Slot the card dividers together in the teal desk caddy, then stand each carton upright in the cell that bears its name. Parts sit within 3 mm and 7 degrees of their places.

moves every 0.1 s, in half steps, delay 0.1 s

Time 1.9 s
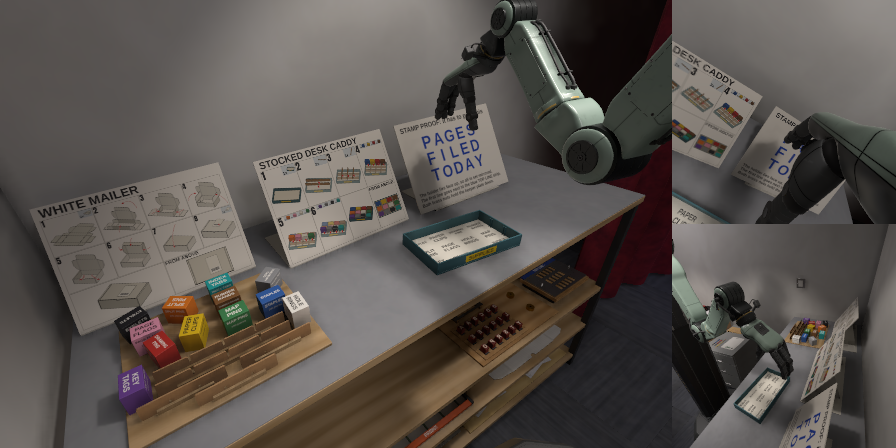C531 R577563481500600500464500593115t519487648i527625649m505626650r484626645e613557389

hold
B500500501
B500500505
B500500510
B500500515
B500500520
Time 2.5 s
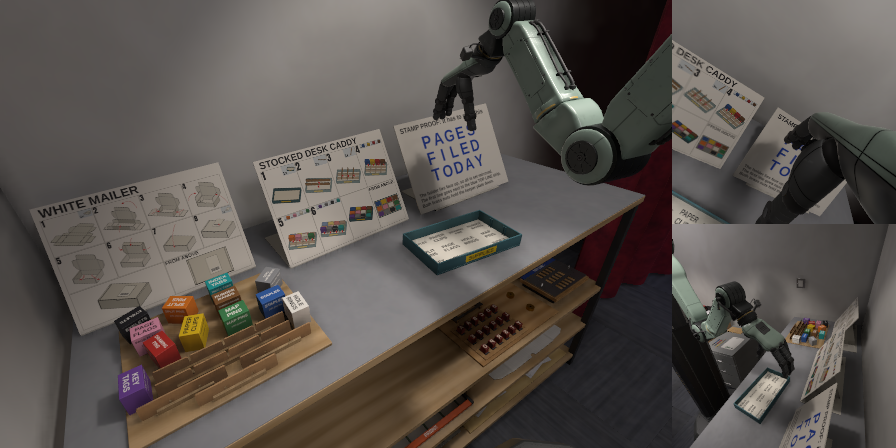C531 R574563480500600500462500593115t519487648i527625649m505626650r484626645e611557388

R498500500 B500500525
B500500529
B500500533
B500500538
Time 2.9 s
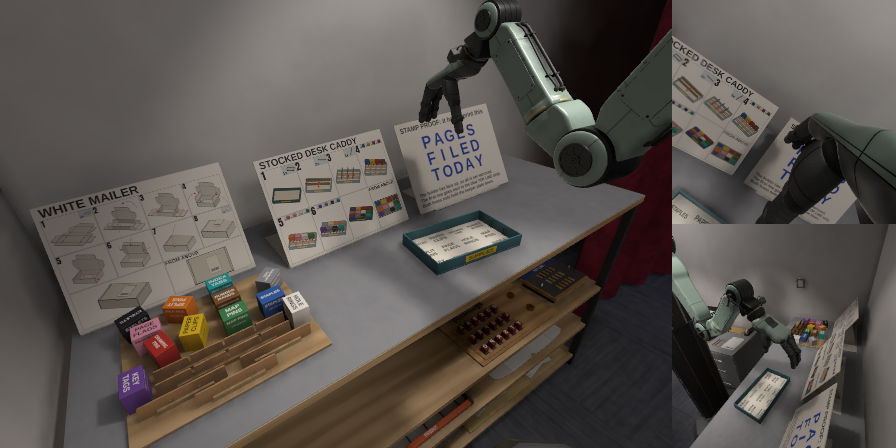C531 R562563475500600500455500589115t519487648i527625649m505626650r484626645e606557386

R498500498 B500500542
B500500545
B500500549
B500500553
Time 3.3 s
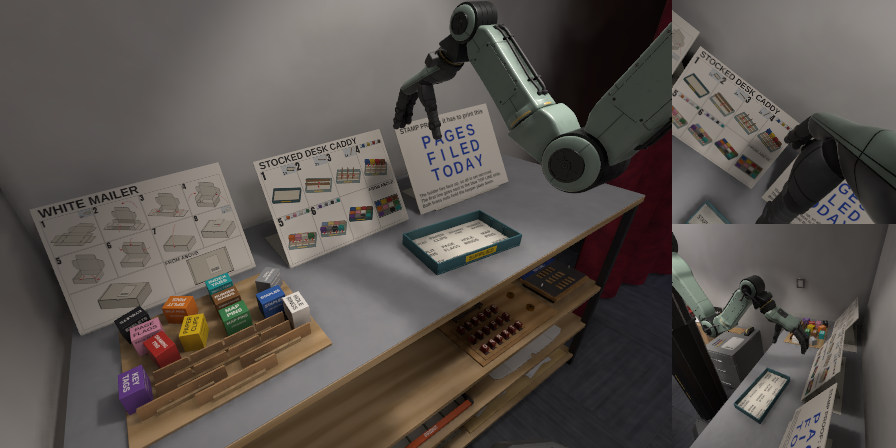C531 R543563464500600500444500583115t519487648i527625649m505626650r484626645e598557382

B500500556
B500500558
B500500560
B500500563
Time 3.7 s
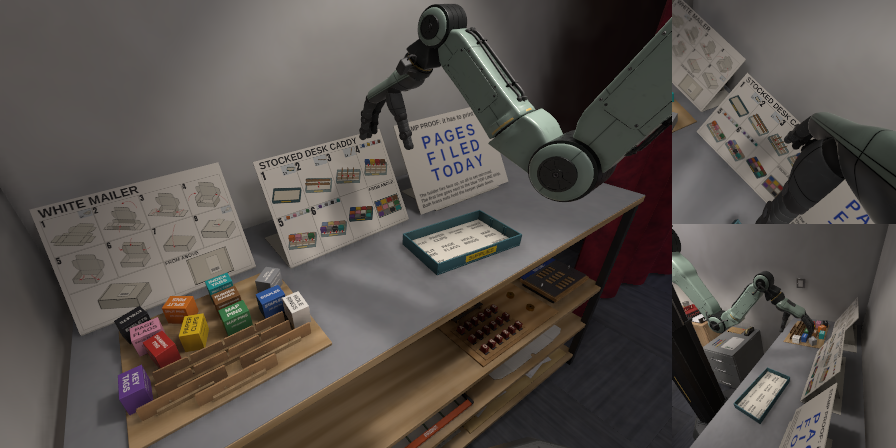C531 R521563447500600500430500572115t519487648i527625649m505626650r484626645e589557375

B500500566
B500500567
B500500568
B500500569
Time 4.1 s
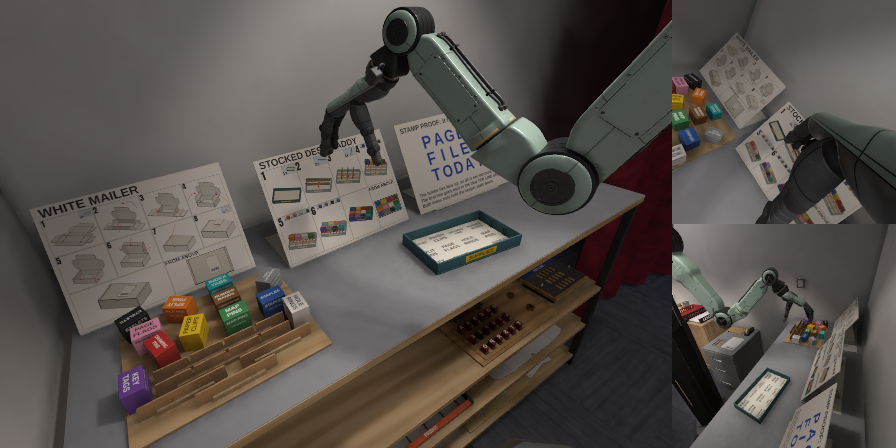C531 R499563422500600500417500556115t519487648i527625649m505626650r484626645e580557365

R500498498 B500500570
B500500571
B500500571
R500500500 B500500570
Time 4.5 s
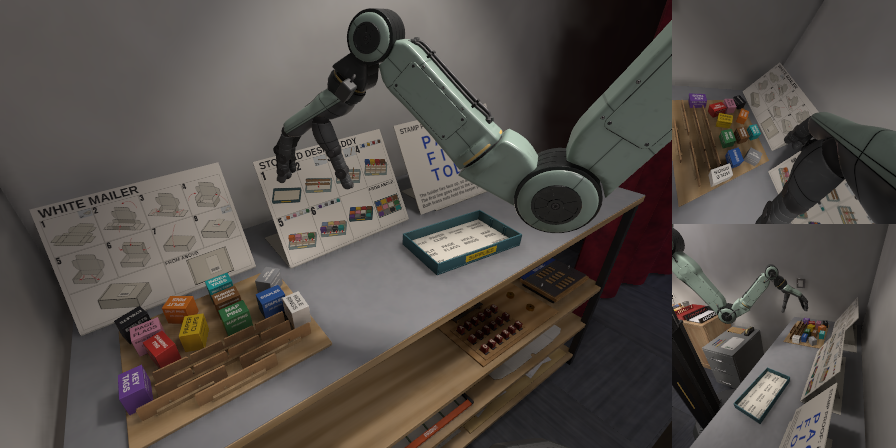C531 R482563390500600500407500537115t519487648i527625649m505626650r484626645e573557352

B500500568
B500500568
B500500567
B500500565
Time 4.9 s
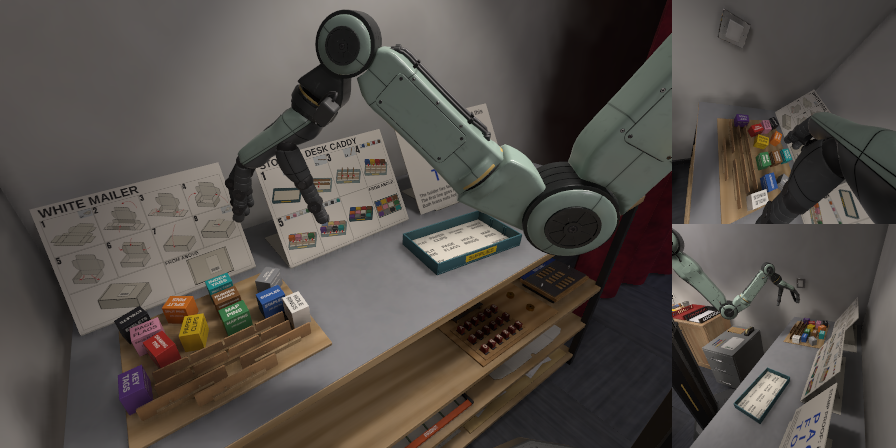C531 R472563357500600500401500517115t519487648i527625649m505626650r484626645e569557339

B500500562
B500500560
B500500558
B500500555
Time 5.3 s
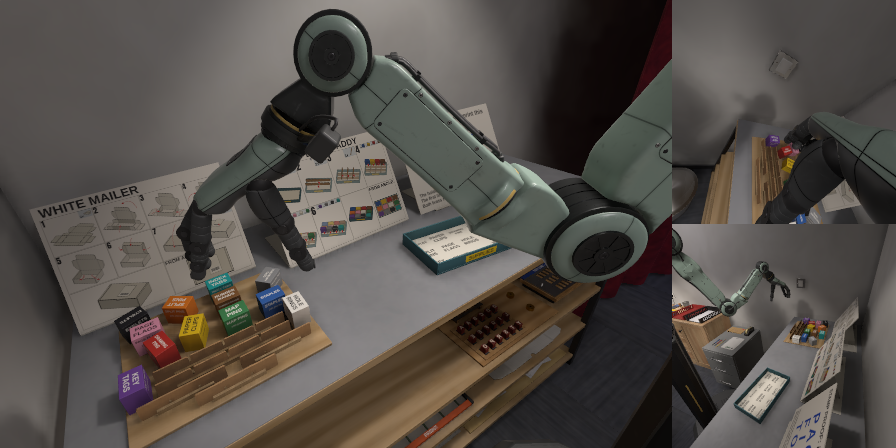C531 R469563326500600500400500498115t519487648i527625649m505626650r484626645e568557327

B500500552
B500500548
R500500502 B500500545
B500500540
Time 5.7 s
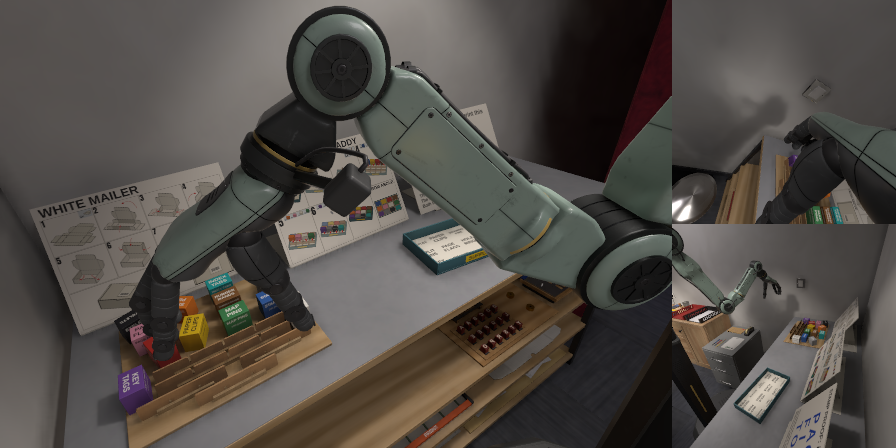C531 R471563301500600500402500482115t519487648i527625649m505626650r484626645e568557317

B500500536
B500500532
B500500528
B500500523
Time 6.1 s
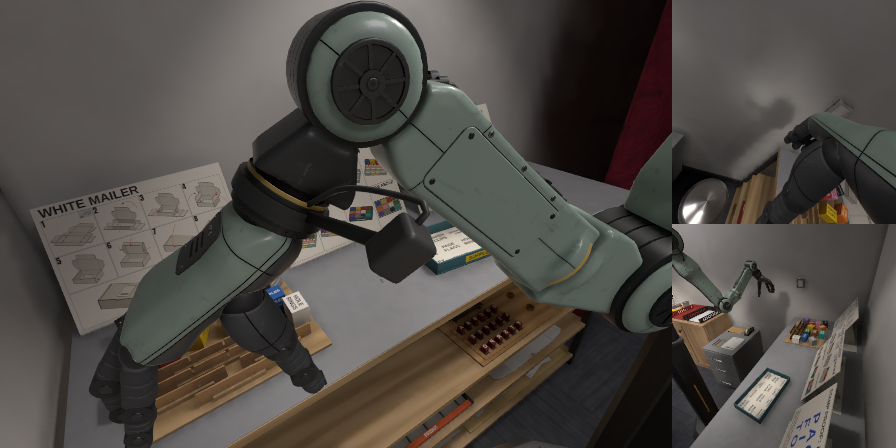C531 R475563284500600500404500472115t519487648i527625649m505626650r484626645e570557311

R500500502 B500500519
B500500514
R500500502 B500500509
hold
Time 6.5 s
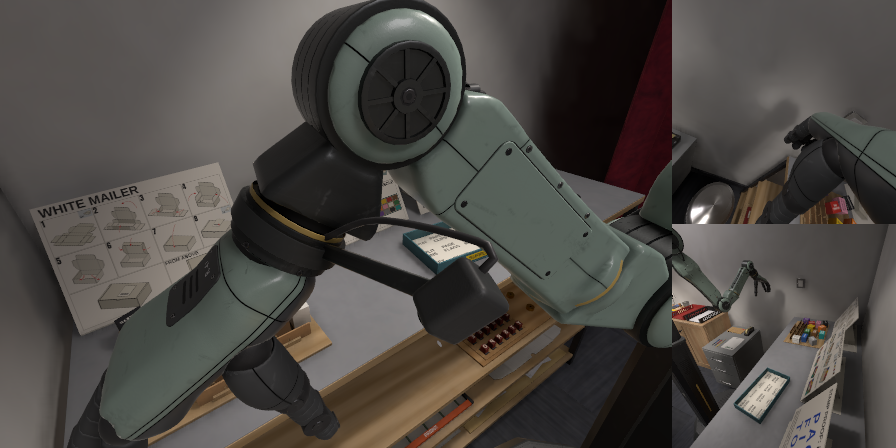C531 R477563275500600500406500467115t519487648i527625649m505626650r484626645e571557308

B503500495
B508500484
B514500471
R494502501 B520499459
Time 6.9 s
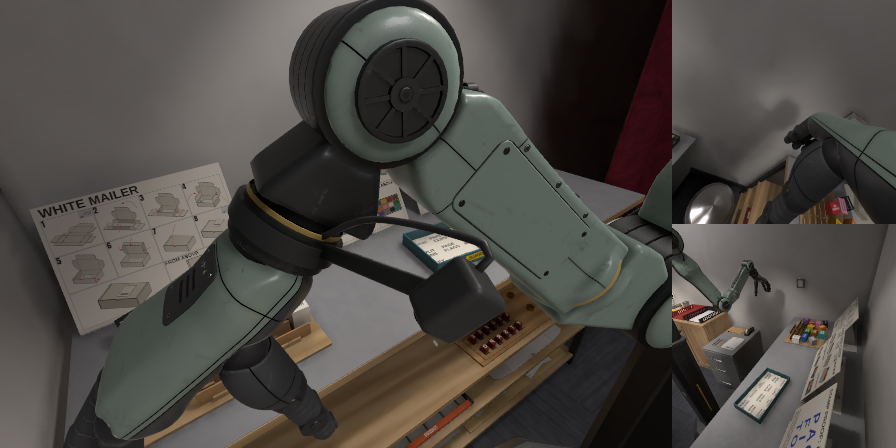C531 R474562279500600500405500469115t519487648i527625649m505626650r484626645e567557310

R494502503 B525499450
B528499445
B530498442
R500500502 B529498442
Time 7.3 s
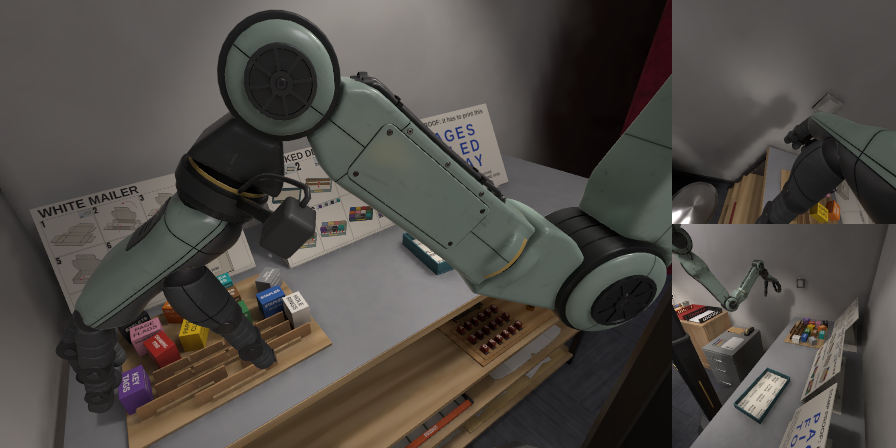C531 R457563302500600500401500484115t519487648i527625649m505626650r484626645e553557318

B527499447
B524499454
B520499461
R502498498 B514499473
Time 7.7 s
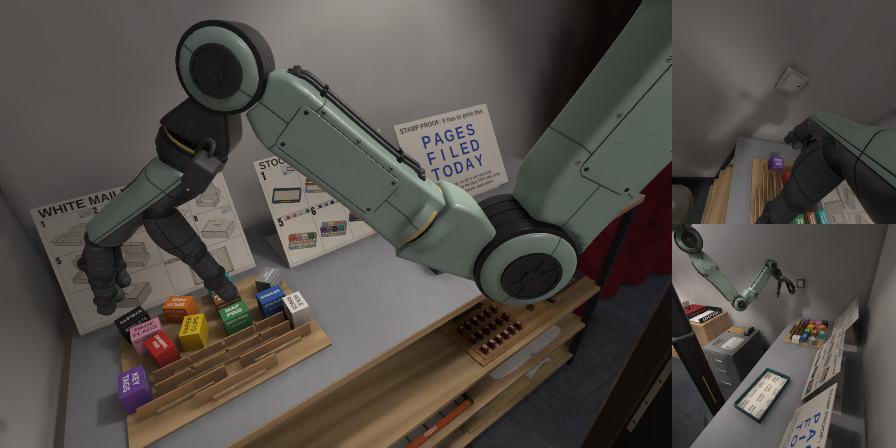C531 R444563327500600500400500500115t519487648i527625649m505626650r484626645e542556327

B507500487
R505498494
hold
hold
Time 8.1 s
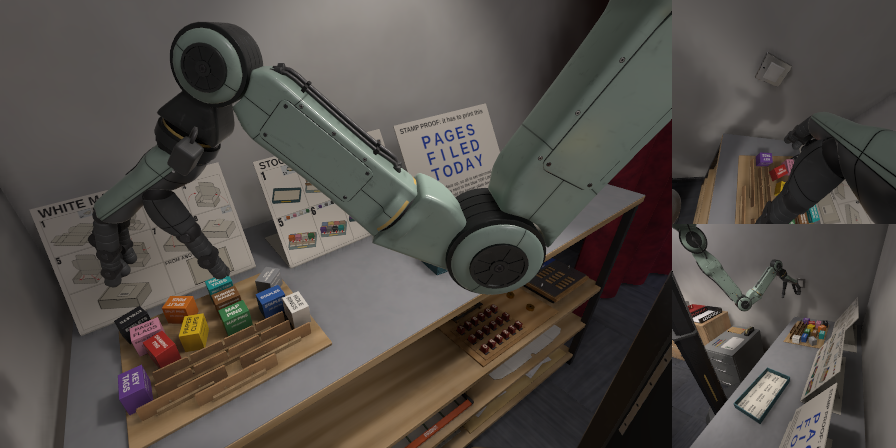C531 R442563332500600500400500504115t519487648i527625649m505626650r484626645e541557328

hold
hold
hold
R502510500e500510500
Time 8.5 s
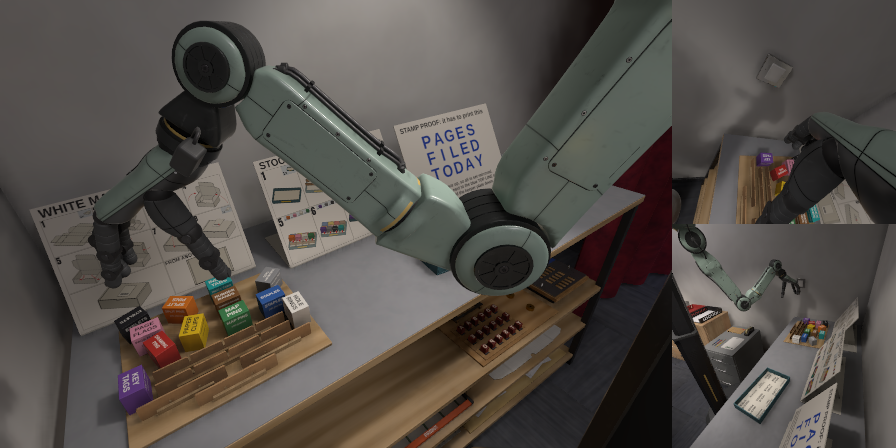C531 R442563332500600500400500504115t519487648i527625649m505626650r484626645e541557328

R502526498e500528500
R500542500e500540500
R498550500e504544500
R498550500e506544501
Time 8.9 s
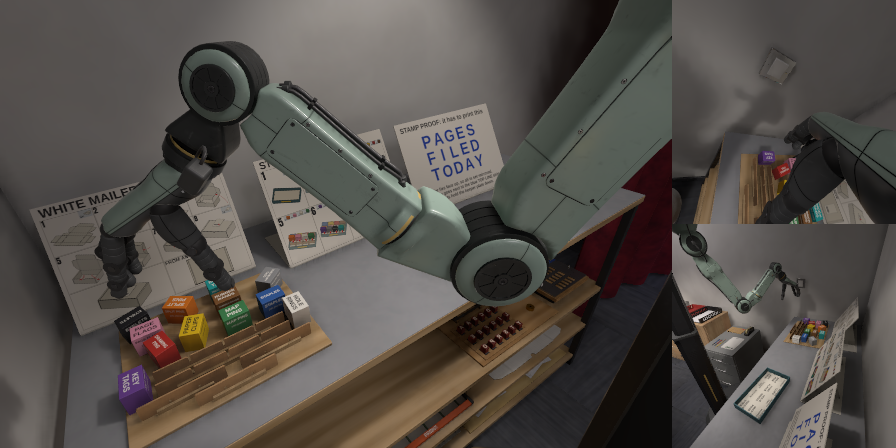C531 R442570332500600500400500504115t519487648i527625649m505626650r484626645e541564328

R500546500e504542500
R502538500e500540500
R502534500e498540500
R500526500e492538501
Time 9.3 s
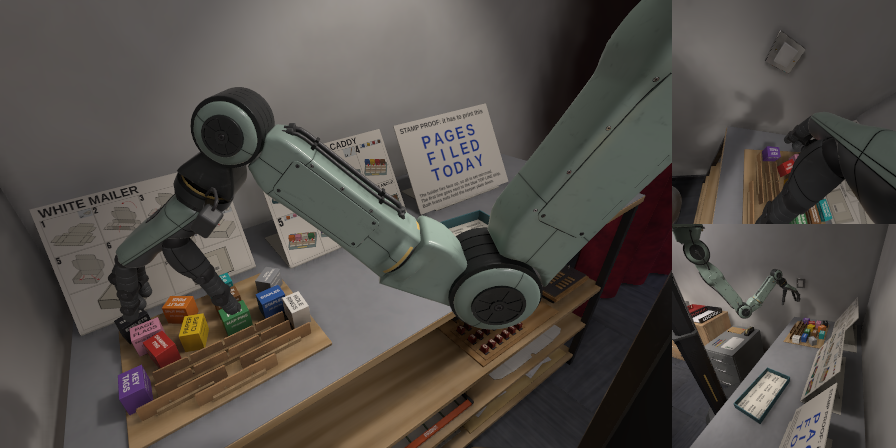C531 R442579332500600500400500504115t519487648i527625649m505626650r484626645e542573328

hold
hold
hold
hold
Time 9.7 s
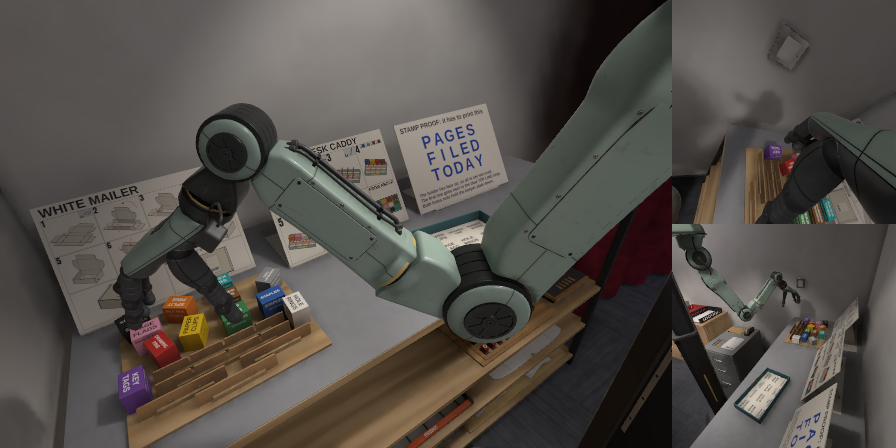C531 R442582332500600500400500504115t519487648i527625649m505626650r484626645e541576328

hold
hold
Ri498500500m500490500r500497500
Ri496500500m500464493r500471500
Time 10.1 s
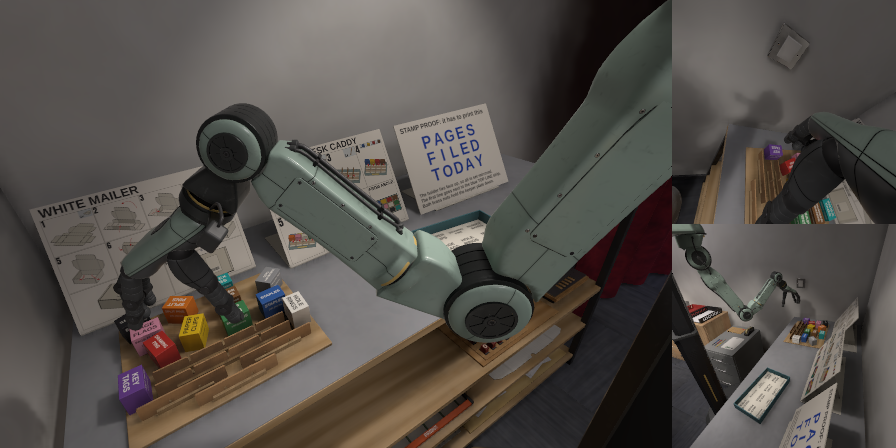C531 R442582332500600500400500504115t519487648i527625649m505623650r484625645e541576328

Ri494500499m501438469r501436480
Ri494500499m502443451r502432450
Rm504468451r503458443
Rr502487461
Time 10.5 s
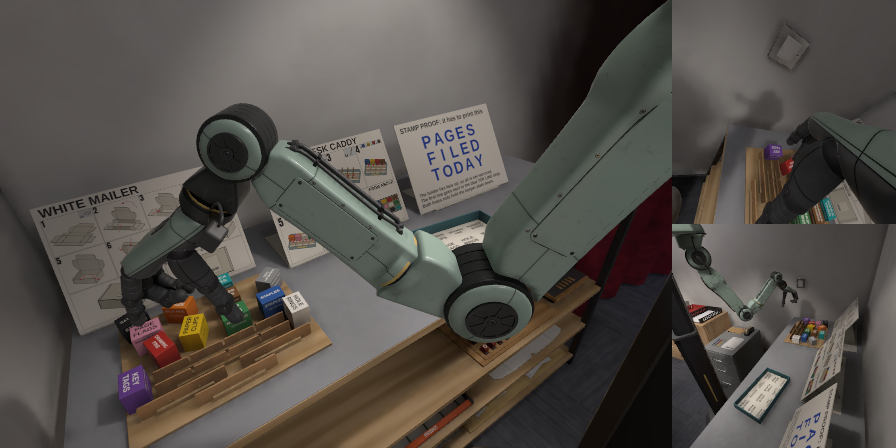C531 R442582332500600500400500504083t519487647i520625648m507554601r486550599e541576328

hold
Rm500500497r500499493
Rr500501495
Rr500501497
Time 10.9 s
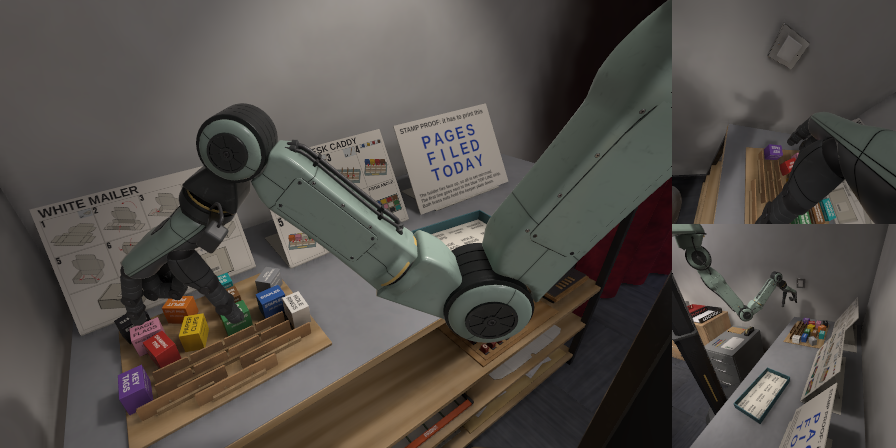C531 R442582332500600500400500504083t520487647i519625648m508553590r487548581e541576328

hold
R500506504500504502500t500503501i500490502
R499514510500512502500t500507501i500487502
R498524518500522504500t500510501i500486501
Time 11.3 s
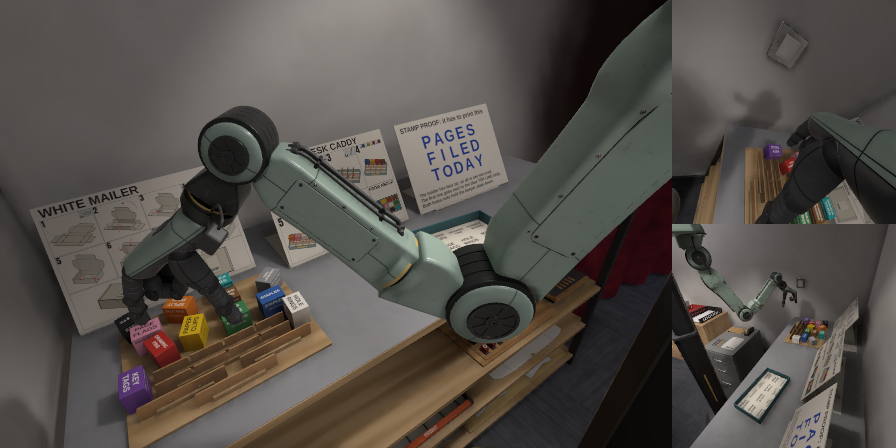C531 R442583333499600500400499508075t520490648i519616650m508553590r487549580e542576328

R498534524501530506500t500510500i500489500
R498540526503536508500t500510500i500490500
R498538528503536508500t500510500i500490500
R498538528503536508500t500510500i500489500
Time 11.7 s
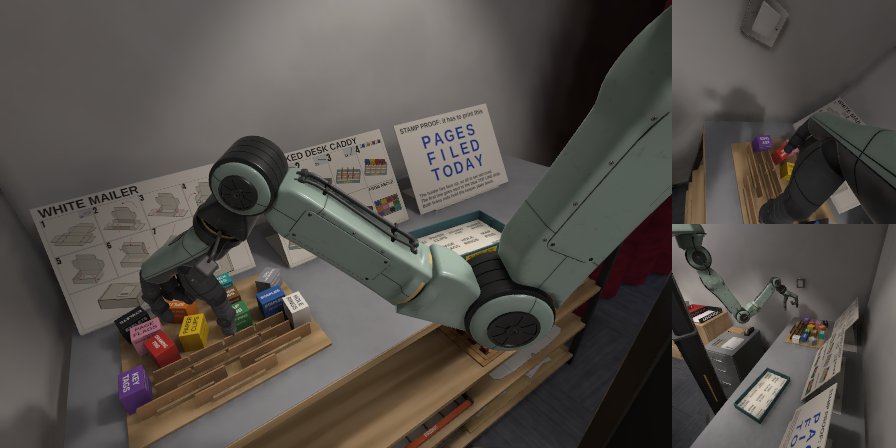C531 R441591339494600502406494532054t520504649i519602650m508553590r487549580e548579327

R498540528503536508500t500511500i500489500
R498540526505536508500t500511500i500489500
R496540526505536508500t500511500i501489500
R496542526505536507500t500510500i501489500
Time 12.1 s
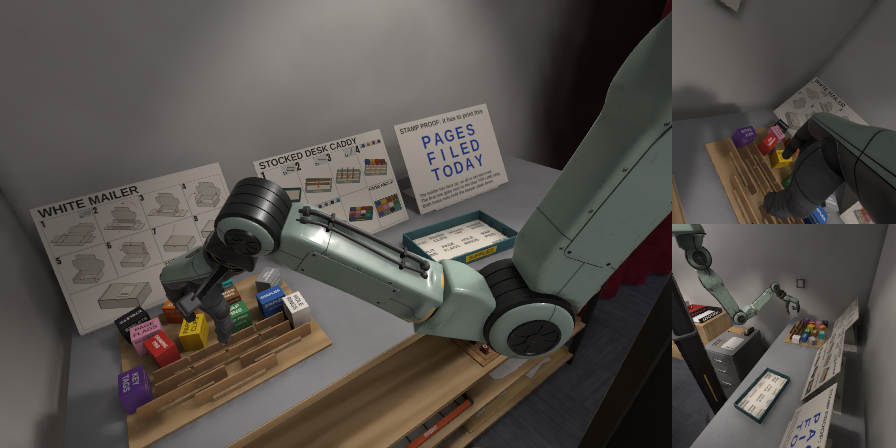C531 R440600345490599506419488557034t520517649i520587650m508553590r487549580e552581325

R496542526505536507500t500510500i501489500
R496542526507536507500t500510500i501489500
R496544528508536505500t500510500
R496546526508536505500t500511500i500495500
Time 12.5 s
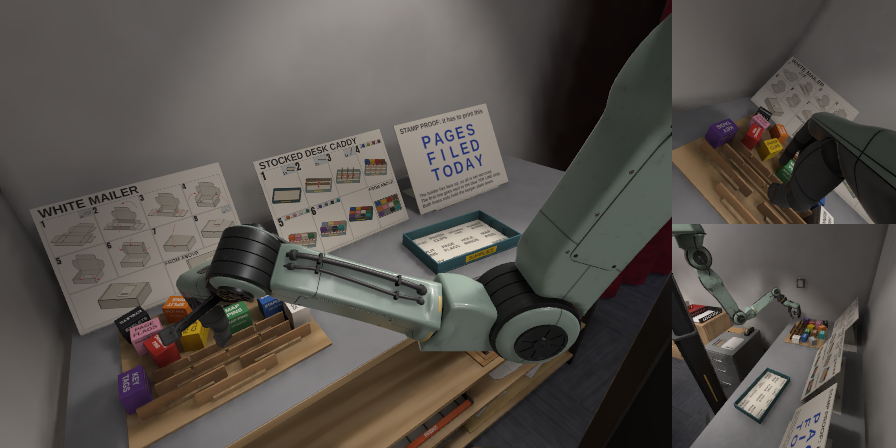C531 R439610351489598514438482576015t520530649i521574650m508553590r487549580e551580323

R496550526508536505500t500511500i500497500
R496552524508532505500t500501499i500497499r500500499
R496552520506526503500t500504498i501492498m500500497r500500497
R497546512504518502500t500502500i500499500m500499500r500499500
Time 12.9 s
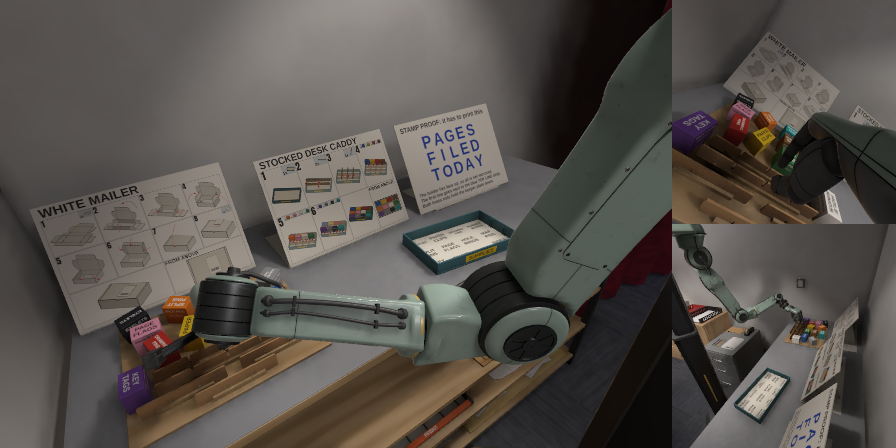C531 R439621357490597521458477588005t520537648i522569649m508553589r487549579e547579322

R499534506502510502500i500502501m500500501r500500501
R500522504502506500500t500502501
Rt500501500i500499500
Rt500505498i501494498m500500497r500500498
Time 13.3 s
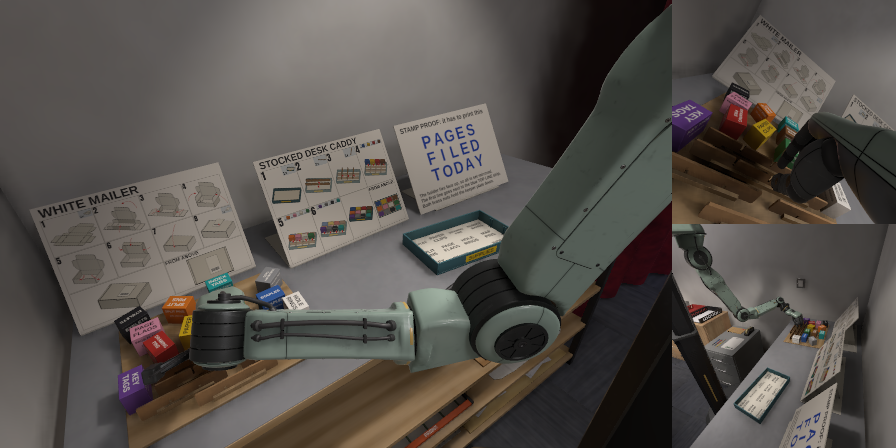C531 R438626358491597523464475590002t520540649i522570650m508553590r487548580e545578322

Rt500501500i500501500m500500499r500499500
Rm500500501r500500501
Rr500500501
Rm500500501
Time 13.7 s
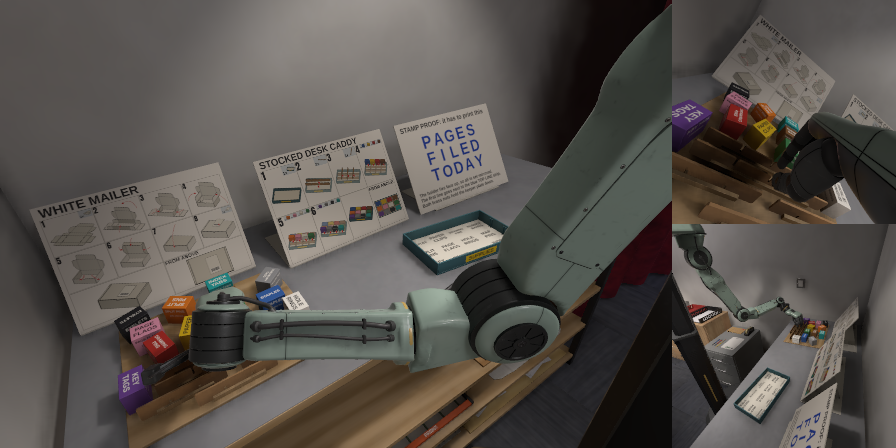C531 R438626358491597523464475590001t520541649i522571650m508553590r487548580e545578322

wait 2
R500512500
R500524500
R500526500
R500522500
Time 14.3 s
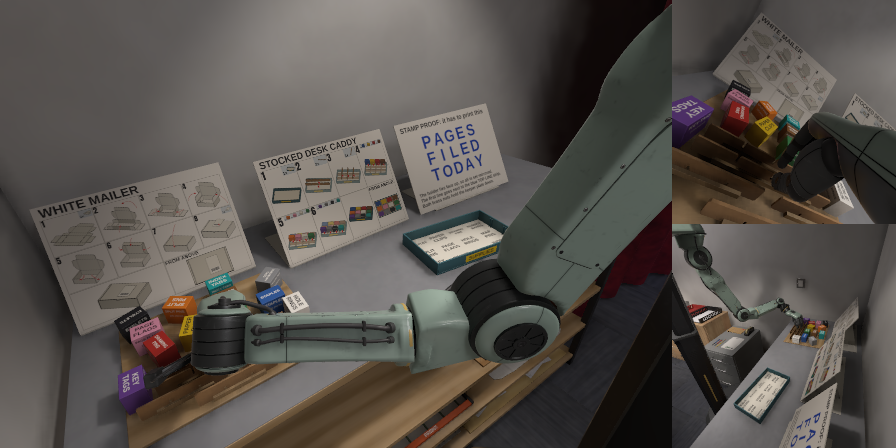C531 R438629358491597523464475590001t520541649i522571650m508553590r487548580e545578322

R500516500
R500510500
R500504500
hold
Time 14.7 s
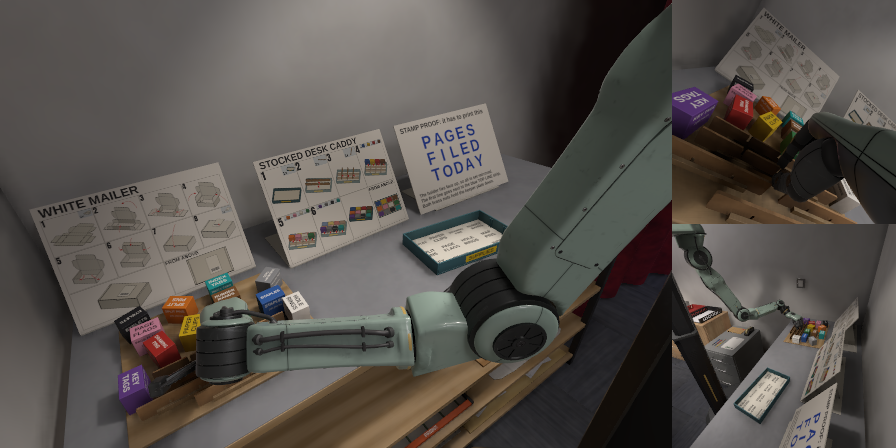C531 R438633358491597523464475590001t520541649i522571650m508553590r487548580e545578322

Rt500502500i500499500
Rt500505500i500496500
Rt500505500
Rt499505500i500496500
Rt500505500i501496500
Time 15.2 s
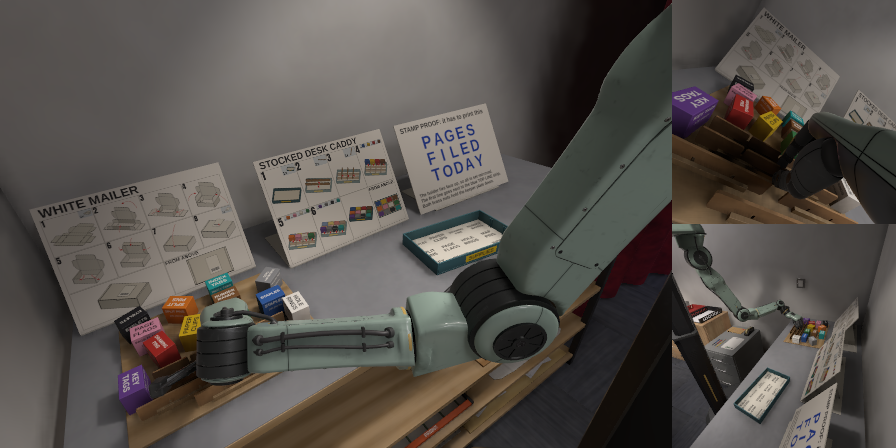C531 R438633358491597523464475590000t520546649i522568650m508553590r487548580e545578322

Rt500501500i501495500
Rt500503499i500497499m500500499
Rt501507497i501494497m500500497r500501497
Rt501511496i501491496m500499496r500500496
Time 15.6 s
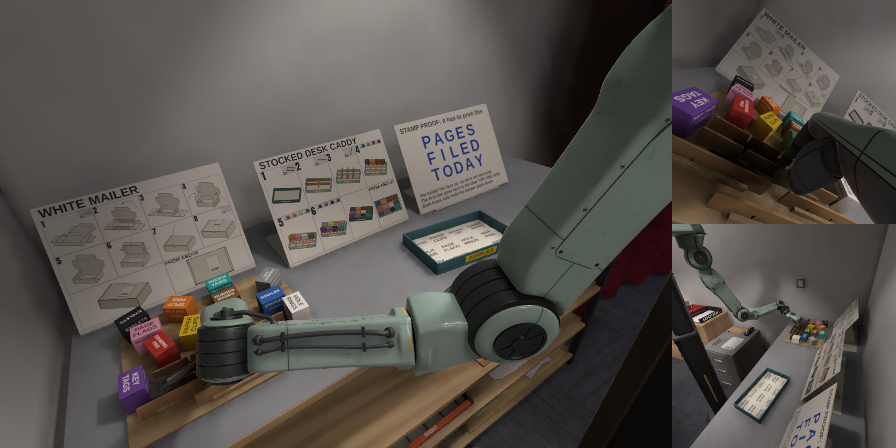C531 R438633358491597523464475590000t519547649i522566650m508553589r487548580e545578322

Rm500500496
Rm500500496r500500497
Rm500500496r500500497
Rm500500496r500500497
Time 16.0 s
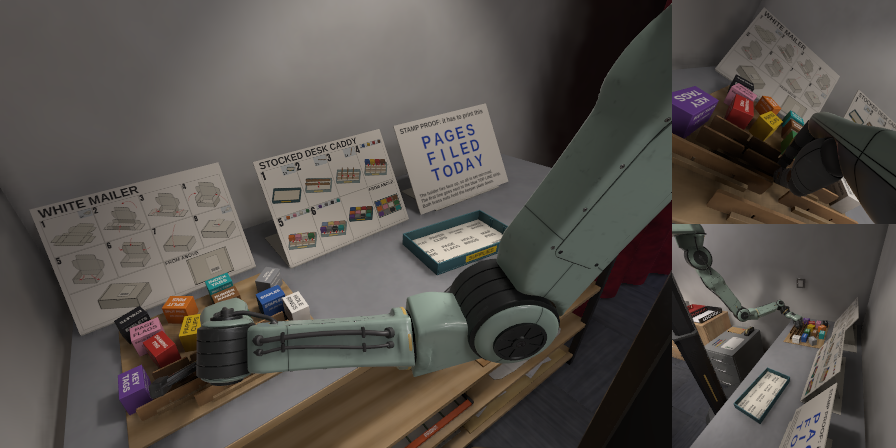C531 R438633358491597523464475590000t519548648i522565650m508553584r487549575e545578322

R500496500m500500496r500501497
R500474500m500500496r500501497
R502448502
R513426509498500500500m500501497r500501497
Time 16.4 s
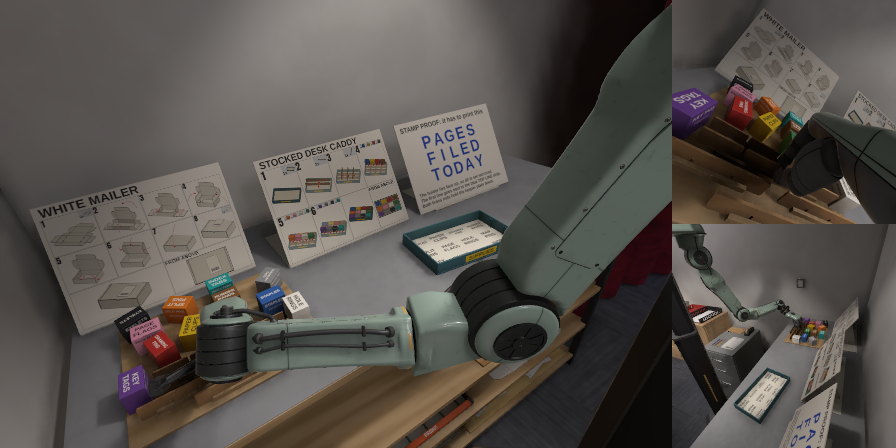C531 R438629358490597523463475590000t519548648i522565650m508553579r487549571e545578322

R530422521
R555446541498502498500
R577474557498504498500m500501499r500502498
R587492564498504498500
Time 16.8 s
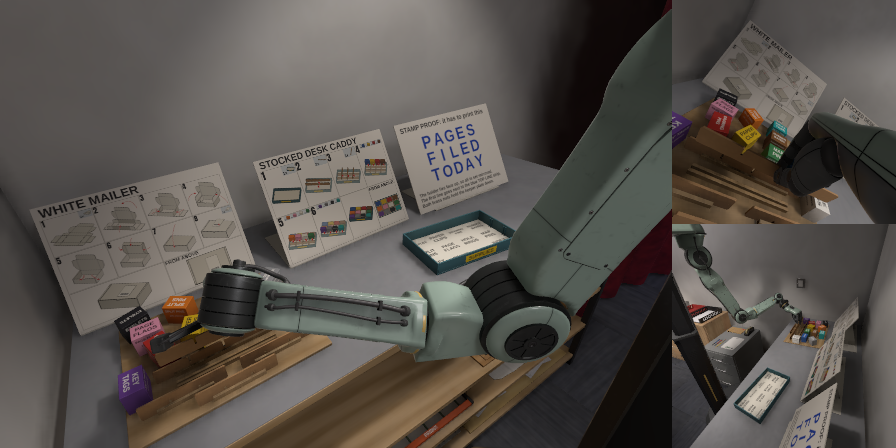C531 R447615364491597522464477590000t519548648i522565650m508554577r487551568e555581325

R589498566498504498500
R589500564498504498500
R589500564498502498500
R589502564498502498500
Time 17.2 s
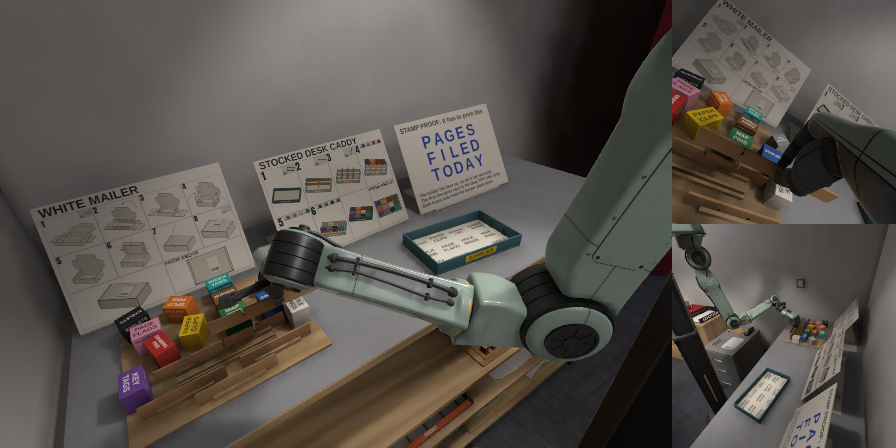C531 R467614378492598520466479592000t519548648i522565650m508555576r487552567e571585327

R589502564498504498500
R589500564498504498500
R589500564498504498500
R587500564498504498500
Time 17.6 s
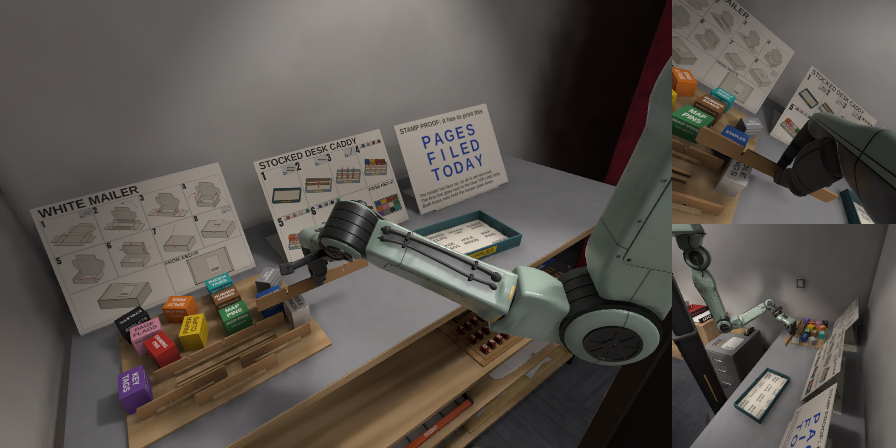C531 R487615392494598517467482593000t519548648i522565650m508555576r487552567e583586325

R587500564498504498500
R589500562498504498500
R589500564498504498500
R589500564498504496500
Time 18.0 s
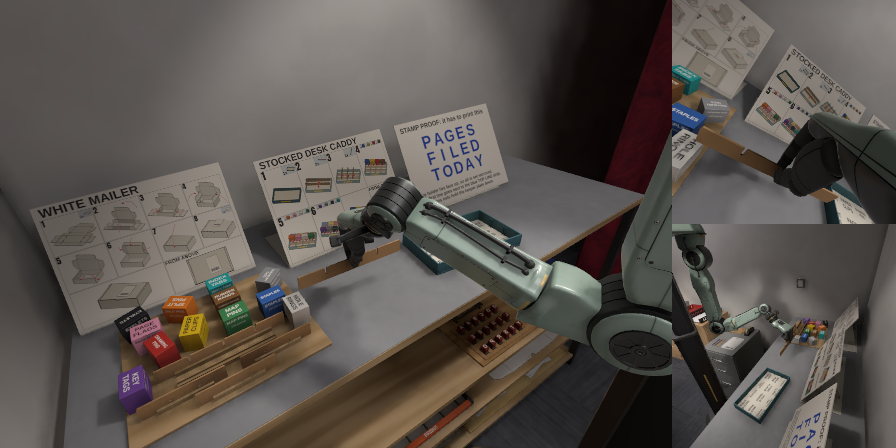C531 R507615406495599515469485594000t519548648i522565650m508555576r487552567e590586320

R587500564
R587500564498504498500
R589500564498504498500
R589500564498504498500
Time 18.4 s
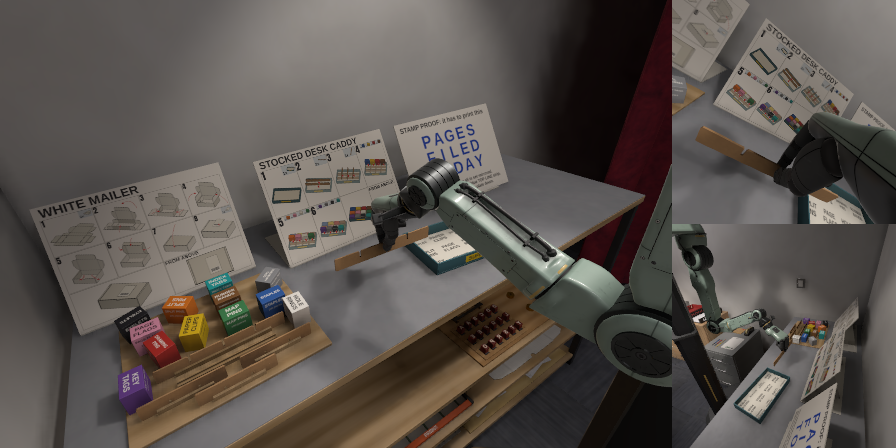C531 R527615420497599512471487595000t519548648i522565650m508555576r487552567e589586318

R589500564498504498500
R589500564498504496500
R587500564498504496500
R587500564498504498500
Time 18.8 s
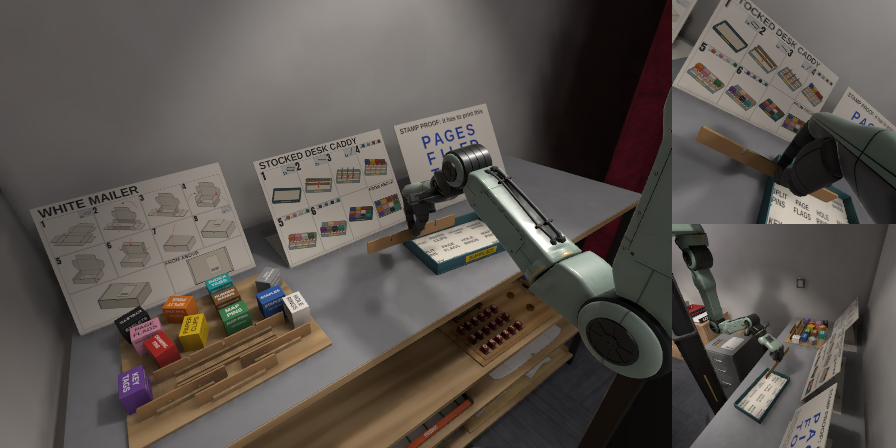C531 R547615433498599510473490596000t519548648i522565650m508555576r487552567e586586323

R587500564498504498500t502509497
R587506564498504496500
R583512561498504496500
R570524550
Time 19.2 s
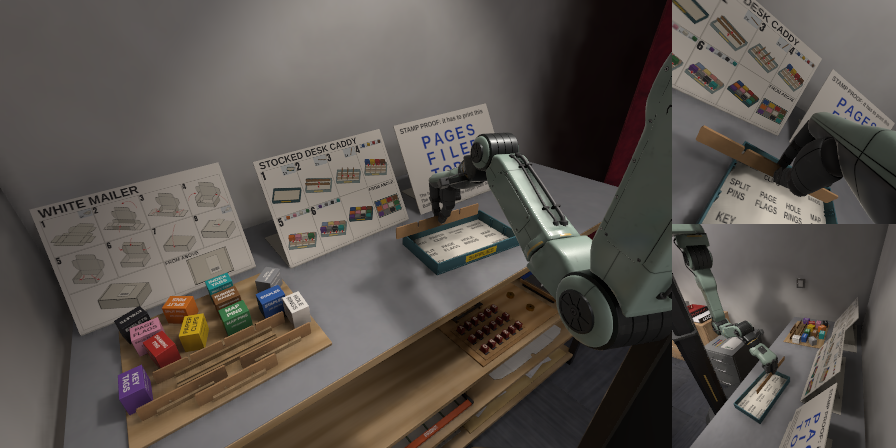C531 R566616447499600508475492597000t520549648i522565650m508555576r487552567e585586334

R553534537500502498500
R528534521
R511526507
R502516500
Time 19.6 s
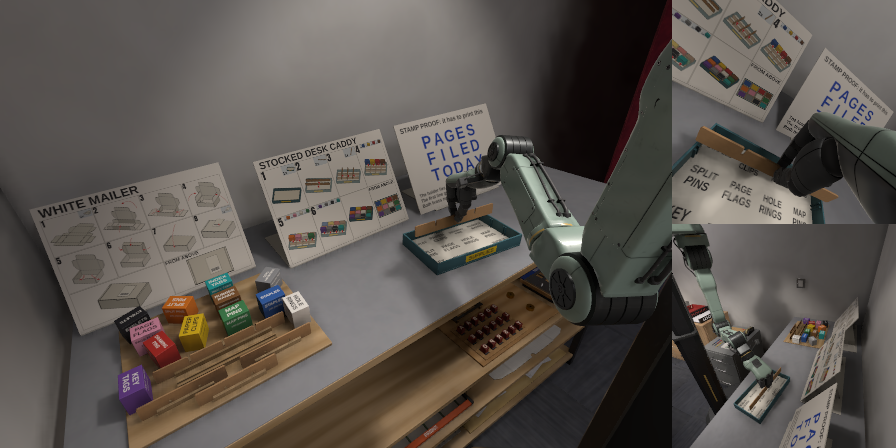C531 R576623454500600507476493597000t520548648i522565650m508555576r487552567e586585337

R500506500500502500500
hold
hold
hold
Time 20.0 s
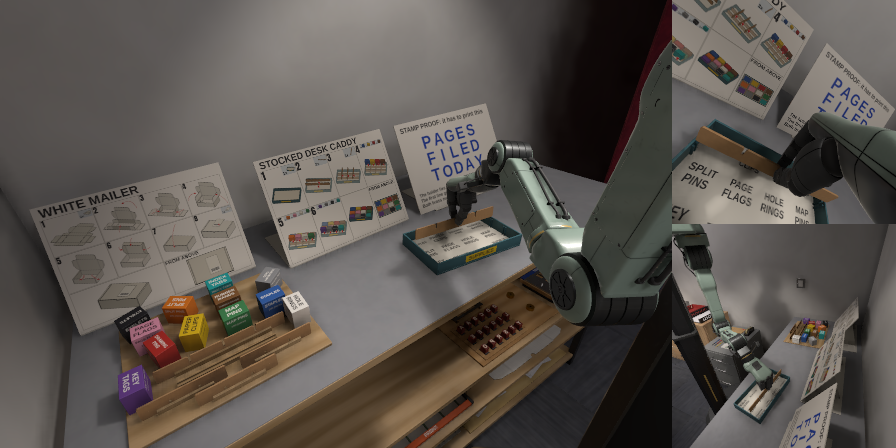C531 R576624454500600507477493597000t520548648i522565650m508555576r487552567e586585337

hold
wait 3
R500502498506500501500
R500504496510500501500
R501504494510500503500
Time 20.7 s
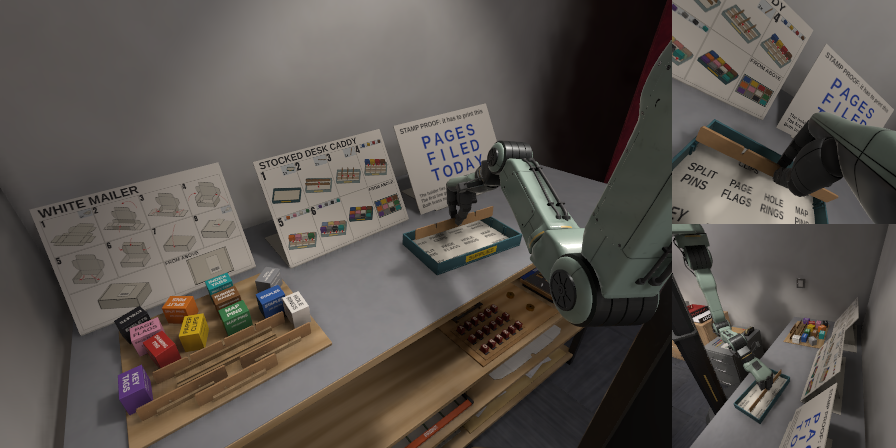C531 R576624454500599510477490597000t520548648i522565650m508555576r487552567e586586334

R500502496508502503500
hold
hold
hold
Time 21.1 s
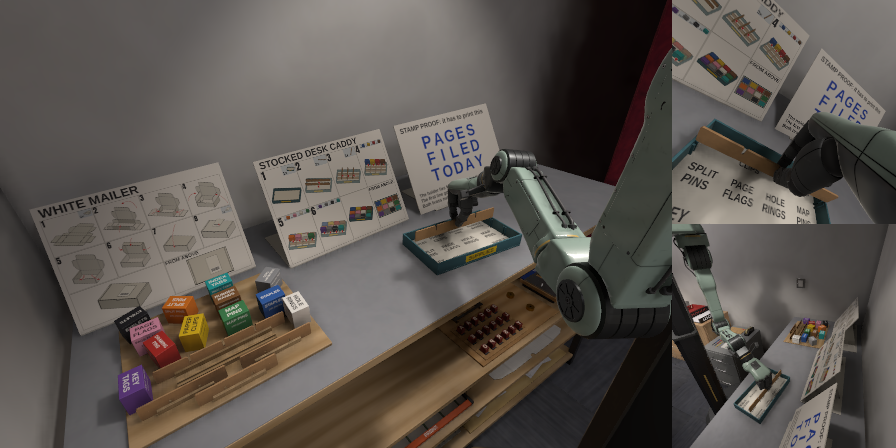C531 R576625453499599514478486597000t520548648i522565650m508555576r487552567e586586332

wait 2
R500500500
R500504502500498500500
R500506502
R500506500
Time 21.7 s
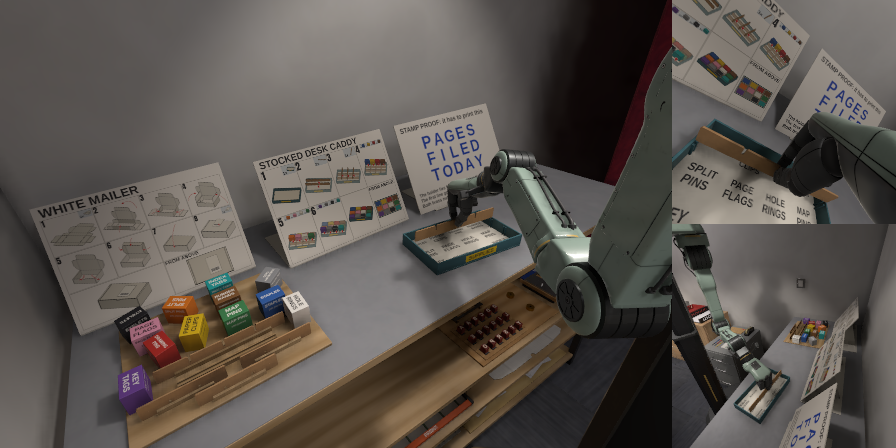C531 R576625454499599514477486596000t520548648i522565650m508555576r487552567e586586332

R500508498
R500510498
R500506500
R500500502
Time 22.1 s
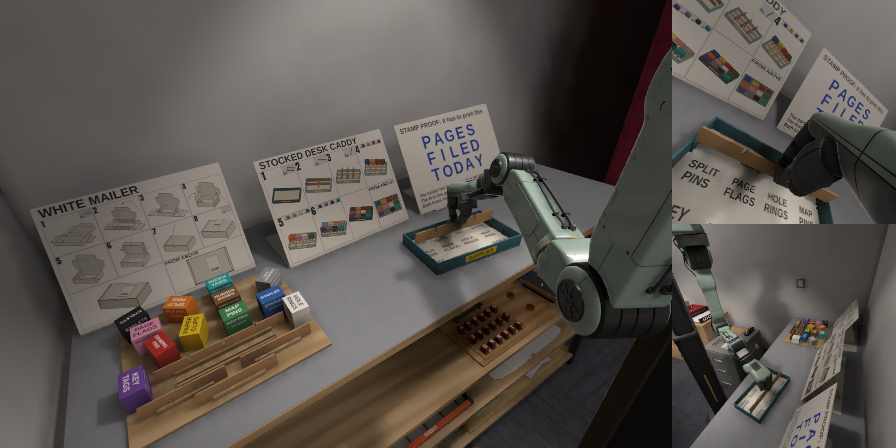C531 R576627453499599514477486596000t520548648i522565650m508555576r487552567e586586332

R500500502
R500504502
R500504500
R500500496
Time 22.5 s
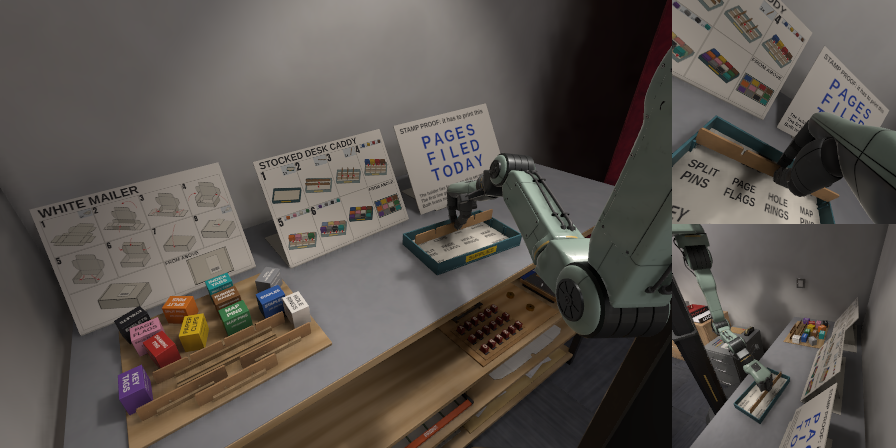C531 R576628454499599514477486596000t520548648i522565650m508555576r487552567e586586332

hold
R500504498
R500508500
R500510502
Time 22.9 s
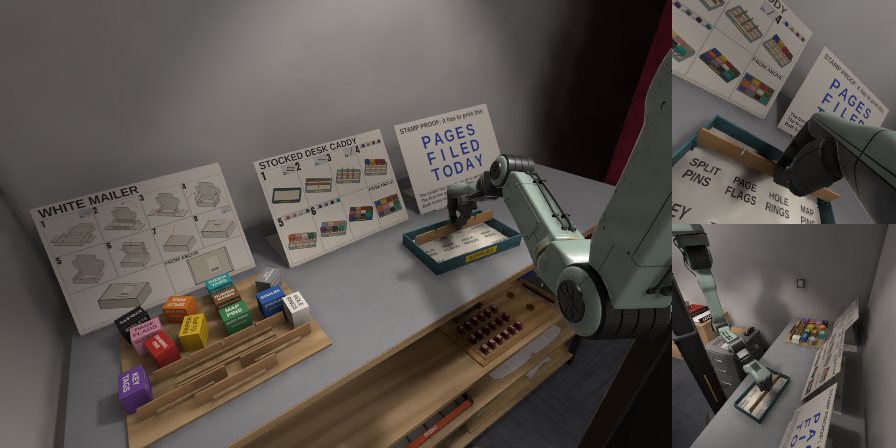C531 R576628453499599514477486596000t520548648i522565650m508555576r487552567e586586332

R500510502t502507498i501493498
R500510500
R500510500
R500510500
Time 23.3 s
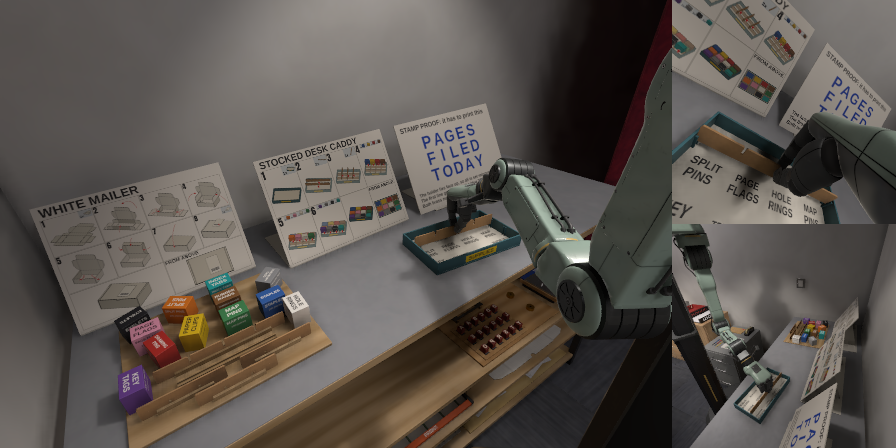C531 R576631453499599514477486596000t520548648i522565650m508555576r487552567e586586332

R500508500
R500510500t502509497i501492497
R498510500
R498510500
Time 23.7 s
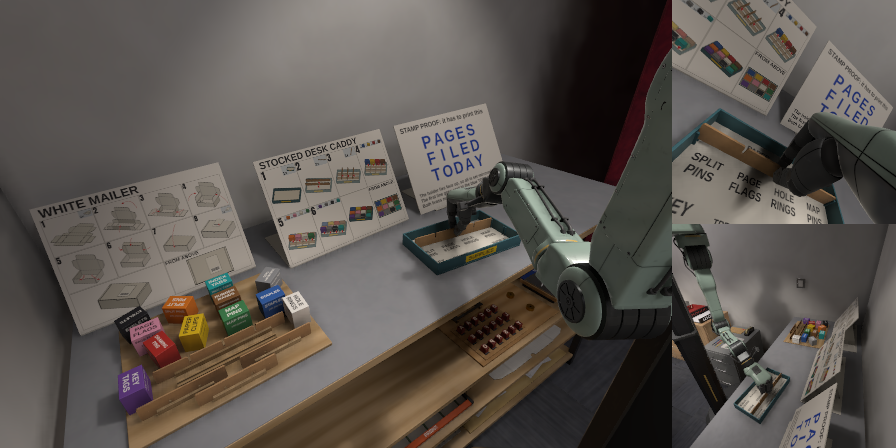C531 R576633454499599514477486596000t520548648i522565650m508555576r487552567e586586332

R500506500t501505499i501496499
Rt501500500i500500501
R500502500t500499500i500501500
hold
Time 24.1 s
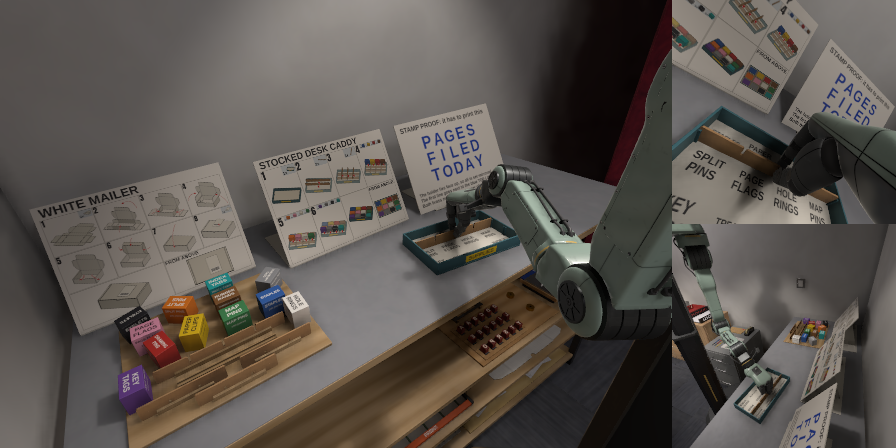C531 R576634453499599514477486596000t520547649i522566651m508555576r487552567e586586331

Rt500499500i500501499
Rt500499500
Rt500497500i499504500
Ri499503500
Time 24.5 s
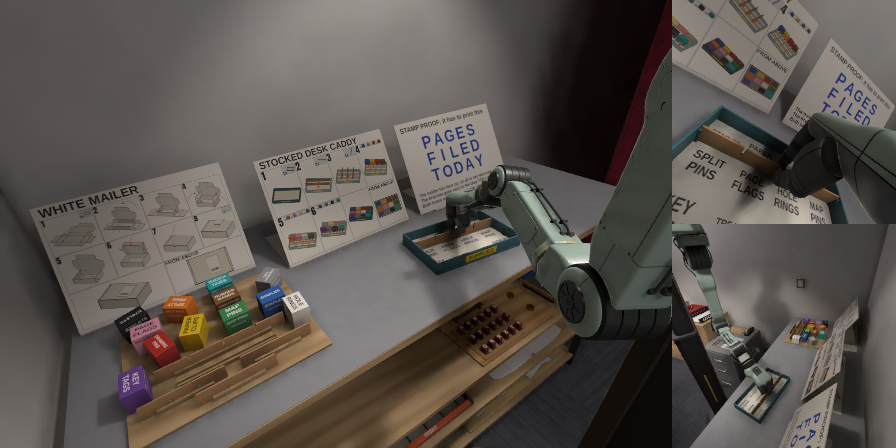C531 R576634454499599514477486596000t520545649i522567650m508555576r487552567e586586331

Rm500500502r500499503
Rt500499500m500498508r500497507
Rt500499500m500499505r500497508
Rm500499508r500498508
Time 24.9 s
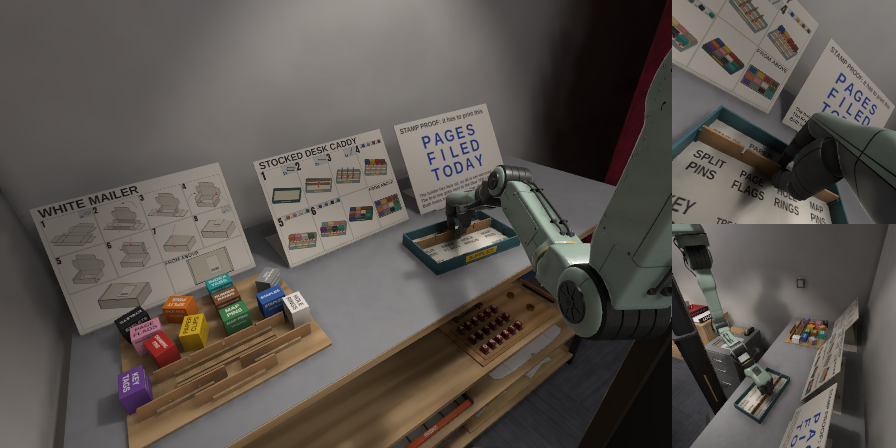C531 R576634454499599514477486596000t520543649i521570650m508553581r487550572e586586331

Rm500500506
Rm500500506r500500504
Rr500500502
R500486500
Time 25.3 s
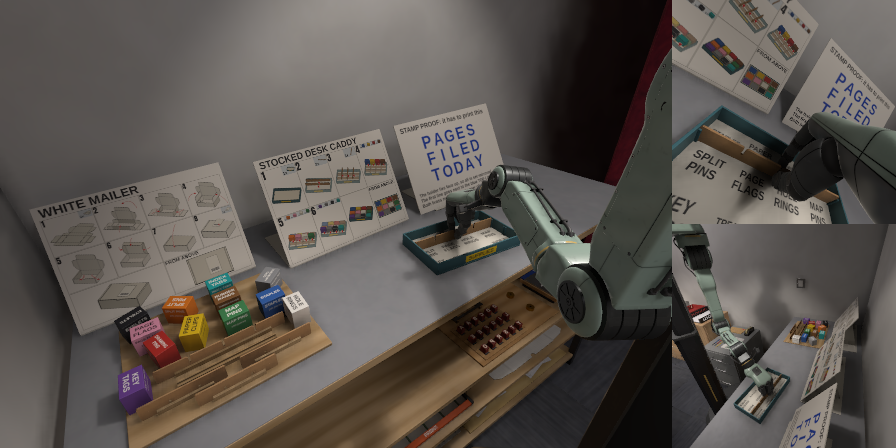C531 R576634454499599514477486596000t520542649i521570650m508553588r487549579e586586331

R500462500
R487440491t500499500i500501500m500500501
R462432475
R437444460498498500500
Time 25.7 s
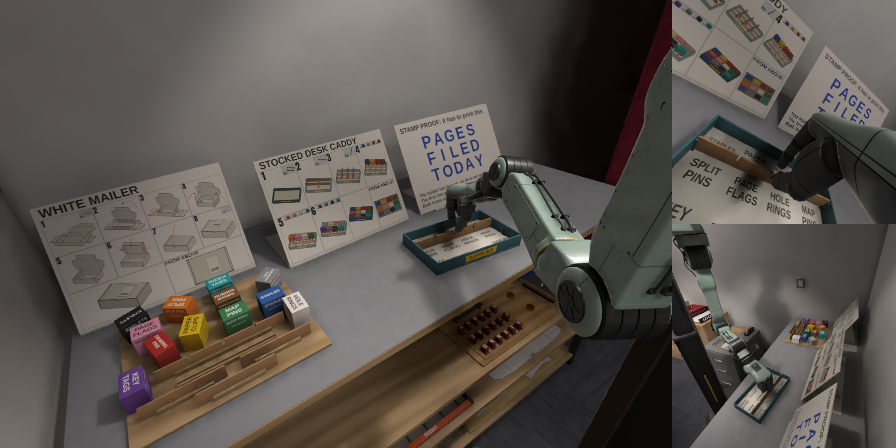C531 R574624452499599515477485596001t520542649i521570650m508553589r487549579e586586330

R420468449496496500500
R411486442
R409496442498496500500
R409500440
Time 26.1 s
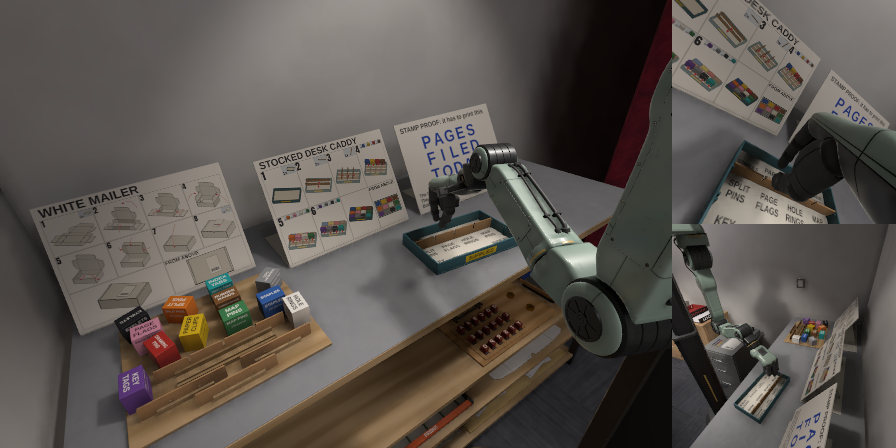C531 R556618441499599513476487596001t520541649i521571650m508553590r487549579e586586323

R409502440498496502500
R411500442498496502500
R411502442498496502500
R409502442498496502500
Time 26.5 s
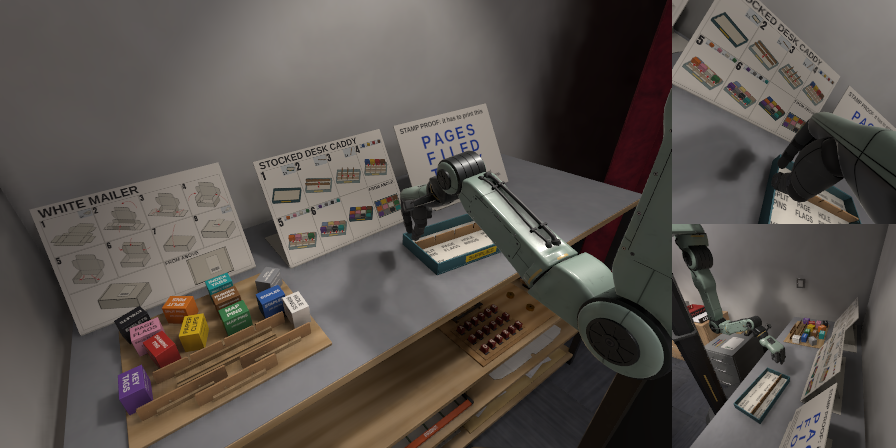C531 R536618428499599513473488596001t520541649i521571650m508553590r487549579e588586319

R409500442496496502500
R411500442496496502500
R409500442498496502500
R409500442498496502500
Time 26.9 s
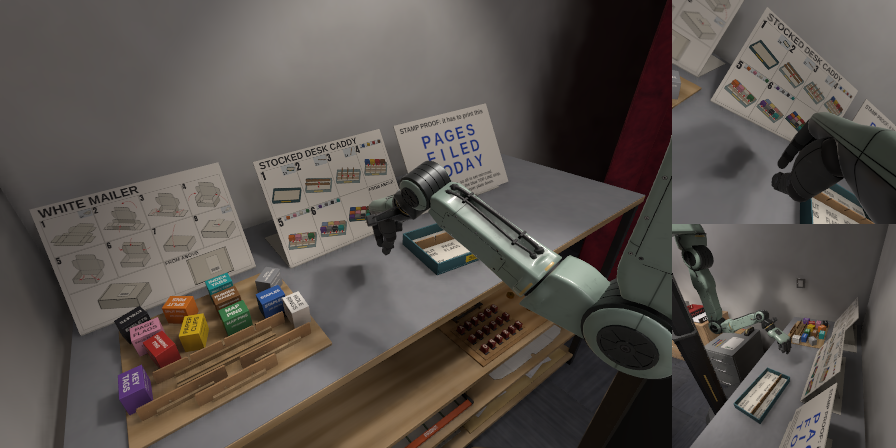C531 R516618416499599511471489595001t520541649i521571650m508553590r487549579e587586322

R411500442496496502500
R411500444496496502500
R409502444498496500500
R409500442498496500500
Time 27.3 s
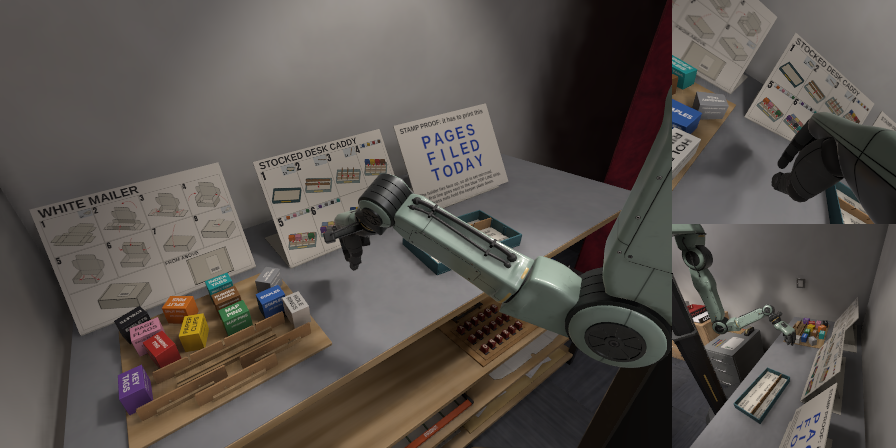C531 R496618403498599510469490595001t520541649i521571650m508553590r487549579e580586327

R411498442
R411498442496496502500
R409500442
R409500442498496500500
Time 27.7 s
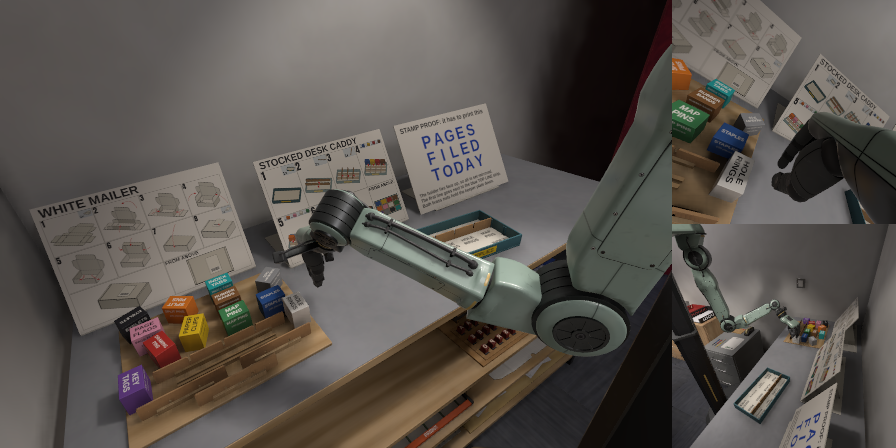C531 R476618390498600509467491594001t520541649i521571650m508553590r487549579e567584330

R411500442498496500500
R411500442498496502500
R411500442498496502500
R411500442498496500500
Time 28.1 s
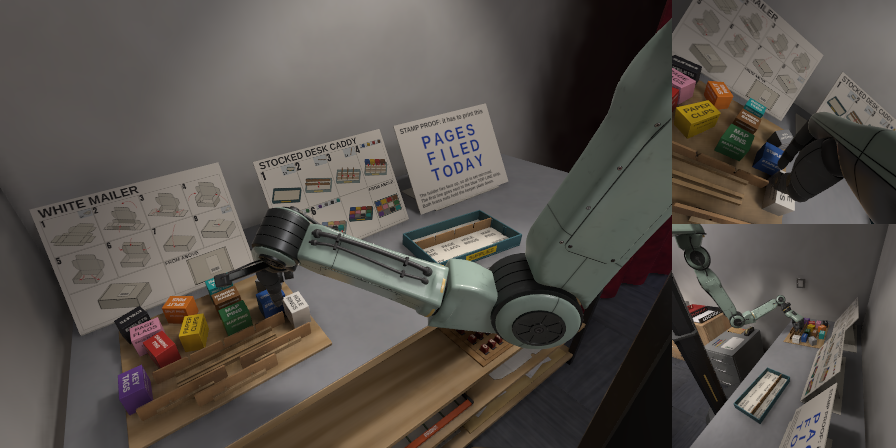C531 R455618378498600508465491593001t520541649i521571650m508553590r487549579e552580330

R411504444496496500500
R422512449
R439522459498496502500
R462528475
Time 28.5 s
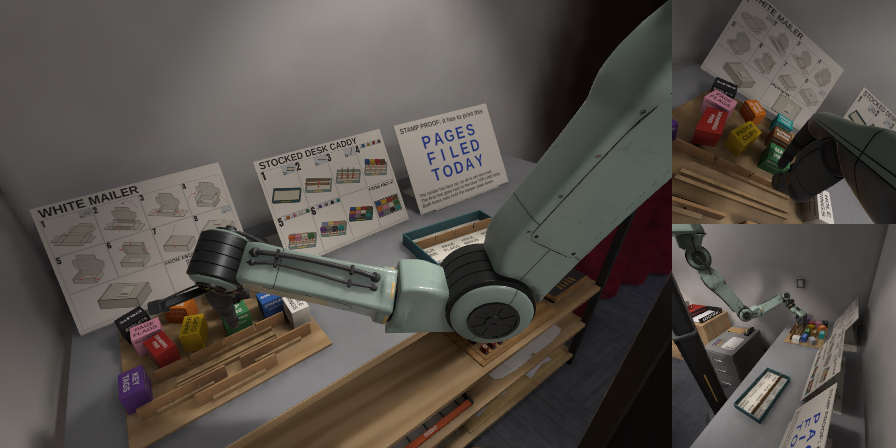C531 R437620366499600507463493593001t520541649i521571650m508553590r487549579e538574328

R485530491
R498522500
R502510502
hold
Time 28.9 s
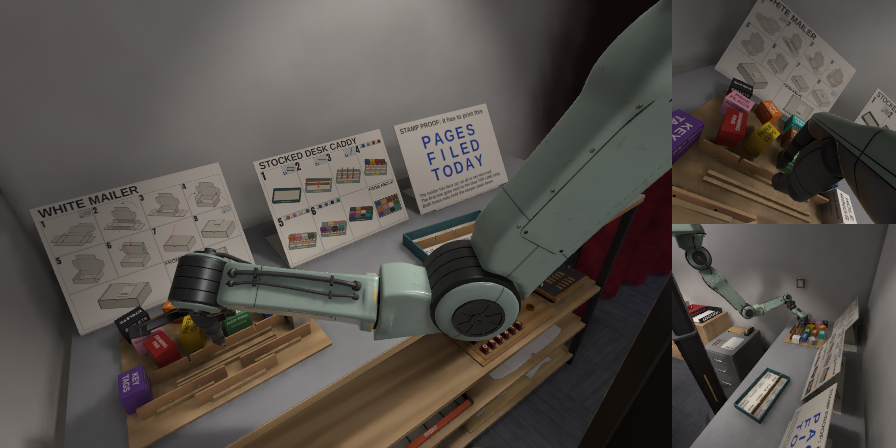C531 R433625364498600506462493592001t520541649i521571650m508553590r487549579e536573327

hold
hold
R500500500
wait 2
R500512500
R500524500
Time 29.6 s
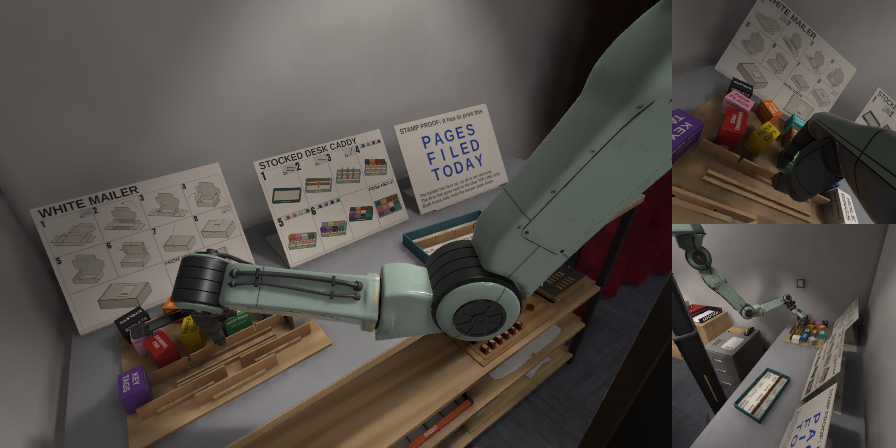C531 R433626364497600506462493592001t520541649i521571650m508553590r487549579e536574327

R500526502
R498522502
R498516502
R500510500
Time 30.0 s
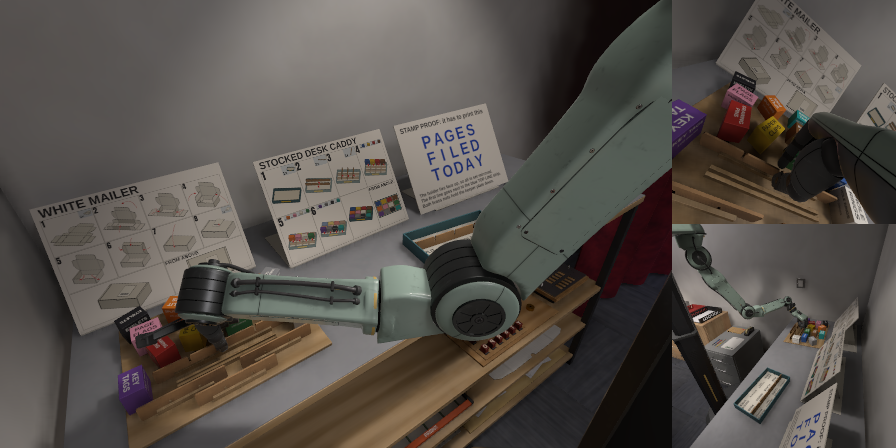C531 R433631364498600506462493592001t520541649i521571650m508553590r487549579e536573328

hold
hold
Rt500502500i500499500
Rt500505500i500496500
Rt500505500
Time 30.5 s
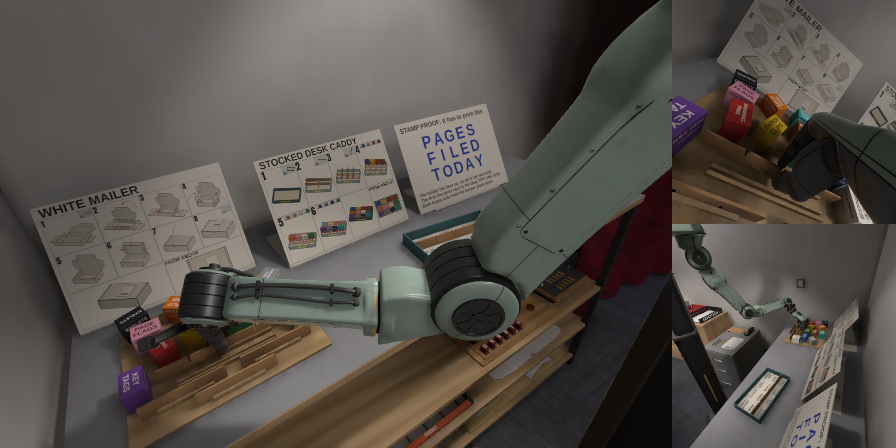C531 R433632364498600506462493592000t520542649i521570650m508553590r487549579e536573327

Rt500505500i501496500
Rt500505500i501496500
hold
Rt500503499i500497499m500500499
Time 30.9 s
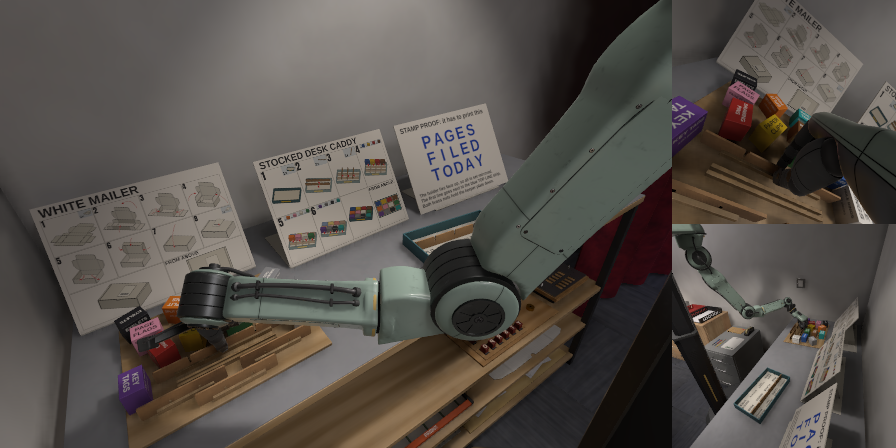C531 R433632364498600506462493592000t520547649i522567651m508553590r487549579e536573327

Rt501506497i501493497m500499496r500500497
Rt501509496i501490496r500500496
Rm500500496
Rt501510497m500500496r500500497
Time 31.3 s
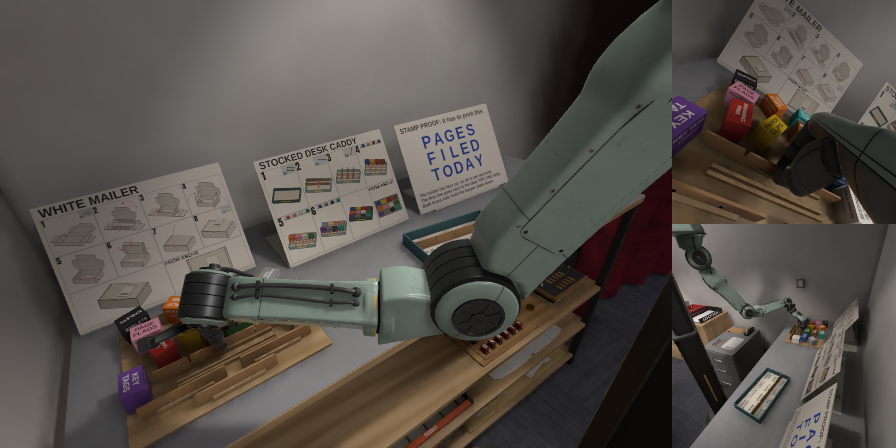C531 R433632364498600506462493592000t520548648i522565650m508552586r487549576e536573327

Rm500500496r500500497
Rm500500496r500500497
R500496500m500500496r500501497
R500474500m500500496r500501497
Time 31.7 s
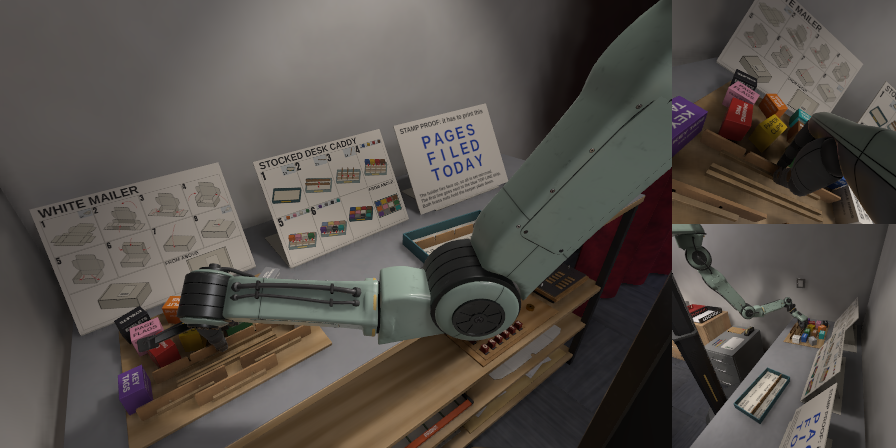C531 R433632364498600506462493592000t520548648i522565650m508553580r487549572e536573327

R504448502
R515430509500502500500m500501497r500501497
R533426517
R559446531
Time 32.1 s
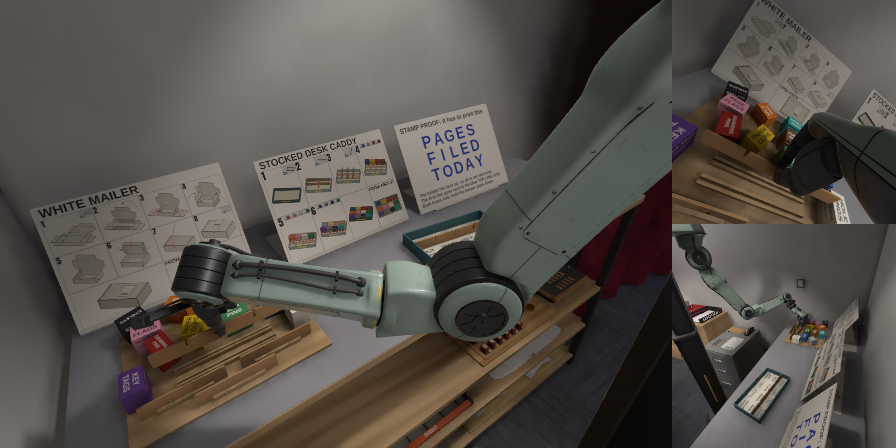C531 R437618366497600507462493592000t520548648i522565650m508553576r487550569e539575328

R582474545500502498500m500501499r500501499
R594492552500504498500
R598498555
R598502553500504498500
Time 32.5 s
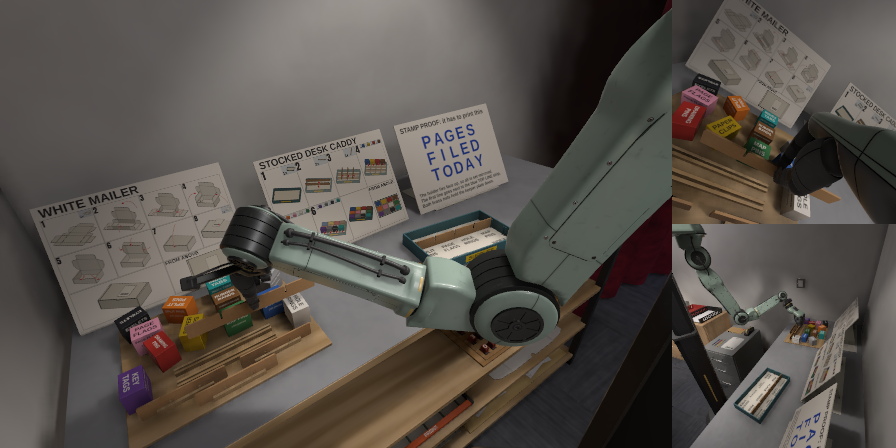C531 R456614377497600506464493593000t520548648i522565650m508554576r487551568e555581330

R596502553
R594502552500504498500
R594502552
R594500552502504498500
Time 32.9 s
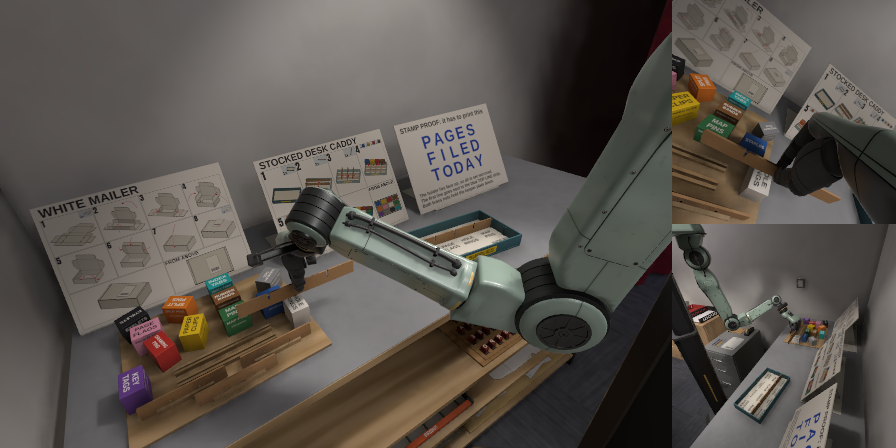C531 R477615388498600506466494594000t520548648i522565650m508554576r487551568e570585329

R596500551
R596500551502504500500
R594502550
R594502552500504498500
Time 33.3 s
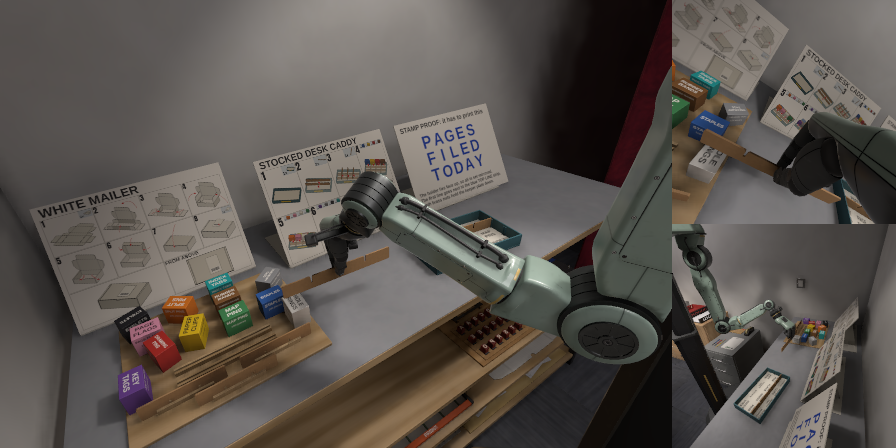C531 R499615399497600507468493595000t520548648i522565650m508554576r487551568e584586325

R594500552
R594500550502504498500
R594500550
R594500550502504498500
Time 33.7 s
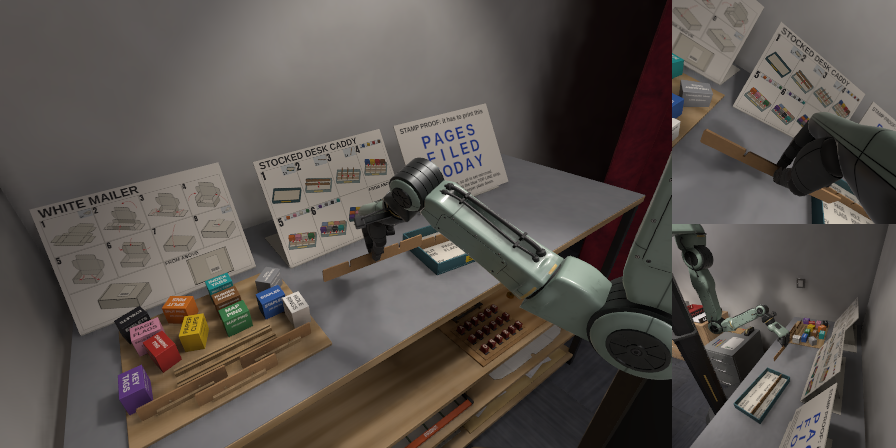C531 R520615410498600507470493595000t520548648i522565650m508554576r487551568e590586319

R594500552
R594500552500504498500
R594500552
R594500552502504498500
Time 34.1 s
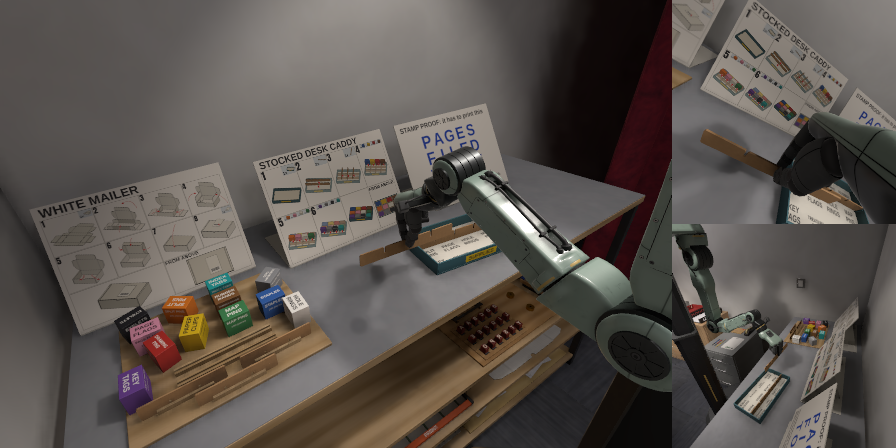C531 R541615421498600506472494596000t520548648i522565650m508554576r487551568e589586316

R594500550502504498500
R594500550502504498500
R594502552
R592506552500504498500
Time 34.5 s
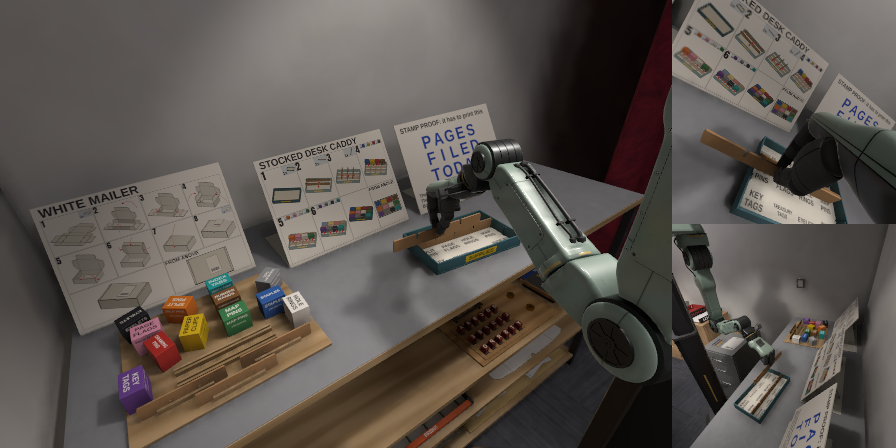C531 R562615432498600507474493596000t520548648i522565650m508554576r487551568e586586319

R588512550
R575524541500504498500
R556532529
R531532515
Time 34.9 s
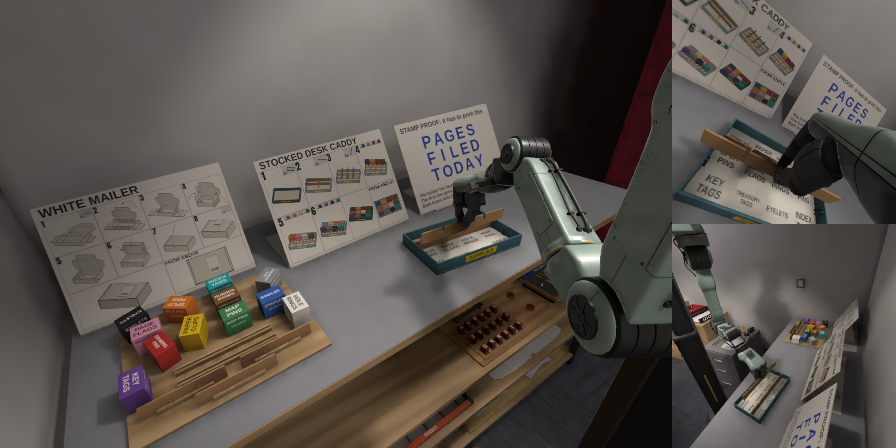C531 R578620441499600507476493597000t520548648i522565650m508554576r487551568e586586326

R513526507
R504516502
hold
hold
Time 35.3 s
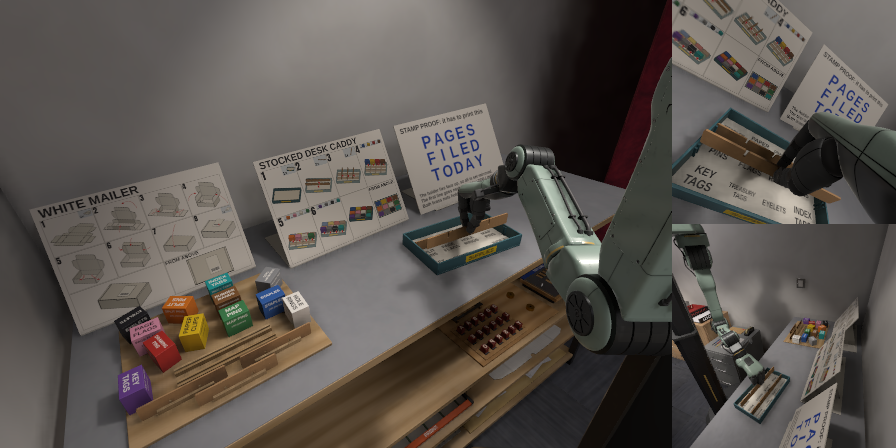C531 R580623442499600507477493597000t520548648i522565650m508554576r487551568e586586326

hold
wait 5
R498504498
R498508496502500502500
hold
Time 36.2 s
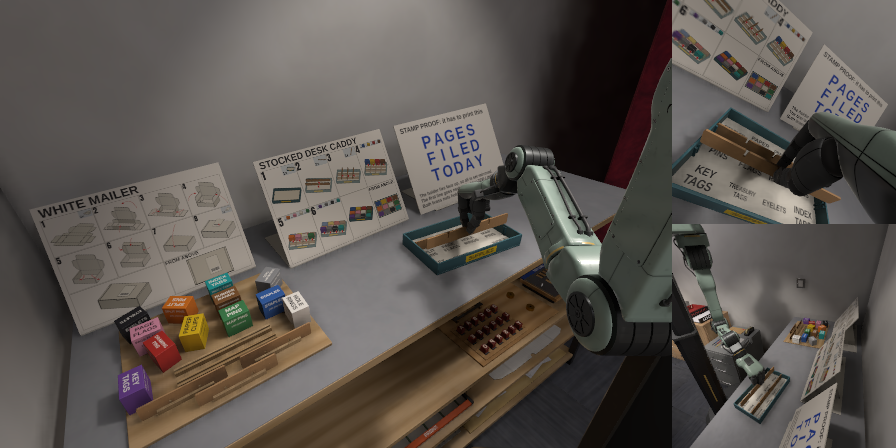C531 R580624442499600507477493597000t520548648i522565650m508554576r487551568e586586325

hold
R500500500
hold
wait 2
R500502498500498500500
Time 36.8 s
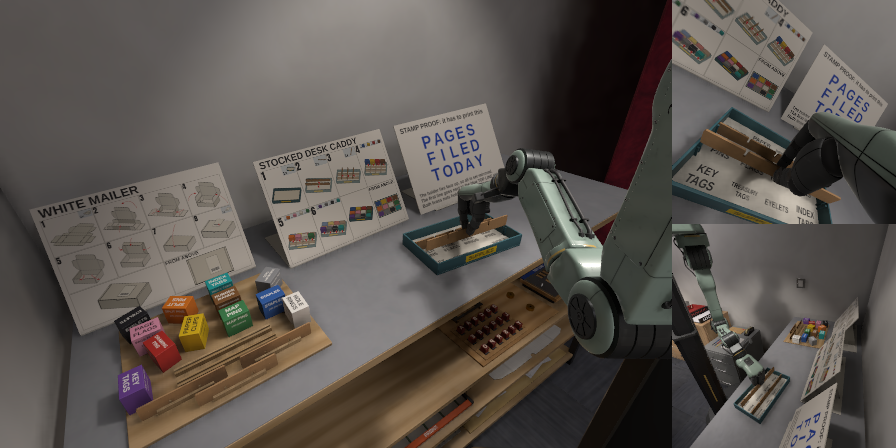C531 R580624441499600508477492597000t520548648i522565650m508554576r487551568e586586324

R502506500
R502508500
R500506500
R500508500
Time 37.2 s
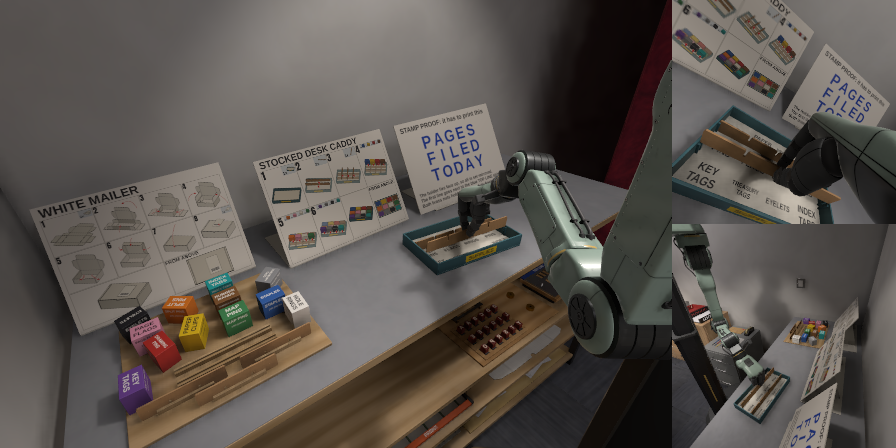C531 R580626441498600508476492597000t520548648i522565650m508554576r487551568e586586324

hold
hold
R500500502
R500504502
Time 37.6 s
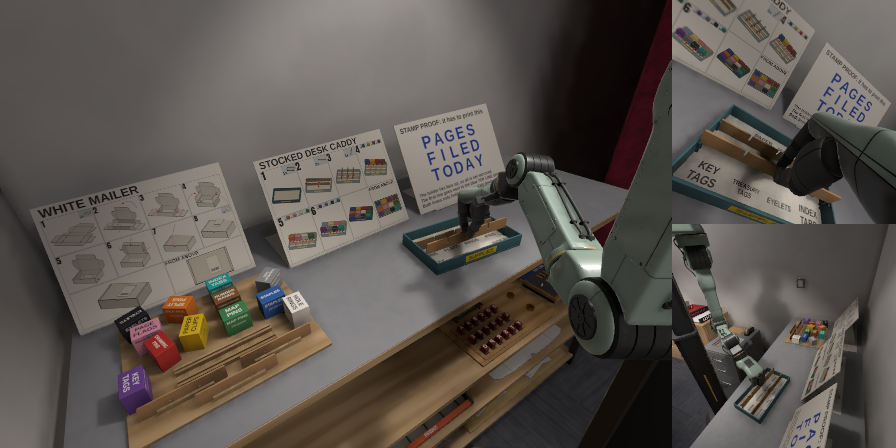C531 R580627441498600508476492597000t520548648i522565650m508554576r487551568e586586324

R500504500
R500500496
R502500496
R502504498
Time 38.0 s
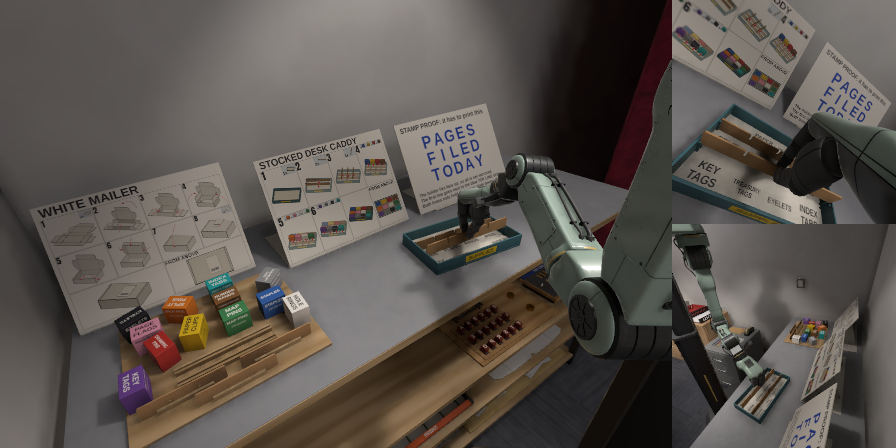C531 R580627441499600508476492597000t520548648i522565650m508554576r487551568e586586324

R500508500
R498510500
R498510500
R500510500
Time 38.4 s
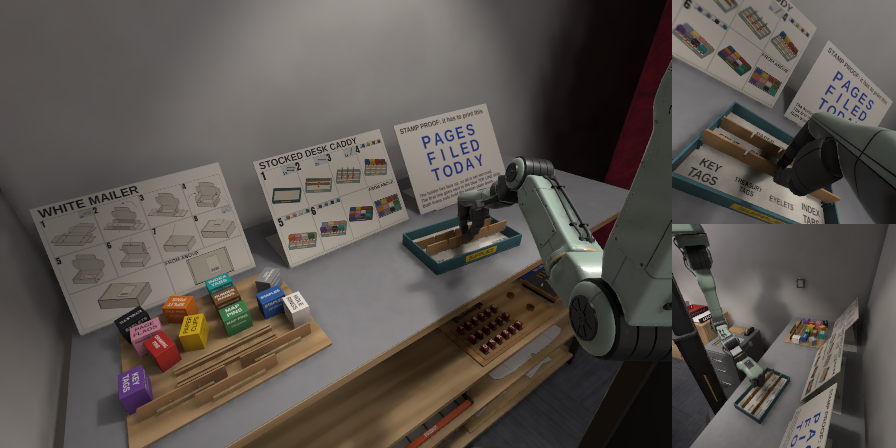C531 R580629441498600508476492597000t520548648i522565650m508554576r487551568e586586324

R500510500
R500510500
R500510500
R500510500
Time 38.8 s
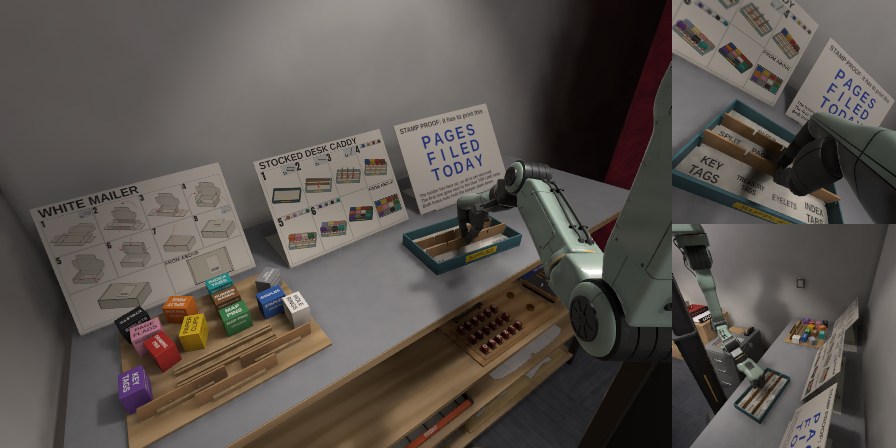C531 R580631441498600508476492597000t520548648i522565650m508554576r487551568e586586323

R500508500
R500508500
R500506500t501505499i501495499
R500504500t499500500i500499500
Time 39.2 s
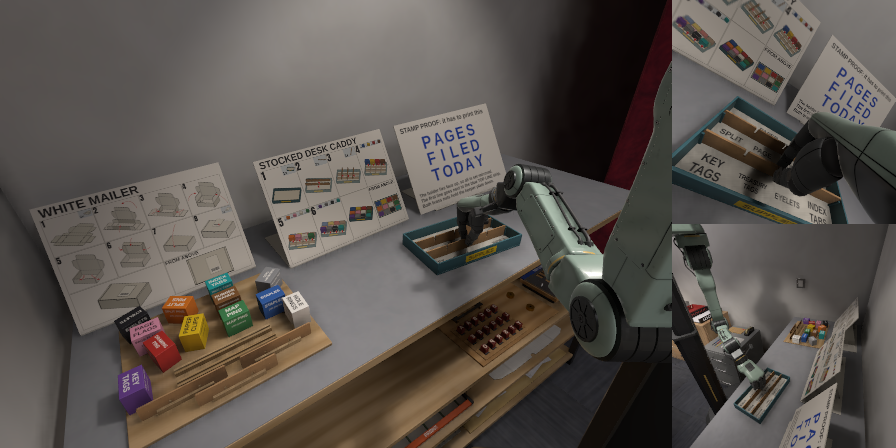C531 R580633441498600508476492597000t520548649i522566650m508554576r487551568e586586323

Rt500499500i500501500
hold
Rt500499500i500501500
Ri500501500
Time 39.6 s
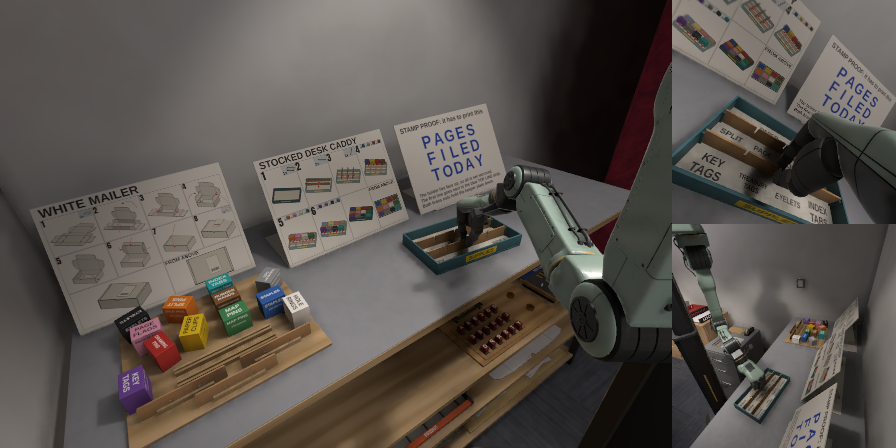C531 R580633441498600508476492597000t519546649i522567650m508554575r487551568e586586323

Rt500497500i499503500
hold
Ri500502500m500500502r500499502
Rt500498500m500499506r500499506
Rm500498509r500497508
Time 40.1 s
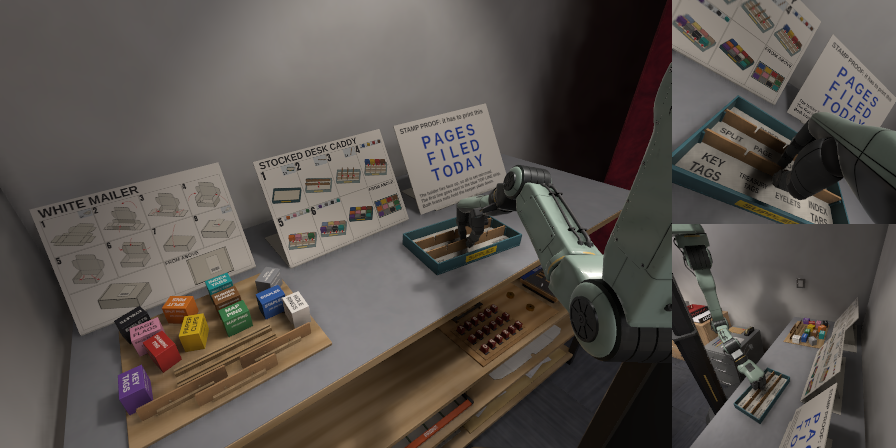C531 R580633441498600508476492597000t519544649i522570650m508554577r487551569e586586323

Rm500499505r500498508
Rm500498505r500499506
Rm500499504
hold
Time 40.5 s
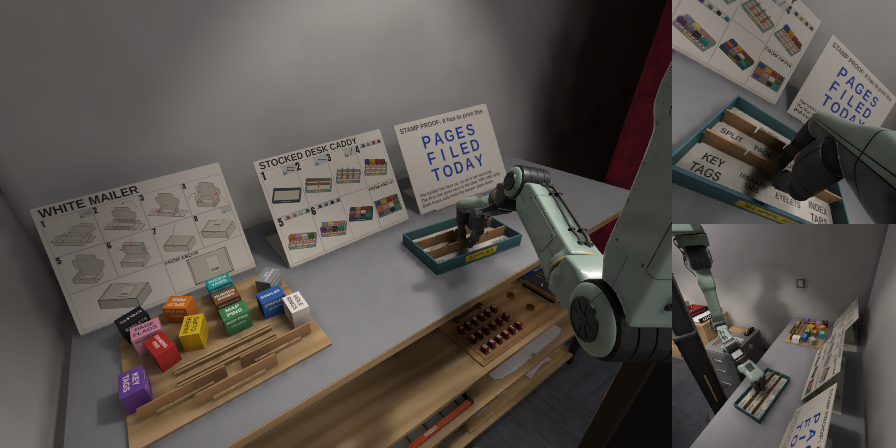C531 R580633441498600508476492597000t519542649i522570650m508552585r487548579e586586323

R500486500m499500503
R500462500m499501502
R487444491t500499500i499501500m500501502
R462436475m500501501
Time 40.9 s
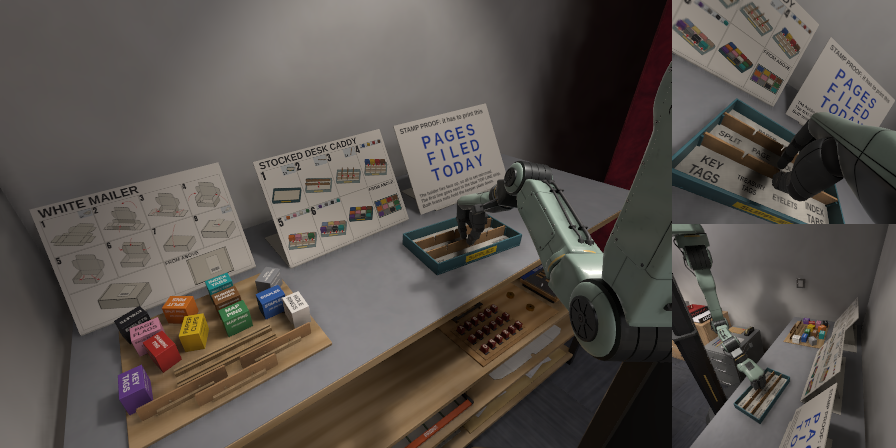C531 R580628441499600508476492597000t519542649i522570650m508552589r487549579e586586323

R438446456498498498500i500501500
R422468447498496500500
R415486442
R413496442500496500500
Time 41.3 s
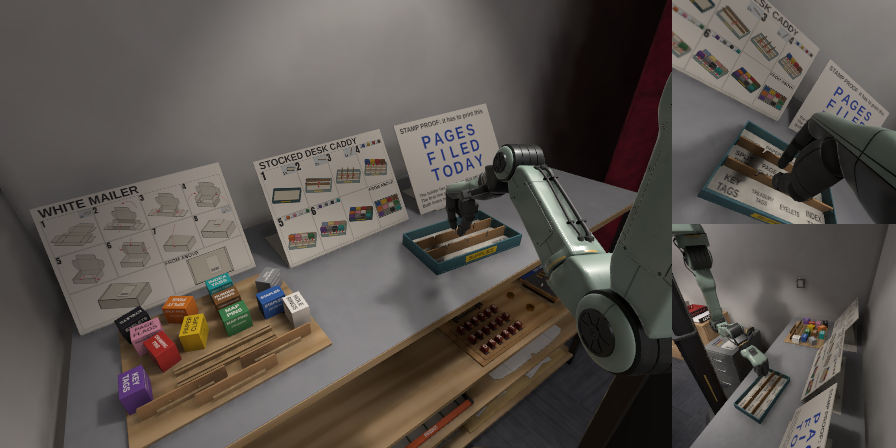C531 R566618432499600508475492596001t519542649i522571650m508553590r487549579e587586315

R413500442
R413502440498496502500
R415500442498496502500
R417500442500496502500
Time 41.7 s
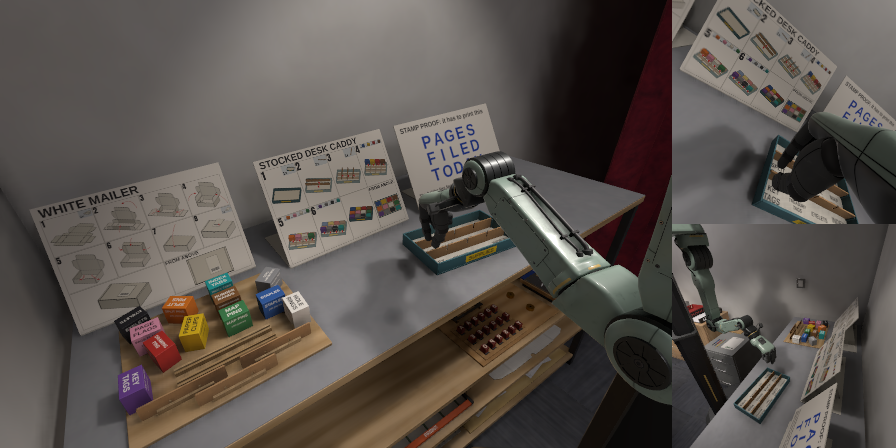C531 R546618419500600508472493596001t519542649i522571650m508553590r487549579e592585310

R417502444500496502500
R417502444498496502500
R417502442498496502500
R415502442498496502500
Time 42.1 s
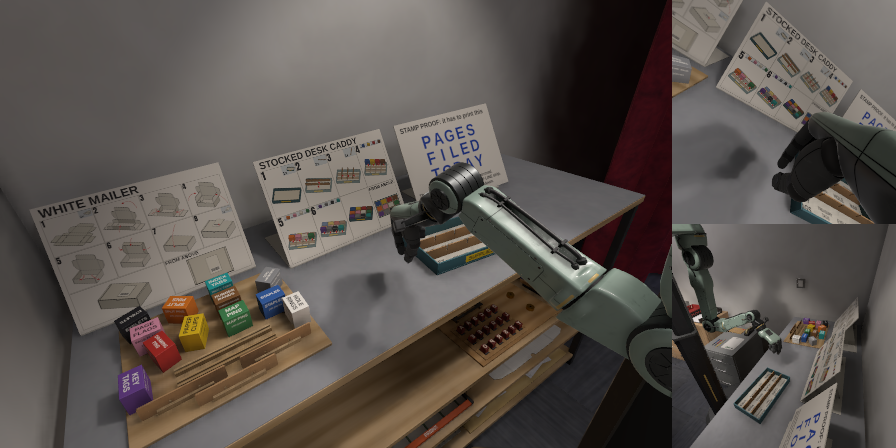C531 R528618407499600508470492595001t519542649i522571650m508553590r487549579e596585312

R413500442498496502500
R413500442498496502500
R413500442498496502500
R413500442498496502500
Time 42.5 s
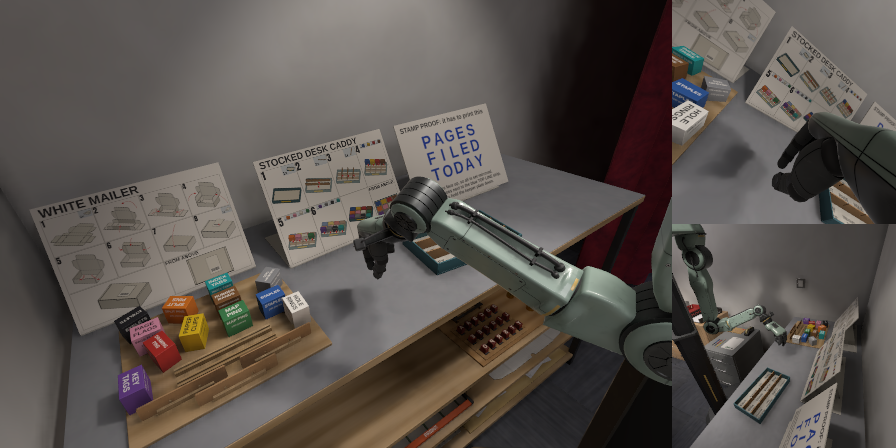C531 R509618394499600508468492594001t519542649i522571650m508553590r487549579e593586319

R413500440498496502500
R413502440498496500500
R413502442498496500500
R413500442498496502500
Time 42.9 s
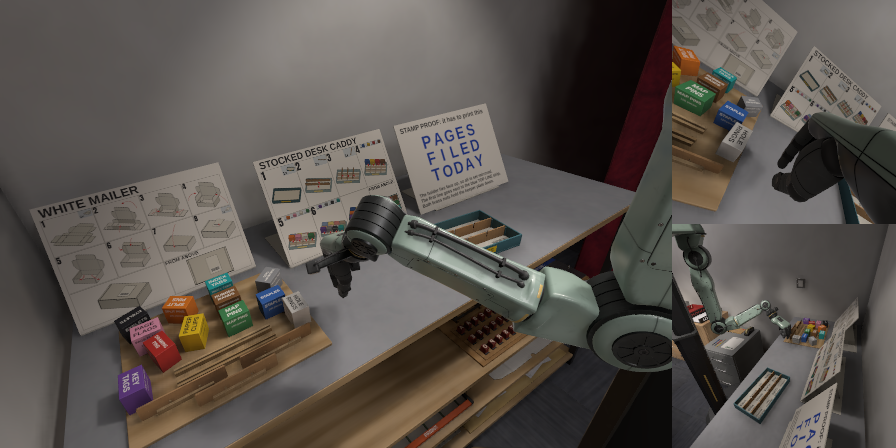C531 R489618381498600508466492594001t519542649i522571650m508553590r487549579e582586325

R413502442498496502500
R415506442498496500500
R422514447498496500500
R438522456498496502500
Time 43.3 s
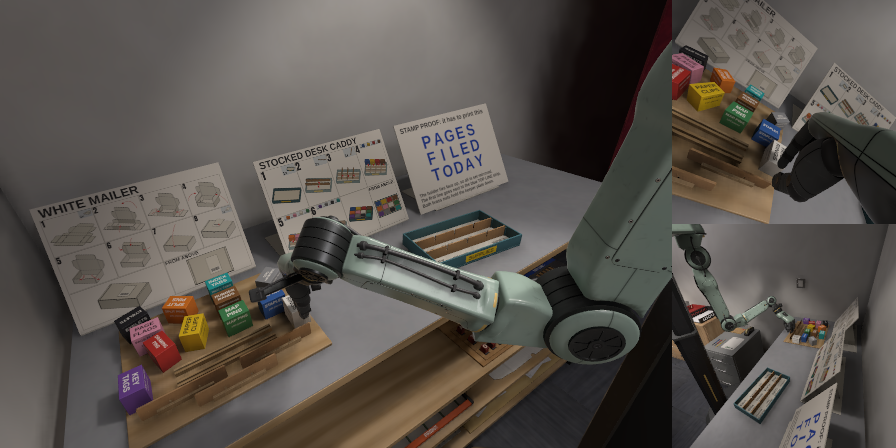C531 R470619369498600507463492593001t519542649i522571650m508553590r487549579e567585326

R456528470
R477526484
R491520493
R498512498
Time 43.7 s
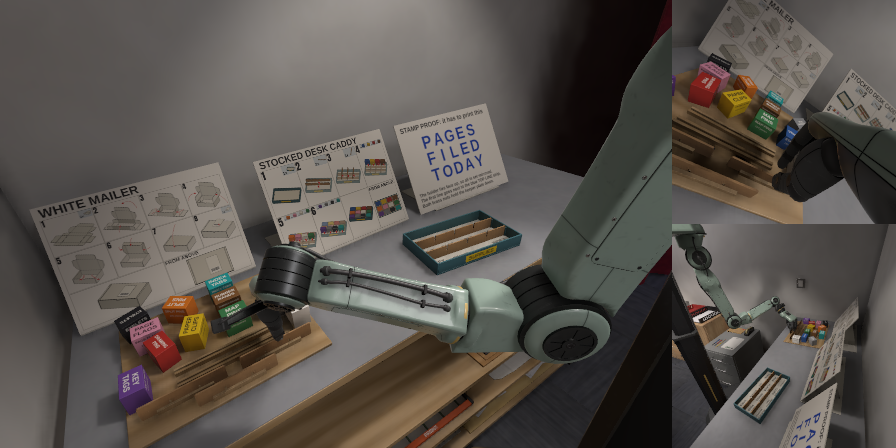C531 R461625363498600507462493592001t519542649i522571650m508553590r487549579e563584325

hold
hold
hold
hold
hold
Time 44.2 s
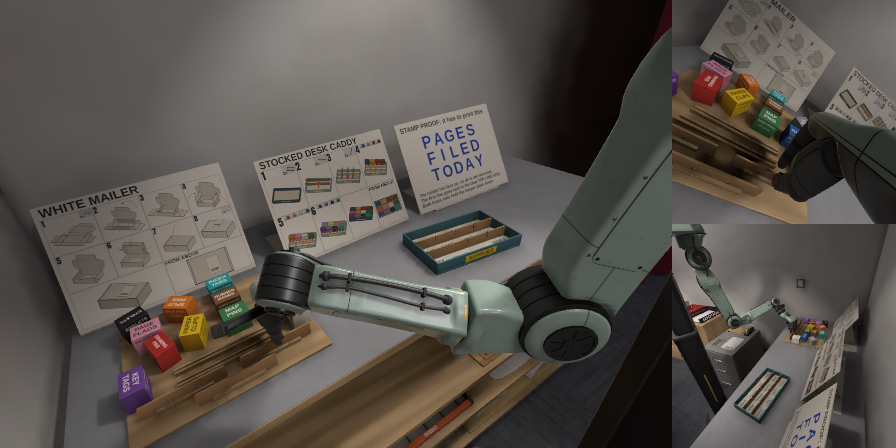C531 R461626363497600506462493592001t519542649i522571650m508553590r487549579e563584325

hold
R500516502
R500532504
R500532504
R500520502500500500500
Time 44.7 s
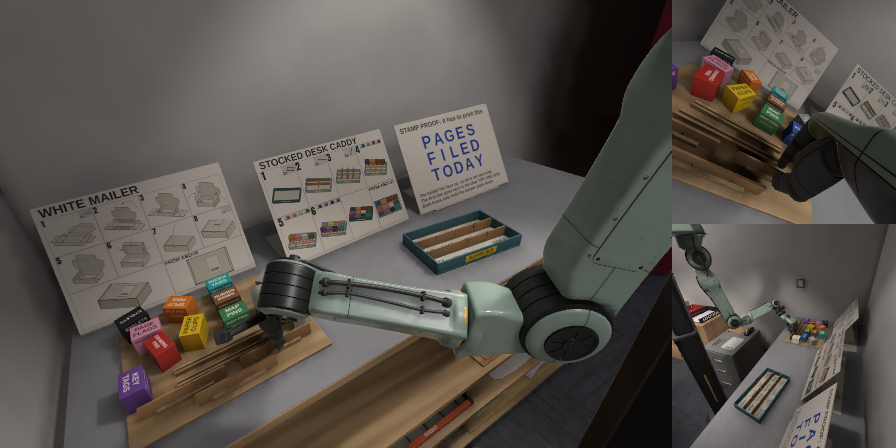C531 R461631363497600506462493592001t519542649i522571650m508553590r487549579e564584326

R500510500
hold
hold
Rt501502500i500499500
Rt500505500i500496500
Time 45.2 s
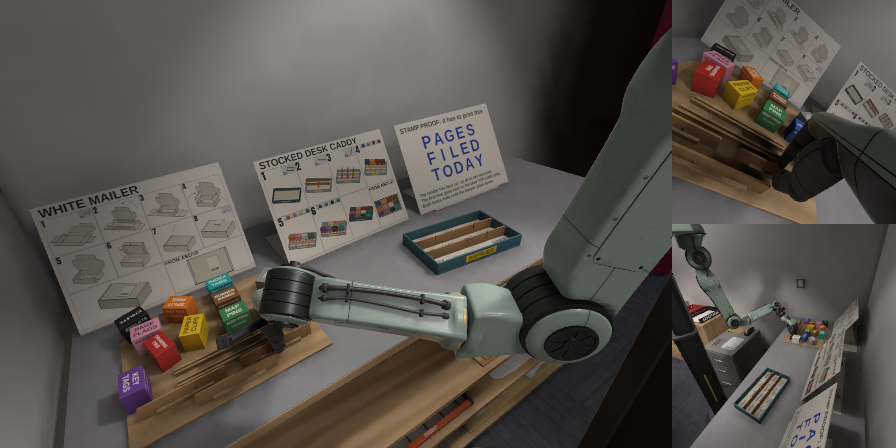C531 R461632363497600506462493592001t519542649i522571650m508553590r487549579e564584326

Rt500505500i500496500
Rt500505500i500495500
Rt500505500i500495500
Rt500501500
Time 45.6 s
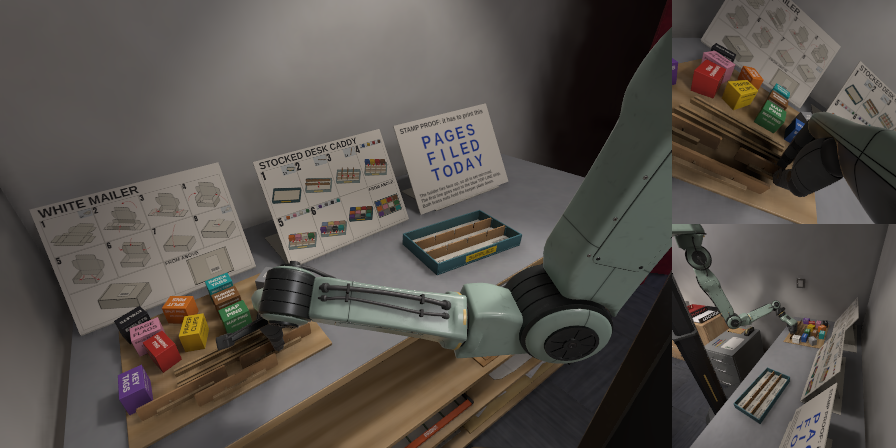C531 R461632363497600506462493592000t519547649i522566651m508553590r487549579e564584326

Rt501504498i501496498m500500499
Rt501508497i501492497m500500496r500500497
R500496500t501511496i501491496
R500472500m500500496r500500496
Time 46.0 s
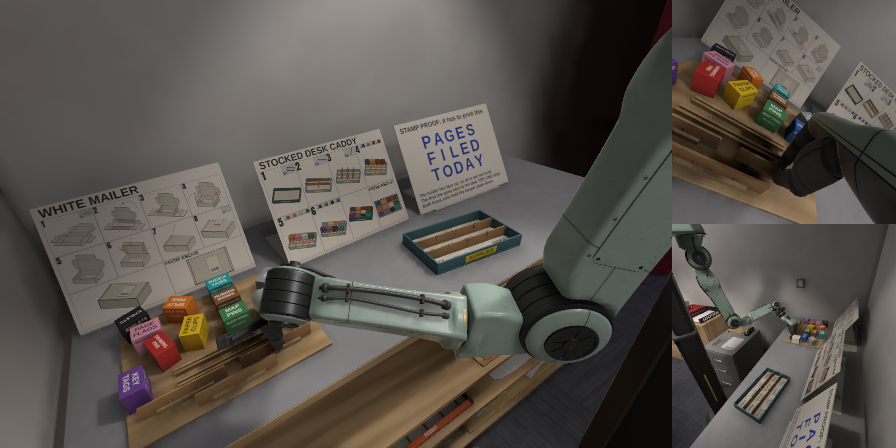C531 R461632363498600506462493592000t519548648i522565650m508553586r487549577e564584326

R502446502i502490497m500500496r500500497
R515428511500506500500m500500496r500500497
R534424525500514498500m500500496r500500497
R561448541500524498500i501490496m500500496r500501497
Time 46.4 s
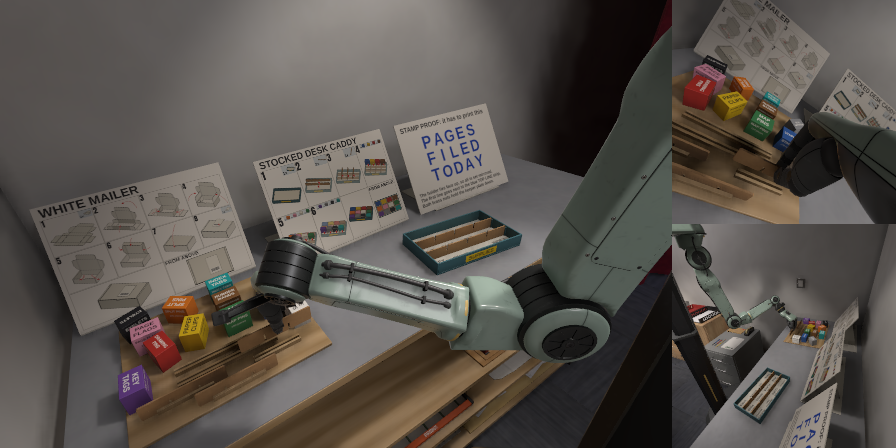C531 R465618366498600507467493594000t519548648i523565650m508553581r487549573e563584326

R581476557500530500500m500500496r500501497
R591494566500534500500
R593498566500536498500m500501497r500501497
R593500564500536498500
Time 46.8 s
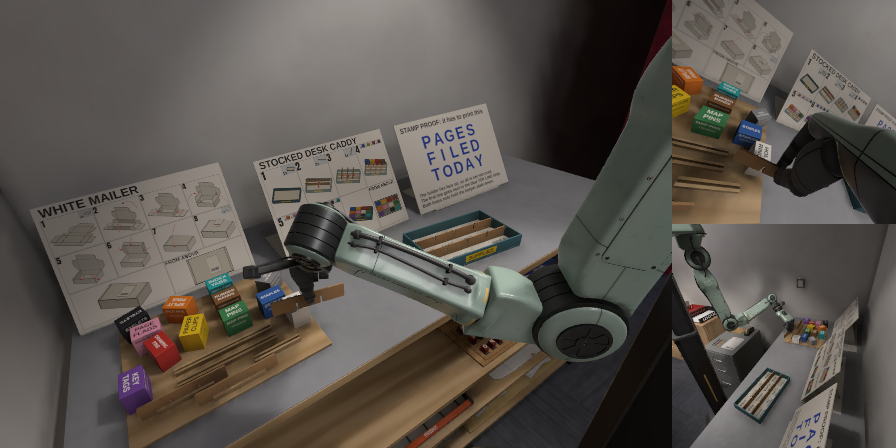C531 R484614379499600506490493599000t519548648i522565650m508553577r487550570e572585327

R591502564502536498500
R591502566502536498500r500501499
R593500566500536498500
R593500566500536498500
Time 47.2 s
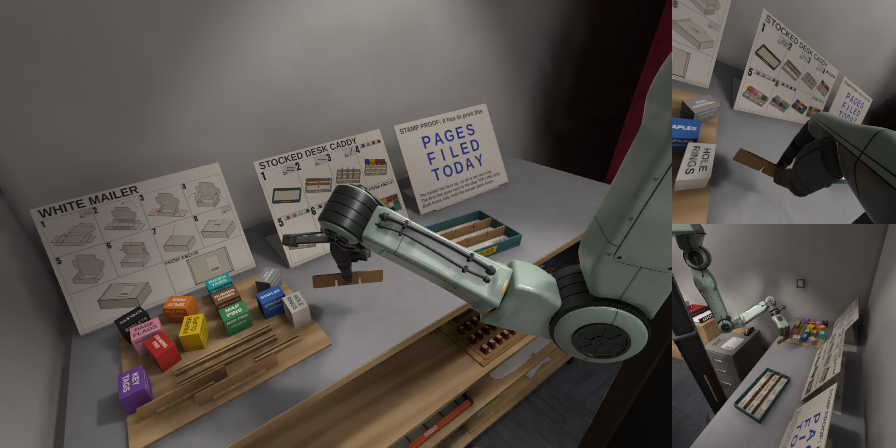C531 R504614393500600506517494598000t519548648i522565650m508554576r487551568e578586327

R591500566502536498500
R591502566502536496500
R593502564502536496500
R593500564502536498500
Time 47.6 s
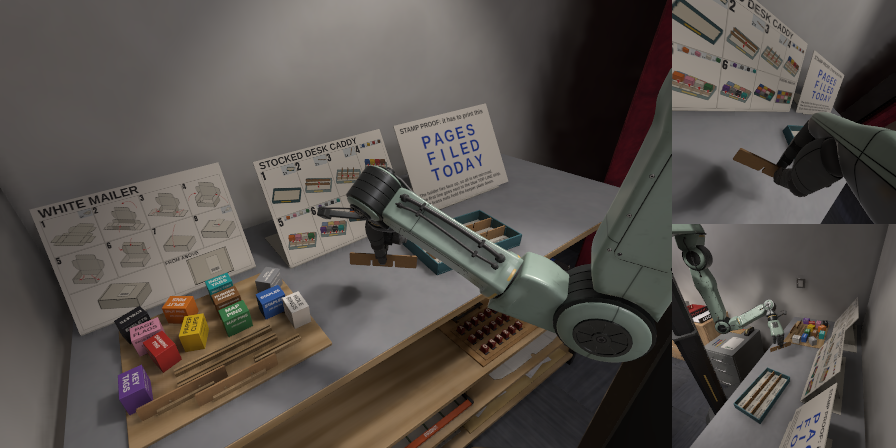C531 R524614407502600506542494591000t519548648i522565650m508554576r487551567e581586327

R593500566502534498500
R593500566502534498500
R593500566502536498500
R591500566500536496500
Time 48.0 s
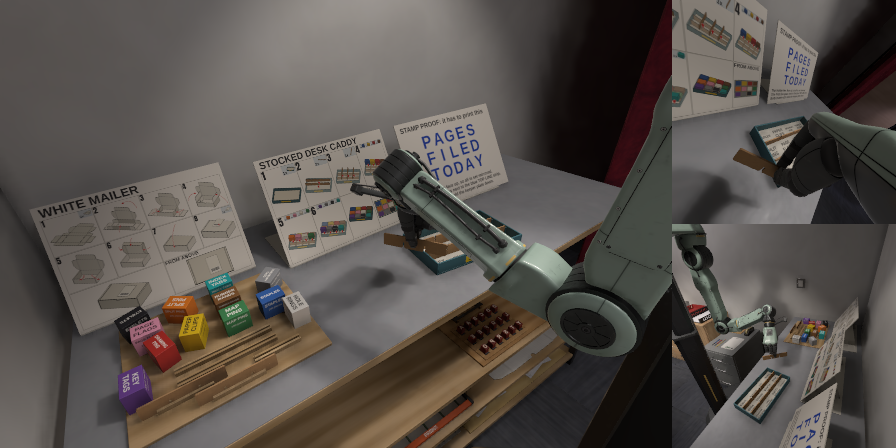C531 R544614421503600505564494577000t519548648i522565650m508554576r487551567e580586330

R591500566500536496500
R593500566502536498500
R593500566502536498500
R593500566502536498500
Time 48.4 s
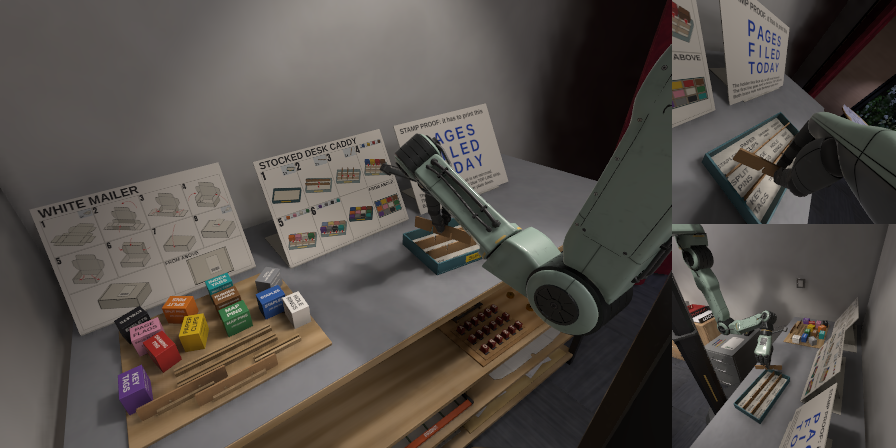C531 R565614435505600503582494557000t519548648i522565650m508554576r487551567e577585339

R593502566502536498500
R593506566502534496500
R587512562500532496500
R574522553500530498500
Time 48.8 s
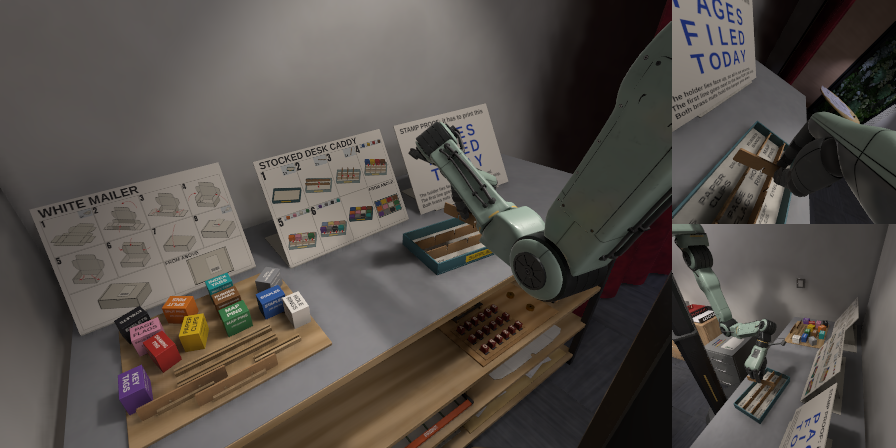C531 R584616448506600502594494535000t519548648i522565650m508554576r487551567e577582353

R559532541502522498500
R536534525502512498500
R515528509502506498500
R504516502
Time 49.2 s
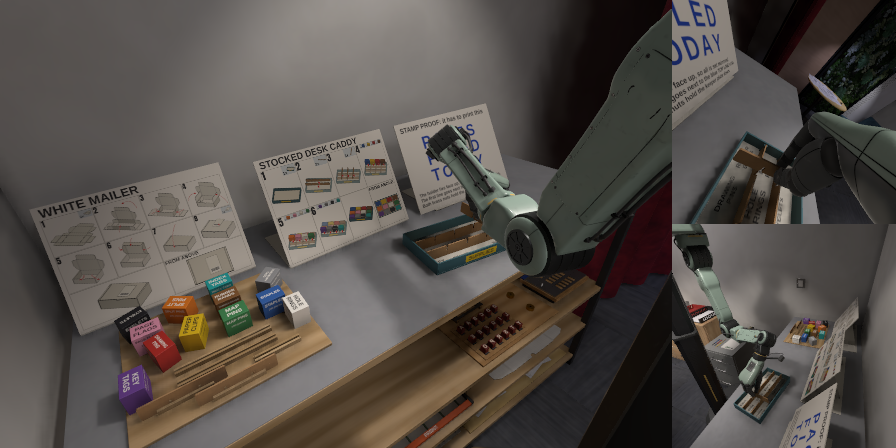C531 R593622454507600501597493524000t519548648i522565650m508554576r487551567e578580359

hold
R500502500
Rt502510497
hold
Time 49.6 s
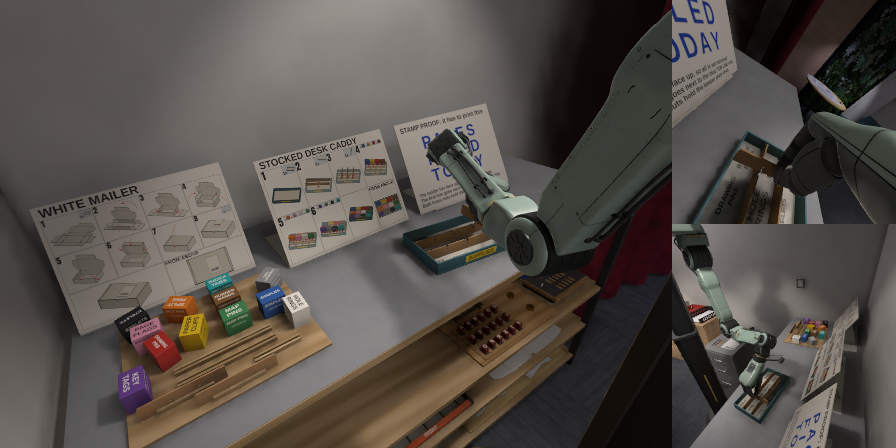C531 R593623454507600502597493524000t519548648i522565650m508554576r487551567e578580358

hold
hold
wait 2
R500502498500502498500
R498504496503504494500
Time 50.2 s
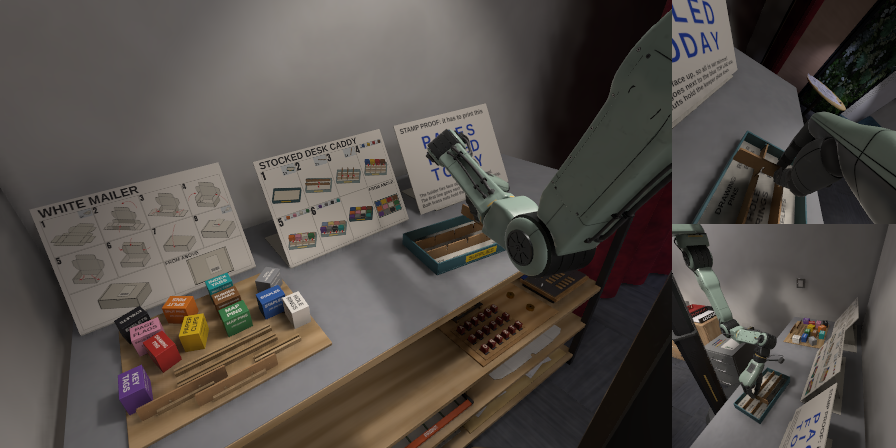C531 R593624454508600502597492523000t519548648i522565650m508554576r487551567e578580358

R498506498503502492500
R498508498
R500508500
R500508500
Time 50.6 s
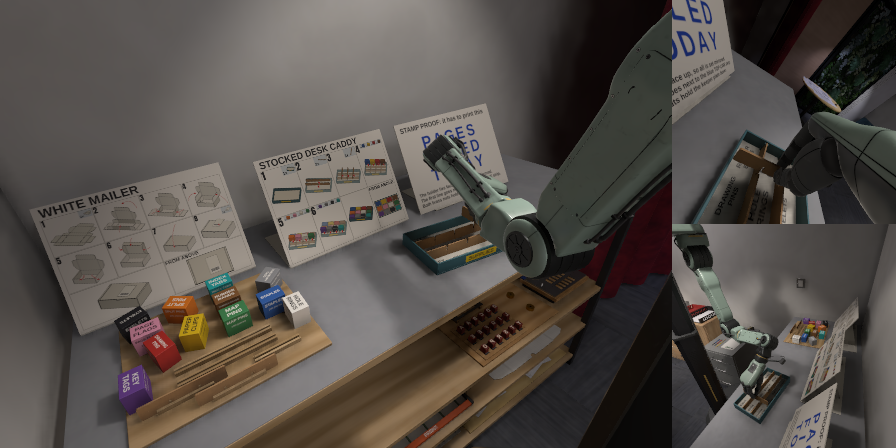C531 R593625454511599503597488522000t519548648i522565650m508554576r487551567e578580358

R500508500
R500510498
R500512498
R500512500
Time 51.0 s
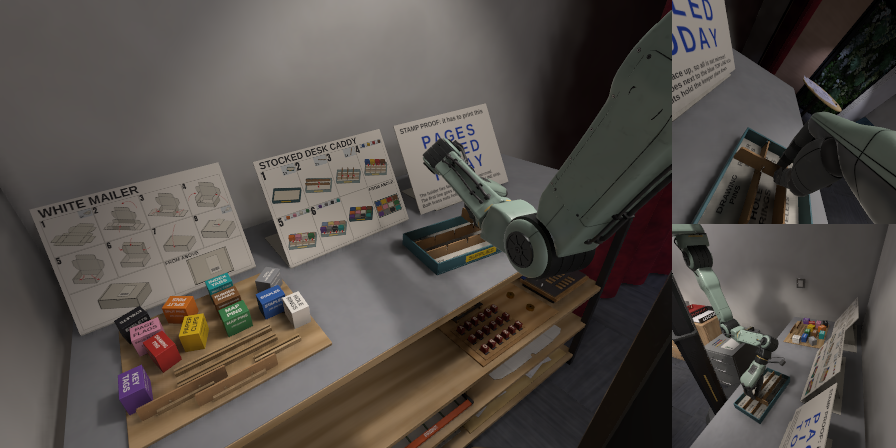C531 R593627454511599503597488522000t519548648i522565650m508554576r487551567e578580358

R500510502
R500510502
R500510502
R500500500
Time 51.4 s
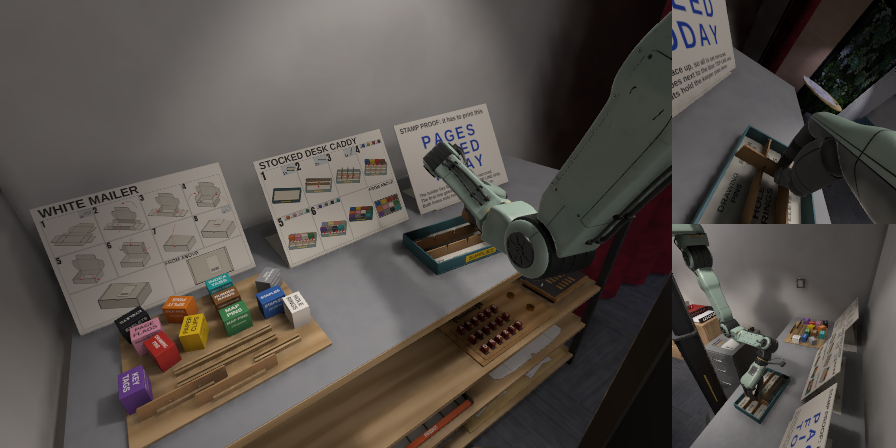C531 R593629454511599503597488522000t519549648i522565650m508554576r487551567e578580358

hold
R500500502
hold
hold
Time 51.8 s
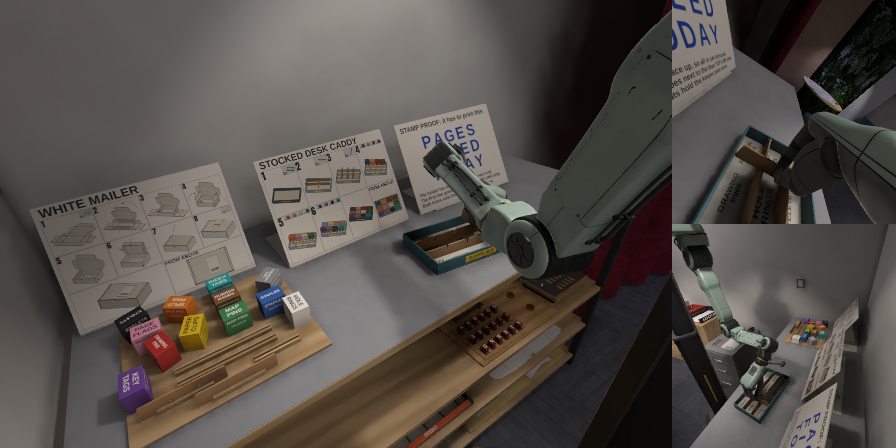C531 R593629454511599503597488522000t519548648i522565650m508554576r487551567e578580357

hold
R498482502
R500466502
R500466500
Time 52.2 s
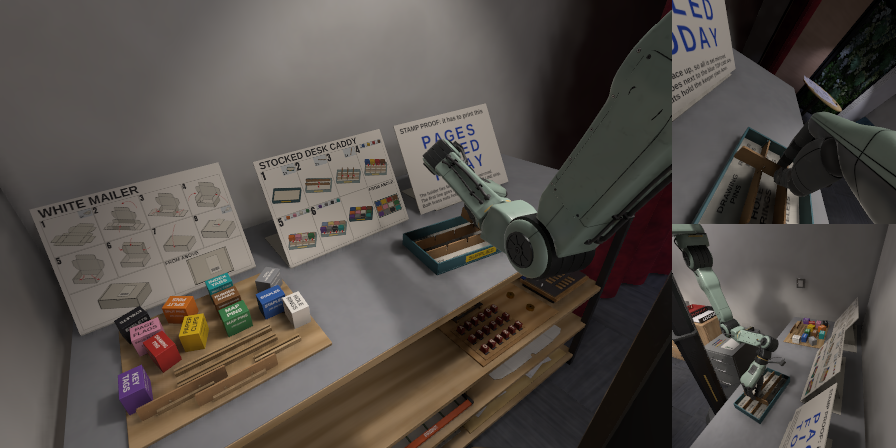C531 R593625454511599503597488522000t519548648i522565650m508554576r487551567e578580358

R500474498t504509497
hold
R500496500
hold
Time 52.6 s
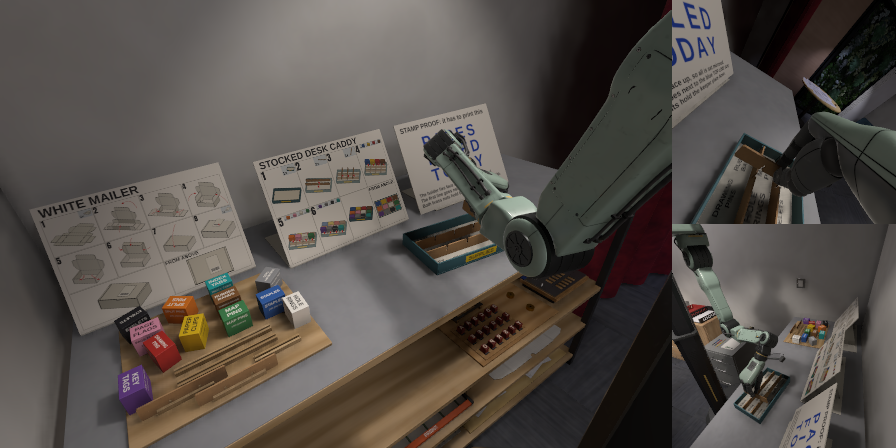C531 R593622454511599503597488522000t520548648i522565650m508554576r487551567e577580358

hold
hold
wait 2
R500502500498500500500
R502506500494500499500
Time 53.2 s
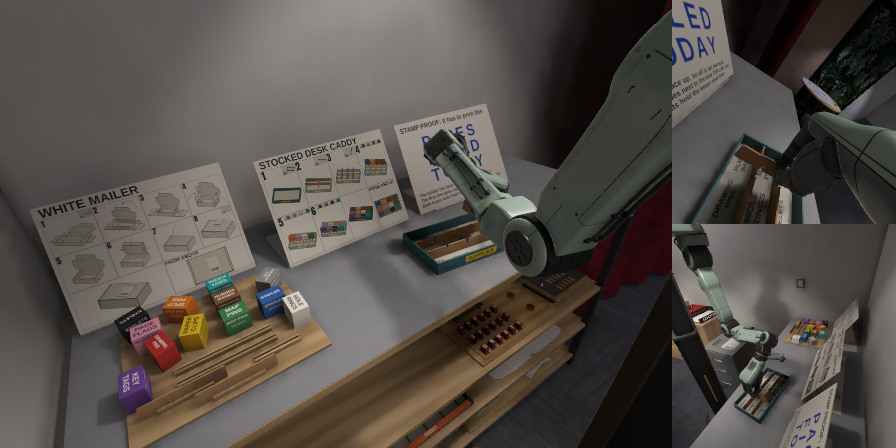C531 R593622454511599502597488522000t520548648i522565650m508554576r487551567e577580358

R504510500492500499500
R504510502494498499500
R502510500494498499500
R502510500492498499500
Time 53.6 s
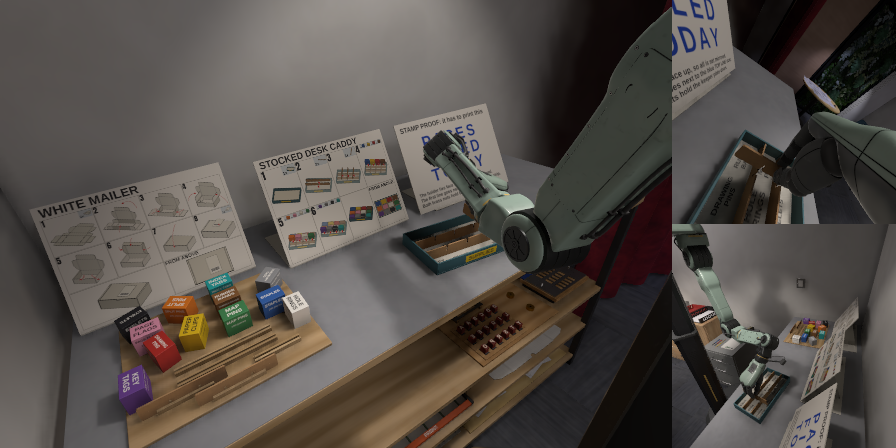C531 R594624454512599497597489524000t520548648i522565650m508554576r487551567e577579361

R504510500492498497500
R502508500
R500504502
R500504500
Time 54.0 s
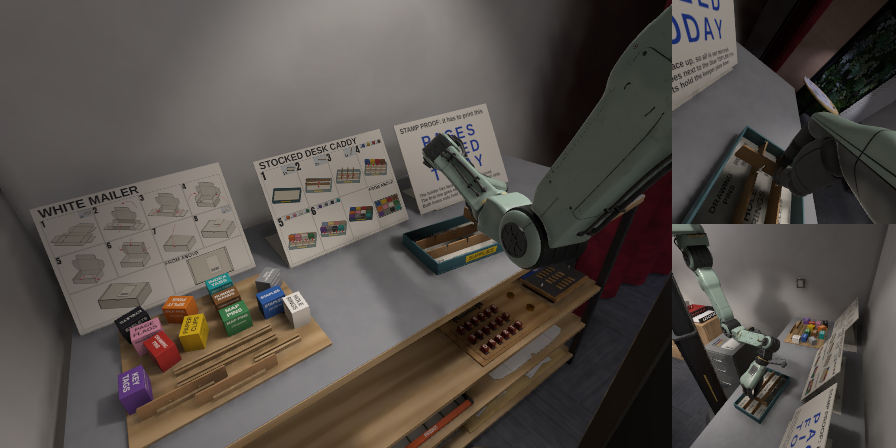C531 R594626454513599494596489525000t520548648i522565650m508554576r487551567e577578362

R500506500
R500508500
R500510498
R500510498
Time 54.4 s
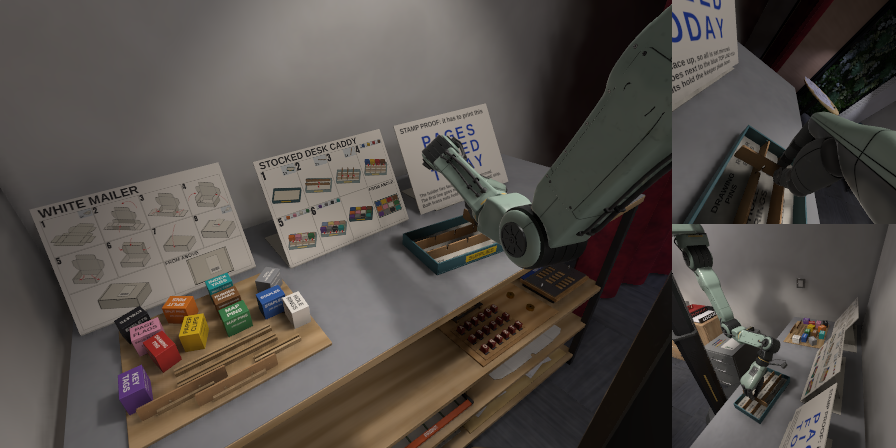C531 R594627454513599494596489525000t520548648i522565650m508554576r487551567e577578362

R500498500
R500492500
hold
hold
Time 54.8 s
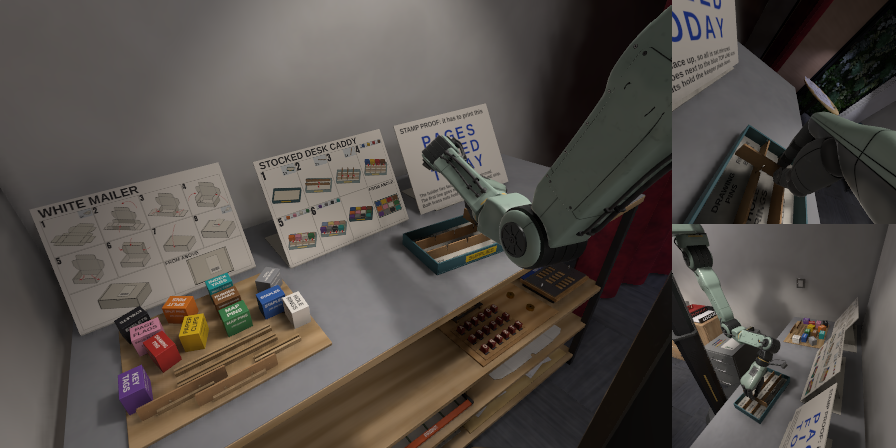C531 R594627454513599494596489525000t520548648i522565650m508554576r487551567e577578362

hold
hold
R500490498
R500482498
R500486500
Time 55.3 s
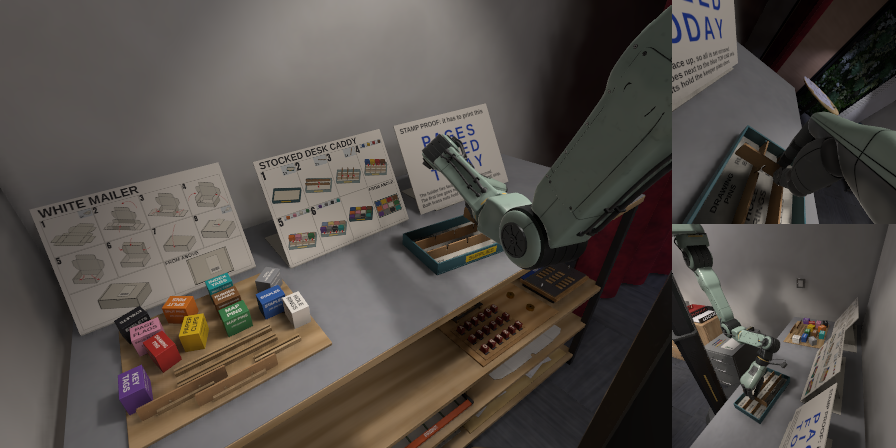C531 R594625454513599494596489525000t520548648i522565650m508554576r487551567e577579362

hold
Rt502510497
hold
hold
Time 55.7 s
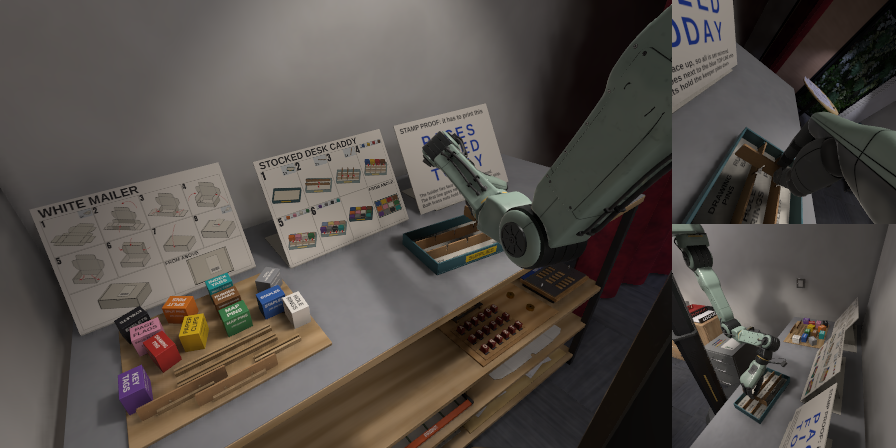C531 R594624454513599494596489525000t520548648i522565650m508554576r487551567e577578362

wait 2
R498500500
R494500499498498500500
R494500499
R496502498
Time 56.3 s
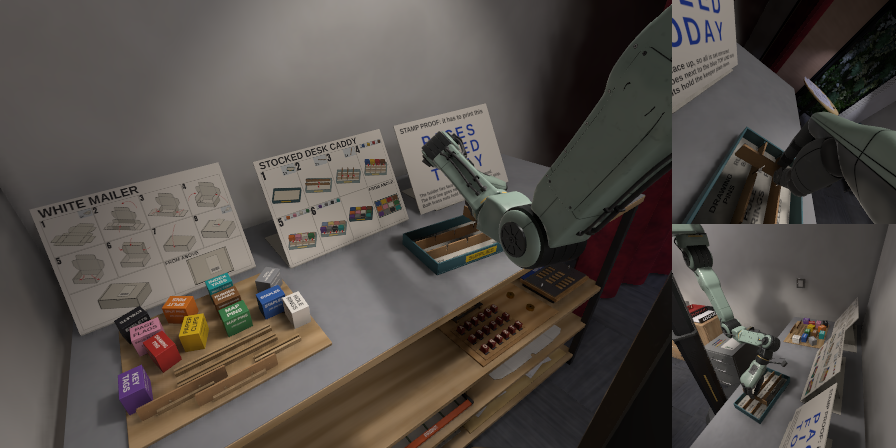C531 R593624454513599493596489526000t520548648i522565650m508554576r487551567e577578362

R498504498
R500504500
R500506500
R500508500
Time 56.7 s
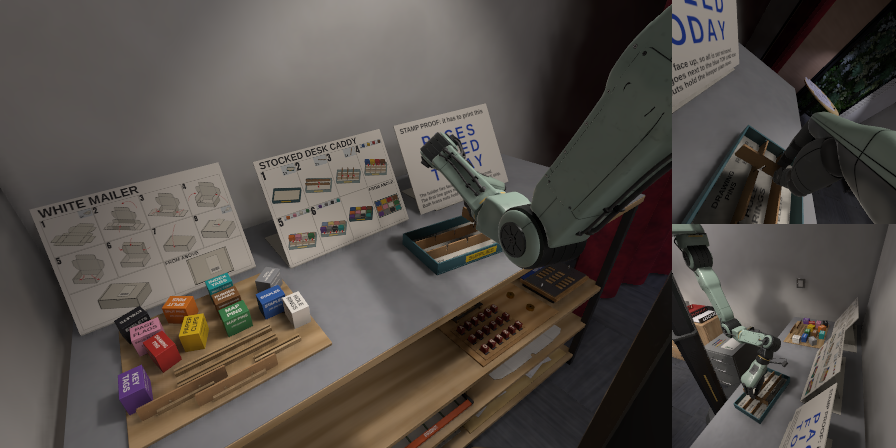C531 R593625454513599493596489526000t520548648i522565650m508554576r487551567e577578362

R500510500
R500510500
R500510500
R500510498
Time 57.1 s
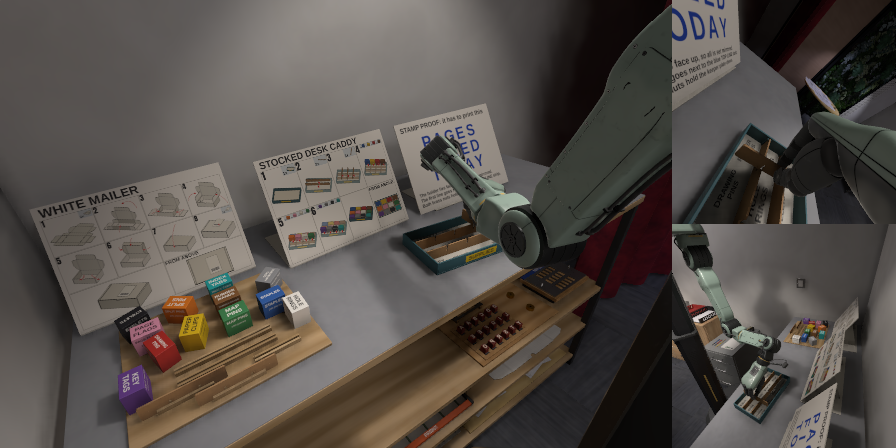C531 R593627454513599493596489526000t520548648i522565650m508554576r487551567e577578362

R500510498
R500510500
R500510500
R500510500
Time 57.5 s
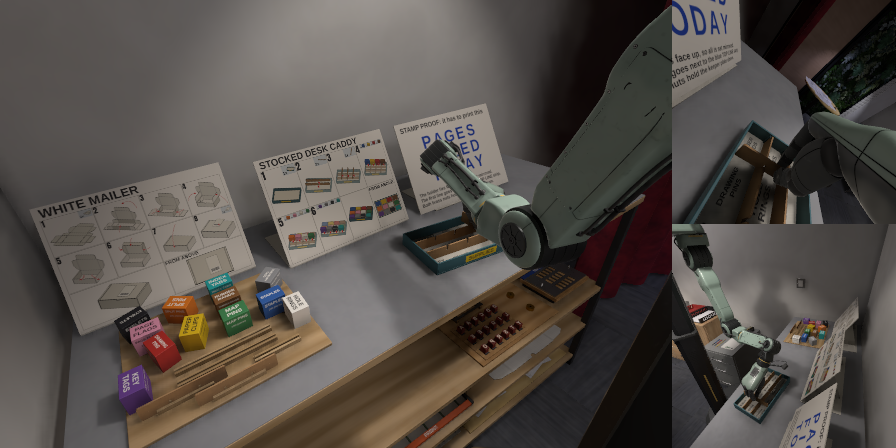C531 R593630454513599493596489526000t520548648i522565650m508554576r487551567e577578362

R500510500
R500512498
R500512498
R500510500
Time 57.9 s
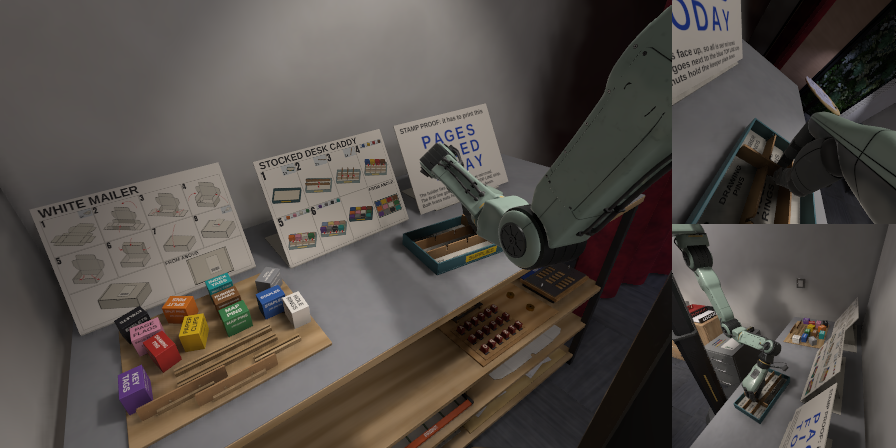C531 R593632454513599493596489526000t520548648i522565650m508554576r487551567e577579362

R500508500t501506498i501494498
Rt500501500i500499500
Rt500499500i500501500
R500500500
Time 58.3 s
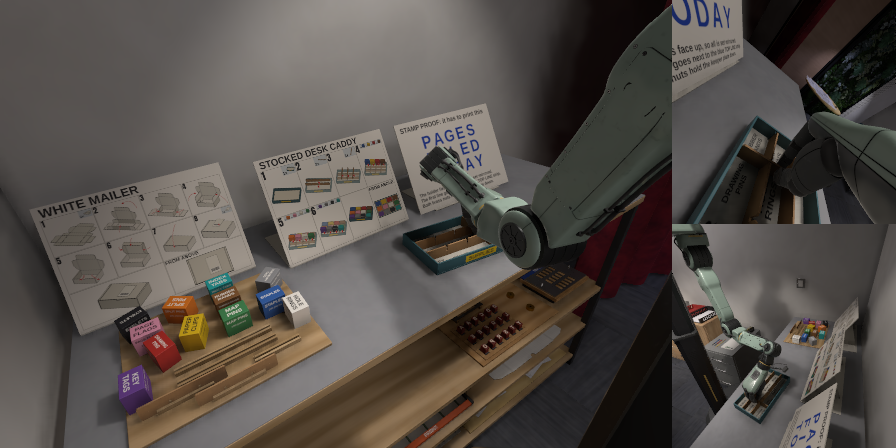C531 R593633454513599493596489526000t519547649i522566650m508554576r487551567e577578362

Rt501499500i500501500
Ri500501500
Rt500497500i499503500
Rt500497500
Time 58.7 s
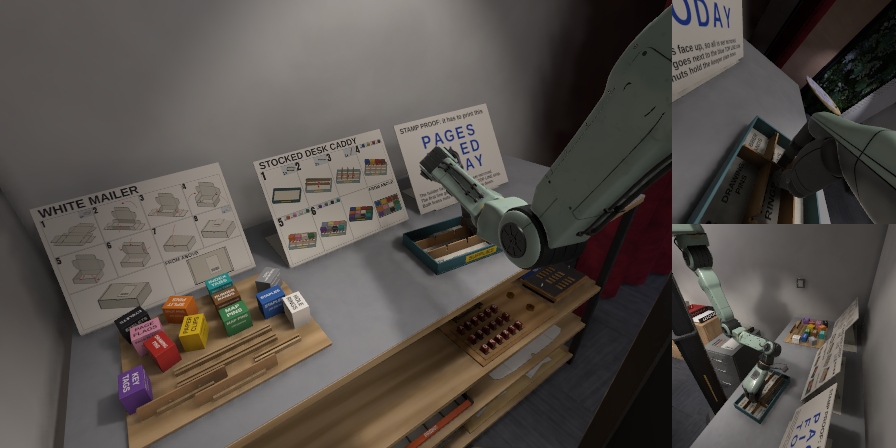C531 R593634454513599493596489526000t520545649i522567650m508554576r487551567e577578362

Rm500500501r500499501
R500488500m500498505r500498506
R500462500t500499500i500501500m500499509r500497508
R489442491500496500500t500499500i500501500m500500506r500498508
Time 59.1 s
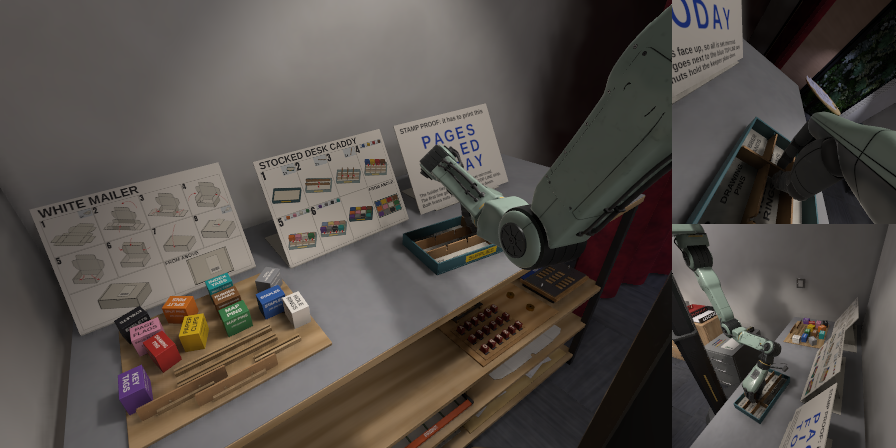C531 R593630454513599493596489526000t519543649i521570650m508552581r487549573e577578362

R464434473500488500500i500501500m500500503r500500506
R440444453500480500500t500499500m500500503
R423466439500476500500r500500502
R415486434500472502500m500500503
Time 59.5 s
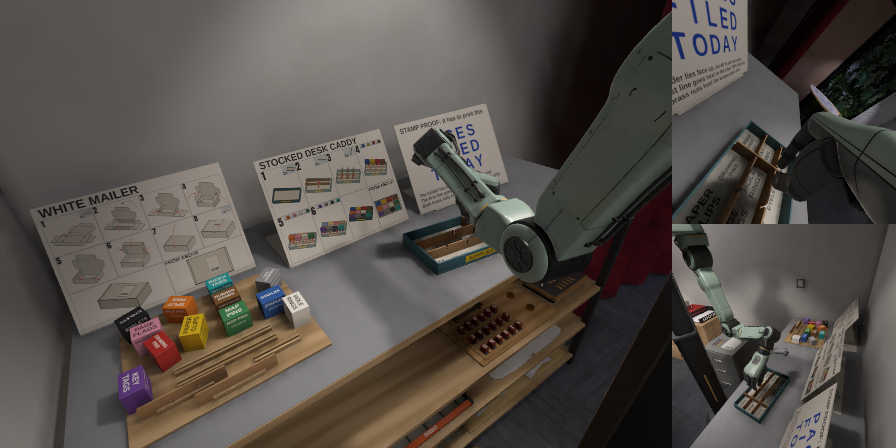C531 R581618445514599496592489538001t519542649i521571650m508552586r487549579e575582352

R413496434500472502500m500500503
R413500434500472502500
R413502434500470502500m500500502
R414502432500470504500
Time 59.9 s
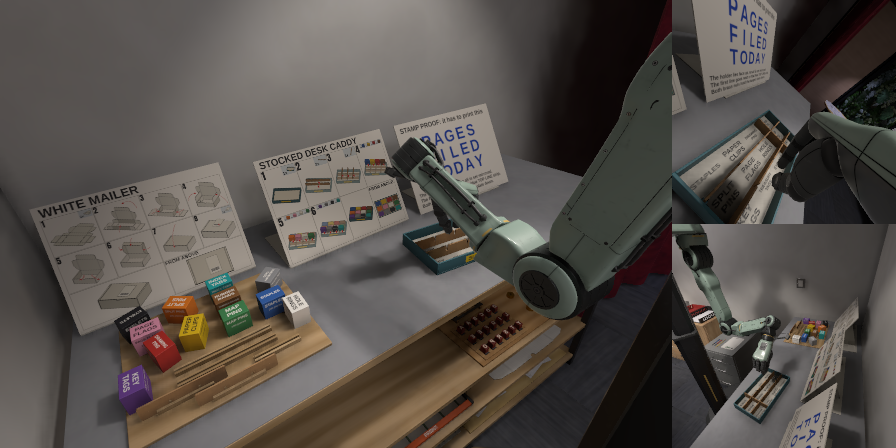C531 R562617432513599500581489557001t519542649i521571650m508552589r487548579e576585339

R414502432500472504500
R412502432500472504500
R411500434498470504500
R413500434498470502500
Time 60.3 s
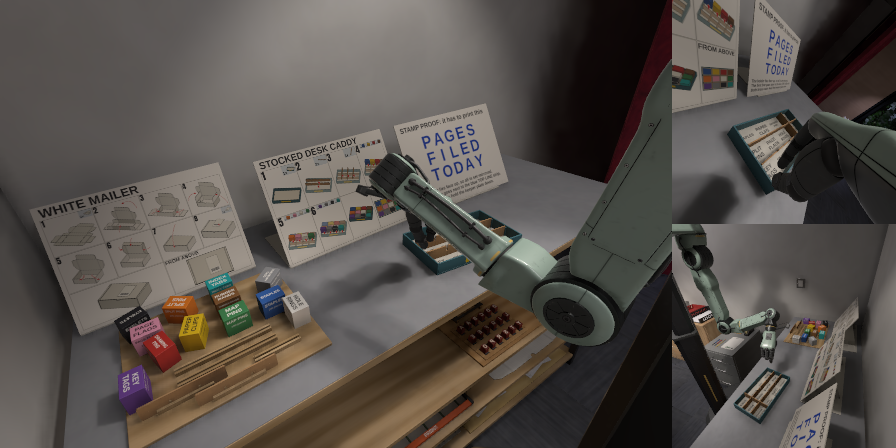C531 R543617417511599503567490573001t519542649i521571650m508552590r487548579e578586331

R413502434498470502500
R414502432498470504500
R414502432498470504500
R414502432498472504500
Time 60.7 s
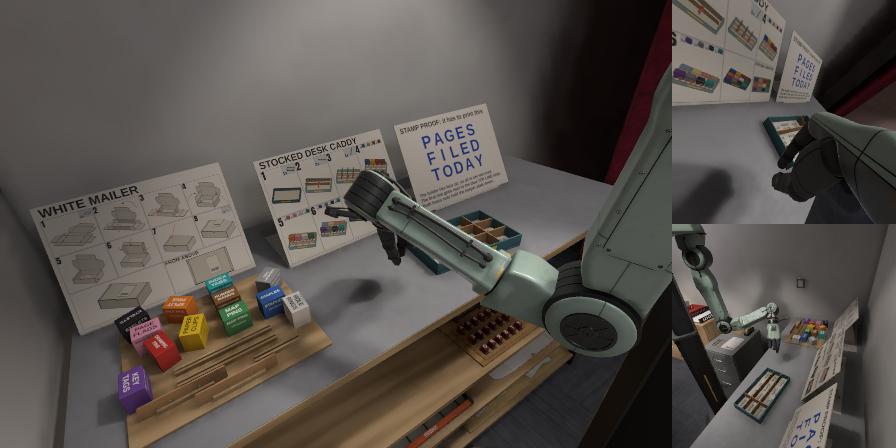C531 R524617403510599506549490587001t519542649i521571650m508552590r487548579e578586328

R411500434498472504500
R411500434498470504500
R411502434498470504500
R414502432498470504500
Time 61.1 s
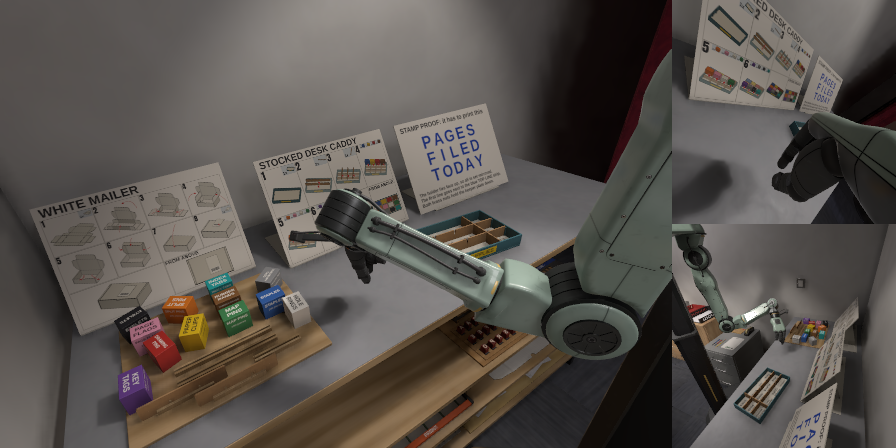C531 R504617389507599508529491595001t519542649i521571650m508552590r487548579e574586328

R414500432498470504500
R411500434498470504500
R411500434498470504500
R413500434498470504500
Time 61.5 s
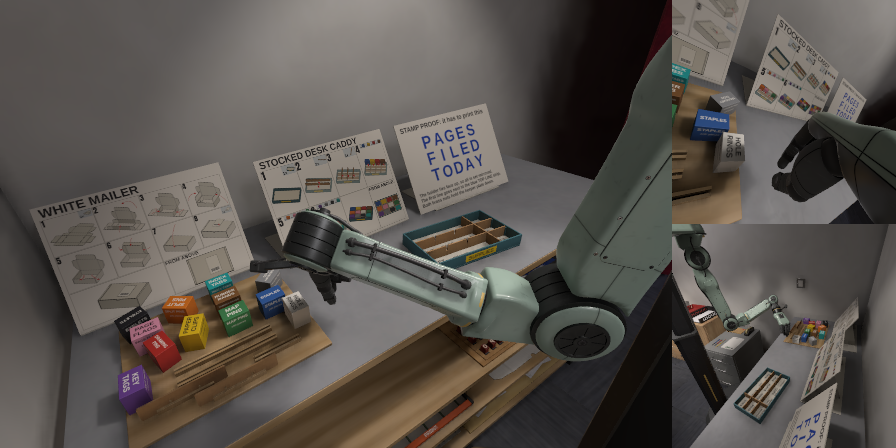C531 R485617375504600508508491599001t519542649i521571650m508552590r487548579e567585327

R411500434498470504500
R411502434498470504500
R413502434498470502500
R413502434498470502500
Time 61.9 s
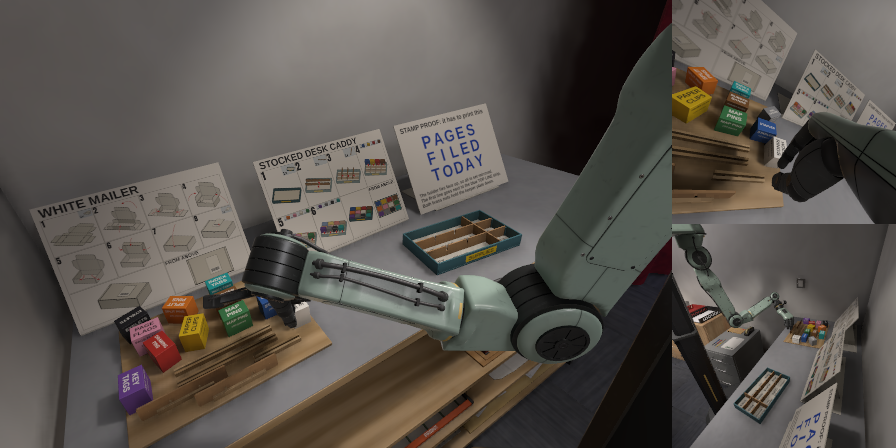C531 R466617362501600508486492599001t519542649i521571650m508552590r487548579e558582324

R413506434498470504500
R421514439498474504500
R436522450498478502500
R453528464498484502500
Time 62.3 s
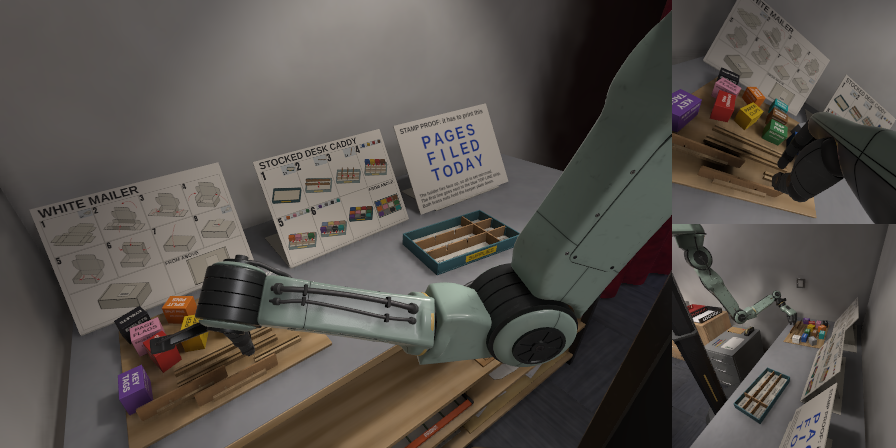C531 R449620349499600508467492594001t519542649i521571650m508552590r487548579e549579322

R474530480498490504500
R491524491
R498512498
hold
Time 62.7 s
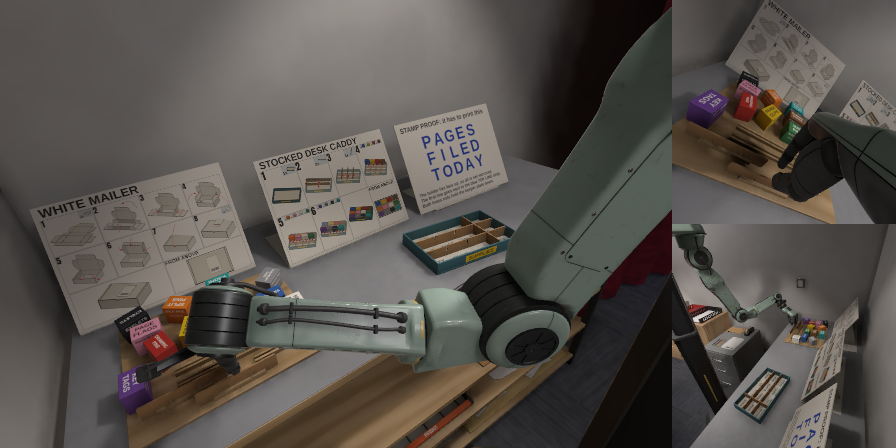C531 R445624346497600507463493593001t519542649i521571650m508552590r487548579e547579321

hold
hold
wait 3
R502514498
R502528496500500498500
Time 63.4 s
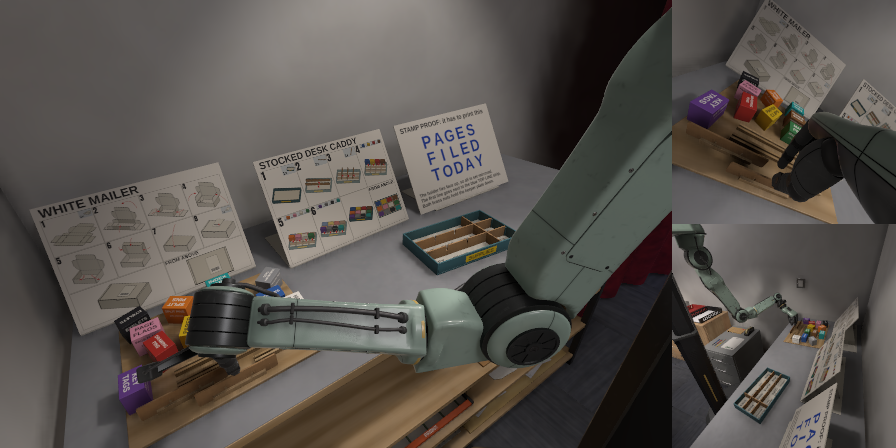C531 R445625346496600506463493593001t519542649i521571650m508552590r487548579e548579321

R505532494
R503526494500498500500
R502520496
R502512498
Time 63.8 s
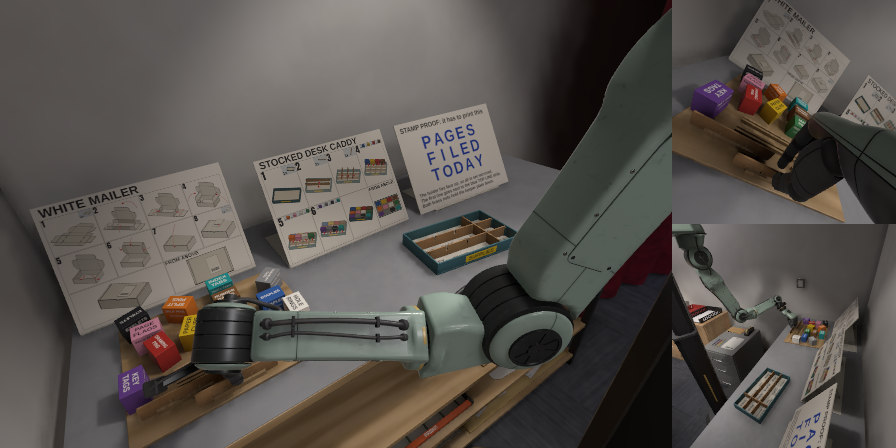C531 R446631345498600507463493592001t519542649i521571650m508552590r487548579e549579321

hold
R500502500
Rt500502500i500498500
Rt500505500i500495500
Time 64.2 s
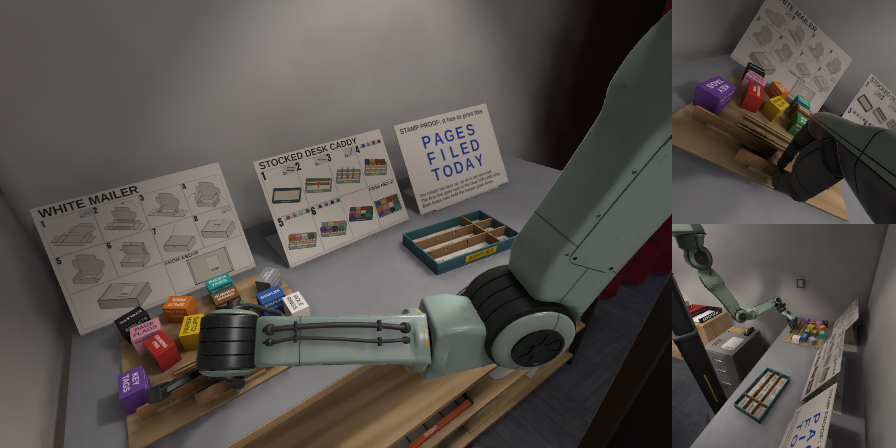C531 R446632345497600506462493592000t519542649i521570650m508552590r487548579e549579321

hold
Rt500505500i501494500
Rt500505500i501495500
Rt500501499i500497499
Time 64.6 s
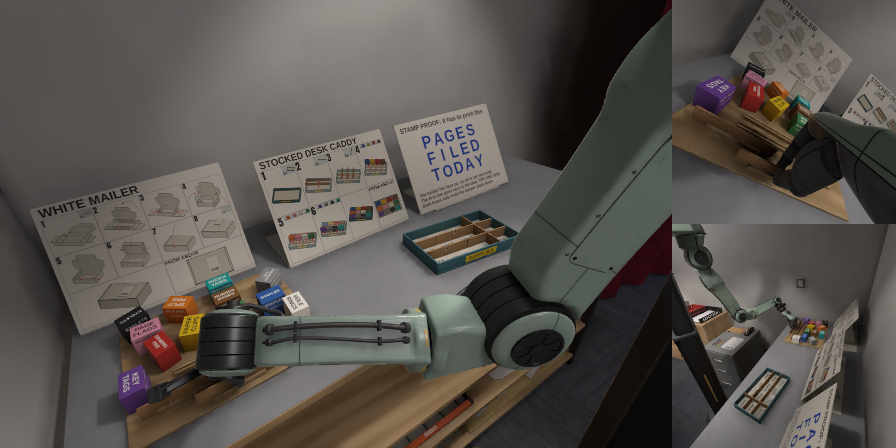C531 R446632345497600506462493592000t519547649i522566651m508552590r487548579e549579321

Rt501505498i501494497m500500498r500500499
Rt501509496i501492496m500499496r500500496
Rt501513496
R500496500t502514496i502491497m500500496r500500496
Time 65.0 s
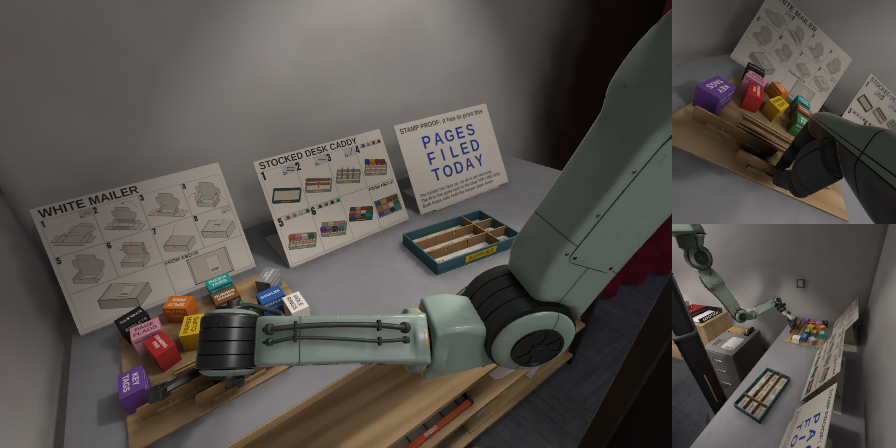C531 R446632345497600506462493592000t519547648i522564650m508552586r487548576e549579321

R500474500i502489497m500500496r500500497
R502448502t501510497i502487496m500500496r500500497
R513428511500506500500m500500496r500501497
R530424525500512500500
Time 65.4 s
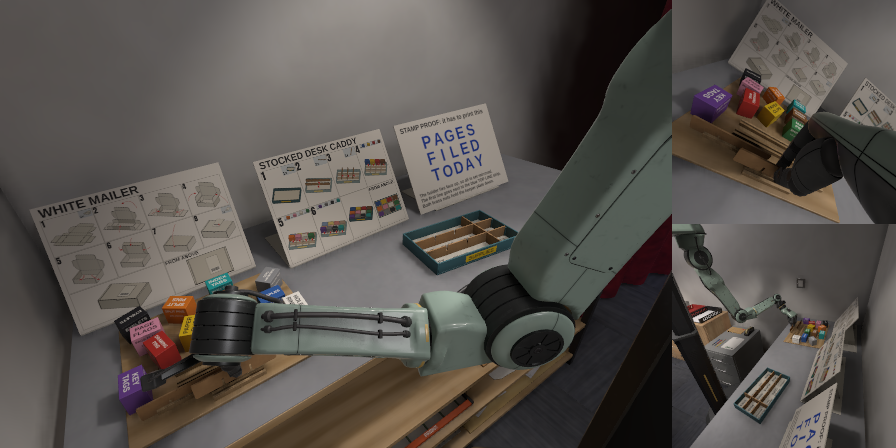C531 R447622346497600507464493593000t519548648i522564651m508552581r487549572e549579321

R554446543500520498500m500500496r500501497
R573474559500528498500
R582492567500532498500t502510497m500501497r500501497
R586500570500534498500
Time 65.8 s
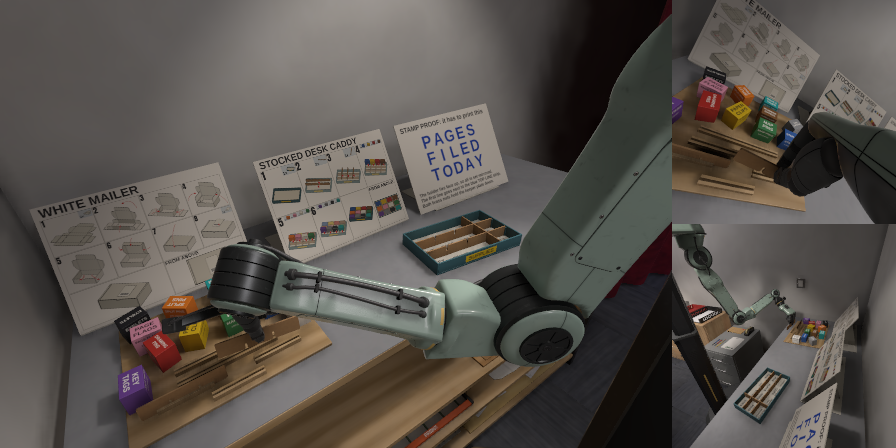C531 R462614357498600507482493598000t519548648i522564651m508552577r487550569e555582324

R586502570500534498500
R584502568500532498500t502511497m500501499r499502499
R584500568500532498500
R586500568502534498500
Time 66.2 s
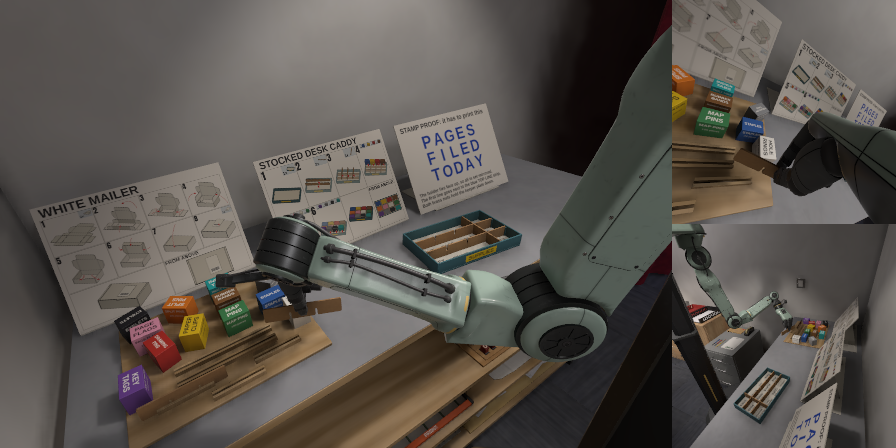C531 R481614372500600506506494600000t519548649i522564651m508554576r486552567e564584327

R586502570502534498500
R586502570502534498500
R586502570500534498500
R584500568500532498500
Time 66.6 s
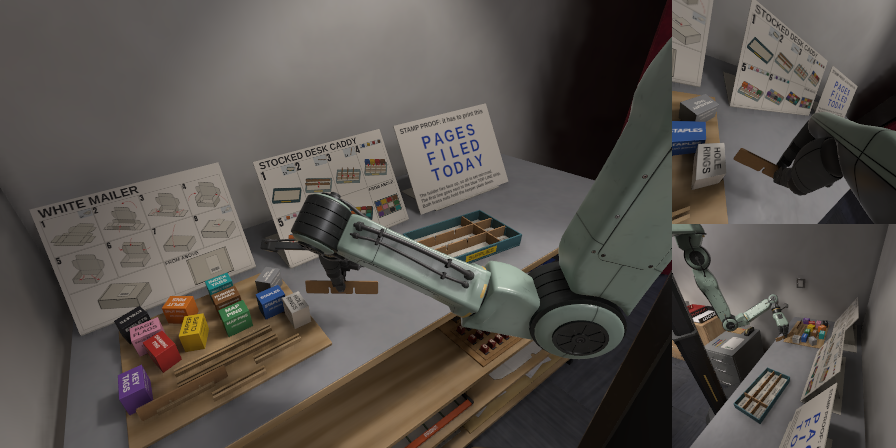C531 R500614387502600506531494595000t519548649i522564651m508554576r486552567e571585328

R584500568502532498500
R586500570502534498500
R586502570502534498500
R584502568502534498500
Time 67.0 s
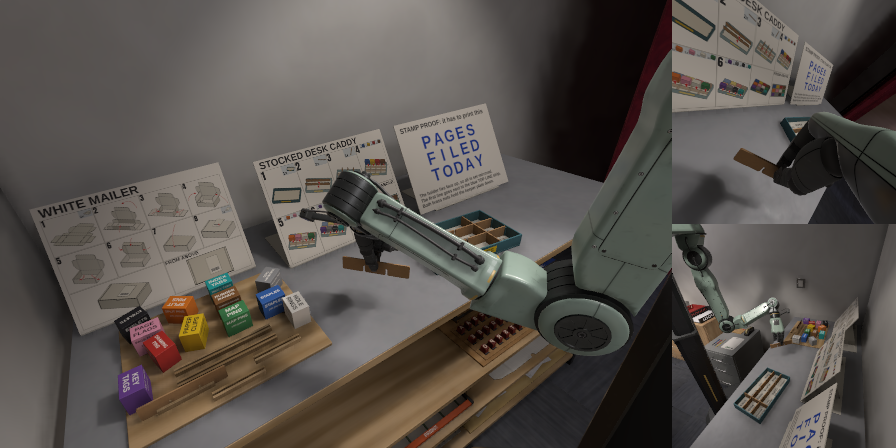C531 R519614402503600505553494584000t519548649i522564651m508554576r486552567e575586330

R586502568502532498500
R586500570502532498500
R584500570500534496500
R584502568500534496500
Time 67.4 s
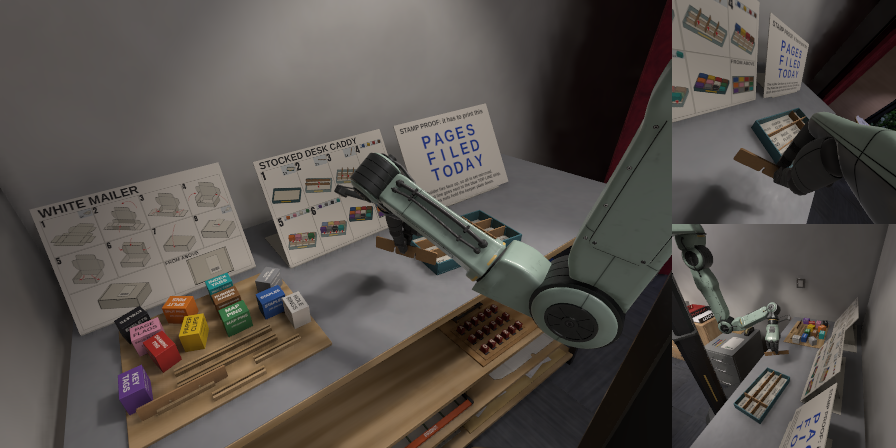C531 R538614416504600504572494569000t519548649i522564651m508554576r486552567e575585334

R584502570502532498500
R586500570502532498500
R586500570502534498500
R586502568502534498500
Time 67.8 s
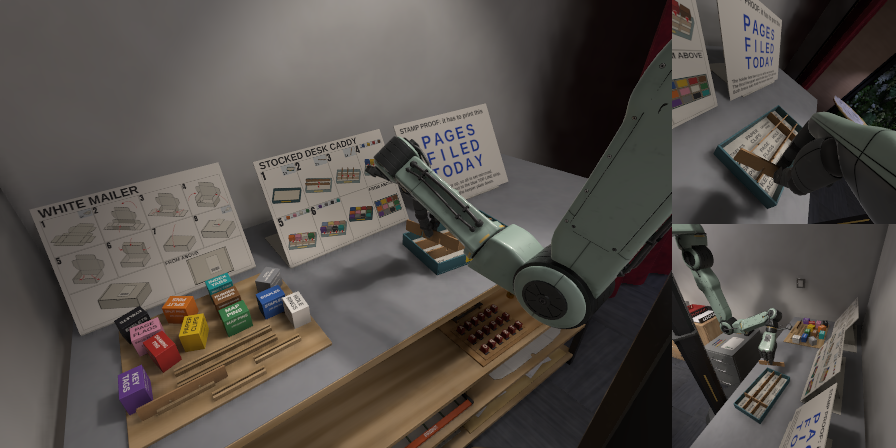C531 R556615431505600502587494549000t519548649i522564651m508554576r486552567e574584342

R584506568502532498500
R580512567502530498500
R567524556502526498500
R553534541500520498500
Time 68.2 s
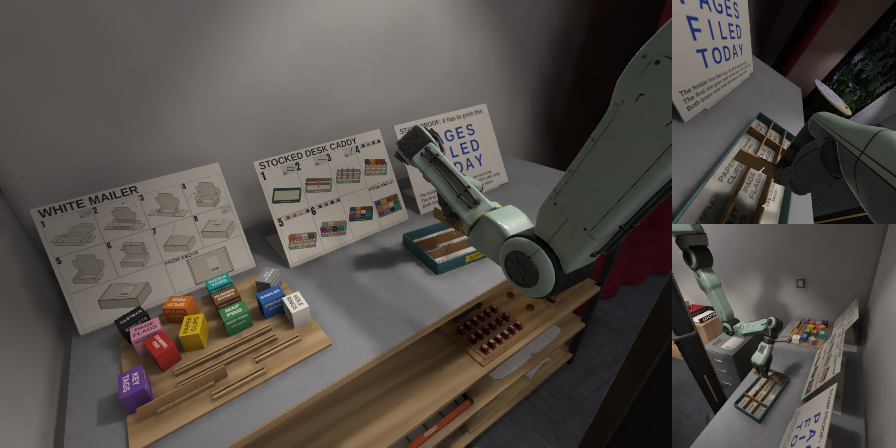C531 R574618444506600501596494528000t519548649i522564651m508554576r486552567e574581353

R530534523500512498500
R513528511
R504516502
R500506500502500498500
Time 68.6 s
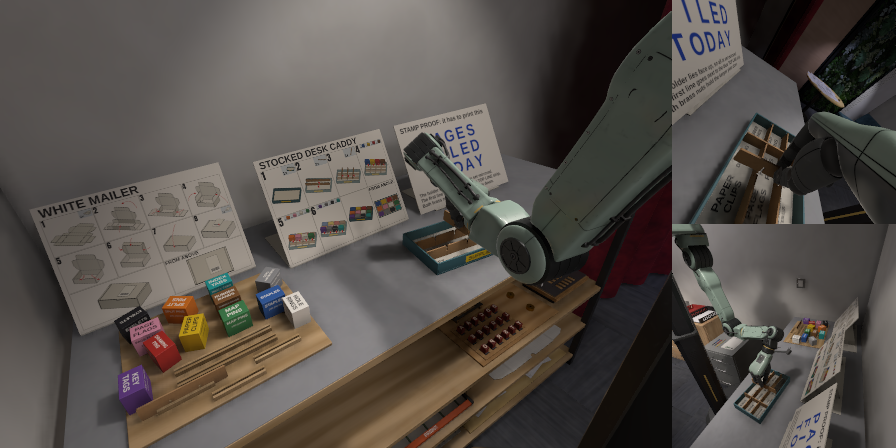C531 R578623447507600501597493523000t519548649i522564651m508554576r486552567e574580356

hold
hold
hold
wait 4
R500502500500500498500
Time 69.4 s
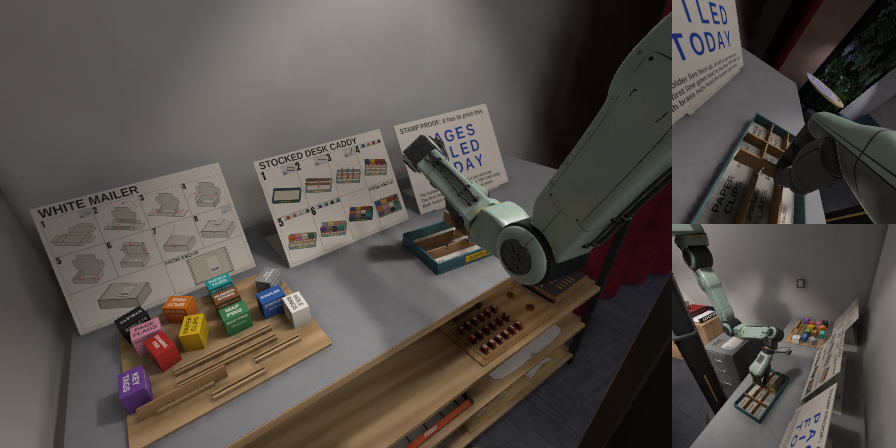C531 R578624447507600501597493523000t519548649i522564651m508554576r486552567e574581355

R498506500503500492500
R496508500503502490500
R498510500
R500510500
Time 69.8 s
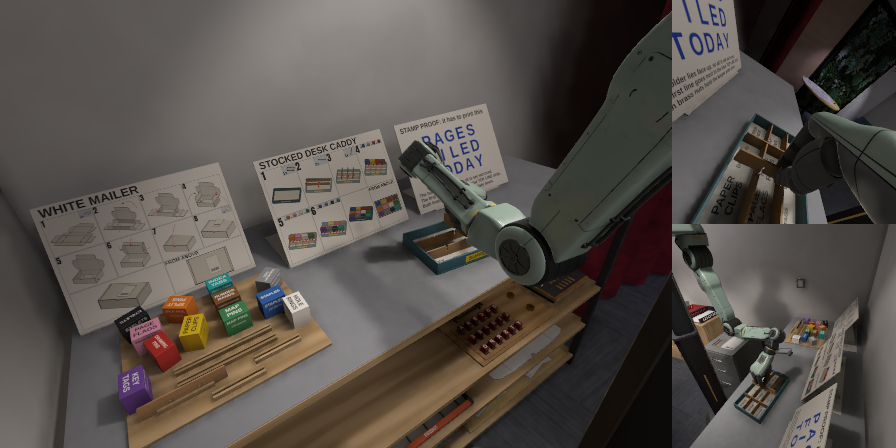C531 R578625447512599502597487522000t519548649i522564651m508554576r486552567e573580355

R500510500
R500512498
R500512498
R500510500
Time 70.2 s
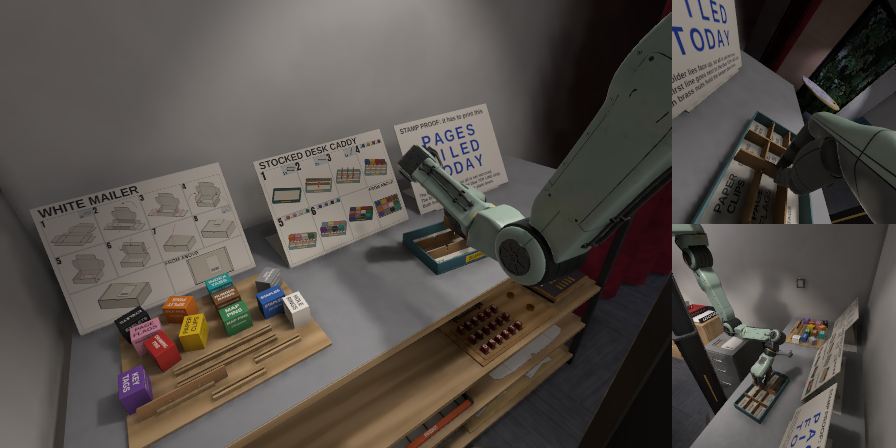C531 R578628447512599502597488522000t519548649i522564651m508554576r486552567e573581355

R500508500
R500510500
R500512500
R500510500
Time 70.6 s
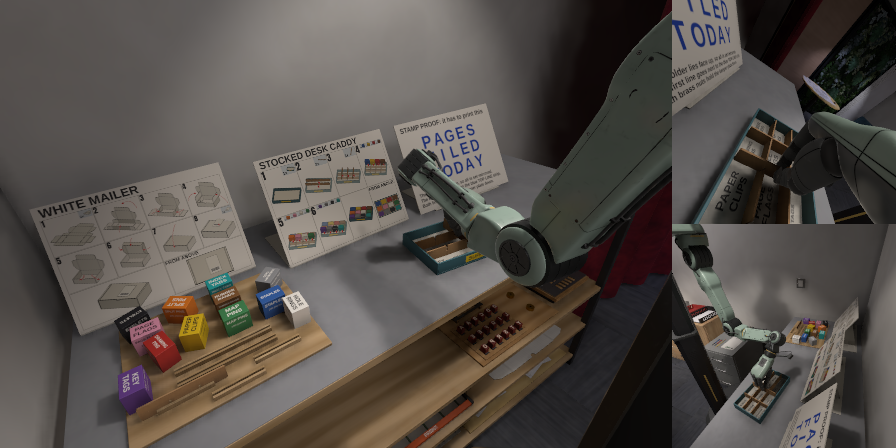C531 R578630447512599502597488522000t519548649i522564651m508554576r486552567e573581355

R500510500
R500510500t503511496
R500512500
R500510500t502507498i501493498
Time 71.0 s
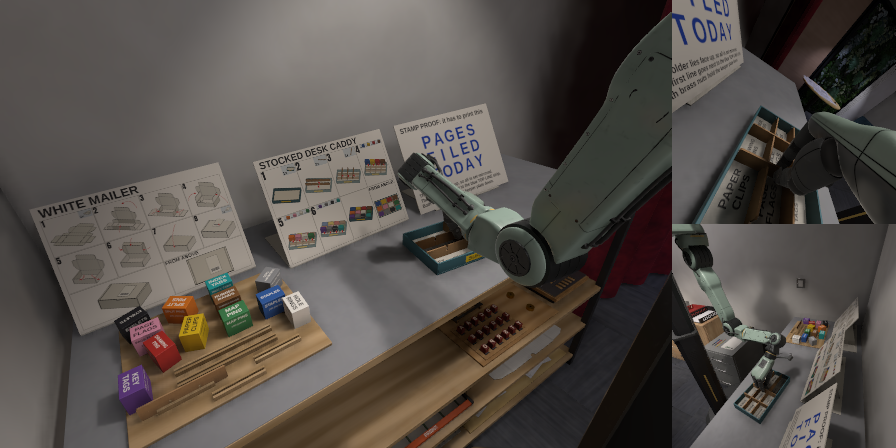C531 R578633447512599502597488522000t520548649i522564651m508554576r486552567e573581355

Rt500501500i500499500
Rt500499500i500501500
hold
Rt500499500i500502500
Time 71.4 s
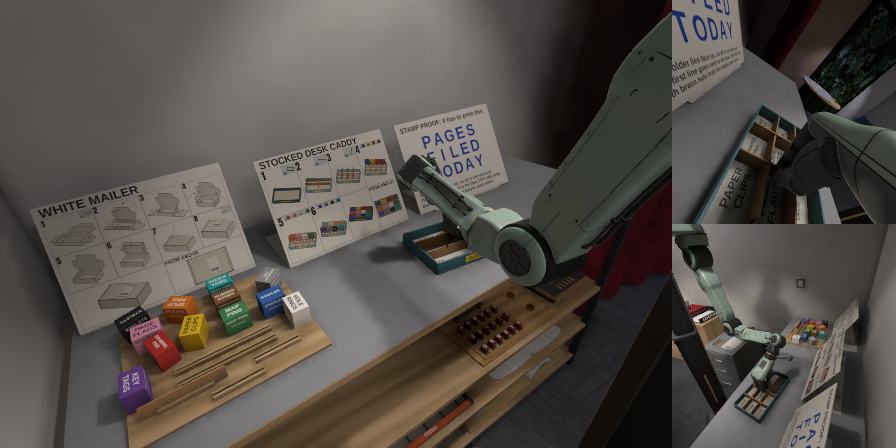C531 R578633447512599502597488522000t519546649i522564651m508554576r486552567e573581355

hold
Rt500497500i499507500
Rt501495499i498513500m500499506r500498505
Rm500498509r501496508
Rt500499500i500502499m500499506r501497508
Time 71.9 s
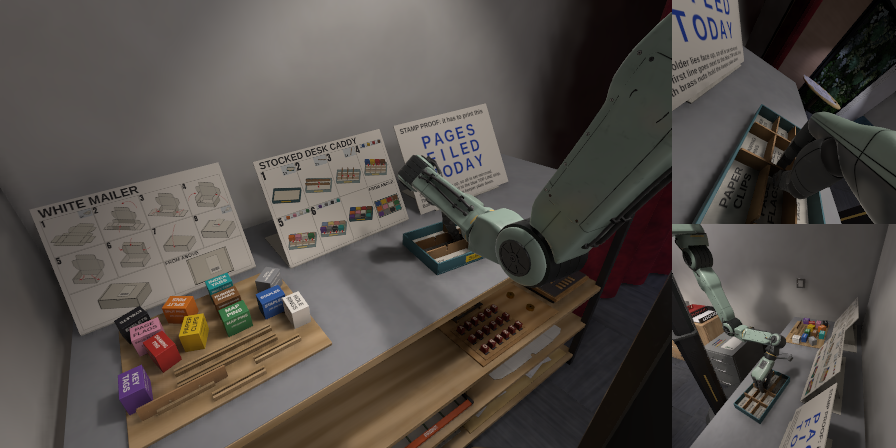C531 R578633447512599502597488522002t519542649i521572651m508553579r486551570e573581355

Ri501496499m500500503r500499506
Rm500500503r500500505
Ri500498500
Rm500500503
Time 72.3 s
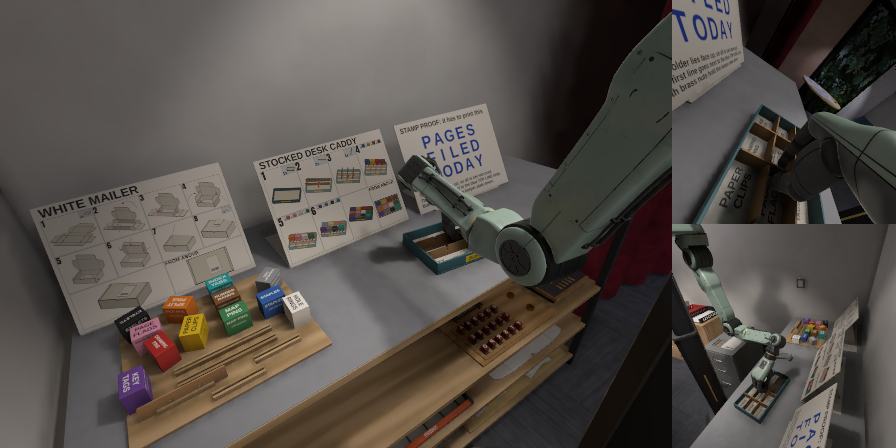C531 R578633447512599502597488522001t519542649i522571650m508552585r486548578e573581355

Rm500500503
R500490500
R500464498m500501502
R489442491500496500500
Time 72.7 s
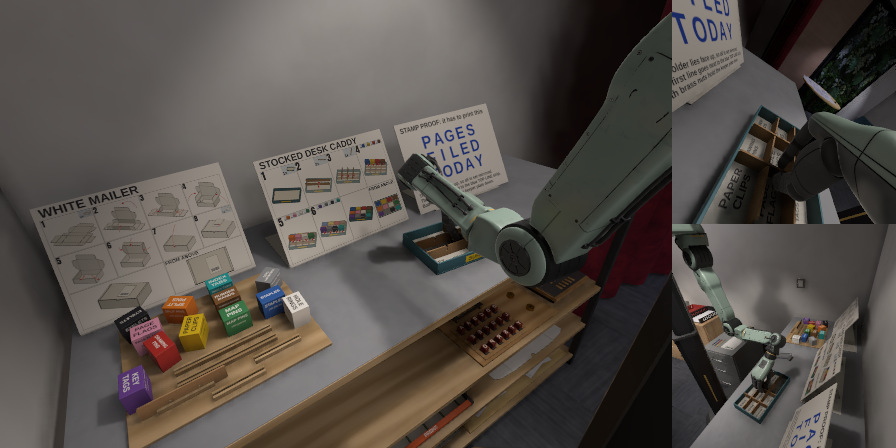C531 R578630447512599503597488522001t519542649i521571650m508552589r487548579e573581355

R460436472500486500500
R436446452500480500500
R419466439498474500500
R411486436498472502500
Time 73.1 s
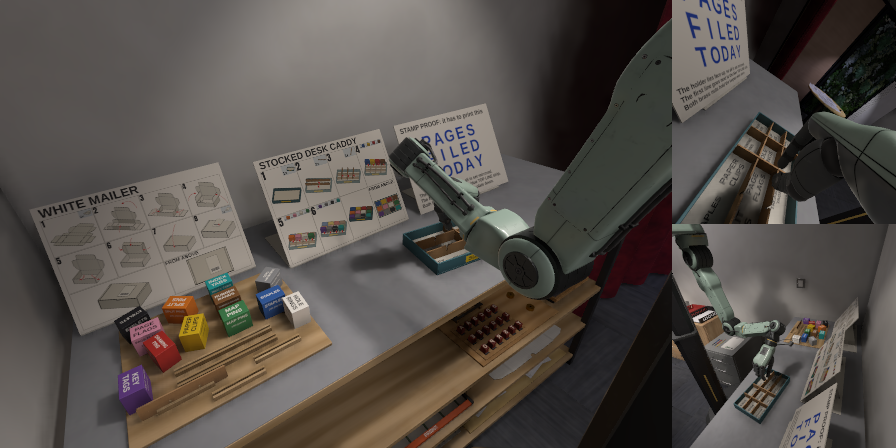C531 R565618439512599505593488536001t519542649i521571650m508553589r487548579e572583347

R409498434498470502500
R409502434498470502500
R409502434498470502500
R409502434498470502500
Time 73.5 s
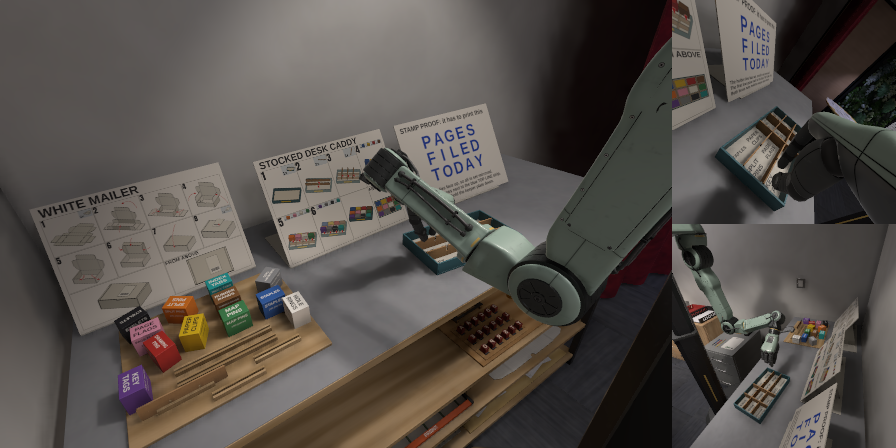C531 R545618425510599507582488555001t519542649i521571650m508553589r487548579e572584338

R407502434498470502500
R407502434498470502500
R409502434496470502500
R409502434496470502500
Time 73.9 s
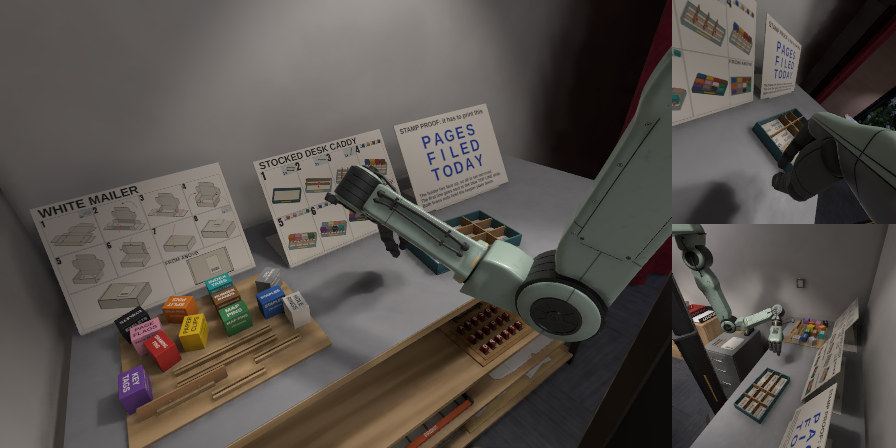C531 R525618411508599508568488572001t519542649i521571650m508553589r487548579e571585334

R407500434498470504500
R407500434498470504500
R409502434496470502500
R409502434496470502500
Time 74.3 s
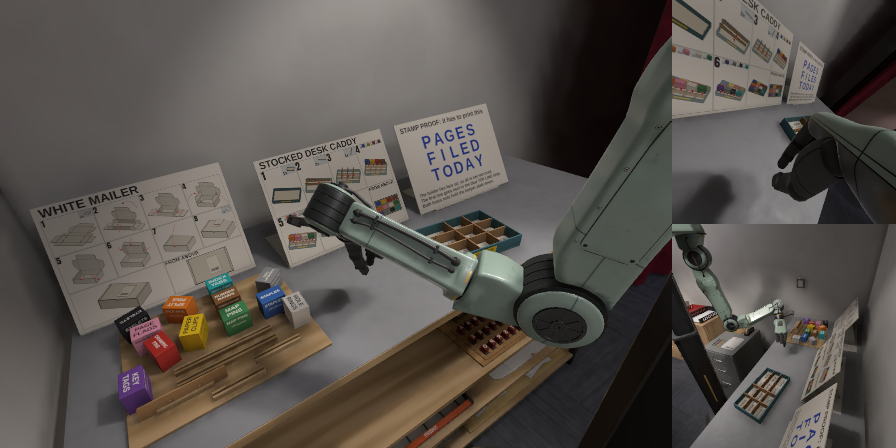C531 R505618397506599509550490586001t519542649i521571650m508553589r487548579e567584331

R407502434498470502500
R407502434498470502500
R409500434498470502500
R407500434498470502500
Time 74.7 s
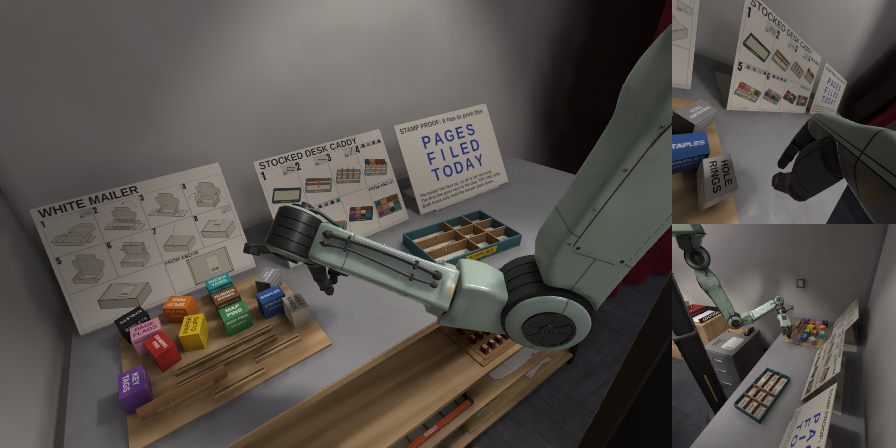C531 R485618383503600509530490595001t519542649i521571650m508553589r487548579e559583329

R407502434498468502500
R407502434496468502500
R407500434496470502500
R407500434498470502500
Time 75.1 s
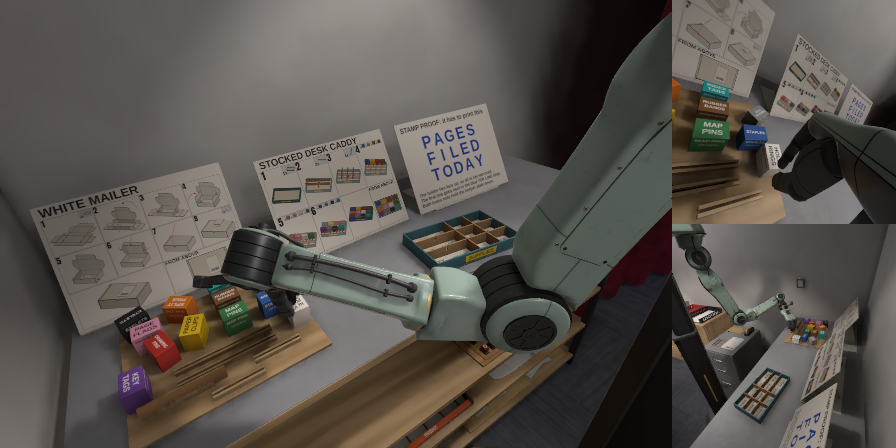C531 R464618369501600508508492599001t519542649i521571650m508553589r487548579e549580327

R409500434498470502500
R409500434498470502500
R409500434498470502500
R409502434498470502500
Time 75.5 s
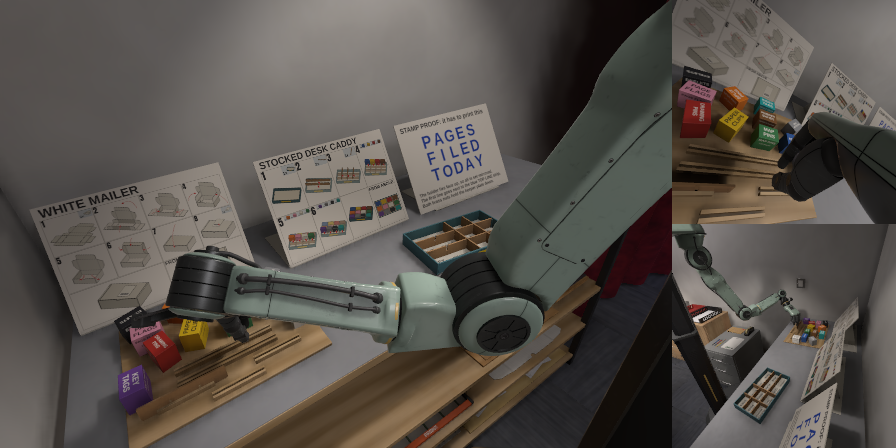C531 R444618355500600508486492599001t519542649i521571650m508553589r487548579e538575323

R409504434498470502500
R415510438498472502500
R430520448498476502500
R451528464498482502500
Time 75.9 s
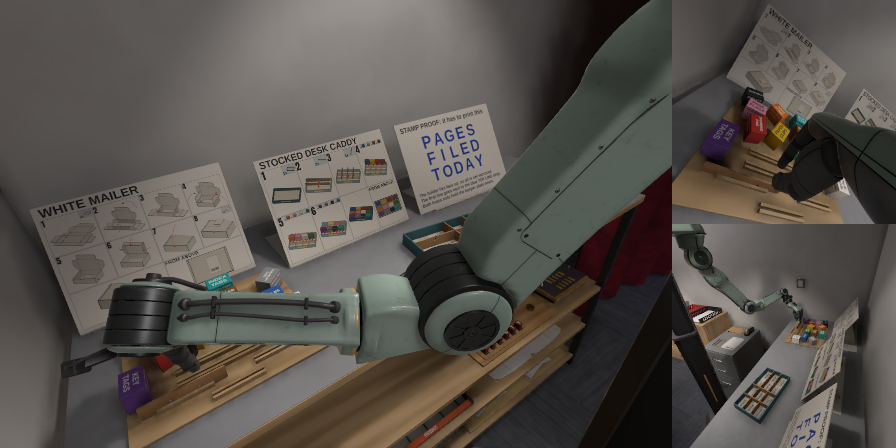C531 R426620342498600507466493594001t519542649i521571650m508553589r487548579e527568319

R476532482
R492528495
R500516500
hold
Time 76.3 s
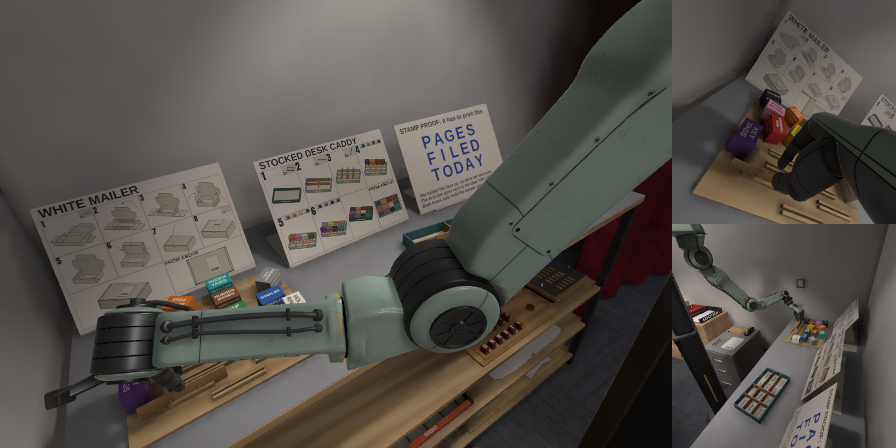C531 R423625340498600506463493593001t519542649i521571650m508553589r487548579e525566318

hold
hold
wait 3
R500512500
R500524500
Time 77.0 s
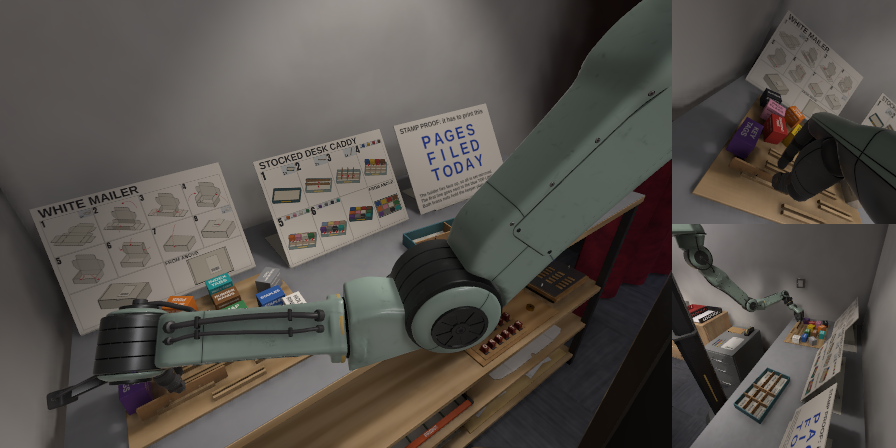C531 R423626340497600506463493593001t519542649i521571650m508553589r487548579e525566318

R500526500
R500522500
R500516500
R500510500
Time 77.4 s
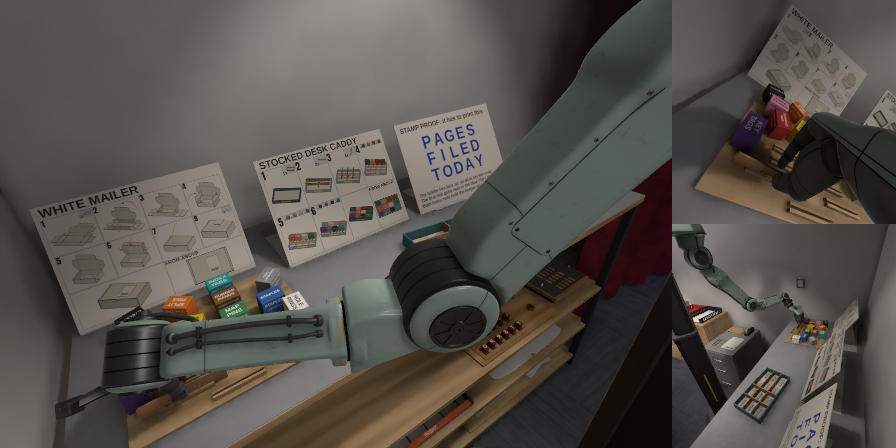C531 R423631340498600506463493593001t519542649i521571650m508553589r487548579e525566318

R500504500
hold
Rt500502500i500499500
Rt500506500i500496500
Ri500495500
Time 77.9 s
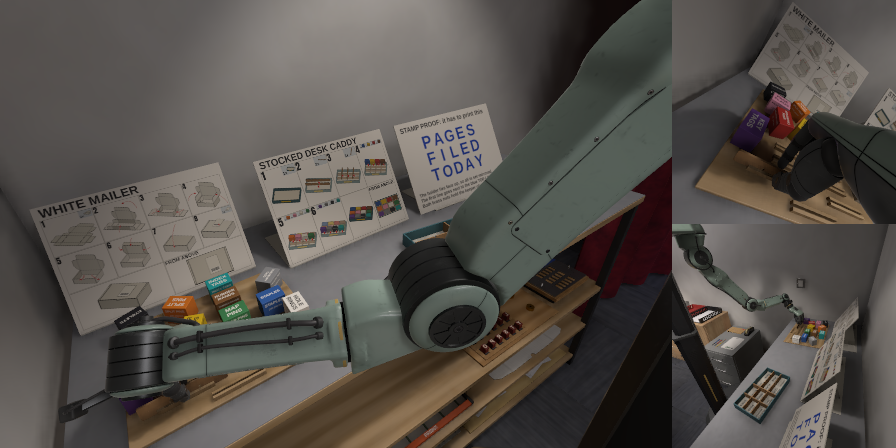C531 R423632340497600506463493593000t519543649i521570650m508553589r487548579e524566318

Rt500506500i500495500
Rt500504500i500495500
Rt500503499i500497499
Rt501506497i501494497m500500498r500500498
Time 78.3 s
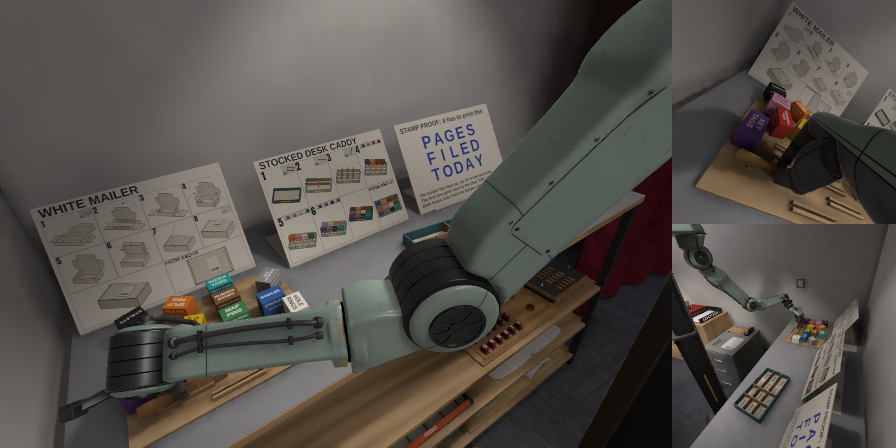C531 R423632340497600506463493593000t519547650i522566651m508553589r487548579e524566318

Rt502510496i502490496m500499496r500500496
hold
R500496500t501509497m500500496r500500497
R500472500m500500496r500500497
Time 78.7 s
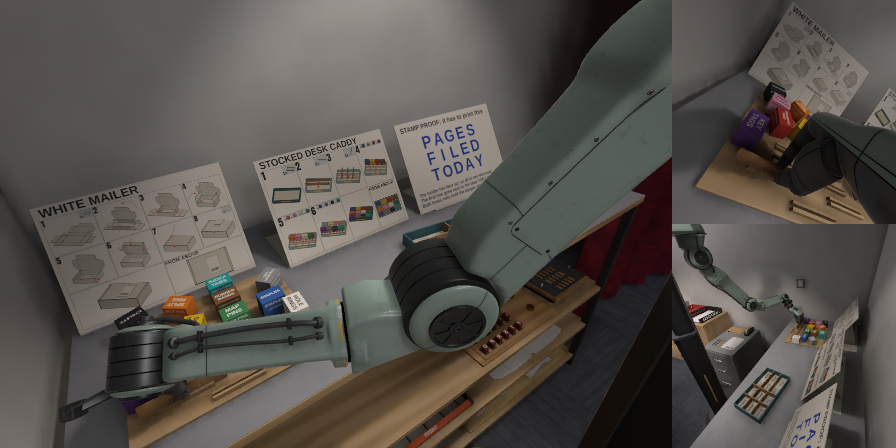C531 R423632340497600506463493593000t520548648i522565650m508552586r487549576e525566318

R502446500m500500496r500500497
R513432509500496500500m500500496r500501497
R528430521500492498500m500500496r500501497
R547448534500486498500
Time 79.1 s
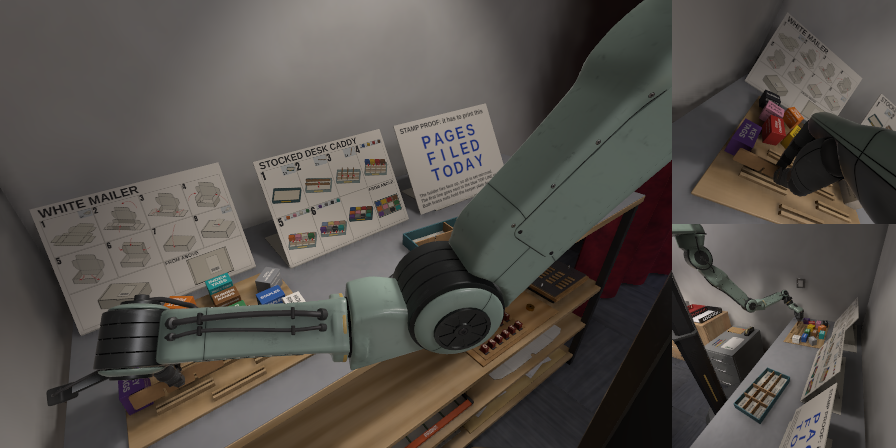C531 R425620341497600506461493592000t519548648i522565650m508552580r487549572e529569319

R562474548500482500500m500501497r500501497
R575492559500478500500
R585498564500476500500
R590500568500474500500m500501499r500502499
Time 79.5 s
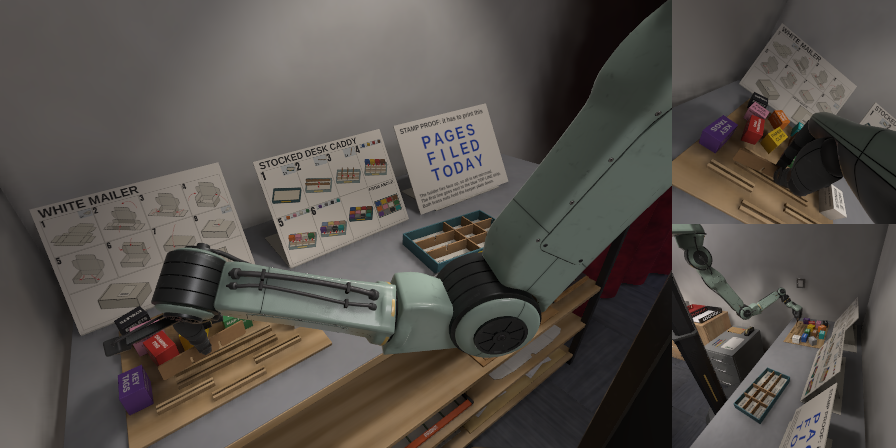C531 R439614352496600505448493585000t519548648i522565650m508553577r487550568e548579325

R590502568500474500500
R590502568502474498500
R590502568502474498500
R588502568500474500500
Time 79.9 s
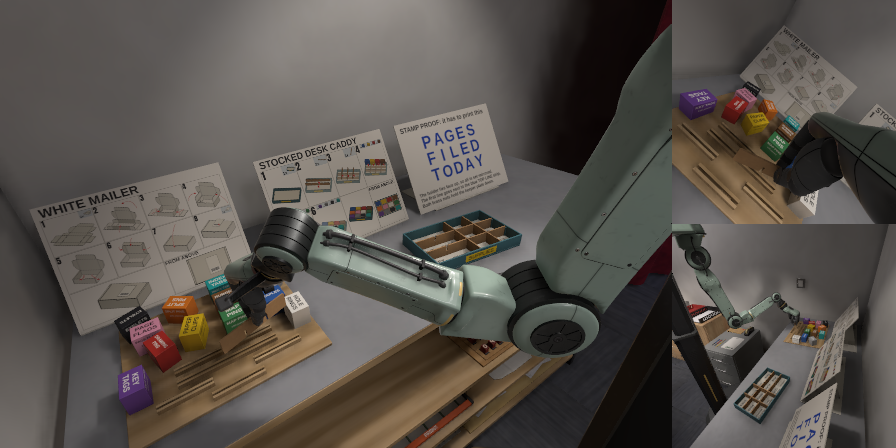C531 R459614366495600505432493573000t519548648i522565650m508554576r487552568e568585328

R589502566500474500500
R587500564500476500500
R583500561500478500500
R579500561502478498500
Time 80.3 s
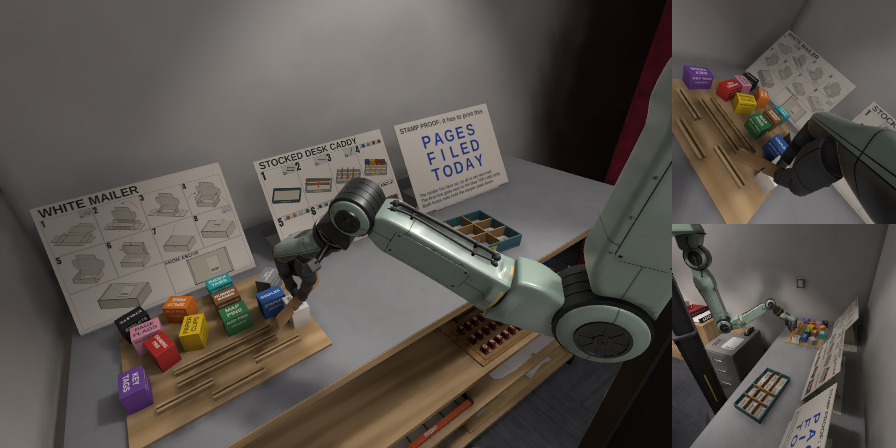C531 R478614380494600503419493558000t519548648i522565650m508554576r487552568e582586326

R577500559502476498500
R577502557500476498500
R577502559500478500500
R577502559500478498500
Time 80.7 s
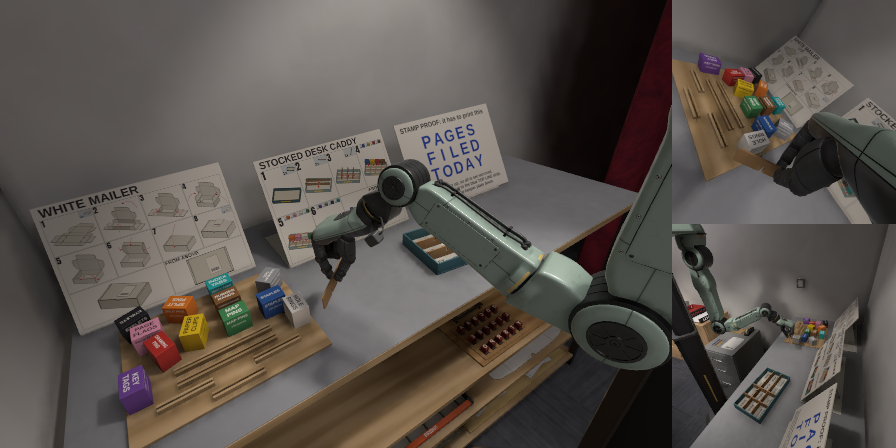C531 R496614393493600502410493542000t519548648i522565650m508554576r487552568e585586324

R577500559500478498500
R579500561500478498500
R581500563500476498500
R585502566500474498500
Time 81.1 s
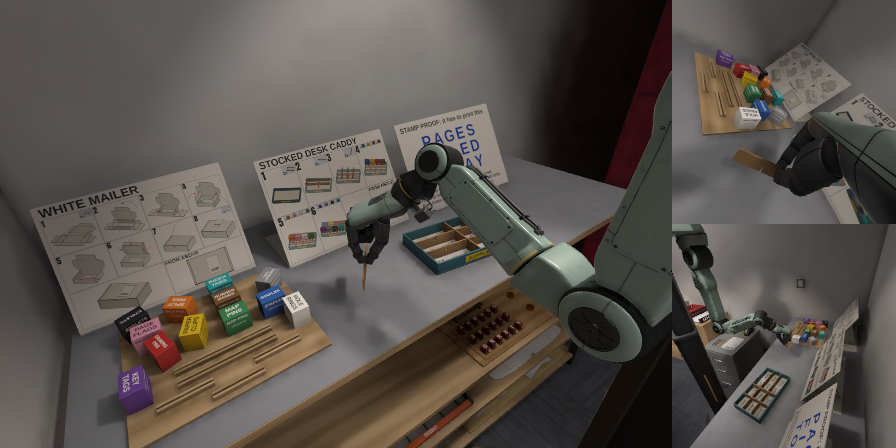C531 R513614406492600501404492526000t519548648i522565650m508554576r487552568e583586329

R586500568500474496500
R588500568500474496500
R588500568498474496500
R588502568498474496500
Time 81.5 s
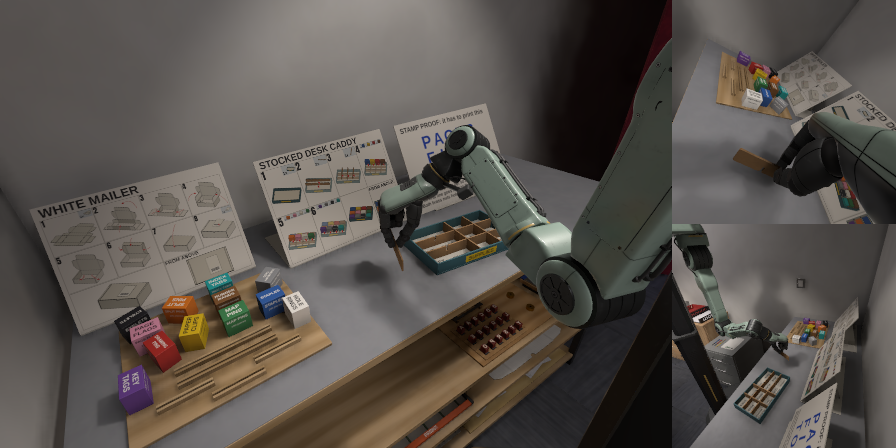C531 R533614420492600501401492506000t519548648i522565650m508554576r487552568e583584344

R588502568500474498500
R588506568500474498500
R583514563498476496500
R568526552498480496500
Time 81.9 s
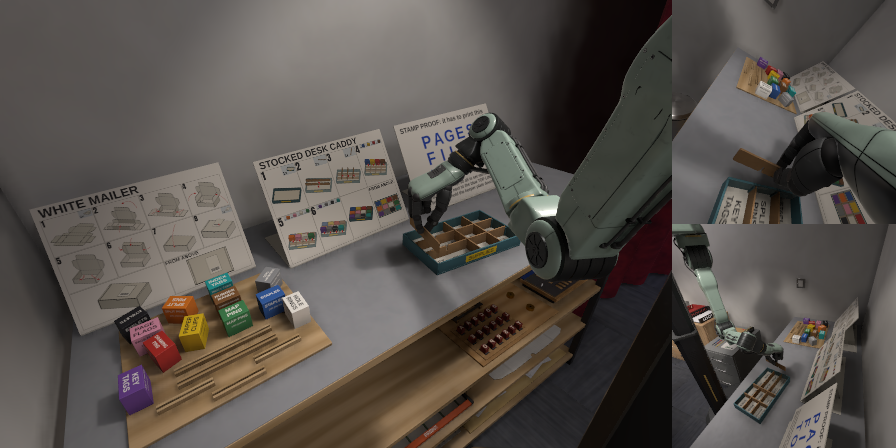C531 R553616435491600499401491487000t519548648i522565650m508554576r487552568e587579362

R549534538500484496500
R526534520500490496500
R509526507
R502512502
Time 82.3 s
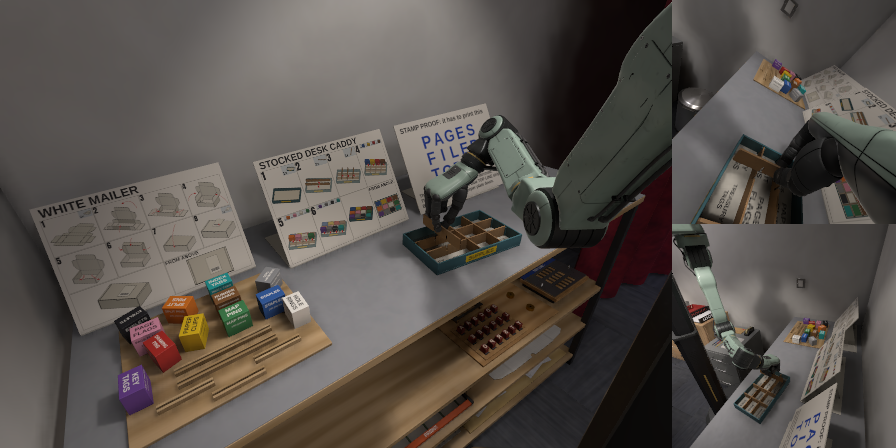C531 R562623441492600498403492477000t519548648i522565650m508554576r487552568e589575370

R500504500
hold
hold
hold
Rt502509497
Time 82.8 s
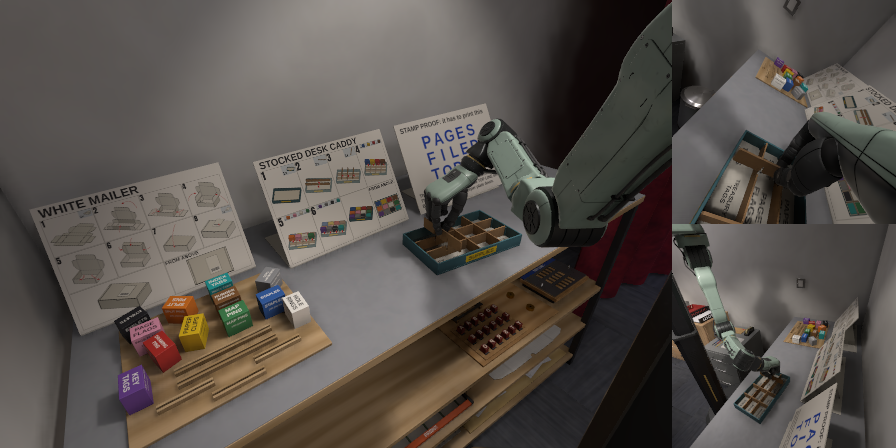C531 R562624442493600498403493477000t519548648i522565650m508554576r487552568e589575369

hold
hold
hold
R500500500500500502500
R502504500497502506500
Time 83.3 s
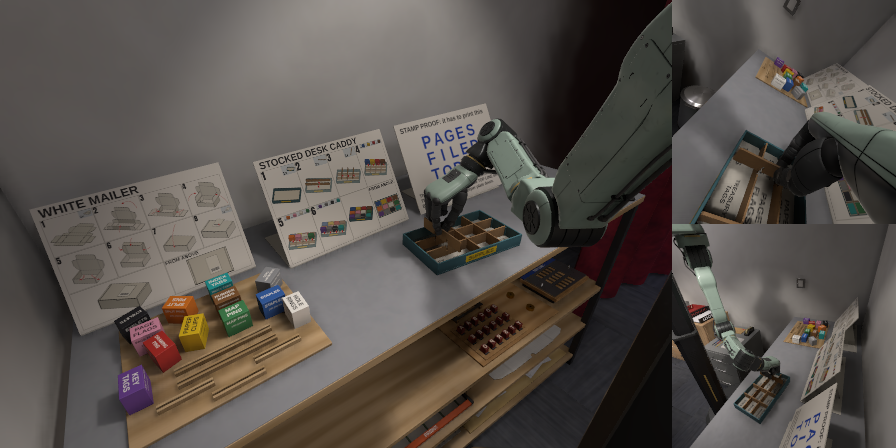C531 R562624441493600498403493477000t520548648i522565650m508554576r487552568e589575369

R506508503495504508500
R504510502495502506500
R502510500
R500510500
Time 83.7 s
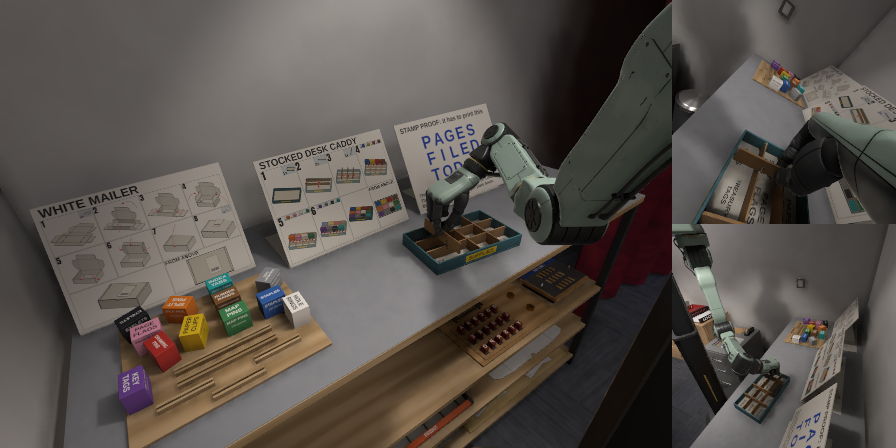C531 R563625442489599495403488479000t520548648i522565650m508554576r487552568e590575371

R500510500
R500510500
R500512500
R500510500
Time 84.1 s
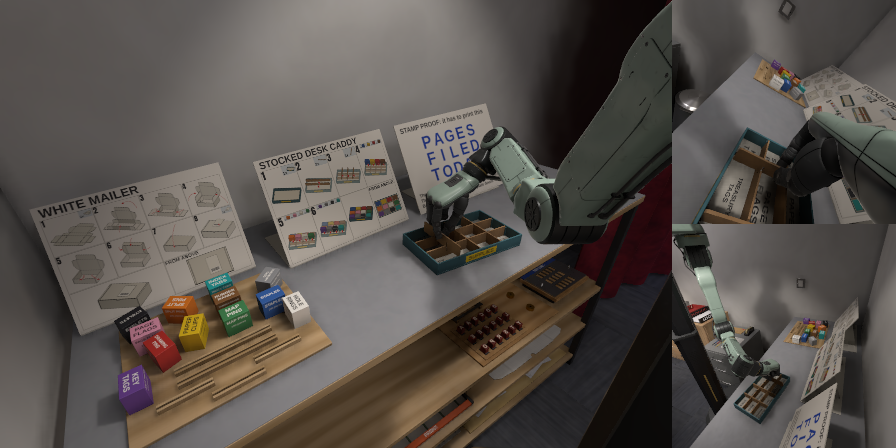C531 R563628442489599495403488479000t520548648i522565650m508554576r487552568e590575371

R500508498
R500510498
R500512500
R500510500
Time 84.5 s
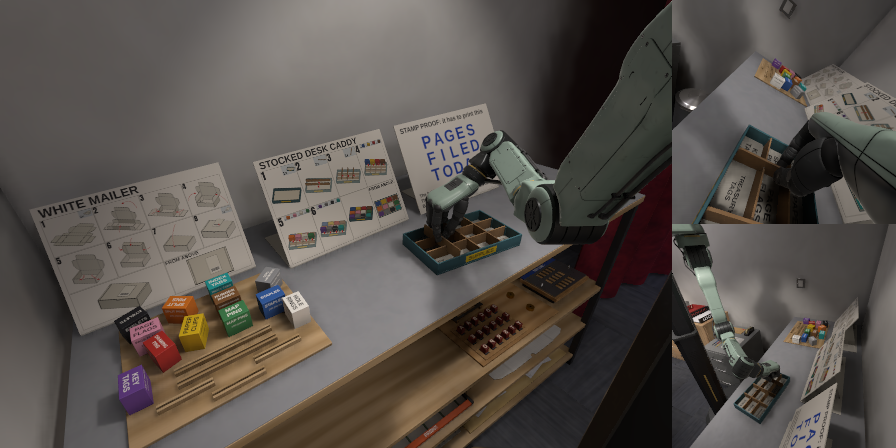C531 R563630442489599495403488479000t520548648i522565650m508554576r487552568e590575370

R500510500
R500512500
R500510500t502508498i501491497
R500506500t501504499i501496499
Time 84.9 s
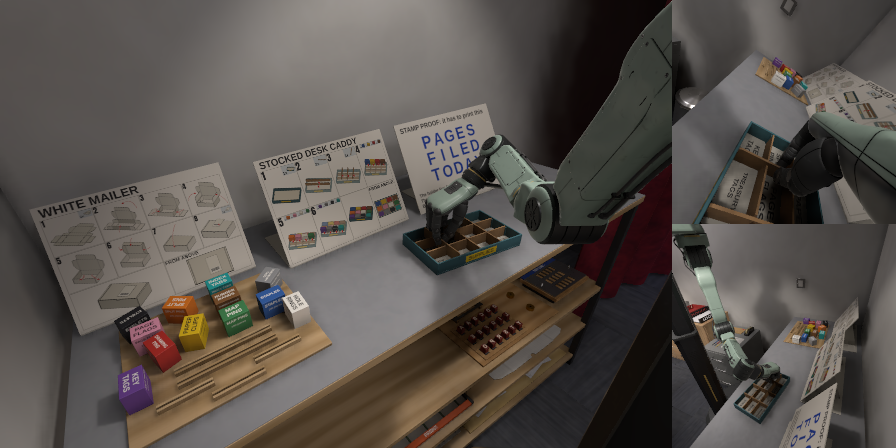C531 R563633442489599495403488479000t520548648i522565650m508554576r487552568e590575371

Rt500500499i500501500
Rt500499500
Ri500501500
Rt500499500
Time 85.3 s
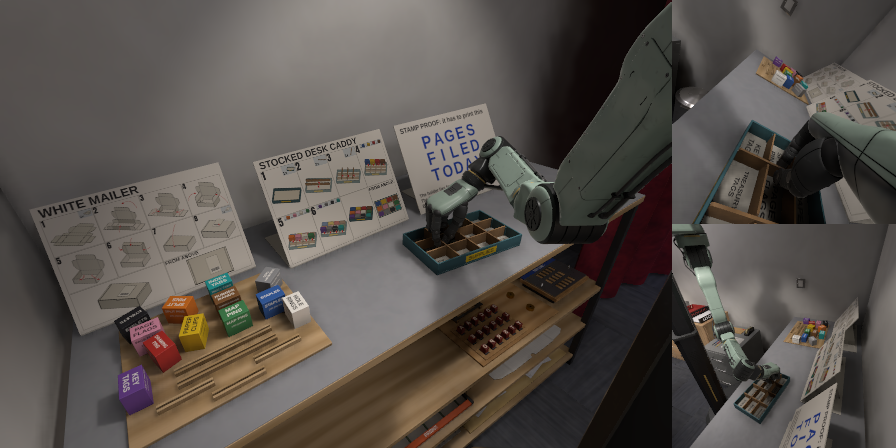C531 R563633442489599495403488479000t520547648i522567650m508554576r487552568e590575371

Rt500498500i500502500
Rt500497500i499503500
hold
Rt500498500m500498504r500498505
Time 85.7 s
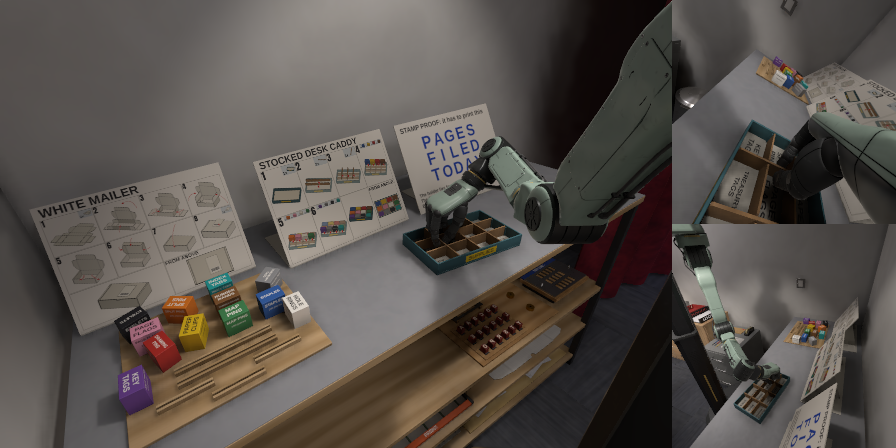C531 R563633442489599495403488479000t519544649i522569650m508554576r487552568e590575371

Rm500499504r500497508
Rt500499500m500499508r500497508
Rm500500505r500499506
Rr500499504
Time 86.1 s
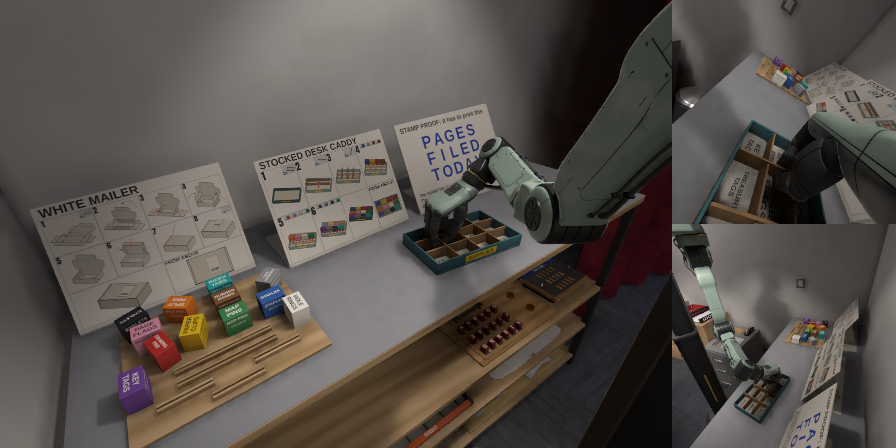C531 R563633442489599495403488479000t519543649i522570650m508553584r487549577e590575371

Rm500500503
hold
R500480500m500500503r500500501
R498454498m500500503
R475438490500498500500t500496500i499504500
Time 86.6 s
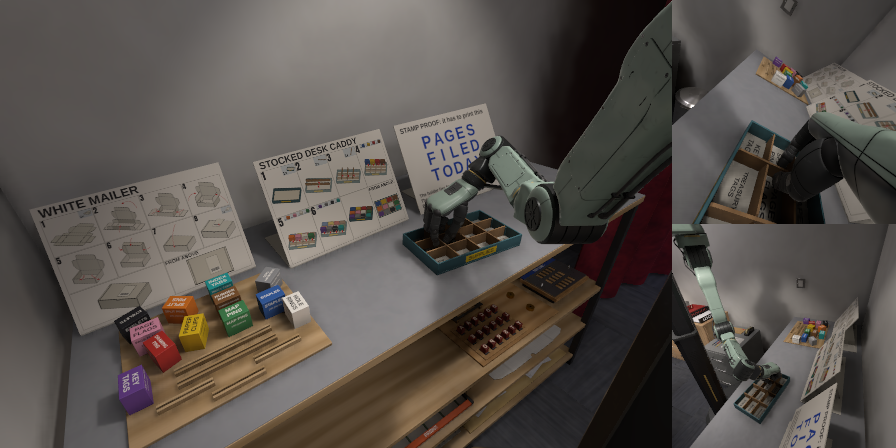C531 R563630442489599496403488479000t519543649i521570650m508553587r487548579e590575370

R444436479500496500500t500492500i499507499
R416452469500494498500t500490500i499510500
R401476463500492498500t500489500i498511500
R393492460500492498500t500489500i499511500
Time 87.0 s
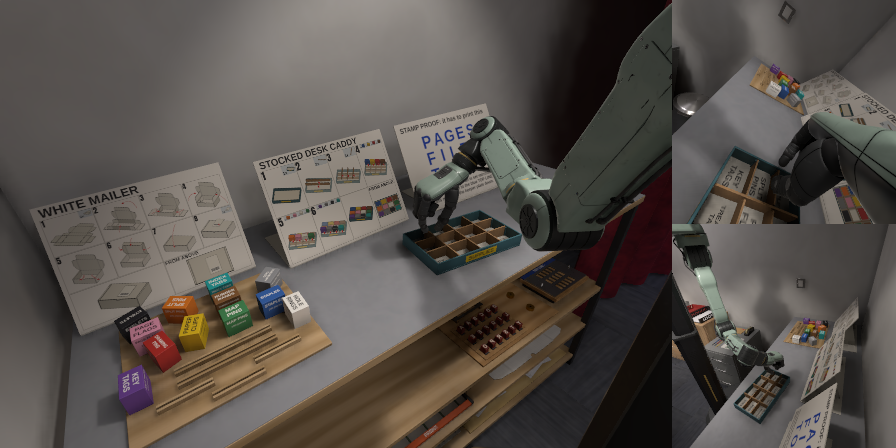C531 R549618437490599496404490475012t519534649i520578650m508553589r487548580e584577366

R393498460500492498500t500489500i499511500
R393498460500492500500t501489500i500511500
R395500459500492500500t501489500i500511500
R395500459500492500500t500492500
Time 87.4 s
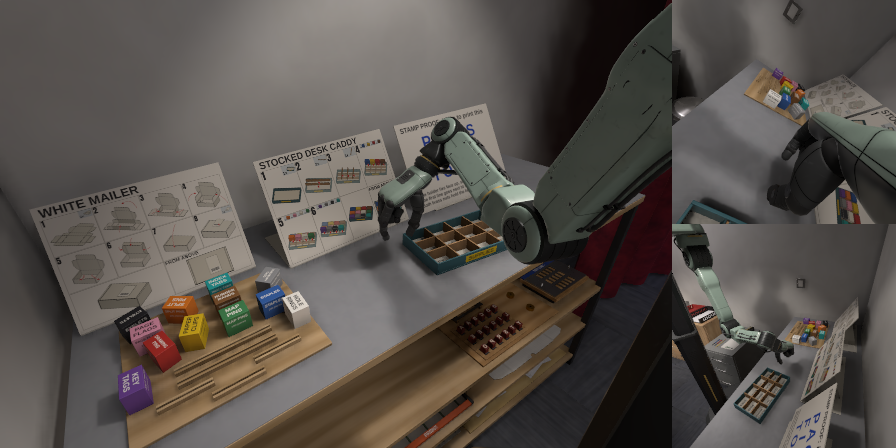C531 R526618429493600496405492469033t520520649i520593650m508553589r487548580e576578363

R393500460502494500500
R393500460502494500500
R393502460502492500500
R393500460502492500500
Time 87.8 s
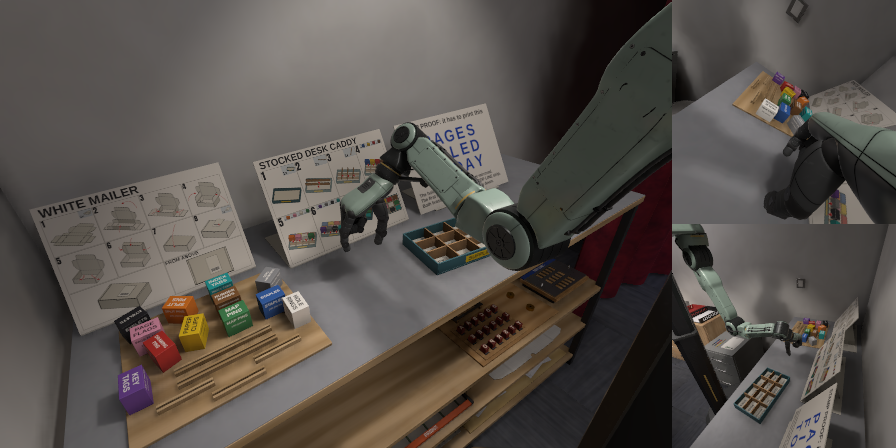C531 R503618420495600497407494464042t519514649i520598650m508553589r487548580e567577362

R393500460500492500500
R393500460500492500500
R393500460502494500500
R395500461502494500500
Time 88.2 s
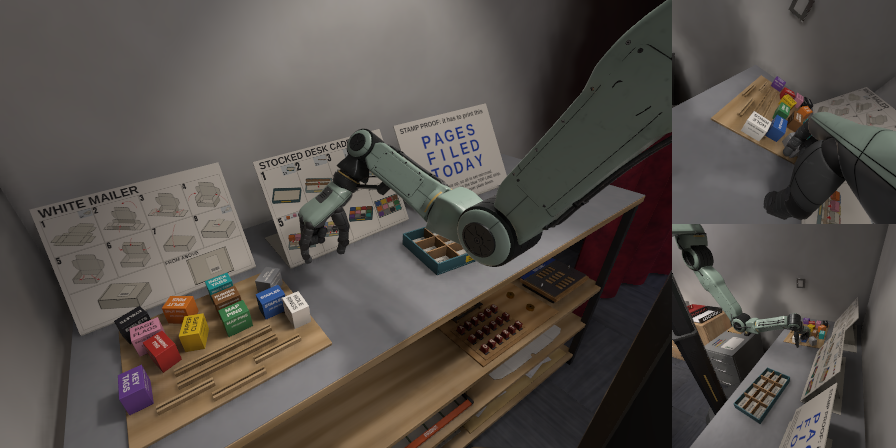C531 R479618412497600497409496458042t519514649i520598650m508553589r487548580e555573363

R395500461502492498500
R393498460502492500500
R393498460502492500500
R395500461502492500500
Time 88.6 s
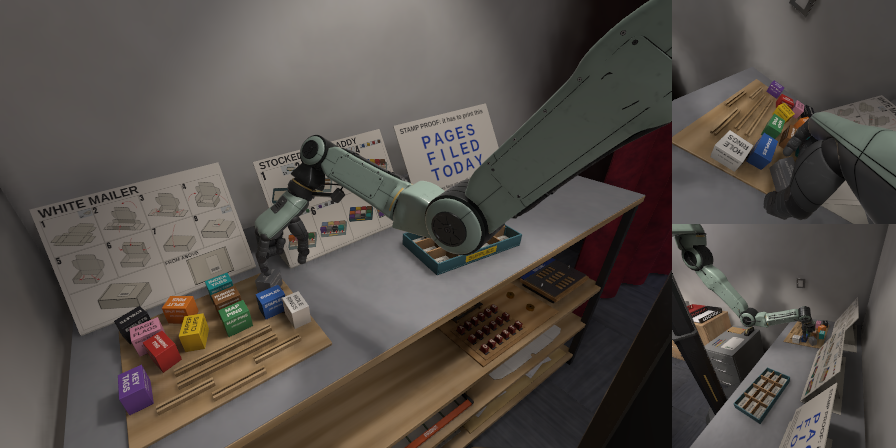C531 R456618404499600498412498453042t519514649i520598650m508553589r487548580e541566365

R395502461502494500500
R407506464502494500500
R420508471504494500500
R444512479
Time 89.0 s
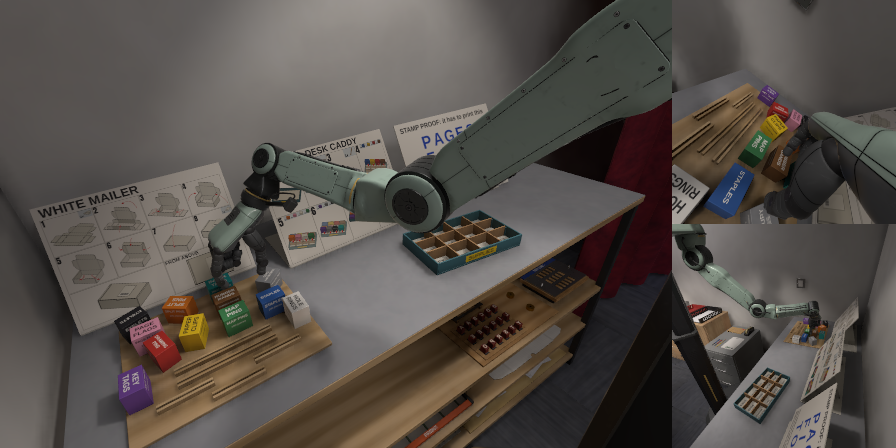C531 R435619396501600499414500448042t519514649i520598650m508553589r487548580e525554367

R465514487502498502500
R484512495
hold
hold
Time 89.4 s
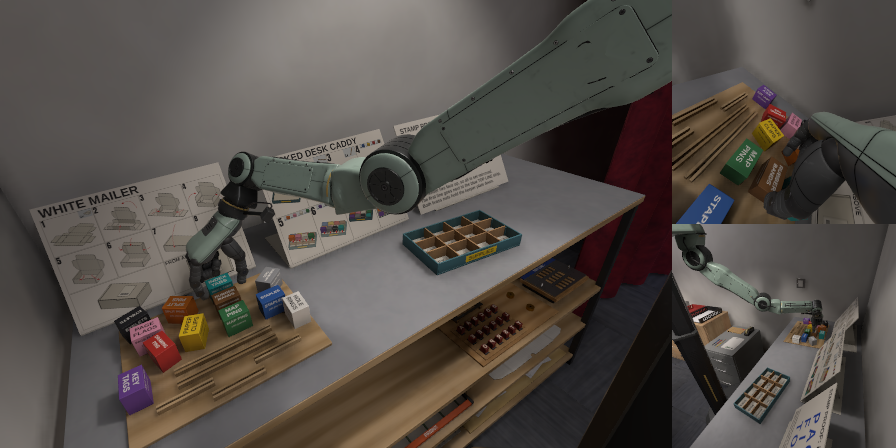C531 R428622394501600500415500447042t519514649i520598650m508553589r487548580e521550367

hold
hold
hold
hold
R498512500
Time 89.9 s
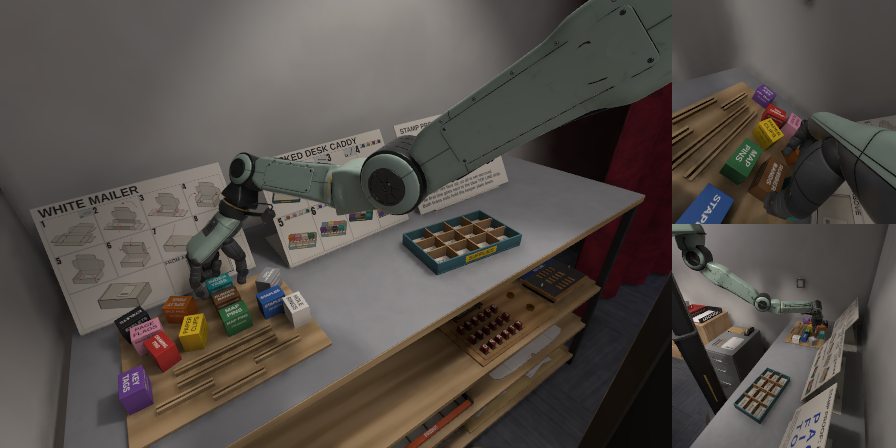C531 R428621394500600500415500447042t519514649i520598650m508553589r487548580e521551367

R498524498
R500528498
R500524498500502500500
R500516498
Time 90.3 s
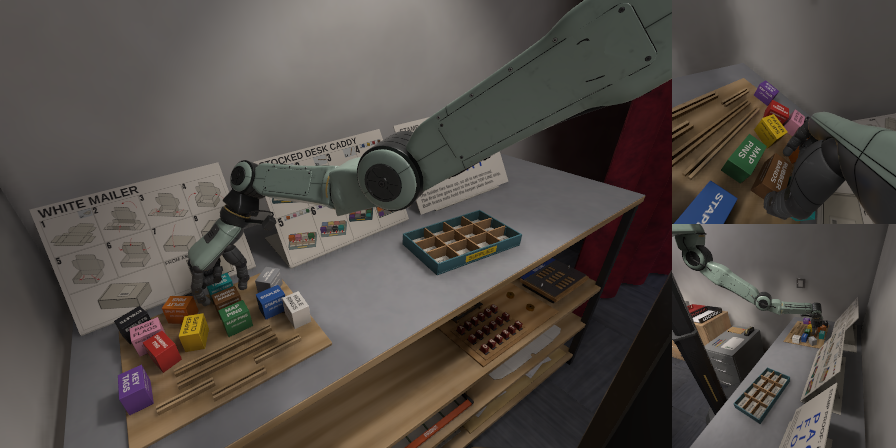C531 R428627394500600500415500448042t519514649i520598650m508553589r487548580e520549368

R500510498
R500506500
hold
hold
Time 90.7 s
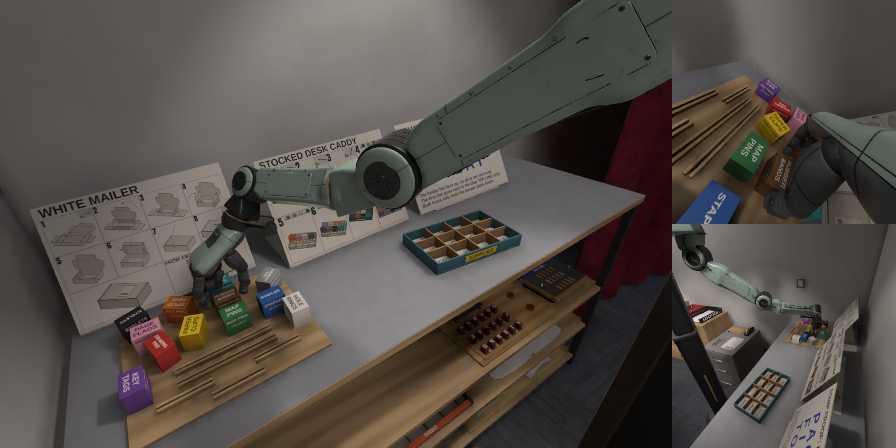C531 R428628394500600500415500448042t519514649i520598650m508553589r487548580e520548368

Rt500503500i500498500
Rt500506500i500495500
Rt500506500
Rt500505500i500495500
Rt500504500i500495500
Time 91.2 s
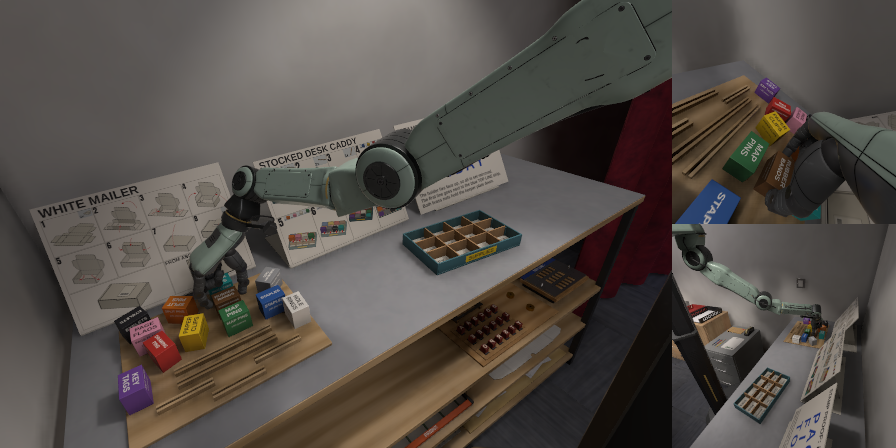C531 R428628394500600500415500448035t519519649i520594650m508553589r487548580e520549368

Rt500499500i500499500
Rt500502500i500497500r500500499
Rt501507499i501493499m500500497r500500497
Rt501510499i501490499m500500496r500500496
Rm500500496r500500496
Rt501511499i501489499m500500496r500500496
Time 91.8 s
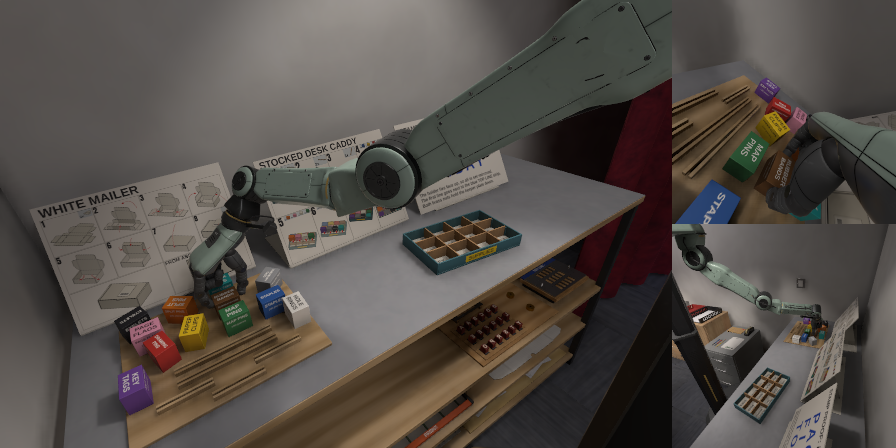C531 R428628394500600500415500448032t520521649i520591650m508553586r487548576e520549368

Rm500500496r500500497
Rm500500496r500501497
R500496500m500500496r500501497
R500472500
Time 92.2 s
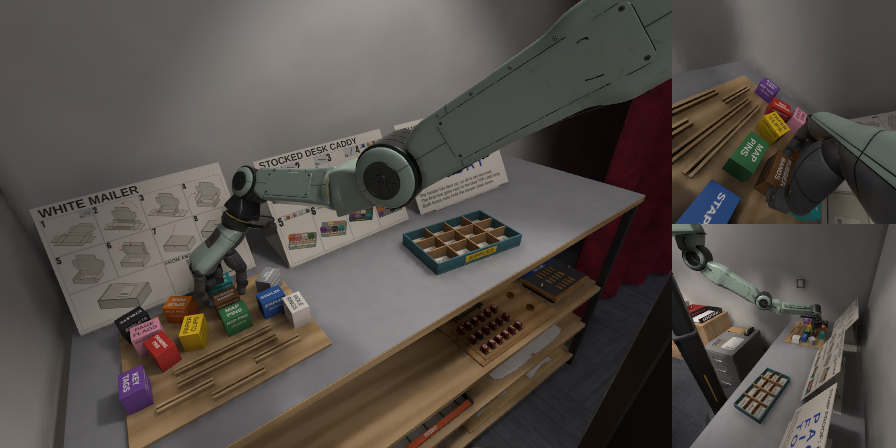C531 R428628394500600500415500448032t520521649i520591650m508553581r487549572e520549368

R502448500t500511498m500500497r500501497
R510436503500504500500
R515434507500508500500m500501497r500501498
R527444512498516500500
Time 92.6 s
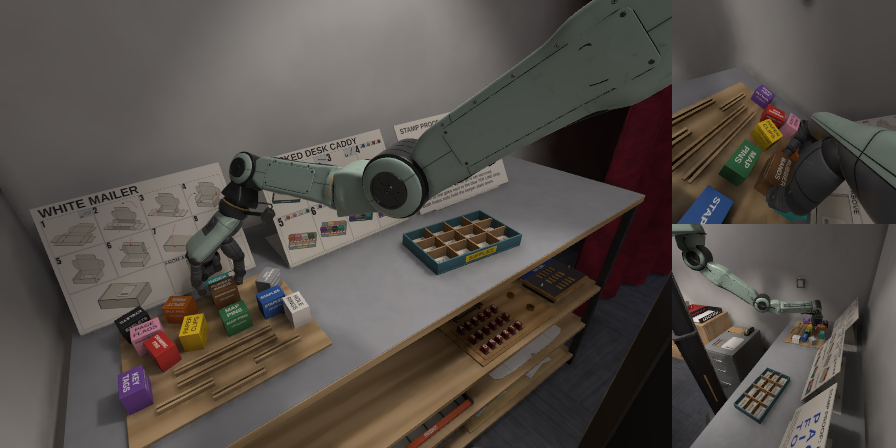C531 R429617394500600500414500450032t519521648i520591650m508553577r487550569e525554366

R544464520498526498500i501489498r500502499
R560484527500532498500
R566494530500536498500
R568498530498538498500
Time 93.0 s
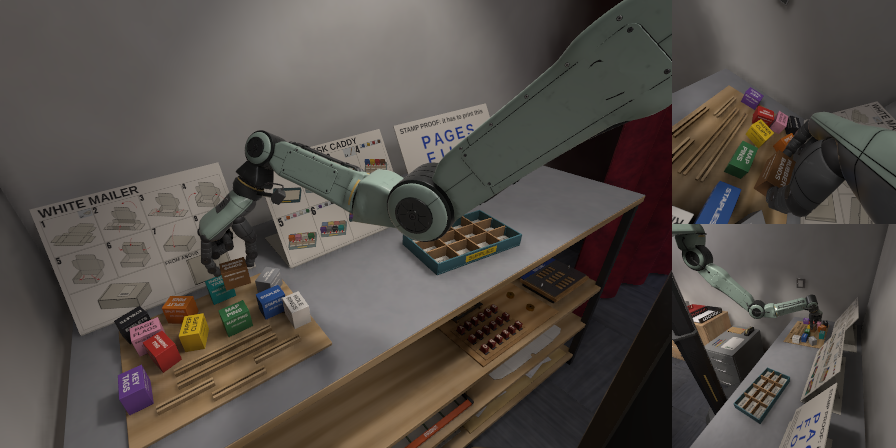C531 R439610399500600500405500468032t519521648i519591650m508554576r487552568e536565361

R568500530500538500500
R566500530500536500500
R565502532500538498500
R565502532500538498500
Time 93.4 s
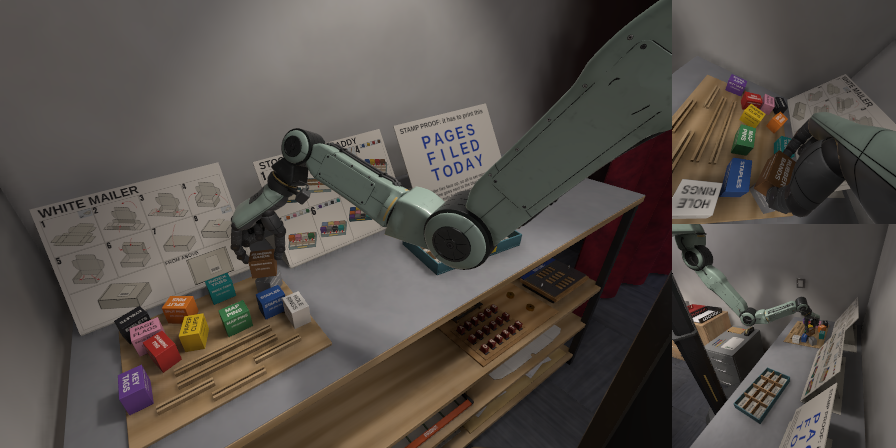C531 R454609406499600500400499496032t519521648i519591650m508554576r487552567e549574356

R566502530500536498500
R566500530500536498500
R565500532500538498500
R565500532500538498500
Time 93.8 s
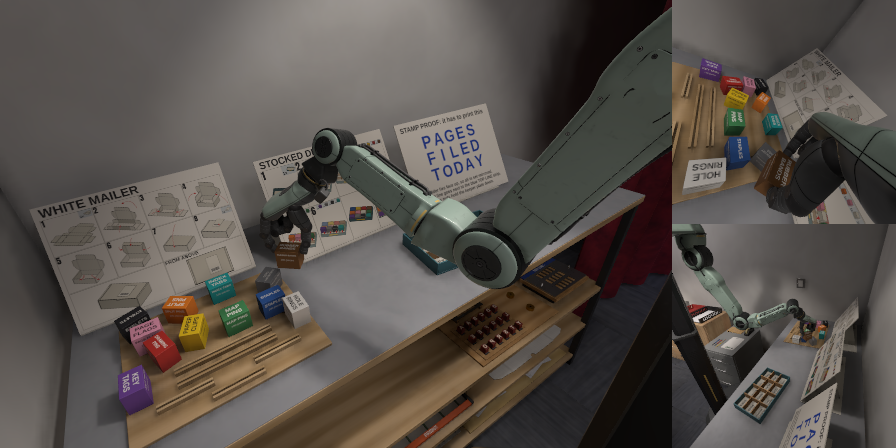C531 R469610412500600500403500525032t519521648i519591650m508554576r487552567e559579351

R564500530500536498500
R566502530500536498500
R566502530500538500500
R565500532502538500500
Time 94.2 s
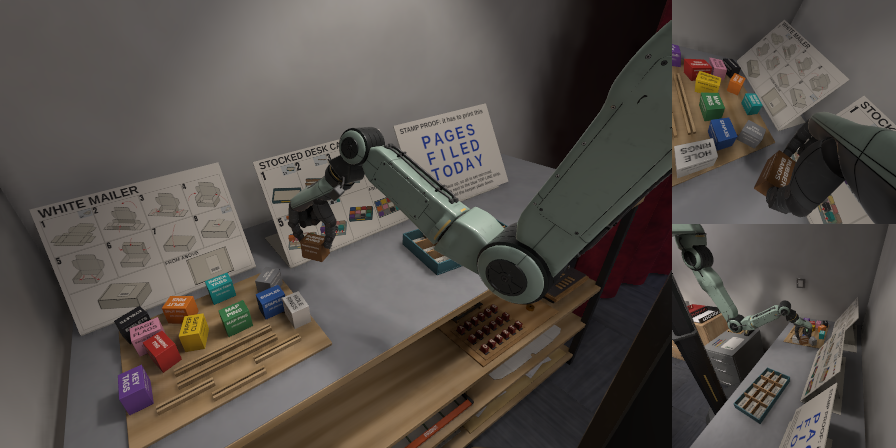C531 R483610418500600499414500551032t519521648i519591650m508554576r487552567e566582346

R565500532502536498500
R566500530500536498500
R564500530500538498500
R564502530500538498500
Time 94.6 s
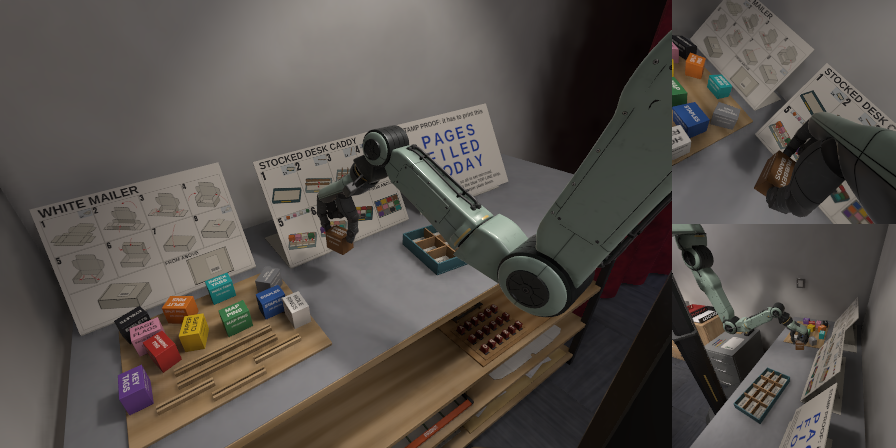C531 R498610425499600500432500573032t519521648i519591650m508554576r487552567e572584342

R563500532500536498500
R565500532500536498500
R566500530500536498500
R566500530500538498500
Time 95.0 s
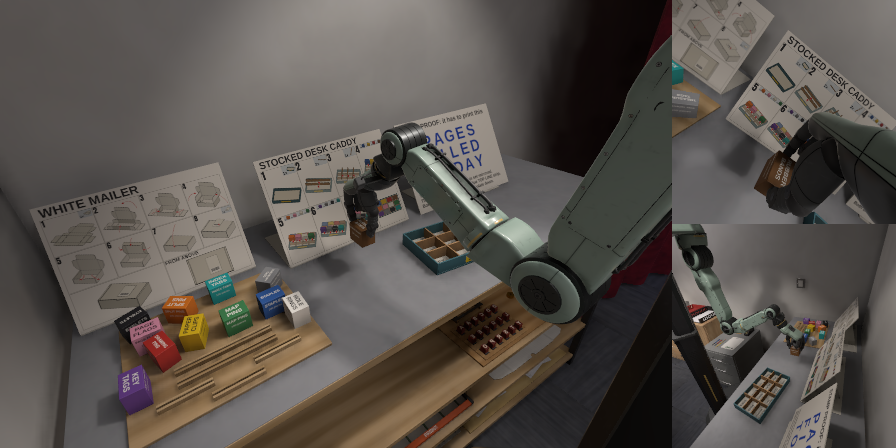C531 R512610432499600499455500589032t519521648i519591650m508554576r487552567e575584340

R566500530500538498500
R564502530500536498500
R565500532502536498500
R565500532500538498500
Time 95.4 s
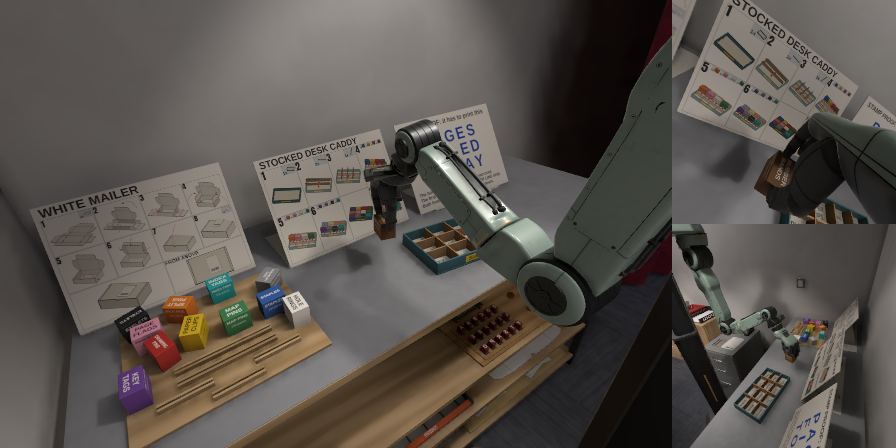C531 R527610438499600499482500598032t519521648i519591650m508554576r487552567e577585340

R566500530500538498500
R564500530500536498500
R563500532500536498500
R565500532500538498500
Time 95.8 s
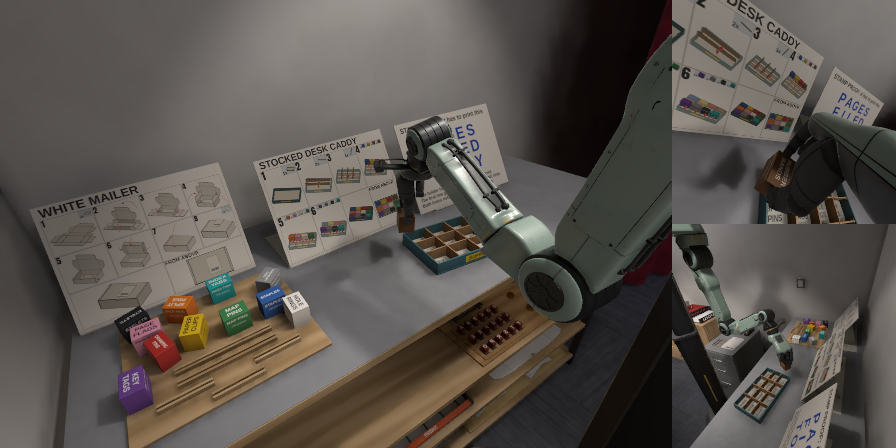C531 R542610445499600499510501599032t519521648i519591650m508554576r487552567e577584342

R563500532500538498500
R563500532500536498500
R566500530500536498500
R566498530500538498500
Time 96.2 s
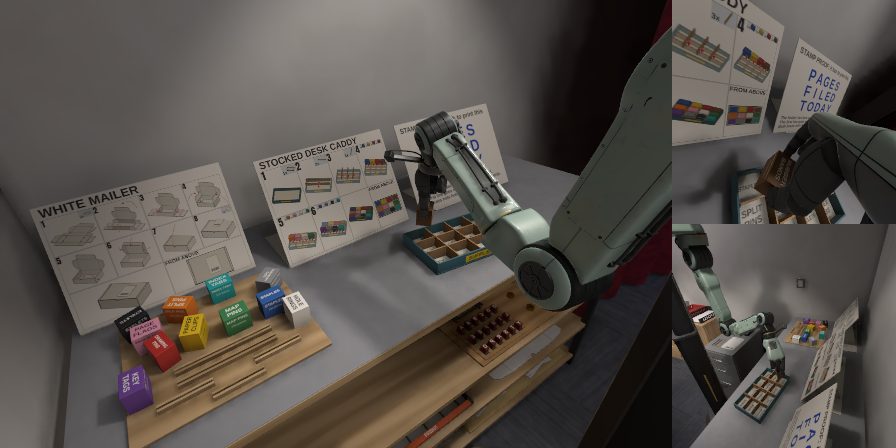C531 R556610451499600499538501592032t519521648i519591650m508554576r487552567e577583347

R566500530500538498500
R563498532500536498500
R564498530500536498500
R564500530500536498500
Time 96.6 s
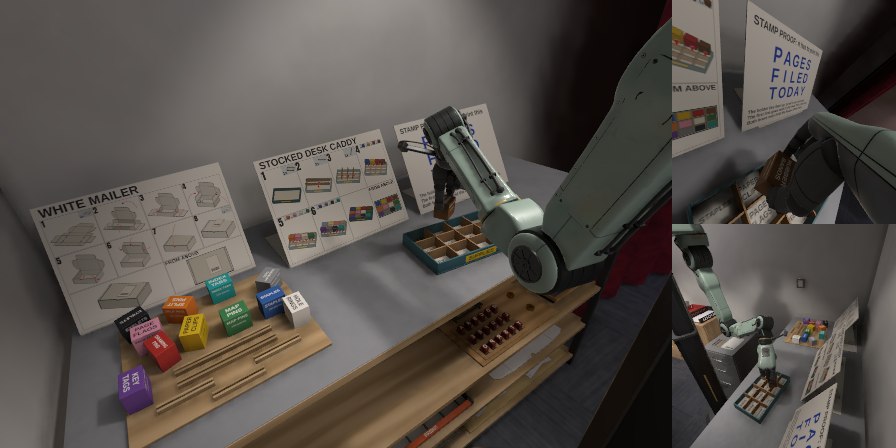C531 R571610458499600499563501578032t519521648i519591650m508554576r487552567e577581355

R566502530500538498500
R565504532500538498500
R564510530500536498500
R552512525500530498500
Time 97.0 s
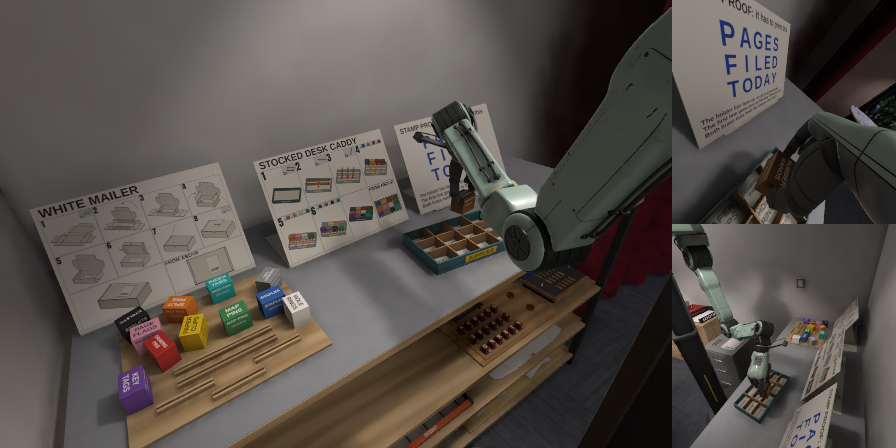C531 R586611464500600499582501557032t519521648i519591650m508554576r487552567e579578364

R527506512
R508500503502504500500
hold
R498498498500500498500
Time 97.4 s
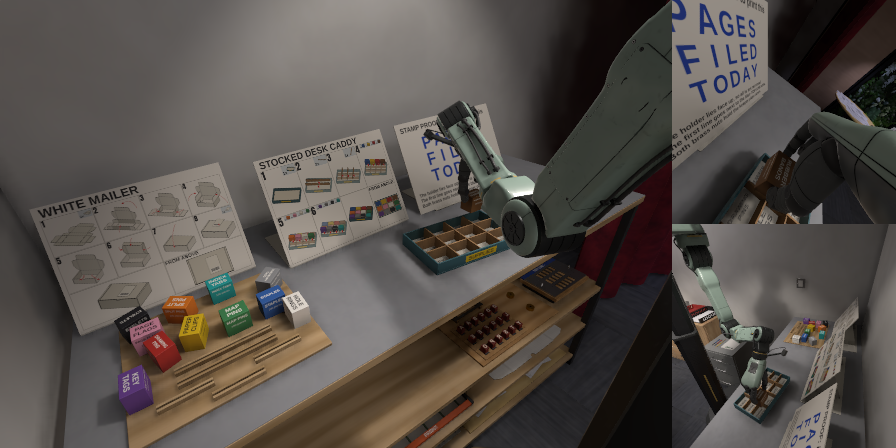C531 R591612467500600500588500548032t519521648i519591650m508554576r487552567e579577366

hold
hold
R517516510500510500500
R535532515500518500500
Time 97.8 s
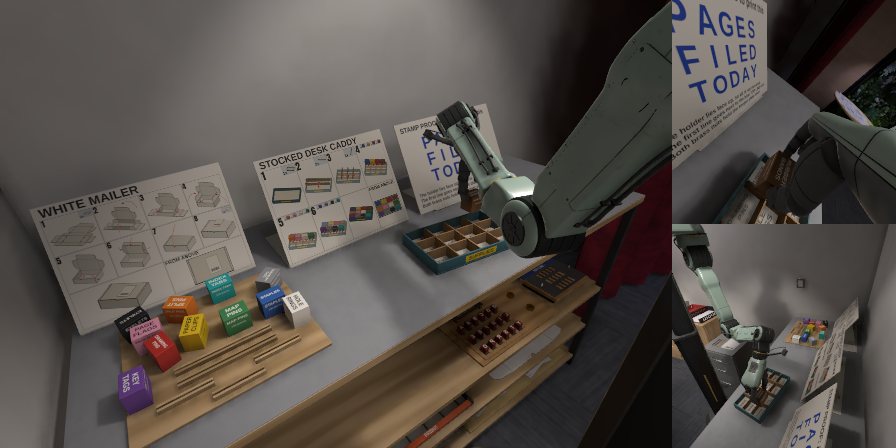C531 R591612467500600500588500547032t519521648i519591650m508554576r487552567e579576367

R529534513500514500500
R514528505500508500500
R502516500
R498504500502500500500
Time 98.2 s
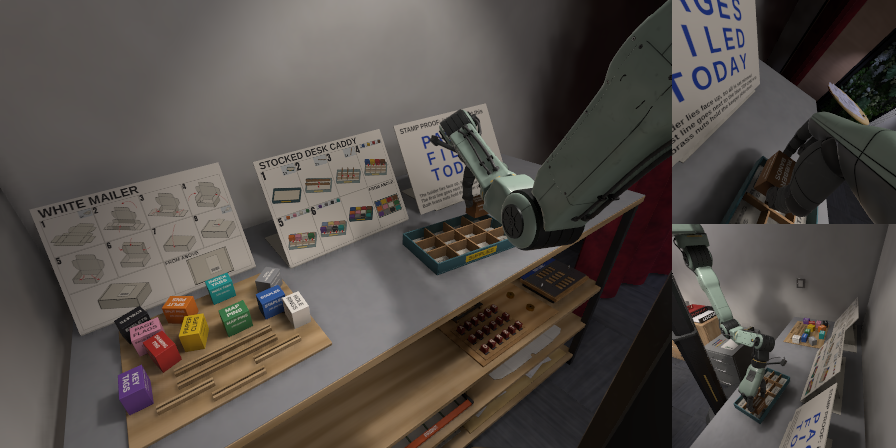C531 R596619469500600499592500538032t519521648i519591650m508554576r487552567e580575369

hold
hold
hold
hold
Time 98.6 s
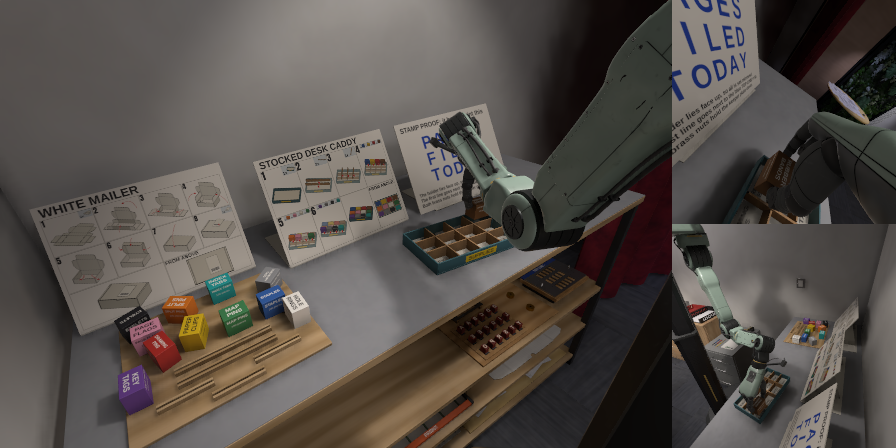C531 R596620469500600500592500539032t519521648i519591650m508554576r487552567e580575369

hold
R500516498
R500532500498500498500
R500536500
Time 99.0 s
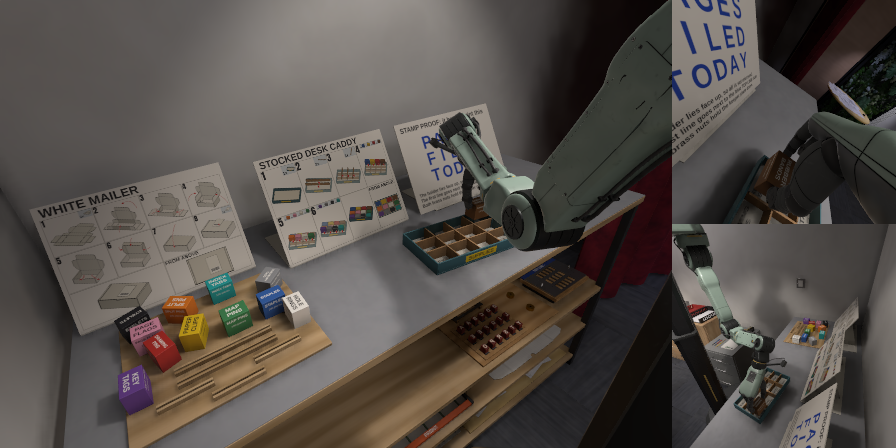C531 R596622469500600499592500538032t519521648i519591650m508554576r487552567e580576369

R500528502500500498500
R500522500
R500514500t500508499i501492499
R500506498500500500500t500503500i500497500
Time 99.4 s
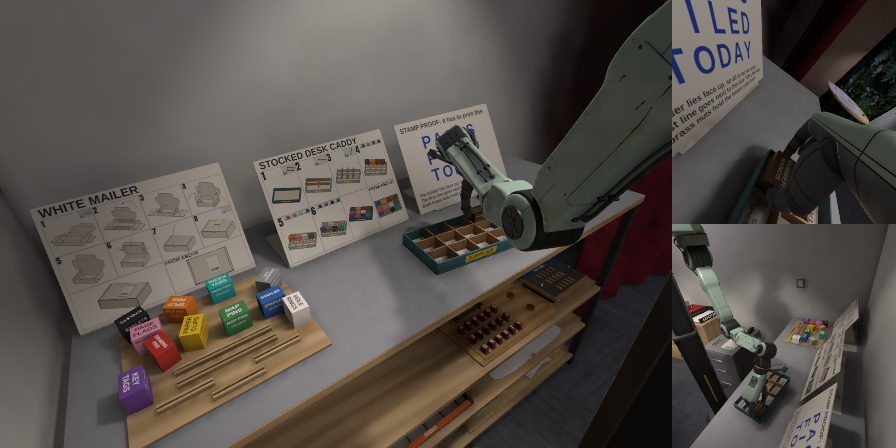C531 R596628469502600499592499539032t519521648i519591650m508554576r487552567e580575369

Rt500499500i500501500
hold
Rt500499500i500501500
hold
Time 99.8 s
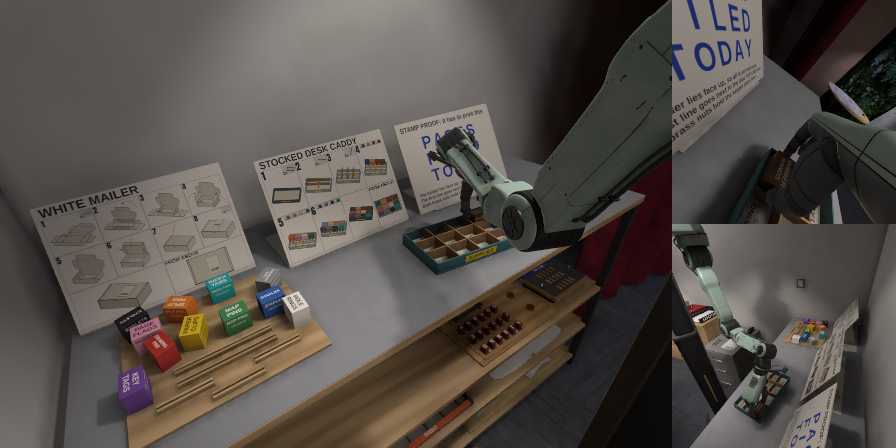C531 R596629469502600499592499539035t519519649i519592650m508554576r487552567e580576369

Rt500497500i500503500
Rt500497500
hold
Rt500499500m500499506r500498505
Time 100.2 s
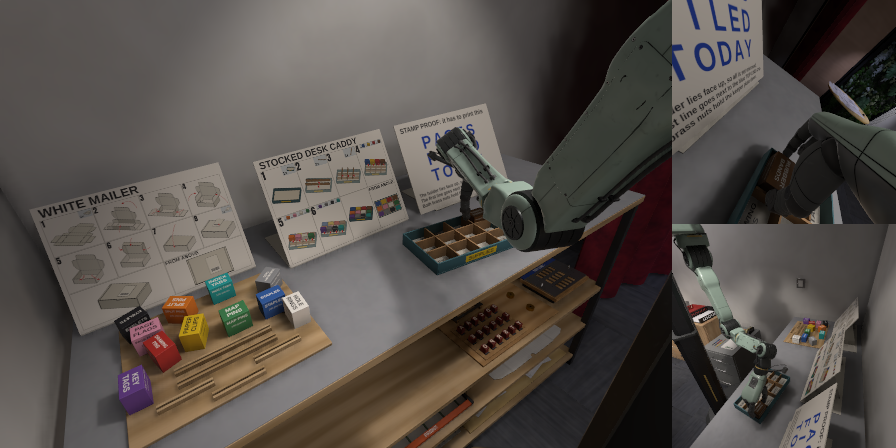C531 R596628469502600499592499539039t519516649i519595650m508554576r487552567e580576369

Rm500499507r500497508
R500500500m500500507r500497508
Rt500501500m500500507r500499506
Rm500500507r500499504
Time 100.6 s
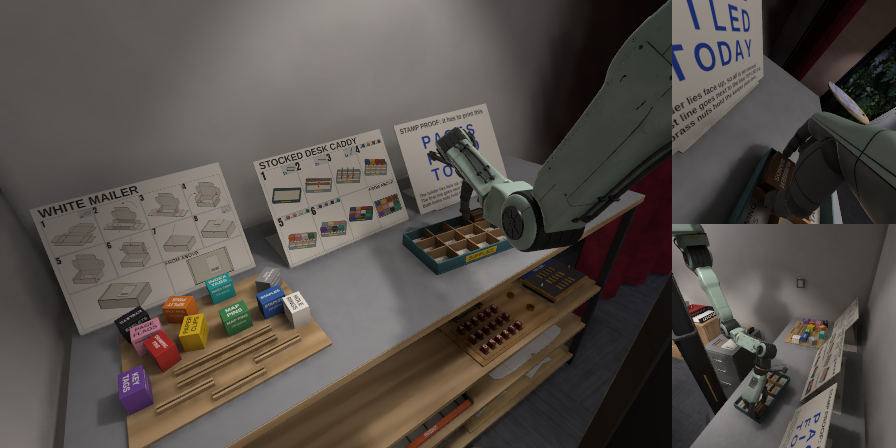C531 R596629469502600499592499539039t519516649i519595650m508553583r487549576e580576369

Rr500500503
R500496500t500502500i500498500
R498474500t500505500i500495500
R490452497500498500500
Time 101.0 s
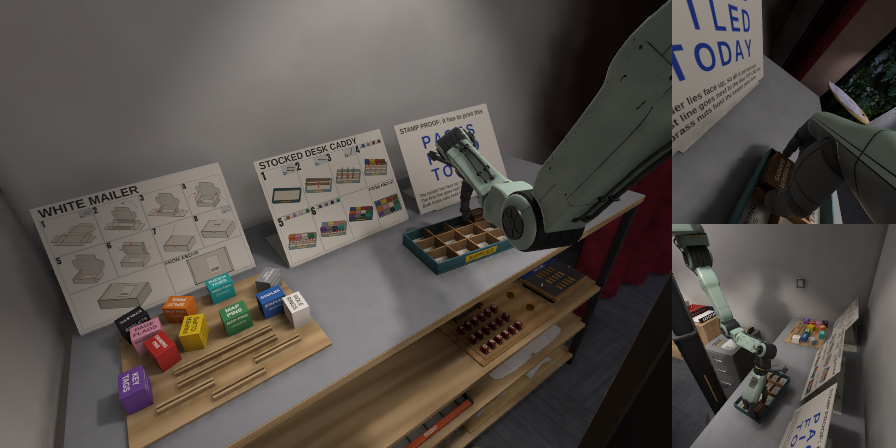C531 R596628469502600499592499539037t519517649i519594650m508553589r487549579e580575369

R457452484500488500500t500502500i500498500
R424464469498478500500t501505499i501494499m500500498r500500498
R405480464498472500500t500501500i500499500m499500500r500499500
R397492461500470500500t500502500i500496500r500499500
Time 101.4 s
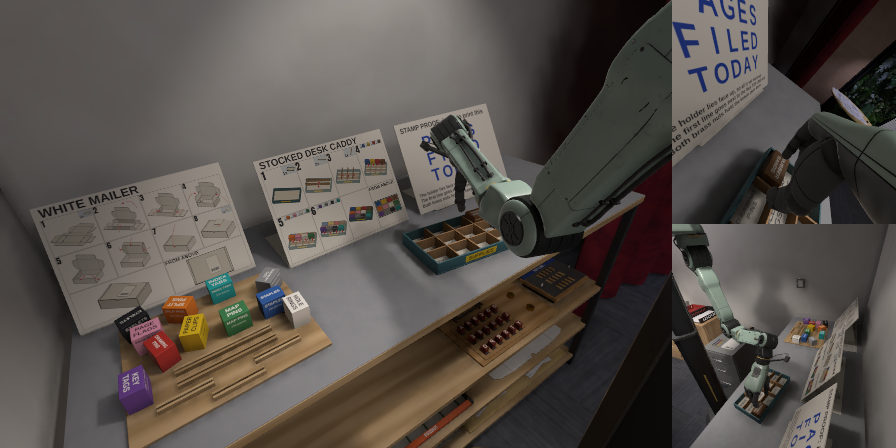C531 R585618465502600499587499549029t520523648i520588650m508553588r487549579e576578363

R397498461500472500500t500499500i500502500r500500501
R399500463498472502500t500499500m500500501
R399502463498470502500i500502500
R399502461500470502500
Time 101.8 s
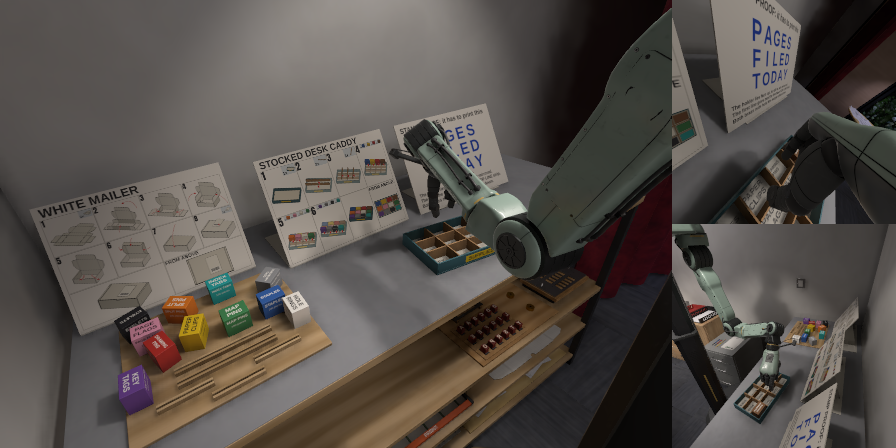C531 R562618457502600499575499567030t519522648i520590650m508553589r487548579e572580356

R399502461500472502500
R399500461500472502500
R399500463498472502500
R399500463498470502500
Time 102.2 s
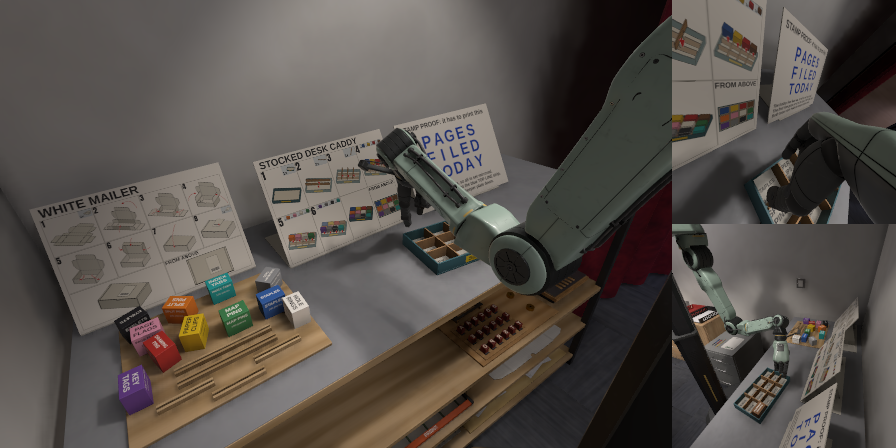C531 R540618449502600500558498581030t519522648i520590650m508553590r487548580e568581351

R399500463500470502500
R399500463500472502500
R399500463498472502500
R399500463498472502500
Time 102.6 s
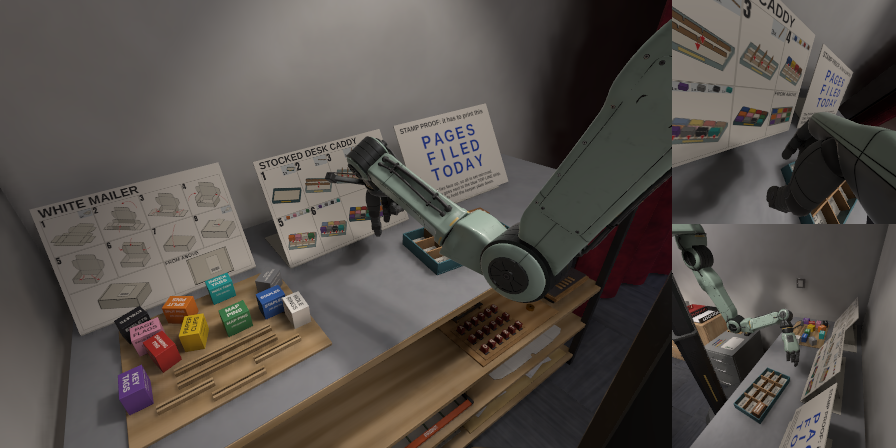C531 R518618441502600500539499592030t519522648i520590650m508553590r487548580e563580349

R401500463500472504500
R401500463500470504500
R401500463500470502500
R399500461500472502500
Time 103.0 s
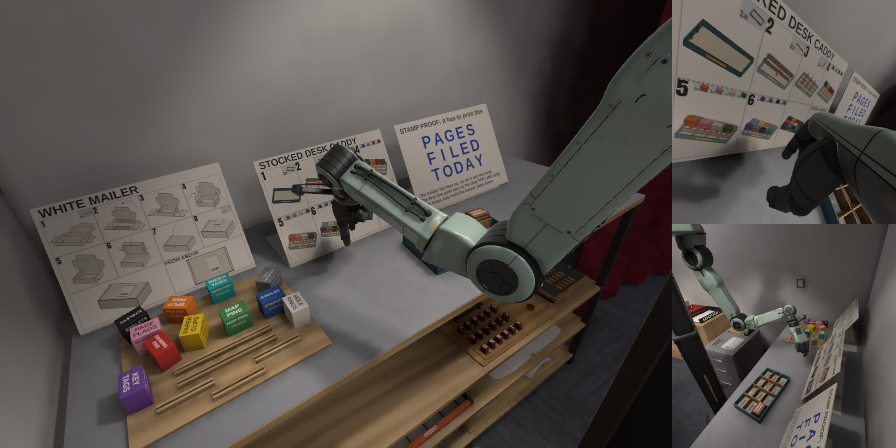C531 R495618434501600500518499598030t519522648i520590650m508553590r487548580e556579348

R399500461498472502500
R401498463498472502500
R401500463500470502500
R401500463500470502500
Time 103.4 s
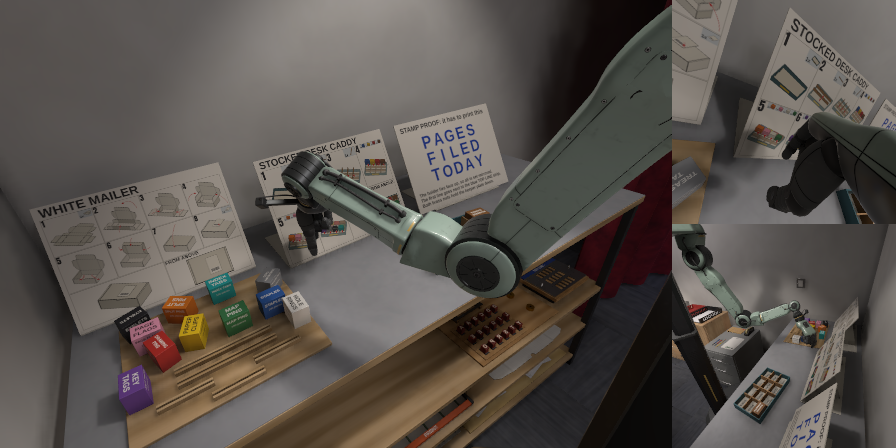C531 R473618425502600500497500600030t519522648i520590650m508553590r487548580e547575348

R399498463500472502500
R399500463500472502500
R399500463500472502500
R401500465498472504500
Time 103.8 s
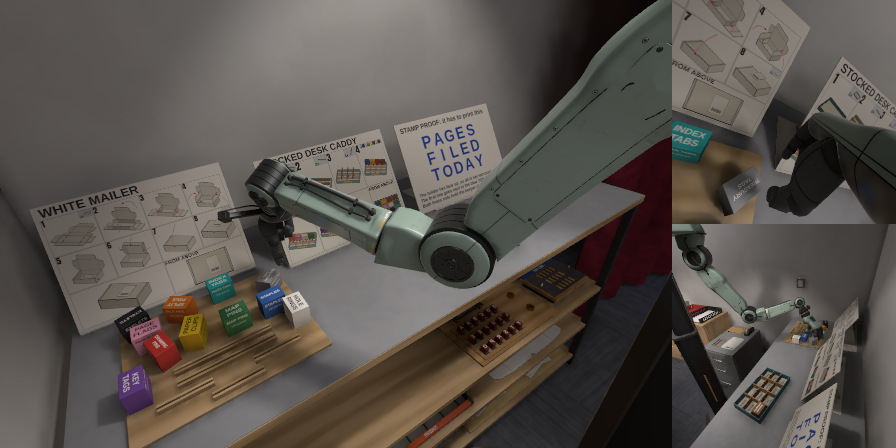C531 R451618417502600500475500597030t519522648i520590650m508553590r487548580e536569349

R401500463498472504500
R405502466500472502500
R416506469500476502500
R432510476500480502500
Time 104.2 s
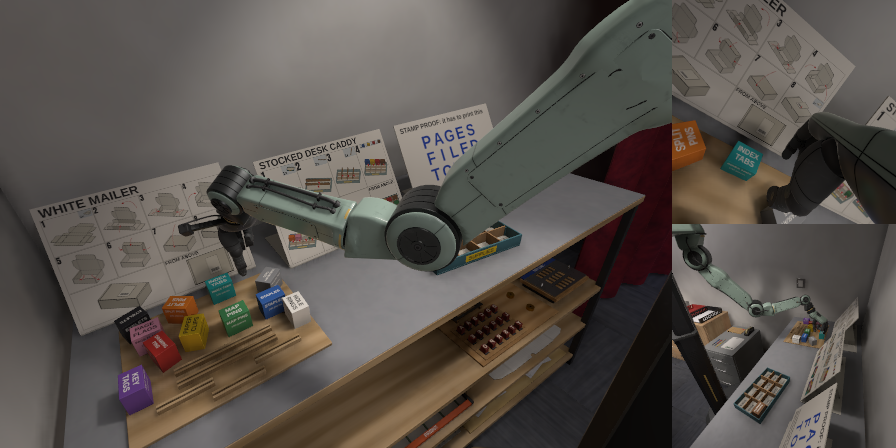C531 R429618410501600500455501589030t519522648i520590650m508553590r487548580e523561350

R455512484500486502500
R477514492500492504500
R490510497
R498502500500500502500
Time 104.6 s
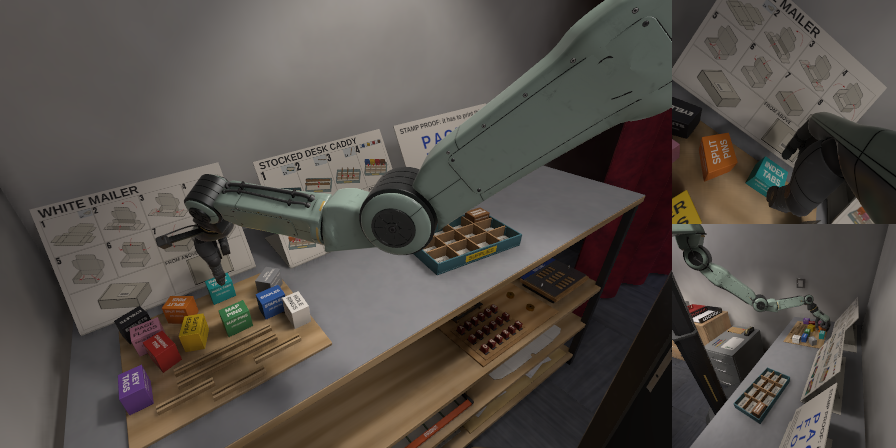C531 R420621406501600500447501585030t519522648i520590650m508553590r487548580e519557351

hold
hold
hold
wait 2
R500514502
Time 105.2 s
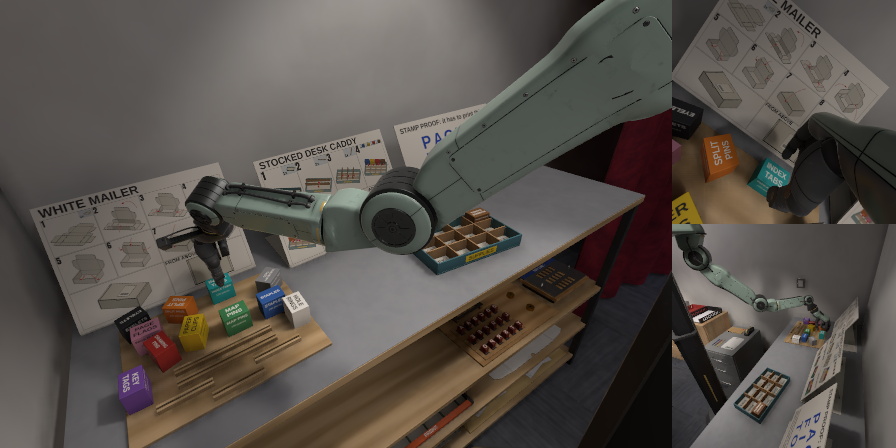C531 R420621407500600500447500585030t519522648i520590650m508553590r487548580e519557351

R500526502
R500528502
R500522500
R500516500
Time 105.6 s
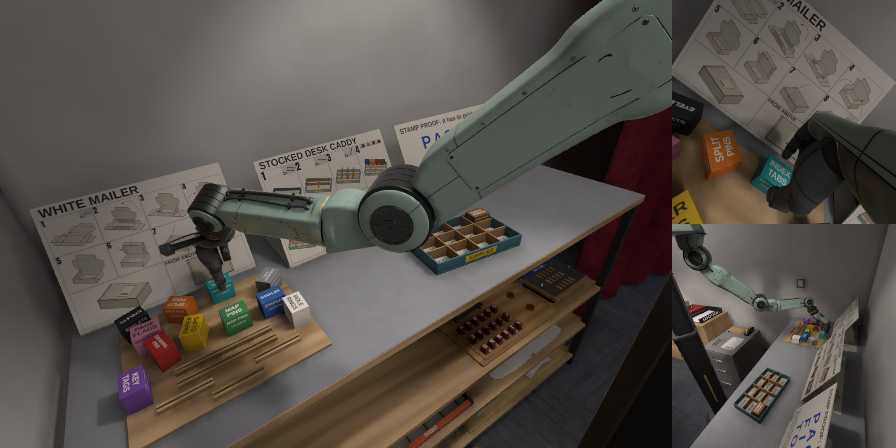C531 R420626407500600499447501585030t519522648i520590650m508553590r487548580e518556351

R500512500
hold
hold
hold
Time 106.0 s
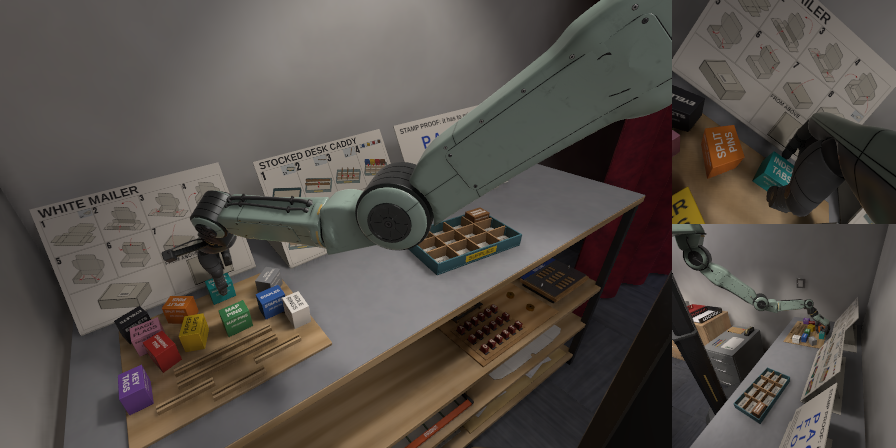C531 R420628407500600500447500585030t519522648i520590650m508553590r487548580e518555352

Rt500503500i499497500
Rt500505500i500496500
Ri500495500
Rt500504500i500495500
Rt500503500i500496500
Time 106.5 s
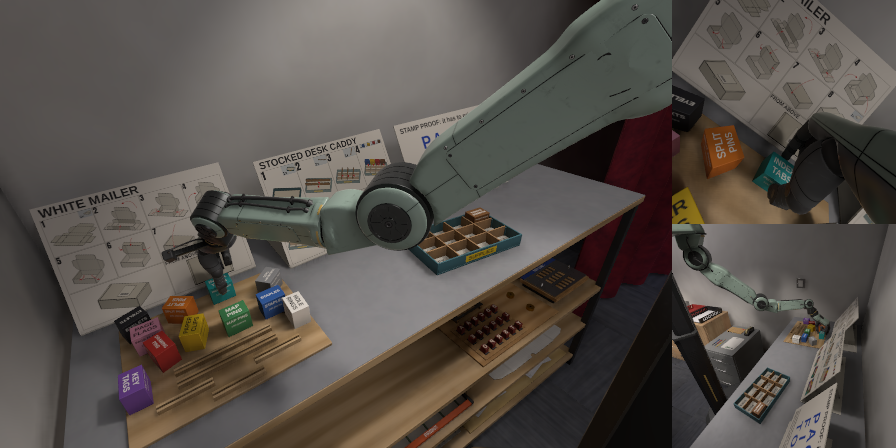C531 R420628407500600500447500585024t519526648i520586650m508552590r487548580e518555352

Rt500503500i500495500
Rt500498500i500495500
Rt500502500i500497500
Rt501507499i501495499m500500497r500500497
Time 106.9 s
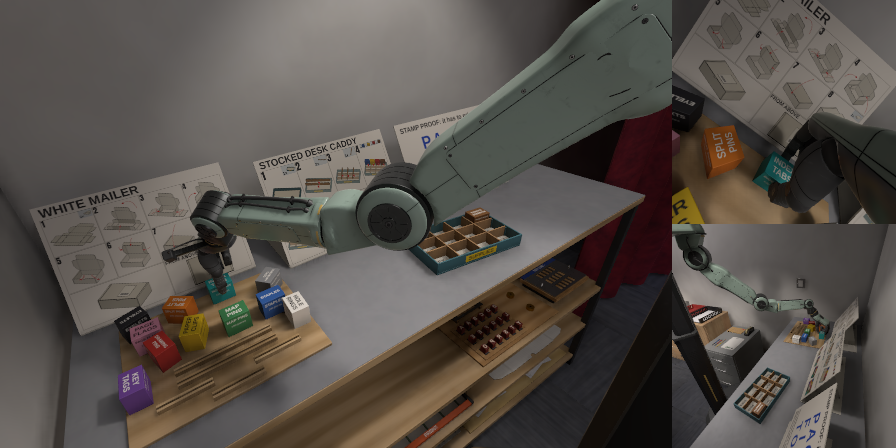C531 R420628407500600500447500585023t519526649i520583650m508552590r487548580e518555351

Rt501512498i501492498m500500496r500500496
Rm500500496
Rt501511498i501490498m500500496r500500497
Rm500500496r500500497
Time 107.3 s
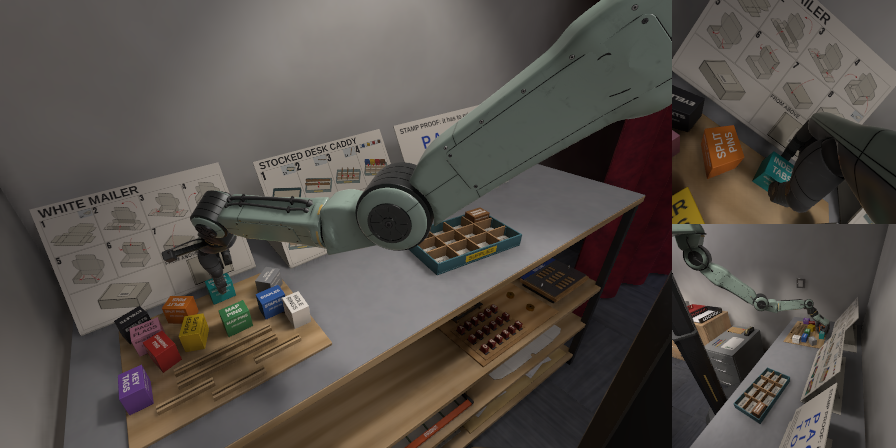C531 R420628407500600500447500585020t520528648i520583650m508553585r487548576e518555351

Rm500500496r500500497
Rm500500496r500501497
R500486500m500500496r500501497
R500460500
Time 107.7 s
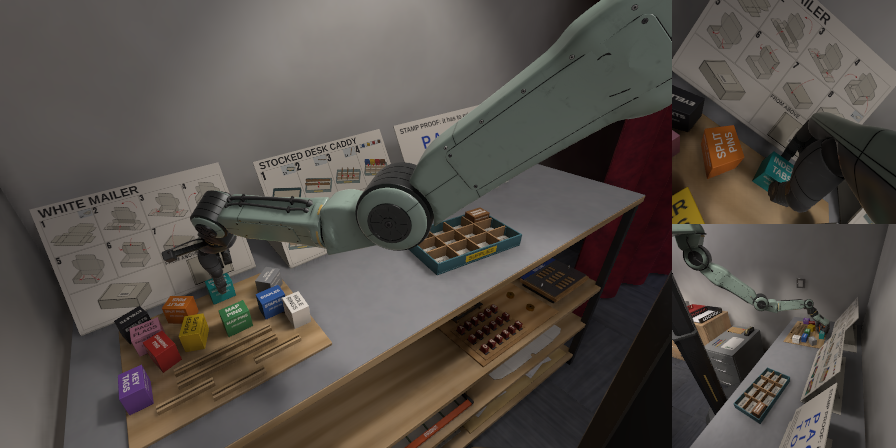C531 R420628407500600500447500585020t520528649i520582650m508553580r487549572e518556351

R508436501m500501497r500501497
R520422504
R541430510
R571456516r500502499
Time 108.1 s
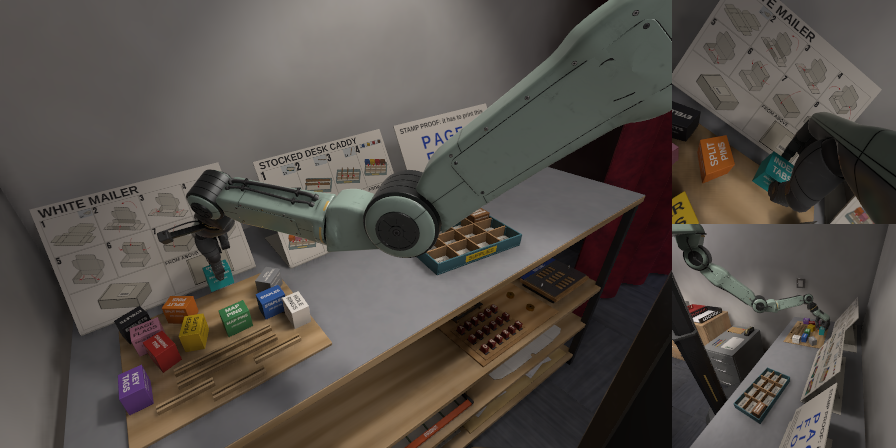C531 R423614408499600500447500585020t520529649i520582650m508554576r487550568e524561350

R593484520500502498500
R602496523500504498500
R606498525
R608500526498502498500
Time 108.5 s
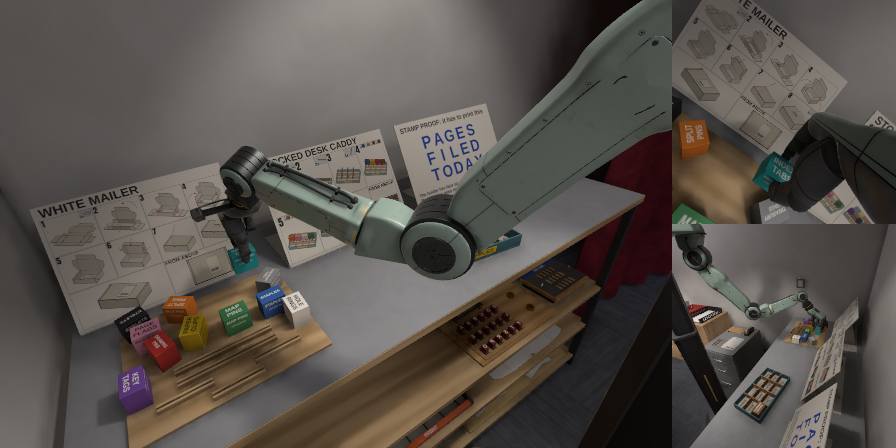C531 R443610412499600500449499586020t520529649i520582650m508554576r487552568e540572349

R608502526498504498500
R606502525
R608502524500502498500
R608502524500504498500
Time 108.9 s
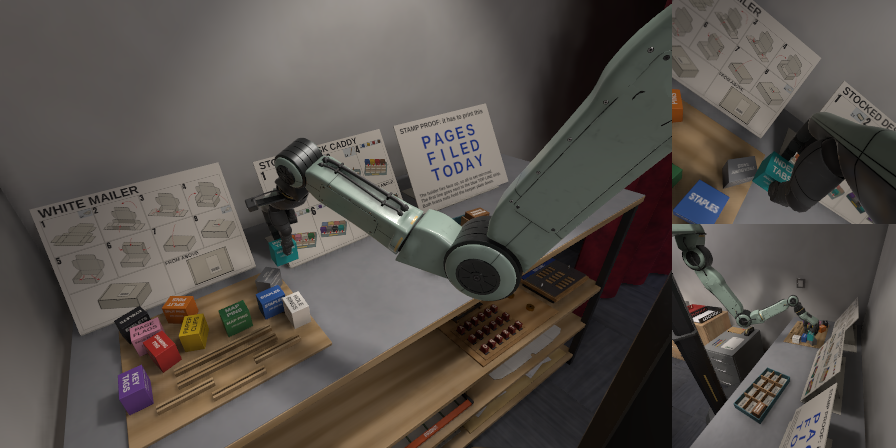C531 R466609417499600500450500587020t520529649i520582650m508554576r487552568e555579345

R608502524
R606502525
R606502525498504498500
R606502525
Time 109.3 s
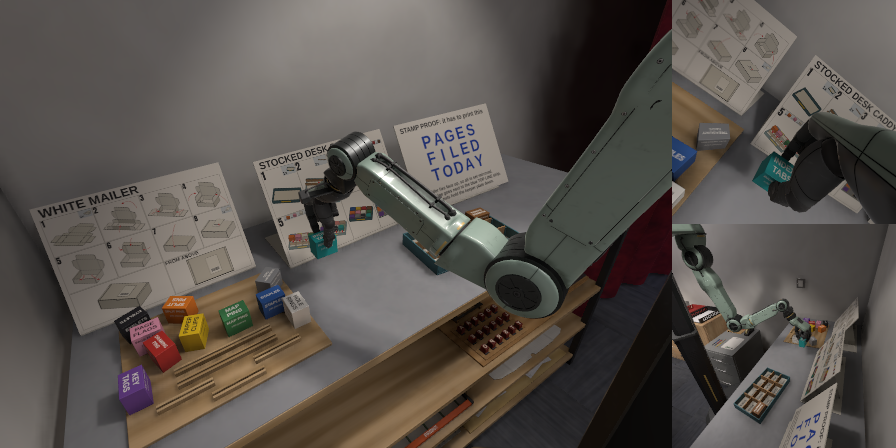C531 R490610422500600500452500588020t520529649i520582650m508554576r487552568e568583341

R608502524500504498500
R606500523
R606500523
R606500523500502498500
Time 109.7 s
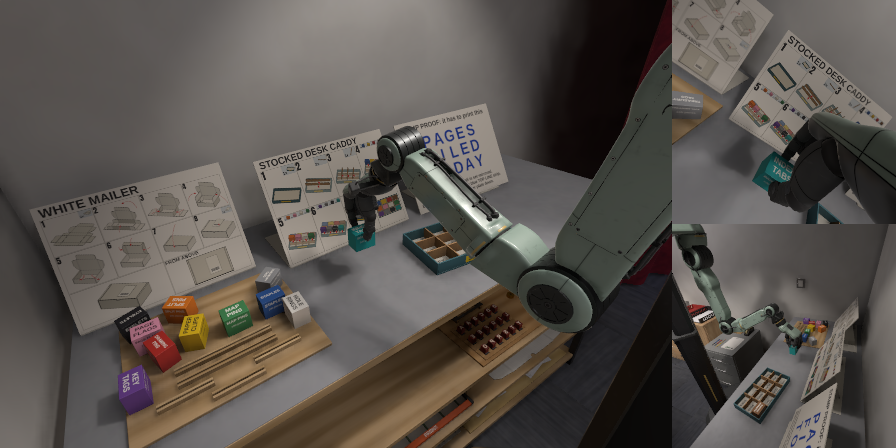C531 R514610427500600500454500589020t520529649i520582650m508554576r487552568e578585336

R606500523500504498500
R604500523500504500500
R604500525500504500500
R606500525500504498500
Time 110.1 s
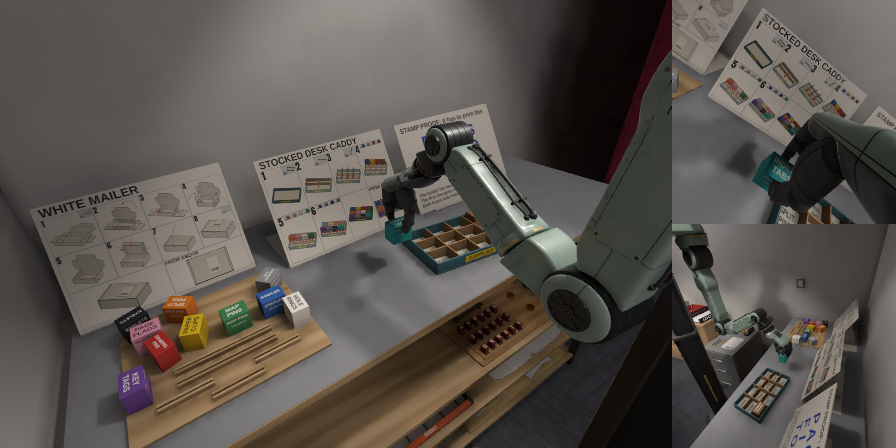C531 R537610431499600500456500590020t520529649i520582650m508554576r487552568e583586332

R606500523
R604500523500502498500
R604500525500504498500
R604500525
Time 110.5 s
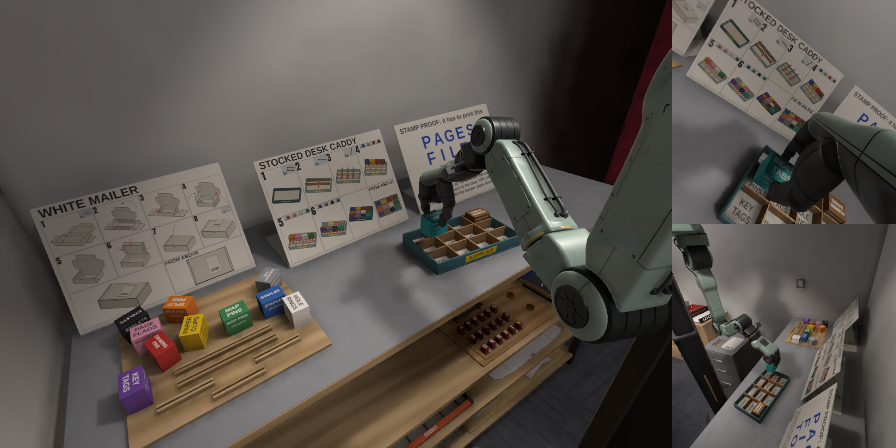C531 R561610436499600500457500590020t520529649i520582650m508554576r487552568e585586332

R606500523500504498500
R606500523
R604502525498502498500
R604508525498504498500
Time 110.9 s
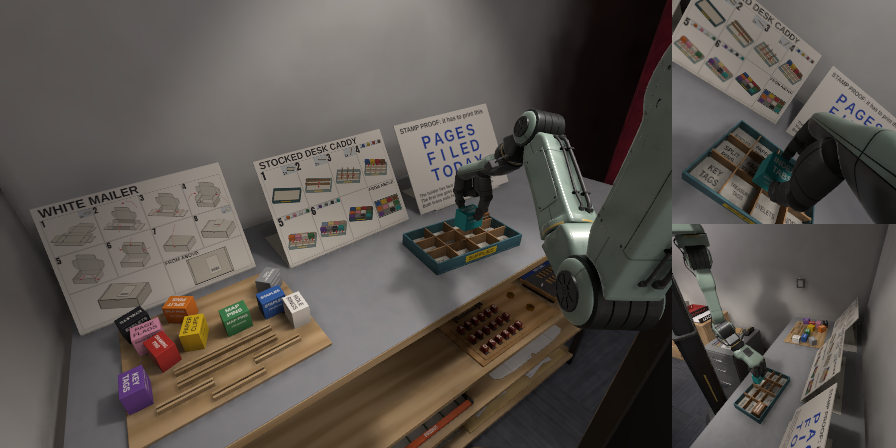C531 R584610441499600500459500591020t520529649i520582650m508554576r487552568e589585338

R596516523
R577530517500502498500
R555536511
R528534504
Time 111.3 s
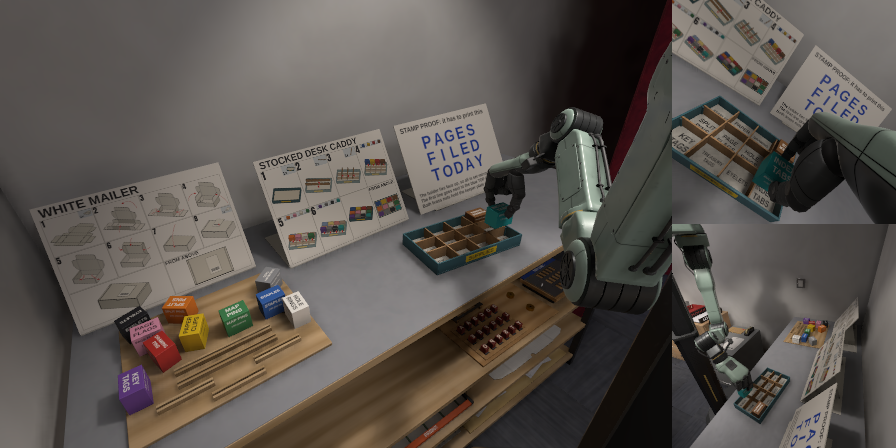C531 R604615445499600499461500592020t520529649i520582650m508554576r487552568e593584343

R508526503
R500514500
hold
hold
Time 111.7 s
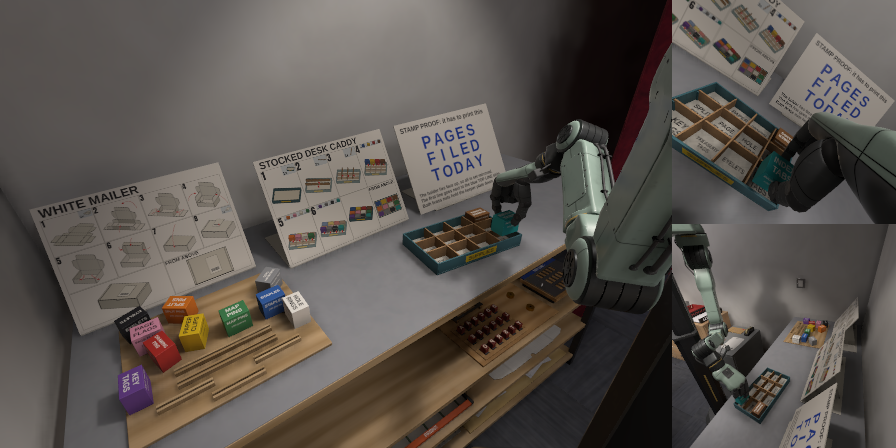C531 R606619446500600500461500592020t520529649i520582650m508554576r487552568e593584342

hold
hold
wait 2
R500518500
R502534498502502500500
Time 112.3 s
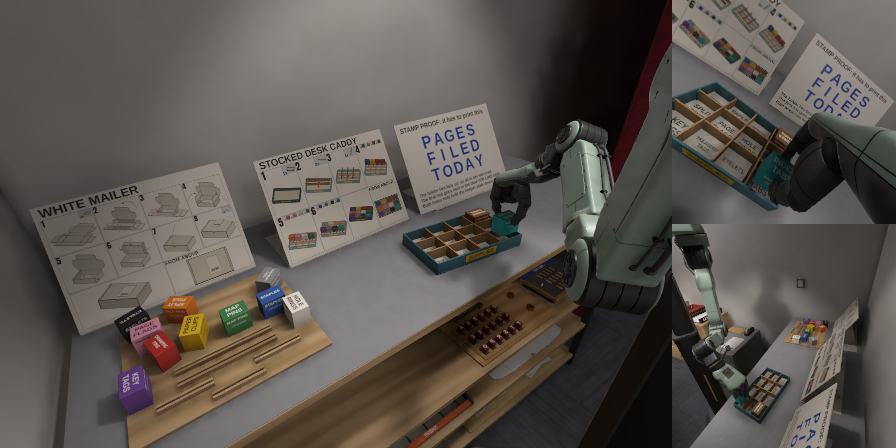C531 R606621446500600500461500592020t520529649i520582650m508554576r487552568e593584342

R500536498
R500530498502500500500
R500524500
R500516500t500508499i501492499
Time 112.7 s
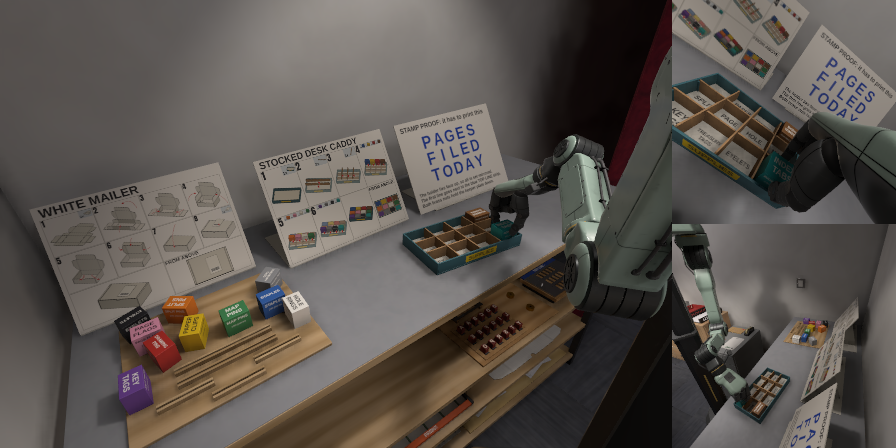C531 R606628446500600501462499592020t520529649i520582650m508554576r487552568e592585340

R500508500t500503500i500497500
Rt500499500i500500499
Ri500501500
Rt500499500
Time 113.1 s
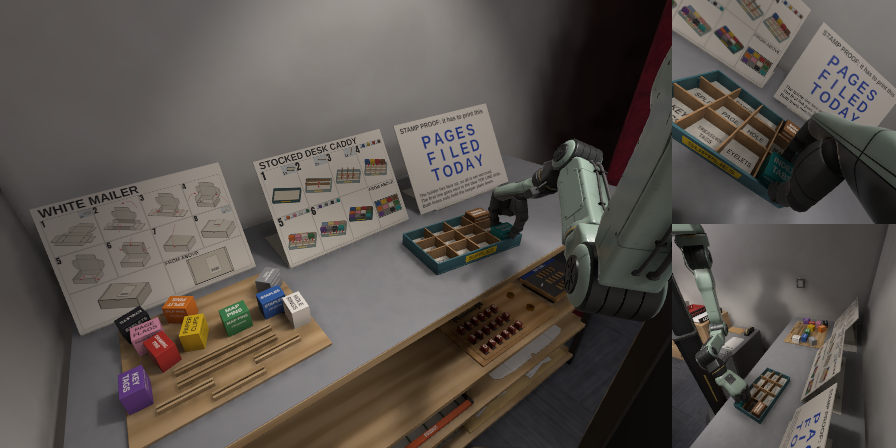C531 R606629446500600501462499592023t519527649i520584650m508554576r487552568e592585340

Rt500499500i500501500
Rt500497500i500502500
Rt501496500i500503500
Ri500502500
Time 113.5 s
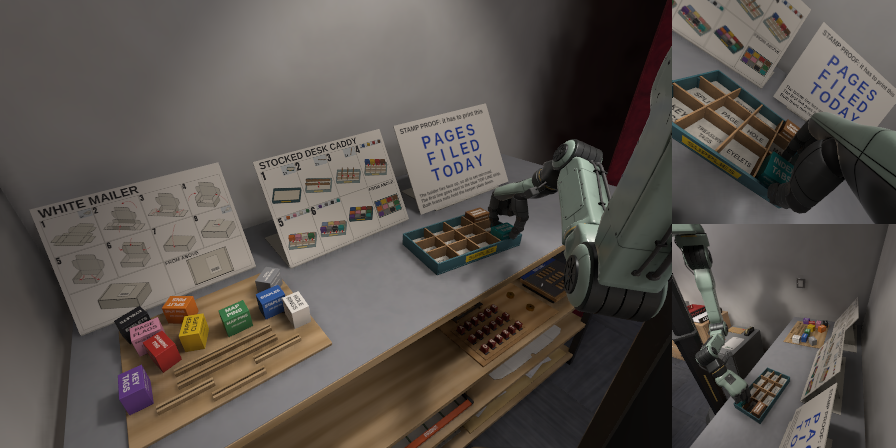C531 R606629446500600501462499592026t520525649i520586650m508554576r487552568e592585340

Rt500499500m500500502r500499502
Rt500501500m500499507r500498506
Rm500500507r500499506
Rm500500507r500499507
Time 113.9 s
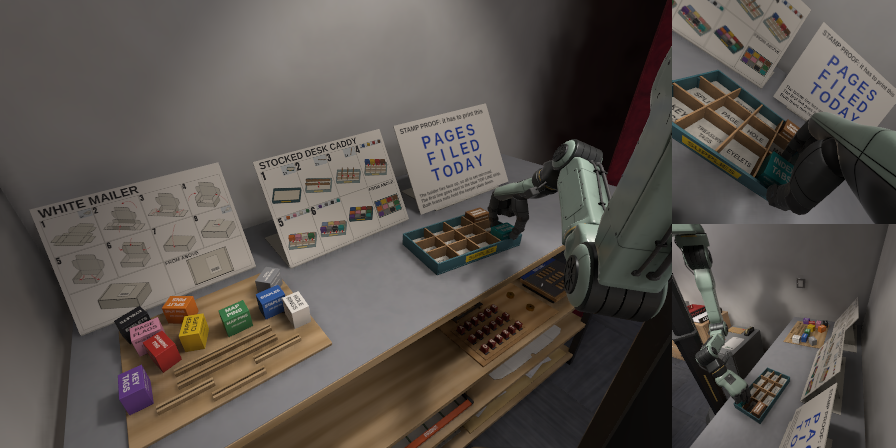C531 R606629446500600501462499592027t520524649i520587650m508553582r487550573e592585340

Rm500500503r500499506
Rm500500503r500498505
R500494500t500499500i500501500m500500503
R498472500i500502500
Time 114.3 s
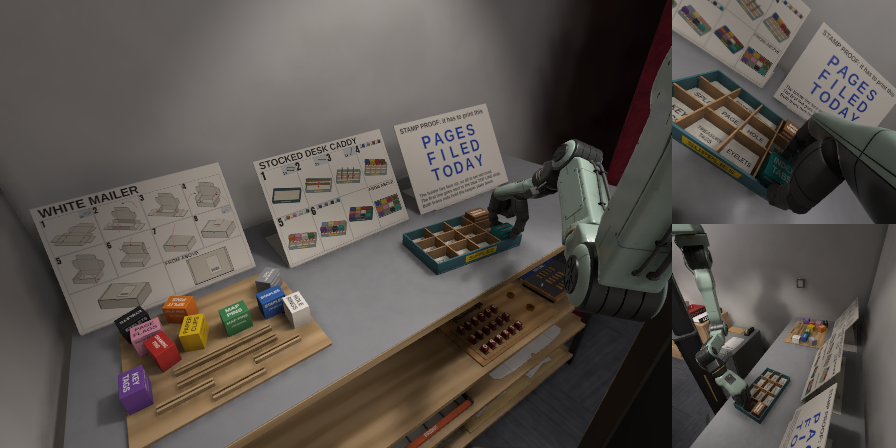C531 R606629446500600501462499592027t520524649i520588650m508553587r487548579e592585340

R490450497500498500500m500500502
R457452482500492500500m500500502
R423464467500484500500
R403480459500480500500
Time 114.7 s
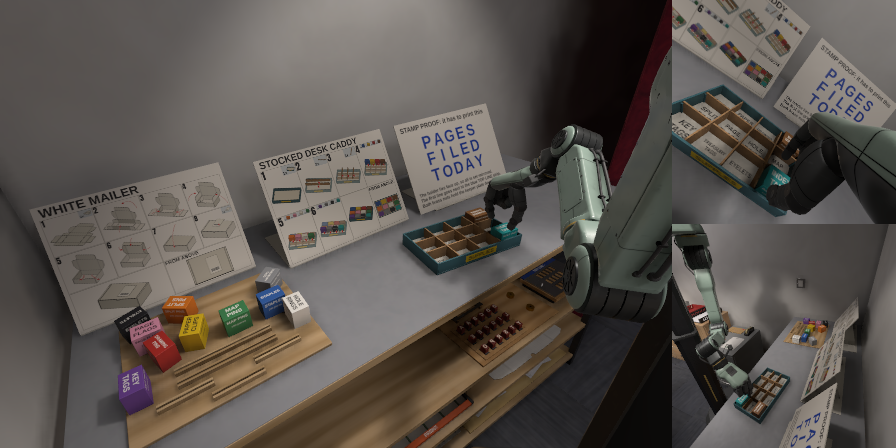C531 R597619442500600501456499590029t520524649i520590650m508553589r487548579e590585337

R397492459498480500500
R397498459498478502500
R397500459500478502500
R397502459500480502500
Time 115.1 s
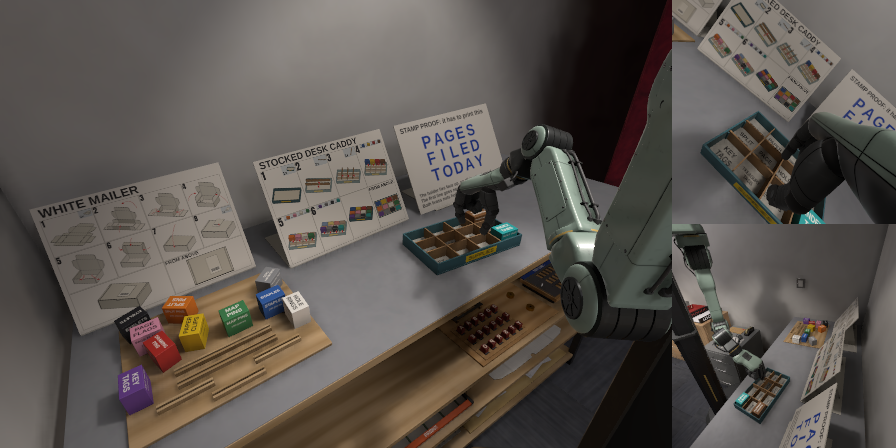C531 R575618434501600501442499582029t520524649i520590650m508553589r487548579e586586330

R397502459498480502500
R397502459498478502500
R397502459500478502500
R397500459500478502500
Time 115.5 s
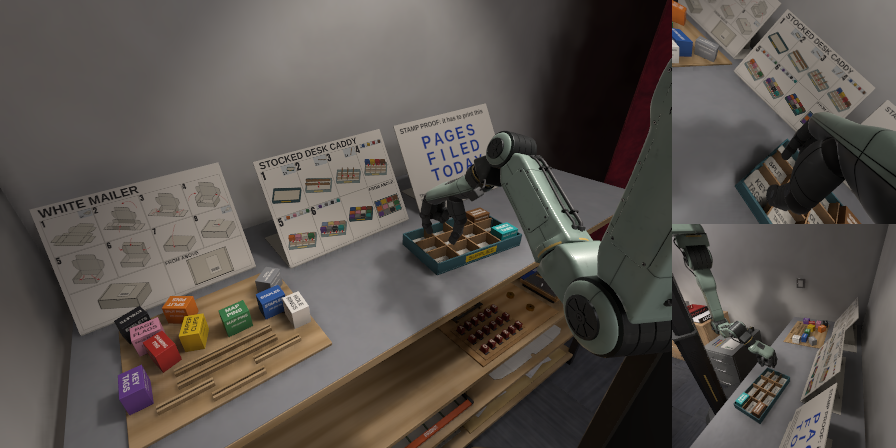C531 R552618425501600501430500572029t520524649i520590650m508553589r487548579e586586325

R399500459500480504500
R399500459500480504500
R397502459498478502500
R397502459498478502500
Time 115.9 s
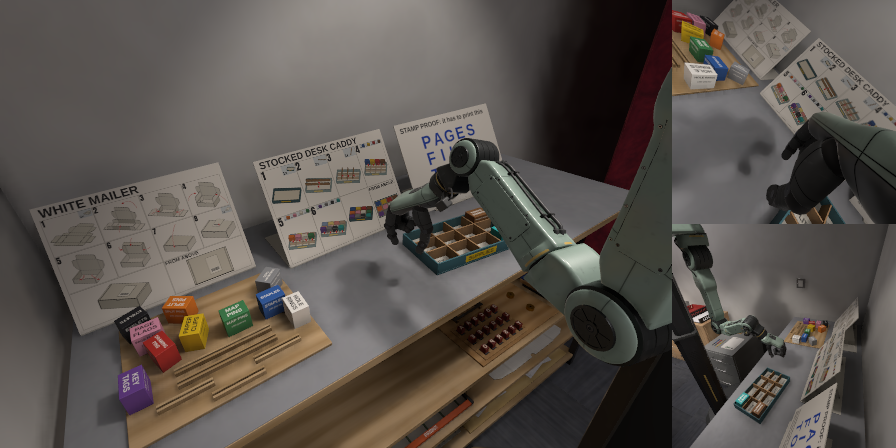C531 R530618416501600501420500560029t520524649i520590650m508553589r487548579e585586325

R397500459500478502500
R395500459500480502500
R397500459498480502500
R397500459498478504500
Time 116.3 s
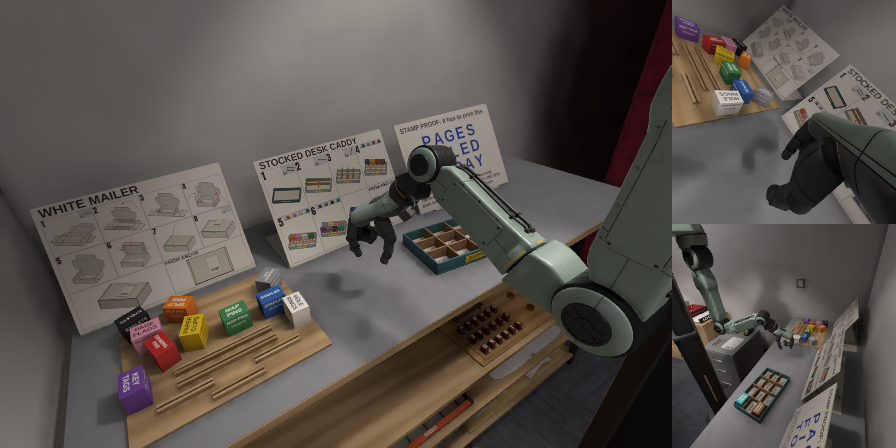C531 R507618408501600500412501547029t520524649i520590650m508553589r487548579e581586330

R397502459500478504500
R395502461500480502500
R395500461500480502500
R397500459500478502500
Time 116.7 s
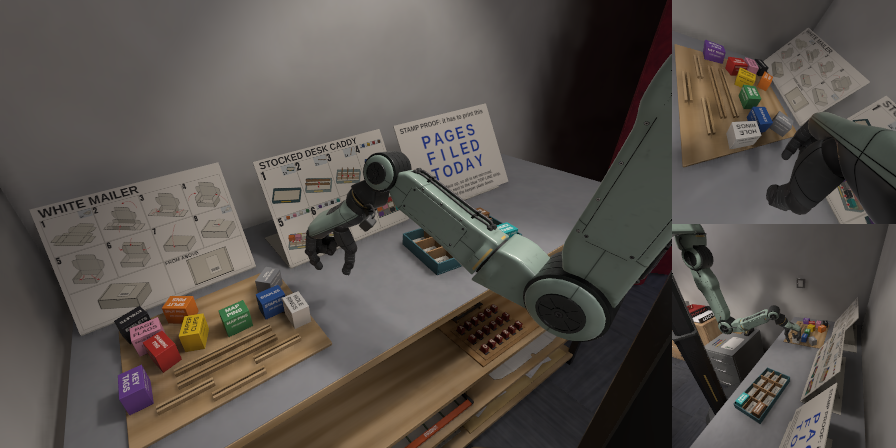C531 R484618399501600501405500532029t520524649i520590650m508553589r487548579e573585336

R397500459498478502500
R397500459498480502500
R397500459500480502500
R397500459500478502500
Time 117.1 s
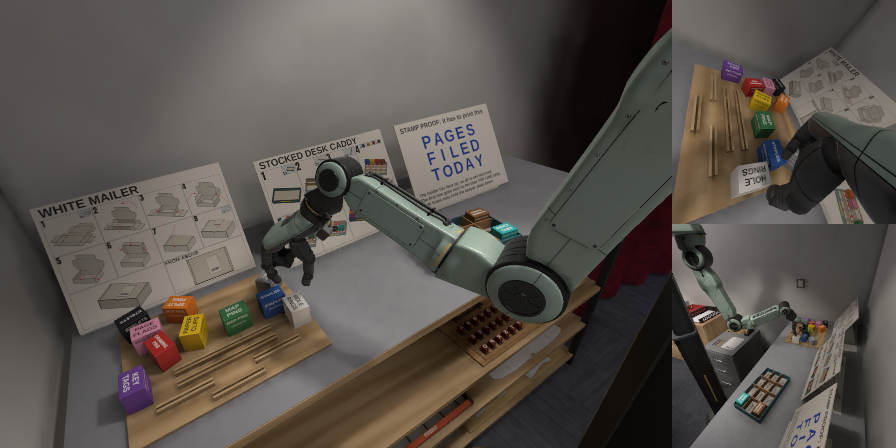C531 R462618390501600500401501517029t520524649i520590650m508553589r487548579e560581342

R397500461500478502500
R395500461500480502500
R395500459500480502500
R397500459500480502500
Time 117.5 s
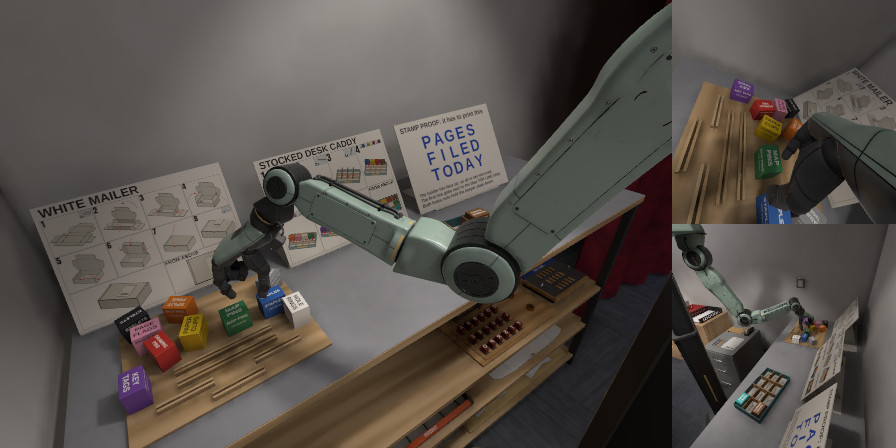C531 R439618382501600500400501501029t520524649i520590650m508553589r487548579e543574346

R401502461500480502500
R413506466500482504500
R428510472500486504500
R453514482500490502500
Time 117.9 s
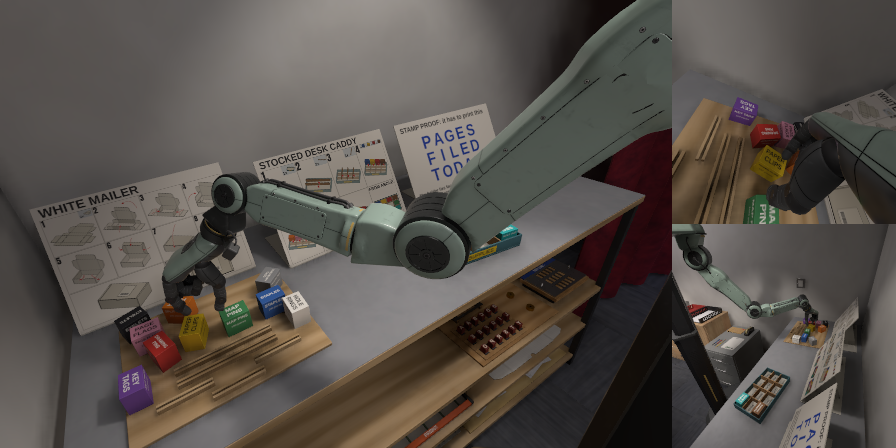C531 R420620374501600500401501487029t520524649i520590650m508553589r487548579e528564349

R473514490
R488510497500498502500
R496502500
hold
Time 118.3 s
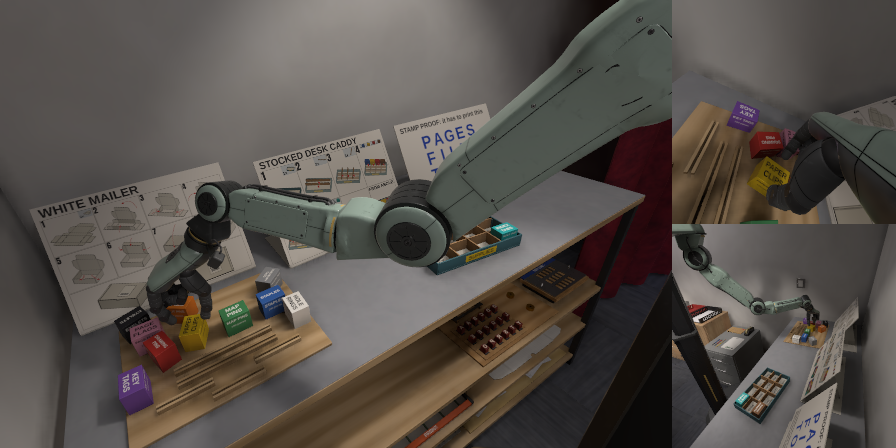C531 R416622373501600500401501485029t520524649i520590650m508553589r487548579e524561349

hold
hold
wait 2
R500512500
R500524500
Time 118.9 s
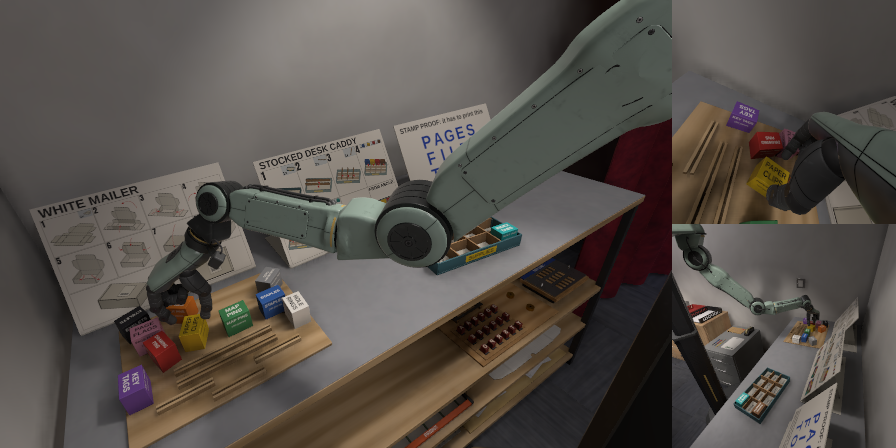C531 R416623373500600500401500485029t520524649i520590650m508553589r487548579e524562349

R500528498
R502522498
R502516498
R500510500
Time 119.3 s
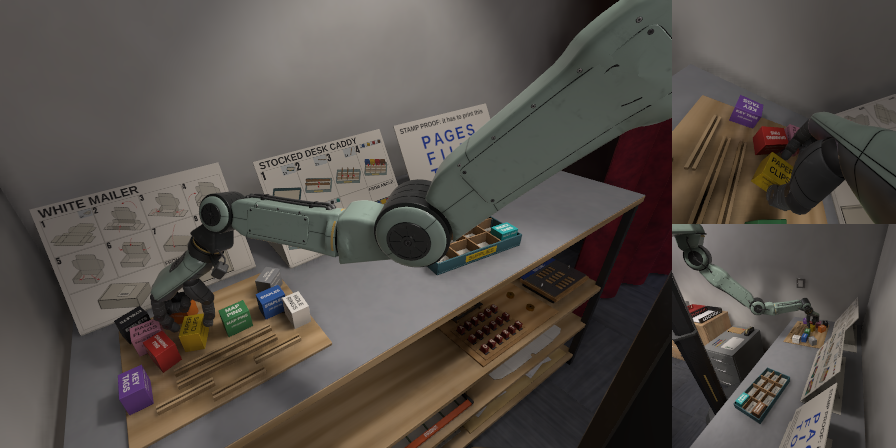C531 R416628373500600500401500485029t520524649i520590650m508553589r487548579e524562349

R500506500
hold
hold
Rt500502500i500497500
Rt499505500i500494500
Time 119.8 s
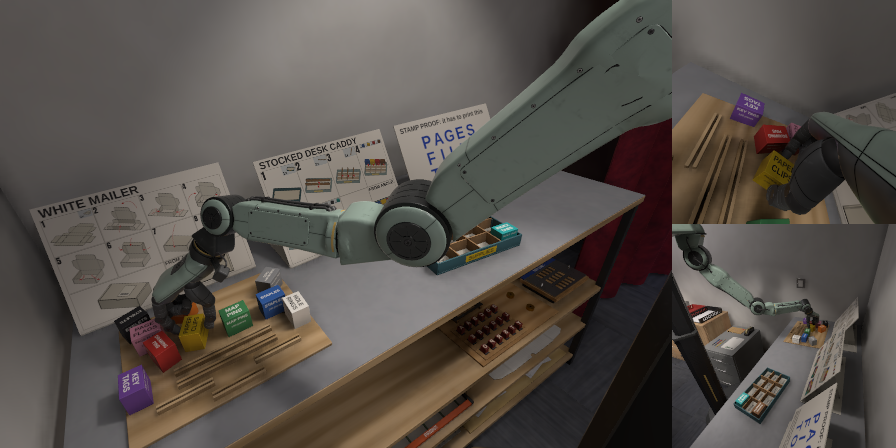C531 R416628373500600500401500485028t520524649i520589650m508553589r487548579e524561349

hold
Rt499505500i500494500
Rt500504500i500498500
Rt500502499i500496499
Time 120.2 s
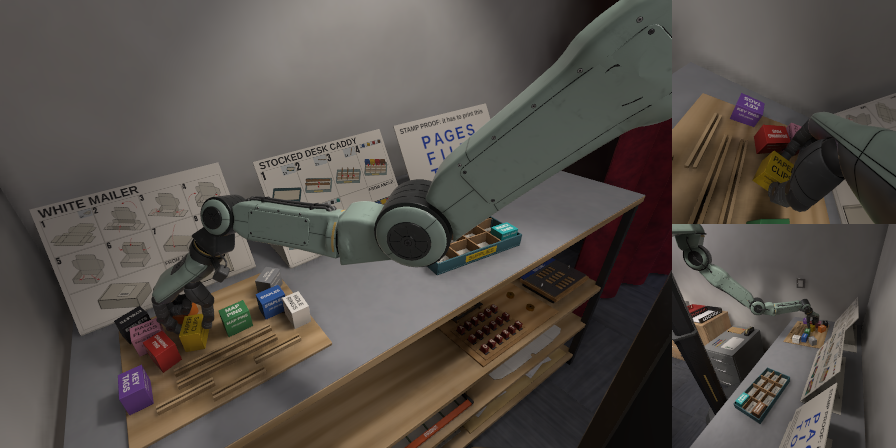C531 R416628373500600500401500485021t519528649i520585651m508553589r487548579e524561349

Rt501505499i501492498m500500498r500500498
Rt501509498i502488497m500500496r500500496
R500494500t501510498i501490498
R500472500t501511498m500500496r500500496
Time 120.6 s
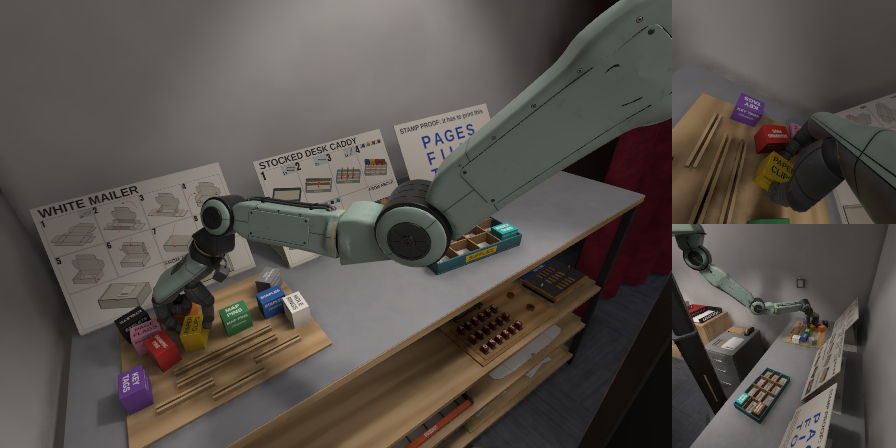C531 R416628373500600500401500485020t519528649i520582650m508553586r487548576e524562349

R502446502500502500500m500500496r500500497
R513424507500504500500m500500496r500500497
R533420517500508500500m500500496r500501497
R561444535498516500500
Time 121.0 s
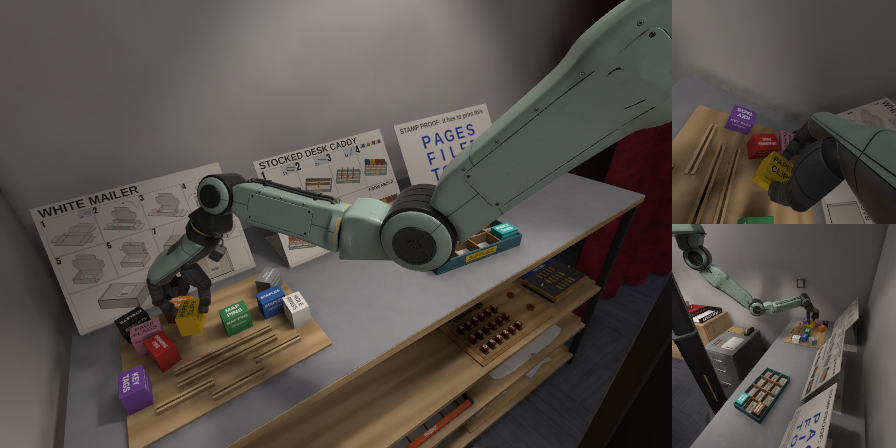C531 R419613375499600500401499488020t520529649i520583650m508553581r487549572e528565349

R584474550498522498500i502490498m500500496r500501497
R596494555500524498500
R597498557500524498500m500501497r500501498
R597502557498524498500
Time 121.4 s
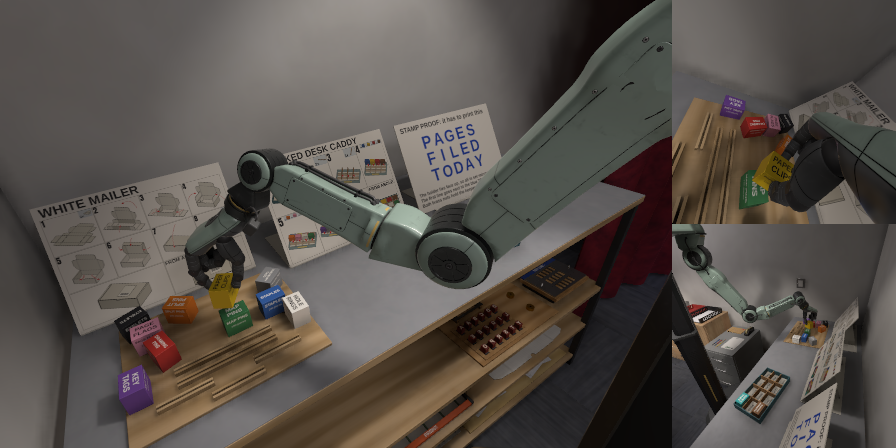C531 R439610386499600500400499506020t520529649i521583650m508553577r487550569e543574348

R597502557500526498500i501490498r500502498
R597502557500526498500
R597502557500524498500
R597502557500524498500
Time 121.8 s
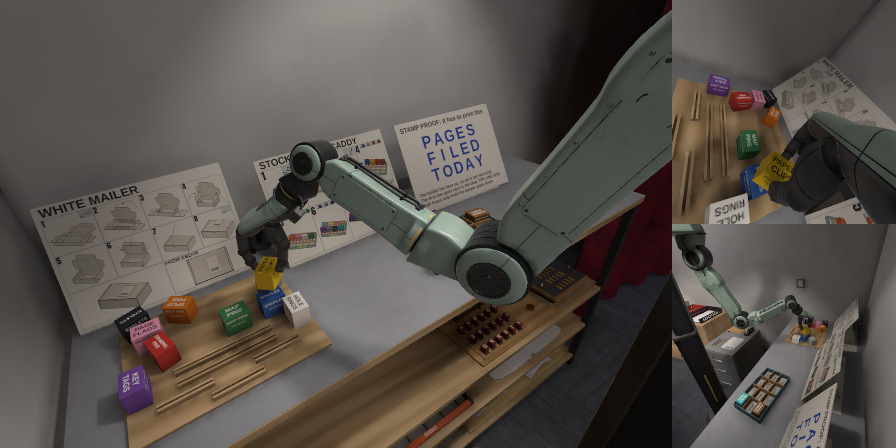C531 R461609398499600500403499524020t520529649i520583650m508554576r487552567e557580346

R599502557500524496500
R599502557500526496500
R597502557500526498500
R597502557500526498500
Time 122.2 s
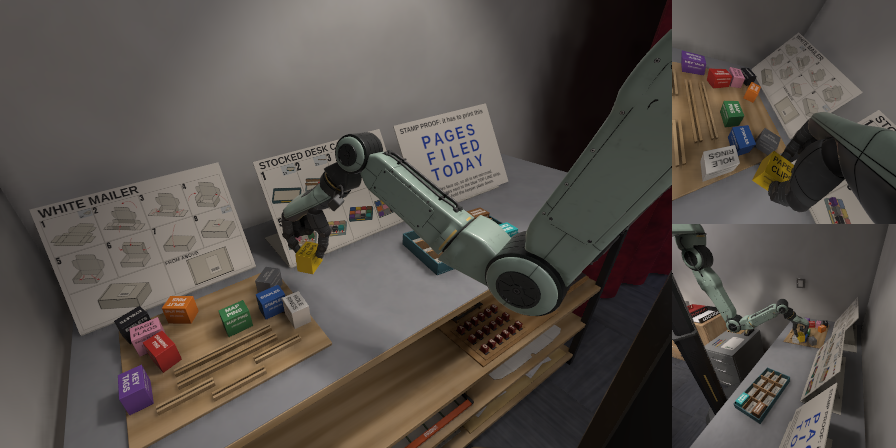C531 R482610410499600500409499542020t520529649i520583650m508554576r487552567e567583343

R597502557500526498500
R597502557500524498500
R597502557500524498500
R597502557500526498500
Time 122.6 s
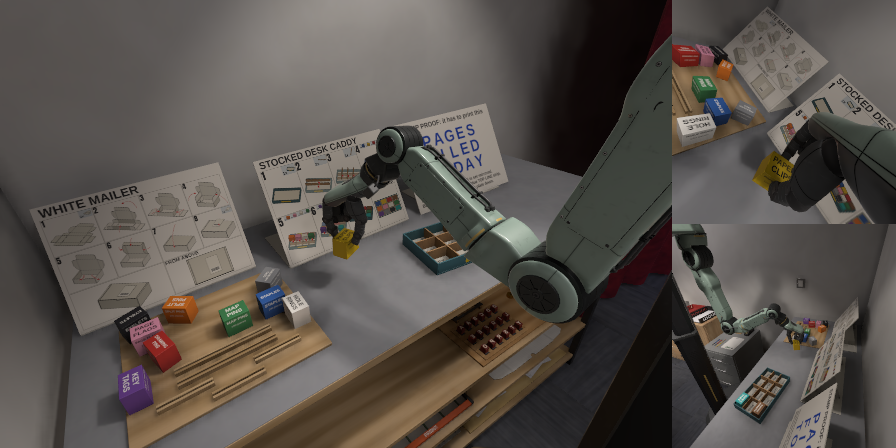C531 R504610422499600500419499558020t520529649i520583650m508554576r487552567e575584341

R597500557500526498500
R597502557500526498500
R599502557500526498500
R599502557500526498500
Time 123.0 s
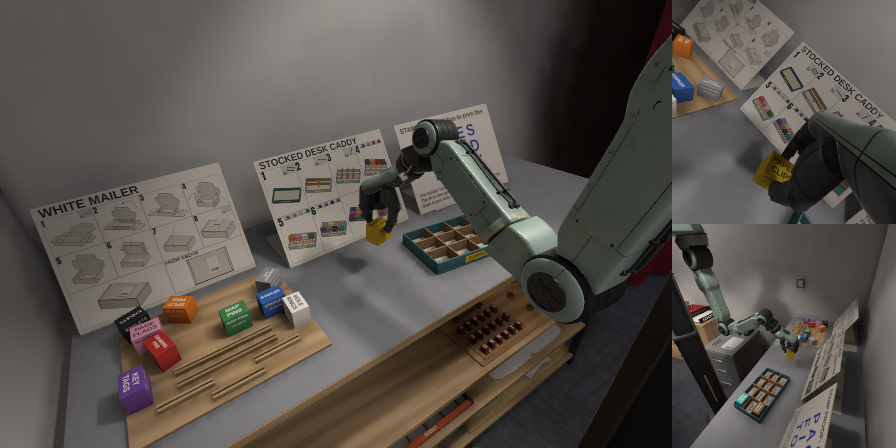C531 R525610434499600500432500573020t520529649i520583650m508554576r487552567e579585341

R597500557500524498500
R597500557500524496500
R597504557500526496500
R597508557500526498500
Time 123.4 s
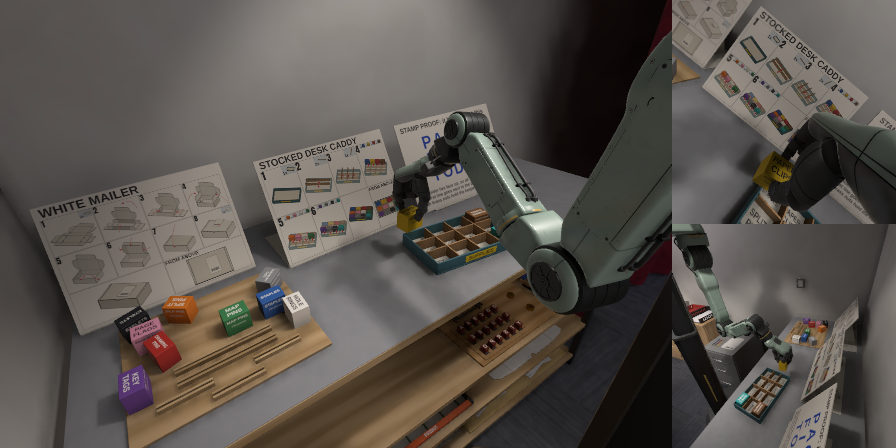C531 R546610446500600499447500585020t520529649i520583650m508554576r487552567e582584344

R594514554502524498500
R576528545502520498500
R557538533500516498500
R534536519
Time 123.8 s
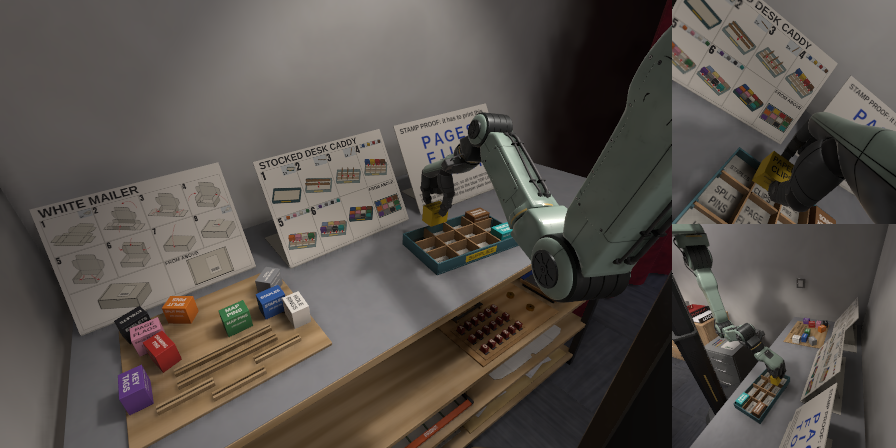C531 R564615455499600499460501592020t520529649i520583650m508554576r487552567e584583348

R513530509502504498500
R504518502
hold
hold
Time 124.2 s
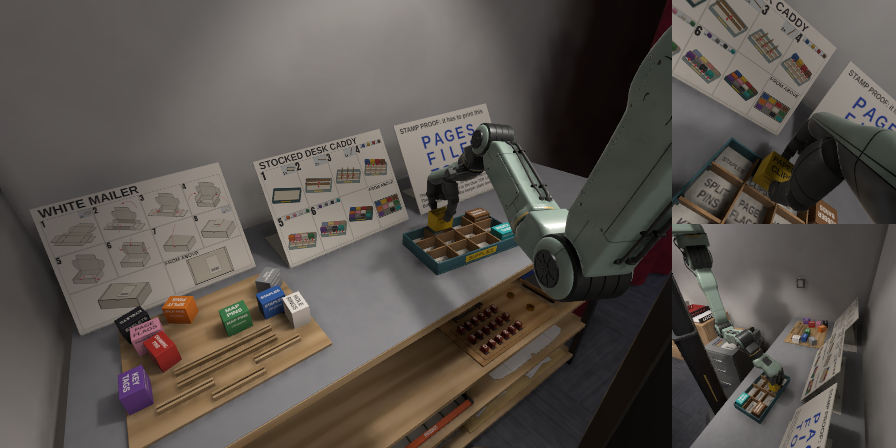C531 R565619456500600500462500592020t520529649i520583650m508554576r487552567e585584347

R500500500
hold
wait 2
R500516500500502498500
R500530498
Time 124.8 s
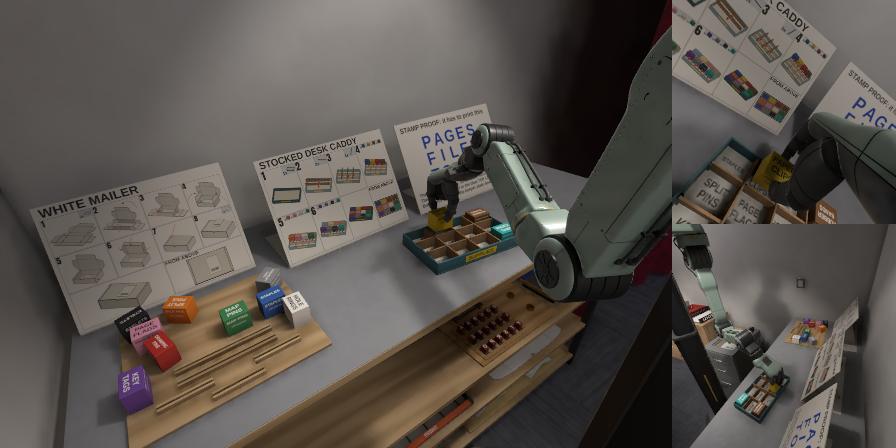C531 R565621456501600500462500593020t520529649i520583650m508554576r487552567e585584347

R498534498500504498500
R498530498
R500522498500502498500
R500514500t501507499i501492499
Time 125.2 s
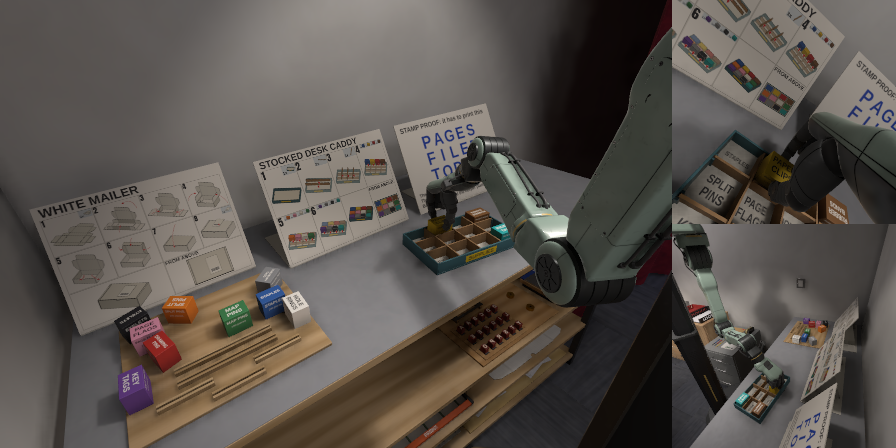C531 R565627456502600500464501593020t520529649i520583650m508554576r487552567e584584345

Rt500502500i500497500
R500500500t500499500i500501500
hold
Ri500501500
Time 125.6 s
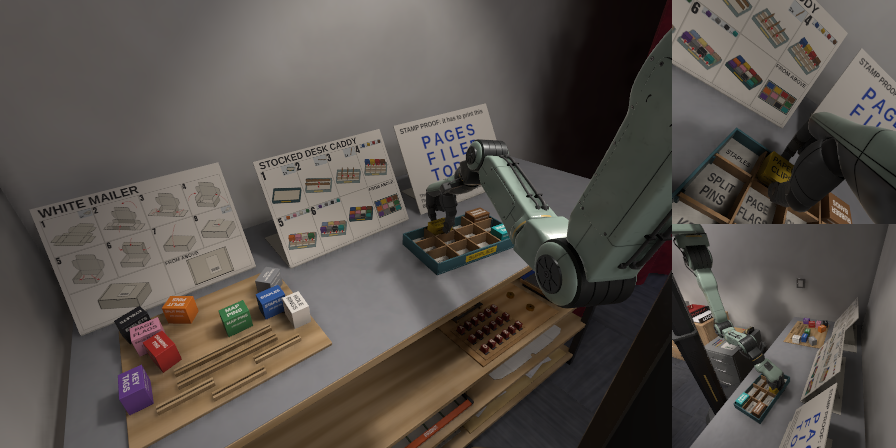C531 R565628456502600500464501593023t519527649i520585650m508554576r487552567e584584345

Rt500499500i500501500
Rt500497500i500503500
hold
Ri500501500
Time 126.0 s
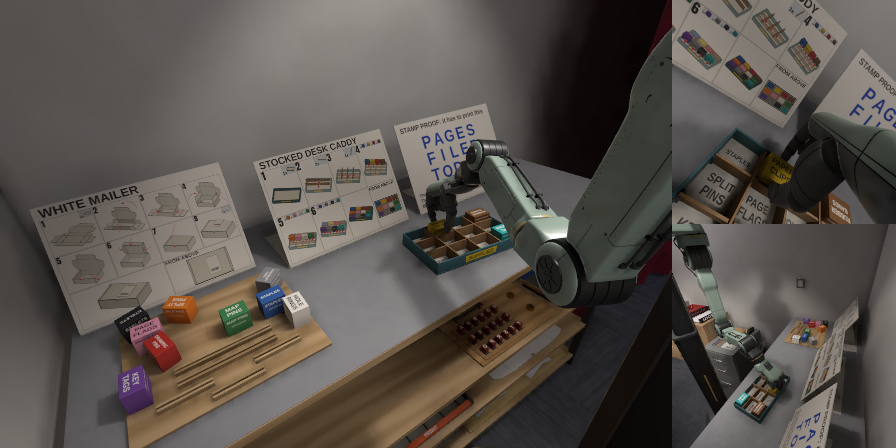C531 R565628456502600500464501593027t519525649i520587650m508554576r487552567e584584345

Rm500500501r500500501
Rm500499506r500498506
Rm500500507
Ri499501500m500500507r500499506
Rm500500507r500499506
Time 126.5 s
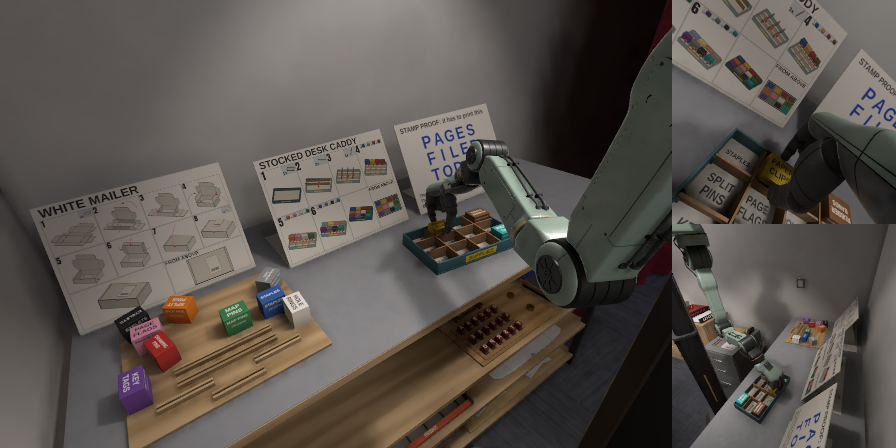C531 R565628456502600500464501593027t519524649i520587650m508553582r487550573e584584345

Rm500500503r500499506
R500496500t500499500i500501500m500500503r500499504
R498476498t500498500i500502500
R490456495500498500500
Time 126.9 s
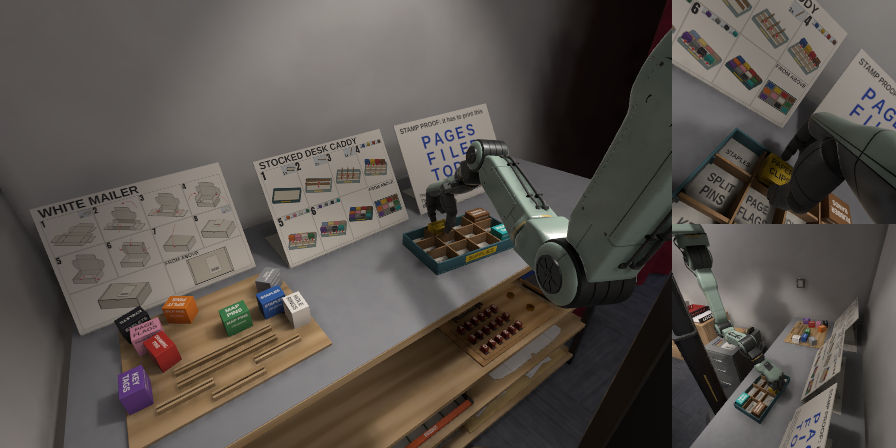C531 R565627456502600500464501593028t519524649i519589650m508553587r487549579e584584345

R459454482500490500500m500500502
R426464469500484500500
R407482462498480500500
R401492459498478502500
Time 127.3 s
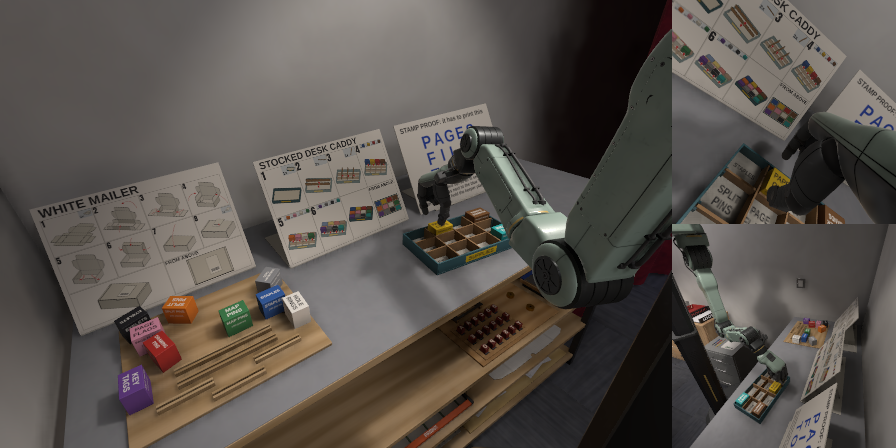C531 R554618452503600501457500590030t519523649i519590650m508553589r487549579e582584344

R403498459500478502500
R403498459500478502500
R403500459498478502500
R403500459498478502500
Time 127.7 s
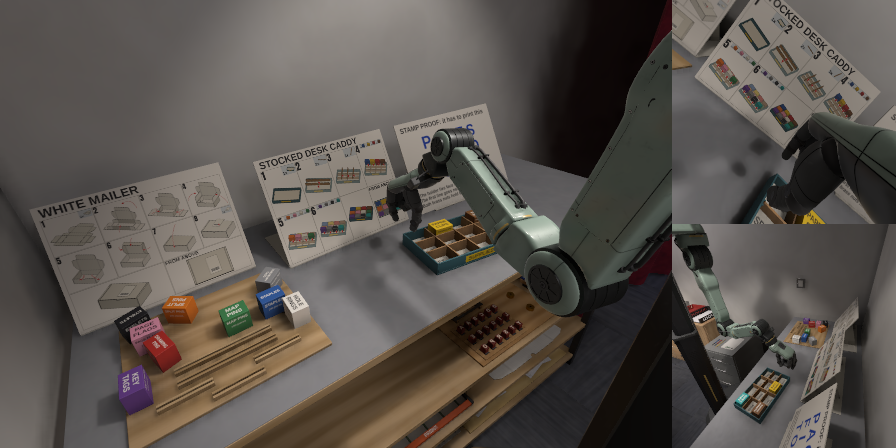C531 R532618443502600501442501582030t519523649i519590650m508553590r487549579e579584343

R401500459500478502500
R403500461500478502500
R403500461500478504500
R403500459498478504500
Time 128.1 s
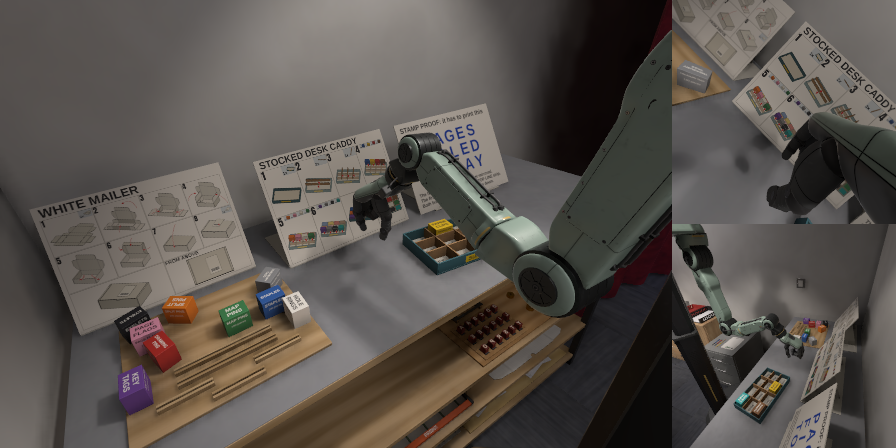C531 R511618434502600501429501571030t519523649i519590650m508553590r487549579e574584344

R403500459498478502500
R403500459500478502500
R403500459500478502500
R403500459500478502500
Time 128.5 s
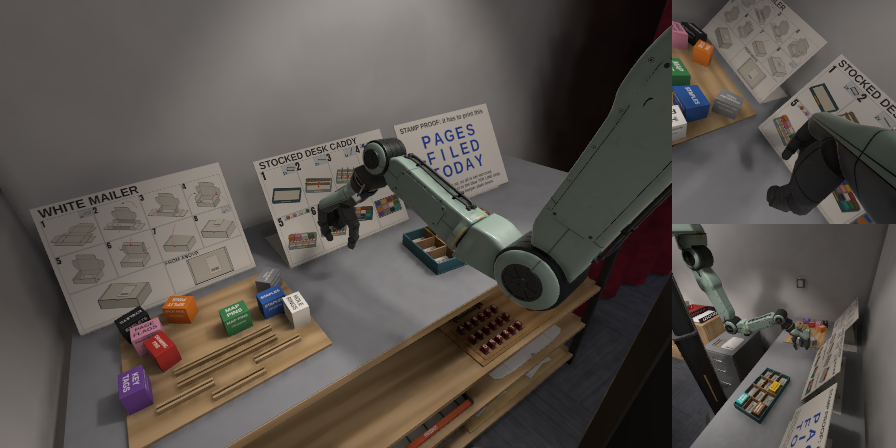C531 R489618426502600501419501558030t519523649i519590650m508553590r487549579e566582347

R403500461500478502500
R403500461498478502500
R405500462498478504500
R409502462500480504500
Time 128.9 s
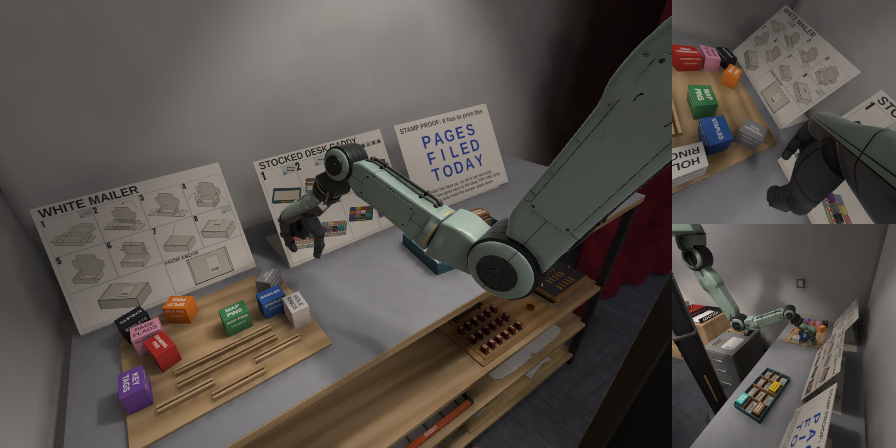C531 R468618417502600500410501543030t519523649i519590650m508553590r487549579e556578351

R423506467500482502500
R436510474500486502500
R457514484500490502500
R479516492
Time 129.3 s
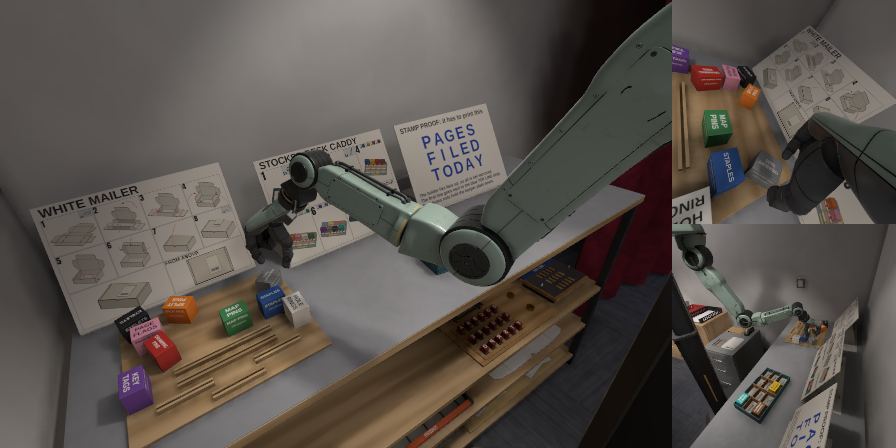C531 R451620411501600500405501532030t519523649i519590650m508553590r487549579e548574353

R492510497500498502500
hold
R500500500
hold
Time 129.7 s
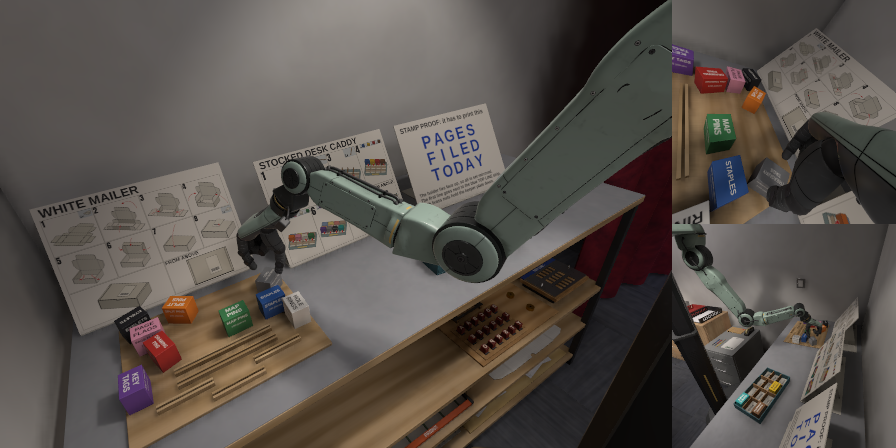C531 R450622410501600500405501530030t519523649i519590650m508553590r487549579e547574353

R500500500
hold
hold
R500512500
R500524500
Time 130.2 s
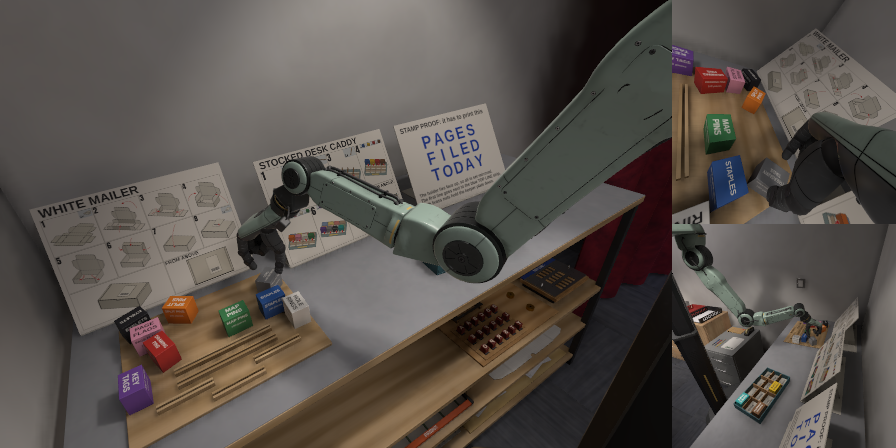C531 R449623410500600500405500530030t519523649i519590650m508553590r487549579e547574353

R500526498
R500522498
R500518500
R500512500
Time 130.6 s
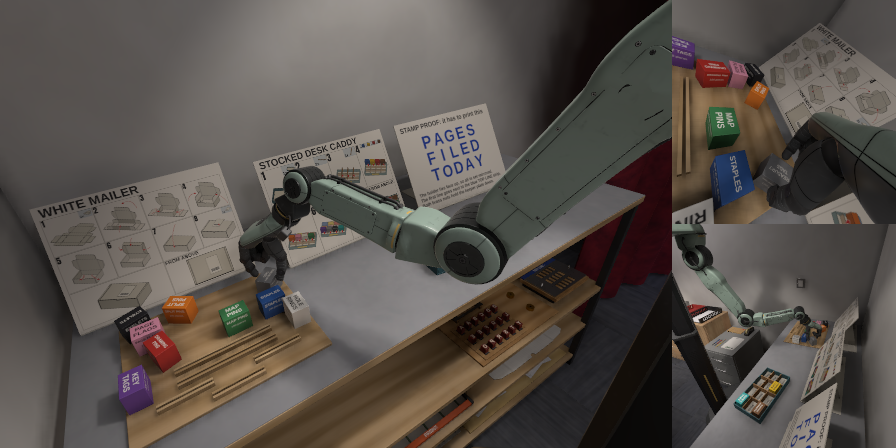C531 R449628410500600500405500530030t519523649i519590650m508553590r487549579e548574353

hold
hold
Rt500502500i500497500
Rt500505500i500494500
Rt500505500i500494500
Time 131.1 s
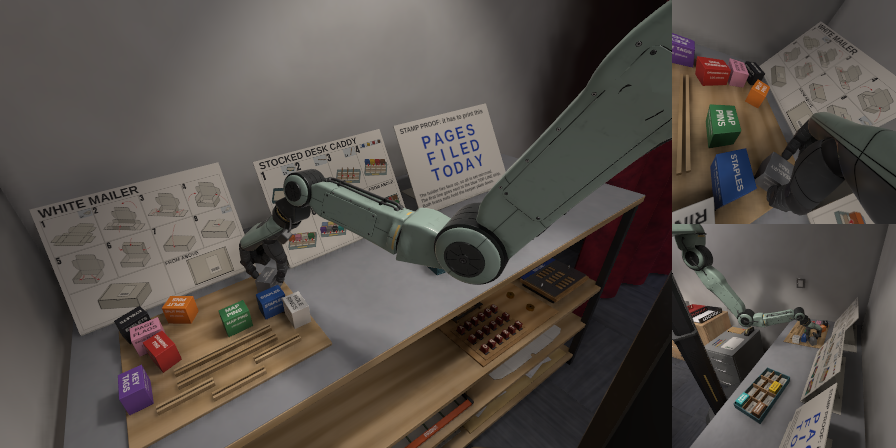C531 R449628410500600500405500530027t519525649i519587650m508553590r487549579e548574353

Rt500505500i500494500
Rt500504500i501493500
Rt500500499i500497500
Rt501504499i501495499m500500499
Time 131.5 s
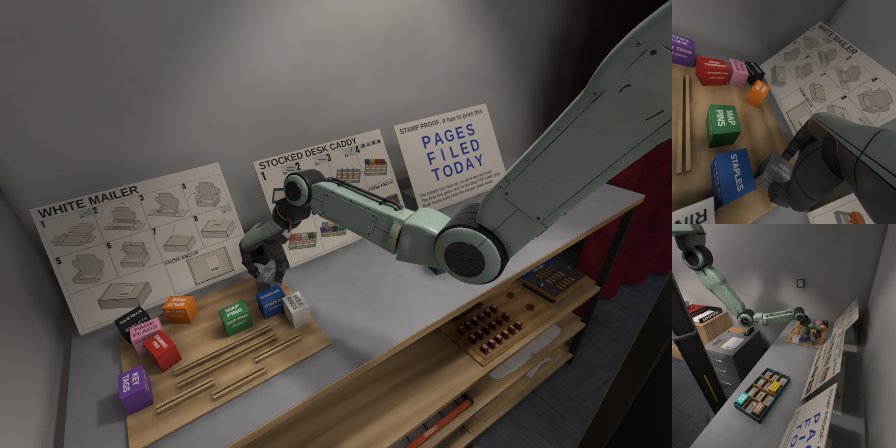C531 R449628410500600500405500530022t519527649i520583651m508553590r487549579e548574353

Rt501509498i501491497m500499496r500500497
R500496500t501511498i502490497
R500474500i501491498m500500496r500500496
R502448500t501511498i501491498m500500496r500500497
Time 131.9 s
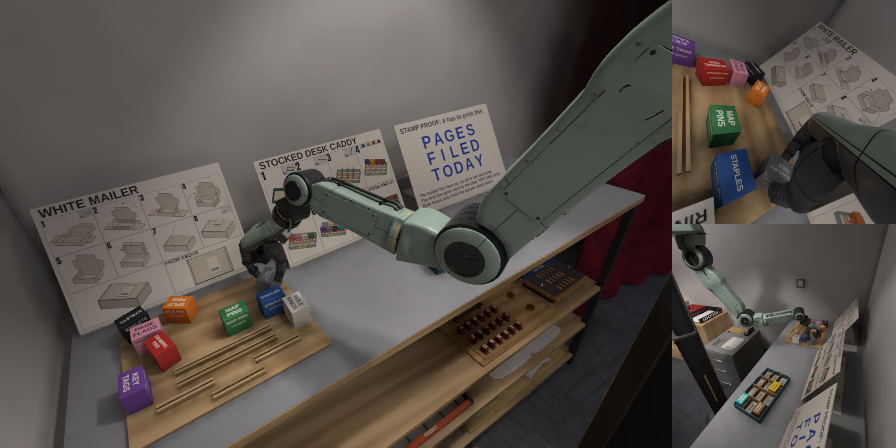C531 R449626410500600500405500530020t520527648i520581650m508552585r487549576e548574353

R512426503500502500500m500500496r500500497
R528418506500506500500i501490498m500500496r500500497
R559440511500512500500m500500496r500501497
R589472516498516500500
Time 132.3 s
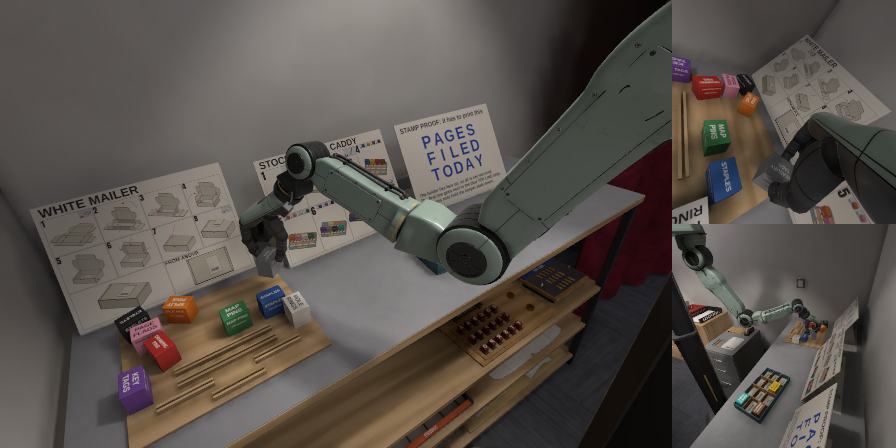C531 R456611411499600501406499535020t520528648i520582650m509553580r487549572e551576352

R605492519498520498500m500500497r500501497
R605498521498522498500
R605500521498520498500m500501498r500501497
R605502521500520498500
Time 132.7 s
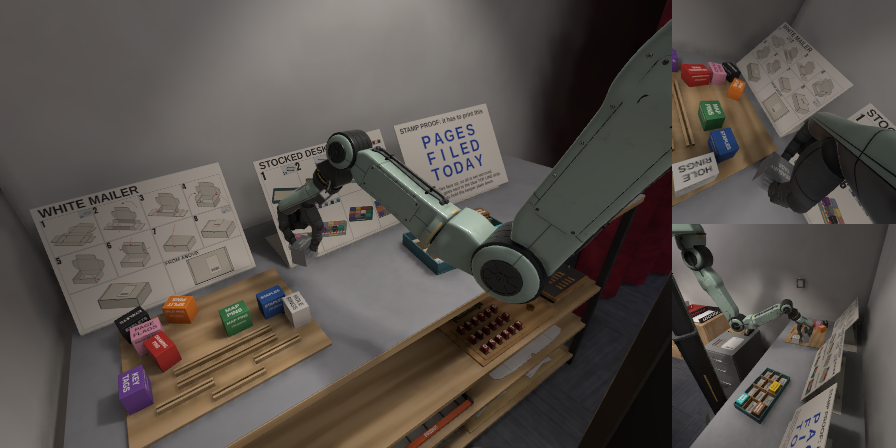C531 R479609415499600500413499549020t520528648i520582650m509553577r487550569e564581346

R605502519500522498500
R607502519500522498500
R607502521500520498500
R605502521498520498500
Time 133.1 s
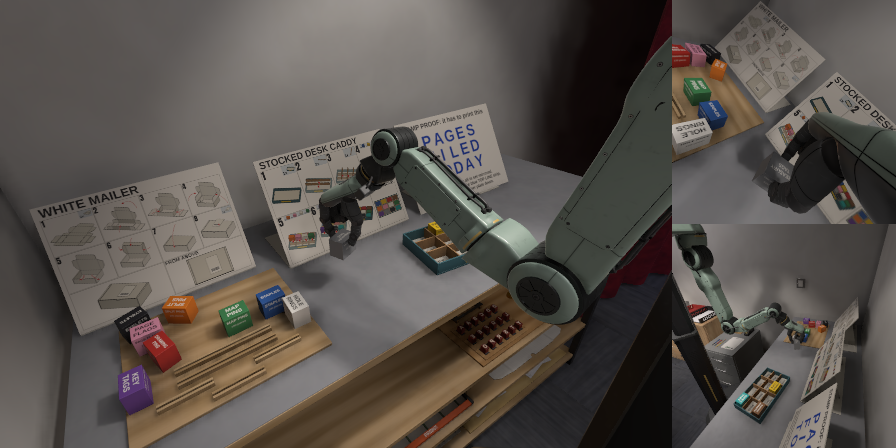C531 R502609420499600500422499562021t520528648i520582650m509553577r487551568e575585339

R605502521498520498500
R605502521500522498500
R607502519500522498500
R607502519500520496500
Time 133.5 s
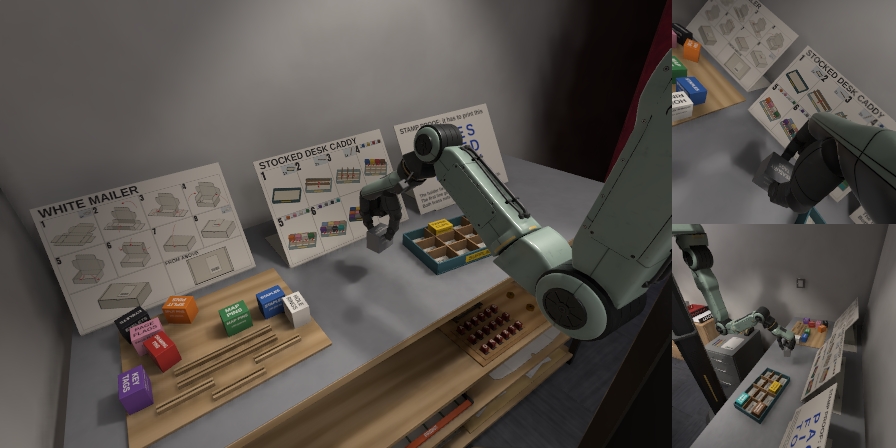C531 R525610424499600500433499574021t520528648i520582650m509553577r487551568e582586332

R607500521500520496500
R605502521500522498500
R605502521500522498500
R605502519500522498500
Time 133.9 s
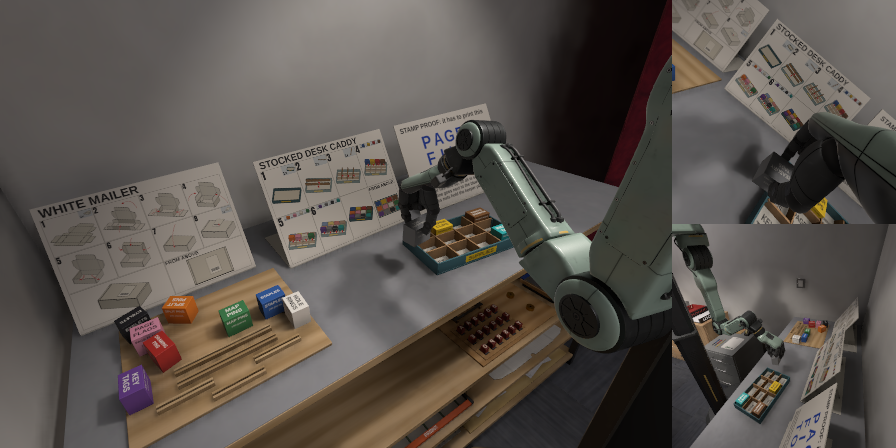C531 R548610428499600500445499583021t520528648i520582650m509553576r487551568e585586328

R605504519500520498500
R601508519500520498500
R587514518498518498500
R569520514498514496500
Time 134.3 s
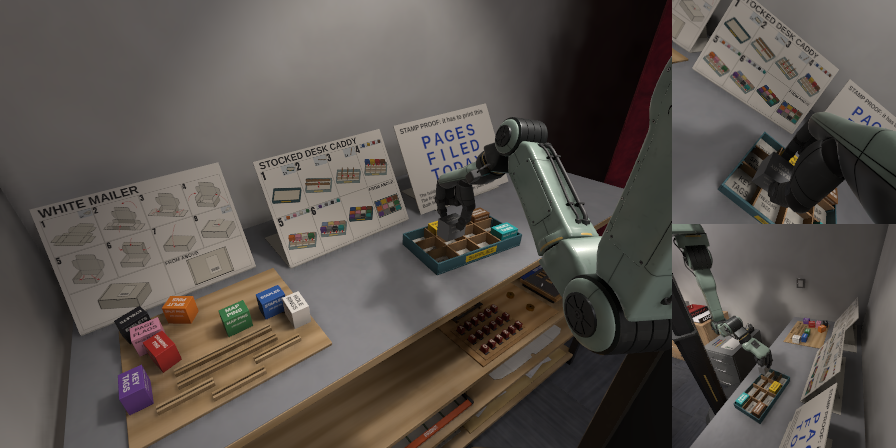C531 R569611432499600500458500591021t520528648i520582650m509553576r487551568e586586327

R541522510500508496500
R520522504500504498500
R508514499
R502506498
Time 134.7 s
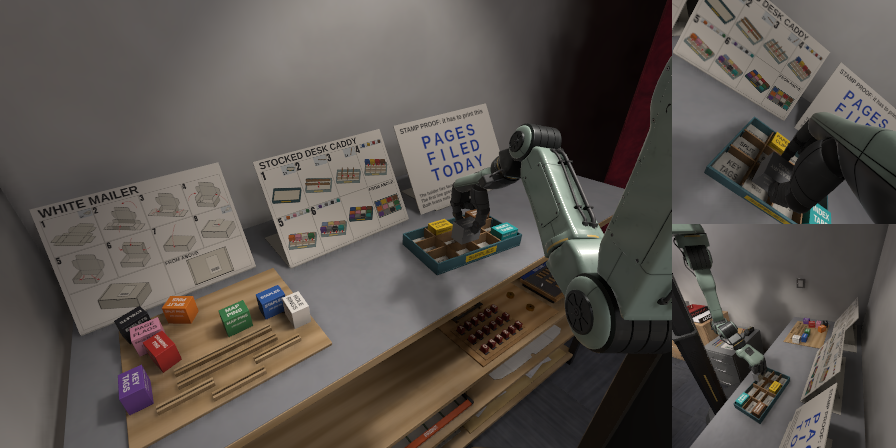C531 R575615433500600499461500592021t520528648i520582650m509553576r487551568e586586326

hold
hold
hold
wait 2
R500516502502500498500
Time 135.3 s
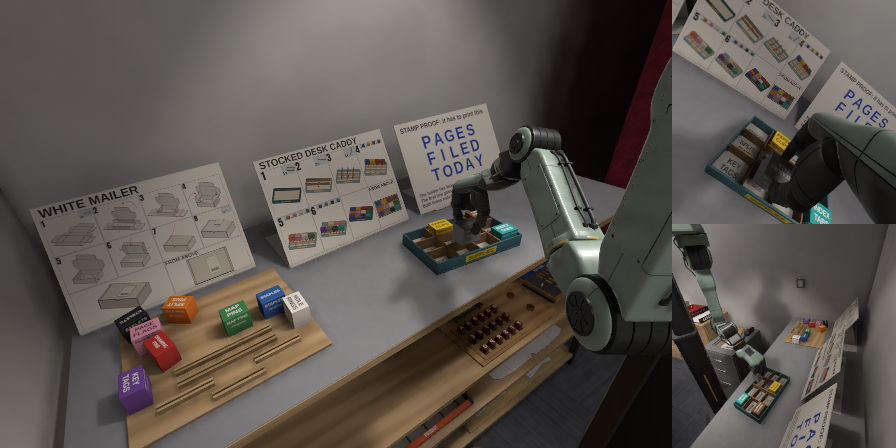C531 R575615433500600499461500592021t520528648i520582650m509553576r487551568e586586326

R498534502
R498542500500502498500
R500540500500502496500
R500534500
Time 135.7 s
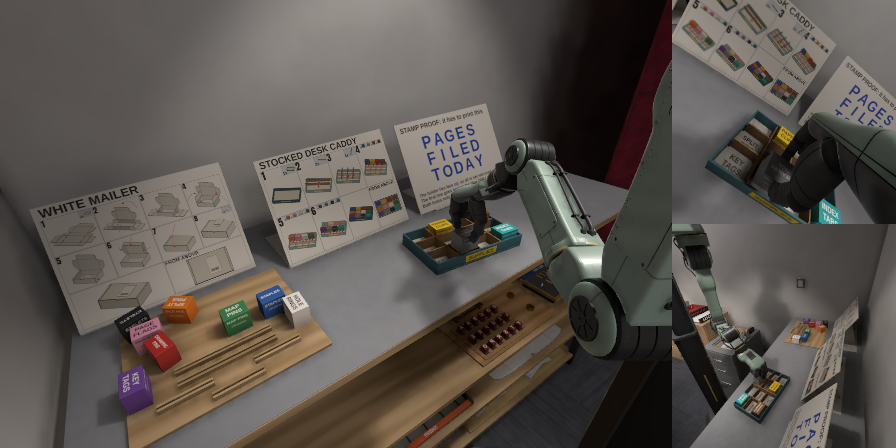C531 R575624433502600500462501593021t520528648i520582650m509553576r487551568e586586323

R498528500
R498518500
R500512500t500508499i501493499r500501500
R500506500502500498500t500503500i500497500
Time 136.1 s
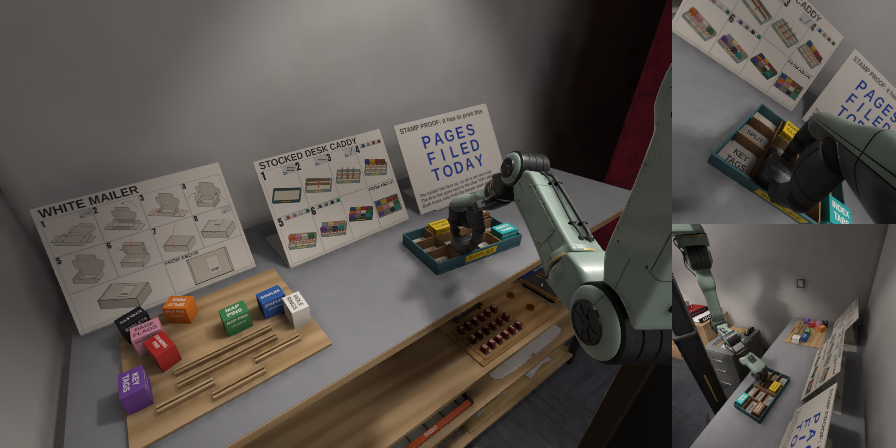C531 R575628433503600500462501593021t520528648i520582650m509553576r487551568e586586322

Rt500499500i500500499r500499500
Ri500500499r500499500
Rt500499500i500501500
Rt500499500
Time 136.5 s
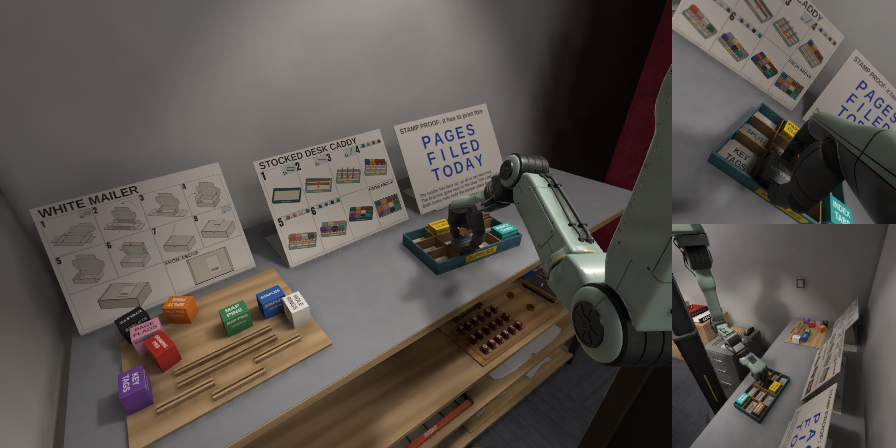C531 R575629433503600501462501593024t519526649i520584650m509553576r487550568e586586322

Rt501498500i500502500
hold
Rt500499500
Ri500502500m500500502r500500502
Rm500499507r500499506
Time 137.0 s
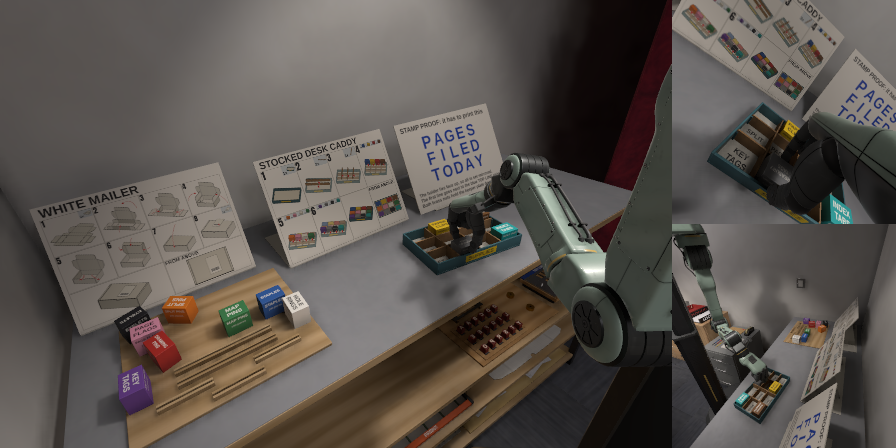C531 R575629433503600501462500593026t520524649i520586650m509553577r487550568e586586322

Rt500501500i500502500m500498509r500499506
Rm499499508r500499507
Rm499500506r500499506
hold
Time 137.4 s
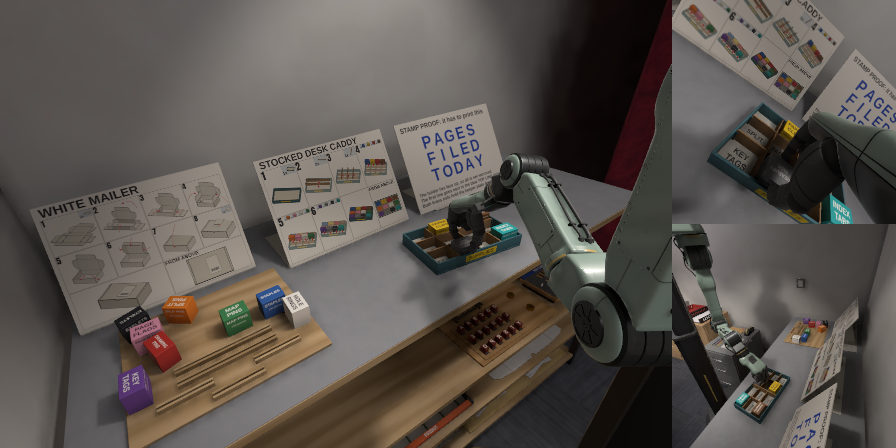C531 R575629433503600501462500593026t520525649i520588650m508552586r487549576e586586322

R500496500t500498500i500501500
R498474500
R490452497
R459450486500498500500r500500501
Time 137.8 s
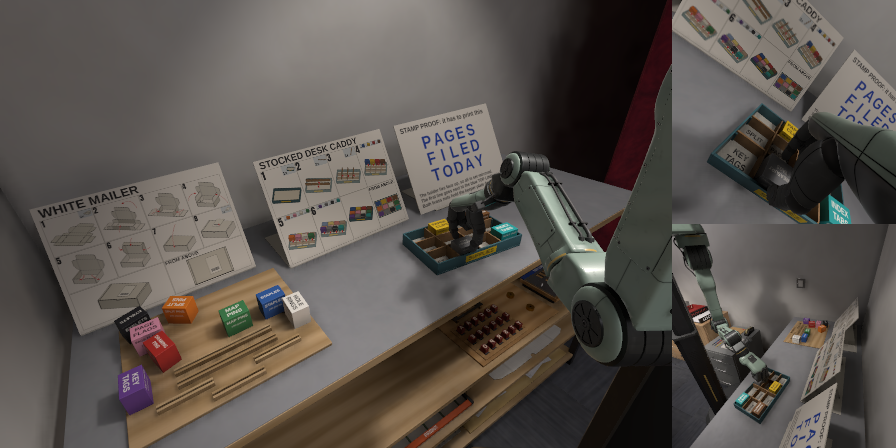C531 R574625433503600501462500593028t520523649i520589650m508552589r487548579e586586323

R424464473
R405480466498496502500
R399490465
R399498465500496502500
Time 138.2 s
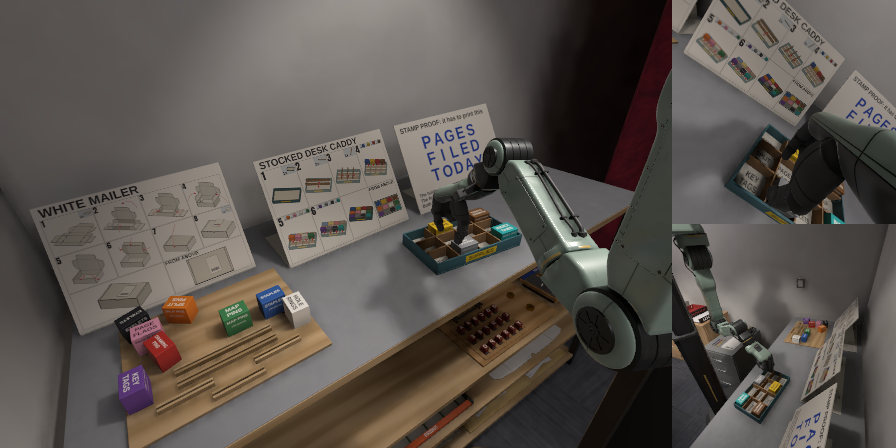C531 R558618427503600501460501592029t520523649i520589650m508552589r487548579e586586320

R399500465500494502500
R399500463
R399500465500496502500m500501501
R399502465500494504500
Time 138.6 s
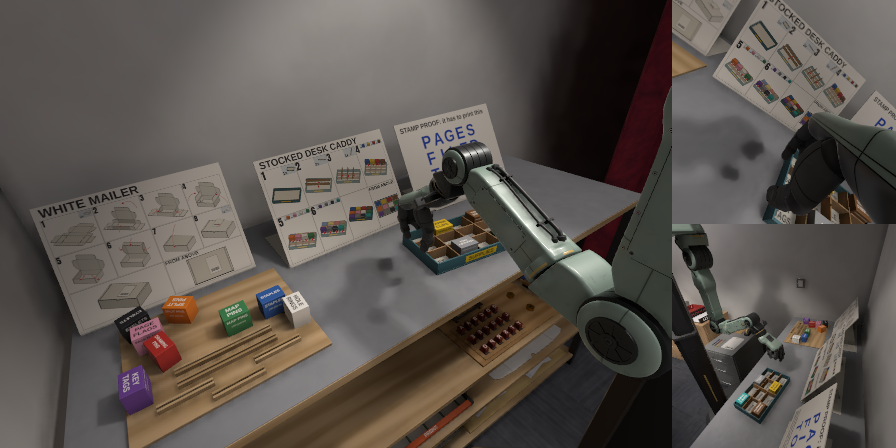C531 R535618420503600501458500591029t520523649i520589650m508552589r487548580e587586321

R399502465498494504500
R399500465
R399500465500496502500
R399500465500494502500
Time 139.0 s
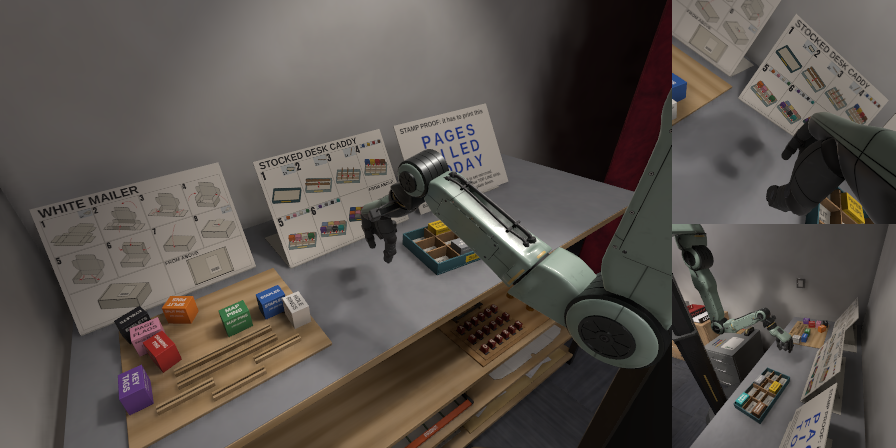C531 R512618412502600501455500589029t520523649i520589650m508553590r487548580e583586327

R399500465
R399500465498496502500
R399498465498494504500
R401498465
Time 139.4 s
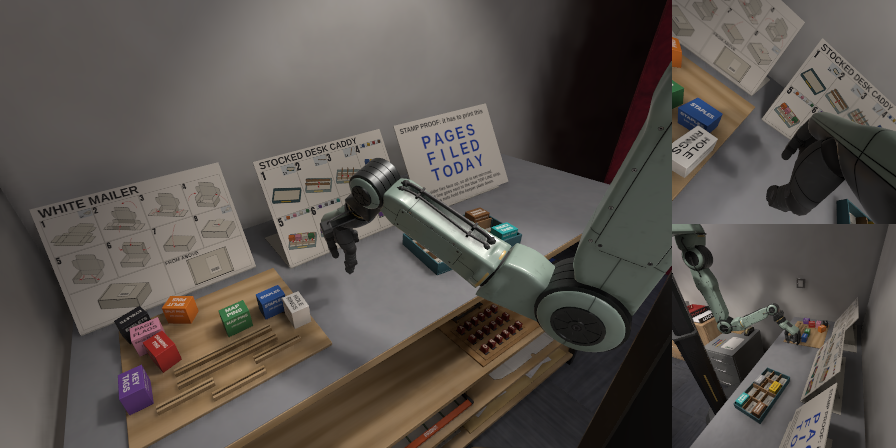C531 R490618405502600500452501588029t520523649i520589650m508553590r487548580e573585333

R401500465500496502500
R401502465500496502500
R405504466500496502500
R416506471500496502500
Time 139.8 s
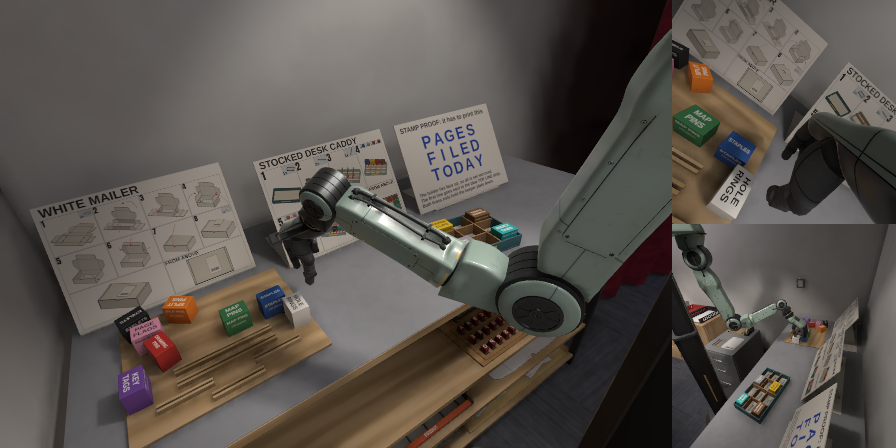C531 R468618398501600500450500586029t520523649i520589650m508553590r487548580e559582336

R432510476500496502500
R457512484
R477514492
R490510497
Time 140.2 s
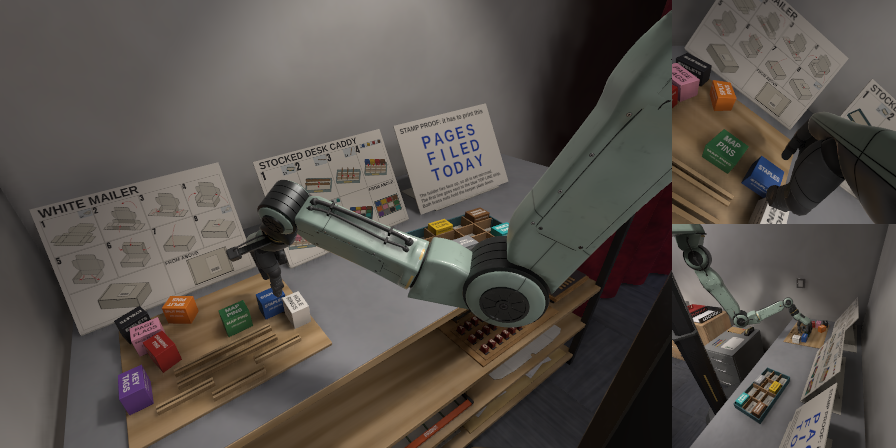C531 R455621393501600500448500585029t520523649i520589650m508553590r487548580e552579337

hold
hold
hold
hold
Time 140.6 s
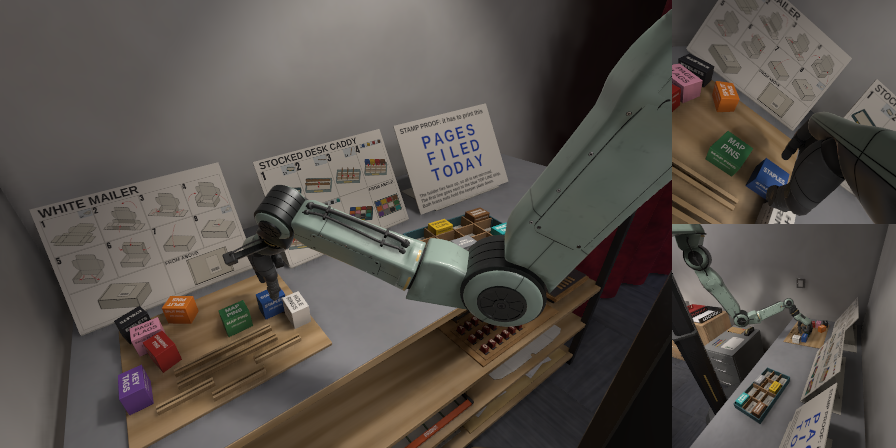C531 R454622393500600500448500585029t520523649i520589650m508553590r487548580e552580337

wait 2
R500512500
R500524500
R500526500
R500522500
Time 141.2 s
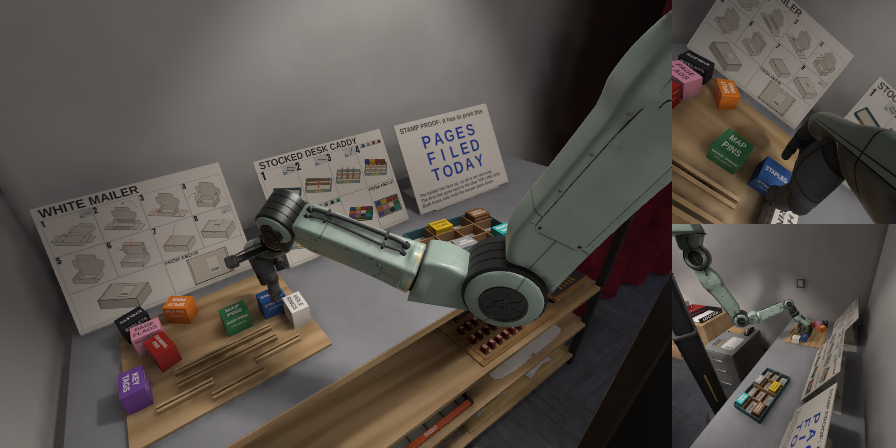C531 R454625393501600500448500585029t520523649i520589650m508553590r487548580e552580337

R500518500
R500510500
R500504500
hold
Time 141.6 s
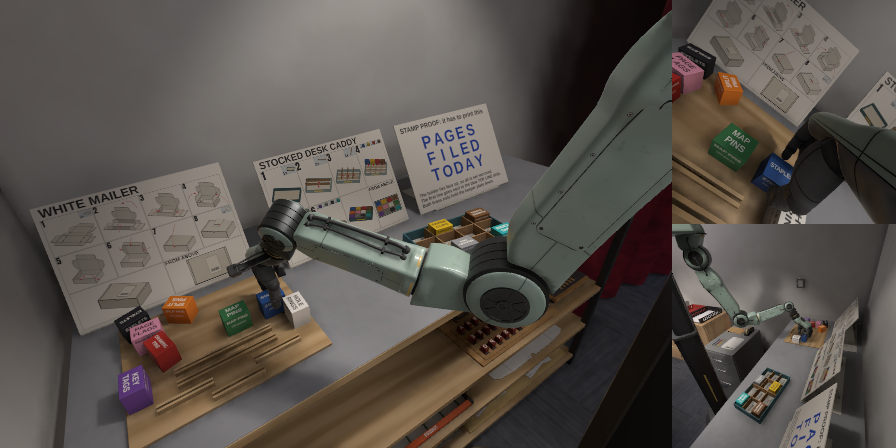C531 R454628393500600500448500585029t520523649i520589650m508553590r487548580e553580337

hold
Rt500503500i500497500
Rt500505500i500496500
Ri500496500
Rt500504500i500496500
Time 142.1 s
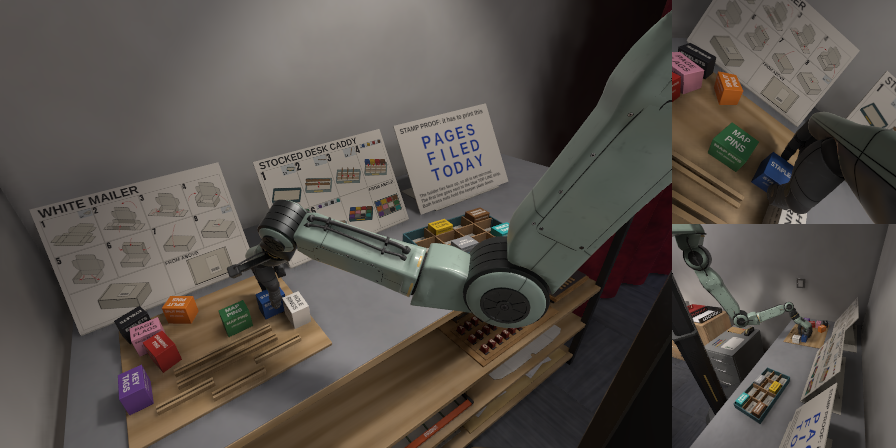C531 R454628393500600500448500585024t520527649i520586650m508553590r487548580e553580337

Rt500504500i500496500
Rt500499500i500496500
Rt500501500i500498500
Rt500506499i500495499m500500498r500500498
Rt501511498i501492498m500500496r500500496
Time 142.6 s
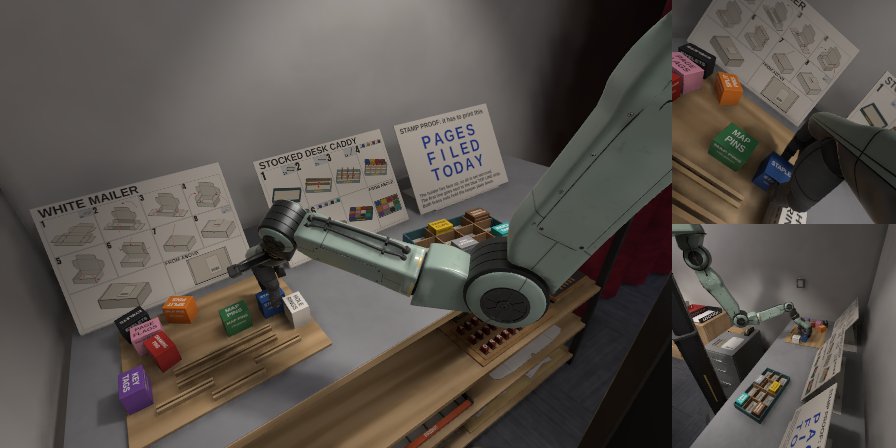C531 R454628393500600500448500585022t520527649i520584650m508553590r487548579e553580337

Ri501491498
R500486500t500511498i501490498m500500496r500500496
R500460500m500500496r500500497
R508434505m500500496r500500497
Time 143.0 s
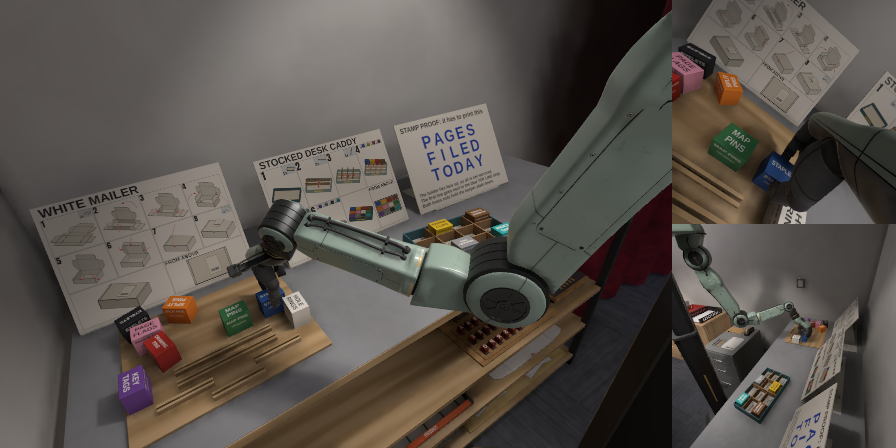C531 R454626393500600500448500585020t520529649i520583650m508553584r487549574e552580337

R521418512m500500496r500501497
R544428526498502500500
R572458545498504500500t501510498m500500496r500501497
R591484556500504500500
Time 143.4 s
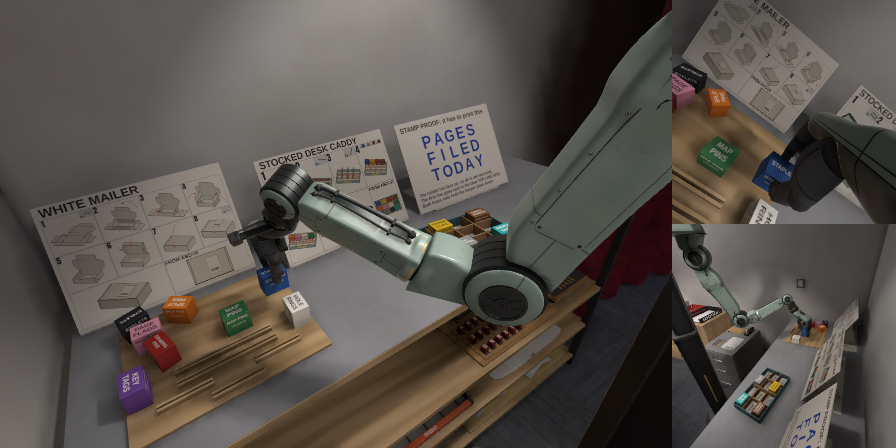C531 R461611397500600500449500586020t519529649i520583650m508553580r487550571e556581338

R597496561500504498500m500501497r500501497
R597500561500504498500
R595500559500506498500
R595500559500506500500r500501499
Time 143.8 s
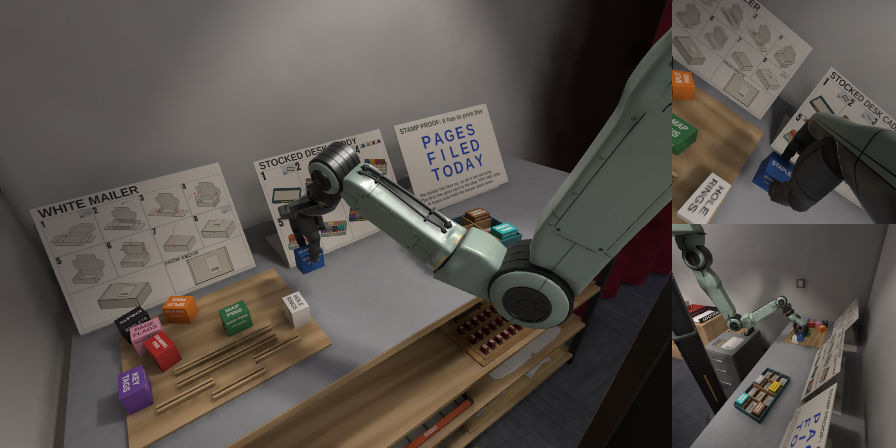C531 R482610410500600500451500587020t519529649i520583650m508554576r487551568e567584338

R595500559500504500500
R595502559500504498500
R595500559500506498500
R595500557500506498500
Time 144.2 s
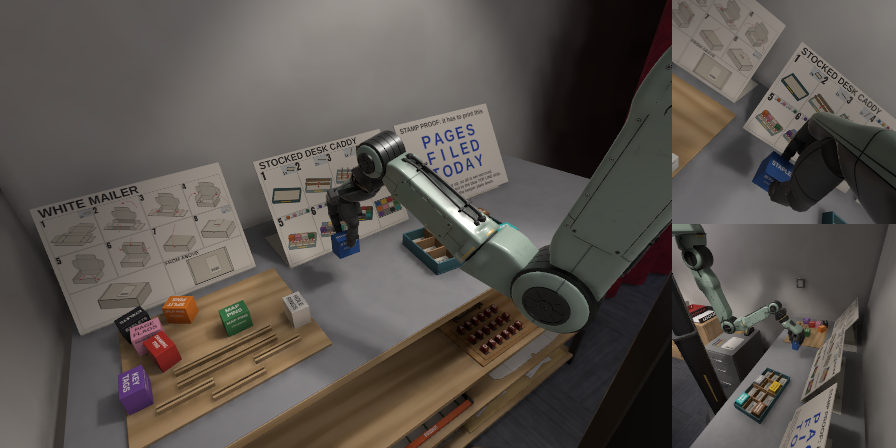C531 R503610422499600499454500589020t519529649i520583650m508554576r487551567e574585338

R593500558502504498500
R593500558502504498500
R595500557500506498500
R595500559500506500500
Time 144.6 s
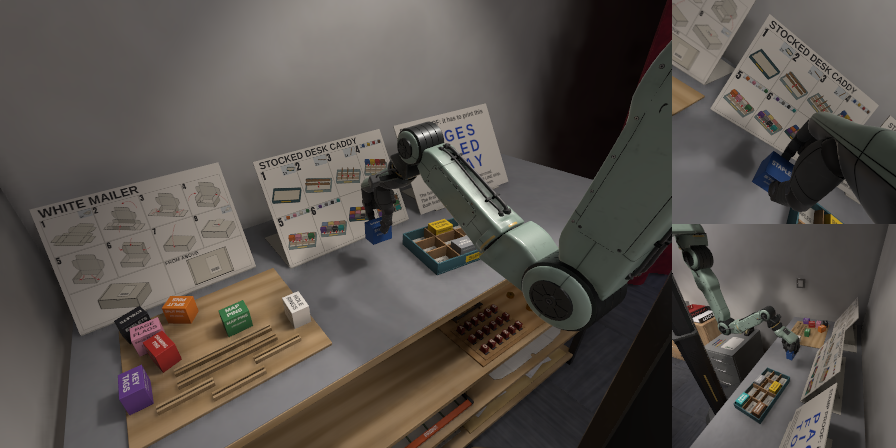C531 R524610435500600500457500590020t519529649i520583650m508554576r487551567e578585339

R593504558500504500500
R586508554502504498500
R570514544502504498500
R552520531500504498500
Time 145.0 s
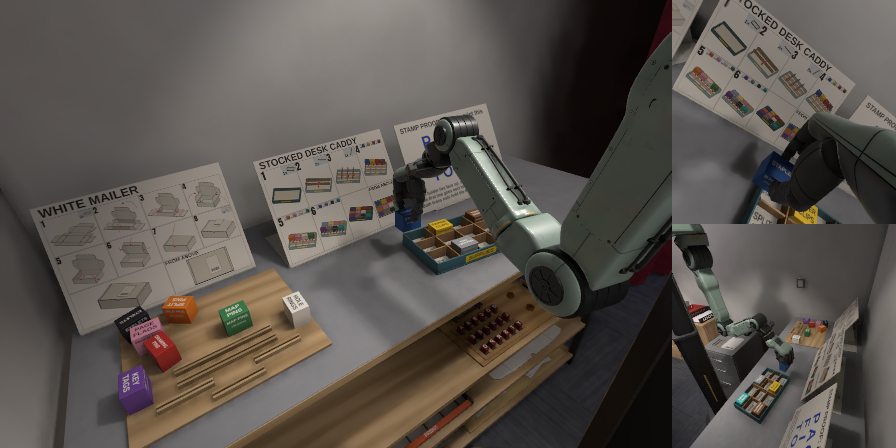C531 R544611447499600500460500592020t519529649i520583650m508554576r487551567e581584343

R529524517
R511518507
R502508500
hold
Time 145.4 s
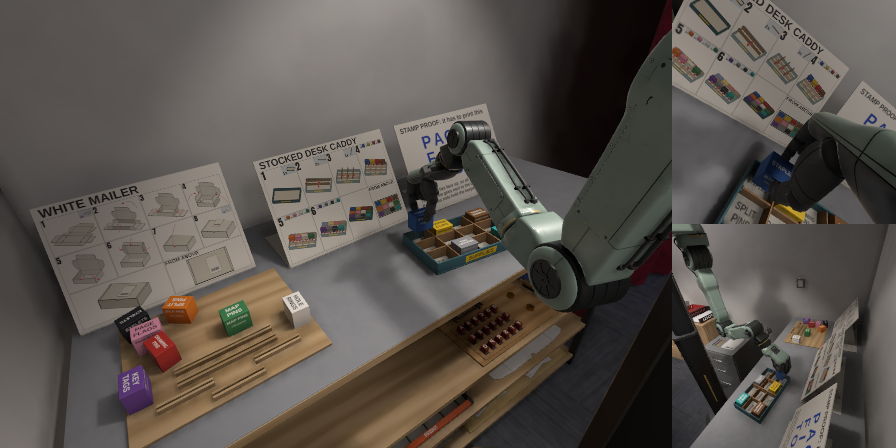C531 R550615450500600499461501592020t519529649i520583650m508554576r487551567e582584344

hold
hold
hold
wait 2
R500516500502500500500
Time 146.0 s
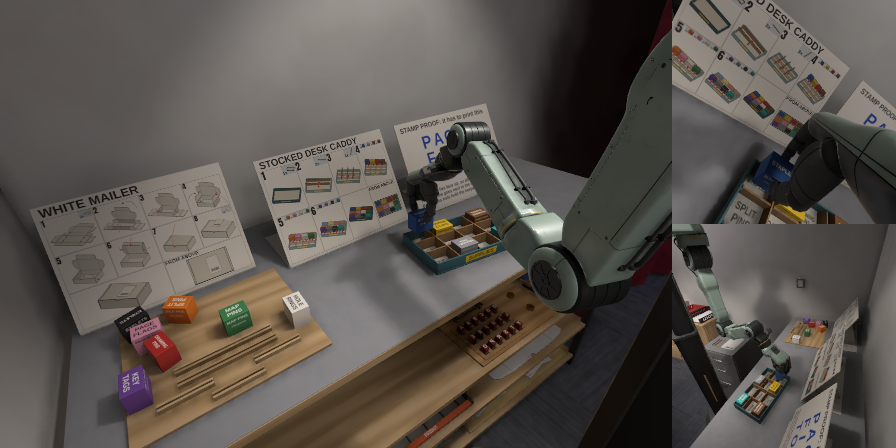C531 R550615450500600500462500592020t519529649i520583650m508554576r487551567e582584344

R500534498504500500500
R500542498506502501500
R500540498
R500534498504500500500
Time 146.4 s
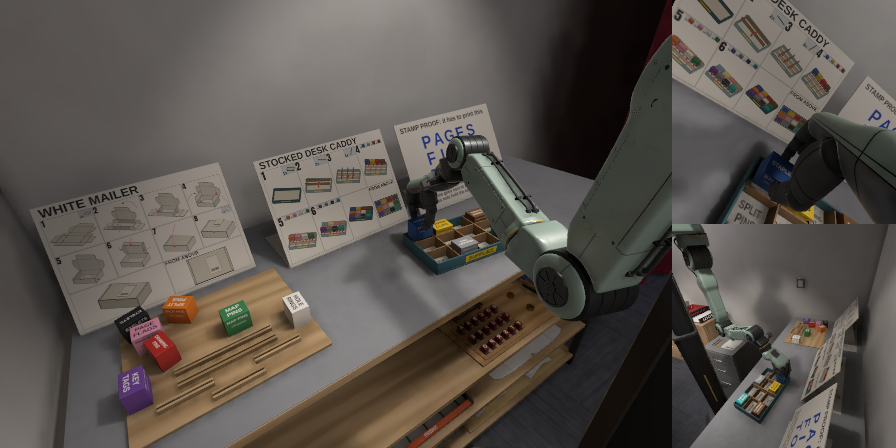C531 R550624450500600503462498593020t519529649i520583650m508554576r487551567e582585340

R500526498504500498500
R500520498
R500514498502500500500t501508499i501493499
Rt500503500i500498500
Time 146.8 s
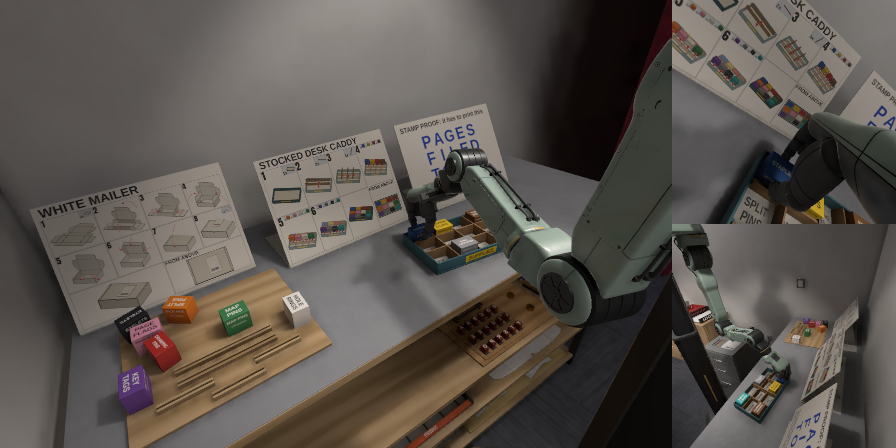C531 R550628450501600505462496592020t519529649i520583650m508554576r487551567e583585338

R500500500t500499500i500501500
hold
Rt500499500
Rt500499500i500501500
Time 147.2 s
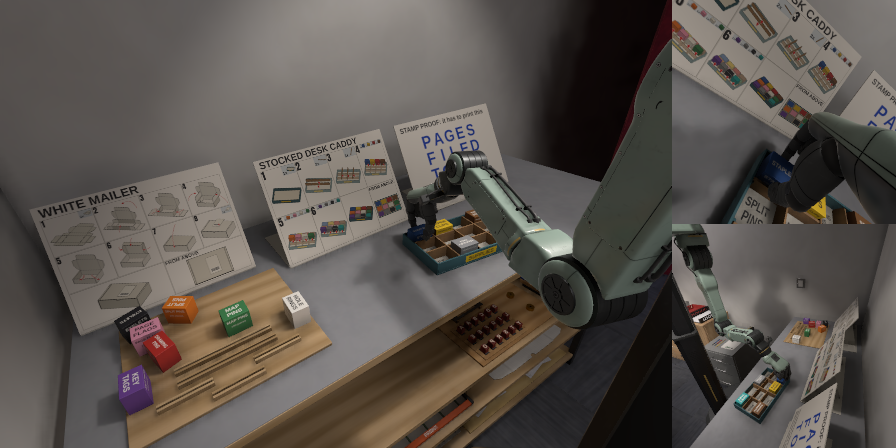C531 R550629450500600505462496592023t519527649i520585650m508554576r487551567e583585337

Rt500497500i500502500
Ri500502500
hold
Rm500499505r500498505
Rm500498508r500498506
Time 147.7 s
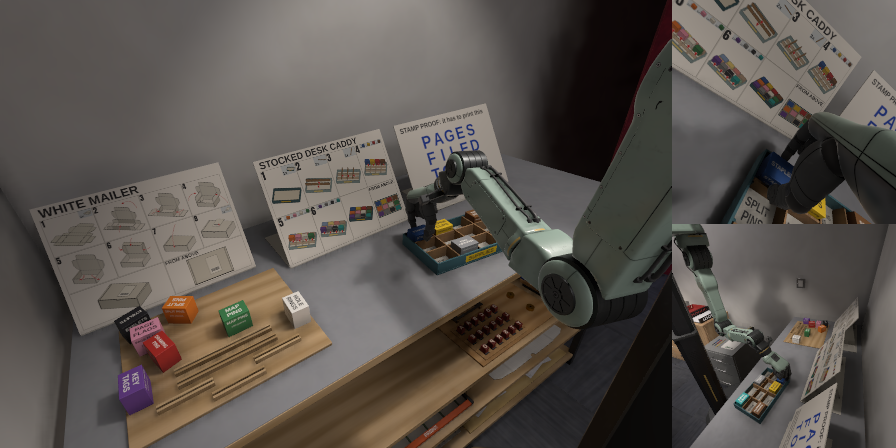C531 R550628450500600505462496592027t519525649i520587650m508554576r487551567e583585337

Rm500498509r500499506
Ri500501500m500500507r500499507
Rm500501504r500499506
Rm500500503r500499505
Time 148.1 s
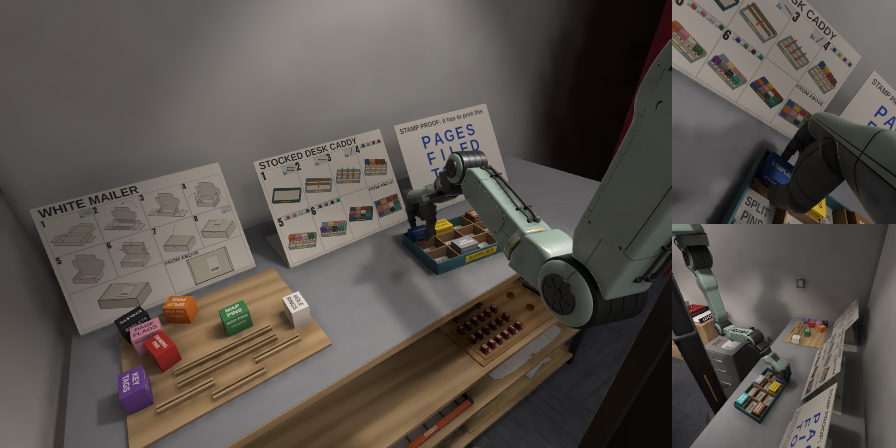C531 R550628450500600505462496592026t519524649i520588650m508552587r487549576e583585337

R500496500t500499500i500501500m500500502
R498474500t500498500i500502500
R492452495500498500500
R466450475500490500500
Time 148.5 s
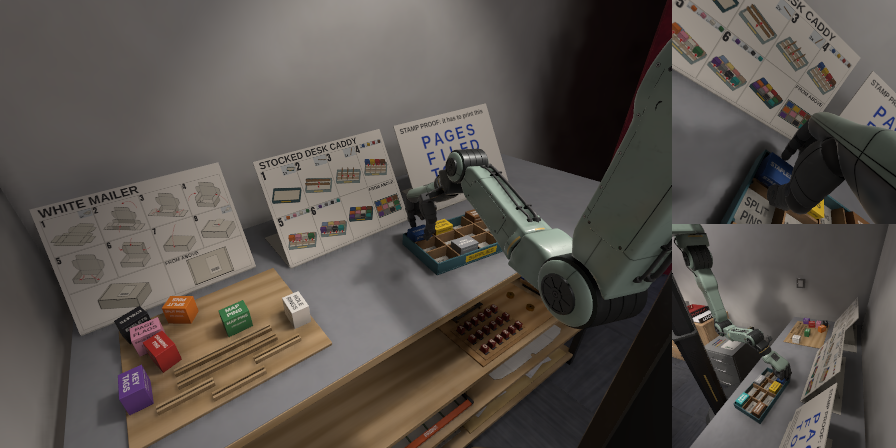C531 R549625450500600505462495592028t519523649i520590650m508552589r487548580e583585338

R436460452498480500500
R421476439498474500500
R415486436498472500500
R415494436498470500500
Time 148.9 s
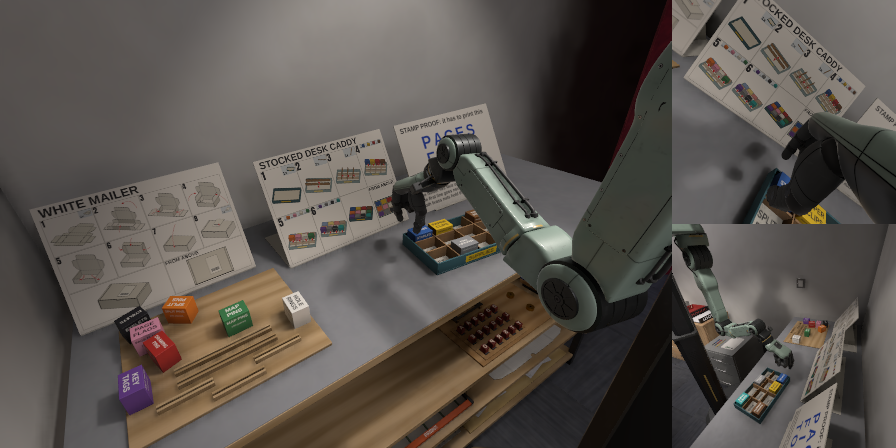C531 R535617439500600505448496586029t519523649i520590650m508552589r487548580e582586335

R415496436498470502500
R415496436498470502500
R415494436498470502500
R413494436498472502500
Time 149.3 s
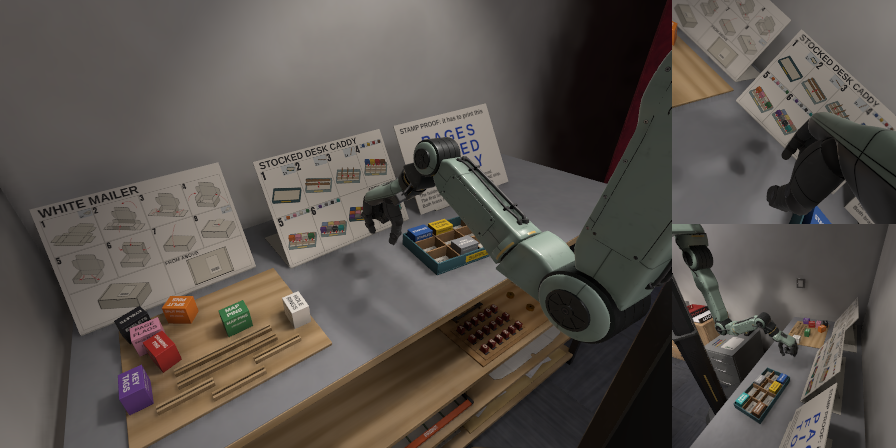C531 R517616426500600504431497572029t519523649i520590650m508552589r487548580e580586333

R413496436498472502500
R413496436498470502500
R415496436498470500500
R415496436498472500500
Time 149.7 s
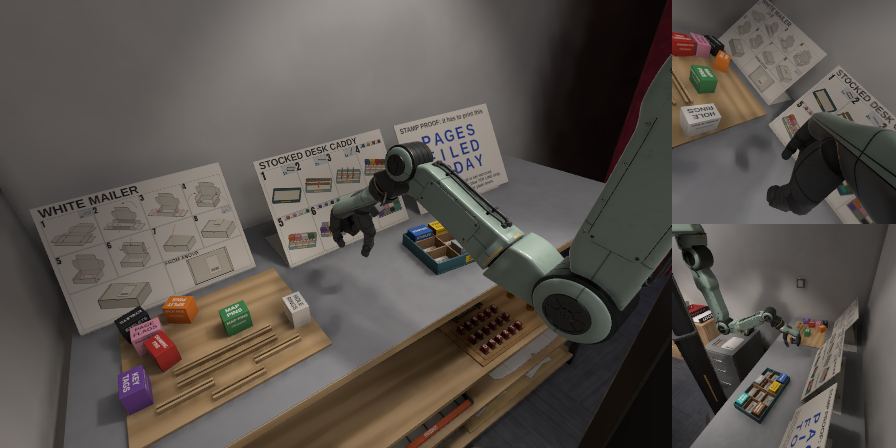C531 R498615412499600503417497555029t519523649i520590650m508552589r487548580e577585334

R413496436498472502500
R413494436498470502500
R415496436498470502500
R415496436498472502500
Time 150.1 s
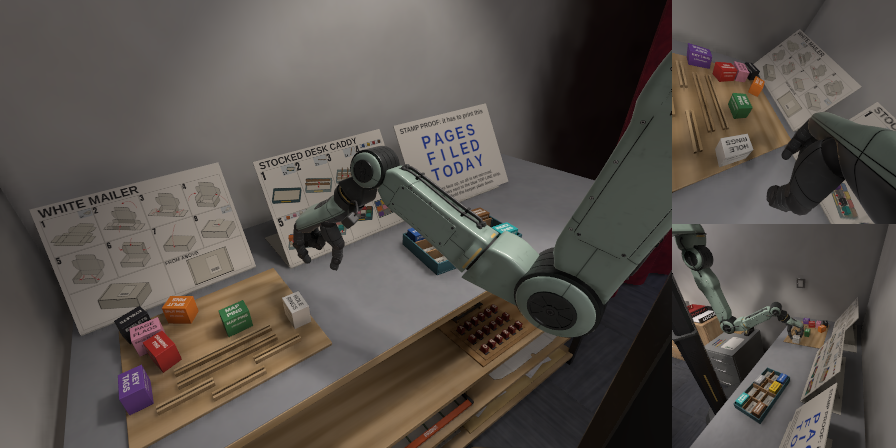C531 R479613398499600503407498536029t519523649i520590650m508552589r487548580e570584337

R415496436498472500500
R413494436498470500500
R413494436498470502500
R415496438498472502500
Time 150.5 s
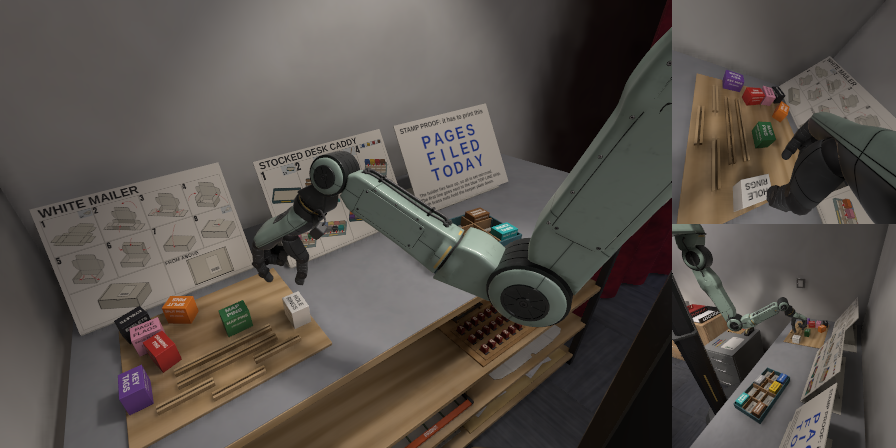C531 R460612384499600502401499515029t519523649i520590650m508552589r487548580e558581340

R415496438498472502500
R413494436498472500500
R413494436500472500500
R413494436500472502500
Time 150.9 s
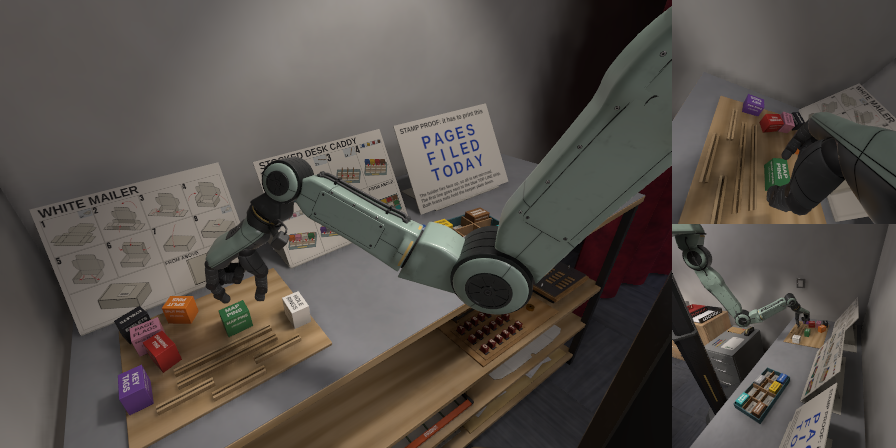C531 R441611371500600501400500494029t519523649i520590650m508552589r487548580e544576342

R415494436498472502500
R415494436498472502500
R415494438500472502500
R417494439500472500500
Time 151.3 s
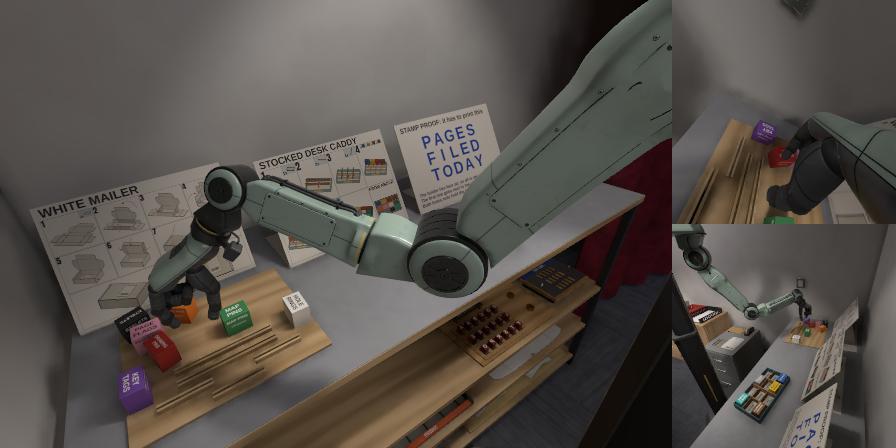C531 R422610357500600500404500472029t519523649i520590650m508552589r487548580e528566343

R421494441500474500500
R430494450498478502500
R441496459498480502500
R457496468500486502500
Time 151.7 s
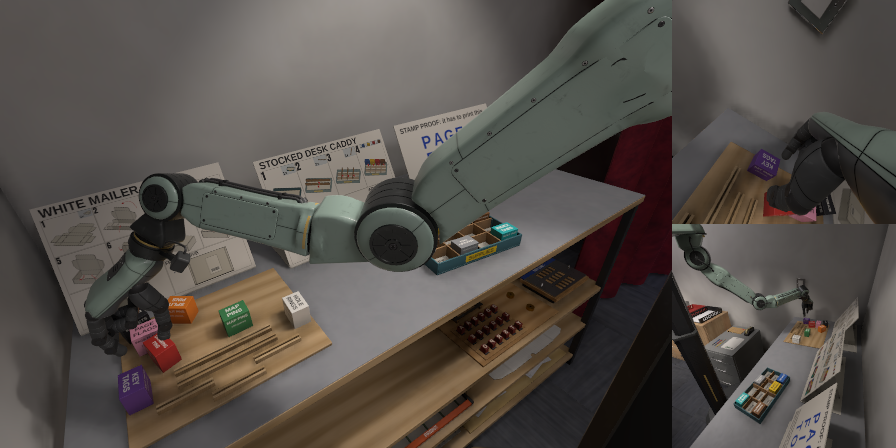C531 R406609345501600500411501455029t519523649i520590650m508552589r487548580e511552342

R472496479500492502500
R485498491500496502500
R494500497500498502500
hold
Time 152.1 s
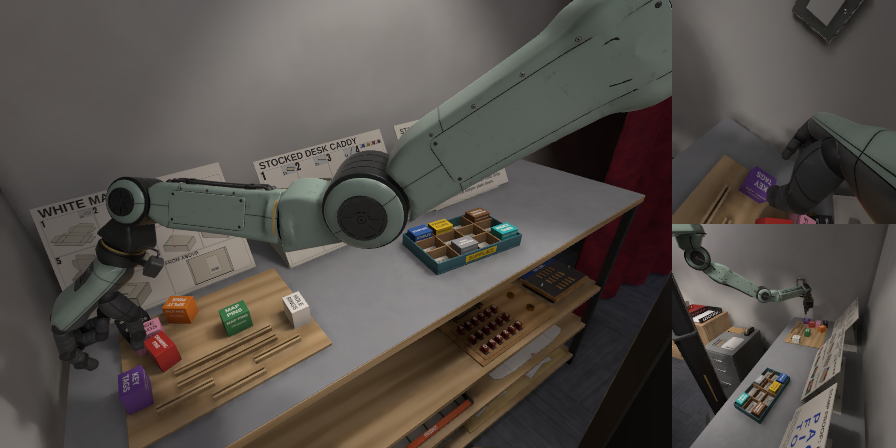C531 R400609341501600500414501449029t519523649i520590650m508552589r487548580e507546342

hold
hold
R500508500e502512500
R500524500e502526500
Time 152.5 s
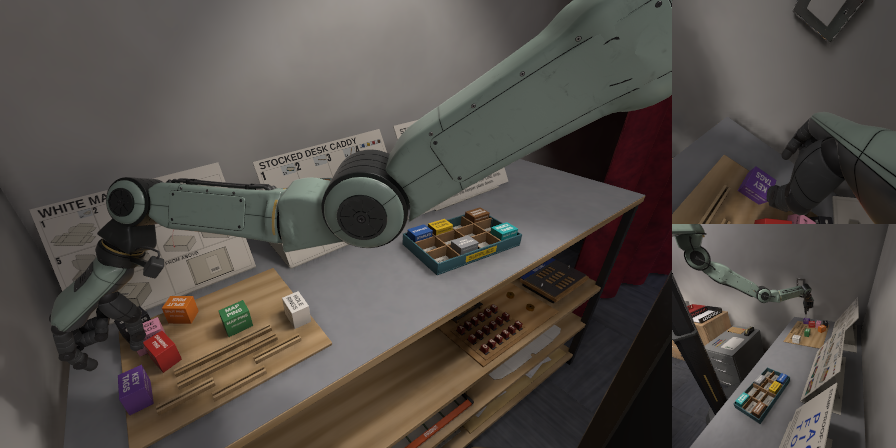C531 R400609341500600500414500449029t519523649i520590650m508552589r487548580e507548342

R500540500e502538500
R500546500e500542500
R500544500e500542500
R500534500e502540500
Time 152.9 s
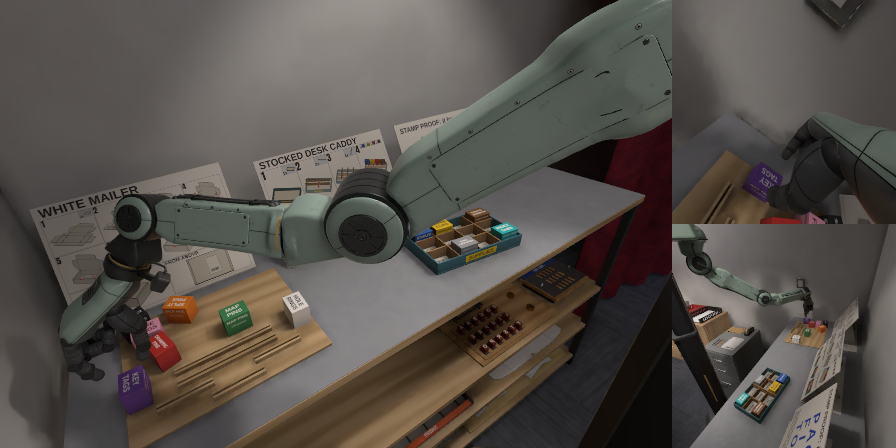C531 R400618341500600500414500449029t519523649i520590650m508552589r487548580e507556342

R500518500e502526500
hold
R500498500
hold
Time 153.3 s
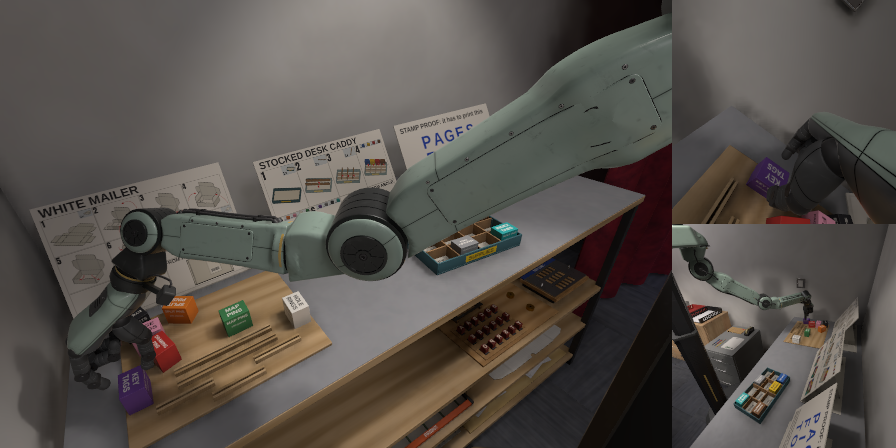C531 R400621341500600500414500449029t519523649i520590650m508552589r487548580e507560342

hold
R500512500
R500524500
R502526498
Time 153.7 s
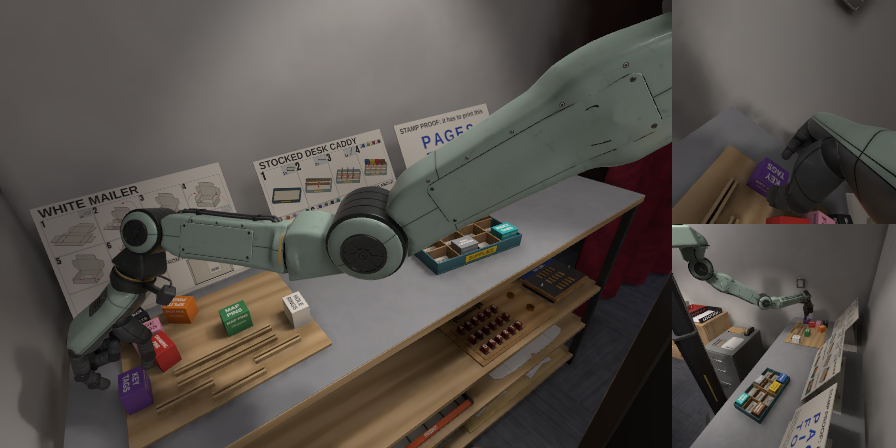C531 R400623341500600500414500449029t519523649i520590650m508552589r487548580e507559342

R502522498
R500518498
R500512500
hold
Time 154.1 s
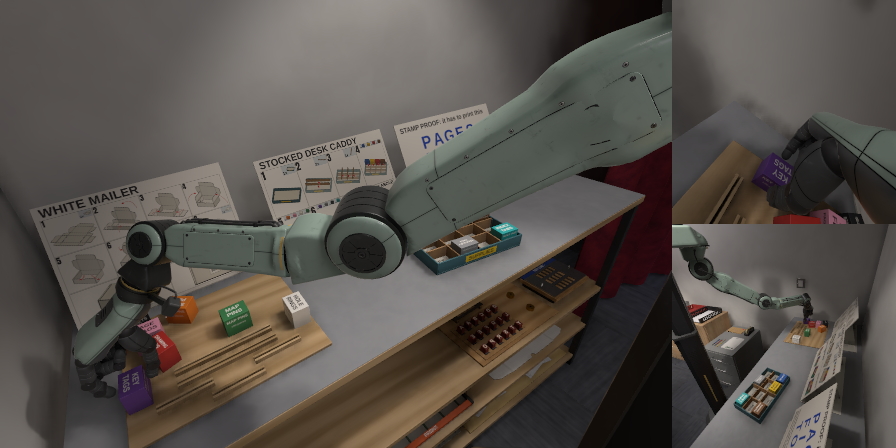C531 R400628341500600500414500449029t519523649i520590650m508552589r487548580e507559342

hold
Rt501503500i500498500
R500500500500498500500t500506500i500495500
Ri500495500
Rt500505500i500495500
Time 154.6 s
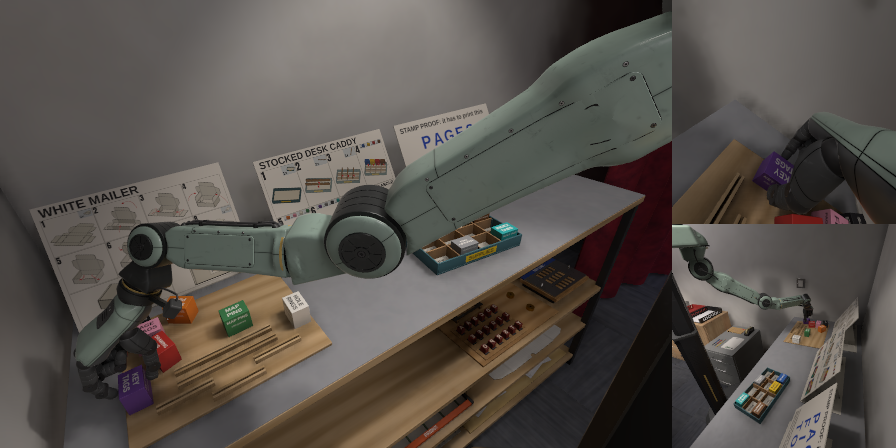C531 R400628341500600500414500448024t519527649i520587650m508552589r487548580e506558342

Rt500504500i500495500
Rt500499500i500498500
Rt500503499i500496499r500500499
Rt501508498i501492498m500500497r500500497
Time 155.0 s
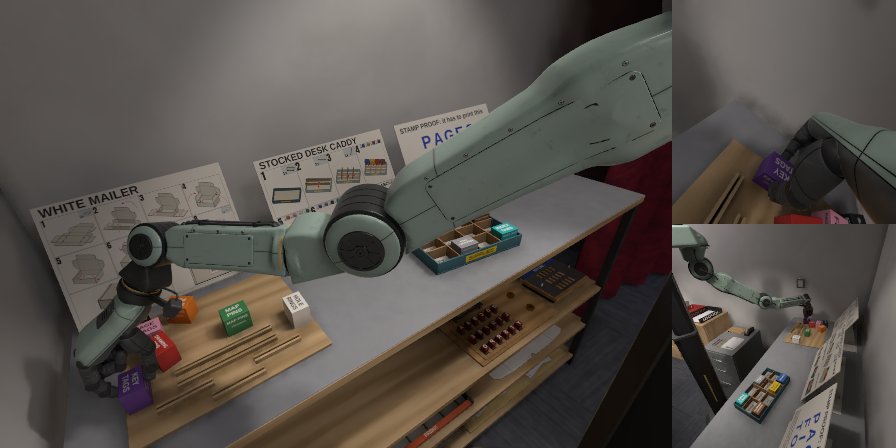C531 R400628341500600500414500448022t519527649i520584650m508552589r487548580e506558342

Rt501512498i501490498m500500496r500500496
Rm500500496r500500496
Ri501490498m500500496r500500497
Rm500500496r500500497
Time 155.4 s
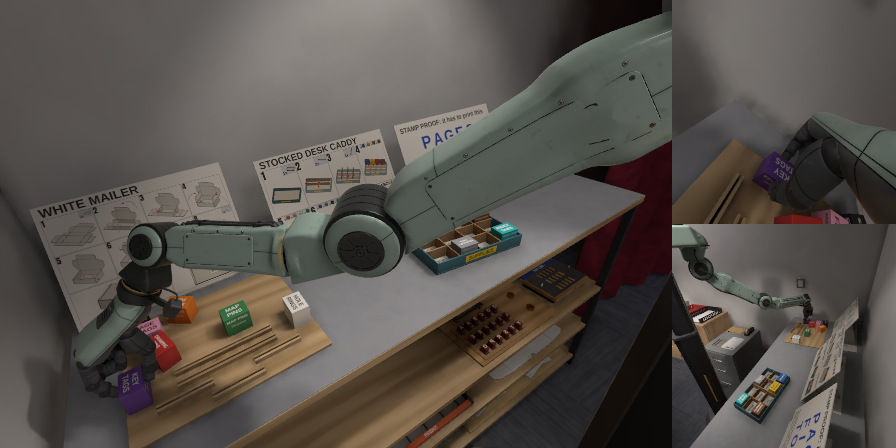C531 R400628341500600500414500448019t520530649i520584650m508552585r487548575e506558342

Rm500500496r500500497
R500494500m500500496r500501497
R500472500m500500496r500501497
R502448500500502500500
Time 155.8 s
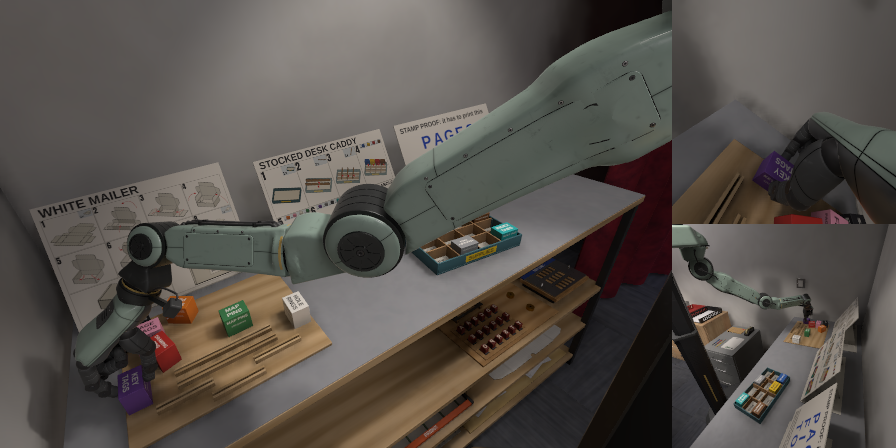C531 R400627341500600500414500448019t520530649i520584650m508552580r487549571e507559342

R512434505500504500500m500501497r500501497
R521432510500506500500
R534444519500510500500
R554468531500516498500t500510498m500501499r499502499
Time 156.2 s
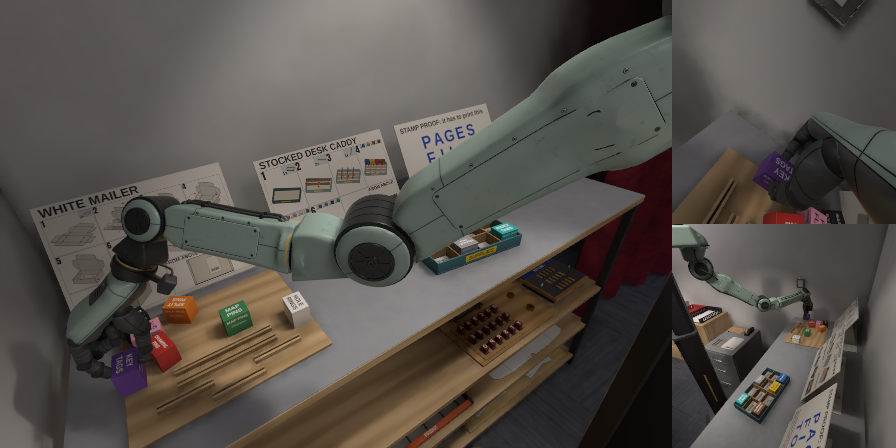C531 R403613343499600500412499452020t520530649i520584650m508553576r487550568e512566342

R567488538498520498500
R575494543498524498500
R584498548500526498500
R592500550500528498500
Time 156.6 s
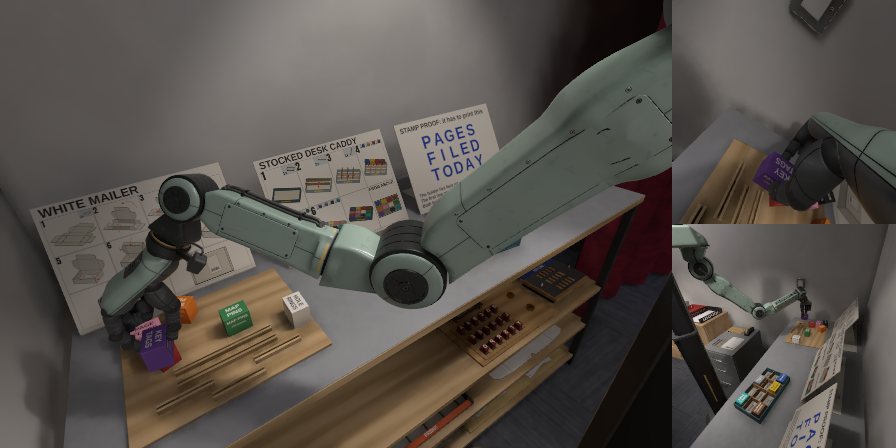C531 R418609351499600500406499467020t519530649i520584650m508554575r486552567e527578342

R596502553500528498500
R596502555500530498500
R596504555500530496500
R596502555500530496500
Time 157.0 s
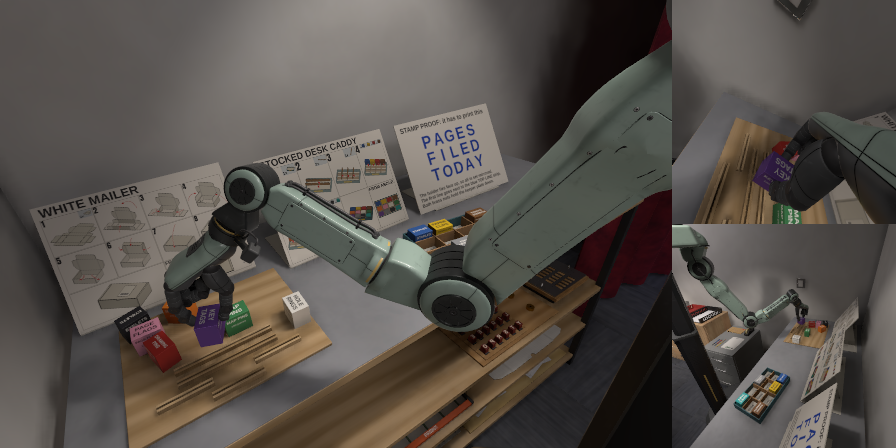C531 R439609362499600500401499488020t519530649i520584650m508554575r486552567e544589341

R596502555500530498500
R596502553500530498500
R596502553500530498500
R598502555500530496500
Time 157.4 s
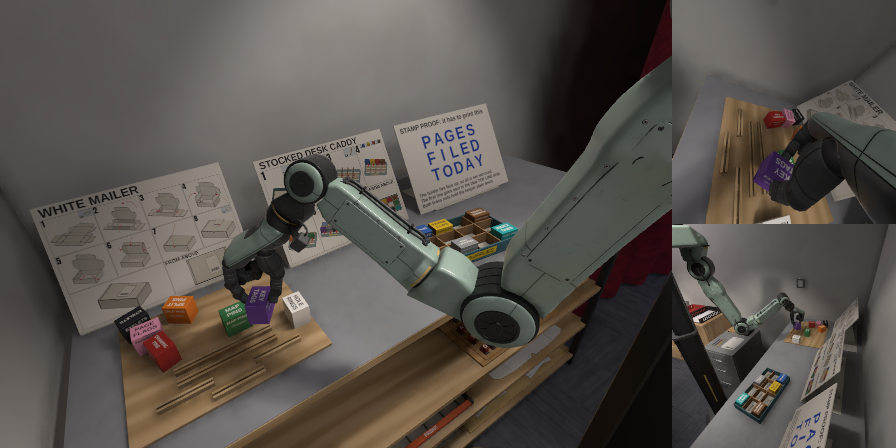C531 R460609373499600500401499511020t519530649i520584650m508554575r486552567e560594338

R598502555500530496500
R596502555500528498500
R596502555500530498500
R596502555500530498500
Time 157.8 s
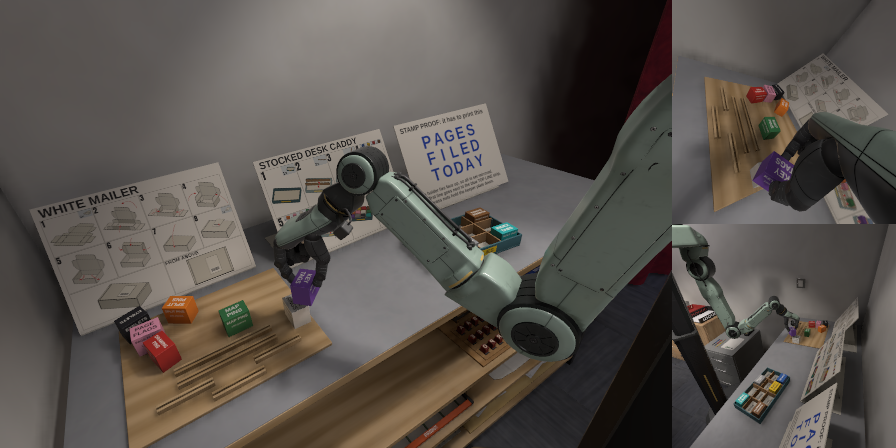C531 R482609384499600500405499533020t519530649i520584650m508554575r486552567e572597334

R596502555500530498500
R596502555500530498500
R596502555500530496500
R596502555500530496500
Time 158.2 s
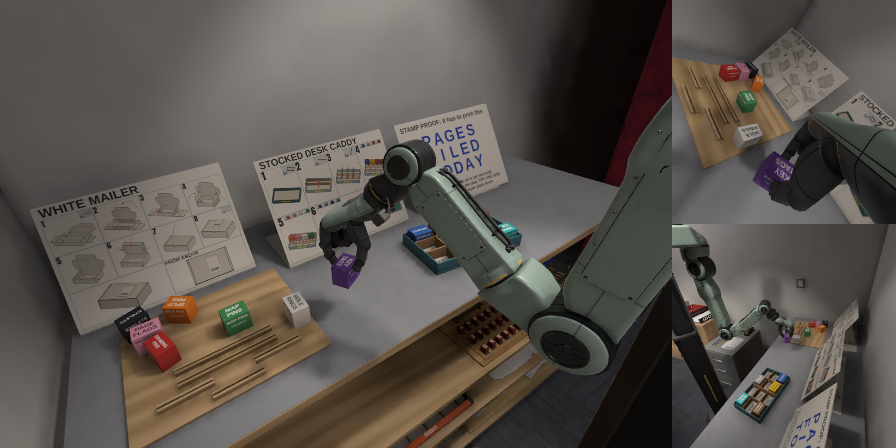C531 R503609396499600500415499553020t519530649i520584650m508554575r486552567e581599330

R596502555500530498500
R598502555502530498500
R598500555502530496500
R596502555500530496500
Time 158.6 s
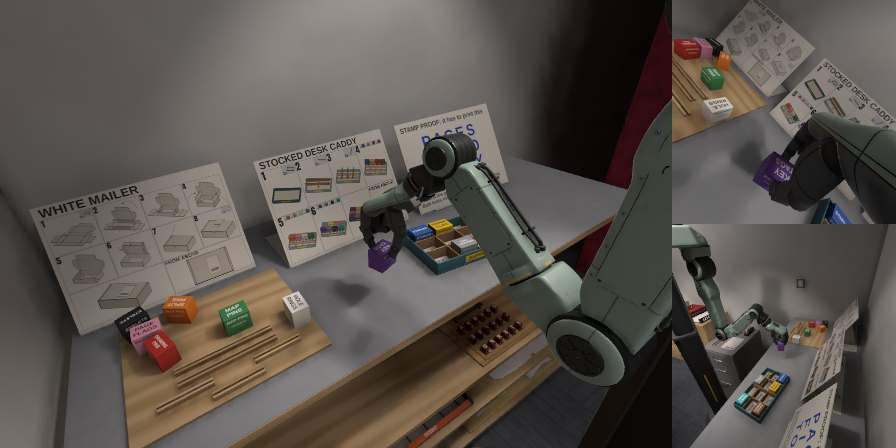C531 R524609407499600500429499571020t519530649i520584650m508554575r486552567e584599326

R596502555500530498500
R596504555500530498500
R596506555500530498500
R586510550502528496500
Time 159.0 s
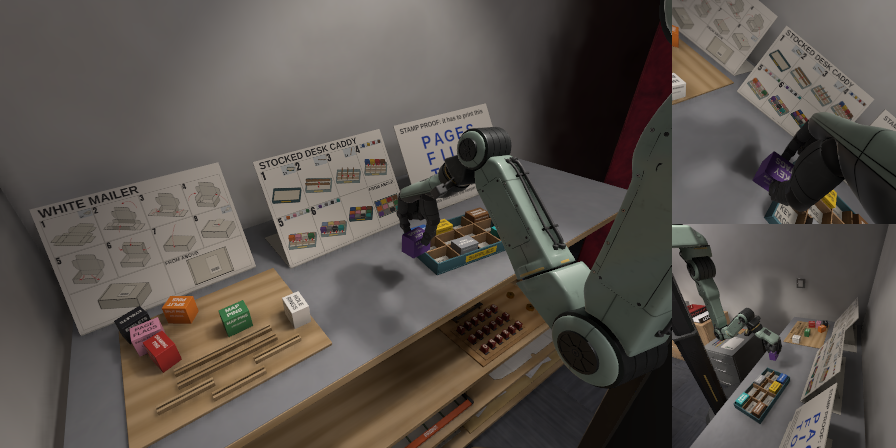C531 R545610418499600499447500585020t519530649i520584650m508554575r486552567e585599326

R573516541502524496500
R552522529500516498500
R529524517500508498500
R511520507
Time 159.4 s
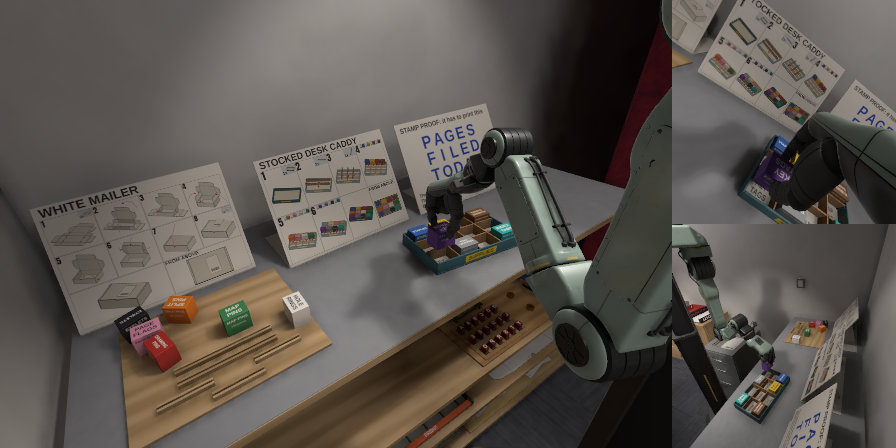C531 R559613426499600499460500592020t519530649i520584650m508554575r486552567e585599326

R504510502502502498500
hold
hold
hold
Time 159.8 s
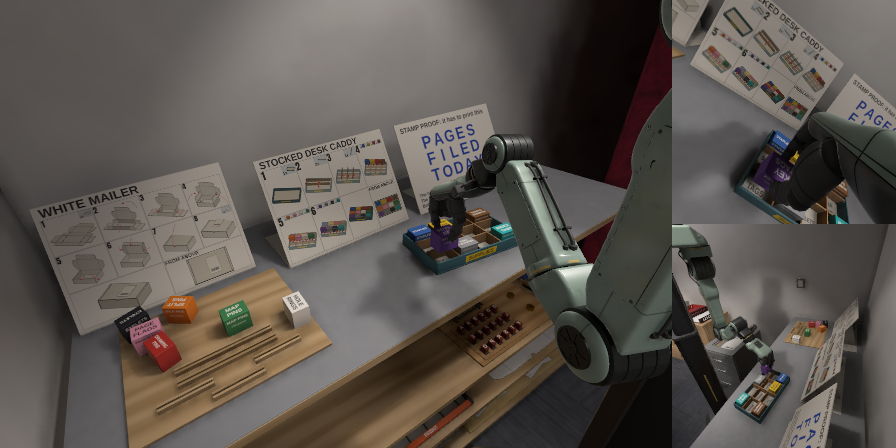C531 R560615426500600500461500592020t519530649i520584650m508554575r486552567e585599325

hold
hold
R500516500
R500534500
R500542498500500498500
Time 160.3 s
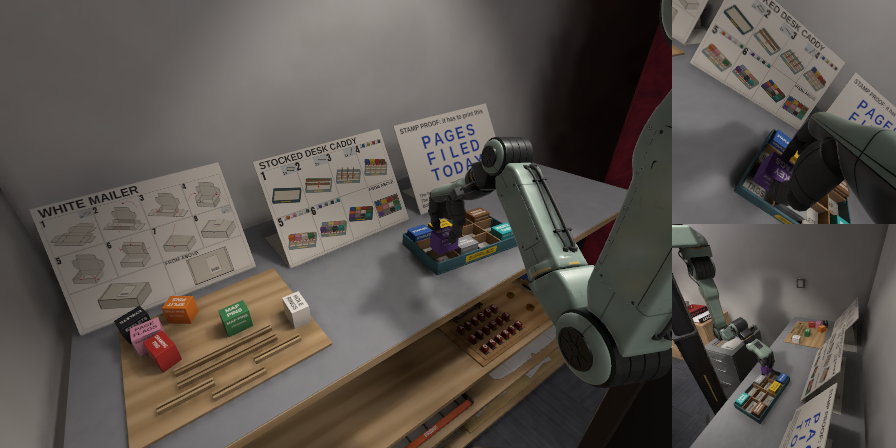C531 R560619427500600500461500592020t519530649i520584650m508554575r486552567e586599324

R498540498
R498534498
R500526498
R500518498
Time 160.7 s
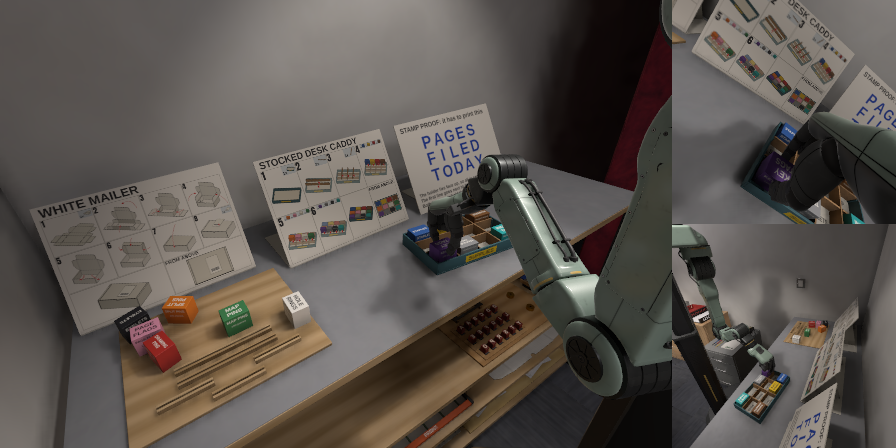C531 R560627426501600500461500592020t519530649i520584650m508554575r486552567e586599320

R500512500t501507499i501492499
Rt500502500i500497500
R500502500t500499500i500501500
hold
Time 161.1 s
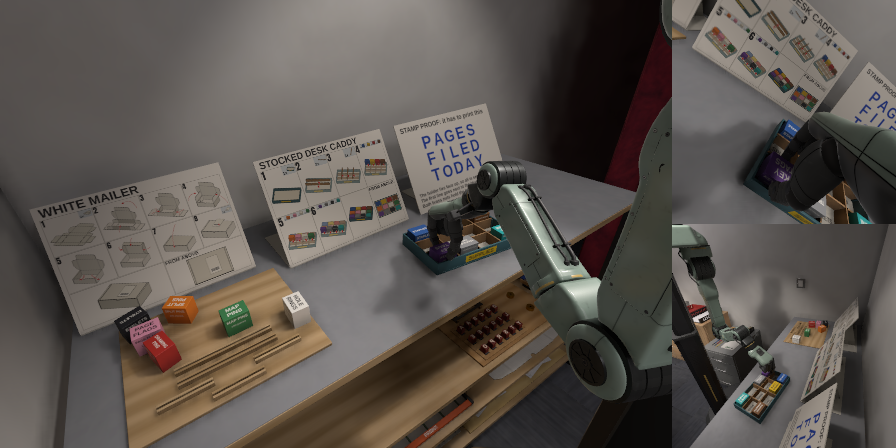C531 R559628426501600500461500592022t519528649i520584650m508554575r486552567e586599319

Ri500501500
Rt500499500i500501500
Rt500497500i500503500
hold
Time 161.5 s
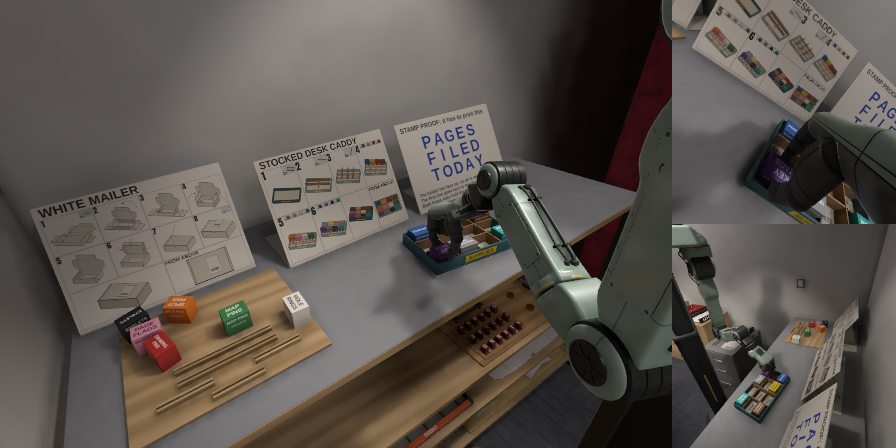C531 R560628426501600500461500592025t519527649i520587650m508554575r486552567e586599319

Rt500497500i500501500m500500501r500499501
Rm500499506r500498506
Rt501499500m500498509r501497508
Rm500498509r501497508
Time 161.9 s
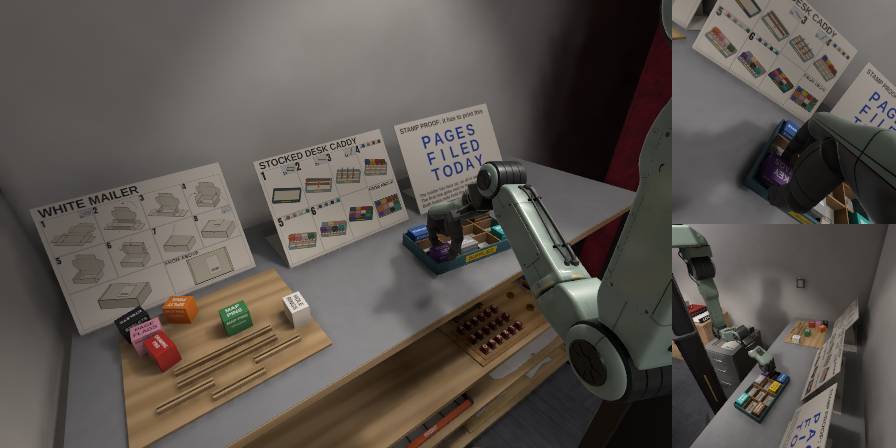C531 R560628426501600500461500592027t519524649i520588650m508553581r486550573e586599319

Rm500500507r500499506
Rm500500503r500500504
Rm500500503
R500496500t500499500i500501500m500500502
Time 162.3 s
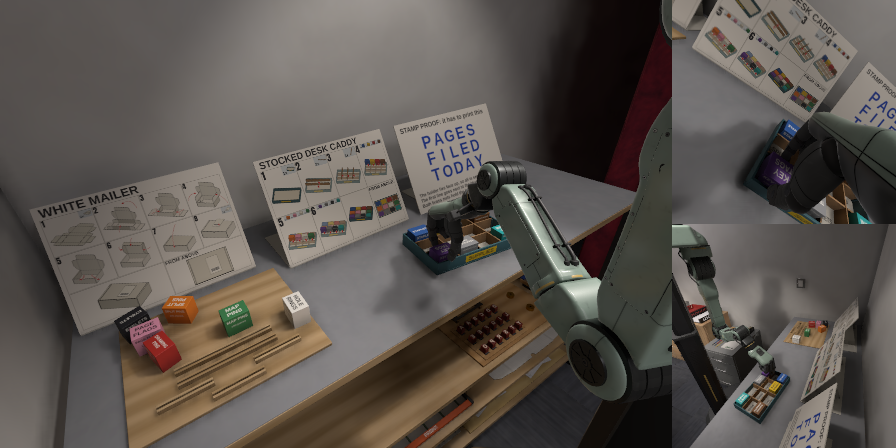C531 R559628426501600500461500592027t520524649i520588650m508552588r487548579e586599319

R498474500t500496500i500505500
R490454497502498498500t500492500i500508500
R457452488500490498500t500491500i500509500
R422464479498484500500
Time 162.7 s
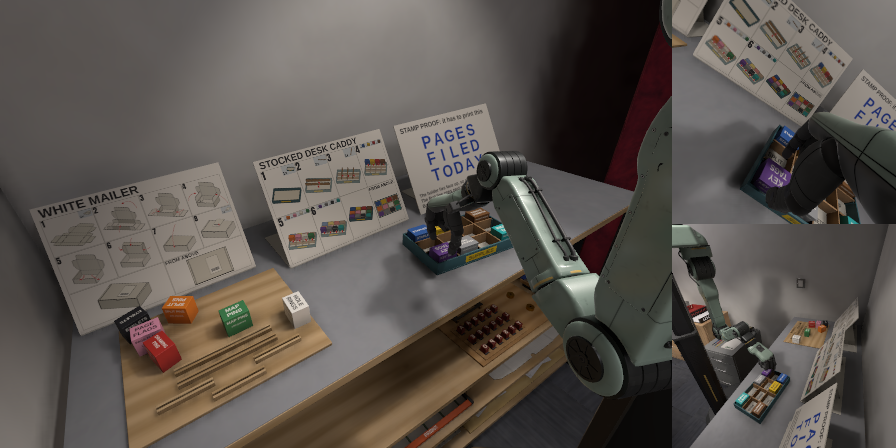C531 R555621425502600501458500591038t519517649i520596650m508552589r487548579e586599322

R402478477500480502500
R398492475500480502500
R396498475498480502500
R396498475498478502500
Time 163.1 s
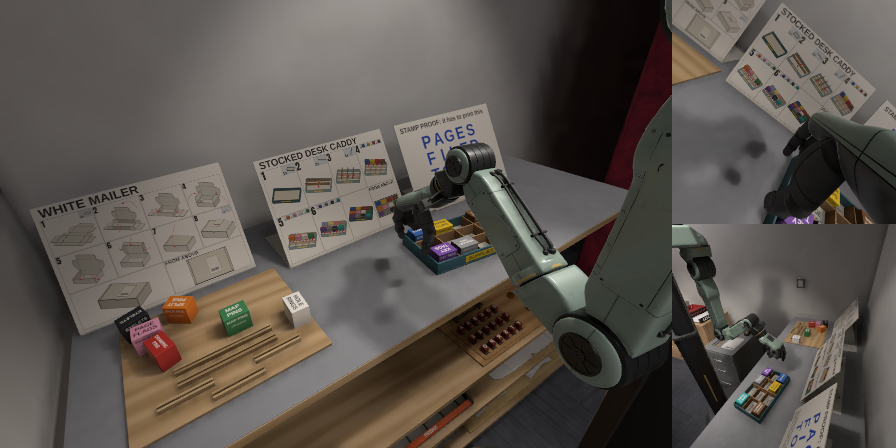C531 R533618420502600501446500584042t519514649i520598650m508552589r487548579e584599327

R396500475500478502500
R394500475500480502500
R394502475498480502500
R396500475500478502500
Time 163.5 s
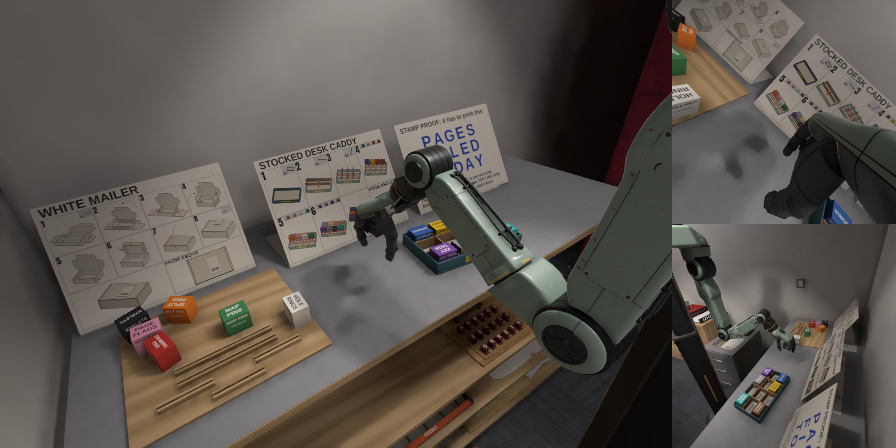C531 R510618415502600501433501574042t519514649i520598650m508552589r487548579e579598333

R396500475500478502500
R396500475500480502500
R396500475498480504500
R394502475498478504500
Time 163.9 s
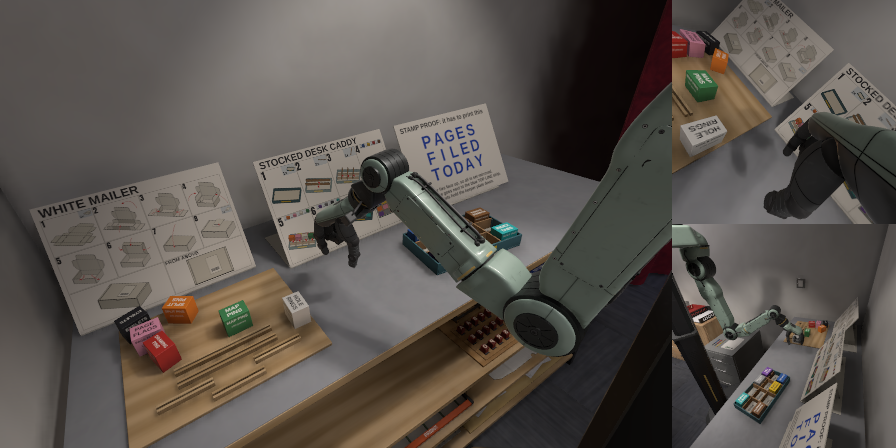C531 R488618410501600501422501563042t519514649i520598650m508552589r487548579e569596340

R394502475500478502500
R396500475500478502500
R396500475500480502500
R396500475500480502500
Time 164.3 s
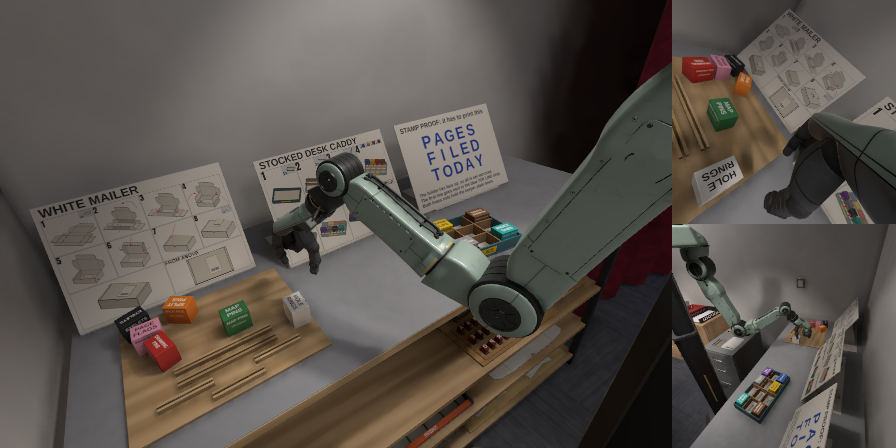C531 R464618405501600501413501550042t519514649i520598650m508552589r487548579e556592346

R396500475500480502500
R396500475500478504500
R396500475500478504500
R396500475500480502500
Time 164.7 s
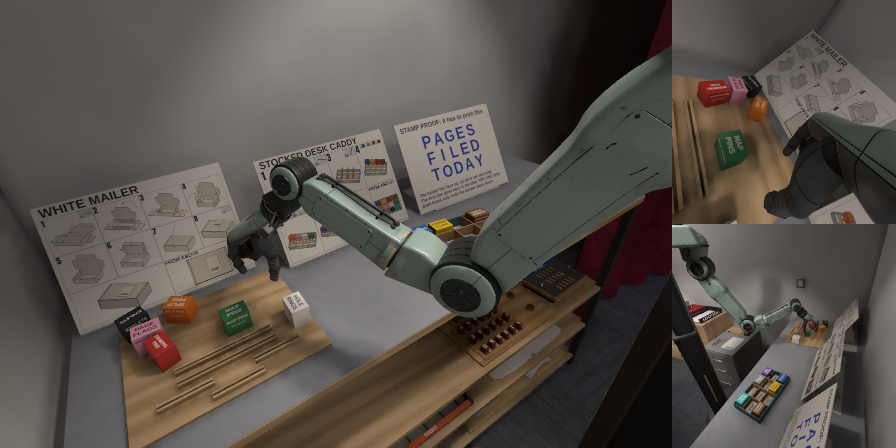C531 R442618399501600500406501535042t519514649i520598650m508552589r487548579e542585350

R394498475500480502500
R396500475500480502500
R402502477500480502500
R409502480500482504500
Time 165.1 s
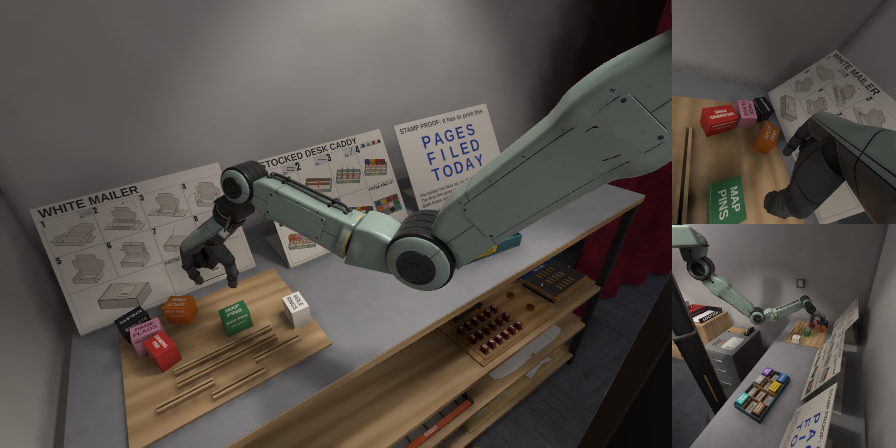C531 R419618394502600500402502520042t519514649i520598650m508552589r487549579e525573354

R421504481500486504500
R433508484500488502500
R447512487500490502500
R464514493500492504500
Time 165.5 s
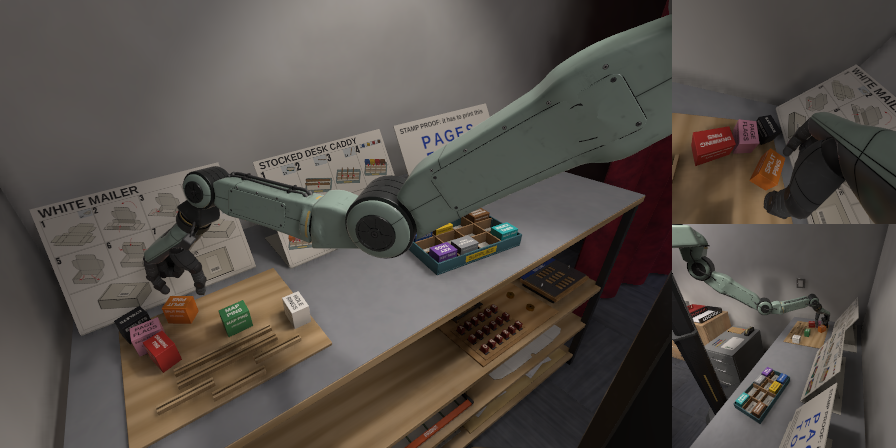C531 R404620391502600500401502511042t519514649i520598650m508552589r487549579e512559357

R482512496
hold
R500502502
hold
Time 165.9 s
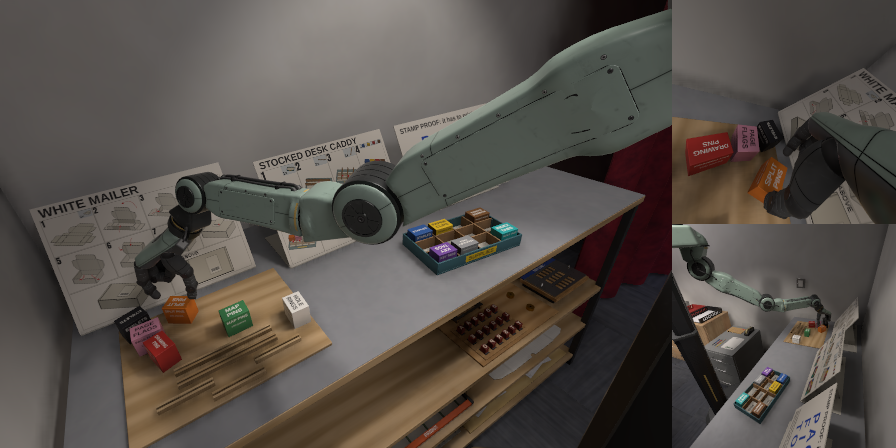C531 R402621390500600500400500509042t519514649i520598650m508552589r487549579e510557358

hold
hold
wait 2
R502512498
R500526498
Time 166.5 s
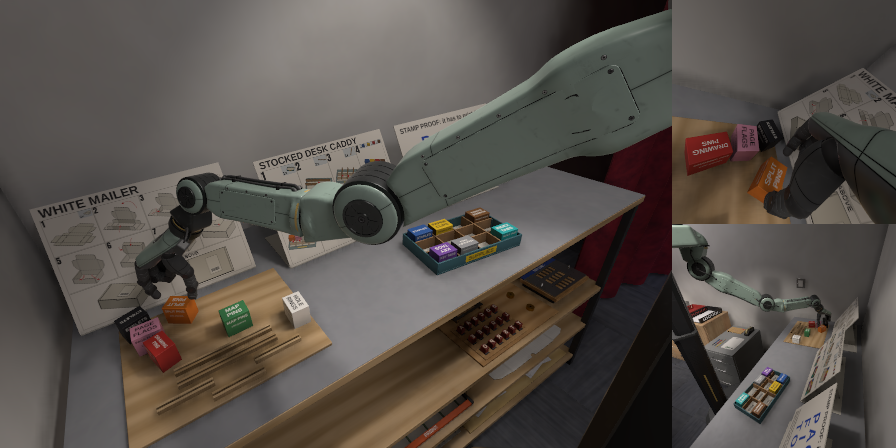C531 R401622390500600500400500509042t519514649i520598650m508552589r487549579e510557358

R500528498
R500522500
R500518500
R500512500
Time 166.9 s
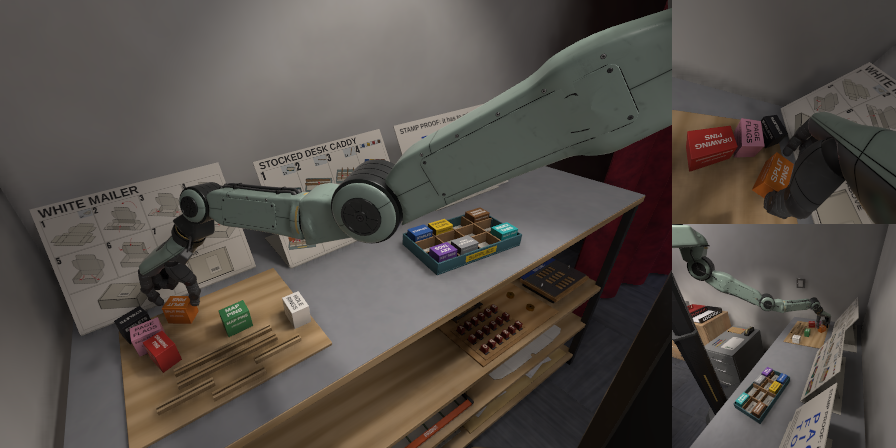C531 R402628390500600499400500509042t519514649i520598650m508552589r487549579e510556358

hold
hold
Rt500504500i500499500
Rt500507500i500496500
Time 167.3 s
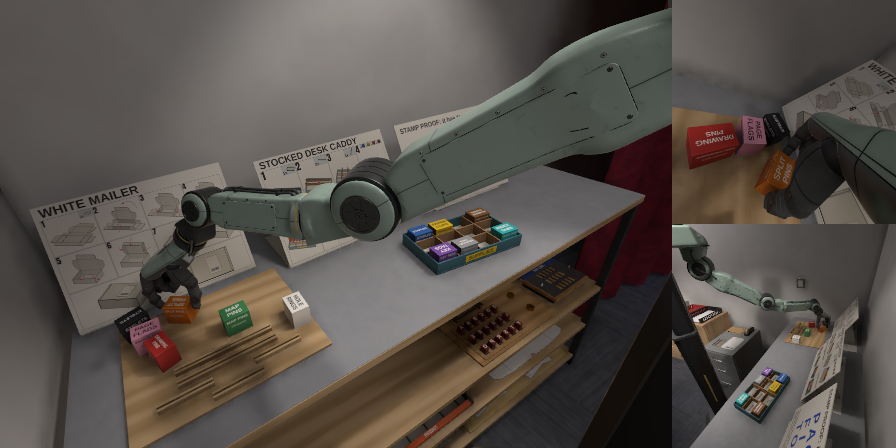C531 R402629390500600500400500509041t519515649i520598650m508552589r487549579e509555358

hold
Rt500505500i500495500
Rt500499500i500495500
Ri500495500
Rt500503499i500497499
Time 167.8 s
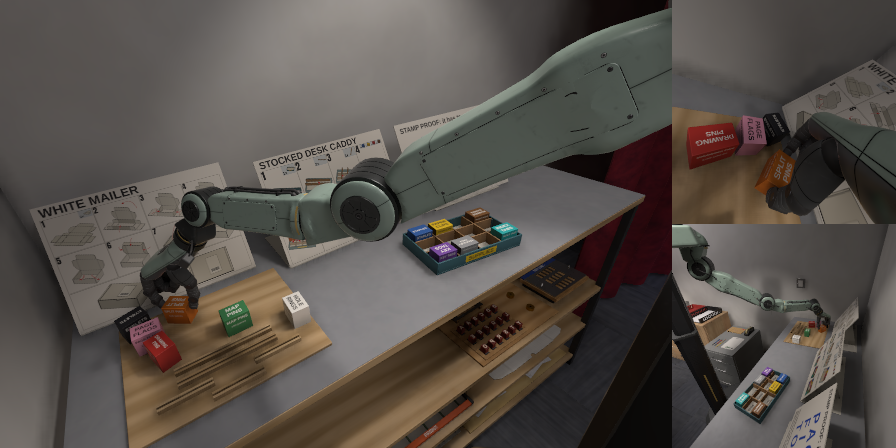C531 R402629390500600500400500509034t519519649i520593650m508552589r487549579e509555358

Rt501509499i501495499m500500497r500500498
Rt501513499i501492499m500500496r500500496
Rt501511499m500500496
Ri501489499m500500496r500500497
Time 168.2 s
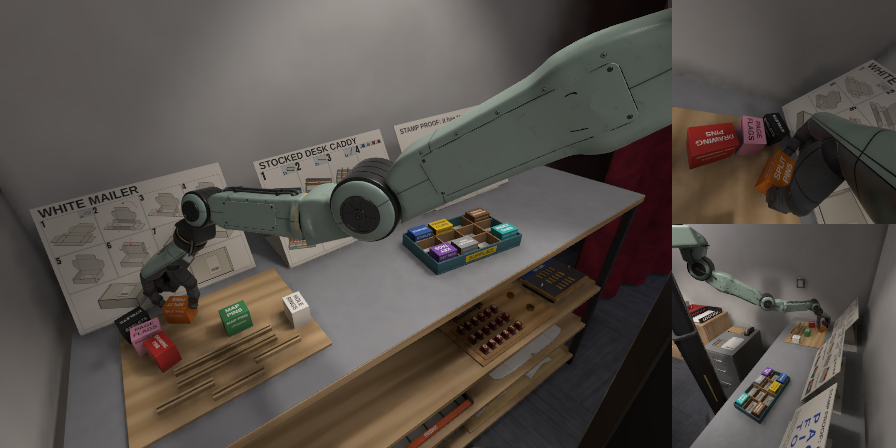C531 R402629390500600500400500509031t520522649i520592650m508552586r487549576e509555358

Rm500500496r500500497
Rm500500496r500500497
R500498500m500500496r500501497
R500490500m500500496r500501497e500490498
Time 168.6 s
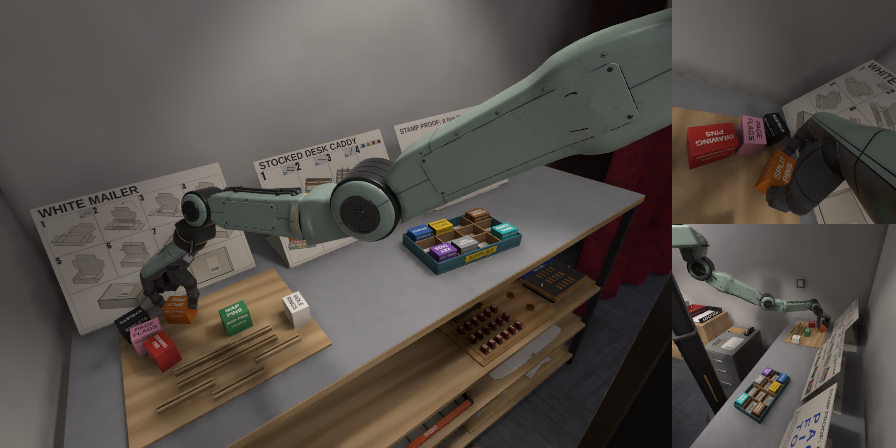C531 R402629390500600500400500509031t520522649i520592650m508552581r487549573e509555358

R500478500e500476498
R500462500m500501498r500501497e500464498
R502450500e502462498
R502448500e502462498
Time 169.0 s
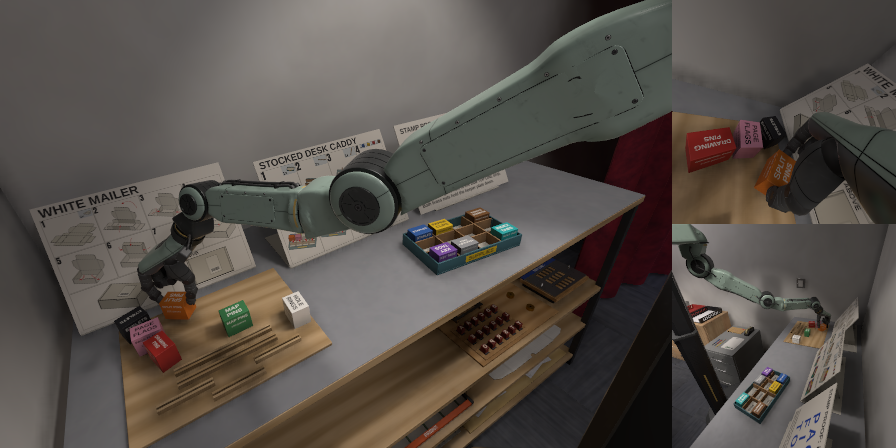C531 R401622390500600500400500509031t520522649i520592650m508553577r487550569e510549358

R500454500m500501499r500501499e500460498
R500460500e498460498
R500462498e498460498
R500462498e500458498
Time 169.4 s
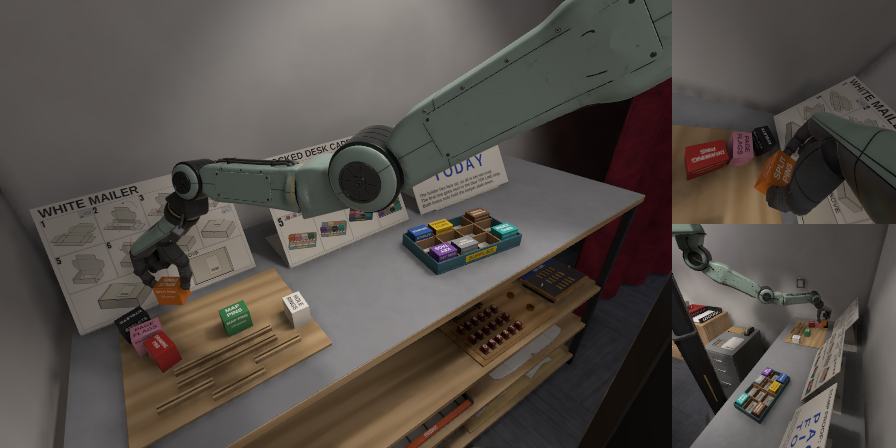C531 R402612390500600500400500509032t520522649i520592650m508554576r487551568e510540358

R500458500e498458500
R500458500e500460500
R500466500e498458500
R500480500e496462500
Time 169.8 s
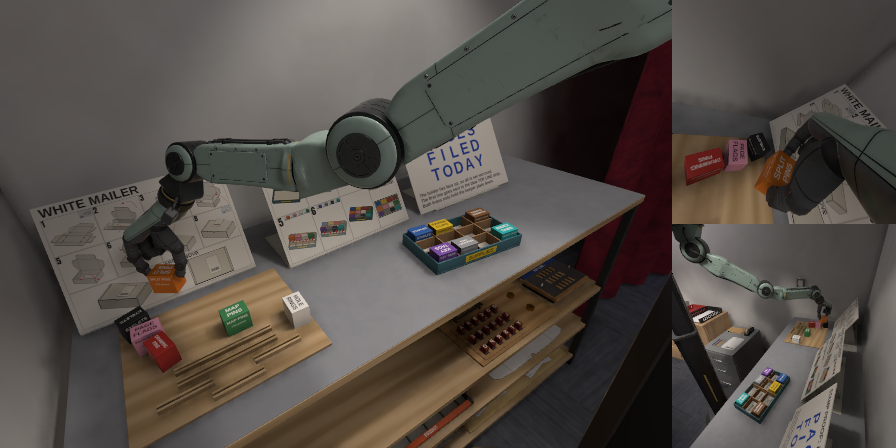C531 R402603390500600500400500509032t520522649i520592650m508554576r487551568e510531358

hold
hold
R500500500t500510498
hold
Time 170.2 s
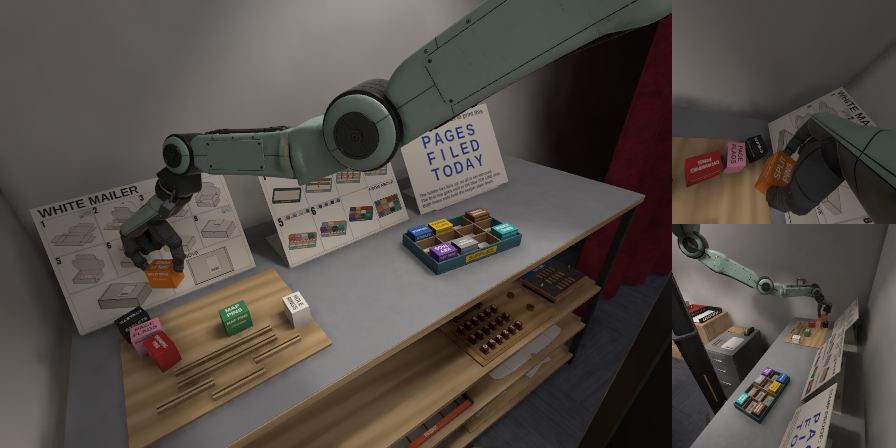C531 R402602390500600500400500509032t520522649i520592650m508554576r487551568e509529358

hold
R525498508502498500500
R553500519502496500500
R576506525500494500500
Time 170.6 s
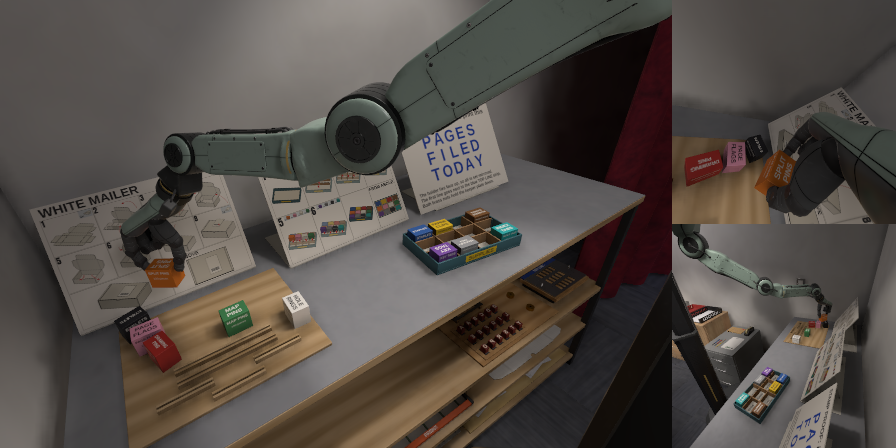C531 R405602391500600501400500508032t519522648i520592650m508554576r487551568e515536357

R584504527498492500500
R594506530498492498500
R600506533498490498500
R603506533498490498500
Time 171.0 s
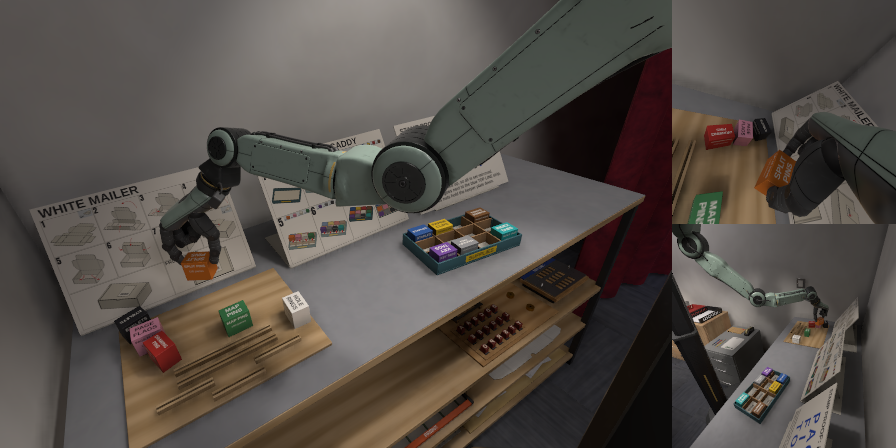C531 R424603397499600500400499502032t519522648i520592650m508554576r487551568e531549358

R605506535500490498500
R607506536500490498500
R607506534498490498500
R605506533498490498500
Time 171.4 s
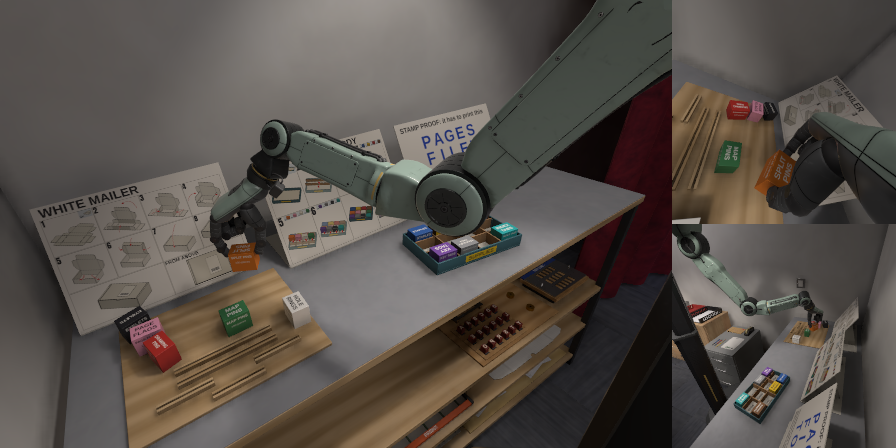C531 R447604405499600501400499495032t519522648i520592650m508554576r487551568e546558357

R603506535498490498500
R605506535498490498500
R605506535498490498500
R605506535500490498500
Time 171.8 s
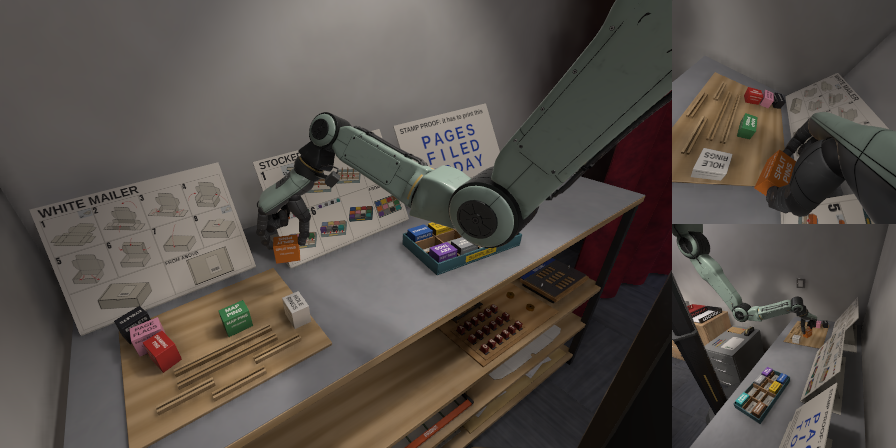C531 R470605412499600500401499487032t519522648i520592650m508554576r487551568e558563357

R605506535500490498500
R607506536498490498500
R607506536498490496500
R605506535498490496500
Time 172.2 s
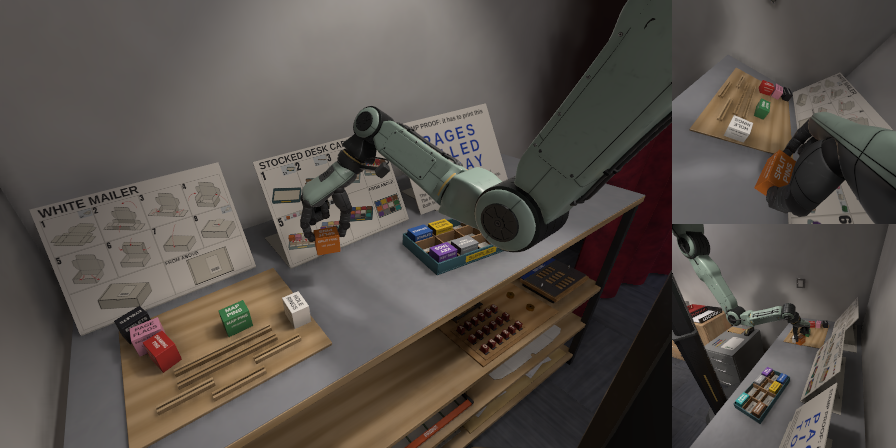C531 R493606419499600500402499480032t519522648i520592650m508554576r487551568e567565357

R605506533500490498500
R605506533500490498500
R605506535498490498500
R605504535498490498500
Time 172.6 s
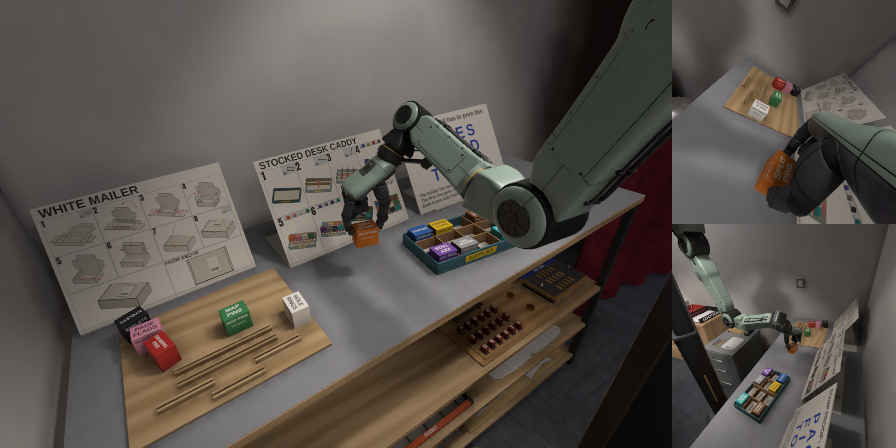C531 R516608426499600500404499473032t519522648i520592650m508554576r487551568e574565360

R605506535500490498500
R605508535500490498500
R605508535500492498500
R594514530500492498500
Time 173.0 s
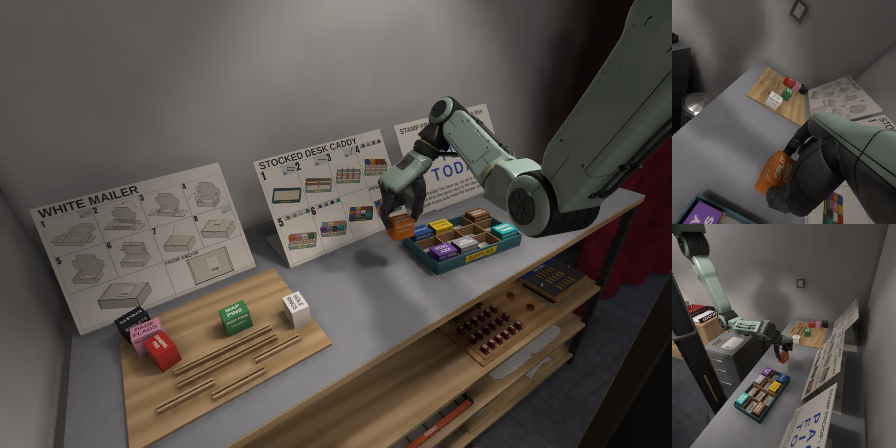C531 R539609433499600500406499466032t519522648i520592650m508554576r487551568e580563365

R578520525498492496500
R555524517498494496500
R529524511
R512516503
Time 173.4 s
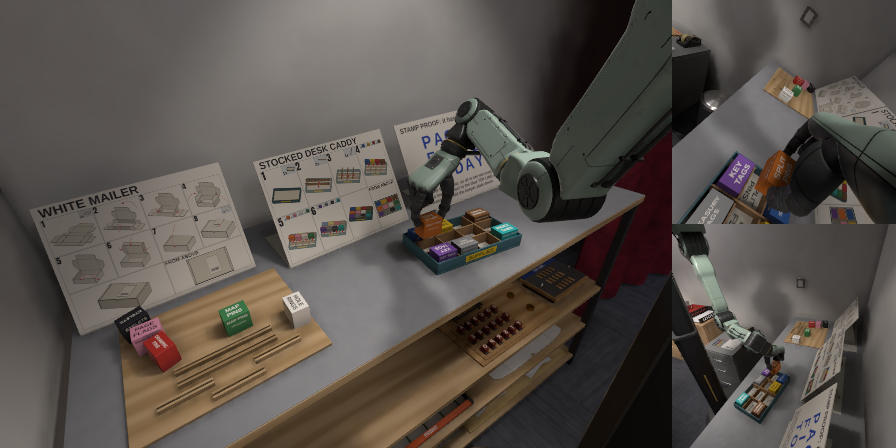C531 R554614438499600499408499461032t519522648i520592650m508554576r487551568e584562369

R504506500
hold
R500500500
hold
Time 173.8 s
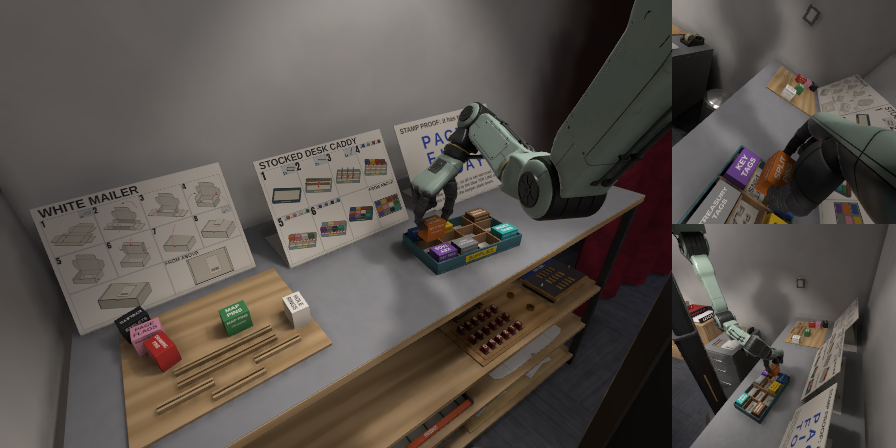C531 R555615438500600500408500461032t519522648i520592650m508554576r487551568e584562369

hold
hold
R500516500
R500534500
R502540498502500502500
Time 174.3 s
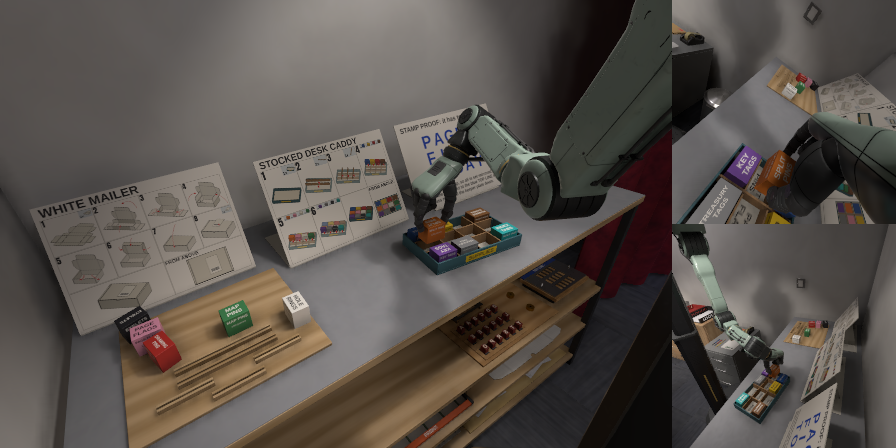C531 R555619438500600499408500461032t519522648i520592650m508554576r487551568e584562369

R502538500
R502532500
R500524498500502500500
R500518498
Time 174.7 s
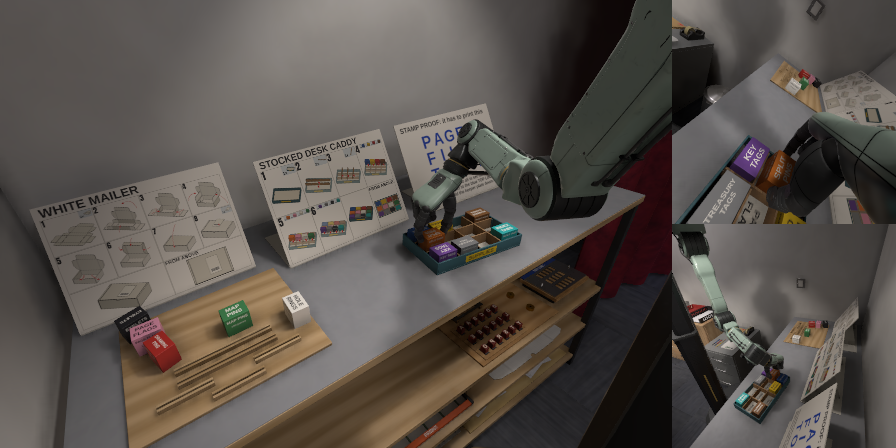C531 R555626438499600500407499462032t519522648i520592650m508554576r487551568e584562369

R500514500t500508499i501492499
Rt500503500i500497500
Rt500499500i500501500
hold
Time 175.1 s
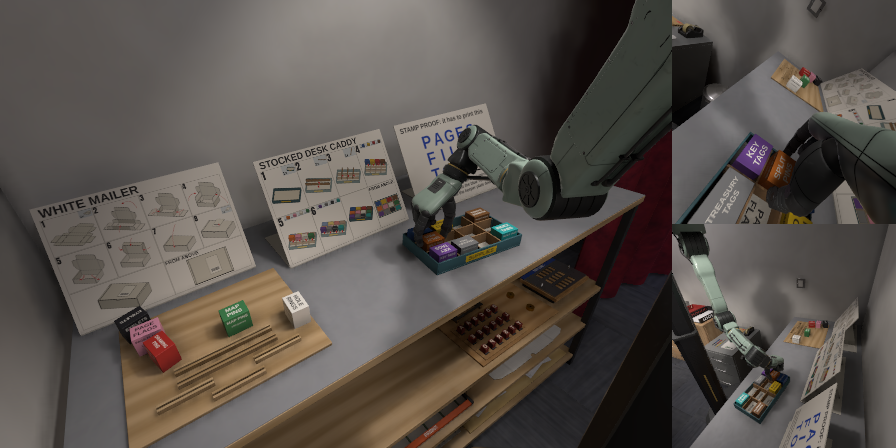C531 R555628438499600500407499462034t519521649i520593650m508554576r487551568e584562369

Rt500499500i500501500
Rt500499500
Rt500497500i500503500
hold
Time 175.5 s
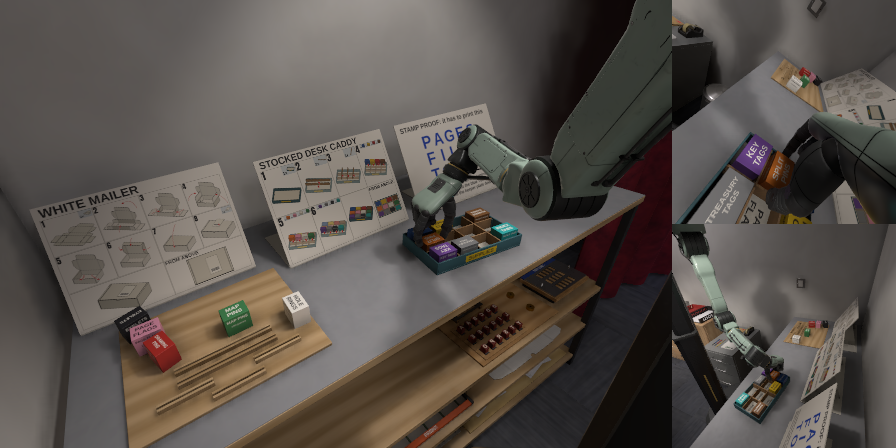C531 R555628438499600500407500462036t519519649i520594650m508554576r487551568e584562369

Ri500502500
Rm500499505r500498504
Rm500500507r500497507
Rm500500507r500497508
Rm500500507r500499507
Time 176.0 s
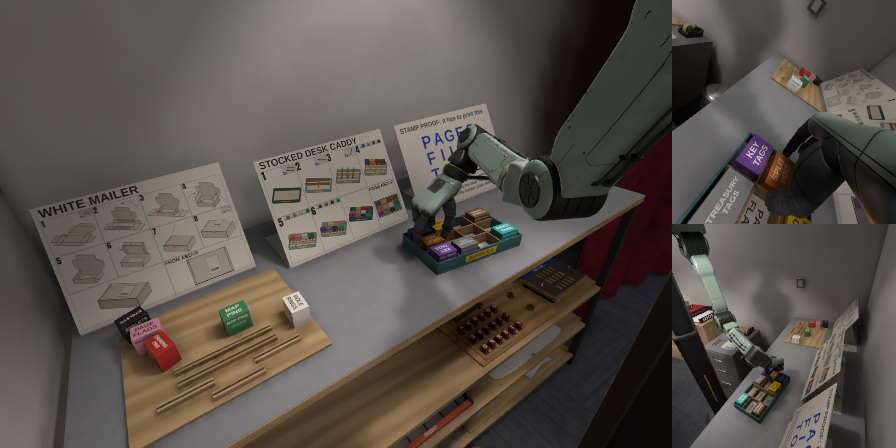C531 R555628438499600500407500462039t519517648i520596650m508554582r487549573e584562369

Rm500499506r500500505
Rm500499505
hold
hold
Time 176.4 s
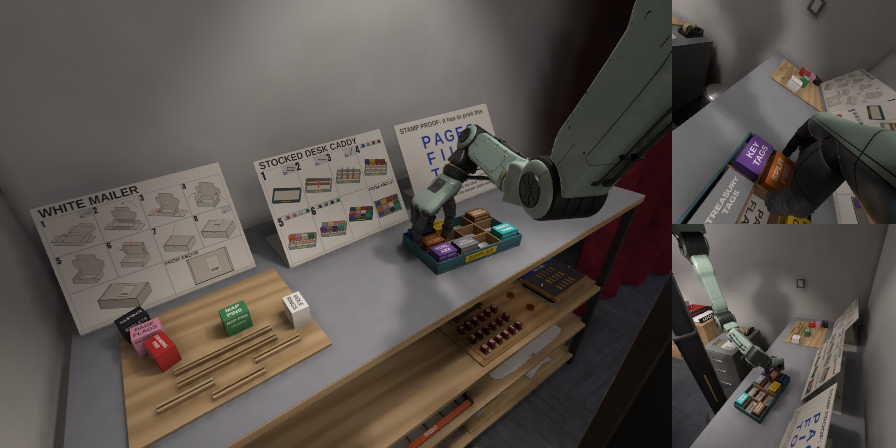C531 R555628438499600500407500462038t519517648i520596650m508552589r487548579e584562369

R500498498t500501500i500498500
Rt500505500i500495500
hold
Rt500504500i500495500
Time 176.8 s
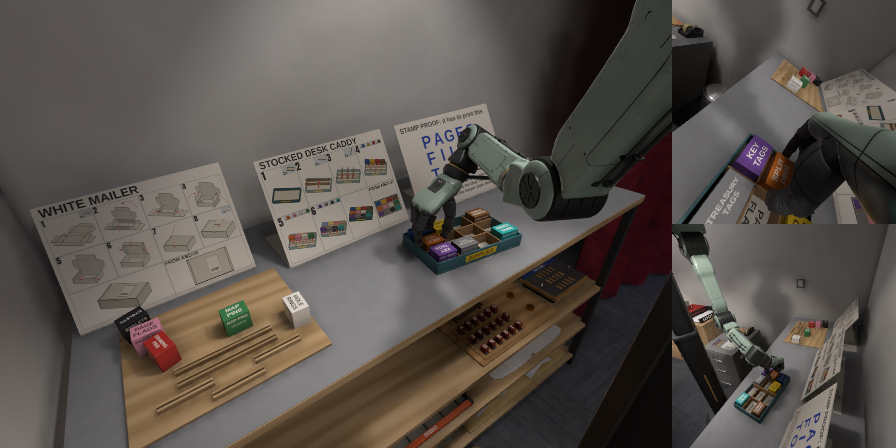C531 R555628438499600500407499462033t519520649i519592650m508552590r487548579e584562369

Rt500501500i500498500
Rt501504499i501494499m500500498r500500499
Rt501509499i501490499m500499496r500500496
Rt501510499
Rt500511499i501490499m500500496r500500496
R500498500t500511499i501489498m500500496r500500497
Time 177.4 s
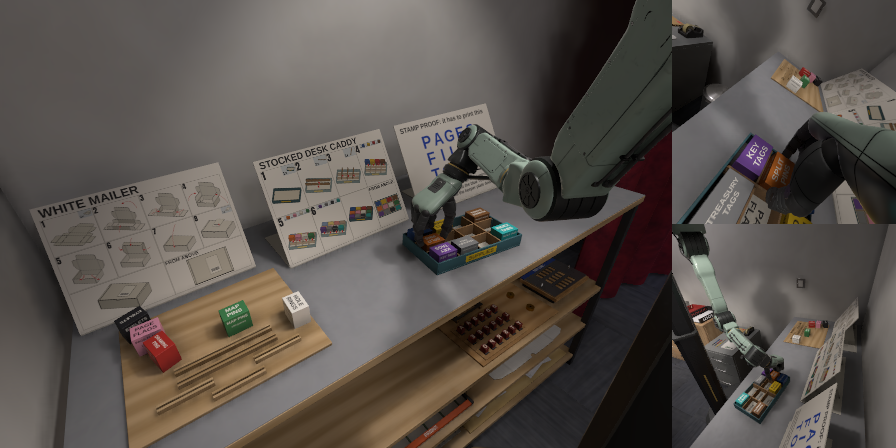C531 R555628438499600500407499462032t520521648i520591650m508552585r487548575e584562369

Rm500500496r500500497
R498498500m500500496r500501497
R496498498
R496500498i501490499m500500496r500501497
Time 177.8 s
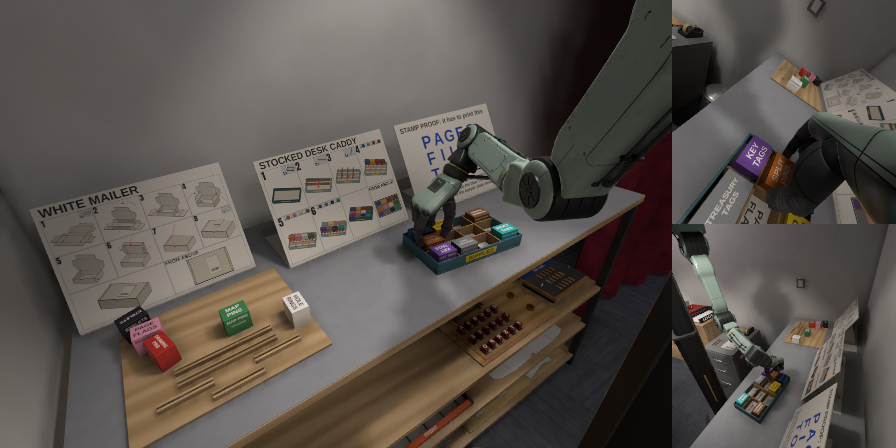C531 R555628438499600500407500462032t519520649i519590650m508552580r487549571e584562369

R498502500
R500502500m500501497r500501498
Rt500508499i501492499m500501499
Rt500503500i500497500m500500501r500500501
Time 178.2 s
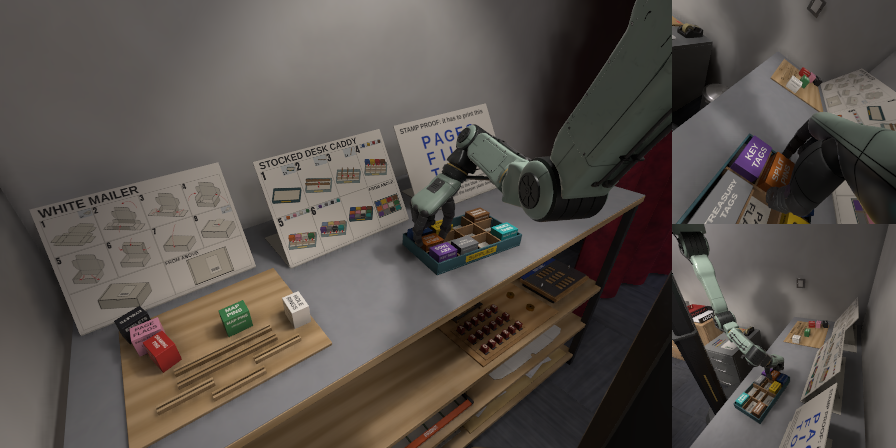C531 R555628438499600500407500462033t519520649i519591650m508553577r487550569e584562369

Rt500499500i500500499
Ri500501500
Rt500499500
Rt500499500i500501500
Rt500497500i500502500
Rt500497500i500503500
Rt500498500m500500501r500499501
Ri500501500m500500506r500499505
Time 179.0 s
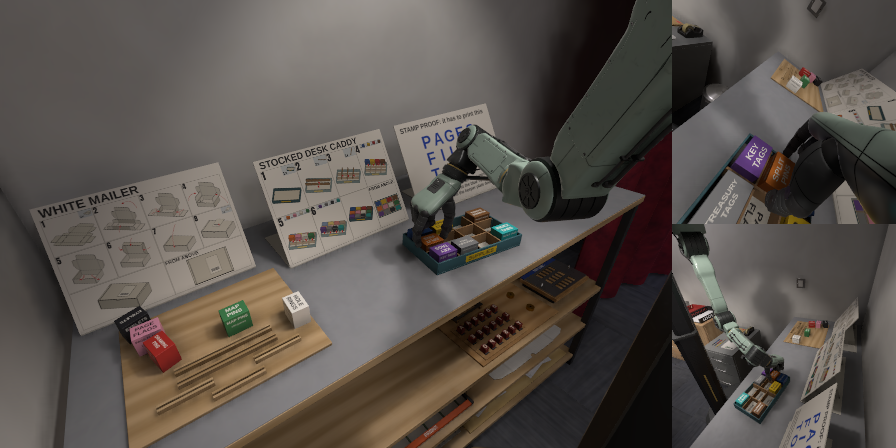C531 R555628438499600500407500462038t519516649i519595650m508552578r487549570e584562369

Rt500501500m500500507r500499507
Rm500500508r500500507
Rm500500506
Rr500500502
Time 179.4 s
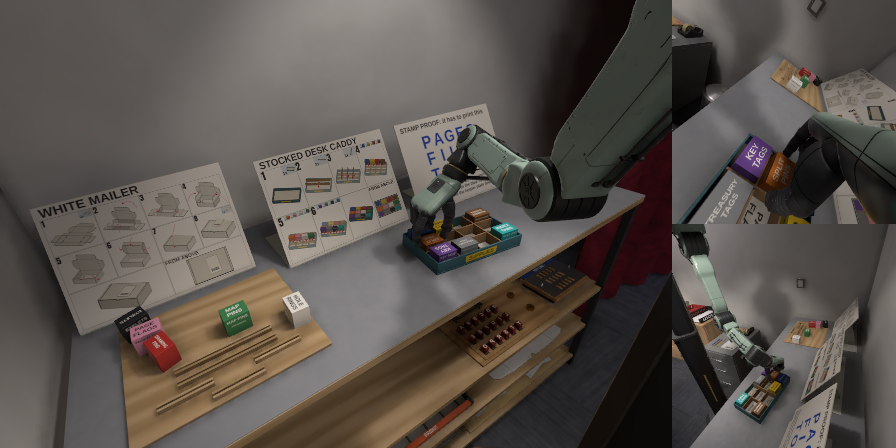C531 R555628438499600500407500462038t519517649i519596650m508552588r487549578e584562369

Rr500500501
R500496500t500502500i500498500r500500501
R498474500t500505500i500495500
R490452495t501504500i501496500
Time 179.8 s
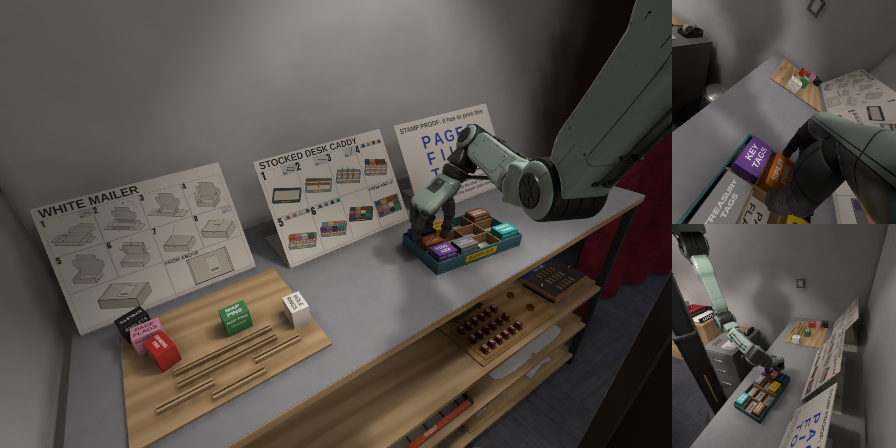C531 R554626438499600500407500462035t519519649i519593650m508552589r487549579e584562368

R464442481500498500500t501500500i500499500
R435446464500494500500t500499500i500499500
R416456454500492500500t500503500i501495500
R408464452498492500500t499501500i500498500
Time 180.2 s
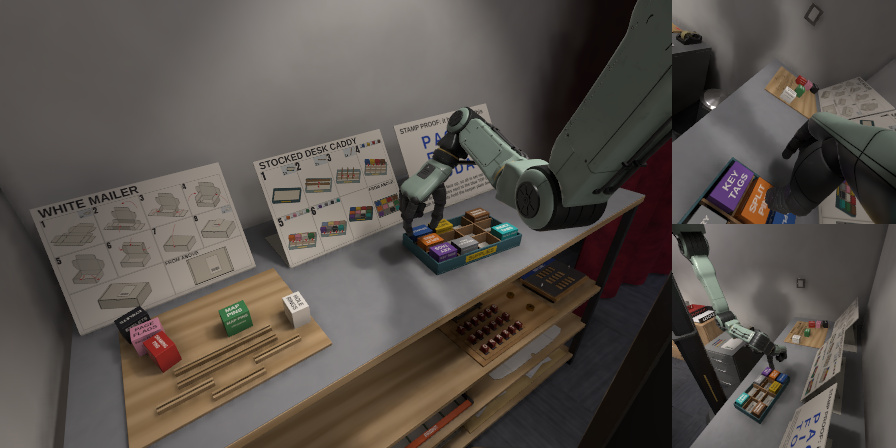C531 R542614432500600501409500459032t520520649i520590650m508552589r487549579e580564364

R406470450498492500500t500502500i500498500
R408472452498492502500i500502500
R410472452500490502500i500501500
R408472452500490502500
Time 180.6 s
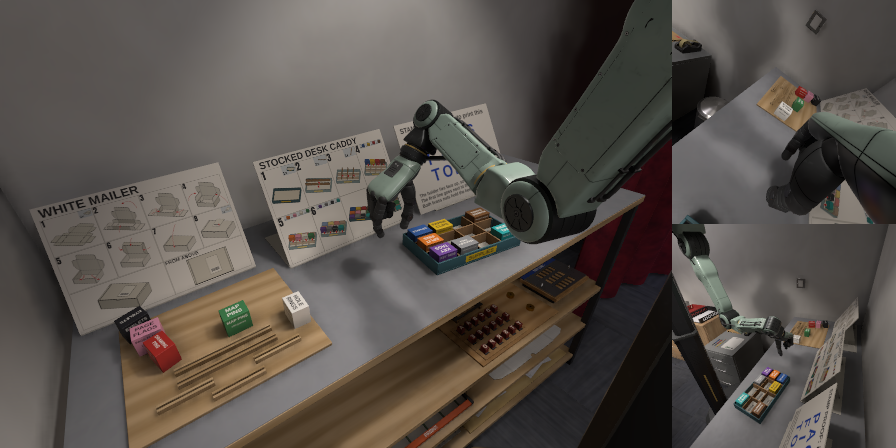C531 R522607421500600501412501453030t520522649i520590650m508552589r487549579e573565360

R408472450498492502500
R408472452498492502500
R408472452500492502500
R408470454500492502500
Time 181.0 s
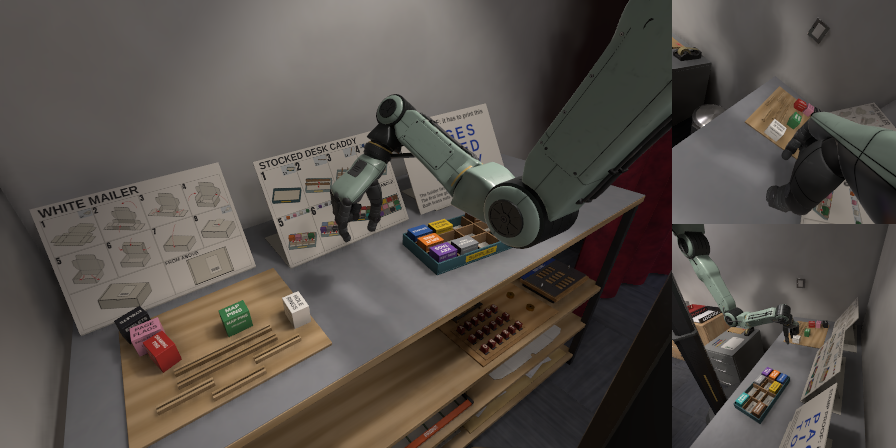C531 R501601411500600501415501447030t520522649i520590650m508552589r487549579e566564358

R408472452500492502500
R408472452498492502500
R408472452498492502500
R408472452500492502500
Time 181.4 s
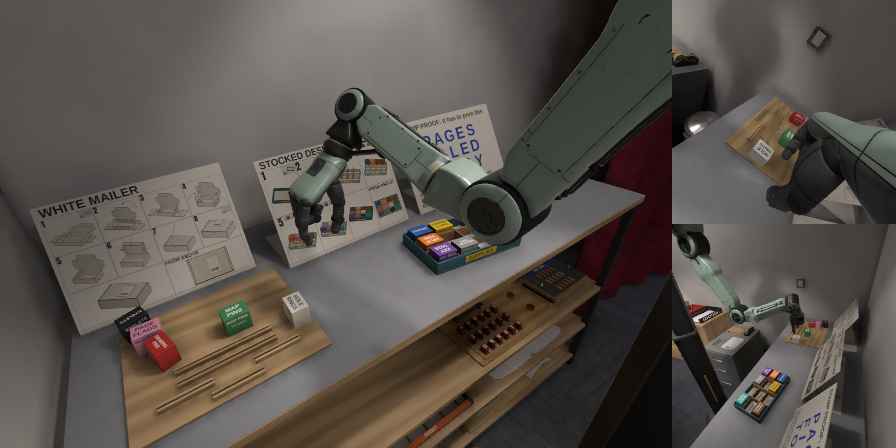C531 R481595400500600500418500442030t520522649i520590650m508552589r487549579e556561359

R408472452500492502500
R408470454500492502500
R410470452500492502500
R408470452500492502500
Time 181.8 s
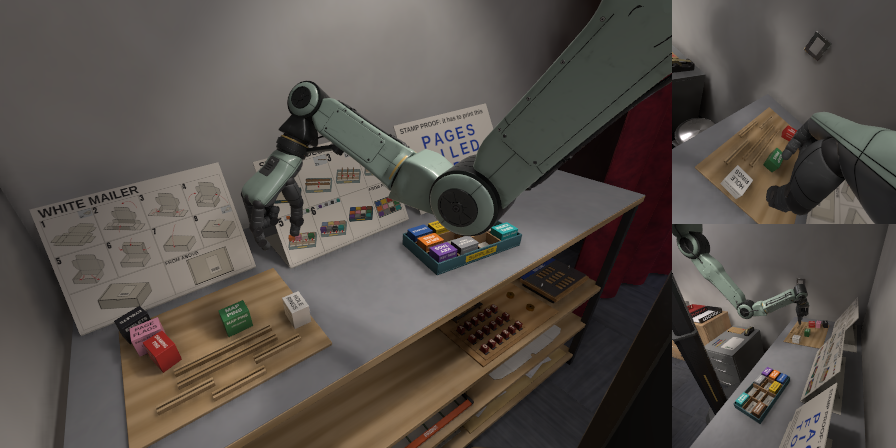C531 R460589390500600500422500437030t520522649i520590650m508552589r487549579e543556360

R408472454500492502500
R408472454500492500500
R408472452500492502500
R410470452500492502500
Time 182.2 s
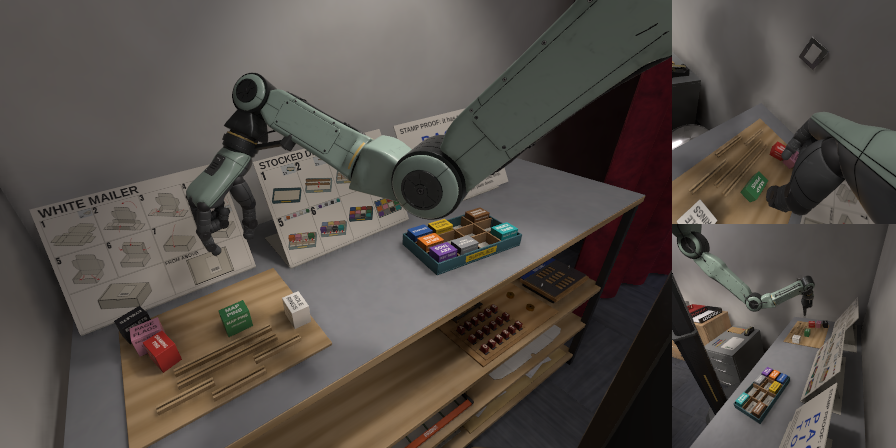C531 R440583380501600500427501432030t520522649i520590650m508552589r487549579e529547360

R410470452500492502500
R408470454500492502500
R410472454500492502500
R412472456500492502500
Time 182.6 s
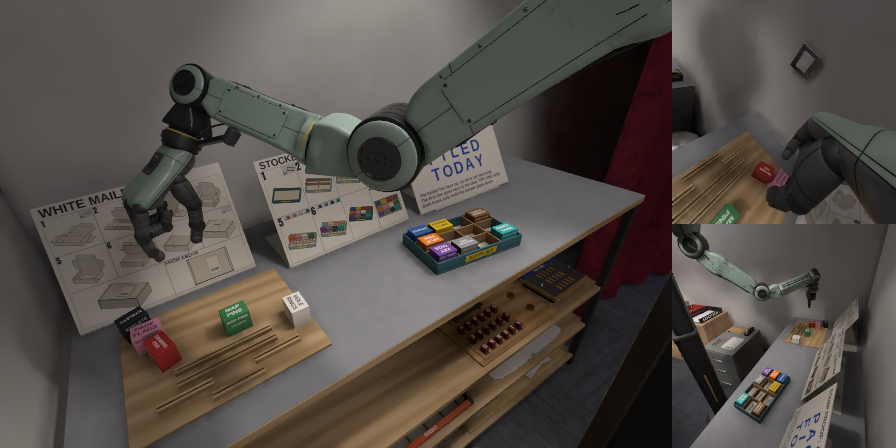C531 R419576369501600500431501428030t520522649i520590650m508552589r487549579e513533359

R423474461500494502500
R439478468500496502500
R456486478
R471490487500498504500
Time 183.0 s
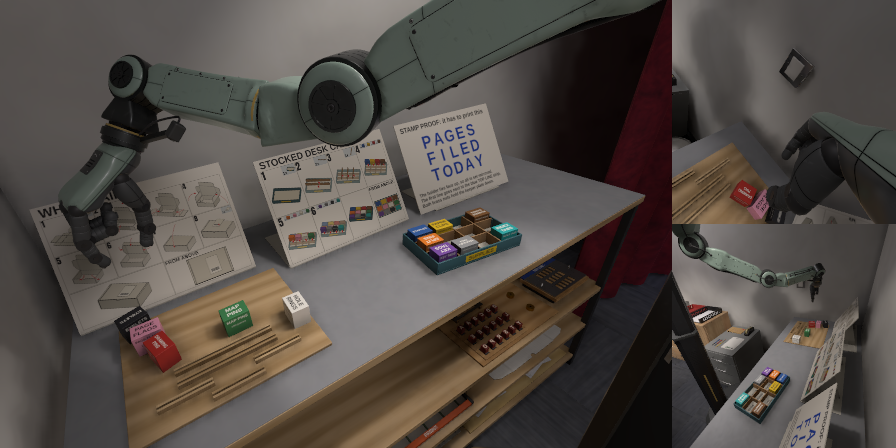C531 R405572362501600500434501425030t520522649i520590650m508552589r487549579e501516357

R486494495
hold
hold
hold
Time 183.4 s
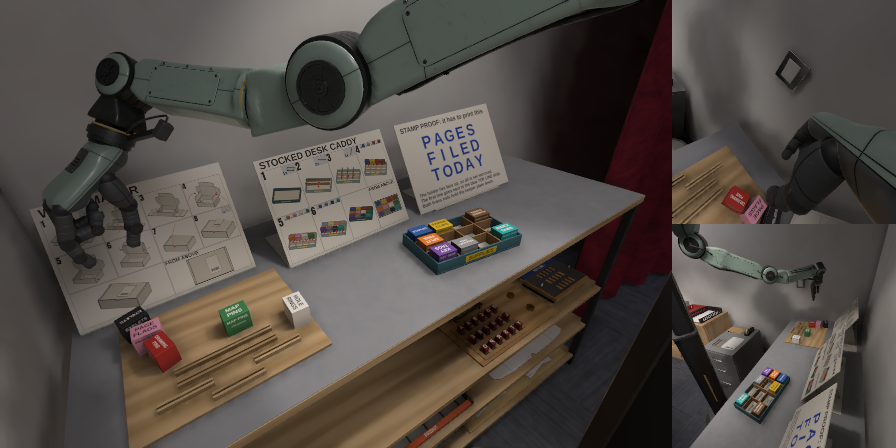C531 R403571361500600500434500425030t520522649i520590650m508552589r487549579e500514357

R500502502
R500506502
R500514500e498512500
R500526500e498528500
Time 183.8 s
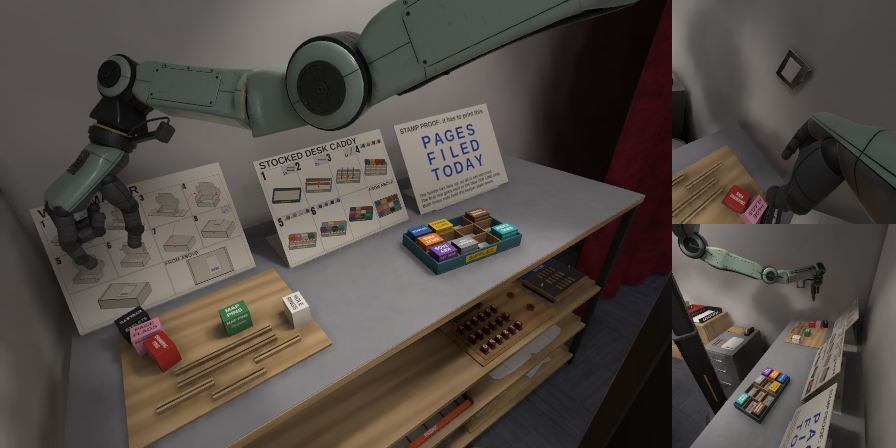C531 R403573362500600500434500425030t520522649i520590650m508552589r487549579e500515357

R500538500e498538500
R500544500e498540500
R500550500e498538500
R500546500e498538500
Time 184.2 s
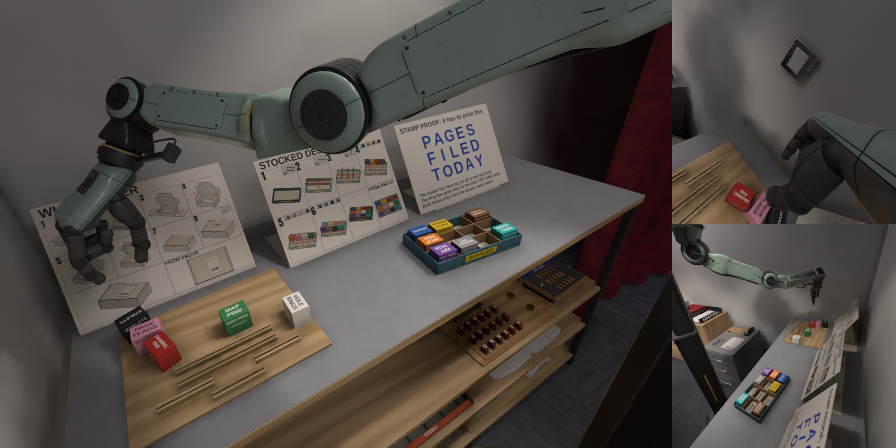C531 R403583362500600500434500425030t520522649i520590650m508552589r487549579e500524357

R500538500e500538500
R500534500e500538500
R502534500e500538500
R500534500e500536500
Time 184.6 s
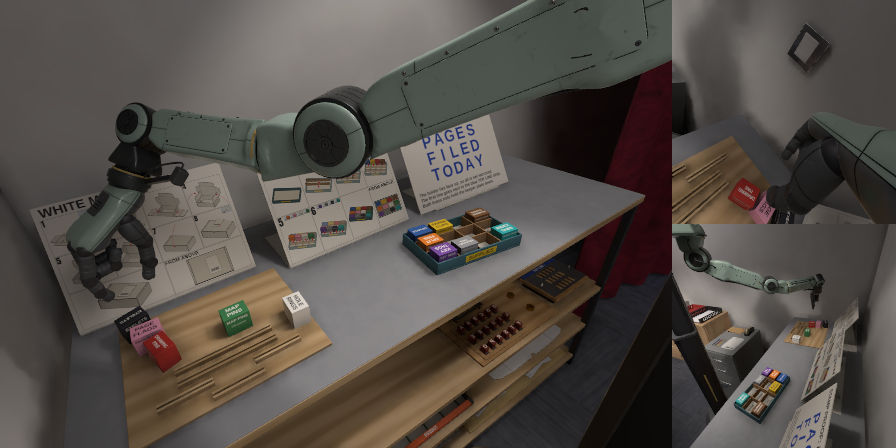C531 R403591362500600500434500425030t520522649i520590650m508552589r487549579e500532357

R500536500e498536500
R500536500e498538500
R500538500e500540500
R500540500e498540500
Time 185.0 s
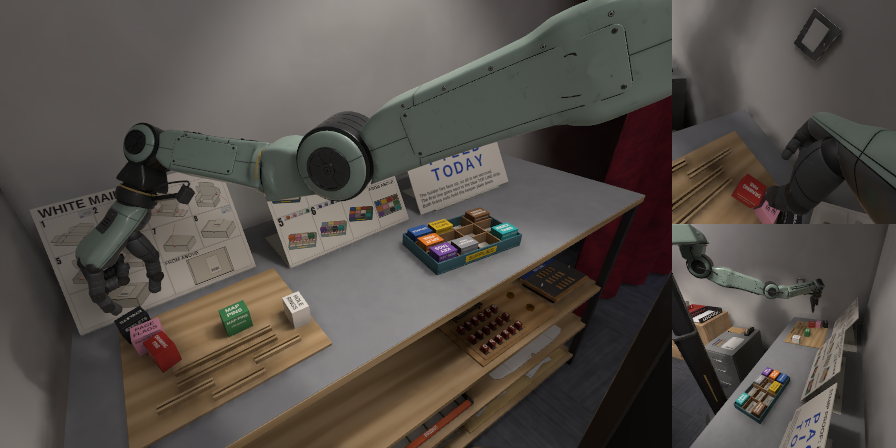C531 R403599362500600500434500425030t520522649i520590650m508552589r487549579e500540357

R500540500e498540500
R500540500e500540500
R500536500e500540498
R502538498e500540498
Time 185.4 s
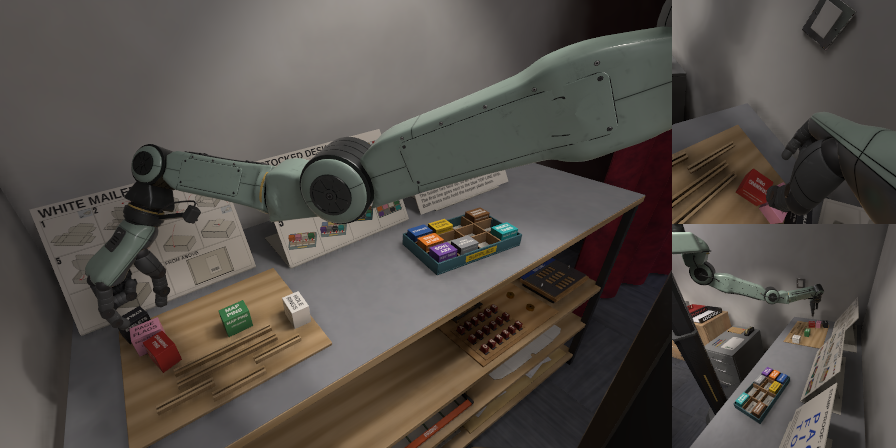C531 R403608362500600500434500425030t520522649i520590650m508552589r487549579e500549357

R502534498e500536500
R500532500e498532500
R498532500e498532500
R500536500e498534500
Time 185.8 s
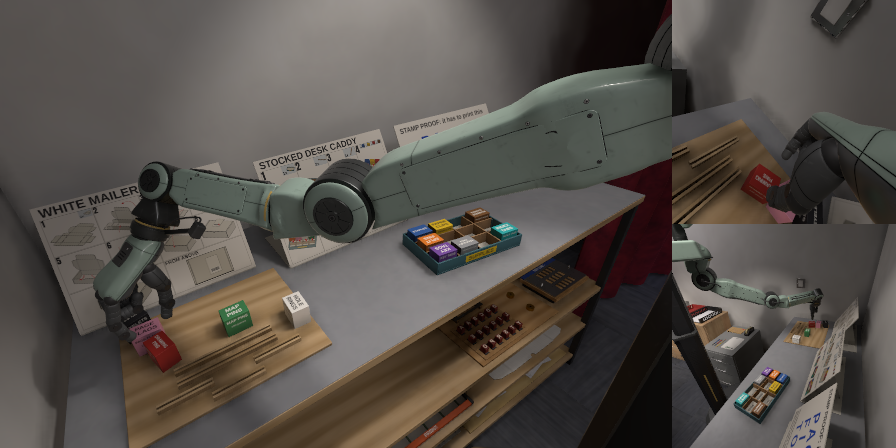C531 R403616361500600500434500425030t520522649i520590650m508552589r487549579e500557357

R500534500e498534500
R500526500e500536500
R500514500e500530500
hold
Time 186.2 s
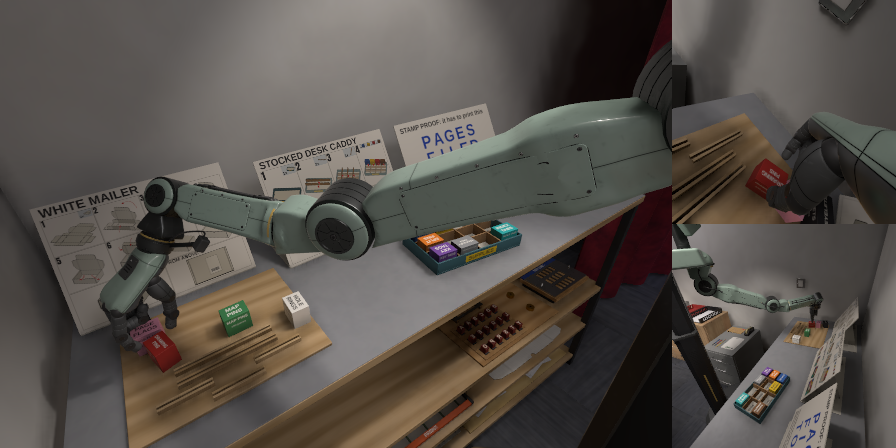C531 R403621361500600500434500425030t520522649i520590650m508552589r487549579e500564357

hold
hold
hold
R502514500
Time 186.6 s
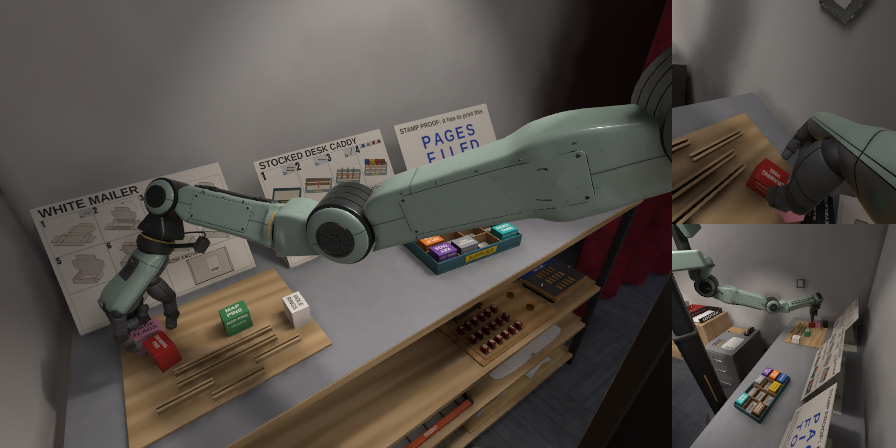C531 R403621361500600500434500425030t520522649i520590650m508552589r487549579e500564357

R502526500
R502528500
R500522500
R500518500
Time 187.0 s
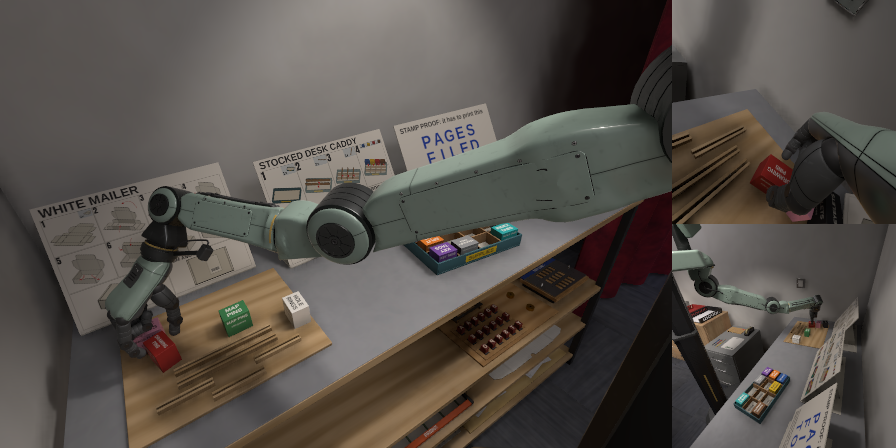C531 R404627362500600500434500425030t520522649i520590650m508552589r487549579e500564357

R500512500
hold
hold
Rt500502500i500498500
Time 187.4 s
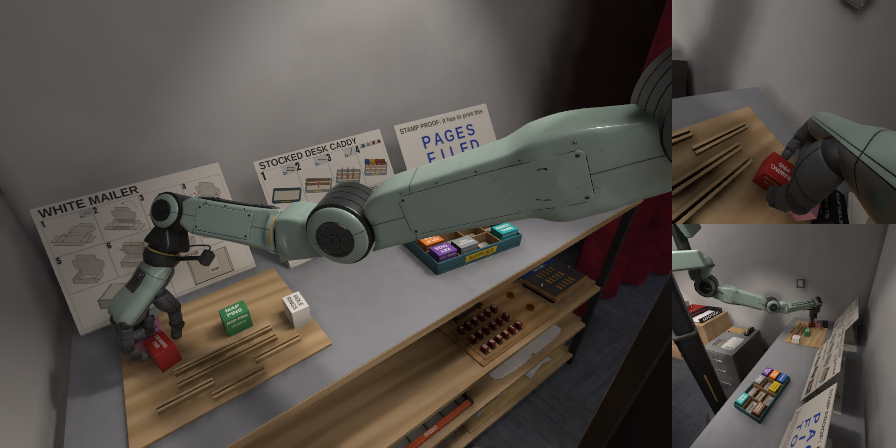C531 R404628362500600500434500425030t520522649i520590650m508552589r487549579e500564357

Rt500505500i500495500
Rt500505500i500495500
Rt500505500i500495500
Rt500504500i500495500
Rt500499500i501494500
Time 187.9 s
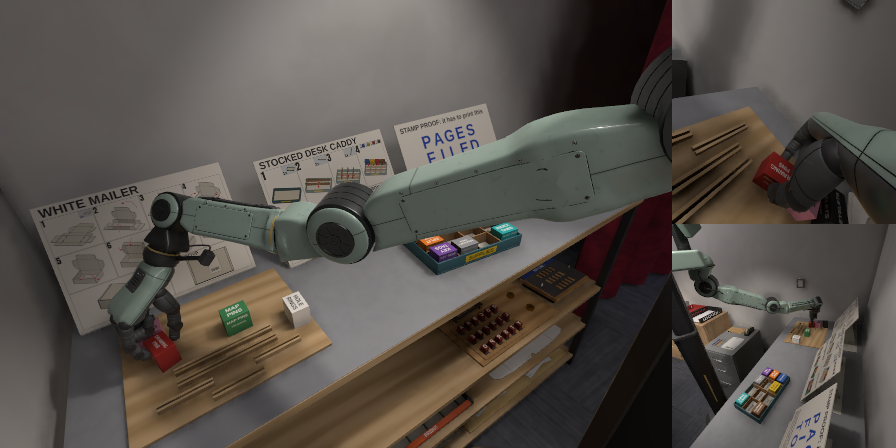C531 R404628362500600500434500425022t520528649i520584650m508552589r487549579e500564357

Rt500503499i500496499
Rt500508498i501494498m500500498r500500497
Rt501512498i501492498m500500496
Rr500500496
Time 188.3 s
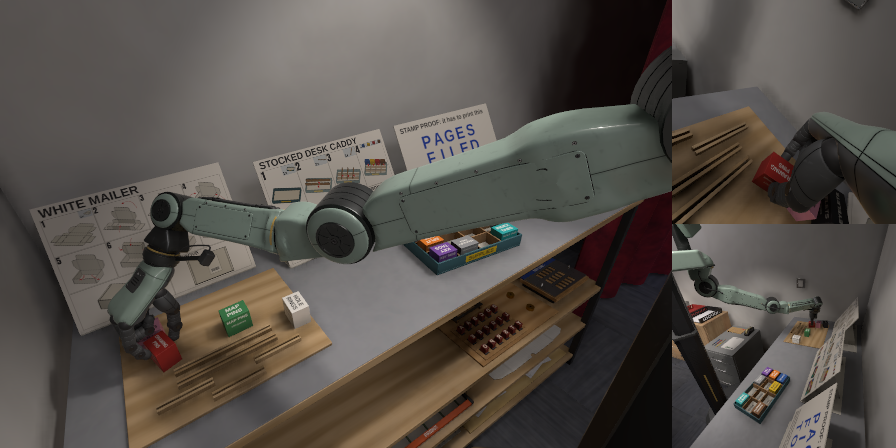C531 R404628362500600500434500425020t520528648i520583650m508552587r487549577e500564357

Ri501490498m500500496r500500497
Rm500500496r500500497
Rm500500496r500500497
R500496500m500500496r500501497
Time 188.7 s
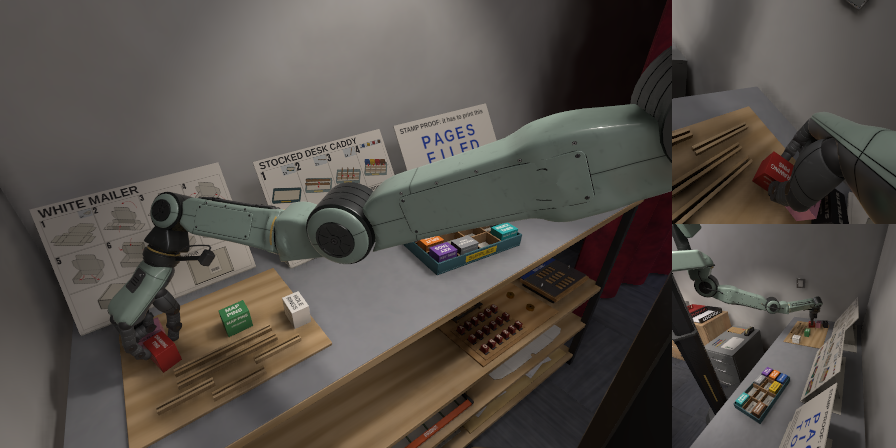C531 R404628362500600500434500425020t520529649i520583650m508552582r487549573e500564357

R500474500
R502448500m500500496r500501497
R512434505500502500500
R521432510500506498500m500501498r500501497
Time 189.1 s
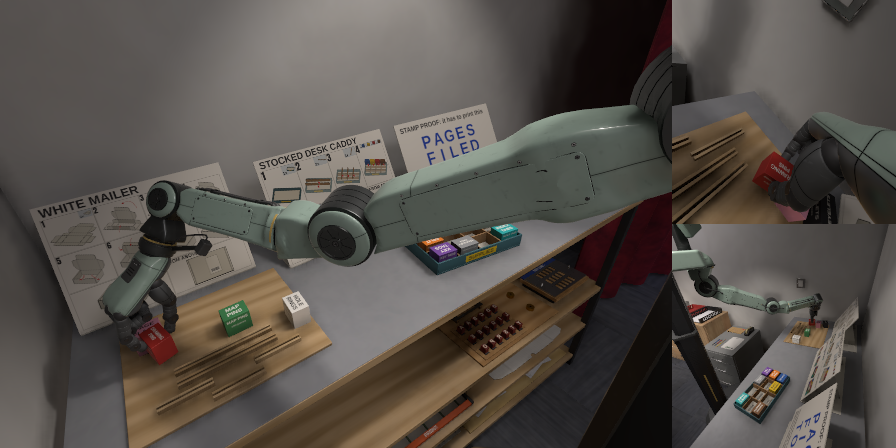C531 R404619362499600500434499425020t520529649i520583650m509552577r487550570e501567357

R531444517500510498500
R542466526500514498500
R555488533498518498500
R563496538498520498500
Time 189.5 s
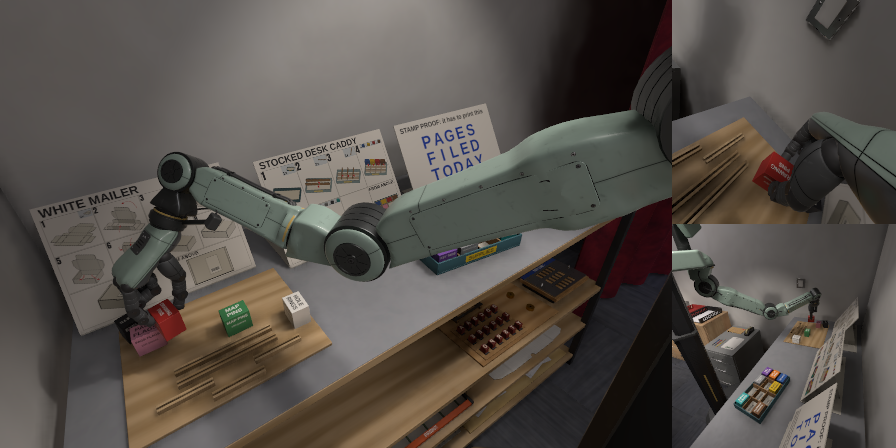C531 R414610367499600500426500432020t520529649i520583650m508553577r487551568e508577358

R573498543500524498500
R582500547500526498500
R590502552500528498500
R594502554498530498500
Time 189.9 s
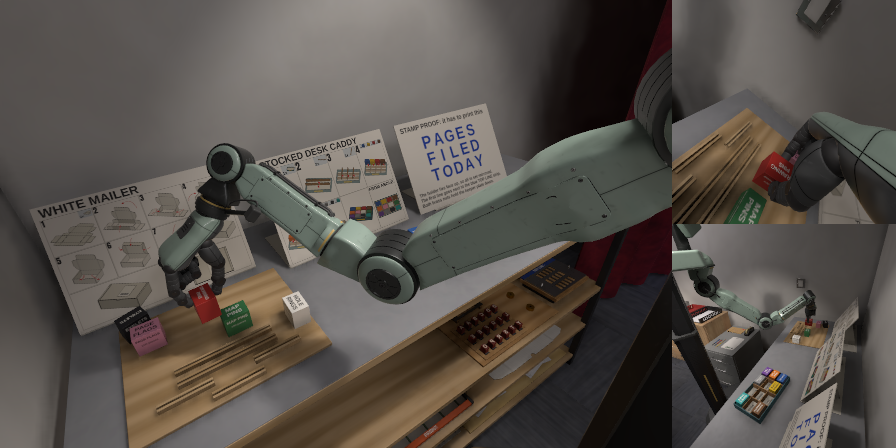C531 R431610377499600501414500448020t520529649i520583650m508553577r487551568e522591360

R593502556498532498500
R593502556500532498500
R593502556500530498500
R594502554500530498500
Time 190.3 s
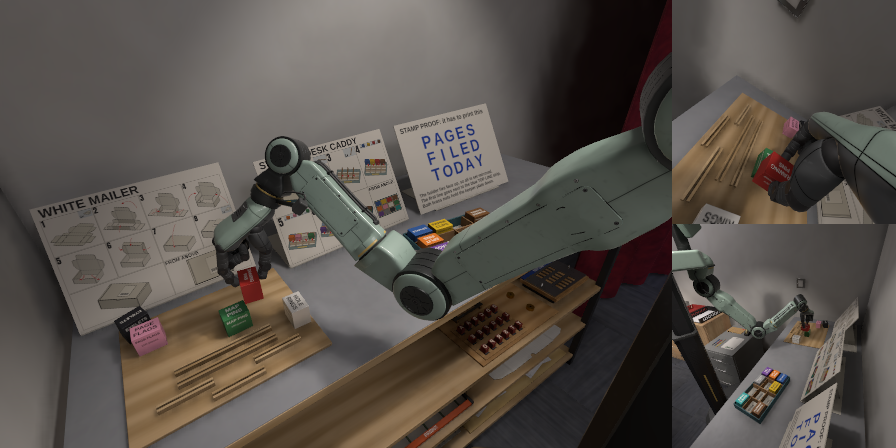C531 R452610389499600500405499470020t520529649i520583650m508553577r487551568e536602361

R593502556500530498500
R593502556498530498500
R593502556498532498500
R595500557500532496500
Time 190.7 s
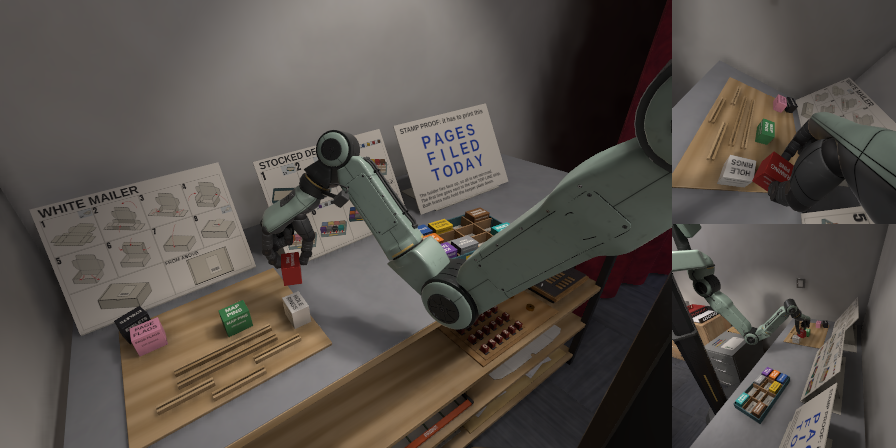C531 R473610401498600500400498493020t520529649i520583650m508553577r487551568e549608361

R595500557500530496500
R593502556500530498500
R593502556500532498500
R593500556500532498500
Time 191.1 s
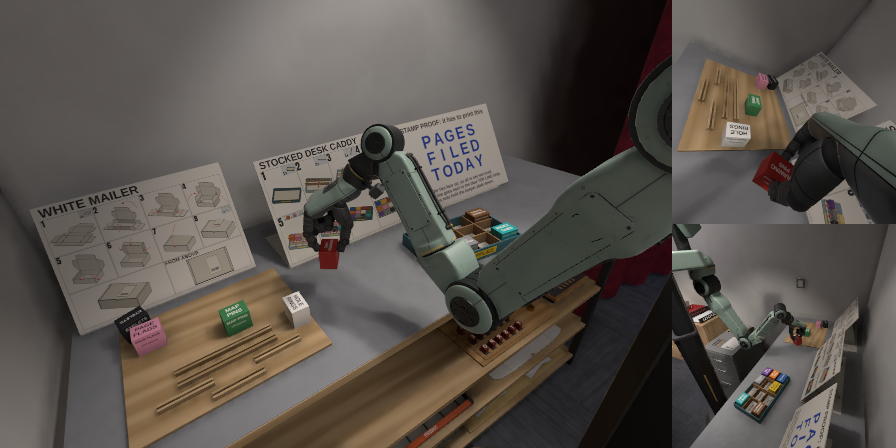C531 R493610413499600500401499517020t520529649i520583650m508553577r487551568e560611361

R593502556500532498500
R593502556500532498500
R593502556500530498500
R595500557500530498500
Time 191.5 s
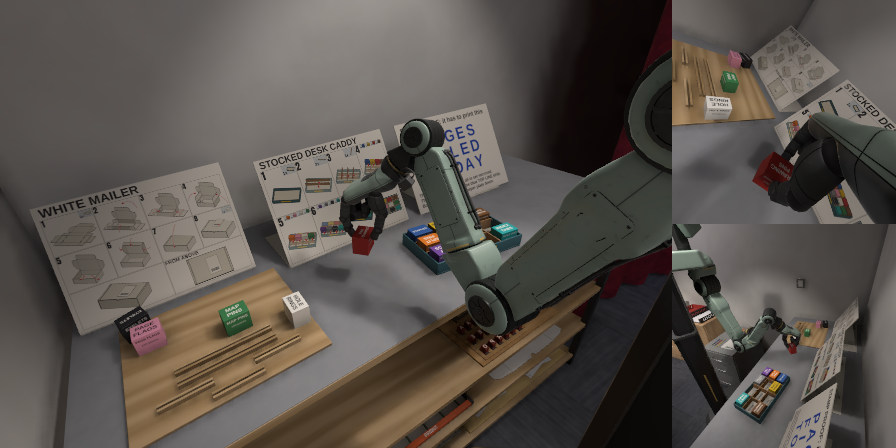C531 R514610425499600500408499540020t520529649i520583650m508553577r487551568e569613362

R595500557500532498500
R593502556500532498500
R593502556500532498500
R593500556500532498500
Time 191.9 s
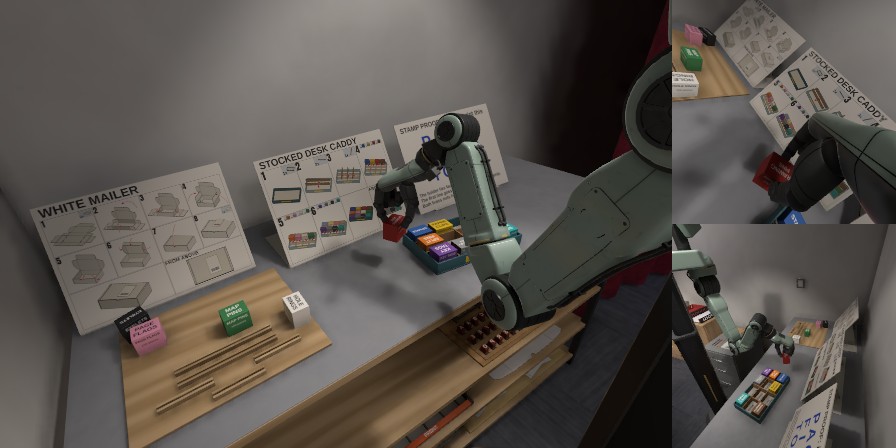C531 R535610436499600500420499560020t520529649i520583650m508553577r487551568e576614363

R593500558500532498500
R595500559500532498500
R595500557500530498500
R593500556502530498500
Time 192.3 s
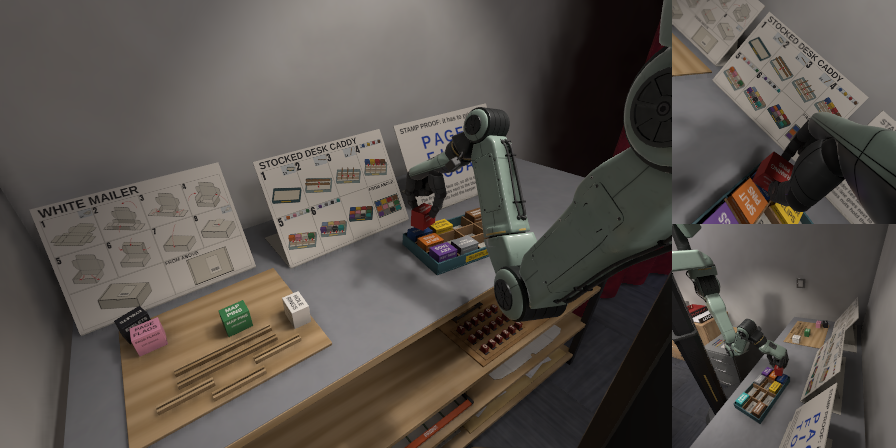C531 R556610448499600499437500577020t520529649i520583650m508553577r487551568e583612367

R593504556502532498500
R590506554500530498500
R578512547500526498500
R563518538502522498500
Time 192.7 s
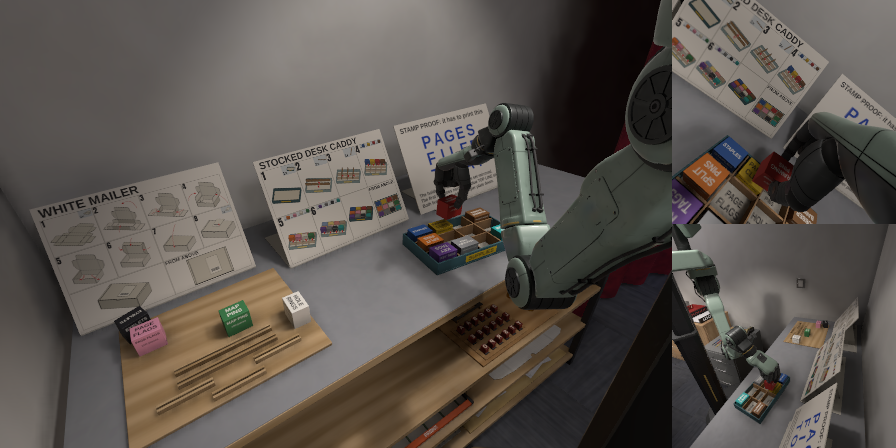C531 R575611459499600499455500589020t520529649i520583650m508553577r487551568e589611371

R540522524502514498500
R519522512500506498500
R506516505
hold
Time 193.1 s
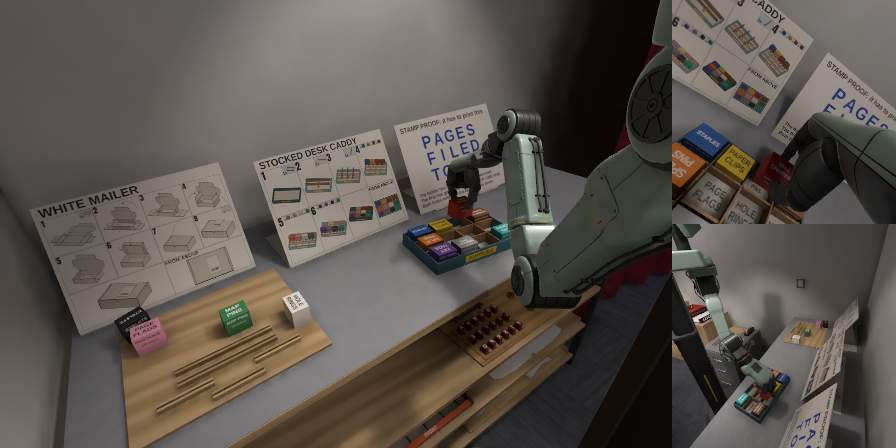C531 R581615463500600499461500592020t520529649i520583650m508553577r487551568e591611370

hold
R500500500502502500500
hold
hold
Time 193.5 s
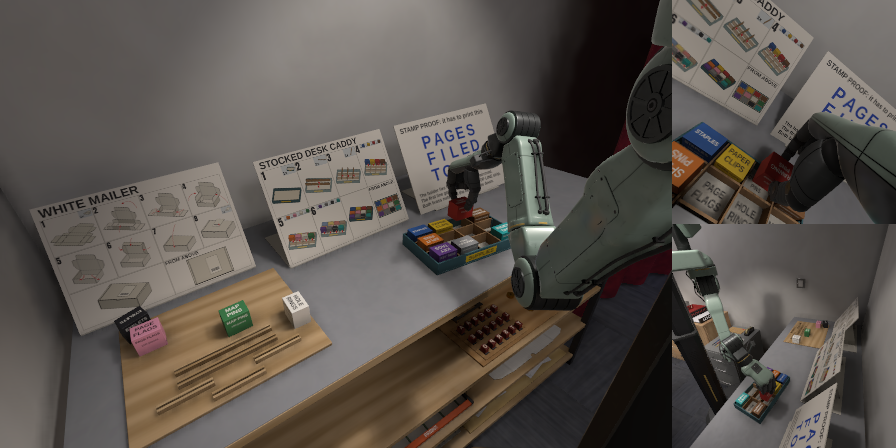C531 R581616463500600500462500592020t520529649i520583650m508553577r487551568e590611369

hold
R500516500500500498500
R498534498
R498540498500502498500
R498538498502502498500
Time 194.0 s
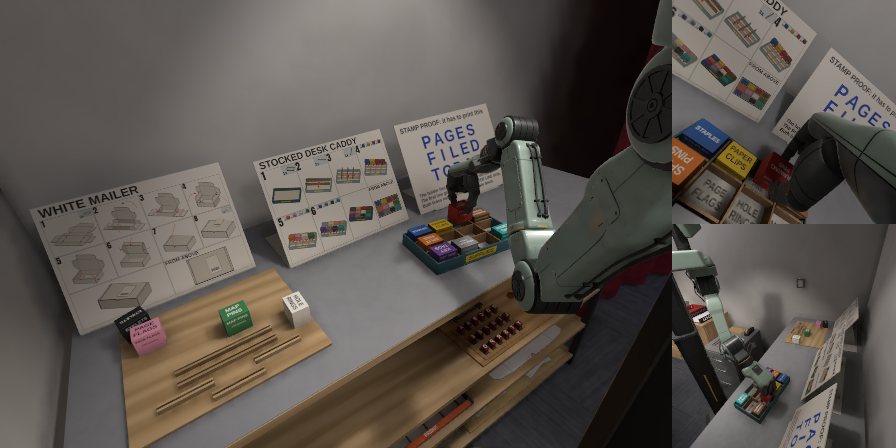C531 R581620463501600500462500592020t520529649i520583650m508553577r487551568e590613366

R498532500502502498500
R500526500
R500518498
R500512498t501507499i501493499m500501499r500501500
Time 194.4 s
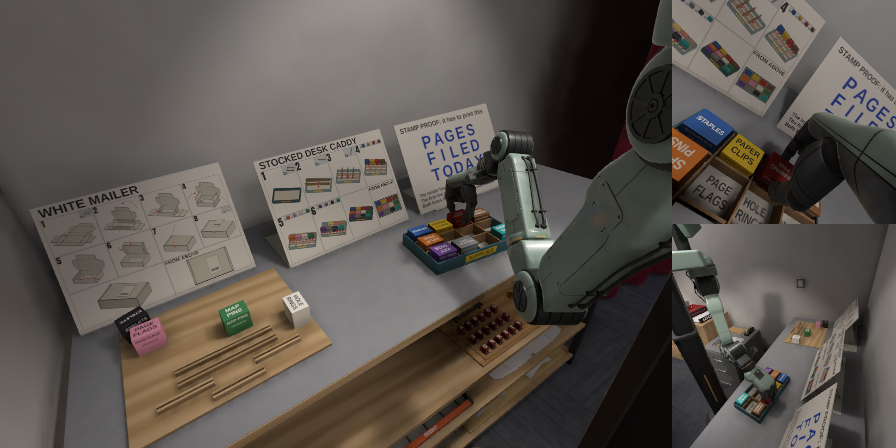C531 R581627463502600501463500593020t520529649i520583650m508553577r487551568e589614362

R500506500t500502500i500497500m500500499
Rt500499500i500501500m500499500r500499500
Rm500499501r500499500
Ri500501500
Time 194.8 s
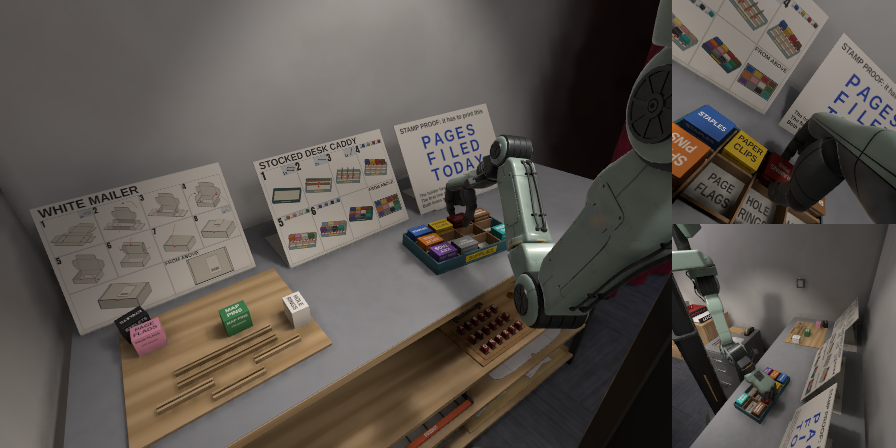C531 R581628463502600501463500593022t520527649i520584650m509553576r487551568e589615362

Rt500499500i500501500
Rt500497500i500503500
hold
Ri500501500r500500501
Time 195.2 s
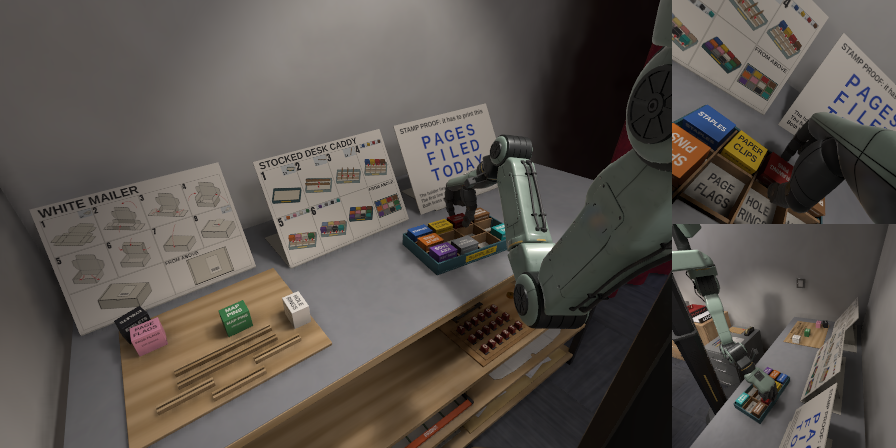C531 R581628463502600501463500593025t519525649i520587650m508553577r487551568e589615362

Rm500500506r500499506
Rm500499508r500499506
Ri500501500m500499508r500499507
Rm499500507r500499506
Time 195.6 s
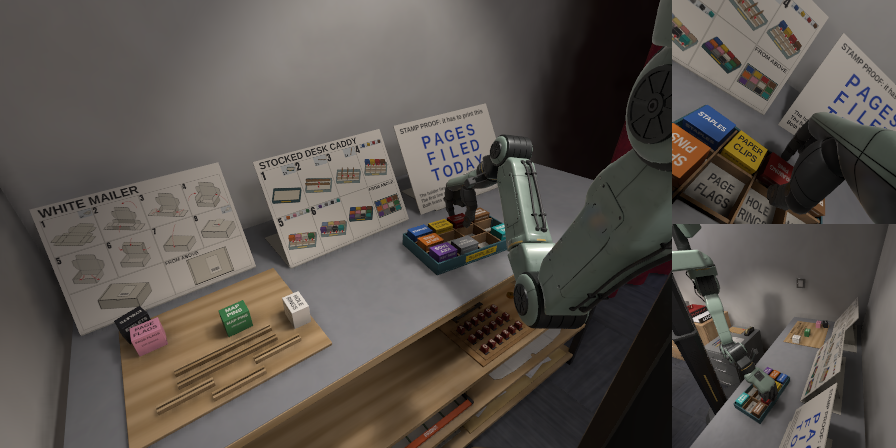C531 R581628463502600501463500593026t519524649i520587650m508552583r487549574e589615362

Rr500499505
hold
R500496500t500499500i500501500
R498474498t500495500i500504500
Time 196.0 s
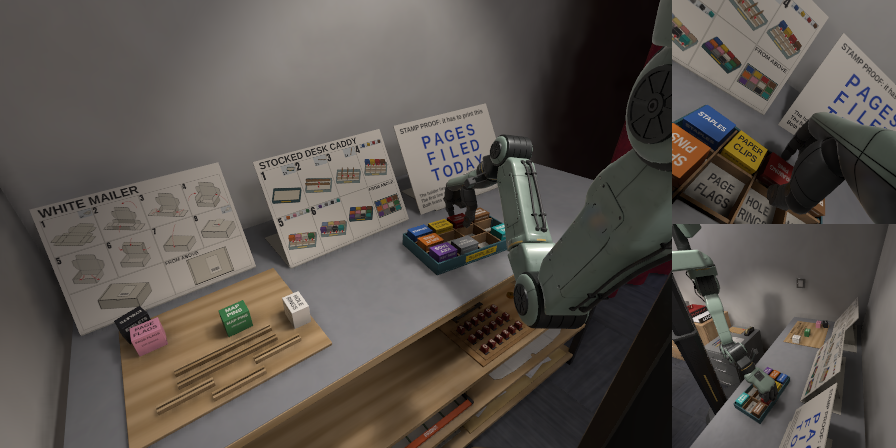C531 R581628463502600501463500593027t519524649i520589650m508552589r487548579e589615362

R493454493t500492500i500507500
R466454475t500491500i499508500m500500501
R436464454500498500500
R417478442i500503500
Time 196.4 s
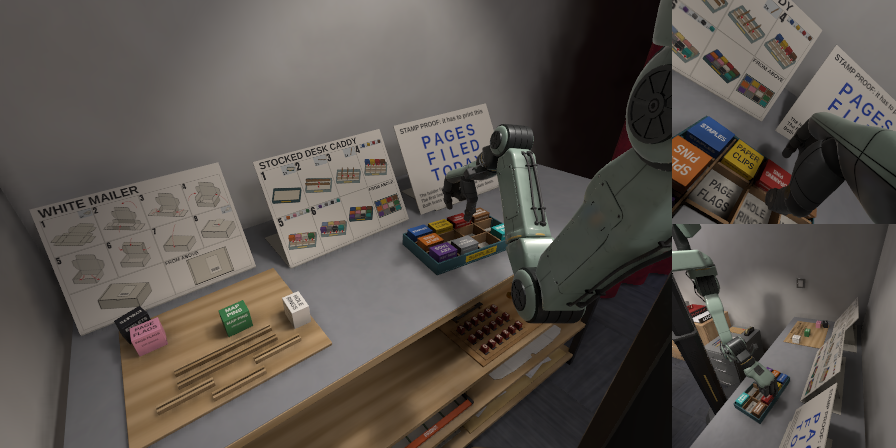C531 R575620459502600501463499593039t519516649i519596650m508552589r487548579e586615362

R413490438498496500500
R415498438
R415500438498496502500
R415502438
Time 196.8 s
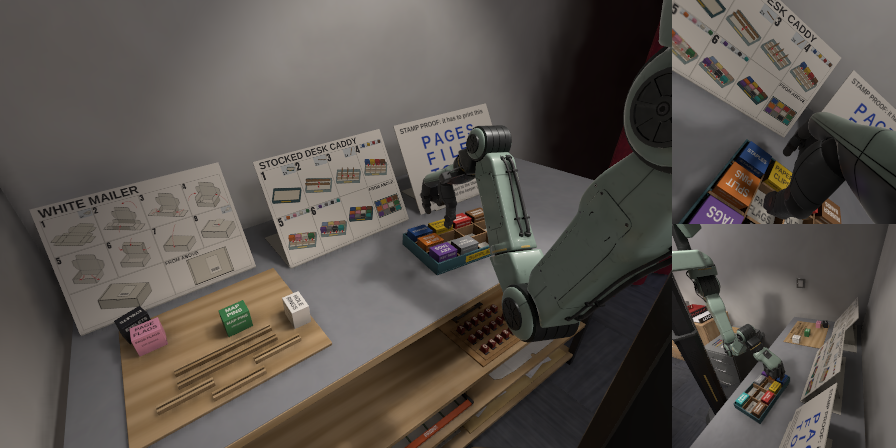C531 R556618446502600501461500592042t519514649i520598650m508552590r487548579e580617354

R415502438
R415500438500496502500
R415500440
R415500440498496502500
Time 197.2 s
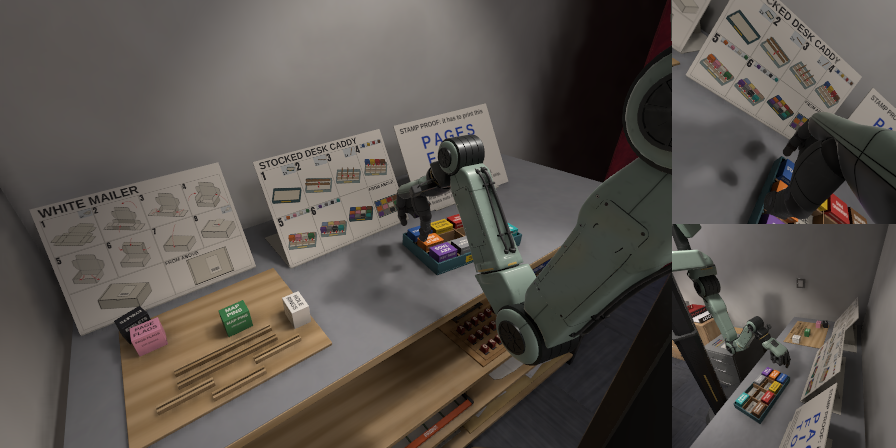C531 R537618432501600502459499591042t519514649i520598650m508552590r487548579e576619347

R415502438
R415500438498496502500
R413498438
R415500440500496502500
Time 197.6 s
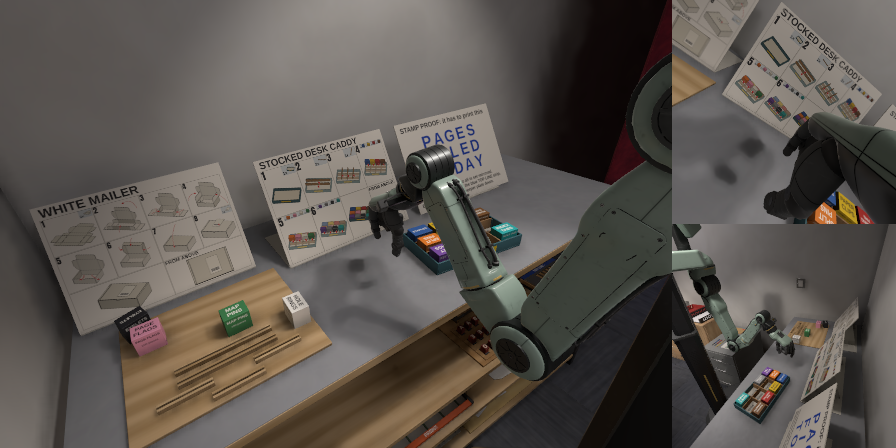C531 R518618419501600501457500590042t519514649i520598650m508552590r487548579e571619343

R415500440
R415500440498496502500
R415500438498496502500
R415500438498496500500
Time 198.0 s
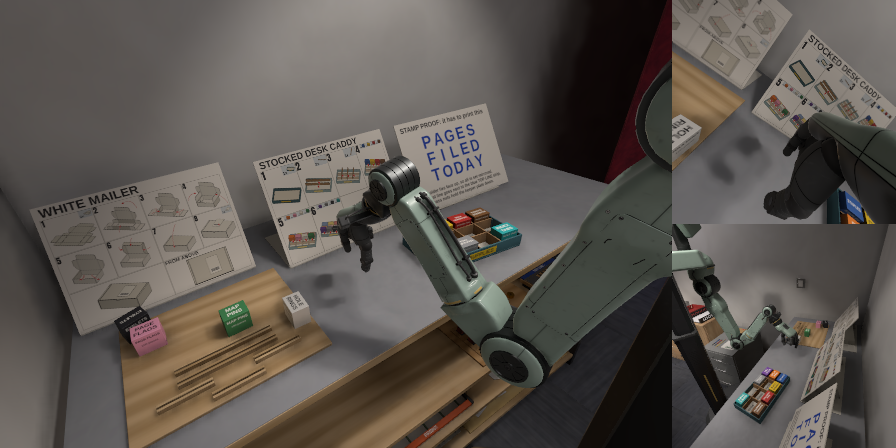C531 R499618406501600501455500589042t519514649i520598650m508552590r487548579e564618340

R415500440500496500500
R417502440500496502500
R421504443
R432508450498496502500
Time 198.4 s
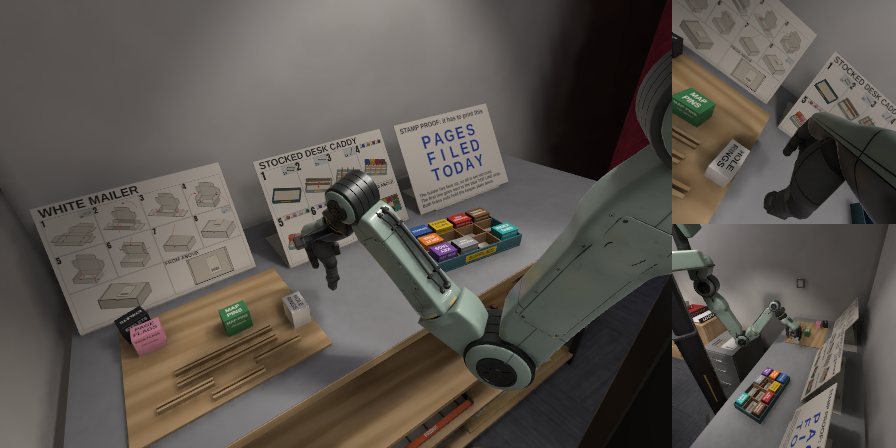C531 R480618393501600501453500588042t519514649i520598650m508552590r487548579e555616338

R445510459
R464514475
R479514486
R493508493
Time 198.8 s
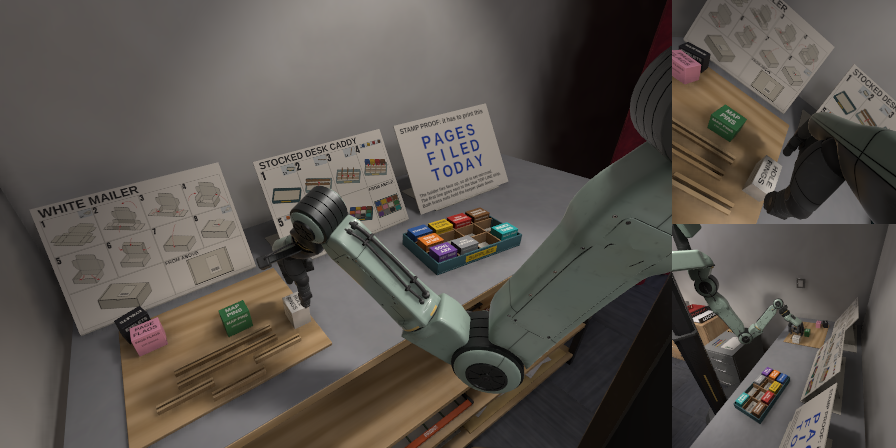C531 R469621386501600500452500588042t519514649i520598650m508552590r487548579e552615337

R498502498
hold
hold
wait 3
R500512500t500502500i500499500
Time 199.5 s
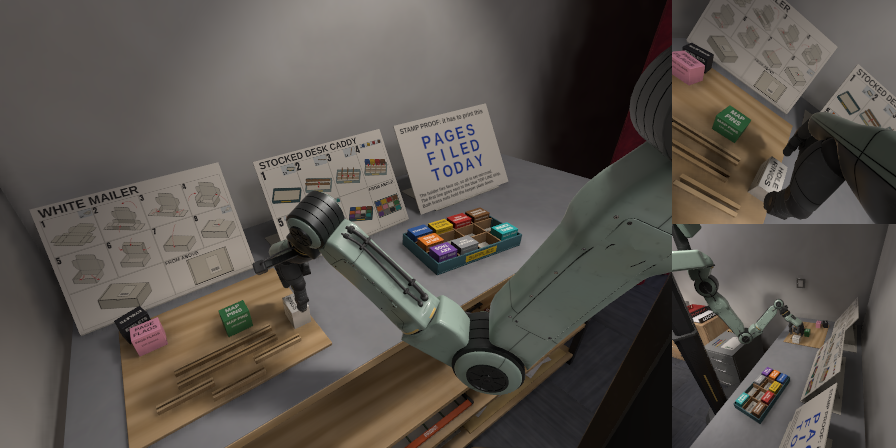C531 R469621385500600500452500588042t519514649i520598650m508552590r487548579e552615336

R500524502t500506500i500495500m500500498r500500499
R500528502t500501500i500499500m500501500r500500501
R500524500r500500501
R500518500t500498500i500501500m500500501
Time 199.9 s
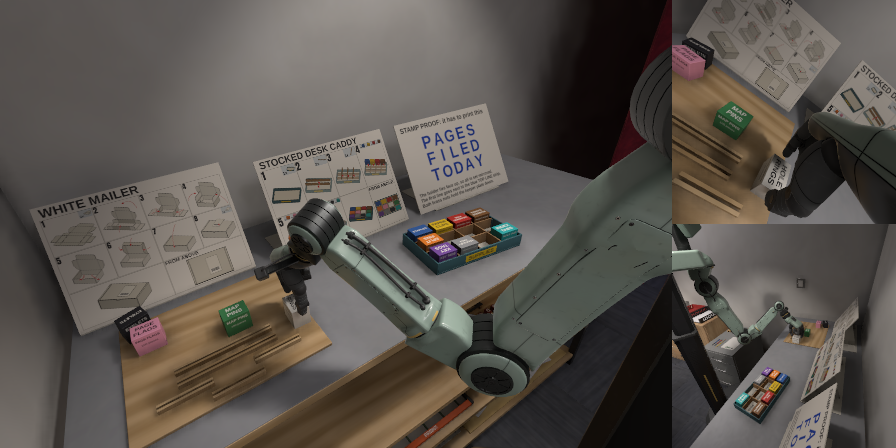C531 R469626385500600500452500587038t519517649i520596650m508553589r487548580e554616335

R500510500
R500504500
R500502500
hold
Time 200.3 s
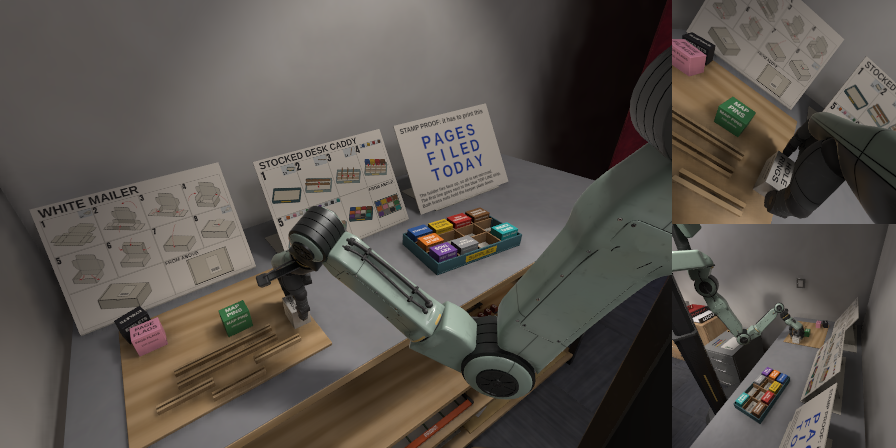C531 R469628385500600500452500588040t519516649i520596650m508552590r487548580e555617335

Rt500504500i500497500
Rt500505500i500495500
Rt500505500i500495500
Rt500504500i500494500
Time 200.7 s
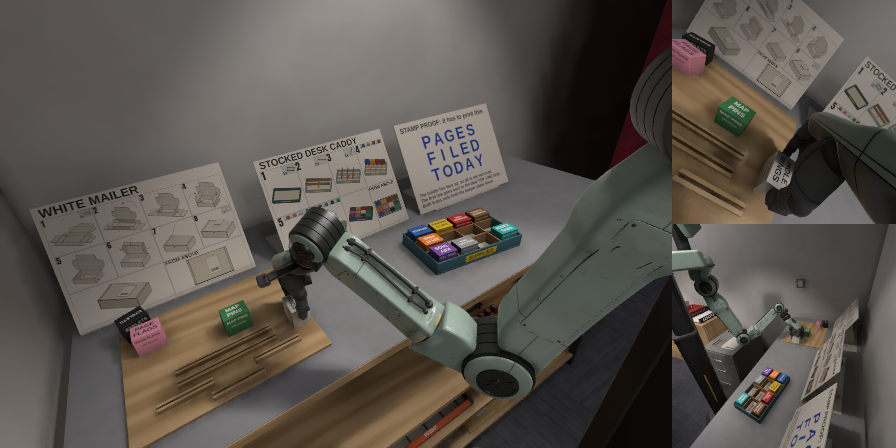C531 R469628385500600500452500588034t519519649i520592650m508552589r487548580e555617335

Rt500500499i500498500
Rt500504499i500495499m500500499r500500498
Rt501508499i501492499m500500496r500500496
Rt501511499i501490498
Rt501510499m500500496r500500496
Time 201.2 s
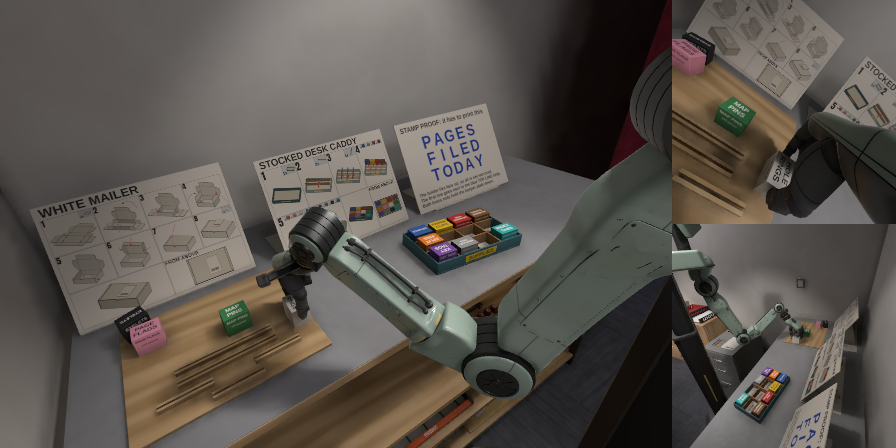C531 R469628385500600500452500588032t519520648i520591650m508552587r487548577e555617335

Rt501511499i501490499m500500496r500500497
Rr500500497
Rm500500496r500501497
hold
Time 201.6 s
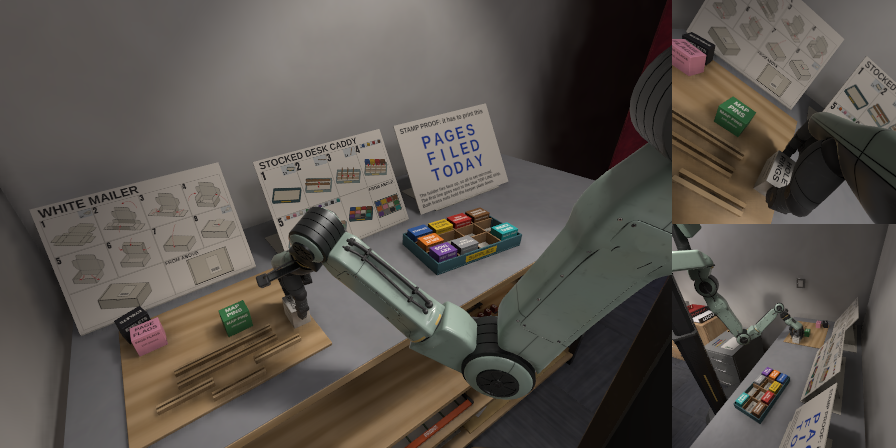C531 R469628385500600500452500588032t520521649i520591650m508552582r487548573e555617335

R500496500m501500496r500501497
R500486500e500488500
R500470500t500510499m500501497r500501497e502470500
R500456500e500458500
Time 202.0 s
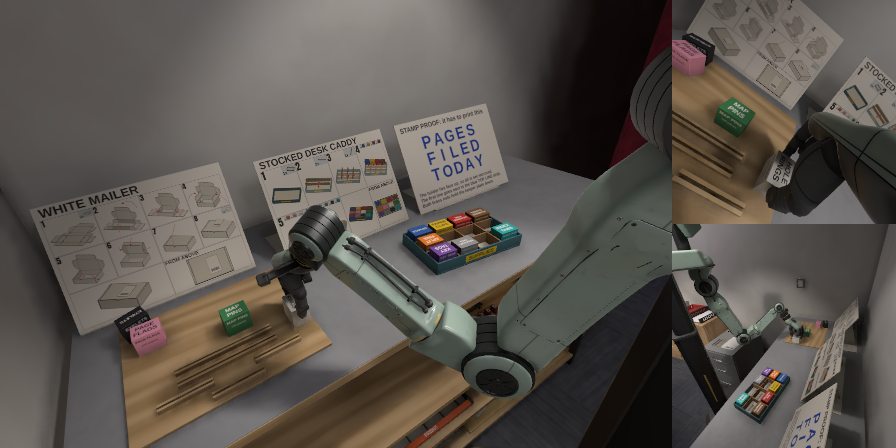C531 R469626385500600500452500588032t520521649i520591650m509553578r487550570e555614335

R500448500e496456502
R500450500m500501499r500501499e496458502
R500454500e498460502
R500460500e500460500
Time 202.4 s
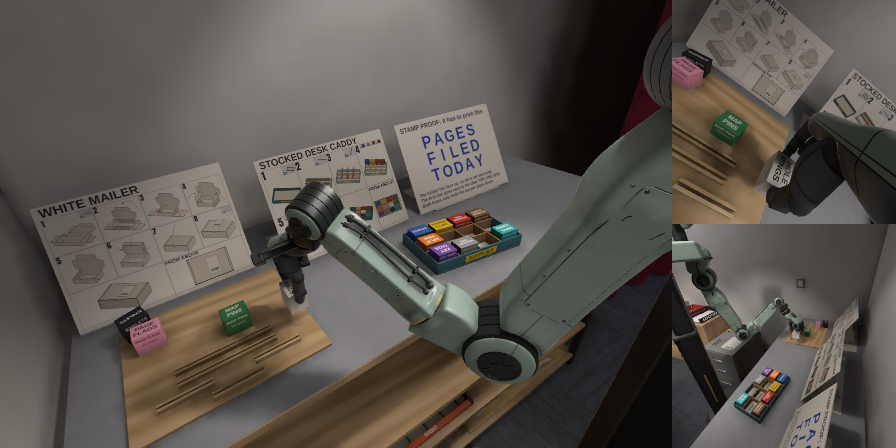C531 R469615385500600500452500588032t519521649i520591650m508554576r487551568e554604336

R500460500e502460500
R500460500e502460500
R500460500e502460500
R500462500e502460500
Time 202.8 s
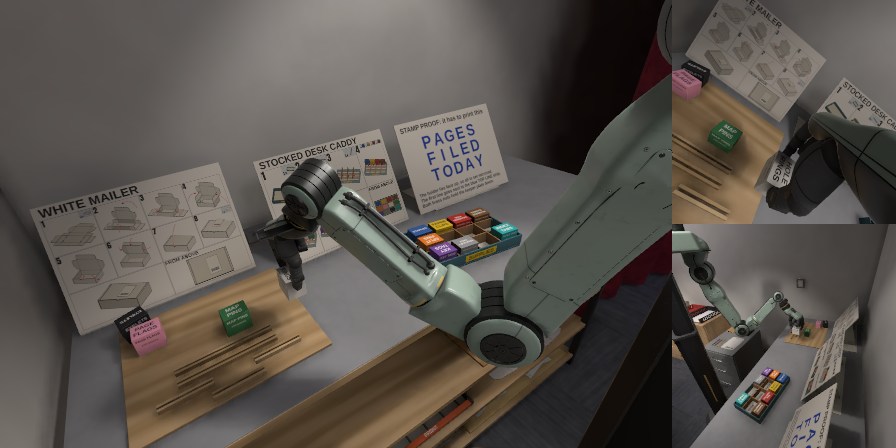C531 R469606385500600500452500588033t519521649i520591650m508554576r487551568e554595336

R500470500e506462499
R500482500e508472497
hold
hold
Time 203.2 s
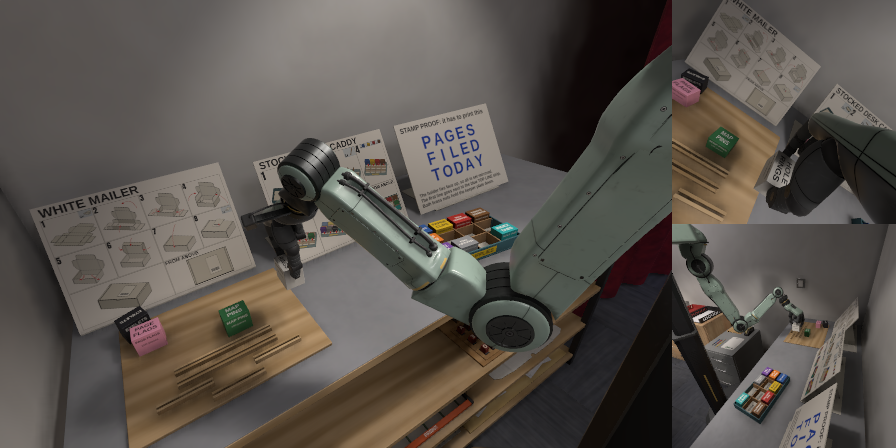C531 R469601385500600500452500588033t519521649i520591650m508554576r487551568e555589335

hold
hold
hold
R523500512500508500500
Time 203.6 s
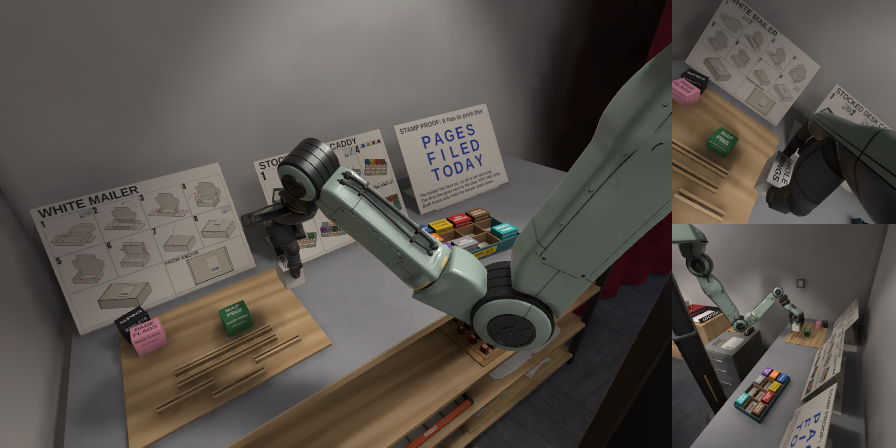C531 R469601385500600500452500588033t519521649i520591650m508554576r487551568e555589335

R548502528500520500500
R573504541500530500500
R586504550500536500500
R592506554500538500500
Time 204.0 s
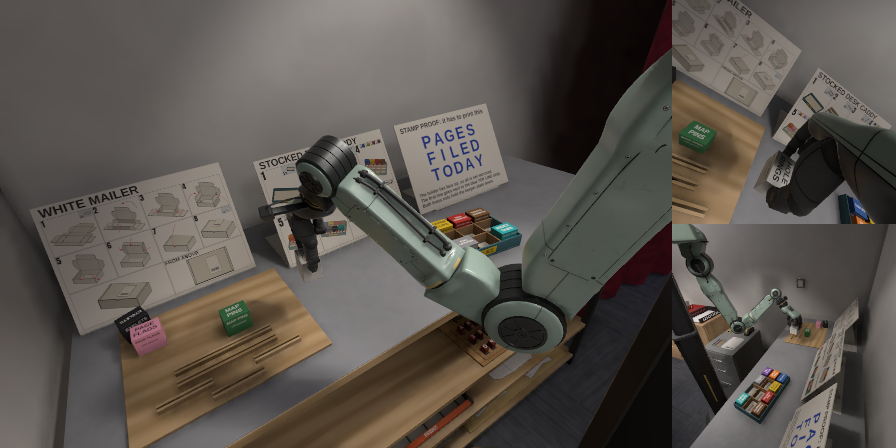C531 R483602393500600500470500596033t519521649i520591650m508554576r487551568e562591335

R594508554500538498500
R594508554500538498500
R592506554502540498500
R594506554502540498500
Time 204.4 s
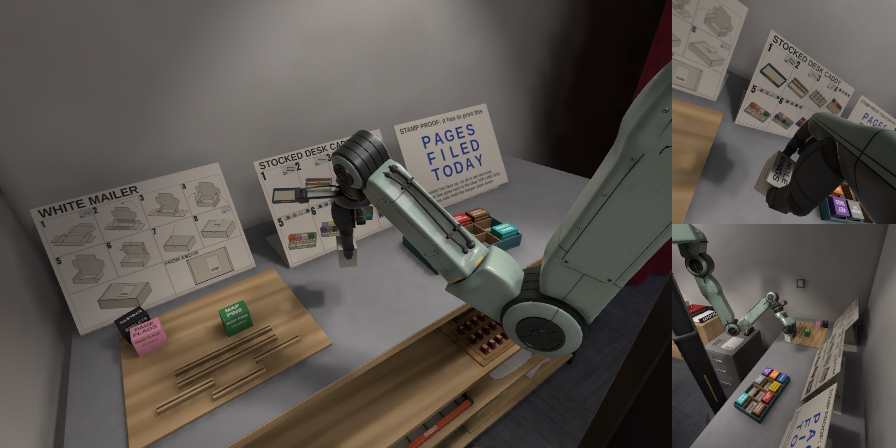C531 R504603405499600500499500600033t519521649i520591650m508554576r487551568e569593335

R594508554500538498500
R594508554500538498500
R592506554500540498500
R592506554500540498500
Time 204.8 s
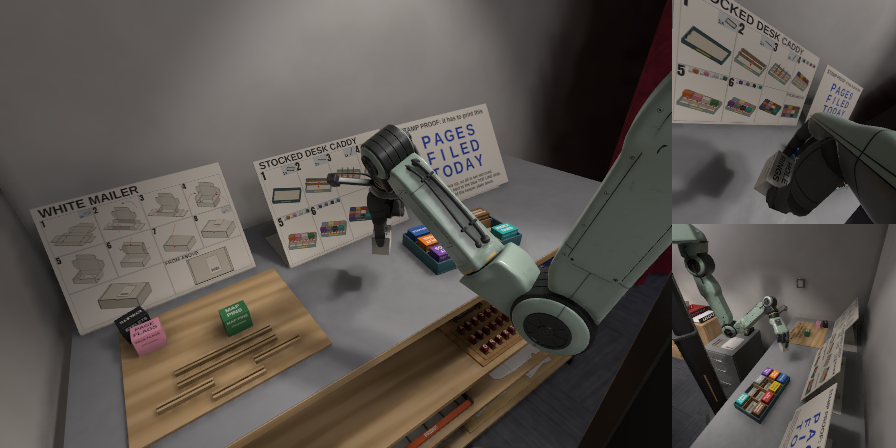C531 R524605417499600499528501596033t519521649i520591650m508554576r487551568e573593336

R592506554502540498500
R594506554502540496500
R594506554500538496500
R594506554500538498500
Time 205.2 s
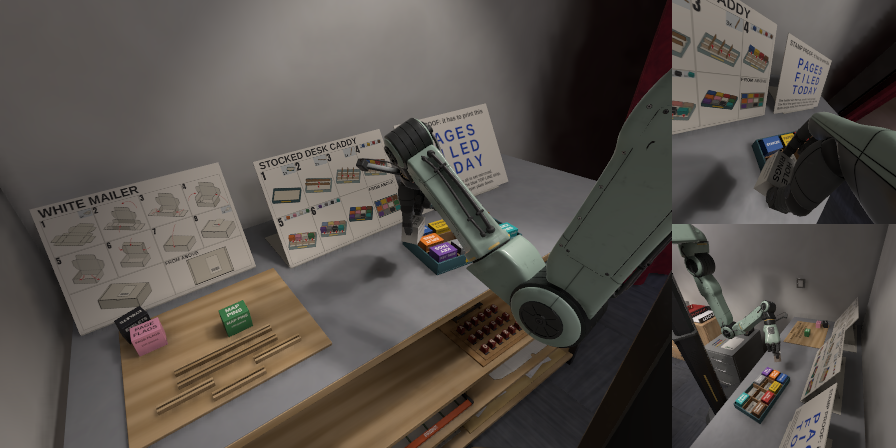C531 R545607428499600499555501583033t519521649i520591650m508554576r487551568e574593340

R593508556502540498500
R593506556502540498500
R592506554500540498500
R592508554500538498500
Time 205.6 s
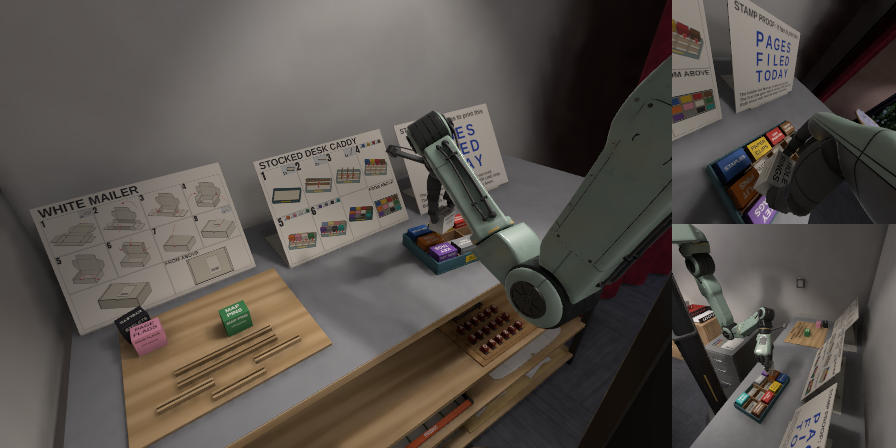C531 R566608440499600499577501563033t519521649i520591650m508554576r487551568e575591348

R590512554502538498500
R580518547502534498500
R565522538500526498500
R540524524500516498500
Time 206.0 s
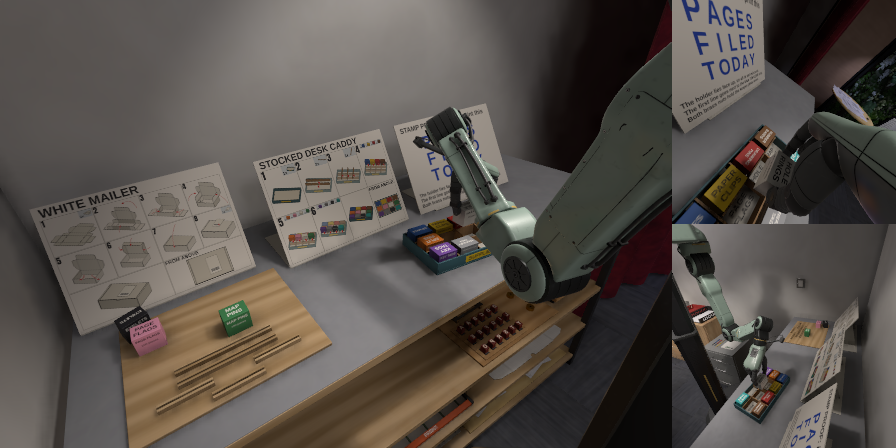C531 R583612449499600499591501542033t519521649i520591650m508554576r487551568e577589356

R519522512502508498500
R506514505502504498500
hold
R500500500
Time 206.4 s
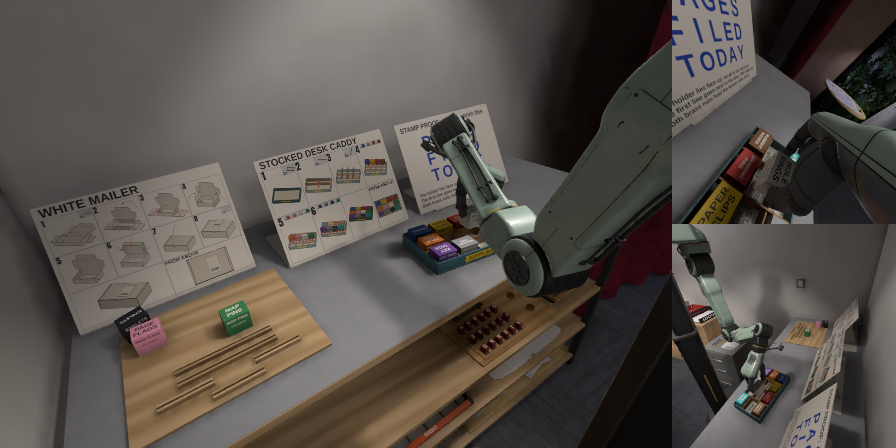C531 R586615451500600500592500538033t519521649i520591650m508554576r487551568e578589357

hold
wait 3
R500518500500500498500
R500534500498500498500
R500540500
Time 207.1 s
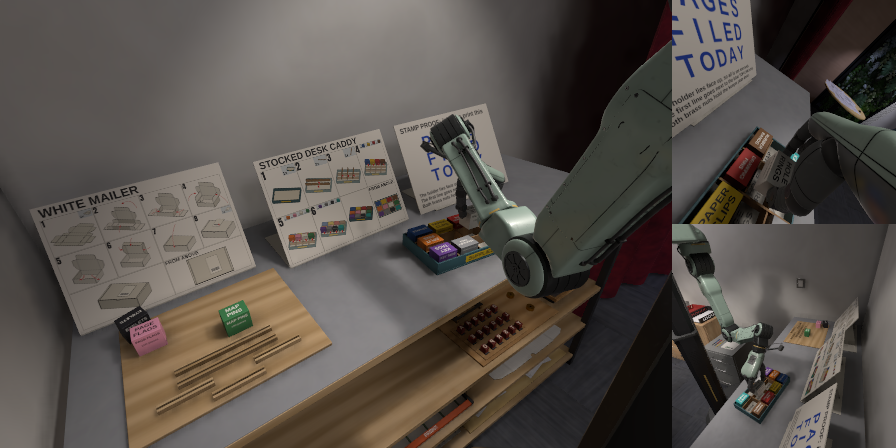C531 R586618451500600500592500538033t519521649i520591650m508554576r487551568e578589356

R500538502
R500534500500500498500
R500526500
R500518500
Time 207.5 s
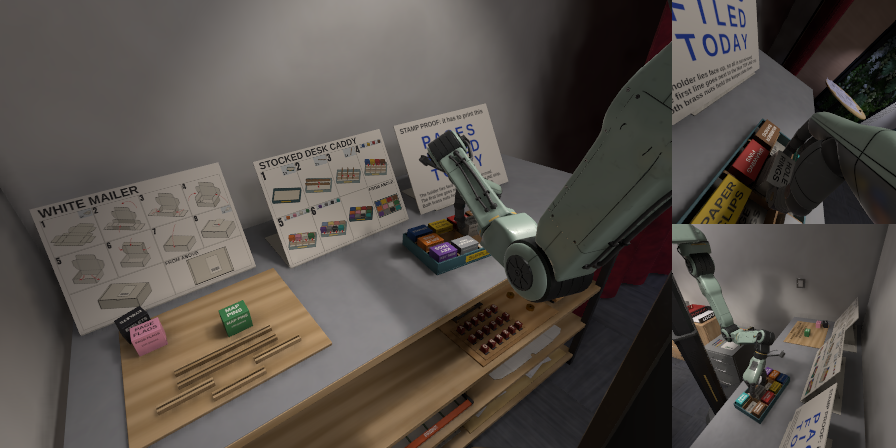C531 R586626451502600499592499539033t519521649i520591650m508554576r487551568e578590355

R500512500500500500500t501508499i501492499
Rt500503500i500497500
Rt500499500i500501500
hold
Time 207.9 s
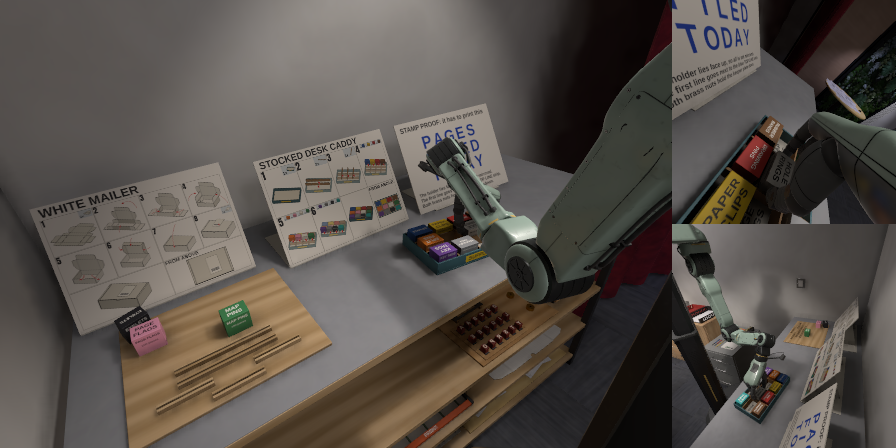C531 R586628451502600499592499538034t519520649i519591650m508554576r487551568e578590354

Rt500499500i500501500
Rt500499500
Rt500497500i500503500
Rt500496500i500503500
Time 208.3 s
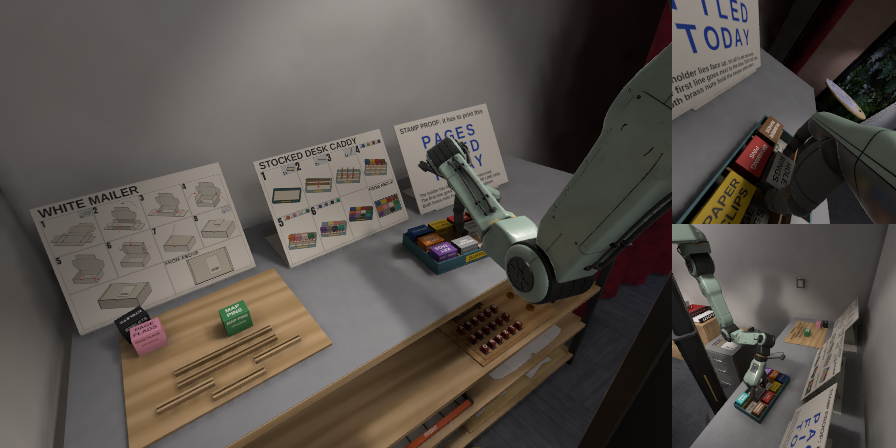C531 R586628451502600499592499538036t519518649i519593650m508554576r487551568e578590354

Rt500498500i500503500m500500501r500500501
Rm500499506r500498506
Rm500500507r500499506
Rt500501500m500500507r500499507
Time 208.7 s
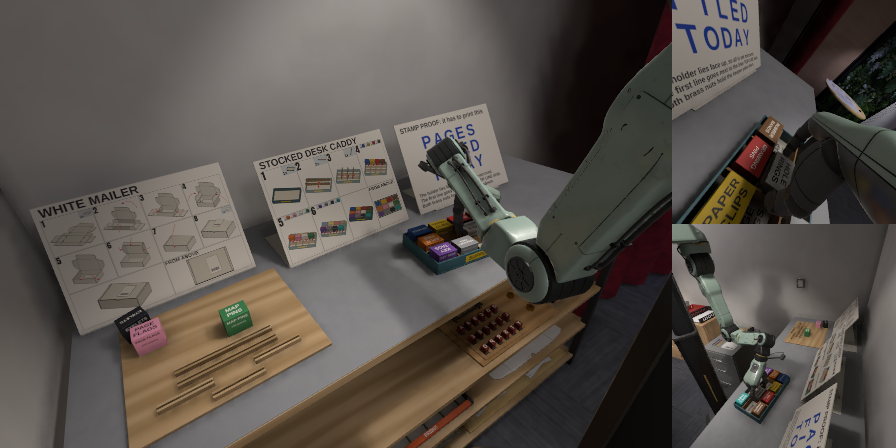C531 R586628451502600499592499538040t519516649i519596650m508553580r487550571e578590354

Rm500500507r500499506
Rm500499506r500499505
Rm500499504r500499503
R500498500
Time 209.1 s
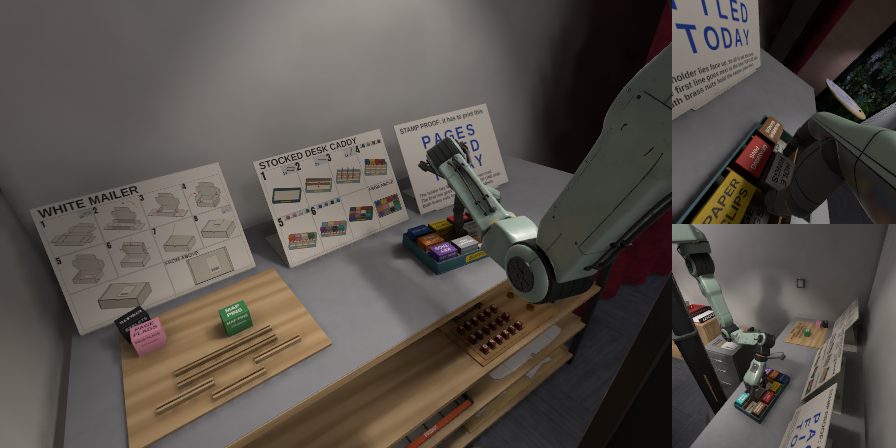C531 R586628451502600499592499538039t519516649i519596650m508553588r487549579e578590354

R500486500
R500476500
R500476500
R500480500
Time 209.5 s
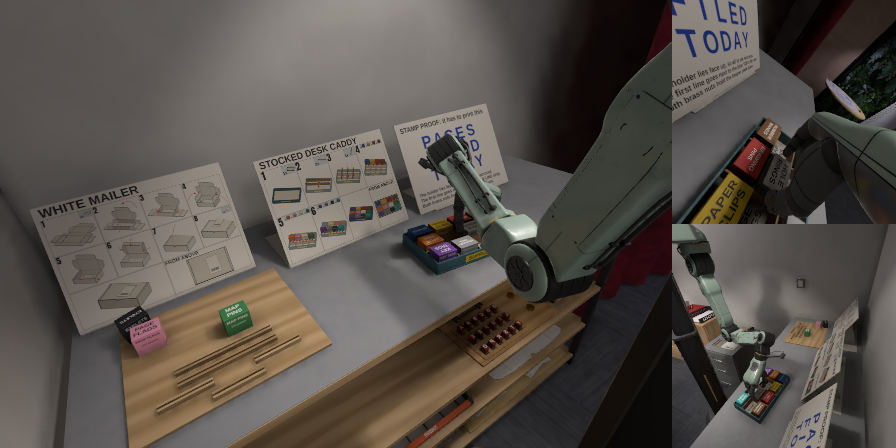C531 R586625451502600499592499539039t519516649i519596650m508553589r487548579e578589355

R500488500
hold
hold
hold
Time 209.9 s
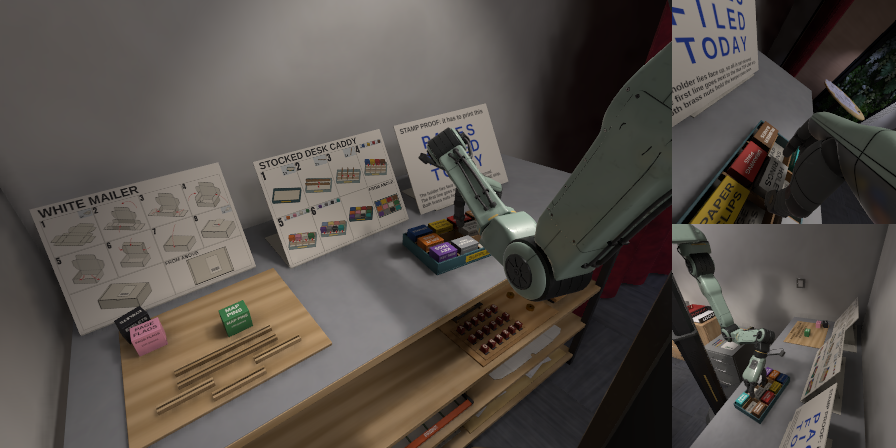C531 R586623451502600499592499538039t519516649i519596650m508553589r487548579e578589356

Rt500499500i500501500
Rt500493501i499508501
Rt500483501i500519500
Rt500477500i500523499
Rt501480498i501517498
Rt501488498i501510498
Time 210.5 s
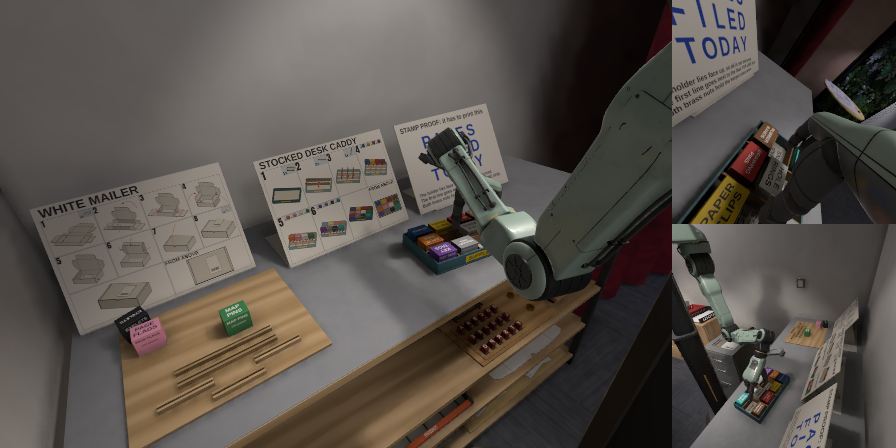C531 R586623451502600499592499538075t519493649i519621650m508553589r487548579e578589356

hold
hold
Rt500499500
R490492495500498500500t499504501i499497501
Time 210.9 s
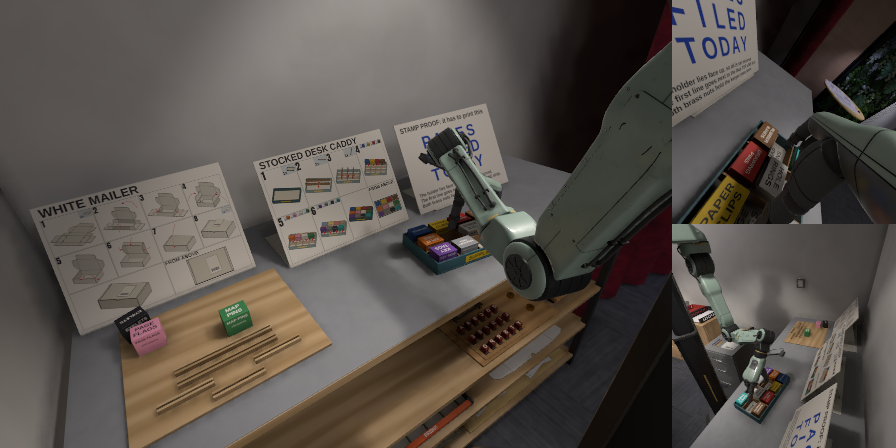C531 R586623451502600499592499538082t520487648i520625649m508553589r487548579e578589356

R473476488500494500500t499508501i499493501
R446466477500488500500t500511501i500490501
R421470465500480500500t500510500i500490500
R405480458498476500500i500491500
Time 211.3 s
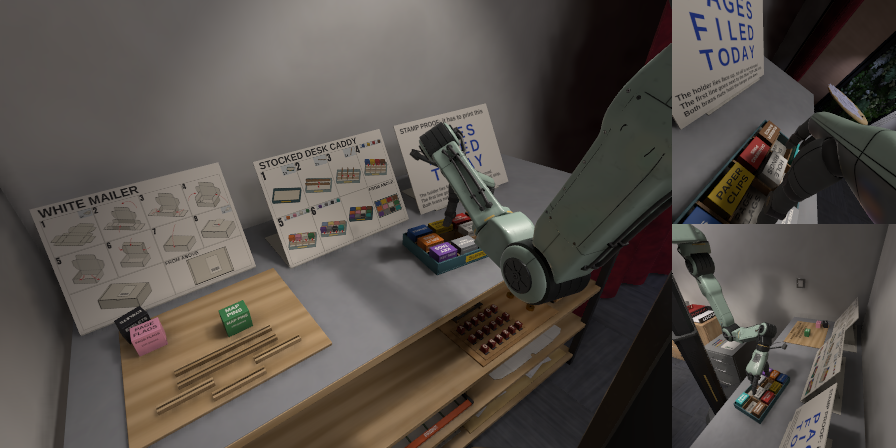C531 R575617447502600500588498547065t519499650i519613650m508553589r487548579e575590353

R399486457498474500500t500504498i500491500
R397488457500474500500t500503498i500490498
R399490457500474502500t500506500i500489493
R399490457498474502500t500508500i501490487
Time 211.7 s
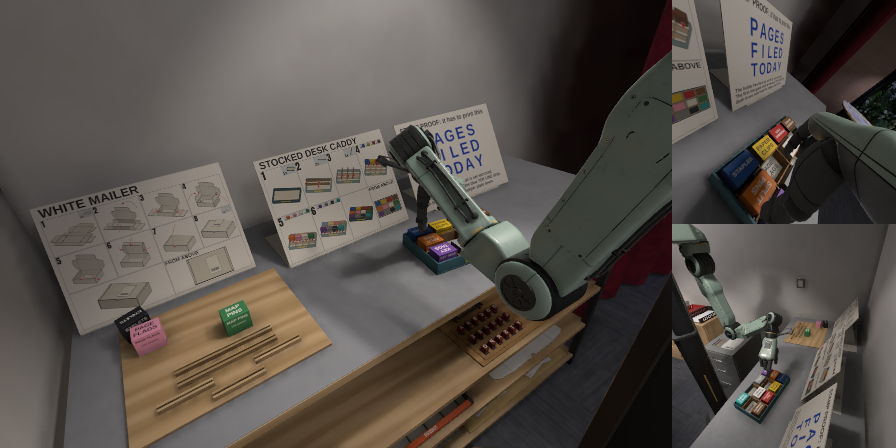C531 R552614438503600500577498563052t519505648i519599647m508553589r487548579e571591347

R400490455498474502500t500509495i502491484
R397490457500474502500t501511487i501497492
R397490457500472502500t502510483i501497494
R397490457498472502500t501505489i501498497
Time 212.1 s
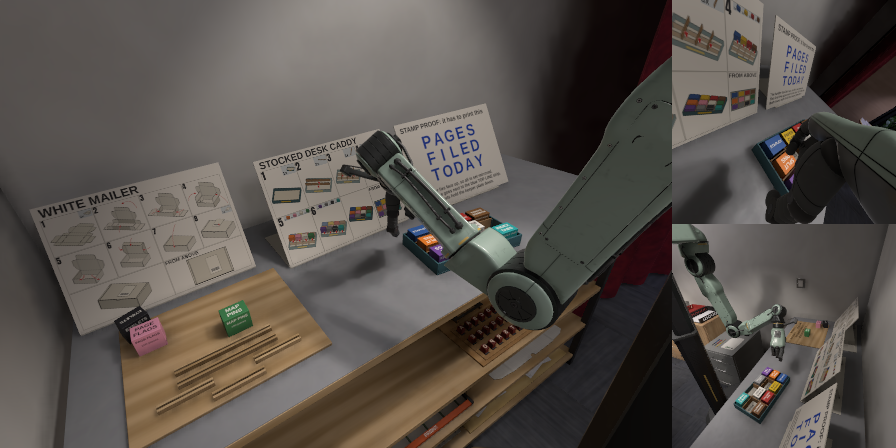C531 R530612428503600501563497578034t521519637i521591633m508553589r487548579e566591344

R399490457498474502500t501504492
R399490457500474502500t500501500i500499500
R397488457500474502500t500504500i500497499m500500498r500500498
R397490457498474502500t500501498i500499500m500500501r500500501
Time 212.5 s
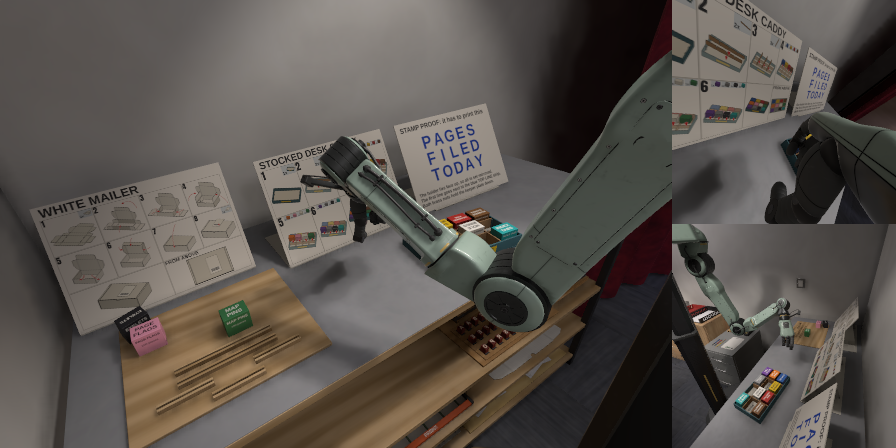C531 R508609419503600502547497588029t521523632i522588630m508553589r487548579e559589343

R397490457498474502500t500501499i500499500m500500501r500500501
R399490457500472502500t500502499i500497500m500500499r500500499
R399488457500472502500t501500499i500501500m500500501r500500501
R399488457500474502500m500500501r500500501
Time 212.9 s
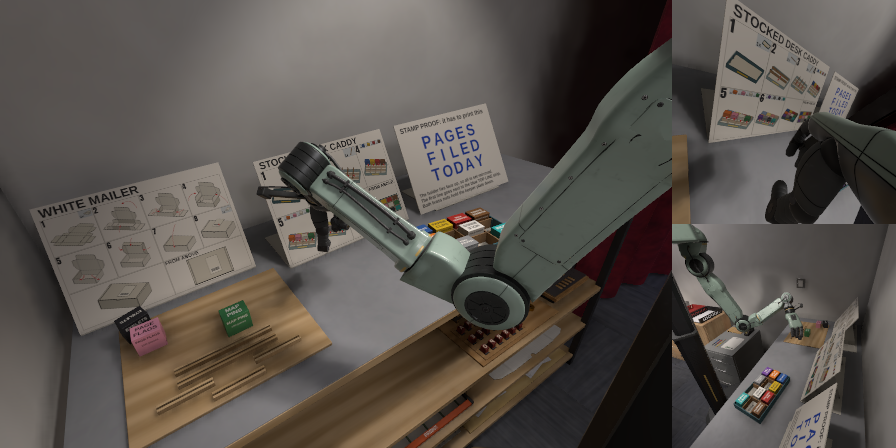C531 R485607410502600502528497596025t522525630i522586630m508553589r487548579e549586342

R399488457500474502500m500500501r500500501
R399488457500474502500
R399490457500474502500
R399490457498474502500
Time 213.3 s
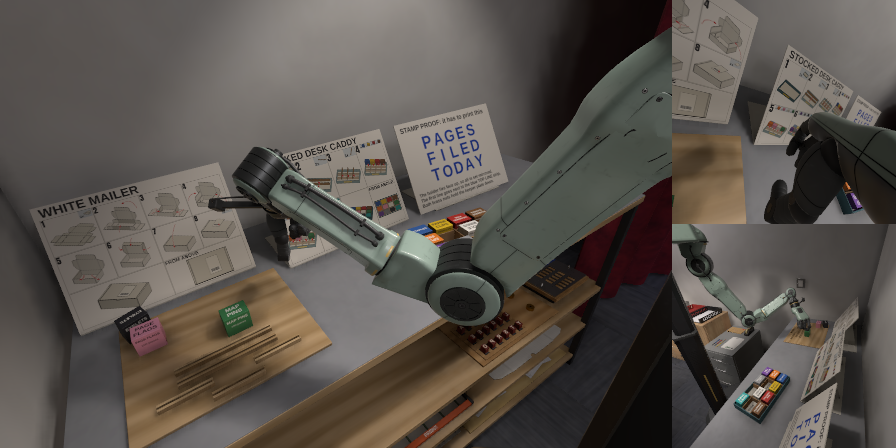C531 R463604401502600503509497600027t522524629i522588630m508553590r487548580e538581341

R399488457500474502500
R399488457500474502500
R397488457500472502500
R397488457500472504500
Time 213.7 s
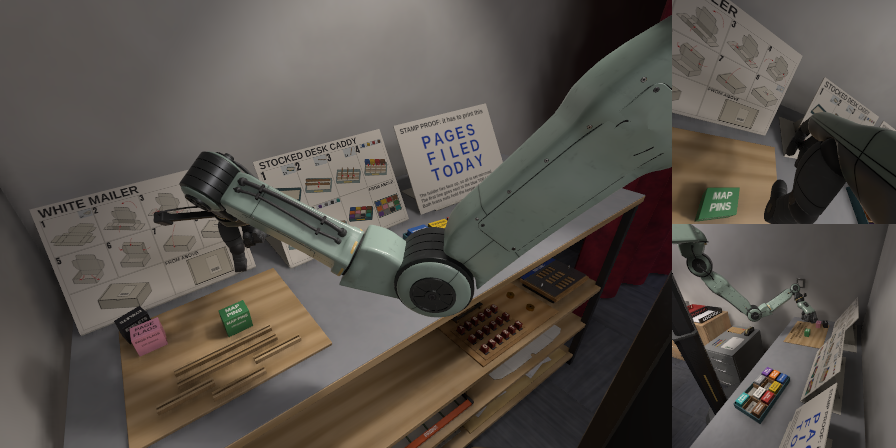C531 R440602392502600503488497599027t522524629i522588630m508553590r487548580e526574339

R399488457500474504500
R401488459500474502500
R399488457500474502500
R399490457500474504500
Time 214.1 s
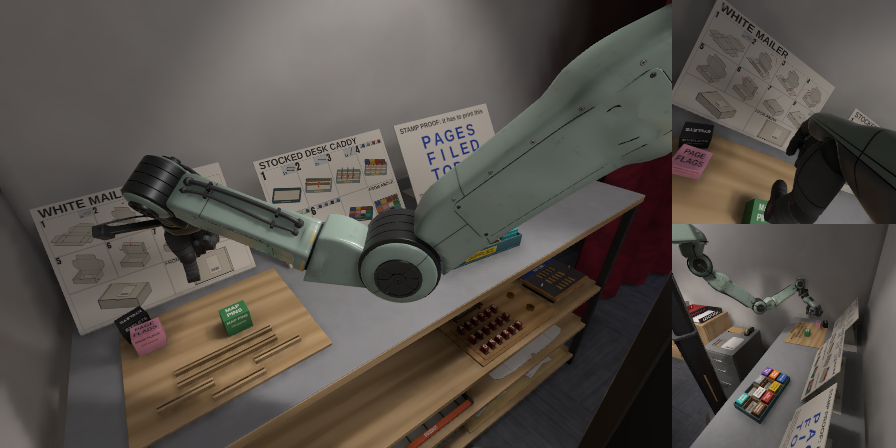C531 R418599382501600503469497595027t522524629i522588630m508553590r487548580e513563337

R399488459500474504500
R409488464500476504500
R421490467500480504500
R440492475500484502500
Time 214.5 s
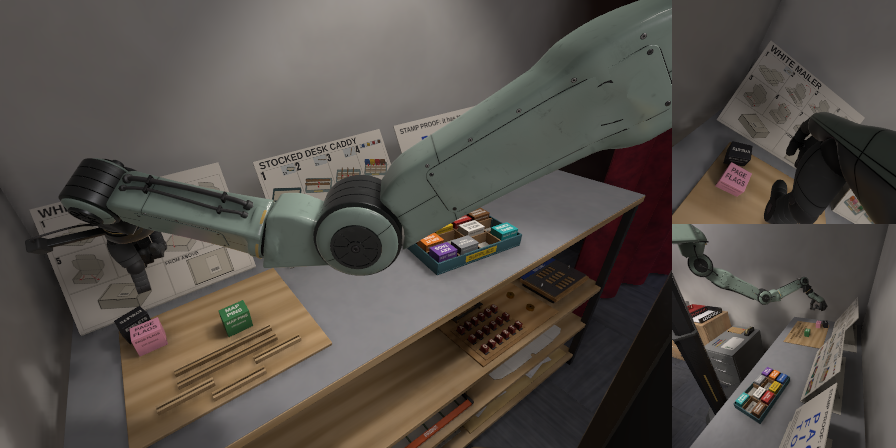C531 R398597374500600503453497588027t522524629i522588630m508553590r487548580e501549336

R459494484500488502500
R477498492
R490500497
hold
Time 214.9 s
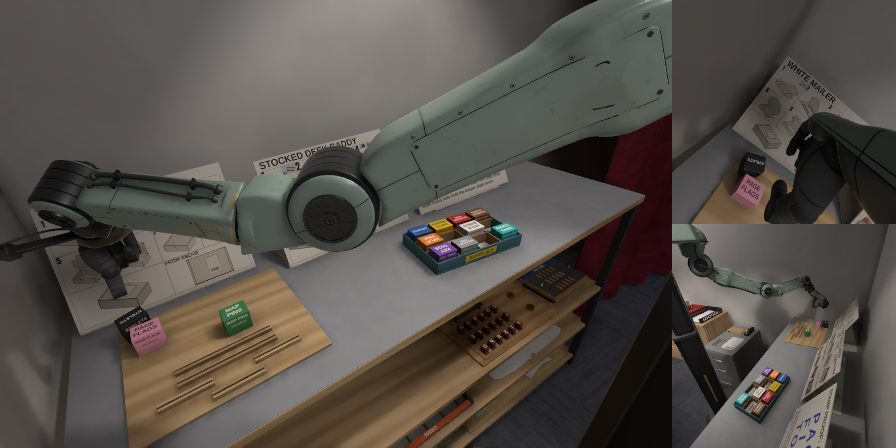C531 R392597371499600503448497585027t522524629i522588630m508553590r487548580e497542335

R500500502500498502500
hold
hold
R500502500
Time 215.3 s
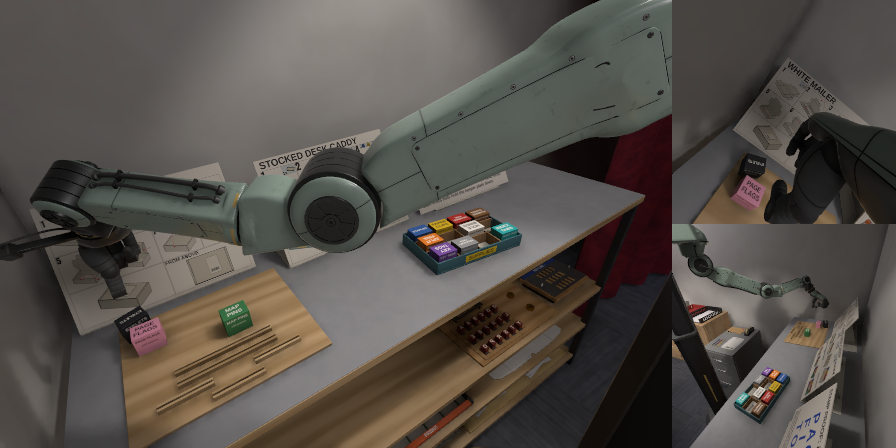C531 R392597372498600503447497585027t522524629i522588630m508553590r487548580e498543335

R500514500e500514500
R500530500e500530500
R500542500e500540500
R500550500e500540500
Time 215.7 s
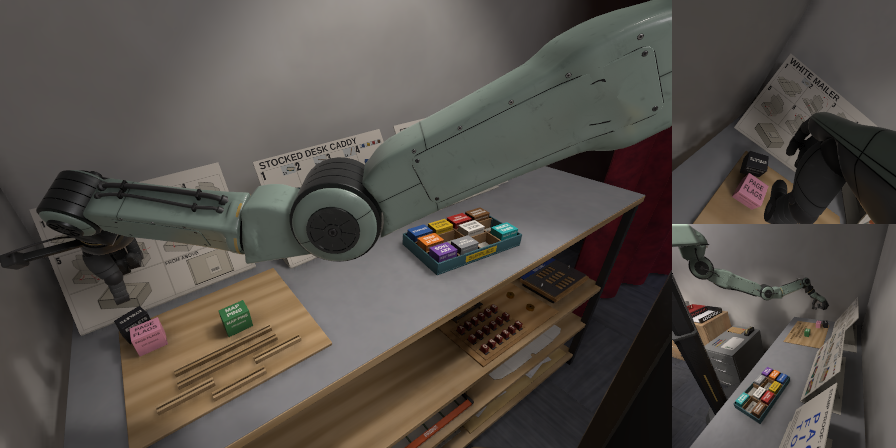C531 R392603372498600503447497585027t522524629i522588630m508553590r487548580e498549335

R500544500e500538500
R500536500e500538500
R500538500e500538500
R502538500e500538500
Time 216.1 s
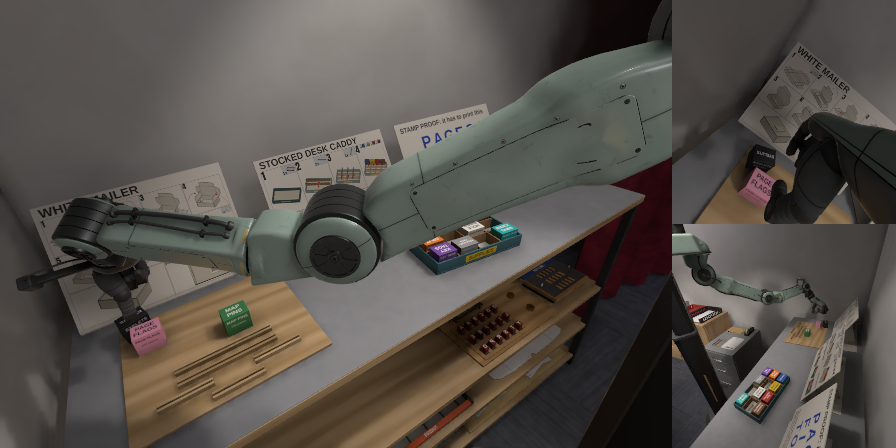C531 R392612372498600503447497585027t522524629i522588630m508553590r487548580e498557335

R500534500e500536500
R500534500e498536500
R500536500e498536500
R500536500e500538500
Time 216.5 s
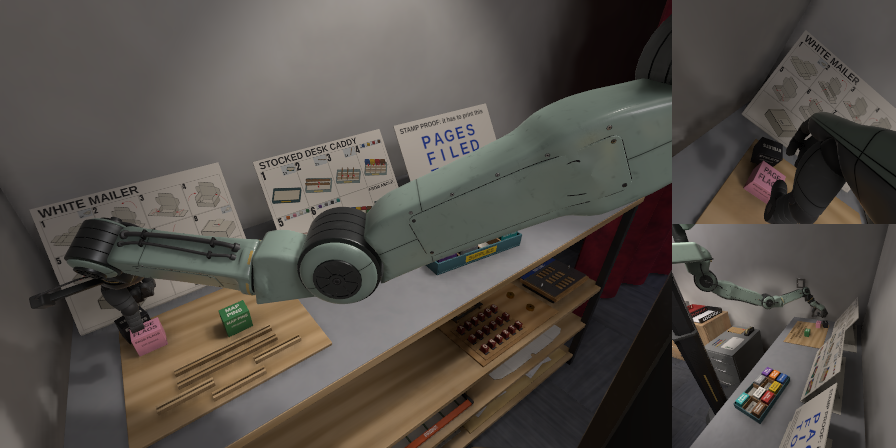C531 R392620372498600503447497585027t522524629i522588630m508553590r487548580e498565335

R500528500e500538500
R500516500e500528500
hold
hold
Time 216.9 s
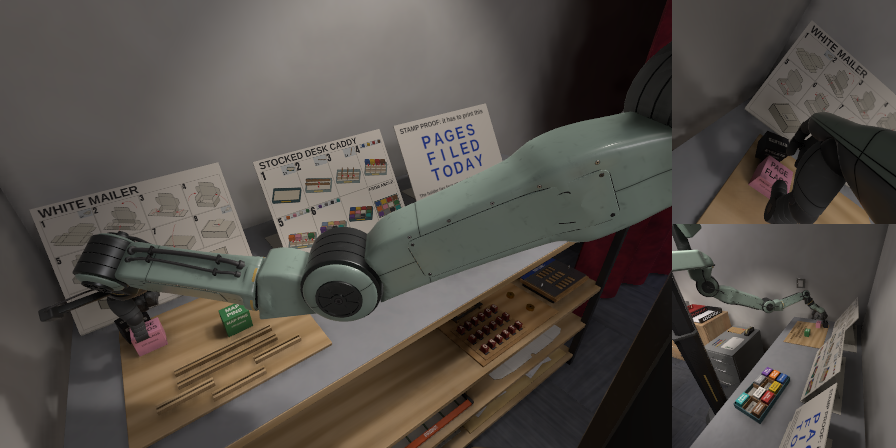C531 R392624372498600503447497585027t522524629i522588630m508553590r487548580e498571335

hold
hold
R500514500
R500526500
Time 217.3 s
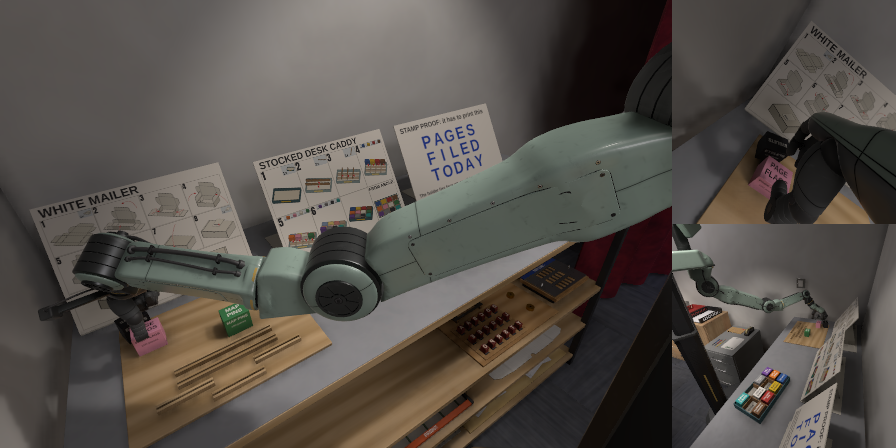C531 R392625372498600503447497585027t522524629i522588630m508553590r487548580e498571335

R500526500
R500518500
hold
hold
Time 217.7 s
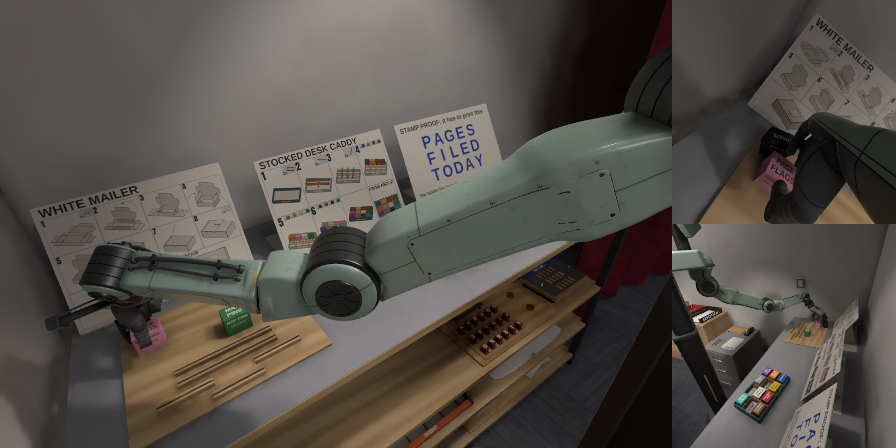C531 R392629372499600503447497585027t522524629i522588630m508553590r487548580e498571335

R500500500t500502500i500499500
Rt500505500i501495500
hold
Rt500504500i501495500
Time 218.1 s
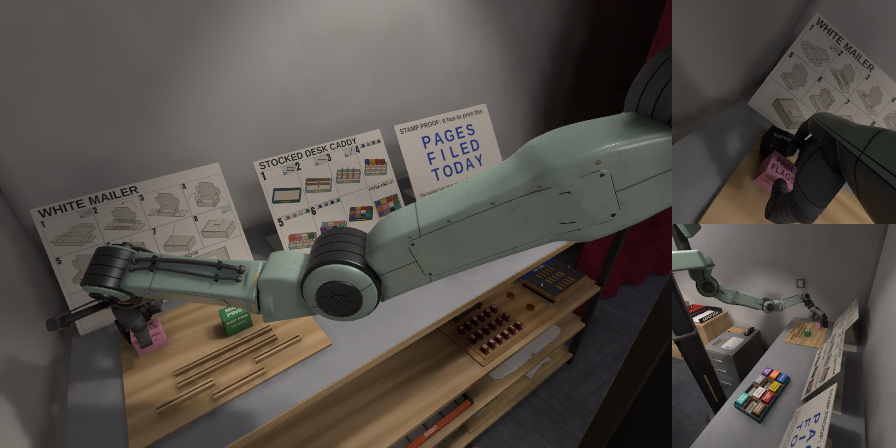C531 R392629372498600503447497585021t522528629i523584630m508553590r487548580e498571335

Ri500495500
Rt500502500
Rt500499500i500499500
Rt500502499i500498499m500500498r500500498
Rt501504498i501496498m500499496r500500496
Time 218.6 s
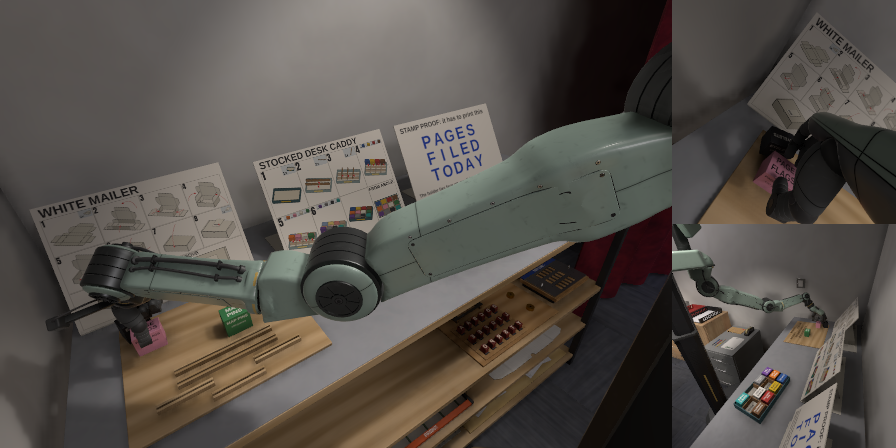C531 R392629372498600503447497585019t522528629i523581630m508553589r487548579e498571335

Rt500503499i500497499
Rt500505499i501495499m500500496r500500496
Rt500505499i501496499m500500496r500500497
Ri500496499m500500496r500500497
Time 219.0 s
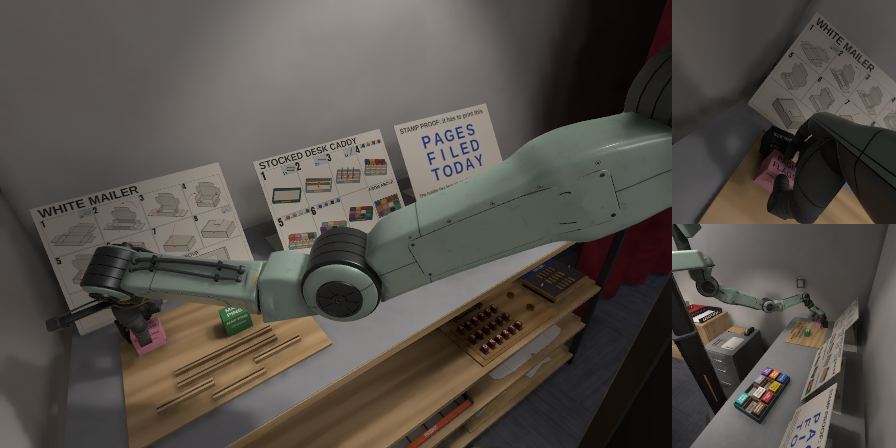C531 R392629372498600503447497585012t522533628i524576629m508552584r487548574e498571335

Rt500504499i500496500m500500496r500501497
Ri500497500m500500496r500501497
R500500500t500503500i500497500m500500496r500501497
R500498500t500504499i500497500m500501497r500501497
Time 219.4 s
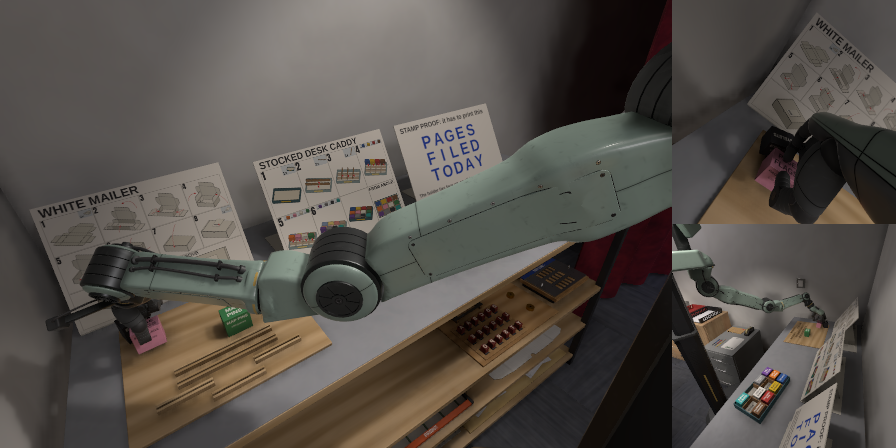C531 R392629372498600503447497585006t523537627i524572628m508552578r487549570e498571335

R500494500t500504499i500497500m500501498
R500490500t500501500i500501501m500500501r499500500
R500488500t500492502i499509502m500499506r500499505
R500490500t500488503i498517502m500498509r500498510
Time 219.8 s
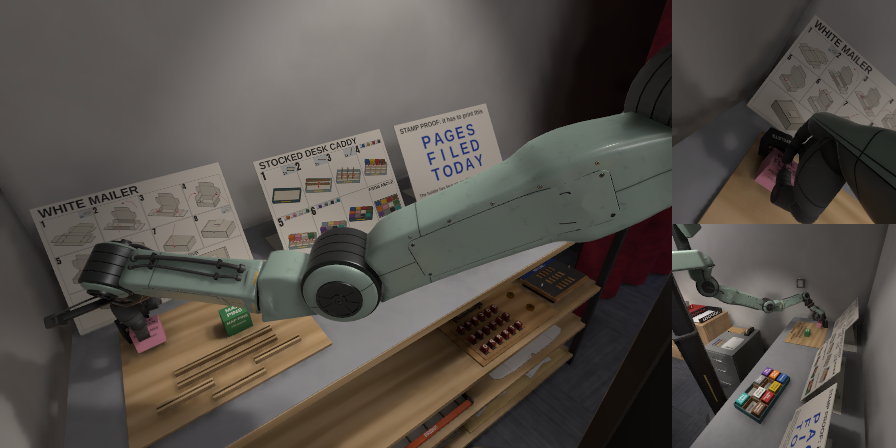C531 R392627372498600503447497585006t523538627i524573629m508552579r486550570e498571335

Rt500488502i498515501m500499509r500499510
Rt500491502m500501507r500500506
Rt499495500
hold
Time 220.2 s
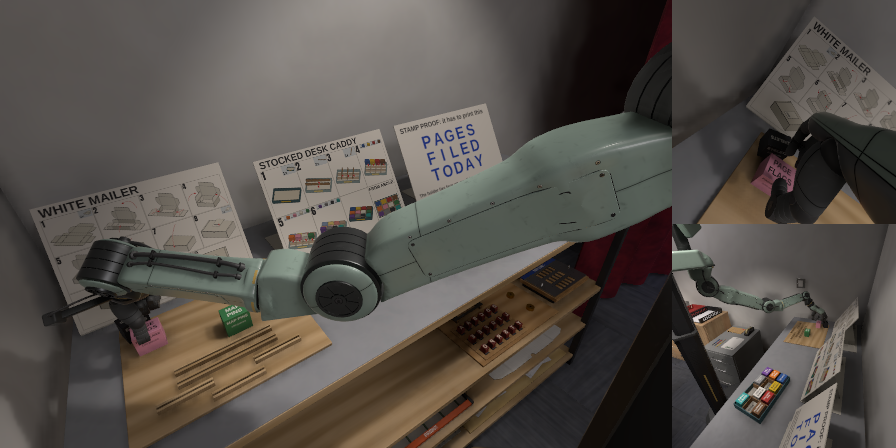C531 R392627372498600503447497585026t522525630i522588630m508552589r486549580e498571335

Rt500499499
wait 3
R500508502
R500514502498498500500
R500514502
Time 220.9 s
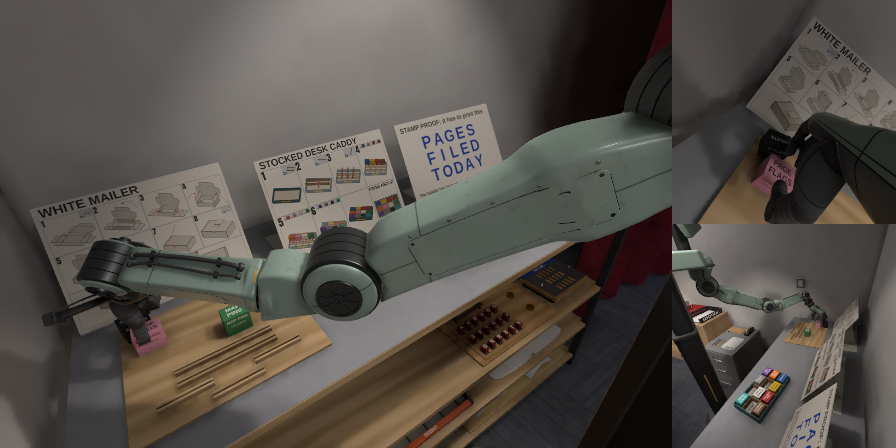C531 R392628372498600503447497585027t522524629i522588630m508552590r486549580e498570336

R500512502500498500500
hold
hold
Rt500502500i500498500
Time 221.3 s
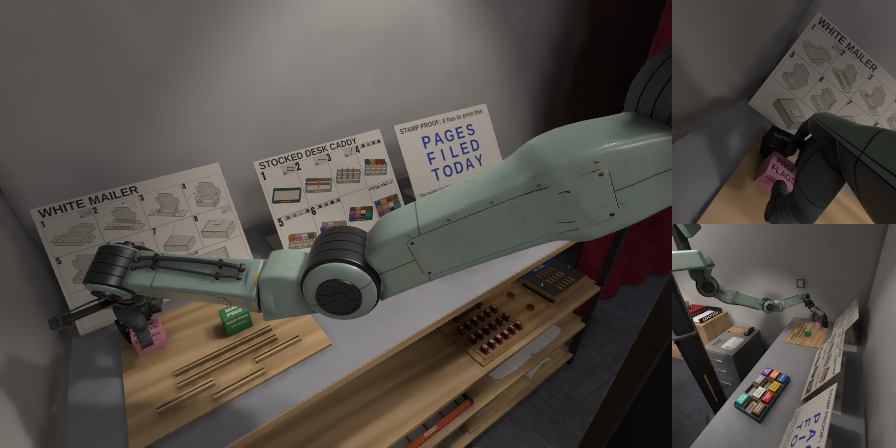C531 R391630372498600502446497584027t522524629i522588630m508552590r486549580e498571336

Rt500505500i500495500
Rt500505500
Rt500504500i501495500
Rt500501500i501495500
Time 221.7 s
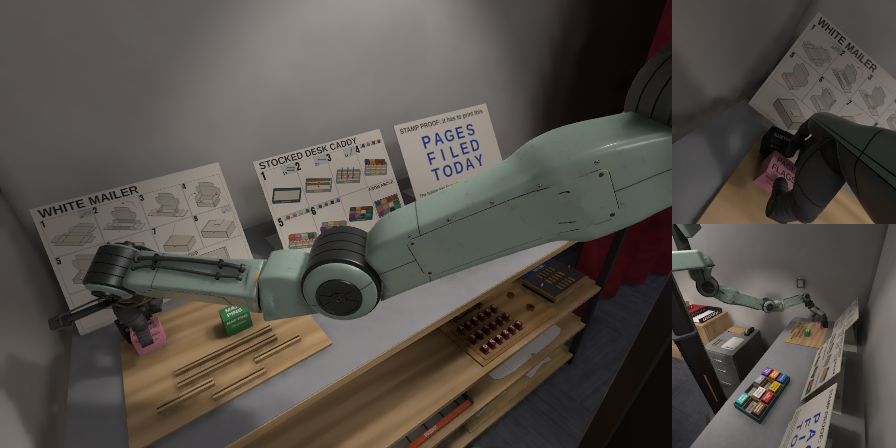C531 R391630372498600502446497584020t522529629i523583630m508552590r486549580e498571336

Rt500497500i500498500
Rt500500499i500499499m500500499r500500499
Rt500504498i500498498m500500497r500500497
Rt501507498i501494498m500499496r500500496
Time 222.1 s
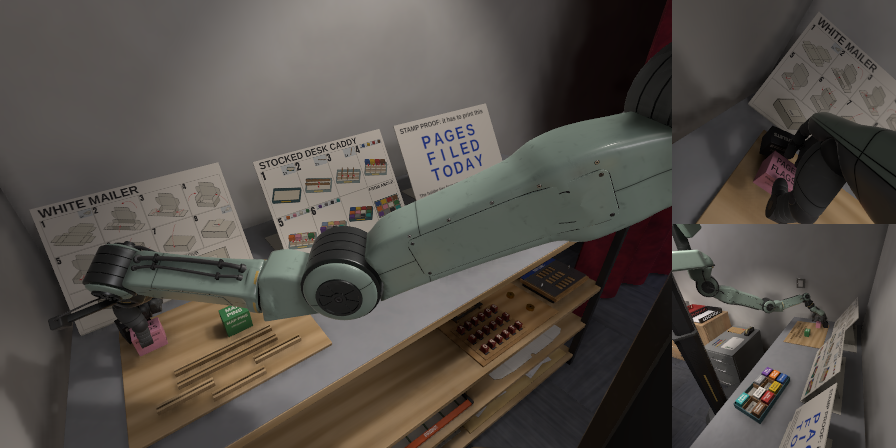C531 R391630372498600502446497584020t522528629i523582630m508552588r486549579e498571336

Rm500500496r500500496
Rm500500496r500500497
Rt500505498m500500496r500500497
Rm500500496r500500497
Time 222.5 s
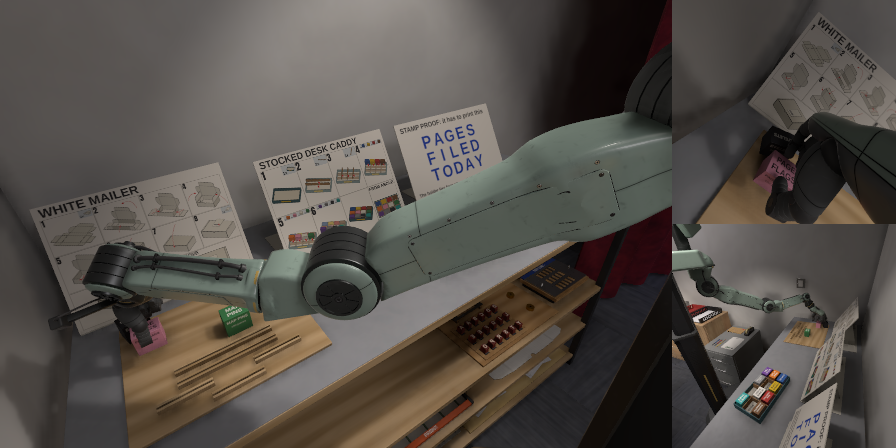C531 R391630372498600502446497584019t523529629i523582631m508552583r487549574e498571336

R500496500m500500496r500501497
R500474500t499505498m500500496r500501497
R502446500
R512422505m500501497r500501497
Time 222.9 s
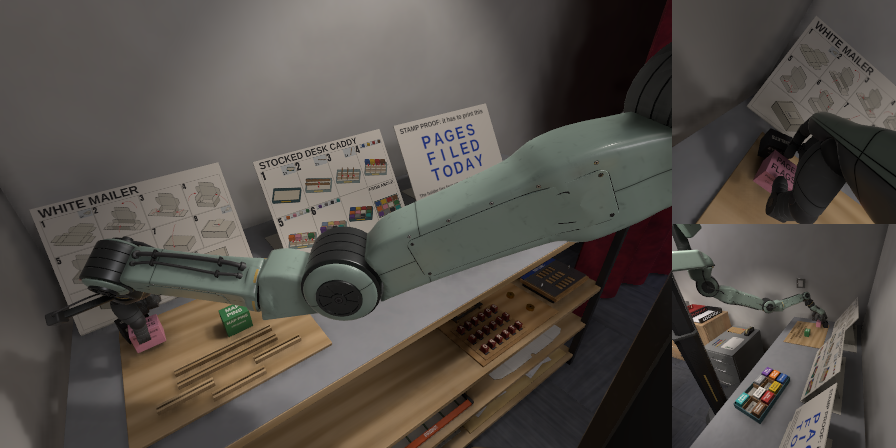C531 R391624372498600502446497584019t523529629i523582631m508552578r486550570e498571336

R525416510
R547442518500502500500
R566476528m500501499r500501499
R575494533498502498500
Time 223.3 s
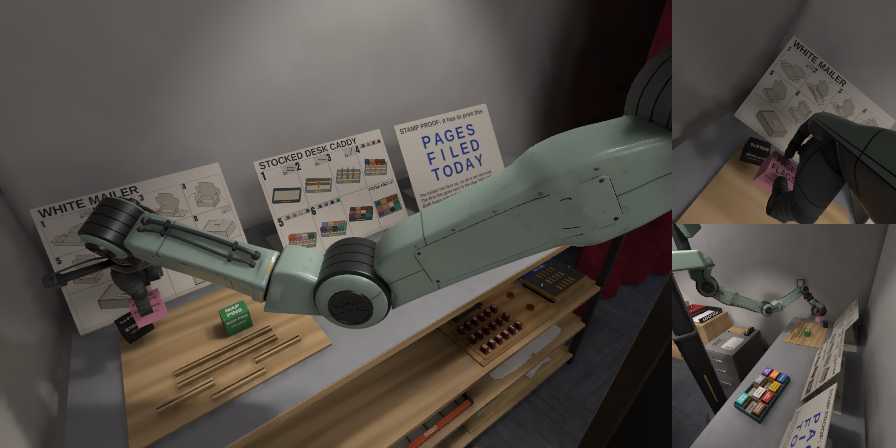C531 R401611376497600503447496585020t522529629i523582631m508553576r486551568e504580337

R585496538498504498500
R595498540
R599502541500502496500
R601502543500504496500
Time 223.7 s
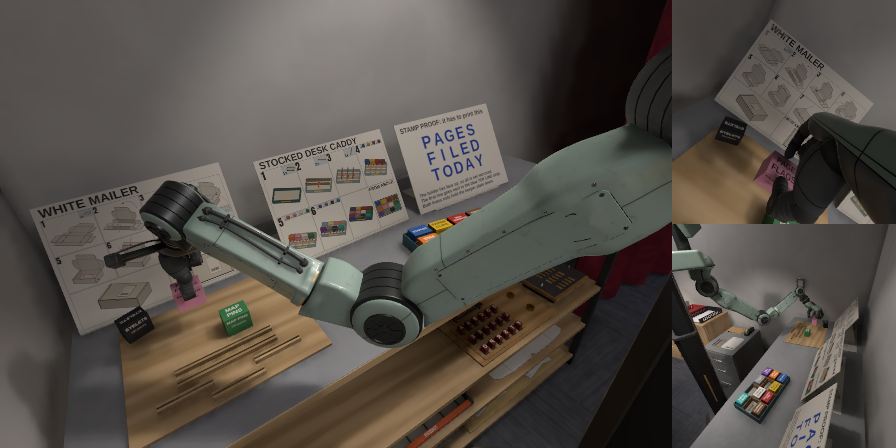C531 R421610384497600502448497586020t522529629i523582631m508554575r486551568e516593341

R602504545
R602504545500504498500
R603502543
R603502543500504498500
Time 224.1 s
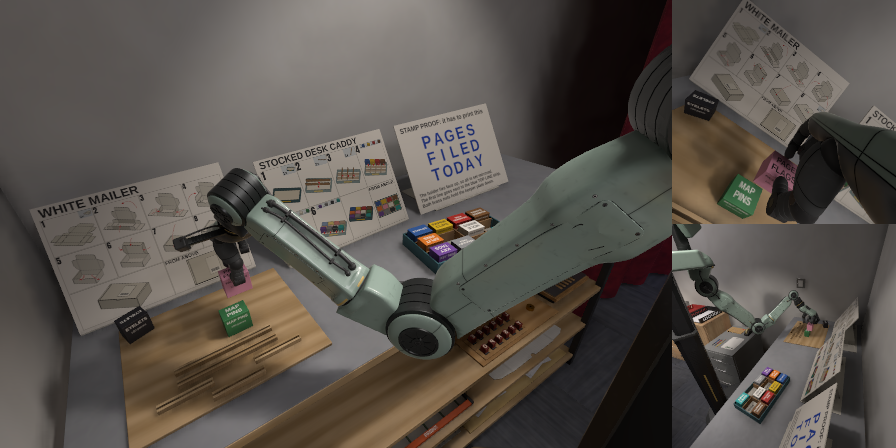C531 R443610393497600503450496587020t522529629i523582631m508554575r486551568e530603343

R602502545
R602502545498504496500
R603502543
R603502543500502498500
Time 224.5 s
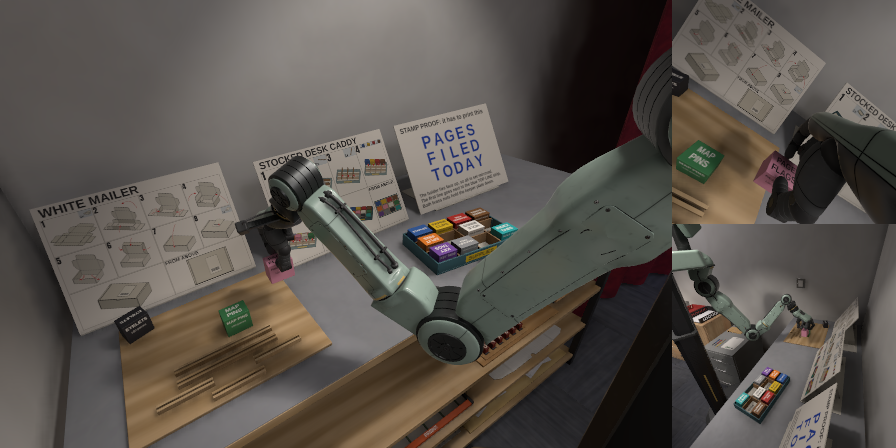C531 R465610402498600502452497588020t522529629i523582631m508554575r486551568e543610346

R603502543500504498500
R603502543
R603502543500504498500
R603502543500504498500
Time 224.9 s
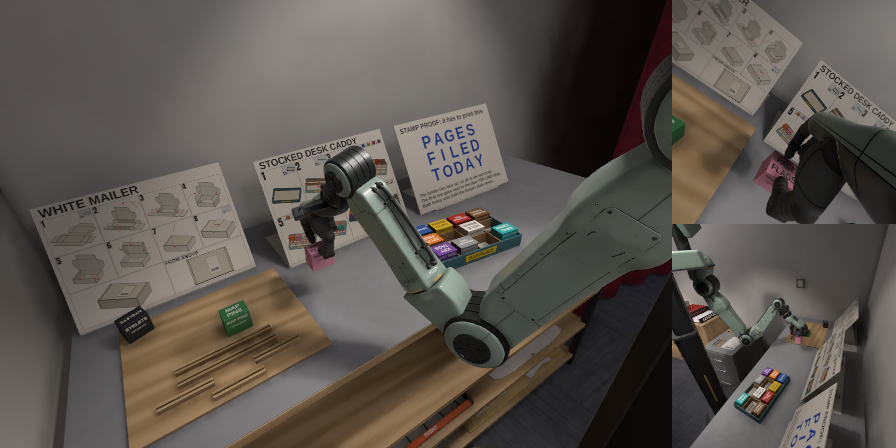C531 R488611411498600502454497589020t522529629i523582631m508554575r486551568e556615347

R601500543
R601500543500502498500
R601500543500504498500
R601500543500504498500
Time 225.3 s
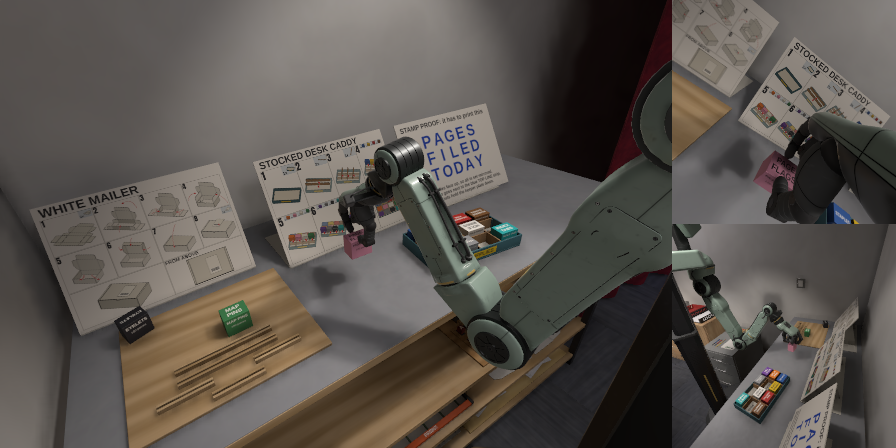C531 R511611420498600503456497590020t522529629i523582631m508554575r486551568e566617348

R601502541500504498500
R601500543500504498500
R599500543500504498500
R601500541
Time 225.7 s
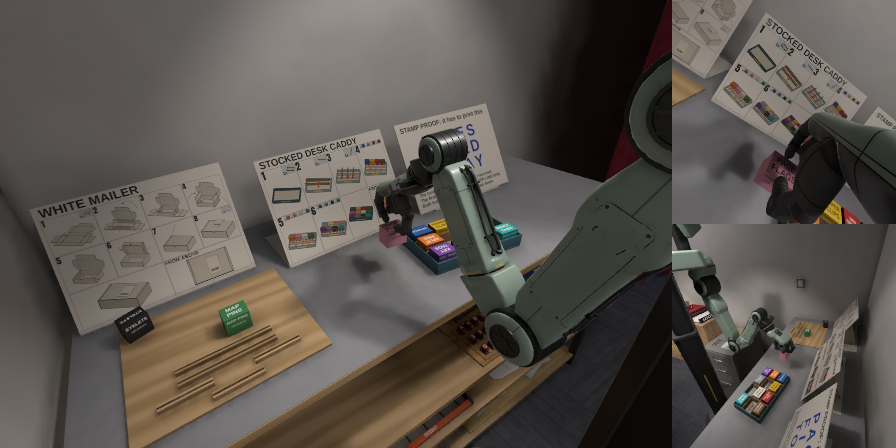C531 R533611429498600502458497591020t522529629i523582631m508554575r486551568e574618350

R601500541500504498500
R599500543
R599504543500504500500
R595506540
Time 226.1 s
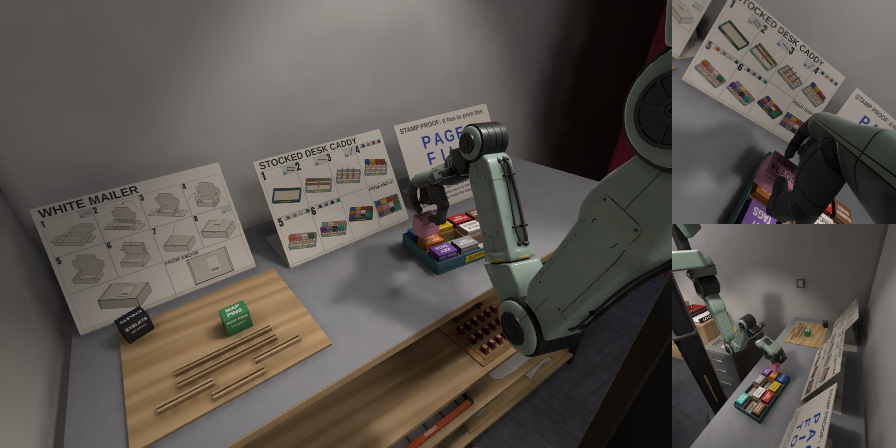C531 R555611438498600502460497592020t522529629i523582631m508554575r486551568e581618353

R581512533500502498500
R564518526
R539522515500502498500
R517522508
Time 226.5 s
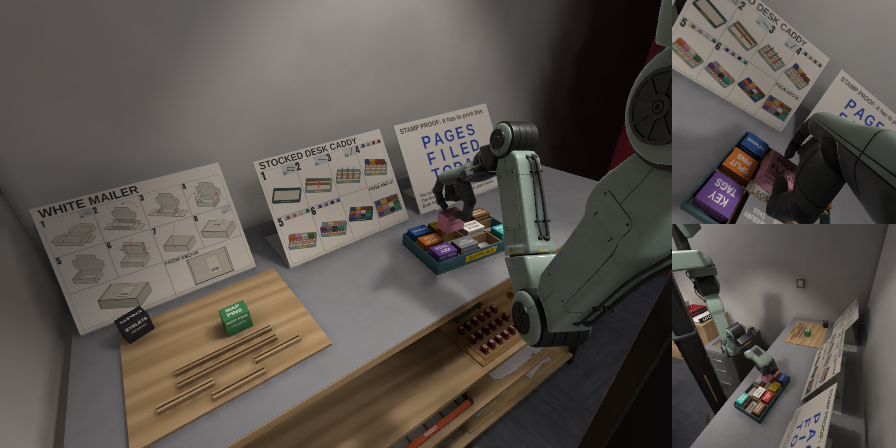C531 R570615444498600502461498592020t522529629i523582631m508554575r486551568e586617354

R506514503
hold
hold
hold
hold
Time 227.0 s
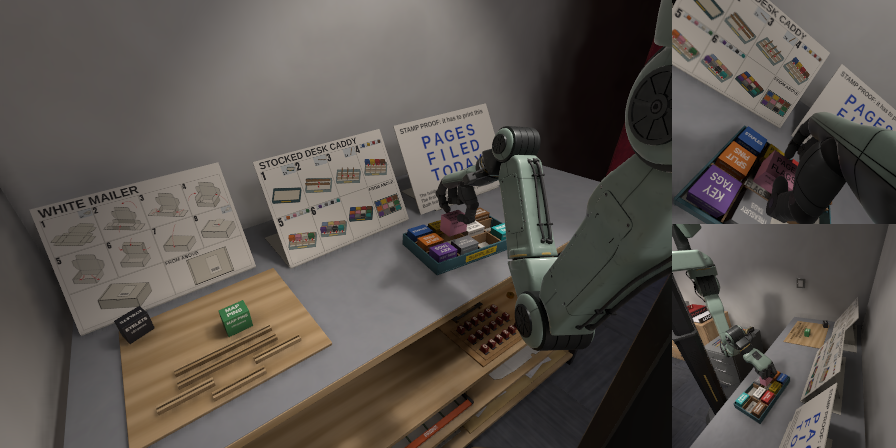C531 R570617444499600502462498592020t522529629i523582631m508554575r486551568e586618353

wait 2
R498514500502502500500
R498530502500504500500
R498536502
R498532500
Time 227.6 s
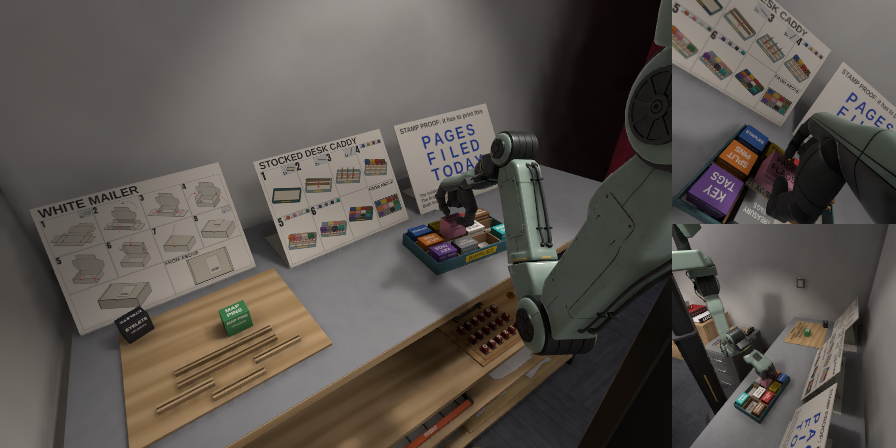C531 R570621444499600502463498593020t522529629i523582631m508554575r486551568e586619350

R498530500502500500500
R498530498
R498524498
R498518498t500503499i501494498
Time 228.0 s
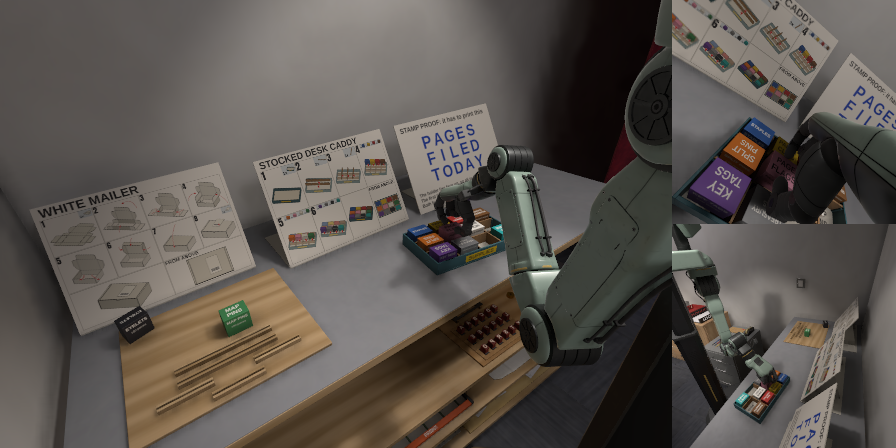C531 R570628444499600502463497593020t522529629i523582631m508554575r486551568e586620345

Rt500501499i500498499
R500502500t500499500i500501500
hold
Rt500498500i500501500
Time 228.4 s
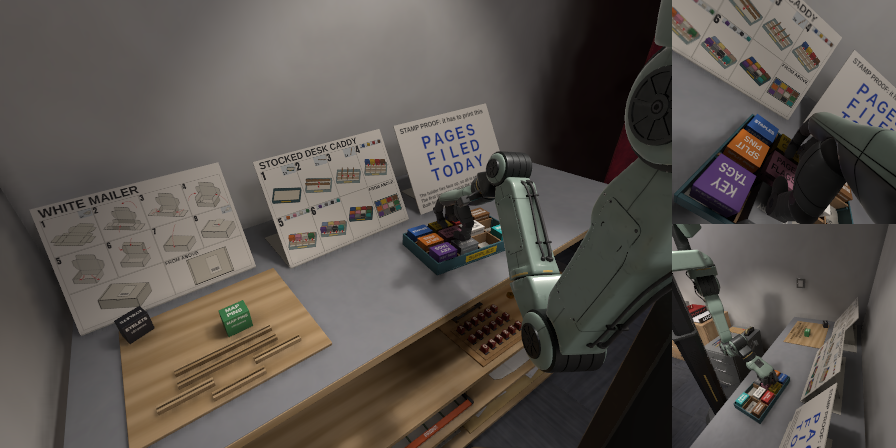C531 R570629444499600503463497593021t522529629i523582631m508554575r486551568e586620344

Rt500497500i500504500m500499505r500499504
Rt500497500i499505500m500499507r500499506
Rm500500507r500499506
Rm500500507r500499506
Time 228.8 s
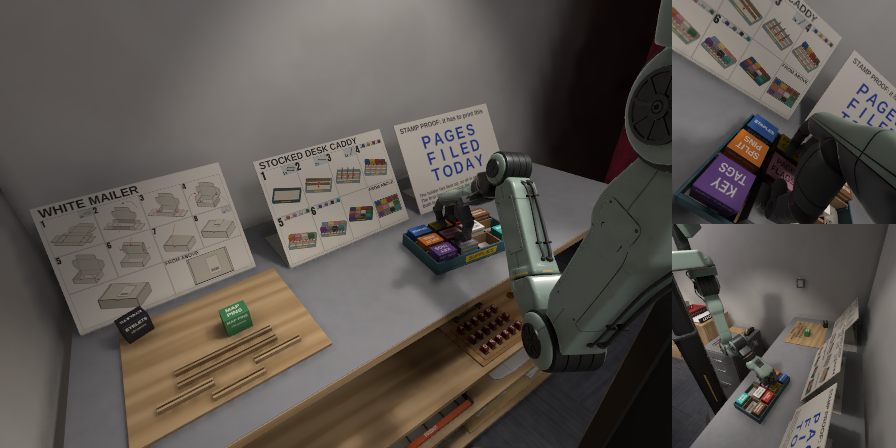C531 R570629444499600503463497593026t522525629i522587631m508553581r486550572e586620344

Rm500500506r500499505
Rm500499505r500499505
Rr500499503
hold
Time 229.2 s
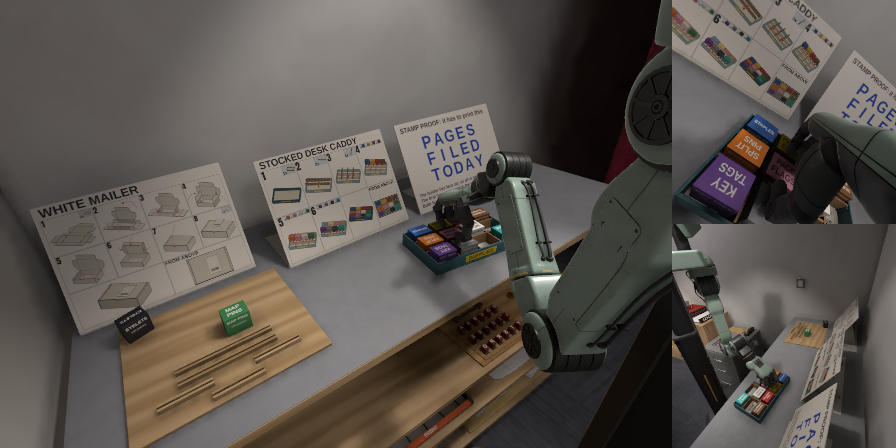C531 R570629444499600503463497593026t522525629i522588631m508552589r487549579e586620344

Rm500500501
hold
R500496500
R500474500
R492452497t500499499i500501499
R463450483500498500500
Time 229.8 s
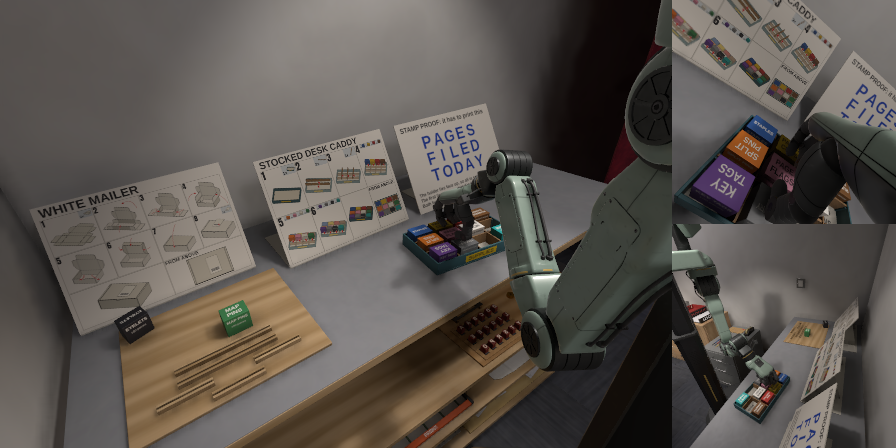C531 R569625444499600503463497593026t522525629i522588631m508552590r487548580e586619347

R431460466
R410474456498496500500
R404488453498496500500
R404496453500496500500
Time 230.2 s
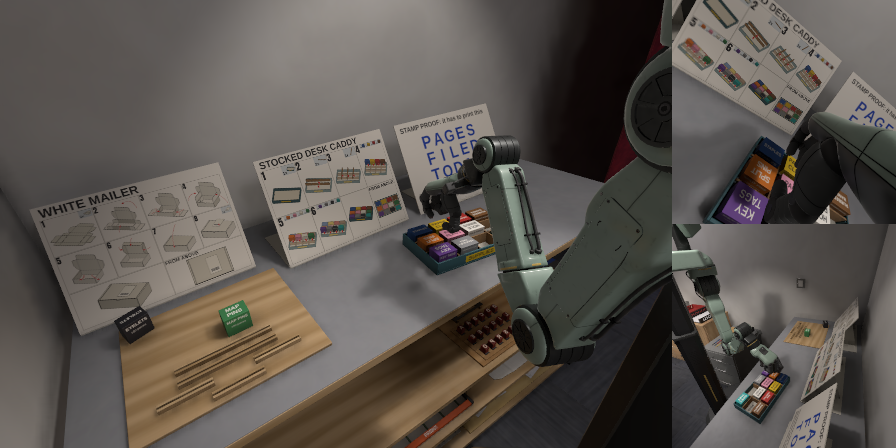C531 R554618437499600502461497592027t522524628i522589630m508552590r487548580e581619346

R404500453500494502500
R404500453
R406500454500496502500
R404500453500496500500
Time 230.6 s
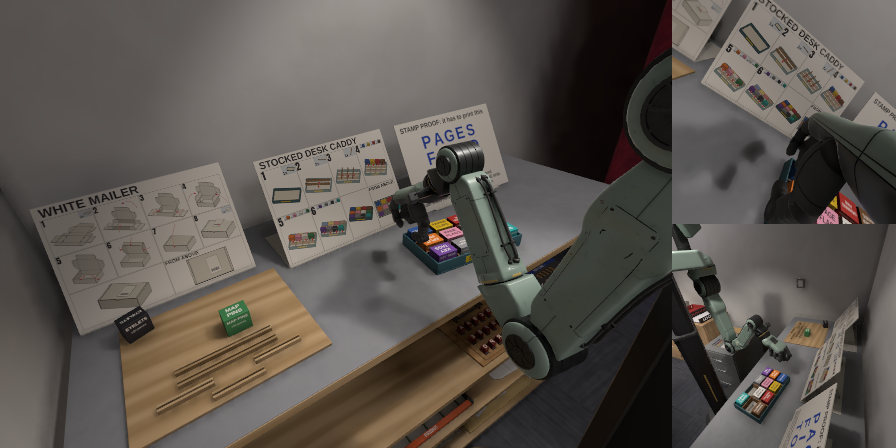C531 R532618427499600503459497591027t522524628i522589630m508552590r487548580e576620343

R404500453500496500500
R404500453500494502500
R404500453
R404498453500496502500
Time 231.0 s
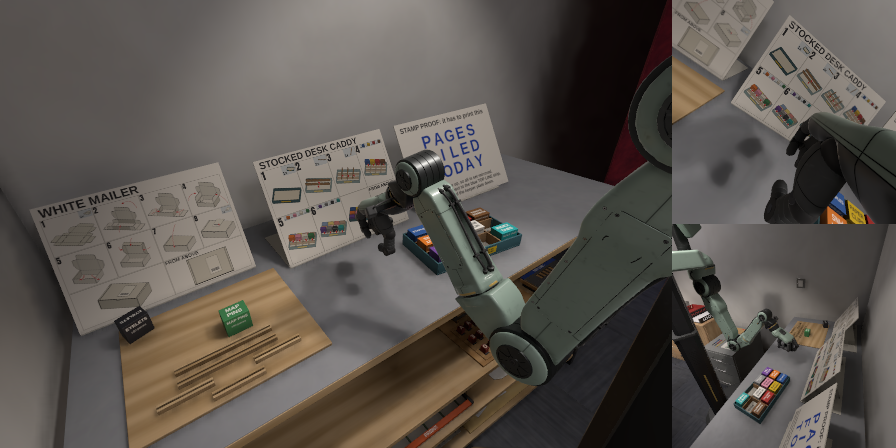C531 R511618417499600503456497590027t522524628i522589630m508552590r487548580e569619342

R404500453498494502500
R406500454
R406500454500496502500
R404500453500494502500
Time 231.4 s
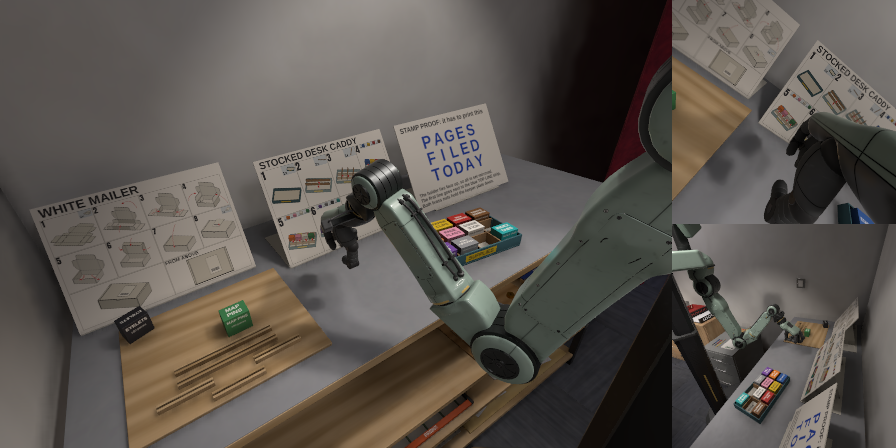C531 R489618407499600502453497588027t522524628i522589630m508552590r487548580e559617342

R404500453
R404498453500496502500
R406498454500496500500
R406498454500496500500
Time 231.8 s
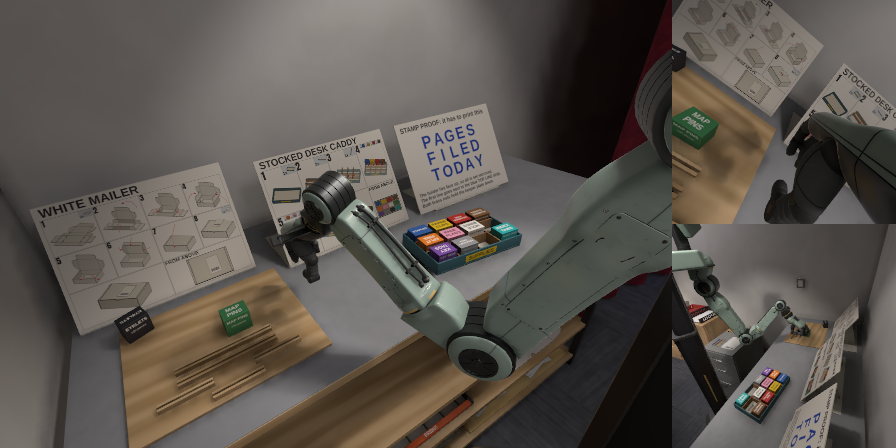C531 R468618397499600502451497587027t522524628i522589630m508552590r487548580e547613341

R404500453500496502500
R406504454500494502500
R410506456
R423512463500496502500
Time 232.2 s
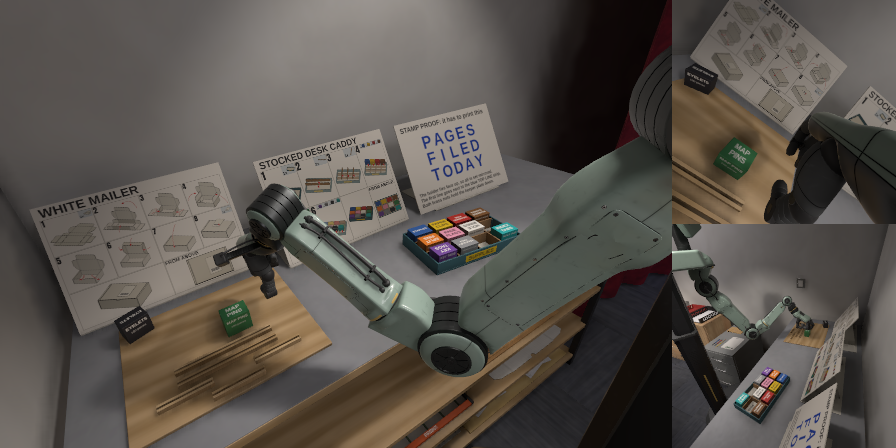C531 R447618387500600502448498585027t522524628i522589630m508552590r487548580e534607339

R440520473
R467526483
R488524495
R500516500
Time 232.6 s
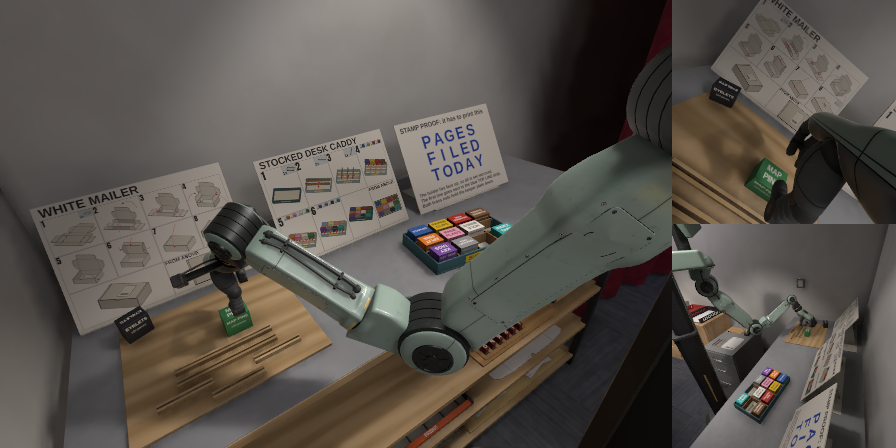C531 R435623381499600502447498585027t522524628i522589630m508552590r487548580e531605338

hold
hold
hold
hold
hold
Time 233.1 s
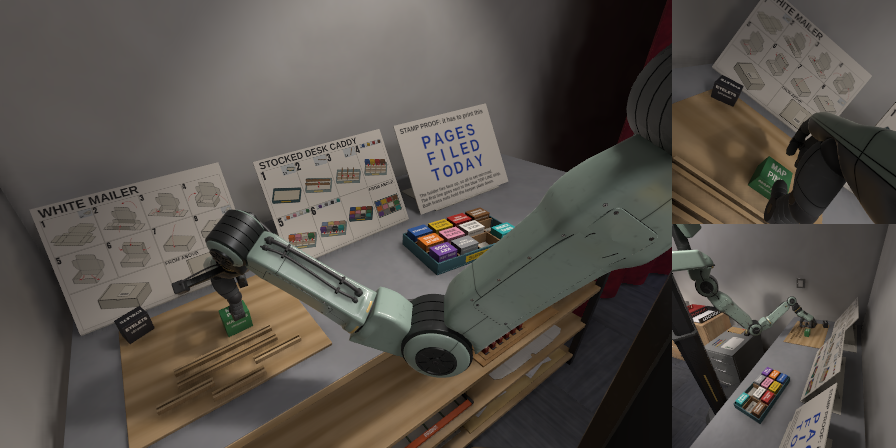C531 R436624382499600502447497584027t522524628i522589630m508552590r487548580e531605338

hold
R500514500
R500528500
R500528500
R500518500
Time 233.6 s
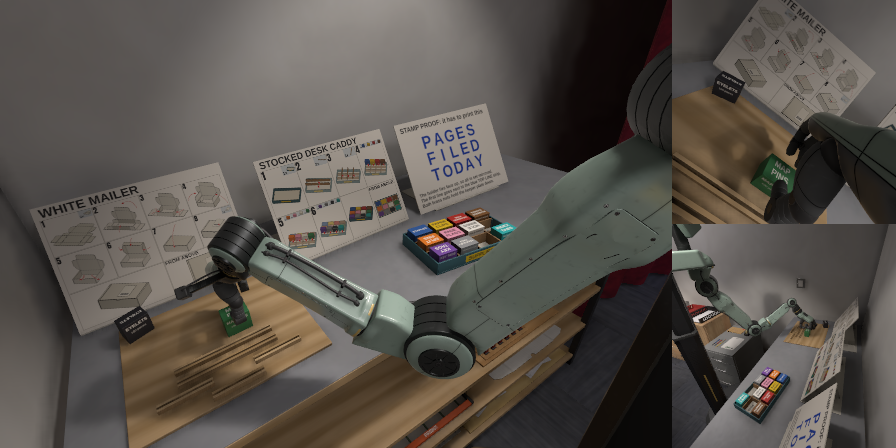C531 R436628382499600502447497585027t522524628i522589630m508552590r487548580e533606337

R500510500
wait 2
Rt500501500i500499500
Rt500505500i501495500
hold
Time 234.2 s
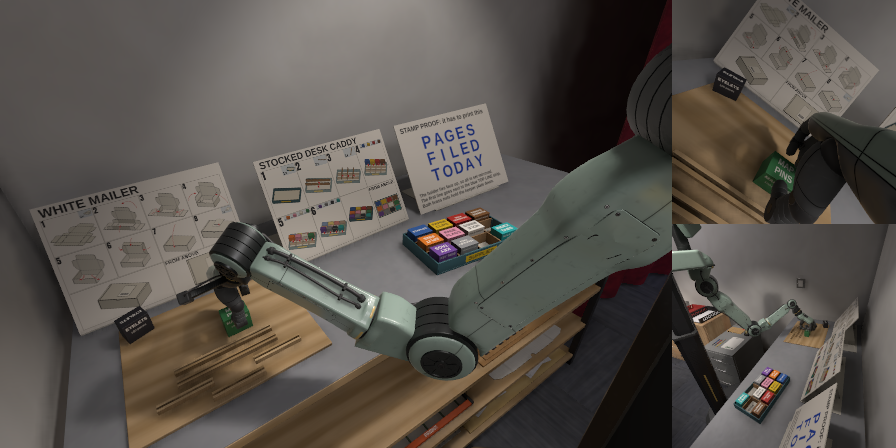C531 R436630382498600502447497584027t522524628i522588630m508552590r487548580e533607337

Rt500504500i501496500
Rt500503500i500496500
Ri500496500
Rt500498500i499500500
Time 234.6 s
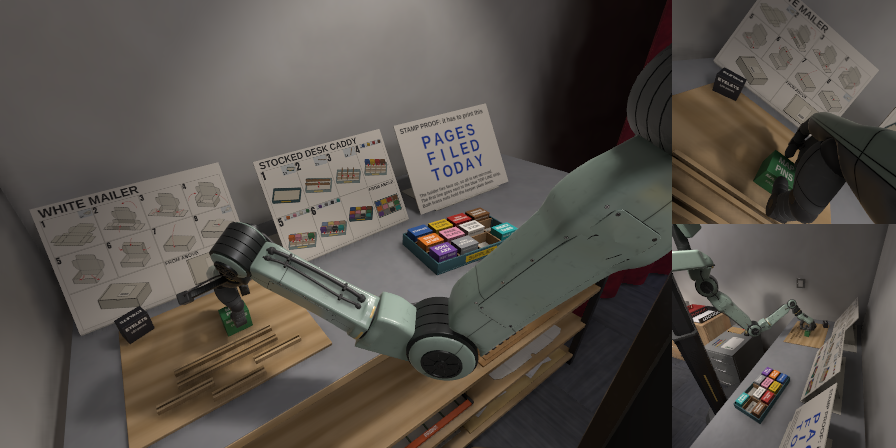C531 R436630382498600502447497584020t522529629i523583630m508552590r487548580e533607337

Rt500501499i500498499m500500499r500500499
Rt500504499i500497499m500499496r500500496
Rt500506499i501494499
R500496500i501494498m500500496r500500496
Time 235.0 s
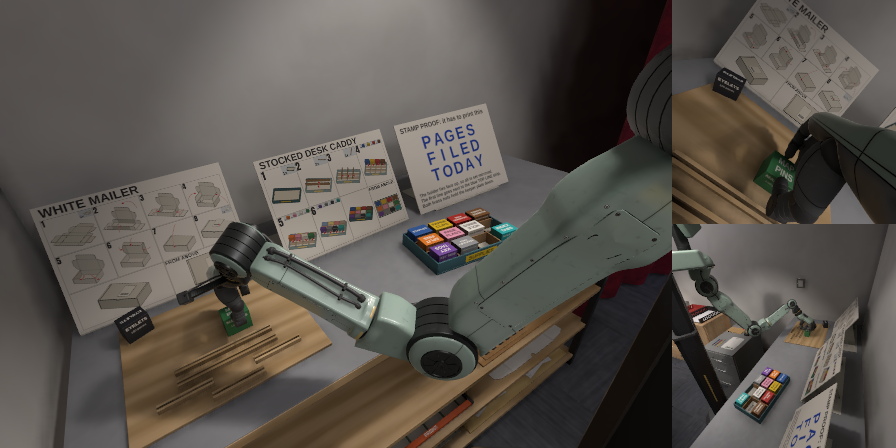C531 R436630382498600502447497584019t522529629i523582630m508552587r487548577e533607337

R502474500t500506498i501493498m500500496r500500497
R506448503m500500496r500500497
R525428512500502500500m500500496r500501497
R548422524
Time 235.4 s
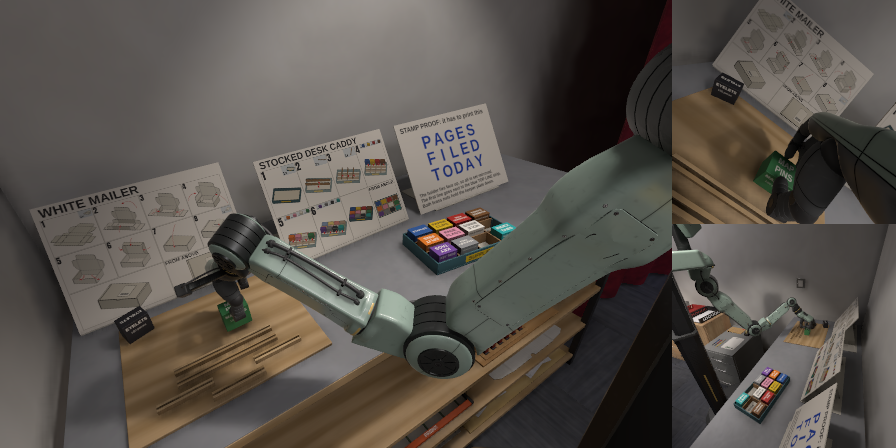C531 R437622382498600502447497585019t522529629i523582631m508552582r487549573e532605338

R571438534500502500500m500500496r500501497
R589462542
R594484546500504498500m500501497r500501497
R596496547
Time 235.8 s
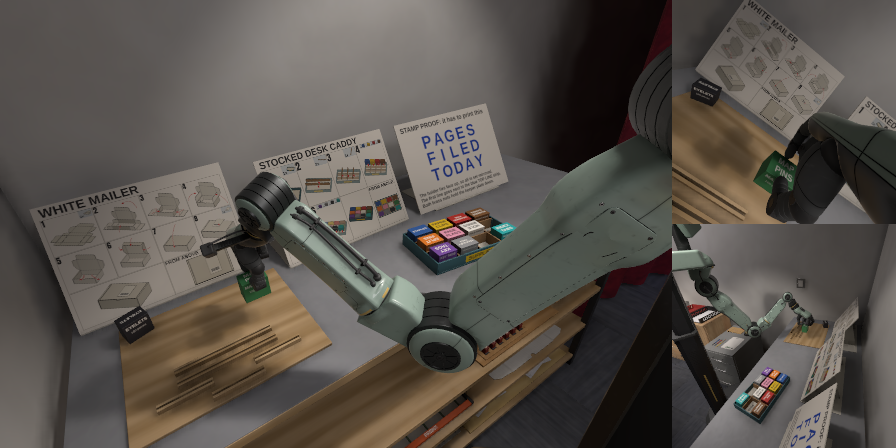C531 R453610390497600503448496585019t522529629i523582631m508552578r487550570e539609342

R598500547500504498500
R600500549m500501499r500501499
R600502547498504498500
R598502547
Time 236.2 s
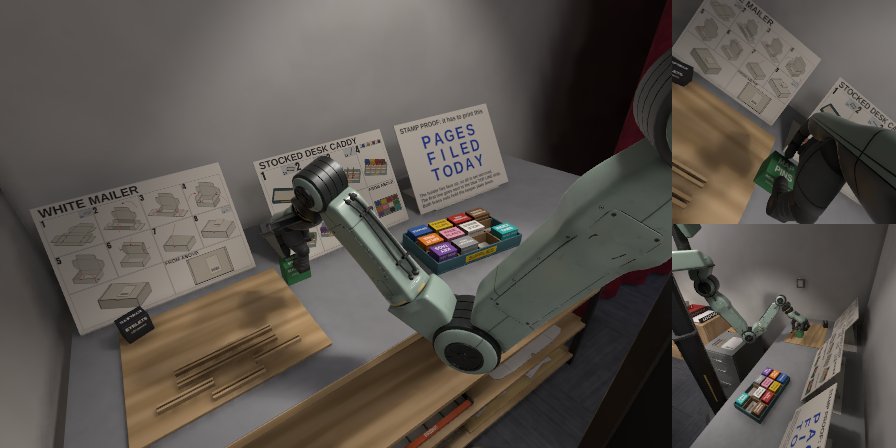C531 R475610400498600503450496587020t522529629i523582631m508553576r486551568e551614344

R598500547500504498500
R598500547
R598502547
R596502547500504498500
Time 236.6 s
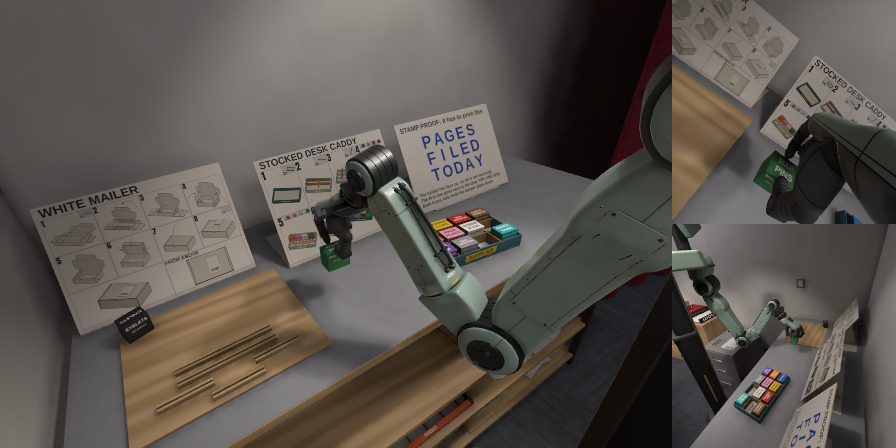C531 R497610410498600502452497588020t522529629i523582631m508554576r486551567e562617345

R596500547
R596500547500504500500
R598500547
R598500547500504498500
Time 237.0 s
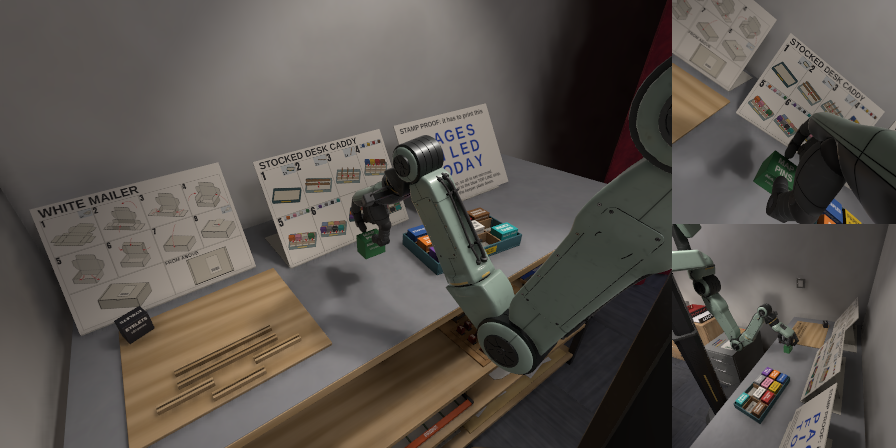C531 R518611420497600502454497589020t522529629i523582631m508554576r486551567e571618347

R596498547
R596498547502504498500
R596500545
R596500545500504498500
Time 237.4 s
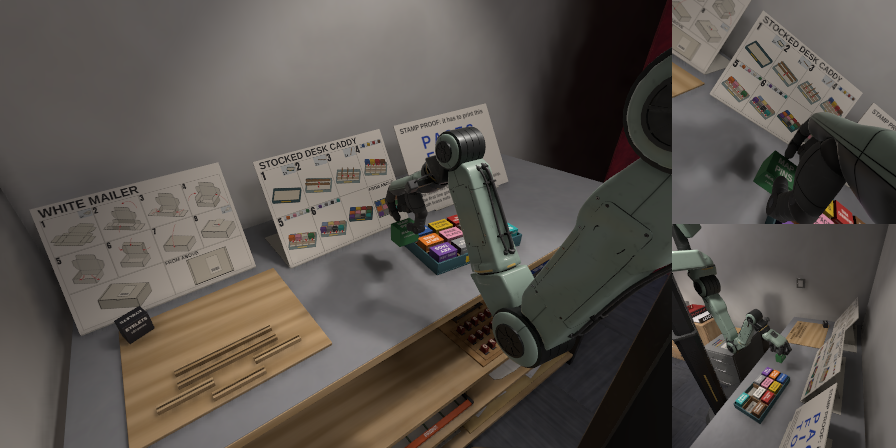C531 R540611430498600503456497590020t522529629i523582631m508554576r486551567e578619349

R596500547
R596500547500504498500
R596500547
R596500547
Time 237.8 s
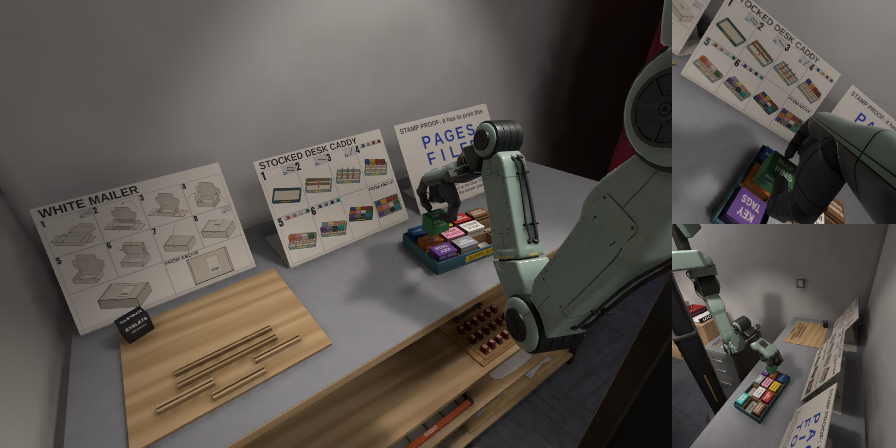C531 R562611439498600502458497591020t522529629i523582631m508554576r486551567e585617355

R596500545500504500500
R596500545
R596502545502504498500
R592504544
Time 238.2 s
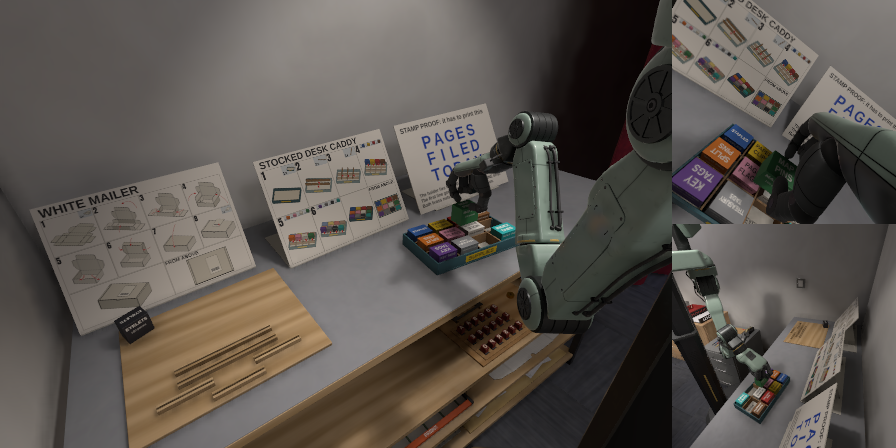C531 R583611449498600502460497591020t522529629i523582631m508554576r486551567e593614362

R579510537500504498500
R564518530
R540522520
R519522508
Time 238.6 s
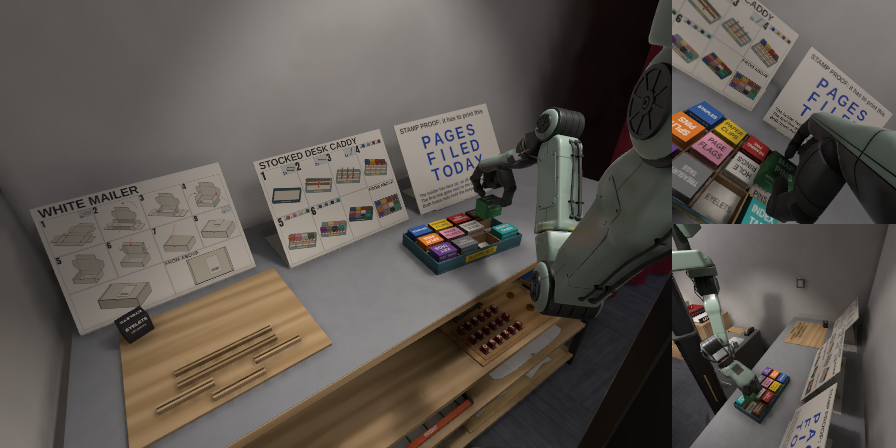C531 R600614457498600502461497592020t522529629i523582631m508554576r486551567e599612366

R506512503
R500504500
hold
hold
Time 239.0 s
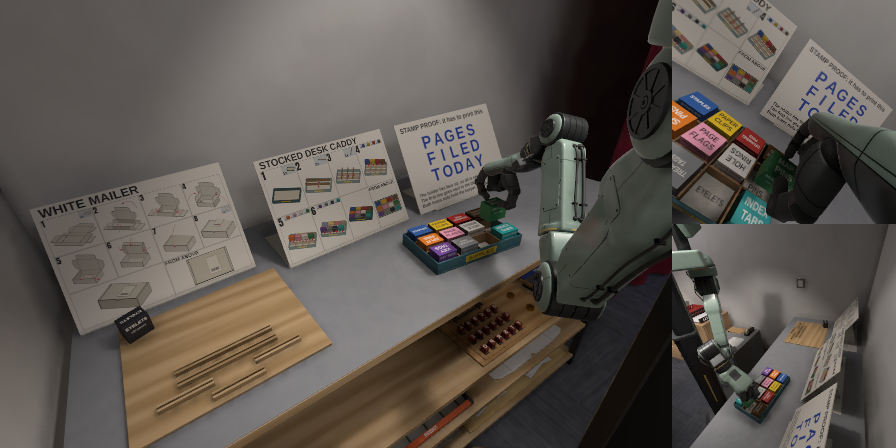C531 R601616457499600503462497592020t522529629i523582631m508554576r486551567e598613365

hold
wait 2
R498514500500498500500
R498530502500496500500
R498534502
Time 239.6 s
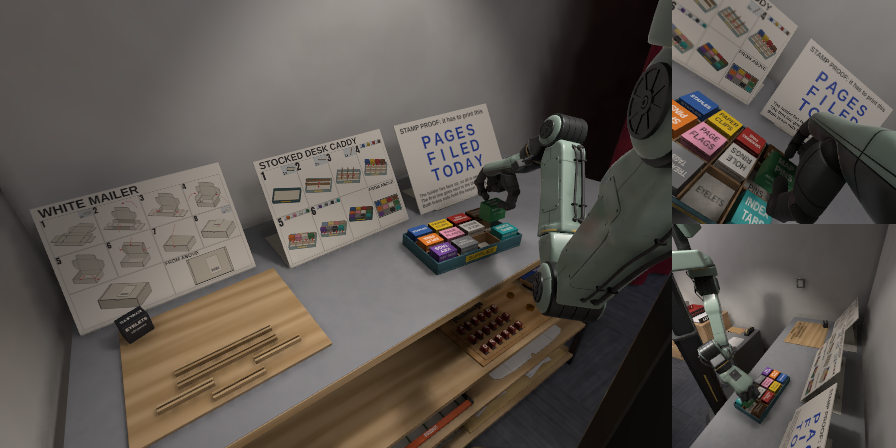C531 R601619457499600502461497592020t522529629i523582631m508554576r486551567e598613364

R498530500
R498528498
R500526498
R500522500
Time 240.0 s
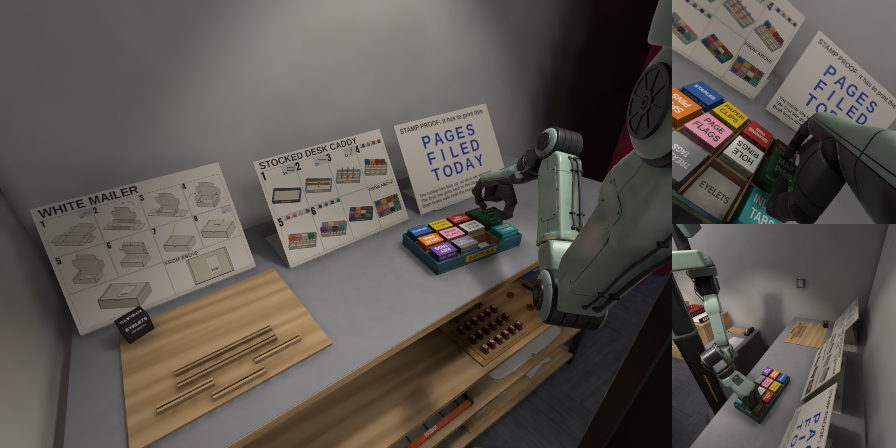C531 R601626457499600502460497592020t522529629i523582631m508554576r486551567e597615360

R500518500
R498514500
R498510500t500504499i501494498
Rt500501499i500498499
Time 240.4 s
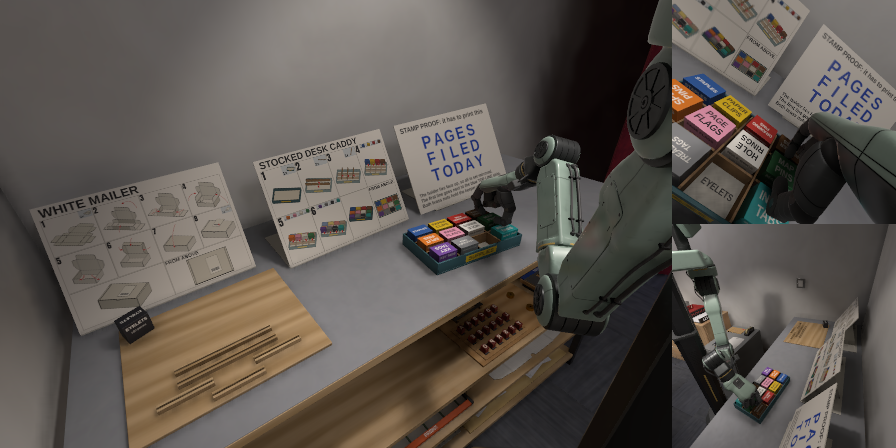C531 R600629458499600503460497592020t522529629i523582631m508554576r486551567e596615359

Rt500499500i500501500
hold
Rt500498500i500501500
Rt500497500i500504500m500499504r500499504
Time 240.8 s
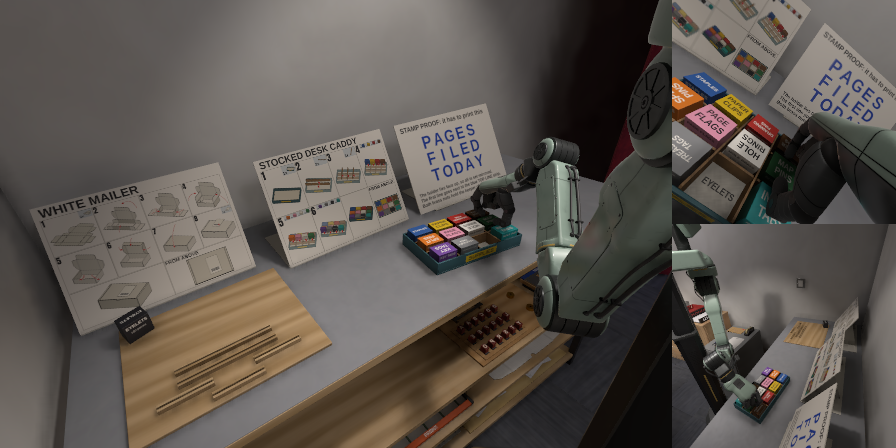C531 R600630458499600503460497592021t522528629i523583631m508554576r486551567e596615359

Rt500497500i500505500m500500507r500499506
Rm500500507r500499506
Rm500500507r500499506
Rm500499506r500499506
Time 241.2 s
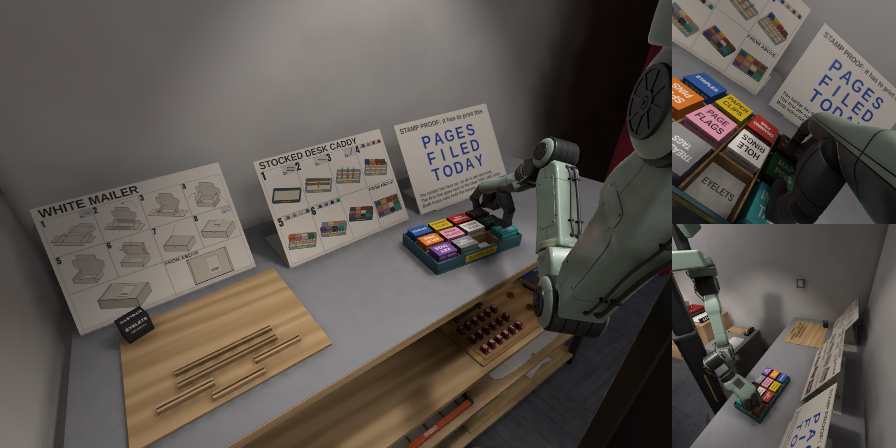C531 R600630458499600503460497592026t522525629i523588631m508553583r487550574e596615359

Rm500499505r500499505
Rm500500503
hold
hold
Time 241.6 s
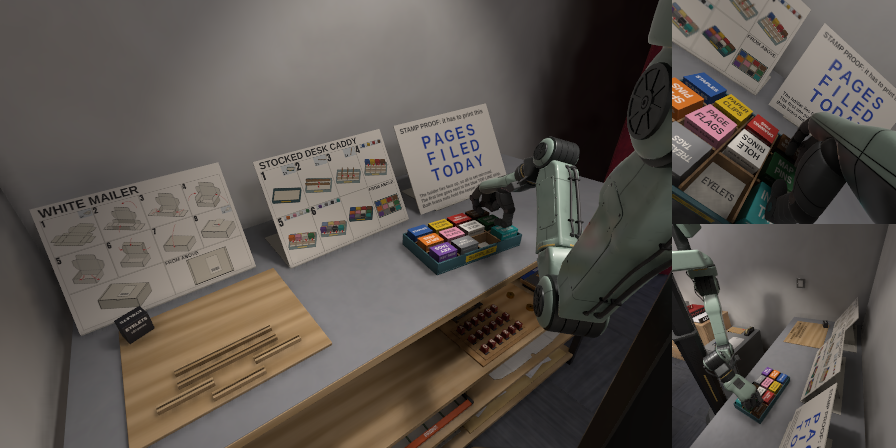C531 R600630458499600503460497592026t522525629i523588631m508552589r487549580e596615359

R500474498
R494448495t500499500
R463442487500498500500
R430452476500494500500
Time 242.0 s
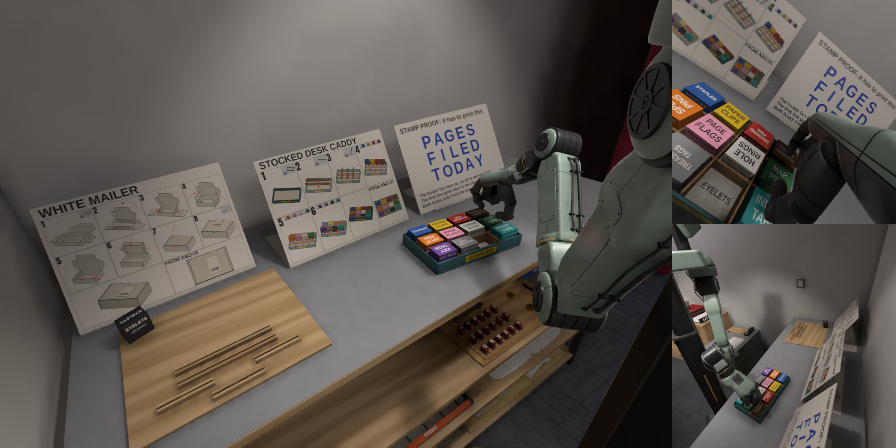C531 R597621456499600503459497591027t522524629i523588631m508553589r487549580e596614361

R408466468500494500500i499501500
R401480463498494500500
R399488463498494500500
R401490463500492502500
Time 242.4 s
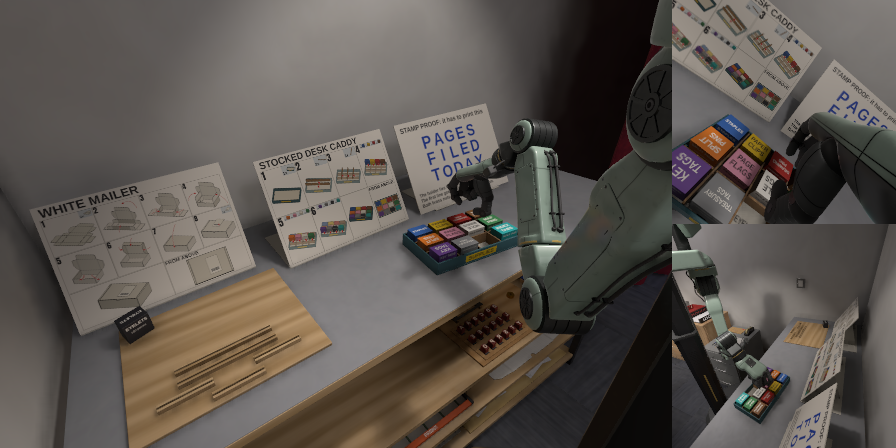C531 R576615449500600503455497590028t522524629i522589631m508553589r487549580e589616359

R399490463500492502500
R399490463500494502500
R401490465500494502500
R401492463498494502500
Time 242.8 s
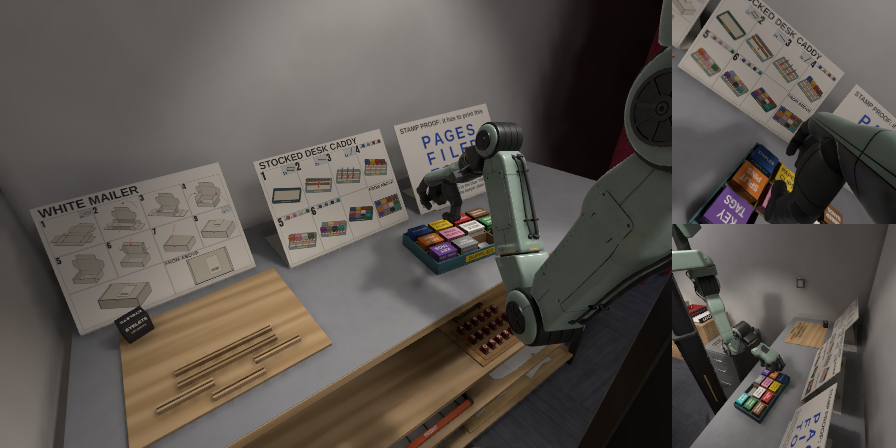C531 R554613441499600503451497587028t522524629i522589631m508553589r487549580e582617355

R401492463498492502500
R399490463500492500500
R399488465500494500500
R399490463500494502500
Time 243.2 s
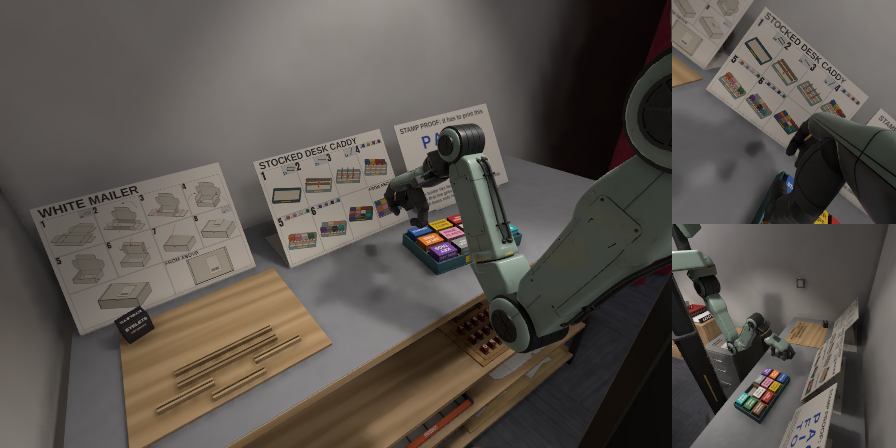C531 R531611434499600502447498585028t522524629i522589631m508553589r487549580e574617354

R401490463500494502500
R401490465500492502500
R401490465500492502500
R399490463500494502500
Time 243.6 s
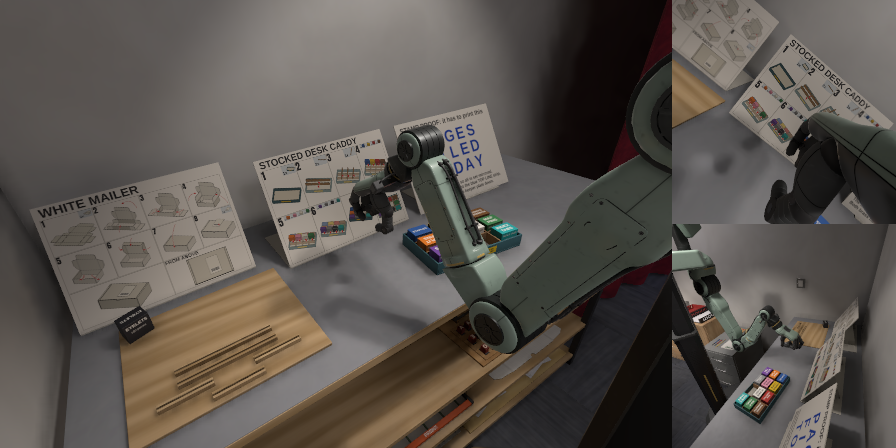C531 R509609426499600502443497582028t522524629i522589631m508553589r487549580e564615354

R399490463500494502500
R399490463500494502500
R401490463500494502500
R401488463500492502500
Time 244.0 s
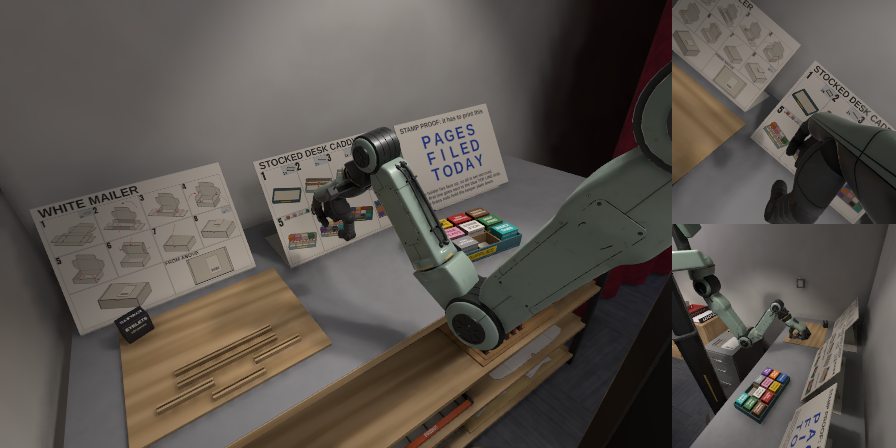C531 R486607418499600502439497580028t522524629i522589631m508553589r487549580e553612354

R401490463500492500500
R401490463500494500500
R399490465502494502500
R399490465502494502500
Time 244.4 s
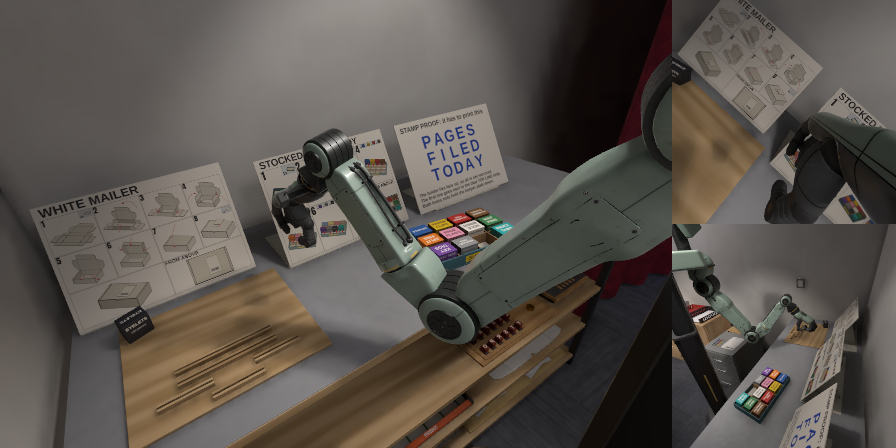C531 R464605411499600502435498576028t522524629i522589631m508553589r487549580e540606354

R401490463500494502500
R401488463500492502500
R401488465500494502500
R399490465500494502500
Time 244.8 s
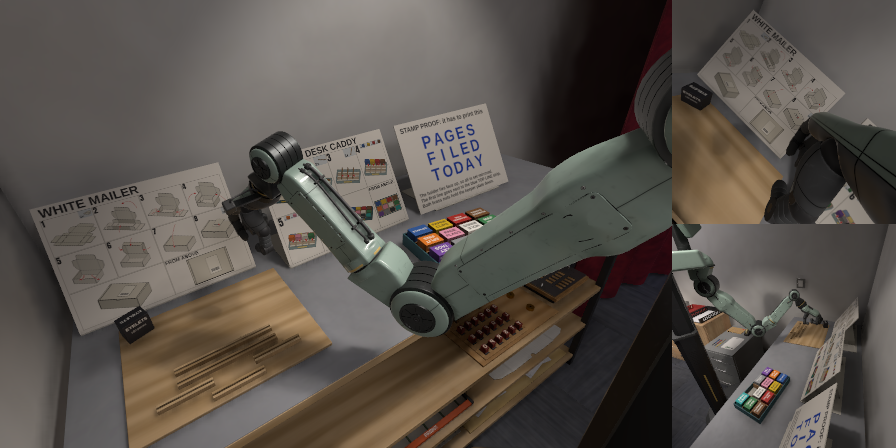C531 R442602403499600502432498573028t522524629i522589631m508553589r487549580e527598353

R401490463500494502500
R401490463502494504500
R401490465502494504500
R401490465500494502500
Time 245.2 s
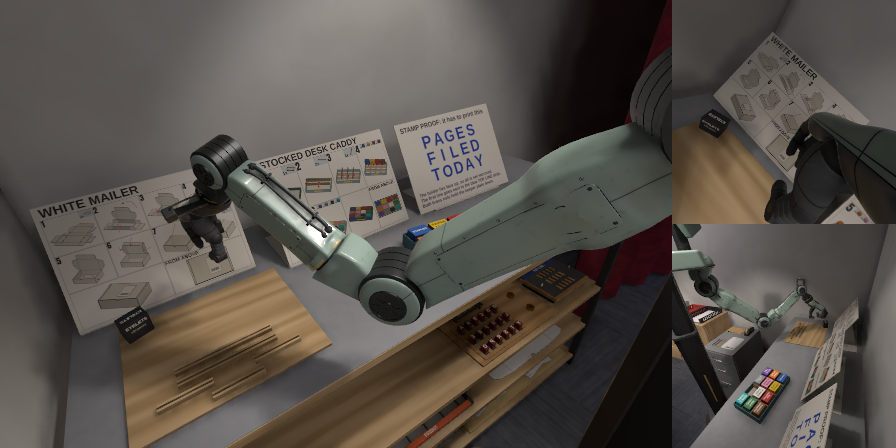C531 R419601395499600502429498570028t522524629i522589631m508553589r487549580e514588350

R399488465500492502500
R400488467
R410490470502494504500
R418490473502494504500
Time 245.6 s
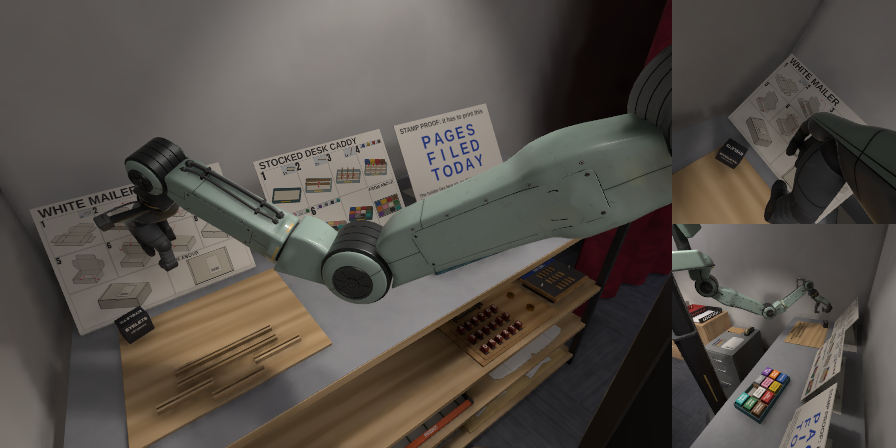C531 R398598388499600502425498566028t522524629i522589631m508553589r487549580e501572348

R428492476500496504500
R436492478500496502500
R445494483
R459494488502498504500
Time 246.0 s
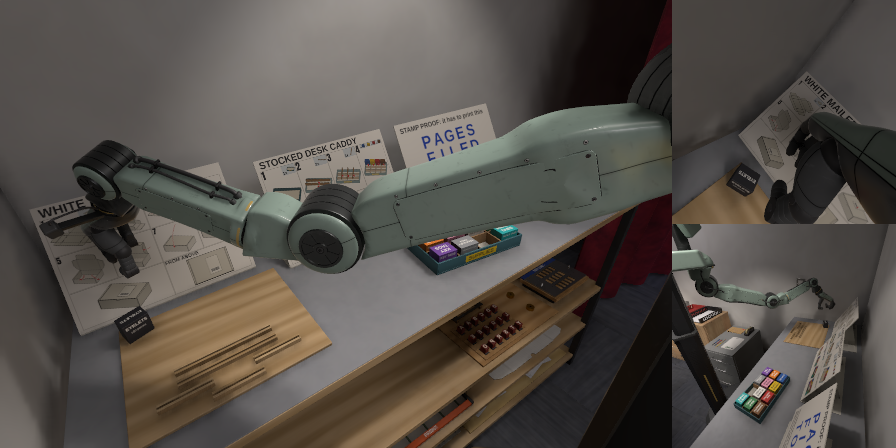C531 R383597382499600502423498564028t522524629i522589631m508553589r487549580e492555346

R473496492500498504500
R486498497500498502500
hold
hold
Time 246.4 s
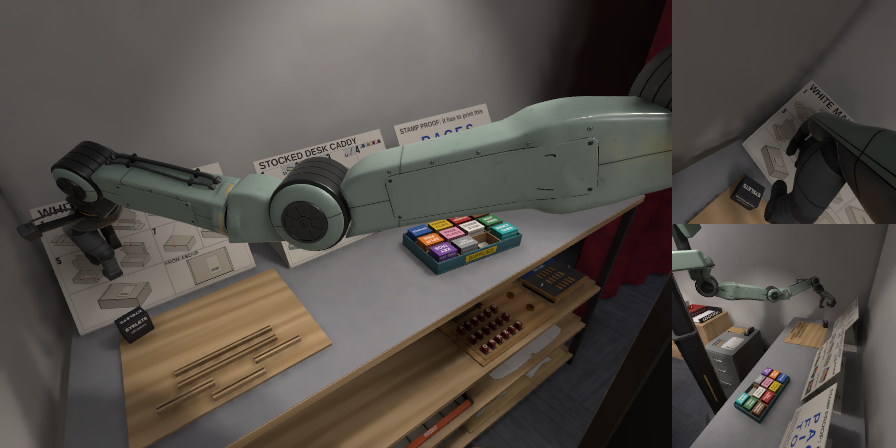C531 R379596381498600502423497563028t522524629i522589631m508553589r487549580e490549345

hold
hold
hold
R500504502
R500516502e500516500
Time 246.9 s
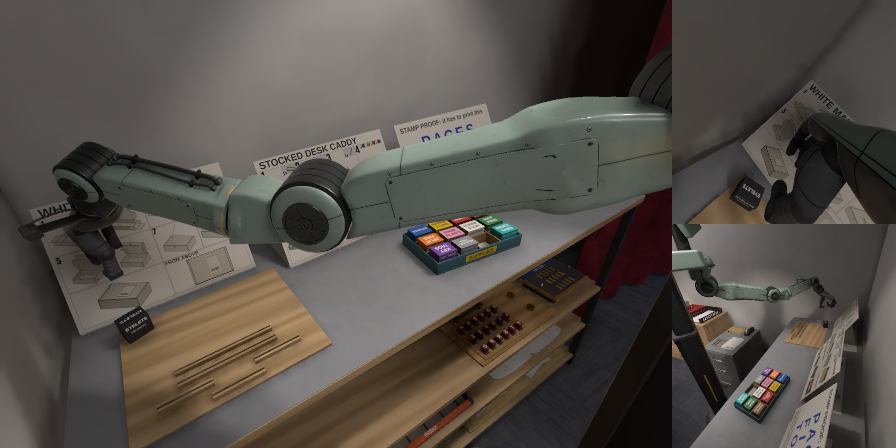C531 R379597381498600502423497563028t522524629i522589631m508553589r487549580e490550346

R500530500e500534500
R500544500e500546500
R498552500e500546500
R500556500e502548500
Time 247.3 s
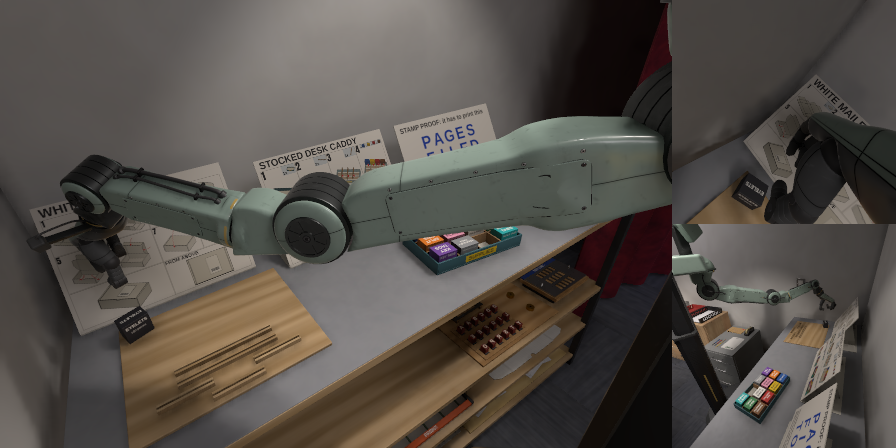C531 R379604381498600502423497563028t522524629i522589631m508553589r487549580e490558346

R500548500e502548498
R500544500e500546500
R500542500e500546500
R500544500e500546500
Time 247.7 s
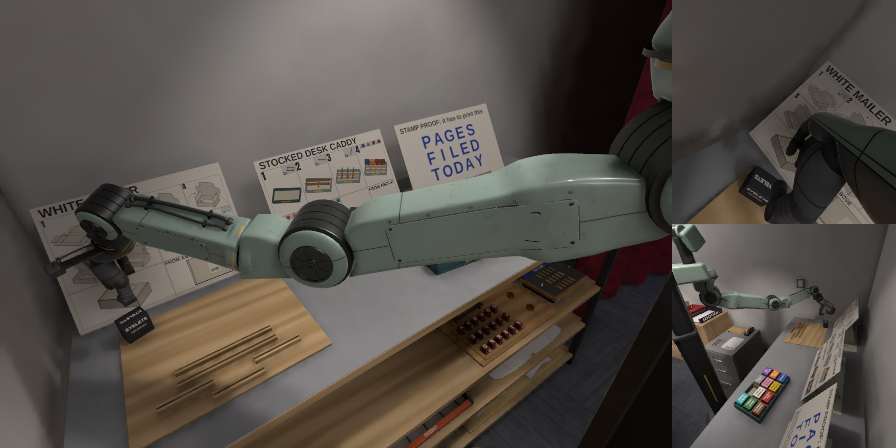C531 R379616381498600502423497563028t522524629i522589631m508553589r487549580e490569346

R500542500e500544500
R500534500e500542500
R500518498e500528500
hold
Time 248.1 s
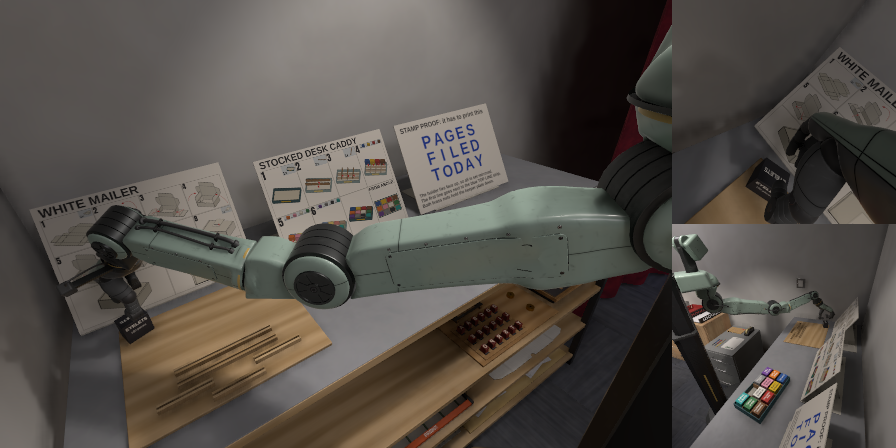C531 R379624381498600502423497563028t522524629i522589631m508553589r487549580e490577346

hold
hold
hold
R500518500
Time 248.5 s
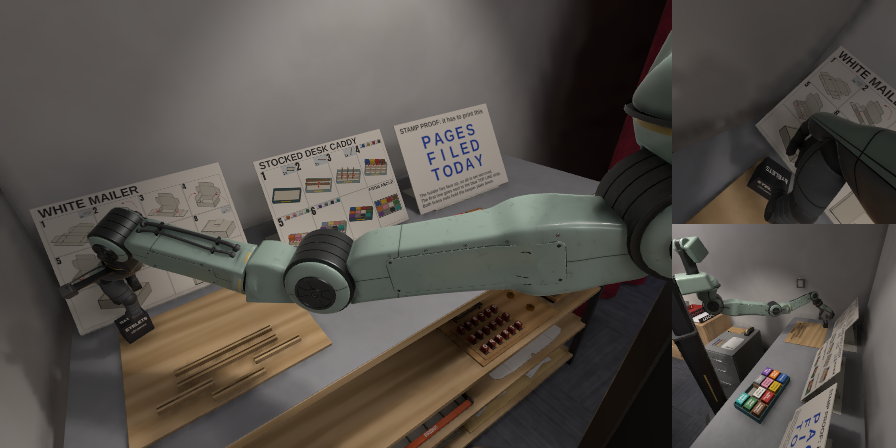C531 R379624381498600502423497563028t522524629i522589631m508553589r487549580e490577345

R500530500
R502528500
R500518500
R500510498
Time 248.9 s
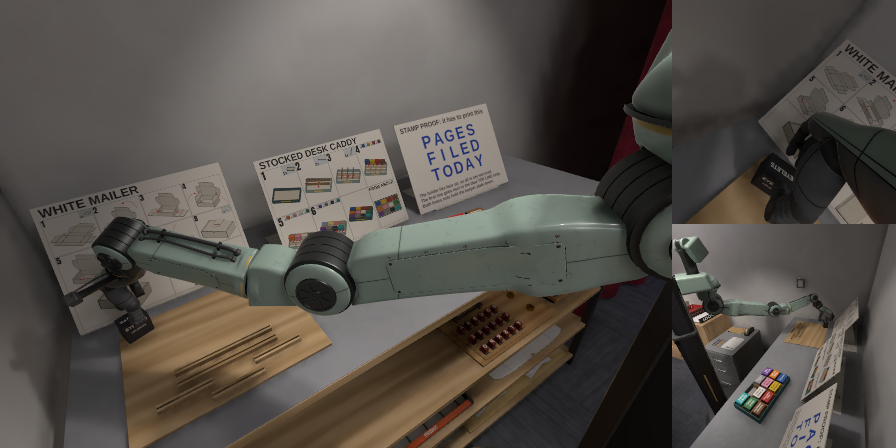C531 R379629381498600502423497563028t522524629i522589631m508553589r487549580e491578345

R500504498
hold
Rt500502500i500498500
Rt500506500i501495500
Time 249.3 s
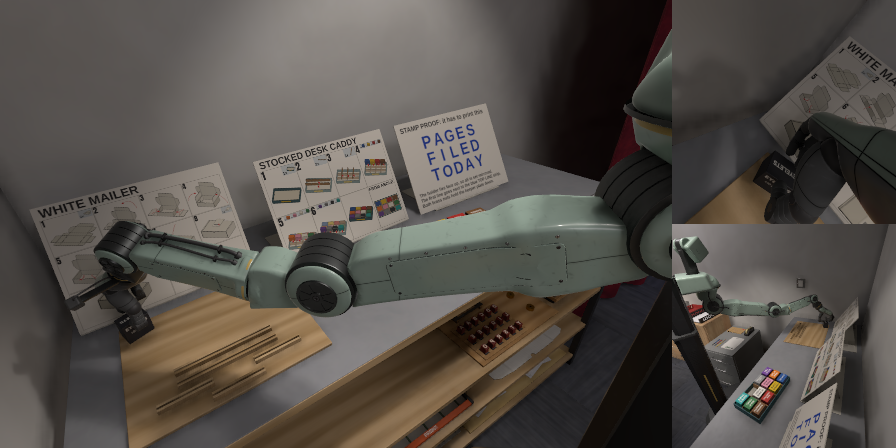C531 R379630381498600502423497563027t522524629i522588631m508553589r487549580e491579345

Ri501494500
Ri501494500
Rt500497500i501495500
Rt500498499i500499499
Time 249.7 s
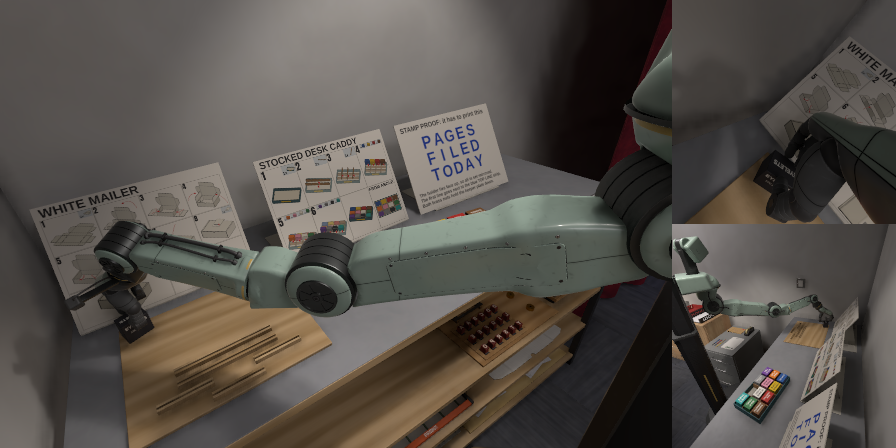C531 R379630381498600502423497563020t522528629i523582631m508553589r487549580e491579345

Rt500501499i500498499m500500499r500500499
Rt500506498i500495498m500499496r500500496
Rt501506498i501494498
Rm500500496r500500496
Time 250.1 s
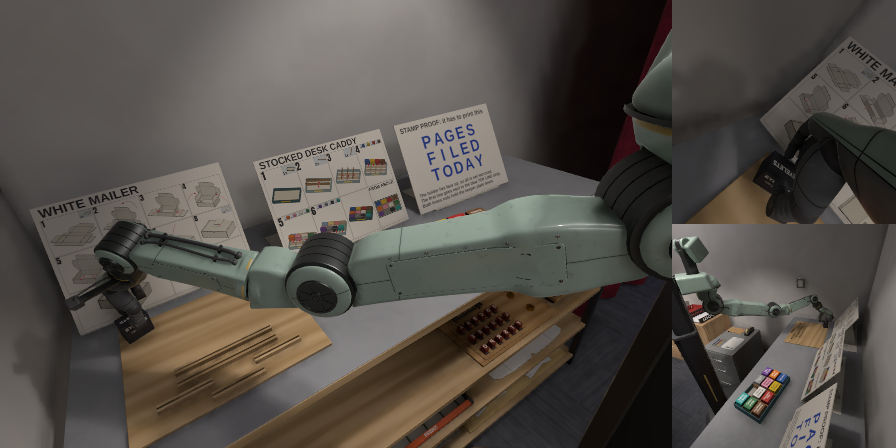C531 R379630381498600502423497563019t523528629i523581631m508552586r487549576e491579345

Rt500506498i501493497m500500496r500500497
Rm500500496r500500497
Rm500500496r500501497
hold
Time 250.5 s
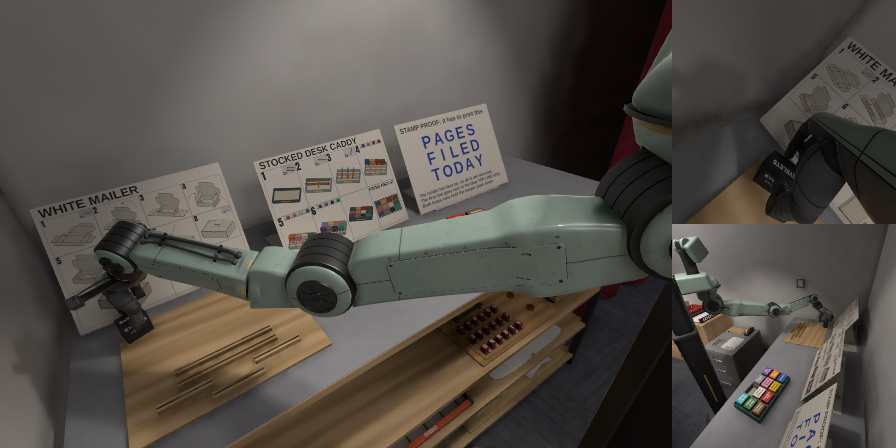C531 R379630381498600502423497563019t523529629i523582631m508552581r487549572e491579345

Rm500500496r500501497
hold
R500492500t499505498m500501497r500501497e502496500
R500478500e502482500
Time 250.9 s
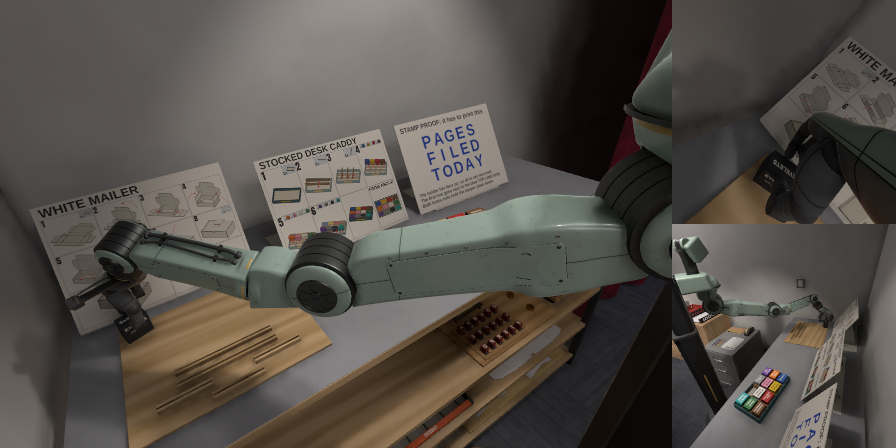C531 R379629381498600502423497563019t523529629i523582631m508552577r487550569e491578345

R500464500e500468500
R502452500e500462500
R502452500e500460500
R500458500e500460500
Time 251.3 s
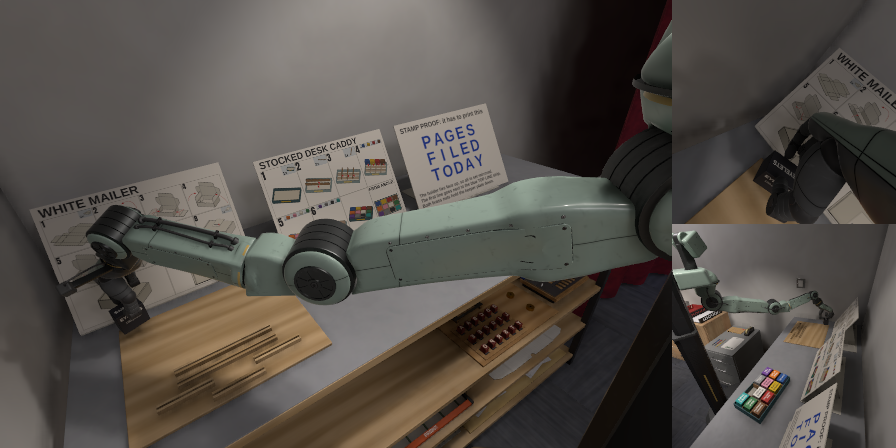C531 R380620381498600502423497563020t523529629i523582631m508553576r487551568e491570345

R500462500e500462500
R500462500e500462500
R500462500e500460500
R500460500e500460500
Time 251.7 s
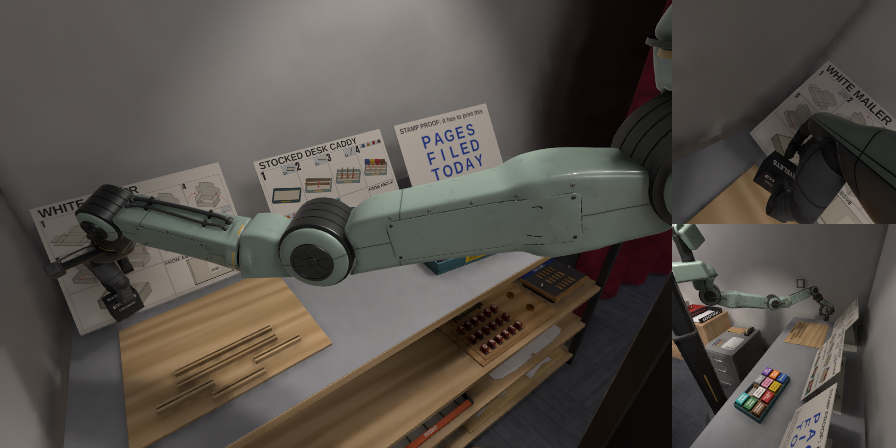C531 R380611381498600502423497563020t523529629i523582631m508553576r487551568e491562345

R500460500e500462500
R500462500e500464500
R500468500e500466500
R500480500e502468500
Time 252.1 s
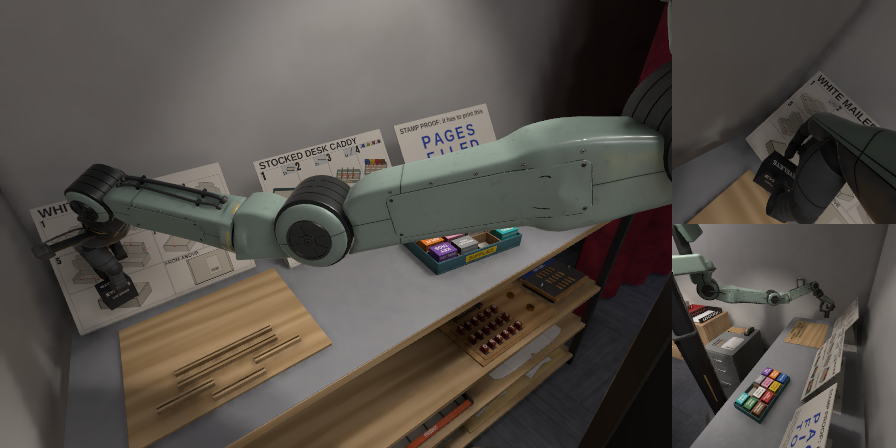C531 R379603381498600502423497563020t523529629i523582631m508553576r487551568e491554345

R500492500e502482500
Re500494500
hold
hold
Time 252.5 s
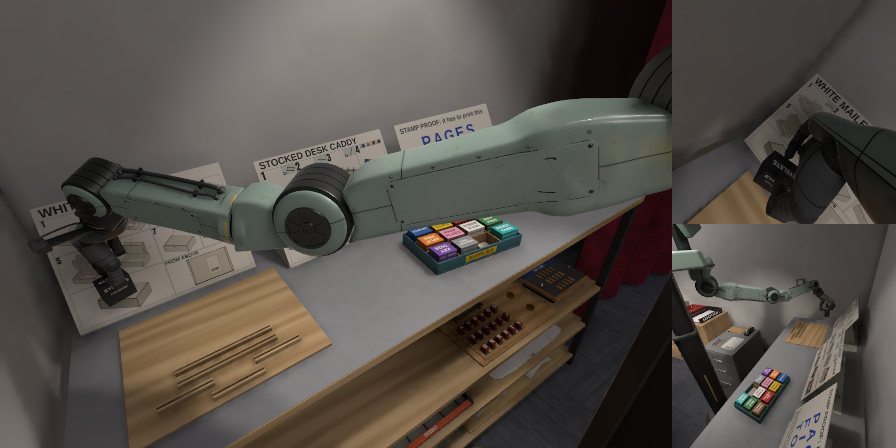C531 R379602381498600502423497563020t523529629i523582631m508553576r487551568e491551345

hold
R518498504
R535500509500502500500
R545502512500504500500
R555500515500504500500
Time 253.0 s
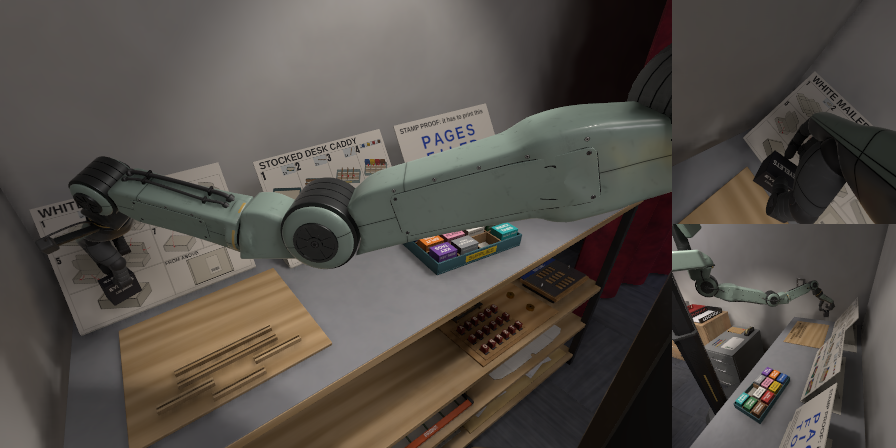C531 R384602382497600502423497564020t522529629i523582631m508553576r487551568e495563346

R565504518500504500500
R570504522500504498500
R580504525500506498500
R590504526498506498500
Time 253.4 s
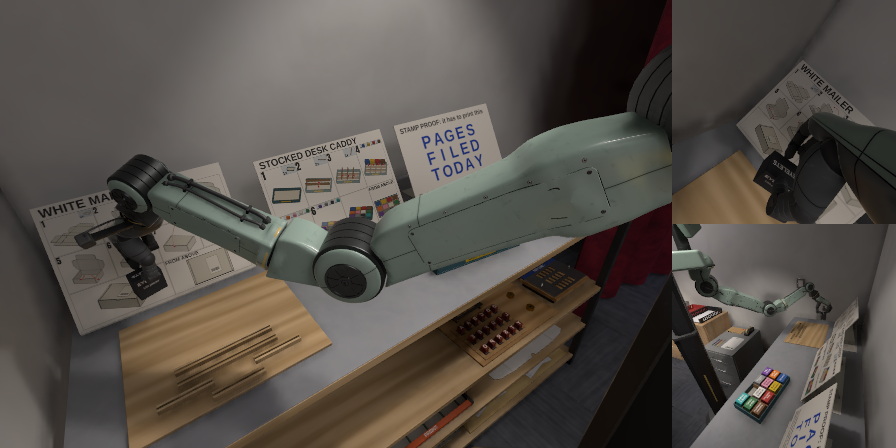C531 R398603386497600502425496566020t522529629i523582631m508553576r487551568e505579347

R600506529498506498500
R604504531500508498500
R606504531500508496500
R606504531498508496500
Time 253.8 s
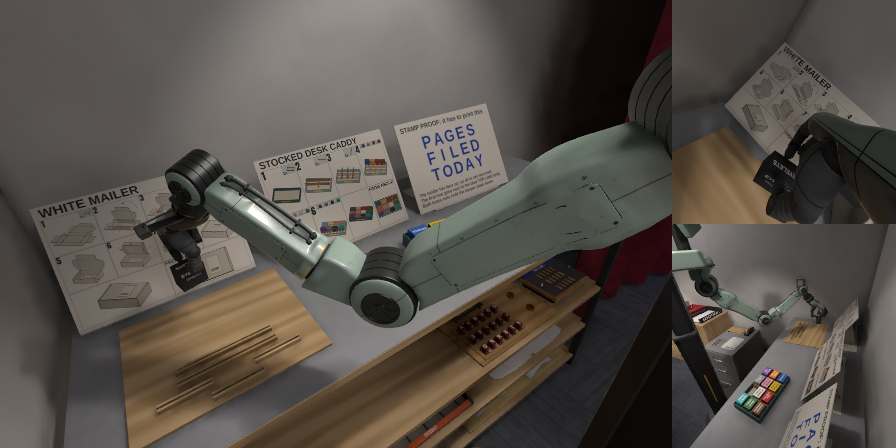C531 R420604392496600503429495570020t522529629i523582631m508553576r487551568e519593348

R606506531498508496500
R606506531500506498500
R606504531500506498500
R606504531498508496500
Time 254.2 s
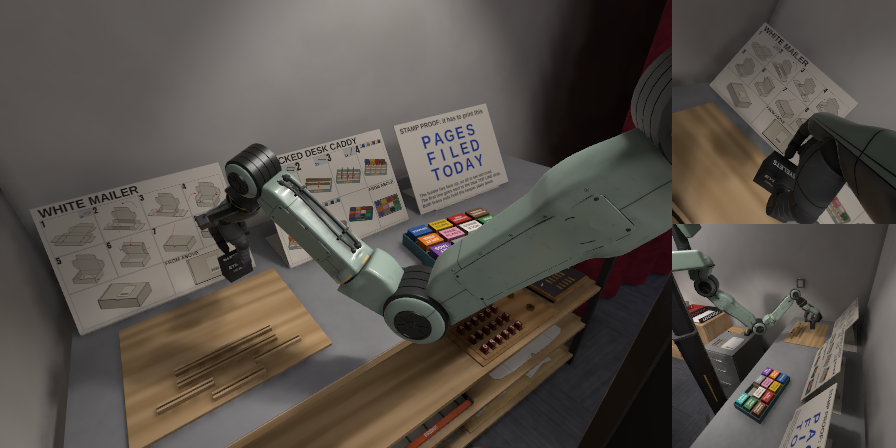C531 R443605398496600503433496574020t522529629i523582631m508553576r487551568e532603349

R606506531498508496500
R606506531500508498500
R606504531500508498500
R606504531500508498500
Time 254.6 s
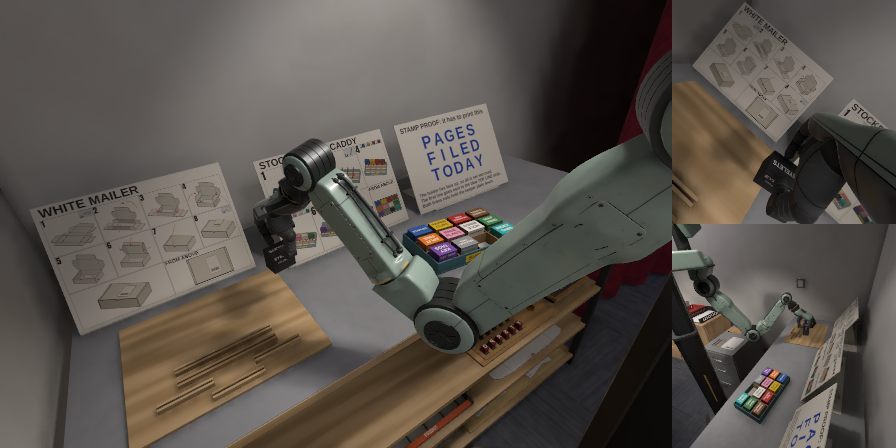C531 R466606404497600503437496578020t522529629i523582631m508553576r487551568e545610350

R606504531500508498500
R606506531498506498500
R606506531498506498500
R606504531500508498500
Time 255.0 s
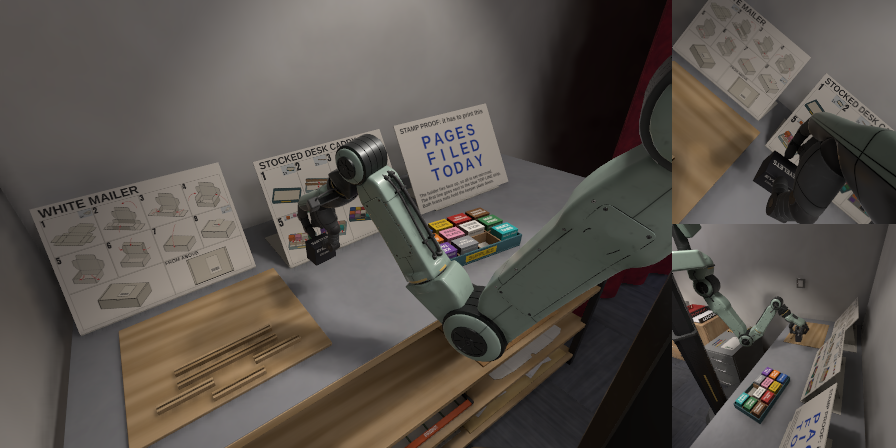C531 R489607411497600502441496581020t522529629i523582631m508553576r487551568e558615350

R606504531500508498500
R606504531500508498500
R606504531500508498500
R606504529500508498500
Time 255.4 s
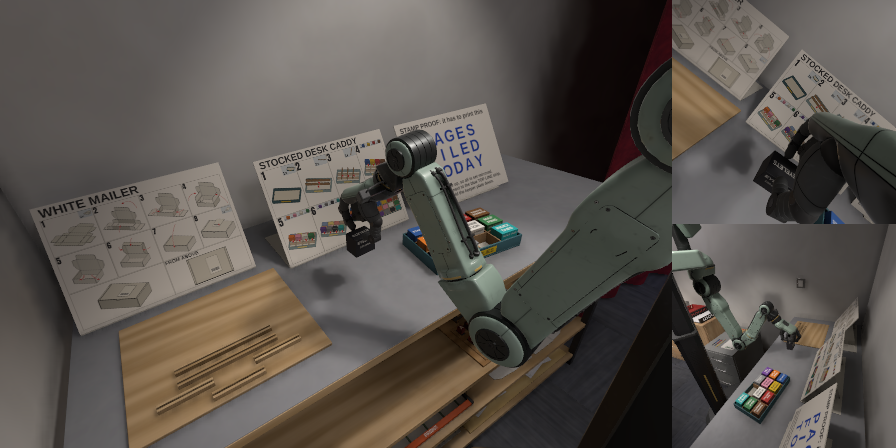C531 R513608417497600503446496584020t522529629i523582631m508553576r487551568e569618348

R604506529500508498500
R604506531500506496500
R604504531500506498500
R604504531498508498500
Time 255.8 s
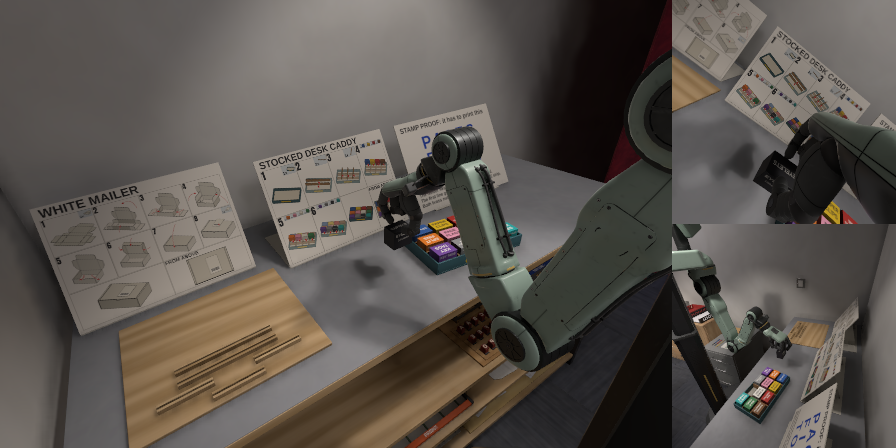C531 R536609424498600503450496586020t522529629i523582631m508553576r487551568e577619347

R604504529500508498500
R604504529500508498500t498505497m500501499r500501499
R604504529500508498500
R604504531500508498500
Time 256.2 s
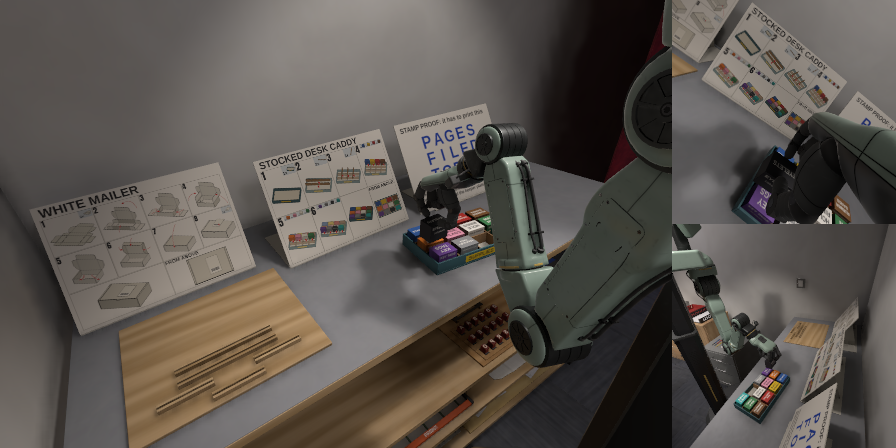C531 R559610430498600503455497589020t522529629i523582631m508554576r487552567e584619348

R604506531500508498500
R602508531500508498500
R590512526500506498500
R572516520500506498500
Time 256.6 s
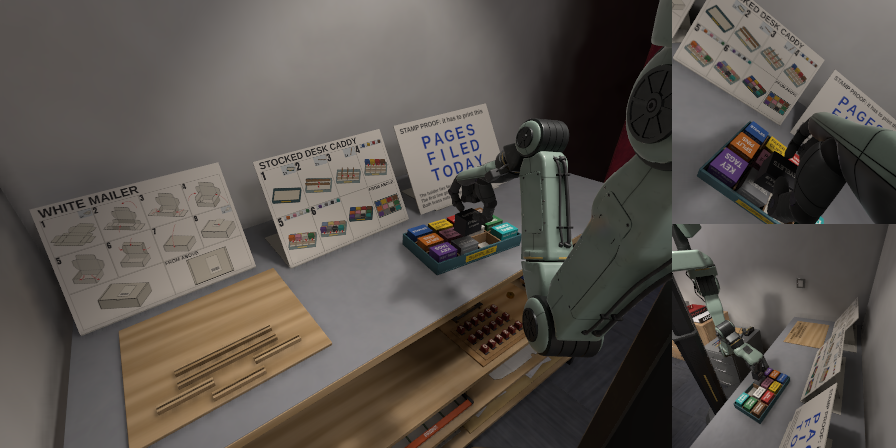C531 R581612436498600503460497592020t521529629i523582631m508554575r487552567e591618351

R547520514
R525522508
R510516503
hold
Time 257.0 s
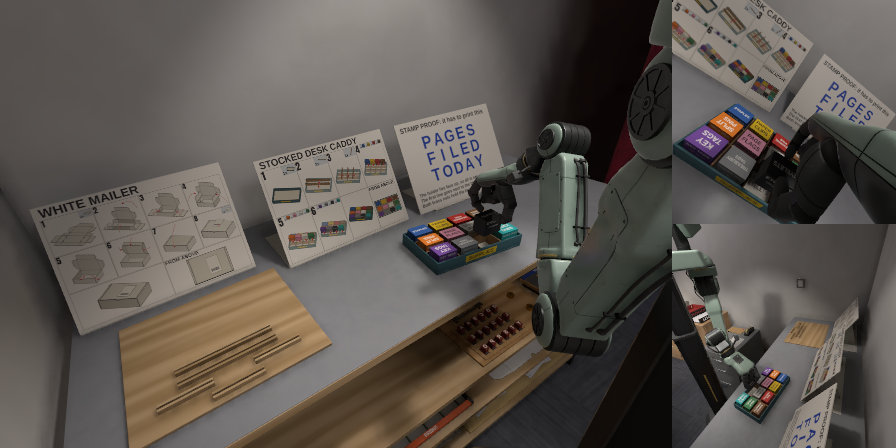C531 R591616439498600503462497592020t521529629i523582631m508554575r487552567e593618350

hold
hold
hold
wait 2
R498514500500504500500
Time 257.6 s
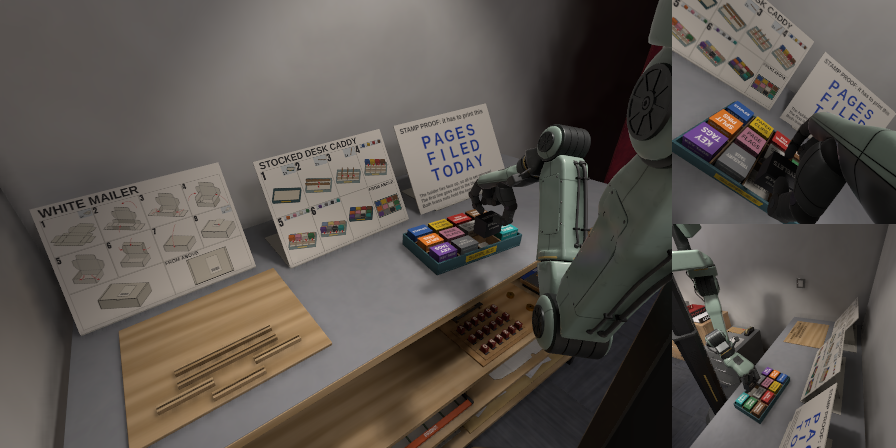C531 R591616439499600503462497592020t521529629i523582631m508554575r487552567e592618350

R496530500500506500500
R496534500t501505498
R498532500500502500500
R500530500
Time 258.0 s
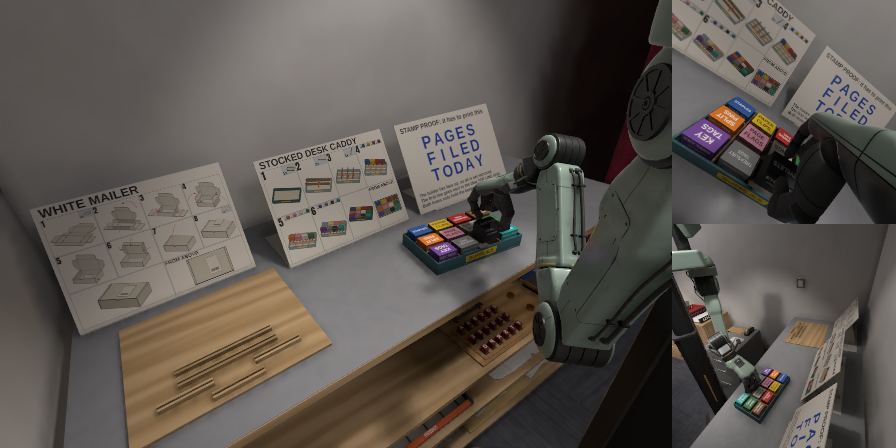C531 R590622439499600503464497593020t521529629i523582631m508554575r487552567e591620345

R500528500
R498522500
R498518500
R500514500
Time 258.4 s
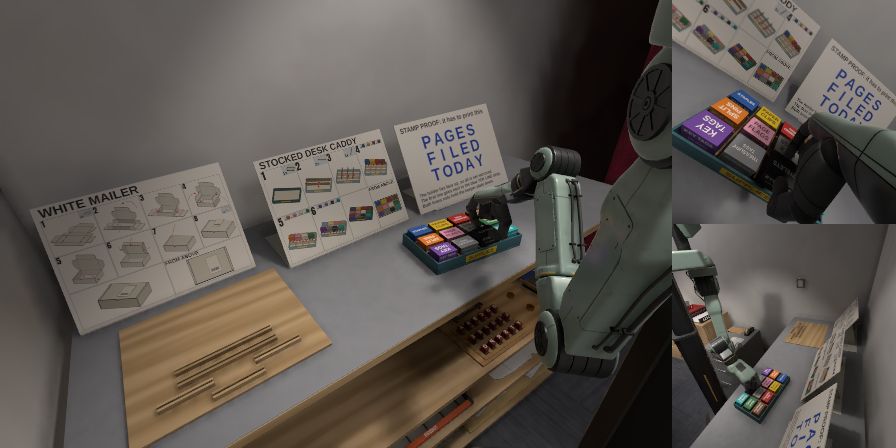C531 R590628439499600503465497594020t522529629i523582631m508554575r487552567e590620342

R500510500t500504498i501494498
R500506498t500501499i500498499
Rt500499500i500501500
hold
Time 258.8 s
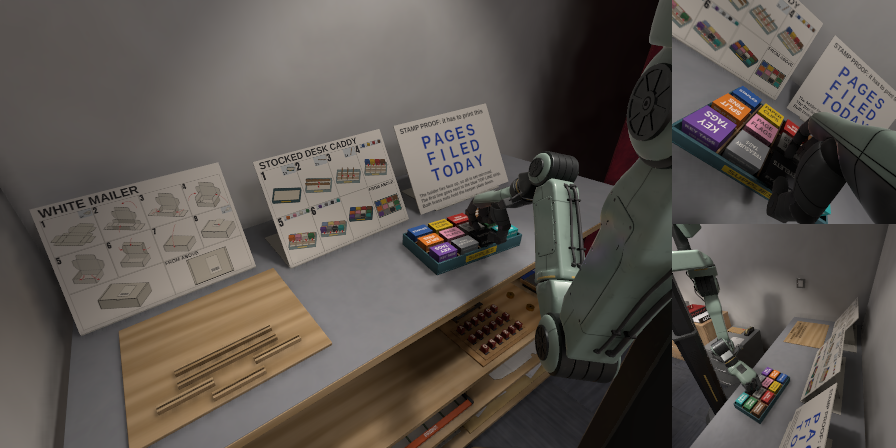C531 R590630439499600503465497594020t522529629i523582631m508554575r487552567e590621341

Rt500498500i500501500
Rt500497500i499504500m500499504r500498503
Rt500497500i499505500m500498508r500497507
Rm500498509r500497509
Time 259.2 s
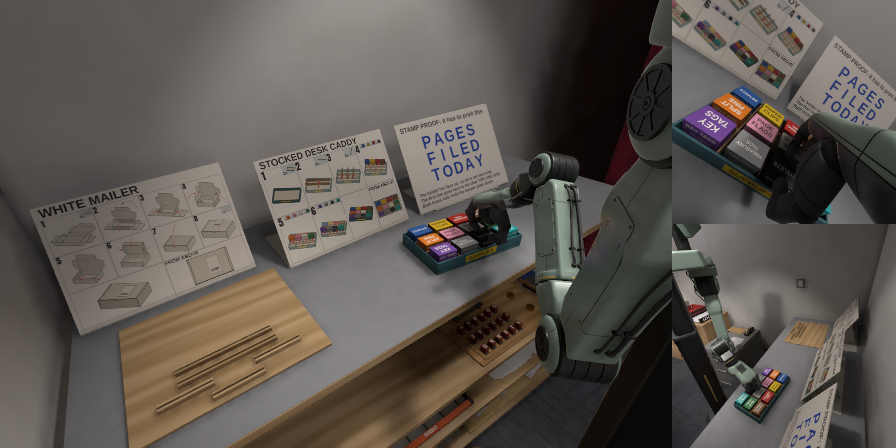C531 R590630439499600503465497594024t522526629i522585631m508553578r487550569e590621341

Rm500500507r500499507
Rm500500506r500500505
Rr500500503
Rr500500502
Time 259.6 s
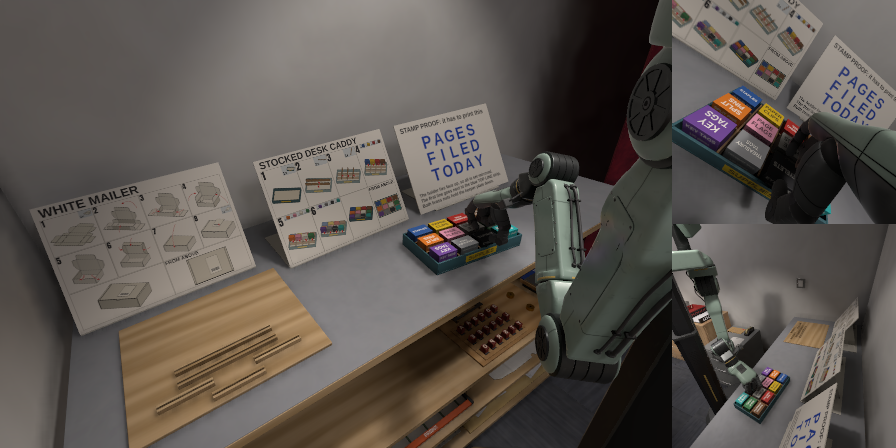C531 R590630439499600503465497594026t522525629i522588631m508552588r487549578e590621341

hold
hold
R500472500m500501501
R502440500t500499499i500501499
R512414503500502500500t499495503i499504503
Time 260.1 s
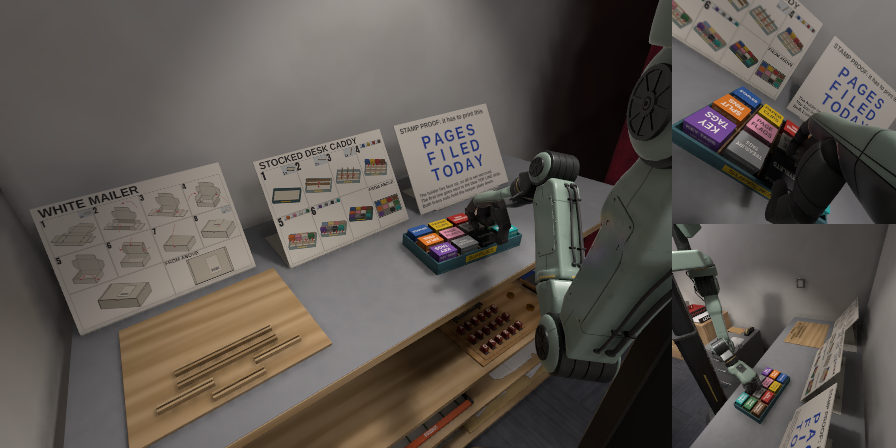C531 R590625439499600503465497594026t522525629i522588631m508552589r487549579e591620344

R528404502498506500500t497492509i498507508
R556414505498512500500t497491514i498507512
R584436507498520500500t499492514i499510515
R602464509496524500500t503490510
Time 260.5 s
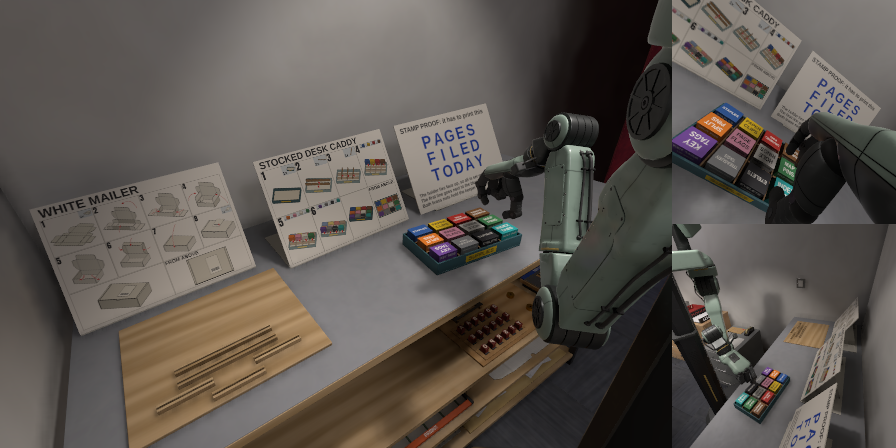C531 R599607439499600503471497596040t519515641i520597642m508553590r487549579e598615358

R606486507496524500500t502491505i500510505
R594498506496522498500t503489502i500511501
R578500507498518498500t501489500i500512500
R556500505498514498500t501488500i500511500
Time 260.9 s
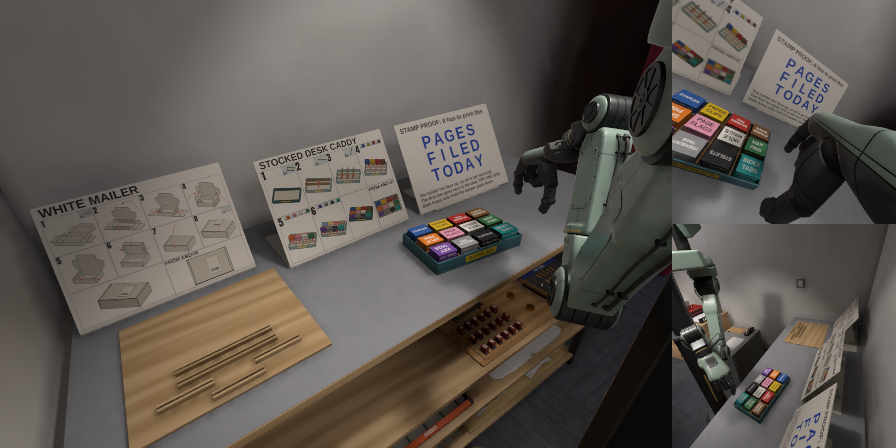C531 R620604441499600501488499599060t522503649i519611650m508553590r487549579e606613362

R536500503498510498500t497490500i500510499
R516500501t497490499i500508499
hold
R500500500
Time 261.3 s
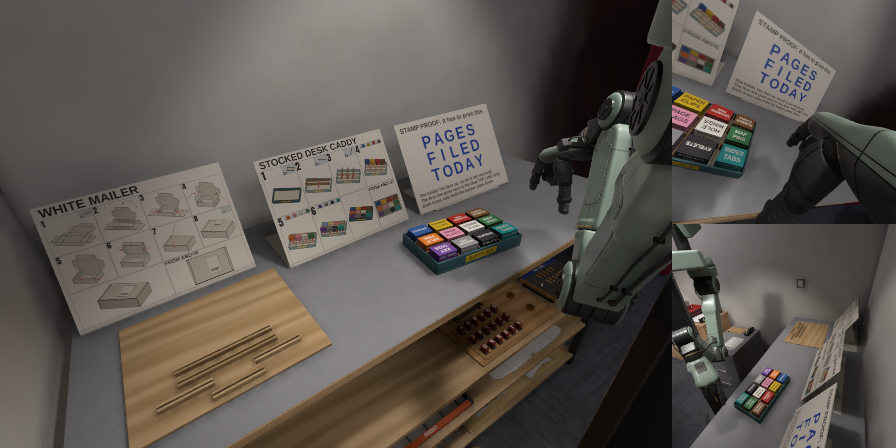C531 R627604441500600500494500600081t520488648i519624649m508553590r487549579e607612363

hold
hold
hold
hold
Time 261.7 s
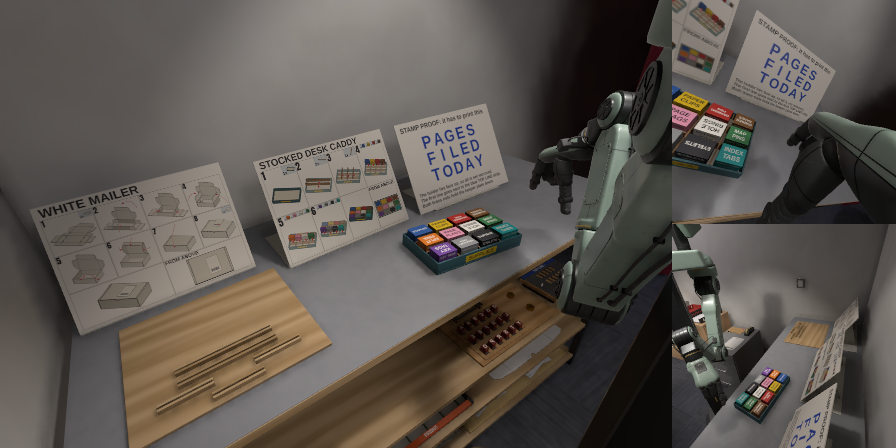C531 R627604441500600500494500600082t519487647i519623649m508553590r487549579e607612363

hold
hold
hold
hold
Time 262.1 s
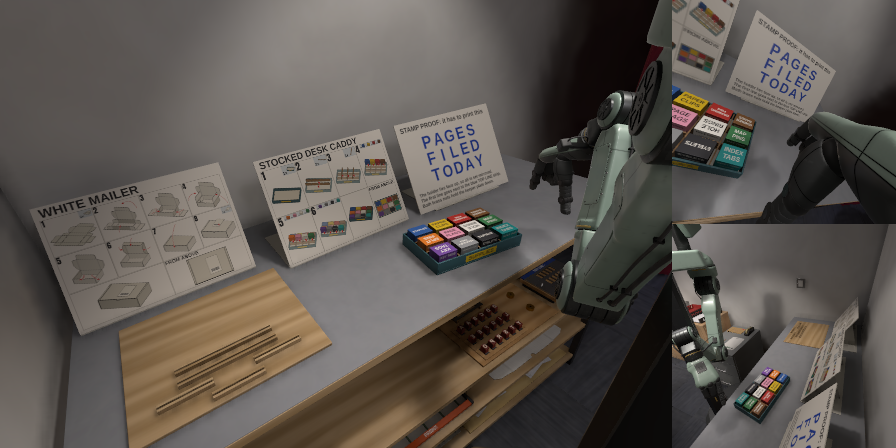C531 R627604441500600500494500600082t519487647i519623649m508553590r487549579e607612363

done
